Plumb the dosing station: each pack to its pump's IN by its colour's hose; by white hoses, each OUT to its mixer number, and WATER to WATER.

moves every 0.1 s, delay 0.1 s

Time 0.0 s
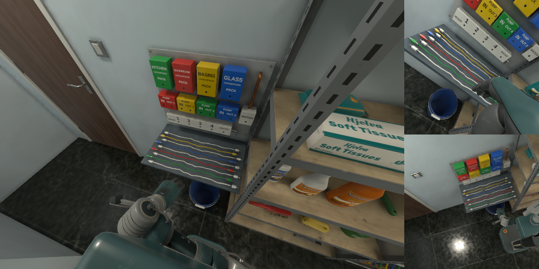C549 R468646293500600499530501596096t515488623i521606624m504606625r487607622l472604602e525637235 E518549

hold
B500502500
B500506499
B500513497
R498500500 B500520495
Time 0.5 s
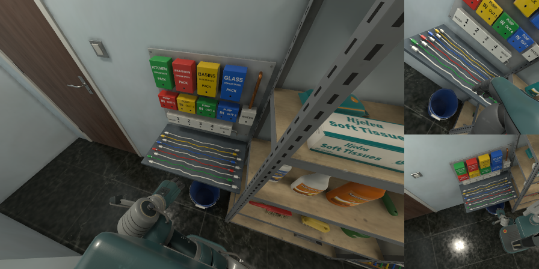C549 R468646293500600499530501596096t515488623i521606624m504606625r487607622l472604602e525637235 E518549

B499527494
B499532493
B499538492
B500543490
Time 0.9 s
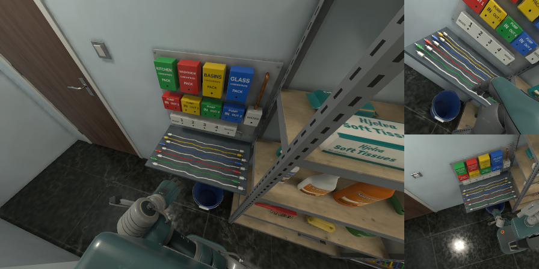C549 R467646293500600499530501596096t515488623i521606624m504606625r487607622l472604602e526637235 E518549

B500548489
B500552488
B499556488
B499559487
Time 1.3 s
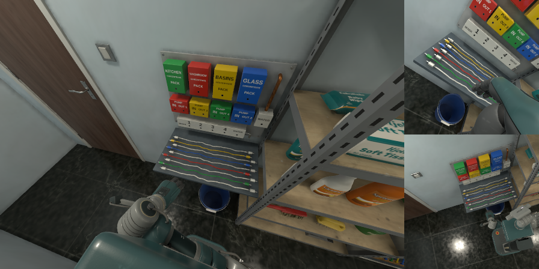C549 R468646293500600499530501596096t515488623i521606624m504606625r487607622l472604602e527637235 E518549

B499562486
B500564485
B500565485
B500565486
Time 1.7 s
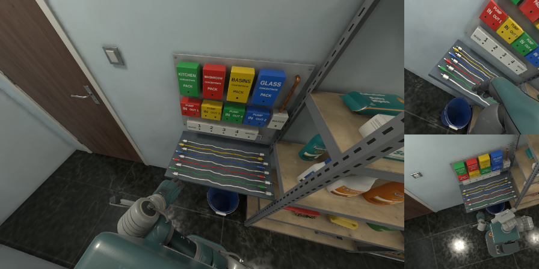C549 R468646293500600499530501596096t515488623i521606624m504606625r487607622l472604602e528637235 E518549

B499565486
B499565485
B499564485
B499562486
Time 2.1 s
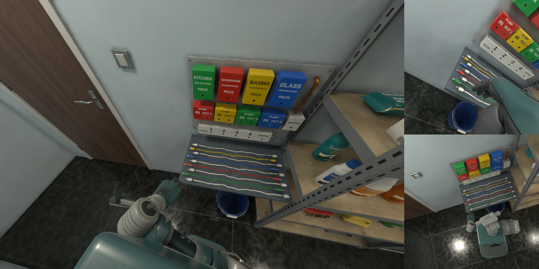C549 R468646293500600499530501596096t515488623i521606624m504606625r487607622l472604602e528637235 E518549

B499559487
B500555487
B500552488
B500547489
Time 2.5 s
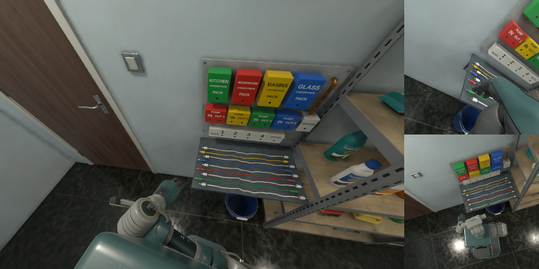C549 R468646293501600499530501595096t515488623i521606624m504606625r487607622l472604602e528637235 E518549

B499543491
R501500499 B499537492
B499532493
B500525494
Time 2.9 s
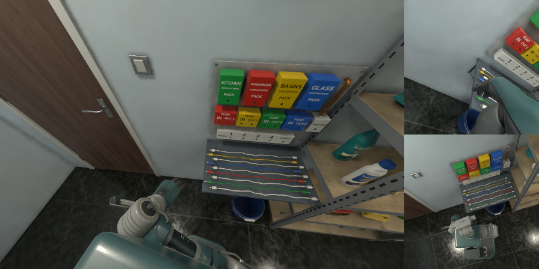C549 R468646293501600499530501595096t515488623i521606624m504606625r487607622l472604602e527637235 E518549

B500519496
B500513497
hold
hold
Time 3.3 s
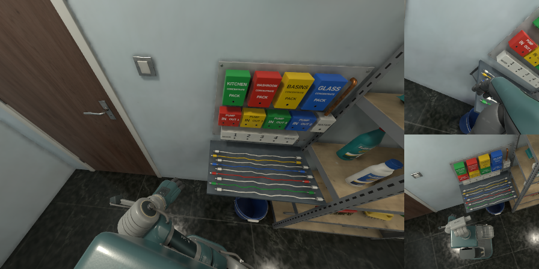C549 R468646292501600499530501595096t515488623i521606624m504606625r487607622l472604602e526637235 E518549

hold
hold
hold
hold
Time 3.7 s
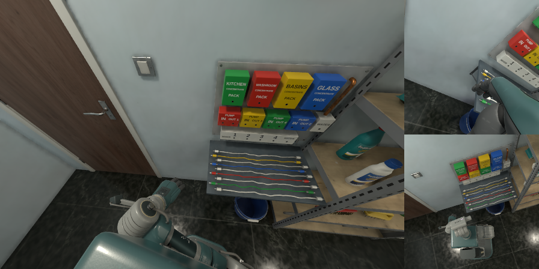C549 R468646293500600499530501596096t515488623i521606624m504606625r487607622l472604602e525637235 E518549

hold
R501501501500499500500
R503504503501496499500
R505507507501492498500
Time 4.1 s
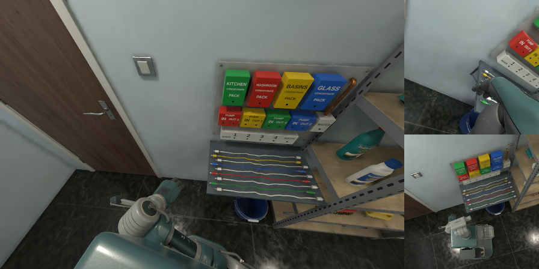C549 R468646293500600499529501596096t515488623i521606624m504606625r487607622l472604602e525637235 E518549

R507510511502489497500
R510512515503486496500
R514515518503483495500
R517515521504480494500
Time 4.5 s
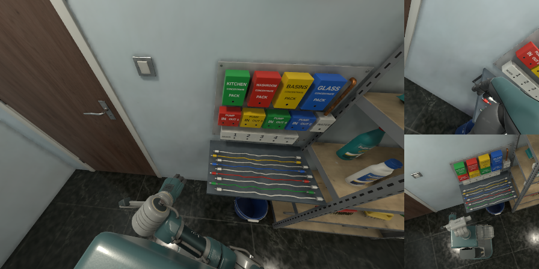C549 R472651298505600503511497599096t515488623i521606624m504606625r487607622l472604602e532638238 E518549

R521515524505477493500e540499510
R525514528506475493500e545496510
R529511530507474493500e551492512
R534506533508474493500e556487514
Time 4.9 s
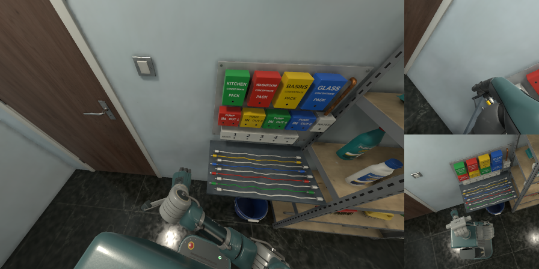C549 R481657310513598512477491597096t515488623i521606624m504606625r487607622l472604602e549638243 E518549

R539500535510474492500e558482513
R544493537512474492500e560476511
R549484538514475493500e561471507
R555473539516479495500e560468501
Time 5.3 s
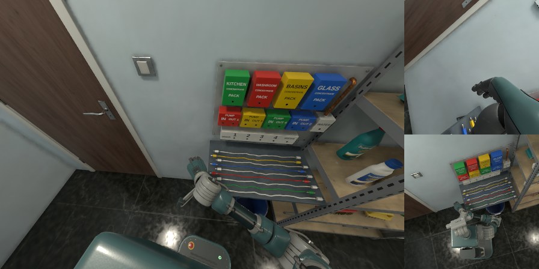C549 R499656326515594532441482579096t515488623i521606624m504606625r487607622l472604602e572630248 E518549

R565461540517484497500e557467492
R574455536517493500500e548471480
R576459527514503503500e533482470
R571472515509510505500e517494465
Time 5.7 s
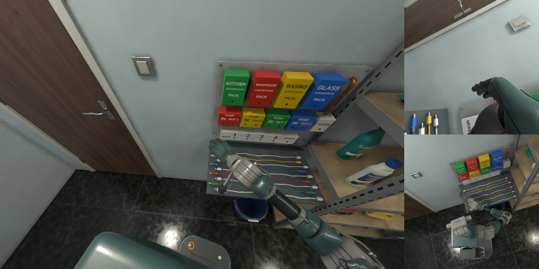C549 R527640343510583555429467562096t515488623i521606624m504606625r487607622l472604602e595617245 E518549

R567483506505514505500e507501464
R567490499502516505500e503503463
R567493494501517505500e501503464
R567494490501516504500e501501465
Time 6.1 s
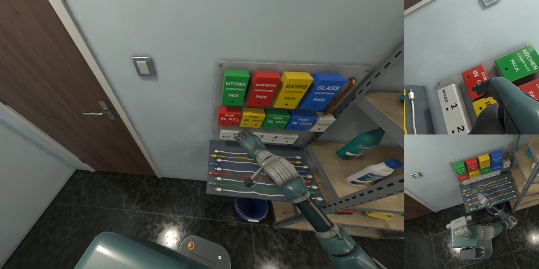C549 R556633345514580558445458572096t515488623i521606624m504606625r487607622l472604602e600616231 E518549

R566494486501515502500e501499466
R563493483501515501500e500497468
R559491481502514500500e500496470
R555490480502513499500e500495472
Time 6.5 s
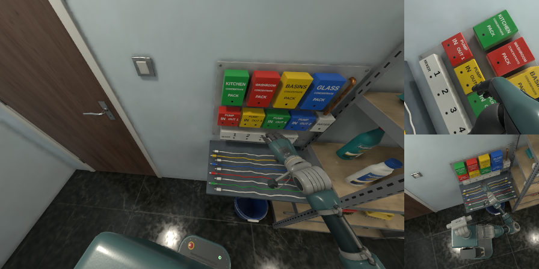C549 R584630340523580555463455581096t515488623i521606624m504606625r487607622l472604602e601615217 E518549

R550490479501511499500e501494475
R545489479501510498500e501493478
R540489480501509498500e501493480
R534489482501508498500e501493483
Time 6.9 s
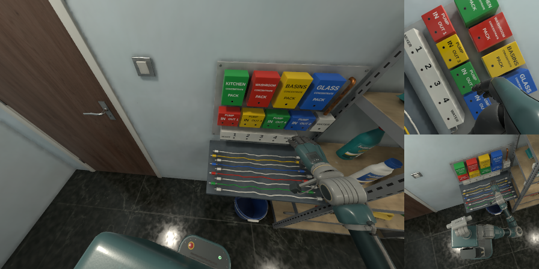C549 R606625331533578553475453585096t515488623i521606624m504606625r487607622l472604602e601613206 E518549

R528489484501506498500e501494486
R522490487501505498500e501495488
R517492489501504498500
R512494492501503499500
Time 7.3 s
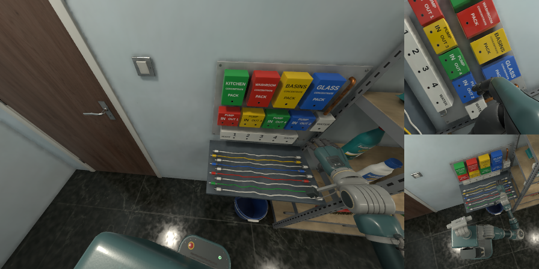C549 R618621325539577551481452586096t515488623i521606624m504606625r487607622l472604602e602610200 E518549

R506496495500502499500
R502498498
hold
hold
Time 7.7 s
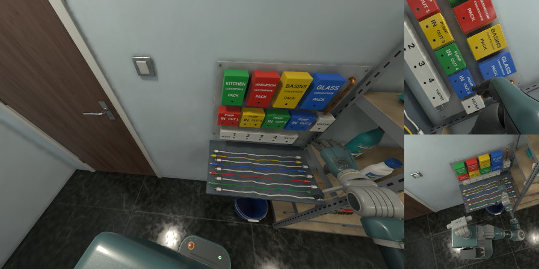C549 R621620324541576550483452586096t515488623i521606624m504606625r487607622l472604602e602609198 E518549

hold
hold
R498499499
R497498499
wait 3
R498500499
R498504499e499505499
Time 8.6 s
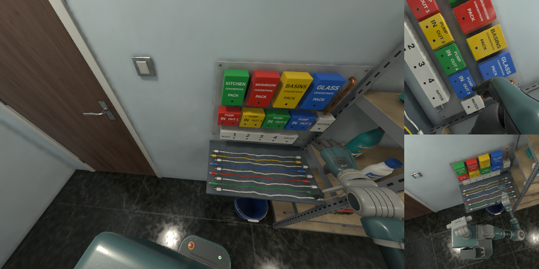C549 R621619324541576550483452586096t515488623i521606624m504606625r487607622l472604602e602609198 E518549

R498511499e499512499
R499518500e500517499
R499523500e500520498
R499526499e499522498
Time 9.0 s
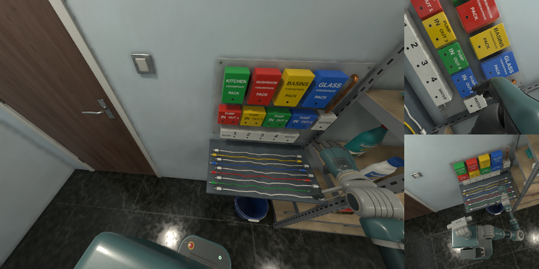C549 R620620324541576550483452586096t515488623i521606624m504606625r487607622l472604602e601610198 E518549

R498524499e500521498
R498520499e501520499
R499519500e501520499
R499520500e501520499
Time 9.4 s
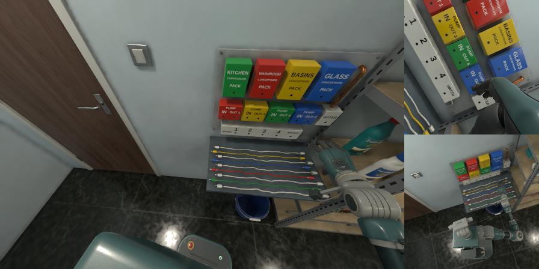C549 R620621323541576550483452586096t515488623i521606624m504606625r487607622l472604602e601610198 E518549

R499521499e501519499
R498520499e501519498
R499519499e501519499
R499519500e501520499
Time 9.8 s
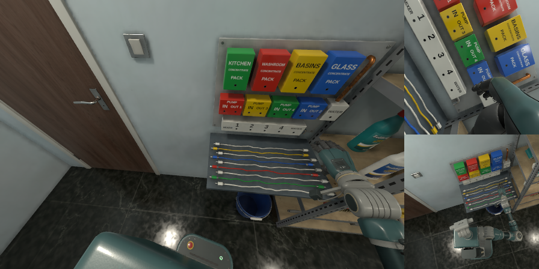C549 R620622323541576550483452586096t515488623i521606624m504606625r487607622l472604602e601610198 E518549

R499521500e501520499
R498520499e501520499
R498518499e502519499
R499514499e503518499
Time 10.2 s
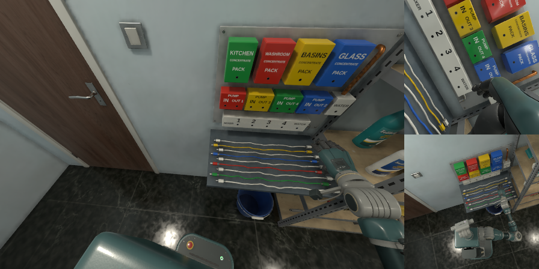C549 R621621323541576550483452586096t515488623i521606624m504606625r487607622l472604602e601610198 E518549

R499508500e503511500
Re502503499
hold
hold
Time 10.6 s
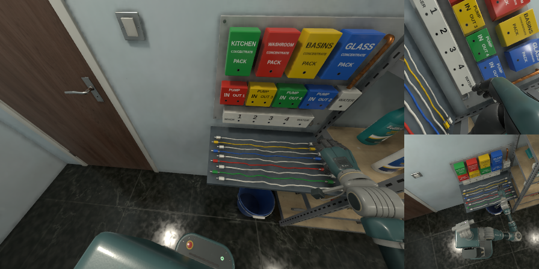C549 R621619324541576550483452586096t515488623i521606624m504606625r487607622l472604602e602609198 E518549

hold
hold
E493499
E471494
E439487
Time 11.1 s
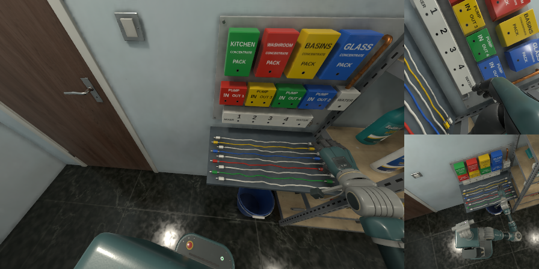C549 R619620325540576551482452586096t515488623i521606624m504606625r487607622l472604602e602609200 E517549

E407480
E389475
E389475
E410480
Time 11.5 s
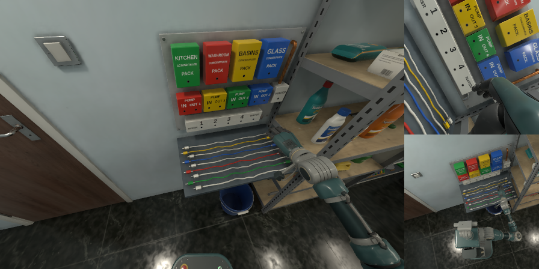C545 R579621360519576562452452574096t515488623i521606624m504606625r487607622l472604602e608611237 E496545

E444488
hold
hold
hold
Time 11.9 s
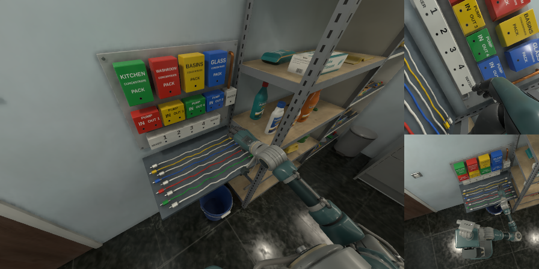C541 R545622374503576565435452560096t515488623i521606624m504606625r487607622l472604602e603612262 E482541

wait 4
Ri499500500m500491500r500498500
Ri497500500m500470494r500475500l501490505
Ri495500500m501447474r501445484l504460505
Ri495500500m502450453r502441459l507438483
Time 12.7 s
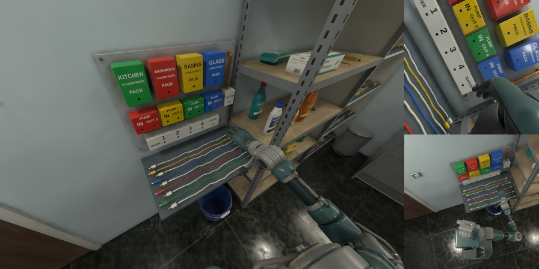C541 R544622374503576565435452559096t515488623i520606624m504594625r487600622l472602603e603612262 E481541

Rm502470457r502462446l506448457
Rr501488462l503476456
Rl500498474
Rm500500498l500501493
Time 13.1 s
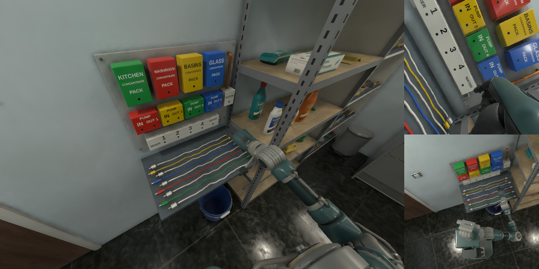C541 R544622374503576565435452559071t515488623i515605624m506544576r490540570l479537569e603612262 E481541

Rr501500499l501500498
Rl501500498
hold
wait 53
R505507507499502498500t500505502i500489502
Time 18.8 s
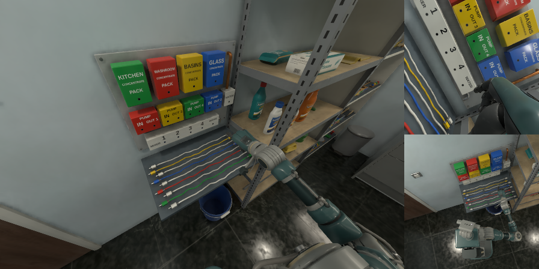C541 R544622374503576565435452559072t515488623i515605624m506544574r490540566l479539560e603612262 E481541

R512516517498504495500t500511502i500483500
R518524529496507491500t500511501i500484496
R519528538494509488500t500511499i500488489
R510525550493511485500t500509496i501489484
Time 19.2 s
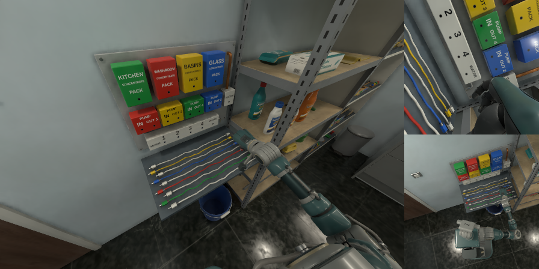C541 R550630383514578561436461566051t515499625i515587622m506544574r490540566l479539560e601613267 E481541

R499519558492513483500t500510490i501490488
R488511563490513482500t500512483i501490493
R481507562490512483500t500510486i501490499
R481509555492510486500t501511492i501495500
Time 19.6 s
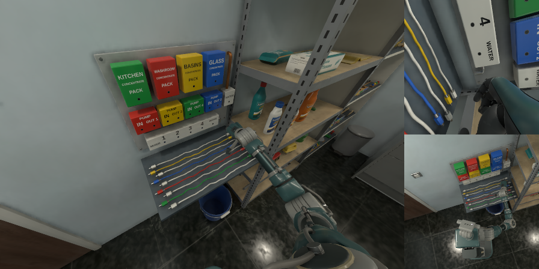C541 R551638407543578545442486580029t516514611i516573608m506544574r490540566l479539560e584615290 E481541

R485517545493508489500t501510497i500495500
R494522527496505493500t501511499i500496500
R500522510t500503498i501493497m500500499r500500499l500500499
R502514500t500496500i500498500m500500501
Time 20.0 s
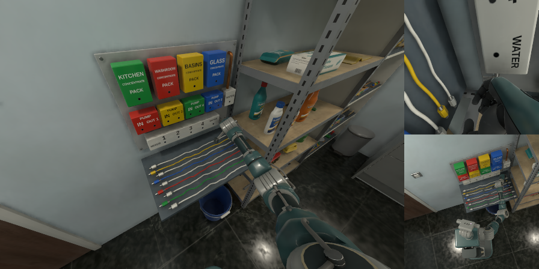C542 R548645422558575533449501586014t517526606i517566608m506544574r491540566l479539560e563610309 E481541

Rt501500500m500500501
Rm500500501
Rt501504500r500500501
R499500499t500504499i501496498m500500499r499500500
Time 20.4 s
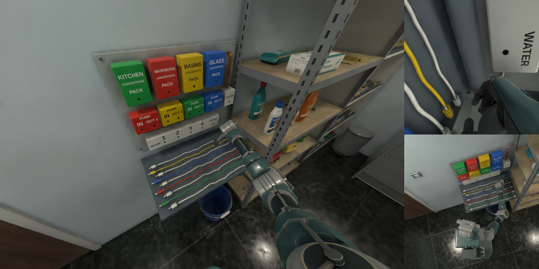C541 R548648423557575534449500586013t518526606i517565608m506543575r491540565l479539559e561611309 E481541

Rt500512496i502488494m500500497r499501498l500501498
R501505499t500501500i500502500m500501500r499500500l500500501
R504515501t500497501m500500501r500500501l500500501
R506525502
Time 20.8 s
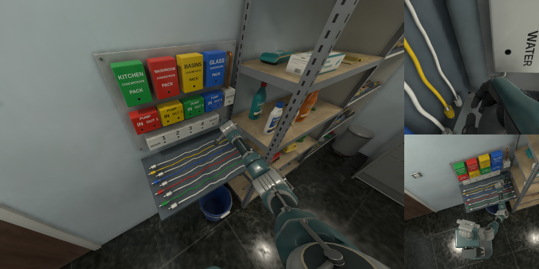C541 R548649423557575534449500586005t518532605i518561606m506544573r490540565l479539559e561611309 E481541

R507528502
R505525501
R503521500
R501514500
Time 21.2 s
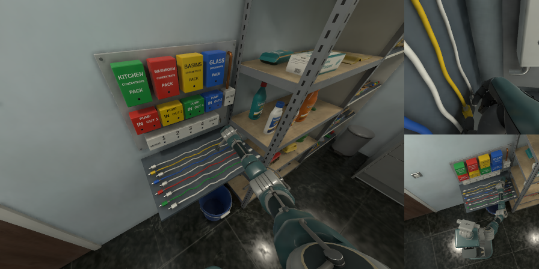C542 R551661424557575534449500586012t518528606i518566608m506543574r490540566l478539560e559612309 E481541

hold
hold
R502505498t500500501
hold
R502506498t500497501i500502501
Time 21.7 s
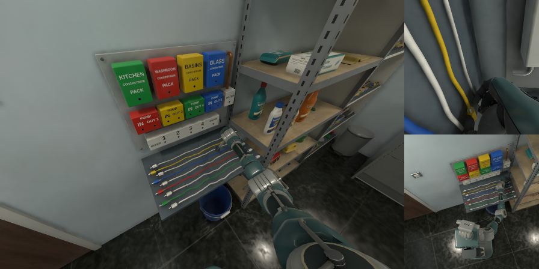C541 R551662425557575535448499586012t517527606i517567607m506543574r490540566l478539560e558612310 E481541

R503507499498501499500i499503501
R503508498t500497500
R504507496
R504505495t501498500i500503501
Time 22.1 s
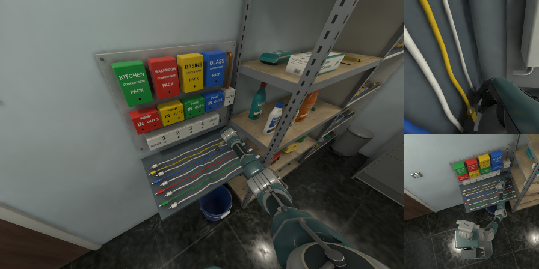C541 R551662426557575535449499586015t516525607i517567607m506543574r490540566l478539560e557612311 E481541

R502505497
R501504499i500501501
R500504499499500499500
Rt502500500
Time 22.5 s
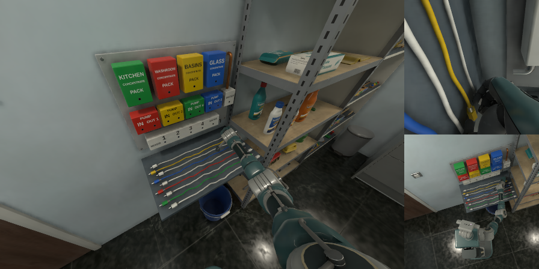C541 R551662425557575535449499586017t516524606i517569607m506543574r490540566l478539560e558612310 E481541

hold
Rt502501500
Rt501505500i501496500
Ri501495500
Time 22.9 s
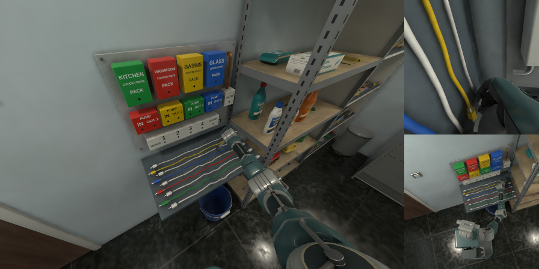C541 R551662426557575535448499586017t517524606i517569608m506543574r490540566l478539560e558612310 E481541

hold
Rt501503500i501495500
Ri501496500
Rt501502500i500495500
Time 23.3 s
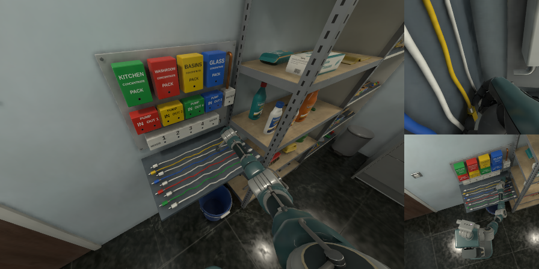C541 R551663425557575535448499586011t517528606i518564607m506543574r490540566l478539560e558612310 E481541

Rt501503500i500495500
Rt501504500i500496500
Rt501505500i500495500
hold
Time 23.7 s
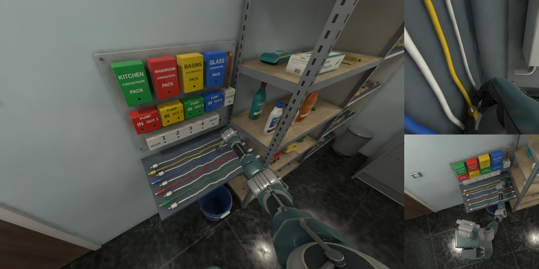C541 R551663425557575534449500586006t516530606i518559608m506543574r490540566l478539560e557612310 E481541

Rt502503499i501497499
Rt503511495i502491495m500500497r500500497l501500498
Rt503517491i503485491
Rt503518491i503484490m500500497r500500497l501500497
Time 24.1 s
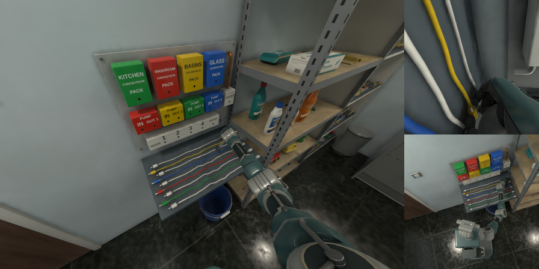C541 R551662425557575534449500586004t516532607i519558608m506543574r490540566l479539559e557612310 E481541

Rt503518490m500500497r500500497l501500497
Ri503483490m500500497
Rm500500497r500500497l500500498
Rm500500497r500500497l500500498
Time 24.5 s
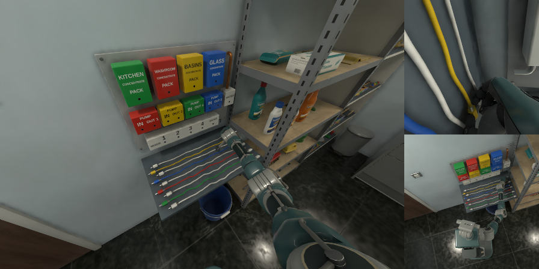C541 R551662425557575534449500586003t516533607i519558608m506543569r490540562l479539556e557612310 E481541

hold
R501496497m500500497r500501497l500501498
R500483498
R498466497499498499500t503516491i503484490m500500497l500501498
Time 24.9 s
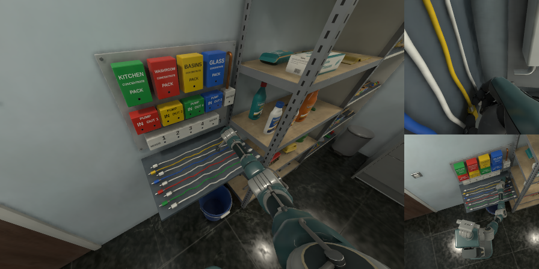C541 R551662425557575534449500586003t516533607i518558609m506543566r490540559l479540553e558612310 E481541

R494453496497493498500t502512493i502488493m500501498r500501498
R489446492494488496500t501509495i501491495l500501499
R483442489492483495500t501510495i502490495m500501499r500501499l500501499
R479440487491479494500t501512494i502488494r499502500
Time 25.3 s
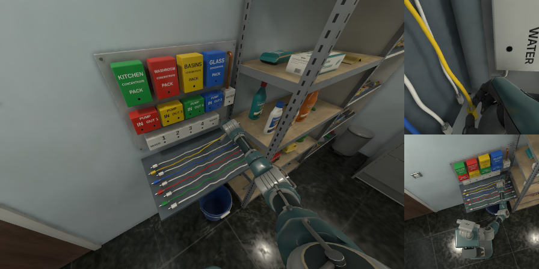C541 R549645423556575536441506581004t517532607i518558609m506544563r490541556l478541551e564608310 E481541

R478439486490476494500t502513492i503487492
R478439485490474494500t502515492i503485491
R478438484491472495500t502517491i503484490
R478439484492470496500t502518489i504482488
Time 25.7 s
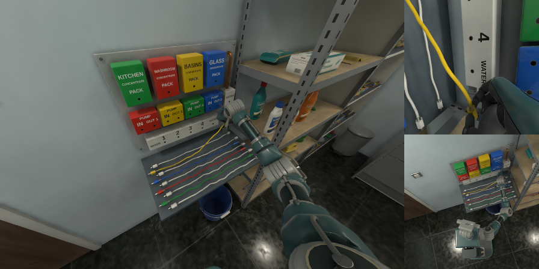C542 R540621419549575544419521555004t517532607i518558609m506545562r490543556l478541551e569599315 E481541

R477440483493469496500
R476440482494468497500
R475441480496469498500
R474444477497470500500
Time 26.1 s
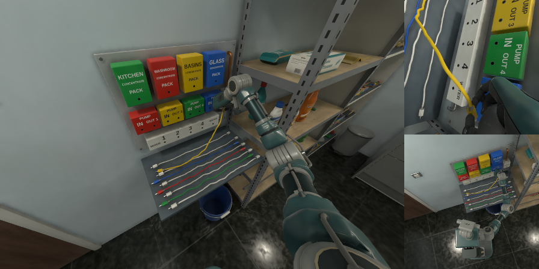C542 R530596413532578554405529514004t517532607i518558609m506545562r489543556l478541551e569586321 E481541

R473447473498471501500
R470451468499472502500
R466458463500474502500
R463469471500479503500
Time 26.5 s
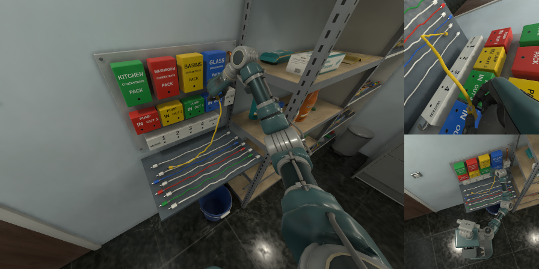C542 R518575402507579561408528473004t517532607i518558609m506545562r489543556l478541551e565576325 E481541

R460481491500483503500
R464493509500489502500t502517490i503484490r500500499
R473501517500495501500t501512493i502488493l500501500
R485503513t501509495i501491495
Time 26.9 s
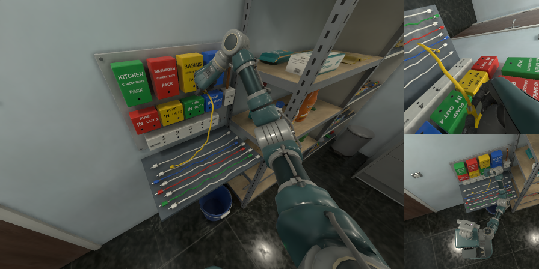C541 R502566398488579561417525451004t517532607i519558609m506545562r489543556l478541551e556571329 E481541

R494501505i502491495
hold
hold
hold
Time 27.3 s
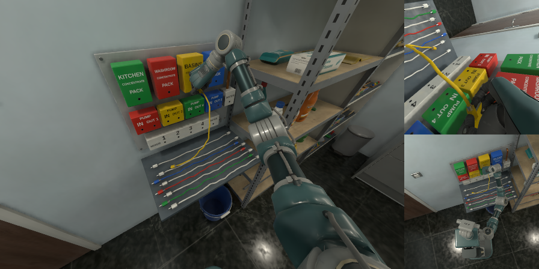C542 R498567401488579560417525450004t518532607i518558609m506545562r490543556l478542551e552569330 E481541

hold
hold
R495495502
R492492506
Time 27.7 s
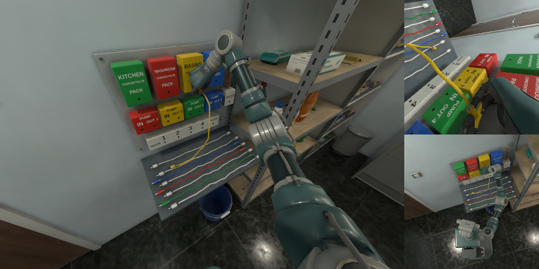C542 R498567401488579560417525450004t518532607i519558609m506545562r490543556l478542551e552569330 E481541

R491494505
R494499503
R496501501
R497501501
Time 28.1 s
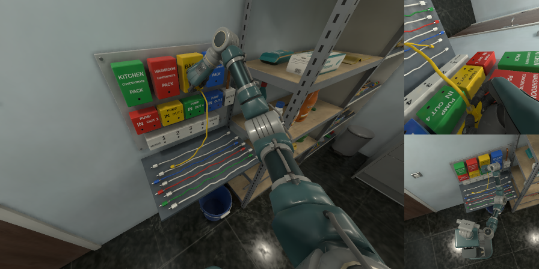C542 R496565404488579560417525450004t518532607i519558609m506545562r490543556l478542551e549565331 E481541

R497501500
R497501499
R497500498
R497499499
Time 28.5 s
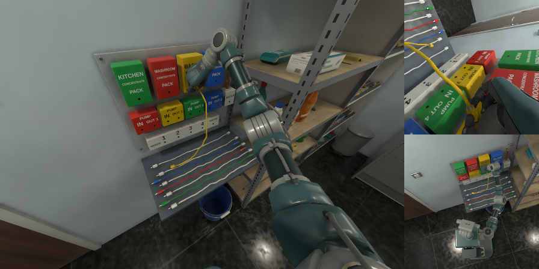C542 R495566405488579560417525450004t518532607i519558609m506545562r490543556l478542551e548565331 E481541

R498499500
R499501500t500510495i502490494
R500500500500499500500t500509495i502491495
R499498500t500510495i502490495
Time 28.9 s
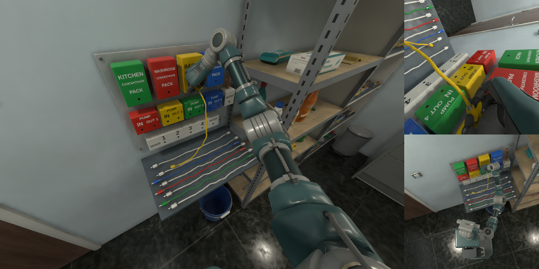C541 R494566405488579561417525450004t518532607i519558609m506545562r490543556l478542551e547565331 E481541

R499497500499498499500t500512494i501489493
R498497501500497499500t500513493i501487492
R498497502502496501500t501515492i502486491
R499497502504496502500t501517491i503484490
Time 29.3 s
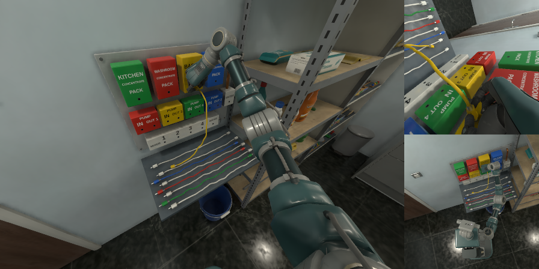C541 R494566406486579560419525448004t518532607i518558608m506545562r490543556l478542551e546563331 E481541

R499497503t501518490i504483489
R499496503
R497496501502500501500
R496497501503500502500
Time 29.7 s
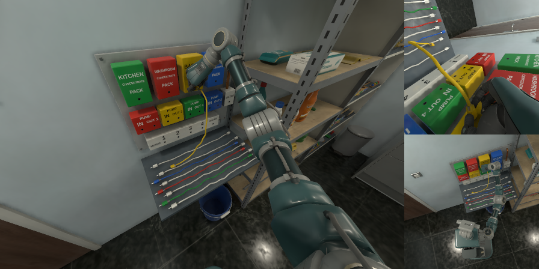C541 R494565407482577562420525445004t519533607i518558609m506545562r490543556l478542551e546563331 E481541

R497499501
hold
R498499501
R499499502
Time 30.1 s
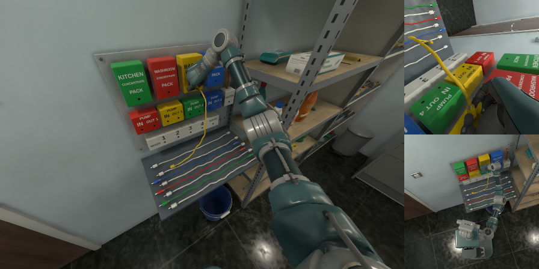C541 R493565407481575563420525446004t520533607i518558609m506545562r490543556l478542551e547565331 E481541

hold
hold
R500500501t499514493i503486492
R501500500t499505498i501495498
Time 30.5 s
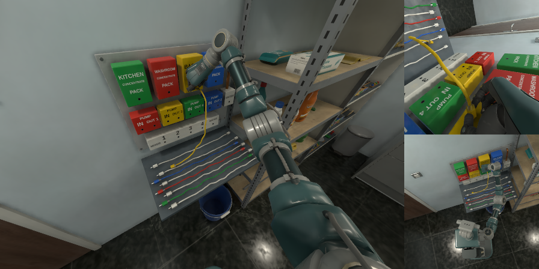C541 R494565407481575564420525446003t520533607i518558609m506545562r490543556l478542551e547565331 E481541

R501501499t500499500i500501500
R502502498t500498500
R503501496500501500500i500502500
R504500493501501500500t500497500i499502499
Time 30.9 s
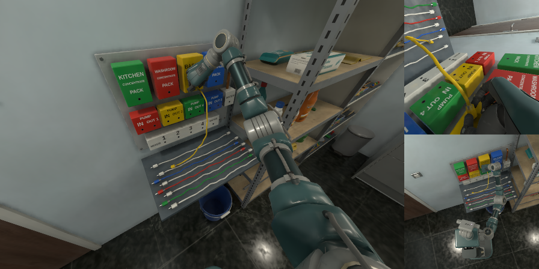C541 R494566407481575564420525446005t520531607i518560609m506545562r490543556l478542551e548566331 E481541

R505499491501502501500t500495500i499507499m500500502r500499501l500499501
R505499489501502501500t499497500i499507499m500499506r500499502l501498503
R504499491501502501500t498500499i499504499m500498507r500498506l501498505
R502500493501502501500m500499507r500499504l501499503
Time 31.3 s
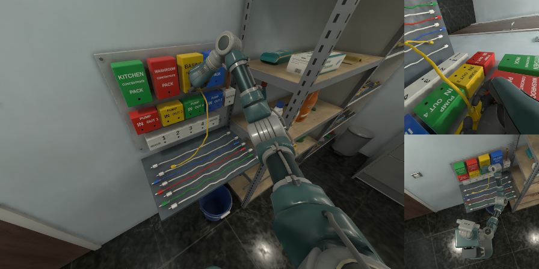C542 R496566404481574565418525448013t520527607i517566608m506544565r490542557l478541552e552569330 E481541

R500500495501501500500i500499500m500500506r501497504l501499505
Ri500499500r500498504
Rl501499504
Rr500500502l500500502
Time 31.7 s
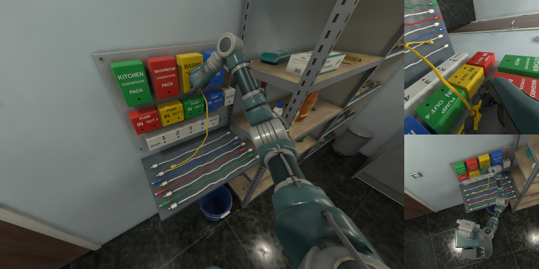C542 R497566403482573566417526450011t518528606i517566608m506543573r490539563l479539557e553571329 E481541

Rt499502500i500497500m500500501r500501502l500500501
R500500499t500504500i501495500
Rt500504500
Rt500503500i500495500
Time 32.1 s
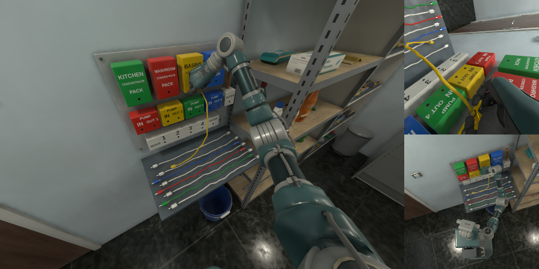C542 R497566403482573566418526450008t517530606i518564608m506543574r490540565l479539559e553571329 E481541

Rt500502500i500495500
Rt500502500i501495500
Rt500502500i501495500
R498499500t500503500i500499500
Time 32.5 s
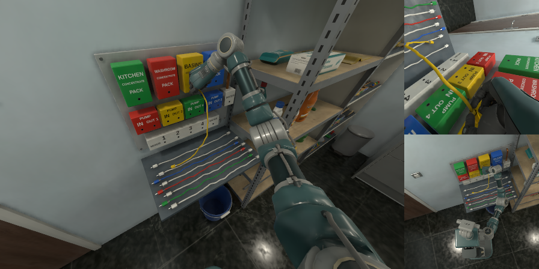C542 R497566403482573566417526450002t518534606i518558608m506543574r490540566l479539559e553571329 E481541

R497498502t500503500i500501500
R495498506t500498500i500499499
R493498508t500504497i501492496m500500498r500501499l500500499
R491497511t500510494i502486493m500500497r500500497l501500497
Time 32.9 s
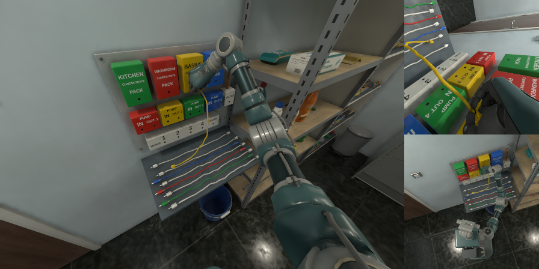C541 R497566404482573566418525449000t518536606i519558608m506543574r490540566l479539559e552570330 E481541

R490497513t501516491i503484491m500500497
R491498513m500500497r500500497
R491497512i502485493m500500497r500500497l501500498
R491497512i502485494m500500497l501500498
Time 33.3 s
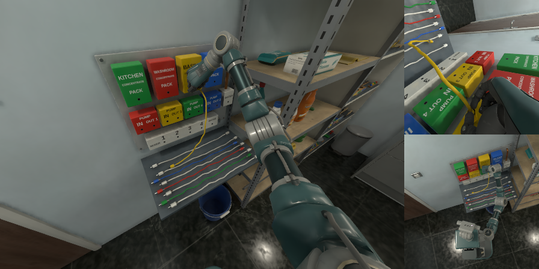C541 R494565407482573566418526449000t521534606i520556604m506543571r490540563l479539557e548568333 E481541

R492497512i502486496m500500497r500500497l500500498
R493500512t497517491m500500497l500500498
R494505512m500500497r500501497l500500498
R495509512
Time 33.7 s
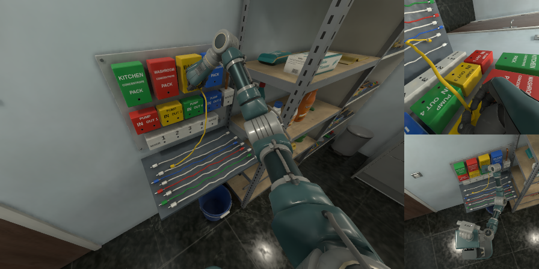C541 R494563407482573566417526450000t527534606i520553602m507543567r490540560l479539554e547567333 E481541

R495511509t494513493m500501497l500501498
R496512509r499501498
R496513510
R495511510i501492498m500501499r500501499l500501499
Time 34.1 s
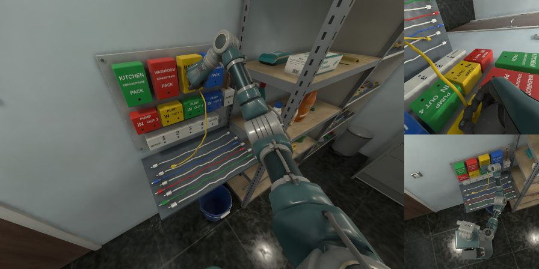C541 R494564409482572567417526450000t526539604i520549601m507544564r490541557l479540552e547567333 E481541

R494508509
Rr500502499l500501499
hold
hold
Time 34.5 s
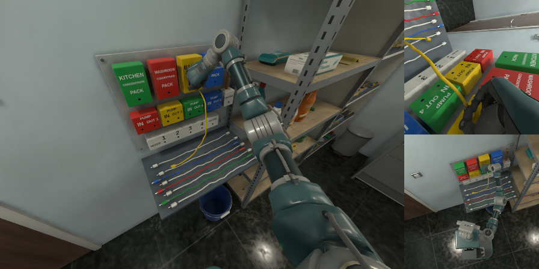C541 R494563409482573566417525450000t526539604i520549602m507545563r490542556l478541551e547566333 E481541

R496506506t495511494i501494499m500500501r500500501l500500501
R498505502t493503498i499503503m500499505r500500503l501498502
R500501496t494493503i498513505m500499508r500498507l501498504
R504496489t495489503i497516506m500499509r500498508l501498505
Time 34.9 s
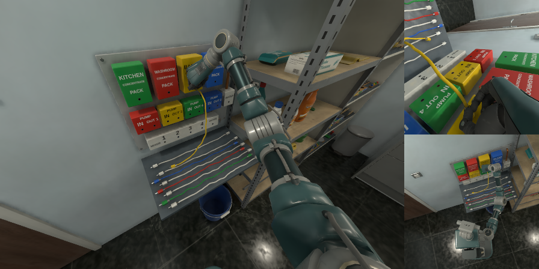C541 R494563408482573566417526450000t525539604i520549602m507545564r490543557l478541551e548567332 E481541

R511488477t494488503i497517505r500498506l500499504
R518484464500501501500t496493501i499508502m500499504r500499503
R518498458496509501500t498499500i500502500m499500502r500500502l500500502
R511520461491517500500i500499500
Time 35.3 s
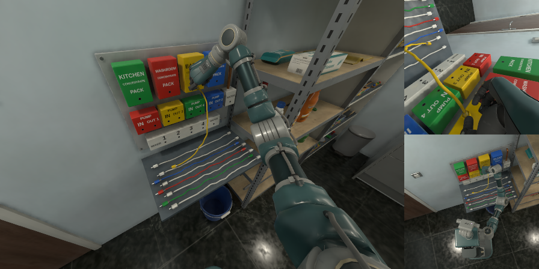C542 R499560398482573566417525450013t518528607i517567608m507544573r490540565l478539557e556570329 E481541

R495539470486525501500r500500501l501500502
R483549479484531502500i500499500
R477551484484534503500l500500502
R478548486486534504500
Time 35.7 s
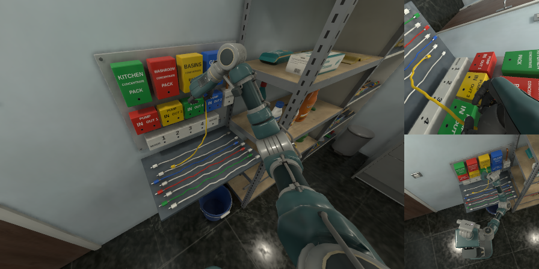C541 R499574386502583556404518477011t518528607i517566608m506544574r490540566l479539559e560583325 E481541

R480544486487535505500
R482543486488535506500
R481542486490536507500
R481542487491536507500
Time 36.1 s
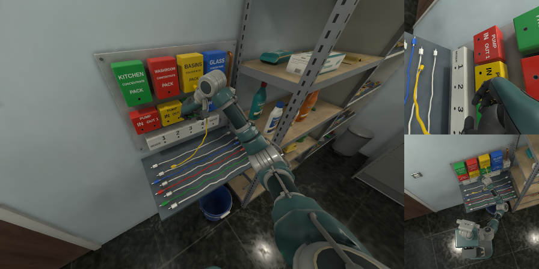C541 R492594379520592533404512524011t518529607i517566608m506544574r490540566l478539560e556595321 E481541

R481542487492536508500e481531484
R481543487493536509500
R480545486495536510500
R480546485496536510500
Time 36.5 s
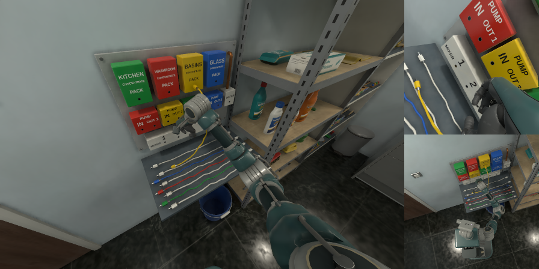C541 R485612373520597510427508568011t518529607i517566608m506544574r490540566l478539560e549608315 E481541

R479548485498535510500
R478550485499534510500
R479550487500530510500e482526472
R481546489501524508500e492516481
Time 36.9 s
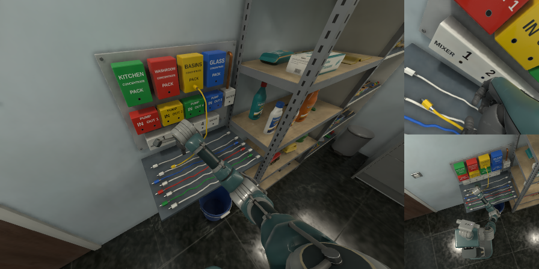C541 R476633367508600499469504595011t518529607i517566608m506544574r490540566l478539560e541621303 E481541

R485537493501514505500e498507491
R489527497501506502500e501501498
R494514499e501499501
R498504499e501499502
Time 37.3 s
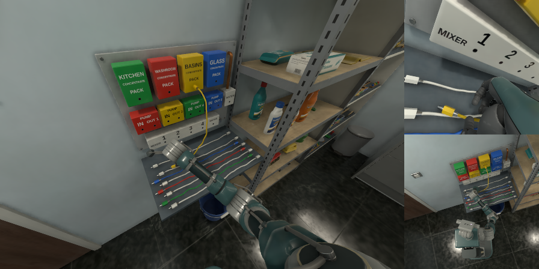C541 R469649364500600499492501600011t518529607i517566608m506544574r490540566l478539560e539625298 E481541

hold
hold
R493508498500499500500t500499500
R487517498
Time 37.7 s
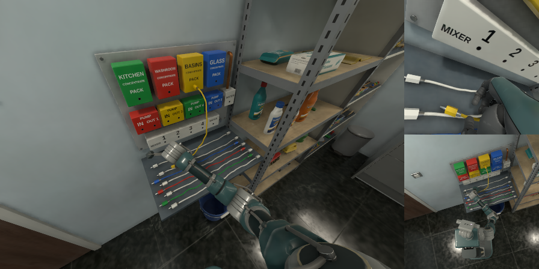C541 R469650364500600499492501600011t518529607i517566608m506544574r490540566l478539560e539625298 E481541

R486522497500498499500
R490522498
R496520498
R500516498
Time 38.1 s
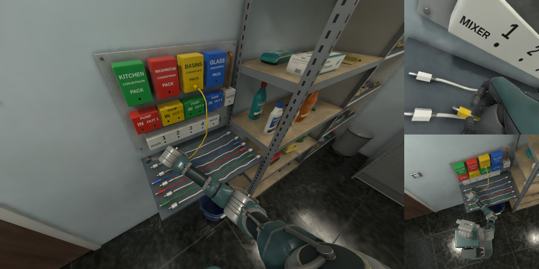C541 R464658364501600499490501599012t518528607i517566608m506544574r490540566l478539560e536626297 E481541

R502509499
hold
hold
Rm501500500
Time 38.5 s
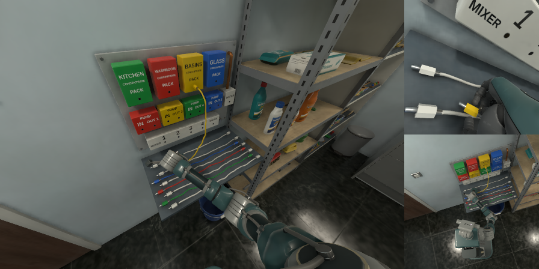C541 R464663364501600499490501599012t518528607i517566608m506544574r490540566l478539560e536627295 E481541

hold
hold
Rm500500501
R500500499
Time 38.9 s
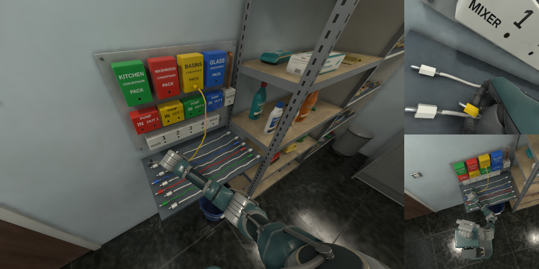C541 R464663364501600499490501599012t518528607i517566608m507544574r490540566l478539560e536627295 E481541

hold
hold
hold
Rt500505500i501495500
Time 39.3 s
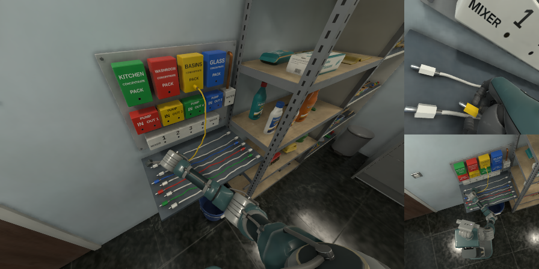C541 R465663364501600499490501599012t518528607i517566608m507544575r490540566l478539560e536627295 E481541

hold
Ri501495500
Ri500497500
Rt500498499i500499499
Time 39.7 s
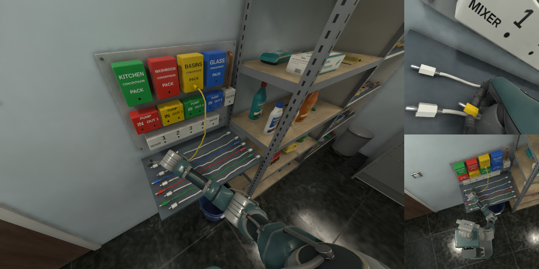C541 R465663364501600499490501599006t518531607i518562608m507544575r490540566l478539560e536627295 E481541

Rt501505496i501493496m500500498r500500498l501500498
Rt501513494i502487493m500500497r500500497l501500497
Rt502517492i503484491m500500497
Rt502516492m500500497r500500497l501500497
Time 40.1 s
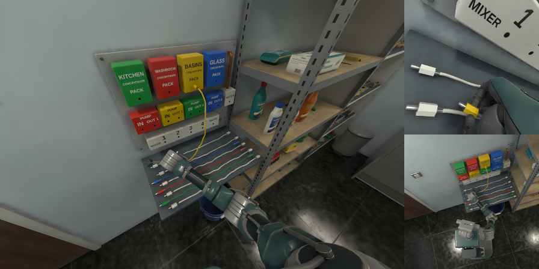C541 R465663364501600499490501599004t518532606i518558606m507544573r490540564l479539558e536627295 E481541

Rt502517491i503486493m500500497r500500497
Rm500500497r500500497l501500497
Ri503486493m500500497r500500497
Rt502517490m500500497l500500498
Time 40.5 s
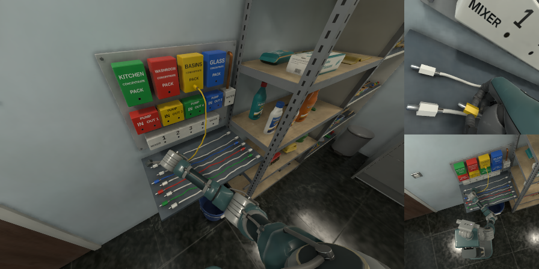C541 R465663364501600499490501599002t518533606i519557606m507544569r490540561l480539555e536627295 E481541

Ri503485492m500500497r500501497l500501498
R500492499
R500480499m500500497l500501499
R500466500505503498500m500501498r499501499l500501499
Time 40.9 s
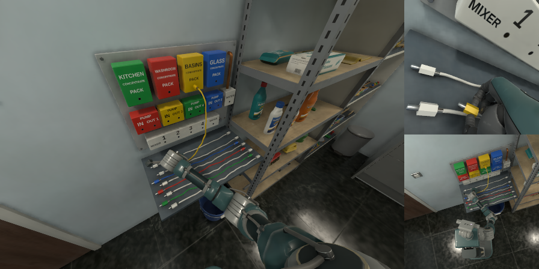C541 R465662364501600499490501599002t517533607i519557606m507544565r491541558l479540552e536627295 E481541

R502458499514508496500
R504455498522513495500e496497504
R507455499528517494500m500501499r500501499l500501499e495497504
R507456500532518494500e492497503
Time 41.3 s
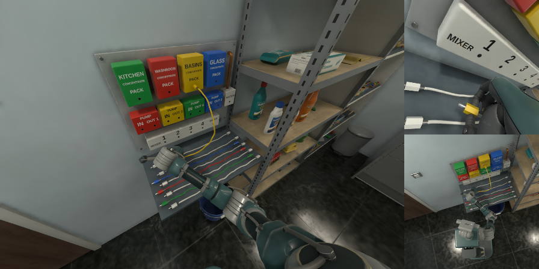C541 R466646365506599516499484599002t517533607i519557606m507545563r490542557l479541552e535626297 E481541

R507458500534518494500e491496503
R507459500535517494500e491495505
R507460501536516494500e491493507
R507459502536514494500e491491510
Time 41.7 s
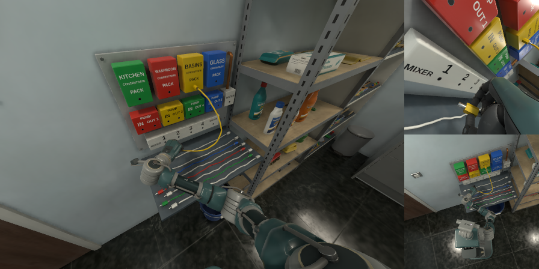C541 R470627367523580556519440578003t517533607i519557606m507545562r490542556l478542551e532624299 E481541

R507458504536513494500e492488513
R503460512534511494500e488484516
R497467524530509495500e482480517
R493477531522506496500
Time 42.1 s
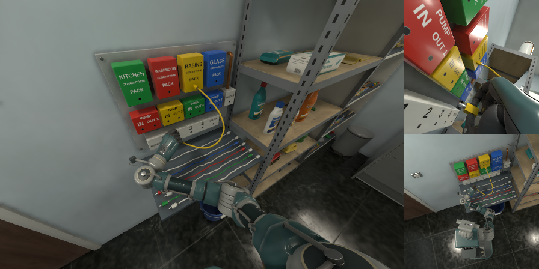C541 R473609371541541582524409534003t517533607i519557606m507545562r490542556l478542551e528619304 E481541

R492487529
R493494519
R497498508500500500500
hold
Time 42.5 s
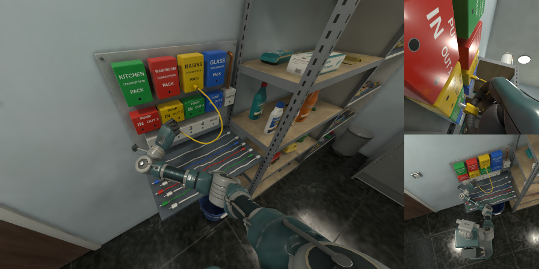C541 R471602382546523586522403514003t517533607i519557606m507545562r490542556l478542551e521613308 E481541

hold
hold
hold
R494498501499504500500
R491497503499507499500
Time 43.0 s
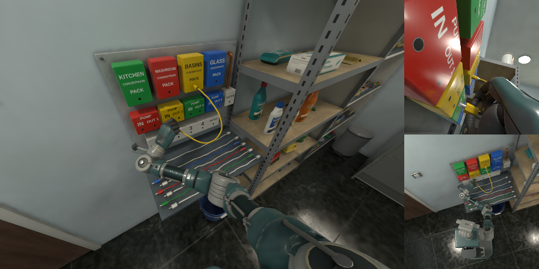C541 R471602383546523586522403514003t517533607i519557606m507545562r490542556l478542551e521613308 E481541

R491496501499506499500
hold
hold
R501500499
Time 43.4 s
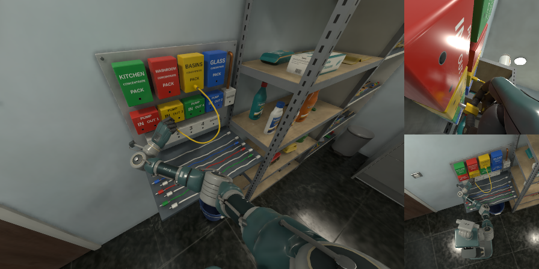C541 R469601384553523582522403513003t517533607i519557606m507545562r490542556l478542551e514610308 E481541

hold
hold
R499499500
R498498501
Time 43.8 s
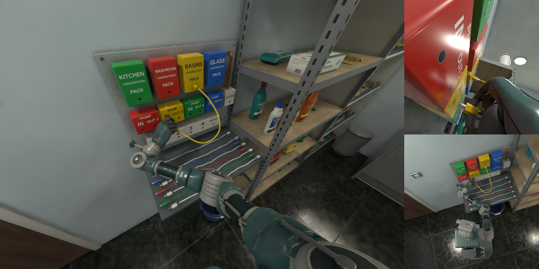C541 R469601384553523582522403513003t517533607i519557606m507545562r490542556l478542551e514610308 E481541

R498498502
R497499502
R498500502
R498499501
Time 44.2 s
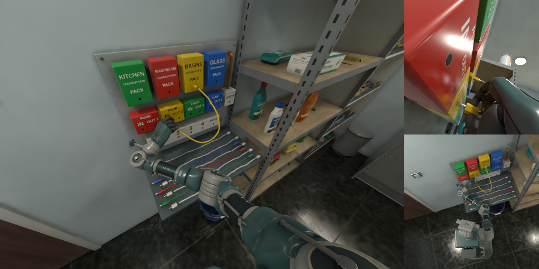C541 R468601386553523582522403513003t517533607i519557606m507545562r490542556l478542551e513609308 E481541

R500499501
R501500501
R501501501
R500501500
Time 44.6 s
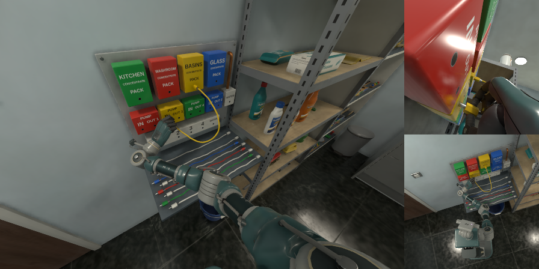C541 R468601387553523582522403513003t517533607i519557606m507545562r490542556l478542551e513609308 E481541

R499499500
R499497500
R497497499501499500500
R496499498501498501500
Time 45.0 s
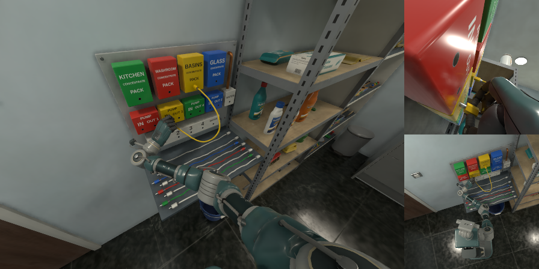C541 R468601387553523582522403513003t517533607i519557606m507545562r490542556l478542551e512609308 E481541

R495500497501498501500
R494499497e496495503
R492499498501498500500e497493505
R492498499502497500500e498493505
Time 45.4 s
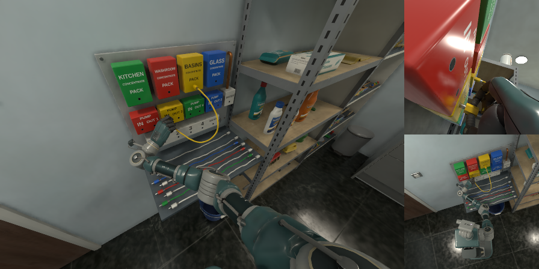C541 R466601387551523583523403513003t517533607i519558607m507545562r490542556l478542551e512608309 E481541

R492499499e496494503
R491500498e494494502
R492502499e495495502
R495503501e497495502
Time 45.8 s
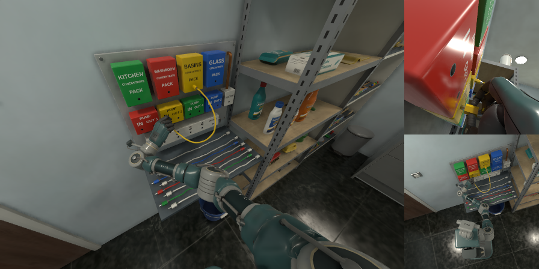C541 R464600387549521584523403511003t516534606i518558608m507545562r490542556l478542551e511606311 E481541

R496502502
R497500502
R496499500
R495499499
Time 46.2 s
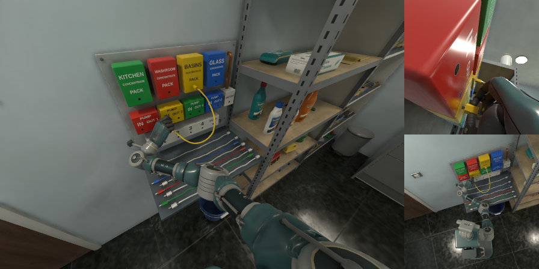C541 R464601388549521584523403511003t517534606i518558608m507545562r490542556l478542551e511605311 E481541

hold
R495499499
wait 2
R496499498t503515492i503485491m500499501l500500501
R497500498t502507496i501493496m500499505r500499504l501499503
R498500498t501498500i499503499m500499508r500498508l501498507
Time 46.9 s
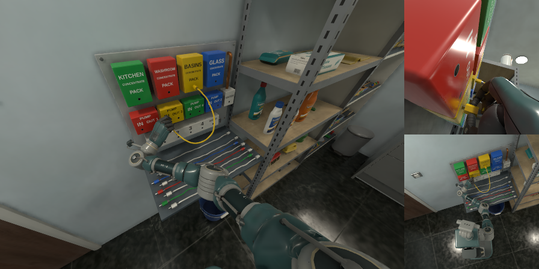C541 R464601387549522584523403512002t516534606i518558608m507545563r490542556l478542551e511605311 E481541

R499500497500499500500t501494502i499507500m499501508l500498504
R500500496500497500500t501493502i499507500m499500506r500499506
R503499493501495500500t500495500m500499504l500500502
R506499491501494500500t500499499i500501500r500500502
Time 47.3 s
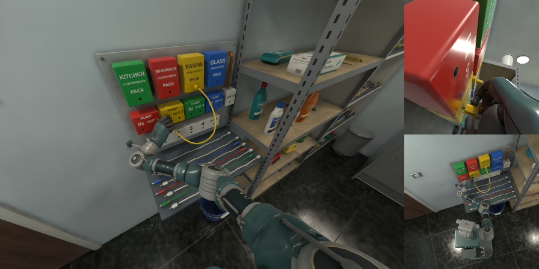C541 R465601386547522585523403512011t517529608i517565608m506545572r490540564l478539556e513606311 E481541

R506499491501493500500t500501499
R505499492501493500500l500500502
R504500493501495500500i500499500
hold
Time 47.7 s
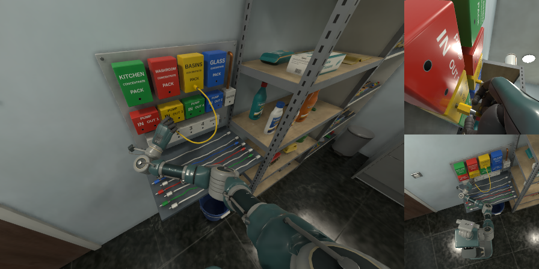C541 R466601384539521590522403513011t518528607i517566608m506543574r490540566l479539558e522608312 E481541

R500499498500499500500
hold
hold
hold
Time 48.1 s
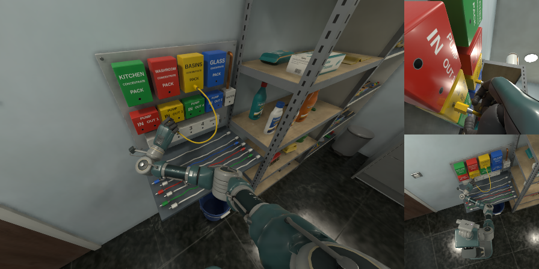C541 R467601383536521591521403514011t518528607i517566608m507543574r490540566l478539560e524609312 E481541

hold
Rr499501501
hold
Rt500504500i501495500
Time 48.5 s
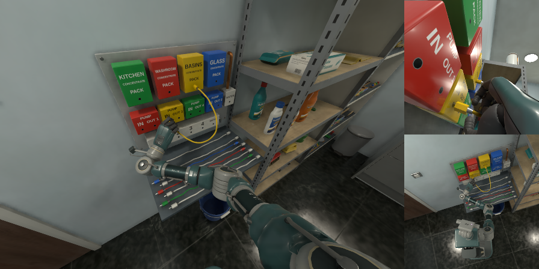C541 R467601383536521591521403514011t518528607i517566608m507543574r490540566l478539560e524609312 E481541

Rt500505500r501500500
Ri501495500
Ri500495500
Ri500495500
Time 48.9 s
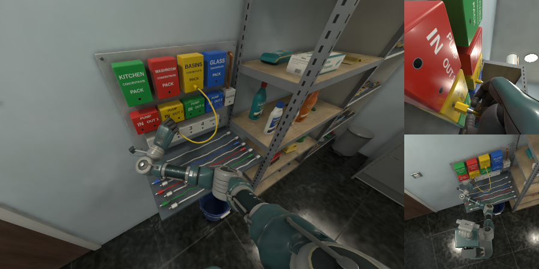C541 R467601383536521591521403514004t518533607i518561608m507543574r490541567l478539560e524609312 E481541

Rt500502500i500495500
Rt500503500i501495500
Rt500503500i501495500
Rt500500499i500498499
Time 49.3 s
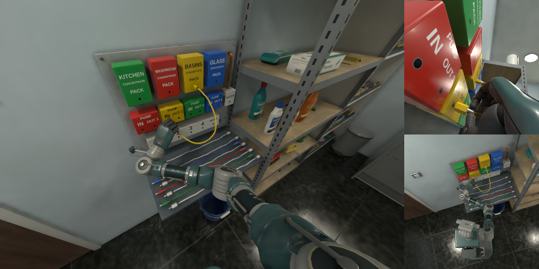C541 R467601383536521591521403514000t518535607i519555609m507543574r491541567l478539560e524609312 E481541

Rt501508495i502491494m500500498r499500498l501500498
Rt502515491i503485490m500500497r499500497
R499500499t502518490i503483488m500500497l501500497
R499500499500500500500m500500497r500500497
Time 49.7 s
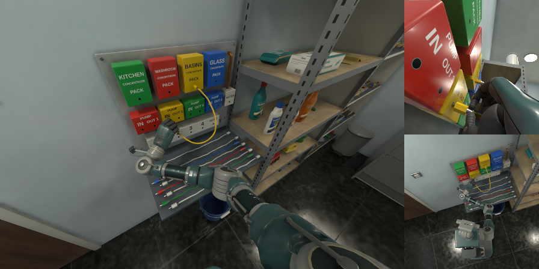C541 R467601383536521591522403514000t518535606i520555609m507543572r490541565l479540558e524609312 E481541

R499500499m500500497r500500497l501500498
Ri504482487m500500497r500500497l500500498
Rm500500497r500500497l500500498
R499500500
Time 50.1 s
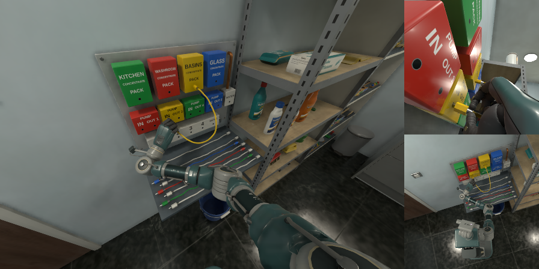C541 R467601383536521591522403513000t517536607i519555609m507543568r490540562l479540555e523609312 E481541

R498500501m500500497r500501497l500501498
R496500503
R493500507
R491500511m500501498r500501498l500501498
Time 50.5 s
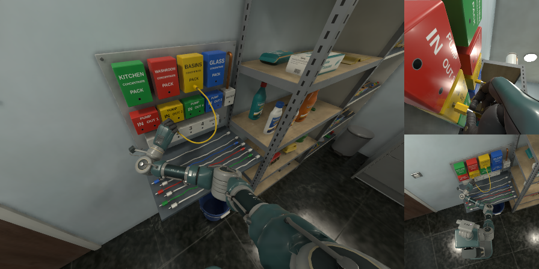C541 R466601384537521591522403513000t517536607i519555609m507543565r490541558l478540553e522609313 E481541

R489499513
R489499514
R489499514m500501499r500501499
R492498511
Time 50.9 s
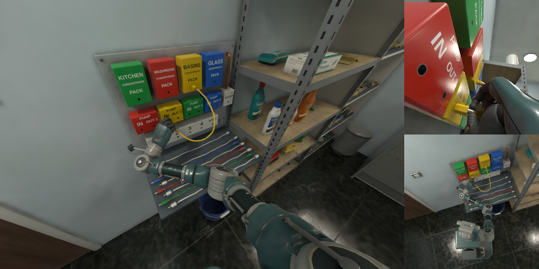C541 R464600387537521591522403513000t516536606i519555608m507544563r490542557l478541551e518608314 E481541

R492496512
hold
R491499512
R490502512
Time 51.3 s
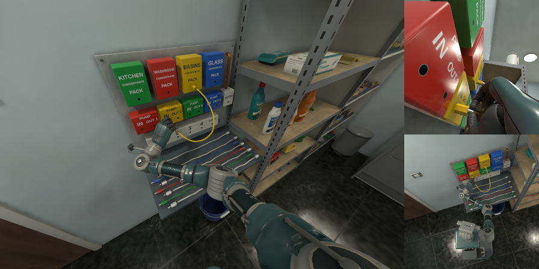C541 R464600387537521590522403513000t516535606i519555608m507545562r490542556l478541551e518608314 E481541

R490505512
R490507513
R490508513
hold
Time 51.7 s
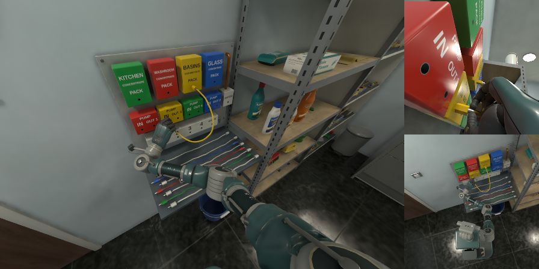C541 R463601388537520591523403512000t516536605i519556608m507545562r490542556l478541551e516608315 E481541

R490504513
R490502513
R490501513
hold
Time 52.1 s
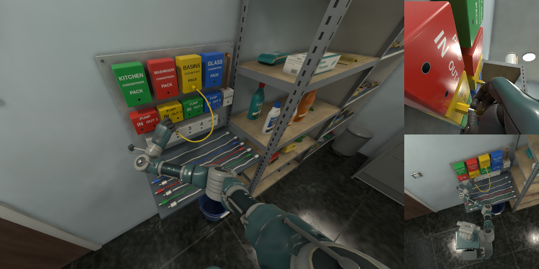C541 R463601388537520591523403512000t516537605i518557607m507545562r490542556l478541551e516608315 E481541

hold
R492501510t504515491i504482490m500500501
R494501505499500499500t503507496i502490495m500499504r500499502l501499502
R496500497t502497501i500503499m500500507r500498506l501498506e505499503
R497499487500500500500t502491502i499509500m500499509r500498509l500498505
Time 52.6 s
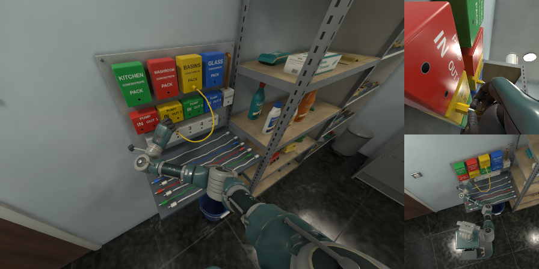C541 R464601387537520591523403512000t516537605i519557608m507545564r490542556l478541551e517608314 E481541

R501498469t501489503i499509500m499501505l500499503e512512494
R508501455499499500500t500493501m499500502r500500504l500500502e518527482
R511512455493490501500t500498499i500502500m500499503e530534476
R508526464485480502500l500500502
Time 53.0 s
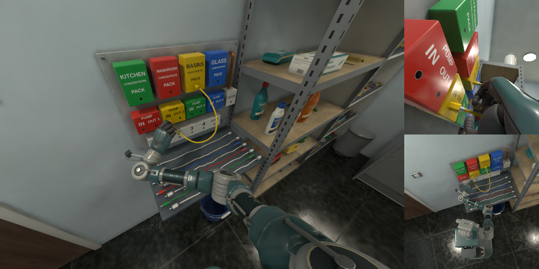C542 R466601374535522591523404514012t518528608i517566608m506545571r490540565l478539557e525613308 E481541

R500534479480473503500i500499500m500500502
R493536490478471504500m500500501l501500502
R490534495477471504500
R490533496476471504500e542495501
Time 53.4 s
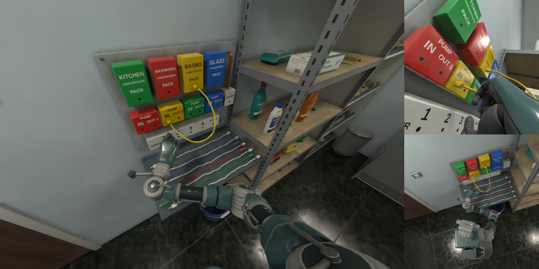C541 R465615365502547588516413546011t518528606i518566608m506544574r490540566l478539559e542622302 E481541

R491532497475471504500e541488505
R491531498474472504500e539483508
R490531498474472504500e534479510
R489532498473473503500e528475514
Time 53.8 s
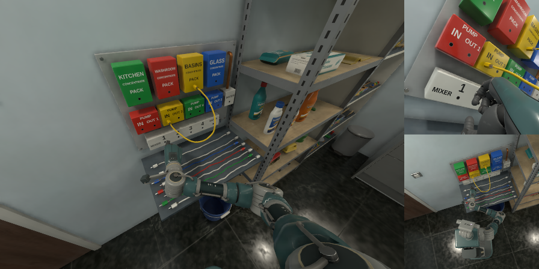C541 R460630363468574560495436577011t518528606i518566608m506543575r490540566l479539560e559619303 E481541

R489534498473474503500e520471519
R488534500473475502500e511467524
R488529504477479502500e500467526
R487522508482483501500
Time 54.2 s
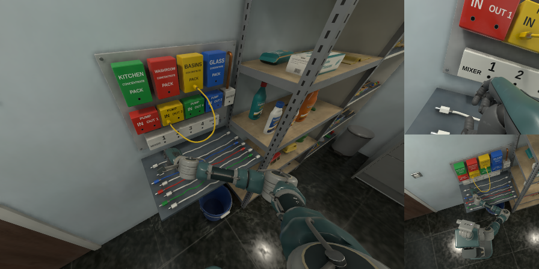C541 R454645360450586512466468588011t518528606i518566608m506543575r490540566l479539560e567608310 E481541

R487519511485486500500
R486512516491492500500
R486505519496497500500
R490501511
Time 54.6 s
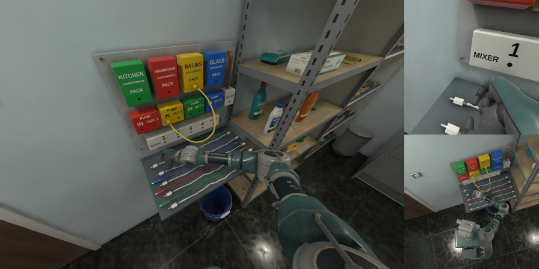C541 R449653363449585484450486585011t518528606i518566608m506543575r490540566l479539560e560595320 E481541

hold
hold
hold
R490506498501499499500i500501500
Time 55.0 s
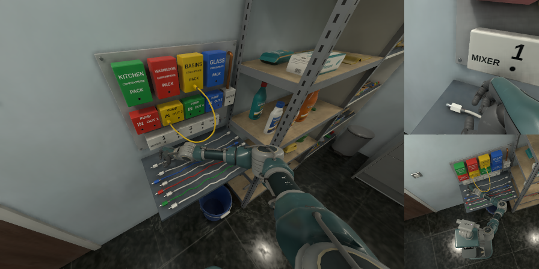C541 R447653366449584482449487585011t518528606i518566608m506543575r490540566l479539560e557592322 E481541

R480513497501498499500
R475517497501497498500
R479518498501497498500
R486517498501498499500
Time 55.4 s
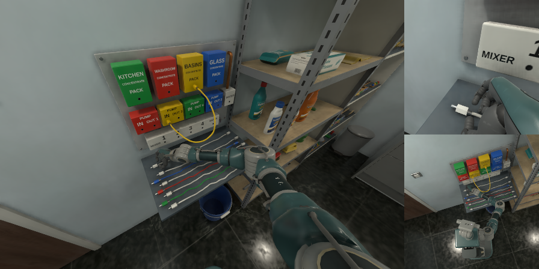C541 R441658366451585482446487583012t518528606i518567608m506543575r490540566l479539560e549594323 E481541

R493515499
R497509499
Rt499499501
hold
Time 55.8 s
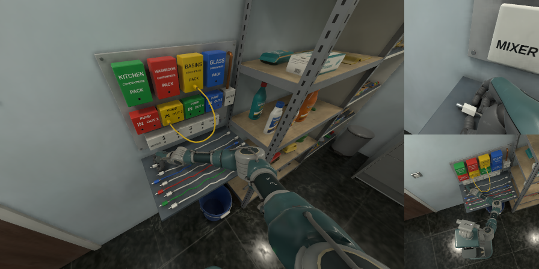C541 R437663367452586481445487582011t519528605i518567608m506543575r490540566l479539560e543595323 E481541

R500505498
R500505498t497496502i499502500
R499506499t497495502r499500501
R498507499
R500508496t497496502i500501500
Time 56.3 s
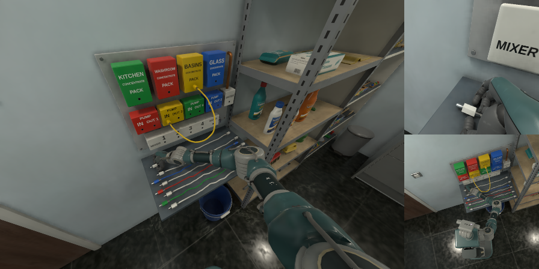C541 R436663367452586481445487582014t518527606i517568608m506543575r490540566l479539560e542595323 E481541

R502507494t496496502
R502506495
R501506497
hold
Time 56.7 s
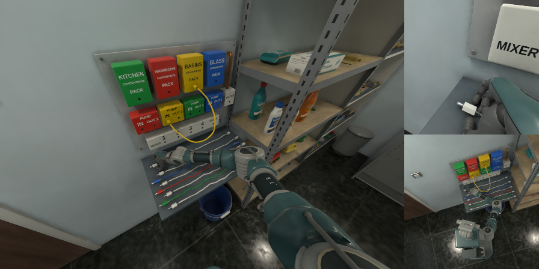C541 R437663367452586481445487582014t518527606i517569608m506543575r490540567l479539560e543595323 E481541

R501506497t496494503r501500500
hold
R501506497
Rt496494503
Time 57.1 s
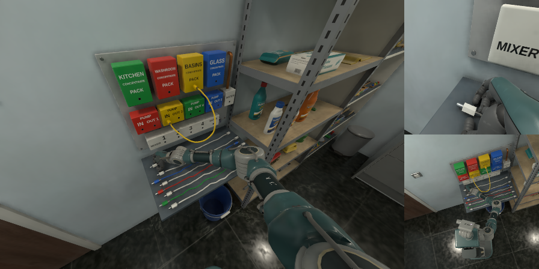C541 R436663367452586481445487582015t517526606i517569608m506543575r490540566l479539560e543595323 E481541

Rt496490502i500503499
R502506496t495489502
Rt495489502
R502506496t496490502i500501500
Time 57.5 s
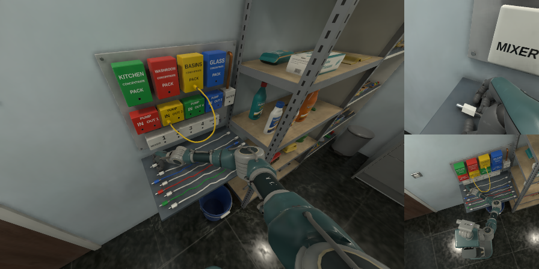C541 R436662367452586481445487582019t517523606i517571607m506543575r491540566l479539560e543595323 E481541

R502505496t496491501
R501505497
R501505497
Rt497494500
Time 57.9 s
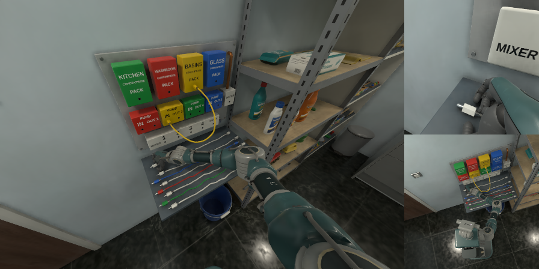C541 R436662367452586481445487582023t517520607i517572607m506543575r491540566l479539560e543595323 E481541

hold
Rt498495500
Rt498496499
R502504497t498495500i500498501
R502501497t500503500i500496501
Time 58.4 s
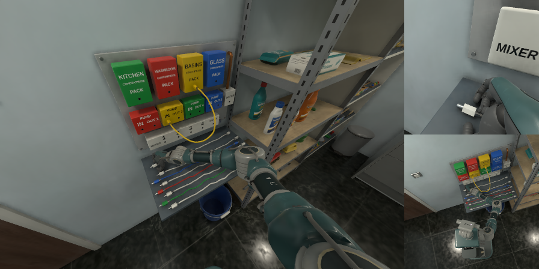C541 R436662367452586481445487582023t516519607i517572607m506543575r491540566l479539560e543595323 E481541

R502498496501499500500t501508499i500495500
R501496497t500503500i500498499
Rt500504498i501493497m500500498r500500498l500500498
R499497499500501500500t500509497i502487495m500500497r500500497l500500497
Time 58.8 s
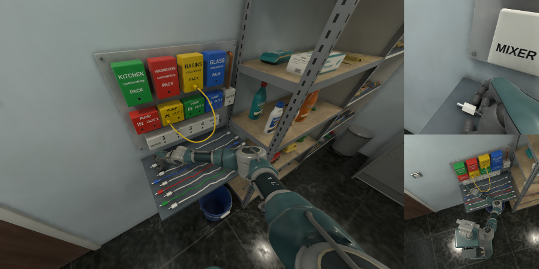C541 R437661366452586481444487582016t517524606i517568607m506543575r491540566l479539560e544595323 E481541

Rt500502500i500500501m500501500r499500500l500499500
R499502498t501501501i500501502m500500501l500500501
R499506498i499507503m500500502r500500502l500500502e496497501
R499508498e494498501
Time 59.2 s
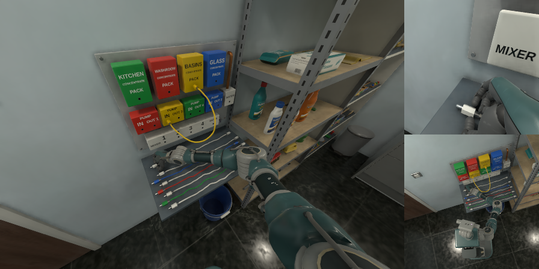C541 R437662366452586482445487582011t517528606i518564607m506544574r490540566l479539559e544595323 E481541

R500506499e495500501
R500506498e497502500
Re498502499
Rt498499501
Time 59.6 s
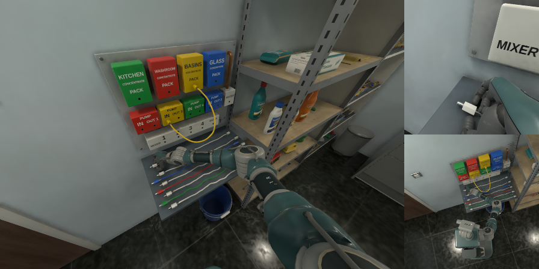C541 R437663367452586482445487582012t519528605i518566608m506543574r490540566l479539560e543594324 E481541

Rt498499502
R500505498t498501501i500498500
Rt498504501i500495500
Rt499504501
Rt499504501i501495500
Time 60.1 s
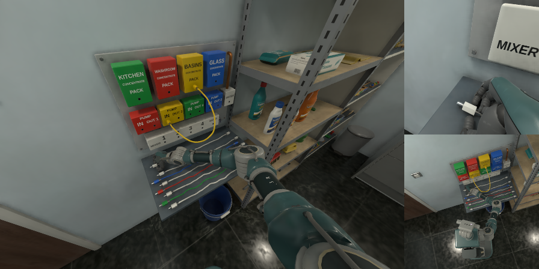C541 R437663367452586481445487582010t519529606i518565608m506543574r490540566l479539560e543594324 E481541

Ri500500499
Ri500501500
Rt498499500i500499500
Rt499503498i501493497m500500499r500500499l500500499
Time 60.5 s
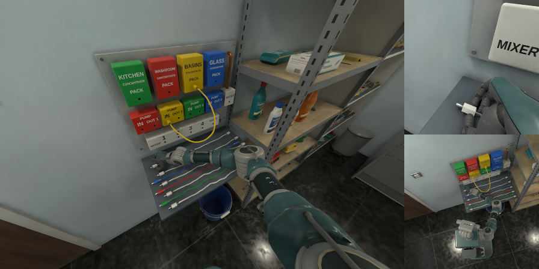C541 R437663367452586482445487582006t519532606i518562607m506543574r490540566l479539560e543594324 E481541

Rt499510496i502487494m500500497r500500497l500500497
Rt500516493i503484491m500500497l501500497
Ri503485492m500500497r500500497
Ri503485492m500500497r500500497l501501497
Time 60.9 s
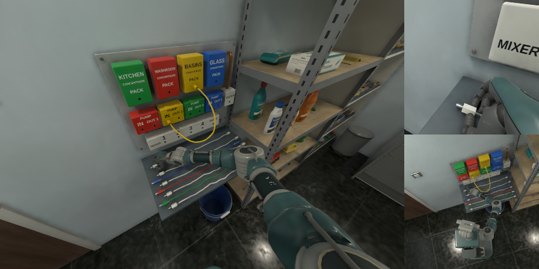C541 R437663367452586482445487582003t519533605i519559607m506543572r490540564l479539557e543594323 E481541

Rt500516493m500500497
Ri503484491m500500497r500500497
Rm500500497r500500497l500500498
R501503499
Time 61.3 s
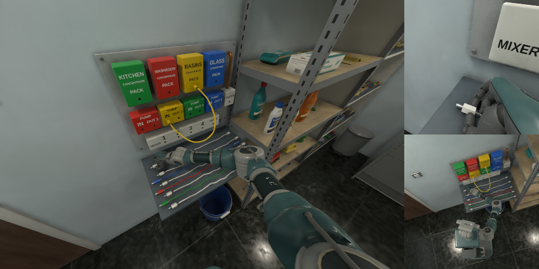C541 R437663367452586482445487582002t519534605i518559607m507543568r491540561l479540555e543595323 E481541

R503495499m500500497r500501497l500500498
R506485498
R517478497t500514492i503485491m500501498r499501498l500501498
R528476494t500510495i502489494m500501498r499501499
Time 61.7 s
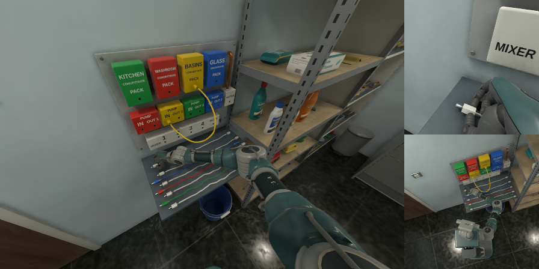C541 R438661366452586482445487582002t519534606i518559608m507544565r491541557l479540552e545594323 E481541

R536479483497503500500t500507496i501491496
R537480469493506500500m500501499r500502499l500501499
R535476460487511501500t501509495i502490495
R532468459483516501500t501511494i502488493l500501500e543496485
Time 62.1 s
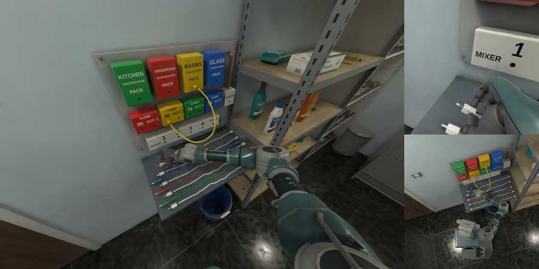C542 R451652360451585480449491585003t518533606i518559608m507545563r490542556l478541551e563593320 E481541

R529464459480520501500t501513493i503487492e537492487
R528461461478522502500t501514492i503486491e533489488
R529459463477524502500t502516491i504484490
R529457468476526502500
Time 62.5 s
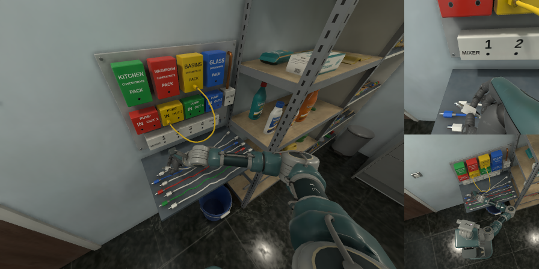C541 R464637344443577473474514595003t518534606i519559608m507545562r490543556l478542551e579591314 E481541

R529455481477528501500i503484490
R528454498478530501500
R523458520479530501500
R516465538480530501500e496482510
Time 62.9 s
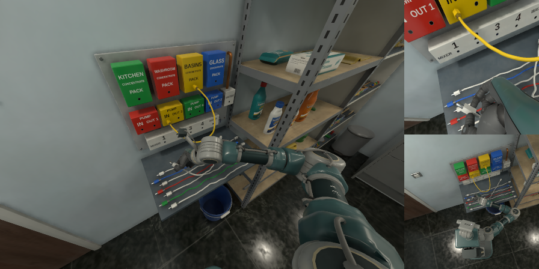C541 R476618337430568476512543589003t519534606i518559608m507545562r490543556l478542551e588584312 E481541

R509472550482530501500e486485515
R505476554485530501500t501517491i503483490
R502480555487528501500
R500483555489525500500
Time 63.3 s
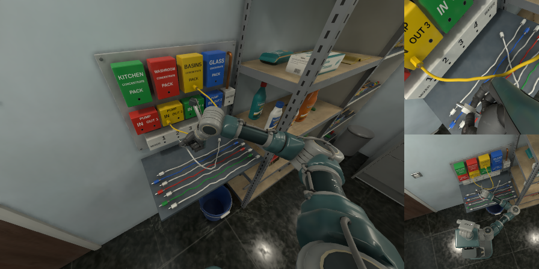C541 R481606356422562493545564563003t519534606i519559608m507545562r490543556l478542551e583578317 E481541

R493491551492520500500i503482488
R486499545495516500500
R484505534498509500500
R486505524e477497509
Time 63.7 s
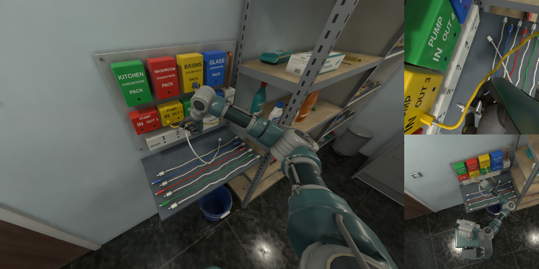C541 R479602379422562508560571538003t518534606i519559609m507545562r490543556l478542551e569577324 E481541

R490503512
R495501503
Rt501514493i503485491
Rt500509496i501489494m500500499
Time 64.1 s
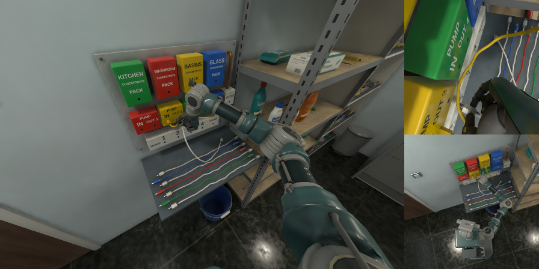C541 R475603385422562510561571536003t518534606i519559609m507545562r490543556l478542551e564576326 E481541

Rt500510495i502489494
Rt500508496i502490495
Rm500500501
hold
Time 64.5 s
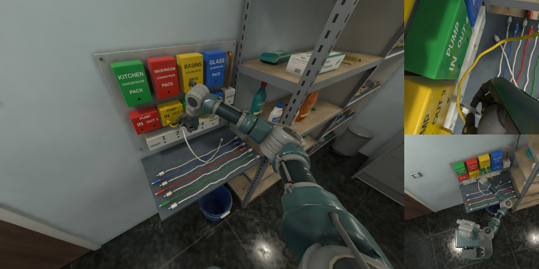C541 R475604385422562510561571536003t518534606i518559609m507545562r490543556l478542551e564576326 E481541

hold
R499499501498499499500
R498498503497497498500
R498496504496496497500
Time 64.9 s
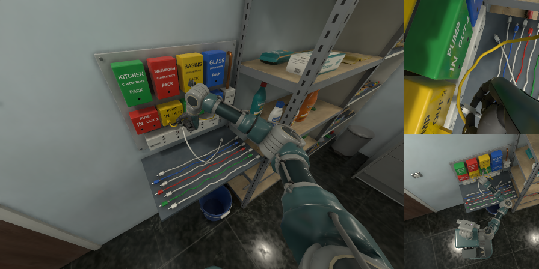C541 R475604386422562508561571535003t518534606i518559609m507545563r490543556l478542551e563576326 E481541

R498496504496496497500
R499497503497497498500t501509496i502489494
R499499501t501508496i502490494
hold
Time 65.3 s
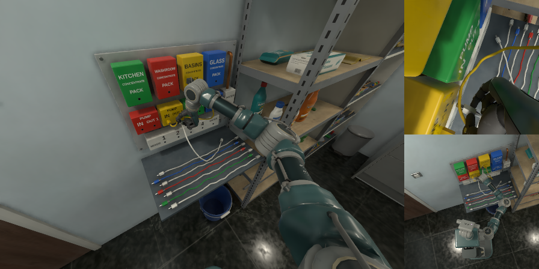C541 R475603387424565501561571535003t517534606i518559609m507545563r490543556l478542551e559573328 E481541

hold
R499499500
R499498501
R498498502
R498499502
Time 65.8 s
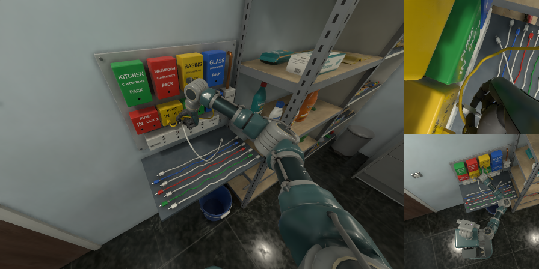C541 R475602388424565502561571535003t518534606i518559609m507545563r490543556l478542551e559573328 E481541

R497499502
R497499502
R497501501
R497502499
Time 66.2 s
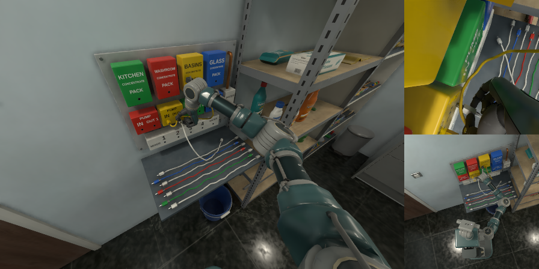C541 R474602389424565501561571535003t518534606i518559609m507545563r490543556l478542551e557573328 E481541

R497501498
R497499499t501509496i502489494
R498500500t501511495i502488493
R500501501t501513494i503486492
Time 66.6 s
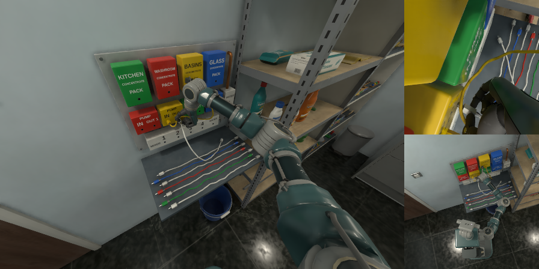C541 R473603389424565502561571535003t517534606i518559609m507545563r490543556l478542551e557573328 E481541

R500499501t502514493i504485491
R500497501501502500500t503516491i504483489
R500495501t503518490i504482488
R501494502
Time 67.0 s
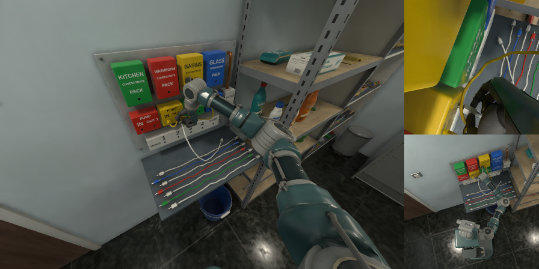C541 R474603390424565502562571535003t517534606i518559609m507545563r490543556l478542551e557573329 E481541

R501494504
R501495504
R501493504501502501500
R500492503502503501500
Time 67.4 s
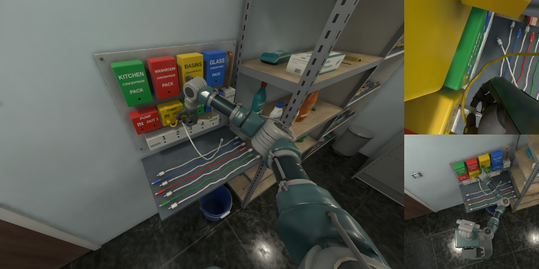C541 R474602391424565503562570535003t516534606i518559610m507545563r490543556l478542551e557573329 E481541

R498493502502502501500
R497494501
R497495502i504480487
R497496502
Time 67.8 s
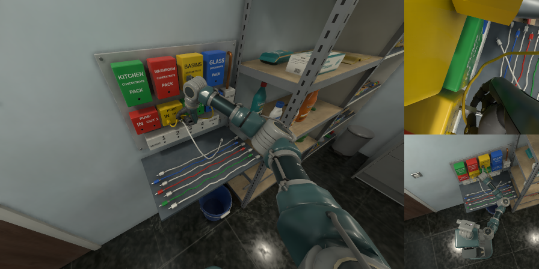C541 R474601391424565505562570534003t515535607i518560610m507545563r490543556l478542551e556573329 E481541

R498497502
R499496501
hold
R499495502
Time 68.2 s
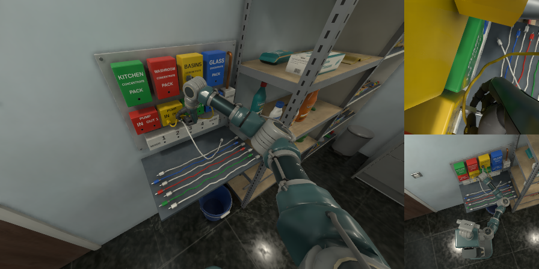C541 R474601392424565505562570534003t516535607i518560610m507545563r490543556l478542551e556573329 E481541

hold
hold
R498497500
R497499498t504512493i503486490m500499502r500499502l500499501
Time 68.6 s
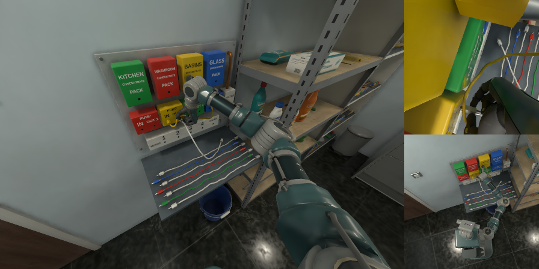C541 R474601392424565505562570534003t516535607i518560610m507545563r490543556l478542551e556573329 E481541

R497500497t502502498i500497495m500498507r500498506l501498505
R496501496501500501500t501495499i499505497m500500508r500499506l501497506
R498501495503502501500t501493500i499506498m500500509r500498507l501498506
R501500493504504502500t501493501i499506499r500499505l500499504
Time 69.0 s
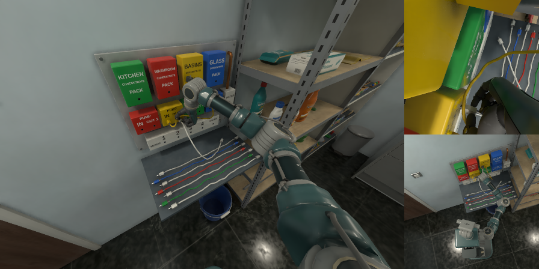C542 R473602391423564506562571534005t517533605i518562607m507544570r490541562l479539556e557573328 E481541

R503499492505505503500t501495501i499503500r500499503l500500502
R503499492505505504500t501496501i499500500r500500502l500500502
R502500492505505503500e513503496
R501499493504504502500t500498501
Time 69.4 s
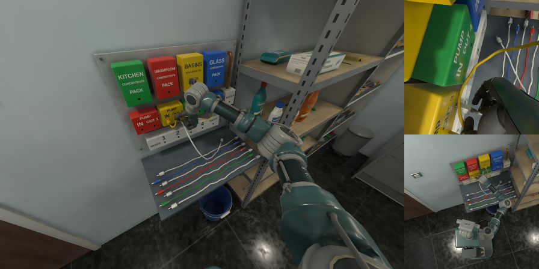C542 R475602389421560516561571535013t518527606i517566607m507544574r490540566l478539559e562576326 E481541

Rt499499501
R499500498501500501500t499500501
hold
Rt498500501
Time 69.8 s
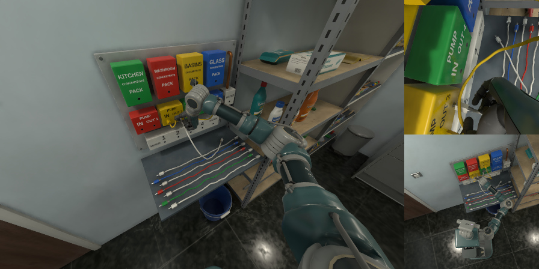C542 R475602388421558520561571536013t518527607i517566607m507544574r490540566l479539560e564576326 E481541

R499499498t498500501
Rt499502500i500498500
Rt500505500i501495501
hold
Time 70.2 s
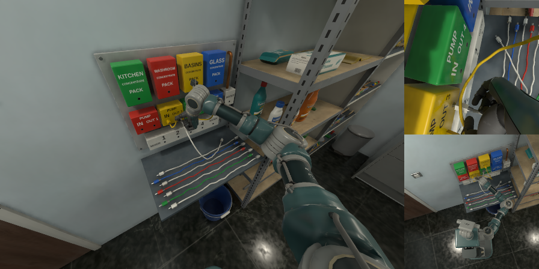C542 R475601388421558520561571536010t518529607i518565607m507544574r490540566l479539560e565576326 E481541

Ri501495500
Rt499501500i500494500
Rt499501500i500495500
Rt499501500i500500499
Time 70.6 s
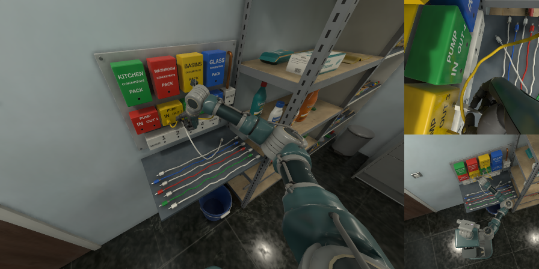C542 R475601388421558520561571536002t518534606i518559608m507544574r490540566l479539560e565576326 E481541

Rt500502500i500501499
Rt500503500
hold
Rt499502500
Rt499502500
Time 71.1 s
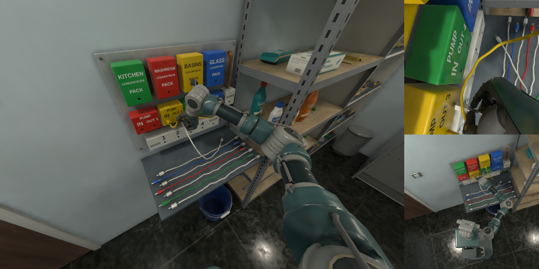C541 R475601388421558520561571536000t518538606i518559608m507544574r490540566l479539560e565576326 E481541

hold
Rt500503501
Rt500501499i501497499r500500499l500500499
Rt501507495i502490495m500500497r500500497l501500498
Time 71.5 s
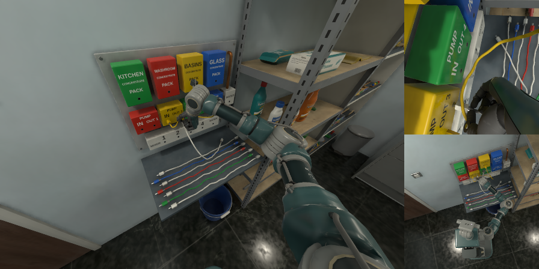C541 R475601388421558520561571536000t518540606i518560608m507544574r490540566l478539560e565576326 E481541

Rt502513491i503484491l501500497
Rt502515490i503484490m500500497r500500497
Rt502514491i503485491m500500497r500500497l501500497
Rt501509494i502489494m500500497r500500497
Rt501507496i502492496m500500497r500500497l501501498
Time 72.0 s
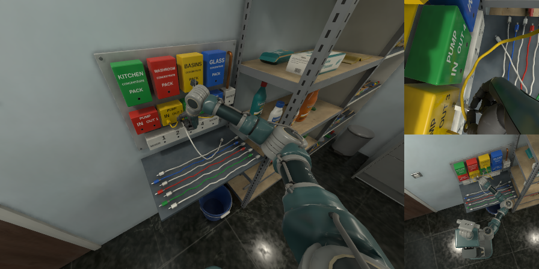C541 R475602388421558520561571536000t518539606i518559608m507544571r490540562l479539556e565576326 E481541

Rm500500497r500500497l500500498
Ri501491496m500500497l500500498
R498499501t500509494i501489494m500500497r500501497l500500498
R497499503t500508495i501490495m500500497l500501498
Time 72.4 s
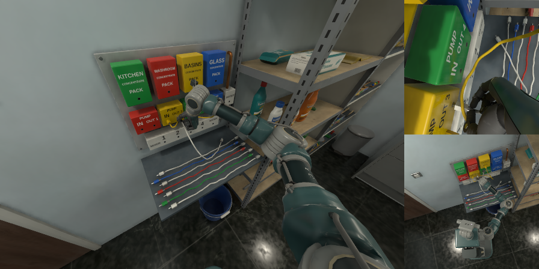C541 R475602388421558520561571536000t518539606i519559608m507544567r491540559l479539554e565576326 E481541

R494499506t501508496i502491496m500500497
R492499510t502510495i502490494m500501498r499501499l500501499
R491497512t502511494i502488493l500501499
R490496514t503513493i503486492r499501499
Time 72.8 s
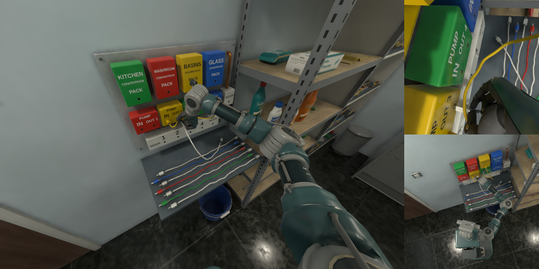C541 R474602390421558520561571535000t517539605i518559608m507544563r490541557l479540552e562576327 E481541

R490495515t503514492i503484491r500502499l500501499
R490494514t504515491i504483490
R492494511501500500500
Ri503483491
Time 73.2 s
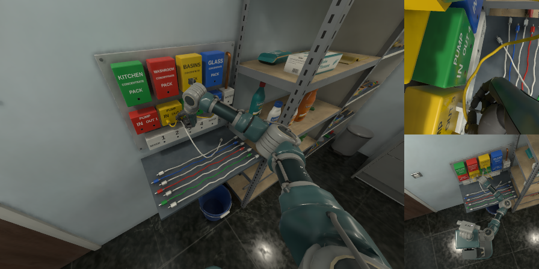C541 R473601392421558520561571535000t516539605i518559607m507545563r490543556l478542551e559576329 E481541

R492496512
R492499512
R491502513
R491504513
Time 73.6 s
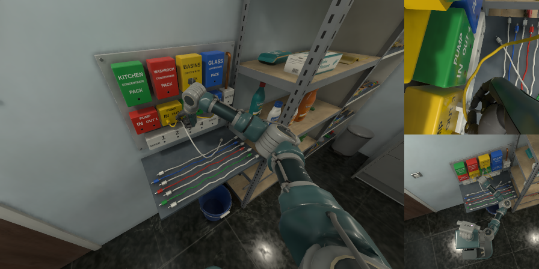C541 R473601393422559520562571534000t517539605i519559607m507545563r490543556l478542550e559576330 E481541

R491505514
R490506514
R491503514
R491500514
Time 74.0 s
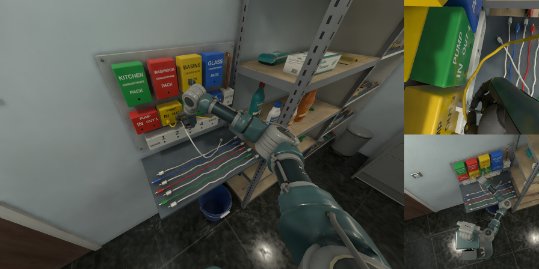C541 R472602394421558521561571535000t517538605i519558606m507545563r490543556l478542550e558576330 E481541

R491499514
hold
hold
R493499510t503515493i502486494m500500501r500500501l500500501
R496499506t502506497i501494498m500499505r500499502
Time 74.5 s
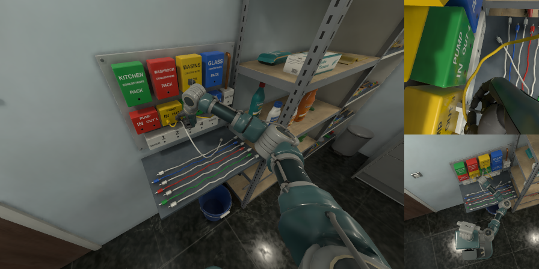C541 R472602394422559520562571534000t517538605i519558606m507545563r490543556l478542550e558576330 E481541

R502497501500499500500t501495502i499504501m500501507r500499505l501498504
R508494495t500491502i498507502m500499509r500498505l501498505
R519489482t500489502i498509502m499499507r500499504e526494493
R528485467500499499500t501490501i499506501e535493489
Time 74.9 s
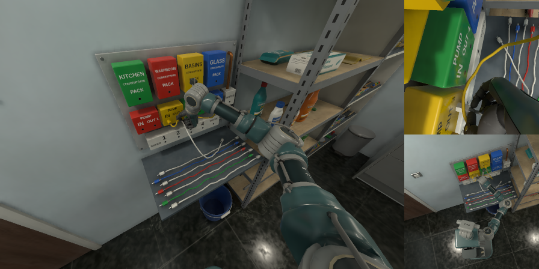C541 R475601390421558520561571535003t517535606i518561607m507545570r490542560l479540554e563576326 E481541

R532483454503494497500i500501500r500500502l500500502e542493484
R530485448506487495500t500500499r500500502
R530488446508481493500t500502500r500500502l500500502
R530490447510477491500r500500502l500500502
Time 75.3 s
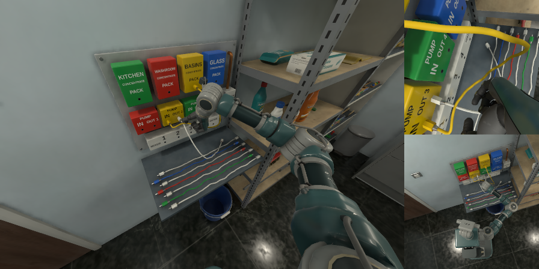C541 R487595374422560516561567543014t518526607i518566608m506544574r490541563l478539557e580573320 E481541

R531490447512474489500
R533492449513473488500t500501500r500499501
R539502458514472487500r500499501
R544513472514471486500
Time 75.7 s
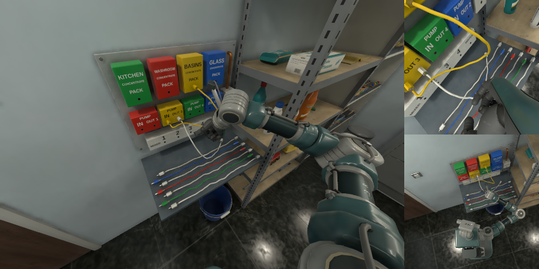C541 R501591352428570501549550572012t518528607i518566608m506543574r490541565l478539559e598569308 E481541

R545525493515470485500
R542533510516470485500
R539538520517470484500
R537537522517471483500
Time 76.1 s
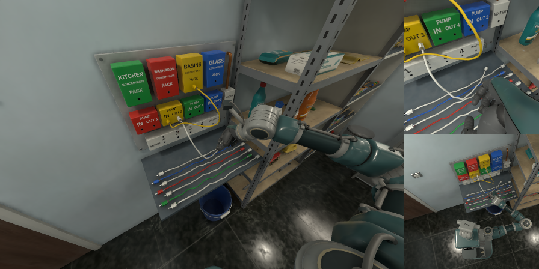C541 R520601348446583490520524595011t518528607i518566608m506543574r490540566l478539559e614563289 E481541

R537537522518472482500
R536537522518473482500
R536536522518473481500
R536536522519473481500
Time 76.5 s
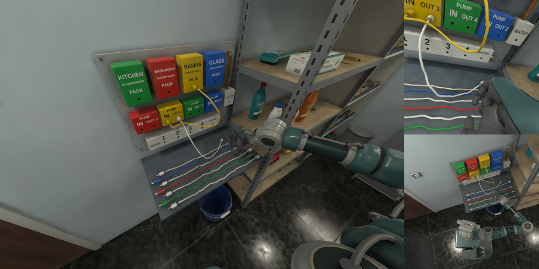C541 R537618357471596495482500598011t518529607i518566608m506543574r490540566l478539559e617560281 E481541

R534537525519473481500
R529536530519474480500
R513528540519476480500
R496519549519477480500e482525530
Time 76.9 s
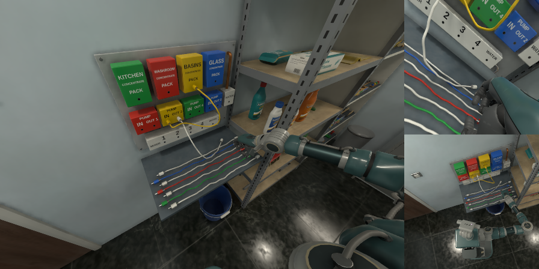C541 R552633369497599515444486582011t518528607i518566608m506543574r490540566l478539559e617562282 E481541

R479509553518478480500e474527538
R470501552518479480500e470524539
R466499550516481481500e465521540
R467499550515483483500
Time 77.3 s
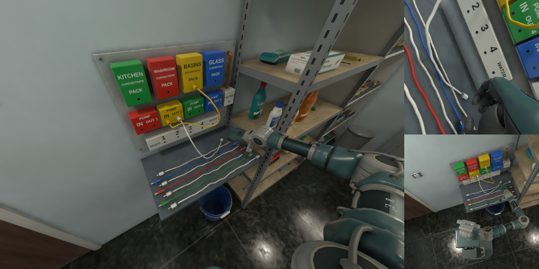C541 R547639391514590541417488555011t518528607i518566608m506543574r490540566l478539559e607573296 E481541

R471506545514485485500
R477514538512488488500
R487520523507493493500
R495520510
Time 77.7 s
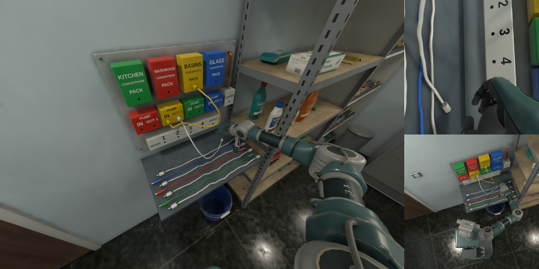C542 R537642411521577561406499534011t518528607i518566608m506543574r490540566l478539559e592580310 E481541

R500513501
R499504499501500500500
hold
hold
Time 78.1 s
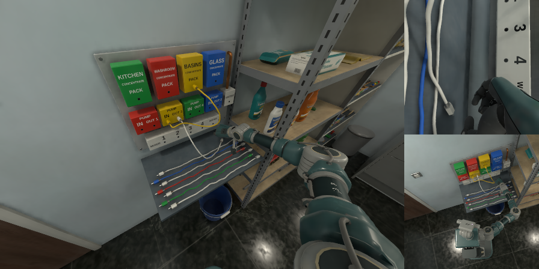C541 R536647415521575563405500532011t518528607i518566608m506543574r490540566l478539559e588583312 E481541

hold
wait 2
R498498497
hold
hold
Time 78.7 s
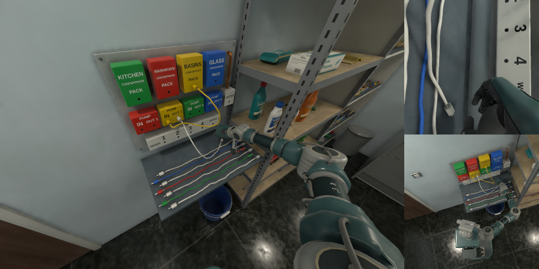C541 R535647415521574563405500532011t518528607i518566608m506543574r490540566l478539559e588583312 E481541

hold
R500511501t500499500
R500522504500501500500
R500529506500502500500
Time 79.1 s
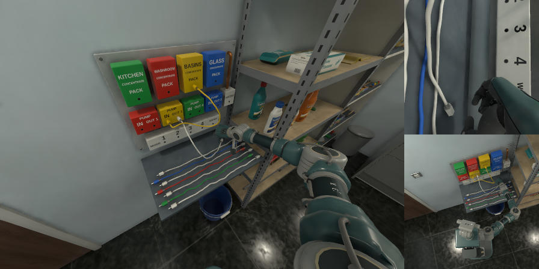C541 R535649415521574563405500532011t518528607i518566608m506543574r490540566l478539559e587583312 E481541

R500527506500502500500
R500523504
R500517501
R500509499
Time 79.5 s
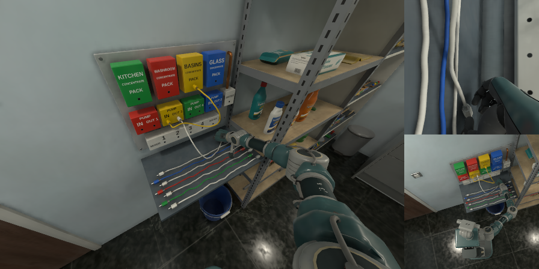C542 R536660418523575562406500534012t518528606i518566608m506543574r490540566l478539559e581588314 E481541

R499503498
Ri499501500
hold
Rt501502501i500498501
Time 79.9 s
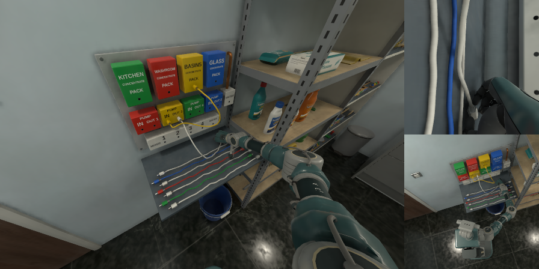C541 R536662419523574563406500534011t517528606i518566607m506543574r490540566l478539559e579590315 E481541

Rt501504501i501496501
hold
Rt501504500i500496500
Ri500495500
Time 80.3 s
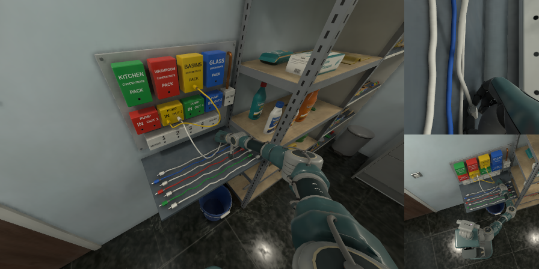C541 R536662419523574563406500534008t517531606i518564607m506543574r490540566l478539559e579590315 E481541

hold
Rt501500499i500498499
Rt502507496i502492496m500500498r500500498l501500498
Rt502513493i502487493m501500497r500500497
Rt502514493i502486493m501500497l501500497
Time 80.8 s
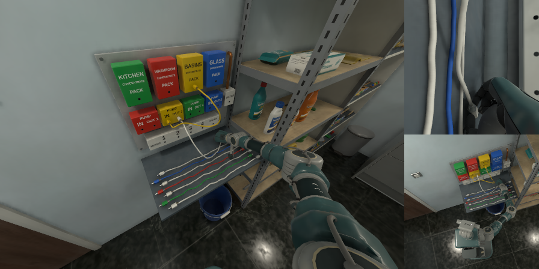C541 R536662419522574563406500534005t517533605i518562606m506543573r490540565l478539559e579590315 E481541

Rt502514494i503485493m500500497r500500497
Rm500500497r500500497l500500498
Rm500500497r500500497l500500498
Rm500500497r500500497l500501498
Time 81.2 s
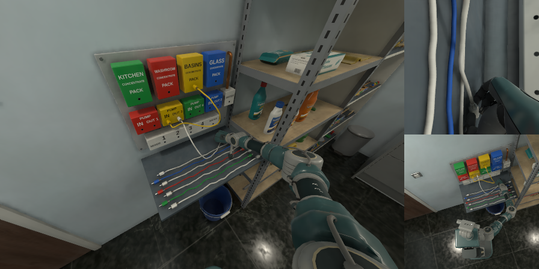C541 R536662419522574563406500534002t518535604i518561606m506543569r490540562l479540556e579590315 E481541

hold
R500500496m500500497r500501497l500501498
R500489497
R499476496500499500500
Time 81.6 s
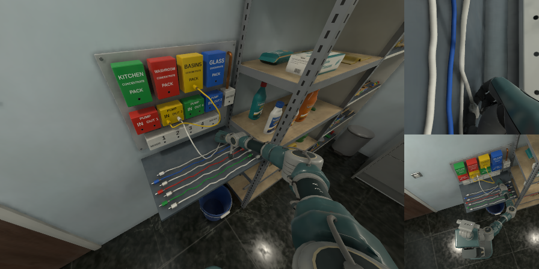C541 R536662419522575563406500534002t518535605i518561607m506543566r491540559l479541553e579590315 E481541

R492463492499494501500t501511495i503486493m500501498r499501499l500501498
R484460484497487502500t500507497i502491495r499501499
R473462476495479504500t500504498i500493496
R465467468494473507500t501507497i497491495m500501499r500501499
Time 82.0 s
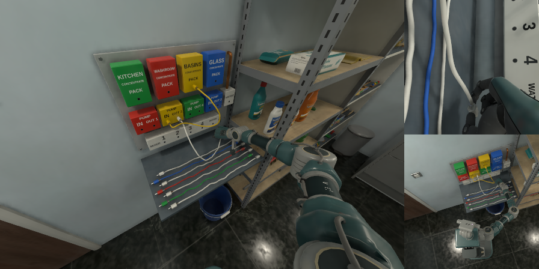C542 R533650416516576563403499526002t517535605i523560607m506544563r490541557l478542551e585584313 E481541

R460470464494468509500t501509496i500490495r500502499
R459471464495466510500t501511495i501488494
R458473465495467510500t501513493i503487492e487506506
R456476468496470510500t501514492i503486491e480505511
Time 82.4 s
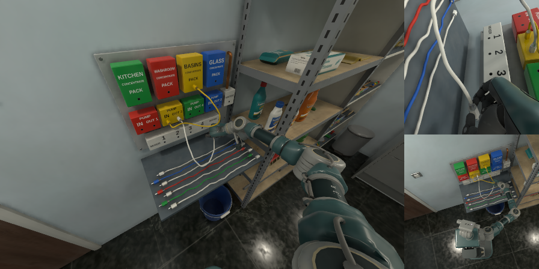C541 R516638403481581556402489484003t518534606i518560607m506545562r490543556l478542551e586586312 E481541

R454487480497476509500e468508516
R454498494497483507500t502516493i500484491e458510518
R462506503498491504500t502513494i501486492e460508517
R473506505t502509497i501490495
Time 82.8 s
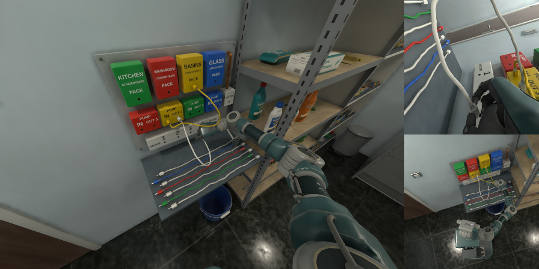C541 R497632394454579541416475453003t517535605i520560607m506545562r490543556l478542551e575588317 E481541

R487504502t501506498i500492496
R496501499i501492496
hold
hold
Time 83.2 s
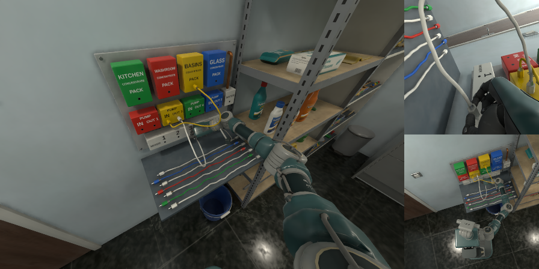C542 R490634395452579539417474450004t517534606i518559607m506545562r490543556l478542551e568589320 E481541

hold
hold
R499499499
hold
R500499499
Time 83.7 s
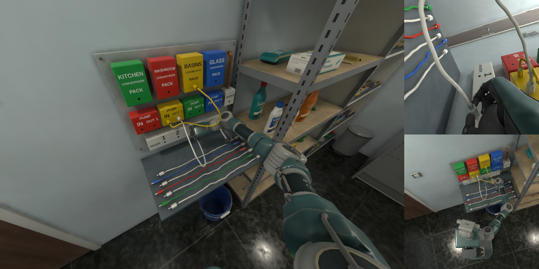C542 R490634396452579539417474451004t517533606i518559607m506545562r490543556l478542551e568589320 E481541

R500500499
hold
hold
R497496504
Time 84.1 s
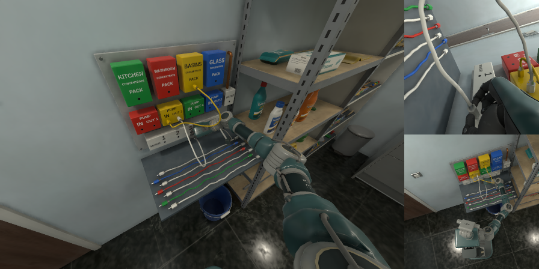C542 R490634396452579539417474451004t517533606i518559607m506545562r490543556l478542551e568590320 E481541

R495495509
R494496509
R494499504
R496499501
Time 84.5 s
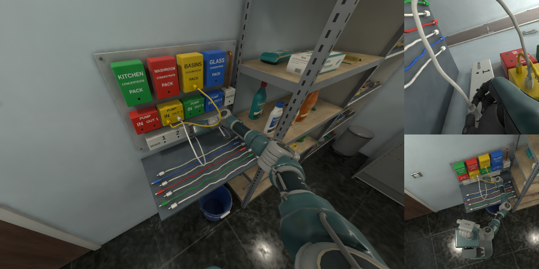C542 R489633399452579539417474451004t517533606i518559607m506545562r490543556l478542551e564589322 E481541

R496499500
R497500500
R497502500
R498501500
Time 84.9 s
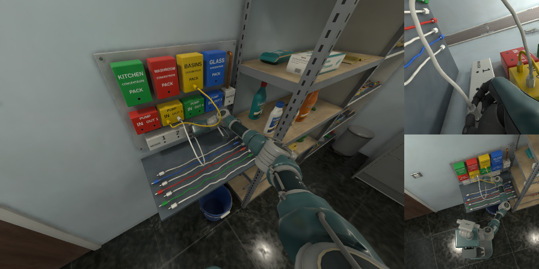C542 R487634400452579539417474451004t517533606i518559607m506545562r490543556l478542551e561589322 E481541

R498499499
R499499500
R501499500
R500498500t501509496
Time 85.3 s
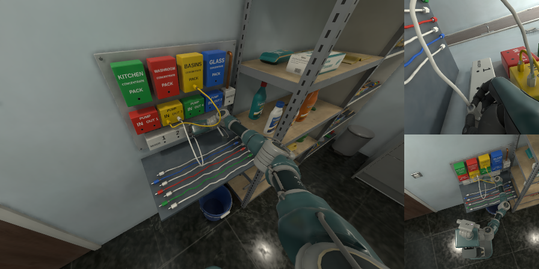C541 R487634400452578539417474450004t517533606i518559607m506545562r490543556l478542551e560589323 E481541

R499497500t501511495i502490495
R499496501t501512494i502489494
R499496501t501514493i502487493
R499496502500499500500t502515492i503486492
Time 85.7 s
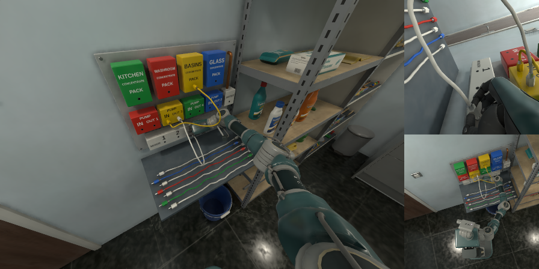C541 R487634401452578539417474450003t517534606i518559607m506545562r490543556l478542550e560588323 E481541

R499496504t502516491i504484490
R499495504
R499494504
R498495504
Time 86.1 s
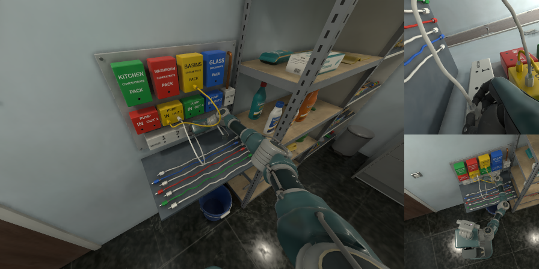C541 R487633402451578539418474449003t518535606i518560608m506545562r490543556l479542550e558588324 E481541

R496496503500501500500
R497498503502502501500
R498499504503502502500
R499498504
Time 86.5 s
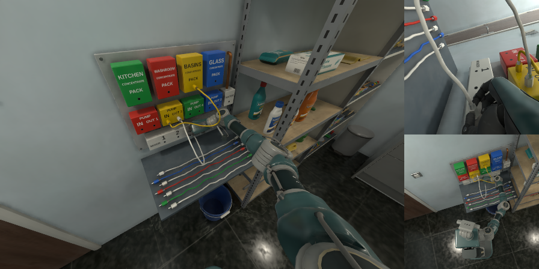C541 R486633402450576541418474449003t518534606i518559608m506545562r490543556l479542550e558589324 E481541

R500497503498500499500
R500496503
hold
hold
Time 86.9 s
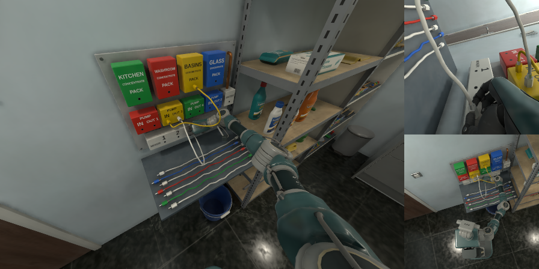C541 R486633402450576541418474449003t518534606i518559608m506545562r490543556l479542550e559589324 E481541

R500498502t500512494i503487493
R500498501t500504498i501495498
R500499500t500499500i499500500l501500500
R500499498t500499500i498502500l500500499
R502499496500501500500t500498500i499502500l500500499
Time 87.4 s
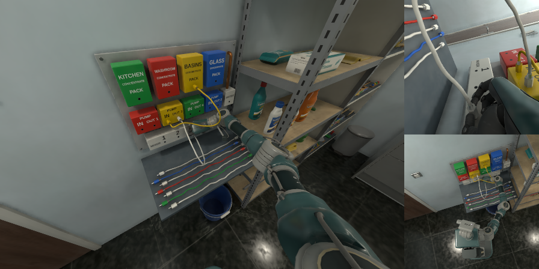C541 R487633402450576541418474449004t518533606i519560608m506545562r490543556l479542550e559589323 E481541

R503499494501502501500t500497501i499502500l499500500
R504499491502502501500t500496500i499503499l500500501
R505498489502501502500t500497499
R504499490503501502500t500499499i500503499m500499505r500499502l501499503e514502494
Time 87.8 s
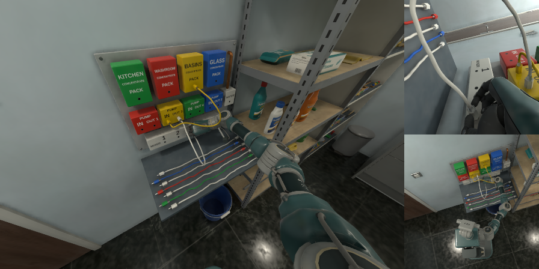C542 R488633400450575544417474450009t518530607i518563608m506545562r490543555l478542549e565591320 E481541

R503500493i500501500m500499506r500498506l501498506
Rt499500500m500500506r500498504l501498505
R500499497m500500506r500498506l500499503
Rm500500505r500499505l500498503
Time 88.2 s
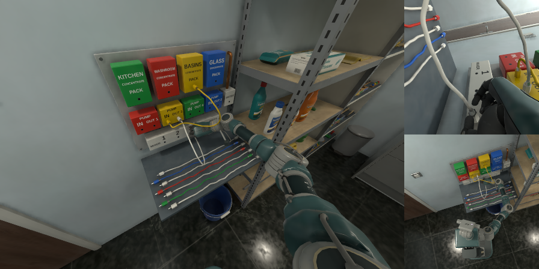C541 R489633398449573546417474450011t518529606i518565607m506544568r490542560l479540555e569591319 E481541

Rm500499504
Rt500502500i500498500m500499503r500500503l500500504
R499500498t500505500i500495500
hold
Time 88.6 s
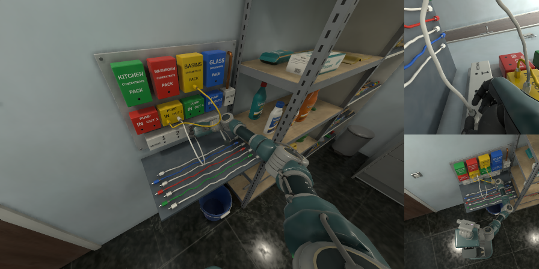C542 R489633398449573546417474450010t517529606i518565608m506543574r490540565l479538558e570591319 E481541

R499500499i500495500
Ri500495500
Rt500501500i501495500
Rt500502500i501495500
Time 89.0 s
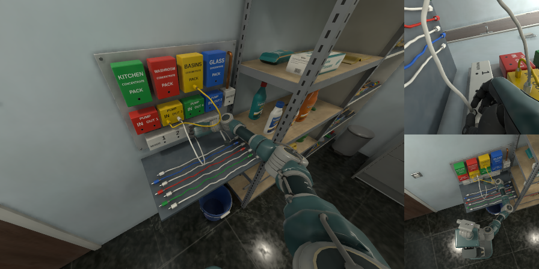C542 R489633398449573546417474451002t517534606i518559608m507543574r490540566l478539560e569591319 E481541

R498499500501500500500t500503501i500499500
R497498502i500501500
R495498506t500502499i500496498m500500499r500500499l501500499
R493498509t501508495i502489494m500500497r500500497l501500498
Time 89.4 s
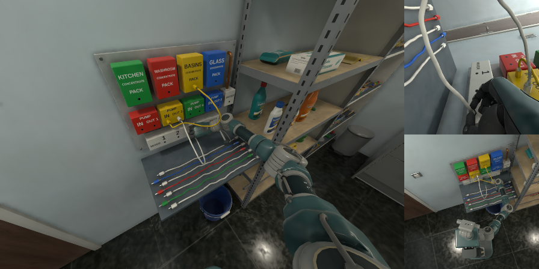C541 R489633398449572547417474450000t518535607i519557608m507543574r490540566l478539560e569591319 E481541

R492497512t501514491i503484490l501500497
R492496514t501516491i503484491m500500497r500500497
R492495513m500500497r500500497l501500497
R494496510m500500497r500500497
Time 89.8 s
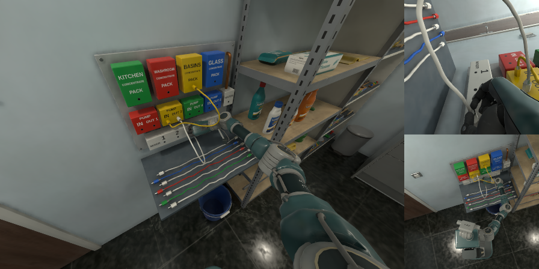C541 R487632402449572546418474450000t521534606i519556606m507543571r490540563l479539557e563591322 E481541

R494495509m500500497r500500497l500500498
R494495509m500500497r500500497l500500498
R495497509
R495500510m500500497r500501497l500501498
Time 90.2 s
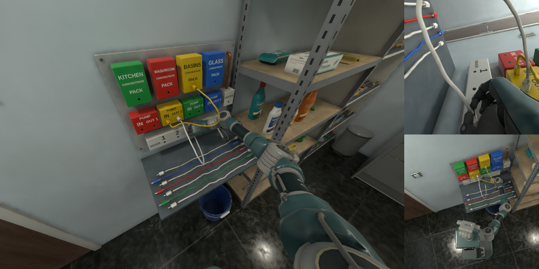C541 R486632402449573546417474450000t522534606i520555606m507543568r490540560l479539554e563591323 E481541

R496503511
R496505512
R496507512m500501498r499501499l500501499
R496507513500501500500
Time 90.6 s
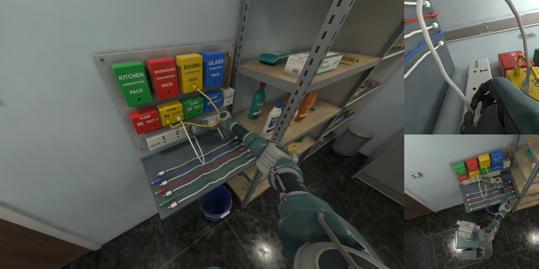C541 R486632402449572546418474450000t522534606i520556605m507543565r491541557l479540552e562591323 E481541

R495504512
R494501512m500501499r500501499l500501499
hold
hold
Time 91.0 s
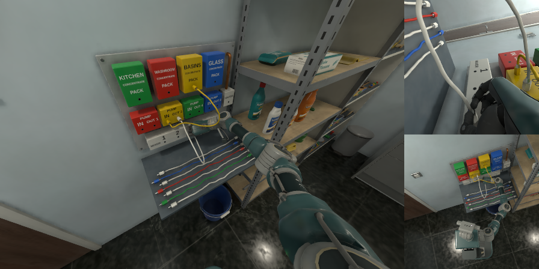C541 R486633403449573546418474450001t522535605i520556605m507545563r490542556l478541551e561591324 E481541

R496501508t498516492i502485494r500501500
R498500505t498511495i501490497m500499503r500500502l500499501
R502498500t496501500i499501501m500498507r500498506l501499503
R506495494500500500500t496495502i498509503m500499507r500498505l501498507
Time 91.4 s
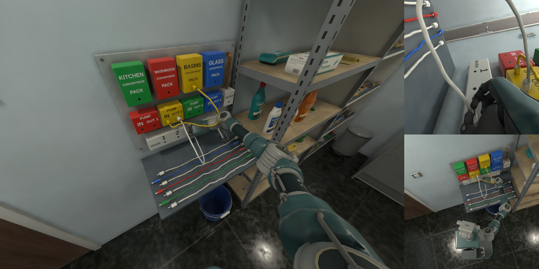C541 R487632402449573546417474450001t522535606i520556605m507545563r490543556l478542551e563591323 E481541

R515489486t496493502i498510503m500500506r500499507l500499504e527495491
R526483478499500500500t497492502i498509502m500500506e538492487
R541483480498507497500t499497499i499503500r500500504l500500502e547487482
R550488488497514493500
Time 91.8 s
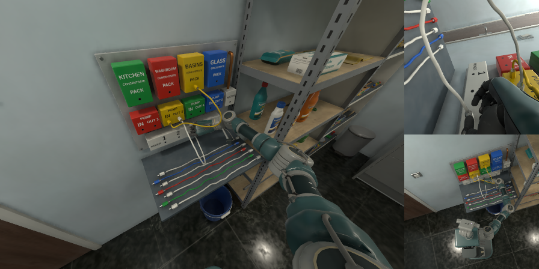C542 R494629396449573546417474450011t517528608i517565608m507543572r490540564l478540556e575589317 E481541

R551496496495523489500
R548504499494529487500l500500501
R544508500495532487500
R541508500496532489500
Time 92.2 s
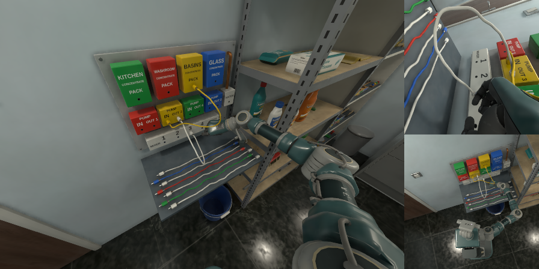C541 R515628394476581553403485479011t517528606i517566608m507543574r490540566l478540558e593581308 E481541

R537508500498531491500l501500501
R534508500499530492500
R534508500500531493500l501499501
R536509500502532494500
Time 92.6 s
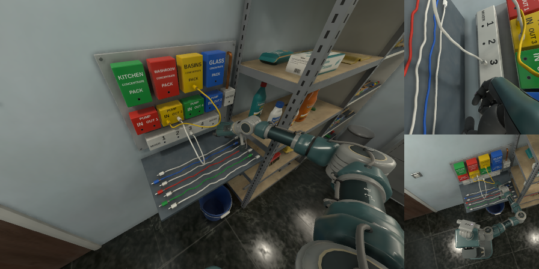C541 R533631395512584552403499524011t517528606i517566608m507543574r490540566l479540559e601573303 E481541

R540510501504534494500
R543510502506535495500
R543514502507533495500e500507498
R539521502508529496500e496511501
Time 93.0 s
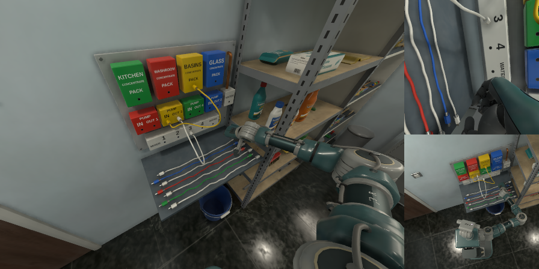C541 R551636395542580543425504566011t517528606i517566608m507543574r490540566l479539560e603575300 E481541

R530524503507522497500
R517525502
R507520501501504499500
R502510500
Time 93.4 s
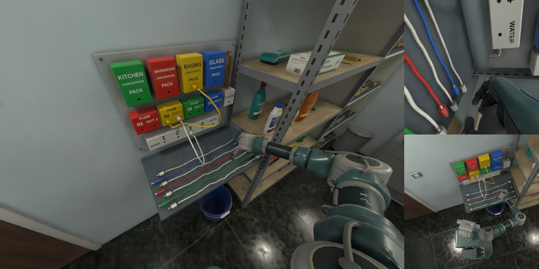C541 R564645396557575534448500585011t517528606i517566608m507543574r490540566l479539560e602579301 E481541

hold
R500499499
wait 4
R500498499
hold
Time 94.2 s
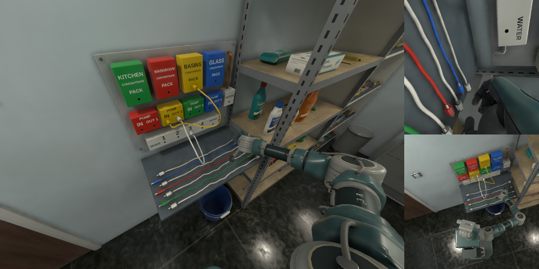C541 R565648396558574534449501586011t517528606i517566608m507543574r490540566l479539560e601580301 E481541

hold
R499499499
R499501499
R501510500
R503520501
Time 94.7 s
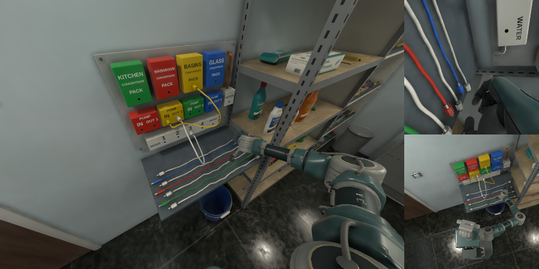C541 R565648396558574534449501586011t517528606i517566608m507543574r490540566l479539560e601580301 E481541

R504526502
R504528502
R504524501
R503519500
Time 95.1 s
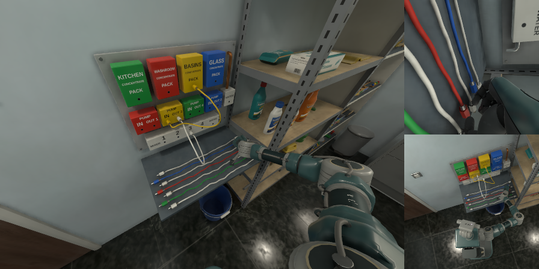C541 R567659398558574534449501586011t517528606i517566608m507543574r490540566l479539560e598585302 E481541

R501510500
hold
hold
Rt501502501i500498501
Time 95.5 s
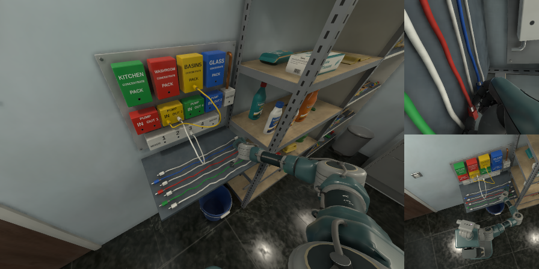C541 R568662398558574534449500586011t516528606i517566607m507543574r490540566l479539560e597587302 E481541

Rt501504500i500496500
Ri500495500
Rt501504500i500495500
Ri501495500
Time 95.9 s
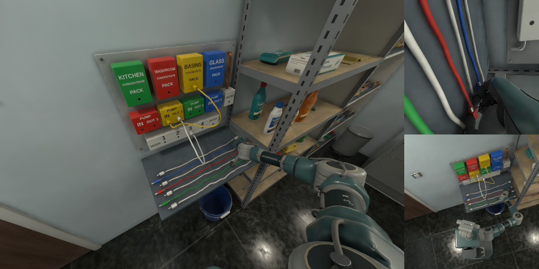C541 R568662399558574534449500586007t516531606i518564608m507543574r490540566l479539560e597587302 E481541

Ri501495500
Rt502503500i501494500
hold
Rt502504498i501494497m500500499r500500499l500500499
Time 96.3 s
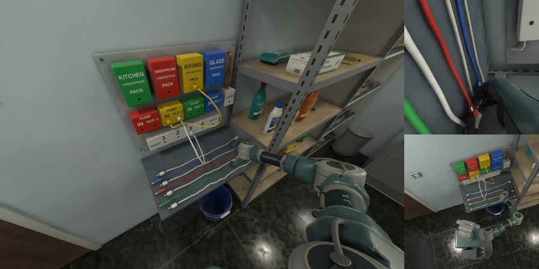C541 R568662399558574534449500586004t516533607i518561609m507543574r490540566l479539560e597587302 E481541

Rt502511494i502488493m500500497r500500497l500500498
Rt503517491i504483489l501500497
Rt503517491m500500497r500500497
Rm500500497r500500497l501500497
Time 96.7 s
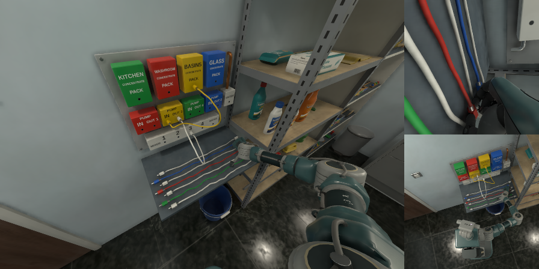C541 R568662399558574534449500586003t517533606i518560608m507543572r490540564l479539557e597587302 E481541

Rm500500497r500500497
Rm500500497r500500497l500500498
R501502497m500500497r500500497l500500498
R501492498
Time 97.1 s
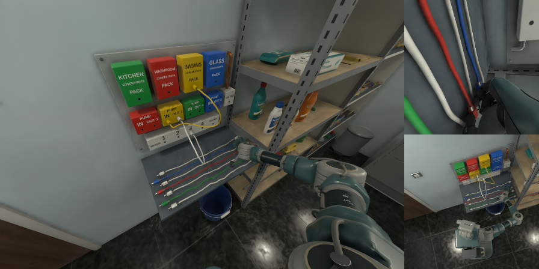C541 R568662399558574534449500586003t517534606i518560608m507543568r490540560l479539555e597587302 E481541

R500478498i504483490m500500497r500501497l500501498
R497463495499497499500
R492453491498494499500t501513492i503486492m500500497
R486449483496490499500t501509495i502490495m500501498r499501498l500501499
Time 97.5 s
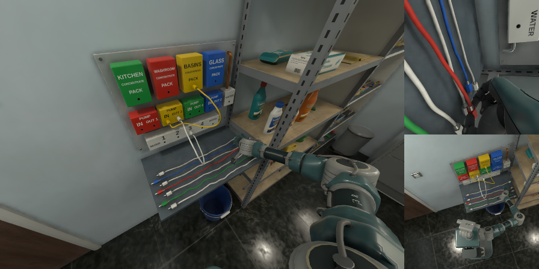C542 R567652397557574535446502584003t518533607i518559608m507543565r491541557l479540552e600583301 E481541

R480448477494487499500t501508496i502491496
R478447473493484499500t501509495i502491495m500502499r499501499l500501499
R477447471493482499500t501511494i502489494r500502499l500501499
R476448470493481499500t501512493i502488493
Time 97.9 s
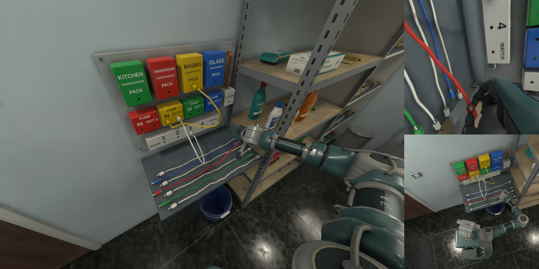C541 R559630388551577539431509572004t518533607i519559608m507545562r490542556l478541551e607572296 E481541

R476448470493480500500t501514492i503486492r500501500
R476448471493479500500t501516491i503485491
R476448471494478500500t501517490i503483490
R473449472495477500500
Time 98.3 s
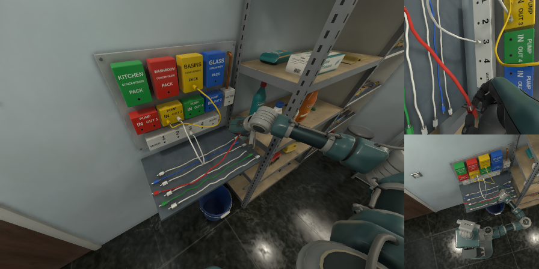C541 R548609377538580545413515547004t518533607i518559608m507546562r490543556l478542551e612564291 E481541

R471449474496477501500i503483489
R465451478496476502500e495492510
R461454483497476503500
R455457489498477503500
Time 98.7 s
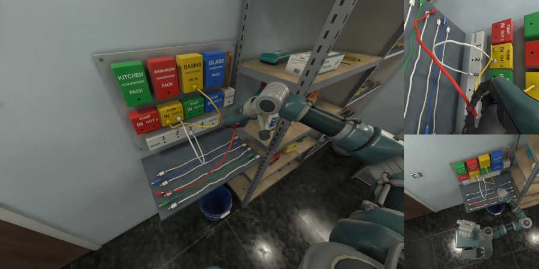C541 R535589368520584551402515515004t518533607i520559609m507546562r490543556l478542551e612561292 E481541

R451462494498478503500
R448468500499479504500t502516491i502485490
R445474505500480505500t501511494i500489493e466498536
R444479510501481505500t501508496i501492495e461497536
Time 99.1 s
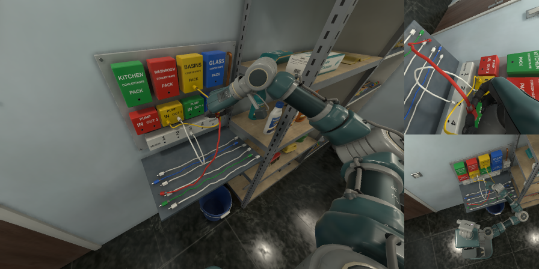C541 R514574366499585553402509483004t518533607i518559608m507546562r490543556l478542551e602560305 E481541

R443482513501481505500e458498534
R443484516502483505500
R444486518502485505500
R450492522502488505500t501510495i502491495
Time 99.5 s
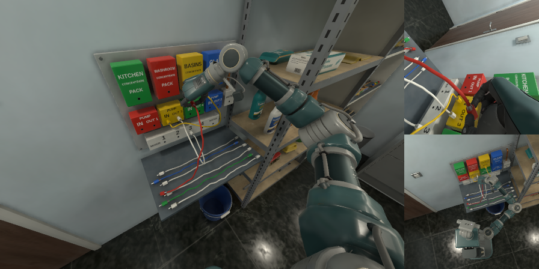C541 R490566373480583551409503459004t518533607i518559608m507546562r490543556l478542551e584558319 E481541

R458498527502491504500t500512494i502489494
R469503525501495502500t501514493i503487493
R479504519501498501500t501515491i503486491
R489502510t501514492i501486491
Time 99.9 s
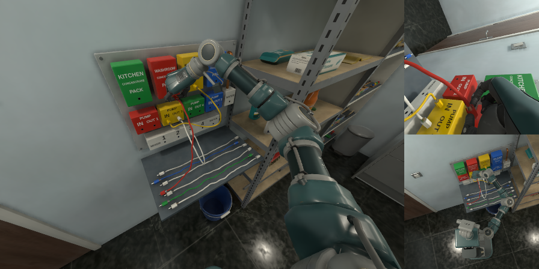C542 R473566383470582549414500448003t518534607i523558608m507546562r490543556l478542551e565558327 E481541

Rt502509495i497491494r500501499
Rt502508496i500492495
hold
hold
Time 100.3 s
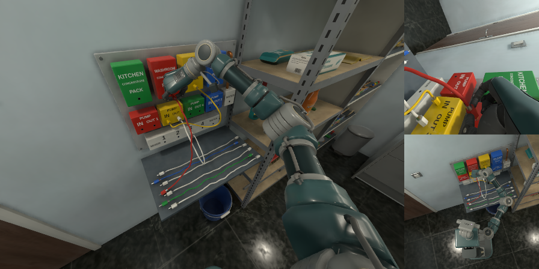C541 R472566385470581550414500448004t518533607i519559608m507546562r490544555l478542550e562558329 E481541

hold
hold
R499500498
hold
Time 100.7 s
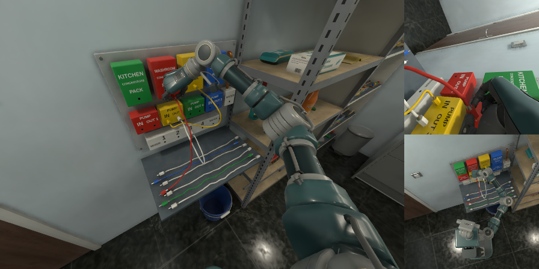C542 R472567385470581550414500449004t518533607i518559608m507546562r490544555l478542550e562558329 E481541

hold
hold
R497496503
R494493507
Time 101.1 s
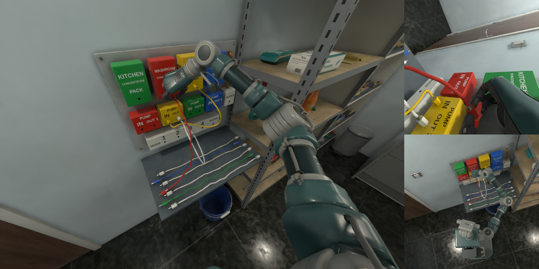C542 R472567385470581550414500449004t518533607i518559608m507546562r490544555l478542550e562559329 E481541

R493495506
R494499503
R496501501
R496500500
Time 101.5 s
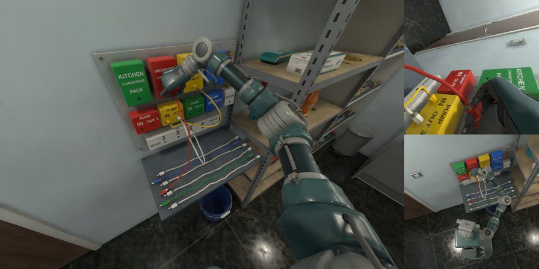C542 R469566388470581550414500449004t518533607i518559608m507546562r490544555l478542550e558557329 E481541

R497501500
R497502500
R497502499
R497500499
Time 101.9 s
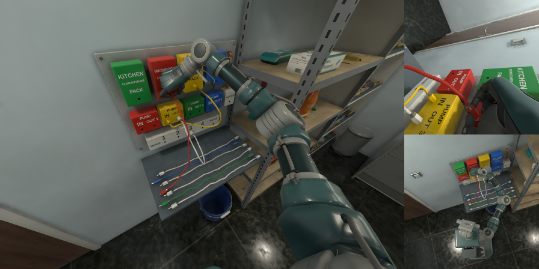C542 R468566389470581550414500449004t518533607i518559608m507546562r490544555l478542550e557557330 E481541

R499499500
R501499501
R501498500
R499497499500499500500
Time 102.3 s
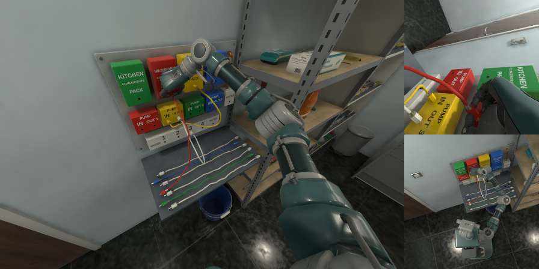C541 R468566389470581550414500448004t519533607i518559608m507546562r490544555l478542550e556557330 E481541

R499496499500498500500
R499495500500498500500i501492496r500500501
R499495502501498501500t501510495i502490495
R500496502502498501500t500512494i502489494
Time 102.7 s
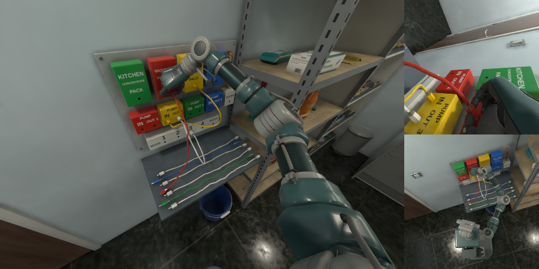C541 R468565390468581549416500446004t519533607i518559608m507546562r490544556l478542550e555557330 E481541

R500496502503499502500t500513493i502487493
R499496502503500502500t500515492i502486492
R497497501503500502500t501516491i504484490e502500500
R497500500503500501500t501517491i503483489e502500499
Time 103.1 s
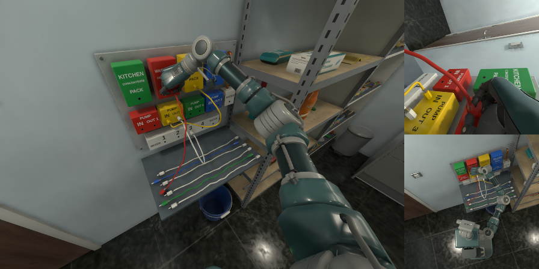C541 R468563391465578552416499445003t519534606i522559608m507546562r490544556l478542550e555557330 E481541

R497502499502500501500e502501500
R498502501
R500501502
R500500502
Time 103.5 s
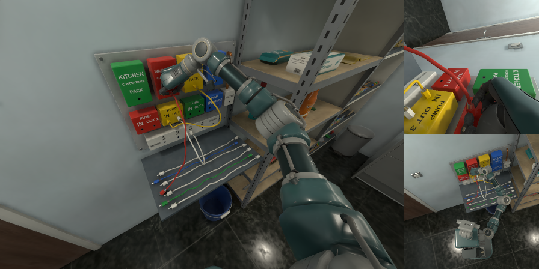C541 R467564391464577553417500445004t520533607i518559608m507546562r490544556l478542550e556557330 E481541

hold
hold
hold
hold
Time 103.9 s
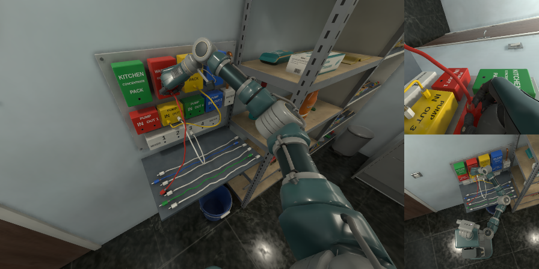C541 R467564391464577553417500445004t520533607i518559608m507546562r490544556l478542550e556557330 E481541

hold
hold
hold
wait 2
R500502501501500500500
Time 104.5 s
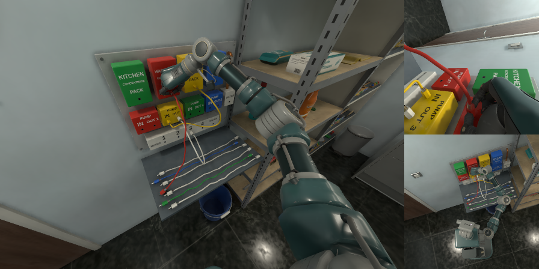C541 R467564391464577553417500445004t520533607i518559608m507546562r490544556l478542550e556557330 E481541

R501504500502500501500t499517490
R500503501502500501500
R500502503502500501500
R499502504502500501500
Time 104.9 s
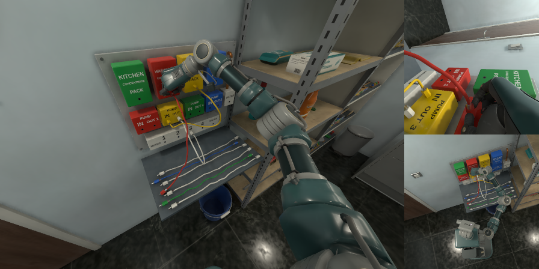C541 R468564391463575555417500444004t520533606i518559608m507546562r490544556l478542550e557558330 E481541

R499503505
R498503505501501500500
R497504505
R497502503
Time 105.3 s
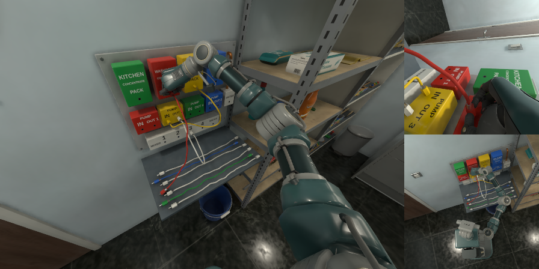C541 R467565392462574556417500444004t519533606i518559608m507546562r490544556l478542550e557559331 E481541

hold
hold
R499501503
hold
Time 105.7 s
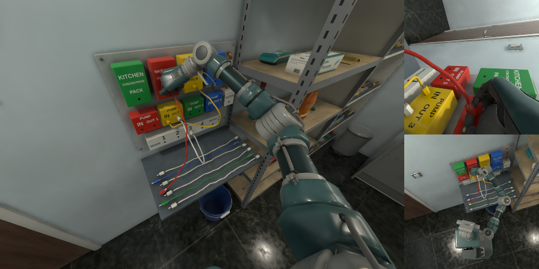C541 R467565393462573556417500444004t519533606i518559608m507546562r490544556l478542550e557559331 E481541

hold
R499502502500500500500t499509496i502491495
R500502500t499500500i500499500
R500502499t500499500i500501500
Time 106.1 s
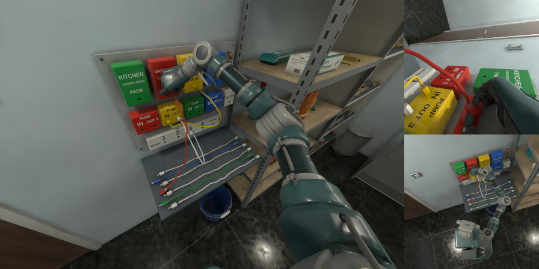C541 R467565392462573556417500444004t519533606i518559608m507546562r490544556l478542550e557559331 E481541

R501502497t500498500i499502500
R502501495499502500500t500497500
R503500492t500497500i500502500
R504499489499502499500t500497500i499504500
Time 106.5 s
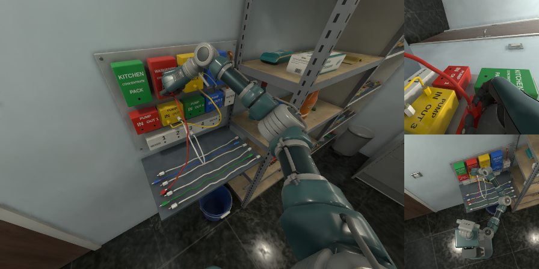C542 R468565391463574556416500445008t519531606i518562608m507546562r490544556l478542550e559560329 E481541

R505499489498503499500m500499502r500499502l500499501
R504499490t499499500m500499506r500498504l500499503
R503500493499502499500r500498506l501498506
R501500495i500500499m500500506r500500504
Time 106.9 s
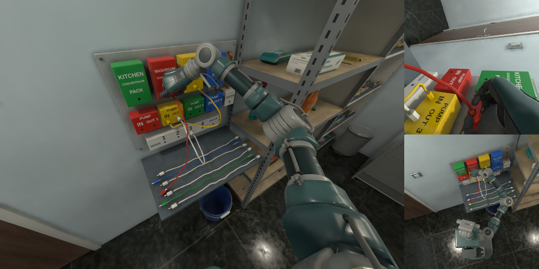C541 R470565387465575556415499448011t519528606i517565608m507544566r490542559l478540553e562560328 E481541

Rt499500500m499500506r500501503l500499502
R499499498m499499505r500500502l500500502
hold
Rr500499502l501499502
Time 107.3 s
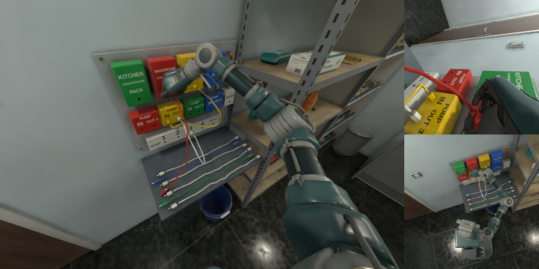C542 R470566387466575556414500448011t518529606i517566607m506543573r490542563l478539557e563560328 E481541

Rm500500501l500500502
Rt500505500i501495500r500499502l500500502
hold
Rr500499501
Ri500495500
Rt500501500i500495500
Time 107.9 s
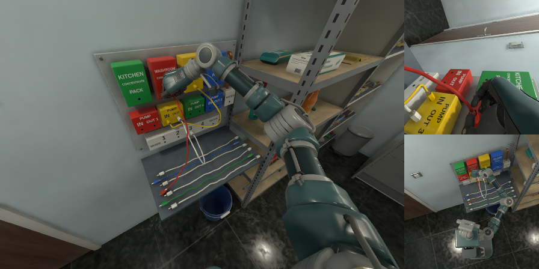C542 R470565387466575556414500448004t518533606i518561608m506543574r490541566l478539560e563560328 E481541

Rt500501500i500495500
Rt500503500i501495500
Rt500503500i500499500
Rt500503500i500501500
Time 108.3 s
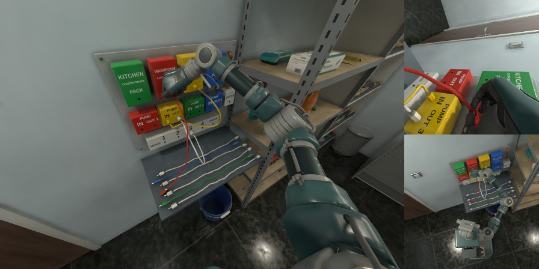C541 R470565387466575556414500448000t518535606i519557608m506543574r490540566l478539560e563560328 E481541

Rt500505497i501493496m500500499r500500499l501500499
R499500499t501510493i502487492m500500497r500500497l501500497
Rt502515490i504482489
Rt502516490m500500497r500500497l501500497
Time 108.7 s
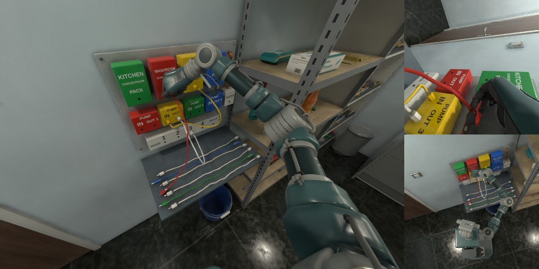C541 R470565387466575556414500448000t518536606i520556608m506543573r490540565l479539559e563560328 E481541

Rm500500497r500500497l501500497
Ri503483489m500500497
Rt503517490m500500497r500500497l500500498
Rm500500497r500500497l500500498
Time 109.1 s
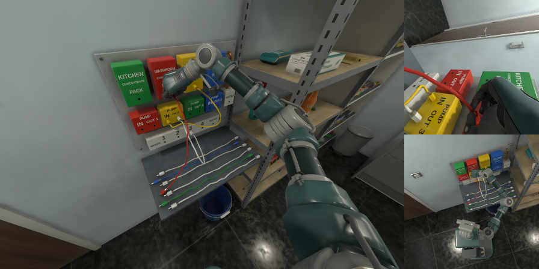C541 R470566387466576556414500448000t517536606i519555608m506544569r491540561l480539555e563560328 E481541

R497498502
R496498505m500500497r499501498l500501498
R493498510
R491498512
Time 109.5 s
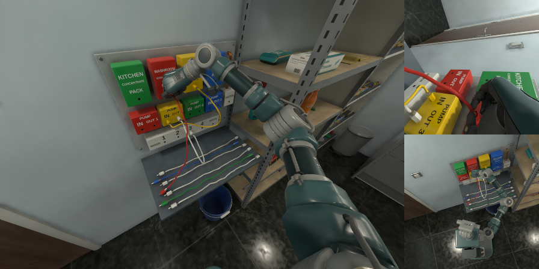C541 R470566388466576556414500448000t517536606i519555608m506544565r490540558l479539553e562560329 E481541

R490496513m500501498r500501499l500501499
R490494513
R490493512
R490492512t501515494i502486493r500501499l500501499
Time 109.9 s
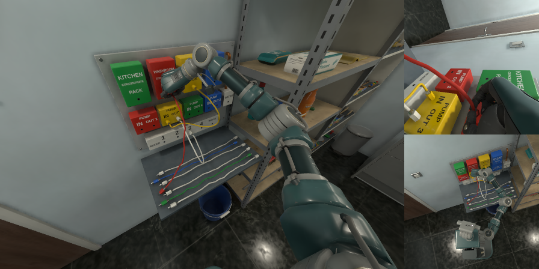C541 R468566390466576555415500448000t519537603i520553605m506544563r490541557l478541551e557560331 E481541

R489490512
R490491512
R491494513
R493496514
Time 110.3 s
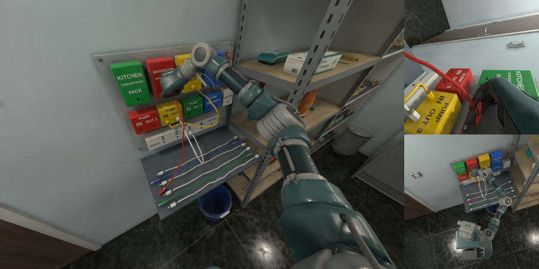C541 R467566390466576555415500448000t519537603i520553605m506545563r490542556l478542551e556560332 E481541

R493498515
R494500516
R494501517
R493500516
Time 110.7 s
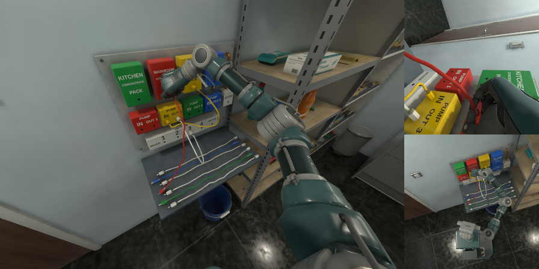C541 R467566391465575556415500447000t519538602i520553605m506545563r490542556l478542550e556561332 E481541

R491497515
R490496514
hold
hold
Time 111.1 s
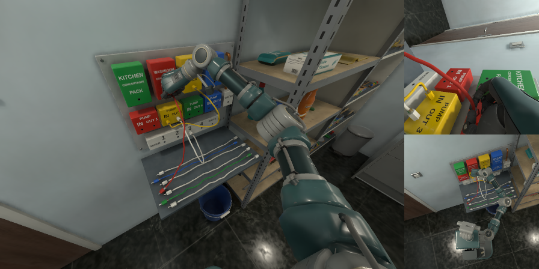C541 R467566391466576556415500447000t519538602i520553604m506545563r490542556l478542550e556560332 E481541

hold
R493499514
R494501514
R495502515e500495500
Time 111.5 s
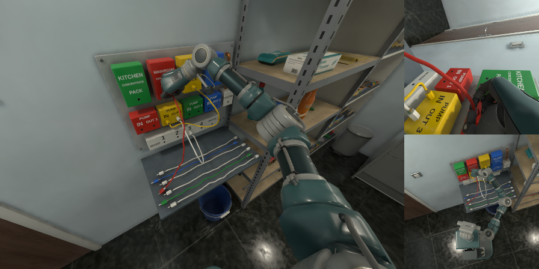C541 R467566391465575556415500447000t519538602i520553604m506545563r490542556l478542550e556561332 E481541

R495502516
R495501515
R497499513
R497500513
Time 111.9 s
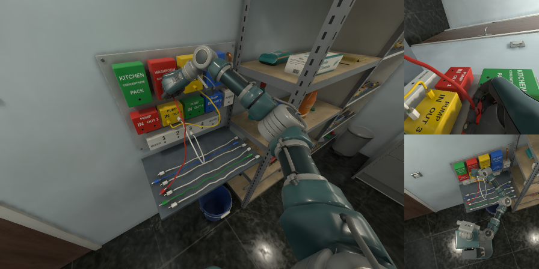C541 R468567392465575556415500448000t519538602i520554604m506545563r490542556l478542550e558560332 E481541

hold
R496499513
R495498512
R494497511
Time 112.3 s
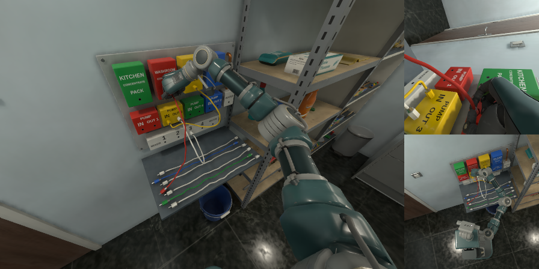C541 R468567392465575556415500448000t519538602i520554604m506545563r490542556l478542550e558560332 E481541

R493497510
hold
hold
R496497507t500512497i501487495m500500501l500500501
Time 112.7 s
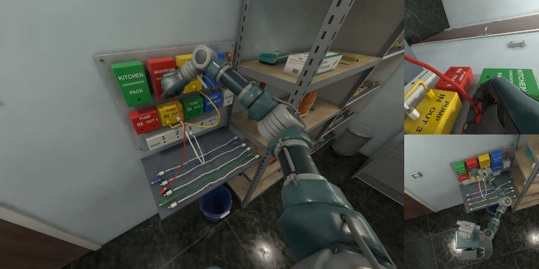C541 R467567392466575556415500448000t519538602i520554605m506545563r490542556l478542550e557560331 E481541

R498497504t500503501i500496499m500499505r500499504
R501496499t499494504i499507502m500499506r500498508l501498505
R505494493t498490505i498512502m500498508l501497508
R513490481t498490505i498512502m500500507
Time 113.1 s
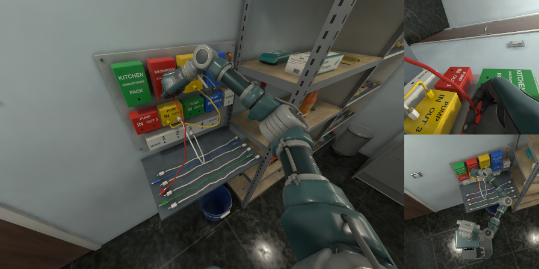C541 R468567390466575557414500448000t519537604i520556606m506544567r490541560l478541552e560560330 E481541

R521488468t498492502i497508501r500500502
R525498458497505499500t500498499i499502500m500501503r500500502
R520515457493511498500i500499500l500500501e536504485
R506534462489517496500t500502499e524504489
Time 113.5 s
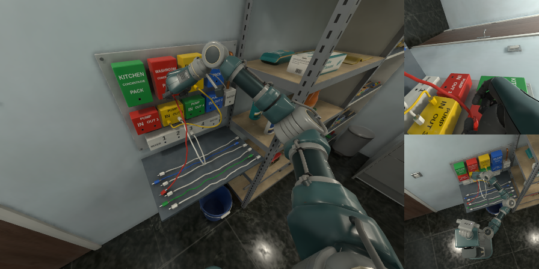C542 R476564379468576556413500451014t517527607i517567608m506543574r490540565l479539559e572560325 E481541

R492546467486521496500
R484552470485525497500t500501500
R483552471485529498500
R485552471485531498500
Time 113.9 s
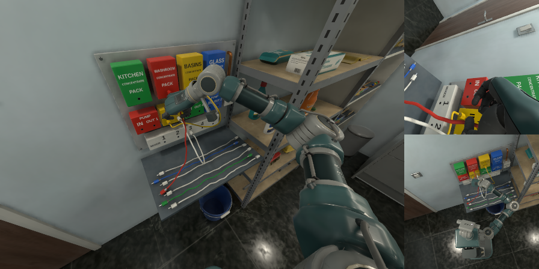C541 R476581365488587548402498478011t517528607i518566608m506543574r490540566l478539560e578563322 E481541

R485551471486533499500
R485552471487534501500
R485552471489535502500
R485552471491534503500
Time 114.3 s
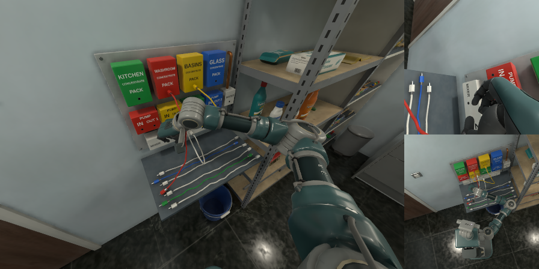C541 R471604352508595531403500525011t517529607i518566608m506543574r490540566l478539560e571570325 E481541

R484551471493533503500
R485551471495531504500e470534498
R485551472496528504500
R487549477497524504500
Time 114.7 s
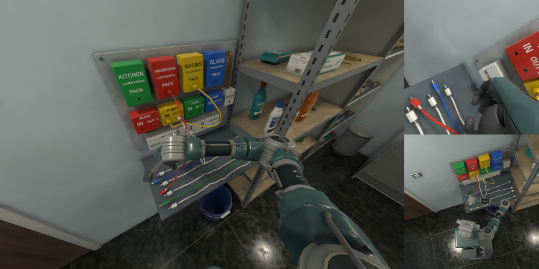C541 R466626340515598515425502566011t517529607i518566608m506543574r490540566l478539560e559584325 E481541

R488545482498519503500
R492536488500511502500
R494526493
R497514497
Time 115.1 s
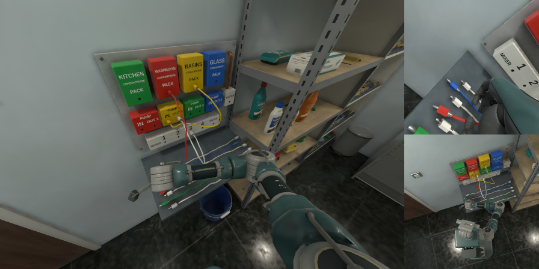C541 R461645332514599508446501584011t517529607i518566608m506543574r490540566l478539560e551598321 E481541

R499505499500500500500
hold
hold
hold
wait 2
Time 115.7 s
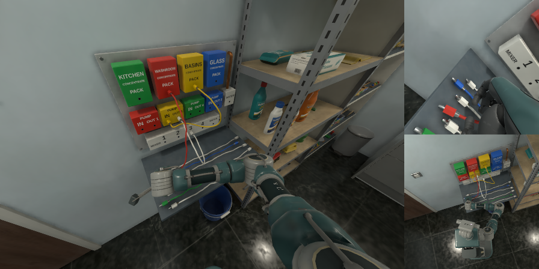C541 R461649331514599508446501584011t517529607i518566608m506543574r490540566l478539560e550600320 E481541

R500499500
hold
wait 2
R495508494501501499500t500499500e493502500
R491517491501502498500
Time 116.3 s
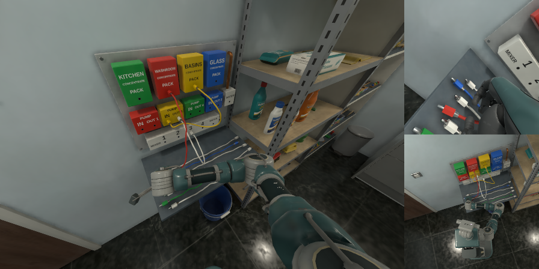C541 R461648332514599508446501584011t517529607i518566608m506543574r490540566l478539560e550600320 E481541

R490523490501502498500
R494524492501501498500
R499521496
R503516501
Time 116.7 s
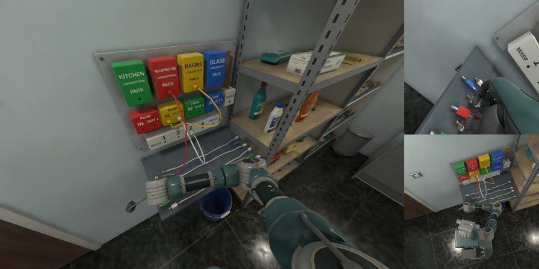C541 R458657329517598509448501585012t517528607i518566608m506543574r490540566l478539560e545604318 E481541

R503509501
R501503500
hold
hold
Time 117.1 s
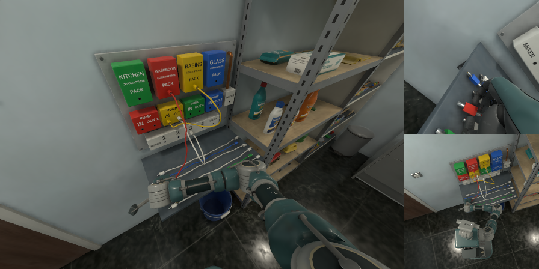C541 R459661329517598509448501585011t517528606i518566608m506543574r490540566l478539560e546605317 E481541

Rt500504501i500495500
hold
Ri500495500
Rt500502501i501494500
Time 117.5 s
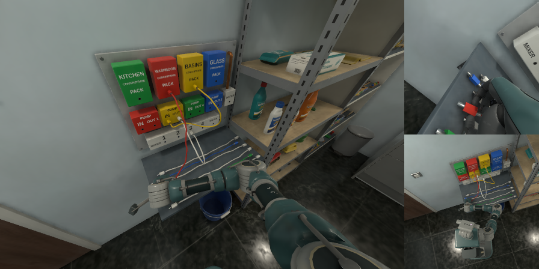C541 R459661329517598509448501585007t517531606i518563608m506543574r490540566l478539560e546605317 E481541

Rt500500501i500499499
Rt500503498i501494496m500500498r500500499l501500499
Rt501510495i502489493m500500497r500500497l501500497
Rt501514493i503485491m500500497
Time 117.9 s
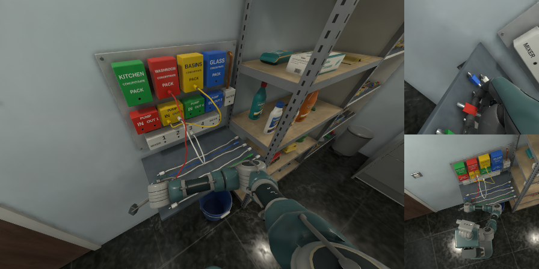C541 R459661329517598509448501585005t518532606i518560608m506544574r490540566l479539560e546605317 E481541

R500500499501501500500t502513494m500500497r500500497l501500497
Rt502515494i503484492m500500497r500500497l501500497
Rm500500497
Ri502484491m500500497r500500497l500500498
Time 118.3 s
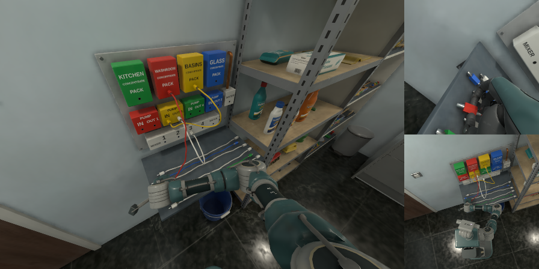C541 R459661329517598510449500586002t518534605i520559607m506544570r490540562l479539556e546606317 E481541

Rm500500497r500500497l500500498
hold
Rm500500497r500501498l500501498
hold
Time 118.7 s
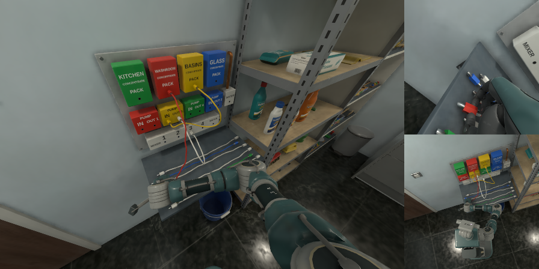C541 R459661329517598510449500586002t518534605i518558608m506544566r491540558l479539553e546605317 E481541

R500493499
R500482499m500501498r499501499l500501499e500490506
R499470501498503503500
R498464504495510510500
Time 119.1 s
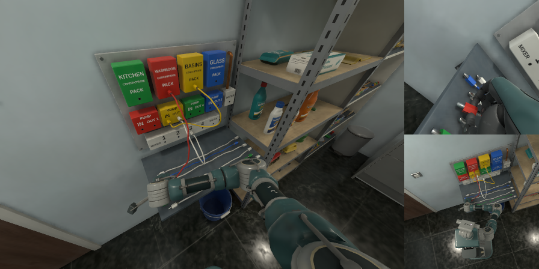C541 R459657329517598510449500586002t518534605i518558608m506544563r490541557l479540551e546604318 E481541

R497463507491516516500t502515492r500502499l500501499
R495465509488521519500
R494467511487523521500
R493469512486525521500e505504497
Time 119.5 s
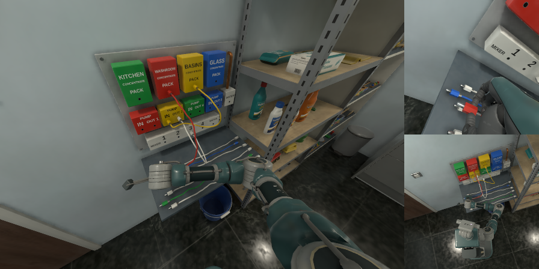C541 R456642332494600494472504596002t518534605i518558608m506545563r490543556l478541551e549603318 E481541

R493471512484526521500e503504497
R492472511483526521500
R493473510483526520500
R493473511483526519500
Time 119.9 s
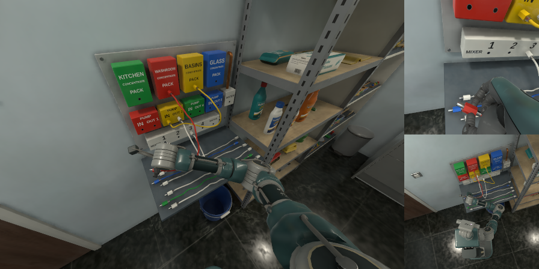C541 R452629337460589481505523597002t518534605i518559608m506545563r490543556l478542550e550605316 E481541

R493473511482526517500
R492473510482526517500
R492472510481527516500e484504498
R492472511480527515500e481502500
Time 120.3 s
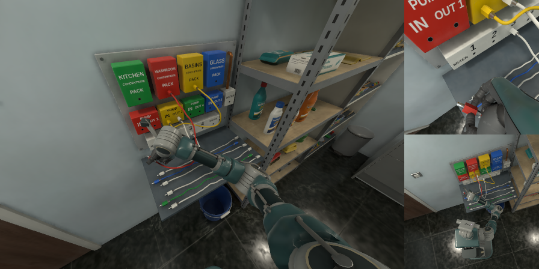C541 R448617342431570481530551580002t518534605i518559608m506545563r490543556l478542550e546609314 E481541

R491470514479527514500
R488470517479527513500
R484476521480525511500e478486509
R479487526483522509500e486478514
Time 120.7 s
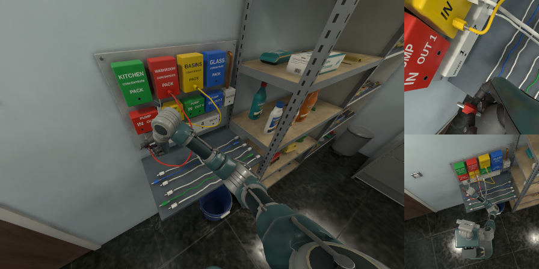C541 R443604349414551494543578545002t518534605i518559608m506545563r490543556l478542550e536609314 E481541

R479495529488516506500e489478513
R482502524494507503500e488486507
R488503515
R495502506
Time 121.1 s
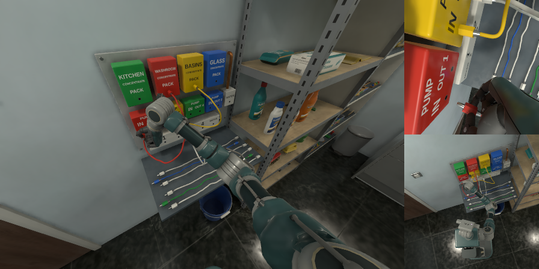C541 R435603360411545503544587525002t518534605i518559608m506545563r490543556l478542550e530601319 E481541

hold
hold
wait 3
R499500498
hold
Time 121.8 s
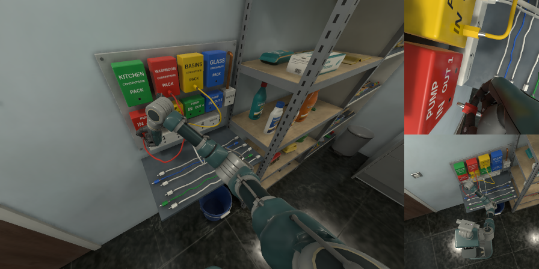C541 R435603361411545503544586525002t518534605i518559608m506545563r490543556l478542550e529600319 E481541

R499500498
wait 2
R499498503498498499500
R500496506495495497500e497484509
R500496505e499485508
hold
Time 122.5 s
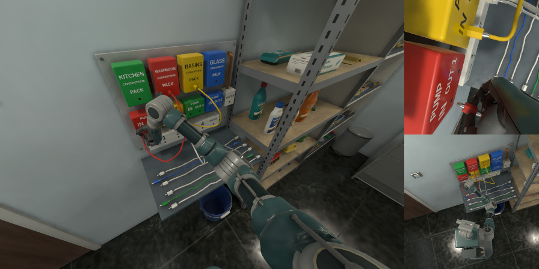C541 R434603362411546498544586524002t518534605i518559608m506545563r490543556l478542550e528598320 E481541

hold
hold
R499500500
R499500501
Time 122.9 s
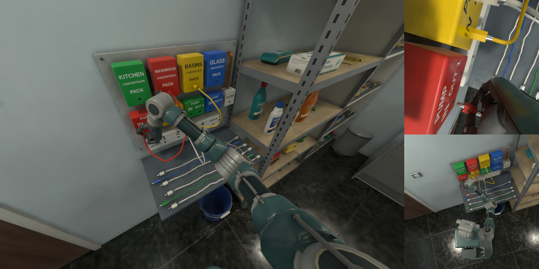C541 R435603363412547497545586523002t518534605i518559608m506545563r490543556l478542550e528596321 E481541

R498499502
R497499502
R497499502
R497500501
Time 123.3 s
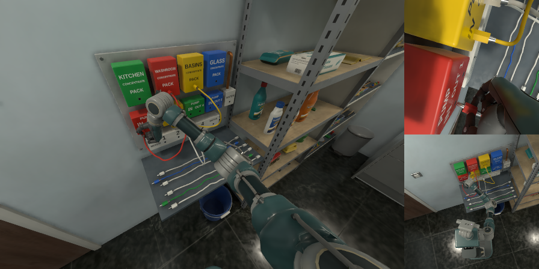C541 R434603364412547497545586523002t518534605i518559608m506545563r490543556l478542550e528596321 E481541

R497500500
R497501499t502514493i504484489
R497499499
hold
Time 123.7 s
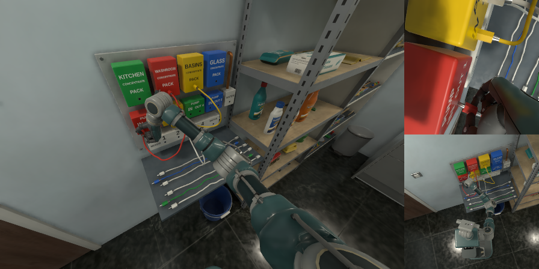C541 R433603365412547497545586523002t518534605i518558608m506545563r490543556l478542550e527595321 E481541

R499500500
R500502500
R501500501
R501497501
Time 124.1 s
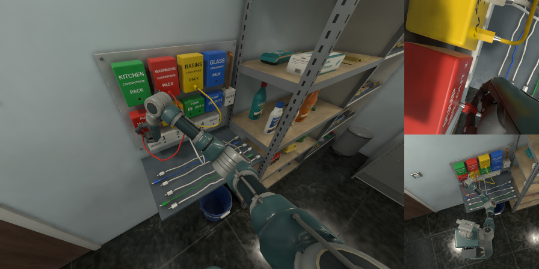C541 R433603365412547497545586523002t518534605i518558608m506545563r490543556l478542550e526595321 E481541

R501496502
R502496503
R502496504500501500500
R502496504501502500500
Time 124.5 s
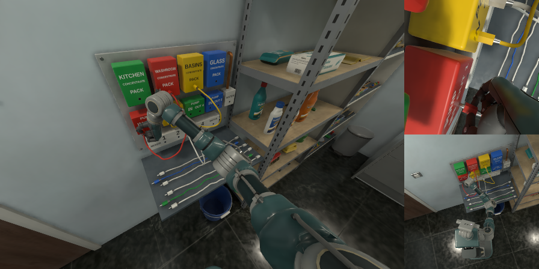C541 R434602366412547496545586523002t518534605i518558608m506545563r490543556l478542550e527595322 E481541

R501495504
R501495504
R499495503t502516492i504483490
R497495503501501501500
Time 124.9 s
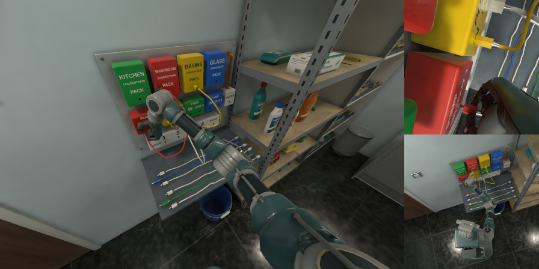C541 R434601367412547498545586523002t518534605i518559608m506545563r490543556l478542550e527594322 E481541

R497496502501502501500
R497498502502503501500
R499498501
R501497502
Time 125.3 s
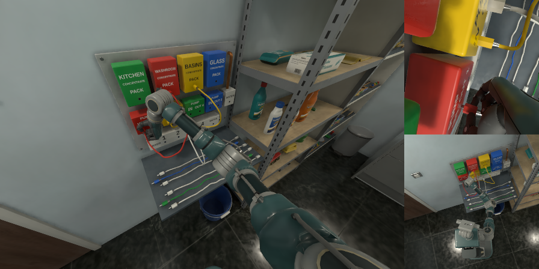C541 R434601368412547500545586522002t517535606i518559609m506545563r490543556l478542550e526594322 E481541

R501497502
hold
hold
R500498500t502514493i503484490m500500501r500500501l500500501
R499498499t502506497i502492495m500499505r500499504l501499503
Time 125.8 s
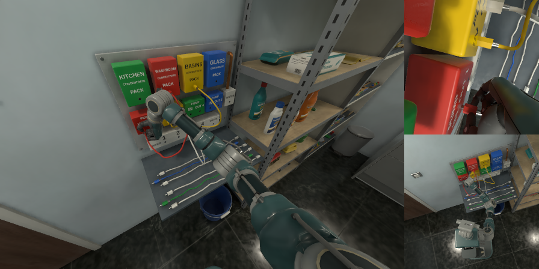C541 R434601368411546501545586522002t517535606i518559609m506545563r490543556l478542550e527594322 E481541

R499499498t501497501i500503498m500498508r500498508l501498507
R499499498t500493502i499506499m500500506r500499506l500498505
R500499496502502501500t500492503i499506499m500500506r500499503l500499503
R502500493503504502500t500495500i499505500m500500505r500500503l500500502
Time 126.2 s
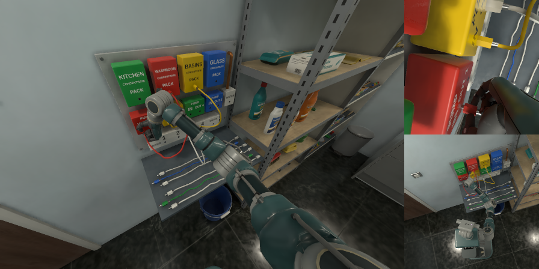C541 R434601367411546501545586522005t518532607i518562608m506543570r490541562l479539556e527595322 E481541

R503500491504505502500t500499499i499501500
R504500491504505502500l500500502
R503500492504504502500i500499500r500499502
R502500493503503502500r500499502
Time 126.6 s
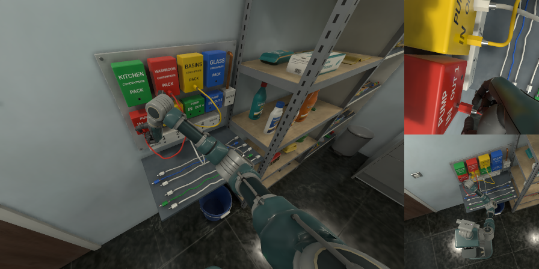C541 R435601365410543509544586524012t518528607i517566608m506543574r490541565l478539558e530598320 E481541

Rl501500501
hold
hold
hold
Rt500502500i500498500
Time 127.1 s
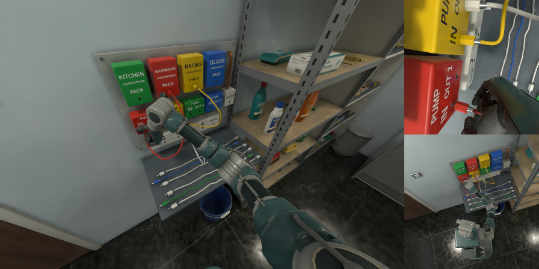C541 R436601364410542513543587525011t518528607i517566608m506543574r490540567l479539560e531600319 E481541

Rt500505500i501495500r500500499
hold
Ri501495500
Ri500495500
Rt500501500i500495500
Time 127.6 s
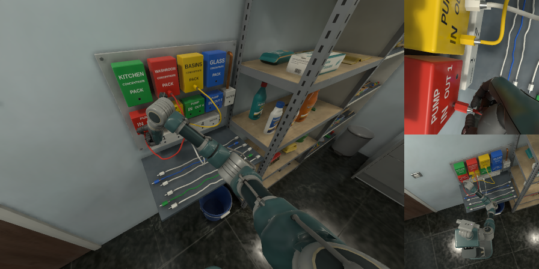C541 R436601364410542513543587525003t518533607i518560608m506543574r490540566l479539560e531600319 E481541

Rt500502500i500495500
Rt500503500i500501500
Rt500503500
Rt500503500
Rt500503500
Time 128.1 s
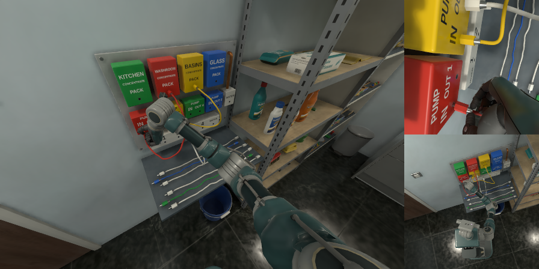C541 R436601364410541513543587525000t518536607i518559608m506543575r490540566l479539560e531600319 E481541

Rt500503500
Rt500501500
Rt501504497i501494497m500500499r500500499l500500499
Rt501510493i502488494m500500497r500500497l500500497
Rt502516489i503484490
Rm500500497r500500497l501500497
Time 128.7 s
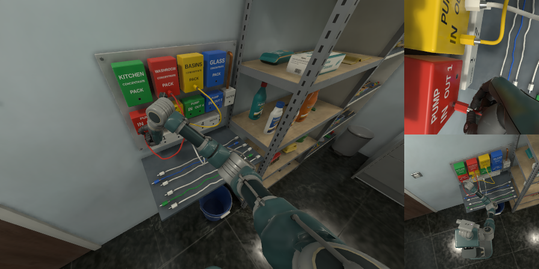C541 R436601364410542513543587525000t518539606i518558608m506543573r490540565l479539558e531600319 E481541

Rm500500497r500500497l501501498
Rt502515490i503485491m500500497r500500497l501501498
Rt502516489i503484490m500500497r500500497l500500498
Rt502515490i503485491m500500497r500500497l500500498
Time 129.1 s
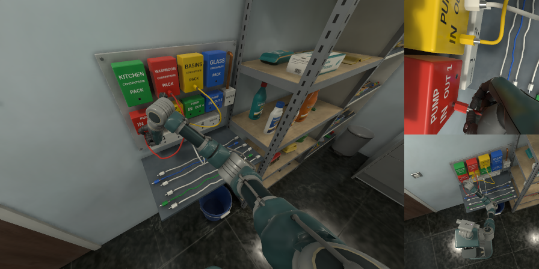C541 R436601364410542513543587525000t518539606i519558608m506543569r490540561l479540555e531600319 E481541

R498500500t501511493i502489494m500500497l500500498
R497499502t501507496i502492496m500500497r500501497l500501498
R495499506t501509495i502491495m500500497l500501498
R493499510t501511494i502489494m500501498
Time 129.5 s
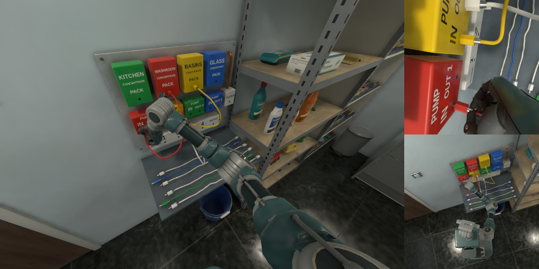C541 R436601364410542513543587525000t517539606i518558608m507543566r491540558l479540553e530600320 E481541

R493498512t502512493i502487493m500501498r499501499l500501499
R492497515501501501500t503513492i503485492m500501499r499502499
R492496514t504515491i504484491m500501499
R494496512i504483490e498492504
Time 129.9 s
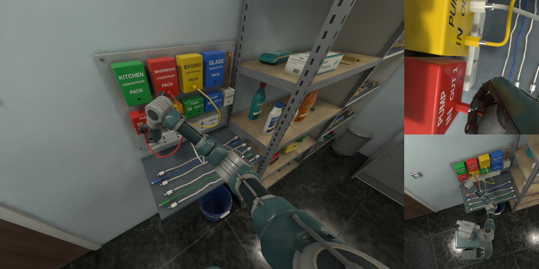C541 R434601368410542512544587524000t516539605i518559608m506544563r490541556l478542551e528599321 E481541

R494494512r500501500
R494494513
R494496513
R493498512
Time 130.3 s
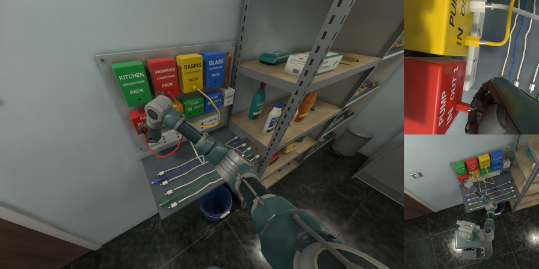C541 R434601368410542513544587524000t516540605i518559608m506545563r490543556l478542551e528598322 E481541

R492501512
R491504512
R490505513
R490506513
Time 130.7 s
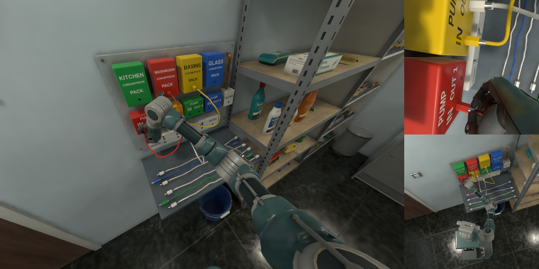C541 R433602369410541513543587524000t516539605i518559607m506545563r490543556l478542551e527599323 E481541

R491503513
R492500514
R493499514
hold
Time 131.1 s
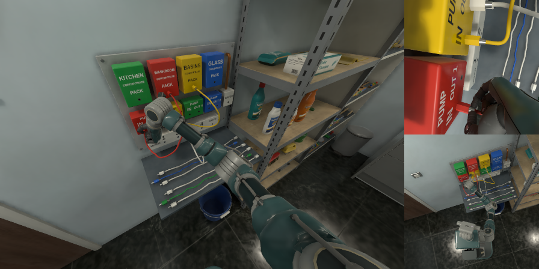C541 R433602369410541513543587524000t516538605i519558606m506545563r490543556l478542551e527599323 E481541

hold
R494499510i503485493m500500501
R497499507501500500500t502507496i501492497m500499504r500499502l501499502
R503498501t502496500i500502500m500500507r500498507l501498505
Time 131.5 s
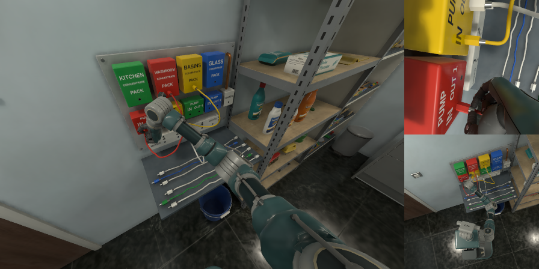C541 R433602368410541513544587524000t516539605i518558606m506545563r490543556l478542551e527599322 E481541

R511496495500499500500t501490503i499507502m500499509r500498505
R523491482t501488503i499508501m500499508r500499503l500499504
R533488466500498499500t500492501m500499504r500500502l500499503e529508498
R538489455505494496500t500498499i500502500m500500502e536508497
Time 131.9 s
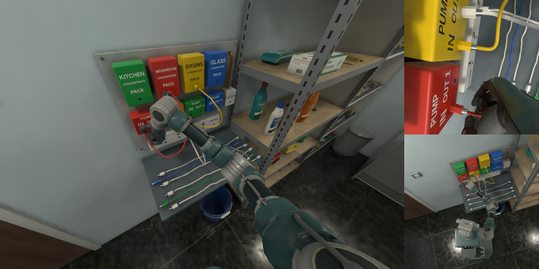C542 R441599362410542513544587524010t517529607i518565608m507543573r490540562l479540556e534600319 E481541

R540494451511489493500r500500502l500500502e539506495
R542501453514485489500i500499500r500500502l500500502e544504494
R545507456516483487500r500500502e548500493
R549511461517481485500r500500502e553496490
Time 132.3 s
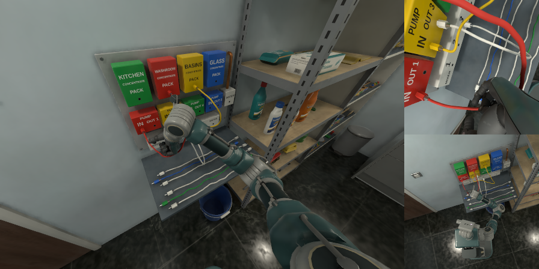C541 R458598344414550506547576544011t517528606i518566608m507543574r490540565l478539559e550603318 E481541

R552513466518480483500e557491488
R556516477517479480500e562485484
R562516488518479480500e567479478
R558519505517478478500e563473475
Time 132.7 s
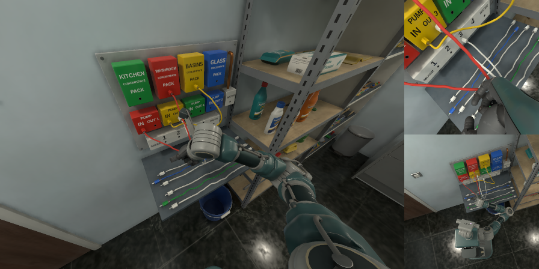C541 R481603333427568497544549575010t517528606i520563607m506543574r490540566l478539560e573600313 E481541

R558522517516480476500i497503501
R552519527516479476500
R547520531515478474500
R546519531514478473500
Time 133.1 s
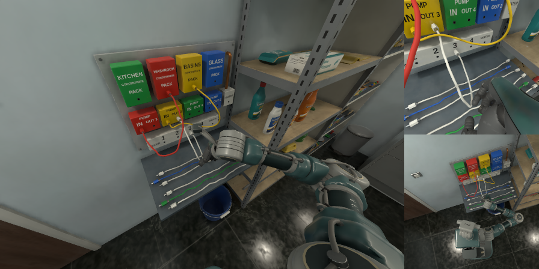C541 R504613341455589497527517595011t517528606i517565608m507544574r490540566l478539560e596588303 E481541

R547519530514479472500
R548518530513480472500
R548518530511480472500
R548519530510481471500
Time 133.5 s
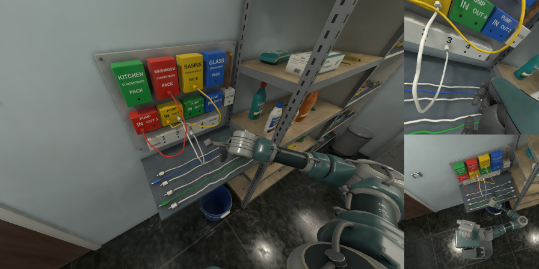C541 R526622355493600506498494600011t517528606i517565608m507544574r490540566l478539560e606579295 E481541

R548519529509482471500
R548519529508484472500
R548519530507485473500
R548519530505486474500
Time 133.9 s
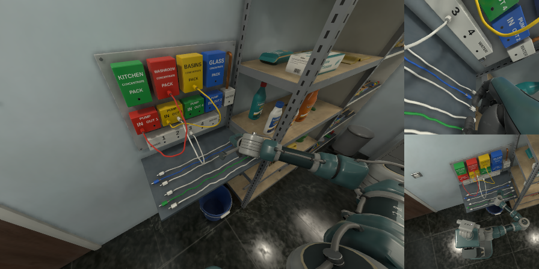C541 R548630368529593520469489595011t517528606i517565608m507544574r490540566l478539560e611574290 E481541

R548520529504488475500
R543525526503490478500
R534529521503492483500
R521529512502495490500e496507504
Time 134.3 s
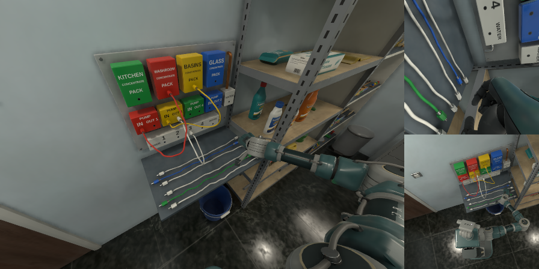C541 R569639380554578531451499587011t517528606i517565608m507544574r490540566l478539560e611574289 E481541

R510524505501498496500
R502513501
R499505499
hold
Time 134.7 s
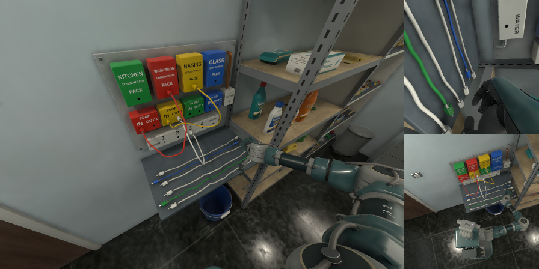C541 R573647383558574534449501586011t517528606i517565608m507544574r490540566l478539560e610577290 E481541

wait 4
R500498499
hold
hold
hold
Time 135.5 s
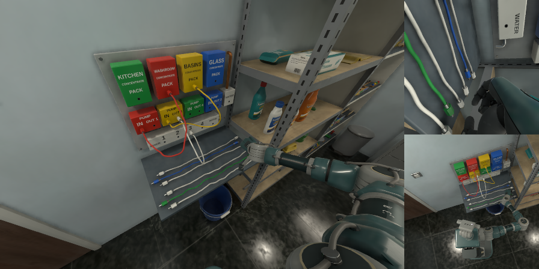C541 R573647383558574534449501586011t517528606i517565608m507544574r490540566l478539560e610577290 E481541

R501510500t500499500i500501499
R503522502
R504529502500501499500i500501500
R504527503
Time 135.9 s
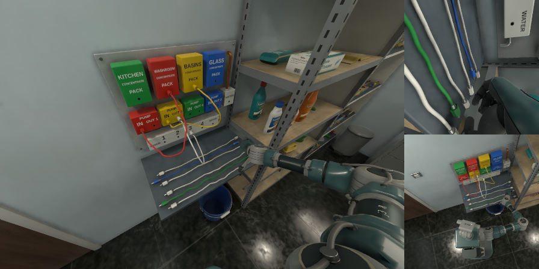C541 R574653384558574534449501586012t517528606i517566607m507544574r490540566l478539560e609579291 E481541

R504523501
R503517501
R501510500
R500504499
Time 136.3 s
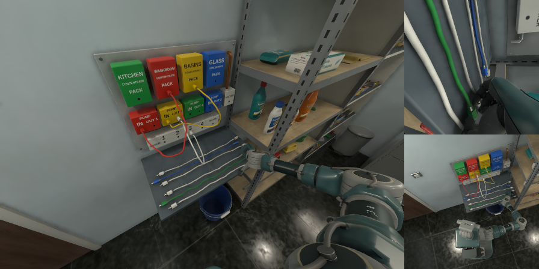C541 R576662385558574533449501586012t517527606i517566608m507544574r490540566l478539560e606584292 E481541

hold
hold
Rt501505501i501495500
hold
Rt501504500i501495500
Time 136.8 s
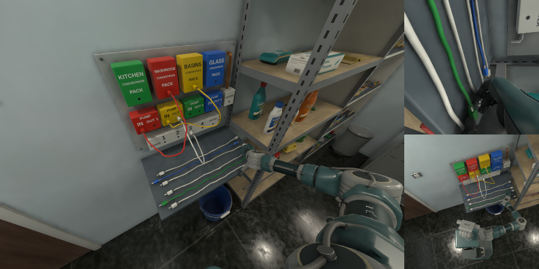C541 R576662385558574534449501586012t517528606i517566608m507544574r490540566l478539560e606585292 E481541

Rt501503500i501494500
hold
Rt501502500i501494499
Rt501503500i500496499
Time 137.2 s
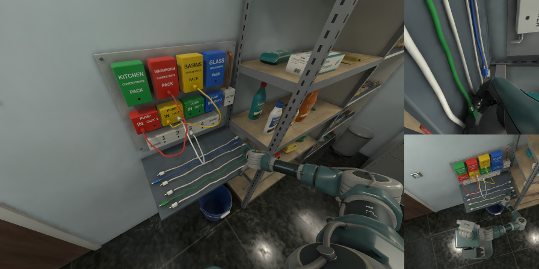C541 R576662386558574534449500586006t516532607i518562609m507544574r490540566l478539560e606585292 E481541

Ri500499499
Rt502501499i501496498
Rt502507495i502489494m500500497r500500498l501500498
Rt503513492i503484491r500500497
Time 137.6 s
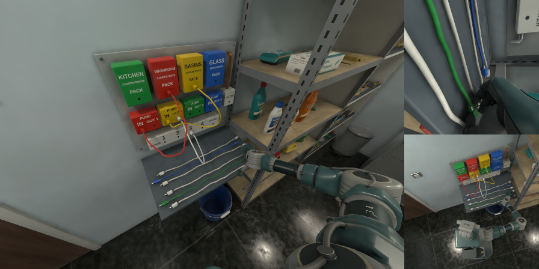C541 R576662386558574534449500586004t516533607i518562608m507544574r490540566l478539560e606585292 E481541

Rt503515491i504483490m500500497l501500497
Rt503515492m500500497r500500497l501500497
Rm500500497r500500497
Rm500500497r500500497l500500498
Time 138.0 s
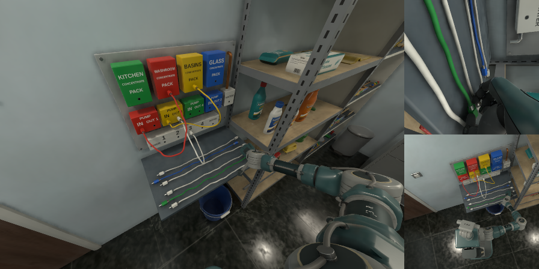C541 R576662386558574534449500586003t517534606i518560608m507544570r490540563l479539557e606585292 E481541

Rt503516491i504483490m500500497r500500497l500500498
hold
R501495498m500500497r500501497l500501498
R501483498
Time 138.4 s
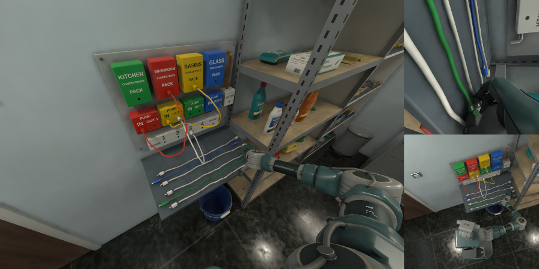C541 R576662386558574534449500586003t517534606i518560608m507544566r491540559l479539554e606585292 E481541

R500467498500499500500
R497454498499496500500i504483490m500501498r499501499l500501499
R494445495497493499500
R491440493496491499500
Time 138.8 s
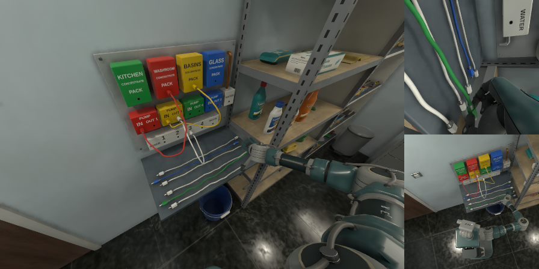C541 R575648385557575535446502584003t518534606i518559608m507544564r490541557l479541552e609578290 E481541

R490437491495489499500r500501499l500501499
R489436490494488499500
R485437488494487499500
R480439485494485499500
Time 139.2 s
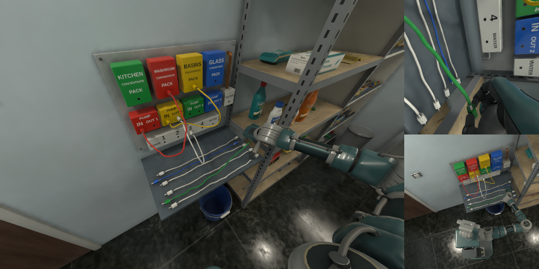C541 R571622382552577538434509574003t518534606i518559608m507545563r490542556l478542551e615566286 E481541

R474443482495484499500
R467448478495484500500
R461456474495484500500
R456462472495483500500
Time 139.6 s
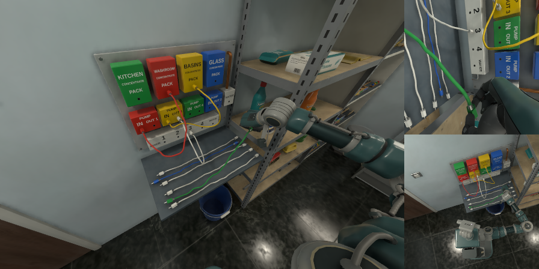C541 R559599374543579543418514556003t518534606i518559608m507545563r490542556l478542551e616561284 E481541

R452468470495483500500
R449474469496482501500e489503519
R448478468497482501500e487503521
R448480468497482501500e483505525
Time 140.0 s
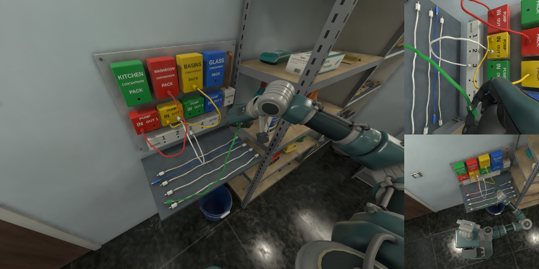C541 R538587362531582548407516533003t518534606i518559608m507545563r490542556l478542551e613562290 E481541

R447482468497482502500e479506528
R447482468498482502500
R447482467499482503500
R447481467499483503500
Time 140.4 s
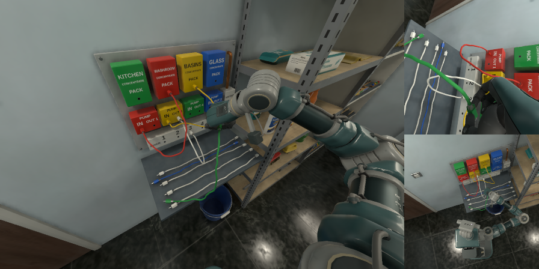C541 R516579349516584552401514507003t518534606i518559608m507545563r490542556l478542551e604564302 E481541

R447482470499483503500
R445482475499483503500
R443483486500484504500
R441484500501485504500
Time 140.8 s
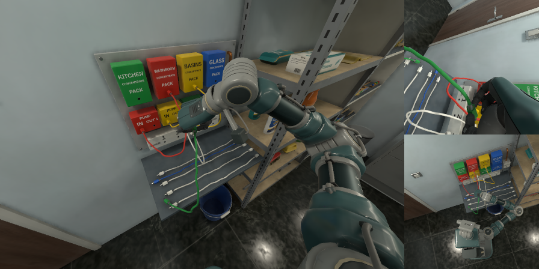C541 R493571338499585553402510482003t518534606i518559608m507545563r490542556l478542551e589565316 E481541

R443487515501485504500
R446489527501486505500
R450491536501487505500
R452493540502488505500
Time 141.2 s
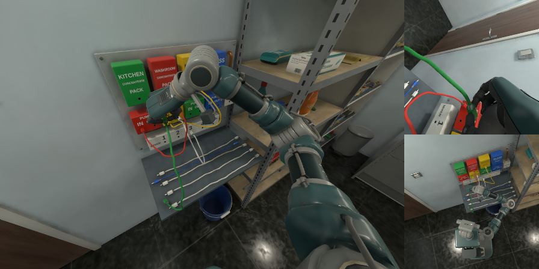C541 R469566346483584551408504462003t518534606i518559608m507545563r490542556l478542551e568566326 E481541

R455496540502489504500e461498509
R459500539502492504500
R467503534502495503500
R476505526
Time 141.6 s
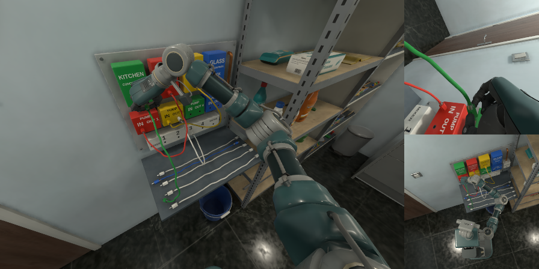C541 R450566363471582549414500449003t518534606i518559608m507545563r490542556l478542551e551565330 E481541

R485503517
hold
hold
hold
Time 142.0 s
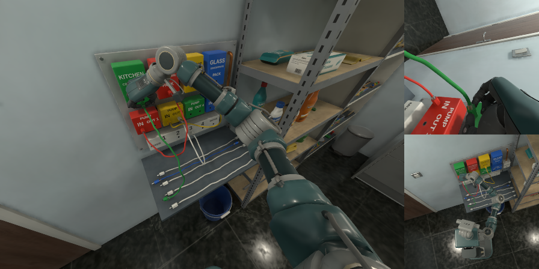C542 R445567369470581550414500448003t518534606i518559608m507545563r490542556l478542551e543565331 E481541

hold
R499500499
hold
R499500498
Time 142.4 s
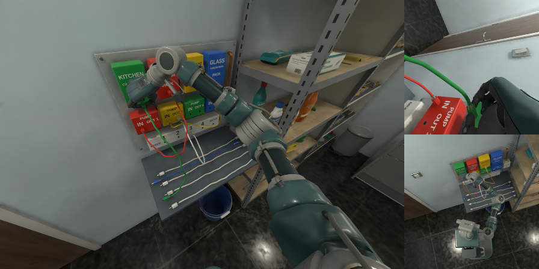C541 R445567369470581550414500449003t518534606i518559608m507545563r490542556l478542551e543565331 E481541

hold
hold
hold
R496495504
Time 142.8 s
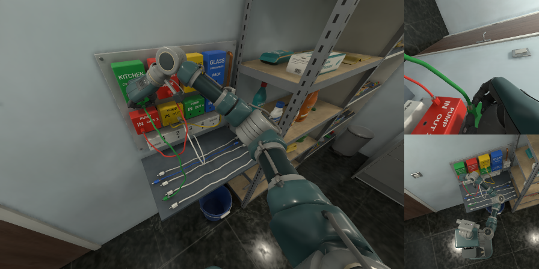C541 R445567369470581550414500449003t518534606i518559608m507545563r490542556l478542551e543565331 E481541

R493491509
R493493507
R495499503
R496501501
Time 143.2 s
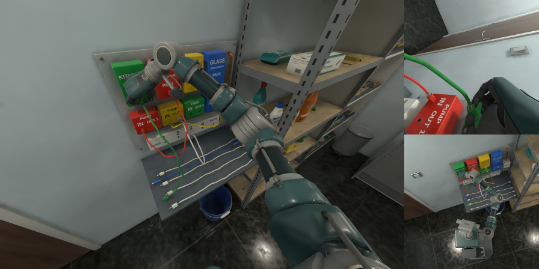C542 R443565372470581550414500449003t518534606i518559608m507545563r490542556l478542551e540563331 E481541

R496500501
R496499500
R496498499
R498497499
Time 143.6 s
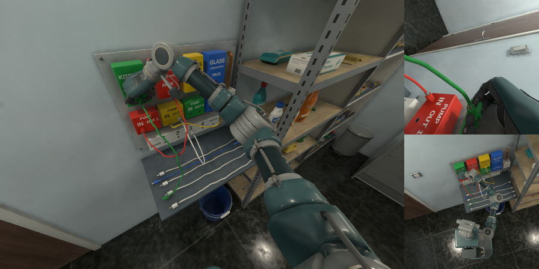C541 R442565373470581550414500448003t518534606i518559608m507545563r490542556l478542551e539563331 E481541

R499497500
R498499499
R497502499
R499502500500499500500
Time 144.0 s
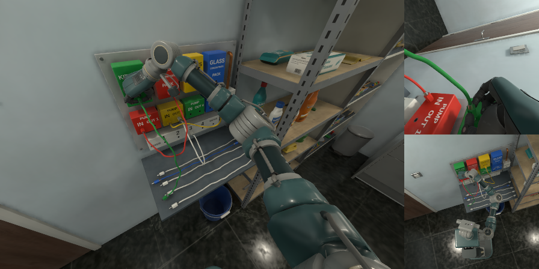C541 R441565373470581550414500449003t519533606i518559608m507545563r490542556l478542551e538562331 E481541

R500500501
R500500501501498500500
R500500502502497501500
R500501502502497502500
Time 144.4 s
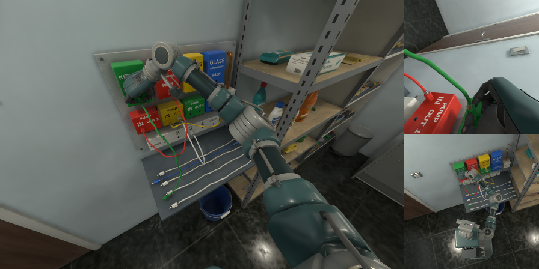C541 R441565374468580550416500446003t519533606i518559608m507545563r490542556l478542551e538563332 E481541

R499501502503498502500
R500501503503499501500
R501500503503500501500
R500498503503500502500
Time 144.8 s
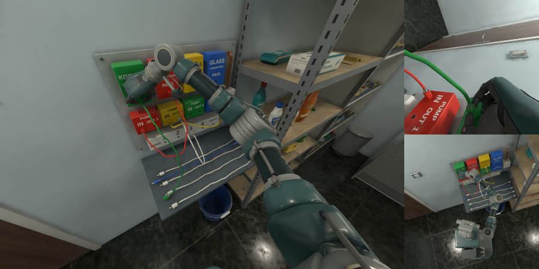C541 R441565375465578552417500444003t519533606i518559608m507545563r490542556l478542551e538564332 E481541

R499497503503501502500
R498497502502501501500
R498498501
R499499500
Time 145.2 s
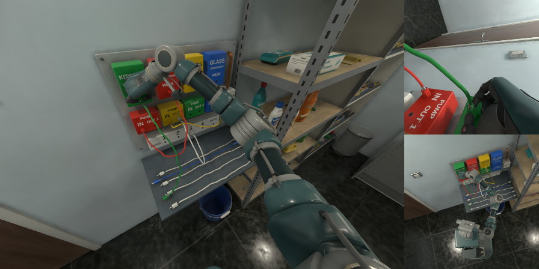C541 R441565375464575555417500444003t520533606i518559608m507545563r490542556l478542551e539565332 E481541

R499500501
Rt499517490i504483489
R500500501
hold
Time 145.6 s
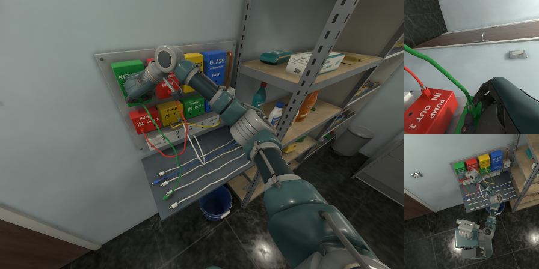C541 R441565375463575555417500444003t520533606i518559608m507545563r490542556l478542551e539565332 E481541

hold
hold
hold
hold
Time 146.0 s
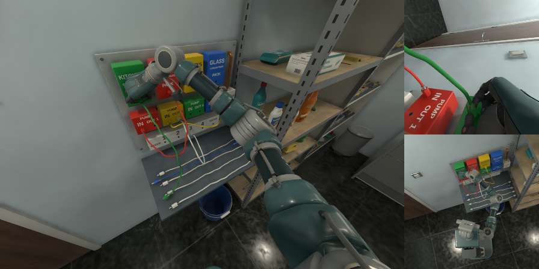C541 R441565375463575555417500444003t519533606i518559608m507545563r490542556l478542551e539565331 E481541

hold
R500500500t499514492i503485491
R500501499t499506497i501493497
R501502498t500499500i499500500
Ri499501500
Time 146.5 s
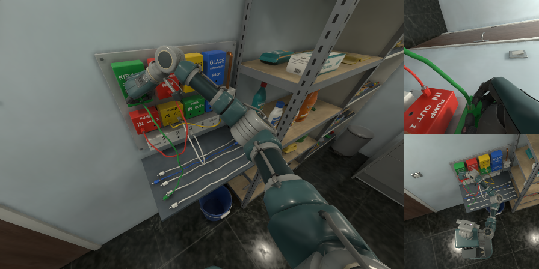C541 R441565375463575555417500444003t519533606i519559608m507545563r490542556l478542551e540565331 E481541

R502501496500501500500t501498500i500502500
R503500493500502500500t501497500i500502499
R504500490500502500500t500495501i499505499m500500501
R504500489500502500500t499497500i499505499m500499505r500498503l500500503
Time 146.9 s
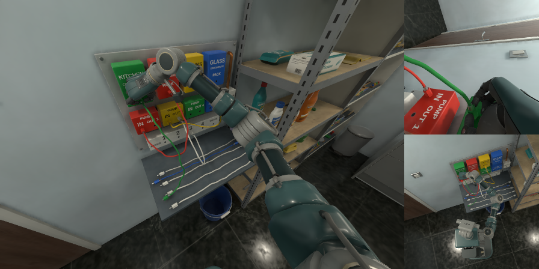C542 R442566374464575555416500446007t519531606i518562609m507545563r490542556l478542551e541566331 E481541

R504500491500502500500i500503500m500500506r500498506l500499504
R503500493500502500500m500500506r500498505l501498506
Rt499500500m500500506l500499503
Rr500500502
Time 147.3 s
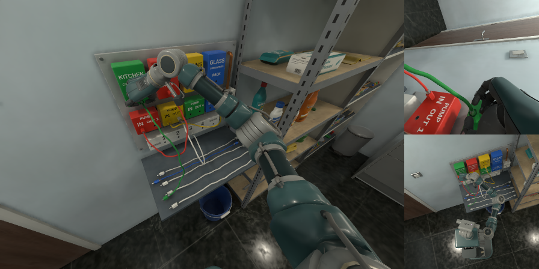C541 R444566371466575556415500448012t518528606i518566608m507544569r490540561l478540555e544567331 E481541

R499499498m500500503r500500502l500500502
Rr500500502
Rt500503500i500497500r500500503l501499503
Rt500505500i500495500
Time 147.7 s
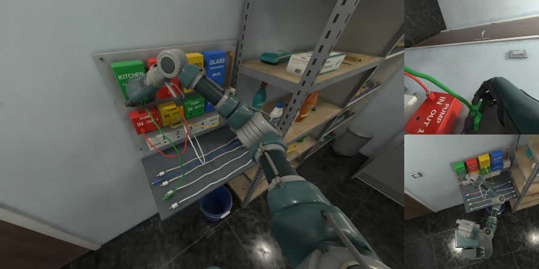C541 R444566370466575556414500448011t518528606i518566608m507544573r490540564l478540558e544567331 E481541

Ri500495500
Rt500503500i501495500
Ri501495500
Rt500502500i501495500
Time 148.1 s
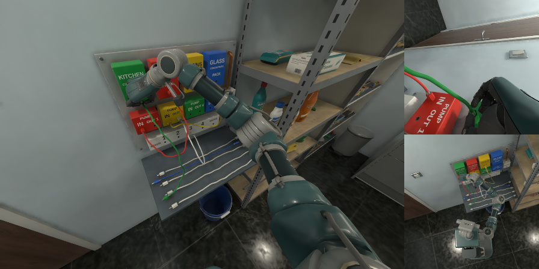C541 R444566370466575556414500448004t518533607i518560608m507544574r490540566l479539560e544567331 E481541

Rt500502500i500495500
Rt500503500i500495500
Rt500499500i500499500
R500500499t501506497i502493496m500500499r500500499l500500499
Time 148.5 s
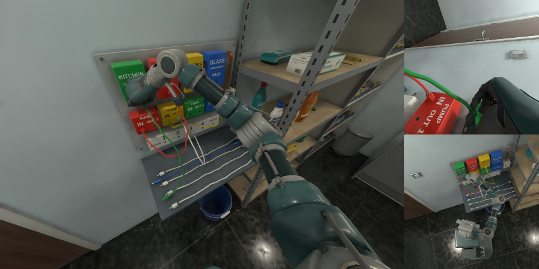C541 R444566370466575556415500448000t517535607i518556609m507544574r490540566l479539560e544567331 E481541

Rt502513492i503487491m500500497r500500497l500500497
Rt502517490i503483488l501500497
Rt502517490i503483488m500500497r500500497
Rm500500497r500500497l501501497
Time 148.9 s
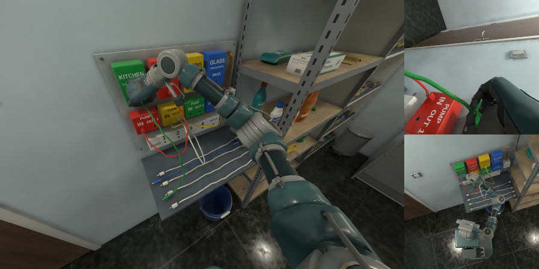C541 R444566370466575556415500448000t517535606i519555609m507544571r490540563l479539557e545567331 E481541

Rm500500497
Rm500500497r500500497l500500498
R499500499m500500497r500501497l500500498
R498499501
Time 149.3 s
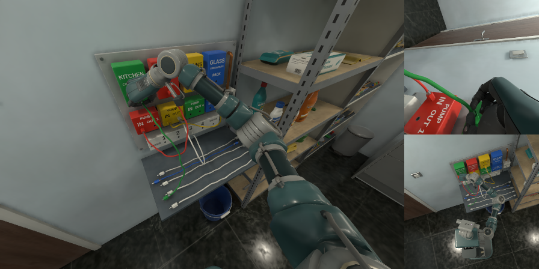C541 R444566370466575556415500448000t517535607i519555609m507544567r490540560l479540554e545567331 E481541

R497499503m500500497r500501498l500501498
R495499507
R492499511
R490499513m500501498r499501499l500501499
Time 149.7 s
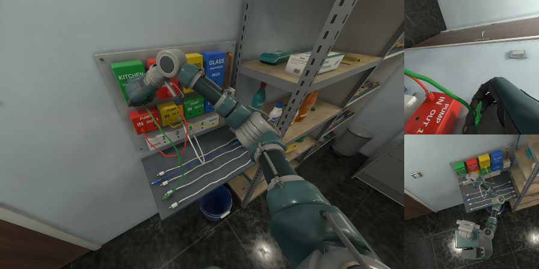C541 R443565372466575556415500448000t518535606i519555608m507544564r490541557l479541552e543567332 E481541

R490498514
R492496513
R492495512i503484491r500502499
R491494512
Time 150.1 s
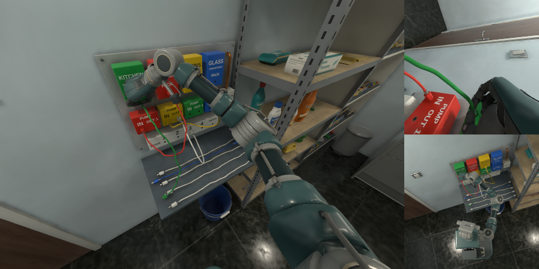C541 R441566374466576556415500447000t520537604i520554607m507545562r490542557l478542552e539566333 E481541

R491494512
R493495513
R495497515
R496499516
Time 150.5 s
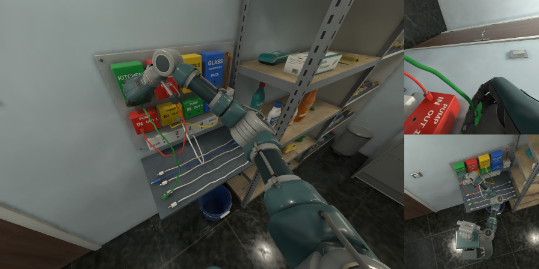C541 R440566374466576556415500447000t520536604i519554606m507545562r490543556l478542551e538566333 E481541

R497500518
R498501519
hold
R495500518
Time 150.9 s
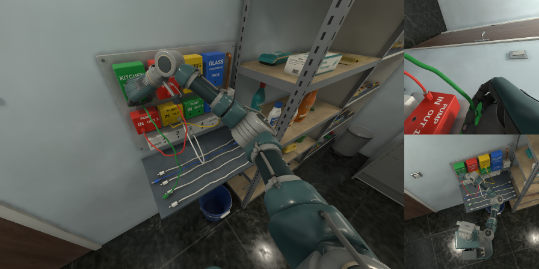C541 R441566375465575556416500446000t520537604i519554606m507545562r490543556l478542551e539567334 E481541

R494496513
hold
hold
R495495513500502501500
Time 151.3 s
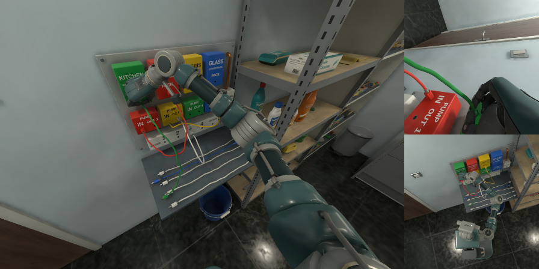C541 R440567375465576556415500447000t519537604i519554606m507545562r490543556l478542551e539567333 E481541

hold
R495496512t500514494i503485492m500500501
R497496509t499508497i501493496m500499504r500498502l500500501
R499496505t498497502i499504500m500499508r500499504l501498505e505494501
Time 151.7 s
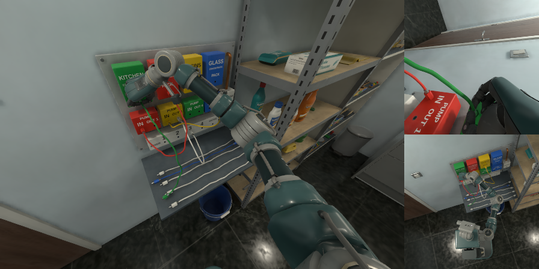C541 R441567375465576555415500447000t519537604i519554606m507545563r490543556l478542551e539567333 E481541

R502495499500501500500t498492503i498511501m499501508r500498509l501497506
R506492490500500500500t498490504i498512502m499499507l501498506
R514488477t498491503i498511502
R522490465499501500500t499497501i499504501m500499503r500500502
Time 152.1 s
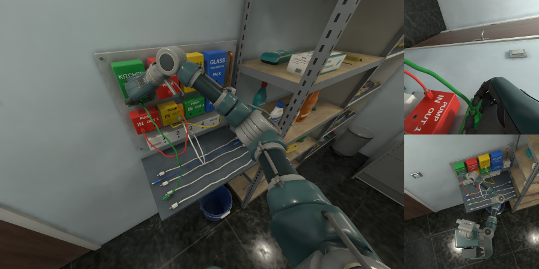C542 R444565371465575556415500447010t517529607i518565607m506544572r490541565l479539558e544565331 E481541

R529499459498506499500t500500499i500499500l500500501
R528516460495512499500
R520534464492519499500t500501499
R512547468490524499500
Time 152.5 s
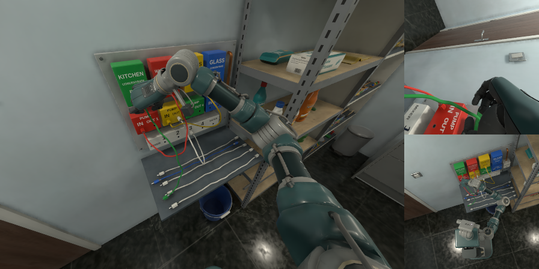C541 R455567356473578556409498458012t517528606i517566608m506543574r490541566l479539559e556568330 E481541

R507552471490528500500
R506553472490531502500
R507553471491533504500
R507553471492533505500
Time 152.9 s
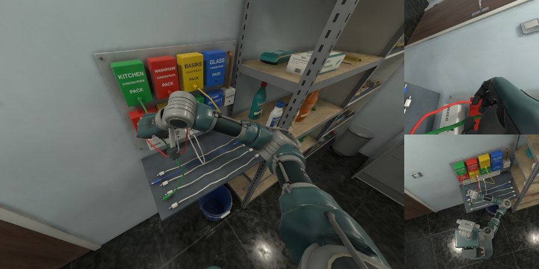C541 R460589344495585552400495499011t517528606i517566608m506543574r490541566l479539559e561577326 E481541

R506552472493534507500
R506552473494534509500
R507553472496533510500
R507553472497531510500
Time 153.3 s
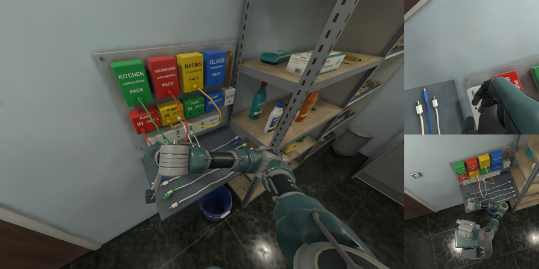C541 R464612332508590542412487546011t517528606i517566608m506543574r490541566l479539559e558594321 E481541

R507553472499529511500e491544471
R505552475500526510500e494539470
R502550481501521509500e496533471
R499545489502516507500e497526476
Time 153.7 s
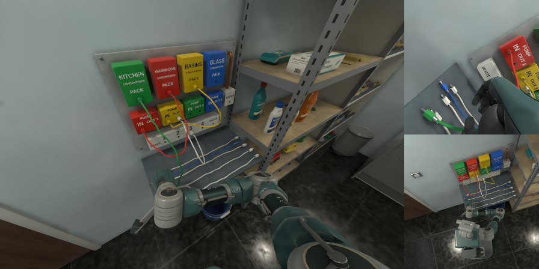C541 R467634321511592537440476576011t517528606i517566608m506543574r490541566l479539559e554613310 E481541

R497535497e499515485
R495524502e500506493
R497512502500500500500
hold
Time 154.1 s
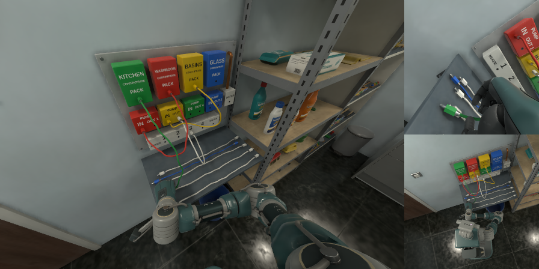C541 R466648320511592538449473582011t517528606i517566608m506543574r490541566l479539559e553620303 E481541

hold
R499499499
hold
hold
R499499500
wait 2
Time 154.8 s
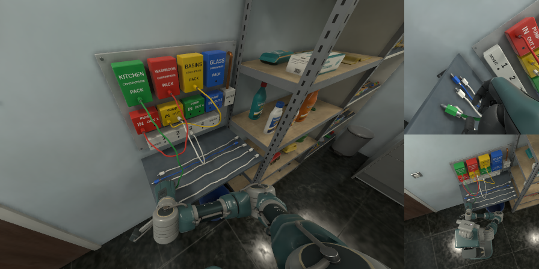C541 R465648320510592537449473582011t517528606i517566608m506543574r490541566l479539559e553620303 E481541

hold
R495509499501502498500t500499500i500501500
R490518499501504496500
R489523500501505495500
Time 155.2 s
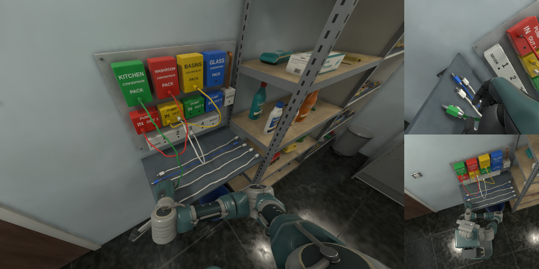C541 R464650321513592538450473582012t517528606i517566608m506543574r490541566l479539559e552621302 E481541

R493523502501505495500
R499519504
R503514505
R504507503501500500500
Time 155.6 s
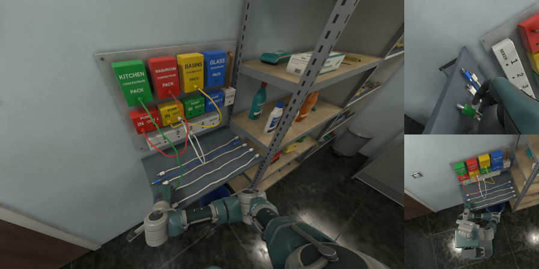C541 R463659322520590538453475585012t517527606i517567608m506544574r490541566l479539559e547624300 E481541

hold
R499500499
hold
Rt500502500i500497500
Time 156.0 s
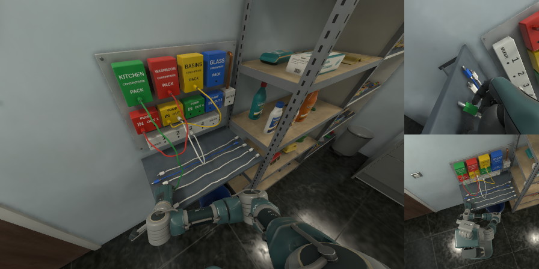C541 R463660323520590539453474584012t517527606i517567608m506544574r490541566l479539559e548624299 E481541

Rt501505500i501495500
Ri501495500
Ri500495500
Ri500495500
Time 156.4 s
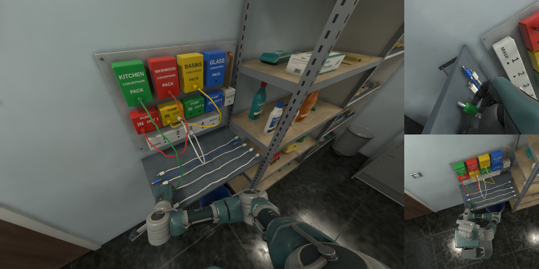C541 R463660323519590538453474585006t518532606i518562608m506544574r490541566l479539559e548624299 E481541

Rt500499499i500497498
Rt501506496i502492495m500500497r500500498l500501498
Rt501513493i503487492r500500497l501500497
Rt501515493i502487492m500500497l501501497
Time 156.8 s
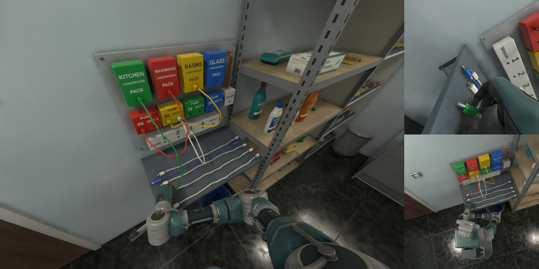C541 R463660323519590538453474584004t518532605i519559607m506544572r490541565l478539558e548624299 E481541

Rt501516493i502485492m500500497r500500497l501501497
Ri503486493m500500497r500500497
Rm500500497l500500498
Rt502513495i502487494m500500497r500500497l500500498
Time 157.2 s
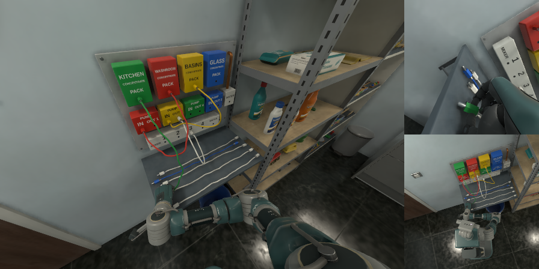C541 R463660323519590538453474584001t517534605i518558607m506544569r490541561l479540555e548624299 E481541

Rt501508497i502490496m500500497l500500498
R500498499t501505498i501493497m500500497r500501497l500501498e500497504
R500487499m500500497l500501498
R501476498500500501500i501492496m500501498r500501498
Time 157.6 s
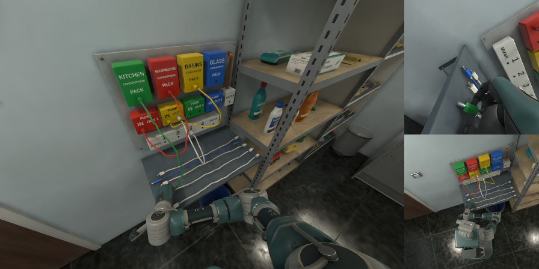C541 R464660323520590538453474585002t518534605i518559608m506544565r490541558l479541552e548624300 E481541

R506469490498501506500l500501499
R515468484496503511500
R529467494493505516500m500501499r499501499e538493499
R539464510491506520500t501507497i502490495e556484500
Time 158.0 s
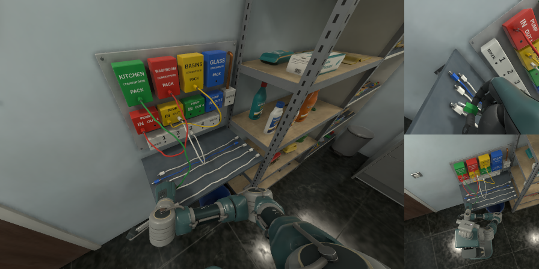C541 R468647319510593534458473587003t518534605i518559608m506545563r490542556l478542551e551623300 E481541

R544463523488507523500t501509496i503489494e567476498
R544462529487508524500t501511495i503487492e569469494
R544460531485510525500t501510496i502488493e569460491
R545459530484510526500t500505498i498492496r500501499e570452485
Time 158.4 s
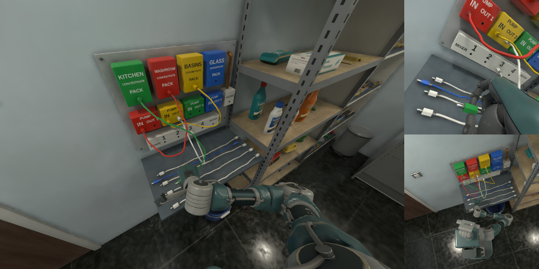C541 R484632329481597518478478595003t517534605i523558608m506545562r490542556l478542551e576614299 E481541

R546458527482511526500t501506498e569444480
R547458525480511526500t501507497e564434475
R546457523478512526500i501491496
R545458520476512525500t501508496i502490495
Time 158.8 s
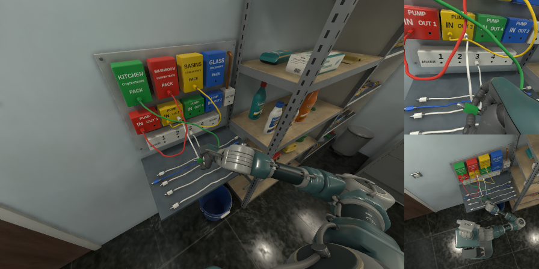C541 R503614340447585498499501600003t517534606i518559608m506545562r490543556l478542551e604591292 E481541

R541460518476512522500t501507497i502491496
R538462518477512520500t501508496i502490495
R536464519477512519500t501507497i501491496
R537464520476512518500e507459481
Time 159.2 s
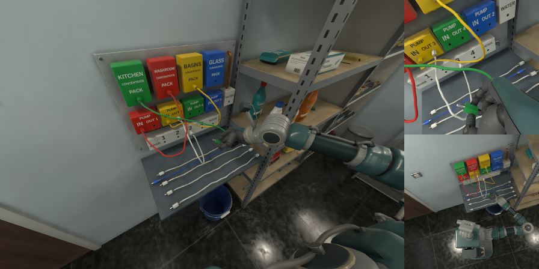C541 R519596348422561486511536593003t517534606i519559608m506545562r490543556l478542551e618560280 E481541

R537463521474512517500
R537462523473511517500
R526470527473510515500t501509496i502489494
R504484531476509513500t502511496i503487493e484557537
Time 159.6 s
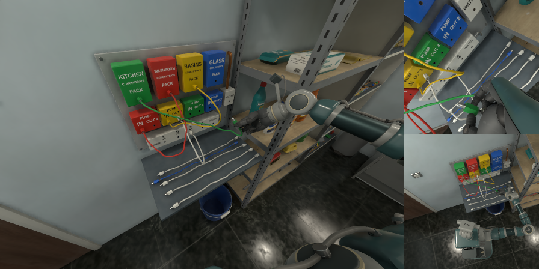C541 R534580358407534483513569571003t517534605i518559609m506545562r490543555l478542551e619551276 E481541

R485497534477508510500t502513494i503485491
R466507534476508509500t503515493i503484490
R454517532474509508500t502511494i501490494
R448522531475509507500
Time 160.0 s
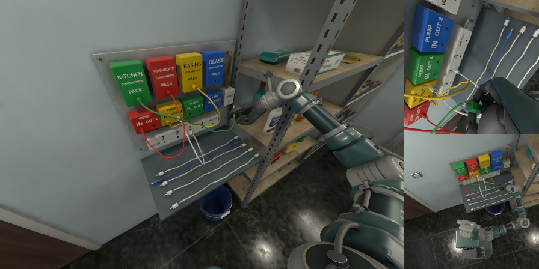C541 R526579372402514487507591541000t517539604i520551605m506546561r490543555l478542551e608574293 E481541

R449523530476508506500t502513493i502489493
R450524528478508505500t502514492i502488492
R450525525480507504500i503487492
R451525521487504503500t502515491
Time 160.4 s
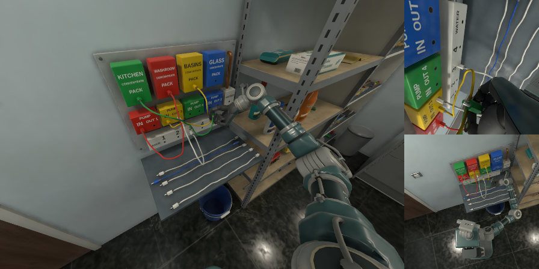C541 R506589385400503495502600508000t517540605i520550606m506546562r490543555l478542551e589584310 E481541

R455524518494502501500i503486491
R465519513t503516491
R475514508t503516490
R486507503t503515491i503487491
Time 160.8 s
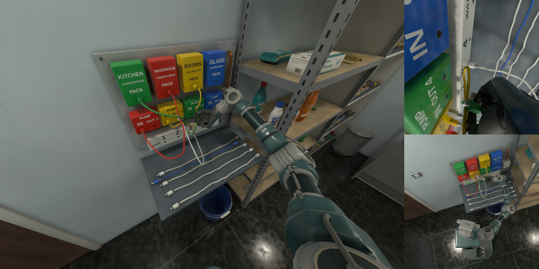C542 R489598393400501497501600498000t517540606i519550607m506546562r490543555l478542551e573588319 E481541

Rt502512493i502490493
R499499499
hold
hold
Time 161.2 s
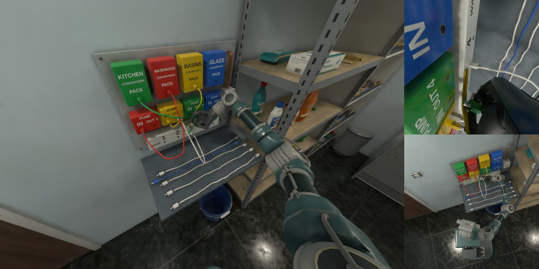C541 R487600393400501498501600499000t517540606i520550607m506546562r490543555l478542551e570589320 E481541

hold
hold
hold
hold
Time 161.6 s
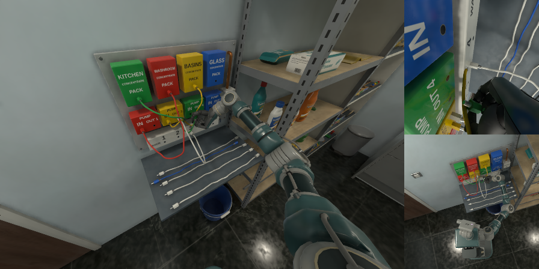C542 R487600393400501498501600499000t517540606i520550607m506546562r490543555l478542551e570589320 E481541

hold
hold
R509494495
R519488490
R526483487
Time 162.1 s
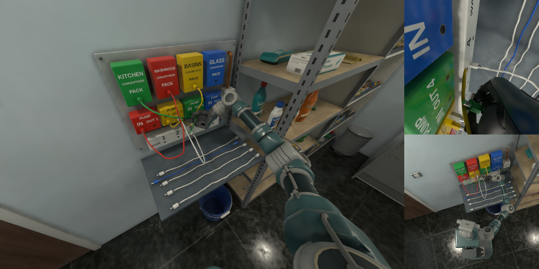C542 R488599393400501498501600499000t517540606i520550607m506546562r490543555l478542551e571588319 E481541

R528482485
R533481481502498499500t502513493i502489493
R538479476506497498500t502514491i502487491
R544478470512494497500t503516490i503486490
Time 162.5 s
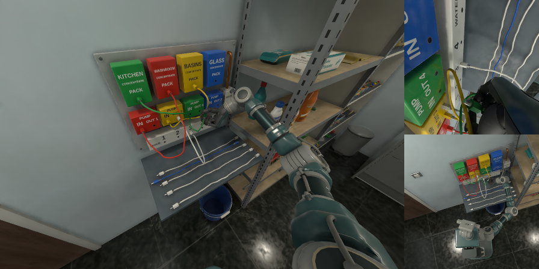C542 R500592387400501497501600500000t517540606i520550607m506546562r490543555l478542551e582586314 E481541

R547478467518492495500t503517489i503485489e545483469
R548478466522490494500e545477466
R547479465524488492500
R542484461525487491500t503515490i503486490
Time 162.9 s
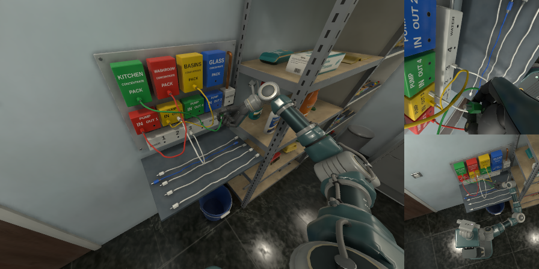C541 R520583375401509489506597524000t517541606i520550607m506546562r490543555l478542551e600580302 E481541

R532492457525486490500t502512493i502489493
R505510458526485488500t502510494i502490494
R479527463526484486500t502511493i502490493
R463538469526482485500t502513492i502488492
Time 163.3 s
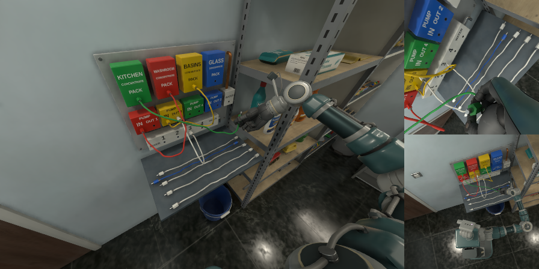C541 R532582358407530477511580559000t517541606i520550607m506546562r490543555l478542551e615564284 E481541

R459539474526482484500t503515491i503487491
R457539475526481483500t503516489i503485489
R457539475525481482500t503517489
R457539475524481480500
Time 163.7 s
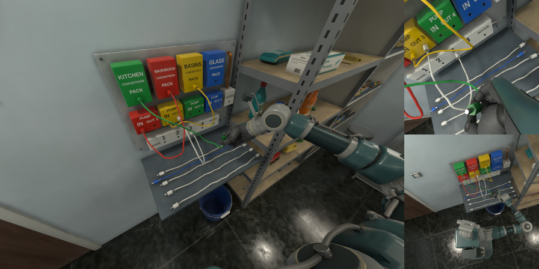C541 R517599346425560471507550586000t517541606i519550608m506546562r490543555l478542551e615568285 E481541

R456539475523481479500t502513492i502488492
R455539475522481478500t502511493i502490493
R455539475521481478500t501508495i501492495
R456539474519481478500t502510494i502491494
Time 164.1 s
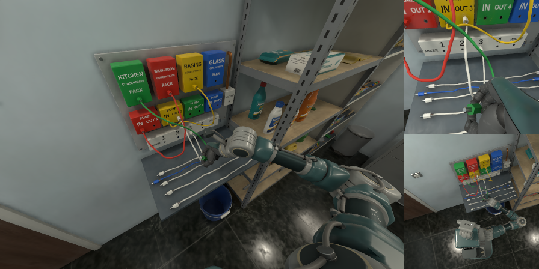C541 R500617336455586477490520597000t517541607i520550608m506546562r490543555l478542551e602588296 E481541

R456539475518482478500t501509495i501493495m500499501r500500501
R455539479516483478500t501506497i500495497m500499502e441531521
R455538484513485480500t502508495i502493495r500499501l501499501e440524518
R456534494510487482500t502510494i502492494
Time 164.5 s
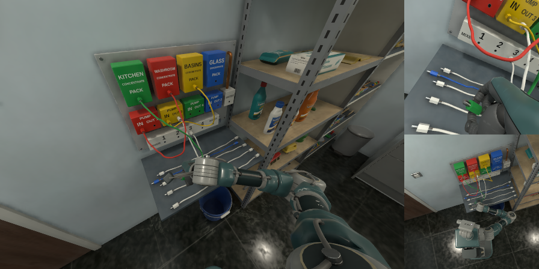C541 R483635326489599493466503594000t517541607i519550608m506545563r490543556l478542551e578605306 E481541

R459531503508489485500t502512493i502490493
R462527510507491488500t503515491i503487491
R466525513505494491500t503516489i503486489m500501499r500501499l500501499
R475524512503497495500i503486490
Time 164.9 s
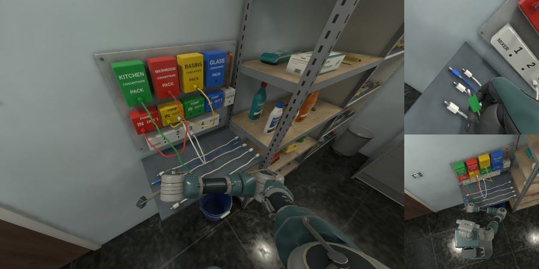C541 R467648327512599506451501587000t517541607i520551608m506544564r490542557l479541552e556611311 E481541

R484524509t503515490
R492523506
R496519504i503487490e499502498
R499511502m500499501l500500501
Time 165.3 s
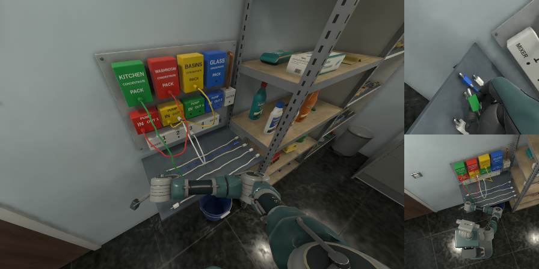C541 R460658332517598509448501586000t517541607i519551608m506545563r490543556l478542551e548614310 E481541

hold
R500501499i503486490
hold
hold
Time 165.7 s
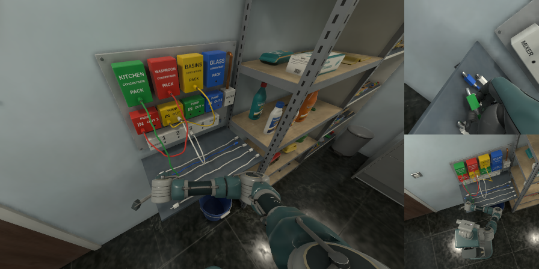C541 R459661333516598509449501586000t517541607i519551608m506544564r490543556l478542552e548614310 E481541

Ri503487490
Rm500501499l501500500
Rt502510493i502491493m500501497r500501498l500501498
Rt502506496i502495496
Rt501501498i501499499m500501497r500501498
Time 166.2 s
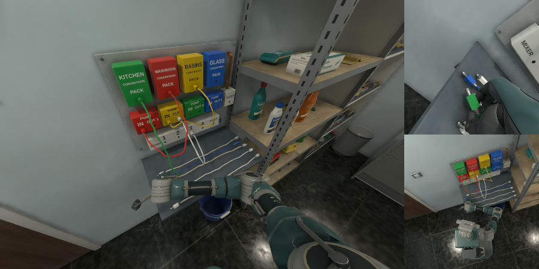C541 R459661333516598509449501586000t517541606i519551608m506545563r490543556l478542551e548614310 E481541

Rt501500499i500500499m500500501r500499501l501499501
Rm500499504r500499503l501498503
Rm500498506r500498504l501498503
Rt502506497i501495497m500499505r500499504l501499503
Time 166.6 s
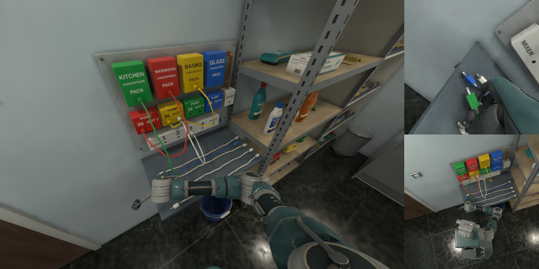C541 R459661333516598509449501586000t517541605i520552607m506545562r490543556l478542551e548614310 E481541

Rt502511492i502489492m500500502r500499502
Rt503514490i503486490m500500499r500500499l500500499
Rt502511493i501490493m500500497r500501497
Rt503509495i503491495l500501498
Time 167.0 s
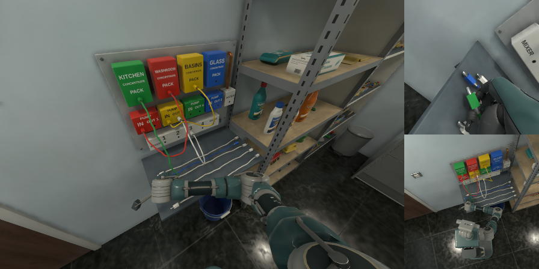C541 R460661332516598509449501586000t516542604i519551606m506544566r490542559l479541554e548614310 E481541

Rt502508496i502492496m500500497r499501498l500501498
R504501500t502506497i502494497m500501498r499501498
R509502500t502506497
R513503501t502507497i501493496
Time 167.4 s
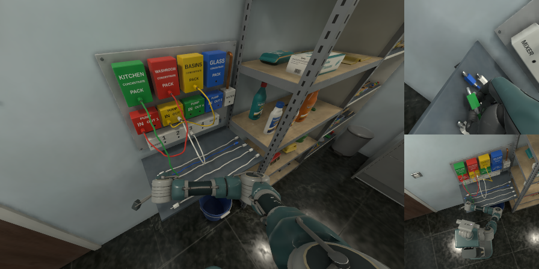C541 R460661333516598509449501586000t516542605i520551607m506544563r490543556l478542551e549614310 E481541

R513504501t502509496i498492496r500500501
R510504500t503511494i498491495
Rt504513493i500487492
Rt505514492i503485490
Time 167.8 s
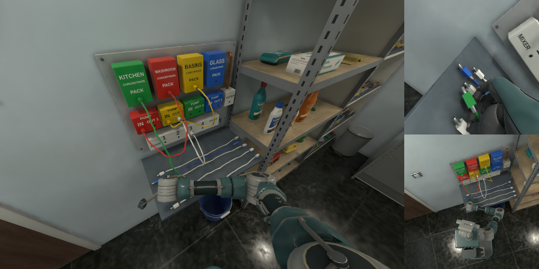C541 R464662333516598509449501586000t515542605i520551607m506545562r490543556l478542551e553613310 E481541

R501503499501500499500t505516490i504484488
hold
hold
R500500499500500500500
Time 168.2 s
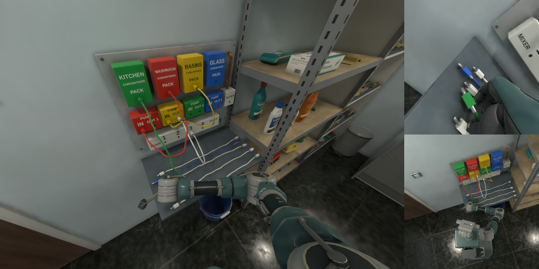C541 R465662333517598509449501586000t515542606i519550608m506545562r490543556l478542551e553613310 E481541

hold
hold
hold
hold
hold
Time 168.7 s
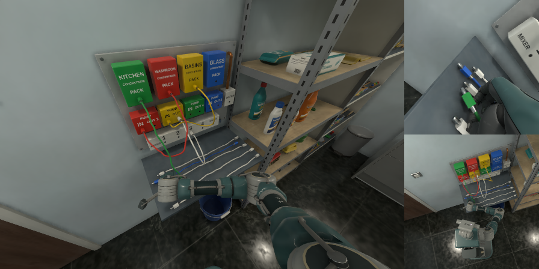C541 R465662333517598509449501586000t515542606i519550608m506545562r490543556l478542551e553613310 E481541

Rt504512492i503488491m500500502r500500501l500500501
Rt503501498i500501497m500497504r500498504l500499503
Rt502488501i498514500m500499509r500498508l501499505
R499500499t502484502i498516500m500499510r500499504l501498505
Rt502482503i498513501r500500502
Rt502486503m500500502r500500502l500500502
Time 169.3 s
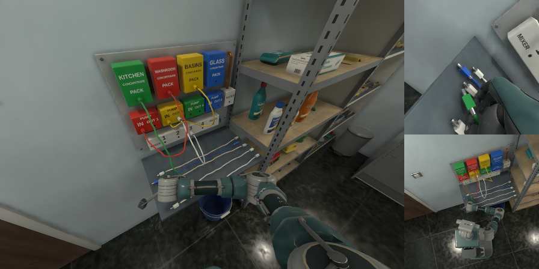C541 R465661333517598509449501586002t516535605i518561607m506543571r490541562l478540555e553613310 E481541

Rt502490501m500501501l500500502
Rt502494501r500500502
Rt502496500r500500502
Rt502499500l501500501
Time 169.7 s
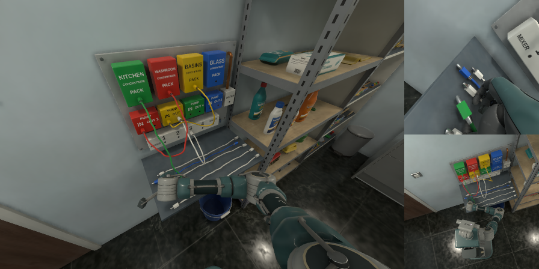C541 R465661334517598509449501586017t517523606i517567608m506544574r490541564l478540558e553613310 E481541

Rr500499501
Rt502500500
Rt502501500l500499501
R500502499t501494501i499506500
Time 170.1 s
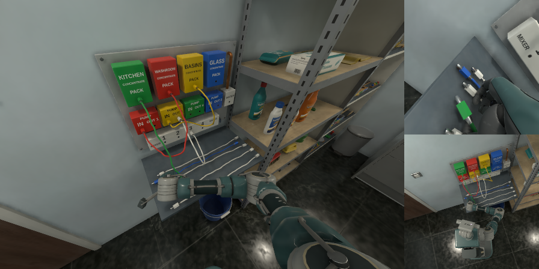C541 R465661334517598509449501586017t517523605i517567608m506544574r490540566l479540559e553613310 E481541

R498501502t500488502i498513500
R497499506t500483505i498516503
R496498508t500486504i499510503
R496496509t499491503i499503502
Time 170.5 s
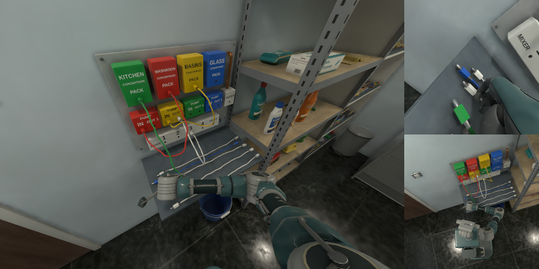C541 R464661335517598508449501586033t517513608i516579609m506544574r490540566l478539560e552613310 E481541

R496495509t498502500i500498500
R496496507500500500500t498507499
R497497504
R498498503t500504499
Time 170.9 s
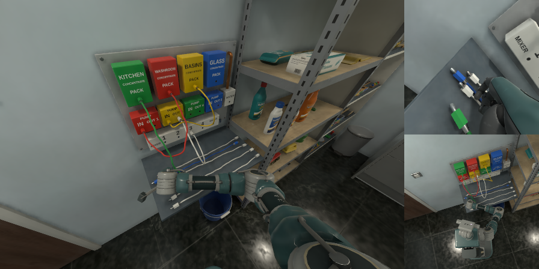C541 R463660339517598509449501586038t515509610i515581610m506544574r490540566l478539560e551612311 E481541

Rt500502500
hold
hold
hold
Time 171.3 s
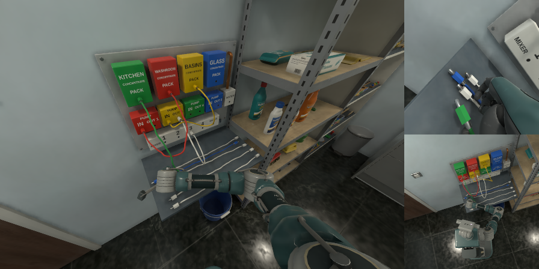C541 R463659340517598509449501586034t515513609i515581610m506544574r490540566l478539560e551611312 E481541

R499498500500500499500t500497504i500502505
R499497501500499498500t500494510i500508513
R498497502t500489514i500510514
R498498502t500486510i500514508
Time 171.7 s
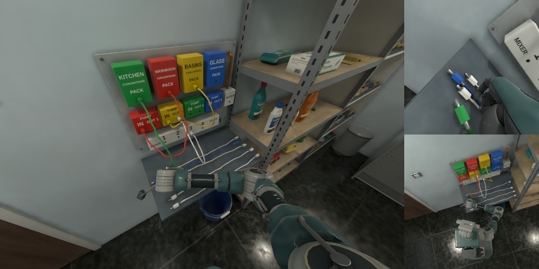C541 R462659340518598509448502586039t515510614i515585617m506544574r490540566l478539560e550611312 E481541

R498497502t502490505
R498497502t501495501i500507500
R498497503t499497500i500502500
R498497503i500500501
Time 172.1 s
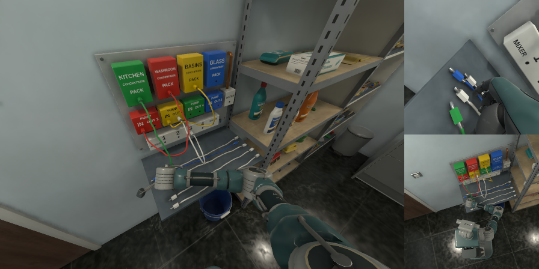C541 R462658341518598509448502585059t516497625i515599625m506544574r490540566l478539560e549610313 E481541

R498497503
R498498502
R498499502
R498499502
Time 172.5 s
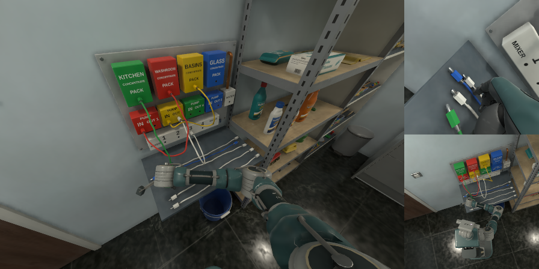C541 R461657343518598509448502585061t515495624i515599626m506544574r490540566l478539560e549610313 E481541

hold
hold
hold
hold
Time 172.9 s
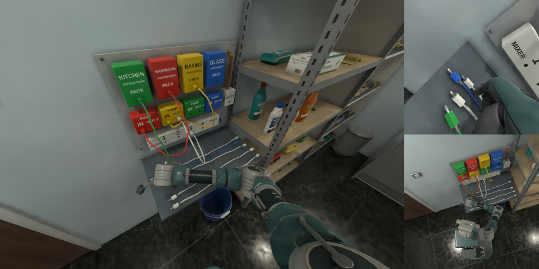C541 R461657344518598509448502585061t515495624i515599626m506544574r490540566l478539560e548609313 E481541

hold
hold
R500500498
hold
R500500499
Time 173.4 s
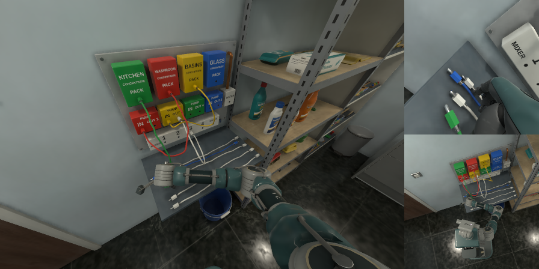C541 R461657344518598509448502585061t515495624i515599626m506544574r490540566l478539560e549610313 E481541

hold
R499498499t500503500i500501500
R499491499t500508500i500495500
R499482498500501500500t500511497i500491500
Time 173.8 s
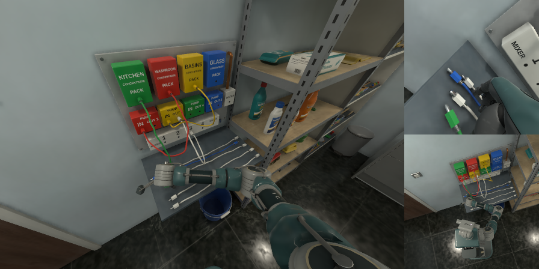C541 R461656344518598509448502585059t515497624i515599626m506544574r490540566l478539560e549610313 E481541

R500481498500503502500t500512490e500493505
R501484497499506503500t501513483i500497498
R502489496499509504500t501509486i500495490
R502493495499510505500t501510491i500491484
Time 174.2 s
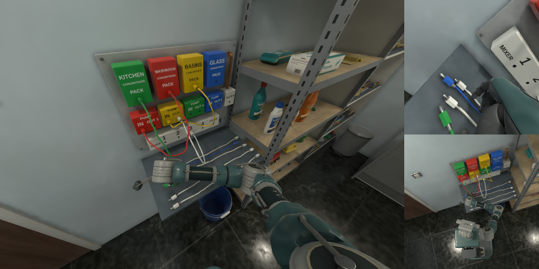C541 R461649343516599507453501588038t516513612i515589625m506544574r490540566l478539560e549608315 E481541

R503497494499510505500t501510497i501490484
R503498495498509505500t501511499i501490490
R503499495498509505500t501504500i502489497
R503500495499509505500t500502500i501490499
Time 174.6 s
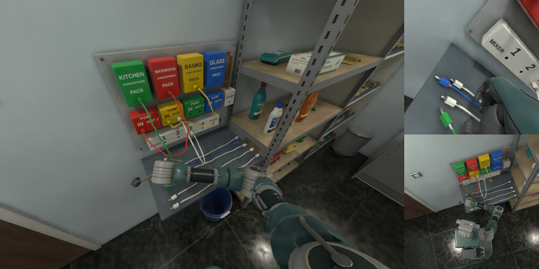C541 R462648341509600503466500594019t517525607i516575608m506544574r490540566l478539560e549610313 E481541

R503502494499508504500t501503500i501495500
R502501495500508504500t500499500i500499500
R502501495499508504500t500500498i501495498m500500499r500500499l500501499
R502501495499508504500t499498500i500498500m500499500r500500501l501500500
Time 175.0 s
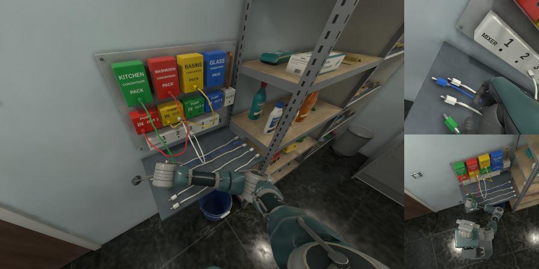C541 R463649339503600501478499598014t517527607i517568608m506544574r490540566l478539560e550613311 E481541

R502501496500508504500t500500499i500498500r500500501
R502502495500508504500t501508498i501494498m500500499r500500498l500500499
R502502495499507504500t500502500i500500501m500500501r500500499l500501500
R502502495499507504500t500503500i500497499m500501500
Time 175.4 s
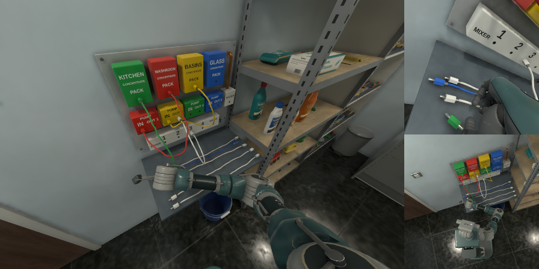C541 R464649338497600500489499599008t517530605i518563606m507543573r490540565l479539559e550615308 E481541

R503502495500508504500t500498501i499503501m500500501r500500501l500500501e503503496
R503502495500508504500t500499501
R503502494499508504500
R503502494499507504500
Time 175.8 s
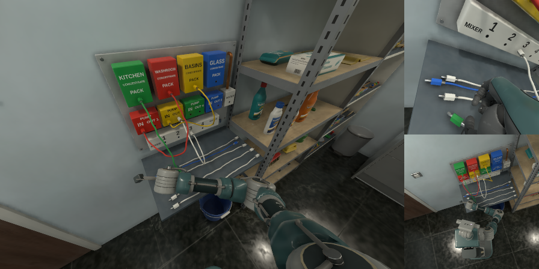C541 R465650336491600500500500600010t517529606i518565607m507543574r490540566l478539560e551617306 E481541

R501501496500504503500
hold
hold
hold
R499508497499505495500t500499500i500501500
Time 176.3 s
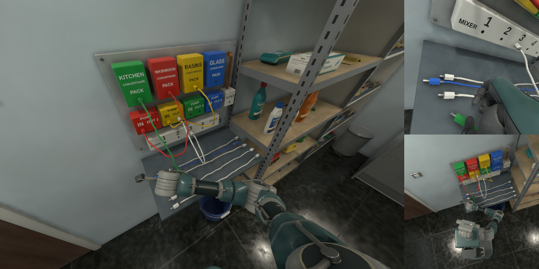C541 R466651335487599500506501600010t517529607i517565607m507543574r490540566l478539560e552619304 E481541

R498516495499509490500
R497520494499511488500
R499519495499511489500
R501518496499507493500
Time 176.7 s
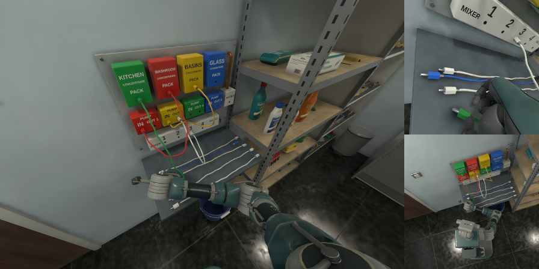C541 R466656334498600500516501599012t517528607i517566607m507543574r490540566l478539560e545621303 E481541

R503516497
R503510498
hold
hold
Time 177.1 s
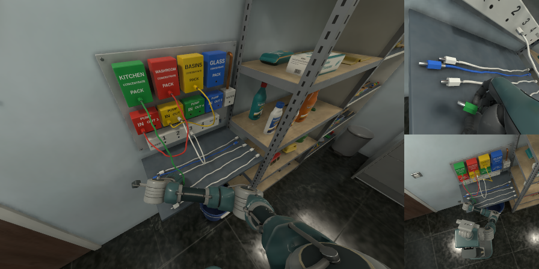C541 R467663333505600499522500598012t517528607i517566607m507543574r490540566l478539560e542623301 E481541

hold
hold
hold
hold
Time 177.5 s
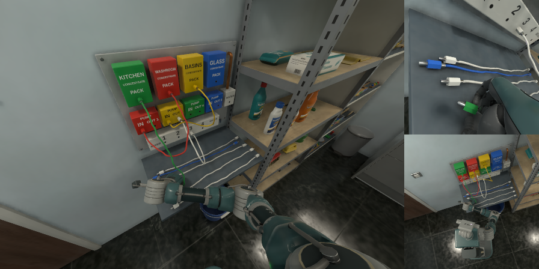C541 R467663333504600499522500598012t517528607i517566607m507543574r490540566l478539560e542623301 E481541

Rt500504500i500496500
Rt500505500i500495500
R499500499
Ri500495500
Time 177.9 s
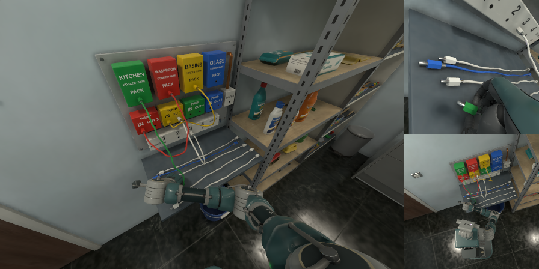C541 R467663333504600499522500598007t517531607i518563608m507543574r490540566l478539560e542623301 E481541

Rt500498499i500499499
Rt501505497i501493497m500500498r500500498l501500498
Rt502512493i503489493m500500497r500500497
Rt502515492i503486492m500500497l501500497
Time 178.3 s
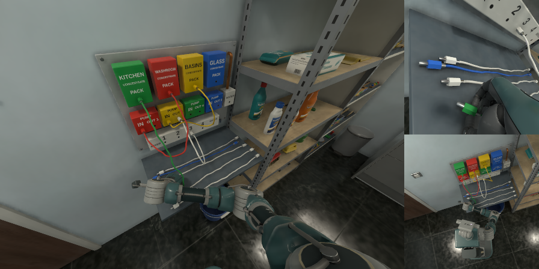C541 R467663333504600499522500598005t517531606i518560607m507543574r490540565l479539559e542623301 E481541

Ri502488493m500500497r500500497
Rt502514493i501485493m500500497r500500497l501500497
Rm500500497
Rt502514493m500500497r500500497l500500498
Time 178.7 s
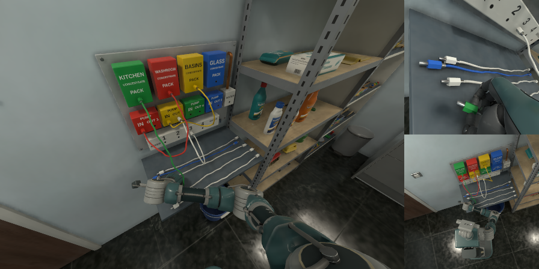C541 R467663333504600499522500598002t518534605i518559606m507543569r490540562l479539556e542623301 E481541

Rm500500497l500500498
R500496499
R500485499t501515492m500500497r500501498l500501498e499495507
R502474496500501501500e501493508
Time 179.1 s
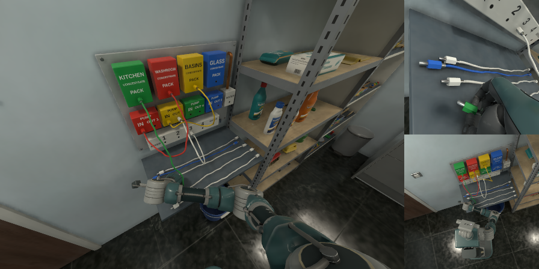C541 R467663333504600499522500598002t518534605i518559607m507544566r490540559l479539554e542623301 E481541

R508468486500502505500e509497503
R518468476499503509500m500501499r500501499l500501499
R532470472498505512500
R542469479497507515500
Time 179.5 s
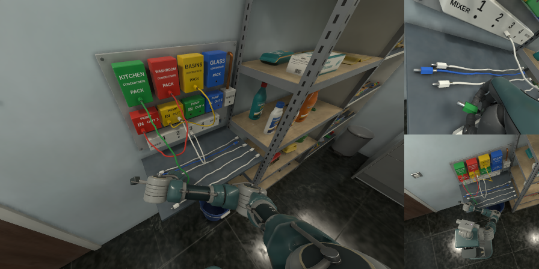C541 R470650328497600498524502597002t518534605i518559607m507544563r490541557l478541552e546621302 E481541

R545465497496508517500r499501499l500501499e553495489
R544460514495508518500e553488493
R542458523494509519500t502516492i503484491r500502499e550485492
R541458524493510520500e547484489
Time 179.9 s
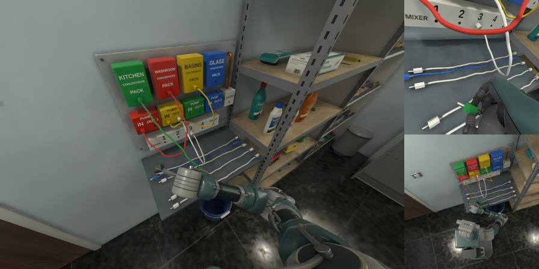C541 R487636326473596494532515593002t518534605i518559607m507544563r490542556l478542551e566620298 E481541

R541457523492510521500e549477490
R541457523491510521500e550471490
R542457523490511521500e543474487
R544458523488512522500
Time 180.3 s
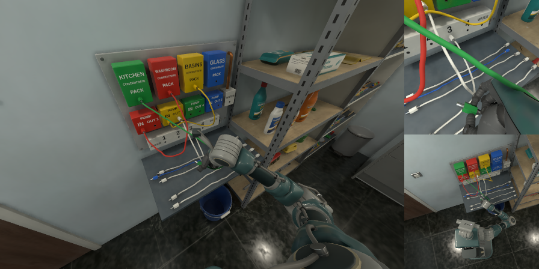C541 R503617336446584489538536585002t517534606i520558607m507544563r490543556l478542551e586611295 E481541

R548459523488514524500
R553459524487515526500e530486479
R559459525487516529500e528487478
R510500498500500501500e496501504 B500500500
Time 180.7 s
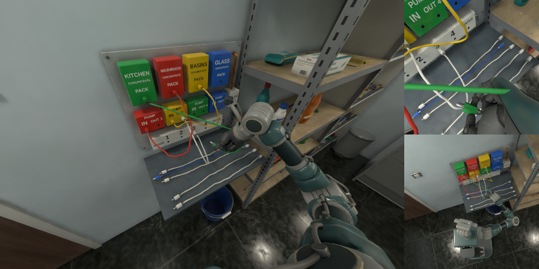C542 R518599345431570482540558571002t517534606i520558607m507544563r490543556l478542551e600600295 E481541

R503514492503497498500e489509505 B499501496
hold
R505496499
hold
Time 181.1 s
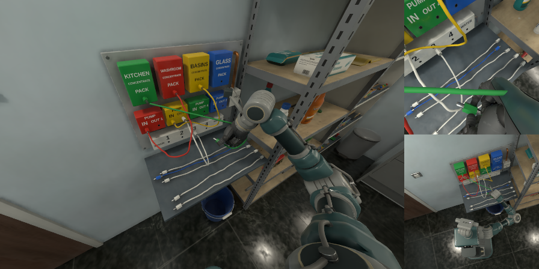C542 R518598345438575476541556572002t517534606i520558607m507544563r490543556l478542550e596595299 E481541

hold
R510502504
R509501502
R508500501
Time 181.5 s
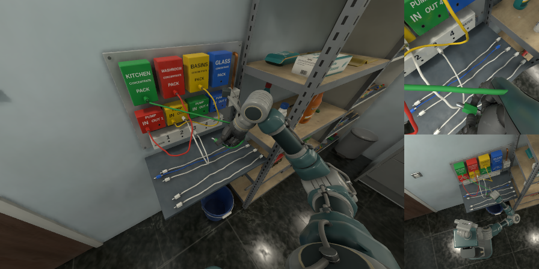C542 R517597346437574477541557571002t517534606i520558607m507544563r490543556l478542550e596595301 E481541

R508500501
R508501502
R508501502
R507501501
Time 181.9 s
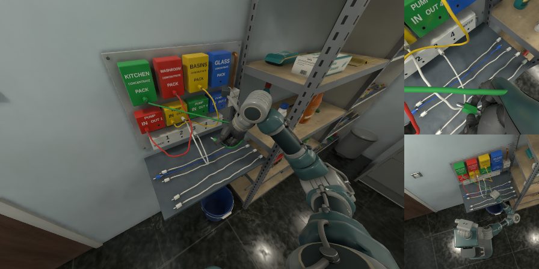C542 R516597346436574478541557571002t517534606i520558607m507544563r490543556l478542550e595596301 E481541

R507500501
R507500502
R506500501
R499497499e505503493
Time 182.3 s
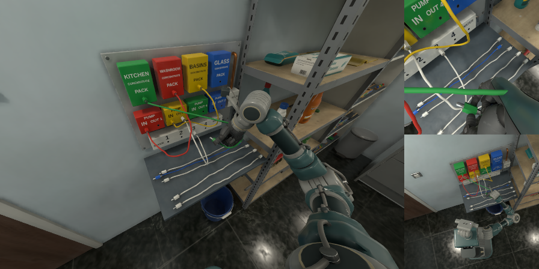C541 R515597346435573478541557571002t517534606i520558607m507544563r490543556l478542550e594596301 E481541

R491493496e505497498
R487489494502501511500e507494498
R485487493503497513500e511495494
R488484492505493516500
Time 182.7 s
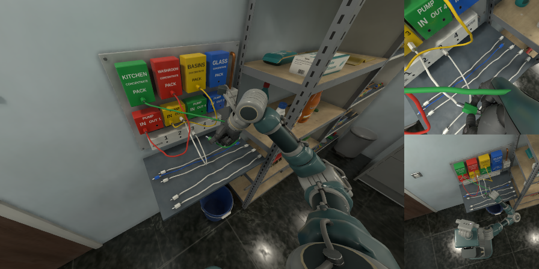C541 R510594345432570479538559571002t517534606i520558607m507544563r490543556l478542550e593593303 E481541

R491483492507490517500
R495484492509488517500
R497484492509487516500
R498484492510487516500
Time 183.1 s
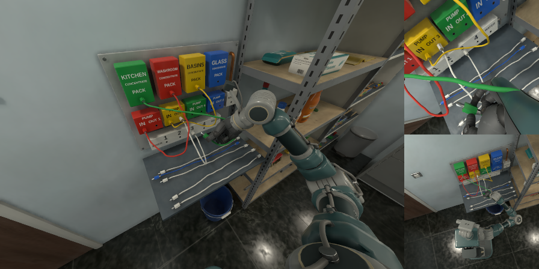C541 R505587342422557474515558580002t517534606i520558607m507544563r490543556l478542550e596594299 E481541

R498485492511488516500
R498485492512489516500
R498484492512489516500
R499483492512490516500
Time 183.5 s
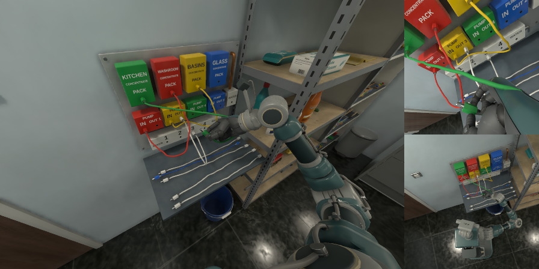C541 R504579338417544466488546588002t517534606i520558607m507544563r490543556l478542550e598600292 E481541

R499483492512491516500
R498484492511493514500
R498486493509495511500
R499491495506498507500
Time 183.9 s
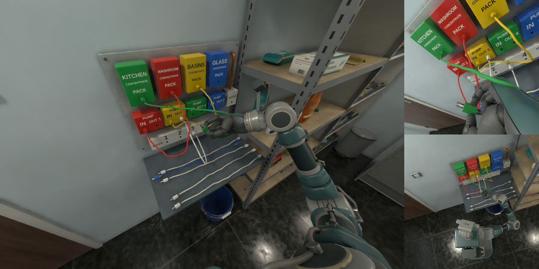C541 R503572335415533459467527591002t517534606i520558607m507544563r490543556l478542550e595607288 E481541

hold
hold
hold
R492496497499501502500
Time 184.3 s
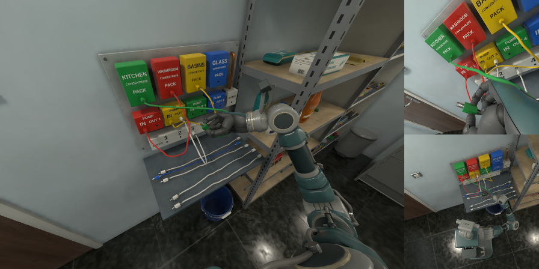C541 R503569333414530459463521591002t517534606i520558607m507544563r490543556l478542550e593610288 E481541

R483491493499499503500
R477488491502496501500
R475488491507492499500
R477488492509489498500
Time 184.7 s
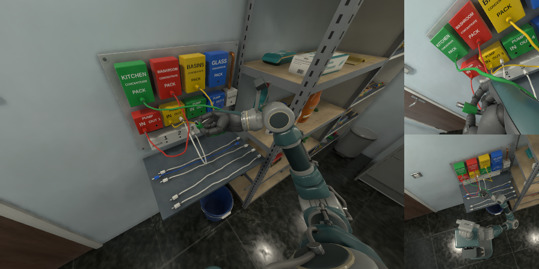C541 R497566331415528456460520590002t517534606i520558607m507544563r490543556l478542550e590609292 E481541

R480489492511487498500e481494524
R481489492512487497500e480493524
R481490492513488496500
R481490492514488495500
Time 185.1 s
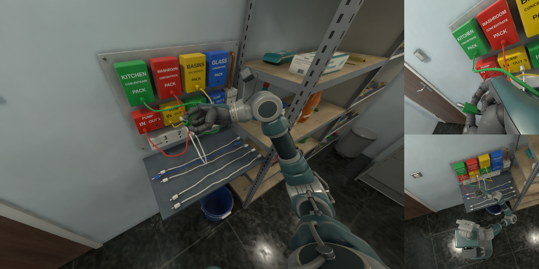C541 R489561328424538447445508583002t517534606i520558607m507544563r490543556l478542551e583605302 E481541

R481490491514488496500
R480489491514487496500
R480489491513487497500
R479489492513487497500
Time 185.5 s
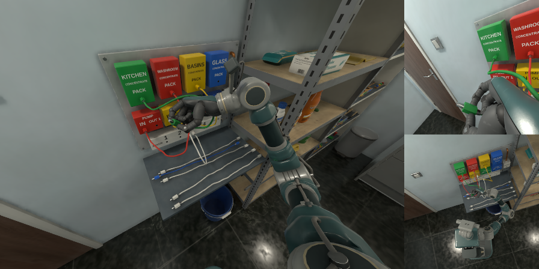C541 R482558325437553443431496572002t517534606i520558607m507544563r490543556l478542551e574599312 E481541

R478489491513487498500
R478489490512488498500
R481490491509491499500
R488493494505495499500
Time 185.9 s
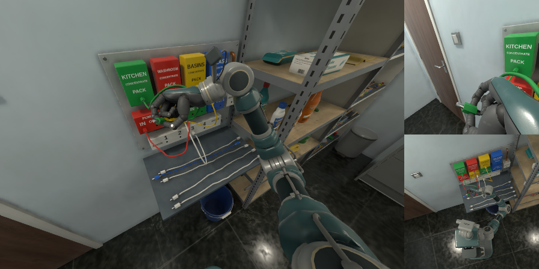C541 R474554321450566443419487557002t517534606i520558607m507544563r490543556l478542551e564593320 E481541

R496497497502498500500
Rt503517490
hold
hold
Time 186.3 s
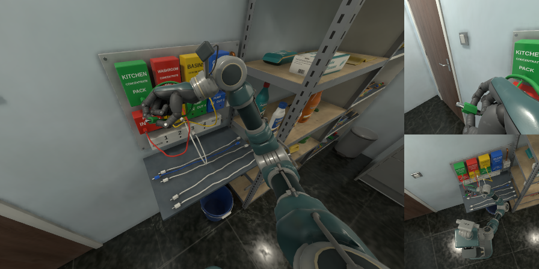C541 R471552320453568444416485552002t517534606i520558607m507544563r490543556l478542551e560591322 E481541

hold
hold
hold
hold
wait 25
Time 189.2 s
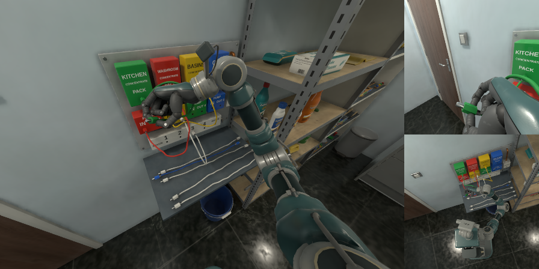C541 R471552320453568444416485552002t517534606i520558607m507544563r490543556l478542551e560591322 E481541

hold
Ri502485492
hold
hold
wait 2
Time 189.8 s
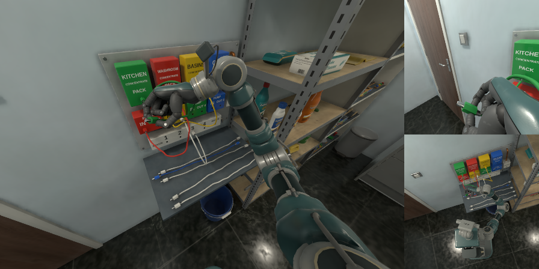C541 R471552320453568444416485552002t517534606i518558607m507544563r490543556l478542551e560591322 E481541

hold
hold
Rt502518489i503485493
hold
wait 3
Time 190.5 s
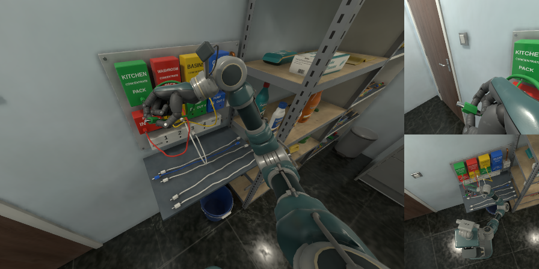C541 R471552320453568444416485552002t517534606i518558607m507544563r490543556l478542551e560591322 E481541

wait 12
R496494499501494497500
R492489500501488494500
R490487500501484492500
R491488500501483493500
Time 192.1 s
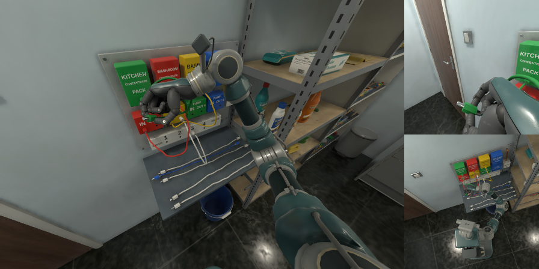C541 R470550321460570441412488545002t517534606i518558607m507544563r490543556l478542551e556587325 E481541

R492487500501482494500
R492487499502482494500t501517489i503485492
R491488498503483495500e478475507
R491489498503487496500e484473506
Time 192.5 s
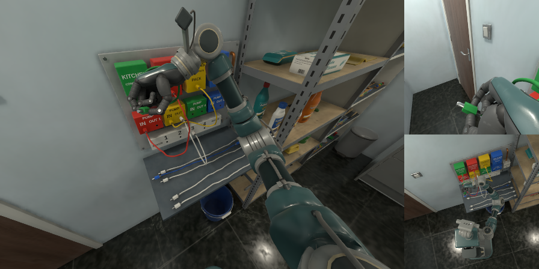C541 R468545321483574435402496521002t517534606i518558607m507544563r490543556l478542551e545577329 E481541

R494493498502493497500e493483503
Re498493501
hold
hold
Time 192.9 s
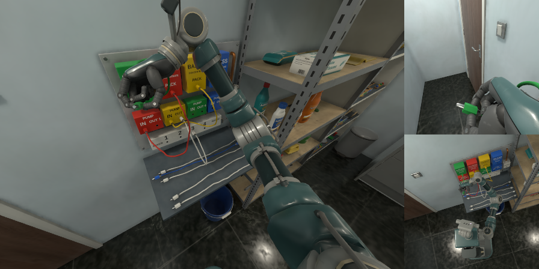C541 R466543321495576435400500508002t516534606i519558607m507544563r490543556l478542551e541570331 E481541

hold
R490495492497500499500
R481491484494499498500
R472487478493499496500
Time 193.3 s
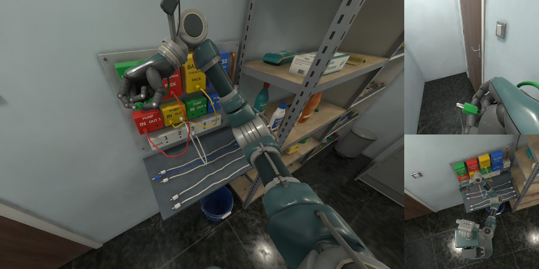C541 R465542320495575434400500509002t516534606i519558607m507544563r490543556l478542551e540570331 E481541

R468486474492500495500
R467485473491501495500e476487499
R467485473491501495500e484481499
R467485472492500495500e489472500
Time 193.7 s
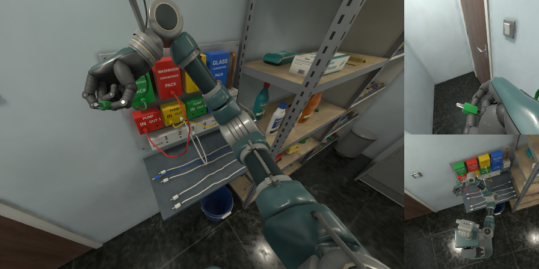C541 R453536310499567426401508508002t516534606i519558607m507544563r490543556l478542551e530565331 E481541

R466485471494500496500
R465486472495501496500
R465484472495501497500
R473484473497501497500
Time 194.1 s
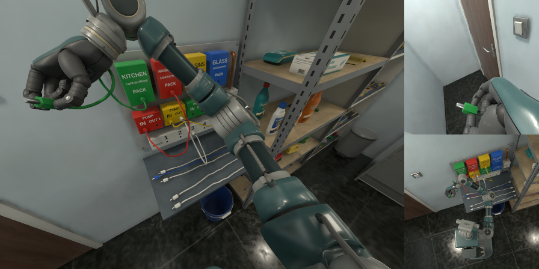C541 R439529299503559420401515507002t516534606i519558607m507544563r490543556l478542551e521554329 E481541

R483482475498501498500
R492482478e493484496
R497483480e496486497
R499484482
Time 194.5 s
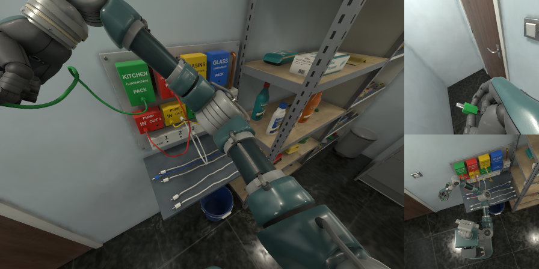C541 R431522289505556418402519507002t516534606i519558607m507544563r490543556l478542551e514548327 E481541

R498486484
R498492490
R499497495
hold
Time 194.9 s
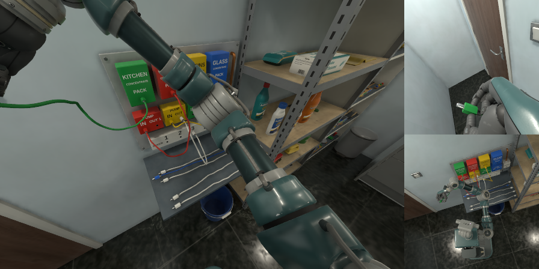C541 R430517283504556418402519507002t516534606i519558607m507544563r490543556l478542551e512544326 E481541

hold
hold
hold
hold
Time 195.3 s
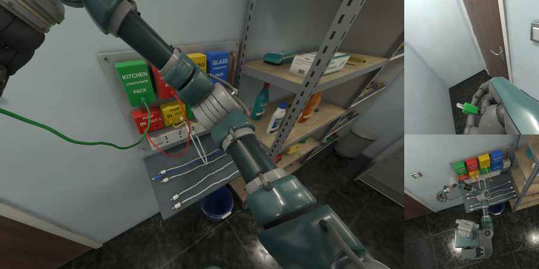C541 R431517283504556417402519507002t515534606i519558607m507544563r490543556l478542551e512544325 E481541

hold
hold
R511503506497503501500
R524507514495506503500
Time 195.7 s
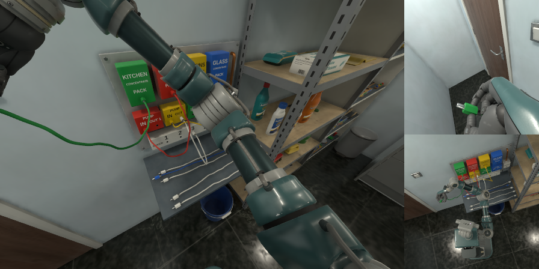C541 R431517283504556417402518507002t515534606i519558607m507544563r490543556l478542551e512544325 E481541

R537510522493510505500
R544512525492513506500
R547513526492516506500
R547514526492518507500
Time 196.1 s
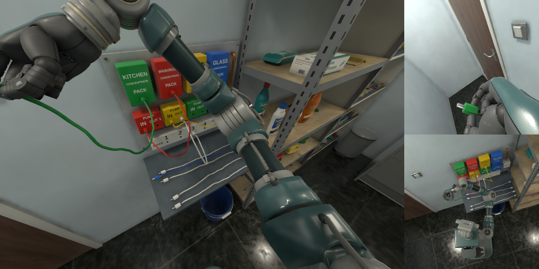C541 R443521291489548413403514519002t515534606i519558607m507544563r490543556l478542551e528556331 E481541

R545514525493519508500e570536494
R543514525494520509500
R543513525495521509500
R543514525495521509500
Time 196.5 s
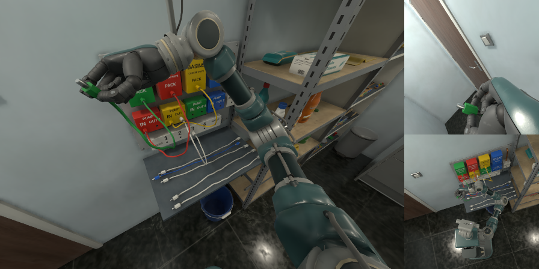C541 R461526303460536416411506545002t515534606i519558607m507544563r490543556l478542551e557571329 E481541

R543513525495522510500
R543513524494522510500
R543513524494522510500
R542514524494522510500
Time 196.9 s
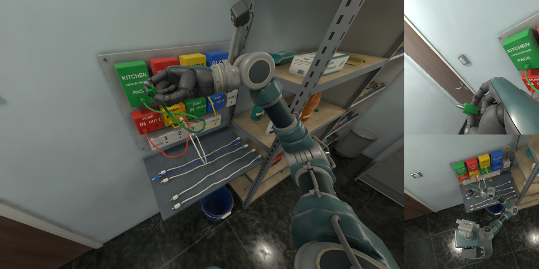C541 R479531315431521431430499571002t515534606i519558607m507544563r490543556l478542551e584583315 E481541

R538513522495520509500e554501445
R534511520496518508500e544497449
R533511520496517507500e524512458
R534513521496516507500e508532464
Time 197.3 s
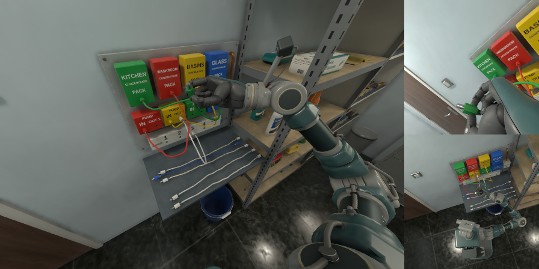C541 R495536326411506454454497589002t515534606i519558607m507544563r490543556l478542551e606584293 E481541

R535516524494517507500e501537466
R536519526487516508500e501531466
R536522527481515508500
R534526528477512507500
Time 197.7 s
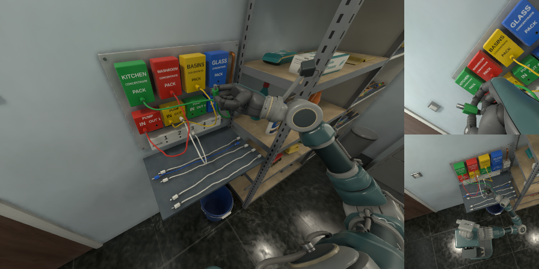C541 R510541337403493477476504597002t515534606i519558608m507544563r490543556l478542551e609595279 E481541

R530527528475509505500
R524526526477504503500
R518522521481500502500
R512517514486498501500
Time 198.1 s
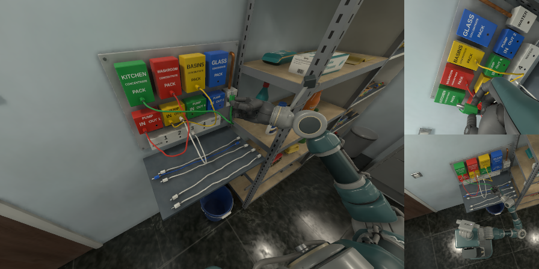C541 R523552350402481494488535593002t515534606i519558608m507544563r490543556l478542551e610598271 E481541

R507511508491498500500t504517490i503484491
R502504503496499500500
R500500500
hold
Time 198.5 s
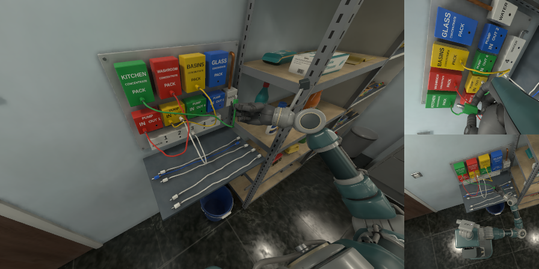C541 R527557354402479495485548586002t515534606i519558608m507544563r490543556l478542551e610597271 E481541

hold
R500505502496499496500
R502511507491498494500
R507516513487498498500
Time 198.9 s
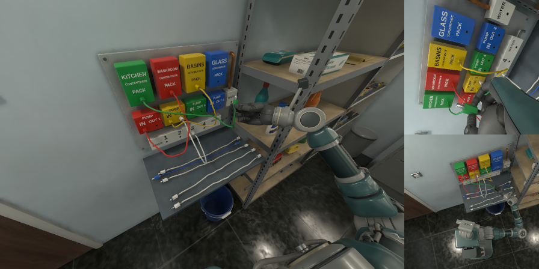C541 R527559355402482494486552584002t515534606i519558608m507544563r490543556l478542551e611596272 E481541

R511521518483499503500
R515528524476498506500
R514534530471497507500
R505536533470496505500
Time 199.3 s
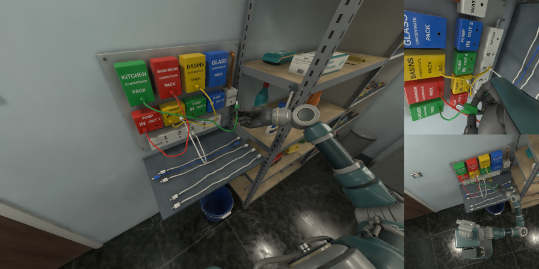C541 R532569364403476497480573566002t515534606i519558608m507544563r490543556l478542551e612592275 E481541

R493535533470496504500
R479529530471496503500
R467525527472496502500
R458519523473496502500
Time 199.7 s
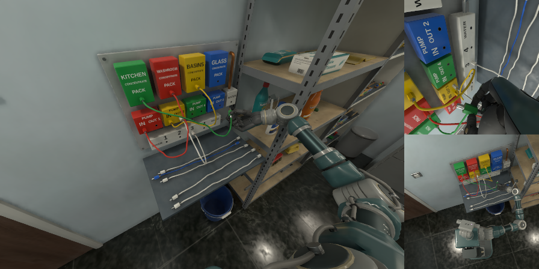C541 R528582378405469503471592528002t515534606i519558608m507544563r490543556l478542551e606590288 E481541

R453515520474497502500
R452514518477497501500
R454515518480497501500
R455517517485498501500
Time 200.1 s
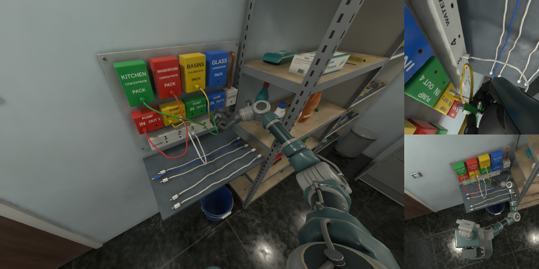C541 R509590387405469509468595492002t515534606i519558608m507544563r490543556l478542551e590594304 E481541

R458518515491499501500
R465515511496500500500
R475511507
R487505503
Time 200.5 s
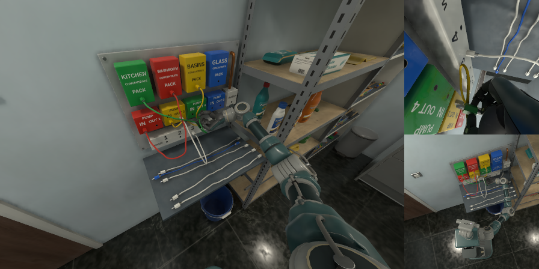C542 R493597393405469511468593480002t515534606i519558608m507544563r490543556l478542551e575596313 E481541

R495502500500500500500
hold
hold
R499498498
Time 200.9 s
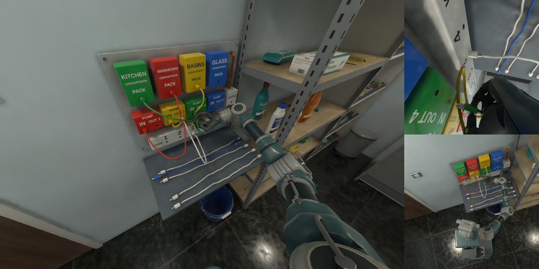C541 R491598394405469512468593480002t515534606i519558608m507544563r490543556l478542551e572597314 E481541

hold
R503499494500501500500
R510499488499503501500
R516498481498504501500
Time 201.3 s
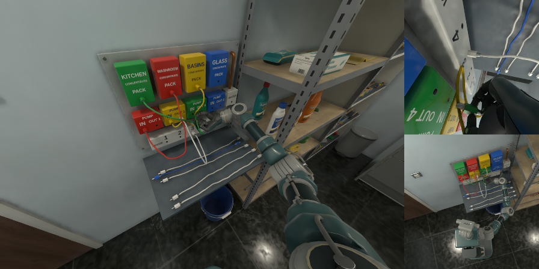C542 R493598393406469513467592480002t515534606i519558608m507544563r490543556l478542551e573597314 E481541

R518497477498503501500
R519496476498503501500
R519497476498504501500
R517498477499503500500
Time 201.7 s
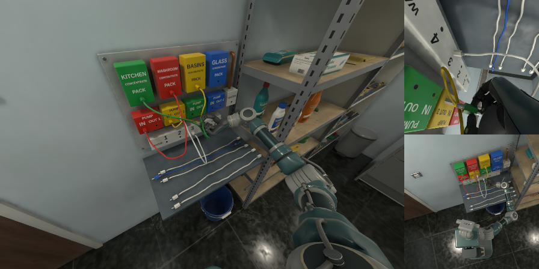C541 R500597385407469519465591479002t515534606i519558608m507544563r490543556l478542551e585599305 E481541

R513498480
R508498486
R503499493
hold
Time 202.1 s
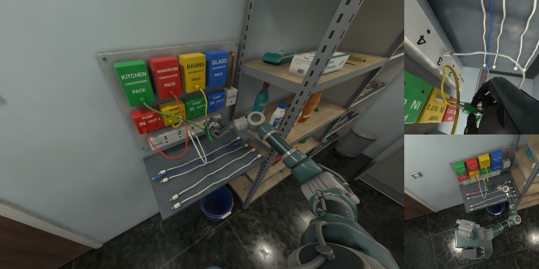C541 R505596378407469521464591479002t515534606i519558608m507544563r490543556l478542551e593598298 E481541

hold
hold
R500499498
hold
hold
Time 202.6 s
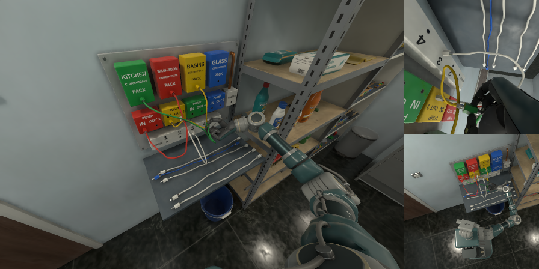C541 R506596378407469521464591479002t515534606i519558608m507544563r490543556l478542551e594598298 E481541

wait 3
R505499492499502500500
R512499485498503501500
R517500479498504501500
R517500478499504501500
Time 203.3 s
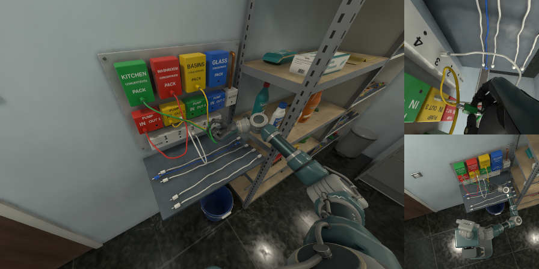C541 R508596375408469524463591479002t515534606i519558608m507544563r490543556l478542551e598597294 E481541

R514499480499504500500
R511499485498503500500
R506499491
R502500496
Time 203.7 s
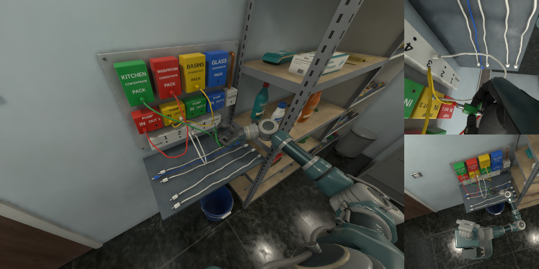C541 R514596368410469530462590479002t515534606i519558608m507544563r490543556l478542551e606593286 E481541

hold
hold
R490498501500501500500
R481497503
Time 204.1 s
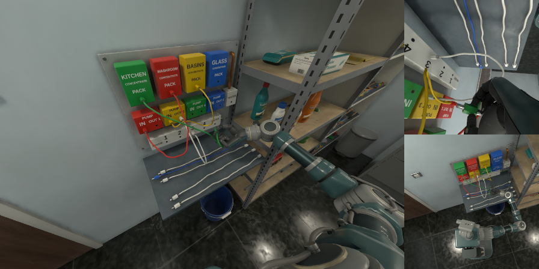C541 R515596368410469530461590478002t515534606i519558608m507544563r490543556l478542551e607593285 E481541

R474497505501500500500
R472497506501498500500
R474498511501498499500
R477499516501497499500
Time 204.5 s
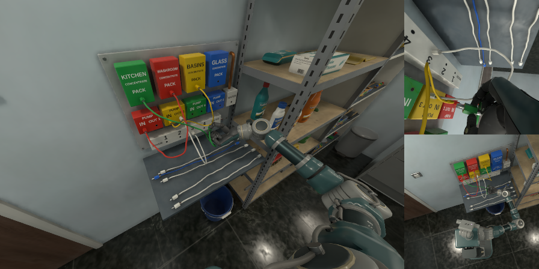C541 R506595370410468529461590479002t515534606i519558608m507544563r490543556l478542551e602596290 E481541

R480500522502496499500
R483501525503494499500
R485502527503494498500
R486502527503494498500
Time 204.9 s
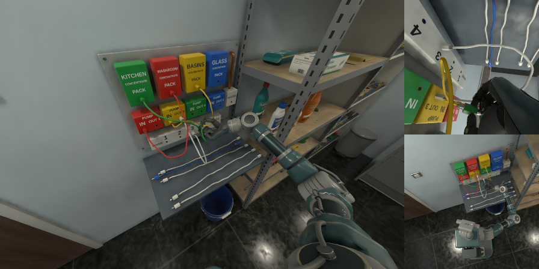C541 R498596379408468523464591479002t515534606i519558608m507544563r490543556l478542551e590599301 E481541

R488502525503495499500
R491503522502496499500
R493502519502497499500
R494501516502498500500
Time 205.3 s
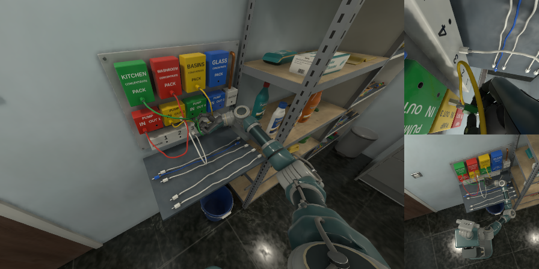C541 R493597389406469514467592480002t515534606i519558608m507544563r490543556l478542551e578599310 E481541

R496501509501499500500
hold
R500499499
hold
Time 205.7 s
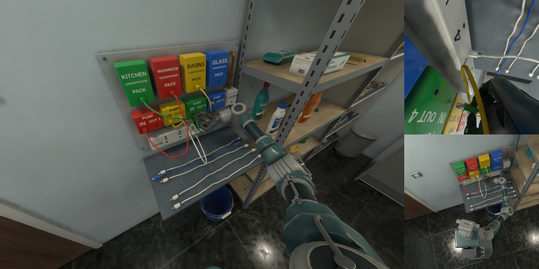C542 R491598394406469511467593480002t515534606i519558608m507544563r490543556l478542551e572597314 E481541

hold
hold
hold
hold
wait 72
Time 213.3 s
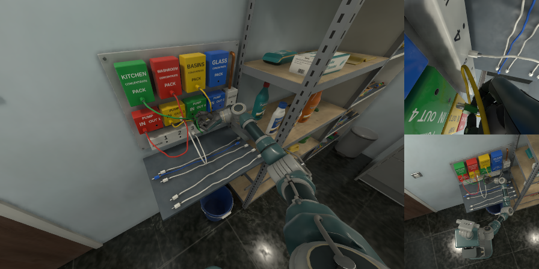C541 R491598394406469512467593481002t515534606i519558608m507544563r490543556l478542551e572597314 E481541

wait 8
R497500500498495499500
R495501502496490498500
R493501503495489497500
R493501502495490497500
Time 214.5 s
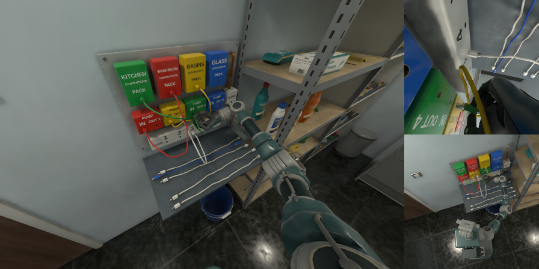C541 R490598395404471504471592474002t515534606i519558608m507544563r490543556l478542551e568595317 E481541

R496500500497493498500
hold
hold
hold
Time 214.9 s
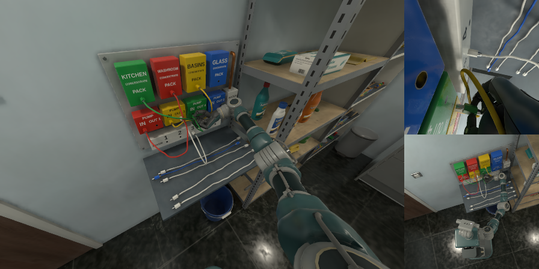C542 R489599395404473498475592469002t515534606i519558608m507544563r490543556l478542551e561590322 E481541

hold
R498499499
R497499500
R496499501
R497499501
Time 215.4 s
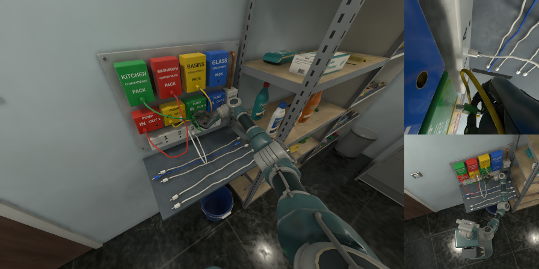C542 R489599395404473498475592469002t515534606i519558608m507544563r490543556l478542551e561590322 E481541

R497499501
R497499501
R497499500
R497499499
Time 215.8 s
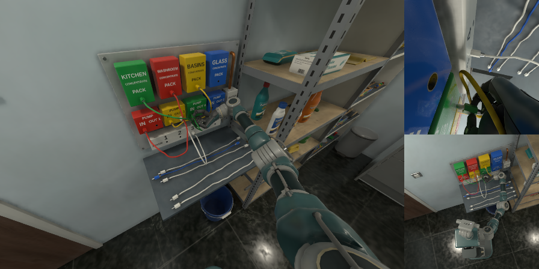C541 R488599397404473498475592469002t515534606i518558608m507544563r490543556l478542551e559589323 E481541

R497498500
R498497500
R498499500500502500500
R498501501500503500500
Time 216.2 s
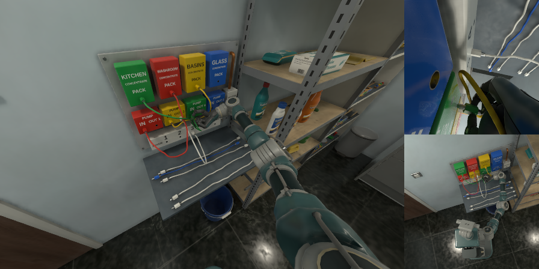C541 R487599397404473498475592469002t514535606i518558608m507544563r490543556l478542551e558589324 E481541

R500500502
R502498503499500499500
R503498504498500499500
R503499505498500499500
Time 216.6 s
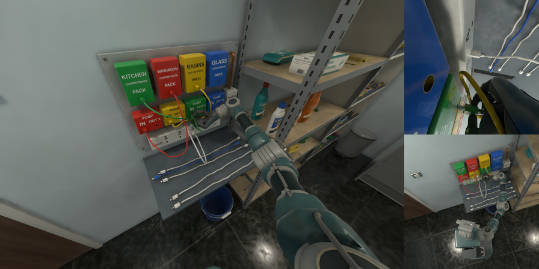C541 R488599398403474500475592468001t514535606i518558608m507544563r490543556l478542551e558589324 E481541

R504500504498500499500
R504500505498502499500
R504500506499502499500t506517491i504483490
R504499506
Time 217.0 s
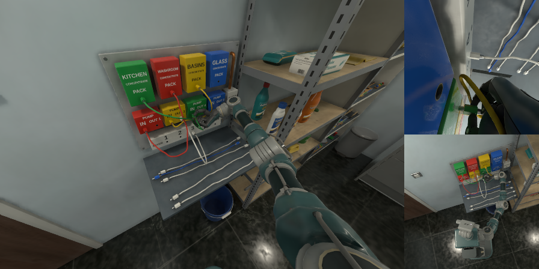C541 R489599399403475501476591465002t514535606i518559608m507544563r490543556l478542551e557587325 E481541

R502497504500502499500
R501496502499503500500
R500497502500503500500
R500499502
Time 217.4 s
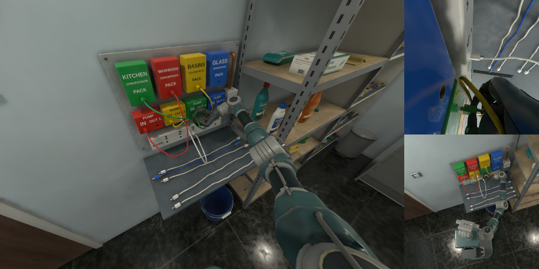C541 R490599401403476503477591465001t514535606i518559609m507544563r490543555l478542551e557586325 E481541

R501500502
R502500503500501500500
R502500503
hold
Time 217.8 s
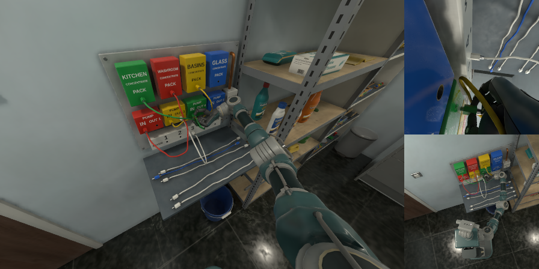C541 R489599401403476504476591465001t514535606i518559609m507544563r490543555l478542551e557587325 E481541

hold
R501499501i504482489r499500500
R501499500t505511493i503487492m500500502r499499502l500499501
R501499499t504501500i501498497m500499507r500498506l501498505
R502499498501501500500t503494501i499506499m500498508r500499507l501499506
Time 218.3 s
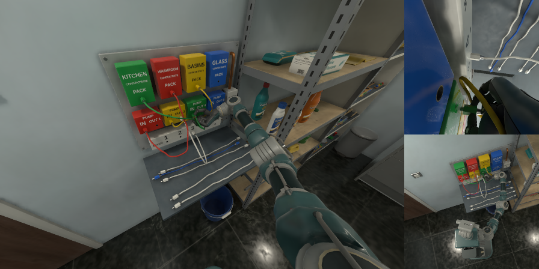C541 R489599400403476504476591465001t515535606i519559609m507544563r490543556l478542551e558587325 E481541

R503500497503503501500t503493502i498507499m500499508r500498509l501498507
R503499494506505501500t501493501i498505499m499500505r500499507e520511490
R502498490507506501500t500495499i498503499r500499505l500499503e525513486
R502498489508506501500r500500504l500500502
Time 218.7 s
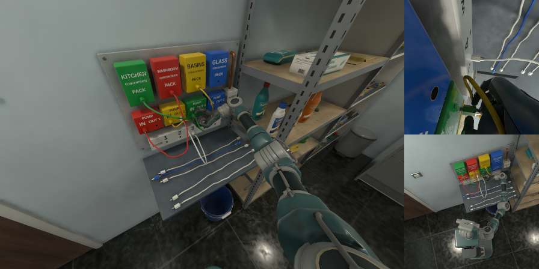C542 R490599399403475507474592470011t518528608i518566608m506543573r490540565l479539558e563590321 E481541

R502500491507506501500t500500499i499500500
R502500493506505501500t500504499i500497499r500501499
Rt500510497i501492497m500501498r500500497l501500498
R499499497t501515494i502487494m501500497
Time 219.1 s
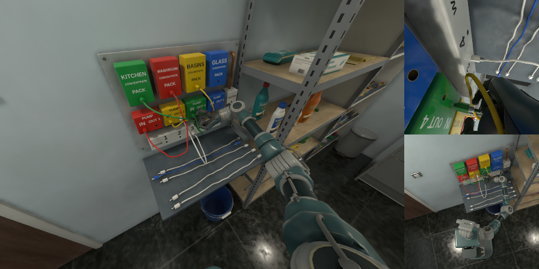C542 R491599397404473512471594481012t518527606i517566607m506543574r490540568l479539560e571595316 E481541

Rt500499500i500499500m500500501r500500499l500500499
Rt500493503i499506503m500500503r500501501l500500501
Rt499491504i498508504
Ri499504502m500501502l500500502
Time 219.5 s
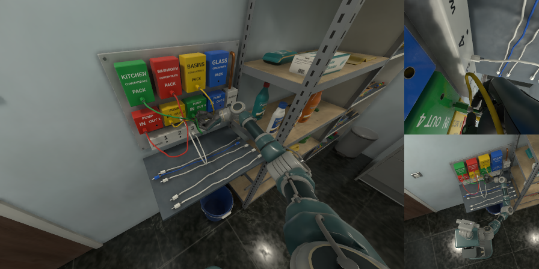C542 R491599396405473513471594482005t518532605i518562606m506543573r490540566l479539559e572595316 E481541

R500498498
Rl500501501
hold
hold
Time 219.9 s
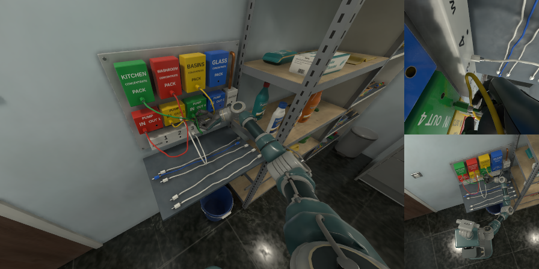C542 R492599396405473513471594482012t517528607i517566608m506544575r490541567l479539560e572595315 E481541

Rt501505500i501495500m500500499l500500499
R498499497
Rt500504500i500494500
R499499498i501494500
Ri500497500
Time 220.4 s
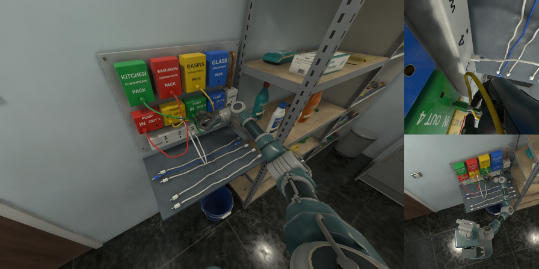C542 R491599396405473513471594482004t518533607i518561609m506544574r490541566l478539559e572595315 E481541

Rt500502500i500500499
Rt500503500
Rt500504500
hold
Rt500502500
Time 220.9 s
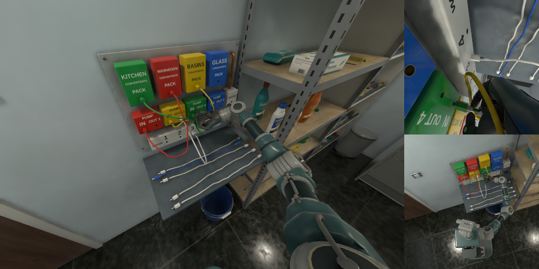C542 R491599396405473513471594482001t517536607i518561608m506544574r490541566l478539559e572595315 E481541

Rt500502500
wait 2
Rt500501500
Rt500503500
hold
Rt500504500
Rt501504496i501494497m500500499r500500499l500500499
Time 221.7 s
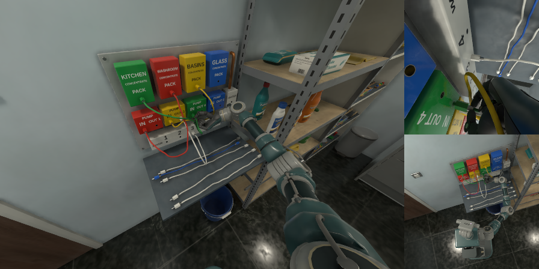C542 R491599396405473513471594482000t517540607i518561608m506544574r490541566l478539559e572595315 E481541

Rt502511492i503487493m500500497r500500497l501500497
Rt503515488i504483490
Rm500500497r500500497
Rt502514491i503486492m500500497r500500497l501500498
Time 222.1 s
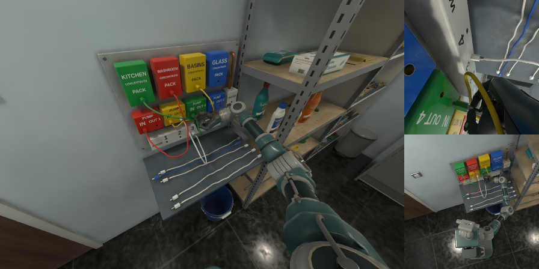C541 R491599396405473513471594482000t518541606i518559607m506544571r490540564l479539557e572595316 E481541

Rt502512492i503487493m500500497l501500498
Rt501507495i502492496m500500497r500500497l500500498
R499500500t500506496i501493497m500500497r500500497l500500498
R499499503t500508495i499490495m500500497l500500498
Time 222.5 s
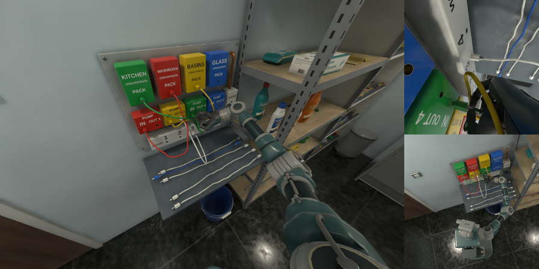C541 R491599396405473513471594482000t518541606i520560608m506544567r490540561l479539555e572595316 E481541

R497499505i501492496m500500497r500501497l500501498
R494499508t502509494i502490495l500501498
R493500511t502511493i502488494m500501498
R493499513t503513493i502487493r499501499l500501499
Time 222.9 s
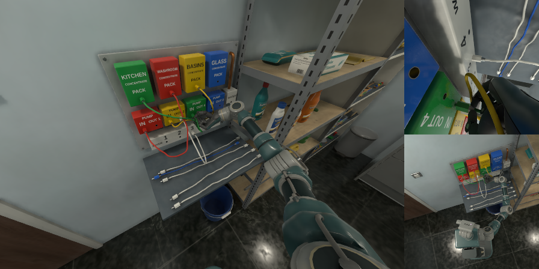C541 R490599399404473512471594482000t516540605i518560608m506544564r490541557l479540552e569595318 E481541

R494497514t504514492i503486492m500501499
R496497512t504516491i503484491r500501499l500501499
R497497513r500501499
R497496513
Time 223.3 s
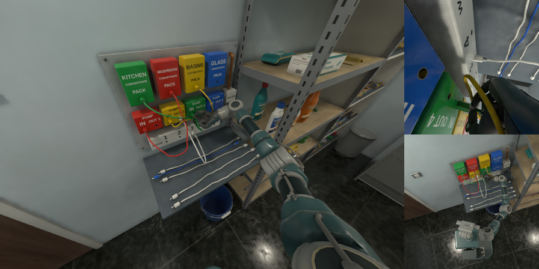C541 R490599401404474512472594481000t516541605i518560608m506545563r490542557l478542551e566593321 E481541

R496497513t504515490
R494500513
R491502512
R490504511
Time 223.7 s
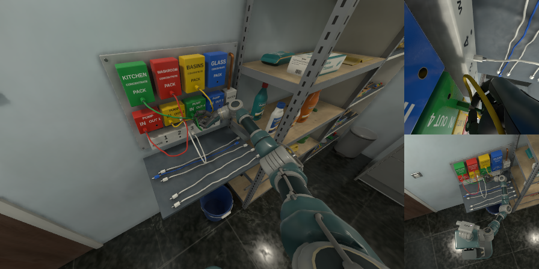C541 R490599402404474512472594480000t516542605i519561608m506545563r490543556l478542551e565593322 E481541

R489505511
R488506511
R489504512
R492502513
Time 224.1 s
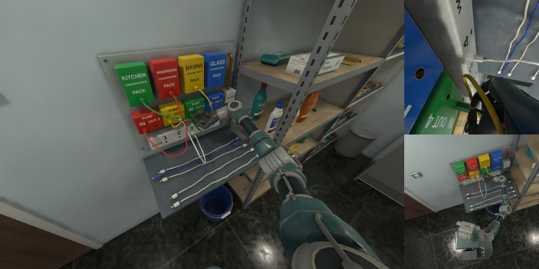C541 R488599402404473512471594481000t516540605i519559607m506545563r490543556l478542551e564594323 E481541

R493501514
R493501514501501501500
hold
hold
R495501511501503501500t503514492i502486493m500500501l500500501
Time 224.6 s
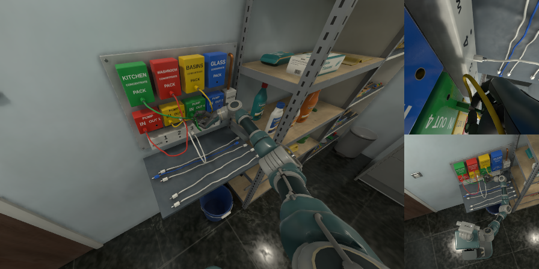C541 R489599402404473512471594481000t516540605i519560607m506545563r490543556l478542551e564593323 E481541

R499501507500504501500t502504497i500494497m500499505r500499502l501499503
R507501501499504501500t501493501i499503500m500499509r500498507l501498507
R516501495499504501500t501488503i499506501m500501508r500498509l500498505
R529499486499504501500t501487503i499508501m500500505l500499503
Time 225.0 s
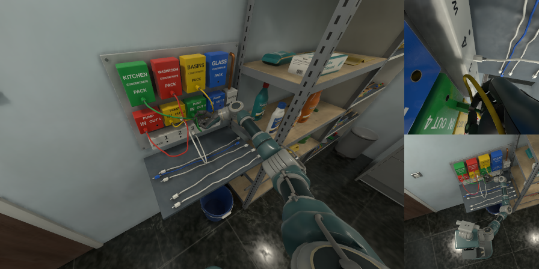C541 R491599401405473517470593480000t517538605i518559606m506544568r490541559l479540554e569595319 E481541

R538495475499503501500t501490501i499506501m500500503r500500504l500500503
R543489472m500500503l501500504
R542485475500500501500m500500502r500500501l501500502
R540484478t500500499i500499500e532488480
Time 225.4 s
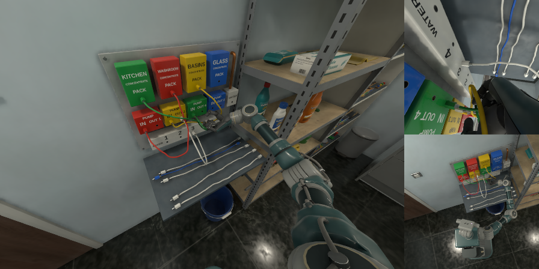C541 R506598392406473522469593480015t518525607i517567608m506544574r490540566l478539559e585596307 E481541

R538484479t499502499i500498500e531485480
R539483479
R538484479t500503500
R532486482
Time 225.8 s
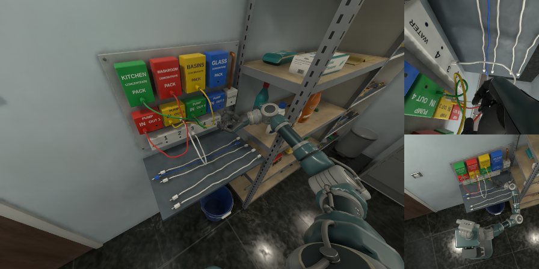C541 R523591384406472522468593480014t517526606i517566608m506544574r490540566l479539559e598591298 E481541

R524489486
R513494492
hold
hold
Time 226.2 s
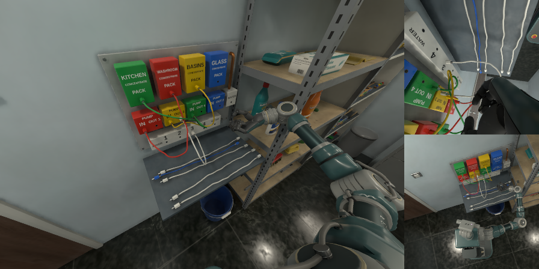C541 R534587379406472522468593480011t518528606i517566608m506544574r490540566l479539559e605586292 E481541

hold
hold
hold
R508502495507501498500
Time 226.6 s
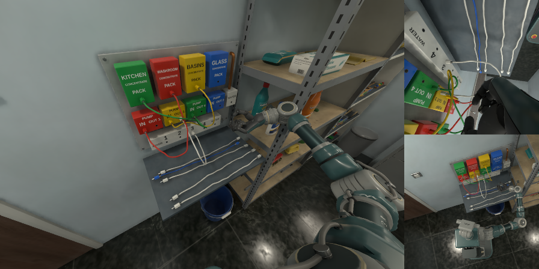C541 R534587379406472522468593480011t518528606i517566608m506544574r490540566l479539559e605586292 E481541

R517505492514503496500
R525508489523503493500
R527509487529502491500
R528511488532501488500
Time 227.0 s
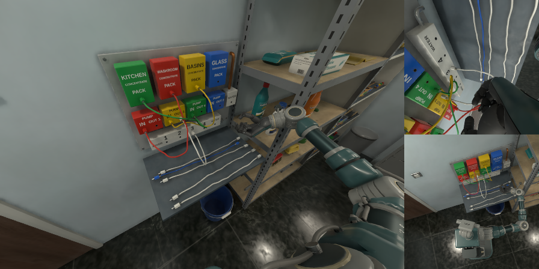C541 R541590376405474518474597504011t518528606i517566608m506544574r490540566l479539559e611583285 E481541

R526512490532500485500
R523515493532497482500
R520517496532495480500
R518519498531494479500e500513489
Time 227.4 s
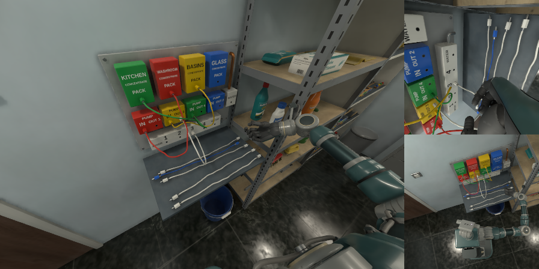C541 R552596372401490507494588548011t518528606i517566608m506544574r490540566l479539559e616581275 E481541

R515519499530493478500e500510491
R513519501529492476500
R512519502528491474500
R511519503526490473500
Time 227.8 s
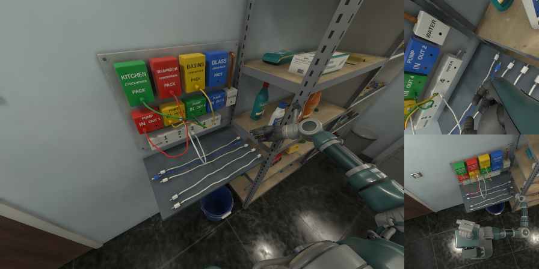C541 R559605373403522498512558581011t518528606i517566608m506544574r490540566l479539559e616585271 E481541

R510519503525490473500
R509519504524490471500e501498498
R508519504522490470500e503493499
R507518505520489469500
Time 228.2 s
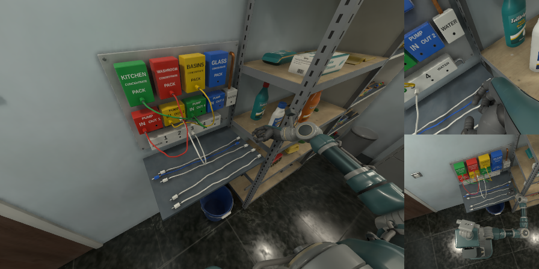C541 R564615375420560499514520597011t518528606i517566608m506544574r490540566l479539559e616586270 E481541

R508519505518489468500
R508517506516489467500
R508518507515489467500
R508518509513488466500
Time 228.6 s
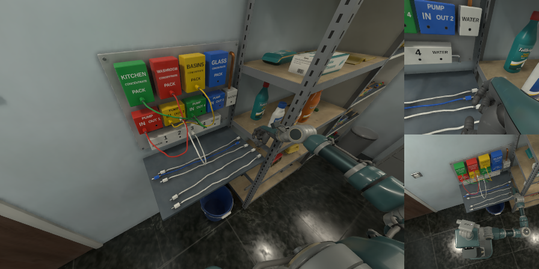C541 R569624378455589507499492600011t518528606i517566608m506544574r490540566l479539559e617581271 E481541

R509518510511488465500
R509516513509489465500e493504516
R509516516508489464500e487525515
R509515520506489464500
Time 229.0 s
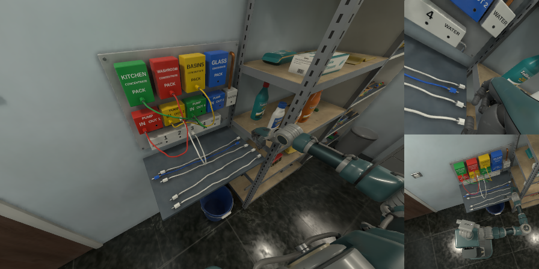C541 R575633383501599517475484595011t518528606i517566608m506544574r490540566l479539559e617576277 E481541

R508515521504490464500
R507517519502491467500
R507521515501492471500
R507524509500495481500
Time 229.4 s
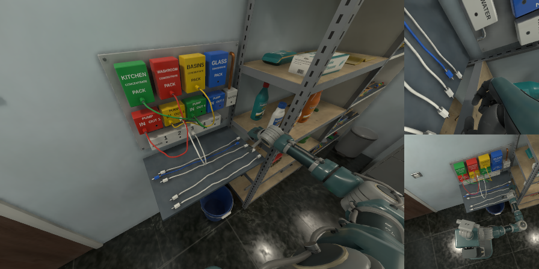C541 R580640392544586525455497589011t518528606i517566608m506544574r490540566l479539559e609589285 E481541

R505523504500498492500
R502514500501500498500
hold
hold
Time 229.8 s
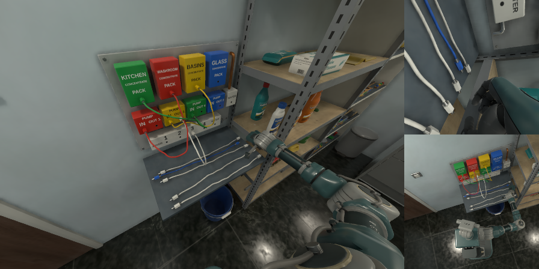C541 R583648394554580526453503588011t518528606i517566608m506544574r490540566l479539559e604595287 E481541

R500499499500500500500
R500499499
hold
R499501499t500499500
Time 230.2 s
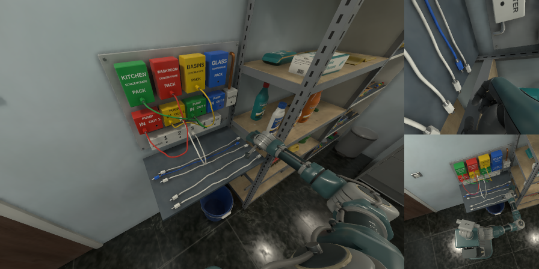C541 R583648394554580526453503588011t518528606i517566608m506544574r490540566l479539559e604595287 E481541

R500511500
R502522502501500499500
R503528502502501498500
R503528502
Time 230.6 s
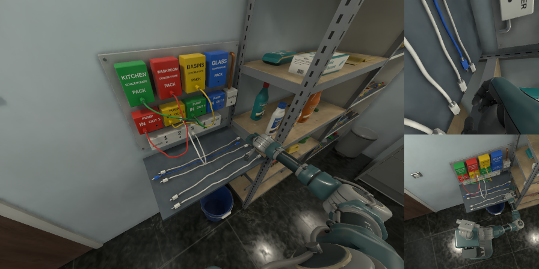C541 R584654395555579527453503588012t518527606i517566608m506544574r490540566l479539559e603597287 E481541

R504523502500501500500
R504517502499501501500
R502509500499501502500
hold
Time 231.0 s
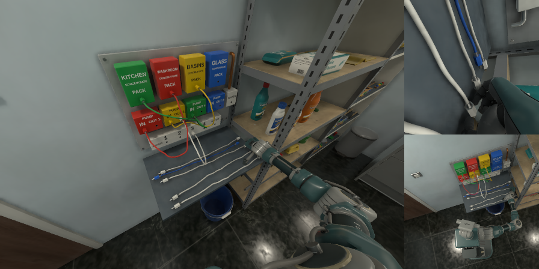C541 R585663396555580526454503589012t518527606i517566607m506544574r490540566l479539559e599602288 E481541

Ri500501500
hold
Rt500503500i500498500
R500500499t500505500i501496500
hold
Ri500496501
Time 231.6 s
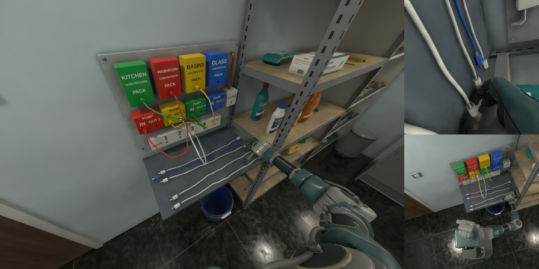C541 R585663396554580525454502589009t517530606i518565607m506544574r490540566l479539559e599602288 E481541

Ri500496501
Rt500499499i500499499
Rt501506496i502493496m500500497r500500497l500500498
Rt501513493i502488493
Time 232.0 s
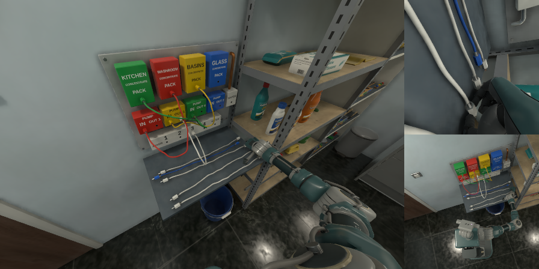C541 R585663397554580526454502589006t517531606i518562608m506544574r490540566l479539559e599602288 E481541

R499500498m500500497r500500497l501500497
Ri502488494m500500497r500500497
Rt501512494m500500497r500500497l501501498
Rt502515493i503485493m500500497r500500497l500500498
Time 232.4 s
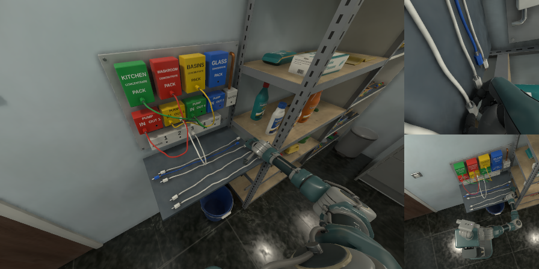C541 R585663396554580525454503589003t518534605i518560606m506544571r490540563l479539556e599603288 E481541

Rm500500497r500500497l500500498
R499498499
R499488498499500501500i503485492m500500497r500501497l500501498
R498475497497500502500t501513494i503487493m500500497l500501498
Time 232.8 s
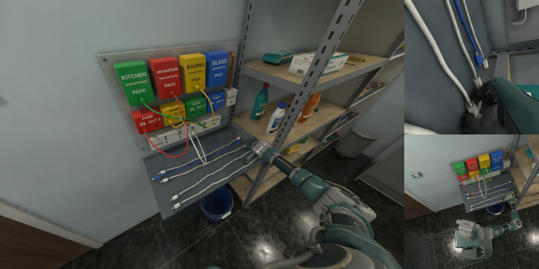C541 R585663396554580525454503589002t518534605i518560607m506544567r490540559l479540554e599602288 E481541

R494462497495496503500t500509496i502491496m500500497r500501498l500501498
R488457498493490504500t499506498i499493497m500501498r500501498l500501498
R477456500491483506500t500507497i497493496m500501498
R466457501490477507500t501509496i500491495r499501499l500501499
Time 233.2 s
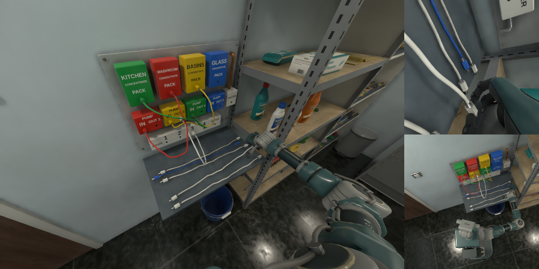C541 R583650396549584523449507586003t518534606i520559608m507544563r490541557l478541552e603594289 E481541

R458459502491471506500t502511494i502490494r499502499
R454460502493467506500t502513493i503488493
R453461501495465507500t502514492i503487492r500501500
R454461501497464508500t501516491i502485491
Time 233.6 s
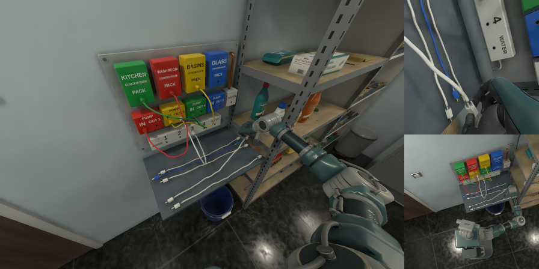C541 R566634397531591527419510558003t518534606i520559607m507545562r490543555l478542551e602588296 E481541

R454462501500464509500t501515492
R454462501501464511500t502516492i497485491
R454462501503465512500
R453461501504467512500
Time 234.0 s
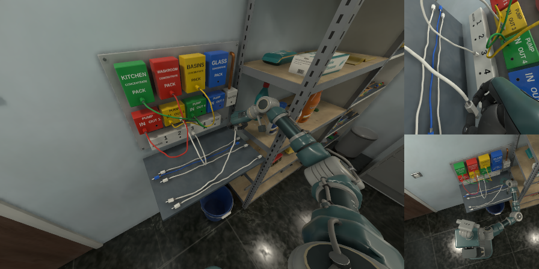C541 R546618398502594535401499510002t518535605i519559607m507545562r490543556l478542551e592587306 E481541

R452463501505470512500
R451468503506474513500
R451481507505480511500
R454494510504486508500t502511495i500487493
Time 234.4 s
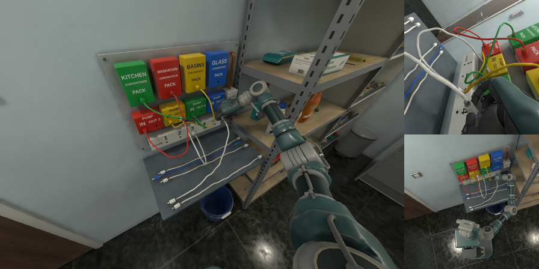C541 R525603399469588535408481467002t518535606i521559608m507545562r490543556l478542551e577585318 E481541

R463504509502492504500t501507498i499492496r500500499
R474507507t501506498
R487504503t501507497
hold
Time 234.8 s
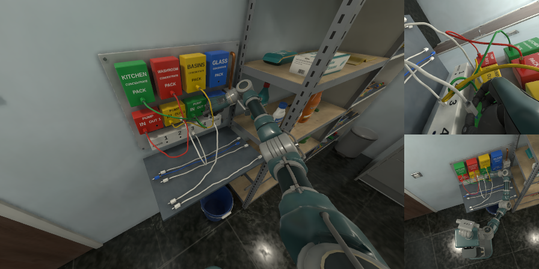C542 R509603403458584533415476453003t518534607i518559608m507545562r490543555l478542550e563582324 E481541

hold
hold
hold
R496500500503499502500
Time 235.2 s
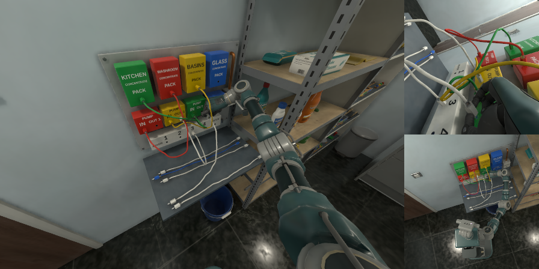C542 R508603404458584533415476454003t519533607i518559607m507545562r490543555l478542550e562582325 E481541

R493501502506498503500
R492501503508497504500
R493500502509497504500
R493501502508497504500
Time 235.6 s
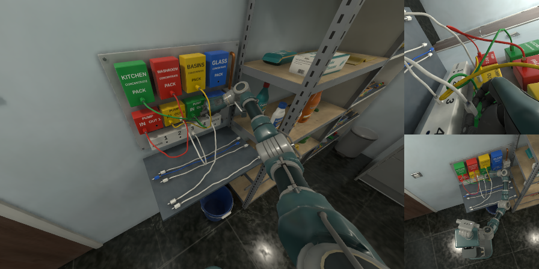C542 R506603406454580538417476450003t519533607i518559607m507545562r490543555l478542550e561583324 E481541

R493501502507497503500
R495500501505498502500
hold
hold
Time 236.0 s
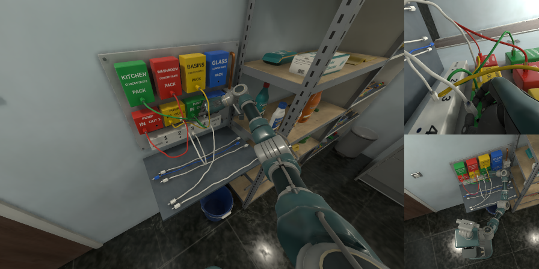C542 R503604407449574544420478444003t519533607i518559607m507545562r490543555l478542550e560585324 E481541

hold
R502497500
R503496501
R501496501t499508496
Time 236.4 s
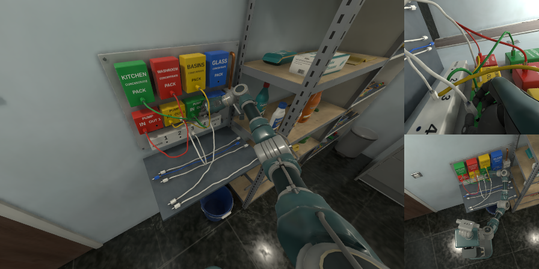C542 R504603408449574544420478444003t519533607i518559607m507545562r490543555l478542550e560585324 E481541

R497499500
R495500500
R495500500
R497500500
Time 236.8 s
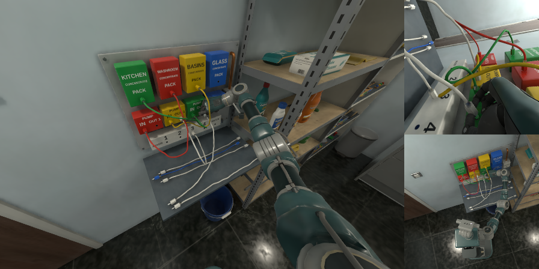C542 R503603409449574544420478444003t518534607i518559608m507545562r490543555l478542550e558583325 E481541

R498501500
R498501499
R497500499
R499499499t501509496r500500501
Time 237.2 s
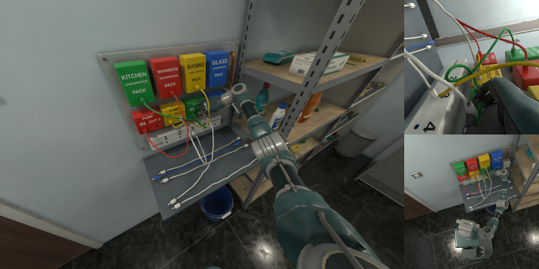C542 R502604409449574544420478444003t518534607i518559608m507545562r490543555l478542550e557582326 E481541

R501499500t501510495i502490495
R500498500501501501500t501512494i502489494
R499496499501502501500t501514493i503487493
R499495500502502501500t501515492i503486492
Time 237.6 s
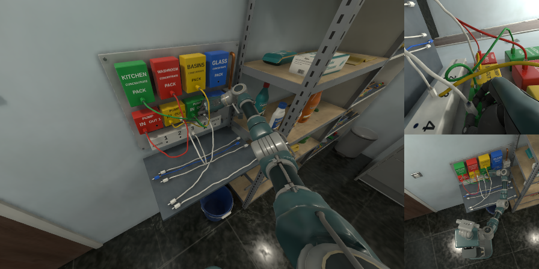C541 R502603410448573545420477444003t518534606i518559607m507545562r490543556l478542550e557582326 E481541

R499494500502503501500t501514493
R499495501503503502500t503515492i499486491
R500494503503503502500t502516491i502484489
R499494503503502502500
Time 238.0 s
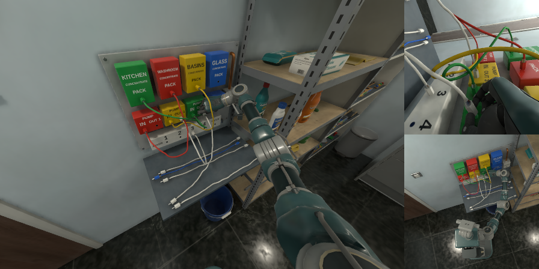C541 R502602411448570549418478447002t519535606i518559608m507545562r490543556l478542551e559585325 E481541

R497495502503501502500t500515492i503484490
R495496501503501502500
R495499500503501502500
R496501501
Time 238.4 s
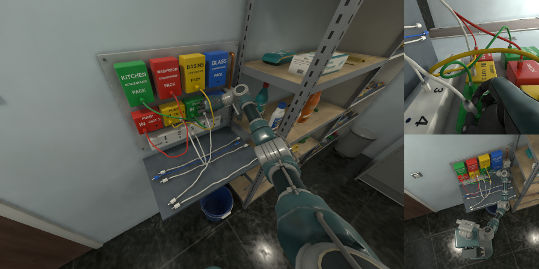C541 R502600412448567553418478447002t520535605i520559607m507545562r490543556l478542551e560586324 E481541

R498501502
hold
R498498501
hold
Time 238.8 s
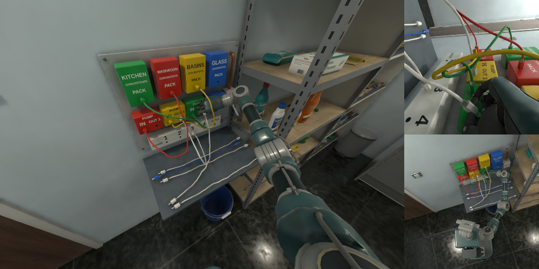C541 R502601412447566554418478447002t519535605i520559607m507545562r490543556l478542551e560587324 E481541

hold
hold
R509498495
R523499490t500513494i501486492
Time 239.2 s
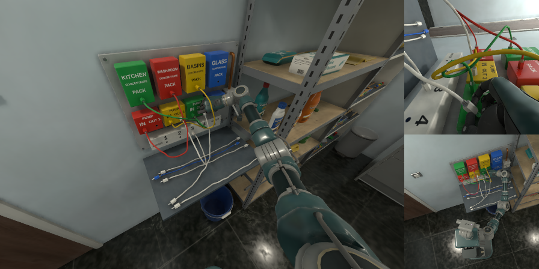C541 R502601412447566554418478447002t519535605i520559607m507545562r490543556l478542551e560587324 E481541

R541503488499502499500t501511496i501487493
R551507489498506497500t501506498i500491495r499501499e535504485
R554516489495514493500t501504499i500494497e542507478
R552525489493522490500e544510471
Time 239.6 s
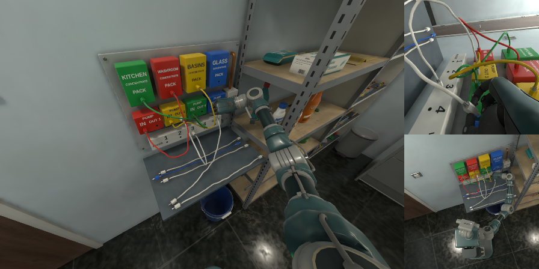C542 R520603408453568556414479453003t518534607i519559607m507545562r490543556l478542550e571590318 E481541

R549530488492528489500i500494497e544510466
R546531489492531489500e541505466
R542532489493532490500i500495497e537500468
R539531490495532491500t500507497i501494497
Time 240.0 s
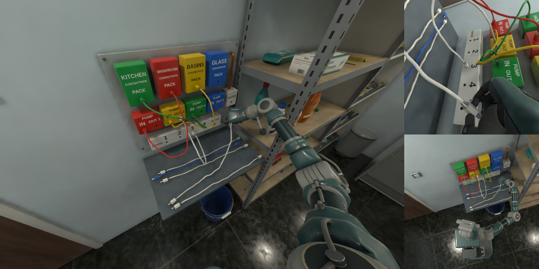C541 R542616404489580559401491493003t518533607i518559607m507545562r489544555l478542550e590593305 E481541

R535529491496532493500t501506497i501495497
R533528491498531494500
R531528491500530495500t501507497i501494497
R530529491501529496500t500508496i501493496
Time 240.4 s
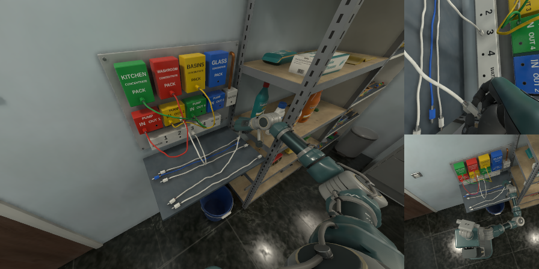C541 R559629401524582552408502538003t518533607i518559607m507545562r489544555l478542550e601591294 E481541

R529530491502528497500t500507497i501494497
R529530492503527497500t500508496i501493496
R530530492504526497500t501509496i502492496
R529531492505524497500t501510495i502491495
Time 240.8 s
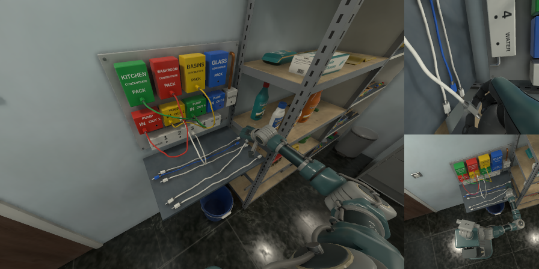C541 R572642397546579541429504571003t518533607i518559607m507545562r489544555l478542550e604595288 E481541

R524531493505520498500t501511495i502490495
R517530496504515498500t501512494i501489494
R510527498502509499500i502489494
R504524499501504499500t501509496i502491495
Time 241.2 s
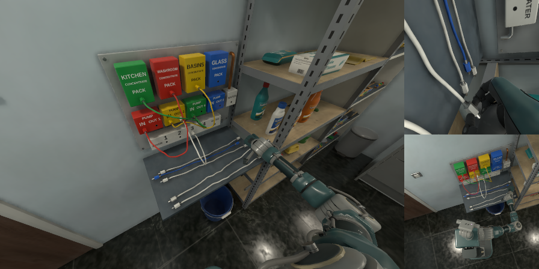C541 R582655395558575532450501586003t518534606i518559607m507545562r489544555l478542550e599605284 E481541

R501519500t501508497
R500515499t501504498i500495497
R499508499
hold
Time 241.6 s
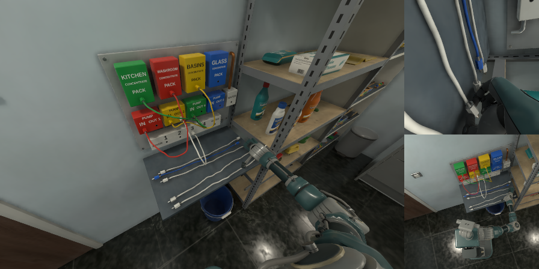C541 R583662395559575532451501587003t518534606i519559607m507545562r489544555l478542550e596610283 E481541

hold
Rt501504499i501496498
Rt500501500i500498500
Rt500499500i500501500
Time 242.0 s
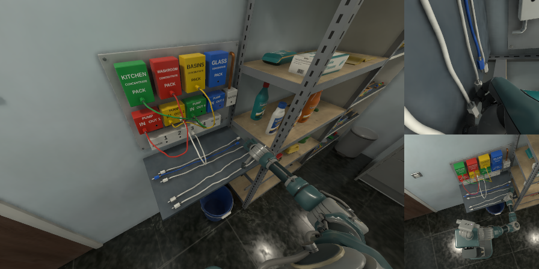C541 R583663395559575532451501587003t518533606i518559607m507545562r489544555l478542550e595610283 E481541

Rt500499500
Rt501498500i500502500
Rt501497501i500502500
Rt500495500i499505500m500499502r500499501l500499501
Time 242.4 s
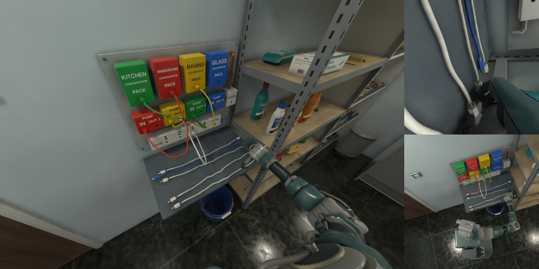C541 R583663395559575532451501587006t517532606i518561607m507545562r489544555l478542550e595610283 E481541

Rt500494500i499506500m500499506r501497503l501497503
Rt500495500i499504500r501497507l500499504
Rt500497500m500500506r500499504l501498504
Rm500500506r500500503l501499505
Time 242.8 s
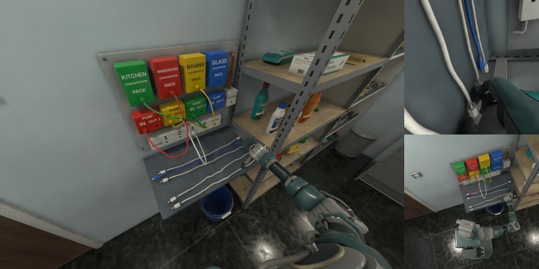C541 R583663395559575532451501587014t517526606i517566607m506544568r490540560l478540554e595610283 E481541

Rt500501500i500499500m500500506r500500505l501499505
Rt500504499i500497499m500500502r500500503l500500502
Rt500506499i501495499m500500497r500501498l500501498
Rm500500497r500500497l501500497
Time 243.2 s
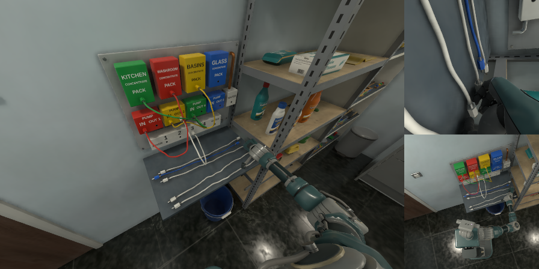C541 R583663395559575532451501587011t517528606i518565607m507544573r490541564l479539558e595610283 E481541

Rt500499501i500502501m500500502r500500502l500500502
R498498498i499504501r500499503l500500502
R496497497r500499503l500500502
R495498496r500500502l500500501
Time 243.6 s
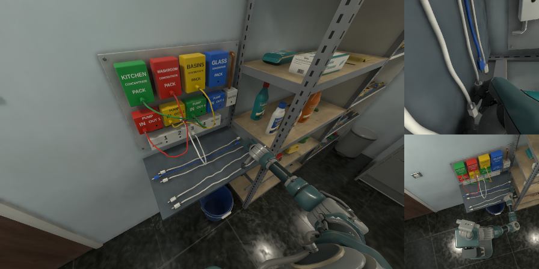C541 R582663395559574532451501587011t517528606i518565607m507544574r490540565l479539558e595610283 E481541

R495499495500499500500
R496501496
R498502498
hold
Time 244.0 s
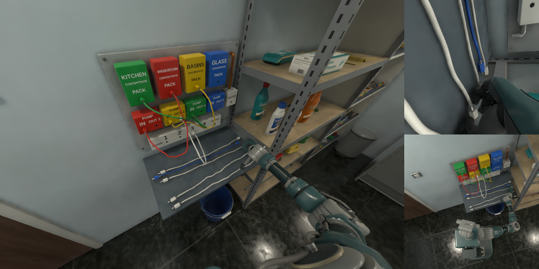C541 R581663394558574532451501587012t517528606i517566607m507544574r490540566l478539559e596610282 E481541

hold
Rt500502500i500498500
Rt501505500i501496500
hold
Ri501496500
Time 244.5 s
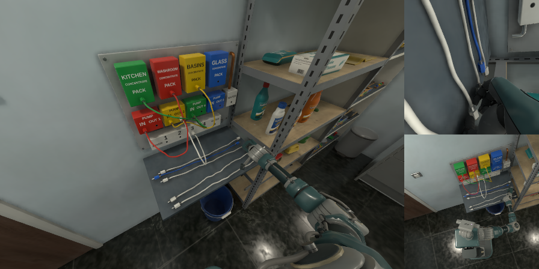C541 R581663394558574532450501587008t517531606i518564607m507544574r490540566l478539559e595611283 E481541

Ri500496500
Ri500496501
Ri500498501
Rt501504498i501496498m500500499r500500499l501500499
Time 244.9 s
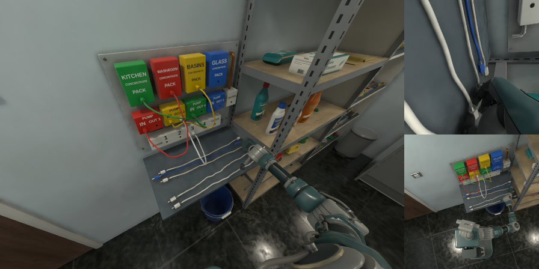C541 R581663394558575532450501587004t517532606i518560608m507544574r490540566l478539559e595611283 E481541

Rt501510495i502490494m500500497r500500497l501500497
Rt502515492i503486491
R500501498m500500497r500500497l501500497
Rt502516492i503484491m500500497r500500497l501500498
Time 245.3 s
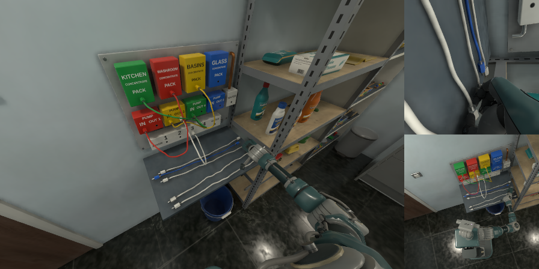C541 R581663394558575532450501587003t518534606i518560607m507544571r490540564l479539557e595611283 E481541

Rm500500497l500500498
Rm500500497r500500497l500500498
Rm500500497l500500498
R500500498m500500497r500500497l500501498
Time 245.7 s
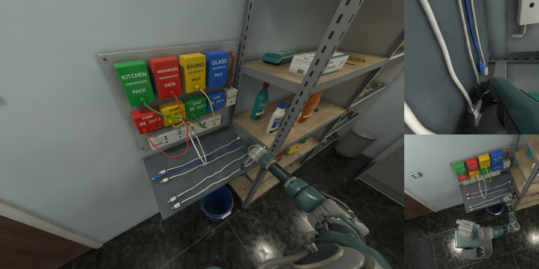C541 R581662394558574533451501587003t518534606i520560608m507544568r491540560l479539554e596611283 E481541

R500489498
R499474498500499500500m500500497r499501498l500501499
R497458498498494501500t501512494i501488493r499501498l500501499
R495450497495488501500t500507497i499492496m500501498l500501499
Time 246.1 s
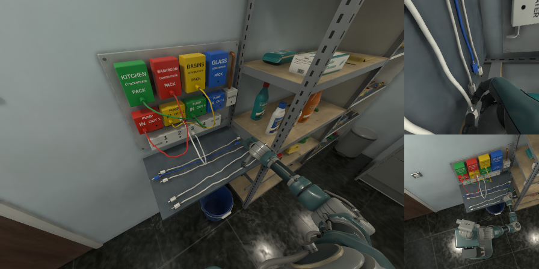C541 R581656394558575533449501586002t518534606i520560608m507544564r490541558l479540552e597608282 E481541

R492443496493480502500t500507496i499492495r500501499l500501499
R487439494492475504500t501509495i500490494l500501499
R480438494492471505500t501511494i502489493r500502499e519453506
R472441496493468506500t502513493i503487492e506471510
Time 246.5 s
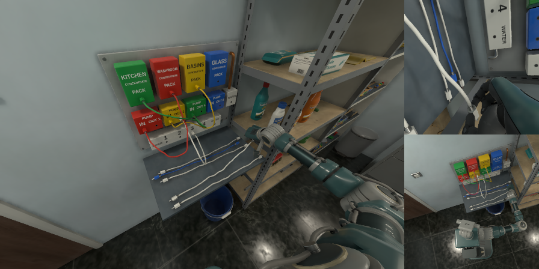C541 R576633393544580540427507568003t518533606i518559608m507545563r490542556l478542551e608589285 E481541

R462449500494465507500t501515492i503486491e492492519
R454456503495464508500t502516491i503485490e480508527
R447465505497464509500
R444470506499465510500t502517491i502484490
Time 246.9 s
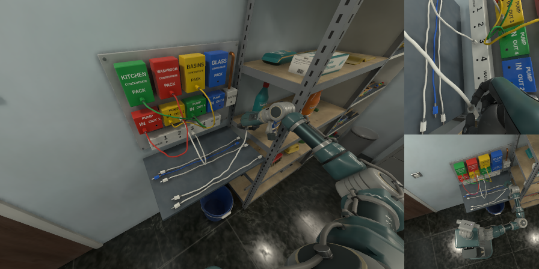C541 R559613394513587547403502524003t518534606i519559608m507545563r490543556l478542551e607584292 E481541

R443475506501467511500
R443477507502469512500
R443480508503471512500
R442484509503474512500
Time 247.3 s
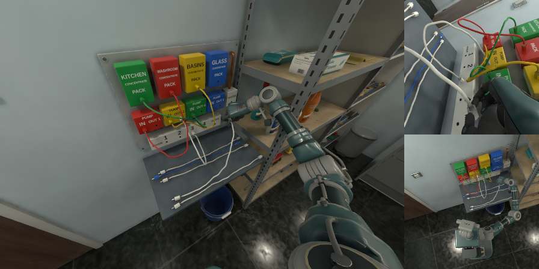C541 R533603397476585546404485477003t519534606i518559608m507545563r490543556l478542551e590589307 E481541

R445493511503480510500
R450501512502486508500t500513493i502487493
R461506511501493504500t500508496i502491496m500501499r500501499
R473507508i502492496
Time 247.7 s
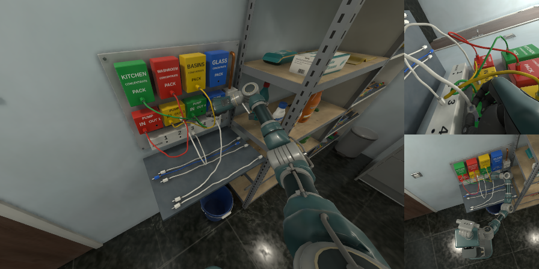C542 R511601401453579539416473452003t518534606i518559608m507545563r490543556l478542551e570588320 E481541

R486504503501500500500
hold
hold
hold
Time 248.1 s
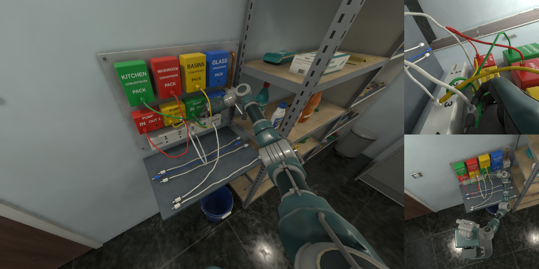C542 R506603403452579539417474451004t518534606i519559608m507546562r490544555l478542551e564587322 E481541

hold
R498497504
R497495509
R496496508
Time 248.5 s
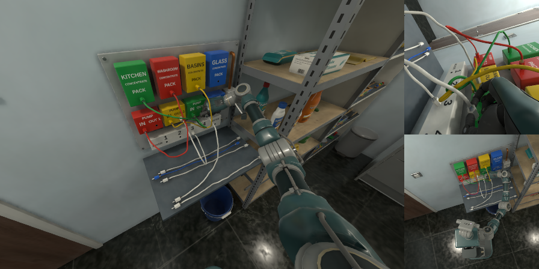C542 R505602405452578539417473451004t518534606i519559608m507546562r490544555l478542551e563586323 E481541

R495499504
R496500501
R497500500
R497501500
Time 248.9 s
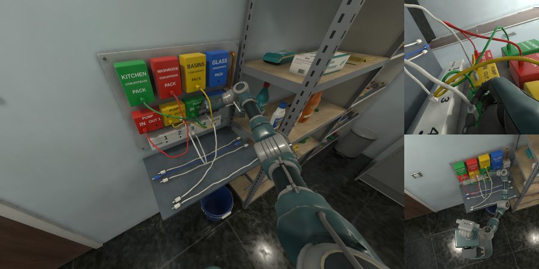C542 R504602407452579539417474451004t518534606i519559608m507546562r490544555l478542551e560583325 E481541

R497501500
R497500499
R497499498
R499500499
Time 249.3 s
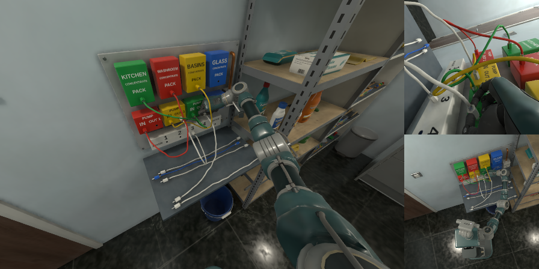C542 R503602408452579539417474451004t518534606i519559608m507546562r490544555l478542551e558583325 E481541

R501500500
R500498500
R499497500t501509496i501490494m500499501
R498497500t501511495i501488493
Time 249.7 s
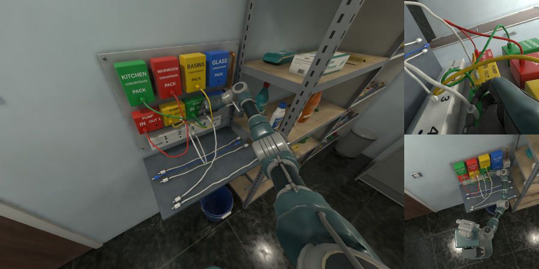C541 R503602408452579539417474451004t518534606i519559608m507546562r490544555l478542551e558582326 E481541

R499497501t501513494i502487492
R499497502501500500500t501515493i503485491
R499497503502501501500t502516491i504484490
R499496503503502502500t501517491i503483489
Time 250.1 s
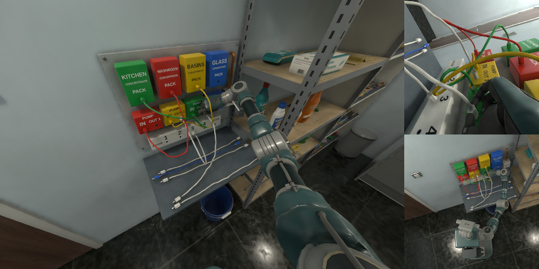C541 R503602409452578540417474451003t518534606i519559608m507545563r490544555l478542550e557581327 E481541

R498496502503502502500t501517491
R498498501503501502500
R497499501503501502500
R497500501
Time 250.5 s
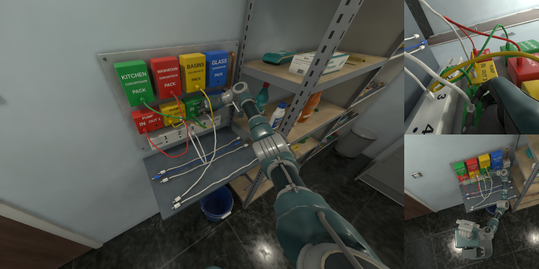C541 R503601410450575543417473451003t520534606i519560608m507545563r490544555l478542550e558583326 E481541

R498501501
R499500502
R499499502
hold
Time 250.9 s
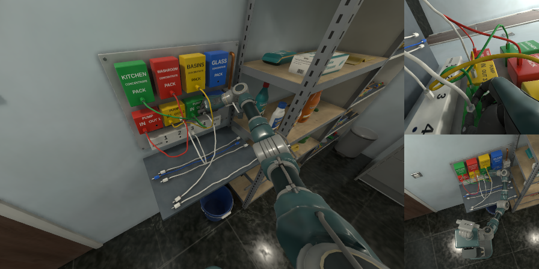C541 R503601410450574544417473451003t520534606i519560608m507545563r490544555l478542550e558584326 E481541

hold
R498500501
R498500500500502500500
hold
R498499501500502499500
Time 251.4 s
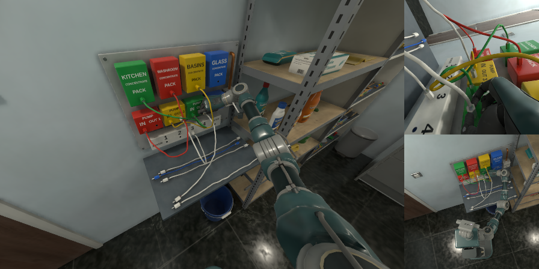C541 R503601410450574545417473452003t520534606i519560608m507545563r490544555l478542550e559584325 E481541

R499499502500502499500
R499501503500502500500
R497502504
R496502503
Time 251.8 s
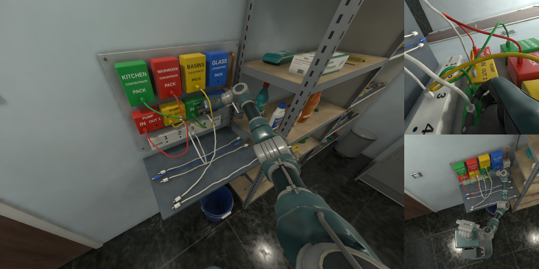C541 R503601410452575545415474454003t519534606i519560608m507545563r490544555l478542550e559585325 E481541

R496501502
R496500502
R497500502
R498500502
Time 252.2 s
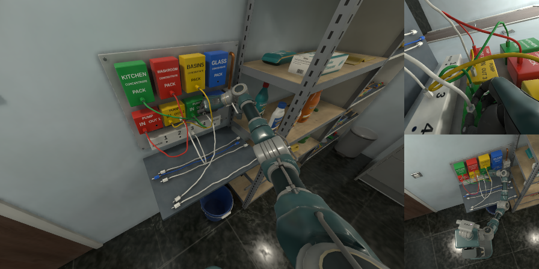C541 R502601411451574546415473454003t519534606i519560608m507545563r490544555l478542550e559585325 E481541

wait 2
R499501501t500508496i501490495
R499501500t499500500i500499500
R500502499t500499500i500501500
R500502497t500498500i500502500
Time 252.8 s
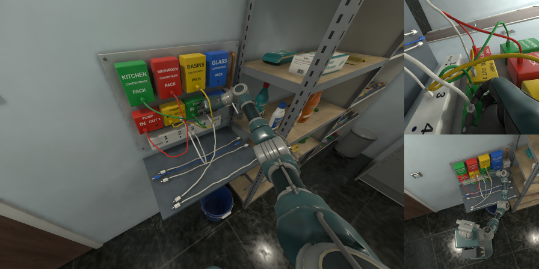C541 R503601410451574546415474454004t519533606i519560608m507545563r490544555l478542550e559586325 E481541

R501501495t500497501i500503500
R502500493500499500500t500497501i500503500
R504499491501499501500t500496500i500503500
R505498489502499501500t499498499i499503499m500499505r500499502l500499501
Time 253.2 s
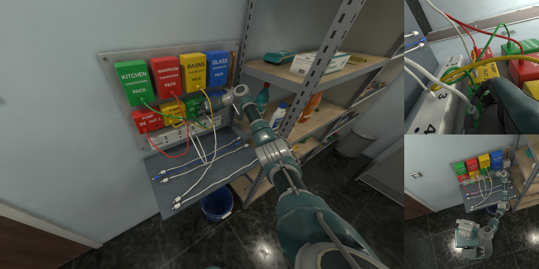C542 R504602408451574546416473453009t519530607i519563608m507545563r490544555l478542550e561587323 E481541

R505499490502499500500m500498507r500498506l501498505e510503496
R503499493t499500500i499501500m500499508r500497508l500498504
R501500496t499500500i499500500m500500506r500499505l501499506
R499500497500499501500m500501504r500500503
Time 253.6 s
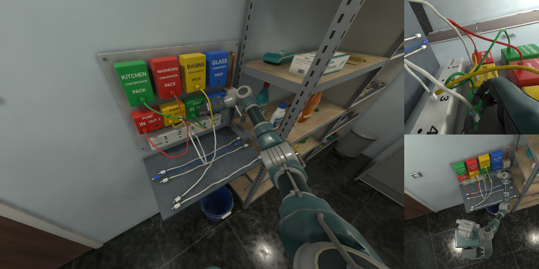C541 R505602406450573547416474452011t518528606i518566608m507543570r490541562l478540555e565589321 E481541

Rr500500502l501500504
Rm500500502r500499503l500500502
Rt500503500i500497500
Rt500505500i500495500
hold
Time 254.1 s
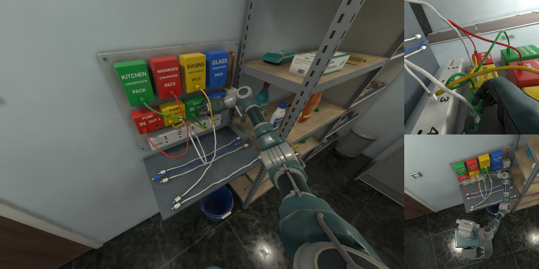C542 R505602405449573547417473451010t517529606i518565608m507543574r490540565l479539559e565590321 E481541

Ri501495500
Ri501495500
Rt500501500i501495500
Rt500502500i500495500
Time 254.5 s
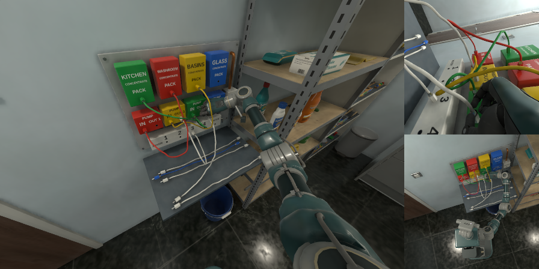C542 R505602405449573547417473451002t517533606i519559608m507543574r490540566l479539559e565590321 E481541

Rt500503500i499500500
Rt500504500i500501500
Rt501502499i501496498
Rt501507495i502489494m500500497r500500498l500500498
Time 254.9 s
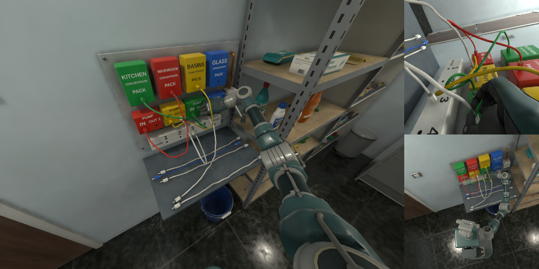C541 R505602405449573547417473451000t517536607i518557608m507543574r490540566l479539559e565590321 E481541

Rt502513491i503484490r500500497
Rt502516490i504483489m500500497l501500497
Rm500500497r500500497
Rm500500497r500500497l501501498
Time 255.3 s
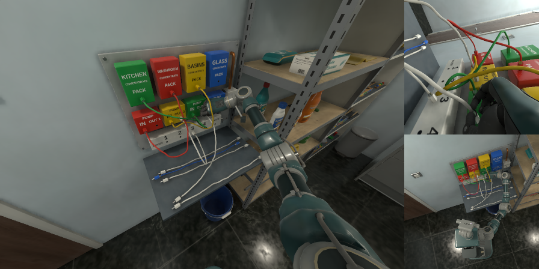C542 R505602405449573547417473451000t518535606i519555608m507543571r490540563l479540557e565590321 E481541

Rt501513493i503487492m500500497l500500498
Rt501508496i502491495m500500497r500500497l500500498
R499499501m500500497l500500498
R497499503m500500497r500501497l500501498
R495499507i501490495m500500497l500501498
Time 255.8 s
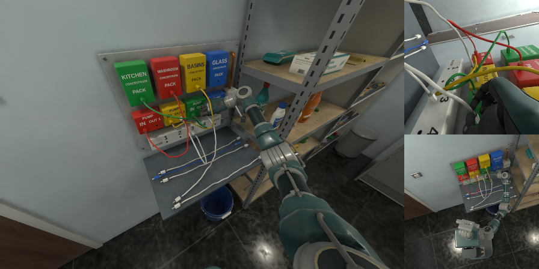C541 R505602406449573546417473451000t518535606i519555608m507544567r490540559l479540554e565589321 E481541

R492499510t500511495i501489494
R491498512t500512494i502487492m500501498r499501499l500501499
R491497514t501513493i503486491l500501499
R490496512t500515493i501484491r499501499
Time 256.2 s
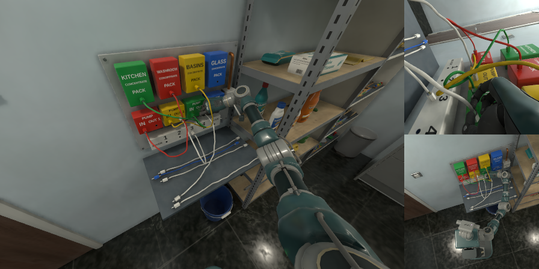C541 R503602409449573546417473451000t519536605i521555607m507544564r490541557l478541552e561587325 E481541

R491495512t501516492i502483491r500501499
R491494513r500502499
R491494512
R492496513
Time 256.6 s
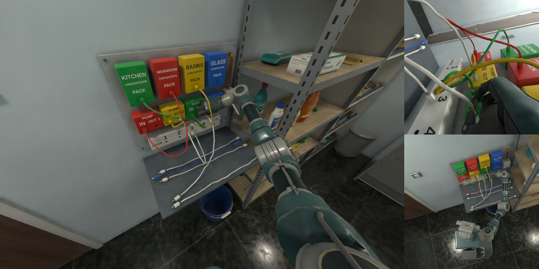C541 R502602409449573545417473450000t520536605i520555606m507545563r490542556l478542551e559586326 E481541

R494499514
R495501516
R496503517
R496504517
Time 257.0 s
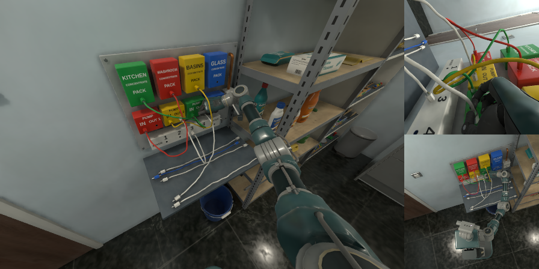C541 R502602410449573546418473450000t520536604i520555606m507545563r490543556l478542551e559586327 E481541

R495504517
R495498513
R494495512
hold
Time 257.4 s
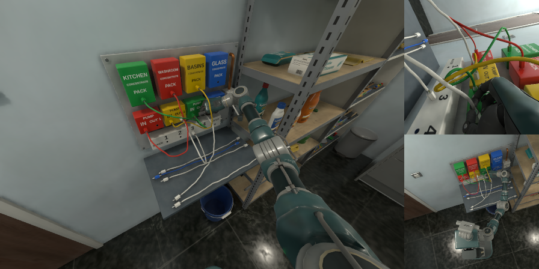C541 R503603411449573546418473450000t519538603i520555605m507545563r490543556l478542551e558585327 E481541

hold
R495495512501502500500
Rt500513494
R496496510t500509496i501487495m500500501r500499501l500499501
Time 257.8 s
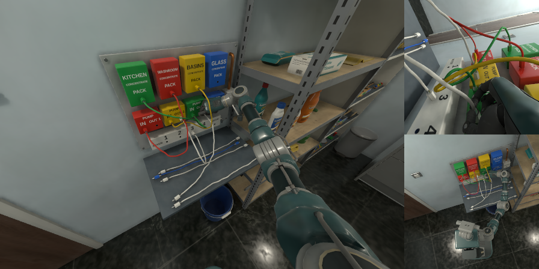C541 R502603410449573546417474450000t519538603i520555606m507545563r490543556l478542551e558586327 E481541

R498496506t499500501i500498499m500499506r500498504l501499504
R501495501500501501500t498492504i498508502m499498508r500499506l500499505
R505493494499500500500t498489504i497510502m499500506r500498508l501498507
R514487485499499500500t497488504i497511502m500500506
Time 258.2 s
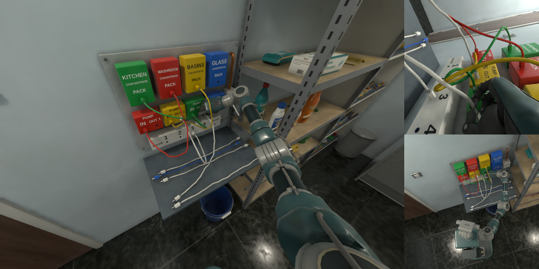C541 R503603409449573547417474451000t519537604i520557606m507543568r490541560l478541554e561587324 E481541

R524483476t499495500i497508501
R538481472497501500500t500500499i499502500m500500502r500500502
R546483472493504499500i500498500m500500501e539498483
R543491465488506498500e543500476
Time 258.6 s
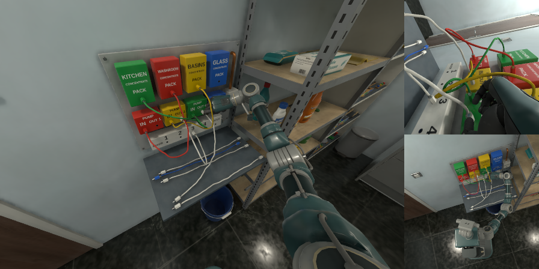C542 R514597401449573545417473451013t517527607i517568608m506543574r490540565l479539559e572590318 E481541

R533499454485508498500
R524505445483510498500
R519507442482511498500
R517509441481512498500e546493454
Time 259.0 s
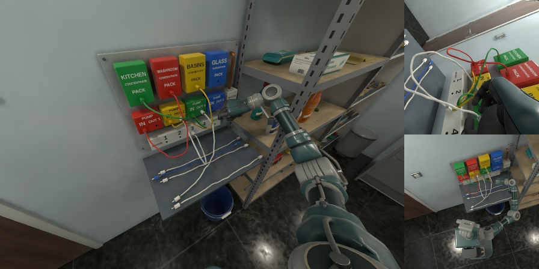C542 R529596383456583535411467468011t517528607i517566608m506543574r490540566l479539559e591591305 E481541

R515511442480512498500e546482452
R509514445481513498500e539479454
R501517449482513498500e525493460
R492523453481513498500e510515466
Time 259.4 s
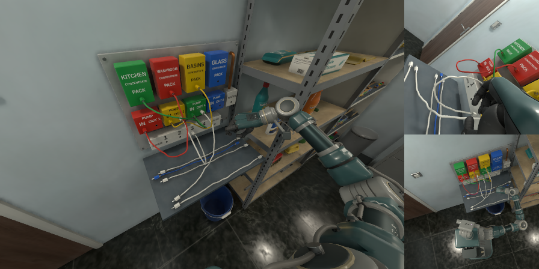C541 R535600359464592519407465494011t517528607i517566608m506543574r490540566l479539559e610585285 E481541

R482531457480515498500e503520473
R472537463479516498500
R465539469480516498500
R461540473481517499500
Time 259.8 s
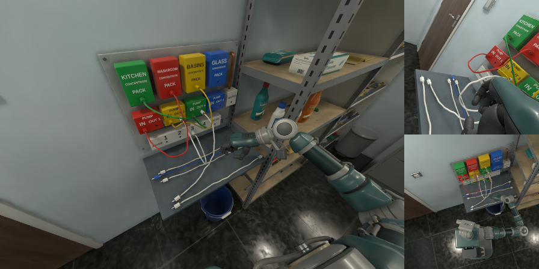C541 R529613341469595499407470523011t517528607i517566608m506543574r490540566l479539559e613590274 E481541

R459540475481517499500
R458539476482517499500
R457539478483516499500e479534504
R454538482485516500500e471544502
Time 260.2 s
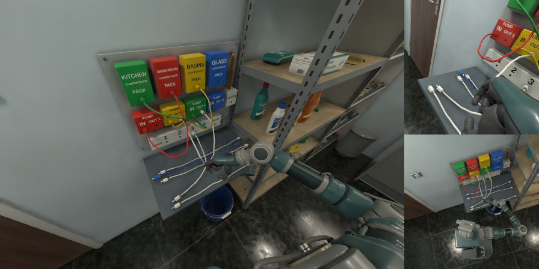C541 R513630330470593481416483551011t517528607i517566608m506543574r490540566l479539559e610595276 E481541

R451536488486515499500e463548503
R451532495488514499500
R454528502490512499500
R462524506494508500500
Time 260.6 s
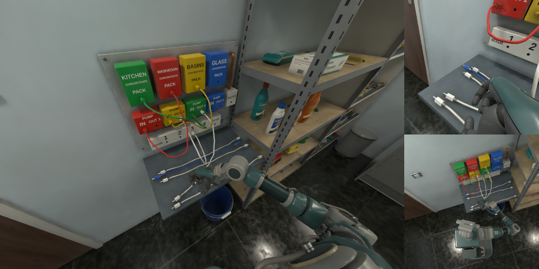C541 R493645324465588468428497570011t517528607i517566608m506543574r490540566l479539559e595614277 E481541

R472518508497504500500
R484512506
R493505502
hold
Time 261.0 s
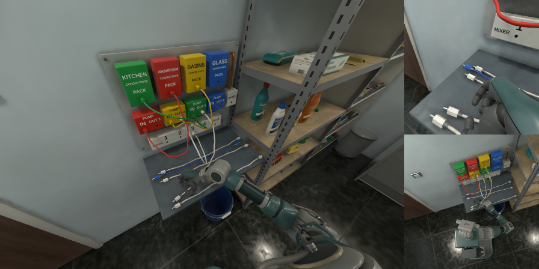C541 R481653327463586465434502575011t517528607i517566608m506543574r490540566l479539559e583623280 E481541

R500499499501500500500
R500499499
R496503496t500499500i500501500
R490509490
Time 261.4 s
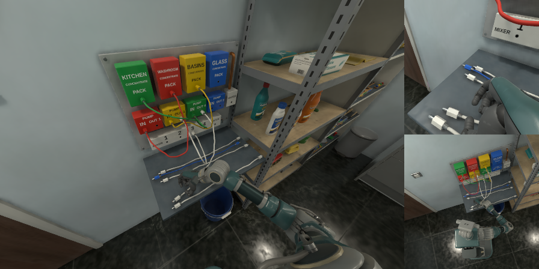C541 R480654327463586466434501575011t517528607i517566608m506543574r490540566l479539559e582623280 E481541

R486514486
R485517485
R488518488
R493517493
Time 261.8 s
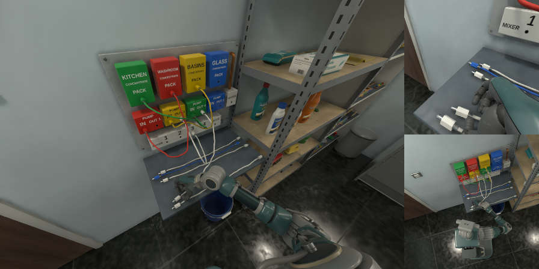C541 R476659322463586466434502575012t517527607i517567608m506543574r490540566l479539559e579627277 E481541

R497513496
hold
R499504498
hold
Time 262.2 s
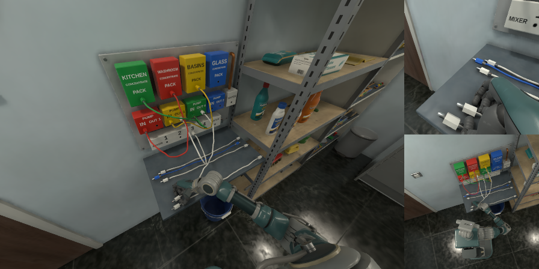C541 R474664321463586466434501575012t519528606i517567608m506543574r490540566l479539559e577628275 E481541

Rt498499501
hold
Rt497499501
Rm499501500
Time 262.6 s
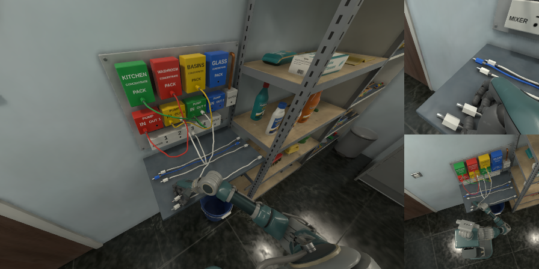C541 R474664321463586466434502575012t519528606i517567608m506543574r490540566l479539559e577628276 E481541

hold
Rt497500502
Rm500500501
hold
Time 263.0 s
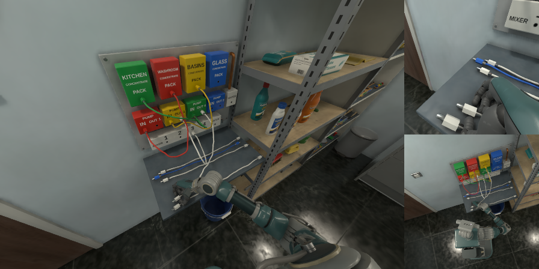C541 R474664321463586466434502575013t518528606i517567608m506544574r490540566l479539559e577628276 E481541

Rt497500501
Rt496500501
hold
hold
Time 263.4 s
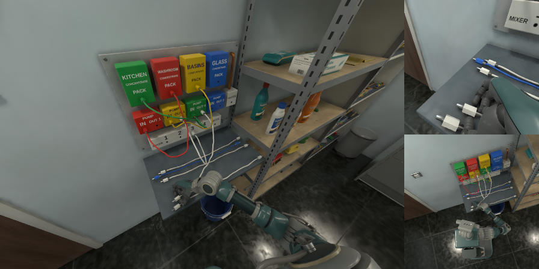C541 R474664321463586466434502575012t518528607i517567608m506544574r490540566l479539559e577628276 E481541

Rt497500500i500498499
Rt499500500i500494500
hold
Rt499500500i501495500
Rt499500500i501494500
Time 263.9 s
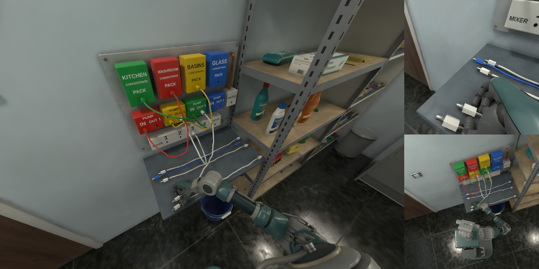C541 R474664321463586466434502575010t518528606i518563608m506544574r490540566l479539559e577628276 E481541

hold
Ri500494499
Rt499503500i500497498
Rt500510497i502492495m500500497r500500498l500500498
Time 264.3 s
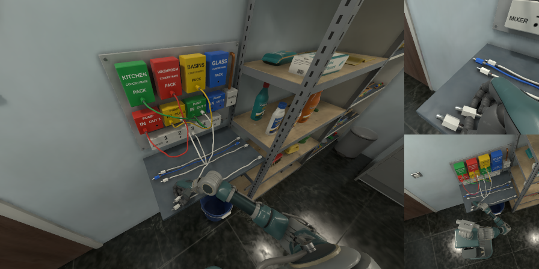C541 R474664321463586466434502575008t518528606i518558609m506544574r490540566l479539559e577628276 E481541

Rt500516494i503486491r500500497
Rt500517492i503484490m500500497r500500497l501500497
Rt500517492m500500497r500500497
Ri503484491m500500497r500500497l501501497
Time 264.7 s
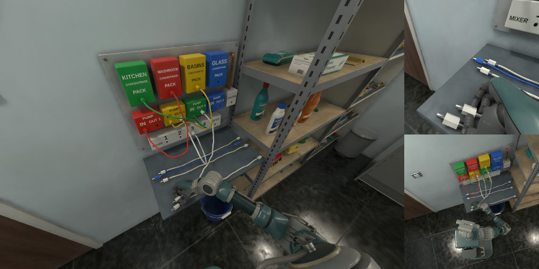C541 R474664321463586466434502575003t519531606i519556607m506544572r490540563l479539557e577628276 E481541

Rt500517491m500500497r500500497
R500503499m500500497r500500497l500500498
Ri504483490m500500497r500501497l500500498
R500498499
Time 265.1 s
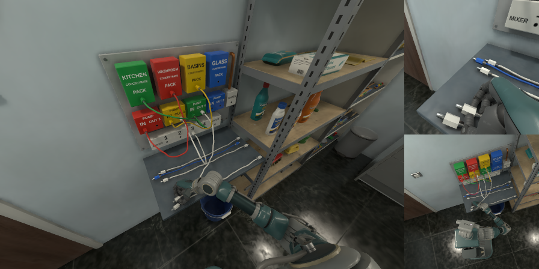C541 R474664321463586466434502575003t520532607i519557607m506544568r490540560l479540554e577628276 E481541

R500485499m500500497r500501498l500501498
R504472498499501500500
R516464495495505501500m500501498r499501498
R531465492490509502500t500512494i503487494m500501498l500501499
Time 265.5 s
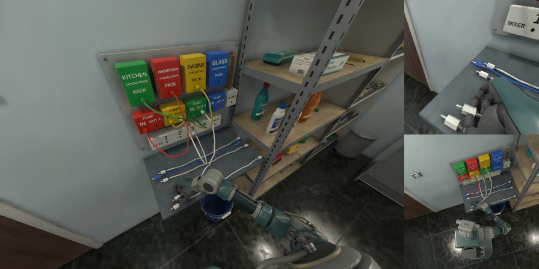C541 R474658320463586465434502575003t519532607i518557608m506544564r490541557l479540552e579627276 E481541

R547471493485514503500t500508495i502490495
R556476500482517504500t500510494i502488494r500502499l500501499
R558478511479518504500t501512493i503486493
R556477521478519504500t500514492i503485492e534469490
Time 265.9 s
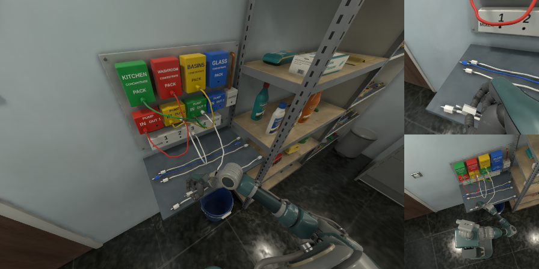C541 R492645319453577458449516585003t518532607i518557608m506545562r490542556l478542551e594618271 E481541

R554477528477521504500t501516491i504483490
R553477529476523504500t501517490i504482489
R552476530475524503500
R550477532475524503500
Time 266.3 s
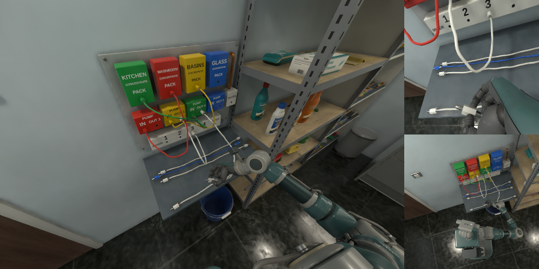C541 R514635329434559453475542587003t518532607i518557608m506545562r490543556l478542550e606606268 E481541

R543478538475524503500t502518489
R533479545476523503500
R518482553477523503500t502517490
R505487558478523502500t501514492i503485492
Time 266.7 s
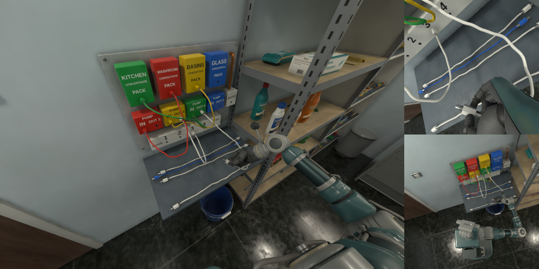C541 R532625346417539461500571571003t518533607i518557608m506545562r490543556l478542550e610598273 E481541

R492490559478523502500t501515491i503484491
R484493558479522502500t501517490i504482490
R480494558481520501500i504482488
R477498556483519501500t502518489
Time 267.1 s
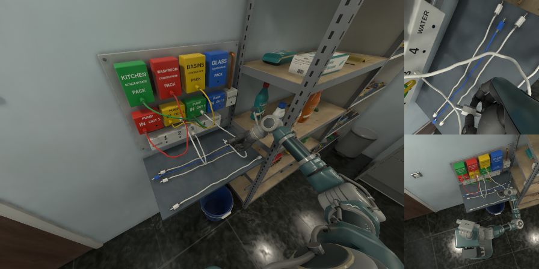C541 R530620371406526480516590541003t518532607i519557608m506545562r490543556l478542550e599598292 E481541

R472505553485517501500
R467515545488514501500
R463523534493509500500
R465527524497505499500
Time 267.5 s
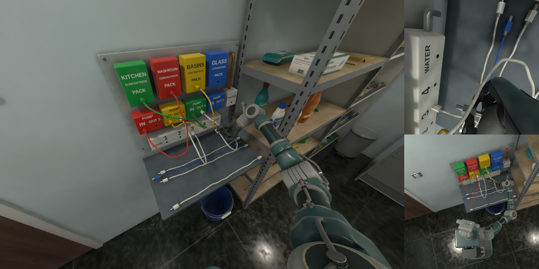C542 R519623394403522497521596515003t518532607i518557608m506545562r490543556l478542550e579598310 E481541

R472523516
R481516509
R491507503t502517490i504482489
Rt501512493i503486493
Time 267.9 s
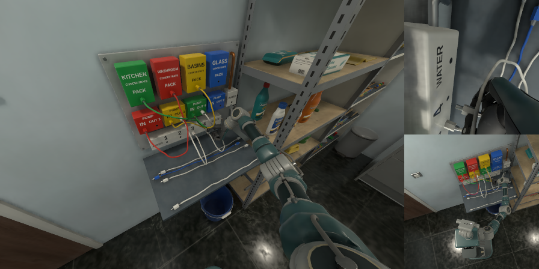C542 R508632402403523500523597511003t518533607i518557608m506545562r490543556l478542550e566598316 E481541

Rt500508495i502490495
hold
Rt500509495
hold
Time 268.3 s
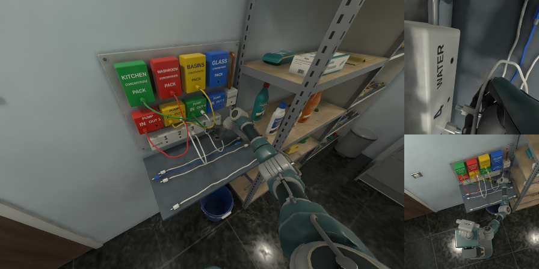C541 R507633402403523500523597512003t518532607i518557609m506545562r490543556l478542550e565599316 E481541

hold
hold
R500501506
R501502512
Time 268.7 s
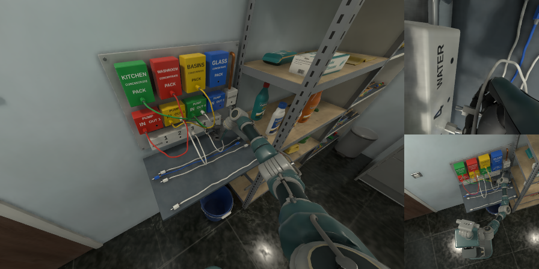C541 R507633402403523501523597512003t517532608i519557609m506545562r490543556l478542550e565599316 E481541

R499501511
R498500505
R497499502
Rt501511494i502488494
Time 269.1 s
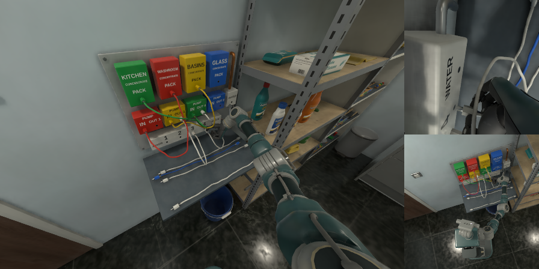C542 R507634407403523500523597512003t517532608i519557609m506545562r490543556l478542550e561595320 E481541

R497500500t502512493i503486492
R498502499500500500500i503487493
R497501499i503486492
Rt502514492i503485491
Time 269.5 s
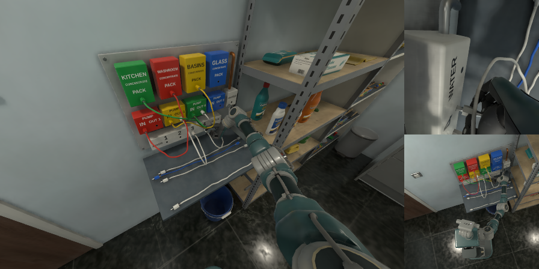C541 R506634408403523500523597512003t517532607i518557609m506545562r490543556l478542550e559595320 E481541

R499500499t502516491i503483490
R501500500t503517490i504482489
R500498501499500499500t503518489i503481488
R500495500498501499500
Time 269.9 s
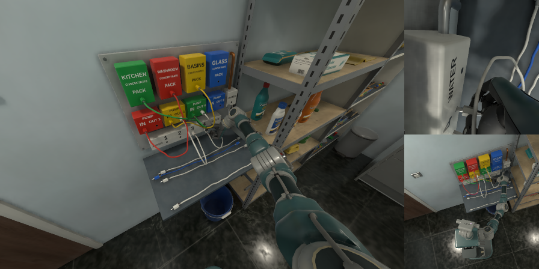C541 R506635408403523500523597512003t516532607i519557609m506545562r490543556l478542550e558594321 E481541

R499494500497501498500
R500493501495501497500
R500493503495502497500
R500493504496502498500
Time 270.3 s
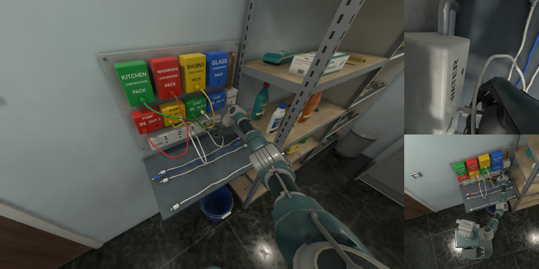C541 R507634408403526500526596507003t515533607i519557609m506545562r490543556l478542550e557592322 E481541

R499493503
R499492503
R498493503
R496494502
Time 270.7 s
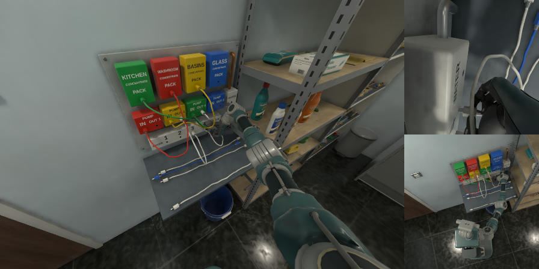C541 R507633409404528500528596502003t515533608i519557609m506545562r490543555l478542550e554588325 E481541

R496495502
R497496503
R499495503
hold
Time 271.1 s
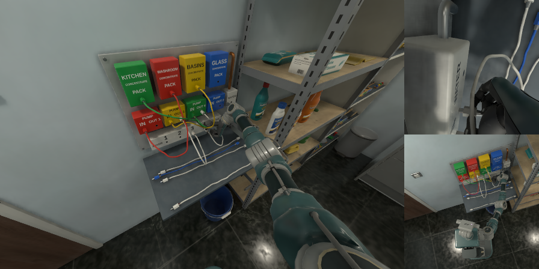C541 R506633410404528500528596502003t514533608i519557609m506545562r490543555l478542550e553588325 E481541

hold
R499495500
R498495499t504513492i502487492m500500503r500499502l500499501
R497496498t503504497i500499496m500499506r500498506l501499503
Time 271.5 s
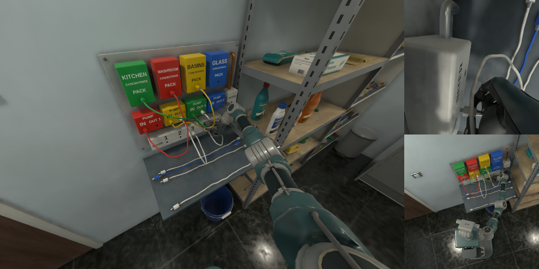C541 R507633410404528500528596502003t515533608i519557609m506545562r490543555l478542550e553588325 E481541

R497496497t502497499i498507499m500498509r500499507l501498508
R498496496503502501500t502495499i496509499m500499509r500498509l501498505
R500497494505503502500t502494500i498507499r500499507
R503499491506503503500t501496500m500500502r500499505l500500502
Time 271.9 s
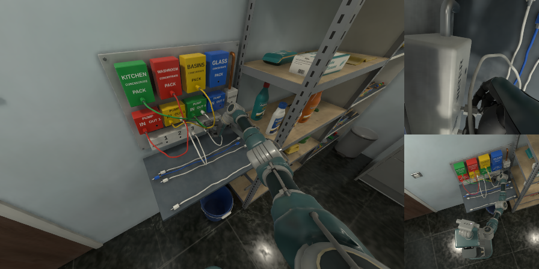C542 R506633409404527502527596503007t517531606i518564608m506543571r490541563l479539557e556591323 E481541

R504499490506503504500i500501500m500500501r500500503l500500502
R503499491505503503500i500499501r500500502
R502499492505503503500l500500501
hold
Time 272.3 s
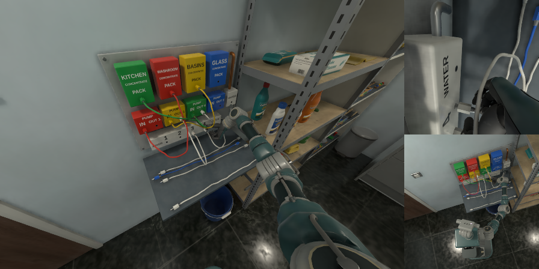C542 R507632406403523508523597510013t518527606i517567608m506543574r490540568l479539559e564599317 E481541

hold
Rt500501500r500500499
hold
hold
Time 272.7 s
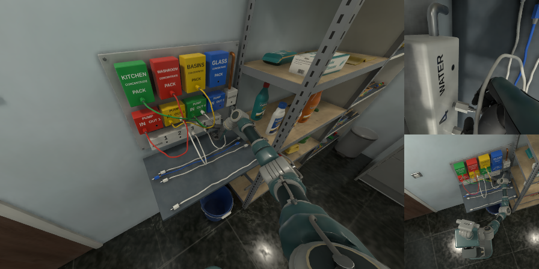C542 R508632406403521510522597512012t518527606i517566608m506543574r490540567l478539559e566601315 E481541

Rr500500499
Rr499500499
Rt500503500i501496500r500500499
Rt500505500i501494500
R498499498
Ri500494500
Ri500494500
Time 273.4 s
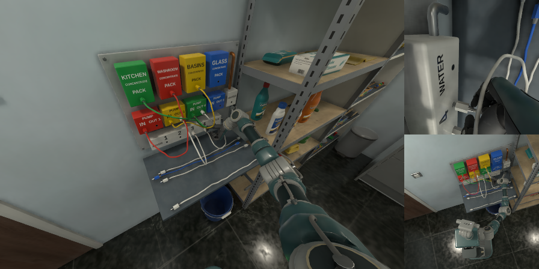C541 R507632406403521510522597512005t518532607i518561608m506543574r490540566l478539559e566601315 E481541

Rt500501500i500499499
Rt500503500i500501499
R498498500t500504500
R498498503
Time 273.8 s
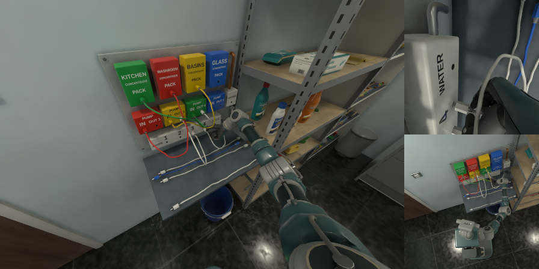C542 R507632405403521510522597512002t518534607i518559608m506543574r490540566l478539559e566601315 E481541

R496499507t500503500
R494498510t500503500
R492496513t500498499
R492495515t500505496i501493497m500500498r500500498l501500499
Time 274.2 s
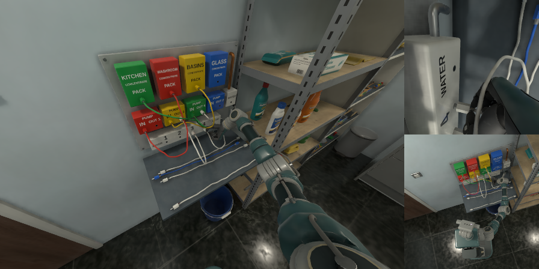C541 R507633408403521510522597511000t518537607i518560607m506543574r490540566l478539559e563599318 E481541

R493493516t501511492i502487494m500500497r500500497l501500497
R492492516t502515490i503484492m500500497r500500497
R491491514t503515491m500500497r500500497l501500497
Rm500500497r500500497
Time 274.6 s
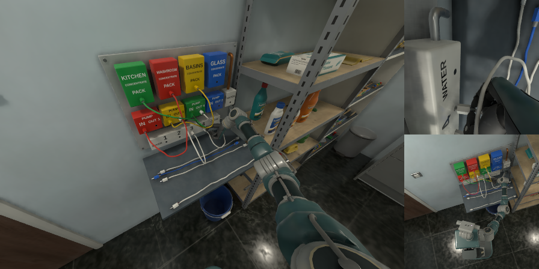C541 R507633410403522510523597510000t517537606i518560606m506543572r490540564l479539557e560598321 E481541

R489493514m500500497r500500497l500500498
R488496514m500500497r500500497l500500498
R486498514m500500497l500500498
R485500514i503485494m500500497r500501497l500501498
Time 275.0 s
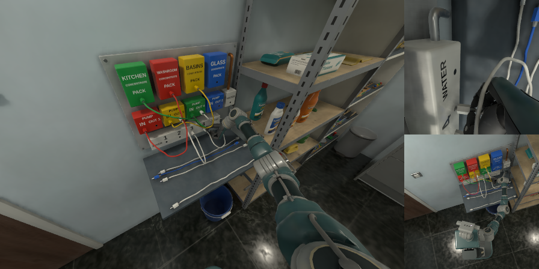C541 R507633410403522510523597510000t517536606i518560605m506543568r490540561l479539554e560598321 E481541

R485501514
R485501514m500501498r500501497l500501498
R486498515
R488495515
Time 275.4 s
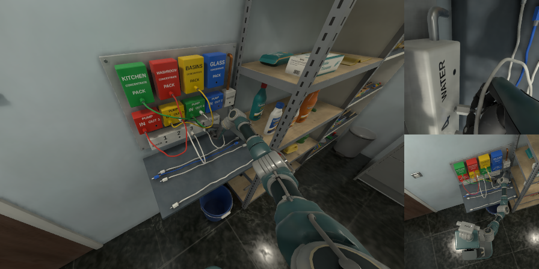C541 R506634411403522511523597511001t517534605i519558604m506544565r490541558l478540552e559598322 E481541

Rm500501498r499501499l500501499
hold
hold
R490495511r500501499
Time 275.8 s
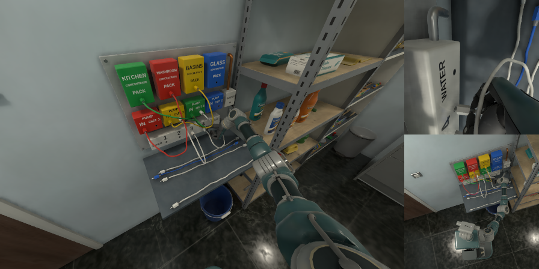C541 R506634411403522511523597510002t517534605i519559604m506545562r490542556l478542551e559598322 E481541

R493495506t502511495i501492498m500499503r500500502l500499501
R495495501t501501499i500501502m500499506r500498507l501499503
R496495497t501494502i499506503m500498509r500498508l501498507
R496495497t501493502i499508503m500499506r500499507l501499505
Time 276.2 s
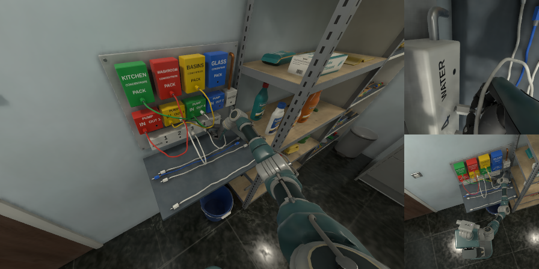C541 R507633408403521512523597511002t517535606i519559604m506544567r490541560l478540553e563599318 E481541

R495496497t500492501i498508504m500500503r500500506
R495498497i499507504m500500502l500500502
R498498496i500502501m500501503r500500502
R501498495i500499500l500500502
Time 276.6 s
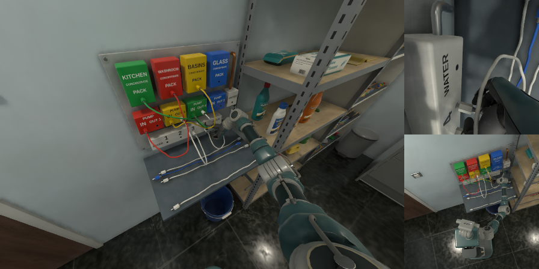C542 R507632406403521511522597512014t518526607i517568609m506543572r490540567l478540558e565600315 E481541

R501499495i500498499
Rm500500501r500500499
R500499498t500501500
hold
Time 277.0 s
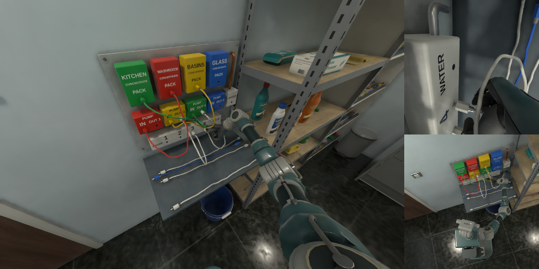C541 R507632406403521510522597512013t518526607i517566608m506544574r490540567l478540559e566601315 E481541

Rr501500499
Rt500502500i501497500r500500499
R499499498t500505500i501495500
R498499498
R498500498i500495500
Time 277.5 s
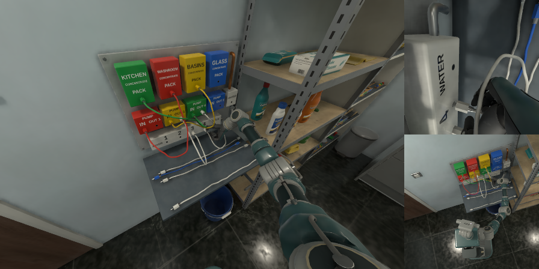C542 R507632405403521510522597512008t518530607i518563608m506544574r490540566l478540559e566601315 E481541

Rt500502500i500495500
R499499498t500502500i500495500
Rt500503500i500500499
R499498500t500503500i500501500
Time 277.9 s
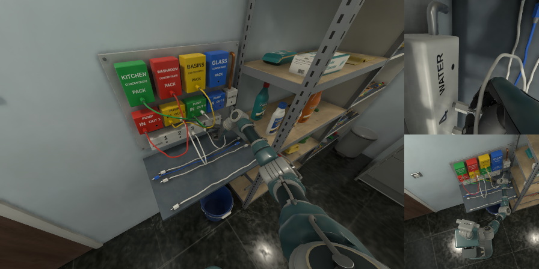C542 R507632405403521510522597512002t518533607i518558608m506544574r490540566l478540559e566601314 E481541

R498498503t500503500
R496499507t500503499
R494498510t500503500
R492496513t500500499
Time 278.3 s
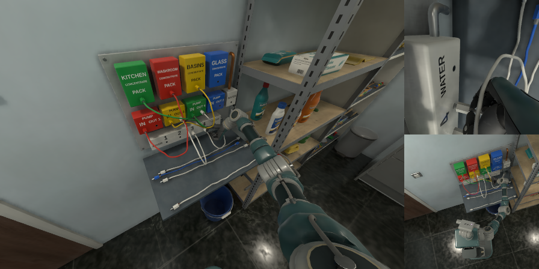C541 R507633407403521510522597511000t518537607i518560607m506544574r490540566l478540559e564600317 E481541

R492495515t501504497i501494498m500500499r500500499l501500499
R491494514t501510493i502488495m500500497r500500497l501500498
R492493515t502516490i503484492l501500497
R492491515m500500497r500500497
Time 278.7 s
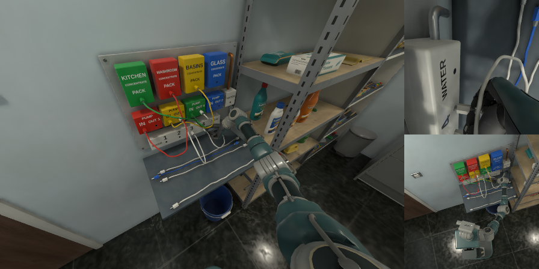C541 R507633410403522510523597510001t517536606i518560606m506544573r490540564l479540558e560598320 E481541

R492491516m500500497r500500497l500500498
R490493515m500500497l500500498
R488495515m500500497r500500497l500500498
R487497514m500500497l501501498
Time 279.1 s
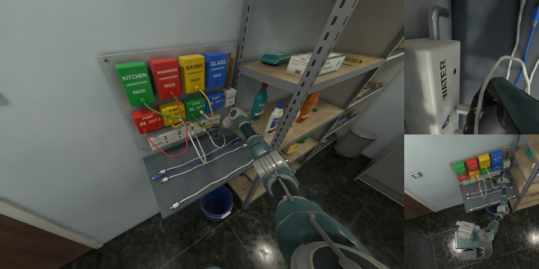C541 R507633410403522510523597510001t517537606i518560606m506544569r490540561l479540555e560598322 E481541

R485499514
R485500514i503484493m500500497r500501497l500501498
R485500514
R487498515m500500497l500500498
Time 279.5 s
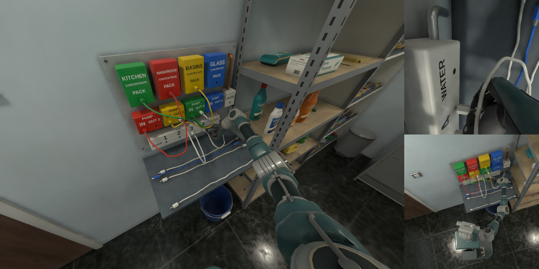C541 R506634411403522511523597510001t517535605i519559605m506544565r490541558l479541553e559598322 E481541

R488496516
Rm500501498r500501499l500501499
hold
R488496516
Rr500501499
R488496515t503516492i503486494
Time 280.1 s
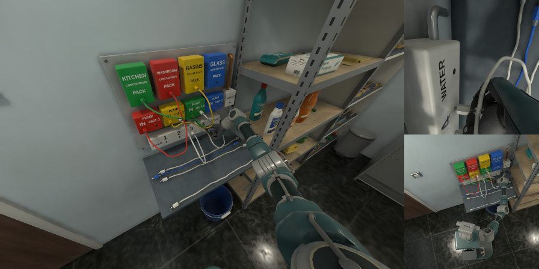C541 R506634411403522511523597510002t517535605i519559605m506545562r490542557l478542551e558598323 E481541

R490495512t502511495i502490497m500499503r500500501l501499501
R493495507t501501499i500499500m500498507r500498506l500499503
R495495502t500494502i499506502m500500508r500498505l500498504
R496495498t500493503i499507503m500501507r500499508l501498507
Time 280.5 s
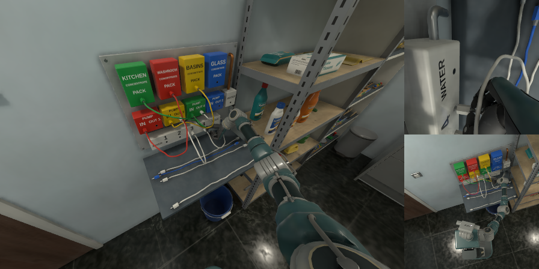C541 R507633409403522511523597511001t517535605i519559605m507543567r490541560l478541553e561599320 E481541

R497495497t500492502i498508504m500501504r500500506e509500497
R497497497t500495500i499507505r500500506
R497498497t500497499i499504502m500500502l500500501
R500498495t500499499i500499500m500499502
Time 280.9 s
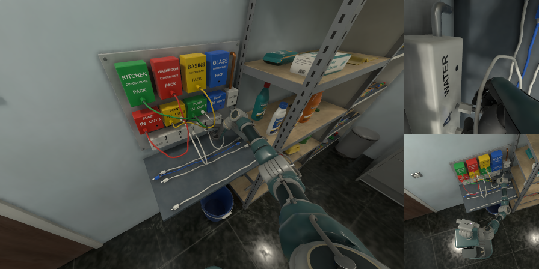C542 R507632407403521511522597512014t517526607i517568609m507544572r490540567l479539559e565600315 E481541

Rr499500501
Rt500501499
R500499497t500501500i500499499
Rt500501500
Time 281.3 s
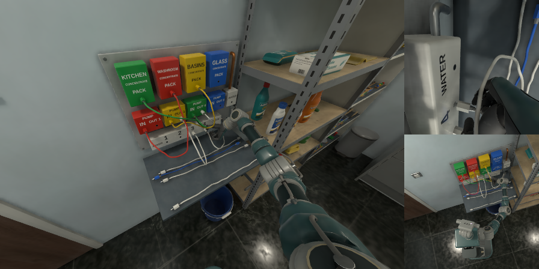C542 R507632406403521510522597512013t517526606i517566608m507543574r490540568l479539560e566600315 E481541

Rt500501500r500500499
Rt500501500
Rt500501500
Rt500501500
Ri500499500
Rt500505500i501495500
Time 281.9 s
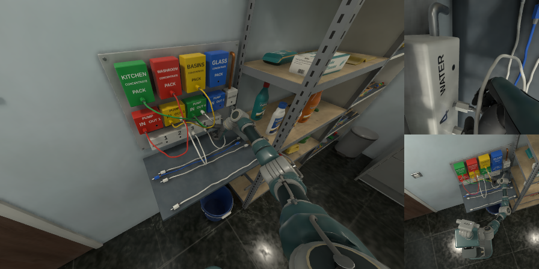C542 R508632406403521510522597512011t517528606i517566608m507543574r490540567l479539559e567600315 E481541

R498500498
Ri501495500
Ri500495500
Rt500501500i499500500
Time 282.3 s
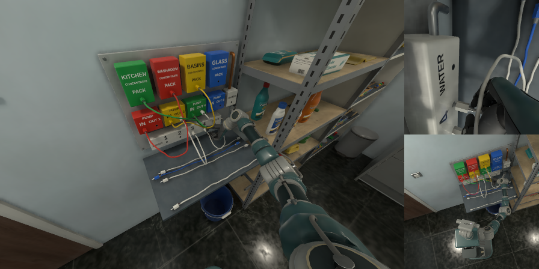C542 R507632406403521510522597512004t517533606i518561608m507543574r490540567l479539559e566600315 E481541

Rt500502500i500501500
R499498500t500503500r500500499
R498498502t500503500
R496499505t500503500
R494498509
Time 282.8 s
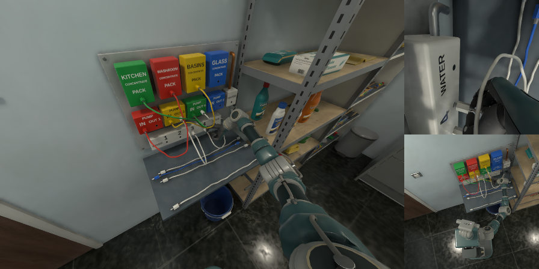C541 R507632406403521510522597512001t517536606i518561608m507543574r490540566l479539559e566600315 E481541

R493497512t500502500
R491495514t501502498i501496499m500500499
R492494515t502508494i502490496m500500497r500500497l500500498
R492492516t502514491i503485493l501500497
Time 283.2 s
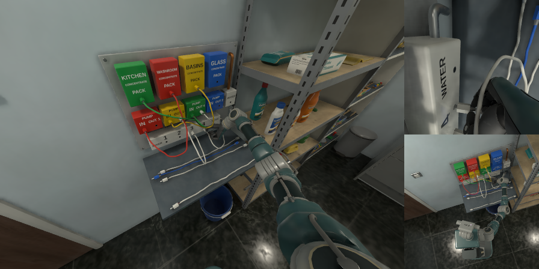C541 R506633409403522510523597511001t517537607i518561607m507543574r490540566l479539559e561598320 E481541

R493491516t502515491i503485493m500500497
R492490516m500500497r500500497l501501497
R491491516m500500497
R488494515m500500497r500500497l500500498
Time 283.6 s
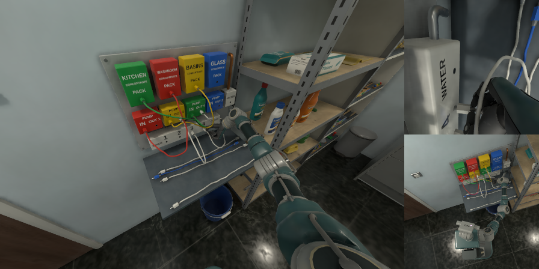C541 R507633410403522510523597509000t517537606i520561605m507544570r490540563l479539556e560597321 E481541

R487497515m500500497r500500497l500500498
R486499515
R485500515m500500497r500501497l500501498
R485503509t505514492i500491499m500500497l500501498
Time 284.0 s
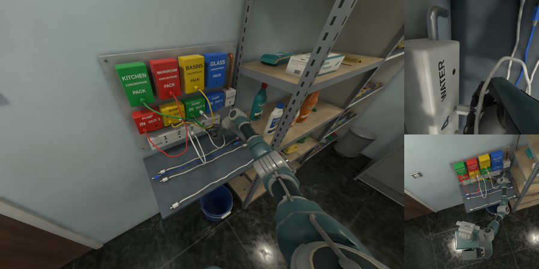C541 R506633412403521512523597511000t515536606i521556602m507544567r490540560l479540554e559597322 E481541

R492505499t504515492i499497502r500501498
R494502497m500501498r500501498
R494502498t505517491i500497502l500501499
R494502497t505518490i500495501m500501499r500501499
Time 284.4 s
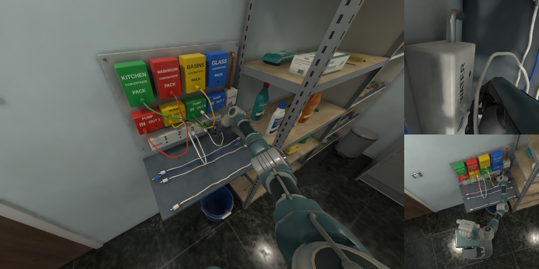C541 R505632413403521511522597513000t515537605i521549600m507544563r490541557l478541552e558595321 E481541

Rt502499501i498505508m500499511r500499509l501498508
Rt502499501i498503508
Ri498502507r500499508
Ri499501505
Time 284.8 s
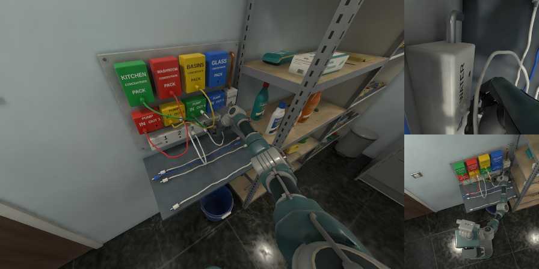C541 R505631413403521511522597513000t516536607i521548603m507543571r490540563l479539557e558595321 E481541

Ri499501504
R493501495t502509496i500500502r500500499
Rt503516492i501495499m500500497r500500497l500500498
Rt503519489i501493497m500500498r500500498
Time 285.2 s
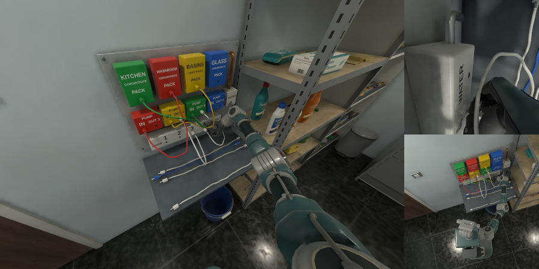C542 R505632412403521511522597512000t516534608i520546603m507543574r490540566l479539559e558595320 E481541

R498498497t503514492i500497499
R503496499t502503497i499509503m499500501r500500501l500500501
R505496498t502494499i498517504m499500502r500500502l500500502
R505499496t501490501i497517504m500500502
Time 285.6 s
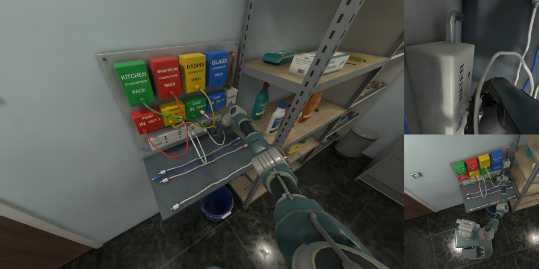C541 R506631412403521510522597512000t516537606i521549604m506543572r490540564l479539558e559595320 E481541

R506502492t500489502i497515503
R505501490t500493501i497508501m500500501
R502500487t500496500i499501500
R500501486
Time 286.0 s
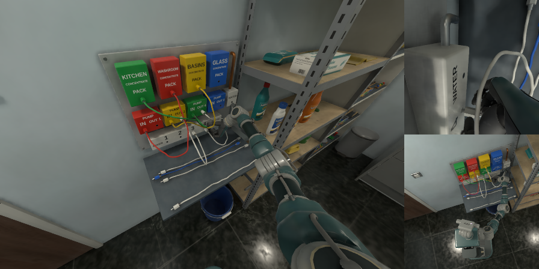C542 R509631410403521511522597512013t517527607i517567608m506543574r490540566l478539559e563597318 E481541

R497501488
R496500491t500501500
R495500494i500499500
R496500496t500502500
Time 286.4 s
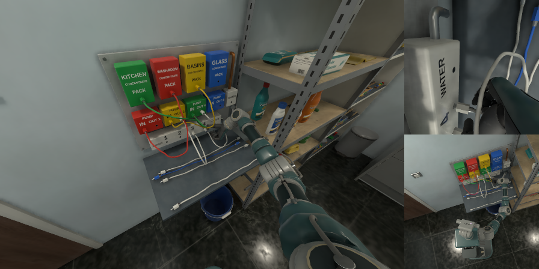C542 R508632406403521511522597512014t517525607i517566608m506543574r490540566l478539559e566600315 E481541

R497500497t500502499
hold
hold
R499500497t500502500i500498500
R499500497500501499500t500504500i501495500
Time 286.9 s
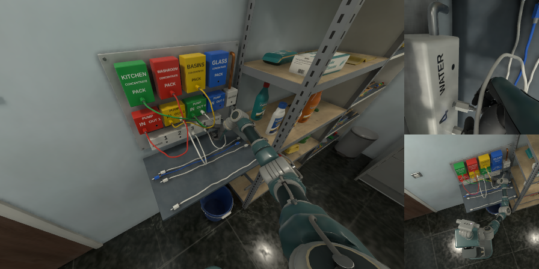C542 R507632405403521510522597512012t518528606i517566608m506543574r490540566l478539559e566601315 E481541

Ri501495500
Rt500503500i501495500
Rt500502501i500495500
Rt500502501i500495500
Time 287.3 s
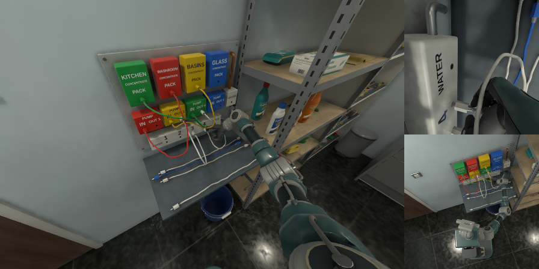C542 R507633405403521511523597512005t518531606i518561608m506543574r490540566l478539559e567601314 E481541

R498498500t500503500i500500499
R497497502t500503499
R494496505t500503499
R492497506t500503500
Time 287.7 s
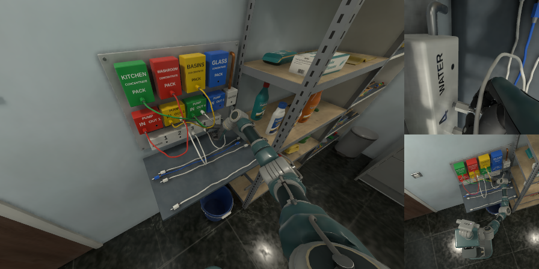C541 R507632406403521511523597512002t518535606i518560608m506543574r490540566l478539559e566601315 E481541

R491495508i500500501
R489494510t500502500i500501501
R489493511t500501499i500497500
R488492511t501508494i502490496m500500497r500501498l501500498
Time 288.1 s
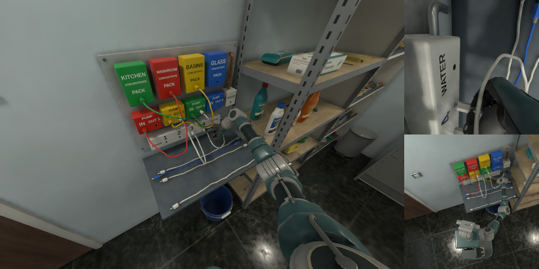C541 R505633408403522511523597510000t518537606i518562607m506543574r490540566l478539559e562599318 E481541

R488491511t502514490i503484492r500500497
R487490510t503517488i504482491m500500497r500500497l501500497
R488492510502499501500t503516489m500500497r500500497
R490496508i502483493m500500497r500500497l500500498
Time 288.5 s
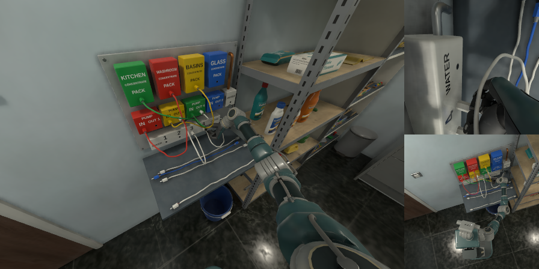C541 R504632409403523512524597510000t517538605i519561605m506544572r490540563l479539557e561599319 E481541

R491498509t503516490m500500497r500500497l500500498
R491500510m500500497l500500498
R491501511m500500497r500500497l500501498
hold
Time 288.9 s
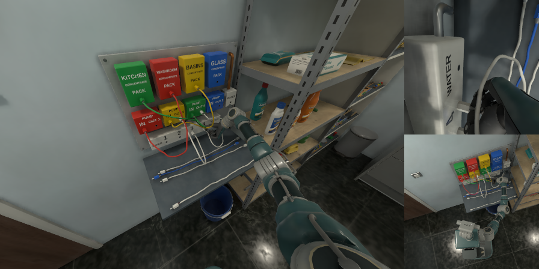C541 R505632410403522511523597510000t517538605i519560605m506544568r490540560l479539555e560598320 E481541

R490499511m500500497r500501497l500501498
R489498510
R489497510
Rt503518489m500501498r500501499l500501499
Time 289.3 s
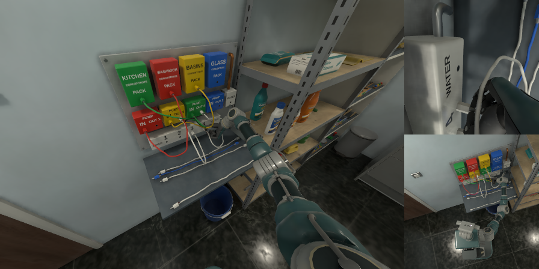C541 R505632410403522511523597510000t517536606i519559604m506544564r490541557l478541552e559598321 E481541

hold
hold
R492497507t503516490i502487495m500500501
R495498504t502507496i500494499m500499505r499500503l500500501
R502497500501500501500t500496500i498502502m500498508r500499504l501498506
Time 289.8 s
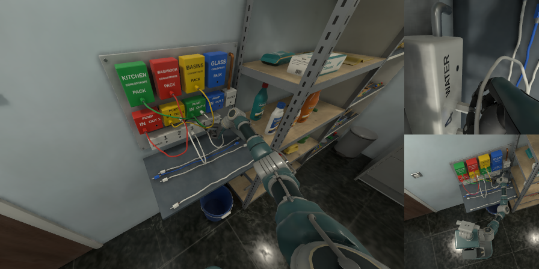C541 R505633409403523511524597510001t518536606i522559604m506545563r490542557l478542551e560598320 E481541

R510494496t499492501i496507503m500500506r500498508l501498507
R523489487500499500500t501491502i498508504m500500506r500499507
R534483478t500492501i498506502m500500505r500499506l500499503
R541470474501499499500i499501500r500500503e543495482
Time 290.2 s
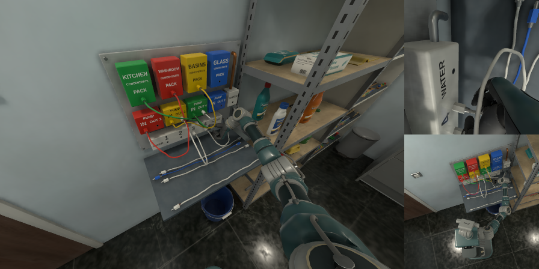C542 R513630405403522512523597510011t518528607i518565608m506544572r490540565l479540558e568600314 E481541

R542463474504497498500t500500499r500500501
R540465474513491493500t500502499
R537473473522485488500r500500499
R534483472527481484500
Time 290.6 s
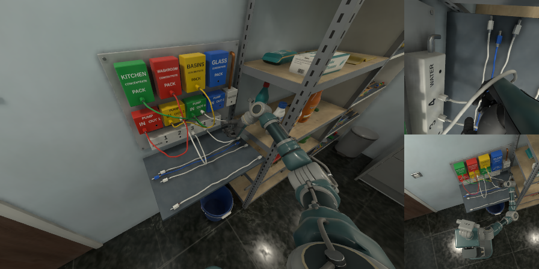C541 R530616395404527507528593524012t518527606i517566608m506543574r490540567l479539559e586597306 E481541

R532491472527480483500t500501500
R529498472526480482500
R526502473525480481500
R525504475523480479500
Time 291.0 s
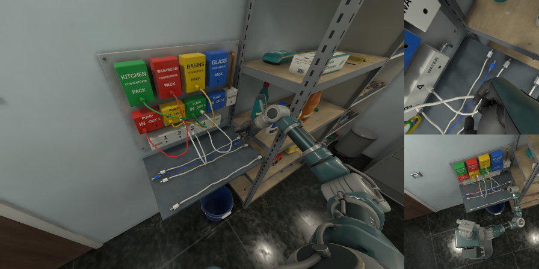C541 R543614383414550495536567565011t518528606i517566608m506543574r490540566l479539559e602591293 E481541

R524506477522480477500
R523510480521480477500
R521514482519481476500
R519518488518481475500e514469485
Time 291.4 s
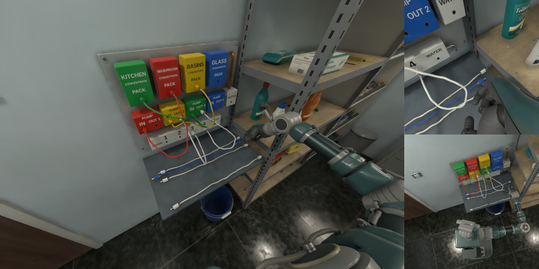C541 R555619375436577493528531591011t518528606i517566608m506543574r490540566l479539559e614580281 E481541

R517523494517480474500
R513527502515481472500
R510528509514482471500
R505524517514482471500
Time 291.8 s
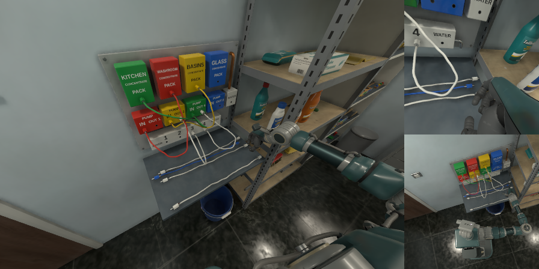C541 R563630374472596501507501600011t518528606i517566608m506543574r490540566l479539559e617572278 E481541

R501521523512482470500
R496515529511483468500
R492511534510484468500
R490508536508485467500
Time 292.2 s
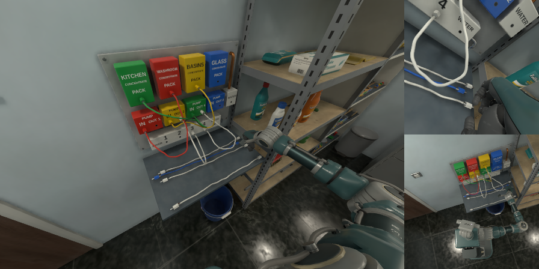C541 R565639385514598515478488597011t518528606i517566608m506543574r490540566l479539559e610587283 E481541

R489507538507486467500
R489510538505487469500
R489514537504488472500
R490516529502493481500
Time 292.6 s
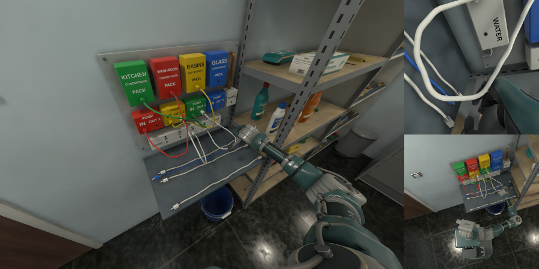C541 R562642402550581529454497589011t518528606i517566608m506543574r490540566l479539559e596598296 E481541

R492516520501497492500
R497511510
hold
hold
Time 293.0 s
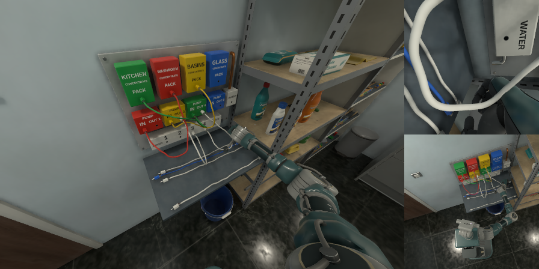C542 R560648410558574532450502586011t518528606i517566608m506543574r490540566l479539559e586602302 E481541

R499499498
hold
R500504499
R502512500
R503519501
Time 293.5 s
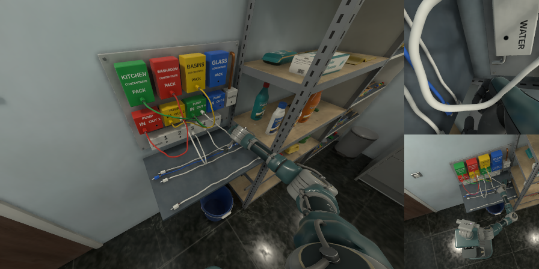C541 R560648410558575533450501586011t518528606i517566608m506543574r490540566l479539559e586602302 E481541

R503520501
R503515500
R501507499
hold
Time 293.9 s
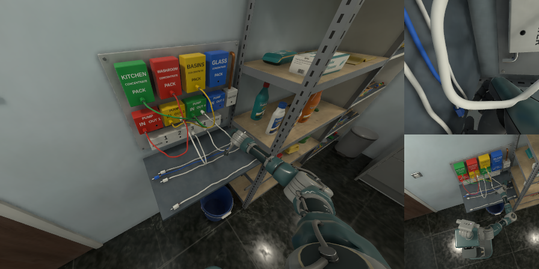C541 R561656411558575532450502586011t518528606i517566608m506543574r490540566l479539559e584605302 E481541

hold
hold
R499506499500499500500t500499500i500501500
R499514498
R500517498
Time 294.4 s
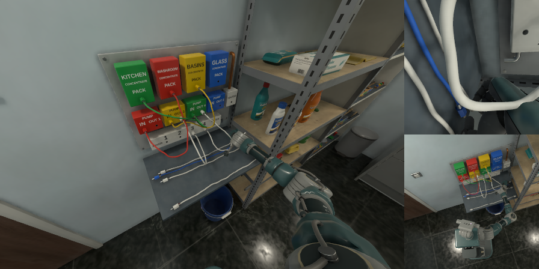C541 R561657411558575533449501586011t518528606i517566608m506543574r490540566l479539559e583605302 E481541

R501514499
R501508499i500499500
hold
hold
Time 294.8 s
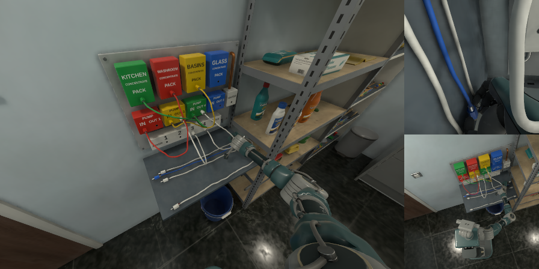C541 R562662411558575533449501586012t517527606i517567607m506543574r490540566l479539559e582607302 E481541

hold
Rt501505500i501495500
hold
hold
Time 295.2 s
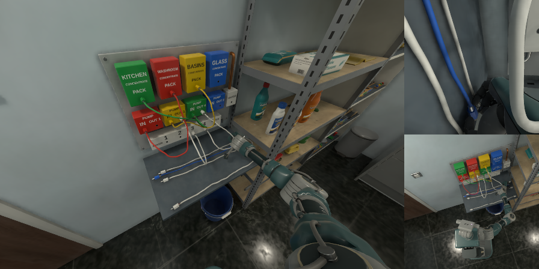C541 R562662411557575534449501586010t517529607i517565608m506543574r490540566l479539559e582607302 E481541

Ri501495500
Ri501495500
R501503498500500499500t501502500i501495500
Rt501503500i501494500
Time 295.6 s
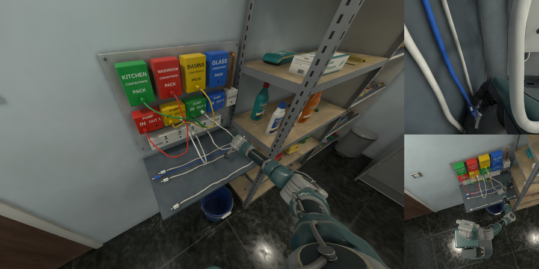C541 R561662411557575534449501586006t517532607i518562609m506543574r490540566l479539559e582607302 E481541

Rt501502498i501495497m500500499
Rt501509495i502489494m500500497r500500498l500501498
Rt502516491i503484490r500500497l501500497
Rt502517491i503483490m500500497r500500497l501501497
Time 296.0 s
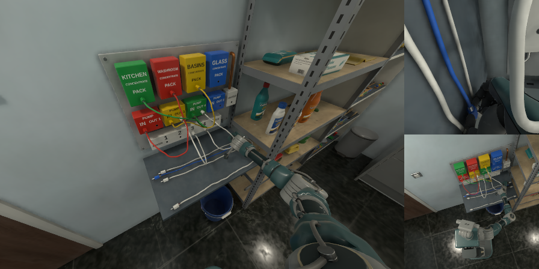C541 R562662411558574534449500586004t517533606i518560608m506543572r490540565l478539558e581607302 E481541

Ri503484491m500500497r500500497l501501497
Rt502515492m500500497r500500497
Rm500500497r500500497l500500498
Ri503484491m500500497r500500497l500500498
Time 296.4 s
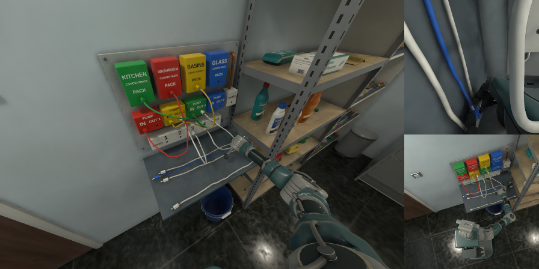C541 R562662411557574534449500586001t517535605i518560607m506543569r490540561l479540555e582607302 E481541

hold
Rt502515493m500500497r500501497l500501498
R500504497
hold
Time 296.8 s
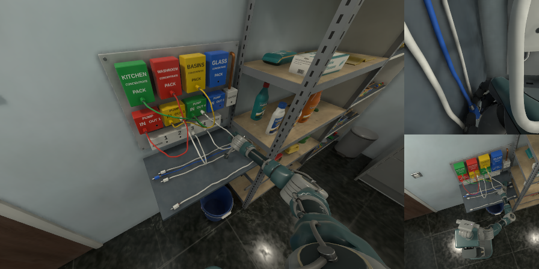C541 R562662412557574534449500586001t517535605i520560608m506543565r490540558l479541552e582607302 E481541

Rt502515492i502483490m500501498r499501499l500501499
hold
hold
Rm500501499r500502499
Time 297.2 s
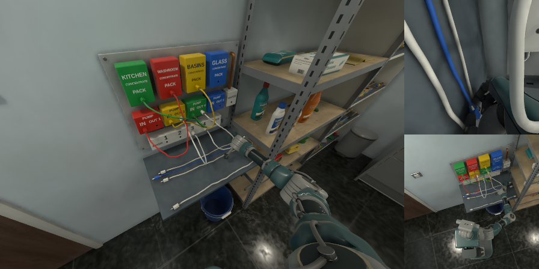C541 R562662411557574534449500586001t517535605i518560608m506544563r490541557l478542551e581607302 E481541

hold
hold
R498490497
R496477495
R494463492500500500500
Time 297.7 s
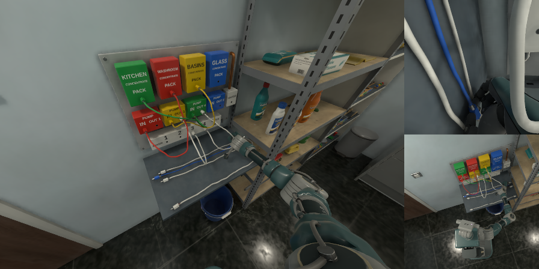C541 R561661411558574534449501586002t517535605i518560608m506545562r490543556l478542551e582607302 E481541

R496455487t502511495i502487493
R501451477499497499500t502509496i502489495l500500499
R507450469497494498500t502510495i503487494e537469488
R511447468494488496500t502512493i503486492
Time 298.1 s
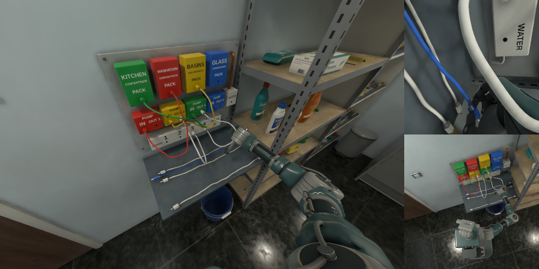C542 R560645405557574535447501585002t517535606i518560608m506545562r490543556l478542551e590601299 E481541

R511444471491482495500t502514492i502485490
R511441475489478494500t502516491i500484489
R510439477489475494500l500500501
R510439478489472494500i503484490
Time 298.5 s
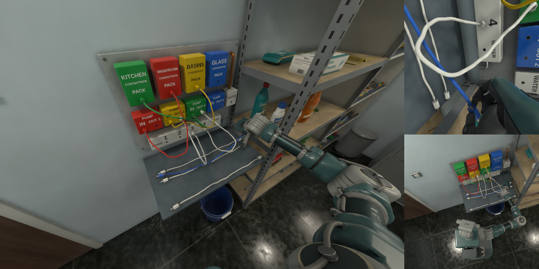C541 R564622394553575539430514570002t518535605i518559608m506545562r490543556l478542550e605583294 E481541

R508438479490470495500
R501438482492468496500
R490443488494468497500
R472464501495468498500
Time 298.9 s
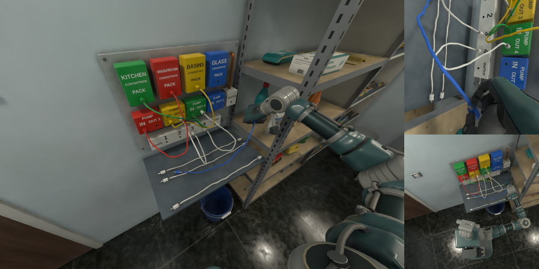C541 R567597387540577549409527532002t518535605i520559608m506545562r490543556l478542551e611569291 E481541

R456488515496468499500
R448509523497470500500
R449519526499472501500t501514493i501485491l501500500
R452523526501474502500t501509496i500489494r500500499l501500499
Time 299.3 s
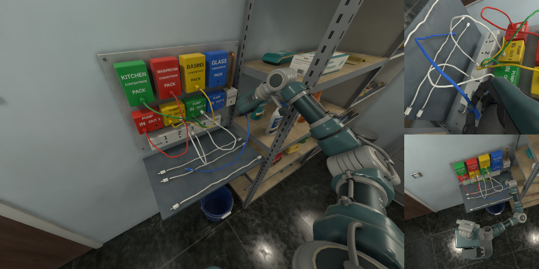C541 R550590391517580558405529488002t518535605i520559608m506545562r490543556l478542551e599575304 E481541

R454523527502476502500t501506498i500492496
R458519530501481502500t501507497
R463515532501486502500t501508496i502491495
R473510527501492501500t501511494i502490494l500500501
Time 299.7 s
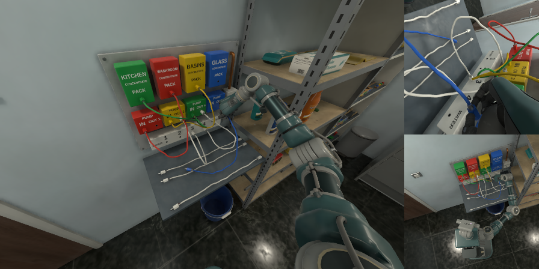C541 R530600404494580560414526456003t518534606i519559608m506545562r490543555l478542550e581579317 E481541

R482506519t501512493i502488493
R492501509t501514493i502487492
R497499502t501512494i501488493
Rt501507497i500492496
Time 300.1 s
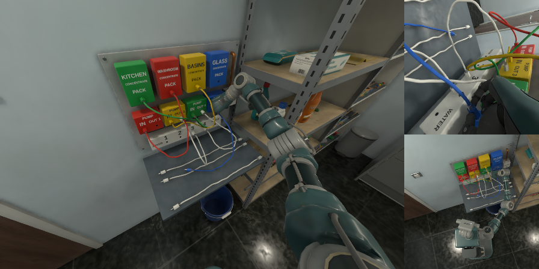C542 R522603412488579560417525450002t518534605i520559608m506545562r490543555l478542551e569577324 E481541

hold
hold
R497498503
R495497507
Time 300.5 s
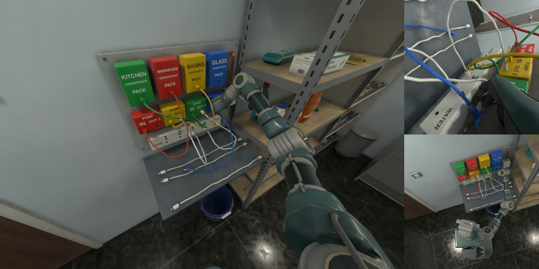C542 R522603413488579560417525451003t518534606i519559608m506545562r490543555l478542551e569577324 E481541

R494498506
R495501503
R496501501
R497500501
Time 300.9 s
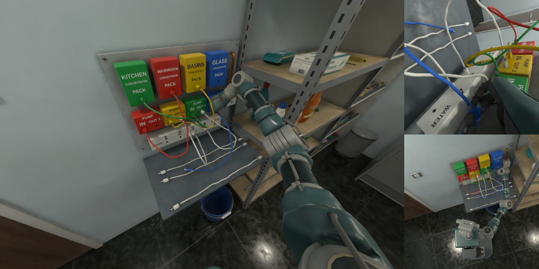C542 R520603416489579560417525451003t518534606i519559608m506545562r490543555l478542551e565575325 E481541

R498501501
R498502500
R498502499
R498500498
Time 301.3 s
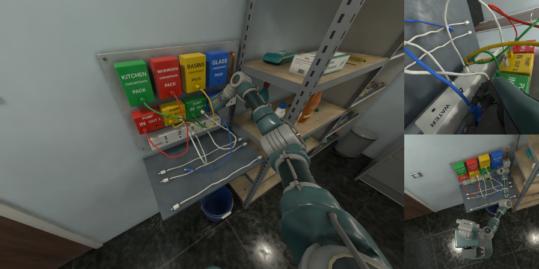C542 R519604417488579560417525451003t518534606i519559608m506545562r490543555l478542551e563575326 E481541

R499499499
R501498501
R500497500
R498496499
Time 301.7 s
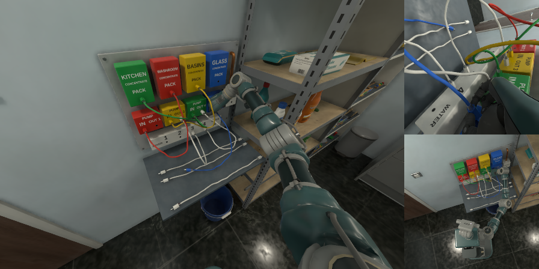C542 R519604417488579560417525451003t518534606i519559608m506545562r490543555l478542551e563575326 E481541

R498496499500499500500i500492496
R498495500500498500500t502510495i501491495
R498495501501498501500t501511495i501489494
R498494502502498501500t501513494i502487493
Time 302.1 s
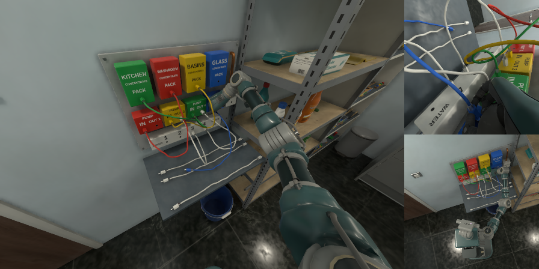C541 R519603417488579560418525449003t518534606i518559608m506545562r490543555l478542551e561574327 E481541

R499494502503499501500t501514493i503486492
R498494501503499502500t501515492i503484490
R497496501t501516491i504483489
R496497501502500501500
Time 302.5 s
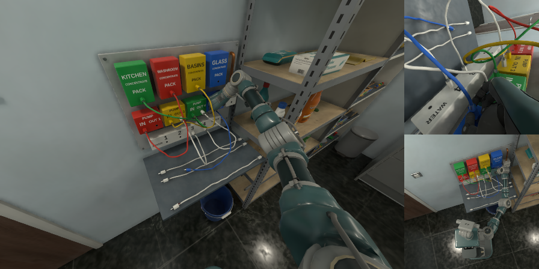C541 R519602418485578561418525448002t519535606i518560608m506545562r490543555l478542551e562574327 E481541

R497498500503500501500
R499498501
R499497502502500501500
R499495502
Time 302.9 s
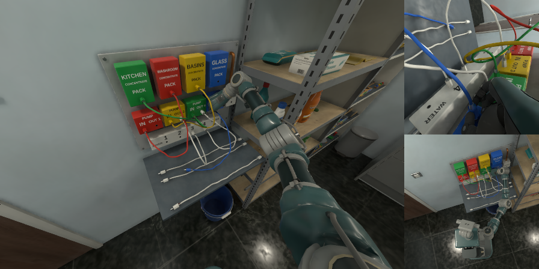C541 R518602418484576563418526448002t520535605i518560608m506545562r490543555l478542551e562575327 E481541

hold
hold
hold
R499497501t499512494i503485492
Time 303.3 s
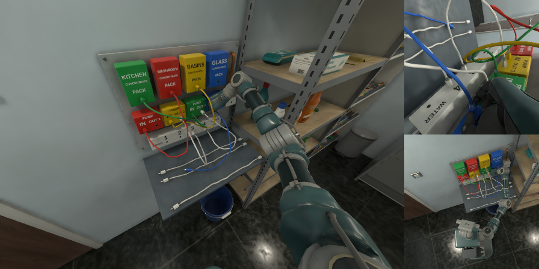C541 R518602418484576563419526448002t520535605i518560608m506545562r490543555l478542551e562575327 E481541

R500497499501500501500t500505498i501494498
R500498498t500499500i500501500
R501499497t500499500
R501499495501501501500t500498500i499502500
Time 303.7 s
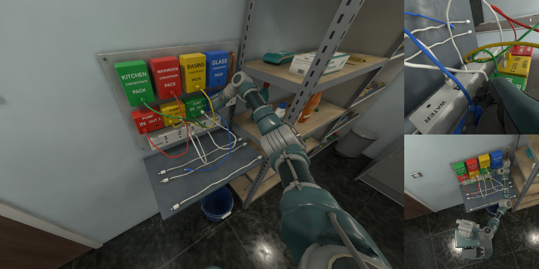C541 R519602418483575564419526448003t520535606i518560609m506545562r490543555l478542551e563576326 E481541

R502499493t500498500i500502500
R503499491502501501500t500495500i500504500
R504499491502501501500t500496500
R504499492502501501500t499498500i500502499m500499505r500498504l501498504
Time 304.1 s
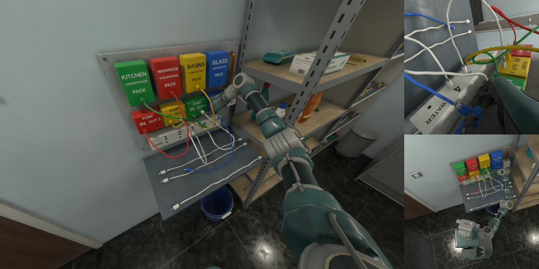C542 R520602416483574565418526449008t520531606i518564609m506545562r490543555l478542551e567578324 E481541

R502499493501501501500t498499500m500498507r500499504l500499503
Rm500499508r500498507l501498506
Rm500500506r500499504l500500503
Rt499500501m500500505r500500502l500500503
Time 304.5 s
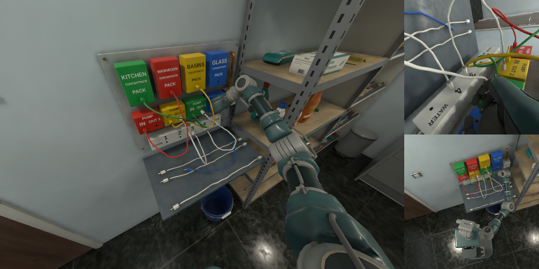C542 R521602414483573567417525451010t518529606i518565608m506543569r490541560l478540555e571580322 E481541

Rr500500502l500500502
hold
R500499498r500500502
Rr500500502l501500501
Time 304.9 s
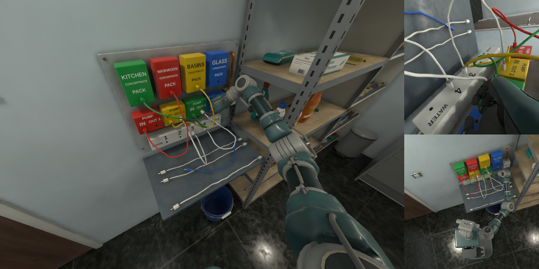C542 R521602414483573567417525451011t517529607i518566608m506543574r490541564l478540558e571580322 E481541

hold
Rt500501500i500499500l501499501
R500499497t500504499i500496499m500500499l500499500
R501498495t500501500i500499500m500500501
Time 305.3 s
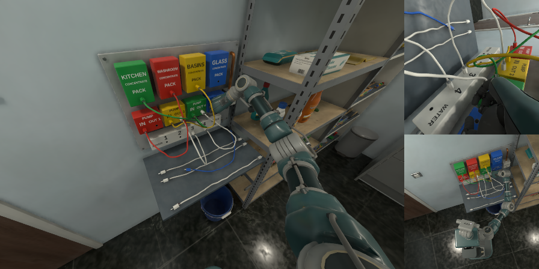C542 R521602414483573567417525451010t517529607i518565608m506543574r490541565l479539559e571580322 E481541

R503496491m500500501
R506492485e515500493
R512488476e524501488
R519487468498503501500e532502482
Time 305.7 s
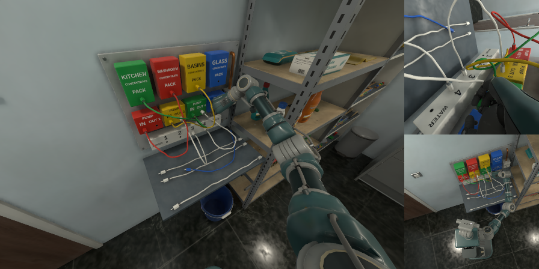C542 R522601411483573567417525451008t517530607i518564608m506543574r490541565l478539559e575581320 E481541

R526491459494510502500l500500501e541503473
R529498452490518503500e547501466
R527505448487524505500
R521511448485529506500
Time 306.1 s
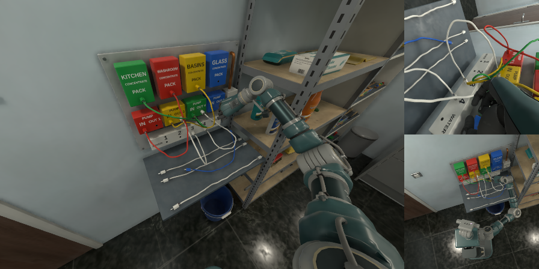C542 R533597395490577563410520462009t517530607i518564608m506543575r490541565l478539560e592581309 E481541

R514516450484531507500
R506519452484532509500
R497522456485532510500
R489524460486533511500
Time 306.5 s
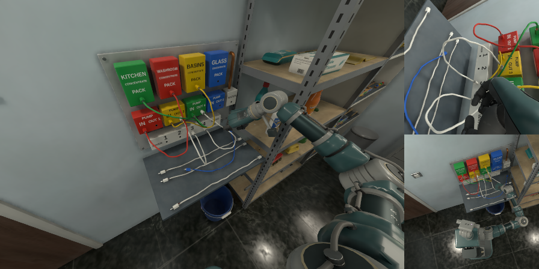C541 R540604374506589545400507501009t517530607i518564608m506543575r490541565l478539560e609576292 E481541

R483525465486533511500
R479526468487532512500
R477527471488532513500
R476526472489533514500
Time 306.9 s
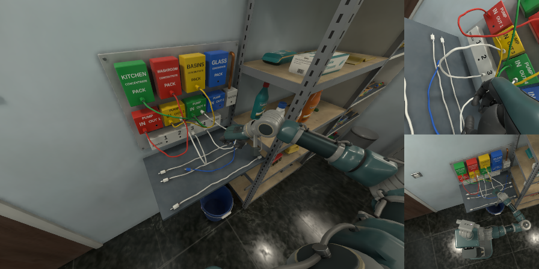C541 R535615359509597523411497546009t517530607i518564608m506543575r490541565l478539560e614571285 E481541

R475526472490533515500
R474527472491533516500
R473528473491533516500
R471528475492532517500
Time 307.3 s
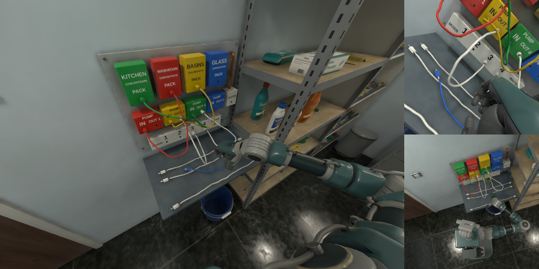C541 R524626347496600508444491582009t517530607i518564608m506543575r490541566l478539560e613578284 E481541

R469530479494532518500
R465532485495532518500
R461534492495532518500e455570484
R458533502496530518500e448565483
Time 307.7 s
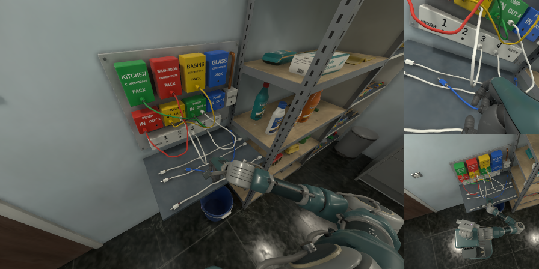C541 R510639338474596505489492599009t517530607i518564608m506543575r490541566l478539560e603603281 E481541

R460529514498528517500e445555485
R466524524499523515500e449541492
R476514534499516511500e461523504
R485506537500509506500e472510512
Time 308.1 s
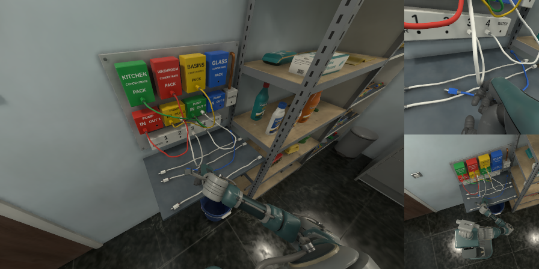C541 R494652343455588515529499596009t517530607i518564608m506543575r490541566l478539560e581626275 E481541

R491501533e482502515
R494500522e489499513
R497499510i499500500
R499499502500500500500
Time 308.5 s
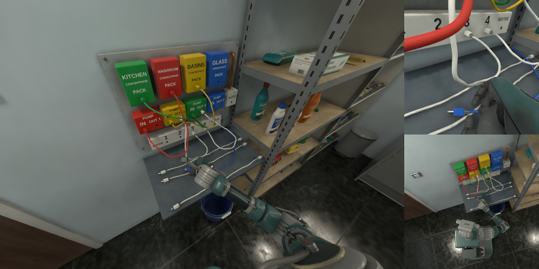C541 R489654356452586518537501593009t517530607i518564608m506543575r490541566l478539560e572629280 E481541

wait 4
R499500499
hold
hold
hold
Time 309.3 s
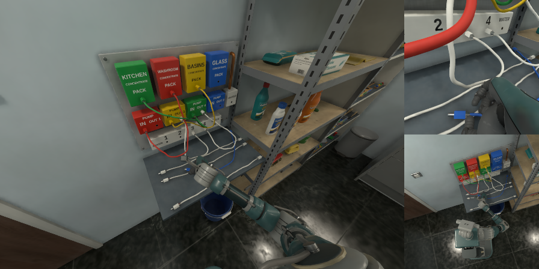C541 R489654357452586518537501593009t517530607i518564608m506543575r490541566l478539560e572629281 E481541

R493506503500496500500
R486512506500492500500
R483517507500490500500
R486518505501491500500
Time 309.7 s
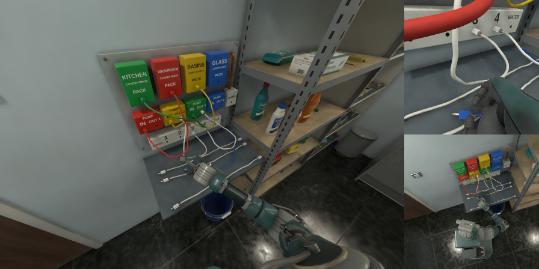C541 R485657359450586515530501595009t517530607i518564608m506543575r490541566l478539560e571628282 E481541

R491517502
R495514500500498500500
R498509499
Rr500499501
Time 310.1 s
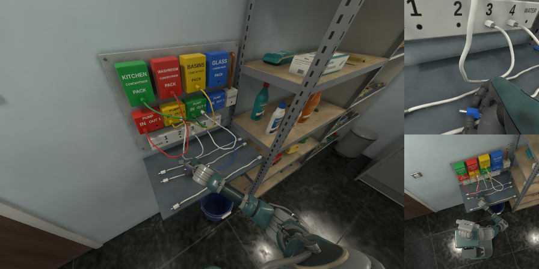C541 R482663361449585512524501597009t518530607i518564608m506543573r490541565l478539560e569629283 E481541

Rr500499502l501501500
hold
Rm500501502
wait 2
Rt499500500r499501502
Rl500500499
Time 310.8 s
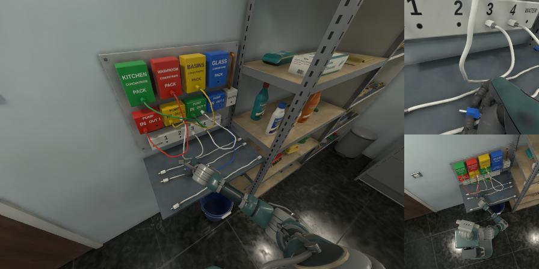C541 R482663361450586512524501597009t518529606i518564608m506544573r490540565l479539560e569629284 E481541

hold
Rm499500502
Rt499500500l500499500
Rm499500503
Rm500500503r500501503
Ri500500501
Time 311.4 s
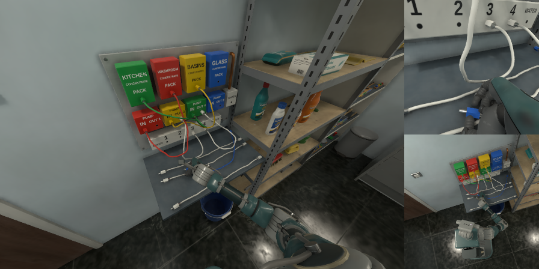C541 R482663361450586512524501597009t518529606i518564608m506543574r490540565l478539559e569629284 E481541

Rl501500500
hold
Rr500501502
hold
Ri499500499
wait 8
Rm501501503
Ri500500499
hold
hold
hold
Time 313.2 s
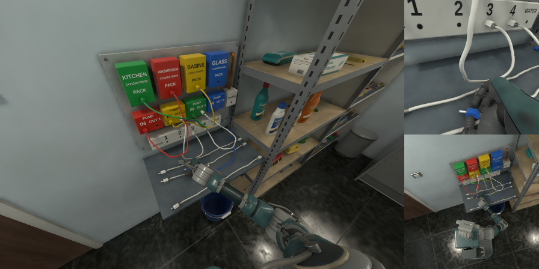C541 R482663361450586512524500597010t517529606i517565608m507544575r490540566l479539560e568629284 E481541

hold
Ri499501501
Rm499500502l500501500
hold
Rm499499501
Rt500500501
hold
Rl500499500
Ri500498500
Ri501495500m500500501r500500501
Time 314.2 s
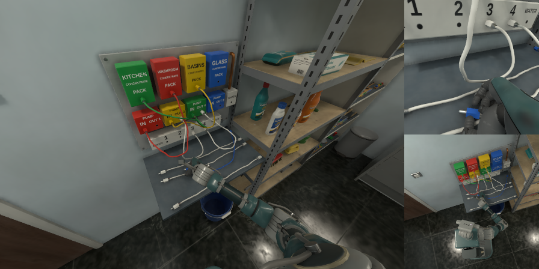C541 R482663361450586512524501597009t517529607i517565608m506543574r490540566l479539560e569629284 E481541

Rt500499500i501495500m500501500
Ri501495500r500500501
Ri500495500m500500501
Ri500495500r500500501
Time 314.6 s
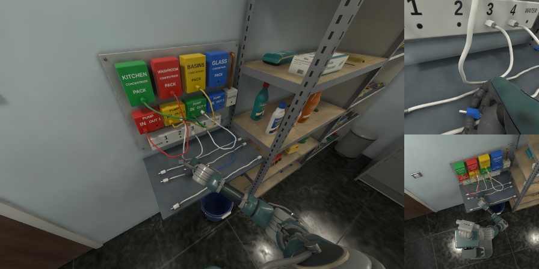C541 R482663361450586512524501597007t517529606i519559608m506544573r490540566l479539559e569629284 E481541

Rt500502500i500498499m500500501
Rt501510497i502492495m500500499r500501499l500501498
Rt502516493i503486491m500500497r500500497l501500497
Rt501518491i503484490m500500497r500500497l501500497
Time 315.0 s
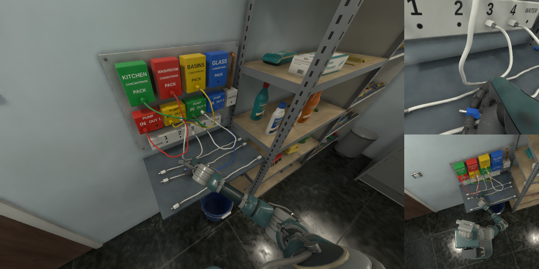C541 R482663361450586512524501597005t518531607i519558608m506544573r490540564l479539558e569629284 E481541

Rt501518491i503483490m500500497r500500497l501501498
Rt501518490m500500497r500500497l501500498
Rm500500497l500500498
Rm500500497r500500497l500500498
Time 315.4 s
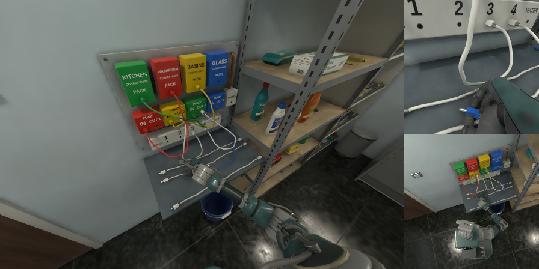C541 R482663361449585512523501597004t519532607i518558608m506544569r490540561l479540555e569629284 E481541

hold
Rm500500497r500501497l500501498
R499504497
R498495494
R495485489500499500500i504482489m500501498r499501499l500501499
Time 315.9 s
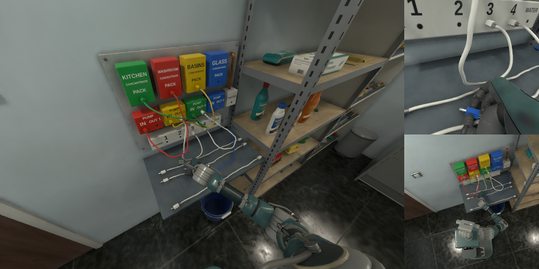C541 R482663361449585512524501597004t519532607i518558608m506544565r490541557l479540552e569629283 E481541

R490482479499492499500e508494505
R487487471498485498500t500514492i503486492r500501499l500501499e513490508
R486493470497479498500t500512494i503488494m500501499r500501499l500501499
R486496473497475498500t499511494i502489494
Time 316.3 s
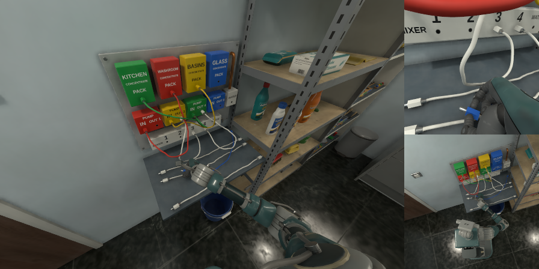C541 R478658353450586505513502599004t519532608i518557608m506545563r490542556l478542551e571627285 E481541

R487497476498474499500t500512493i501488493r500502499
R487499477498475500500t501514492i498487492
R486500478499475501500t502515491i500485491
R486501479500475501500t502517490i497484490
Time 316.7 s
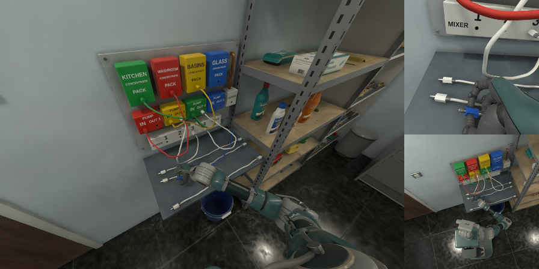C541 R473657341453587484478506597004t517532608i524557609m506546562r490543555l478542551e576621290 E481541

R485501479501476502500t502519489i502482488
R484502478501478503500
R482505478501480503500t501516491i503483489
R482508479501483503500t501511494i502487492
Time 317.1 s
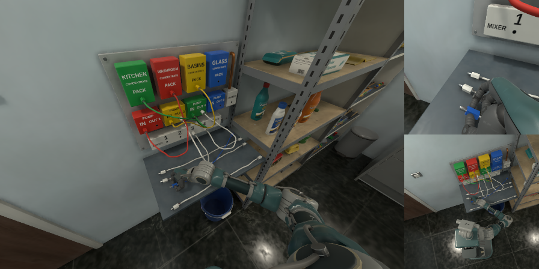C541 R467658332459586469446504584003t518533607i519558609m506546562r490544555l478542551e577617295 E481541

R486513485501490502500t500509495i501490494
R491515491i502490494
R496511495
R498504497
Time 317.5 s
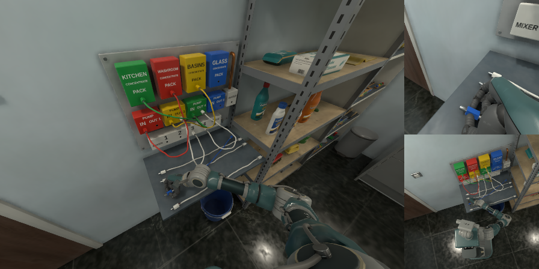C541 R462662326461585464433501574004t518533607i518558609m506546562r490544555l478542551e574618296 E481541

Rt500511494i502487493
Rt501512493i503486492
Rt501514492i504484491
Rt501516491i504483490
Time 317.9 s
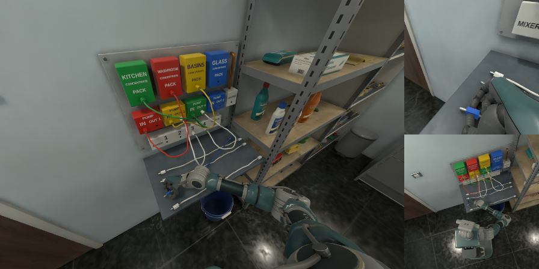C541 R461663326461585464433501574004t518532607i518558609m506546562r490544555l478542551e574618296 E481541

Rt501518489i504482488
Ri504481488
hold
hold
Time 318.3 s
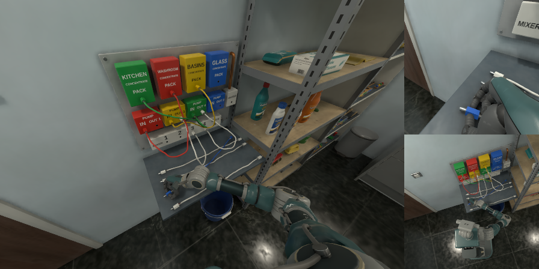C541 R461663326461585464433501574004t518532607i518558609m506546562r490544555l478542551e574618296 E481541

hold
hold
hold
hold
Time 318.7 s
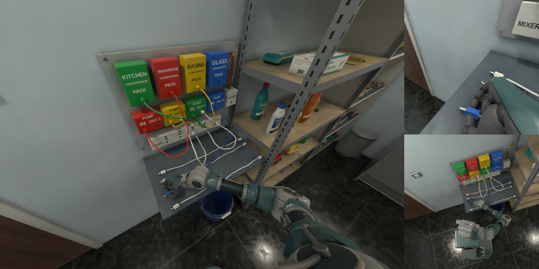C541 R461663326461585464433501574004t518532607i518558609m506546562r490544555l478542551e574618296 E481541

hold
Rt501514492i503485491
Rt500505498i501494498
Rt500499500i500501500
Rt500498500
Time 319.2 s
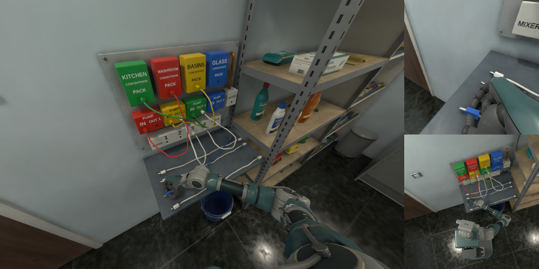C541 R461663326461585464433501574004t518532608i518558609m506546562r490544555l478542551e574618296 E481541

Rt500498500i500502500
Rt500497500i500503500
Rt499494500i499508500m500499502r500499501l500499501
Ri499508499m500498506r500497503l501497503
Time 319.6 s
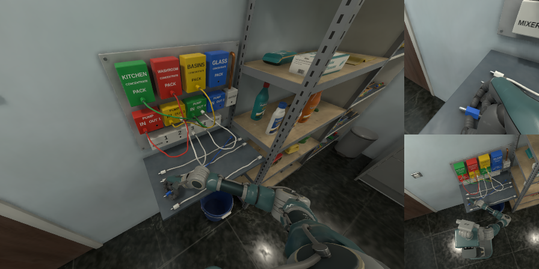C541 R461663326461585464433501574009t518529607i518561609m506546562r490544555l478542551e574618296 E481541

Rt499499499i499504499m500498507r500498504l501497504
Rt500503499m500499507r500498507l501499505
Ri500499500m500500506r500499506l500500504
Ri500499500l500500502
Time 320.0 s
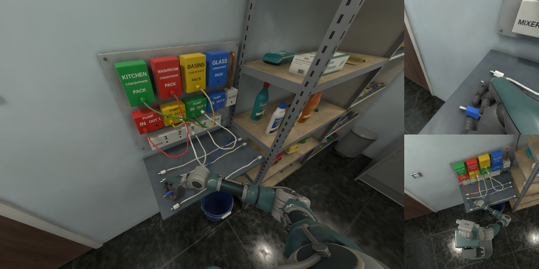C541 R461663326461585464433501575012t518527607i517567608m506543570r490540561l479539556e574618296 E481541

Rr500500503l500500502
Rm500500502r499500503
Rm500500503r499500503l500500502
Rm500501503r499500503
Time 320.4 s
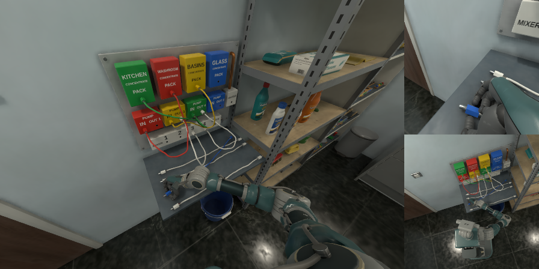C541 R461663326461585464433501575011t518529606i517566608m506543573r490540565l478539558e574618296 E481541

R499498499r500501502
R499492499
R500484500
R503477502m500500499r500500499
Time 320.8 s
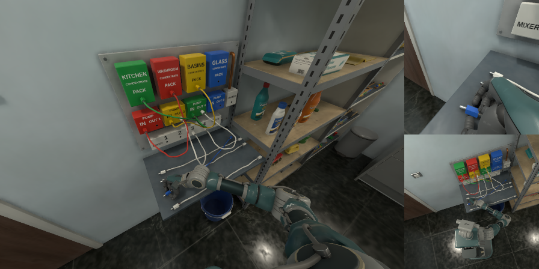C541 R461661326462585464433502575011t518529606i517566608m506544575r490540568l478539559e574618296 E481541

R509477500
R517483493502500500500
R526489485504499498500
R537490477506499497500
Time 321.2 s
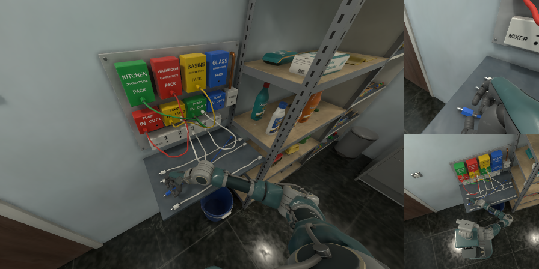C541 R467653325462586466434500575011t518529606i517566608m506544574r490540567l478539559e579614297 E481541

R546489476508499496500
R553490484510500495500e550463482
R557492497511499494500e549454484
R557495510511499494500e543450485
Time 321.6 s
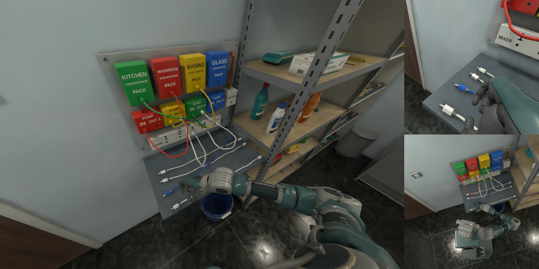C541 R487649319467592477433495574011t518529606i517566608m506544574r490540567l478539559e596605290 E481541

R555497520511499493500
R553498526512499492500
R552499528512499491500
R552499529512498491500
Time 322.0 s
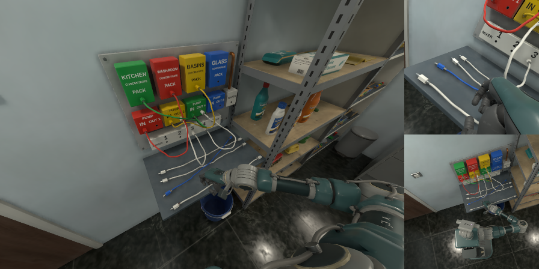C541 R511648328477597492431490572011t518529606i517566608m506544574r490540567l478539559e611585284 E481541

R552499530513498490500
R552499530513499490500
R551499529513499490500
R552499529512499489500
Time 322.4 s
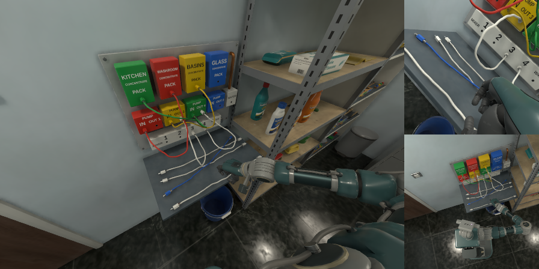C541 R534648342491599510428486568011t518529606i517566608m506544574r490540567l478539559e617569281 E481541

R551499530512499488500
R550499532512500488500
R546499535511500488500
R538498543510499488500
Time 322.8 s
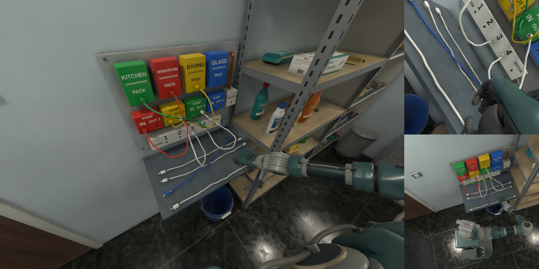C541 R556647356507596527425487565011t518529606i517566608m506544574r490540567l478539559e619559278 E481541

R526498551510499488500
R509498556510500488500
R496498559510500488500
R486497559509500488500
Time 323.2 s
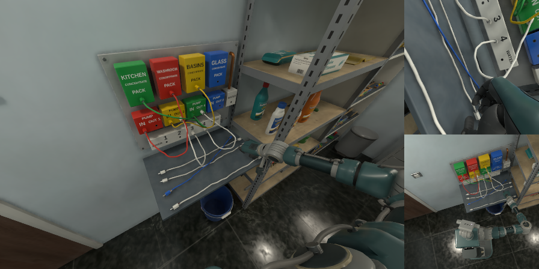C541 R565647378522589539422492562011t518529606i517566608m506544574r490540567l478539559e616569281 E481541

R481497559508500489500e466543535
R479497558507500489500
R479497557507499490500
R478499552506500492500
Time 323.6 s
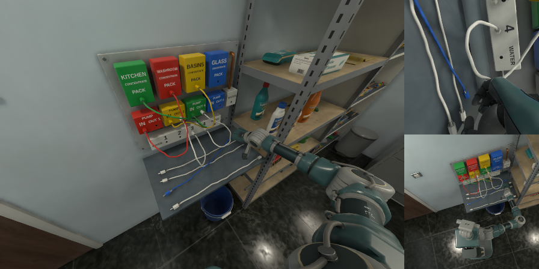C541 R559646403535581548421498561011t518529606i517566608m506544574r490540567l478539559e603587295 E481541

R479500545505500493500
R481502533
R486502522
R492500510
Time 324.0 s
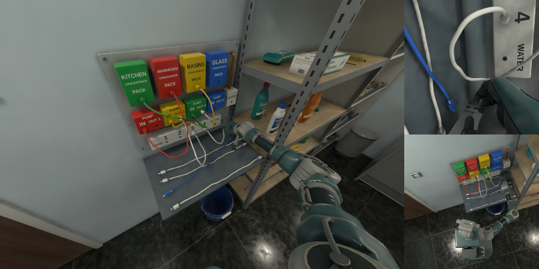C542 R552647421541575552421501561011t518529606i517566608m506544574r490540567l478539559e587594307 E481541

hold
hold
hold
hold
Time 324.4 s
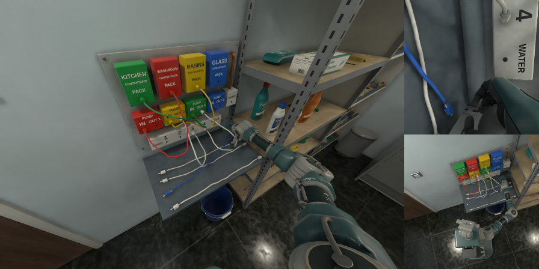C541 R551647423541575552421501561011t518529606i517566608m506544574r490540567l478539559e583594310 E481541

hold
hold
hold
hold
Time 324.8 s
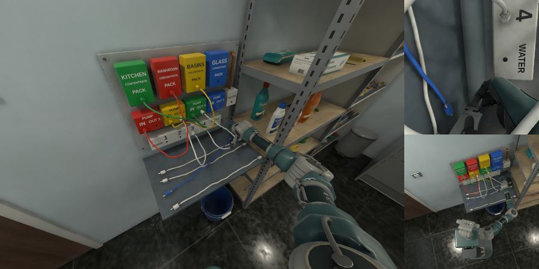C541 R551647423541575552421501561011t518529606i517566608m506544574r490540567l478539559e583594310 E481541

hold
hold
hold
hold
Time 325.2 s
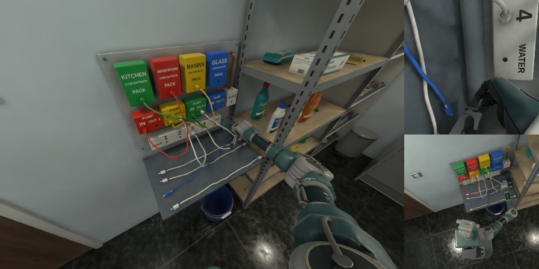C541 R551647423541575552421501561011t518529606i517566608m506544574r490540567l478539559e583594310 E481541

hold
hold
hold
R501511501499500501500t500499500
R502523503497499502500
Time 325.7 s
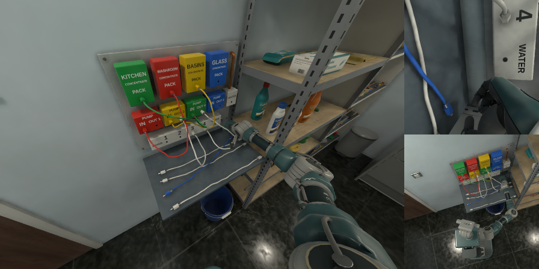C541 R551647422541575552421501561011t518529606i517566608m506544574r490540567l478539559e583594310 E481541

R503529504496499503500
R503526504496500503500
R502524501
R501518500
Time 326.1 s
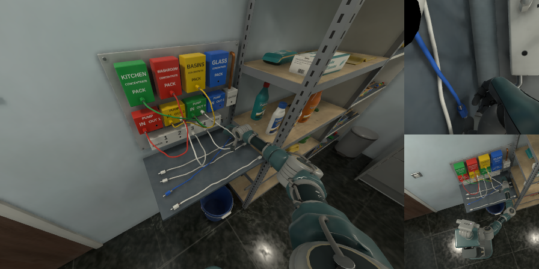C542 R552658424538579548420501560012t518528606i517566608m506544574r490540567l478539559e577596312 E481541

R501510498
hold
Ri500501500
hold
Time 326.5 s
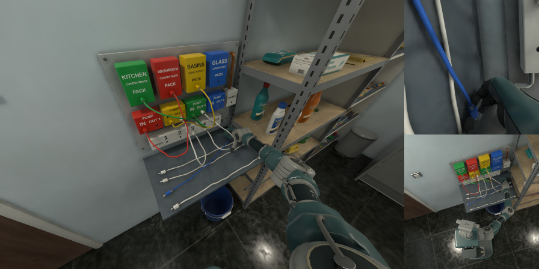C541 R553663425537579548420501560012t517528606i517566608m506544574r490540567l478539559e574598313 E481541

Rt500503500i500498500
Rt501505500i501496500
hold
Rt501504500i500496501
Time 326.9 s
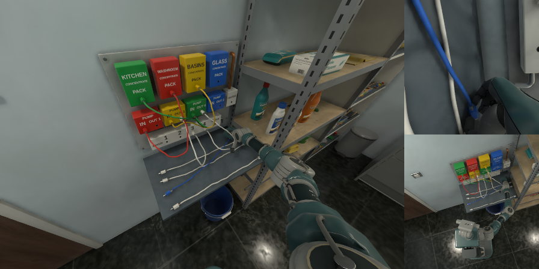C541 R553663425537579548420501560010t516529606i518565607m506544574r490540567l478539559e574598313 E481541

Ri500496501
Ri500496501
Rt502502498i501497499r500500499l501500500
Rt502510495i502490495m500500497r500500497l501500498
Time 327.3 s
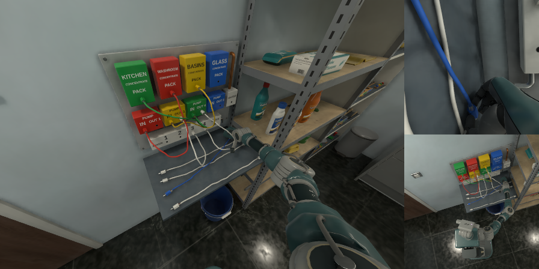C541 R553663425537579548420501560006t516531607i518561608m506544574r490540567l478539559e574598313 E481541

Rt503516491i503485491
Rt503517492i503485492m500500497r500500497l501500497
Ri502485492m500500497r500500497
Rm500500497r500500497l501500498
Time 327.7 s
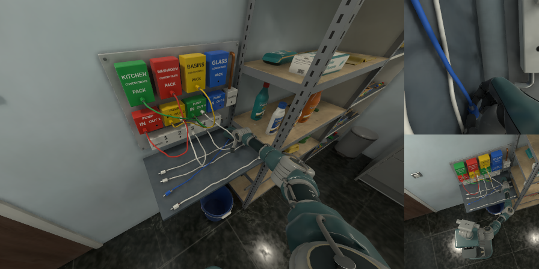C541 R553663425537579548420501560003t516533605i519559606m506544571r490540564l479539557e574598313 E481541

Rt503516492m500500497r500500497l500500498
Rm500500497r500500497l500500498
R499503497
R499501497i501484491m500500497r500501497l500501498
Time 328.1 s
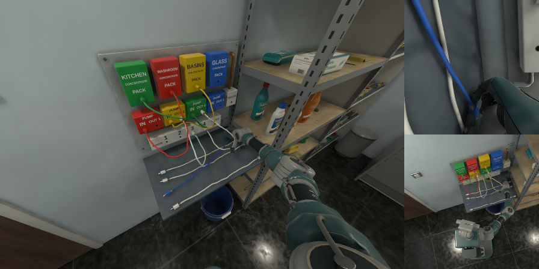C541 R553662426537579548420500560002t517534605i520559607m507544568r490540560l479540554e574597313 E481541

R501493496
R505482494m500500497r500501498l500501498
R513471489t503514493i502485492m500501498r500501498
R521465484500499500500t501510496i501489495m500501498l500501499
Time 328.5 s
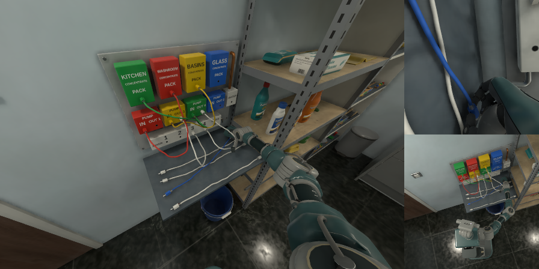C542 R554660424537580548420501560002t517534606i519559607m507544564r490541558l478541552e577596312 E481541

R522456482499494498500t501508496i501491496r500501499l500501499
R518446484497488495500t501510495i502490495r500501499
R506439487496480492500t501512494i502488494r499502499
R494438489494474491500t501514493i503487493
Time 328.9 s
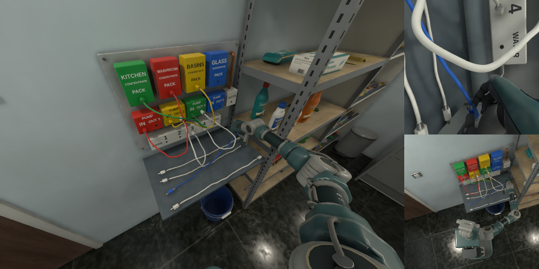C541 R562642419536579550416505554003t518534606i518559608m507545563r490542556l478542551e591588307 E481541

R481441488494468490500t501515492i503485492
R472445485495465491500t501517490i502484490
R464453480497464492500
R458459477498464494500t502517491
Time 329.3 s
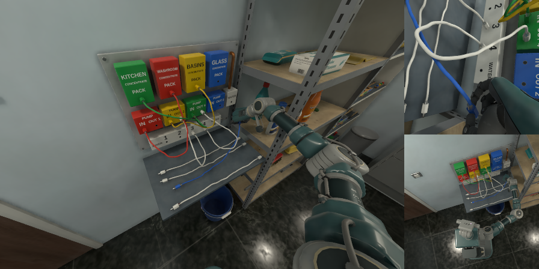C541 R556619414524579557403520513003t517534606i520559608m507545562r489543555l478542551e593578309 E481541

R452465476499465496500t503516491e485489515
R450470481499468498500e480490517
R451481496500474499500
R457492512500482500500
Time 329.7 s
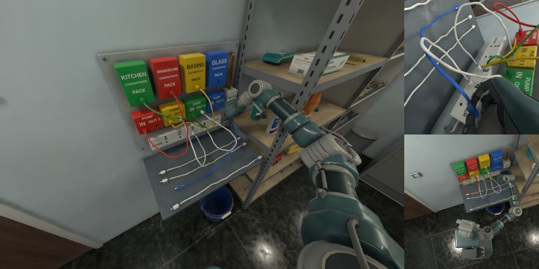C541 R537604406499579561409525466002t518534606i520559608m507545562r489543555l478542551e588574314 E481541

R468501519500490500500t501512494i500488493
R479503517t501508496i499492496
R490501508t501507497i501493497
R497499501
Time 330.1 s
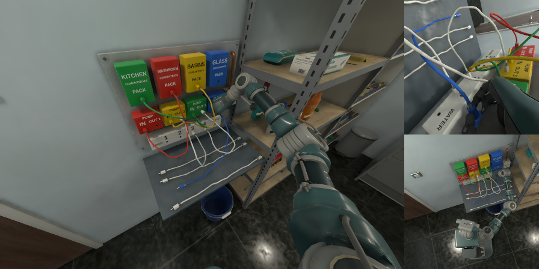C542 R523603412489579560417525451003t518534606i518559608m507545562r489543555l478542551e574572323 E481541

hold
hold
hold
R494497504
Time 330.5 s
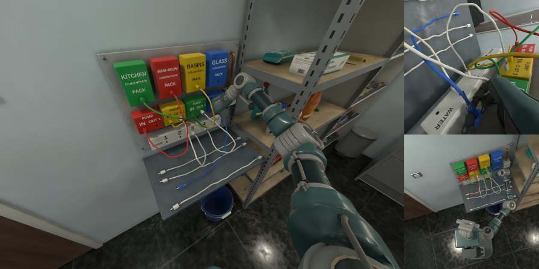C542 R522603413489579560417526451004t519533607i519559608m507545562r489543555l478542551e572572323 E481541

R490495508
R490496508
R494499504
R497500501
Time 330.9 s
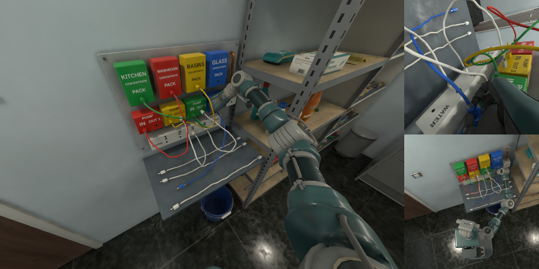C542 R520602416489579560417526451004t519533607i519559608m507545562r489543555l478542551e568570326 E481541

R497500500
R497501500
R496502500
hold
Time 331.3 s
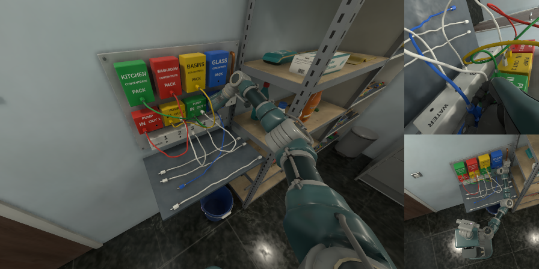C542 R519603417489579560417526451004t519533607i519559608m507545562r489543555l478542551e566570326 E481541

R497499498t501509495i501492495
R499499499t500511494i501490494
R500500501t501513493i502489494
R500498501t501514493i503488494
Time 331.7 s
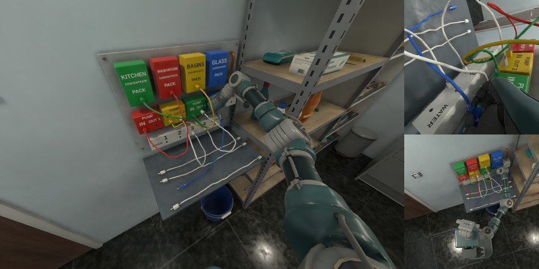C542 R518603417488579561417526451003t519533606i518558607m507545562r489543555l478542550e565570326 E481541

R499497500499499500500t501516492i503486493
R499496500500497500500t501517491i501485491
R498495501501495500500
R499494502503495501500
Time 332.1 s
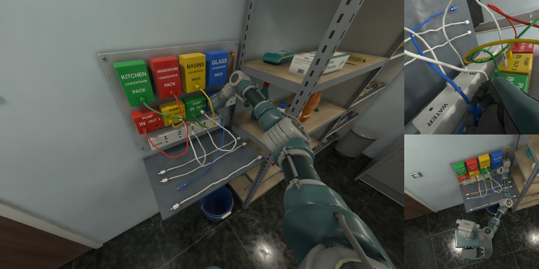C541 R518603418487579560418525449003t519534606i518559608m507545562r489543555l478542550e564570327 E481541

R499494503504496502500
R499494503503498502500
R498493502502499501500
R496494501502500501500
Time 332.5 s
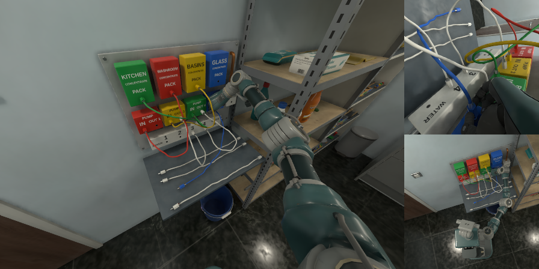C541 R518602419482576562421526445002t520535606i518560608m507545562r489543555l478542550e563569327 E481541

R496495501503500502500
R497497501
R498498502
R498497502
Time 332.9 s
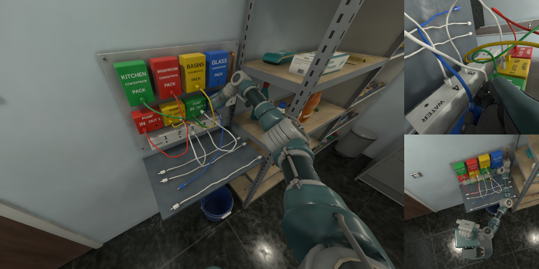C541 R517602419480575564421526445002t522535606i518560608m507545562r489543555l478542550e564570327 E481541

R499496502
hold
hold
R500495502501499500500t497515491
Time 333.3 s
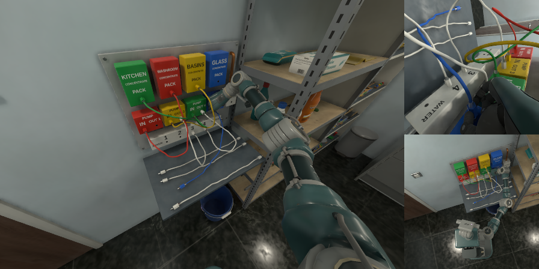C541 R518602419480575564421526445002t522535606i518560608m507545562r489543555l478542550e564570327 E481541

R501495502500497500500
R501495502500496500500
R499494502500497500500
R499495503500498500500
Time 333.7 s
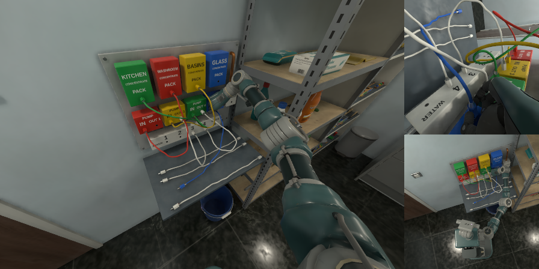C541 R518602419478575562423526441002t521535606i518560608m507545562r489543555l478542550e562569328 E481541

R499496504501498500500i504483490
R498497504
R498498502
R497497501
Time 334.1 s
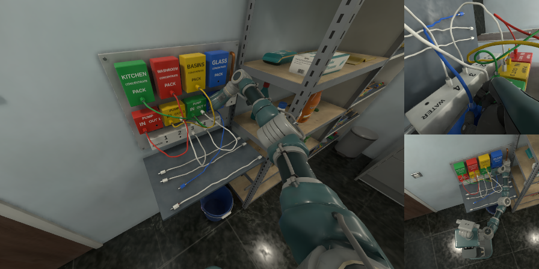C541 R518602420476575561425526439002t521536606i518560608m507545562r489543555l478542550e559567329 E481541

Rt497514492i504482489
R497496501
R498496501
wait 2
R498497500t498507496i502490495
R499498499t499500500i500499500
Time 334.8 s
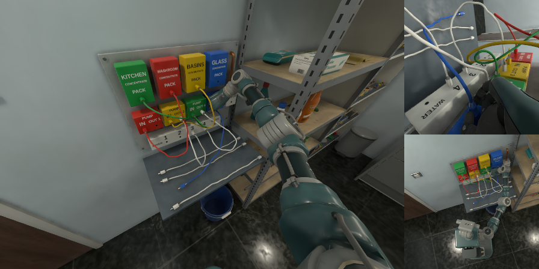C541 R518602420476575562425526439002t521536606i518560608m507545562r489543555l478542550e559567329 E481541

R499499497t500499500i500501500
R499499496t500498500i499502500
R500500494500503501500t501498501i500502500
R502499492501506501500t500497501i500502499
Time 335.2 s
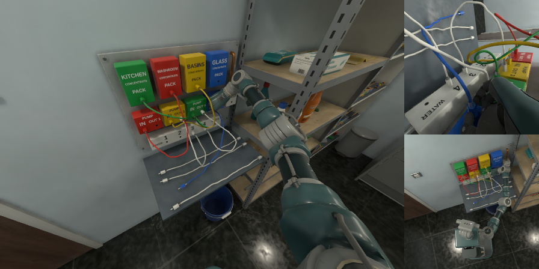C542 R518602419476575562425526440005t521533606i518562609m507545562r489543555l478542550e561568328 E481541

R505499490501507501500t500496500i500503499
R506498488501507501500m500500501
R504499490501506502500t498498499m500499505r500499502l500499501e520505490
R503500492501505501500t498499500m500498507r500498506l501498505e515502493
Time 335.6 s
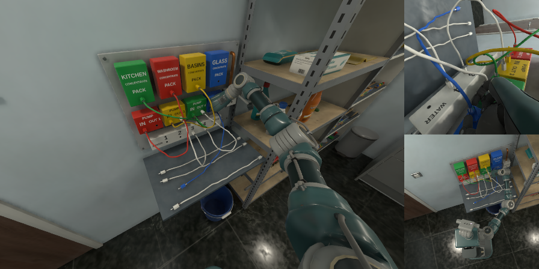C542 R520602416481573565419526448011t521529606i518565608m507545563r489543556l478542550e570573324 E481541

R501500495501503501500t498500500m500498508r500498504l501497505e507502497
Rm500500506r500498507l501499506
Rt499500500m500501504
Rr500500505
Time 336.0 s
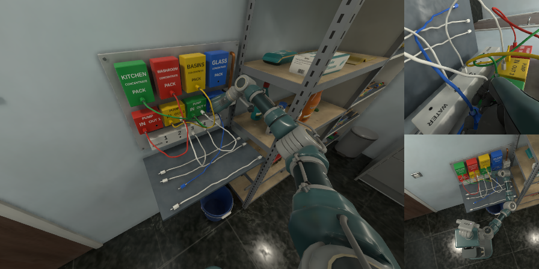C542 R521602415483573567416525451010t518529606i518566608m507543572r490540563l478539557e574574322 E481541

Rm500500502r500500502l500500502
hold
R500498498
R499498497
R499498497
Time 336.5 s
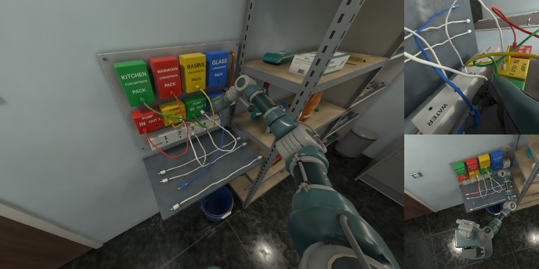C542 R521602415483573567417525451010t518529606i518566608m507543574r490540566l478539559e575574322 E481541

hold
hold
Rt499505500i500495500
R500500499
Rt500504500i501495500
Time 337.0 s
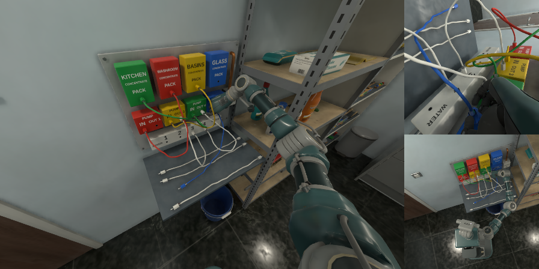C542 R521602414483573567416525451009t518530606i518565608m507543574r490540566l478539559e575574322 E481541

Ri500495500
R499499498t500501500i500495500
Rt500501500i501495500
R498498500t500503500i500501500
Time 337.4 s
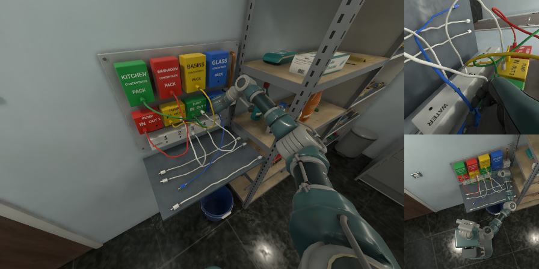C542 R521602414483573567417525451002t518534606i518558608m507543574r490540566l478539559e575574322 E481541

R497498502t500503500
R495498505t500503500
R494499508t500503500
R492497510t500501499i500496499m500500499
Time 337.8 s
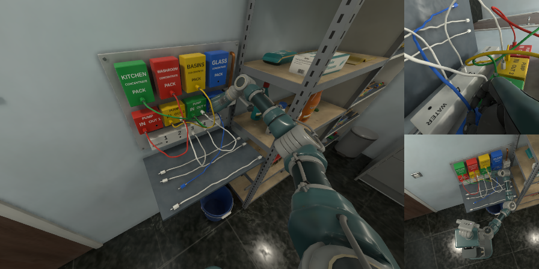C541 R520602416483573566417525451000t518537606i519559608m507543574r490540566l478539559e573574323 E481541

R491496512t500506496i501490496m500500497r500500498l501500498
R492496512t500512492i502485493r500500497
R494497511t500515491m500500497l501501497
R494497510m500500497r500500497
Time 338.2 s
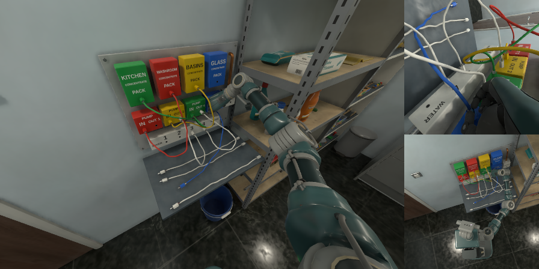C541 R518600419483573566417525451000t521536605i519557604m507543572r490540564l479539558e568572327 E481541

R495497510i500486495m500500497r500500497l501500498
R494500509m500500497l500500498
R493502509501500500500m500500497r500500497l500500498
R492505509
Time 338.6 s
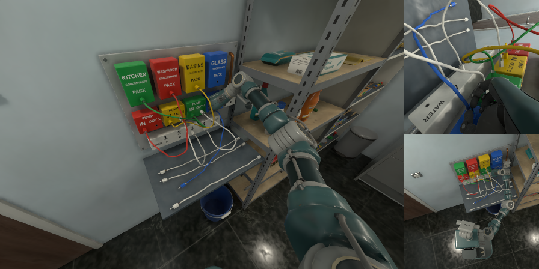C541 R518600419483573566417525451000t523536605i521557604m507544568r490540561l479540555e568572327 E481541

R491508510m500500497r500501497l500501498
R490509510
hold
R491505510m500501498r500501498l500501498
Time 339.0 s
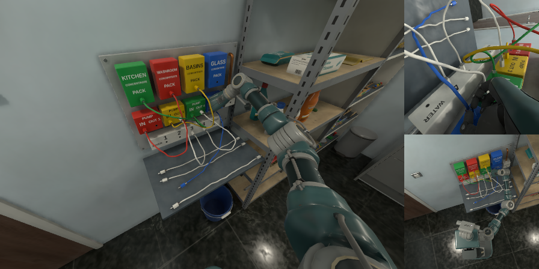C541 R518601419483573567416525451000t522535605i520556603m507544565r490541558l478541553e567573328 E481541

R492502511
hold
R492502510m500501499r500502499
hold
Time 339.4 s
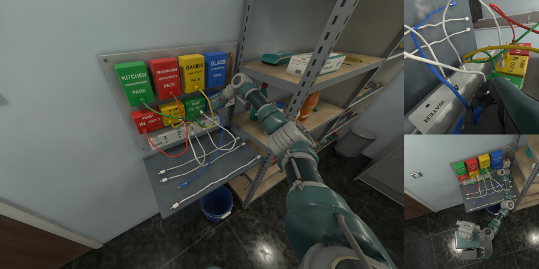C541 R518601420483573566416525451000t523535605i520556603m507545563r490541556l478542551e567572328 E481541

hold
R494501507t498512495i501490498
R497500503t499504498i500496499
R500498497500500500500t500499500i499500500r500499500
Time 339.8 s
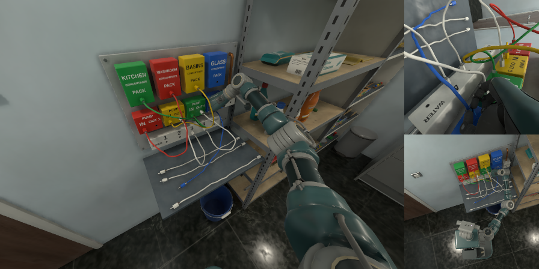C541 R518601419483573567416525451001t523535605i521556604m507545562r490543556l478542551e567572327 E481541

R504495489i499501499
R511488477t499498500i500503500
R521482464499501500500t498495500i499505501m500499502r500500502l500499501
R531482454497503502500t497495501i498506503m500498506r500499504e547498474
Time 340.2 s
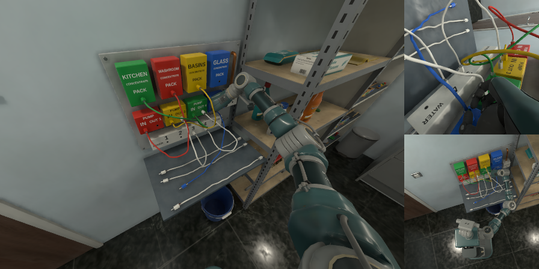C542 R521599413483573566416525451002t523534605i521557603m507545562r490542556l478542551e576573321 E481541

R536487452494506503500t496496501i498506503m500498507l501498505
R537491451491509504500t496498501i498504503m500499507r500499506l501499504
R535492450488512505500m500500506l501499506
R534492449487513505500i499501501
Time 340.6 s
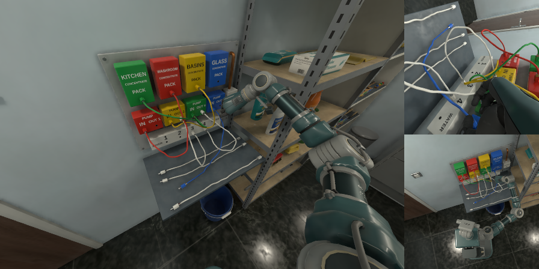C541 R535593395486577562412519457009t519529606i518564607m507543570r490541560l478540555e596572309 E481541

R534492448486514506500r500500502l500499503
R534492448485515506500i500501500r500500502l500500502
R532494448485516506500
R521503447484517507500r500499502
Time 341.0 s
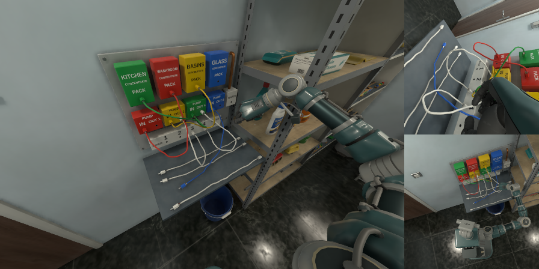C541 R550590373491587549404505474010t518529606i517565608m507543574r490541564l479539559e613564290 E481541

R506514448484517507500
R486527457483517507500
R470536467483517507500
R462541474482518507500
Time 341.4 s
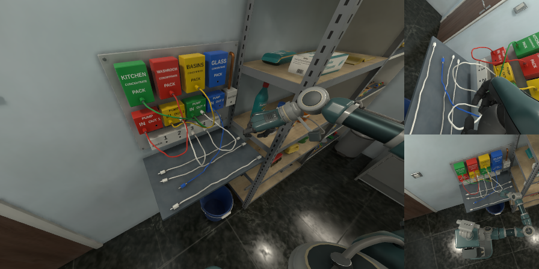C541 R553595353493595531400493499011t518529606i518566608m507543574r490540566l479539560e620549272 E481541

R460540476483518507500
R460540476483518507500
R459540475483517507500
R459540475483517507500
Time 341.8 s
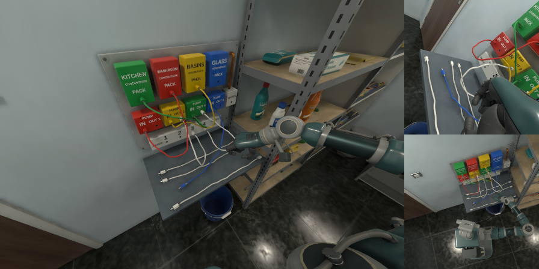C541 R537613342488599508405487528011t518529606i518566608m507543574r490540566l479539560e620552274 E481541

R459540476484517507500
R460540476484517507500
R459540475484517507500e489534517
R458540477485516506500e486537518
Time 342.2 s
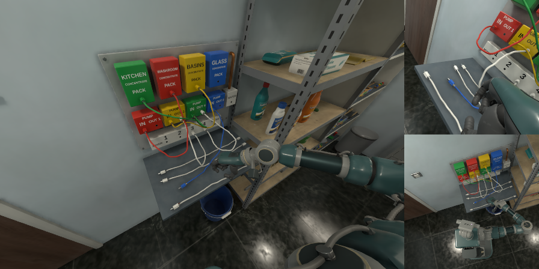C541 R520630331479597488416488553011t518529606i518566608m507543574r490540566l479539560e617564282 E481541

R457538484486514506500
R457535501486514505500
R458529519487513504500
R462520533490511504500
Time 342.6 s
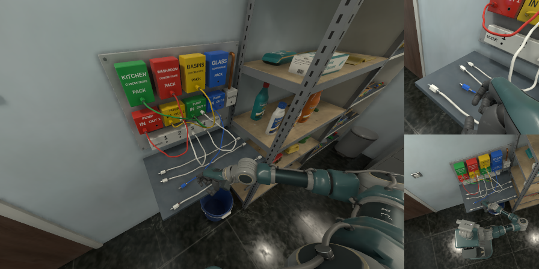C541 R502646325467591474430495571011t518529606i518566608m507543574r490540566l479539560e609582290 E481541

R468512537492509503500
R476506531496506502500
R483503522
R491501511
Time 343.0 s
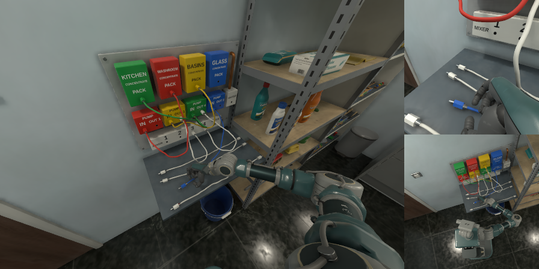C541 R489653338459585467440502580011t518529606i518566608m507543574r490540566l479539560e596596298 E481541

R497500503500500500500
hold
hold
hold
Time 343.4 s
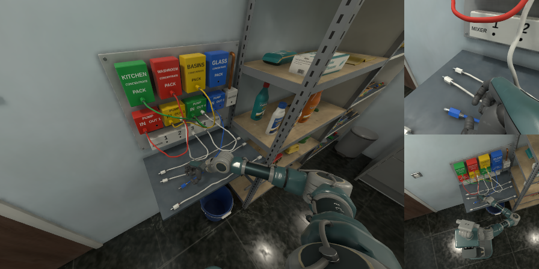C541 R486653341459585467440502580011t518529606i518566608m507543574r490540566l479539560e593598299 E481541

hold
R499500500
hold
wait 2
R493506494502499498500t500499500i500501500
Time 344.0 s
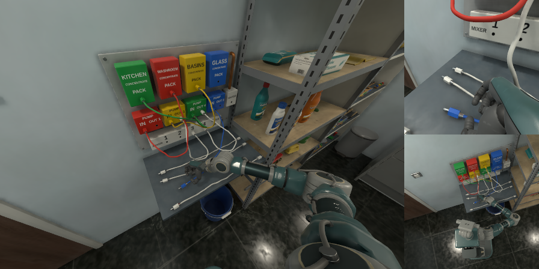C541 R486654341459585467440502580011t518529606i518566608m507543574r490540566l479539560e593598299 E481541

R486512489503497497500
R483517486502497497500
R485518488502497497500
R490518492
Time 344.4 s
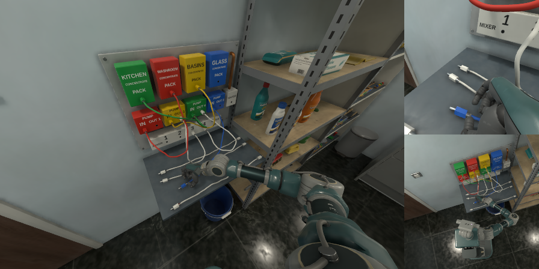C541 R482658338462587468438501578012t518528606i518567608m507543574r490540566l479539560e589602300 E481541

R495515495
R499509497
hold
Rt499500501m499500501
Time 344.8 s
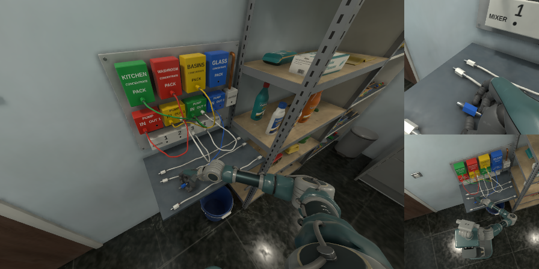C541 R480664336464588469436501577012t518528606i518566607m507543573r490540566l479539560e587605299 E481541

Rr499501500
hold
Rm500500502
Ri499499501
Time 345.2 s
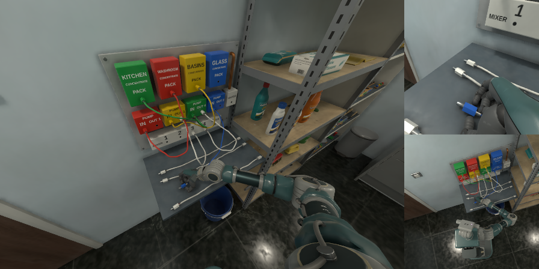C541 R480664336464588469436501577012t518528606i518567607m506543574r490540566l479539560e587605300 E481541

Rt498499501
R500503499m500501501
hold
hold
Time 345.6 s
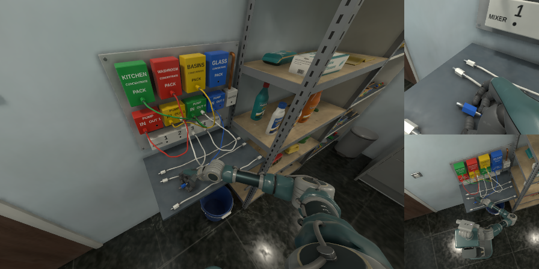C541 R480664337464588469436501577011t518528606i517566608m506543574r490540566l479539560e587605300 E481541

Rr501500500
Rt499502500i500497500
Rt500505500i501495500
Ri501495500
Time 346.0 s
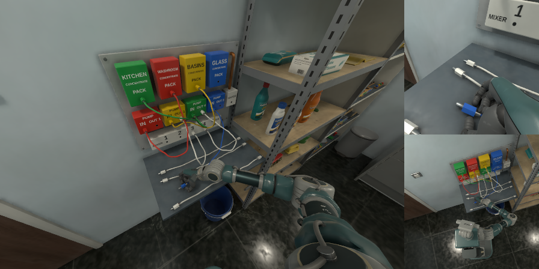C541 R480664337464588469436501577012t518528606i517565608m506544574r490541566l479539560e587605300 E481541

R500503498i500495500
Rt499499500i500495500
Rt500504498i501494497m500500499r499500499l500500499
Rt500511495i502488494m500500497r499500497l500500497
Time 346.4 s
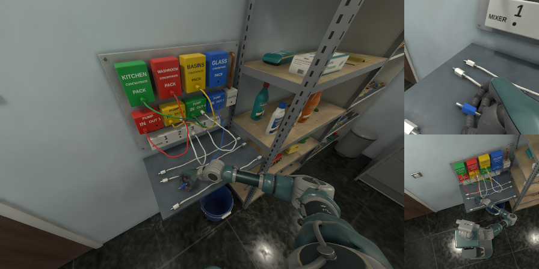C541 R479664337464588469436501577006t518531606i518561608m506544574r491540566l479539560e586605300 E481541

Rt501517492i503484491l501500497
Rt501517492m500500497r500500497
Rm500500497r500500497l501501498
Rt501517492i502486492m500500497l501500498
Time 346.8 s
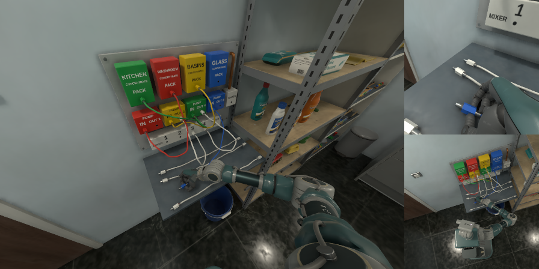C541 R480664336464588469436501577003t519532605i520557606m506544571r490540563l479539557e586605300 E481541

Ri502485492m500500497r500500497l500500498
Rm500500497l500500498
R501500500m500500497r500501497l500500498
R507492504
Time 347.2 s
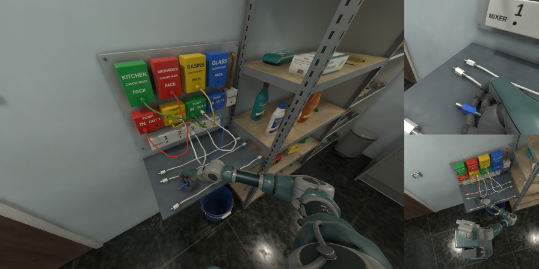C541 R480664336464588469436501577002t518533606i519558607m506544567r490540560l479540554e586605300 E481541

R515482507m500500497r500501498l500501498e514482503
R525473501t502515492i503486493r500501498
R533470490500501500500t501510494i502490495m500501498r500501498l500501498
R540471478497503500500t500507496i501493497m500501498l500501499
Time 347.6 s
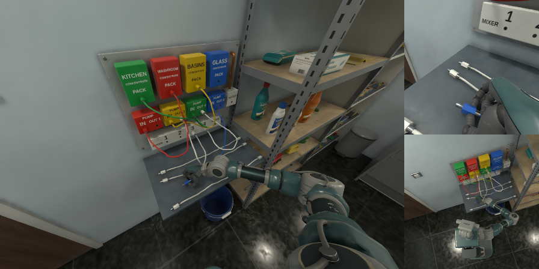C541 R486658338464588469437501577002t518533607i518558607m506544564r490541557l478541552e592599299 E481541

R544471472494506500500t501508495i502492496m500501499r500501499
R546466479491510500500t501510494i502490495
R546458491489513500500t501512493i502488494
R543453503488516500500t501514492i502487493
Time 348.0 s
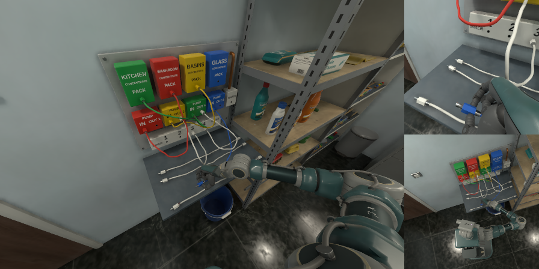C541 R504645330461586466444507582003t518533607i519558607m506545562r490542556l478542551e608582290 E481541

R539450510487517499500t502515491i503486492
R535448514486519500500t502517490i503485491
R533446517486520500500
R533446518486521500500
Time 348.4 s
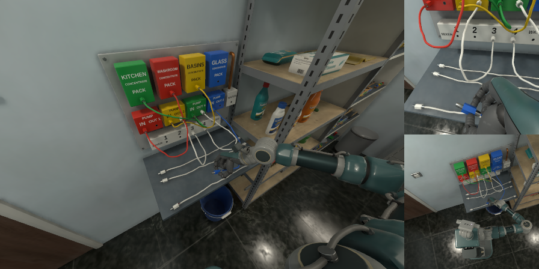C541 R520624333452579462466523591003t518533606i519558607m506545562r490543556l478542551e617562281 E481541

R533447518486522500500
R532447518486523500500
R531447518487523501500
R529448522488524501500
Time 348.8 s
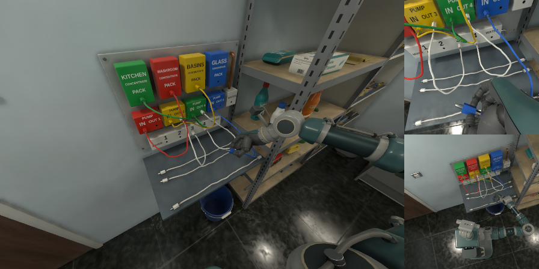C541 R534601341440572465496541591003t518533606i519558607m506545562r490543556l478542551e620551274 E481541

R526450527488524501500
R516455537489524501500
R507461546489524500500e477542555
R495471554490523500500
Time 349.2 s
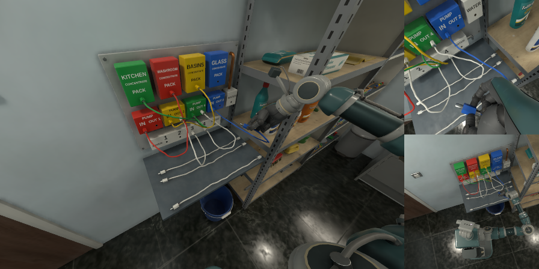C541 R544580354428565476525556579003t517534606i519558607m506545562r490543556l478542551e618555279 E481541

R485477558491522501500
R480483558493522501500
R479484558494522500500
R478486558495520500500
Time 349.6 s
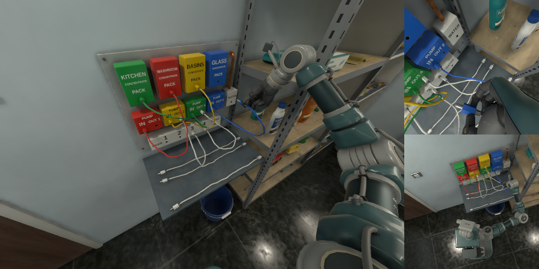C542 R541569377422562492546567558003t517534606i519558607m506545562r490543556l478542551e601567304 E481541

R477489558495518500500
R475496554496515500500
R474502549498512500500
R478506538500507499500
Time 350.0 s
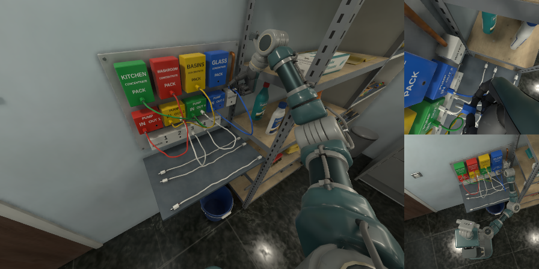C542 R532565401421561506558571539003t517534606i519558607m506545562r490543556l478542551e580562321 E481541

R483507526
R490505512t503516491
R496501503501501499500t503515492i502486492
Rt503510495i501490495r499501499
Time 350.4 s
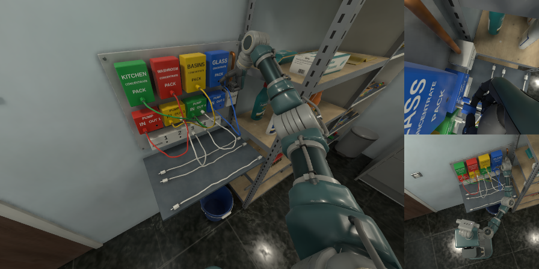C542 R526567413422561510561571535003t518534606i519558607m506545562r490543556l478542551e568558327 E481541

Rt502507496i500493497
Ri501493497
hold
R498500499
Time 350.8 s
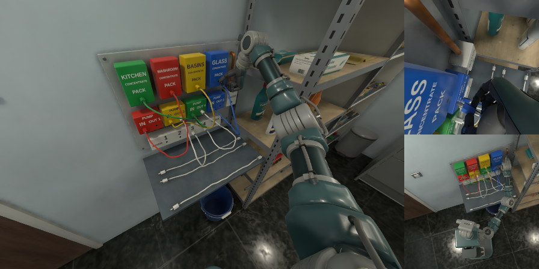C542 R526567414422562511561571534003t519533607i518558607m506545562r490543555l478542551e567558327 E481541

hold
hold
hold
R496499501
R494498504
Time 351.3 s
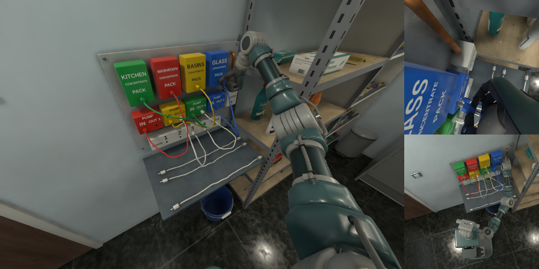C542 R525567414422562511561571534003t519533606i518558607m506545562r489543555l478542551e567558327 E481541

R494498504
R496498503
R497499502
R498499501
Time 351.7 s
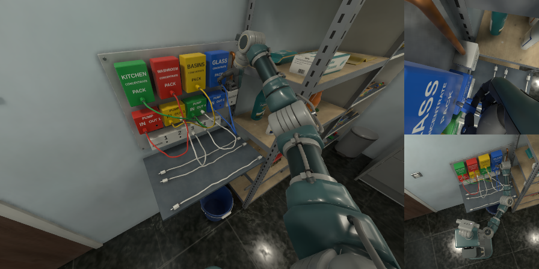C542 R524567416422562511561571534003t519533606i518558607m506545562r489543555l478542551e564556328 E481541

R497500499
R497500498
R496500498
R497498498
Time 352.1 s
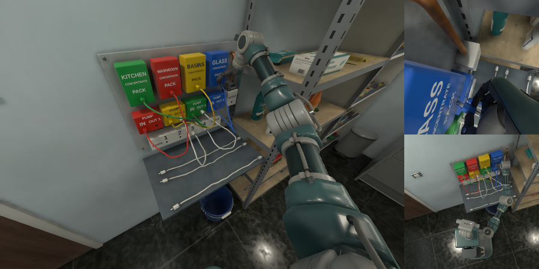C542 R523567417422562511561571534003t519533606i518558607m506545562r489543555l478542551e563556328 E481541

R499500499
R500501500
R500500500501499500500
R501497500
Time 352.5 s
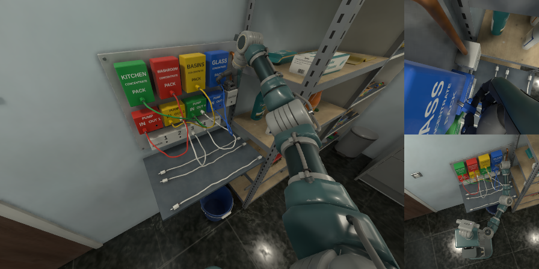C542 R523568417422562512561571534004t520533606i518558607m506545562r489543555l478542551e562555328 E481541

R502495501501498501500
R502495502502498501500t500508496i502491495
R501496502502498501500t500510495i502489494
R501496503502498501500t501511494i503488493
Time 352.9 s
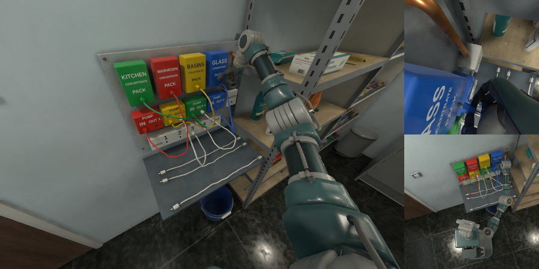C541 R524567418421561511560571537003t519533606i518559608m506545562r489543555l478542551e562554329 E481541

R500495503t502513493i503487492
R499494502t502515492i502485491
R496494500t502517491i501483490
R495495499r500500501
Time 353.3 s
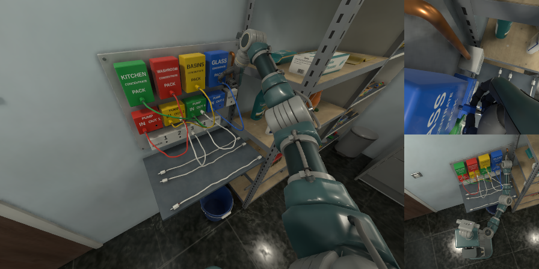C541 R524566420421560510559571539003t517533606i519558607m506545562r489543555l478542551e560553329 E481541

R495497499
R495499499
R496499500
R498498500
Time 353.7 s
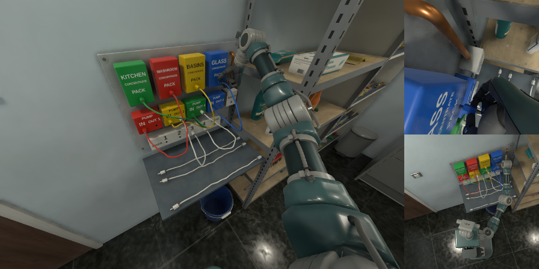C541 R524565420421560510559571539003t517534606i518559608m506545562r490543556l478542551e560553329 E481541

hold
hold
R496499499
R495499498500500500500
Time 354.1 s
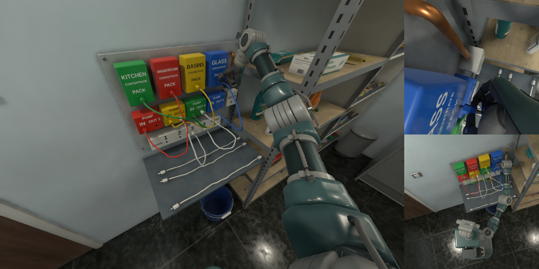C541 R524565420421560510559571539003t517534606i518559608m506545562r490543556l478542551e560553329 E481541

hold
R496498500500500499500
R495497500
R493498500500500500500
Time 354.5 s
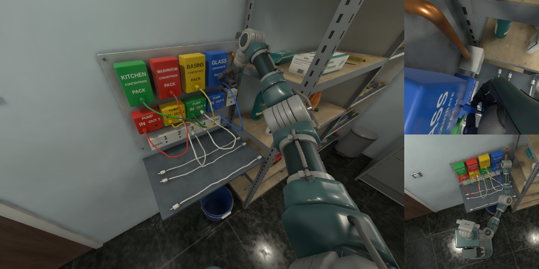C541 R524566420421560511559571538003t517534606i518559608m506545562r490543556l478542551e560553329 E481541

R493499501
R493500501500500500500
R496499500
R497499501
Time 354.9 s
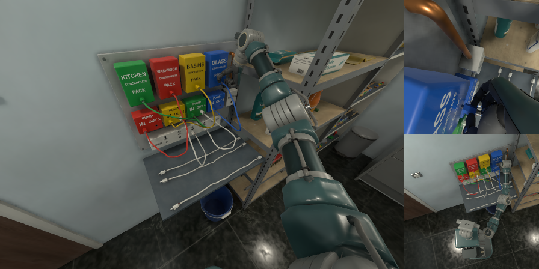C541 R523566420421560511560571537002t517534606i518559608m506545562r490543556l478542551e558552330 E481541

hold
R496498500
hold
hold
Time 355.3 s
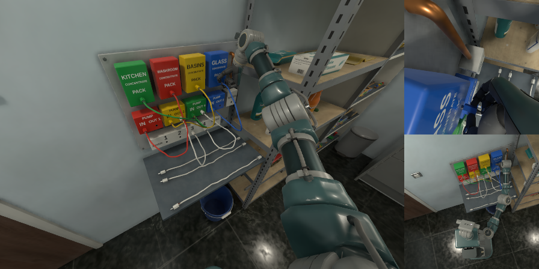C541 R523566421421560511560571537003t516534606i518559608m506545562r490543556l478542551e558552330 E481541

hold
hold
R496498498t502511494i502488494
R497498497t501503499i501497499
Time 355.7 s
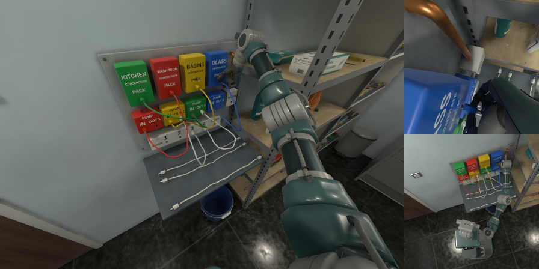C541 R523566421421560511560571537003t516534606i518559608m506545562r490543556l478542551e558552330 E481541

R498498497t500499500i500501500
R498498496t500499500
R499499494501502500500t500498500i500501500
R501499493502504501500t500497500i500501500e514509496
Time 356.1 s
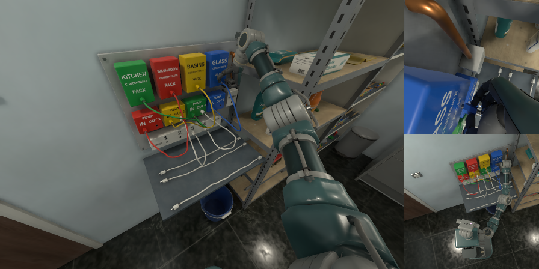C542 R523566420421560511560571537005t516533606i518561608m506545562r490543556l478542551e559553329 E481541

R504499491503504502500t500494500i499505499m500499503r500499502l500499501e518511496
R504498490503504502500t500496500i499505499m500499506r500500504l500500503e517510495
R503499491502504501500t501499500r500499504l500499504
R501500493501504501500i500501500m500500506l501497504
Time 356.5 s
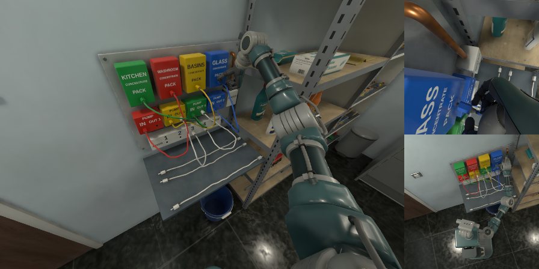C542 R525565417421558518561571536012t516527606i517566608m506544566r490543559l478541553e567557327 E481541

R500499496501502501500i500499500m500500506r500497504l501498505
Ri500499500r500498504
R499499498m500500503r500499504
Rl501500502
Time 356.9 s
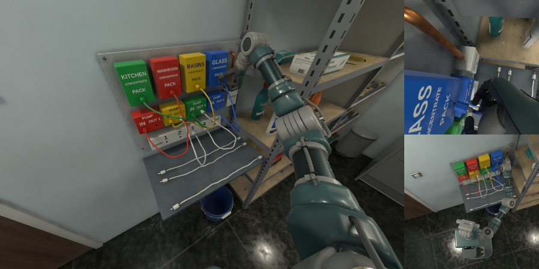C542 R525565416421557521561571535011t517528606i517566608m506544573r490540564l478539558e569559326 E481541

Rt500502500i500497500m500500501r500500502
Rt500505500i501495500
hold
R499500498i501495500
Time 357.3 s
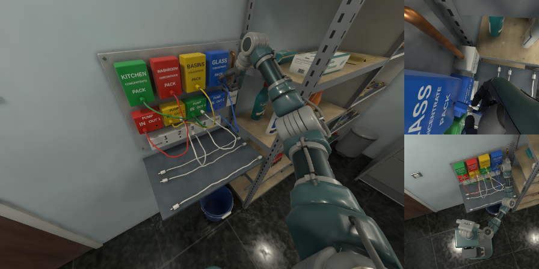C542 R525565416421557521561571535006t517531606i518562608m506544574r490540566l479539560e569559326 E481541

Ri500495500
Rt500501500i500495500
Rt500502500i500495500
Rt500503500i500501500
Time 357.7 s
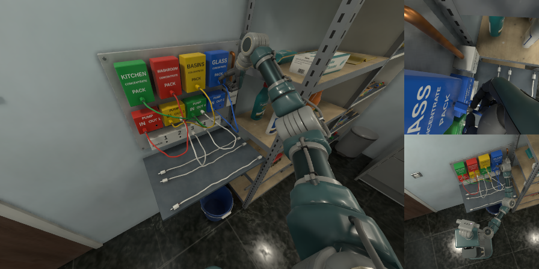C542 R525566416421557521561571535001t517534606i518557608m506544574r490540566l479539560e569559326 E481541

Rt500503500i500501500
Rt500501500
Rt501504497i502492497m500500499r500500499l500500499
Rt502510493i503486492m500500497r500500497l500500497
Rt502515490i503483489l501500497
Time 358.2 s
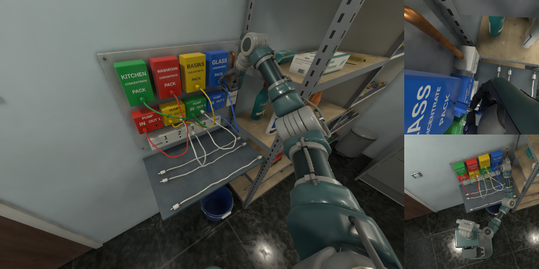C542 R525566416421557521561571535000t518537606i519556608m506544573r490540565l479539559e569559326 E481541

Rm500500497r500500497
Rm500500497r500500497l501501497
Rm500500497
Rt502515491i504483490m500500497r500500497l500500498
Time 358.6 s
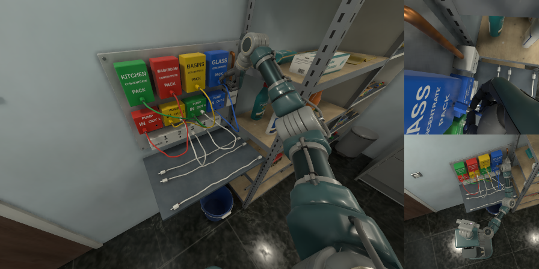C542 R525566416421557521561571535000t518537606i519556608m506544569r490540561l479540556e569559326 E481541

R498498500m500500497r500501497l500500498
R497498502
R495498506t502516490i504483489m500500497r500501498l500501498
R492498510
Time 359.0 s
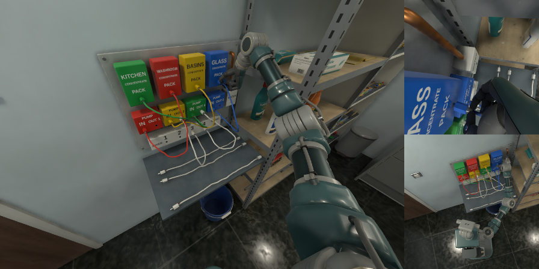C541 R525565417421557521561571535000t518537606i518556609m506544566r490541558l479540553e568559327 E481541

R491498512
R491498513i504482488m500501498r500501499l500501499
R493497512
R495496512
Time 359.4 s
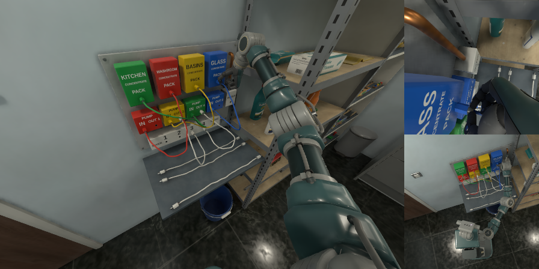C541 R524566421421558520561571534000t516537605i518556609m506545563r490541557l478541552e564557330 E481541

R496495513r499501499l500501499
R496495514
R494496513
R491497512
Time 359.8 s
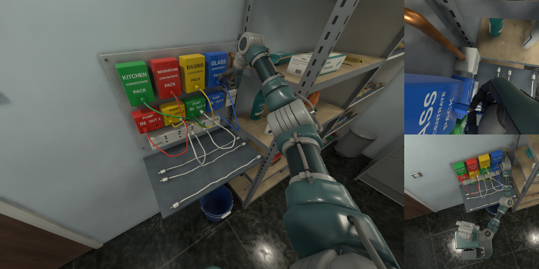C541 R524566422421558520561571534000t516537606i518556609m506545563r490542556l478542551e562556331 E481541

R488499511
R487500510
R486500510
R486500511
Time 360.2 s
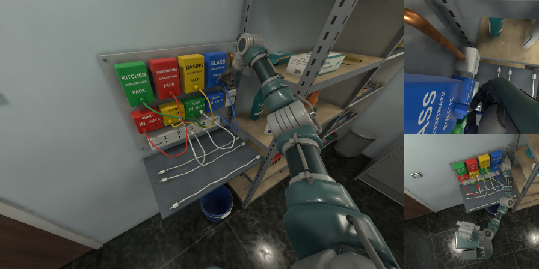C541 R523566421421558521561571534000t516537605i518556609m506545563r489542556l478542551e562557331 E481541

R488499512
R490498513
R491498513
hold
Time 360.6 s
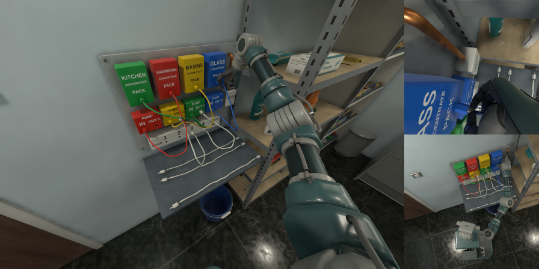C541 R523566422421558521561571534000t516537605i518556608m506545563r489542556l478542551e562557332 E481541

hold
R493498510t503514492i503484490m500500501l501499501
R496498506501500500500t502506497i501494495m500499505r500500502l501498503
R501496501t501496501i499505499m500499509r501498505l501498506
R507494495500499500500t501491503i499509500m500499509r501498509l501498507
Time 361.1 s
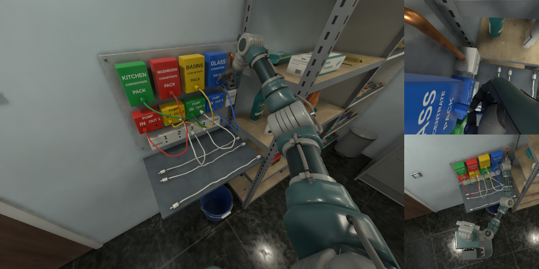C541 R524566421421558522562571534000t516537605i518556608m506545564r489542557l478541552e563557331 E481541

R517490484t501489503i499510500m500500504
R525490472499500501500t501493501i499508500m500500502
R527500465498500504500t500498499i500502500m500500502l500500501
R521515468496499507500t500501499e535519481
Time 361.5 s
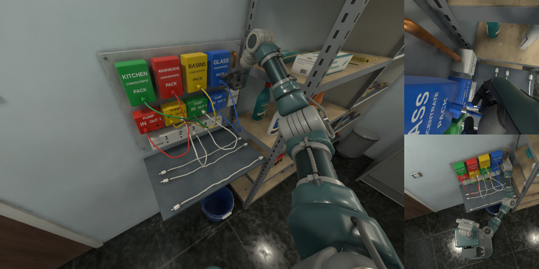C542 R531563413421558522561572533012t517527608i517566607m506544572r491540565l479539559e574559324 E481541

R510538486494499510500
R502553503494499511500i500499500
R496560512494499510500
R492556512495499509500
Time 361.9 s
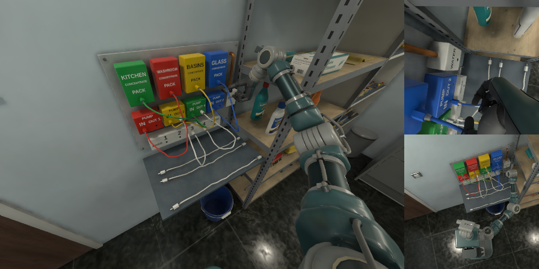C541 R536576408414548518551581528011t517528607i518566608m506543574r490540566l479539559e583569319 E481541

R482545510497500506500
R472533507
R468521504
R471515501499500500500
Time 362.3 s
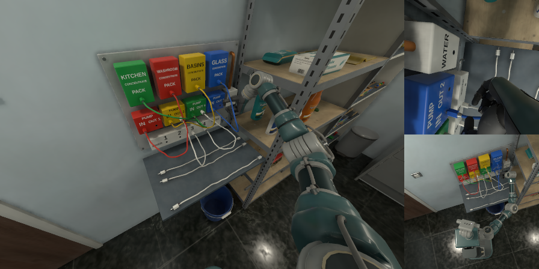C542 R529596412410541515543587525011t518528607i518566608m506543574r490540566l479539559e578578319 E481541

R477510499
R482508497
R490504497
hold
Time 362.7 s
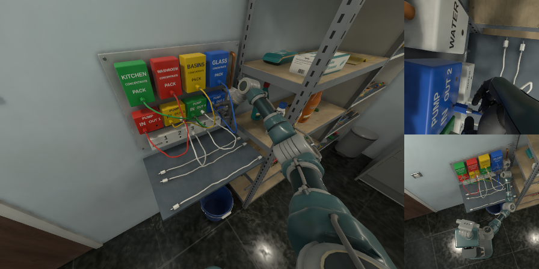C542 R519601413410541514543587524011t518528607i518566608m506543574r491540565l479539559e573581321 E481541

Rr499500501
hold
hold
hold
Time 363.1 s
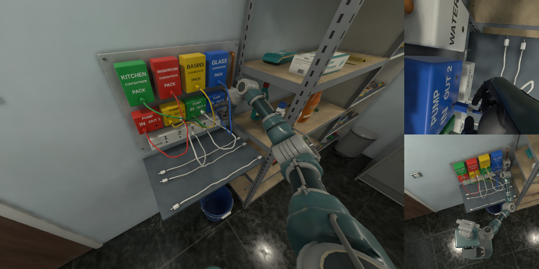C541 R518602413410541514543587524011t518528607i518566608m506543574r490540566l479539559e573581321 E481541

Rm499500501
R498499498501500500500t500504500i500496500
Rt500505500i500495500
Ri500495500
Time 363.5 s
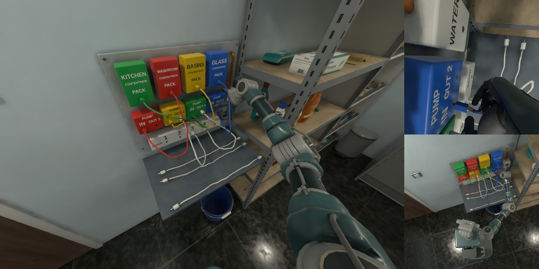C541 R518602412410541514543587524010t517529607i518565608m506543574r490540566l479539559e573581321 E481541

Ri501495500
Ri501495500m501500500
Rt500501500i501495500
R498498499t500502500i500499500
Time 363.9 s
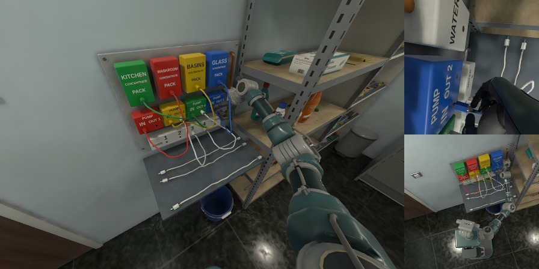C541 R518602412410541515543587524002t517534607i518559608m506543574r490540566l479539559e573581321 E481541

R497498500t500503500
R496497502t500503500
R494497505t500503500i500500499
R492497509t500503500
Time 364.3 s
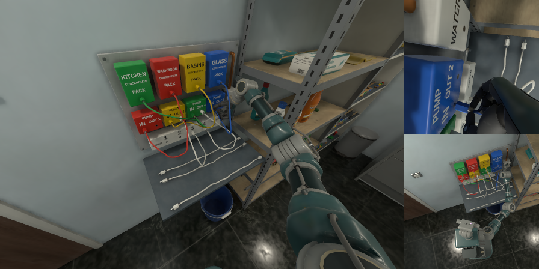C541 R518602413410541514543587524000t517536607i518559608m507543574r490540566l479539559e572581321 E481541

R490496511t500499499
R489494512t501506495i502491496m500500499r500500498l500500499
R488493512t502513491i503485492m500500497r500500497l501500497
R488492511t503518489i504481490
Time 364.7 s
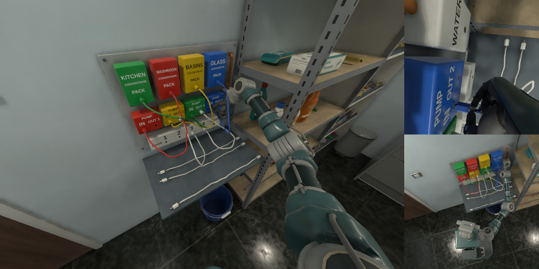C541 R516602416410542514544587523000t517537606i518560607m507544574r490540566l479539559e568580325 E481541

R487492510m500500497r500500497l501501497
R489493508m500500497r500500497
R489495509t503517488m500500497l500500498
R489497510m500500497r500501497l500500498
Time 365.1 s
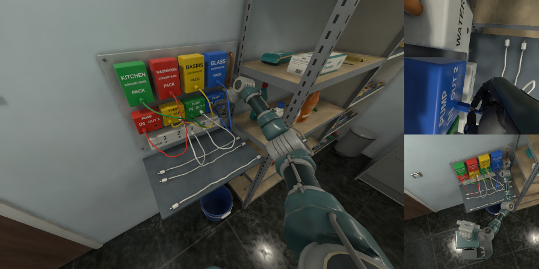C541 R516601416410542515544587522000t517538606i518560606m507544570r490540562l479540556e567579325 E481541

R490499511m500500497l500500498
R491501512
R491502512m500500497r500501497l500501498
R491502512
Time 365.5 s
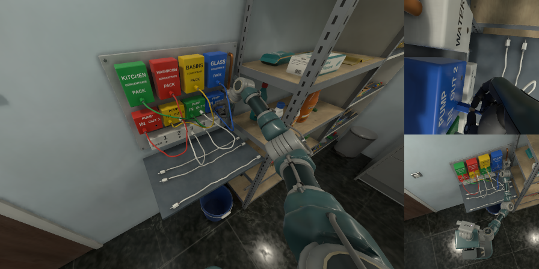C541 R516602417410542515544587523000t516537607i519559605m507544566r490541559l478540553e567579326 E481541

R490499512
R490496511i503485493m500501498r500501498l500501499
hold
hold
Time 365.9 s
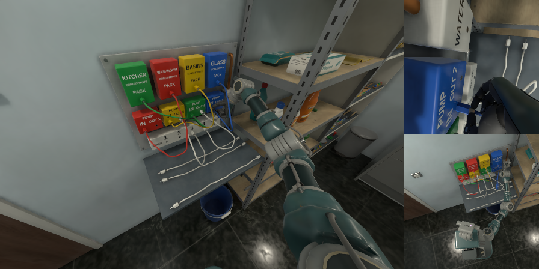C541 R516602418410542515544587523000t516535607i519557604m507544564r490542557l478541552e566579327 E481541

R490496511502499501500
R490496510i503486494
R493496507t503511493i501492498m500499503r500499502l501499502
R497496504501499500500t502500499i499502502m499500507r500498506l501497504
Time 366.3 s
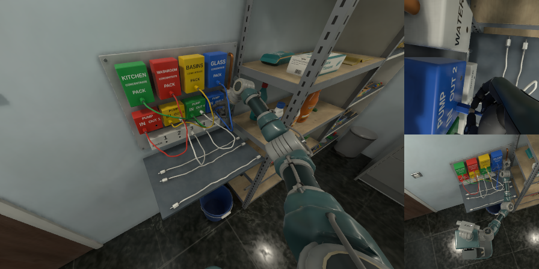C541 R516602417410541516544587523000t516535607i519557604m507545563r490543556l478542551e567580326 E481541

R504495499500499500500t502493500i499508503m499499510l500499505e511496496
R514492494t501492501i498510504r500499508l500499504
R529488491499500500500t500493501i498509504m500500505r500499507
R544483488501498498500t500498499i499504501r500499504l500500502
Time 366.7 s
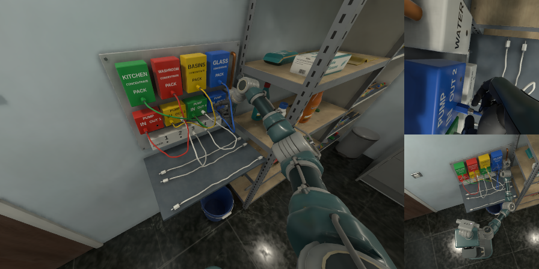C542 R521600414410541515544587523010t517529607i518565608m506543573r490540564l478540556e573579321 E481541

R553478485510490492500t500500499i500499500r500500501
R554481481517482487500l500500502
R546491470521477483500
R537500461522475481500l501500501
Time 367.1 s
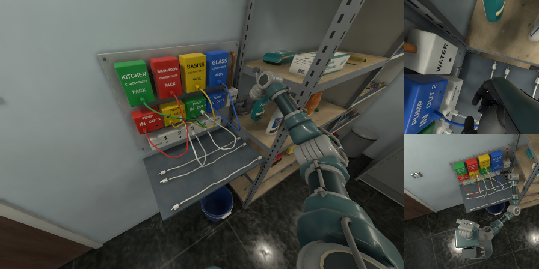C541 R542593407414550508548576544011t517528606i517566608m506544574r490540566l478540558e585576315 E481541

R531504458521475479500l501500501
R529503459520475478500e543484457
R526504461519475476500
R525504461517476475500
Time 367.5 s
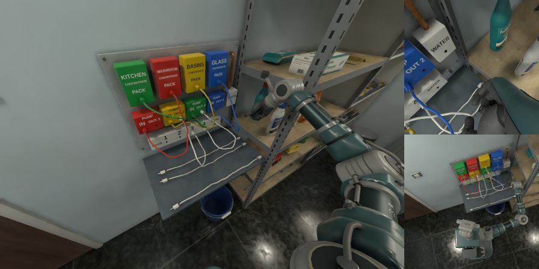C541 R557596391432574498543542580011t517528606i517566608m506544574r490540566l479540560e605574298 E481541

R525505463516476474500
R525507464515477474500
R524513467514477473500
R522520471513478472500
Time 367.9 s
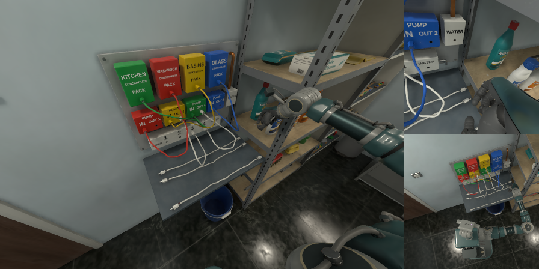C541 R569600376465594500522508597011t517528606i517566608m506544574r490540566l479540560e618558280 E481541

R519529477511478470500
R516536484510479469500
R511543494509480469500
R508547502508481469500
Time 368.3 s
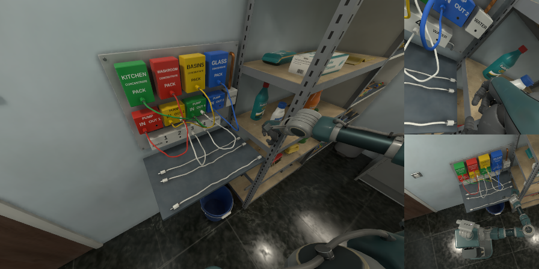C541 R579613368507599511489490599011t517528606i517566608m506544574r490540566l479540560e620544271 E481541

R506551508507481467500
R506551514506482467500
R506549521505485469500
R506544523504488474500
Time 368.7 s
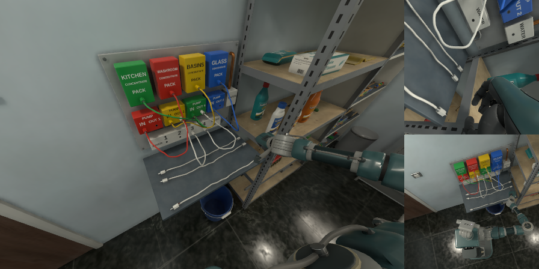C541 R583634373545585526458494591011t517528606i517566608m506544574r490540566l479540560e619556278 E481541

R505535516502493484500
R505524506
R503512500
hold
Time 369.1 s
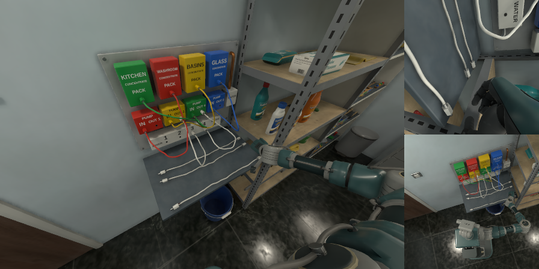C541 R586647379558574533450501587011t517528606i517566608m506544574r490540566l479540560e615572283 E481541

hold
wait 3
R500498500
hold
R500498500
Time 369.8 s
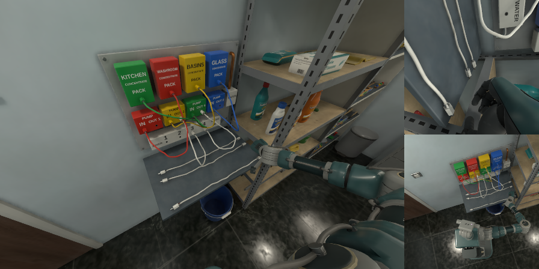C541 R586647379558575533450501587011t517528606i517566608m506544574r490540566l479540560e615573283 E481541

hold
hold
R501511500t500499500i500501500
R504522502500501500500
R505529502
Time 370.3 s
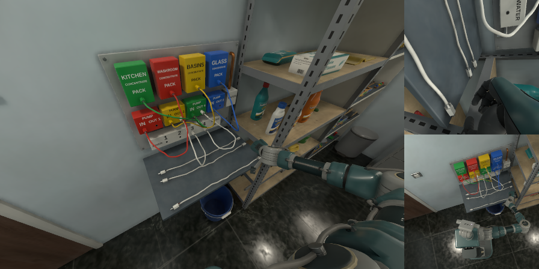C541 R587650380558575533450501587012t517528606i517566608m506544574r490540566l479540560e615574284 E481541

R504527503500501499500e493516505
R503524501500501499500e493514505
R502517501501501500500
R501510499
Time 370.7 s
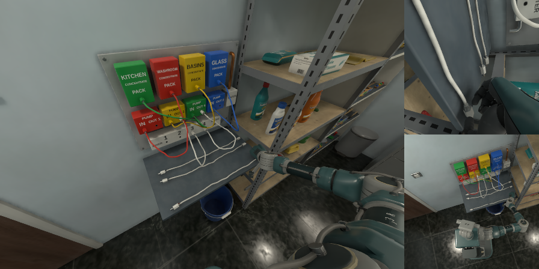C541 R589661381559574531452502588012t517528606i517567608m506544574r490540566l479540560e612581285 E481541

hold
hold
Rt500503500i500497500
Rt500505500i500495500
hold
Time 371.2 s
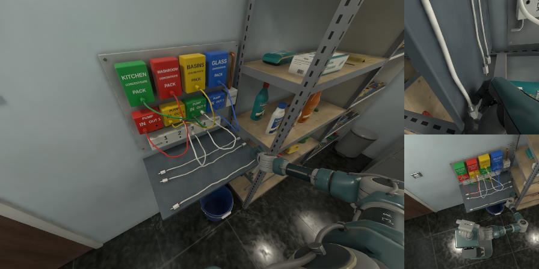C541 R589663382559574532452501588012t517528606i517566608m506544574r490540566l479540560e611582286 E481541

Ri501495500
Ri501495500
Rt500498500i500499500
Rt501503497i501495497m500500499r500500498l500500499
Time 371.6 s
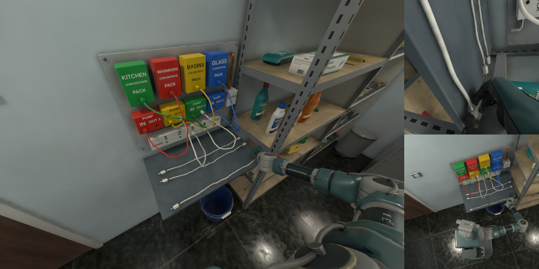C541 R589662382559574532452500588006t517532606i518562608m506544574r490540566l479540560e611582286 E481541

R500502498t502510494i502489494m500500497r500500497l500500497
Rt502515493i503485492r500500497
Rm500500497r500500497l501500497
Rt502514494i503486493m500500497r500500497
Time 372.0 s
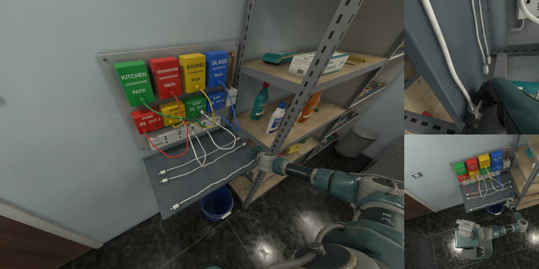C541 R589663382559574532452500588003t518533604i518560606m506544571r490540564l479540557e611582286 E481541

Rt501514494m500500497r500500497l501501498
Ri503485493m500500497r500500497l500500498
Ri503485492m500500497r500500497l500500498
hold
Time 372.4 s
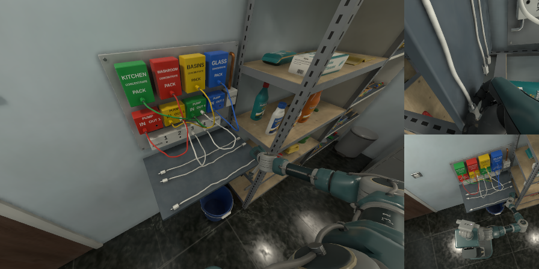C541 R589663382559574532452501588002t518535605i518560607m506544568r490540560l479540555e611582286 E481541

Rm500500497r500501498l500501498
R500493499
R500480499
R496464507t501511494i502487493m500501498r499501499l500501499
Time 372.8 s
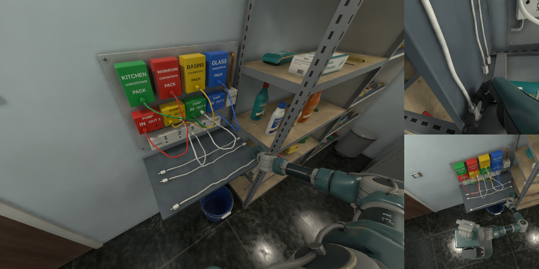C541 R589662382559574532452501588002t518535605i519560607m506544564r490540558l479541552e611582286 E481541

R491454516t500507497i501491496r499501498
R485451527t500504498i501493497l500501499
R481451535r500501499
R479455536498495495500t500505497r500502499
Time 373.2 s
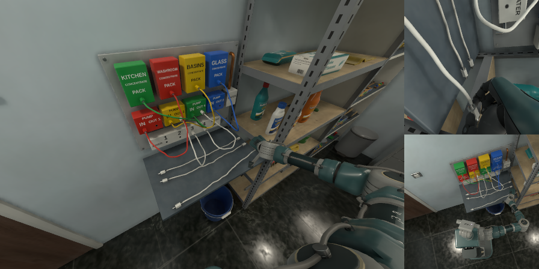C541 R586645388559574532452501588003t518534606i518559607m506545562r490541556l478542551e611577288 E481541

R480459533494487487500t500507496i501492495
R483464528490480480500t501509496i502490495r500501500
R486469524488476477500t500511495i502489494
R487474520488473476500t501512494i503487493
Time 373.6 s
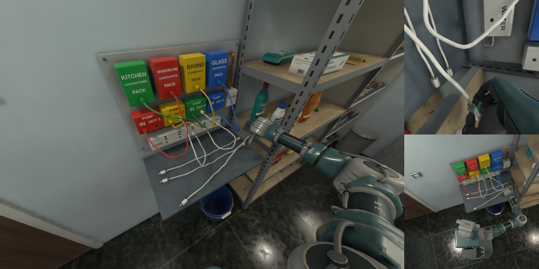C541 R578628403565568536440516578003t518534606i518559607m506545562r490543556l478542551e604579297 E481541

R488476518489472476500t501514493i503486492
R488476516489471477500t501514492i501485491
R487476515489470477500t502516492i499484491
R487476515490470478500
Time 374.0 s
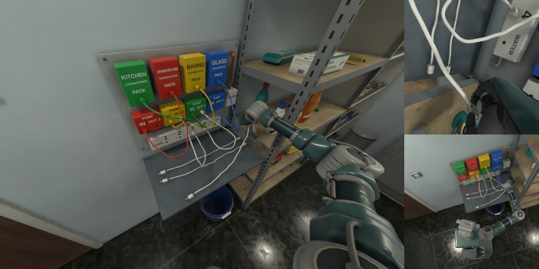C541 R573618412567553552426550545002t517534605i520559607m506545562r490543556l478542551e597576306 E481541

R486476514491469479500
R484474511491468480500
R481472508491468480500t502514493i502485491
R478477512493470482500t502513494i502487492
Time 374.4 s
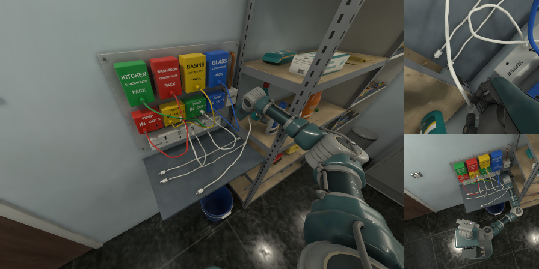C542 R567607419553543573434575503002t518534606i520559608m506545562r490543556l478542551e591572312 E481541

R476485521494473485500t501508497i501491495r500501499
R478494525496481490500t500507497i502492496
R482500524
R490503516500498498500
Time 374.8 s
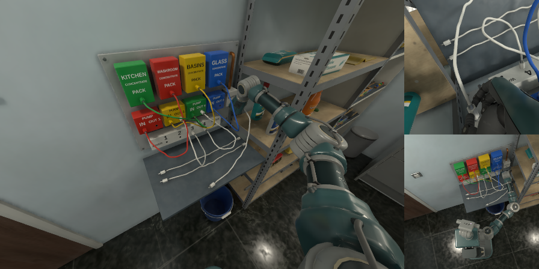C541 R557601427532542585455586475003t518533606i518559608m506545562r490544555l478542551e580568320 E481541

hold
hold
hold
Rr500499500
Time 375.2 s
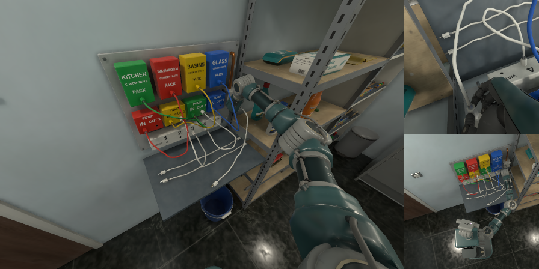C542 R555602432531541586457586474003t518533606i519559608m506545562r490544555l478542551e575568323 E481541

hold
R499500498
hold
hold
hold
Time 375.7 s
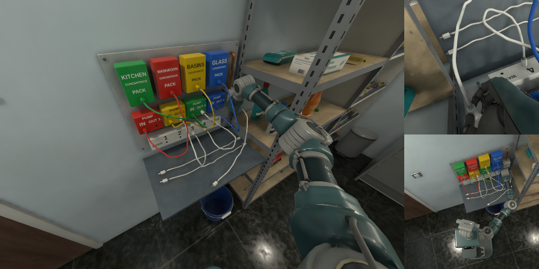C542 R555602432531541586457586474003t518533606i519559608m506545562r490543555l478542551e575568323 E481541

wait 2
R493497502
R488496506
R488497506
R493500504
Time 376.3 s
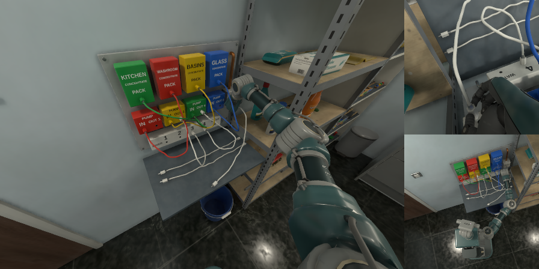C542 R552601433531541586457586474003t518533606i519559608m506545562r490543555l478542551e572568324 E481541

R498501502
R499501501
R499501500
R498501500
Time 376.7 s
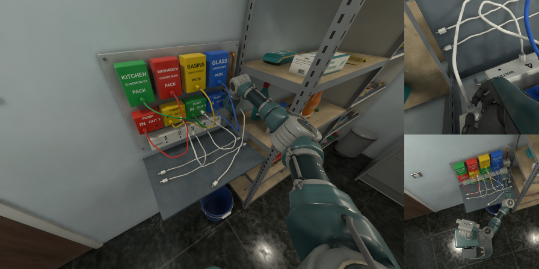C542 R551602435531541586457586474003t518533606i519559608m506545562r490543555l478542551e569567325 E481541

R497501499
R497500499
R499499499
R501498501
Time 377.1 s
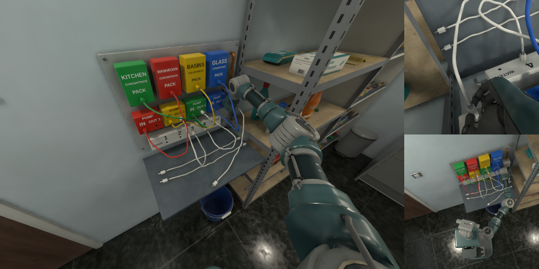C542 R551603436531541586457586474003t519533606i519559608m506545562r490543555l478542551e568567326 E481541

R499498500
R497497499499499499500
R497496498498497499500
R497496499498496499500t500509496i501490494
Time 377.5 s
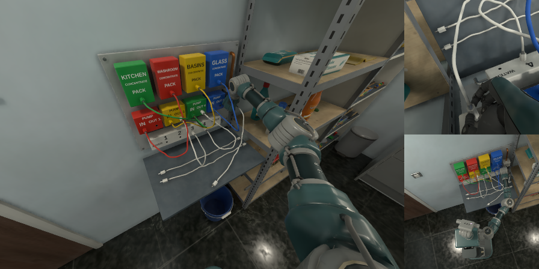C542 R551602436531542586457586473003t519533606i519559608m506545562r490543555l478542551e567567326 E481541

R497496500499496499500t500511495i502489493
R497496501500496500500t500513494i502487492
R496495501501496500500t500514493i502486491
R495496500502496500500t500516492i500485491
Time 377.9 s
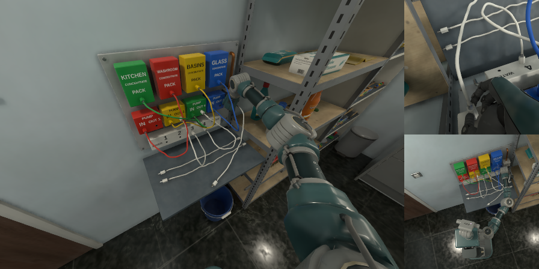C541 R550601437526543586460586469003t519533606i522558608m506545562r490543555l478542551e566566327 E481541

R494497499502496501500t501517491i500484490
R494498499502497501500
R495498500502498501500t500517491
R497497501
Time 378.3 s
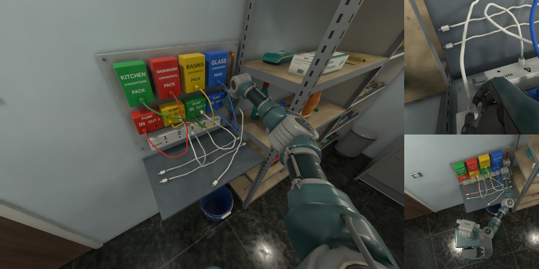C542 R549602437522542588461586469003t520534606i518559608m506545562r490543555l478542551e567567326 E481541

R497496501
R497495501
hold
hold
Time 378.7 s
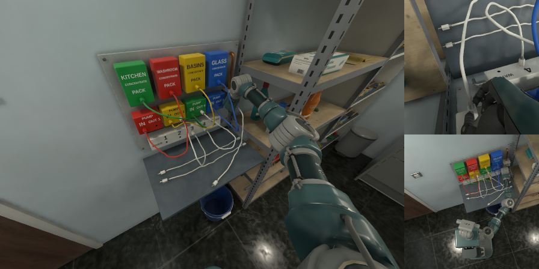C541 R549602437522542588461587469003t520534606i518559608m506545562r490543555l478542551e568567326 E481541

R496495501
hold
R498494500500499500500
R498493499499498499500
R497493500498498499500
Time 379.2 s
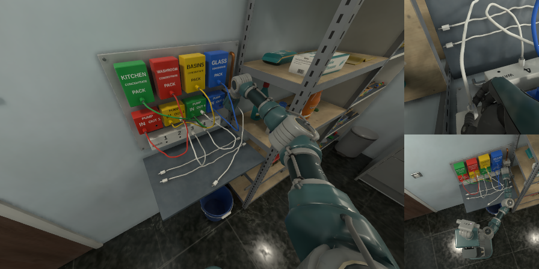C542 R550602437521542588461586468003t520534606i518559608m506545562r490543555l478542551e568567326 E481541

R496493500498498499500
R496494502
hold
R496496503
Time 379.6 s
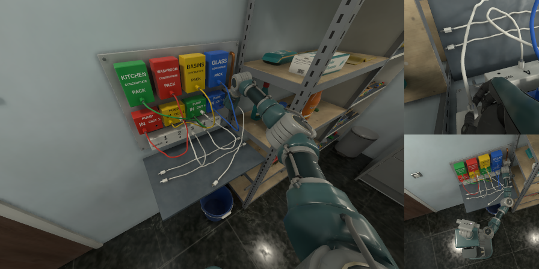C542 R550601437520545587463586464002t520534606i518559608m506545562r490543555l478542551e565566327 E481541

R497497502
R496497500t498515491i504483488
R496497499
R496496499
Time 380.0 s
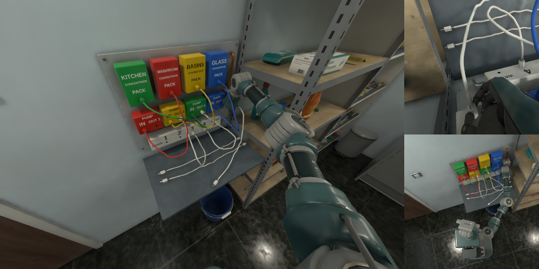C541 R549601438520544587463586465002t520534606i518559608m506545562r490543555l478542551e564565327 E481541

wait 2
R497496499t498509496i502490495
R498497498t500501500i500499500
R499498497t500499500i500501500
R500499497t500498500i500501500
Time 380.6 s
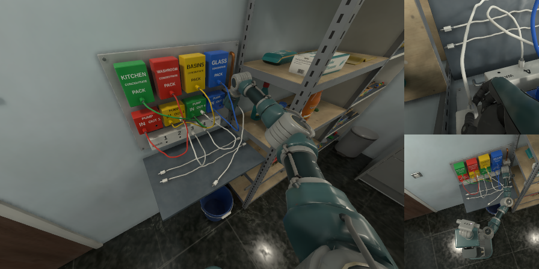C542 R549601437520544587463586465003t520534606i518560608m506545562r490543555l478542551e565566327 E481541

R501500495501501501500t500497500i500502499
R503499493503502502500t500497501i500502499e514502495
R505499491504503503500t499495500i499505499m500499504r500499502l500499501
R506498490505503503500t498498500i499504500m500498507r500498506l501498505
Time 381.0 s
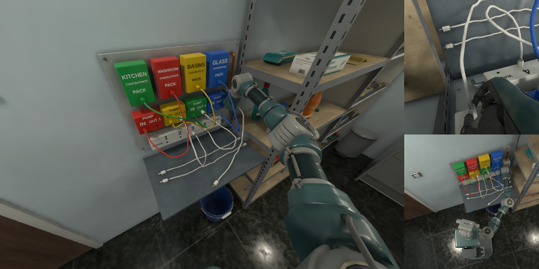C542 R550601436520543588462586467007t520531607i518562608m506545562r490543555l478542551e569566326 E481541

R503499491504502502500t498499499m500498508r500499505l500498504
R502499493503502502500m500500506r500498504l501498504
R501499495m500501505r500499505l501498503
R500499497i500499500l501499503
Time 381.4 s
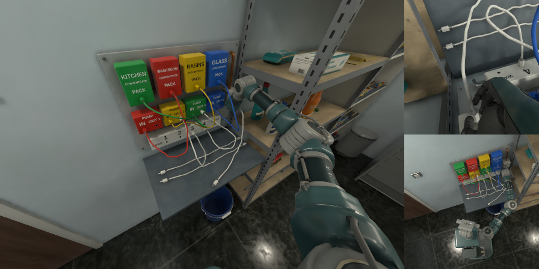C542 R552601433522539590457586473010t518529606i517566608m506543571r490541561l478540555e576568323 E481541

hold
Rr500500502l500500501
Rt500503500i500497500l500500502
Rt500505500i501495500
Ri501495500
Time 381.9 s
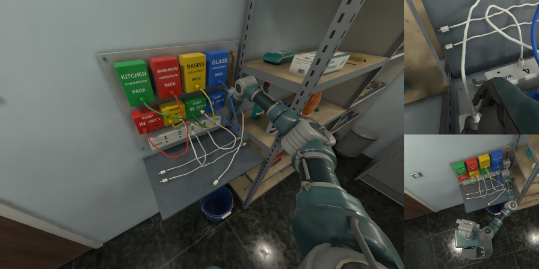C542 R552601433522539590457586474010t518529606i517565608m506544574r490540566l479538559e577568322 E481541

Ri501495500
Ri500495500
Rt500501500i499500500
Rt500502500
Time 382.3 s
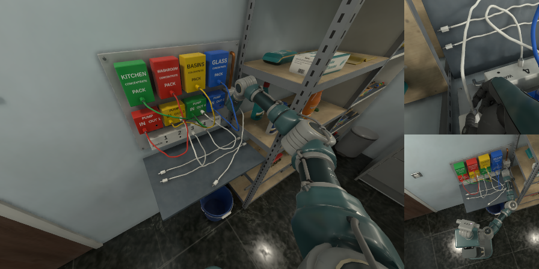C542 R552601433522539590457586474002t518534606i518559608m506544574r490540566l479539560e577568322 E481541

Rt500503500
Rt500503500
Rt500503500
Rt500503500
hold
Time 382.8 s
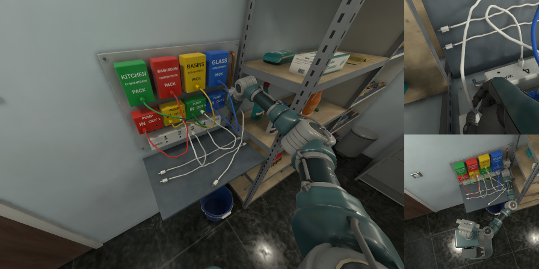C542 R552601433522539590457586474000t518538606i518561608m506544574r490540566l479539560e577568322 E481541

hold
Rt500497500i500499500
Rt500503497i501493497m500500499r500501499l500501499
Rt501509493i502487493m500500497r500500497l501500497
Rt502514490i503485490l501500497
Rt502515491i503484491m500500497r500500497l501500497
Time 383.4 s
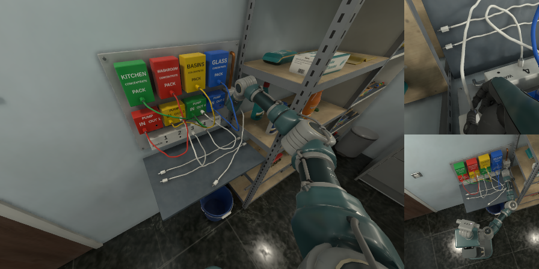C542 R552601433522539590457586474000t518538606i518559608m506544573r490540565l479539559e577568322 E481541

Rm500500497r500500497l501500497
Ri502484490m500500497
Rt501514492i501486491m500500497r500500497l500500498
R498499500t501510495i501490494m500500497r499500497l500500498
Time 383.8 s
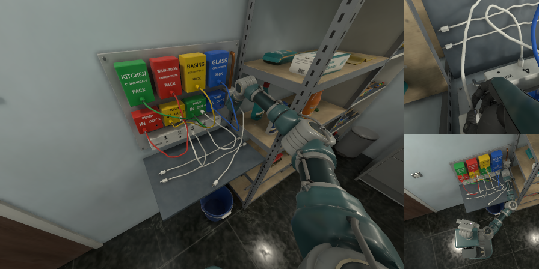C542 R552601433522538590457586474000t518538606i520558608m506544569r491540561l480539555e577568322 E481541

R497499502t500507497i500492496m500500497l500500498
R494499505t500508496m500500497r500501497l500501498
R491498508t501510495i501490494m500500497r500501498
R489497510t501511494i502489493m500501498
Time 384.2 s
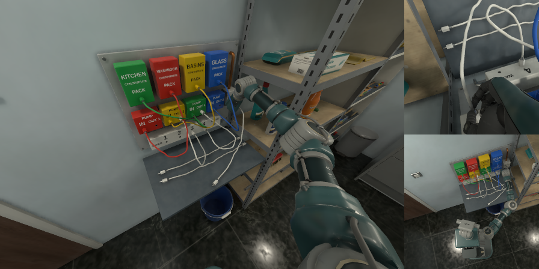C541 R552601434523539589457586473000t518538605i519558608m506544565r490540558l479539553e575568323 E481541

R489495510t501512494i502487493r499501499l500501499
R489494509t500513494i501486493
R489492509t501514493i503485492r500502499
R490491509i502485492l500501500
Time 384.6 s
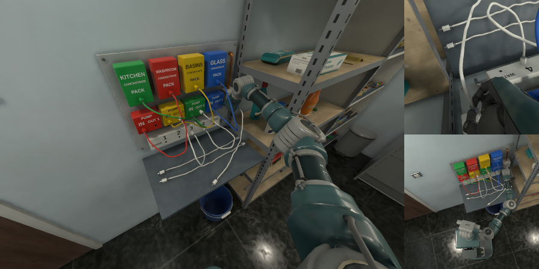C541 R551601437523540589457586473000t519540604i520558606m506545563r490541557l478541551e570567326 E481541

R489492509
R487494508
R485497507
R484499506
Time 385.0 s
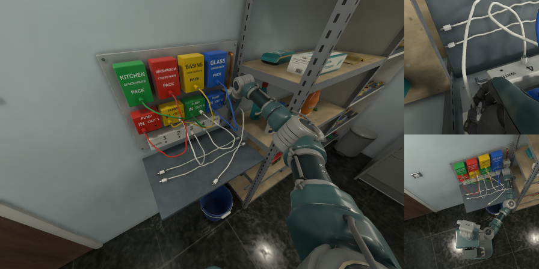C541 R551601437523540589458586473000t519541602i519557605m506545563r490542556l478542551e569567326 E481541

R483501506
R484501506
R486501505
R487499506
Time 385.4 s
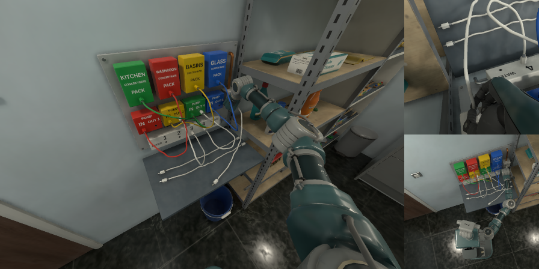C541 R550602438523539589457587473000t519540602i519556605m506545563r490542556l478542551e569568326 E481541

R489496506
hold
hold
R491496504t500511496i502489495m500500501
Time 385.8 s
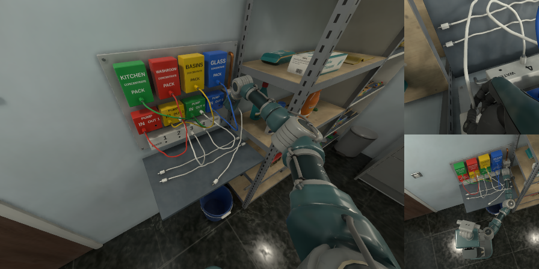C541 R550602437523539589457586473000t519540602i519556605m506545563r490542556l478542551e569568326 E481541

R494497500t499503500i500497499m500499505r500498502l501499503
R497496494t499492504i499506502m500501507r500498507l501498507
R500495486500500500500t498489504i498509503m500499509r500498509l500498505
R506492472499501500500t498489503i498510502m500498505
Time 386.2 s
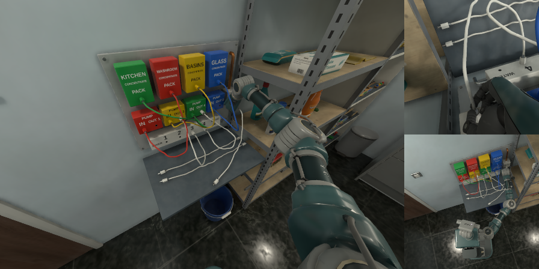C541 R551601436522539590457586473000t519538604i519557606m506544567r490541559l479540554e572568324 E481541

R515489458499502501500i499505501m500499504r500501503l500500502
R525486449498506507500t500498500r500500501
R530485446495510514500i500499500e548493466
R531487445493515519500l500500501
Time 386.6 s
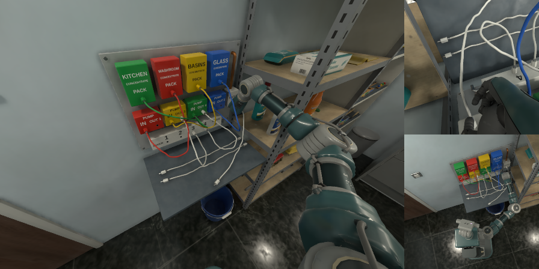C542 R557598421524541588453584474012t517527607i517566608m506543573r490540566l478539558e589568315 E481541

R530489445491518522500
R529490444488520525500
R527492444486522526500
R517502445484523526500
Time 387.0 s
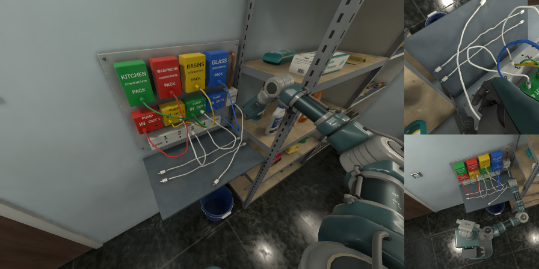C541 R569594398529559575425563480011t518528606i517566608m506543574r490540566l478539559e606564299 E481541

R504514448483523526500
R488527457481523525500
R477535466479523524500
R470540473478523522500
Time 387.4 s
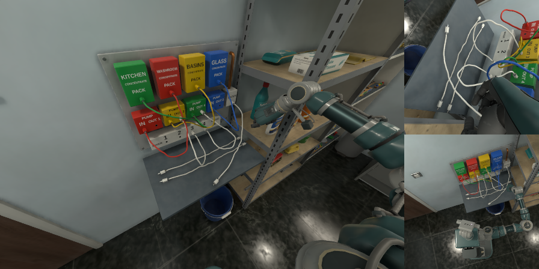C541 R572599377524584549404528498011t518528606i517566608m506543574r490540566l478539559e616559284 E481541

R469540476477522521500
R468541475476521520500
R468542475476521519500
R466543474475520518500
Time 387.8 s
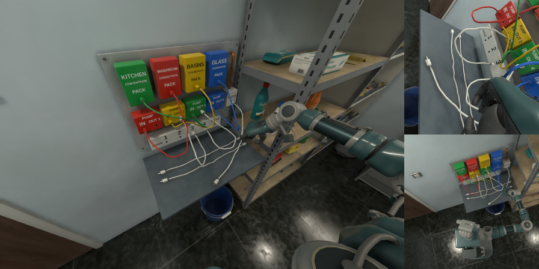C541 R559617365506599513403502525011t518528606i517566608m506543574r490540566l478539559e616561283 E481541

R466544473474519517500
R465544474475518514500
R465543475476516512500e491518512
R465541480479513510500e488520515
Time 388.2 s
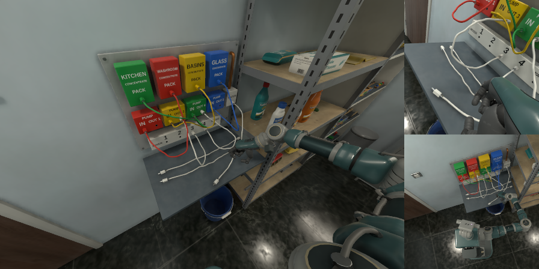C541 R544636353481596478415495553011t518528606i517566608m506543574r490540566l478539559e614567286 E481541

R466536488483510508500
R471528497490506504500
R478519502
R488508503
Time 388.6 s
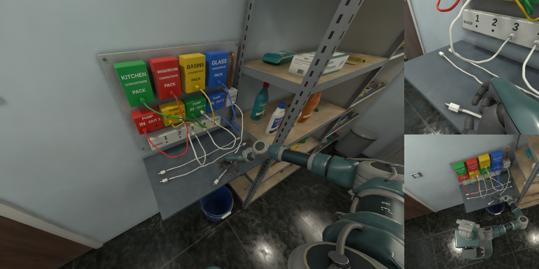C541 R530651347466585459424501565011t518528606i517566608m506543574r490540566l478539559e609576293 E481541

R496502500
hold
hold
R493505493500498500500i500501500
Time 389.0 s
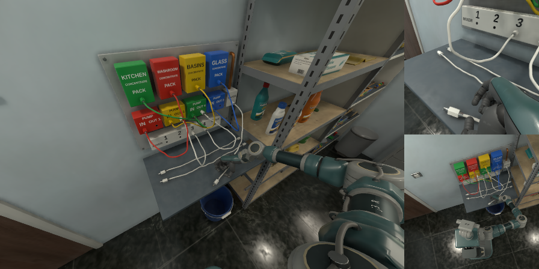C541 R527654348466585459424501565011t518528606i517566608m506543574r490540566l478539559e607578294 E481541

R487512487500496501500
R485517484500495501500
R488517486500496500500
R492517489
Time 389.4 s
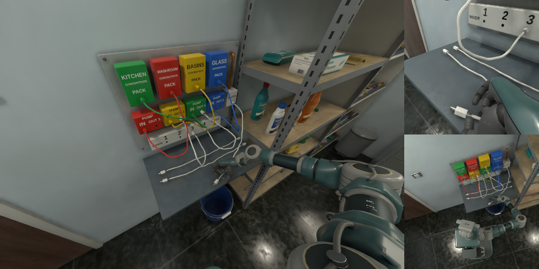C541 R523658344467585458422501562012t518528606i517566608m506543574r490540566l478539559e605581295 E481541

R496515494500499500500
R498510496
hold
R500503498
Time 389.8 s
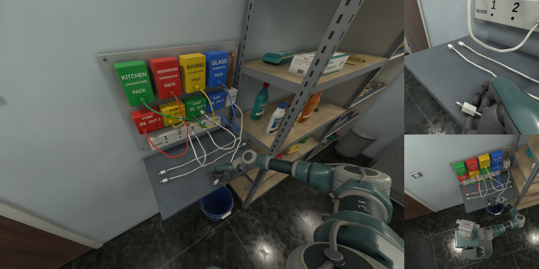C541 R521664342468584457420501560011t518528606i518566607m506543574r490540565l478539559e604585296 E481541

Rr499501501
Rt499499501m500500501
Rt499505500i500496500
Rr500500501
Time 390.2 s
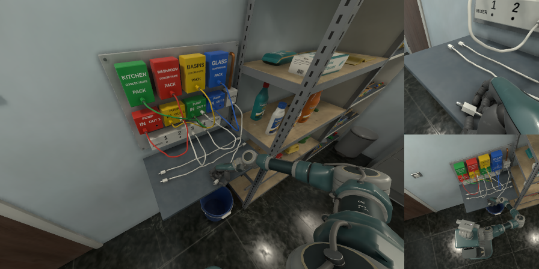C541 R521664342468585457420501560012t518528606i518566607m506544574r490540565l478539559e604585296 E481541

Ri500495500
Ri500496501
Rt499497500i500500501
Rt500504498i501494498m500500499r500500499l501500499
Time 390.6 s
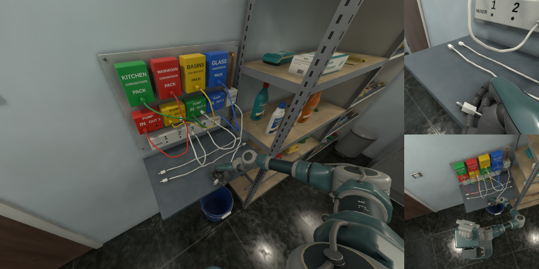C541 R521663342468585457420501560006t518532606i518562608m507543574r490540566l478539559e604585296 E481541

Rt501511495i502488494m500500497r500500497l501500498
Rt501516492i503484491m500500497l501500497
Rt501516493m500500497r500500497
Ri502486493m500500497r500500497l501500498
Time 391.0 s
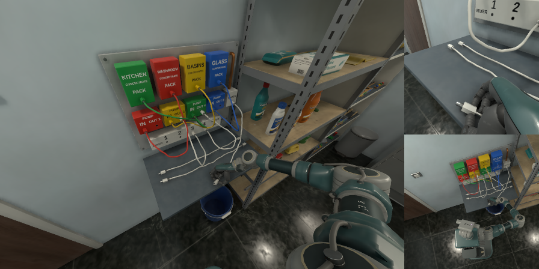C541 R521664342468585457420501560003t518533605i519559606m507543571r490540563l479540557e604585296 E481541

Rm500500497l501500498
Rt501516492i500486493m500500497r500500497l500500498
hold
Ri499485492m500500497r500501497l500500498
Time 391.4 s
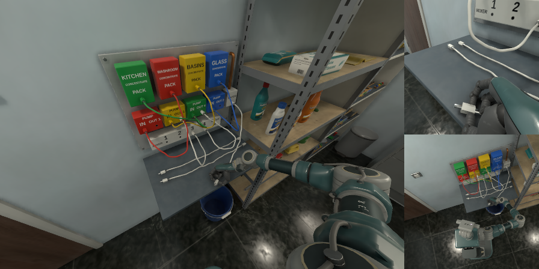C541 R521664342468584457420501560002t518534605i522559607m507544568r490540561l479540555e604585296 E481541

hold
R500500498m500500497r500501498l500501498
R500490498
R501476498
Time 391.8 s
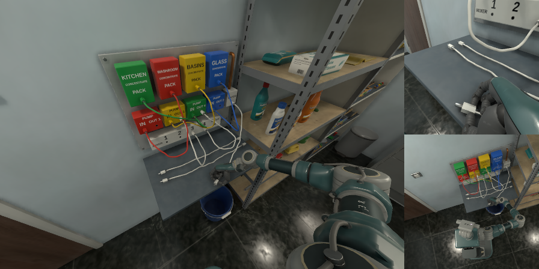C541 R521664342468584457420501560002t518534606i520559607m507544564r490541558l479540553e604585296 E481541

R509463494497504499500t502513493i501488494m500501499r500501499l500501499
R519457487493509497500t502508496i500492497
R529453489489515496500m500501499l500501499
R535450495487518496500t502510495i498491496r499501499
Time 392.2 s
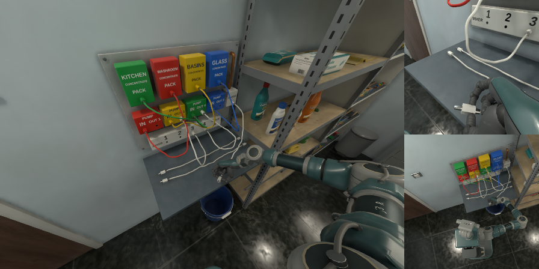C541 R525651339467583455424506565002t516534606i522558607m507544563r490542557l478541551e610576291 E481541

R536446505486521496500t502512494i500488494
R533445512484523495500t502514493i501487493r500501499
R530444516484525495500t502515492i502486492
R529444516484526495500t502517490i503484491r500501500
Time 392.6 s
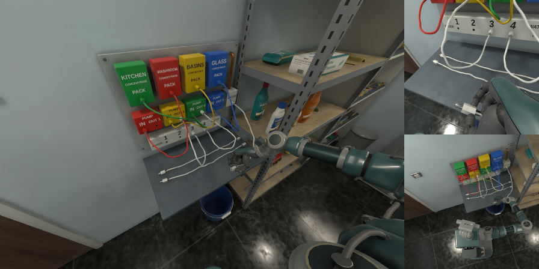C541 R539629341458576450447524581003t517534607i518558607m507545562r490542556l478542551e617561281 E481541

R530444516484528496500
R530444516484529496500i502485491
R529444517485530497500
R525447520486531497500
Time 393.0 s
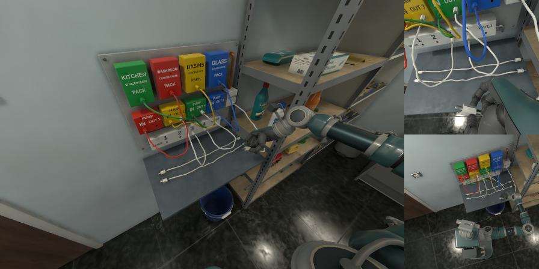C541 R551605348443568454484546587002t515534606i519558607m507545562r490543556l478542551e620554275 E481541

R512466532487531498500
R496490545489531498500
R481513551490530499500e481524543
R472527549491529499500e478521542
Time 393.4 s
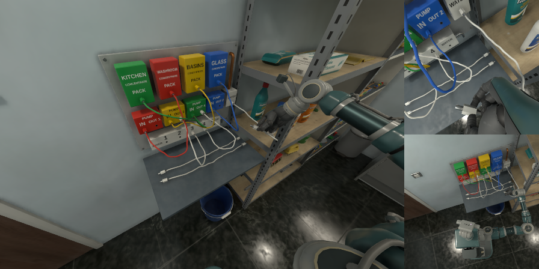C541 R557590362428563471523561575002t515534606i518558607m507545562r490543556l478542551e617558281 E481541

R468534545492528499500
R468535544494527500500
R469537543496525500500
R469540542496522500500
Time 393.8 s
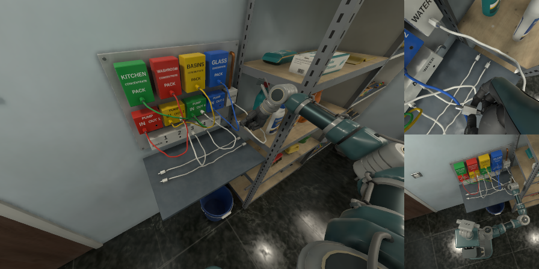C541 R545602383421561494550569552002t515534606i518558607m507545562r490543556l478542551e607566297 E481541

R470542541497516500500
R471545539499511500500
R473545536
R476542532
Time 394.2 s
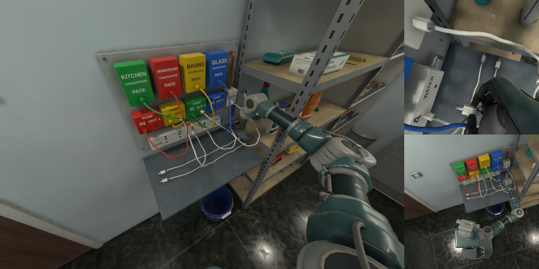C541 R534619401422562510561571535002t515534606i518558607m507545562r490543556l478542551e592575311 E481541

R481535525
R485527518
R491514509
Rt505516491i503486492
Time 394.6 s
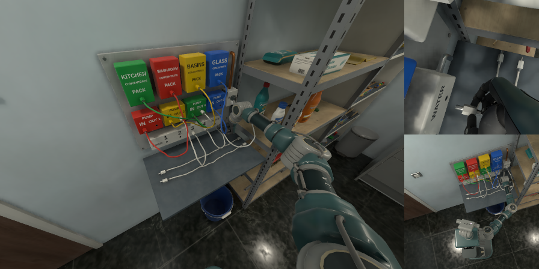C542 R527634412422561511561571535002t515534606i518558607m507545562r490543556l478542551e578581319 E481541

R499500498t504512494i502490495
Rt503508496i501493497r500500499
hold
hold
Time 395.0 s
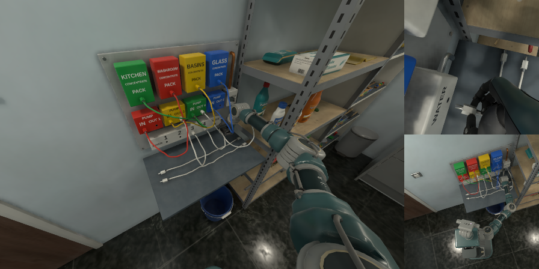C541 R526635413422562512561571535003t516534606i518558607m507545562r490543556l478542551e576581319 E481541

hold
hold
hold
hold
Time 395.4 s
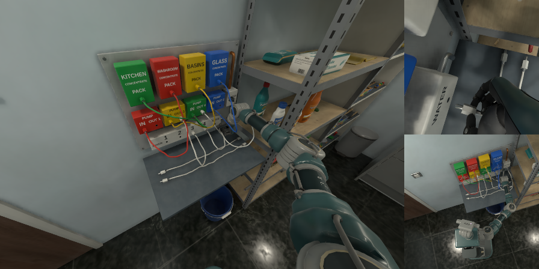C542 R526635413422562512561571535003t516533607i518558607m507545562r490543555l478542551e576582319 E481541

hold
hold
R500497505
R500495510
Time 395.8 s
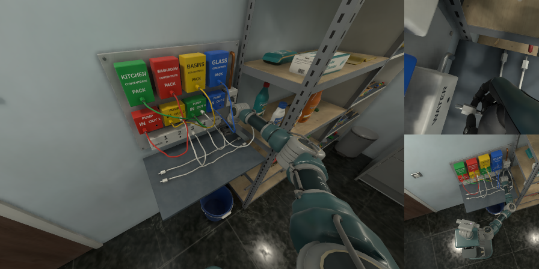C542 R526635413422562512561571535003t516533607i518558607m507545562r490543555l478542551e576582319 E481541

R498496509
R497498505
R497498502
R498499501
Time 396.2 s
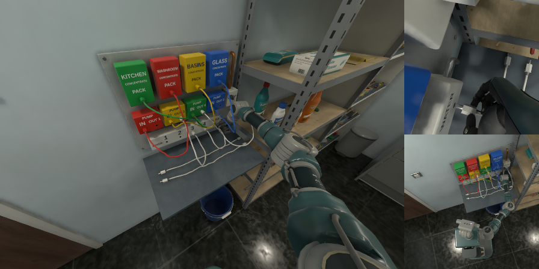C542 R526634417422562512561571535003t516533607i518558607m507545562r490543555l478542551e572581321 E481541

R498501500
R498502500
R497501499t503510495i502491496
R497500499t503511494i502490495
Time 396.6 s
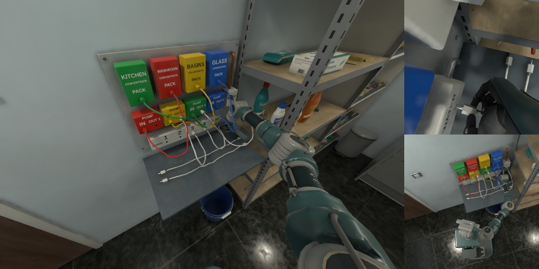C541 R525635418422562512561571535003t515533607i518558607m507545562r490543555l478542551e570581322 E481541

R499499500t503513493i502488494
R501498501t503509496i501492497
R500497500499501500500t503510495i502491496
R498496500499502499500t503512494i502489495
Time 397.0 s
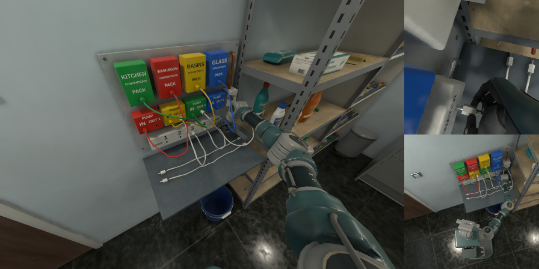C541 R525635418422562512561571535003t515533606i518558607m507545562r490543555l478542551e569581323 E481541

R498494500498503498500t504514492i502488493
R498493500497503498500t504516491i502486492
R498493501497503499500t504517490i503485491
R498494502498503499500t504517490i503484490r500500501
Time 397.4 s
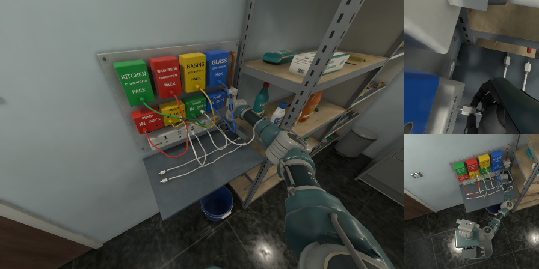C541 R525634419424564512564571530003t515534606i519558608m507545562r490543555l478542551e568580324 E481541

R497492503
R496492502
R495493502
R495495501
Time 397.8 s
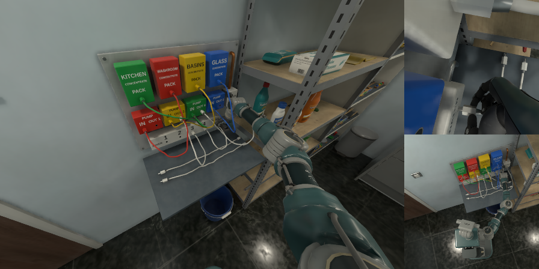C541 R525633419425565513566570527002t514534606i519559608m507545562r490543556l478542551e566578325 E481541

R495496502
R497497502
R497495503
R499495502
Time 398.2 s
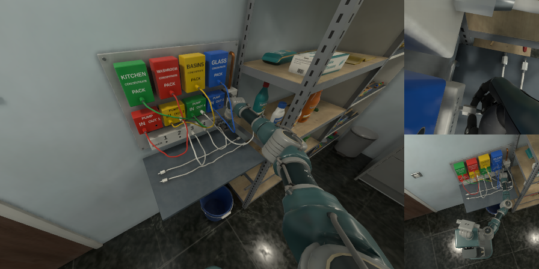C541 R524633420425565513566570527002t514534606i519559608m507545562r490543556l478542551e565578325 E481541

hold
R498494501
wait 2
R498495500t505515491i503485491m500500501l500500501
R498496499t504507497i501494496m500499505r500498503l501498504e500496501
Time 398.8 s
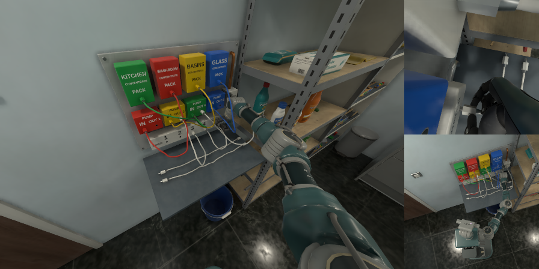C541 R524633420425565513566570527002t514534606i519559608m507545562r490543556l478542551e565578325 E481541

R498497498t503498499i499503499m500499509r500499505l501498506
R498498497t503494501i499507500m500501508r500498506l501498507
R499499495502500501500t502493502i499506500m500500506r500499505
R502500493504501502500t501495501i500505500m500500502l501499503
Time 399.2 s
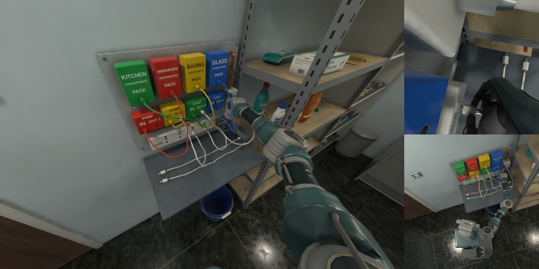C542 R524633419425565513565571527006t517532606i518563608m507544570r490541560l478540556e566578325 E481541

R504500492506501503500t500499499i500501500m500499503r500500503
R504499491507501504500r500500503l500500501
R503499492506501504500r500500503
R502499494504500503500i500499500
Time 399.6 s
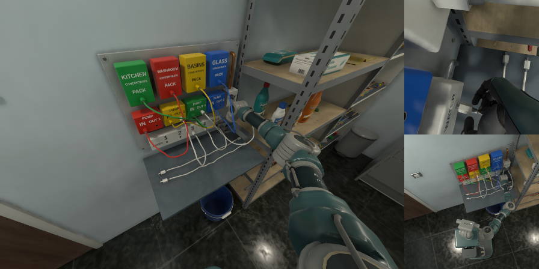C542 R525633417423560519563571532012t518528606i518566608m507543574r490540565l479539559e574580320 E481541

R500499496502500501500
R499499497501500500500
hold
hold
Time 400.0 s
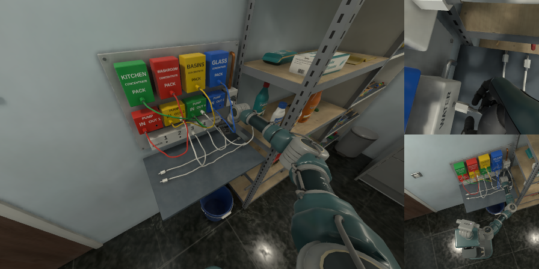C542 R526633416421558521561571534011t518528606i518566608m507543575r490540566l478539560e578581318 E481541

Rt500502500i500497500
Rt500504500i500495500
R499500498t500504500
Rt500503500i501495500
Rt500502500i501495500
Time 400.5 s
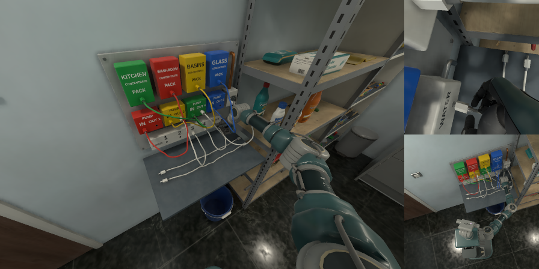C542 R526633416421558521561571534006t518531606i518562608m507543575r490540566l478539560e578581318 E481541

Rt500502500i501495500
Rt500502500i499500500
Rt500503500
Rt500503500
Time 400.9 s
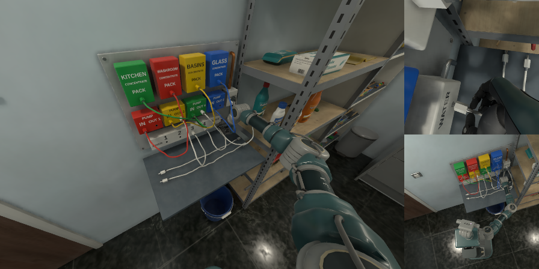C542 R526633416421558521561571534001t518534606i519557608m507543575r490540566l478539560e578581318 E481541

Rt500503500i500501500
Rt500503500
Rt500503500
hold
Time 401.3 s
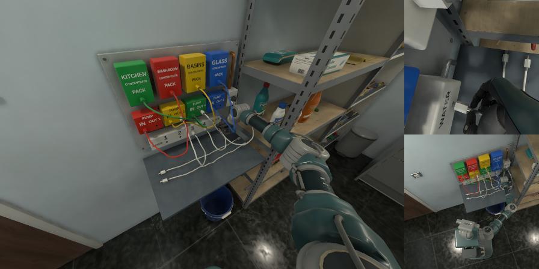C542 R526633416421558521561571534000t518538606i518559608m507544575r490540566l478539560e578581318 E481541

Rt500501499i500497499m500500499r500500499
Rt501507495i502490495m500500497r500500497l500500498
Rt502513491i503485491l501500497
Rt502515490i503484490m500500497r500500497
Ri503484490m500500497r500500497l501501497
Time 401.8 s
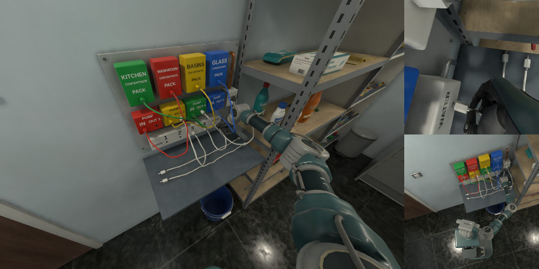C542 R526633416421558521561571534000t518539606i519558608m507544572r490540564l479539558e578581318 E481541

R499498499t501514491i502485491m500500497r500500497
Rt501512492i502487492m500500497r500500497l501500498
Rt501508495i501491495m500500497r500500497l500500498
R498498501i501490495m500500497l500500498
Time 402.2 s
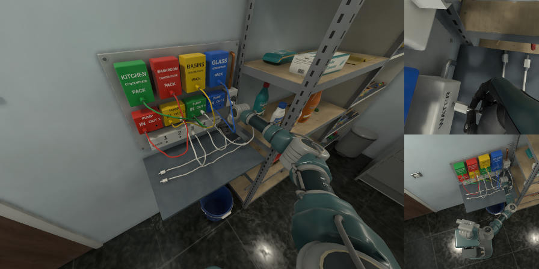C542 R526633416421558521561571534000t518539606i518558608m507544568r490540560l479540555e578581318 E481541

R497498503t501507496i502492496m500500497r500501497l500500498
R495498507t501508496i502491496m500500497l500501498
R492498510t502510495i502490495
R490497511t503511493i502488493m500501498r499501499
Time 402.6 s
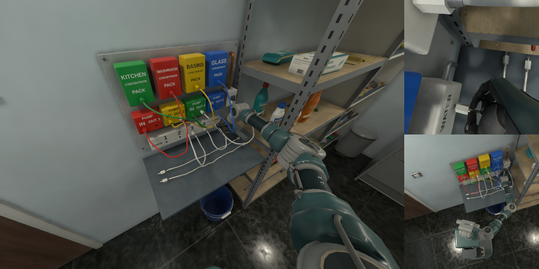C541 R525633418421558521562571534000t516538606i519558608m507544564r491541557l479540552e576581320 E481541

R489495512t503513492i502487492l500501499
R490494513t504515491i503485491r499501499
R490492514t504517490i502484490r500501499
R489490514i499486493
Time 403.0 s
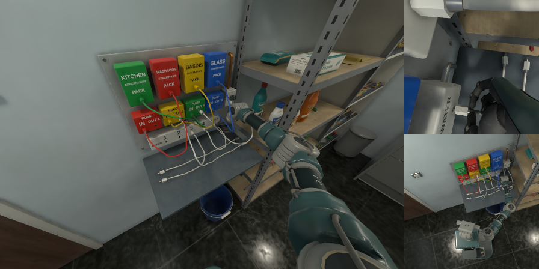C541 R525632421422558522562571533000t514538606i521554604m507545563r490542556l478542551e572581323 E481541

Rt509514493i501494499
R492501507t511512496r500501500
R491504506t512515495i501495501
R490507506
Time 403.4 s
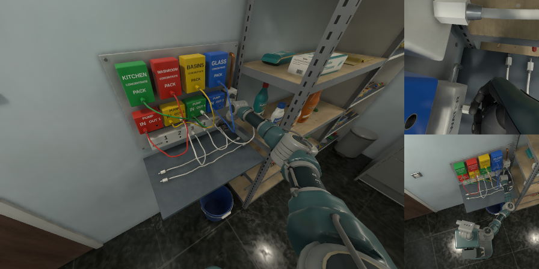C541 R524631422422558522562571534000t508544602i521544600m507545563r490543556l478542551e571580324 E481541

R490510507t513516494i501495499
R489511507i501495498
R489512507t513516493
R490509507
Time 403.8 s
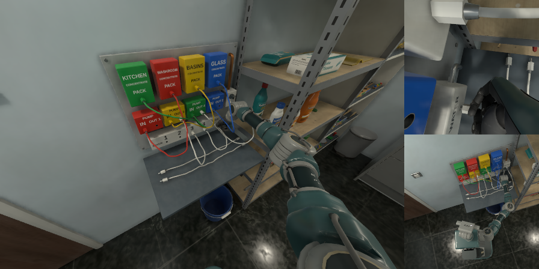C541 R524631423422558523562571534000t507544602i521541601m507545563r490543556l478542551e570581325 E481541

R490507507
R490506507
Rt513515494i500500501
R493507508t512513496
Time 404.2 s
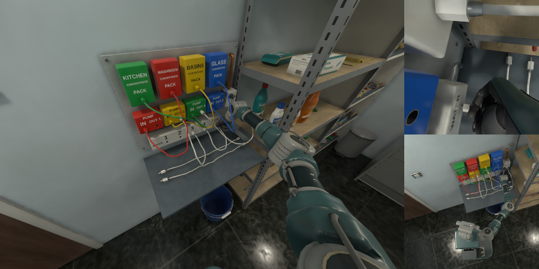C541 R524631423422558522562571533000t507547601i522537598m507545563r490543556l478542551e570581325 E481541

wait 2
R496504504t512511496i500503502m500500501
R500501499t509502501i498512506m500500502r500499502l500500502
R502501497t506488505i496522508m500499507r500498506l501498507
R503500494t507481505i496524508m500497508r500497508l501498505
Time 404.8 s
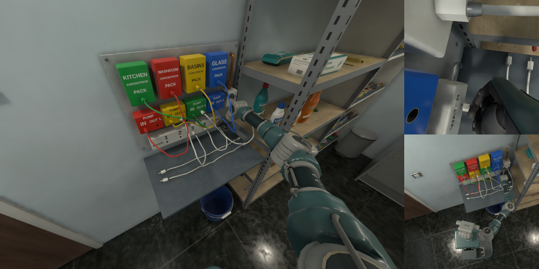C541 R525631421422558522562571534000t508547602i522538599m507545564r490543557l478542551e573581323 E481541

R501500493t505480505i496526508m499499508r500499504l500499503
R500500492t507488502i497518504r500500502l500500502
R500501492t504497500i498513503m500501503r500500502
Rt502501499i499501500
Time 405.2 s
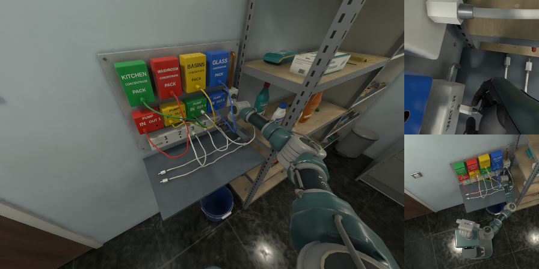C542 R526631418421558522562571534012t515527607i517567608m506543573r490541563l478540557e577581319 E481541

R500502496i501496500l500500501
R498503497i501495499r500500501l500500501
R497504497
R497503498
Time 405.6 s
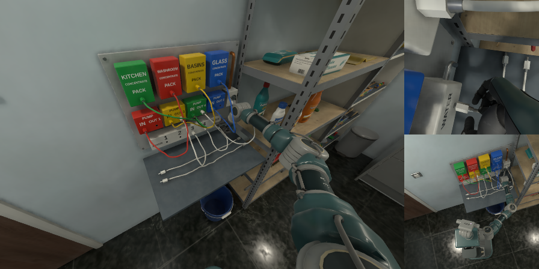C542 R526632417421558521561571534012t517528606i517567608m507543574r490540565l478540559e578581318 E481541

R498502498i500499500
Rl501499501
hold
R499499498m499501500
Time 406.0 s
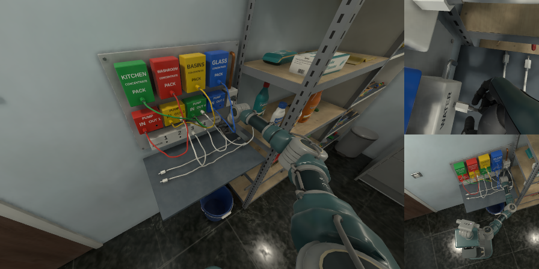C542 R526633416421558521561571534011t517528606i518565608m506543574r490540566l479539560e578582319 E481541

hold
Rt500502500i500498500
R499500498t500505500i500495500
R499501497
Ri500495500
R499500498501500500500i501495500
Rt501501500i501495500
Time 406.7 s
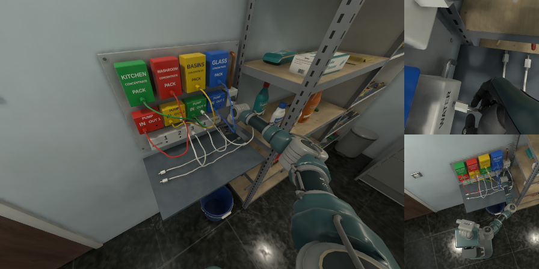C542 R525633416421558521561571534004t517533606i518561608m506544574r490540566l479539560e578582318 E481541

Rt500502500i500500499
R498499500t500503500
R497498502t500503500
R495498505t500503500
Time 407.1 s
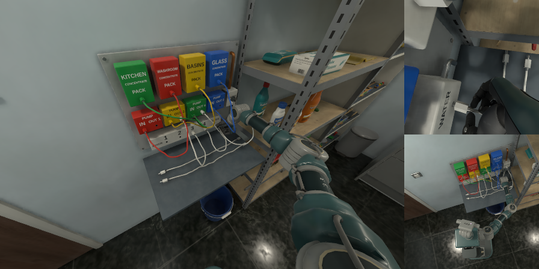C542 R525634416421558522561571535001t517535606i518560608m506544574r490540566l479539560e578582318 E481541

R492498507t500501500
R491497509t501504497i501494498m500499499r500500499l500501499
R489496511t502512493i502488495m501500497r500500497l500500497
R488494511t503518488i504483490
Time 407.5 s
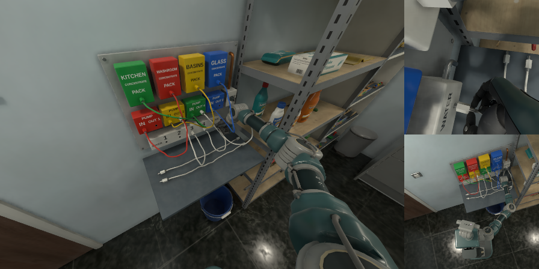C541 R524634418422558521562571534001t517536606i518560607m506544574r490540566l479539560e574582321 E481541

R487493510i503484492m500500497r500500497l501500497
R486492509m500500497r500500497l501501497
R485491509m500500497e491493507
R487495509m500500497r500500497l500500498
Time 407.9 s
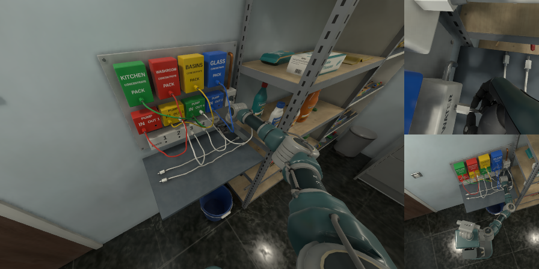C541 R523633420422558522562571534001t517536606i519559605m506544570r490541562l479539556e572582322 E481541

R489497508i503485494m500500497l500500498
R490499509m500500497r500501497l500500498
R491500510
R491501511m500500497r500501498l500501498
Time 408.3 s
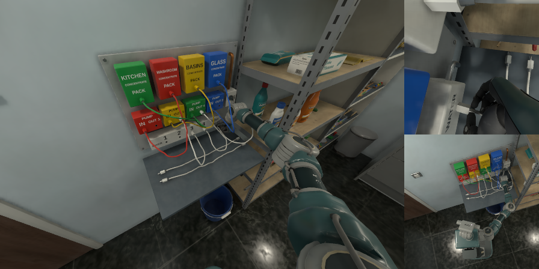C541 R523633420422558522562571534000t517536606i519558604m507544566r490541559l479540553e572581323 E481541

R491502511
R490500510m500501498r499501498
R489497509
R488496509l500501499
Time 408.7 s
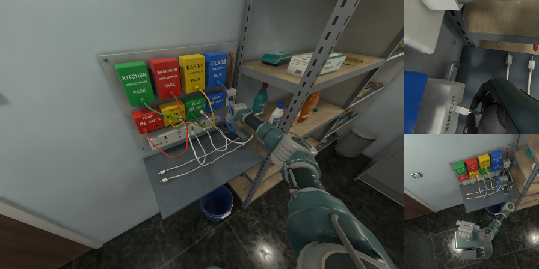C541 R524634421422558522562571534001t516534607i519556603m507544563r490542557l479541551e571582324 E481541

hold
hold
R492497506t503519488i502489496m500500501l500500501
R495497503t502510493i500496500m500499504r500499503
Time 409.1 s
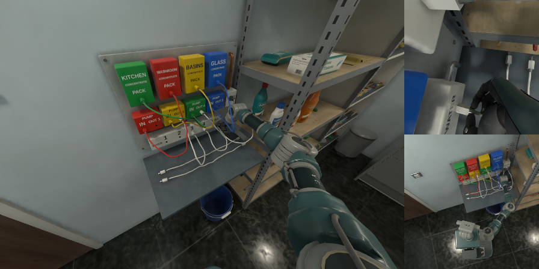C541 R524634421422558522562571534001t516534607i519556603m507545563r490542556l478542551e571582323 E481541

R502495498t501499498i499505503m500499506r500499504l501498504
R509492492499500500500t501494500i498509504m500499507r500498508l501498507
R519484482t501493501i498510504r500499507
R527475472t500495501
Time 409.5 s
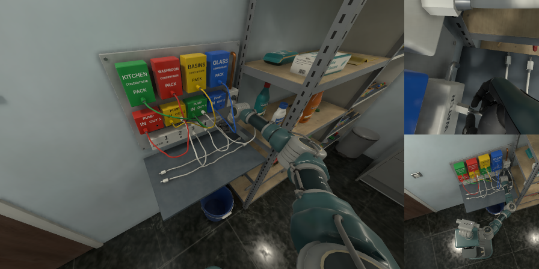C542 R527632417422558522562571534007t517531606i518563607m507544570r490540562l479539556e577581319 E481541

R529461465i500502501m500500504r500500502l500500502
R524453462i500499500
R521450461502497498500
R520450461504493495500
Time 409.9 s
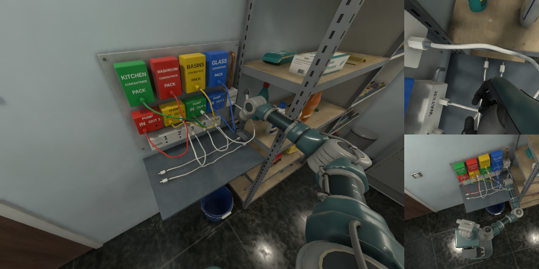C541 R538616404422558523562571534011t517528607i517566608m507544574r490540566l478539559e593575310 E481541

R522452459507486491500
R524455457511480486500
R527460455513476482500
R527463454514473479500
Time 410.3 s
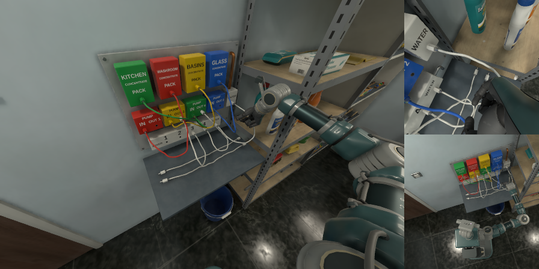C541 R548598387428568514562555555011t517528607i517566608m507544574r490540566l478539559e608566297 E481541

R526466455513473477500
R526469457512473476500
R529477460512473475500
R532488466511473474500e515483456
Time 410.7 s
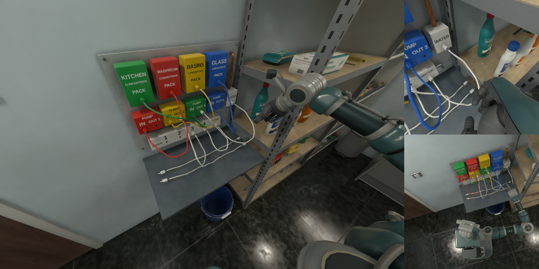C541 R561585369450587505548523585011t517528607i517566608m507544574r490540566l478539559e618557280 E481541

R532510480510474473500e509489466
R530530497509475473500
R524543512508476472500
R517545520508477471500
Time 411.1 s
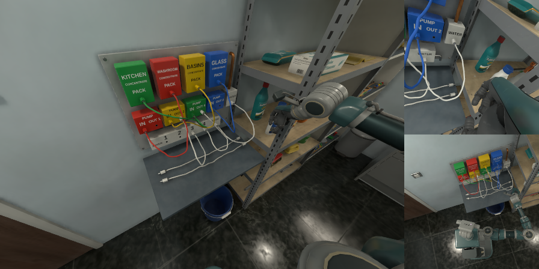C541 R576592364485599505516497599011t517528607i517566608m507544574r490540566l478539559e622551266 E481541

R505543529507477470500
R497541536507478469500
R486538544506479469500
R480535547505480469500
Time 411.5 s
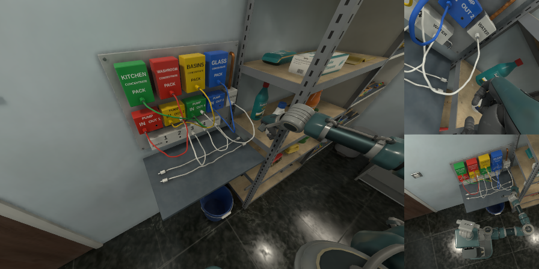C541 R579610377524596516479489597011t517528607i517566608m507544574r490540566l478539559e620555274 E481541

R478533547504483471500
R479532544504486474500
R482532540503490481500e470525538
R485532536502493488500e471522532
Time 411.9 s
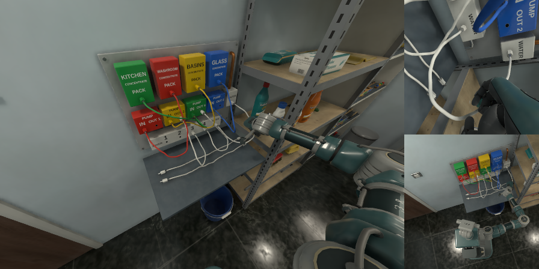C541 R573623396554579530454498589011t517528607i517566608m507544574r490540566l478539559e609569294 E481541

R487531534501497494500
R487533532
R487532531
R488531530
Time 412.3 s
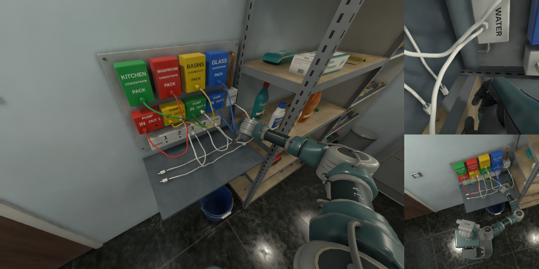C541 R568637411559574532450502587011t517528607i517566608m507544574r490540566l478539559e597577306 E481541

R490525525
R492519519
R494510510
hold
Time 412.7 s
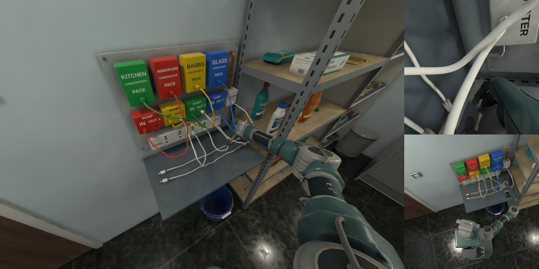C542 R565647420559574532450502587011t517528607i517566608m507544574r490540566l478539559e585584313 E481541

hold
hold
hold
R501510500500498500500i500501500
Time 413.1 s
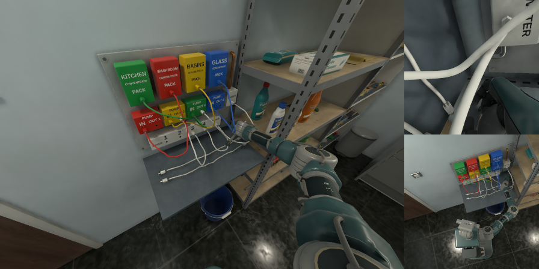C541 R564647421558574533450501587011t517528607i517566608m507544574r490540566l478539559e584585314 E481541

R502522501500497500500
R503529501500497500500
R503527501501497500500
R503523501t500499500
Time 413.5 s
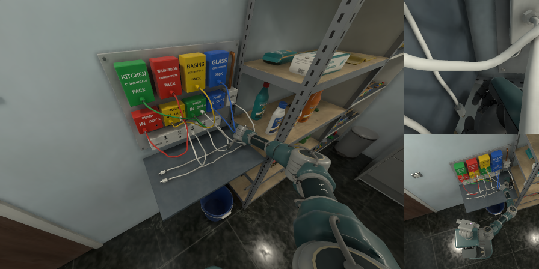C542 R565656422557574535447501585012t517528607i517566608m507544574r490540566l478539559e582588314 E481541

R502518500
R500510499500500500500
hold
R500502498
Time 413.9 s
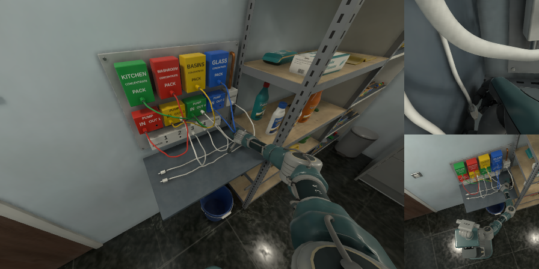C541 R567662423557574536446501584012t517528606i517566607m507544574r490540566l478539559e579592314 E481541

hold
Rt501502500i500498500
Rt501505500i501495500
hold
hold
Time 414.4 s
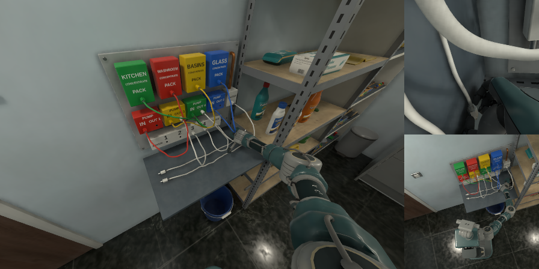C541 R567662423557574536446500584008t517530606i518564607m507544574r490540566l478539559e578592314 E481541

Ri500496501
Ri500498501
Rt501503498i501495498m500500499r500500499l501500499
Rt501509495i502490494m500500497r500500497l501500497
Rt502514492i503485491
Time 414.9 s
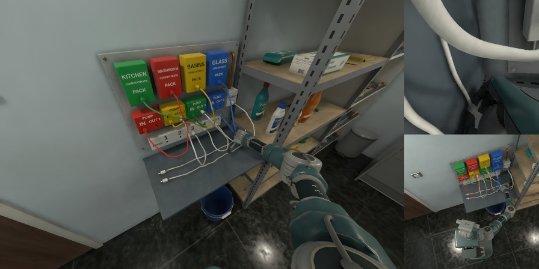C541 R567662423556574536446500584005t517533605i518561607m507544574r490540565l479539559e578592314 E481541

Rt502513494i503487493m500500497r500500497
Rt502514494i503485494m500500497r500500497l501500498
Rm500500497l501501498
Rt501514493i501485493m500500497r500500497l500501498
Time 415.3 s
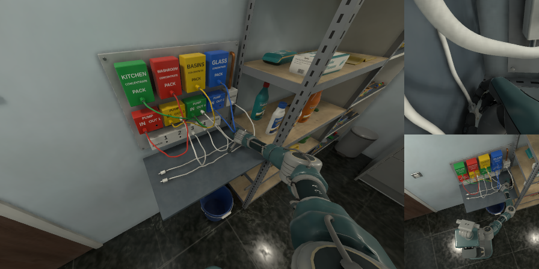C541 R567662423556574536446500584002t518534605i520560607m507544569r490540561l479539555e578592314 E481541

Rm500500497r500501497l500500498
hold
Rm500500497r500501498l500501498
hold
hold
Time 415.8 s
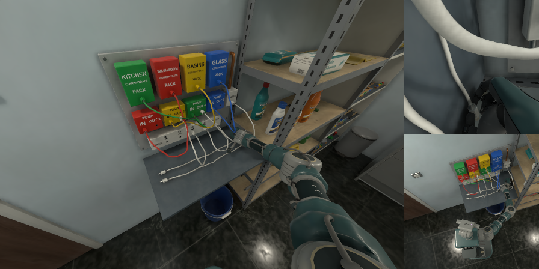C541 R567662423556574536446500584002t518535605i520560607m507544565r490541558l479541552e578592314 E481541

R497490496m500501498r500501498l500501499
R496476494e512486499
R495460492t501513493i501487492r500501499e519479497
R497454486t501508496i500491495m500501499r500501499l500500499
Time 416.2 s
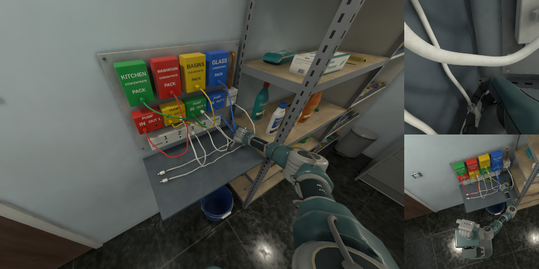C542 R566656421557574536446501584002t518535605i520559607m507545563r490542556l478542551e581590313 E481541

R503452475t501505498i500493497
R510452464500500501500t501507497i502492496
R514453457t501510495i502491495
R515454454500500500500t501511494i502489494
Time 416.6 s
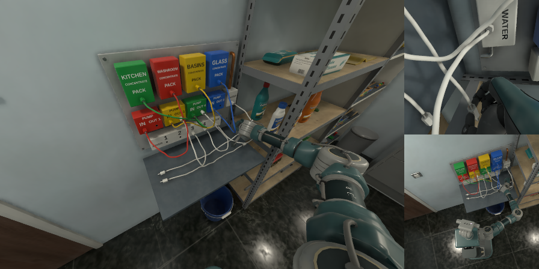C542 R568637410556575536446500584003t518534606i519559607m507546562r490543555l478542550e595580307 E481541

R514456454499498498500t501513493i502488493
R515459452496495497500t501514492i502486492
R518465448492488493500t501516491i502484491
R523471442489481489500t503515492
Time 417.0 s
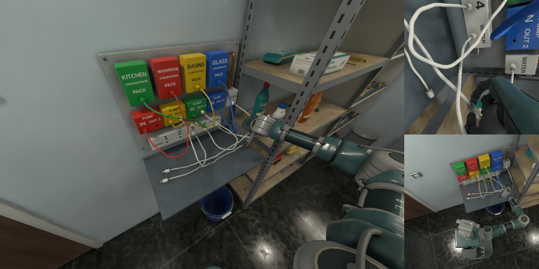C542 R573619392556574537441505580001t516536605i522560608m507546562r490543555l478542551e610568293 E481541

R522470441489474487500
R517464448488469487500
R502456469488467487500
R488450492489465488500
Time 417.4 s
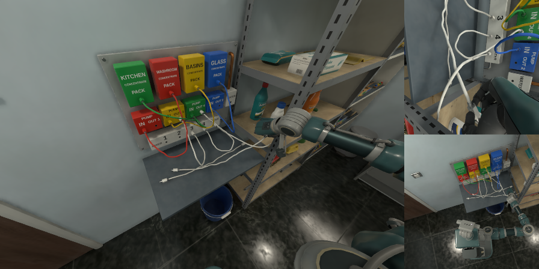C541 R580606371554570546419529551002t519536605i518560608m507546562r490543555l478542550e620555274 E481541

R475456515491464489500
R467466532493463491500
R463479543494463492500e472521560
R461489547496465494500e464515561
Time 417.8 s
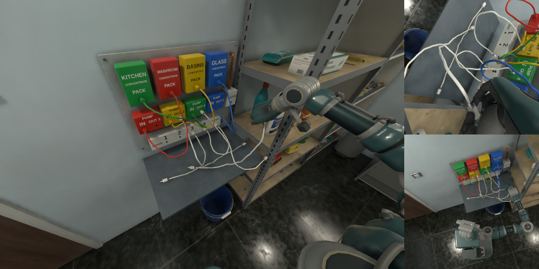C541 R569589379535570562411545500002t519536605i518560608m507546562r490543555l478542550e617558282 E481541

R461498548498468495500t500511494i503487493
R461506546499471497500t499506497i502491496r499501500
R462514545500480498500
R463521544501489499500t500508496i499490494
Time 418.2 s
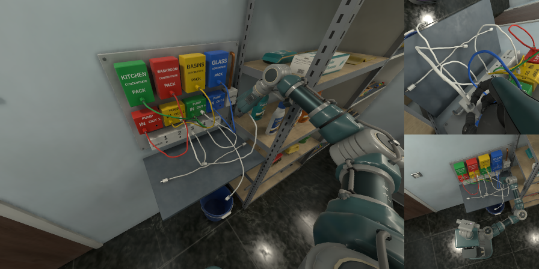C541 R552590399509572569422548460003t518535606i520560608m507546562r490543555l478542550e600563306 E481541

R466524541501495499500i500491495
R469524537t501510495i501489494
R476519528t502512494i503488494
R484514519t502514493i503487493
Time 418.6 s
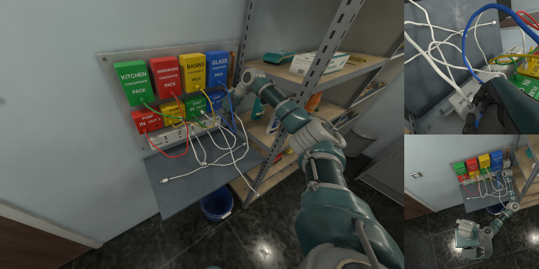C542 R538600416505572570426549455003t518534606i518559608m507546562r489543555l478542550e581567320 E481541

R493506509t502515492i503485492
Rt501511495i499489494
Rt500507497i498492496
R499499498
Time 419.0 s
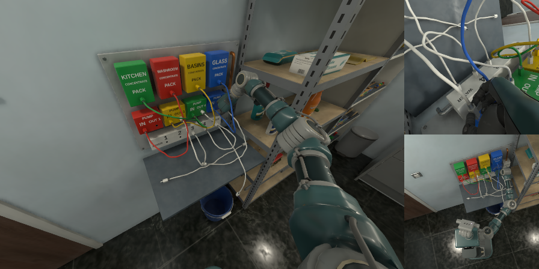C542 R535603420505571570425550456002t518535606i518559608m507546562r489543555l478542550e574567324 E481541

hold
hold
hold
hold
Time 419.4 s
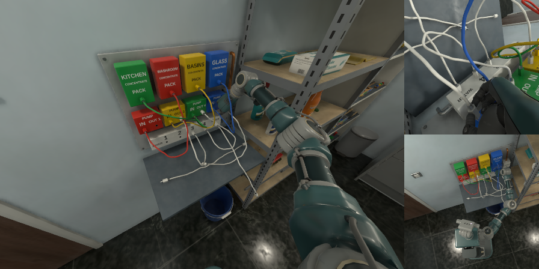C542 R535603420505571570425550456003t517534606i518559608m507546562r489543555l478542550e574567324 E481541

hold
hold
R496498504
R493497509
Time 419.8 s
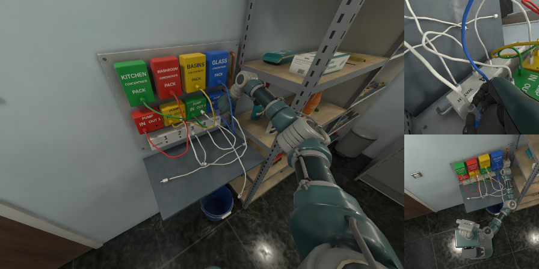C542 R535603420505571570425550456003t517534606i518559608m507546562r489543555l478542550e574567324 E481541

R492498508
R495501503
R497501501
R497501501
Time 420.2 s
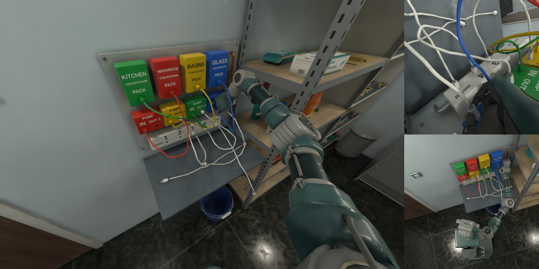C542 R533603424505571570425550456003t517534606i518559608m507546562r489543555l478542550e569566326 E481541

R497501501
R498501500
R499501499
R498501499
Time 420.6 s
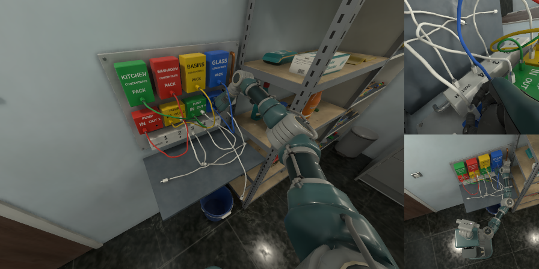C542 R532604425505571570425550456003t517534606i518559608m507546562r489543555l478542550e567566326 E481541

R499500500
R500498500
R499496500t501510496i502490495
R498496499500499500500t501508497i501492496
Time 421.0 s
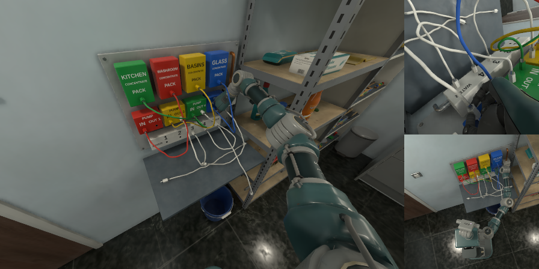C542 R532604425505571570425550456003t517534606i518559608m507546562r489543555l478542550e566566327 E481541

R497495499499498499500t501510496i502490495
R496494499499498499500t501511494i502488494
R497494500501497501500t502513493i503487493
R498494501504496502500t502515492i503485491
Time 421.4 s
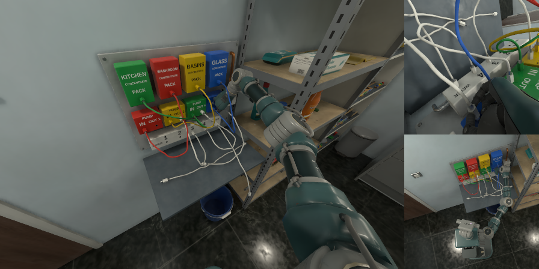C541 R532603425504572570427550453003t517534606i518559608m507546562r489543555l478542550e564565328 E481541

R497494501504497502500t502516491i503484490
R495495499503498502500t502517491i500484490
R494495499t502517491
R496497500
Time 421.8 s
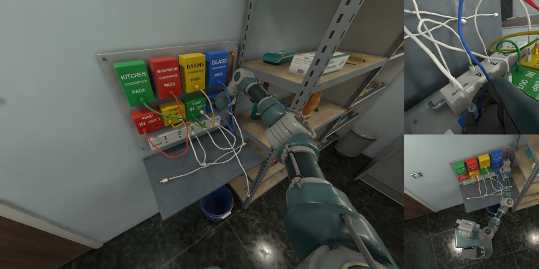C542 R531602426499569573428550452003t519535606i518560609m507546562r489543555l478542550e565565327 E481541

R497498500502499501500
R498498500503499501500
R499497500
R499495500
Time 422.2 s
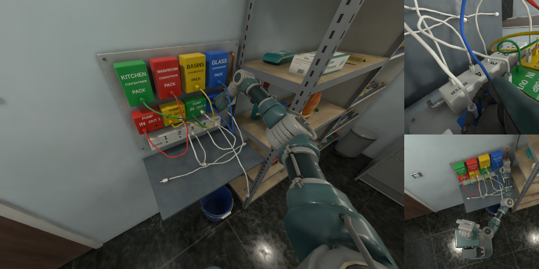C541 R530602426498567574428550452002t520535606i518560609m507546562r489543555l478542550e566566327 E481541

hold
hold
hold
hold
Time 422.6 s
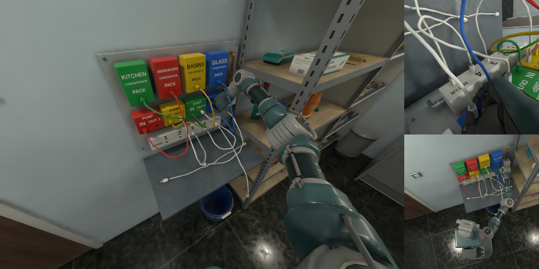C542 R531602426498567574428550452002t520535606i518560609m507546562r489543555l478542550e566566327 E481541

R499496499i504482489
R500497499t500514492i503485491m500499502r500499501l501499501
R500497498t499504498i501495496m500498506r500498504l501498505
R501498497t498496500i499504499m500499507r500499506l501497506
R501499494501500501500t498493501i498506499m500498508r500498506l500499505
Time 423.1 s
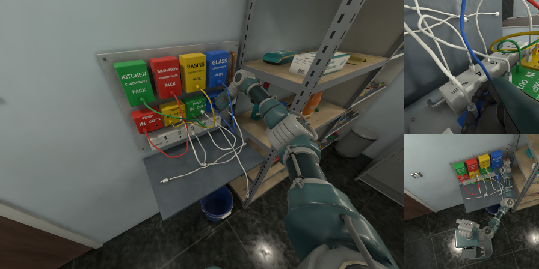C542 R531602426498567574428550453002t519534606i519560608m507544566r490542558l478540553e567566326 E481541

R502499492501501501500t499493502i499506500m500500506r500499503l500500504e510501497
R504499490501502501500t499496500i499505500m500500505r500500502l501500502
R505499489501502501500r500500502l501500502
R503499489t500501499l501500502
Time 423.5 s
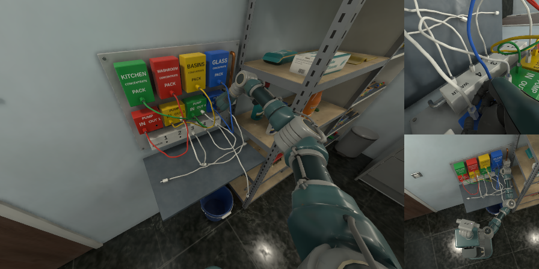C542 R532602424498566575426550455011t517528607i517566608m507543574r490541563l479539558e572567324 E481541

R502499492501501501500r500500502
R500499495r500500502l500500501
R500499496500500500500
Rr500499501
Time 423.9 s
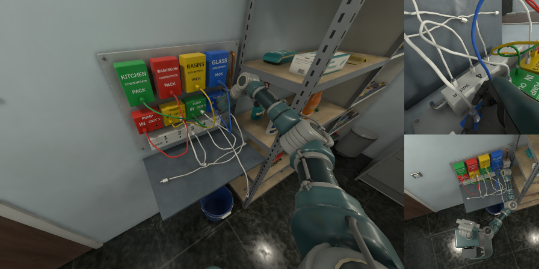C542 R533601422499565576425550456011t517529606i517566608m507543574r490541566l479539560e576568322 E481541

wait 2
R500500497t500504500i500496500
hold
R500500498t500504500i501495500
Ri501495500
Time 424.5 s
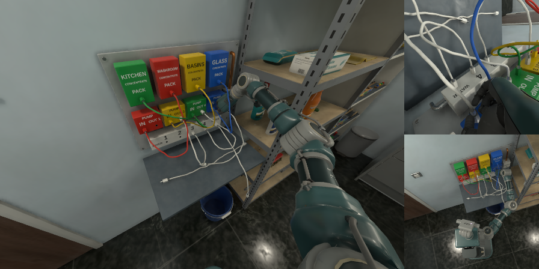C542 R534602422499565576425550456007t517531607i518563608m507543574r490540566l478539560e576568322 E481541

Ri501495500
Rt500501500i500495500
R498499500t500502500i500495500
R497498502t500503500i500501500
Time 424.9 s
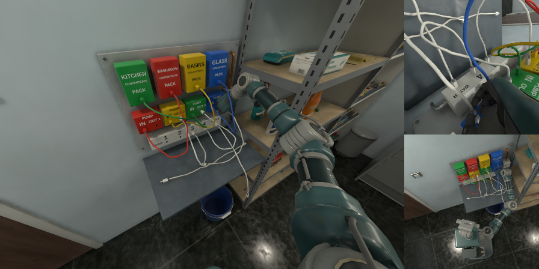C542 R534602422499565576425549456002t517534607i519558608m507543574r490540566l478539560e576568323 E481541

R495498505t500503500i500501500
R493499508t500502498i501496498m499500499
R490499509t501507495i502488494m500500497r500500497l501500498
R489498510t501514491i503483491
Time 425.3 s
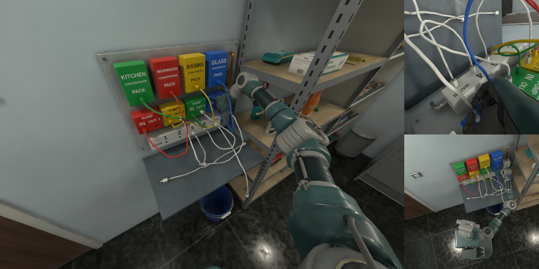C541 R533602424499566575425549456000t518536606i519558607m506543574r490540566l478539560e572568325 E481541

R490498510t501516491i503483491m500500497r500500497l501500497
R490497509m500500497r500500497l501500497
R492497506m500500497r500500497
R491496506m500500497r500500497l500500498
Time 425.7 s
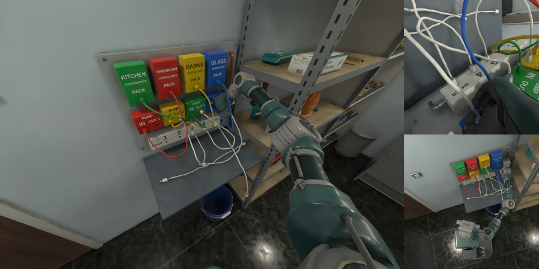C541 R531603426499566575425550455000t519536604i519555606m506544570r490540563l479539557e569568327 E481541

R492496507m500500497r500500497l500500498
R493496508
R494496509m500500497r500501497l500501498
R494496510
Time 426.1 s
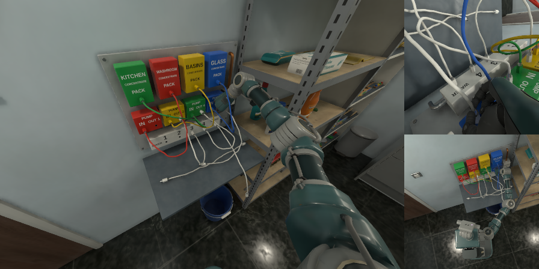C541 R531603426499566575426550455000t519536604i519555606m506544567r490540559l479539554e568568327 E481541

R495496511
Rm500501498r500501499l500501499
R493496511
R492496510
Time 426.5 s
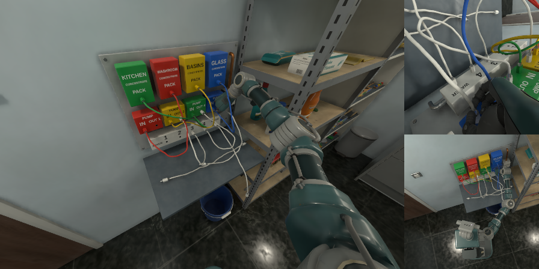C541 R531603427499566575426549455000t519537604i519556606m506544564r490541557l478541552e568568328 E481541

Rr500501499l500501499
hold
R492496510
Rr499501499
Rr499501500
R494497507t500510496i501490495m500500502r500500501l500499501
R497497503t499500501i499501500m500499507r500498506l501499503
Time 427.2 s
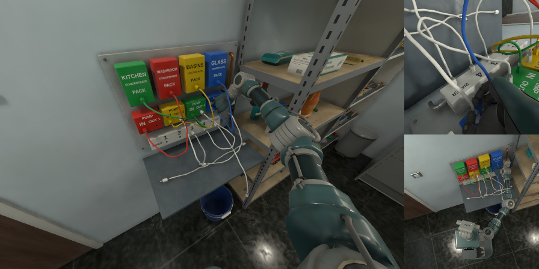C541 R531603426499566575426550455000t519537604i519556606m506545563r490542556l478542551e568568327 E481541

R499495496500500500500t499492504i499509502m500499509r501497506l501497506
R502491488t499491503i499510502m500500505r500499507l501498507
R508485474t498490502i498510502m500500502r500500505
R518479461t498494501i499507501m500500502e543497478
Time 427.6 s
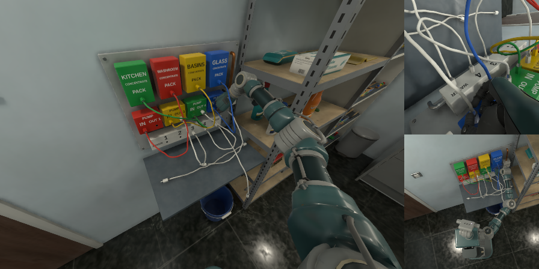C542 R532601423499566575426550455006t519532606i518562607m507544571r490540562l479539557e573568324 E481541

R528472453t500499500i499506501m500500503r500500502l500500501
R534468453499500501500t500502500
R537469456498502501500i500498500
R537470457497505502500
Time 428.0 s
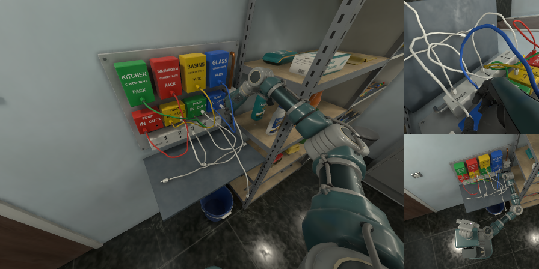C541 R542591407499566575425550456014t517527607i517569608m507544574r490540566l479539559e592566313 E481541

R536471456494512505500
R536472454492518508500i500498500
R536475452490522510500i500499500
R535480450489524512500
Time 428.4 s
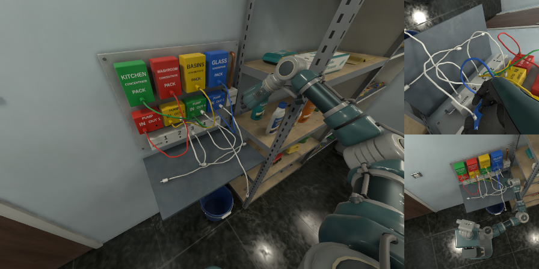C541 R558579389506571570416541465011t517529607i517566608m507544574r490540566l479539559e607562299 E481541

R530490449488526513500
R521503449488528514500
R504524459487529514500
R488543470486530516500
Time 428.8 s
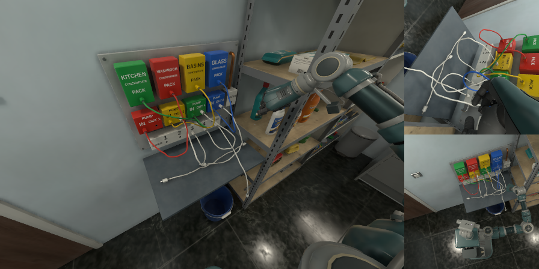C541 R571576368515583554402521494011t517529607i517566608m507544574r490540566l479539559e619555278 E481541

R477553480486530517500e506494479
R475555484486530518500
R475554485486530518500
R475555484486530518500
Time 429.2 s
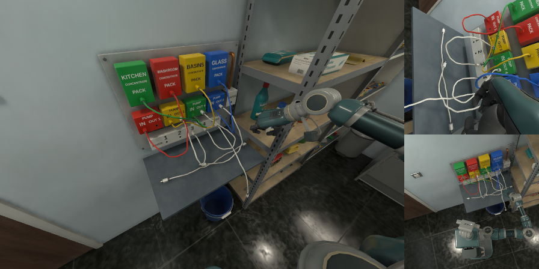C541 R564596358513595529406502535011t517529607i517566608m507544574r490540566l479539559e622552267 E481541

R474554484487530519500
R474554484487529519500
R475551486488527518500
R475547490489525517500
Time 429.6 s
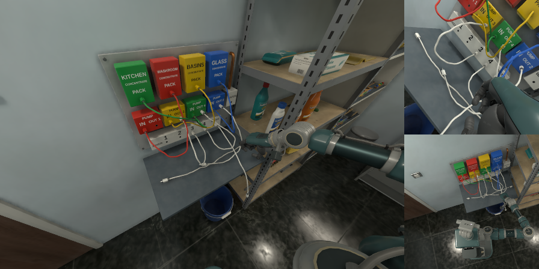C541 R554620351495600508431491572011t517529607i517566608m507544574r490540566l479539559e622551268 E481541

R470543498489523517500
R464541509489523517500
R460536522489523517500
R458528533490522517500
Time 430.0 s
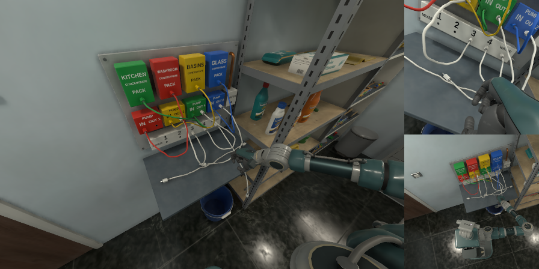C541 R541639350472596497462492592011t517529607i517566608m507544574r490540566l479539559e618559278 E481541

R458521536491520515500
R461518534493517512500
R467516528495512509500e475528526
R475514520e479520520
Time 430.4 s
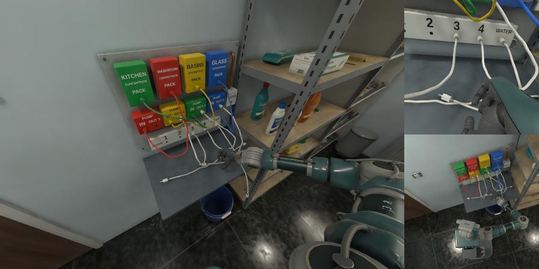C541 R523649363451587495490500599011t517529607i517566608m507544574r490540566l479539559e609575293 E481541

R484508512500503501500e486512513
R493504504
hold
hold
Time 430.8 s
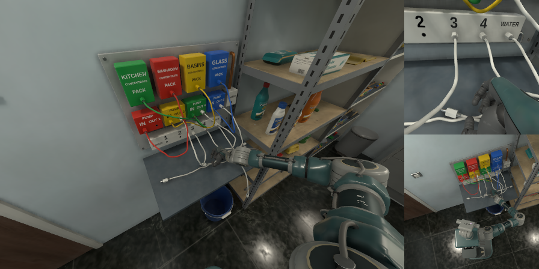C541 R515654369448585496496502600011t517529607i517566608m507544574r490540566l479539559e602581299 E481541

hold
R490504499501497498500t500501499i500498499
R480509498501495497500t501505498i501495498m500500499r500500498l500500499
R475513498501494496500t500501499i500498499m499500500r500500499l501500500
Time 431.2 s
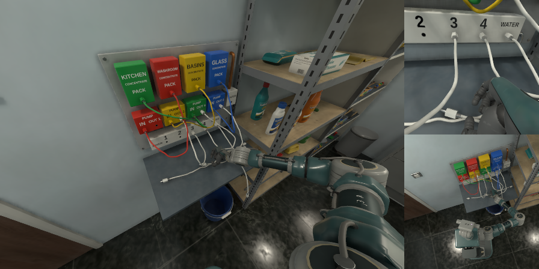C541 R514654369449586496495501600010t517529606i517565608m507544574r490540566l479539559e601582300 E481541

R479515498501495496500t501505498i501495498m500500498r500500498l501500499
R487516498500497497500t500498501i500502501m500500501r500500501l500500501
R494515497
R498509498l500500501
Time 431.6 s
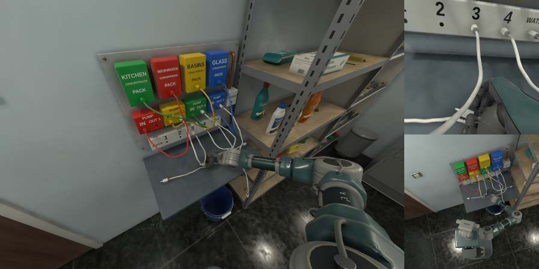C541 R506661369453588493487501599004t518533605i518561606m506544573r490540565l479539559e595587304 E481541

hold
hold
hold
R499502497t499493501i499505500
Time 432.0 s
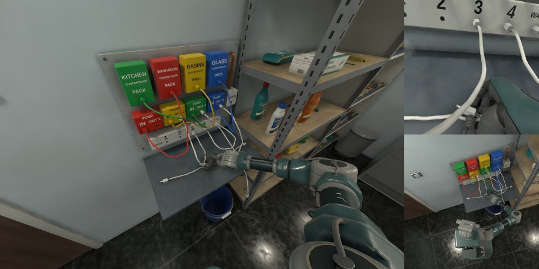C541 R506663369453588493487501599008t518531605i518564607m506544574r490540566l479539560e594588304 E481541

R499503496t498488503i498508500
R499503495t498487502i499507500
R500502494t498488502
R501502493
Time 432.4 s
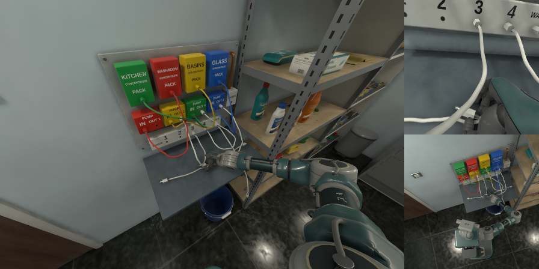C541 R506663368453588493487501599018t518524605i517571608m506544574r490540566l479539560e595588304 E481541

Rt497492501
R500503495t497494501
hold
Rt498496500
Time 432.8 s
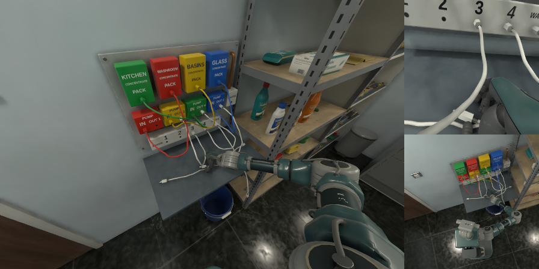C541 R506662368453588493487501599023t517519607i517572608m506544574r490540566l479539560e595588304 E481541

hold
hold
Rt498497500
R501503497t498498500i500497500
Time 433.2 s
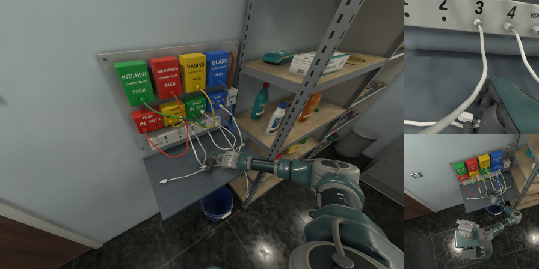C541 R506662367453588493487501599023t517520607i517572608m506544574r490540566l479539560e595588304 E481541

R500499496t499505500i500495500
R500496496t500507500
R500495500t499499500i500498499
R500496504t500505498i501492497m500500498r500500498l500500498
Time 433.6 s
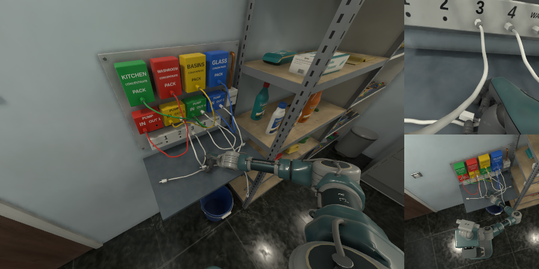C541 R506662366454588493487502599017t517524606i517568608m506544574r490540566l479539560e596588303 E481541

R499497504t500502500i500499500m499500500r499500500l500501500
R499499501i500500501m500500501r500500501l500500501
R499503499t500501500i500499501m500500501r500500501l500500501
R500506498t501507497i501492497m500500498r500500498l500500498
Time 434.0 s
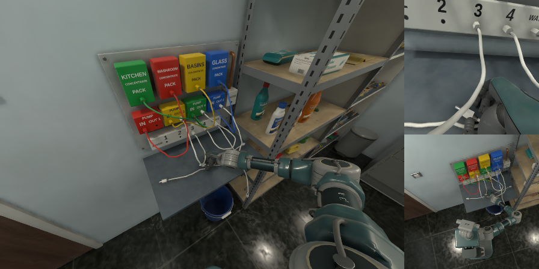C541 R506661368454588493487501599013t517527606i518565607m506544574r490540566l479539559e595587304 E481541

R500507499t501501500i500501500m500500501r500501500l501500500
R499507499t500499501m500500501r500500501
R499506499i499505502l500500501
Rt499497503
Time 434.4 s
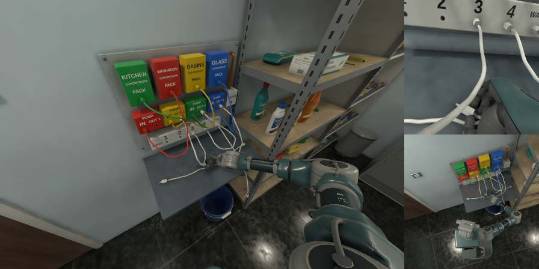C541 R506663368453588493488501599009t518529604i518565607m506543574r490541566l479539559e595588304 E481541

hold
Rt498497504
Rt498500503i500497500
Rt499503502i501495500
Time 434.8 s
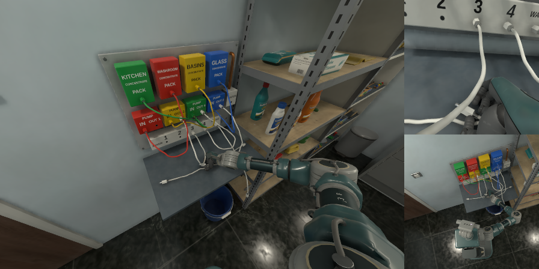C541 R506663369453588493487501599011t519529605i517566608m506543574r490540566l478539560e594588304 E481541

hold
Rt499499502i501495500
Ri500495500
Rt499498502i500495500
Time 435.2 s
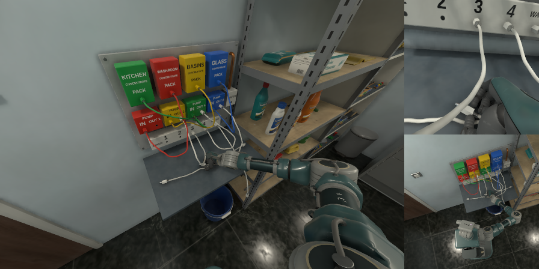C541 R506663369453588493487501599007t519530605i518560608m506543574r490540566l478539560e594588305 E481541

Ri500497500
Rt499506500i501494497m500500499r500500498l501500499
Rt500512497i502489493m500500497r500500497l501500497
Rt501517493i504484489
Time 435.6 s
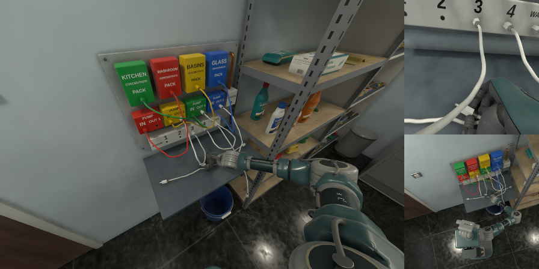C541 R506663369453588493487501599005t519531605i518558608m506543574r490540565l479539559e594588304 E481541

Rt501517493m500500497r500500497l501500497
Ri504483489m500500497r500500497
Rm500500497r500500497l500500498
Rt500516492i504482489m500500497r500500497l500500498
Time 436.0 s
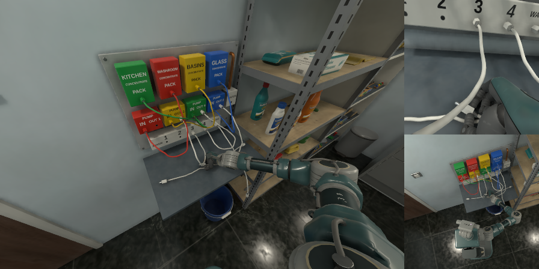C541 R506663369453588493487501599003t520533605i518558608m506544570r490540562l479539556e594588304 E481541

hold
Rt500516492m500500497r500501497l500501498
hold
Rm500500497l500501498
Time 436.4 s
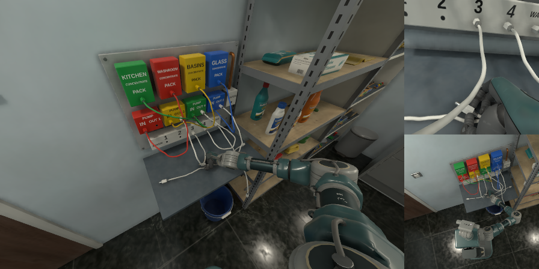C541 R506663369453588493487501599003t520533605i518559609m506544566r490540559l479540553e595588304 E481541

Rm500500497r500501498
hold
hold
Rm500501499r499502499l500501499
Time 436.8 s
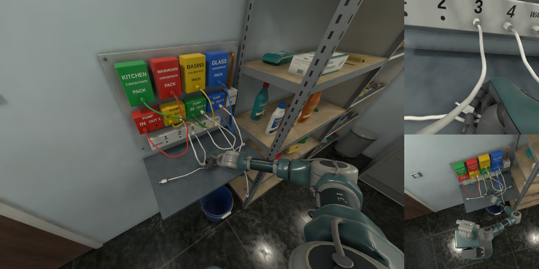C541 R506663369453588493487501599003t520533606i518559609m506544563r490541556l479541552e595588304 E481541

R499500499
R499487499
R504472495502502499500
R513461486506506498500e522481486
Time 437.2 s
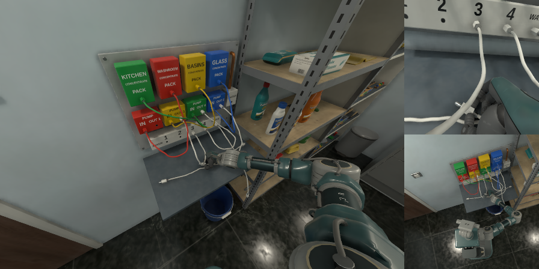C541 R506660368454588493488501599003t519533606i518558609m506545562r490543556l478542551e595587303 E481541

R524462473509510496500
R533468462513514494500
R527476454516517492500
R506480450518518491500
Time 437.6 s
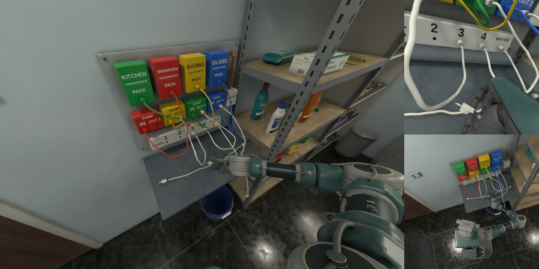C541 R518646357461591514504486599003t519533606i518558609m506545562r490543556l478542551e606580295 E481541

R483483453519519491500t501517490i504482488
R465488462520520491500e452565519
R453493472520521491500e427577523
R448495494520522490500e411574518
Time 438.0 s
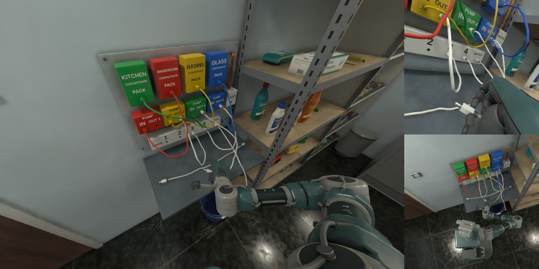C541 R510639341481586547525458587003t518533606i518558609m506545562r490543556l478542551e599594295 E481541

R448495517521523490500e407565504
R456496537521522490500e416552492
R467498549521521490500e426538486
R475498555519520490500e431525487
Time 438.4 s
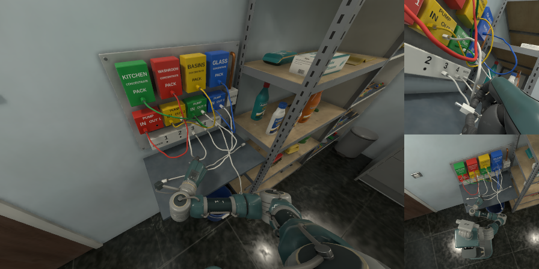C541 R493636352511568572541431560003t518533607i518558609m506545562r490543556l478542551e564621298 E481541

R477498556517518491500e430514490
R478498554514514493500e434500501
R480499552511511494500
R484498544507506497500
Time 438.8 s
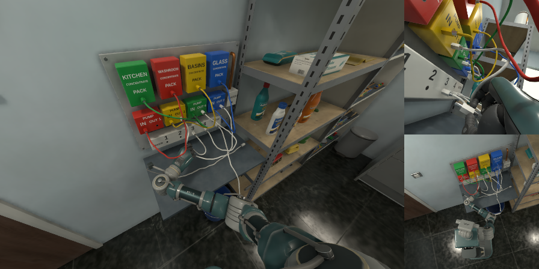C541 R485635375536548580543415531003t518533607i518558609m506545562r490543556l478542551e536628294 E481541

R489497533503502499500
R494498518
R498498507
hold
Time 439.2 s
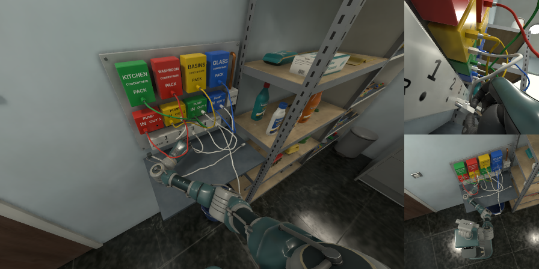C541 R482634387540543581543413526003t518533607i518558609m506545562r490543556l478542551e523622299 E481541

hold
hold
hold
hold
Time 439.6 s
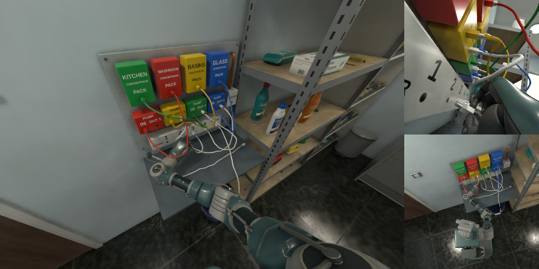C541 R482634387540544581543413526003t518533607i518558609m506545562r490543556l478542551e522622299 E481541

hold
R497498499499502499500
R494497499497505498500
R492497499496506497500
R493498498496505497500
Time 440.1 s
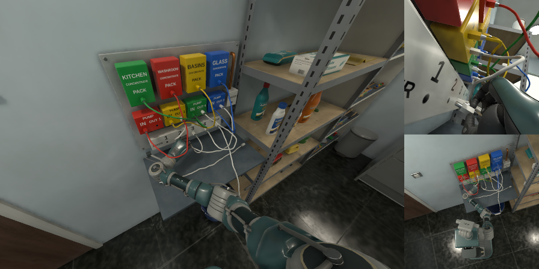C541 R481633387543545579542413526003t518533607i518558609m506545562r490543556l478542551e520620300 E481541

R496498499497503499500
R499498499
hold
hold
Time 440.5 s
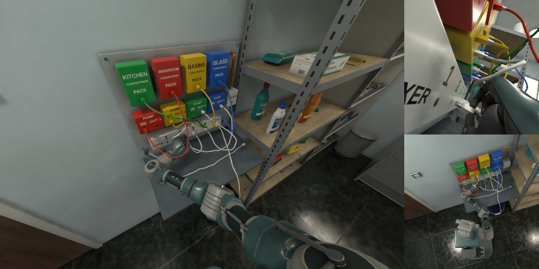C541 R479633387548547574542414528003t518533607i518558609m506545562r490543556l478542551e516619300 E481541

R498500499
R497500500e496495505
R497500501e496493507
R498499503e496493506
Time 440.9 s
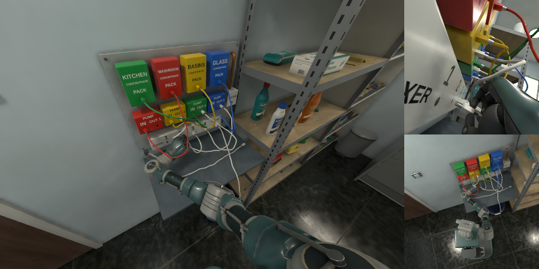C541 R479633387547547574542414528003t518533607i518558609m506545562r490543556l478542551e515618301 E481541

R498499502e495494506
R498499501e496494505
R499500501e497494505
R500501502e498495504
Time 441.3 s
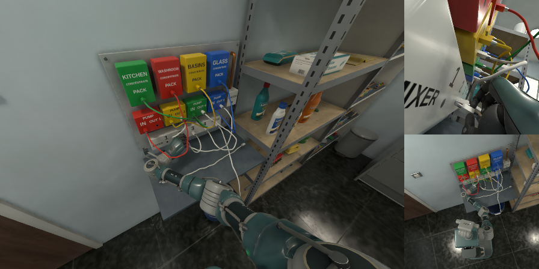C541 R478633388548547574542413528003t518533607i518558609m506545562r490543556l478542551e514616303 E481541

R500502501e497496503
R499501500e497496503
R499499500e498496503
R500498501e499498502
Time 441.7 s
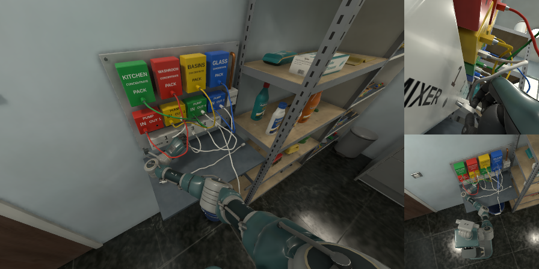C541 R478634389548547575542413527003t518533607i518558609m506545562r490543556l478542551e514614305 E481541

R498498500e498499501
R496498499499500499500
R494497498499499499500
R493496498498498498500
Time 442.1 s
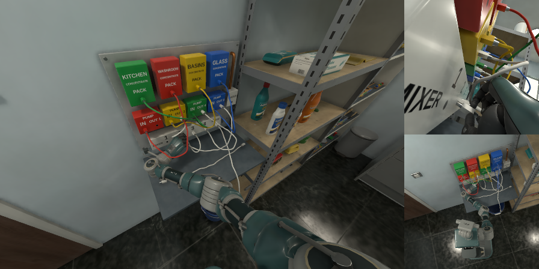C541 R478633390548547574542413528003t518533607i518558609m506545562r490543556l478542551e514613305 E481541

R493496498
R492495499498499499500
R491495499
R491496498i504481487e495495502
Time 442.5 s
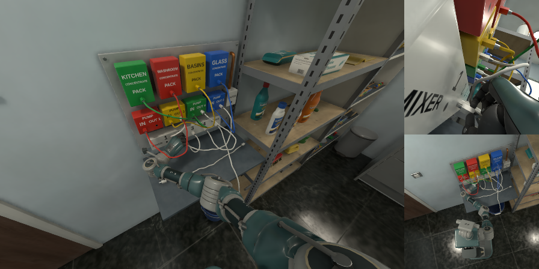C541 R476632389548548574540414531003t518533607i518558609m506545562r490543556l478542551e513613305 E481541

R492499499e496494503
R493501500e496494502
R494501500500498500500e497497501
R495500501e499498501
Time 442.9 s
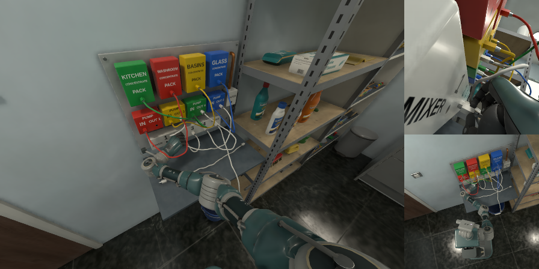C541 R475632389548548573540414530003t517533606i518559610m506545562r490543556l478542551e512611306 E481541

R495499501
R494498500
R494498500
hold
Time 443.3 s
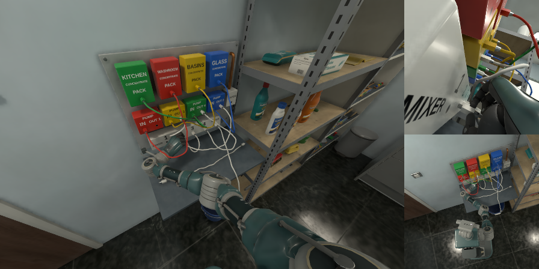C541 R475632390548548574540414531003t517534606i518559610m506545562r490543556l478542551e512611307 E481541

hold
R495498499
hold
hold
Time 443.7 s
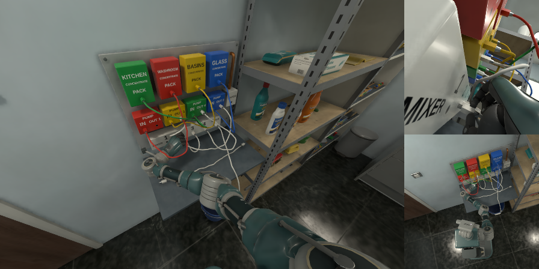C541 R475632390548548573540414531003t517534606i518559610m506545562r490543556l478542551e513611307 E481541

R493498499499498499500
R493499500
R493500501
R494500502
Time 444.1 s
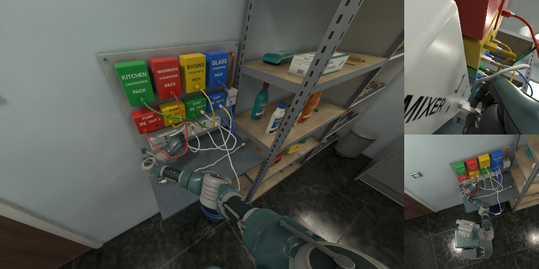C541 R475632390548549573539414532003t517534606i518559610m506545562r490543556l478542551e513611307 E481541

R495499503
R495498501
R495497500
R494498500
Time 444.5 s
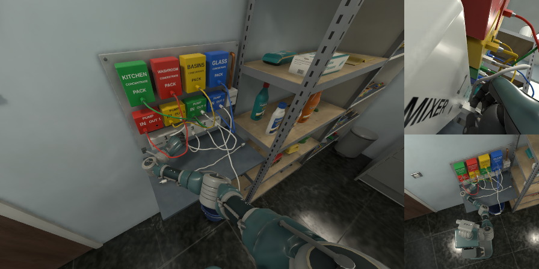C541 R475632391548549573539414532003t517534606i518559610m506545562r490543556l478542551e513611307 E481541

hold
hold
R496500499
R499501499t502512494i503486490m500500503r500499502l500499501
R501502499t501503498i501497495m500499506r500499504l501498505
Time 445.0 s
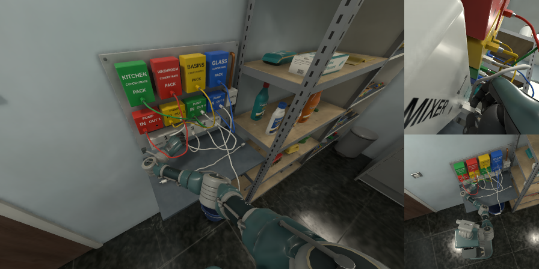C541 R475632391547549573539414532003t517534606i518559610m506545562r490543556l478542551e513611307 E481541

R502503499500499500500t500495501i499505497m500497509r500498508l501498507
R501502497503497501500t499494502i498506498m500499508r500499505l501499506
R502501495506494503500t500493503i499506499m500501506
R504500493508493504500t500498500i499505500r500500502l500500502
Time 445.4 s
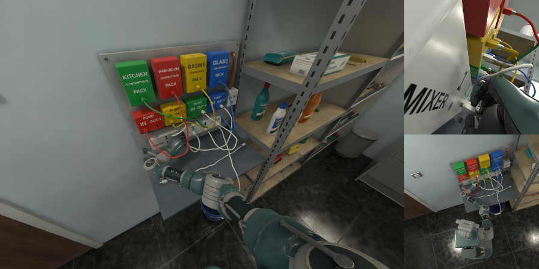C541 R477633390546548575539413532007t518530607i518563608m506542571r490541563l479539557e516612306 E481541

R505499493508493505500
R504499494507493504500i499502500r500500502
R502499495505495503500
R501500497503497502500r500499501
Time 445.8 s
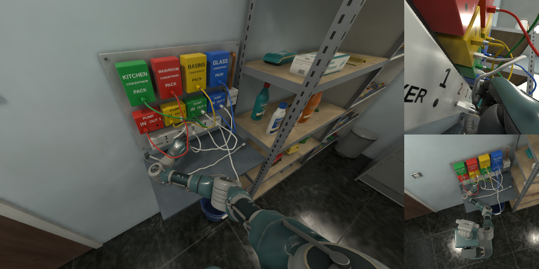C541 R478633388534542584541413527012t518528607i517567607m506544574r490541565l478539559e524616306 E481541

Ri499500500r500499501
R500499499
Ri500499501
Rt500502500i500498501
Rt500505500i500496501
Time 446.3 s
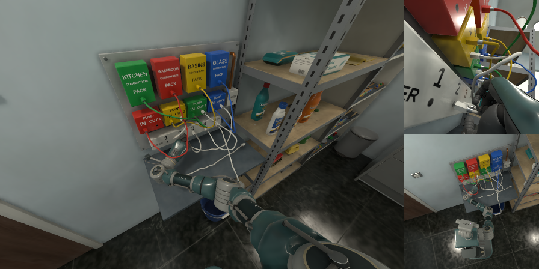C541 R478633388531540586542413526012t518528607i517567607m506544574r490540566l478539559e526617306 E481541

Ri501495500
Ri501495500
Ri501495500
Rt500501499i500495500
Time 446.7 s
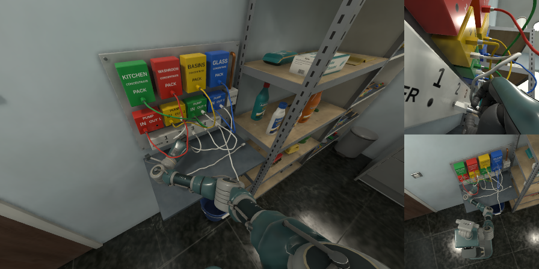C541 R478633388531541586542413526004t518533607i518561608m506544574r490540566l478539559e526617306 E481541

Rt500502499i500495500
Rt500503500i500498500
R500500499t500503500i500501500
Rt500503500
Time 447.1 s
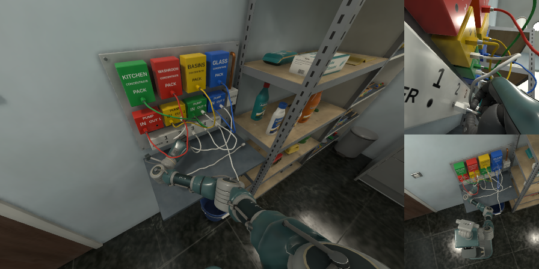C541 R478633388531540586542413526000t518535606i519556608m506544574r490540566l478539559e526617306 E481541

Rt500499500i500499500
Rt500505497i501492497m500500498r500500499l501500499
Rt502512492i503486492m500500497r500500497l501500497
Rt502517489i504482488m500500497
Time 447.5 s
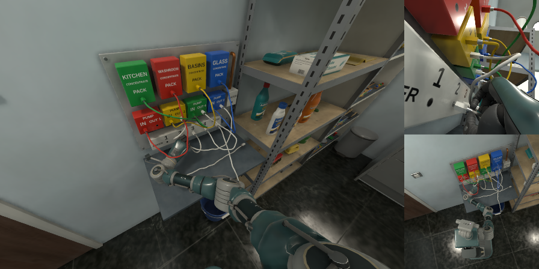C541 R478633388531540586542413526000t518536606i519556608m506544574r490540566l479539559e526617306 E481541

R499500499m500500497r500500497
Rt502517489m500500497r500500497l501500498
Rt502518489m500500497l501501498
Ri504482488m500500497r500500497l500501498
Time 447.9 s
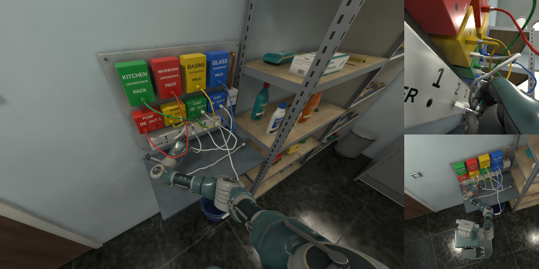C541 R478633388531540586542413525000t518537606i519556608m507544570r490540562l479539556e526617306 E481541

Rm500500497r500501497l500500498
R498500501
R497500503i504481487m500500497r500501498l500501498
R495499507
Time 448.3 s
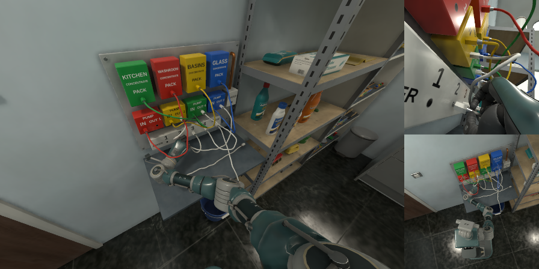C541 R478633388532540586542413525000t517537606i518556608m507544566r490540559l479540553e525617306 E481541

R493499511
R492498513m500501498r500501499l500501499
R491498514
R491497515
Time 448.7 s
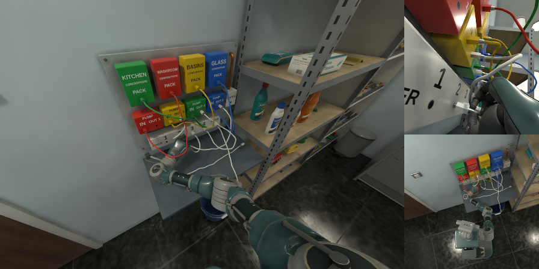C541 R477633391532540586543413525000t515537606i518556608m507544564r490541557l478541552e522616308 E481541

R491496516r499501499
R491495516
hold
R489497514i503482490r500501499
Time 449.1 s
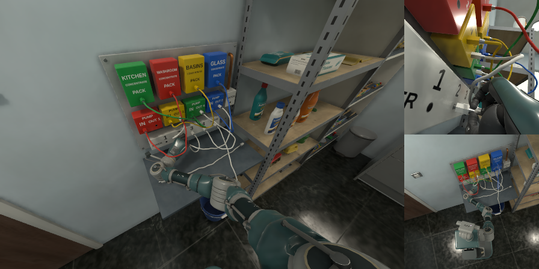C541 R477632392532540586543413525000t515537605i519555606m507545563r490542556l478542551e520615309 E481541

R487499514
R486501514
R485503514
R485504514
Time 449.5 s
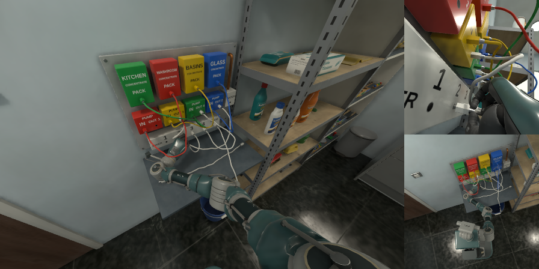C541 R476633393533540586543413524000t515537605i519556606m507545563r490543556l478542551e519615309 E481541

R486503513
R489501512
R490499513
hold
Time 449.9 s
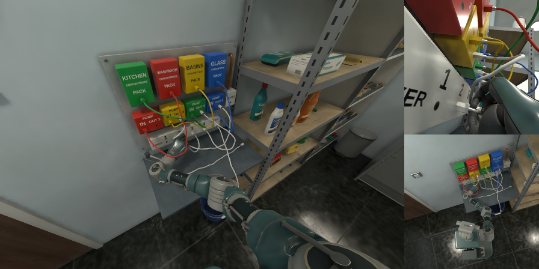C541 R475633393532539586543413524000t515538605i519557606m507545563r490543556l478542551e518615309 E481541

R491499513
hold
hold
R492499509i504481491
R495499505t504511494i503487494m500499503r500499502l500499501
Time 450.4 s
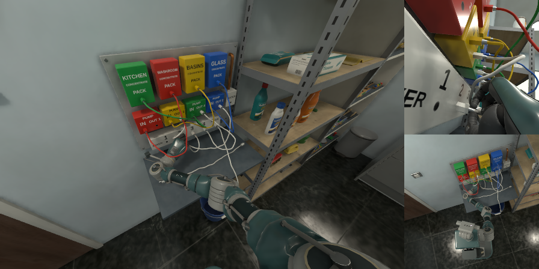C541 R476633393532540586543413524000t515538605i519557606m507545563r490543556l478542551e519615309 E481541

R497498497500500500500t502500499i500499499m500498507r500498506l501497503
R499496486t502492502i499508501m500499507r500499506l501498507
R502494469t501490502i499509500m500500504r500499507e519508497
R509495452i499509500m500499504l500500504
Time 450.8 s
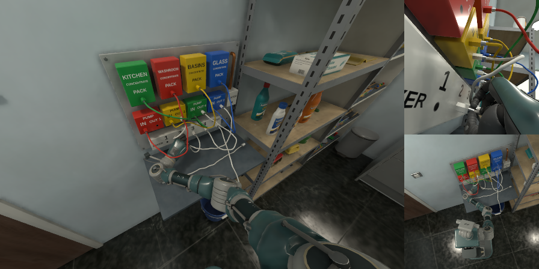C541 R477632388531540586543413524000t517536605i518559607m507543568r490541561l479539555e523616305 E481541

R515497442t500496500i499506500m499500505r500499503e529524478
R518503437i500502500l500500502e527535460
R519505436498499497500i500499501m500501502r500500501e527538448
R520505437495497493500i500498500r500500501e530536441
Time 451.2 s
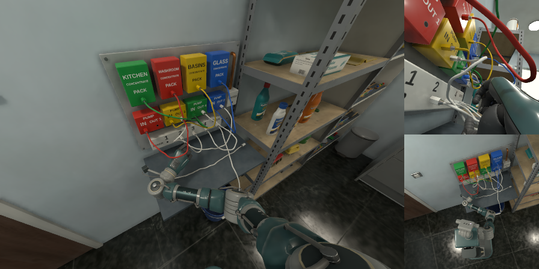C541 R481632367531541586543413525012t517528606i517568607m506543574r490540565l478539559e535626297 E481541

R522504437490493488500i500498500e536530435
R524503438486490482500t500501500e542523429
R526502439485486478500e551511437
R528505442485484475500e561497456
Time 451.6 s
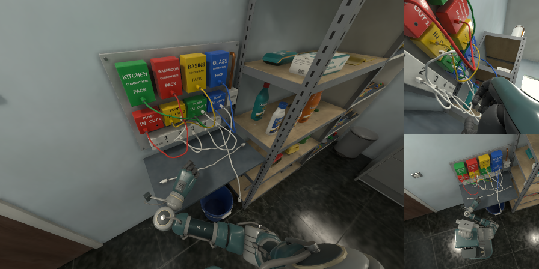C541 R490634341529548582526413542012t517528606i517566608m506544574r490540566l478539560e550639271 E481541

R535515454485482472500e572482476
R541526468486480471500e579468491
R544534484488478471500e579456505
R544537496490477471500
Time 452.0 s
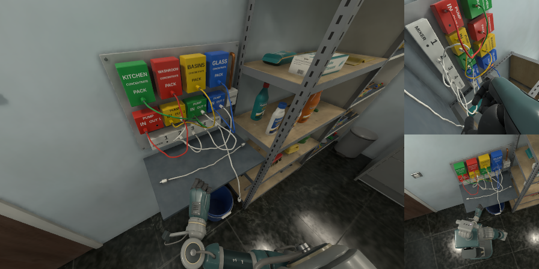C541 R504641322528555579480423561011t517529606i517566608m506544574r490540566l478539560e579632259 E481541

R543538503493477471500
R543539504495476471500
R544540505497475471500
R545541505499474472500
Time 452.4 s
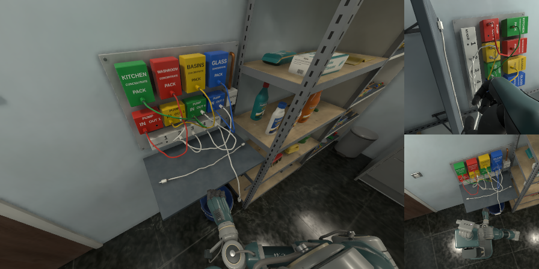C541 R523657322524553582432449553011t517529606i517566608m506544574r490540566l478539560e604610265 E481541

R546542505501473474500
R548543504503472475500
R549544505505473478500
R548544506506474480500
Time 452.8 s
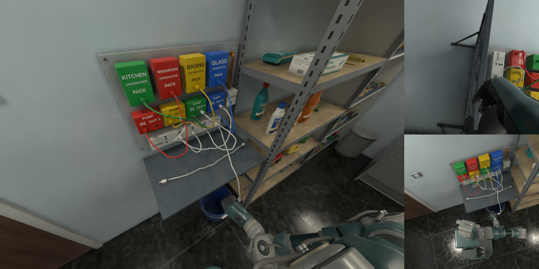C541 R542674324509544589404481519011t517529606i517566608m506544574r490540566l478539560e614592271 E481541

R541543510506477484500
R531540515505482488500
R515531518503489493500
R503521517
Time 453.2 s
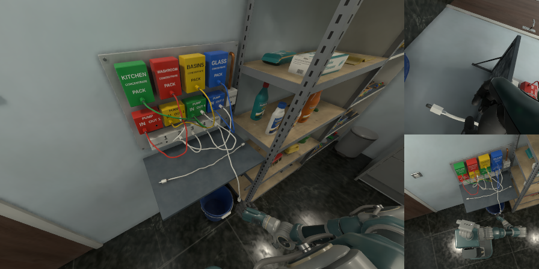C541 R559691329488537592401504486011t517529606i517566608m506544574r490540566l478539560e612593274 E481541

R497510511
hold
hold
R500499499
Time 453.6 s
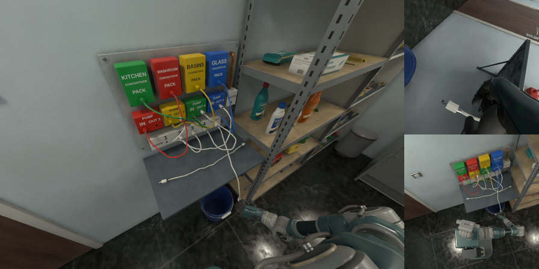C541 R560697334485536592402507482011t517529606i517566608m506544574r490540566l478539560e609598275 E481541

R500501500t500499500i500501500
R498508504497500500500
R496515508493500500500
R496518512492500499500
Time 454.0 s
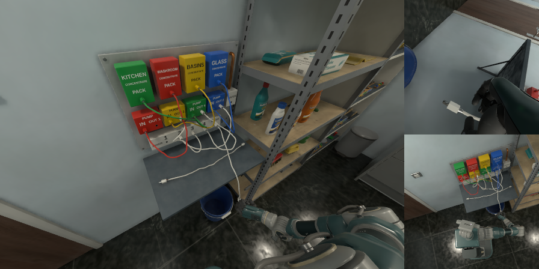C541 R559699334486538591402506482012t517528606i517566608m506544574r490540566l478539560e608599276 E481541

R496517513493500499500
R497512514495500499500
R497506513
R498502508
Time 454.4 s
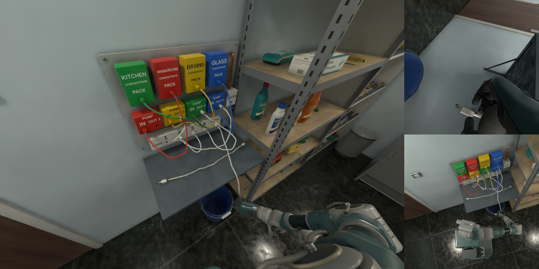C541 R558706340486547587402505481012t517528606i517567608m506544574r490540566l478539560e604603279 E481541

hold
hold
hold
R500498499t500505500i500495500
R500498498
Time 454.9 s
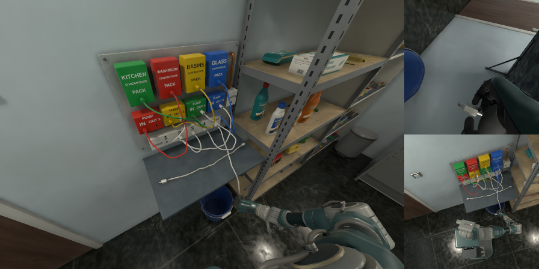C541 R558707342486547587402505481012t517528606i517567608m506544574r490540566l478539560e602604280 E481541

Ri501495500
Ri501495500
Rt500501500i501495500
Rt500497500i500499500
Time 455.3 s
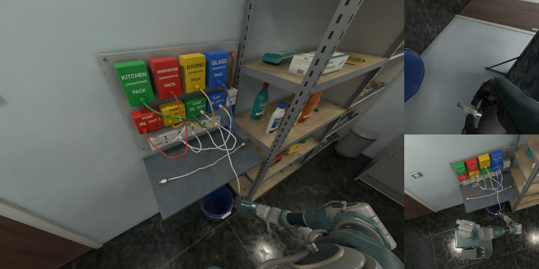C541 R558706342486547587402505481005t517532607i518561608m506544574r490540566l478539560e603604280 E481541

R500497499t501504497i501495497m500500498r500500498l501500498
R501486497t502511494i502490493m500500497r500500497
R502473496498501501500t502516492i503486491m500500497l501500497
R504460496491508504500m500500497r500500497
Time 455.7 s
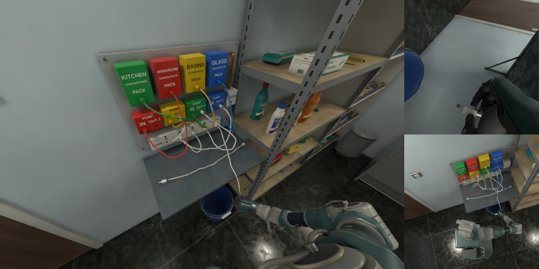C541 R558704341486547587402505481003t518533605i519559607m507544573r490540565l479539559e604602280 E481541

R505452497483515508500t501515493i503485492m500500497r500500497l501500497
R505450498478520511500m500500497r500500497
R504451500476524513500m500500497r500500497l500500498
R503454501476526514500m500500497r500500497l500500498
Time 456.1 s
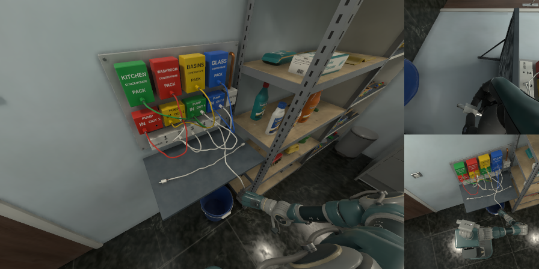C541 R561687340496564577400494501002t518534606i519558607m507544569r490540561l479539555e614583279 E481541

R503457502477527515500
R504460505479528515500t502515492m500500497r500501498l500501498
R504461507480529515500
R504463508481529515500
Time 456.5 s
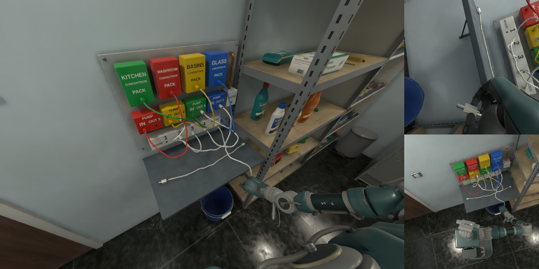C541 R563670341506586551412481543002t518534606i519558608m507544565r490540558l479540553e618565277 E481541

R505465509483530515500m500501498r500501499l500501499
R506466511485531516500
R506466511485532516500
R506467512487533516500r499501499l500501499
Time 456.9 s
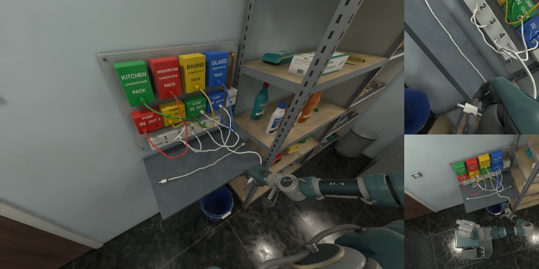C541 R565655344502597526444480580002t518534606i519558608m507545563r490541557l478541552e619552276 E481541

R506468513488534516500
R507469515490534516500
R507468515492534516500
R507467515494534515500
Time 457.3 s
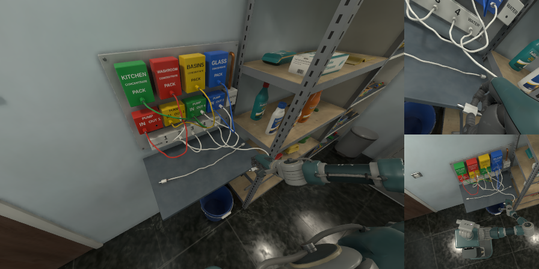C541 R568642349488599511492488599002t518534606i519558608m507545562r490542556l478542551e618542275 E481541

R507466516495535515500
R507465517496535515500
R508464518498535515500
R507463520500535514500
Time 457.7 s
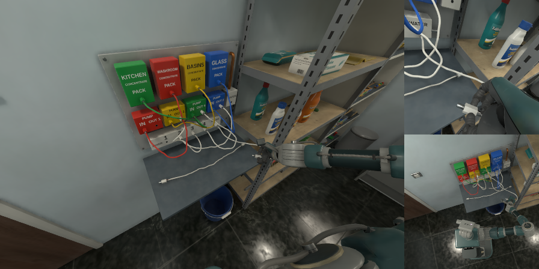C541 R570628357472595515543499590002t518534606i519558608m507545562r490542556l478542551e618537273 E481541

R505462525502535513500
R501462535503531511500
R498464544503524509500
R493475549501514505500e485591536
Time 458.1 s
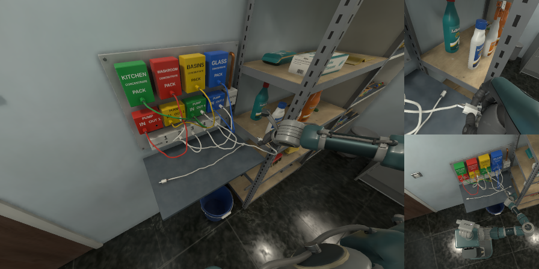C541 R572612369466588532580509560002t518534606i519558608m507545562r490542556l478542551e619546276 E481541

R487484551
R480491555
R477495557501500499500
R475498559
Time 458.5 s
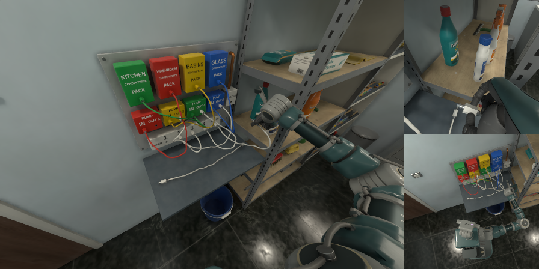C541 R567604390465586536586514550002t518534606i519559608m507545562r490542556l478542551e607579293 E481541

R476499560
R477502557e449500542
R479504553
R483505543
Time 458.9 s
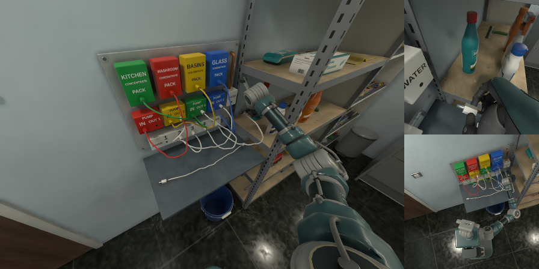C542 R557604415465587536585514550002t518534606i519559608m507545562r490542556l478542551e586586312 E481541

R488505531
R494503517
R499501506
Ri503484490r500501500
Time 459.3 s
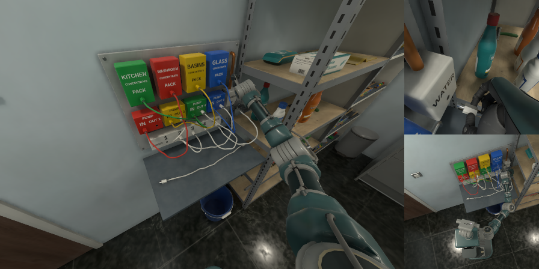C542 R552606429465587536585514550002t518534606i519559608m507545562r490542556l478542551e572583321 E481541

hold
R499499499
R499499499
hold
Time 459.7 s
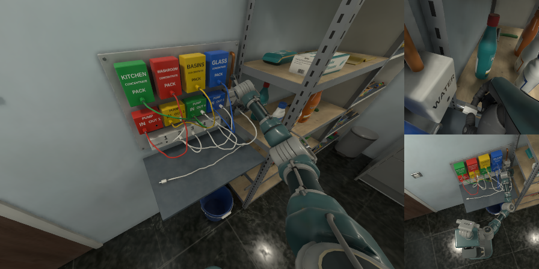C542 R552607429466586537586513550002t518534606i518558608m507545562r490543556l478542551e572583321 E481541

R499498499
R497493504
R495489508
R495491507
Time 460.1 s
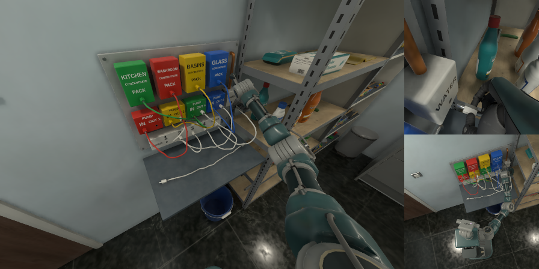C542 R551605431466586537586513550002t518534606i518558608m507545562r490543556l478542551e570582322 E481541

R496497503
R497499502
R498500501
R499501500
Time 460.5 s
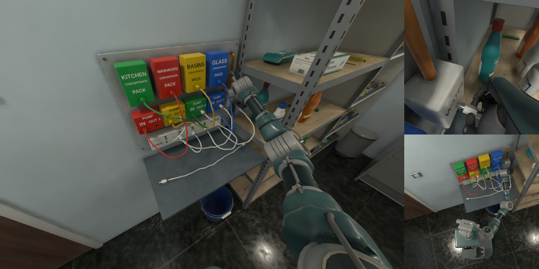C542 R550604433466586537586513550002t518534606i518558608m507545562r490543556l478542551e567580324 E481541

R499502499
R498501499
R497500499
R499499500
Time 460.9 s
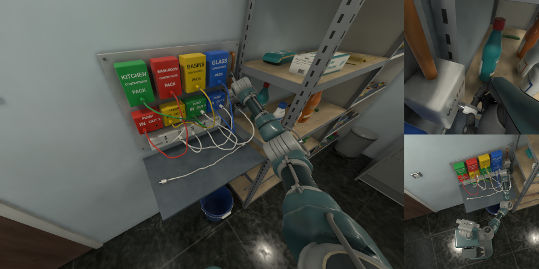C542 R550605433466586537586513550002t518534606i518558608m507545562r490543556l478542551e566580324 E481541

R501498500
R499497500
R498495499500501500500
R497494499
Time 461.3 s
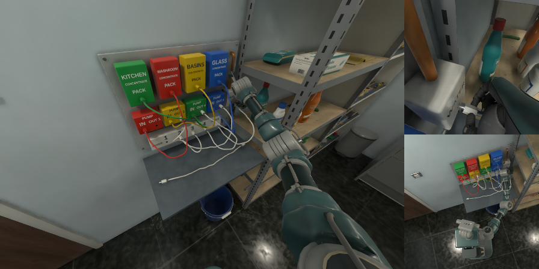C541 R550605434466587537586513550002t517534606i518558608m507545562r490543556l478542551e566580324 E481541

R497493500500501500500
R497493501
R496493501
R496493501
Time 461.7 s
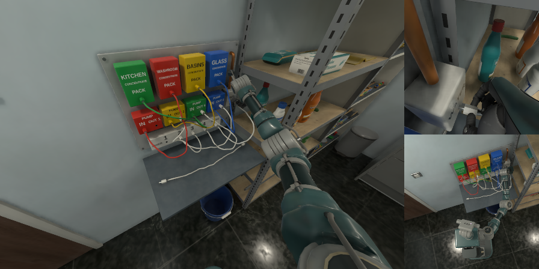C542 R549603434466587537586513548002t517534606i518559608m507545562r490543556l478542551e565579325 E481541

R495492501501500500500t503516491i504482489
R493494500
R493496500
R494498500
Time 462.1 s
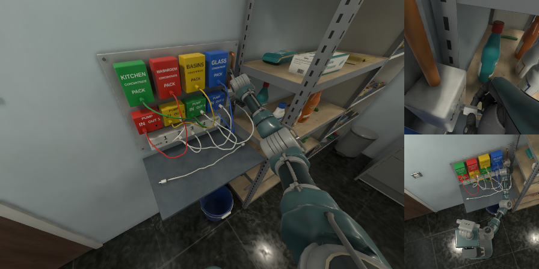C541 R549602435467587537587513548002t517535606i518559609m507545562r490543556l478542551e563578325 E481541

R495498501
R496497501
R496496501
hold
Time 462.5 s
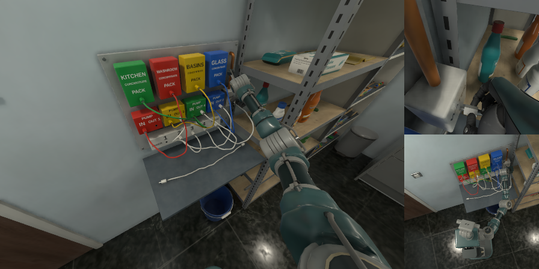C541 R549603435467587537587513548002t516535606i518559609m507545562r490543556l478542551e563578326 E481541

R495496501
hold
hold
R494497499501501500500
R494497498501503500500
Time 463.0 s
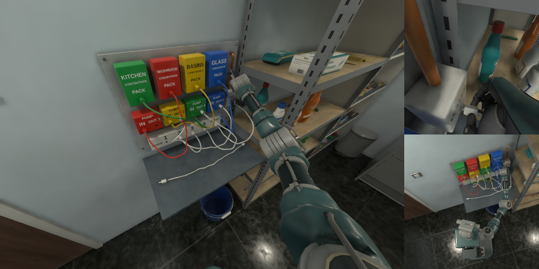C541 R549603435467587537587513548002t516535606i518559609m507545562r490543556l478542551e563578326 E481541

R494496499500504500500
R493495500500503500500
R492496500500502500500
R492498501501502500500
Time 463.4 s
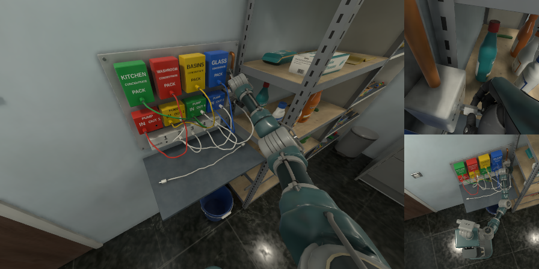C541 R549602435470587538590513543002t516535606i518559609m507545562r490543556l478542551e562578326 E481541

R493499502
R495499502
R496498502
R496497502500499500500
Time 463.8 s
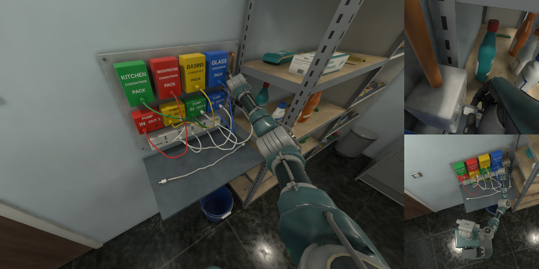C541 R548603435470587539590512541002t516535605i518559609m507545562r490543556l478542551e560577327 E481541

hold
R495497500
hold
hold
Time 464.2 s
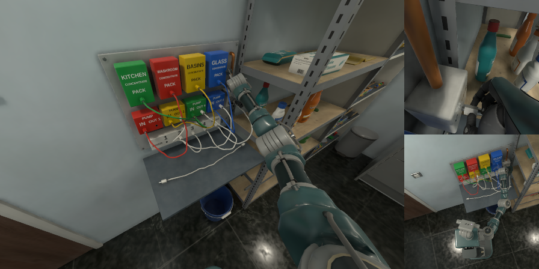C541 R548603435470587539590513541002t516535605i518559609m507545562r490543556l478542551e560577327 E481541

R496498500
R497499499t503511495i503487492m500499503r500499502l500499501
R498499498t502501500i501498497m500499506r500496504l501498505
R499500498t501495501i499505499m500499510r500498508l501497506
R500500496502498501500t500493502i497507499m500500509r500499507l501498506
R502500493504497502500t500493501i498506499r500500506
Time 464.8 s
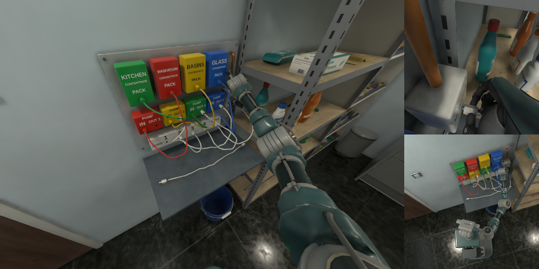C541 R548603435470587539590513541004t517533606i519561608m507544569r490540560l479540555e561577326 E481541

R505499491505496503500t500497500i499504499r500500504
R506500490506496503500t500500499i500501500r500501504l500500502
R505500491505496502500i500499500r500501503l500500501
R503499492504497502500e515505492
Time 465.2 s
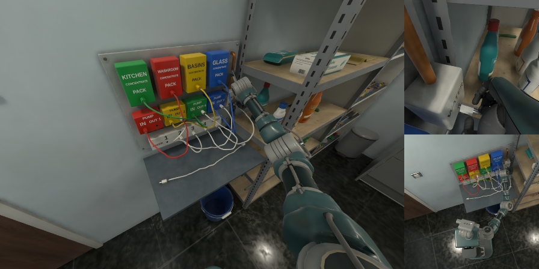C542 R550603433465583543588513547013t517528607i517567607m507544574r490540567l479539559e569582322 E481541

R500499495502498501500
R499499497
R499499499r500500499
hold
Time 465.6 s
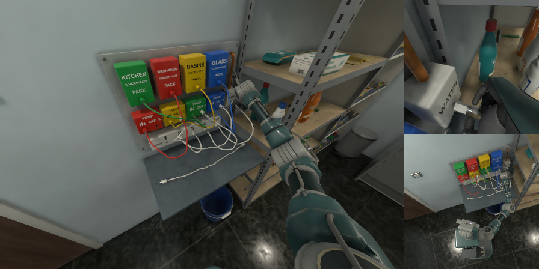C541 R551603431462581544586513550012t517528606i517566607m507544574r490541568l479539560e573584320 E481541

Rt500502500i500498500r500500498
R499500498t500504500i500495500
Rt500504500
Rt500503500i500495500
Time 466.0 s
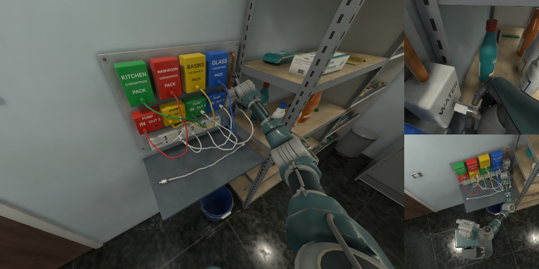C542 R551603431462581544586513550009t517530606i518564608m507544574r490541566l479539559e573584320 E481541

Rt500502500i500495500
Rt500502500i500495500
Rt500502500i500495500
R499499500t500503500i500495500
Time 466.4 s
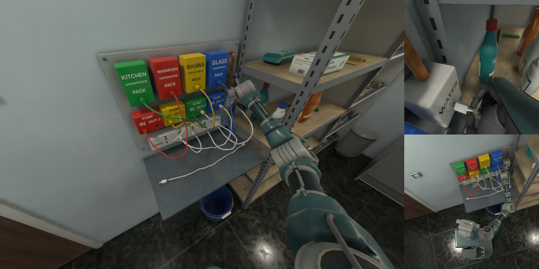C542 R551603431462581544586513550002t517533606i518558608m507544574r490541566l479539559e573584320 E481541

R497499502t500503500i500501500
R495498506t500499500i500499500
R493498509t501505497i501493496m500500499r500500499l500500499
R492498511t502512493i503486492m500500497r500500497l501500497
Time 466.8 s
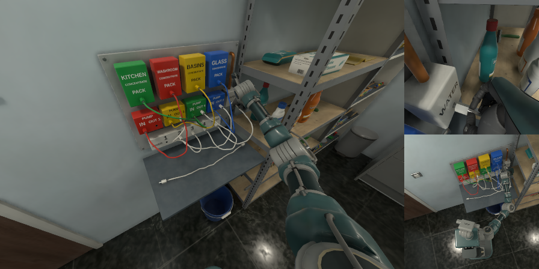C541 R551604432463582544586513549000t517536606i518557608m507544574r490541566l479539559e571583321 E481541

R490498511t503518490i504483489
R490497512m500500497r500500497l501501497
R491497513m500500497r500500497l501501497
R491497513m500500497
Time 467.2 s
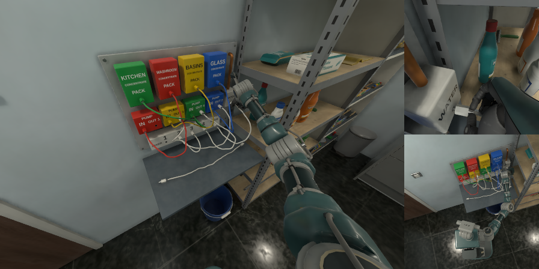C541 R550604435463582544586513549000t516535606i519555607m507544571r490541563l479539556e568582325 E481541

R491497514m500500497r500500497l500500498
R489498513
R487498513m500500497r500501497l500500498
R486499512
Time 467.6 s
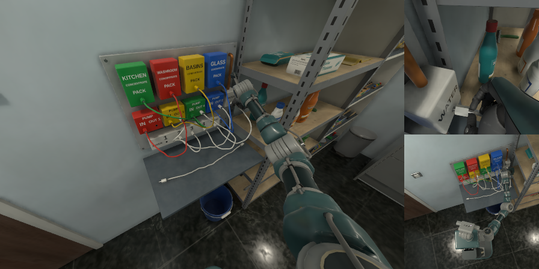C541 R551604436463582544586513549000t515535606i519554607m507544568r490541560l479540554e567582326 E481541

R484499512m500500497r500501497l500501498
R484499512
R484499512m500501498r500501498
R485497511
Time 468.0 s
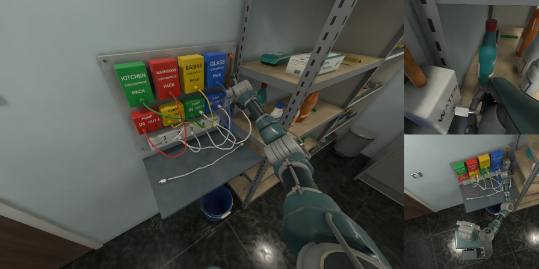C541 R550604436463582545587513548000t515535606i519554605m507544564r490542557l479541551e566583326 E481541

R486497512
R487497512
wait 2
R486496508
R486496505i503485493r499501499l500501500
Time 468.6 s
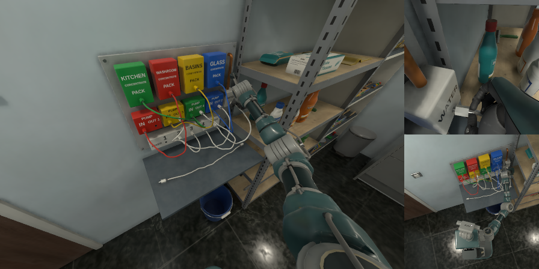C541 R550604436464582545587512548000t515535606i519554605m507545563r490542556l479541551e566583326 E481541

R484496504
R482496504
R480496504
R479496504
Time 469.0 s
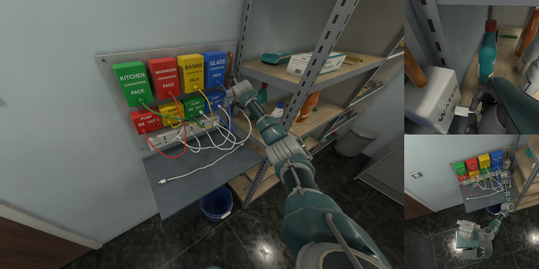C541 R549604434464582545587512548000t515536606i519554606m507545563r490543556l478542551e567583323 E481541

R479496504
hold
R486497506i504482489
R489498509
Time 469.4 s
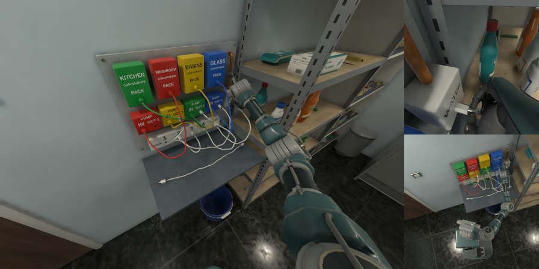C541 R548603434464582545587512548000t516537606i519556608m507545563r490543556l478542551e567583323 E481541

R492499511
R494500513
hold
R492499512
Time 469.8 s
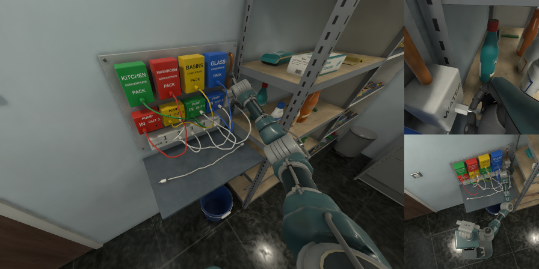C541 R549604436463582544587513548000t516536606i519555607m507545563r490543556l478542551e566583325 E481541

hold
hold
R493498508t503517491i503485492
R496498504t503512494i502491495m500500502r500499502l500499501
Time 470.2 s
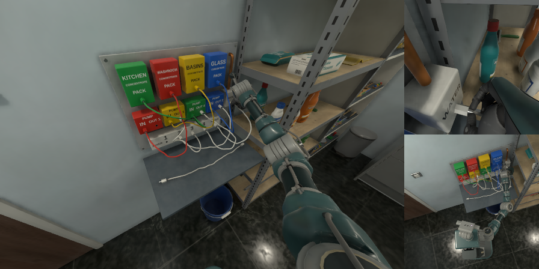C541 R549604436463582545587512548000t516535606i519554606m507545563r490543556l478542551e566583325 E481541

R500495498500500500500t502501500i500502499m500497505r500497506l500499503
R505491490t501494502i498511501m499499509r500498508l501497506
R513485475t501492502i498512501r500499507l501498507e530501487
R521482459i499510501m500500505r500500505e543502478
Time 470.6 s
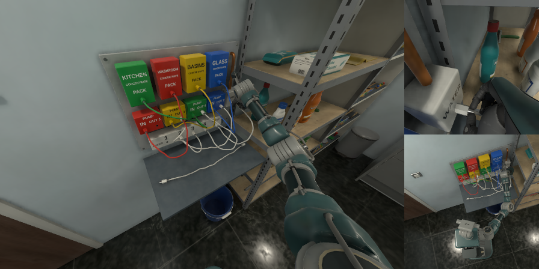C542 R551603433463581545587512549001t517534606i519557607m507543568r490541561l478540554e571583321 E481541

R524481445t500498499i499503500m500500502
R522486439499498500500m500500502
R519493437498495500500i500499500
R518498437497491500500e554485451
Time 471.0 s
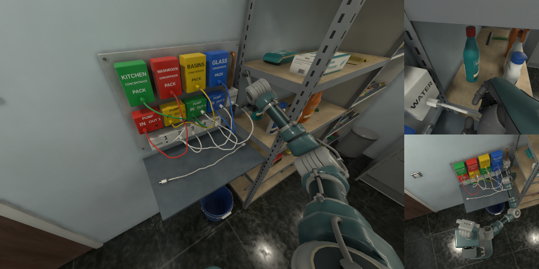C541 R560596413463582545586512549011t517528607i517566608m506543573r490541566l478539559e590584309 E481541

R516503438496488499500e554469447
R513506440496487499500e551451443
R507508446497488500500e542428446
R501509451497488500500e527411453
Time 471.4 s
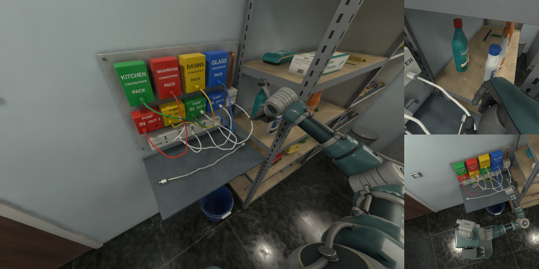C541 R567598388458583536579514560011t517528606i517566608m506543574r490541566l479539559e612573288 E481541

R497511453497488499500
R489516451497486500500
R478521449497484500500
R465524454497483500500
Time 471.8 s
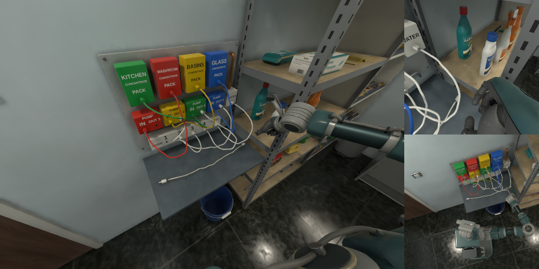C541 R566602369454585526567515572011t517528606i517566608m506543574r490541566l479539559e619540272 E481541

R456526461498482499500
R451527467499481499500
R448526469499481500500
R447526470500481500500
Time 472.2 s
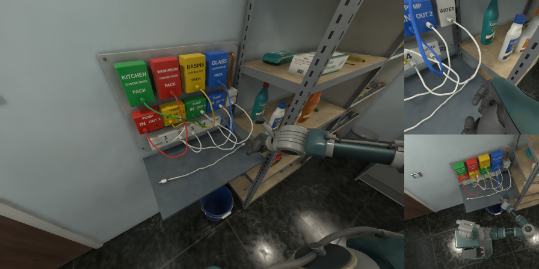C541 R550613352450586511547516587011t517528606i517566608m506543574r490541566l479539559e619539271 E481541

R448526469501481500500
R448526469502482501500
R448526469502482501500
R448525470502482501500
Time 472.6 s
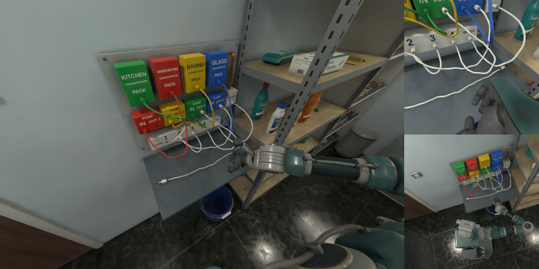C541 R528624338448586498522516596011t517528606i517566608m506543574r490541566l479539559e619557278 E481541

R447525472503482501500
R445526477504483501500
R443525486504484501500
R442523501504485501500
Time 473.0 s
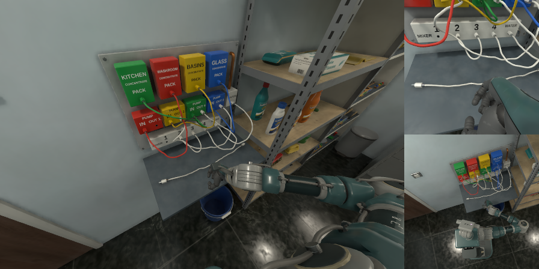C541 R506636327449585488496512599011t517528606i517566608m506543574r490541566l479539559e611584285 E481541

R442521514504486501500
R445518526504487502500
R449516534504488502500
R455515535504490502500
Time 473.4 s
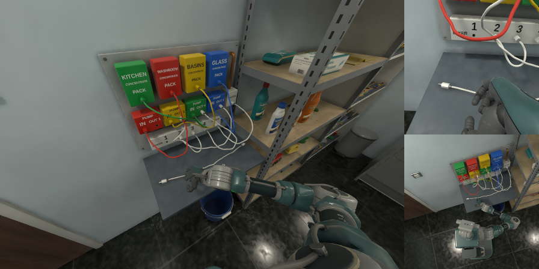C541 R482645331451585481475507597011t517528606i517566608m506543574r490541566l479539559e592606293 E481541

R460516530504492501500
R469515521503495501500
R477512514
R489507507
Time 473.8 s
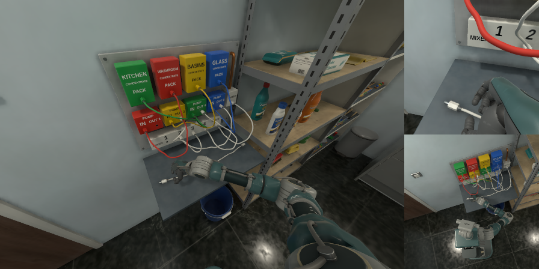C541 R465652343452585479462502593011t517528606i517566608m506543574r490541566l479539559e576612301 E481541

hold
hold
hold
hold
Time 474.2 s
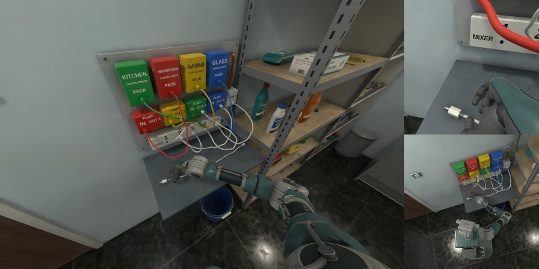C541 R462654345452585479462501593011t517528606i517566608m506543574r490541566l479539559e573613302 E481541

hold
R499500500
hold
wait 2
R492505496500502500500t500499500
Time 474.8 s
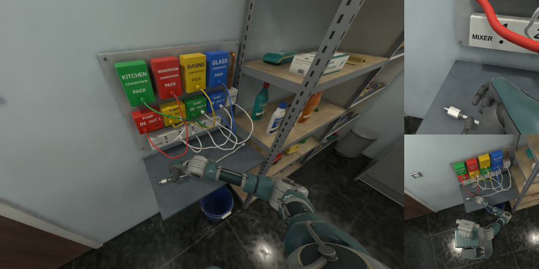C541 R462654345452585479463501593011t517528606i517566608m506543574r490541566l479539559e573613302 E481541

R484512493500503499500
R481517491500503499500
R483517492501503499500
R489518495
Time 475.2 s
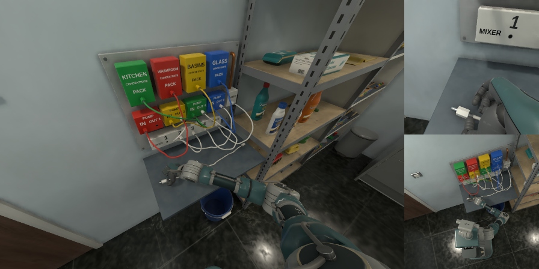C541 R457659343452585481466502594012t517528606i517566608m506543574r490541566l479539559e568617301 E481541

R495516497e495505497
R499509499e499500500
hold
Ri500501500
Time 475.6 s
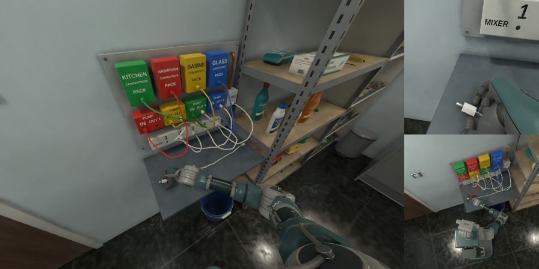C541 R455664342452586482467501594012t518528606i517566608m506543574r490541566l479539559e564620299 E481541

Rr501499501
Rt500502500i500498500
Rt500505500i500495500
hold
Ri501495500r499500500
Rt500499500i501495500
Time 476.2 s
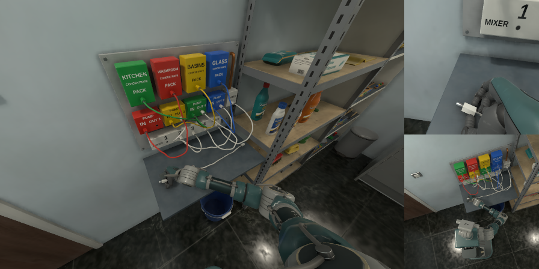C541 R455664342452586482467501594006t518531606i518562608m506543574r491540566l479539559e564620299 E481541

Rt500500499i501497499
Rt500508497i501491496m500500498r500501498l500501498
R500502498t501515493i502486492m500500497r500500497l501500497
R500502498t502517492i503485491m500500497r500500497l501501497
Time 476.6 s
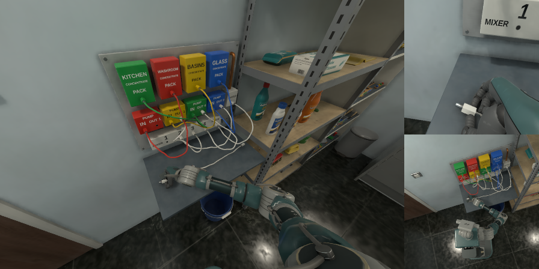C541 R455664342452586482467501594004t518532606i518559607m506544573r490540565l478539558e564620299 E481541

Ri503485492m500500497r500500497l501501498
Ri503486493m500500497r500500497l501500498
Rt501516492m500500497r500500497l500500498
Rt501517492m500500497r500500497l500500498
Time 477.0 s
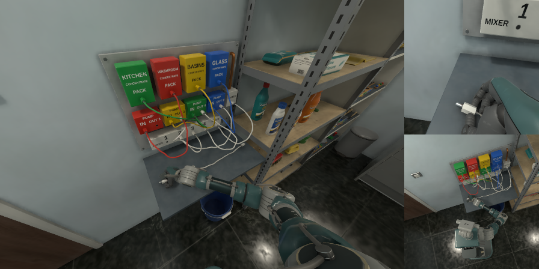C541 R455664342452586482467501594002t519533606i519558606m506544569r490540562l479540555e564620299 E481541

R500500499
R502490496i503485492m500500497r500501497l500501498
R505478493
R514466488t502515492i503486493m500500497r500501498l500501498
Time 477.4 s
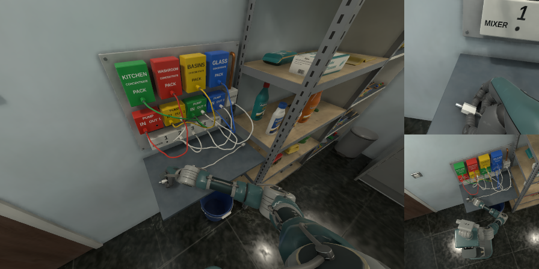C541 R455662341452586482467502594002t517533606i518558607m506544565r490541558l479541553e565620299 E481541

R525462484t501511495i502490496m500501498r500501498
R537463480t501509496i501492497l500501499
R544465478t501511494i502490495m500501499r500501499e548474494
R545464478t502513493i502489494r500502499e549468493
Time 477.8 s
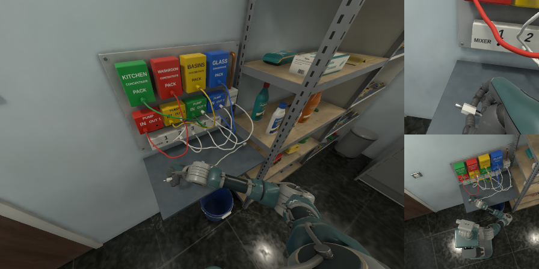C541 R467647335452586482467501595003t517533607i518558607m506544563r490542556l478542551e576615298 E481541

R542460480t502514492i503487493
R536454485499500500500t502516491i502486492
R529449491498502500500t502518489i503485491
R519443499492510501500
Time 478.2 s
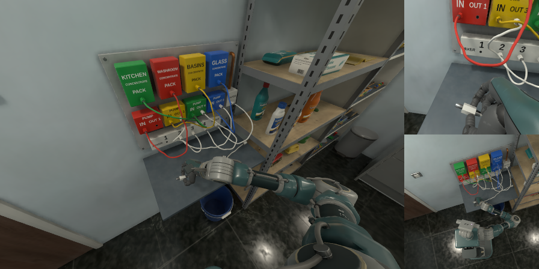C541 R484629329451586482468501595003t517533607i520558607m506545562r490543556l478542551e594601296 E481541

R510441506486519501500t503517490i501485491
R499443513483525501500e476489532
R489448519482529502500e459493541
R477462525483532502500
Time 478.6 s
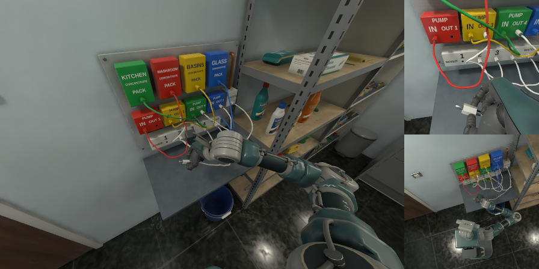C541 R487605332445581482496519598002t516534606i518558607m506545562r490543556l478542551e593593303 E481541

R467478530484533502500
R460493533486533502500
R458502534488534502500e440492526
R458511534490535502500e444491520
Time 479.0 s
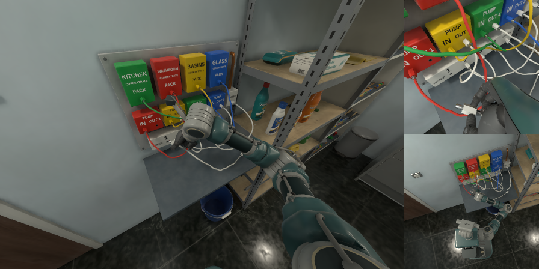C541 R473598345436577493539540583002t516534606i518558607m506545562r490543556l478542551e568593319 E481541

R460516535492534502500e443496513
R463515536493530501500e446499507
R469509536496525501500e452494505
R477504530498516501500
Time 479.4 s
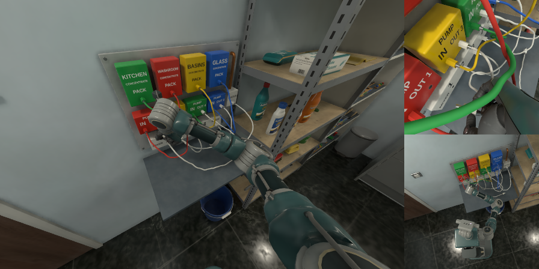C541 R458604362436576514570549552002t516534606i518558607m506545562r490543556l478542551e545591325 E481541

R485501522500509501500
R493500512
R497500504500501500500t505515492i503487493
Rt504510495i502491496
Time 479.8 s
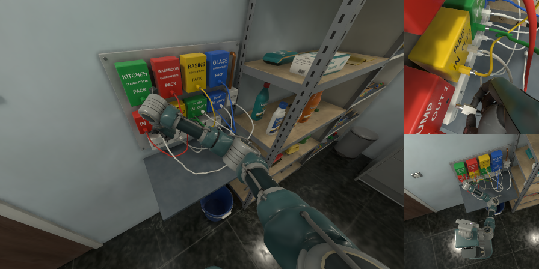C541 R453604370438576521575550543002t516534606i518558607m506545562r490543556l478542551e535588325 E481541

Rt503508496i501493497
R499499498t502508496
hold
hold
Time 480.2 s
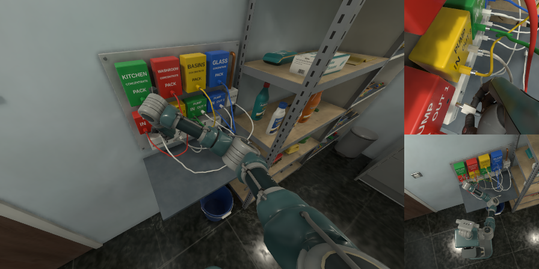C541 R452604370438576520575550543003t518533607i518558607m506545562r490543556l478542551e534588326 E481541

hold
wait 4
R497499503
R495499507
R494499507
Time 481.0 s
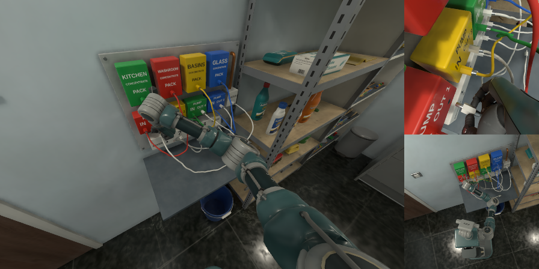C541 R452604371438576520575550543003t518533607i518558607m506545562r490543556l478542551e534588326 E481541

R496499505
R498499503
R498500502t501509495i501492496
R497501500t501511494i502490495
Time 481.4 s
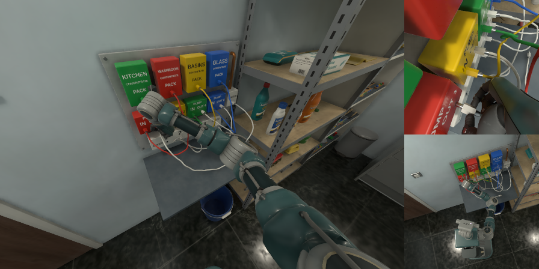C541 R451604374438576521575550543003t518533607i518558607m506545562r490543556l478542551e532587326 E481541

R497502499t501513493i502489494
R497501498t502514492i503487493
R497500498t503516491i503486492
R499500500t503517490i503485491
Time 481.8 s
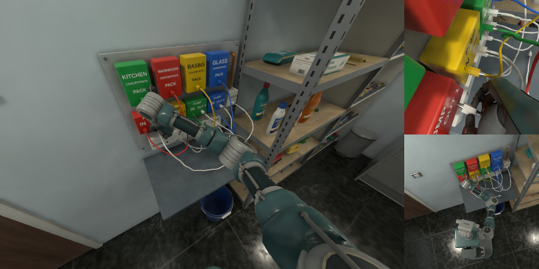C541 R450605374438576521575550543003t518533606i518558607m506545562r490543556l478542551e531587326 E481541

R501500501t502513493i503488494
R501499501
R499496501t502515492i500485492
R497492500500500500500t502516492i495484489
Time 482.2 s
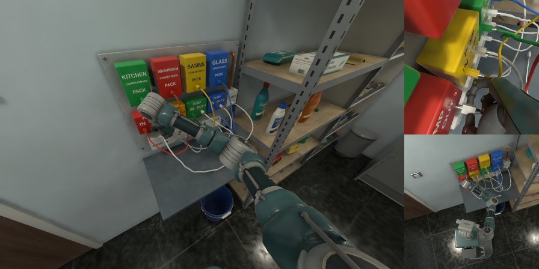C541 R451605375438576521576550542002t518534606i527558608m506545562r490543556l478542551e531587326 E481541

R497491500t503516491i496484490
R499494502t503516491
R500494503i503483490
R500494503
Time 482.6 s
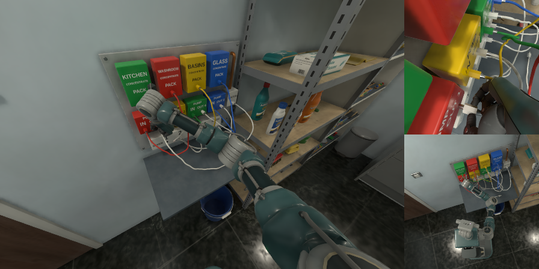C541 R450603375438576521576550542002t516535606i518559608m506545562r490543556l478542551e531586326 E481541

R498493502
R496494501
R496496501500500500500
R496497501
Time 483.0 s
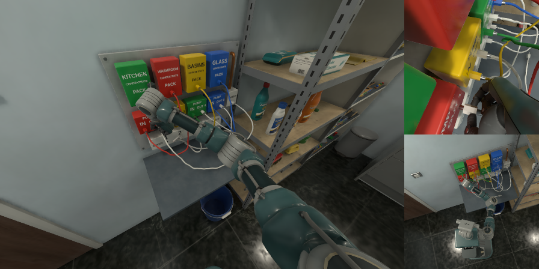C541 R450602376439576520576550542002t515535606i518559608m506545562r490543555l478542551e530585326 E481541

R497498502
hold
R499497502
R499496502
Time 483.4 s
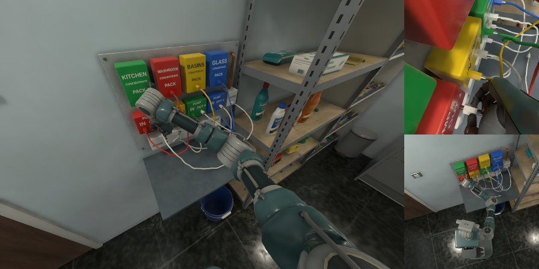C541 R450602376439576521576550542002t515535606i518559608m506545562r490543555l478542551e529585327 E481541

hold
hold
R498497500500501500500
R497498500499502499500
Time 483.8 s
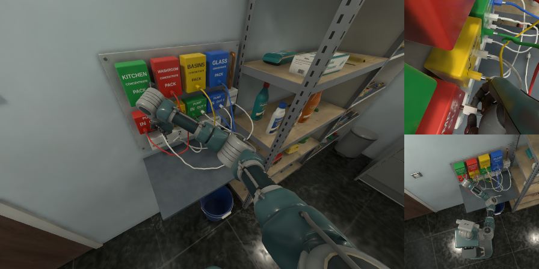C541 R450602376439576520576550542002t515535606i518559608m506545562r490543555l478542551e530585327 E481541

R497497500499502499500
R497496501499502499500
R496496502
R495497502500501500500
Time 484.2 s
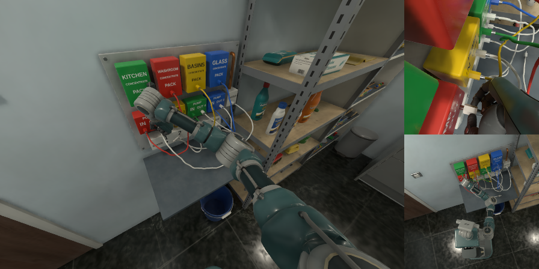C541 R450602376440577521578550539002t515535606i518559608m506545562r490543555l478542551e528585327 E481541

R495499503e499493502
R495500504e501490503
R497498504e502491503
R499497503e502492503
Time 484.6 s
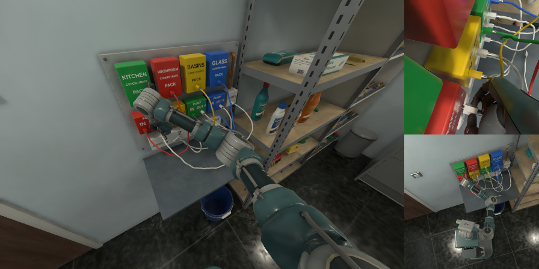C541 R449603377440577522578550538002t515535605i518559608m506545562r490543556l478542551e528583327 E481541

R499497502e501492503
R498496502
hold
hold
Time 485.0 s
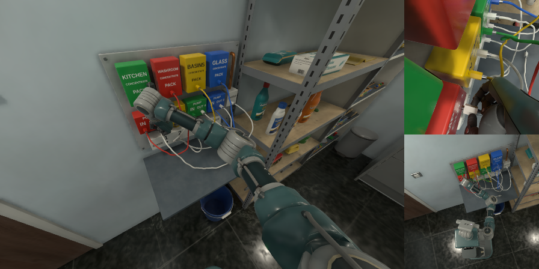C541 R449603377440577522578550538002t515535605i518559608m506545562r490543556l478542551e529581328 E481541

hold
R498497500t504515493i503484491m500500501r499499501
R499498499t504507497i502493495m500499505r500498504l501498502
R499499498t503497501i500503499m500498508r500498507l501499505
R500499497t503494500i499506499m500500506r500498508l501498505
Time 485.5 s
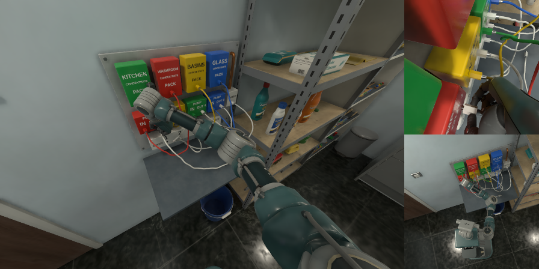C541 R449603376440577522578550538002t515535606i519560608m506544565r490542558l478541552e530581328 E481541

R501498496502500501500t502493501i498506500m500500506r500499504
R503499494503500502500i499505500m500500505r500500504
R504500492505500502500t500499500i499502500r500500504l500500502
R504500491505500502500i500499500r500500505l500500502
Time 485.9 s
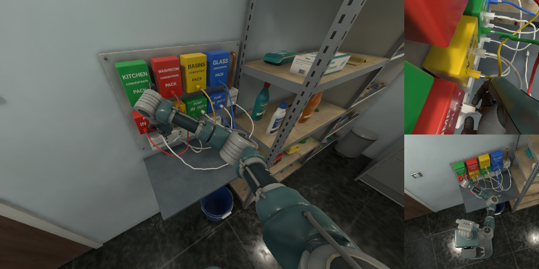C541 R450602375438575525577550540012t518528607i517567608m506543573r490540564l479540556e532583327 E481541

R503500492505500503500i500499500r500500502
R502500494504500502500i500499500l500500502
R501500496502500501500r500500499
Rr500500499
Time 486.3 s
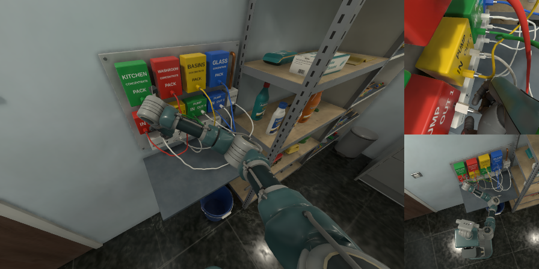C541 R451603373436571530575549543011t518528606i517566608m506543574r490540568l479540559e536585327 E481541

Rr500500499
hold
Rt500502500i500497500
R499500498t500505500i501495500
Ri501495500
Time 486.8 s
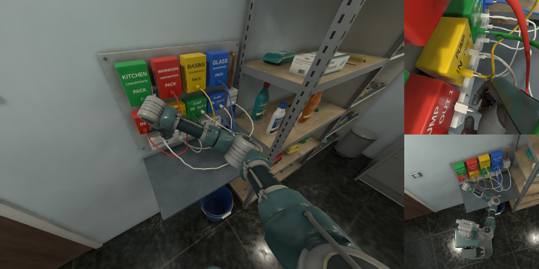C541 R451602373436571530575550543010t518529606i517565608m506543574r490540567l479540560e536586327 E481541

Ri501495500
R499500499i500495500
Rt500501500i500495500
Rt500502500i500497500
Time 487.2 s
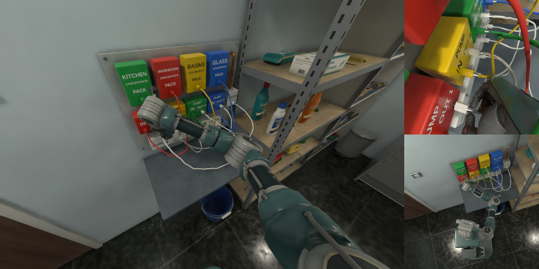C541 R451603373436571530575550543002t518534606i518559608m506543574r490540567l479540560e536586326 E481541

R498499500t500503500i500500499
R497499502t500503500
R495498505t500503500
R493498509t501501499i501497499r500500499
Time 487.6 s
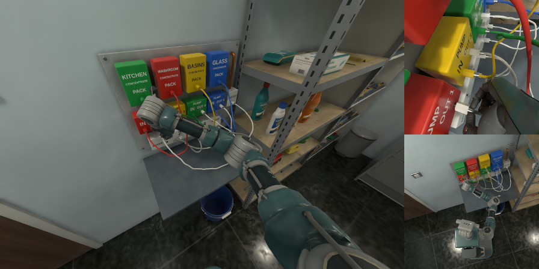C541 R451603373436571529575550543000t517536606i518558608m506543574r490540567l479540560e535586327 E481541

R491498512t502507496i502490496m500500497r500500497l500500498
R490497513t503513492i503484492
R490496512t503515491i503483491m500500497r500500497l501500497
R490497509m500500497r500500497
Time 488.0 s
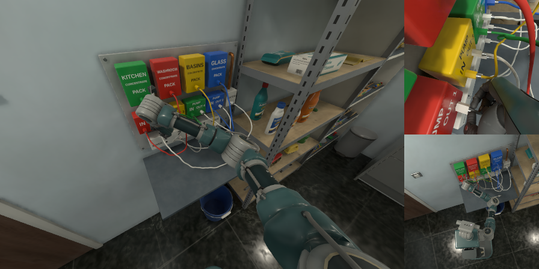C541 R449603376437572529576549543000t517537605i519558606m506544572r490540564l478540558e532585328 E481541

R489496509m500500497r500500497l501501498
R489496510m500500497r500500497l500500498
Rt503515491m500500497r500500497l500500498
R490498511
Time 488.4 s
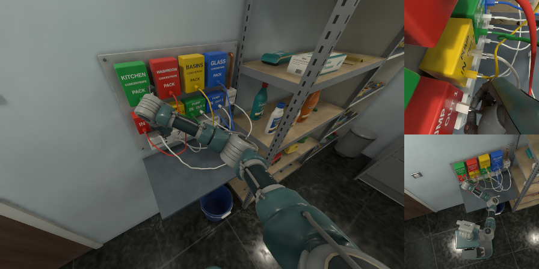C541 R448602376437572530576549542000t517538605i519558607m507544569r490540561l479540555e530585328 E481541

R491500512m500500497r500501497l500501498
R491501513
R491502513m500500497l500501498
R491502514m500501498r499501498l500501498
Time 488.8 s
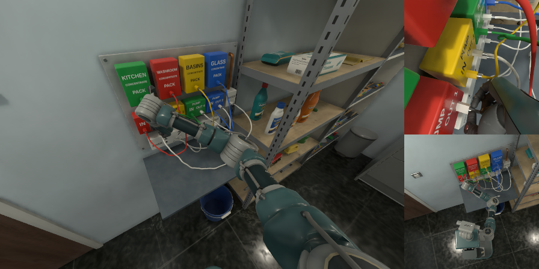C541 R448603377437572530576549542000t517538605i519559606m507544565r490541558l479541553e530585329 E481541

R490501513
R490499513
Rr500502499
hold
hold
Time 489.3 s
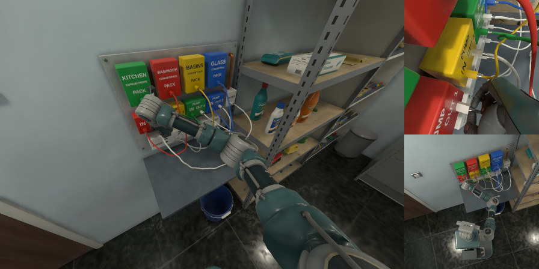C541 R448603378437572530576549542000t517538605i519558606m507545563r490543556l478542551e530585329 E481541

R492499509t503513493i503485493r500500501
R496499506t501504497i501493497m500499504r500500503l501498502
R501496500500499500500t501495502i500503501m500500506r500499505l501498506
R507493493500500500500t501491502i499507502m500498508r500498505l501498508e513497502
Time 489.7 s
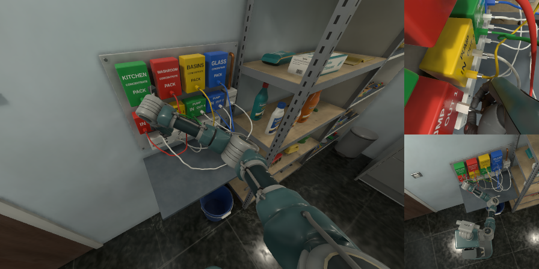C541 R450603376437571530576550542000t517537605i519558606m507544565r490543558l479541552e532585328 E481541

R518489480t500489503i498509502m500500503r500499504
R528488466499500500500t500493501i499506501m500500505
R532492453498500502500t500498500i500502500r500500502l500500501
R530496447498500504500i500499500r500500502e530516492
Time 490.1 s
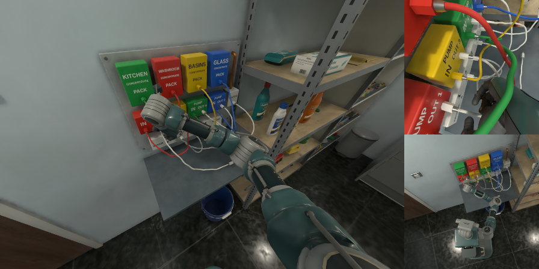C542 R459598366436571530576550542012t517527607i517567608m507543572r490542563l479539559e541586326 E481541

R527492449497499505500r500500502e527512493
R522479459496499506500e522499498
R509464485496500507500r500499501e510482506
R496451511496500507500r500499501e502461513
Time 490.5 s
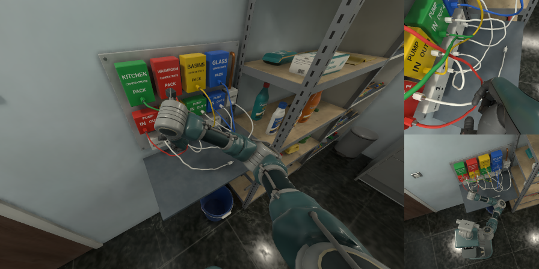C541 R468593348430567527571558540011t518528607i517566608m507544574r490541565l479539559e551590325 E481541

R487446526496499506500e499449515
R486445529496499506500e494452512
R486446528496499506500e491452509
R484450528497500505500e487460506
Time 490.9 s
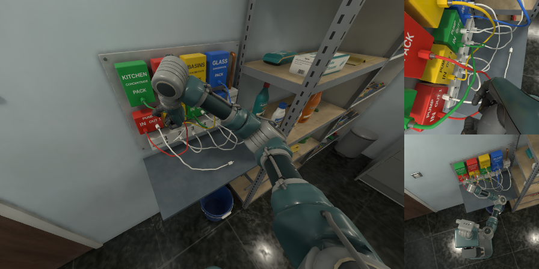C541 R464571358424561523565567536011t518528607i517565608m507544574r490541565l479539559e550572330 E481541

R476467526499500504500e476472504
R467488521
R466506514500500501500i500499499
R470514507
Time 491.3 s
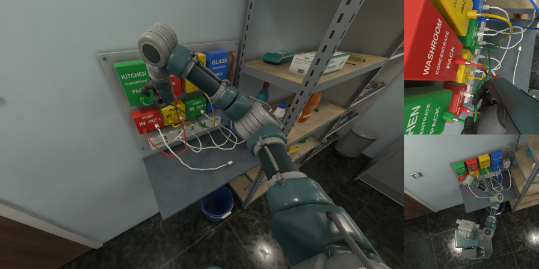C541 R453559369422559521562570535012t518528607i517567608m507544574r490541565l479539559e541559332 E481541

R477517501
R483514498i501497499
R491508498i500499500
R496503498r500499500
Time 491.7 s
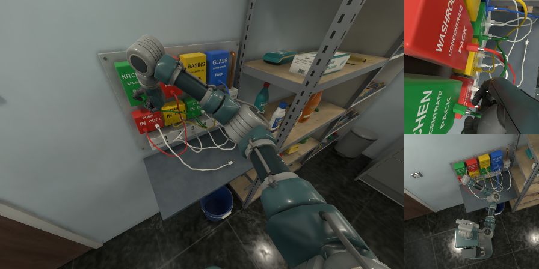C541 R445565370422558521562571535011t518528607i518565607m507544574r490541566l479539559e534561331 E481541

hold
hold
hold
R497499499t500505500i501495500
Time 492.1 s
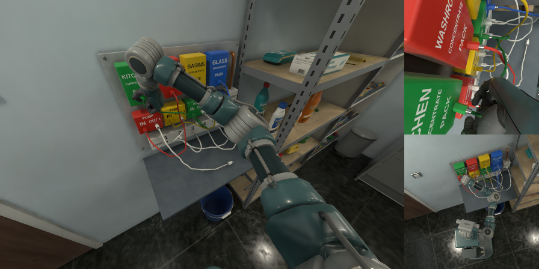C541 R445566370422558521562571535011t518528607i517565608m507544574r490540566l479539559e534562331 E481541

R496499499
Ri501495500
R498499498t500502500i500495500
Rt500502500i500495501
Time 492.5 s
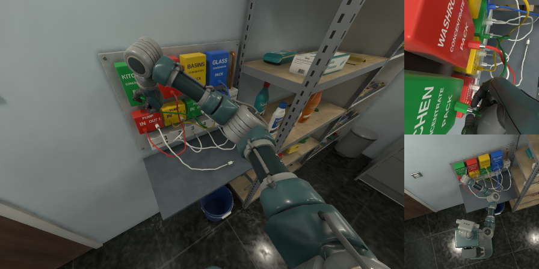C541 R444566370422558521562571535004t518533607i519560608m507544574r490540566l479539559e533561331 E481541

R498499499t500502500i500495500
R497499500t500503500i500500499
R496499502t500503499i500501499
R494499505t500501498i501496498
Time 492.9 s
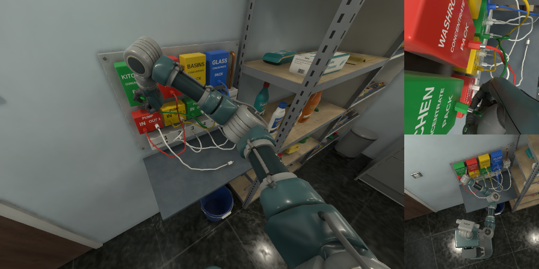C541 R444566370422558521562571535000t517535607i518557608m507544574r490540566l479539559e532561331 E481541

R493499508t501508495i502489495m500500498r500500497l500500498
R491499510t502514491i503483490m500500497
R490498510t502517490i504482489m500500497r500500497l501500497
R490496510501500501500m500500497r500500497
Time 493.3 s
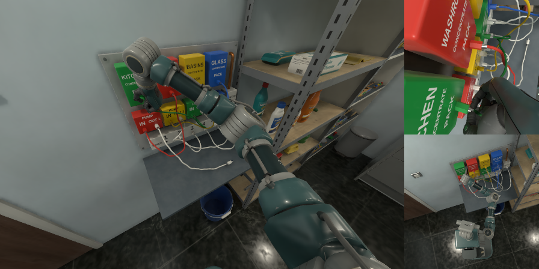C541 R442566373422559521562570534000t518537605i519556606m507544572r490541564l479539558e530561333 E481541

R489496511m500500497l501501497
R490497512m500500497r500500497
R491499513m500500497l500500498
R492501514m500500497r500500497l500500498
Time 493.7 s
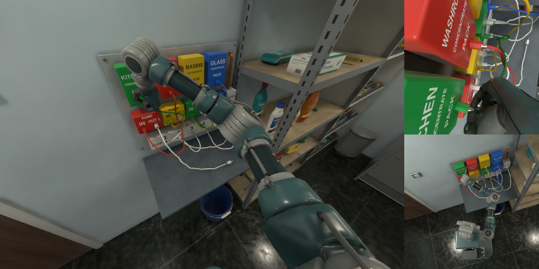C541 R441566373422559521562570534000t517538605i519557607m507544568r490541562l479540555e528561333 E481541

R493501514
R492500513m500500497r499500497l500501498
R490499513
hold
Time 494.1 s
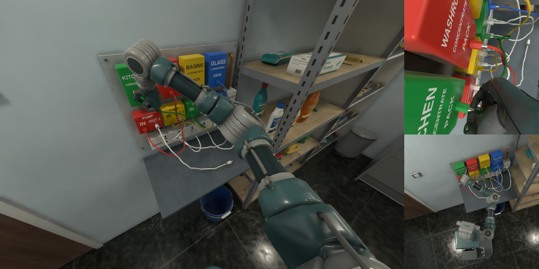C541 R442566374422558521562571534000t517538605i519557606m507544565r490542560l479540553e529562334 E481541

Rt503515491m500501498r500501497l500501499
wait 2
R493499510t502513493i503484492m500500501
R496498506t501504499i501493497m500499505r500499501l500499501
R502497501t500495502i499504501m500497508r500497504l501498506
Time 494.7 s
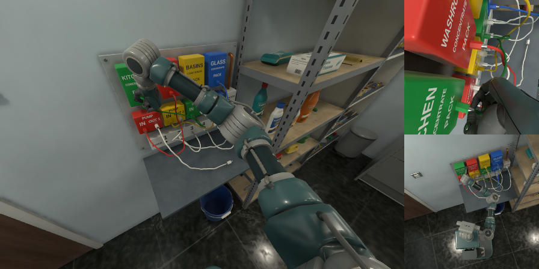C541 R442566374422558522562571534000t517538605i519557606m507545563r490543558l478542552e529562334 E481541

R509493495500500500500t500491501i499509501m500499507r500499504l500498504e515497501
R522485489t500490501i498510501m500500503r500499503l500499503
R534477484500499499500i499507501m500500502r500500503l500500502
R545471486503494496500t500498500i500501500m499500504r500499504e534486501
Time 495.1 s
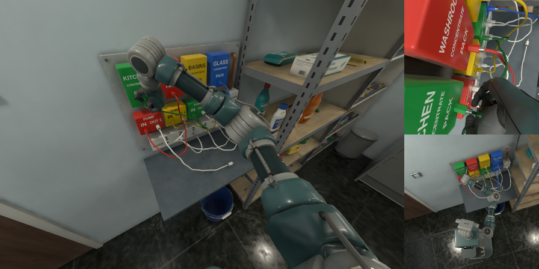C542 R448565370422558522562571534009t517530606i518564607m507544571r490542563l478539556e536562331 E481541

R549469490506489492500r500500502e547469497
R551483485509484488500t500501500r500499501l500500502e558467492
R550499475511481485500e561478487
R548515468511479482500e557492484
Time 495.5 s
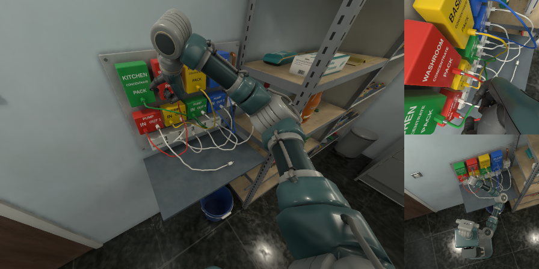C541 R467554365425564516563561548011t517528606i518566608m506543574r490541566l478539558e555551330 E481541

R545521468511478481500e553494481
R543530473511477479500e550499479
R541536481511476478500l501500500
R538542492511475476500
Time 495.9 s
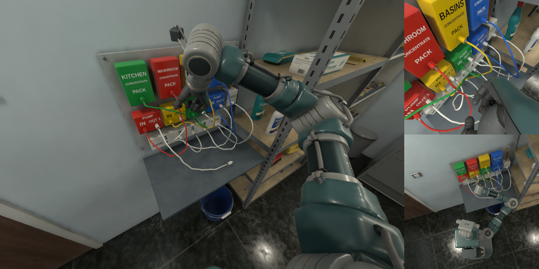C541 R487563353440580507555535575011t517528606i518566608m506543574r490540566l478539559e577548323 E481541

R535545501511475475500
R531548507510476474500
R528549511509477473500
R527549513508477472500
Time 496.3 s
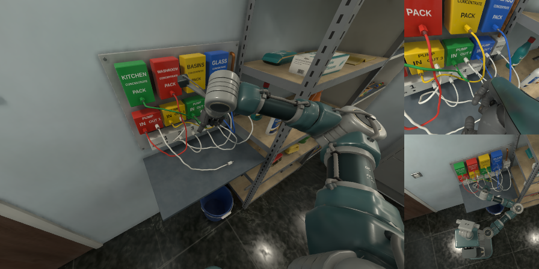C541 R504582352470595503531506595011t517529606i518566608m506543574r490540566l479539559e590554315 E481541

R528549513508477471500
R528549513507478471500
R528550513506479471500
R528551514505481471500
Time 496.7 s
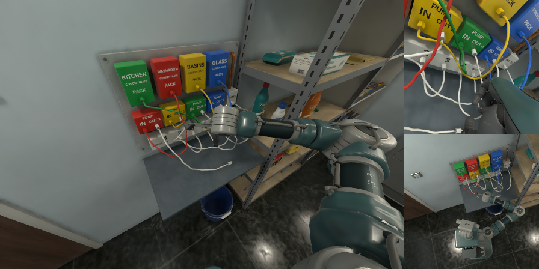C541 R517604358508599510497490599011t517529606i518566608m506543574r490540566l479539559e596560311 E481541

R529552514504482472500
R528552513504484473500e502511497
R527551512503485475500
R523549511502488479500
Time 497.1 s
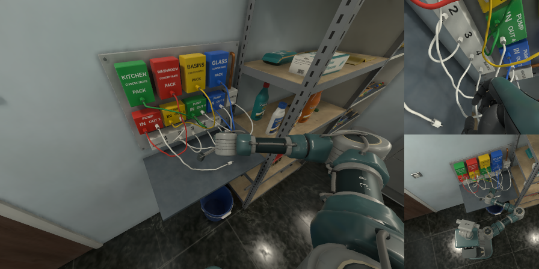C541 R531625365543588522467492594011t517529606i518566608m506543574r490540566l479539559e597566309 E481541

R519546509501491483500
R513537506501495490500
R507527503
R503514500
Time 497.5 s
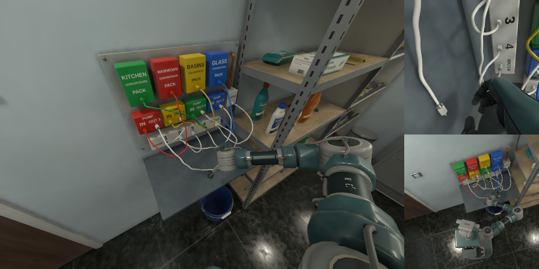C541 R540644370559574531453501588011t517529606i518566608m506543574r490540566l479539559e595572309 E481541

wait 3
R499499499
hold
hold
R499498499
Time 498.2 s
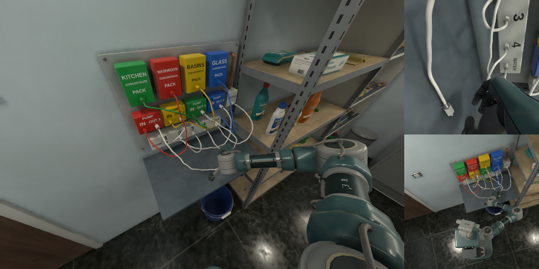C541 R541648370559574531453501588011t517529606i518566608m506543574r490540566l479539559e595573310 E481541

hold
R499499499
hold
R500501499t500499500i500501500
R501511500e498501502
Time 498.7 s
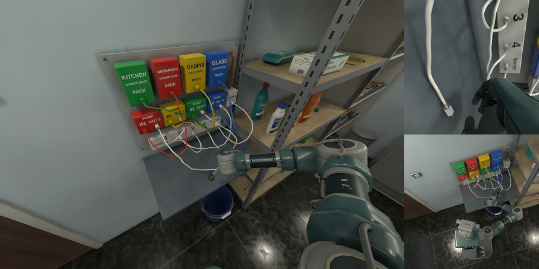C541 R541648370559574531453501588011t517529606i518566608m506543574r490540566l479539559e595573310 E481541

R503522501500501499500e494506504
R504527502e492510504
R504527502500502500500i500499500
R504523501
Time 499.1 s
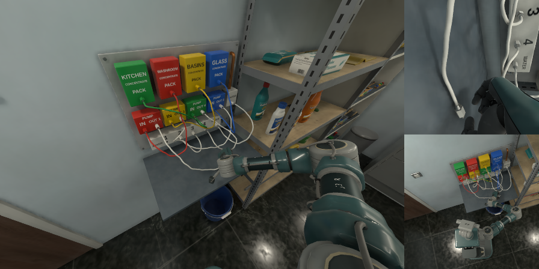C541 R543656371561574530454501589012t517528606i518567608m506543575r490540566l479539559e593575311 E481541

R503519500
R502510499
R500503499
hold
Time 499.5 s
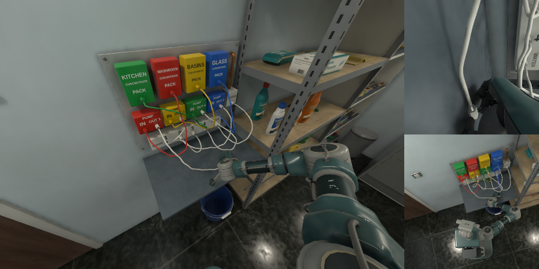C541 R544662372560574530455500589012t517528606i518566607m506543575r490540566l479539559e591579311 E481541

Ri500500501
Rt501502501i500498501
Rt501505501i501496501
hold
Ri501495500
Ri500495500
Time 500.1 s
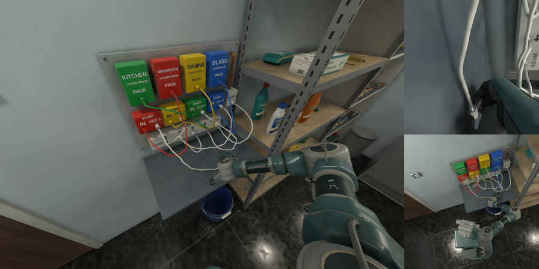C541 R544662372560574530455500589007t517531607i518564608m506543574r490540566l479539559e591579312 E481541

Ri500495500
Rt501500499i500497499m500500499
Rt502507496i502492496m500500497r500500497l500500498
Rt502513492i503486492
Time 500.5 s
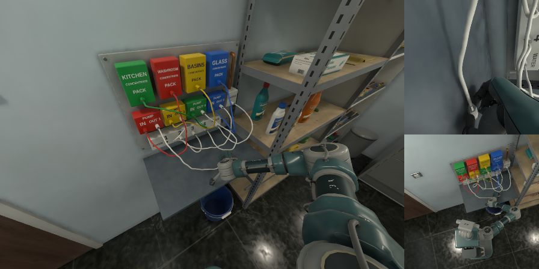C541 R544662372560574530455500589005t517532606i518562607m506543574r490540566l479539559e591579311 E481541

Rt502516492i503484492m500500497r500500497l501500497
Rt502515493m500500497r500500497
Rm501500497r500500497l501500498
Rt502515493m501500497r500500497l500500498
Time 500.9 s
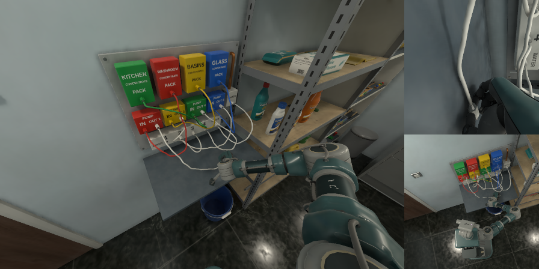C541 R544662372560574530455500589002t518534605i519560607m506543570r490540562l479539556e591579311 E481541

Ri502484492m500500497r500500497l500500498
hold
R500500497m500500497r500501497l500501498
R503490494
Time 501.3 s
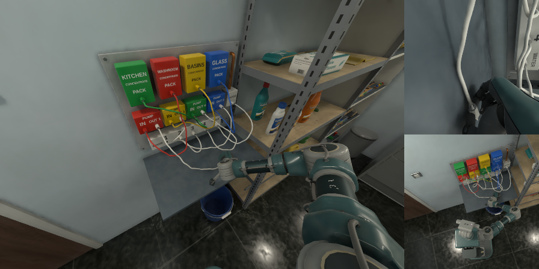C541 R544662372560574530455500589002t518535605i518560607m506543566r490540559l479540554e591579311 E481541

R503477489500498501500
R493469480499489506500t501513492i503486492m500501498r500501499l500501498
R481470472498479510500t500509495i502491495r500501499
R473477470498471514500i502490495
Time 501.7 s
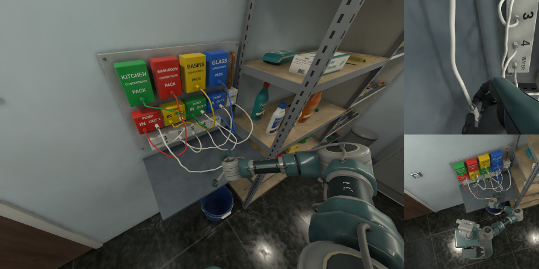C541 R542654366553578534446499584002t518534606i518559607m507544564r490541557l478541551e597575307 E481541

R468484472498467516500t500511494i502489494m500501499r499501499
R466489476499466517500t501513493i503487493l500501500
R465491481500466518500t501515492i503486492r499502499
R467492487501469517500i501485491
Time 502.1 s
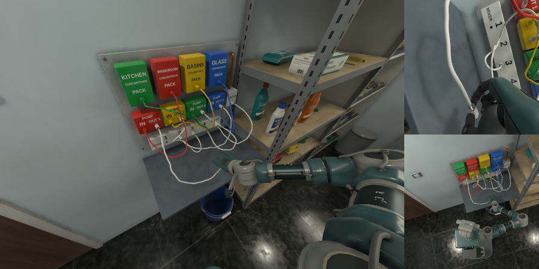C541 R527648357514586549416485552003t518534606i524559608m507545562r490542556l478542551e608569296 E481541

R470493491501472515500t503517492i498485491r500501500
R473494494501475513500t503517491
R479496496501481510500
R485498498501487507500
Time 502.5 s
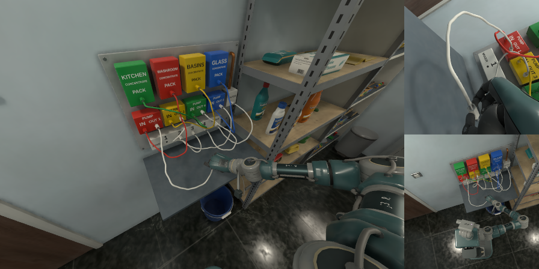C541 R514645353477585548408465517003t518534606i518559608m507545562r490543556l478542551e610571293 E481541

R486497500501489507500t501516491i503485491
R485496500501489507500t501511494i502489494r500500499
R486496500501489507500t500507497i501492496
R479494502502485510500i501492496e488532499
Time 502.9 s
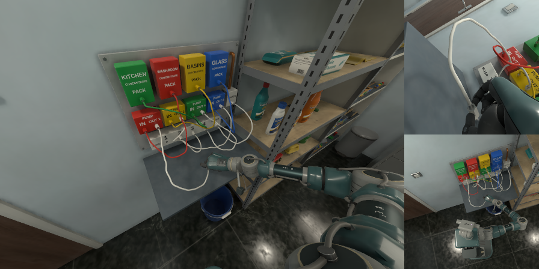C541 R508644353462581544410456502003t518534606i518559608m507545562r490543556l478542551e609581290 E481541

R468493505503477515500e474546507
R457492510504473518500
R449489517504475518500t501510495i502491495
R444488522503482514500t501512494i502489494
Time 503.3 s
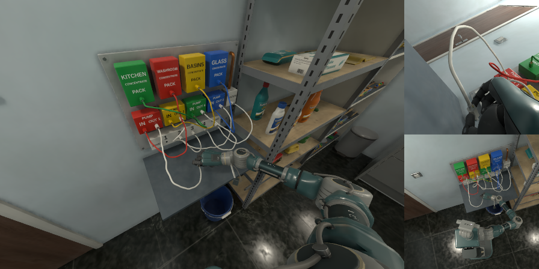C541 R493641356433568530426439473004t518533606i518559608m507545562r490543555l478542551e599597293 E481541

R443488527502491507500t501514493i502488493
R446488529t501513493
R450487529t501510495i502491495
R458490525t501512494i502489494
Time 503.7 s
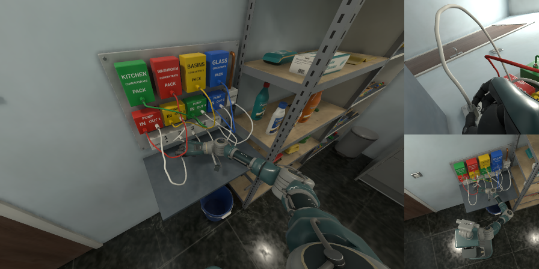C541 R470636367424560523436433463003t518534606i518559608m507545562r490543555l478542551e575606307 E481541

R468492519t501513493i502488493
R479495512t502515492i503486492
R490497504
Rt501510495i502491495
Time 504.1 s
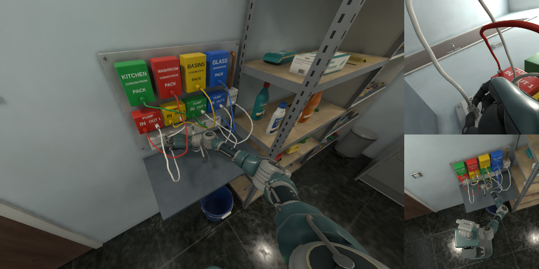C542 R458634375424560523436433463003t518534606i518559608m507545562r490543555l478542551e561604314 E481541

Rt500508496i501492496
hold
hold
hold
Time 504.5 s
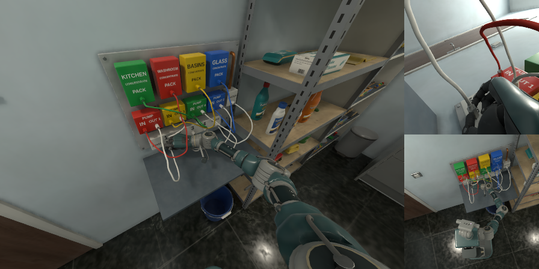C541 R458634375424560523436433463003t518533606i518559608m507545562r490543555l478542551e560604315 E481541

R500500499
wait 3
R498498504
R496496510
R495496509
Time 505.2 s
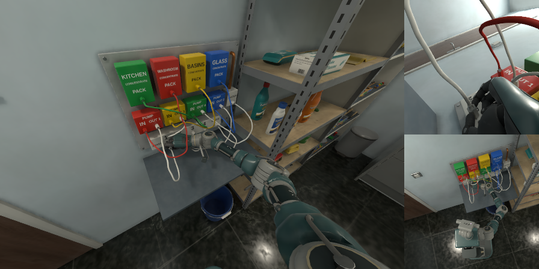C541 R457633376424560523436433463003t518533606i518559608m507545562r490543555l478542551e559604315 E481541

R494498504
R495500501
R496499500
R496499500
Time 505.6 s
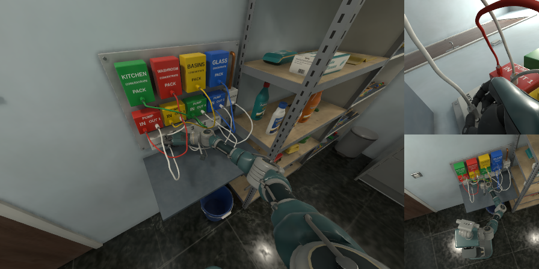C541 R456633379424560523436433463003t518533606i518559608m507545562r490543555l478542551e556603316 E481541

R496499500
hold
R497498500t501510495i502490495
R498500500t501512494i502489494
R499501500t501514493i502487493
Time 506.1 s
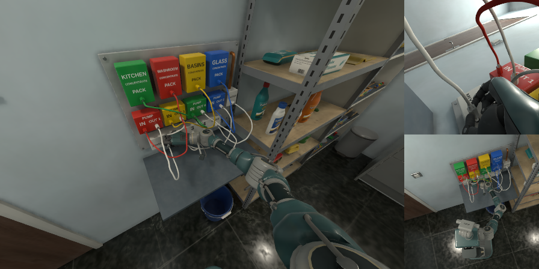C541 R455633379424560523436433463003t518533606i518559608m507545562r490543555l478542550e554603317 E481541

R499501501t502515492i503486492
R500499502t502517491i503485491
R500498503499499499500t502518490i504484490
R500498504500499500500
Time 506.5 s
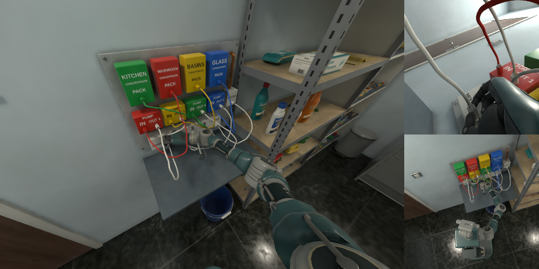C541 R455633380424560524436433463003t518534606i518559608m507545562r490543555l478542550e554603317 E481541

R500499504502501501500
R501499505503503501500
R502498506503503501500
R502497506502503501500
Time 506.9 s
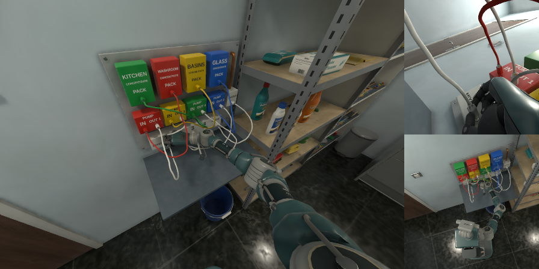C541 R455633381423558526436433461003t518534606i518559608m507545562r490543555l478542550e554604317 E481541

R500496505
R499496505
R498497504500502501500
R499499504501502501500
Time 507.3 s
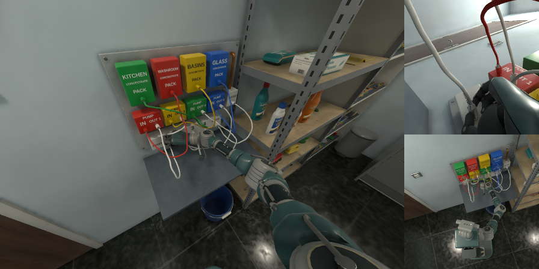C541 R455633381423557529436433461003t519534606i518559608m507545562r490543555l478542550e554604317 E481541

R500499504501502500500
R501499505
hold
hold
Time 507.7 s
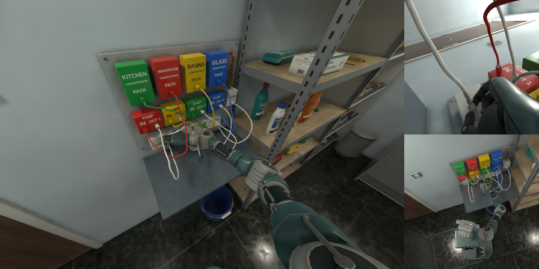C541 R454633381423555531436433461003t520534606i518559608m507545562r490543555l478542550e555605316 E481541

hold
hold
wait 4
R503499504500499500500
R505499503501498501500
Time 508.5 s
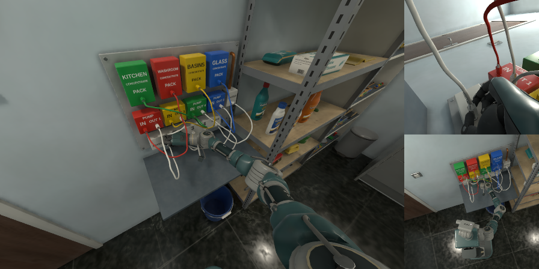C541 R454633382423555531436433461003t520534606i518559608m507545562r490543555l478542550e554605316 E481541

R504499504502498501500
R503498504502498501500
R502499505
R501500505501499500500
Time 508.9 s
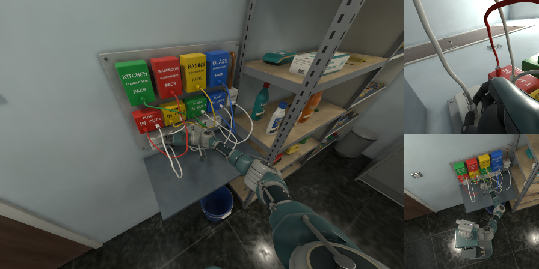C541 R455633382421553530439433457003t520535606i518560608m507545562r490543555l478542550e554605316 E481541

R500501505
R498501505
R498499504
R499498504
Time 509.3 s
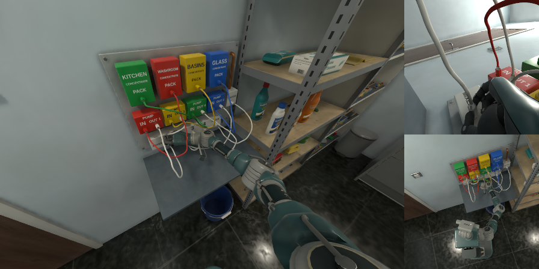C541 R455633382420552529440434455002t520535606i518560608m507545562r490543555l478542550e551605317 E481541

R500499505
hold
hold
hold
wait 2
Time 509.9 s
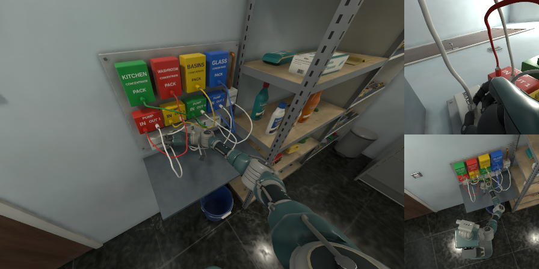C541 R455633382420552530440433455002t520535606i518560608m507545562r490543555l478542550e551605317 E481541

R501500502
R501500501499501499500
hold
R501499503
R501500504
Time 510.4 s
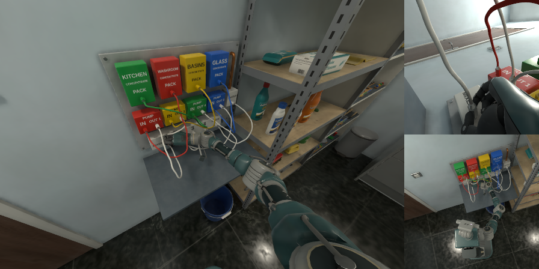C541 R455633382420552530440433456002t520535606i518560608m507545562r490543555l478542550e552605316 E481541

R500501505
R498501505
R497501504
R497500504
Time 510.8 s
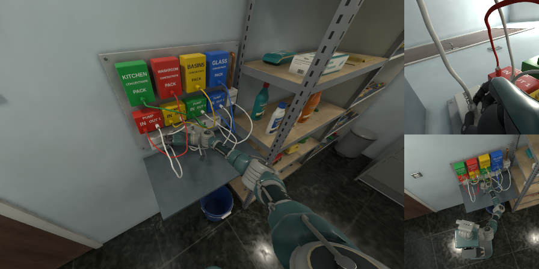C541 R455633382420552530440433455002t520535606i518560608m507545562r490543555l478542550e551605317 E481541

R498499504
R499499505
R500500505
hold
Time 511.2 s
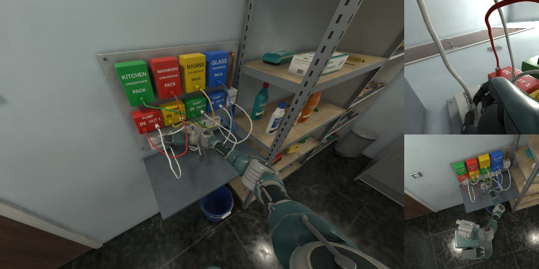C541 R454633382420552530440433456002t520535606i518560608m507545562r490543555l478542550e551605317 E481541

hold
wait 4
R500500503
R501501501
R501500502
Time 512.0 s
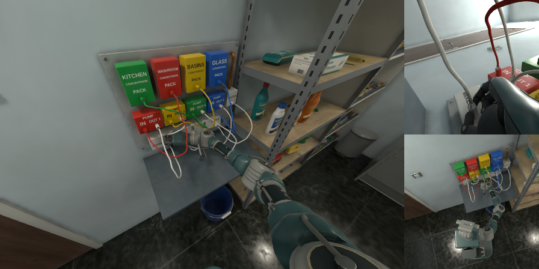C541 R455633382420552530440433456002t520535606i518560608m507545562r490543555l478542550e552605317 E481541

R501500503
R500501504500499500500
R500502505
R498502505
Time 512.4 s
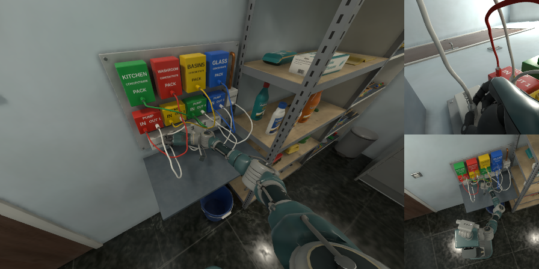C541 R455633382420552530441433455002t520535606i518560608m507545562r490543555l478542550e551605317 E481541

R497501505499501499500
R497500505
hold
R498500505
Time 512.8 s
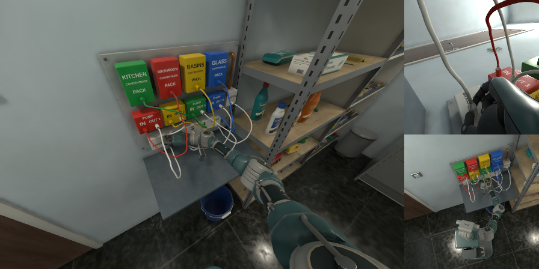C541 R454633382419551530441433455002t520535606i518560608m507545562r490543555l478542550e550605317 E481541

R499500506
hold
hold
R500501503
R501501501
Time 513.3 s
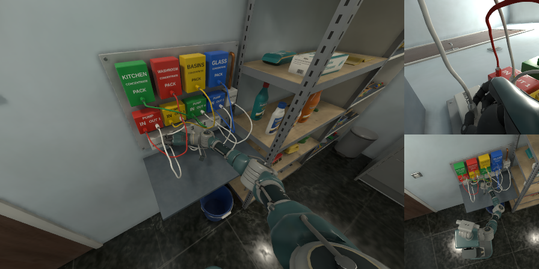C541 R454633382419551530441433455002t520535606i518560608m507545562r490543555l478542550e550605317 E481541

R501500502
R501500503
R500500504
R499502505
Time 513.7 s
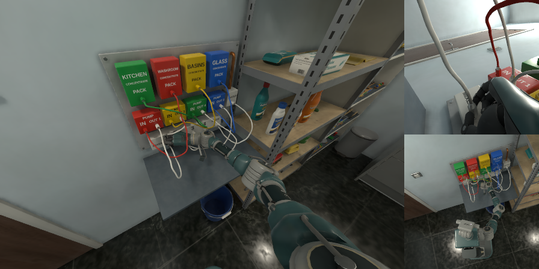C541 R455633382420551530441433455002t520535606i518560608m507545562r490543555l478542550e551605317 E481541

R497502506
R496502506
R497500505
hold
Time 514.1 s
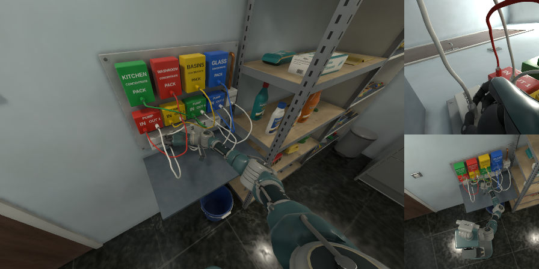C541 R454633383419551530441433455002t520535606i518560608m507545562r490543555l478542550e550605317 E481541

R498500506
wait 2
R499500504t499516491r500500501
R499500501t499511494i503488493m500499503r500499502l501499502
R500499499t498501499i501498497m500498507r500499504l501498505
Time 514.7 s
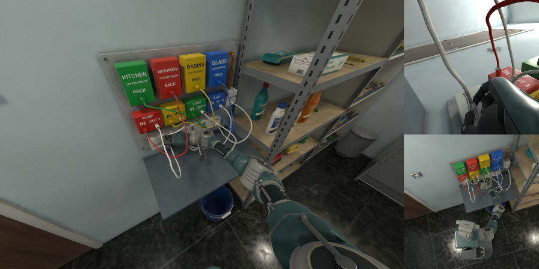C541 R454633382420551530441433455002t520535606i518560608m507545562r490543555l478542550e550605317 E481541

R500499497t497494501i499505499m500500508r500498508l500498507
R500498496498501498500t497493501i498506500m500500509r500499505
R501497493497502498500t498494501i498506501l499499505
R503498491497503498500t499497500i499502500r500500502l500499504
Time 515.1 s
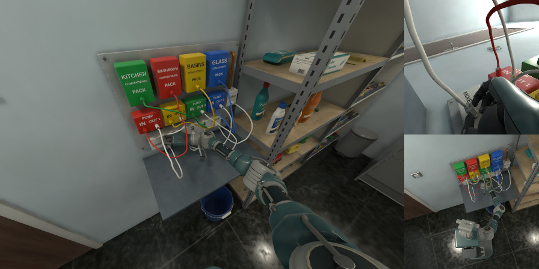C541 R455633381420552530440433456008t518530607i518564607m507544571r490541562l479540556e553606315 E481541

R504500490497503498500t500500499l500500504
R504499491498503498500t500501500i500499500r500500502l500500504
R503499493498502499500r500500502
Rr500499501
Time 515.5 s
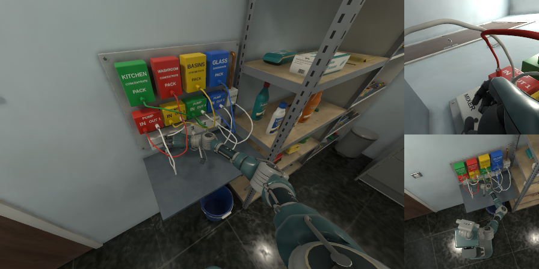C541 R457633378423555532436433462012t517528606i517566608m507544574r490541565l479539561e560606313 E481541

R500500498r500499501
Rl501500499
Rl501500498
R501500498
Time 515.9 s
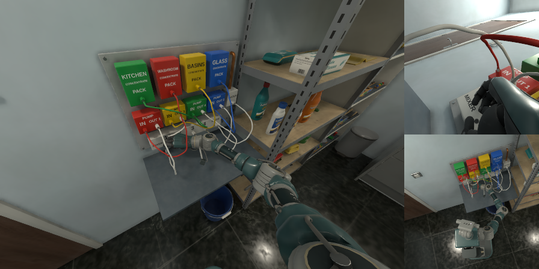C541 R457633377423556532436433463011t517529607i517565608m507544574r490540566l479539562e561606313 E481541

R509502493
R519504487l500500499
R525505483
R528506481
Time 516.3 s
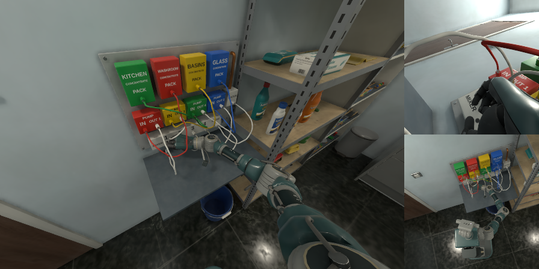C541 R461634375423556532436433463011t517529607i517565608m507544574r490540566l479539560e565607311 E481541

R529508480
R530508478
R533507475
R536507473
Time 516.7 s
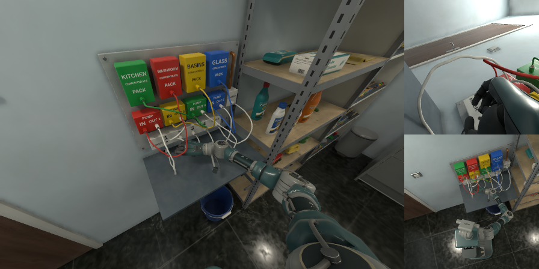C541 R473637367423556532436433463011t517529607i517565608m507544574r490540566l479539560e578608304 E481541

R537507472
R535507472
R529506477
R521504483
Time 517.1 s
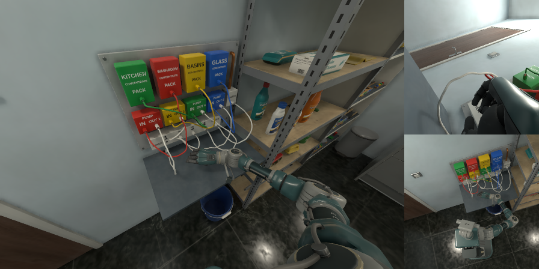C541 R489640356424556532436433463011t517529607i517565608m507544574r490540566l479539560e592606293 E481541

R511502490
hold
hold
hold
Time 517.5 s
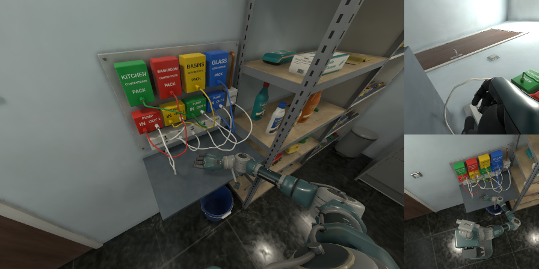C541 R495641351423556532436433463011t517529607i517565608m507544574r490540566l479539560e596604289 E481541

R498503487497503498500
R496506473492506497500
R492508462486512494500
R486509460481517492500
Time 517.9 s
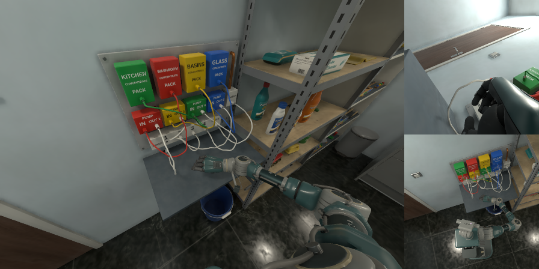C541 R494643346426559532433433469011t517529607i517565608m507544574r490540566l479539560e599603286 E481541

R477508464478521492500
R469506471476524493500
R465504478476527495500
R464502482477529496500
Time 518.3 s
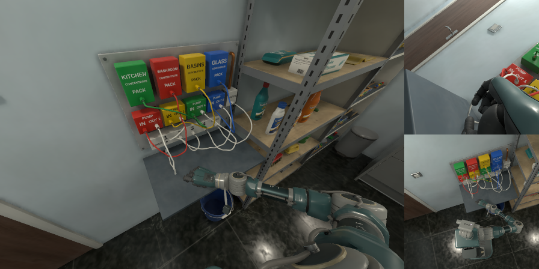C541 R486647332443576529423438511011t517529607i517565608m507544574r490540566l479539560e603600285 E481541

R464502483478530497500
R465503484479531498500
R466503486481531500500
R467503491483532502500e441550484
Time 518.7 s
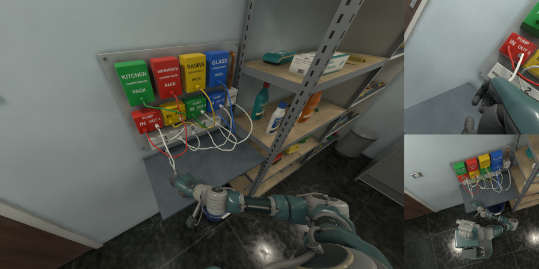C541 R472649324458587524436453560011t517529607i517565608m507544574r490540566l479539560e590613287 E481541

R468504498485532503500
R470504505488531503500
R474504511490530503500
R477504516492530504500e439519486
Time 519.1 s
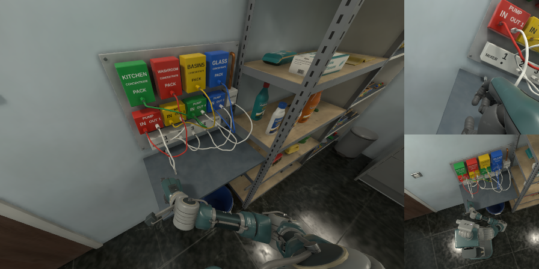C541 R458650323464591521471468590011t517529607i517565608m507544574r490540566l479539560e564632280 E481541

R481504520494529504500
R483503522496528504500
R485503523498527505500
R487504523499526505500
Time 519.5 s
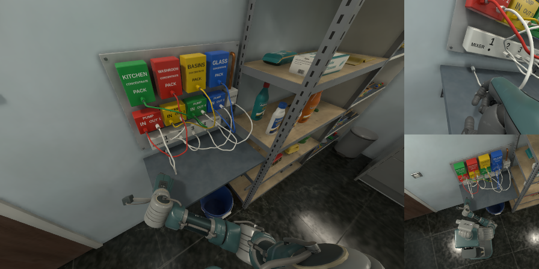C541 R450652331468591526513477596011t517529607i517565608m507544574r490540566l479539560e540638274 E481541

R490504524500525505500e461493504
R492503524501524505500e468488517
R495503526502523505500e474484526
R498503526503523504500e477483528
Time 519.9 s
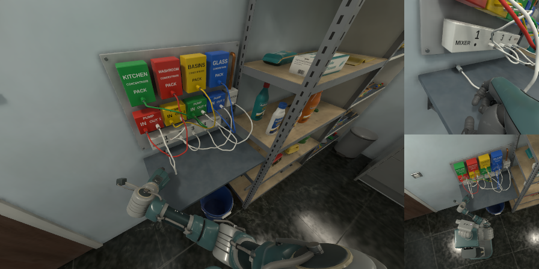C541 R446654342473589537548480585011t517529607i517565608m507544574r490540566l479539560e524636276 E481541

R503503526504522504500e481482527
R505503526504521504500e483481526
R508503527505520504500e485479525
R510503529505518503500e486479525
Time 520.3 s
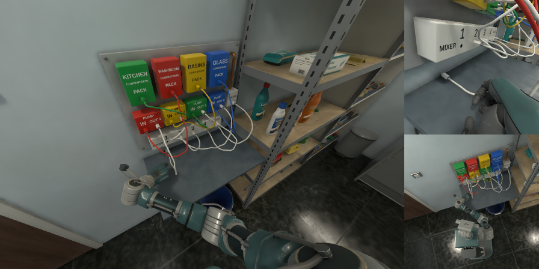C541 R447655353482585549574479564011t517529607i517565608m507544574r490540566l479539560e515628287 E481541

R511503530504513502500e492479525
R510504530502508502500e497480525
R509505528e500482522
R507506525e500485518
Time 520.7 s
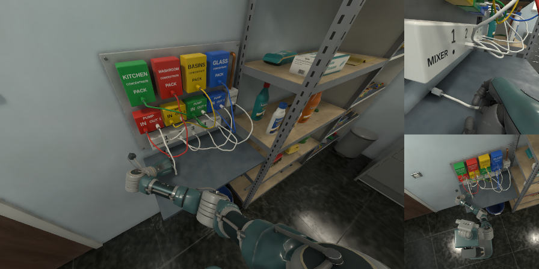C541 R452656367490582557586479546011t517529607i517565608m507544574r490540566l479539560e512620297 E481541

R505506521e499486515
R503506517e497487512
R501504510e497491507
R500501503
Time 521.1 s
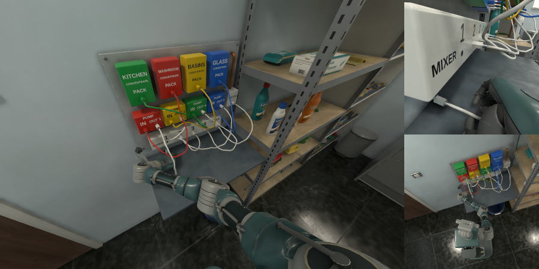C541 R454659376490582557587479545011t517529607i517565608m507544574r490540566l479539560e512614303 E481541

hold
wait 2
R500499499
Re500505502
R500498499e502509504
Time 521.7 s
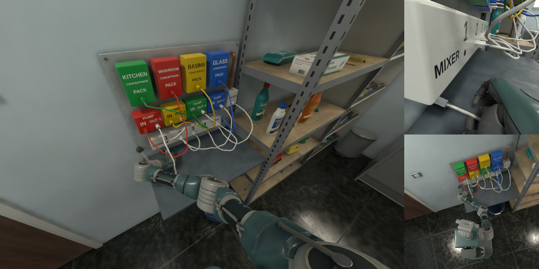C541 R454660377490582557587479546011t517529607i517565608m507544574r490540566l479539560e511613304 E481541

Re502512505
Re502513505
Re502515505
Re502516505
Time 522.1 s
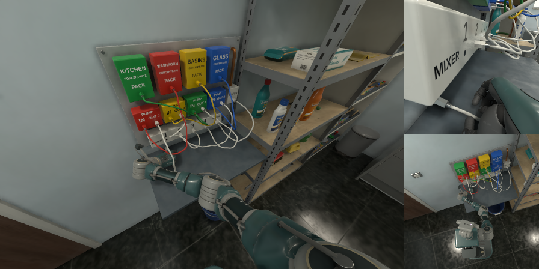C541 R455654377490582557587479546011t517529607i517565608m507544574r490540566l479539560e513612306 E481541

R500499499e502515505
Re501513505
R500500499e501511504
Re500508503
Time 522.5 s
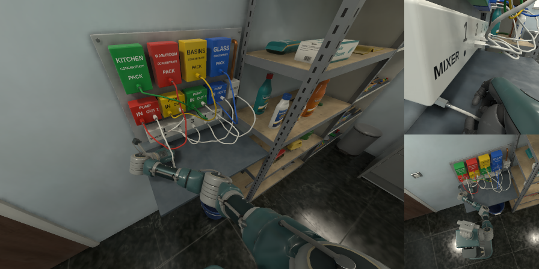C541 R454646378490582557587479546011t517529607i517565608m507544574r490540566l479539560e514610308 E481541

hold
Re499502501
hold
hold
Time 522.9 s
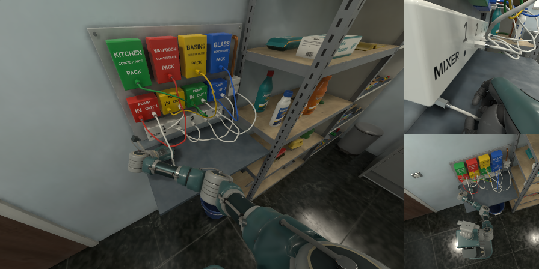C541 R454642378490582557586479546011t517529607i517565608m507544574r490540566l479539560e514609309 E481541

hold
hold
R497502507501501500500t500499500i500501500
R493503515e486488504
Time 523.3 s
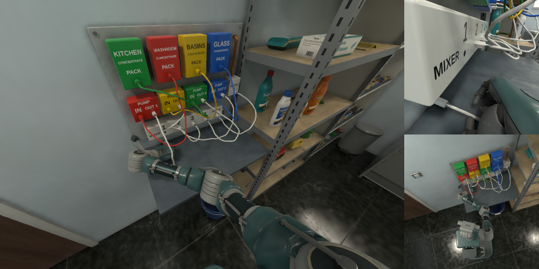C541 R454642378490582557587479546011t517529607i517565608m507544574r490540566l479539560e514609309 E481541

R490503520501501499500e482481506
R491503520e481479506
R492504517501501500500e481480504
R493504515e482482501
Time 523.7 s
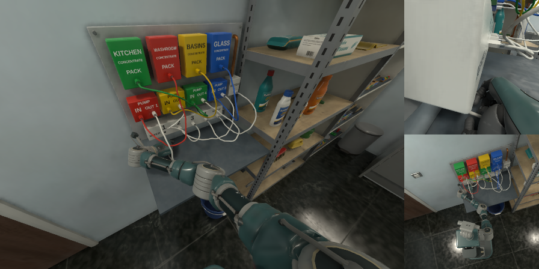C541 R451644386491581558587478544012t517528607i517566608m507544574r490540566l479539560e508603311 E481541

R494505513e482485499
R495507511e481488496
R498507507t500499500e488494496
Re493498497
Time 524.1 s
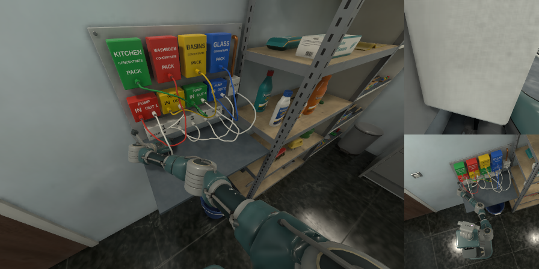C541 R448645392491581558588479543011t518528606i517566608m507544574r490540566l479539560e501596312 E481541

hold
hold
Rt500504500i501495500
hold
Rt500504500i501495500
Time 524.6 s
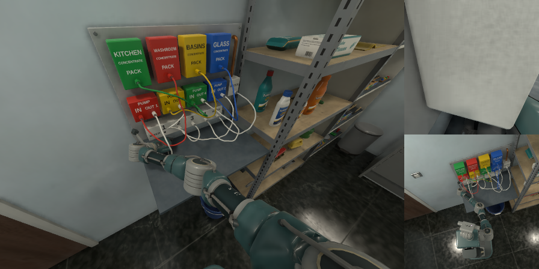C541 R448645393490581558588480544011t518528606i518565608m507544574r490540566l479539560e500596312 E481541

Rt499503500i500495500
Rt499503500i500495500
Rt499503500i499500500
Rt499502499i500497498
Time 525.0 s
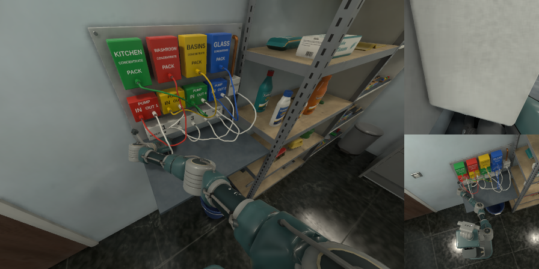C541 R448645393490581558588480544005t519531606i518559608m507544574r490540566l479539560e500596312 E481541

Rt500509496i502490495m500500497r500501498l500500498
Rt500515493i503485492r500500497
Rt500517491i503483490m500500497r500500497l501500497
Rm500500497r500500497
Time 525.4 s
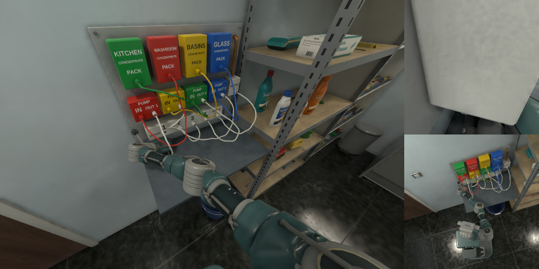C541 R448645393490581558588479543003t519533606i518558608m507544572r490540564l479539558e500596311 E481541

Ri503483489m500500497r500500497l501501497
R503504499501500499500t500516492m500500497r500500497
Rm500500497r500500497l500500498
Rm500500497r500500497l500500498
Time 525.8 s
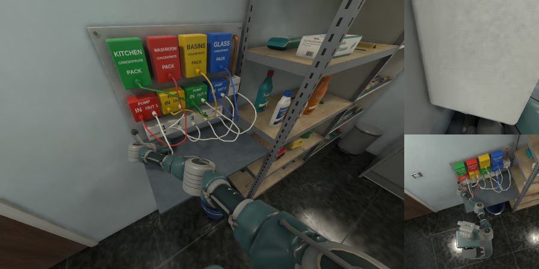C541 R448645393490580559588479543003t519534605i519559609m507544569r491540561l479540555e500596311 E481541

R504503495
R506501487m500500497r499501498l500501498e513506504
R509499480e521509507
R511496476
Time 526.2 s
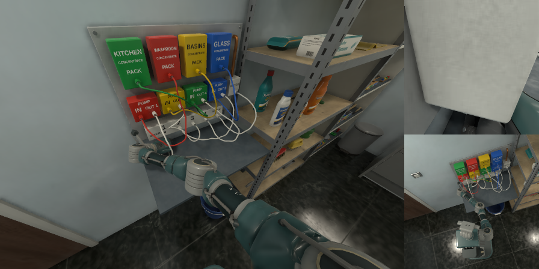C541 R449645391491580559588478543002t519534606i518559609m507544565r490540558l479540553e503597312 E481541

R513493475500499498500m500501498r500501499l500501499
R515491474501497495500
R515491475502496492500
R514492478502496492500r500501499
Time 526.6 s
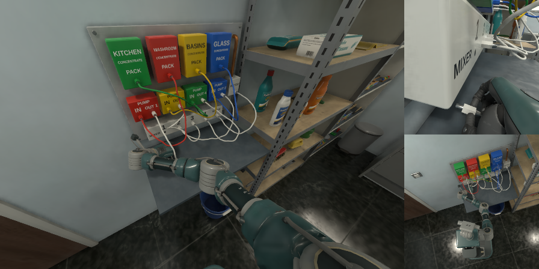C541 R454642381492580559586475545003t518534606i518559609m507545563r490541557l478541552e514601314 E481541

R510495484501497495500
R505498492
R501499498500500499500t501512494i503486491r500501499l500501499
Rt500507497i502490495
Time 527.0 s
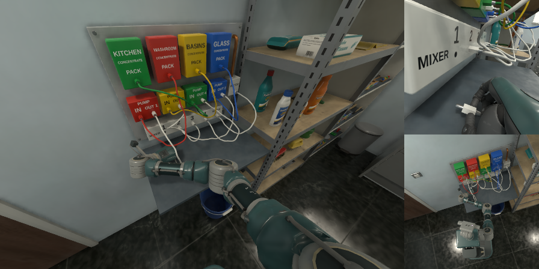C541 R459640374495580560582468548003t518534606i518559609m507545562r490542556l478541551e520603316 E481541

Rt500506497
hold
hold
R499498499
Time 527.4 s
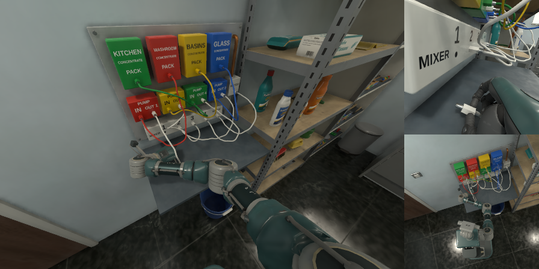C541 R459640375496580560582468548003t519533606i519559609m507545562r490543555l478542550e520603315 E481541

hold
hold
hold
hold
Re498512491
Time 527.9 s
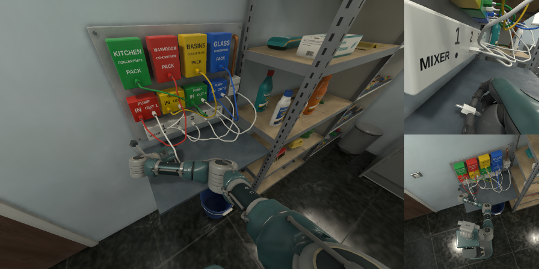C541 R459640375496580560582468548003t519533606i519559609m507545562r490543555l478542550e520603316 E481541

R500499500e496522483
Rt500508496i501490494e495525479
Rt500507496i501491494e493523478
Rt500508496i501490494e492522477
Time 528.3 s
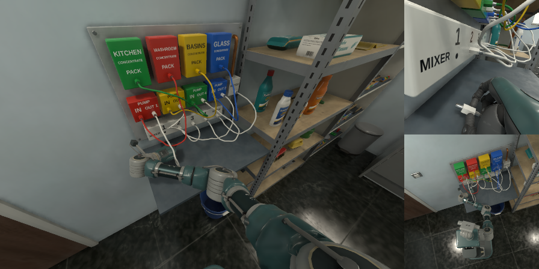C541 R459640375496580559582468548003t519533606i519559609m507545562r490543555l478542550e519610310 E481541

R501500499501501500500e490520477
Rt500507496i501491495e488518476
Re488515477
R500499499t500508496
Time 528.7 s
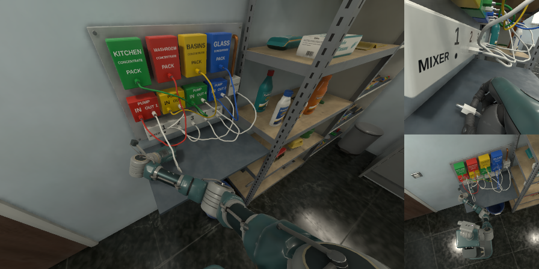C541 R459640375496580559582468548003t519533606i518559609m507545562r490543555l478542550e515618300 E481541

Rt500507496
hold
R500500499
hold
R500496498501500498500
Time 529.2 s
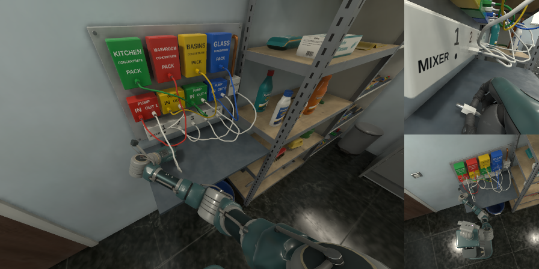C541 R459640375496580560582468548003t519533606i518559609m507545562r490543555l478542550e514620297 E481541

R501487497503499495500e502495507
R502479497506499491500e505490514
R503478497509499485500e504487516
R503480497510499481500e500489513
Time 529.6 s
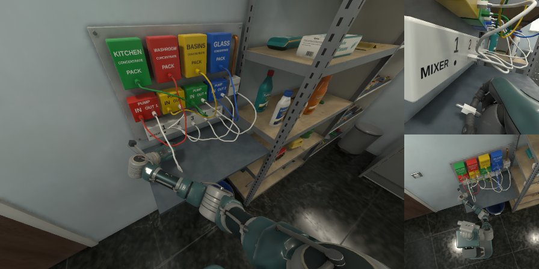C541 R459635374501577563579461547003t519533606i518559609m507545562r490543555l478542550e515619300 E481541

R502482498510500480500e498491509
R502484498510501481500e496492507
R501485498510501481500
R501484499510501482500
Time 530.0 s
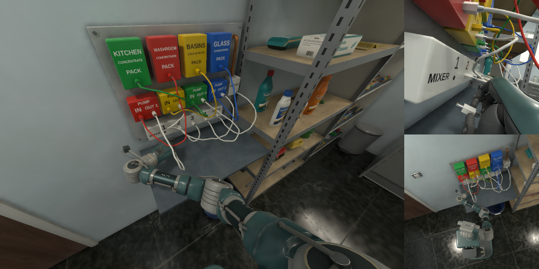C541 R461627374521564574564434540003t519533606i518559609m507545562r490543555l478542550e515614304 E481541

R501484500509502483500
R501483502507503486500
R501482504505502490500e496495502
R501484504503501493500e499499500
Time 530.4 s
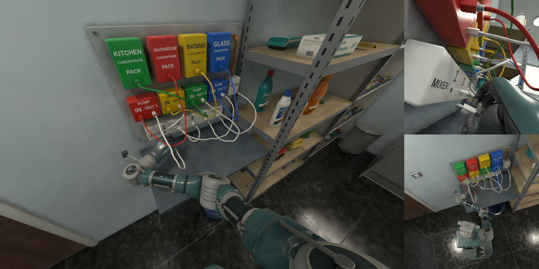C541 R463620375536548580547416529003t519533606i518559609m507545562r490543555l478542550e513611306 E481541

R501491501
R500497499501500499500
R500499499
hold
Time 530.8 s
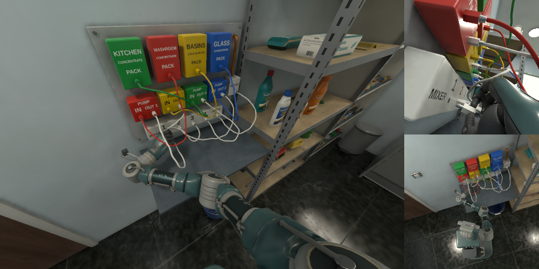C541 R463616376540543581542413526003t519533606i518559609m507545562r490543555l478542550e513611307 E481541

hold
R498499503
R496498507e494492503
R495497507e493490505
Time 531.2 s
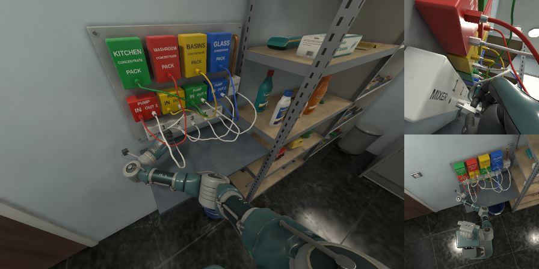C541 R463616378540543581542413526003t519533606i518559609m507545562r490543555l478542550e512611307 E481541

R496498504e495491505
R498499502e496493504
R499500502e497494503
Re498495503
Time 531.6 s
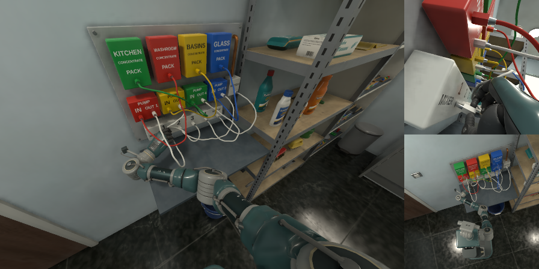C541 R461615380540543581542413525003t519533606i518559609m507545562r490543555l478542550e510607309 E481541

R500501501
Re499495503
R500501500
R500499500e499494504
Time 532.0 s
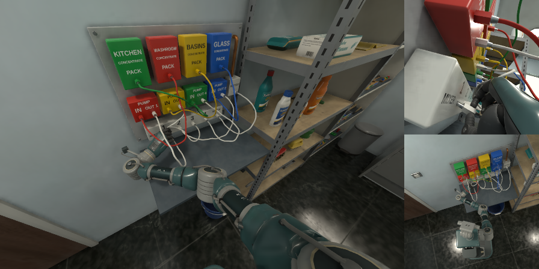C541 R461616381540543581542413525003t519533606i518559609m507545562r490543555l478542550e510606310 E481541

R500497500e499494505
R498497500e498495503
R496498498t500509496i502489494
R494498497t501510495i503488493
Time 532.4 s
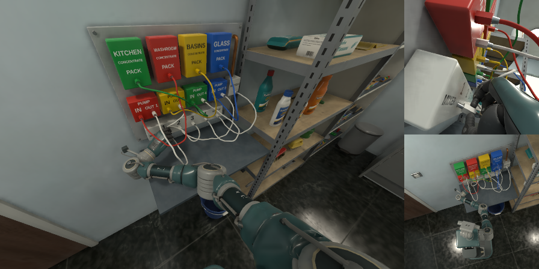C541 R461615381540543581542413526003t518533606i518559609m507545562r490543555l478542550e510603311 E481541

R493497497501500501500t501512494i503486492
R493496498t501514493i503484490
R492496499t502516492i502482489
R491496498t503517490i504481487
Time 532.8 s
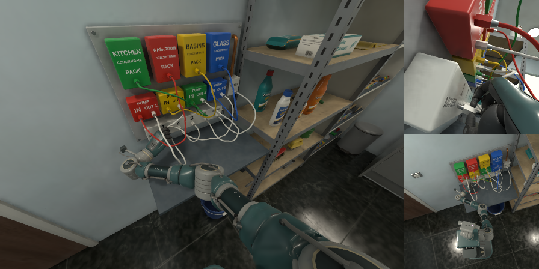C541 R460615380540543581543413525003t516534606i518559610m507545562r490543555l478542550e508603311 E481541

R491497498i504481487
R492499498t503518490
R493501500
R495500500500499500500
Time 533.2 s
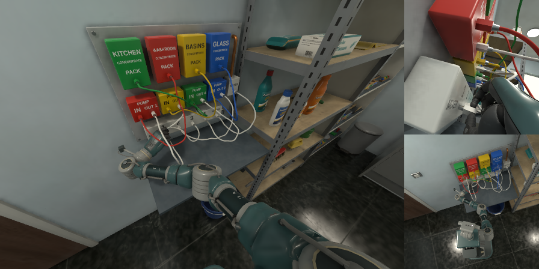C541 R458614381541542581543413524003t516534607i518559610m507545562r490543555l478542550e505602310 E481541

R495499501
R495498500
R494497499
hold
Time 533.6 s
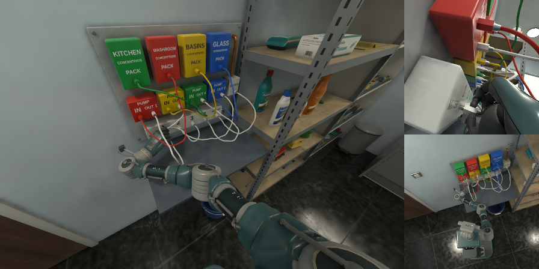C541 R458615381541543581543413524003t515534607i518559610m507545562r490543555l478542550e505602310 E481541

hold
hold
R497499499
R499499499
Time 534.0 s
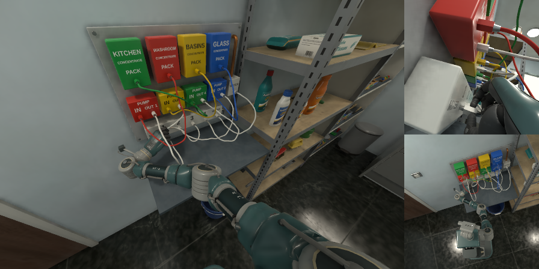C541 R458614381541543581543413524003t515534607i518559610m507545562r490543555l478542550e505602310 E481541

R499500500
R499500501
R498499501
R497498501
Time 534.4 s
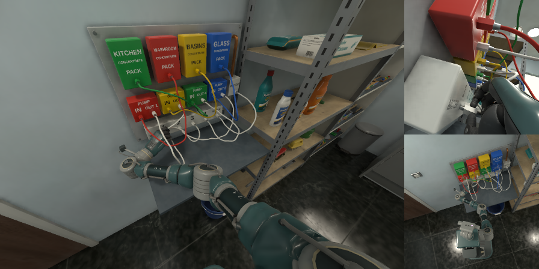C541 R459615381540543581543413524003t515534607i518559610m507545562r490543555l478542550e507603311 E481541

R496498501
R494498501
R494499501
R493500501
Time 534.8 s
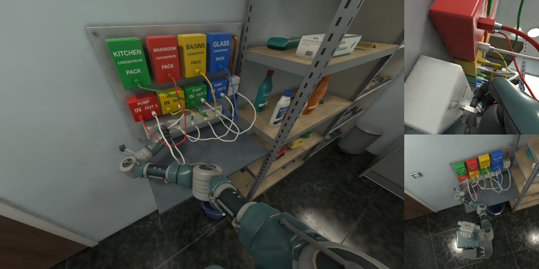C541 R459614382541543581543413524002t514534606i518559610m507545562r490543555l478542550e506602311 E481541

R495501502
R496500503
R497499502
R496498502
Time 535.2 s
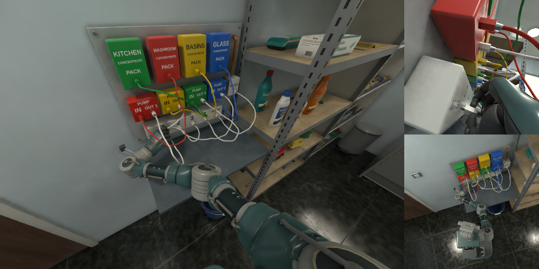C541 R458615382540542581543413524002t514534606i518559610m507545562r490543555l478542550e505602310 E481541

hold
R495498501t506517490
hold
hold
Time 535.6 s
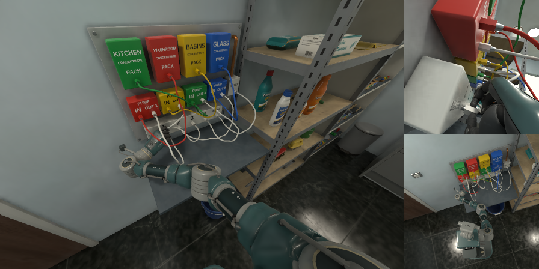C541 R458615382541543581543413524002t514534606i518559610m507545562r490543555l478542550e505602310 E481541

R494498500
hold
R493498500
R492498500
R492497501
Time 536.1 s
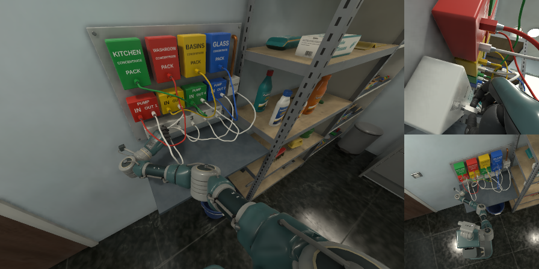C541 R458615382541543581543413524002t514534606i518559610m507545562r490543555l478542550e504602310 E481541

R493495502
hold
R495496502
R495499502
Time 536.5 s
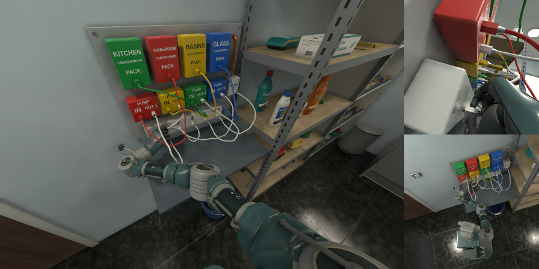C541 R457614382541543581543413524003t515534607i518559610m507545562r490543555l478542550e504602310 E481541

R495501501
hold
R497500500
hold
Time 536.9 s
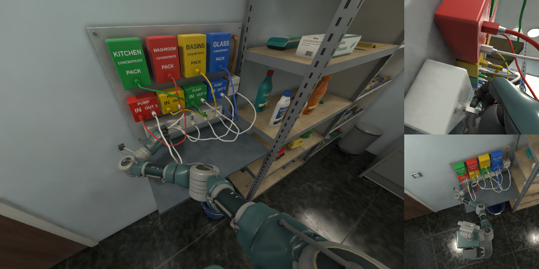C541 R457614383540542581543413524003t516534607i518559610m507545562r490543555l478542550e503602310 E481541

hold
R498501501t503514492i503485490
R499502501t501505498i501494498
R500503500t500499500i500501500
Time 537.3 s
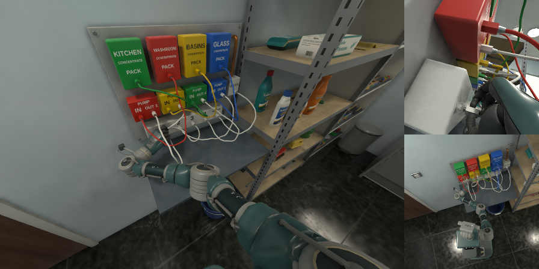C541 R457614383540542581543413524003t516534607i518559610m507545562r490543555l478542550e504602310 E481541

R501503500t500498500
R503502498501498500500t500497500i500502500
R505502494501497501500t500497500i500502500
R507501491501496501500t500494500i499507499m500499502r500499502l500499501
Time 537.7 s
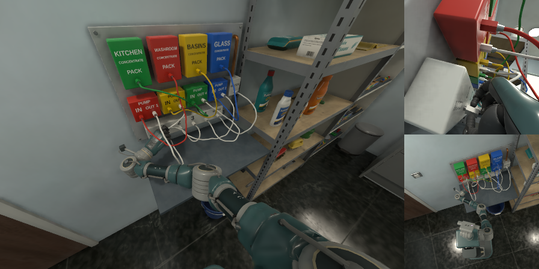C541 R458615382538542582543413524007t516532607i518562610m507545562r490543555l478542550e506602310 E481541

R507500489502495501500t501496500i499506498m500499506r500497503l501497503
R506500490502495501500t501499500i499504498m500500507r500499505l500498503e516510499
R504500492501497501500i500500499m500500506r500499504l501498506e511509497
R502499495501498501500i500498500m500500506r500500507e505505498
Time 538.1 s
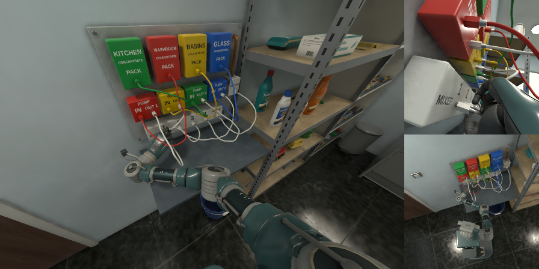C541 R461616379532541585542413526013t517528607i517568608m507544568r490541559l478540553e514606311 E481541

Ri500498500e501502499
R500499499500500500500l500500502
Rm500500501l500500502
Rr500500501
Rt500504500i501495500
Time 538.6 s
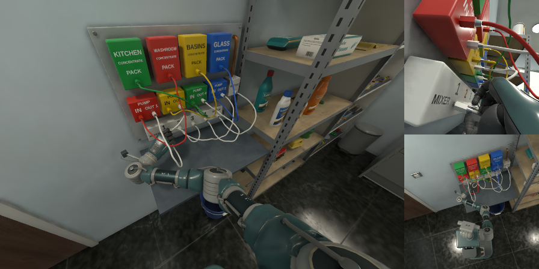C541 R461616378531541586543413526011t517529607i517566608m507544573r490541565l479539559e515608310 E481541

R501500500
Rt500504500i501495500e499504497
Ri500495500
Ri500495500
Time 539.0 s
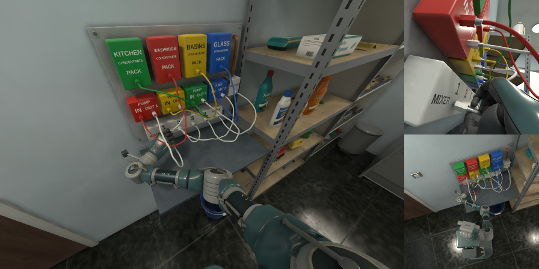C541 R461616378531541586543413526004t517533607i518561608m507544574r490540566l479539559e515608310 E481541

Rt500502500i500495500
R499499500t500503500
R498500501i500500499m499500501
R496500504t500503499
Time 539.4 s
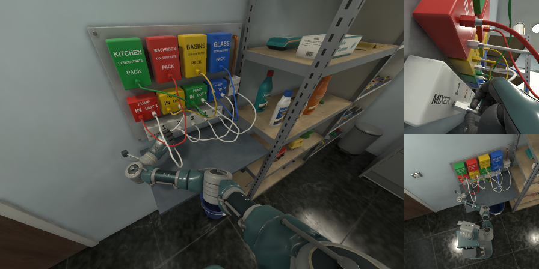C541 R461616379531541586543413526000t517535607i518557609m507544574r490540566l479539559e515609310 E481541

R495499507t501501498i501495498
R493498510t501508495i502488495m500500497r500500498l500501498
R491498511t503514491i504483491r500500497l501500497e490491503
R489498512t503516491i504482490m500500497l501501497e490490504
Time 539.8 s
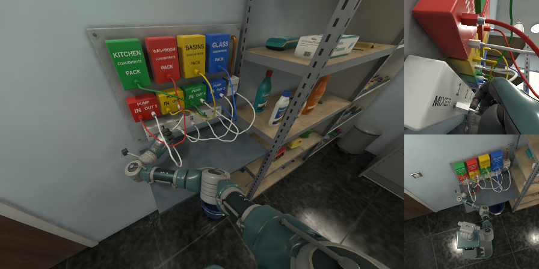C541 R460615381532541586543413525000t517536605i519556607m506544573r490541565l478539558e512608311 E481541

R489497513m500500497r500500497l501501498
R490497513m500500497r500500497l500500498
R490497513m500500497l500500498
Rm500500497r500500497l500500498
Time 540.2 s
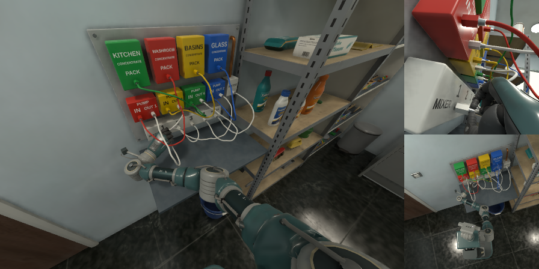C541 R459615382532541585543413525000t516536605i519555606m506544569r490541561l479540555e510606312 E481541

R489499513
R488501513m500500497r499501497l500501498e492491503
R487503513e491489504
R490504512t504517490m500500497r500501498l500501498e492491503
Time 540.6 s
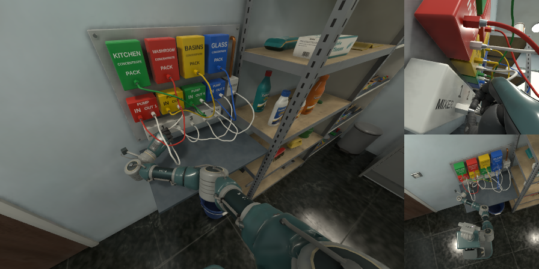C541 R458615383532540586543413525000t516536605i519555606m506544565r490541558l479541553e510606313 E481541

R489503512
hold
R489501512m500501499r499501499l500501499
R490500512
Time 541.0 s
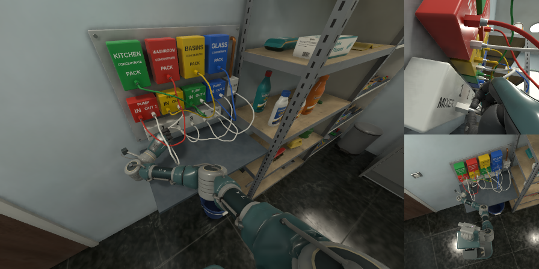C541 R458615383532540586544413524000t516537605i519556606m506544563r490542557l478541551e509605314 E481541

hold
hold
hold
R492500509t503515491i503484492m500500501
R494500505t502508496i501492497m500499504r500500502l500499501
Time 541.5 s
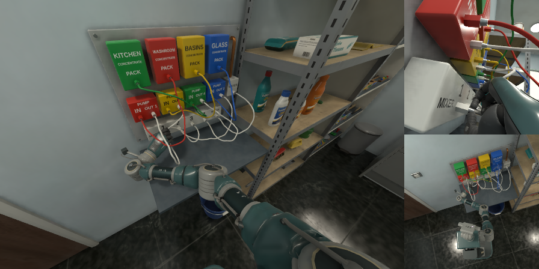C541 R458615383532540586544413524000t516537605i519556606m506545563r490543556l478542551e509605314 E481541

R496499498500500499500t501498501i499504501m500500507r500499504l501499504e504504499
R497498489t501492502i499509502m500499506r501498508l501497508e506511494
R497498475499497500500t501490502i499510501r500499505e511519490
R498499463499493501500m500500502e517525485
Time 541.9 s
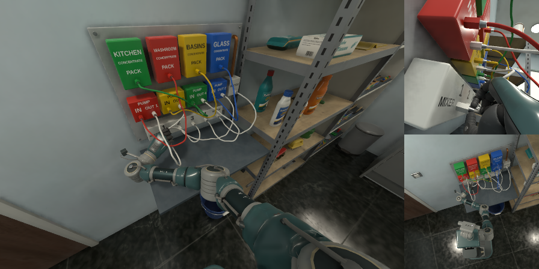C541 R459615379531540586543413525002t517535606i518560607m506544569r490541561l479540555e513606311 E481541

R494504459498489503500t500498500i500502500m500500505r500500502l500500502e518529480
R488510461497485504500e515530476
R485514461496482504500i500499500r500500502e517525479
R486514460496480504500r500499501
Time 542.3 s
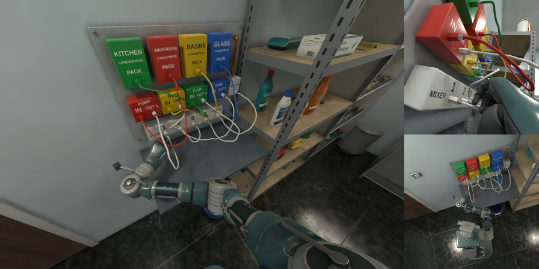C541 R456617364516545588542416535012t518528607i518566608m506544574r490541565l478539559e520618303 E481541

R491511455495478505500
R498507451493477505500
R504503450493478505500e538510493
R507500453494481504500e534506495
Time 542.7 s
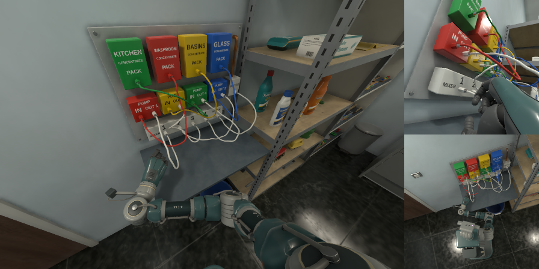C541 R451622346485552584533422554011t518528607i518566608m506544574r490540566l479539560e532625297 E481541

R506500462495486503500e525504495
R504499472497491502500e515503495
R502500485
hold
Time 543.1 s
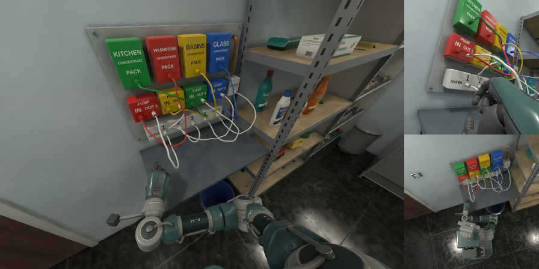C541 R452623329465557575524428565011t518528607i518566608m506544574r490540566l479539560e543628295 E481541

R499500499500500500500
R499499499
hold
hold
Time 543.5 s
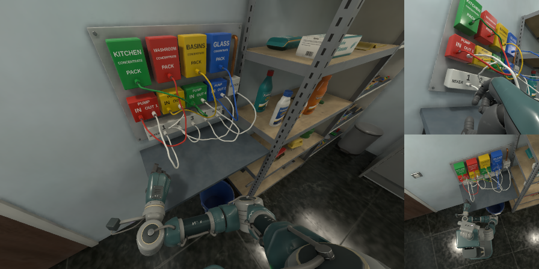C541 R453623328465557574524429566011t518528607i518566608m506544574r490540566l479539560e544628295 E481541

hold
hold
hold
hold
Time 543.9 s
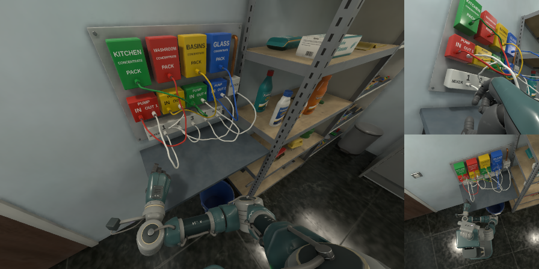C541 R453623328465557574524429566011t518528607i518566608m506544574r490540566l479539560e544628295 E481541

hold
hold
hold
hold
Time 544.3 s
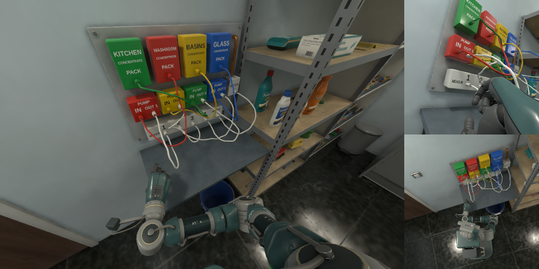C541 R453623328465557574524429566011t518528607i518566608m506544574r490540566l479539560e543628295 E481541

done
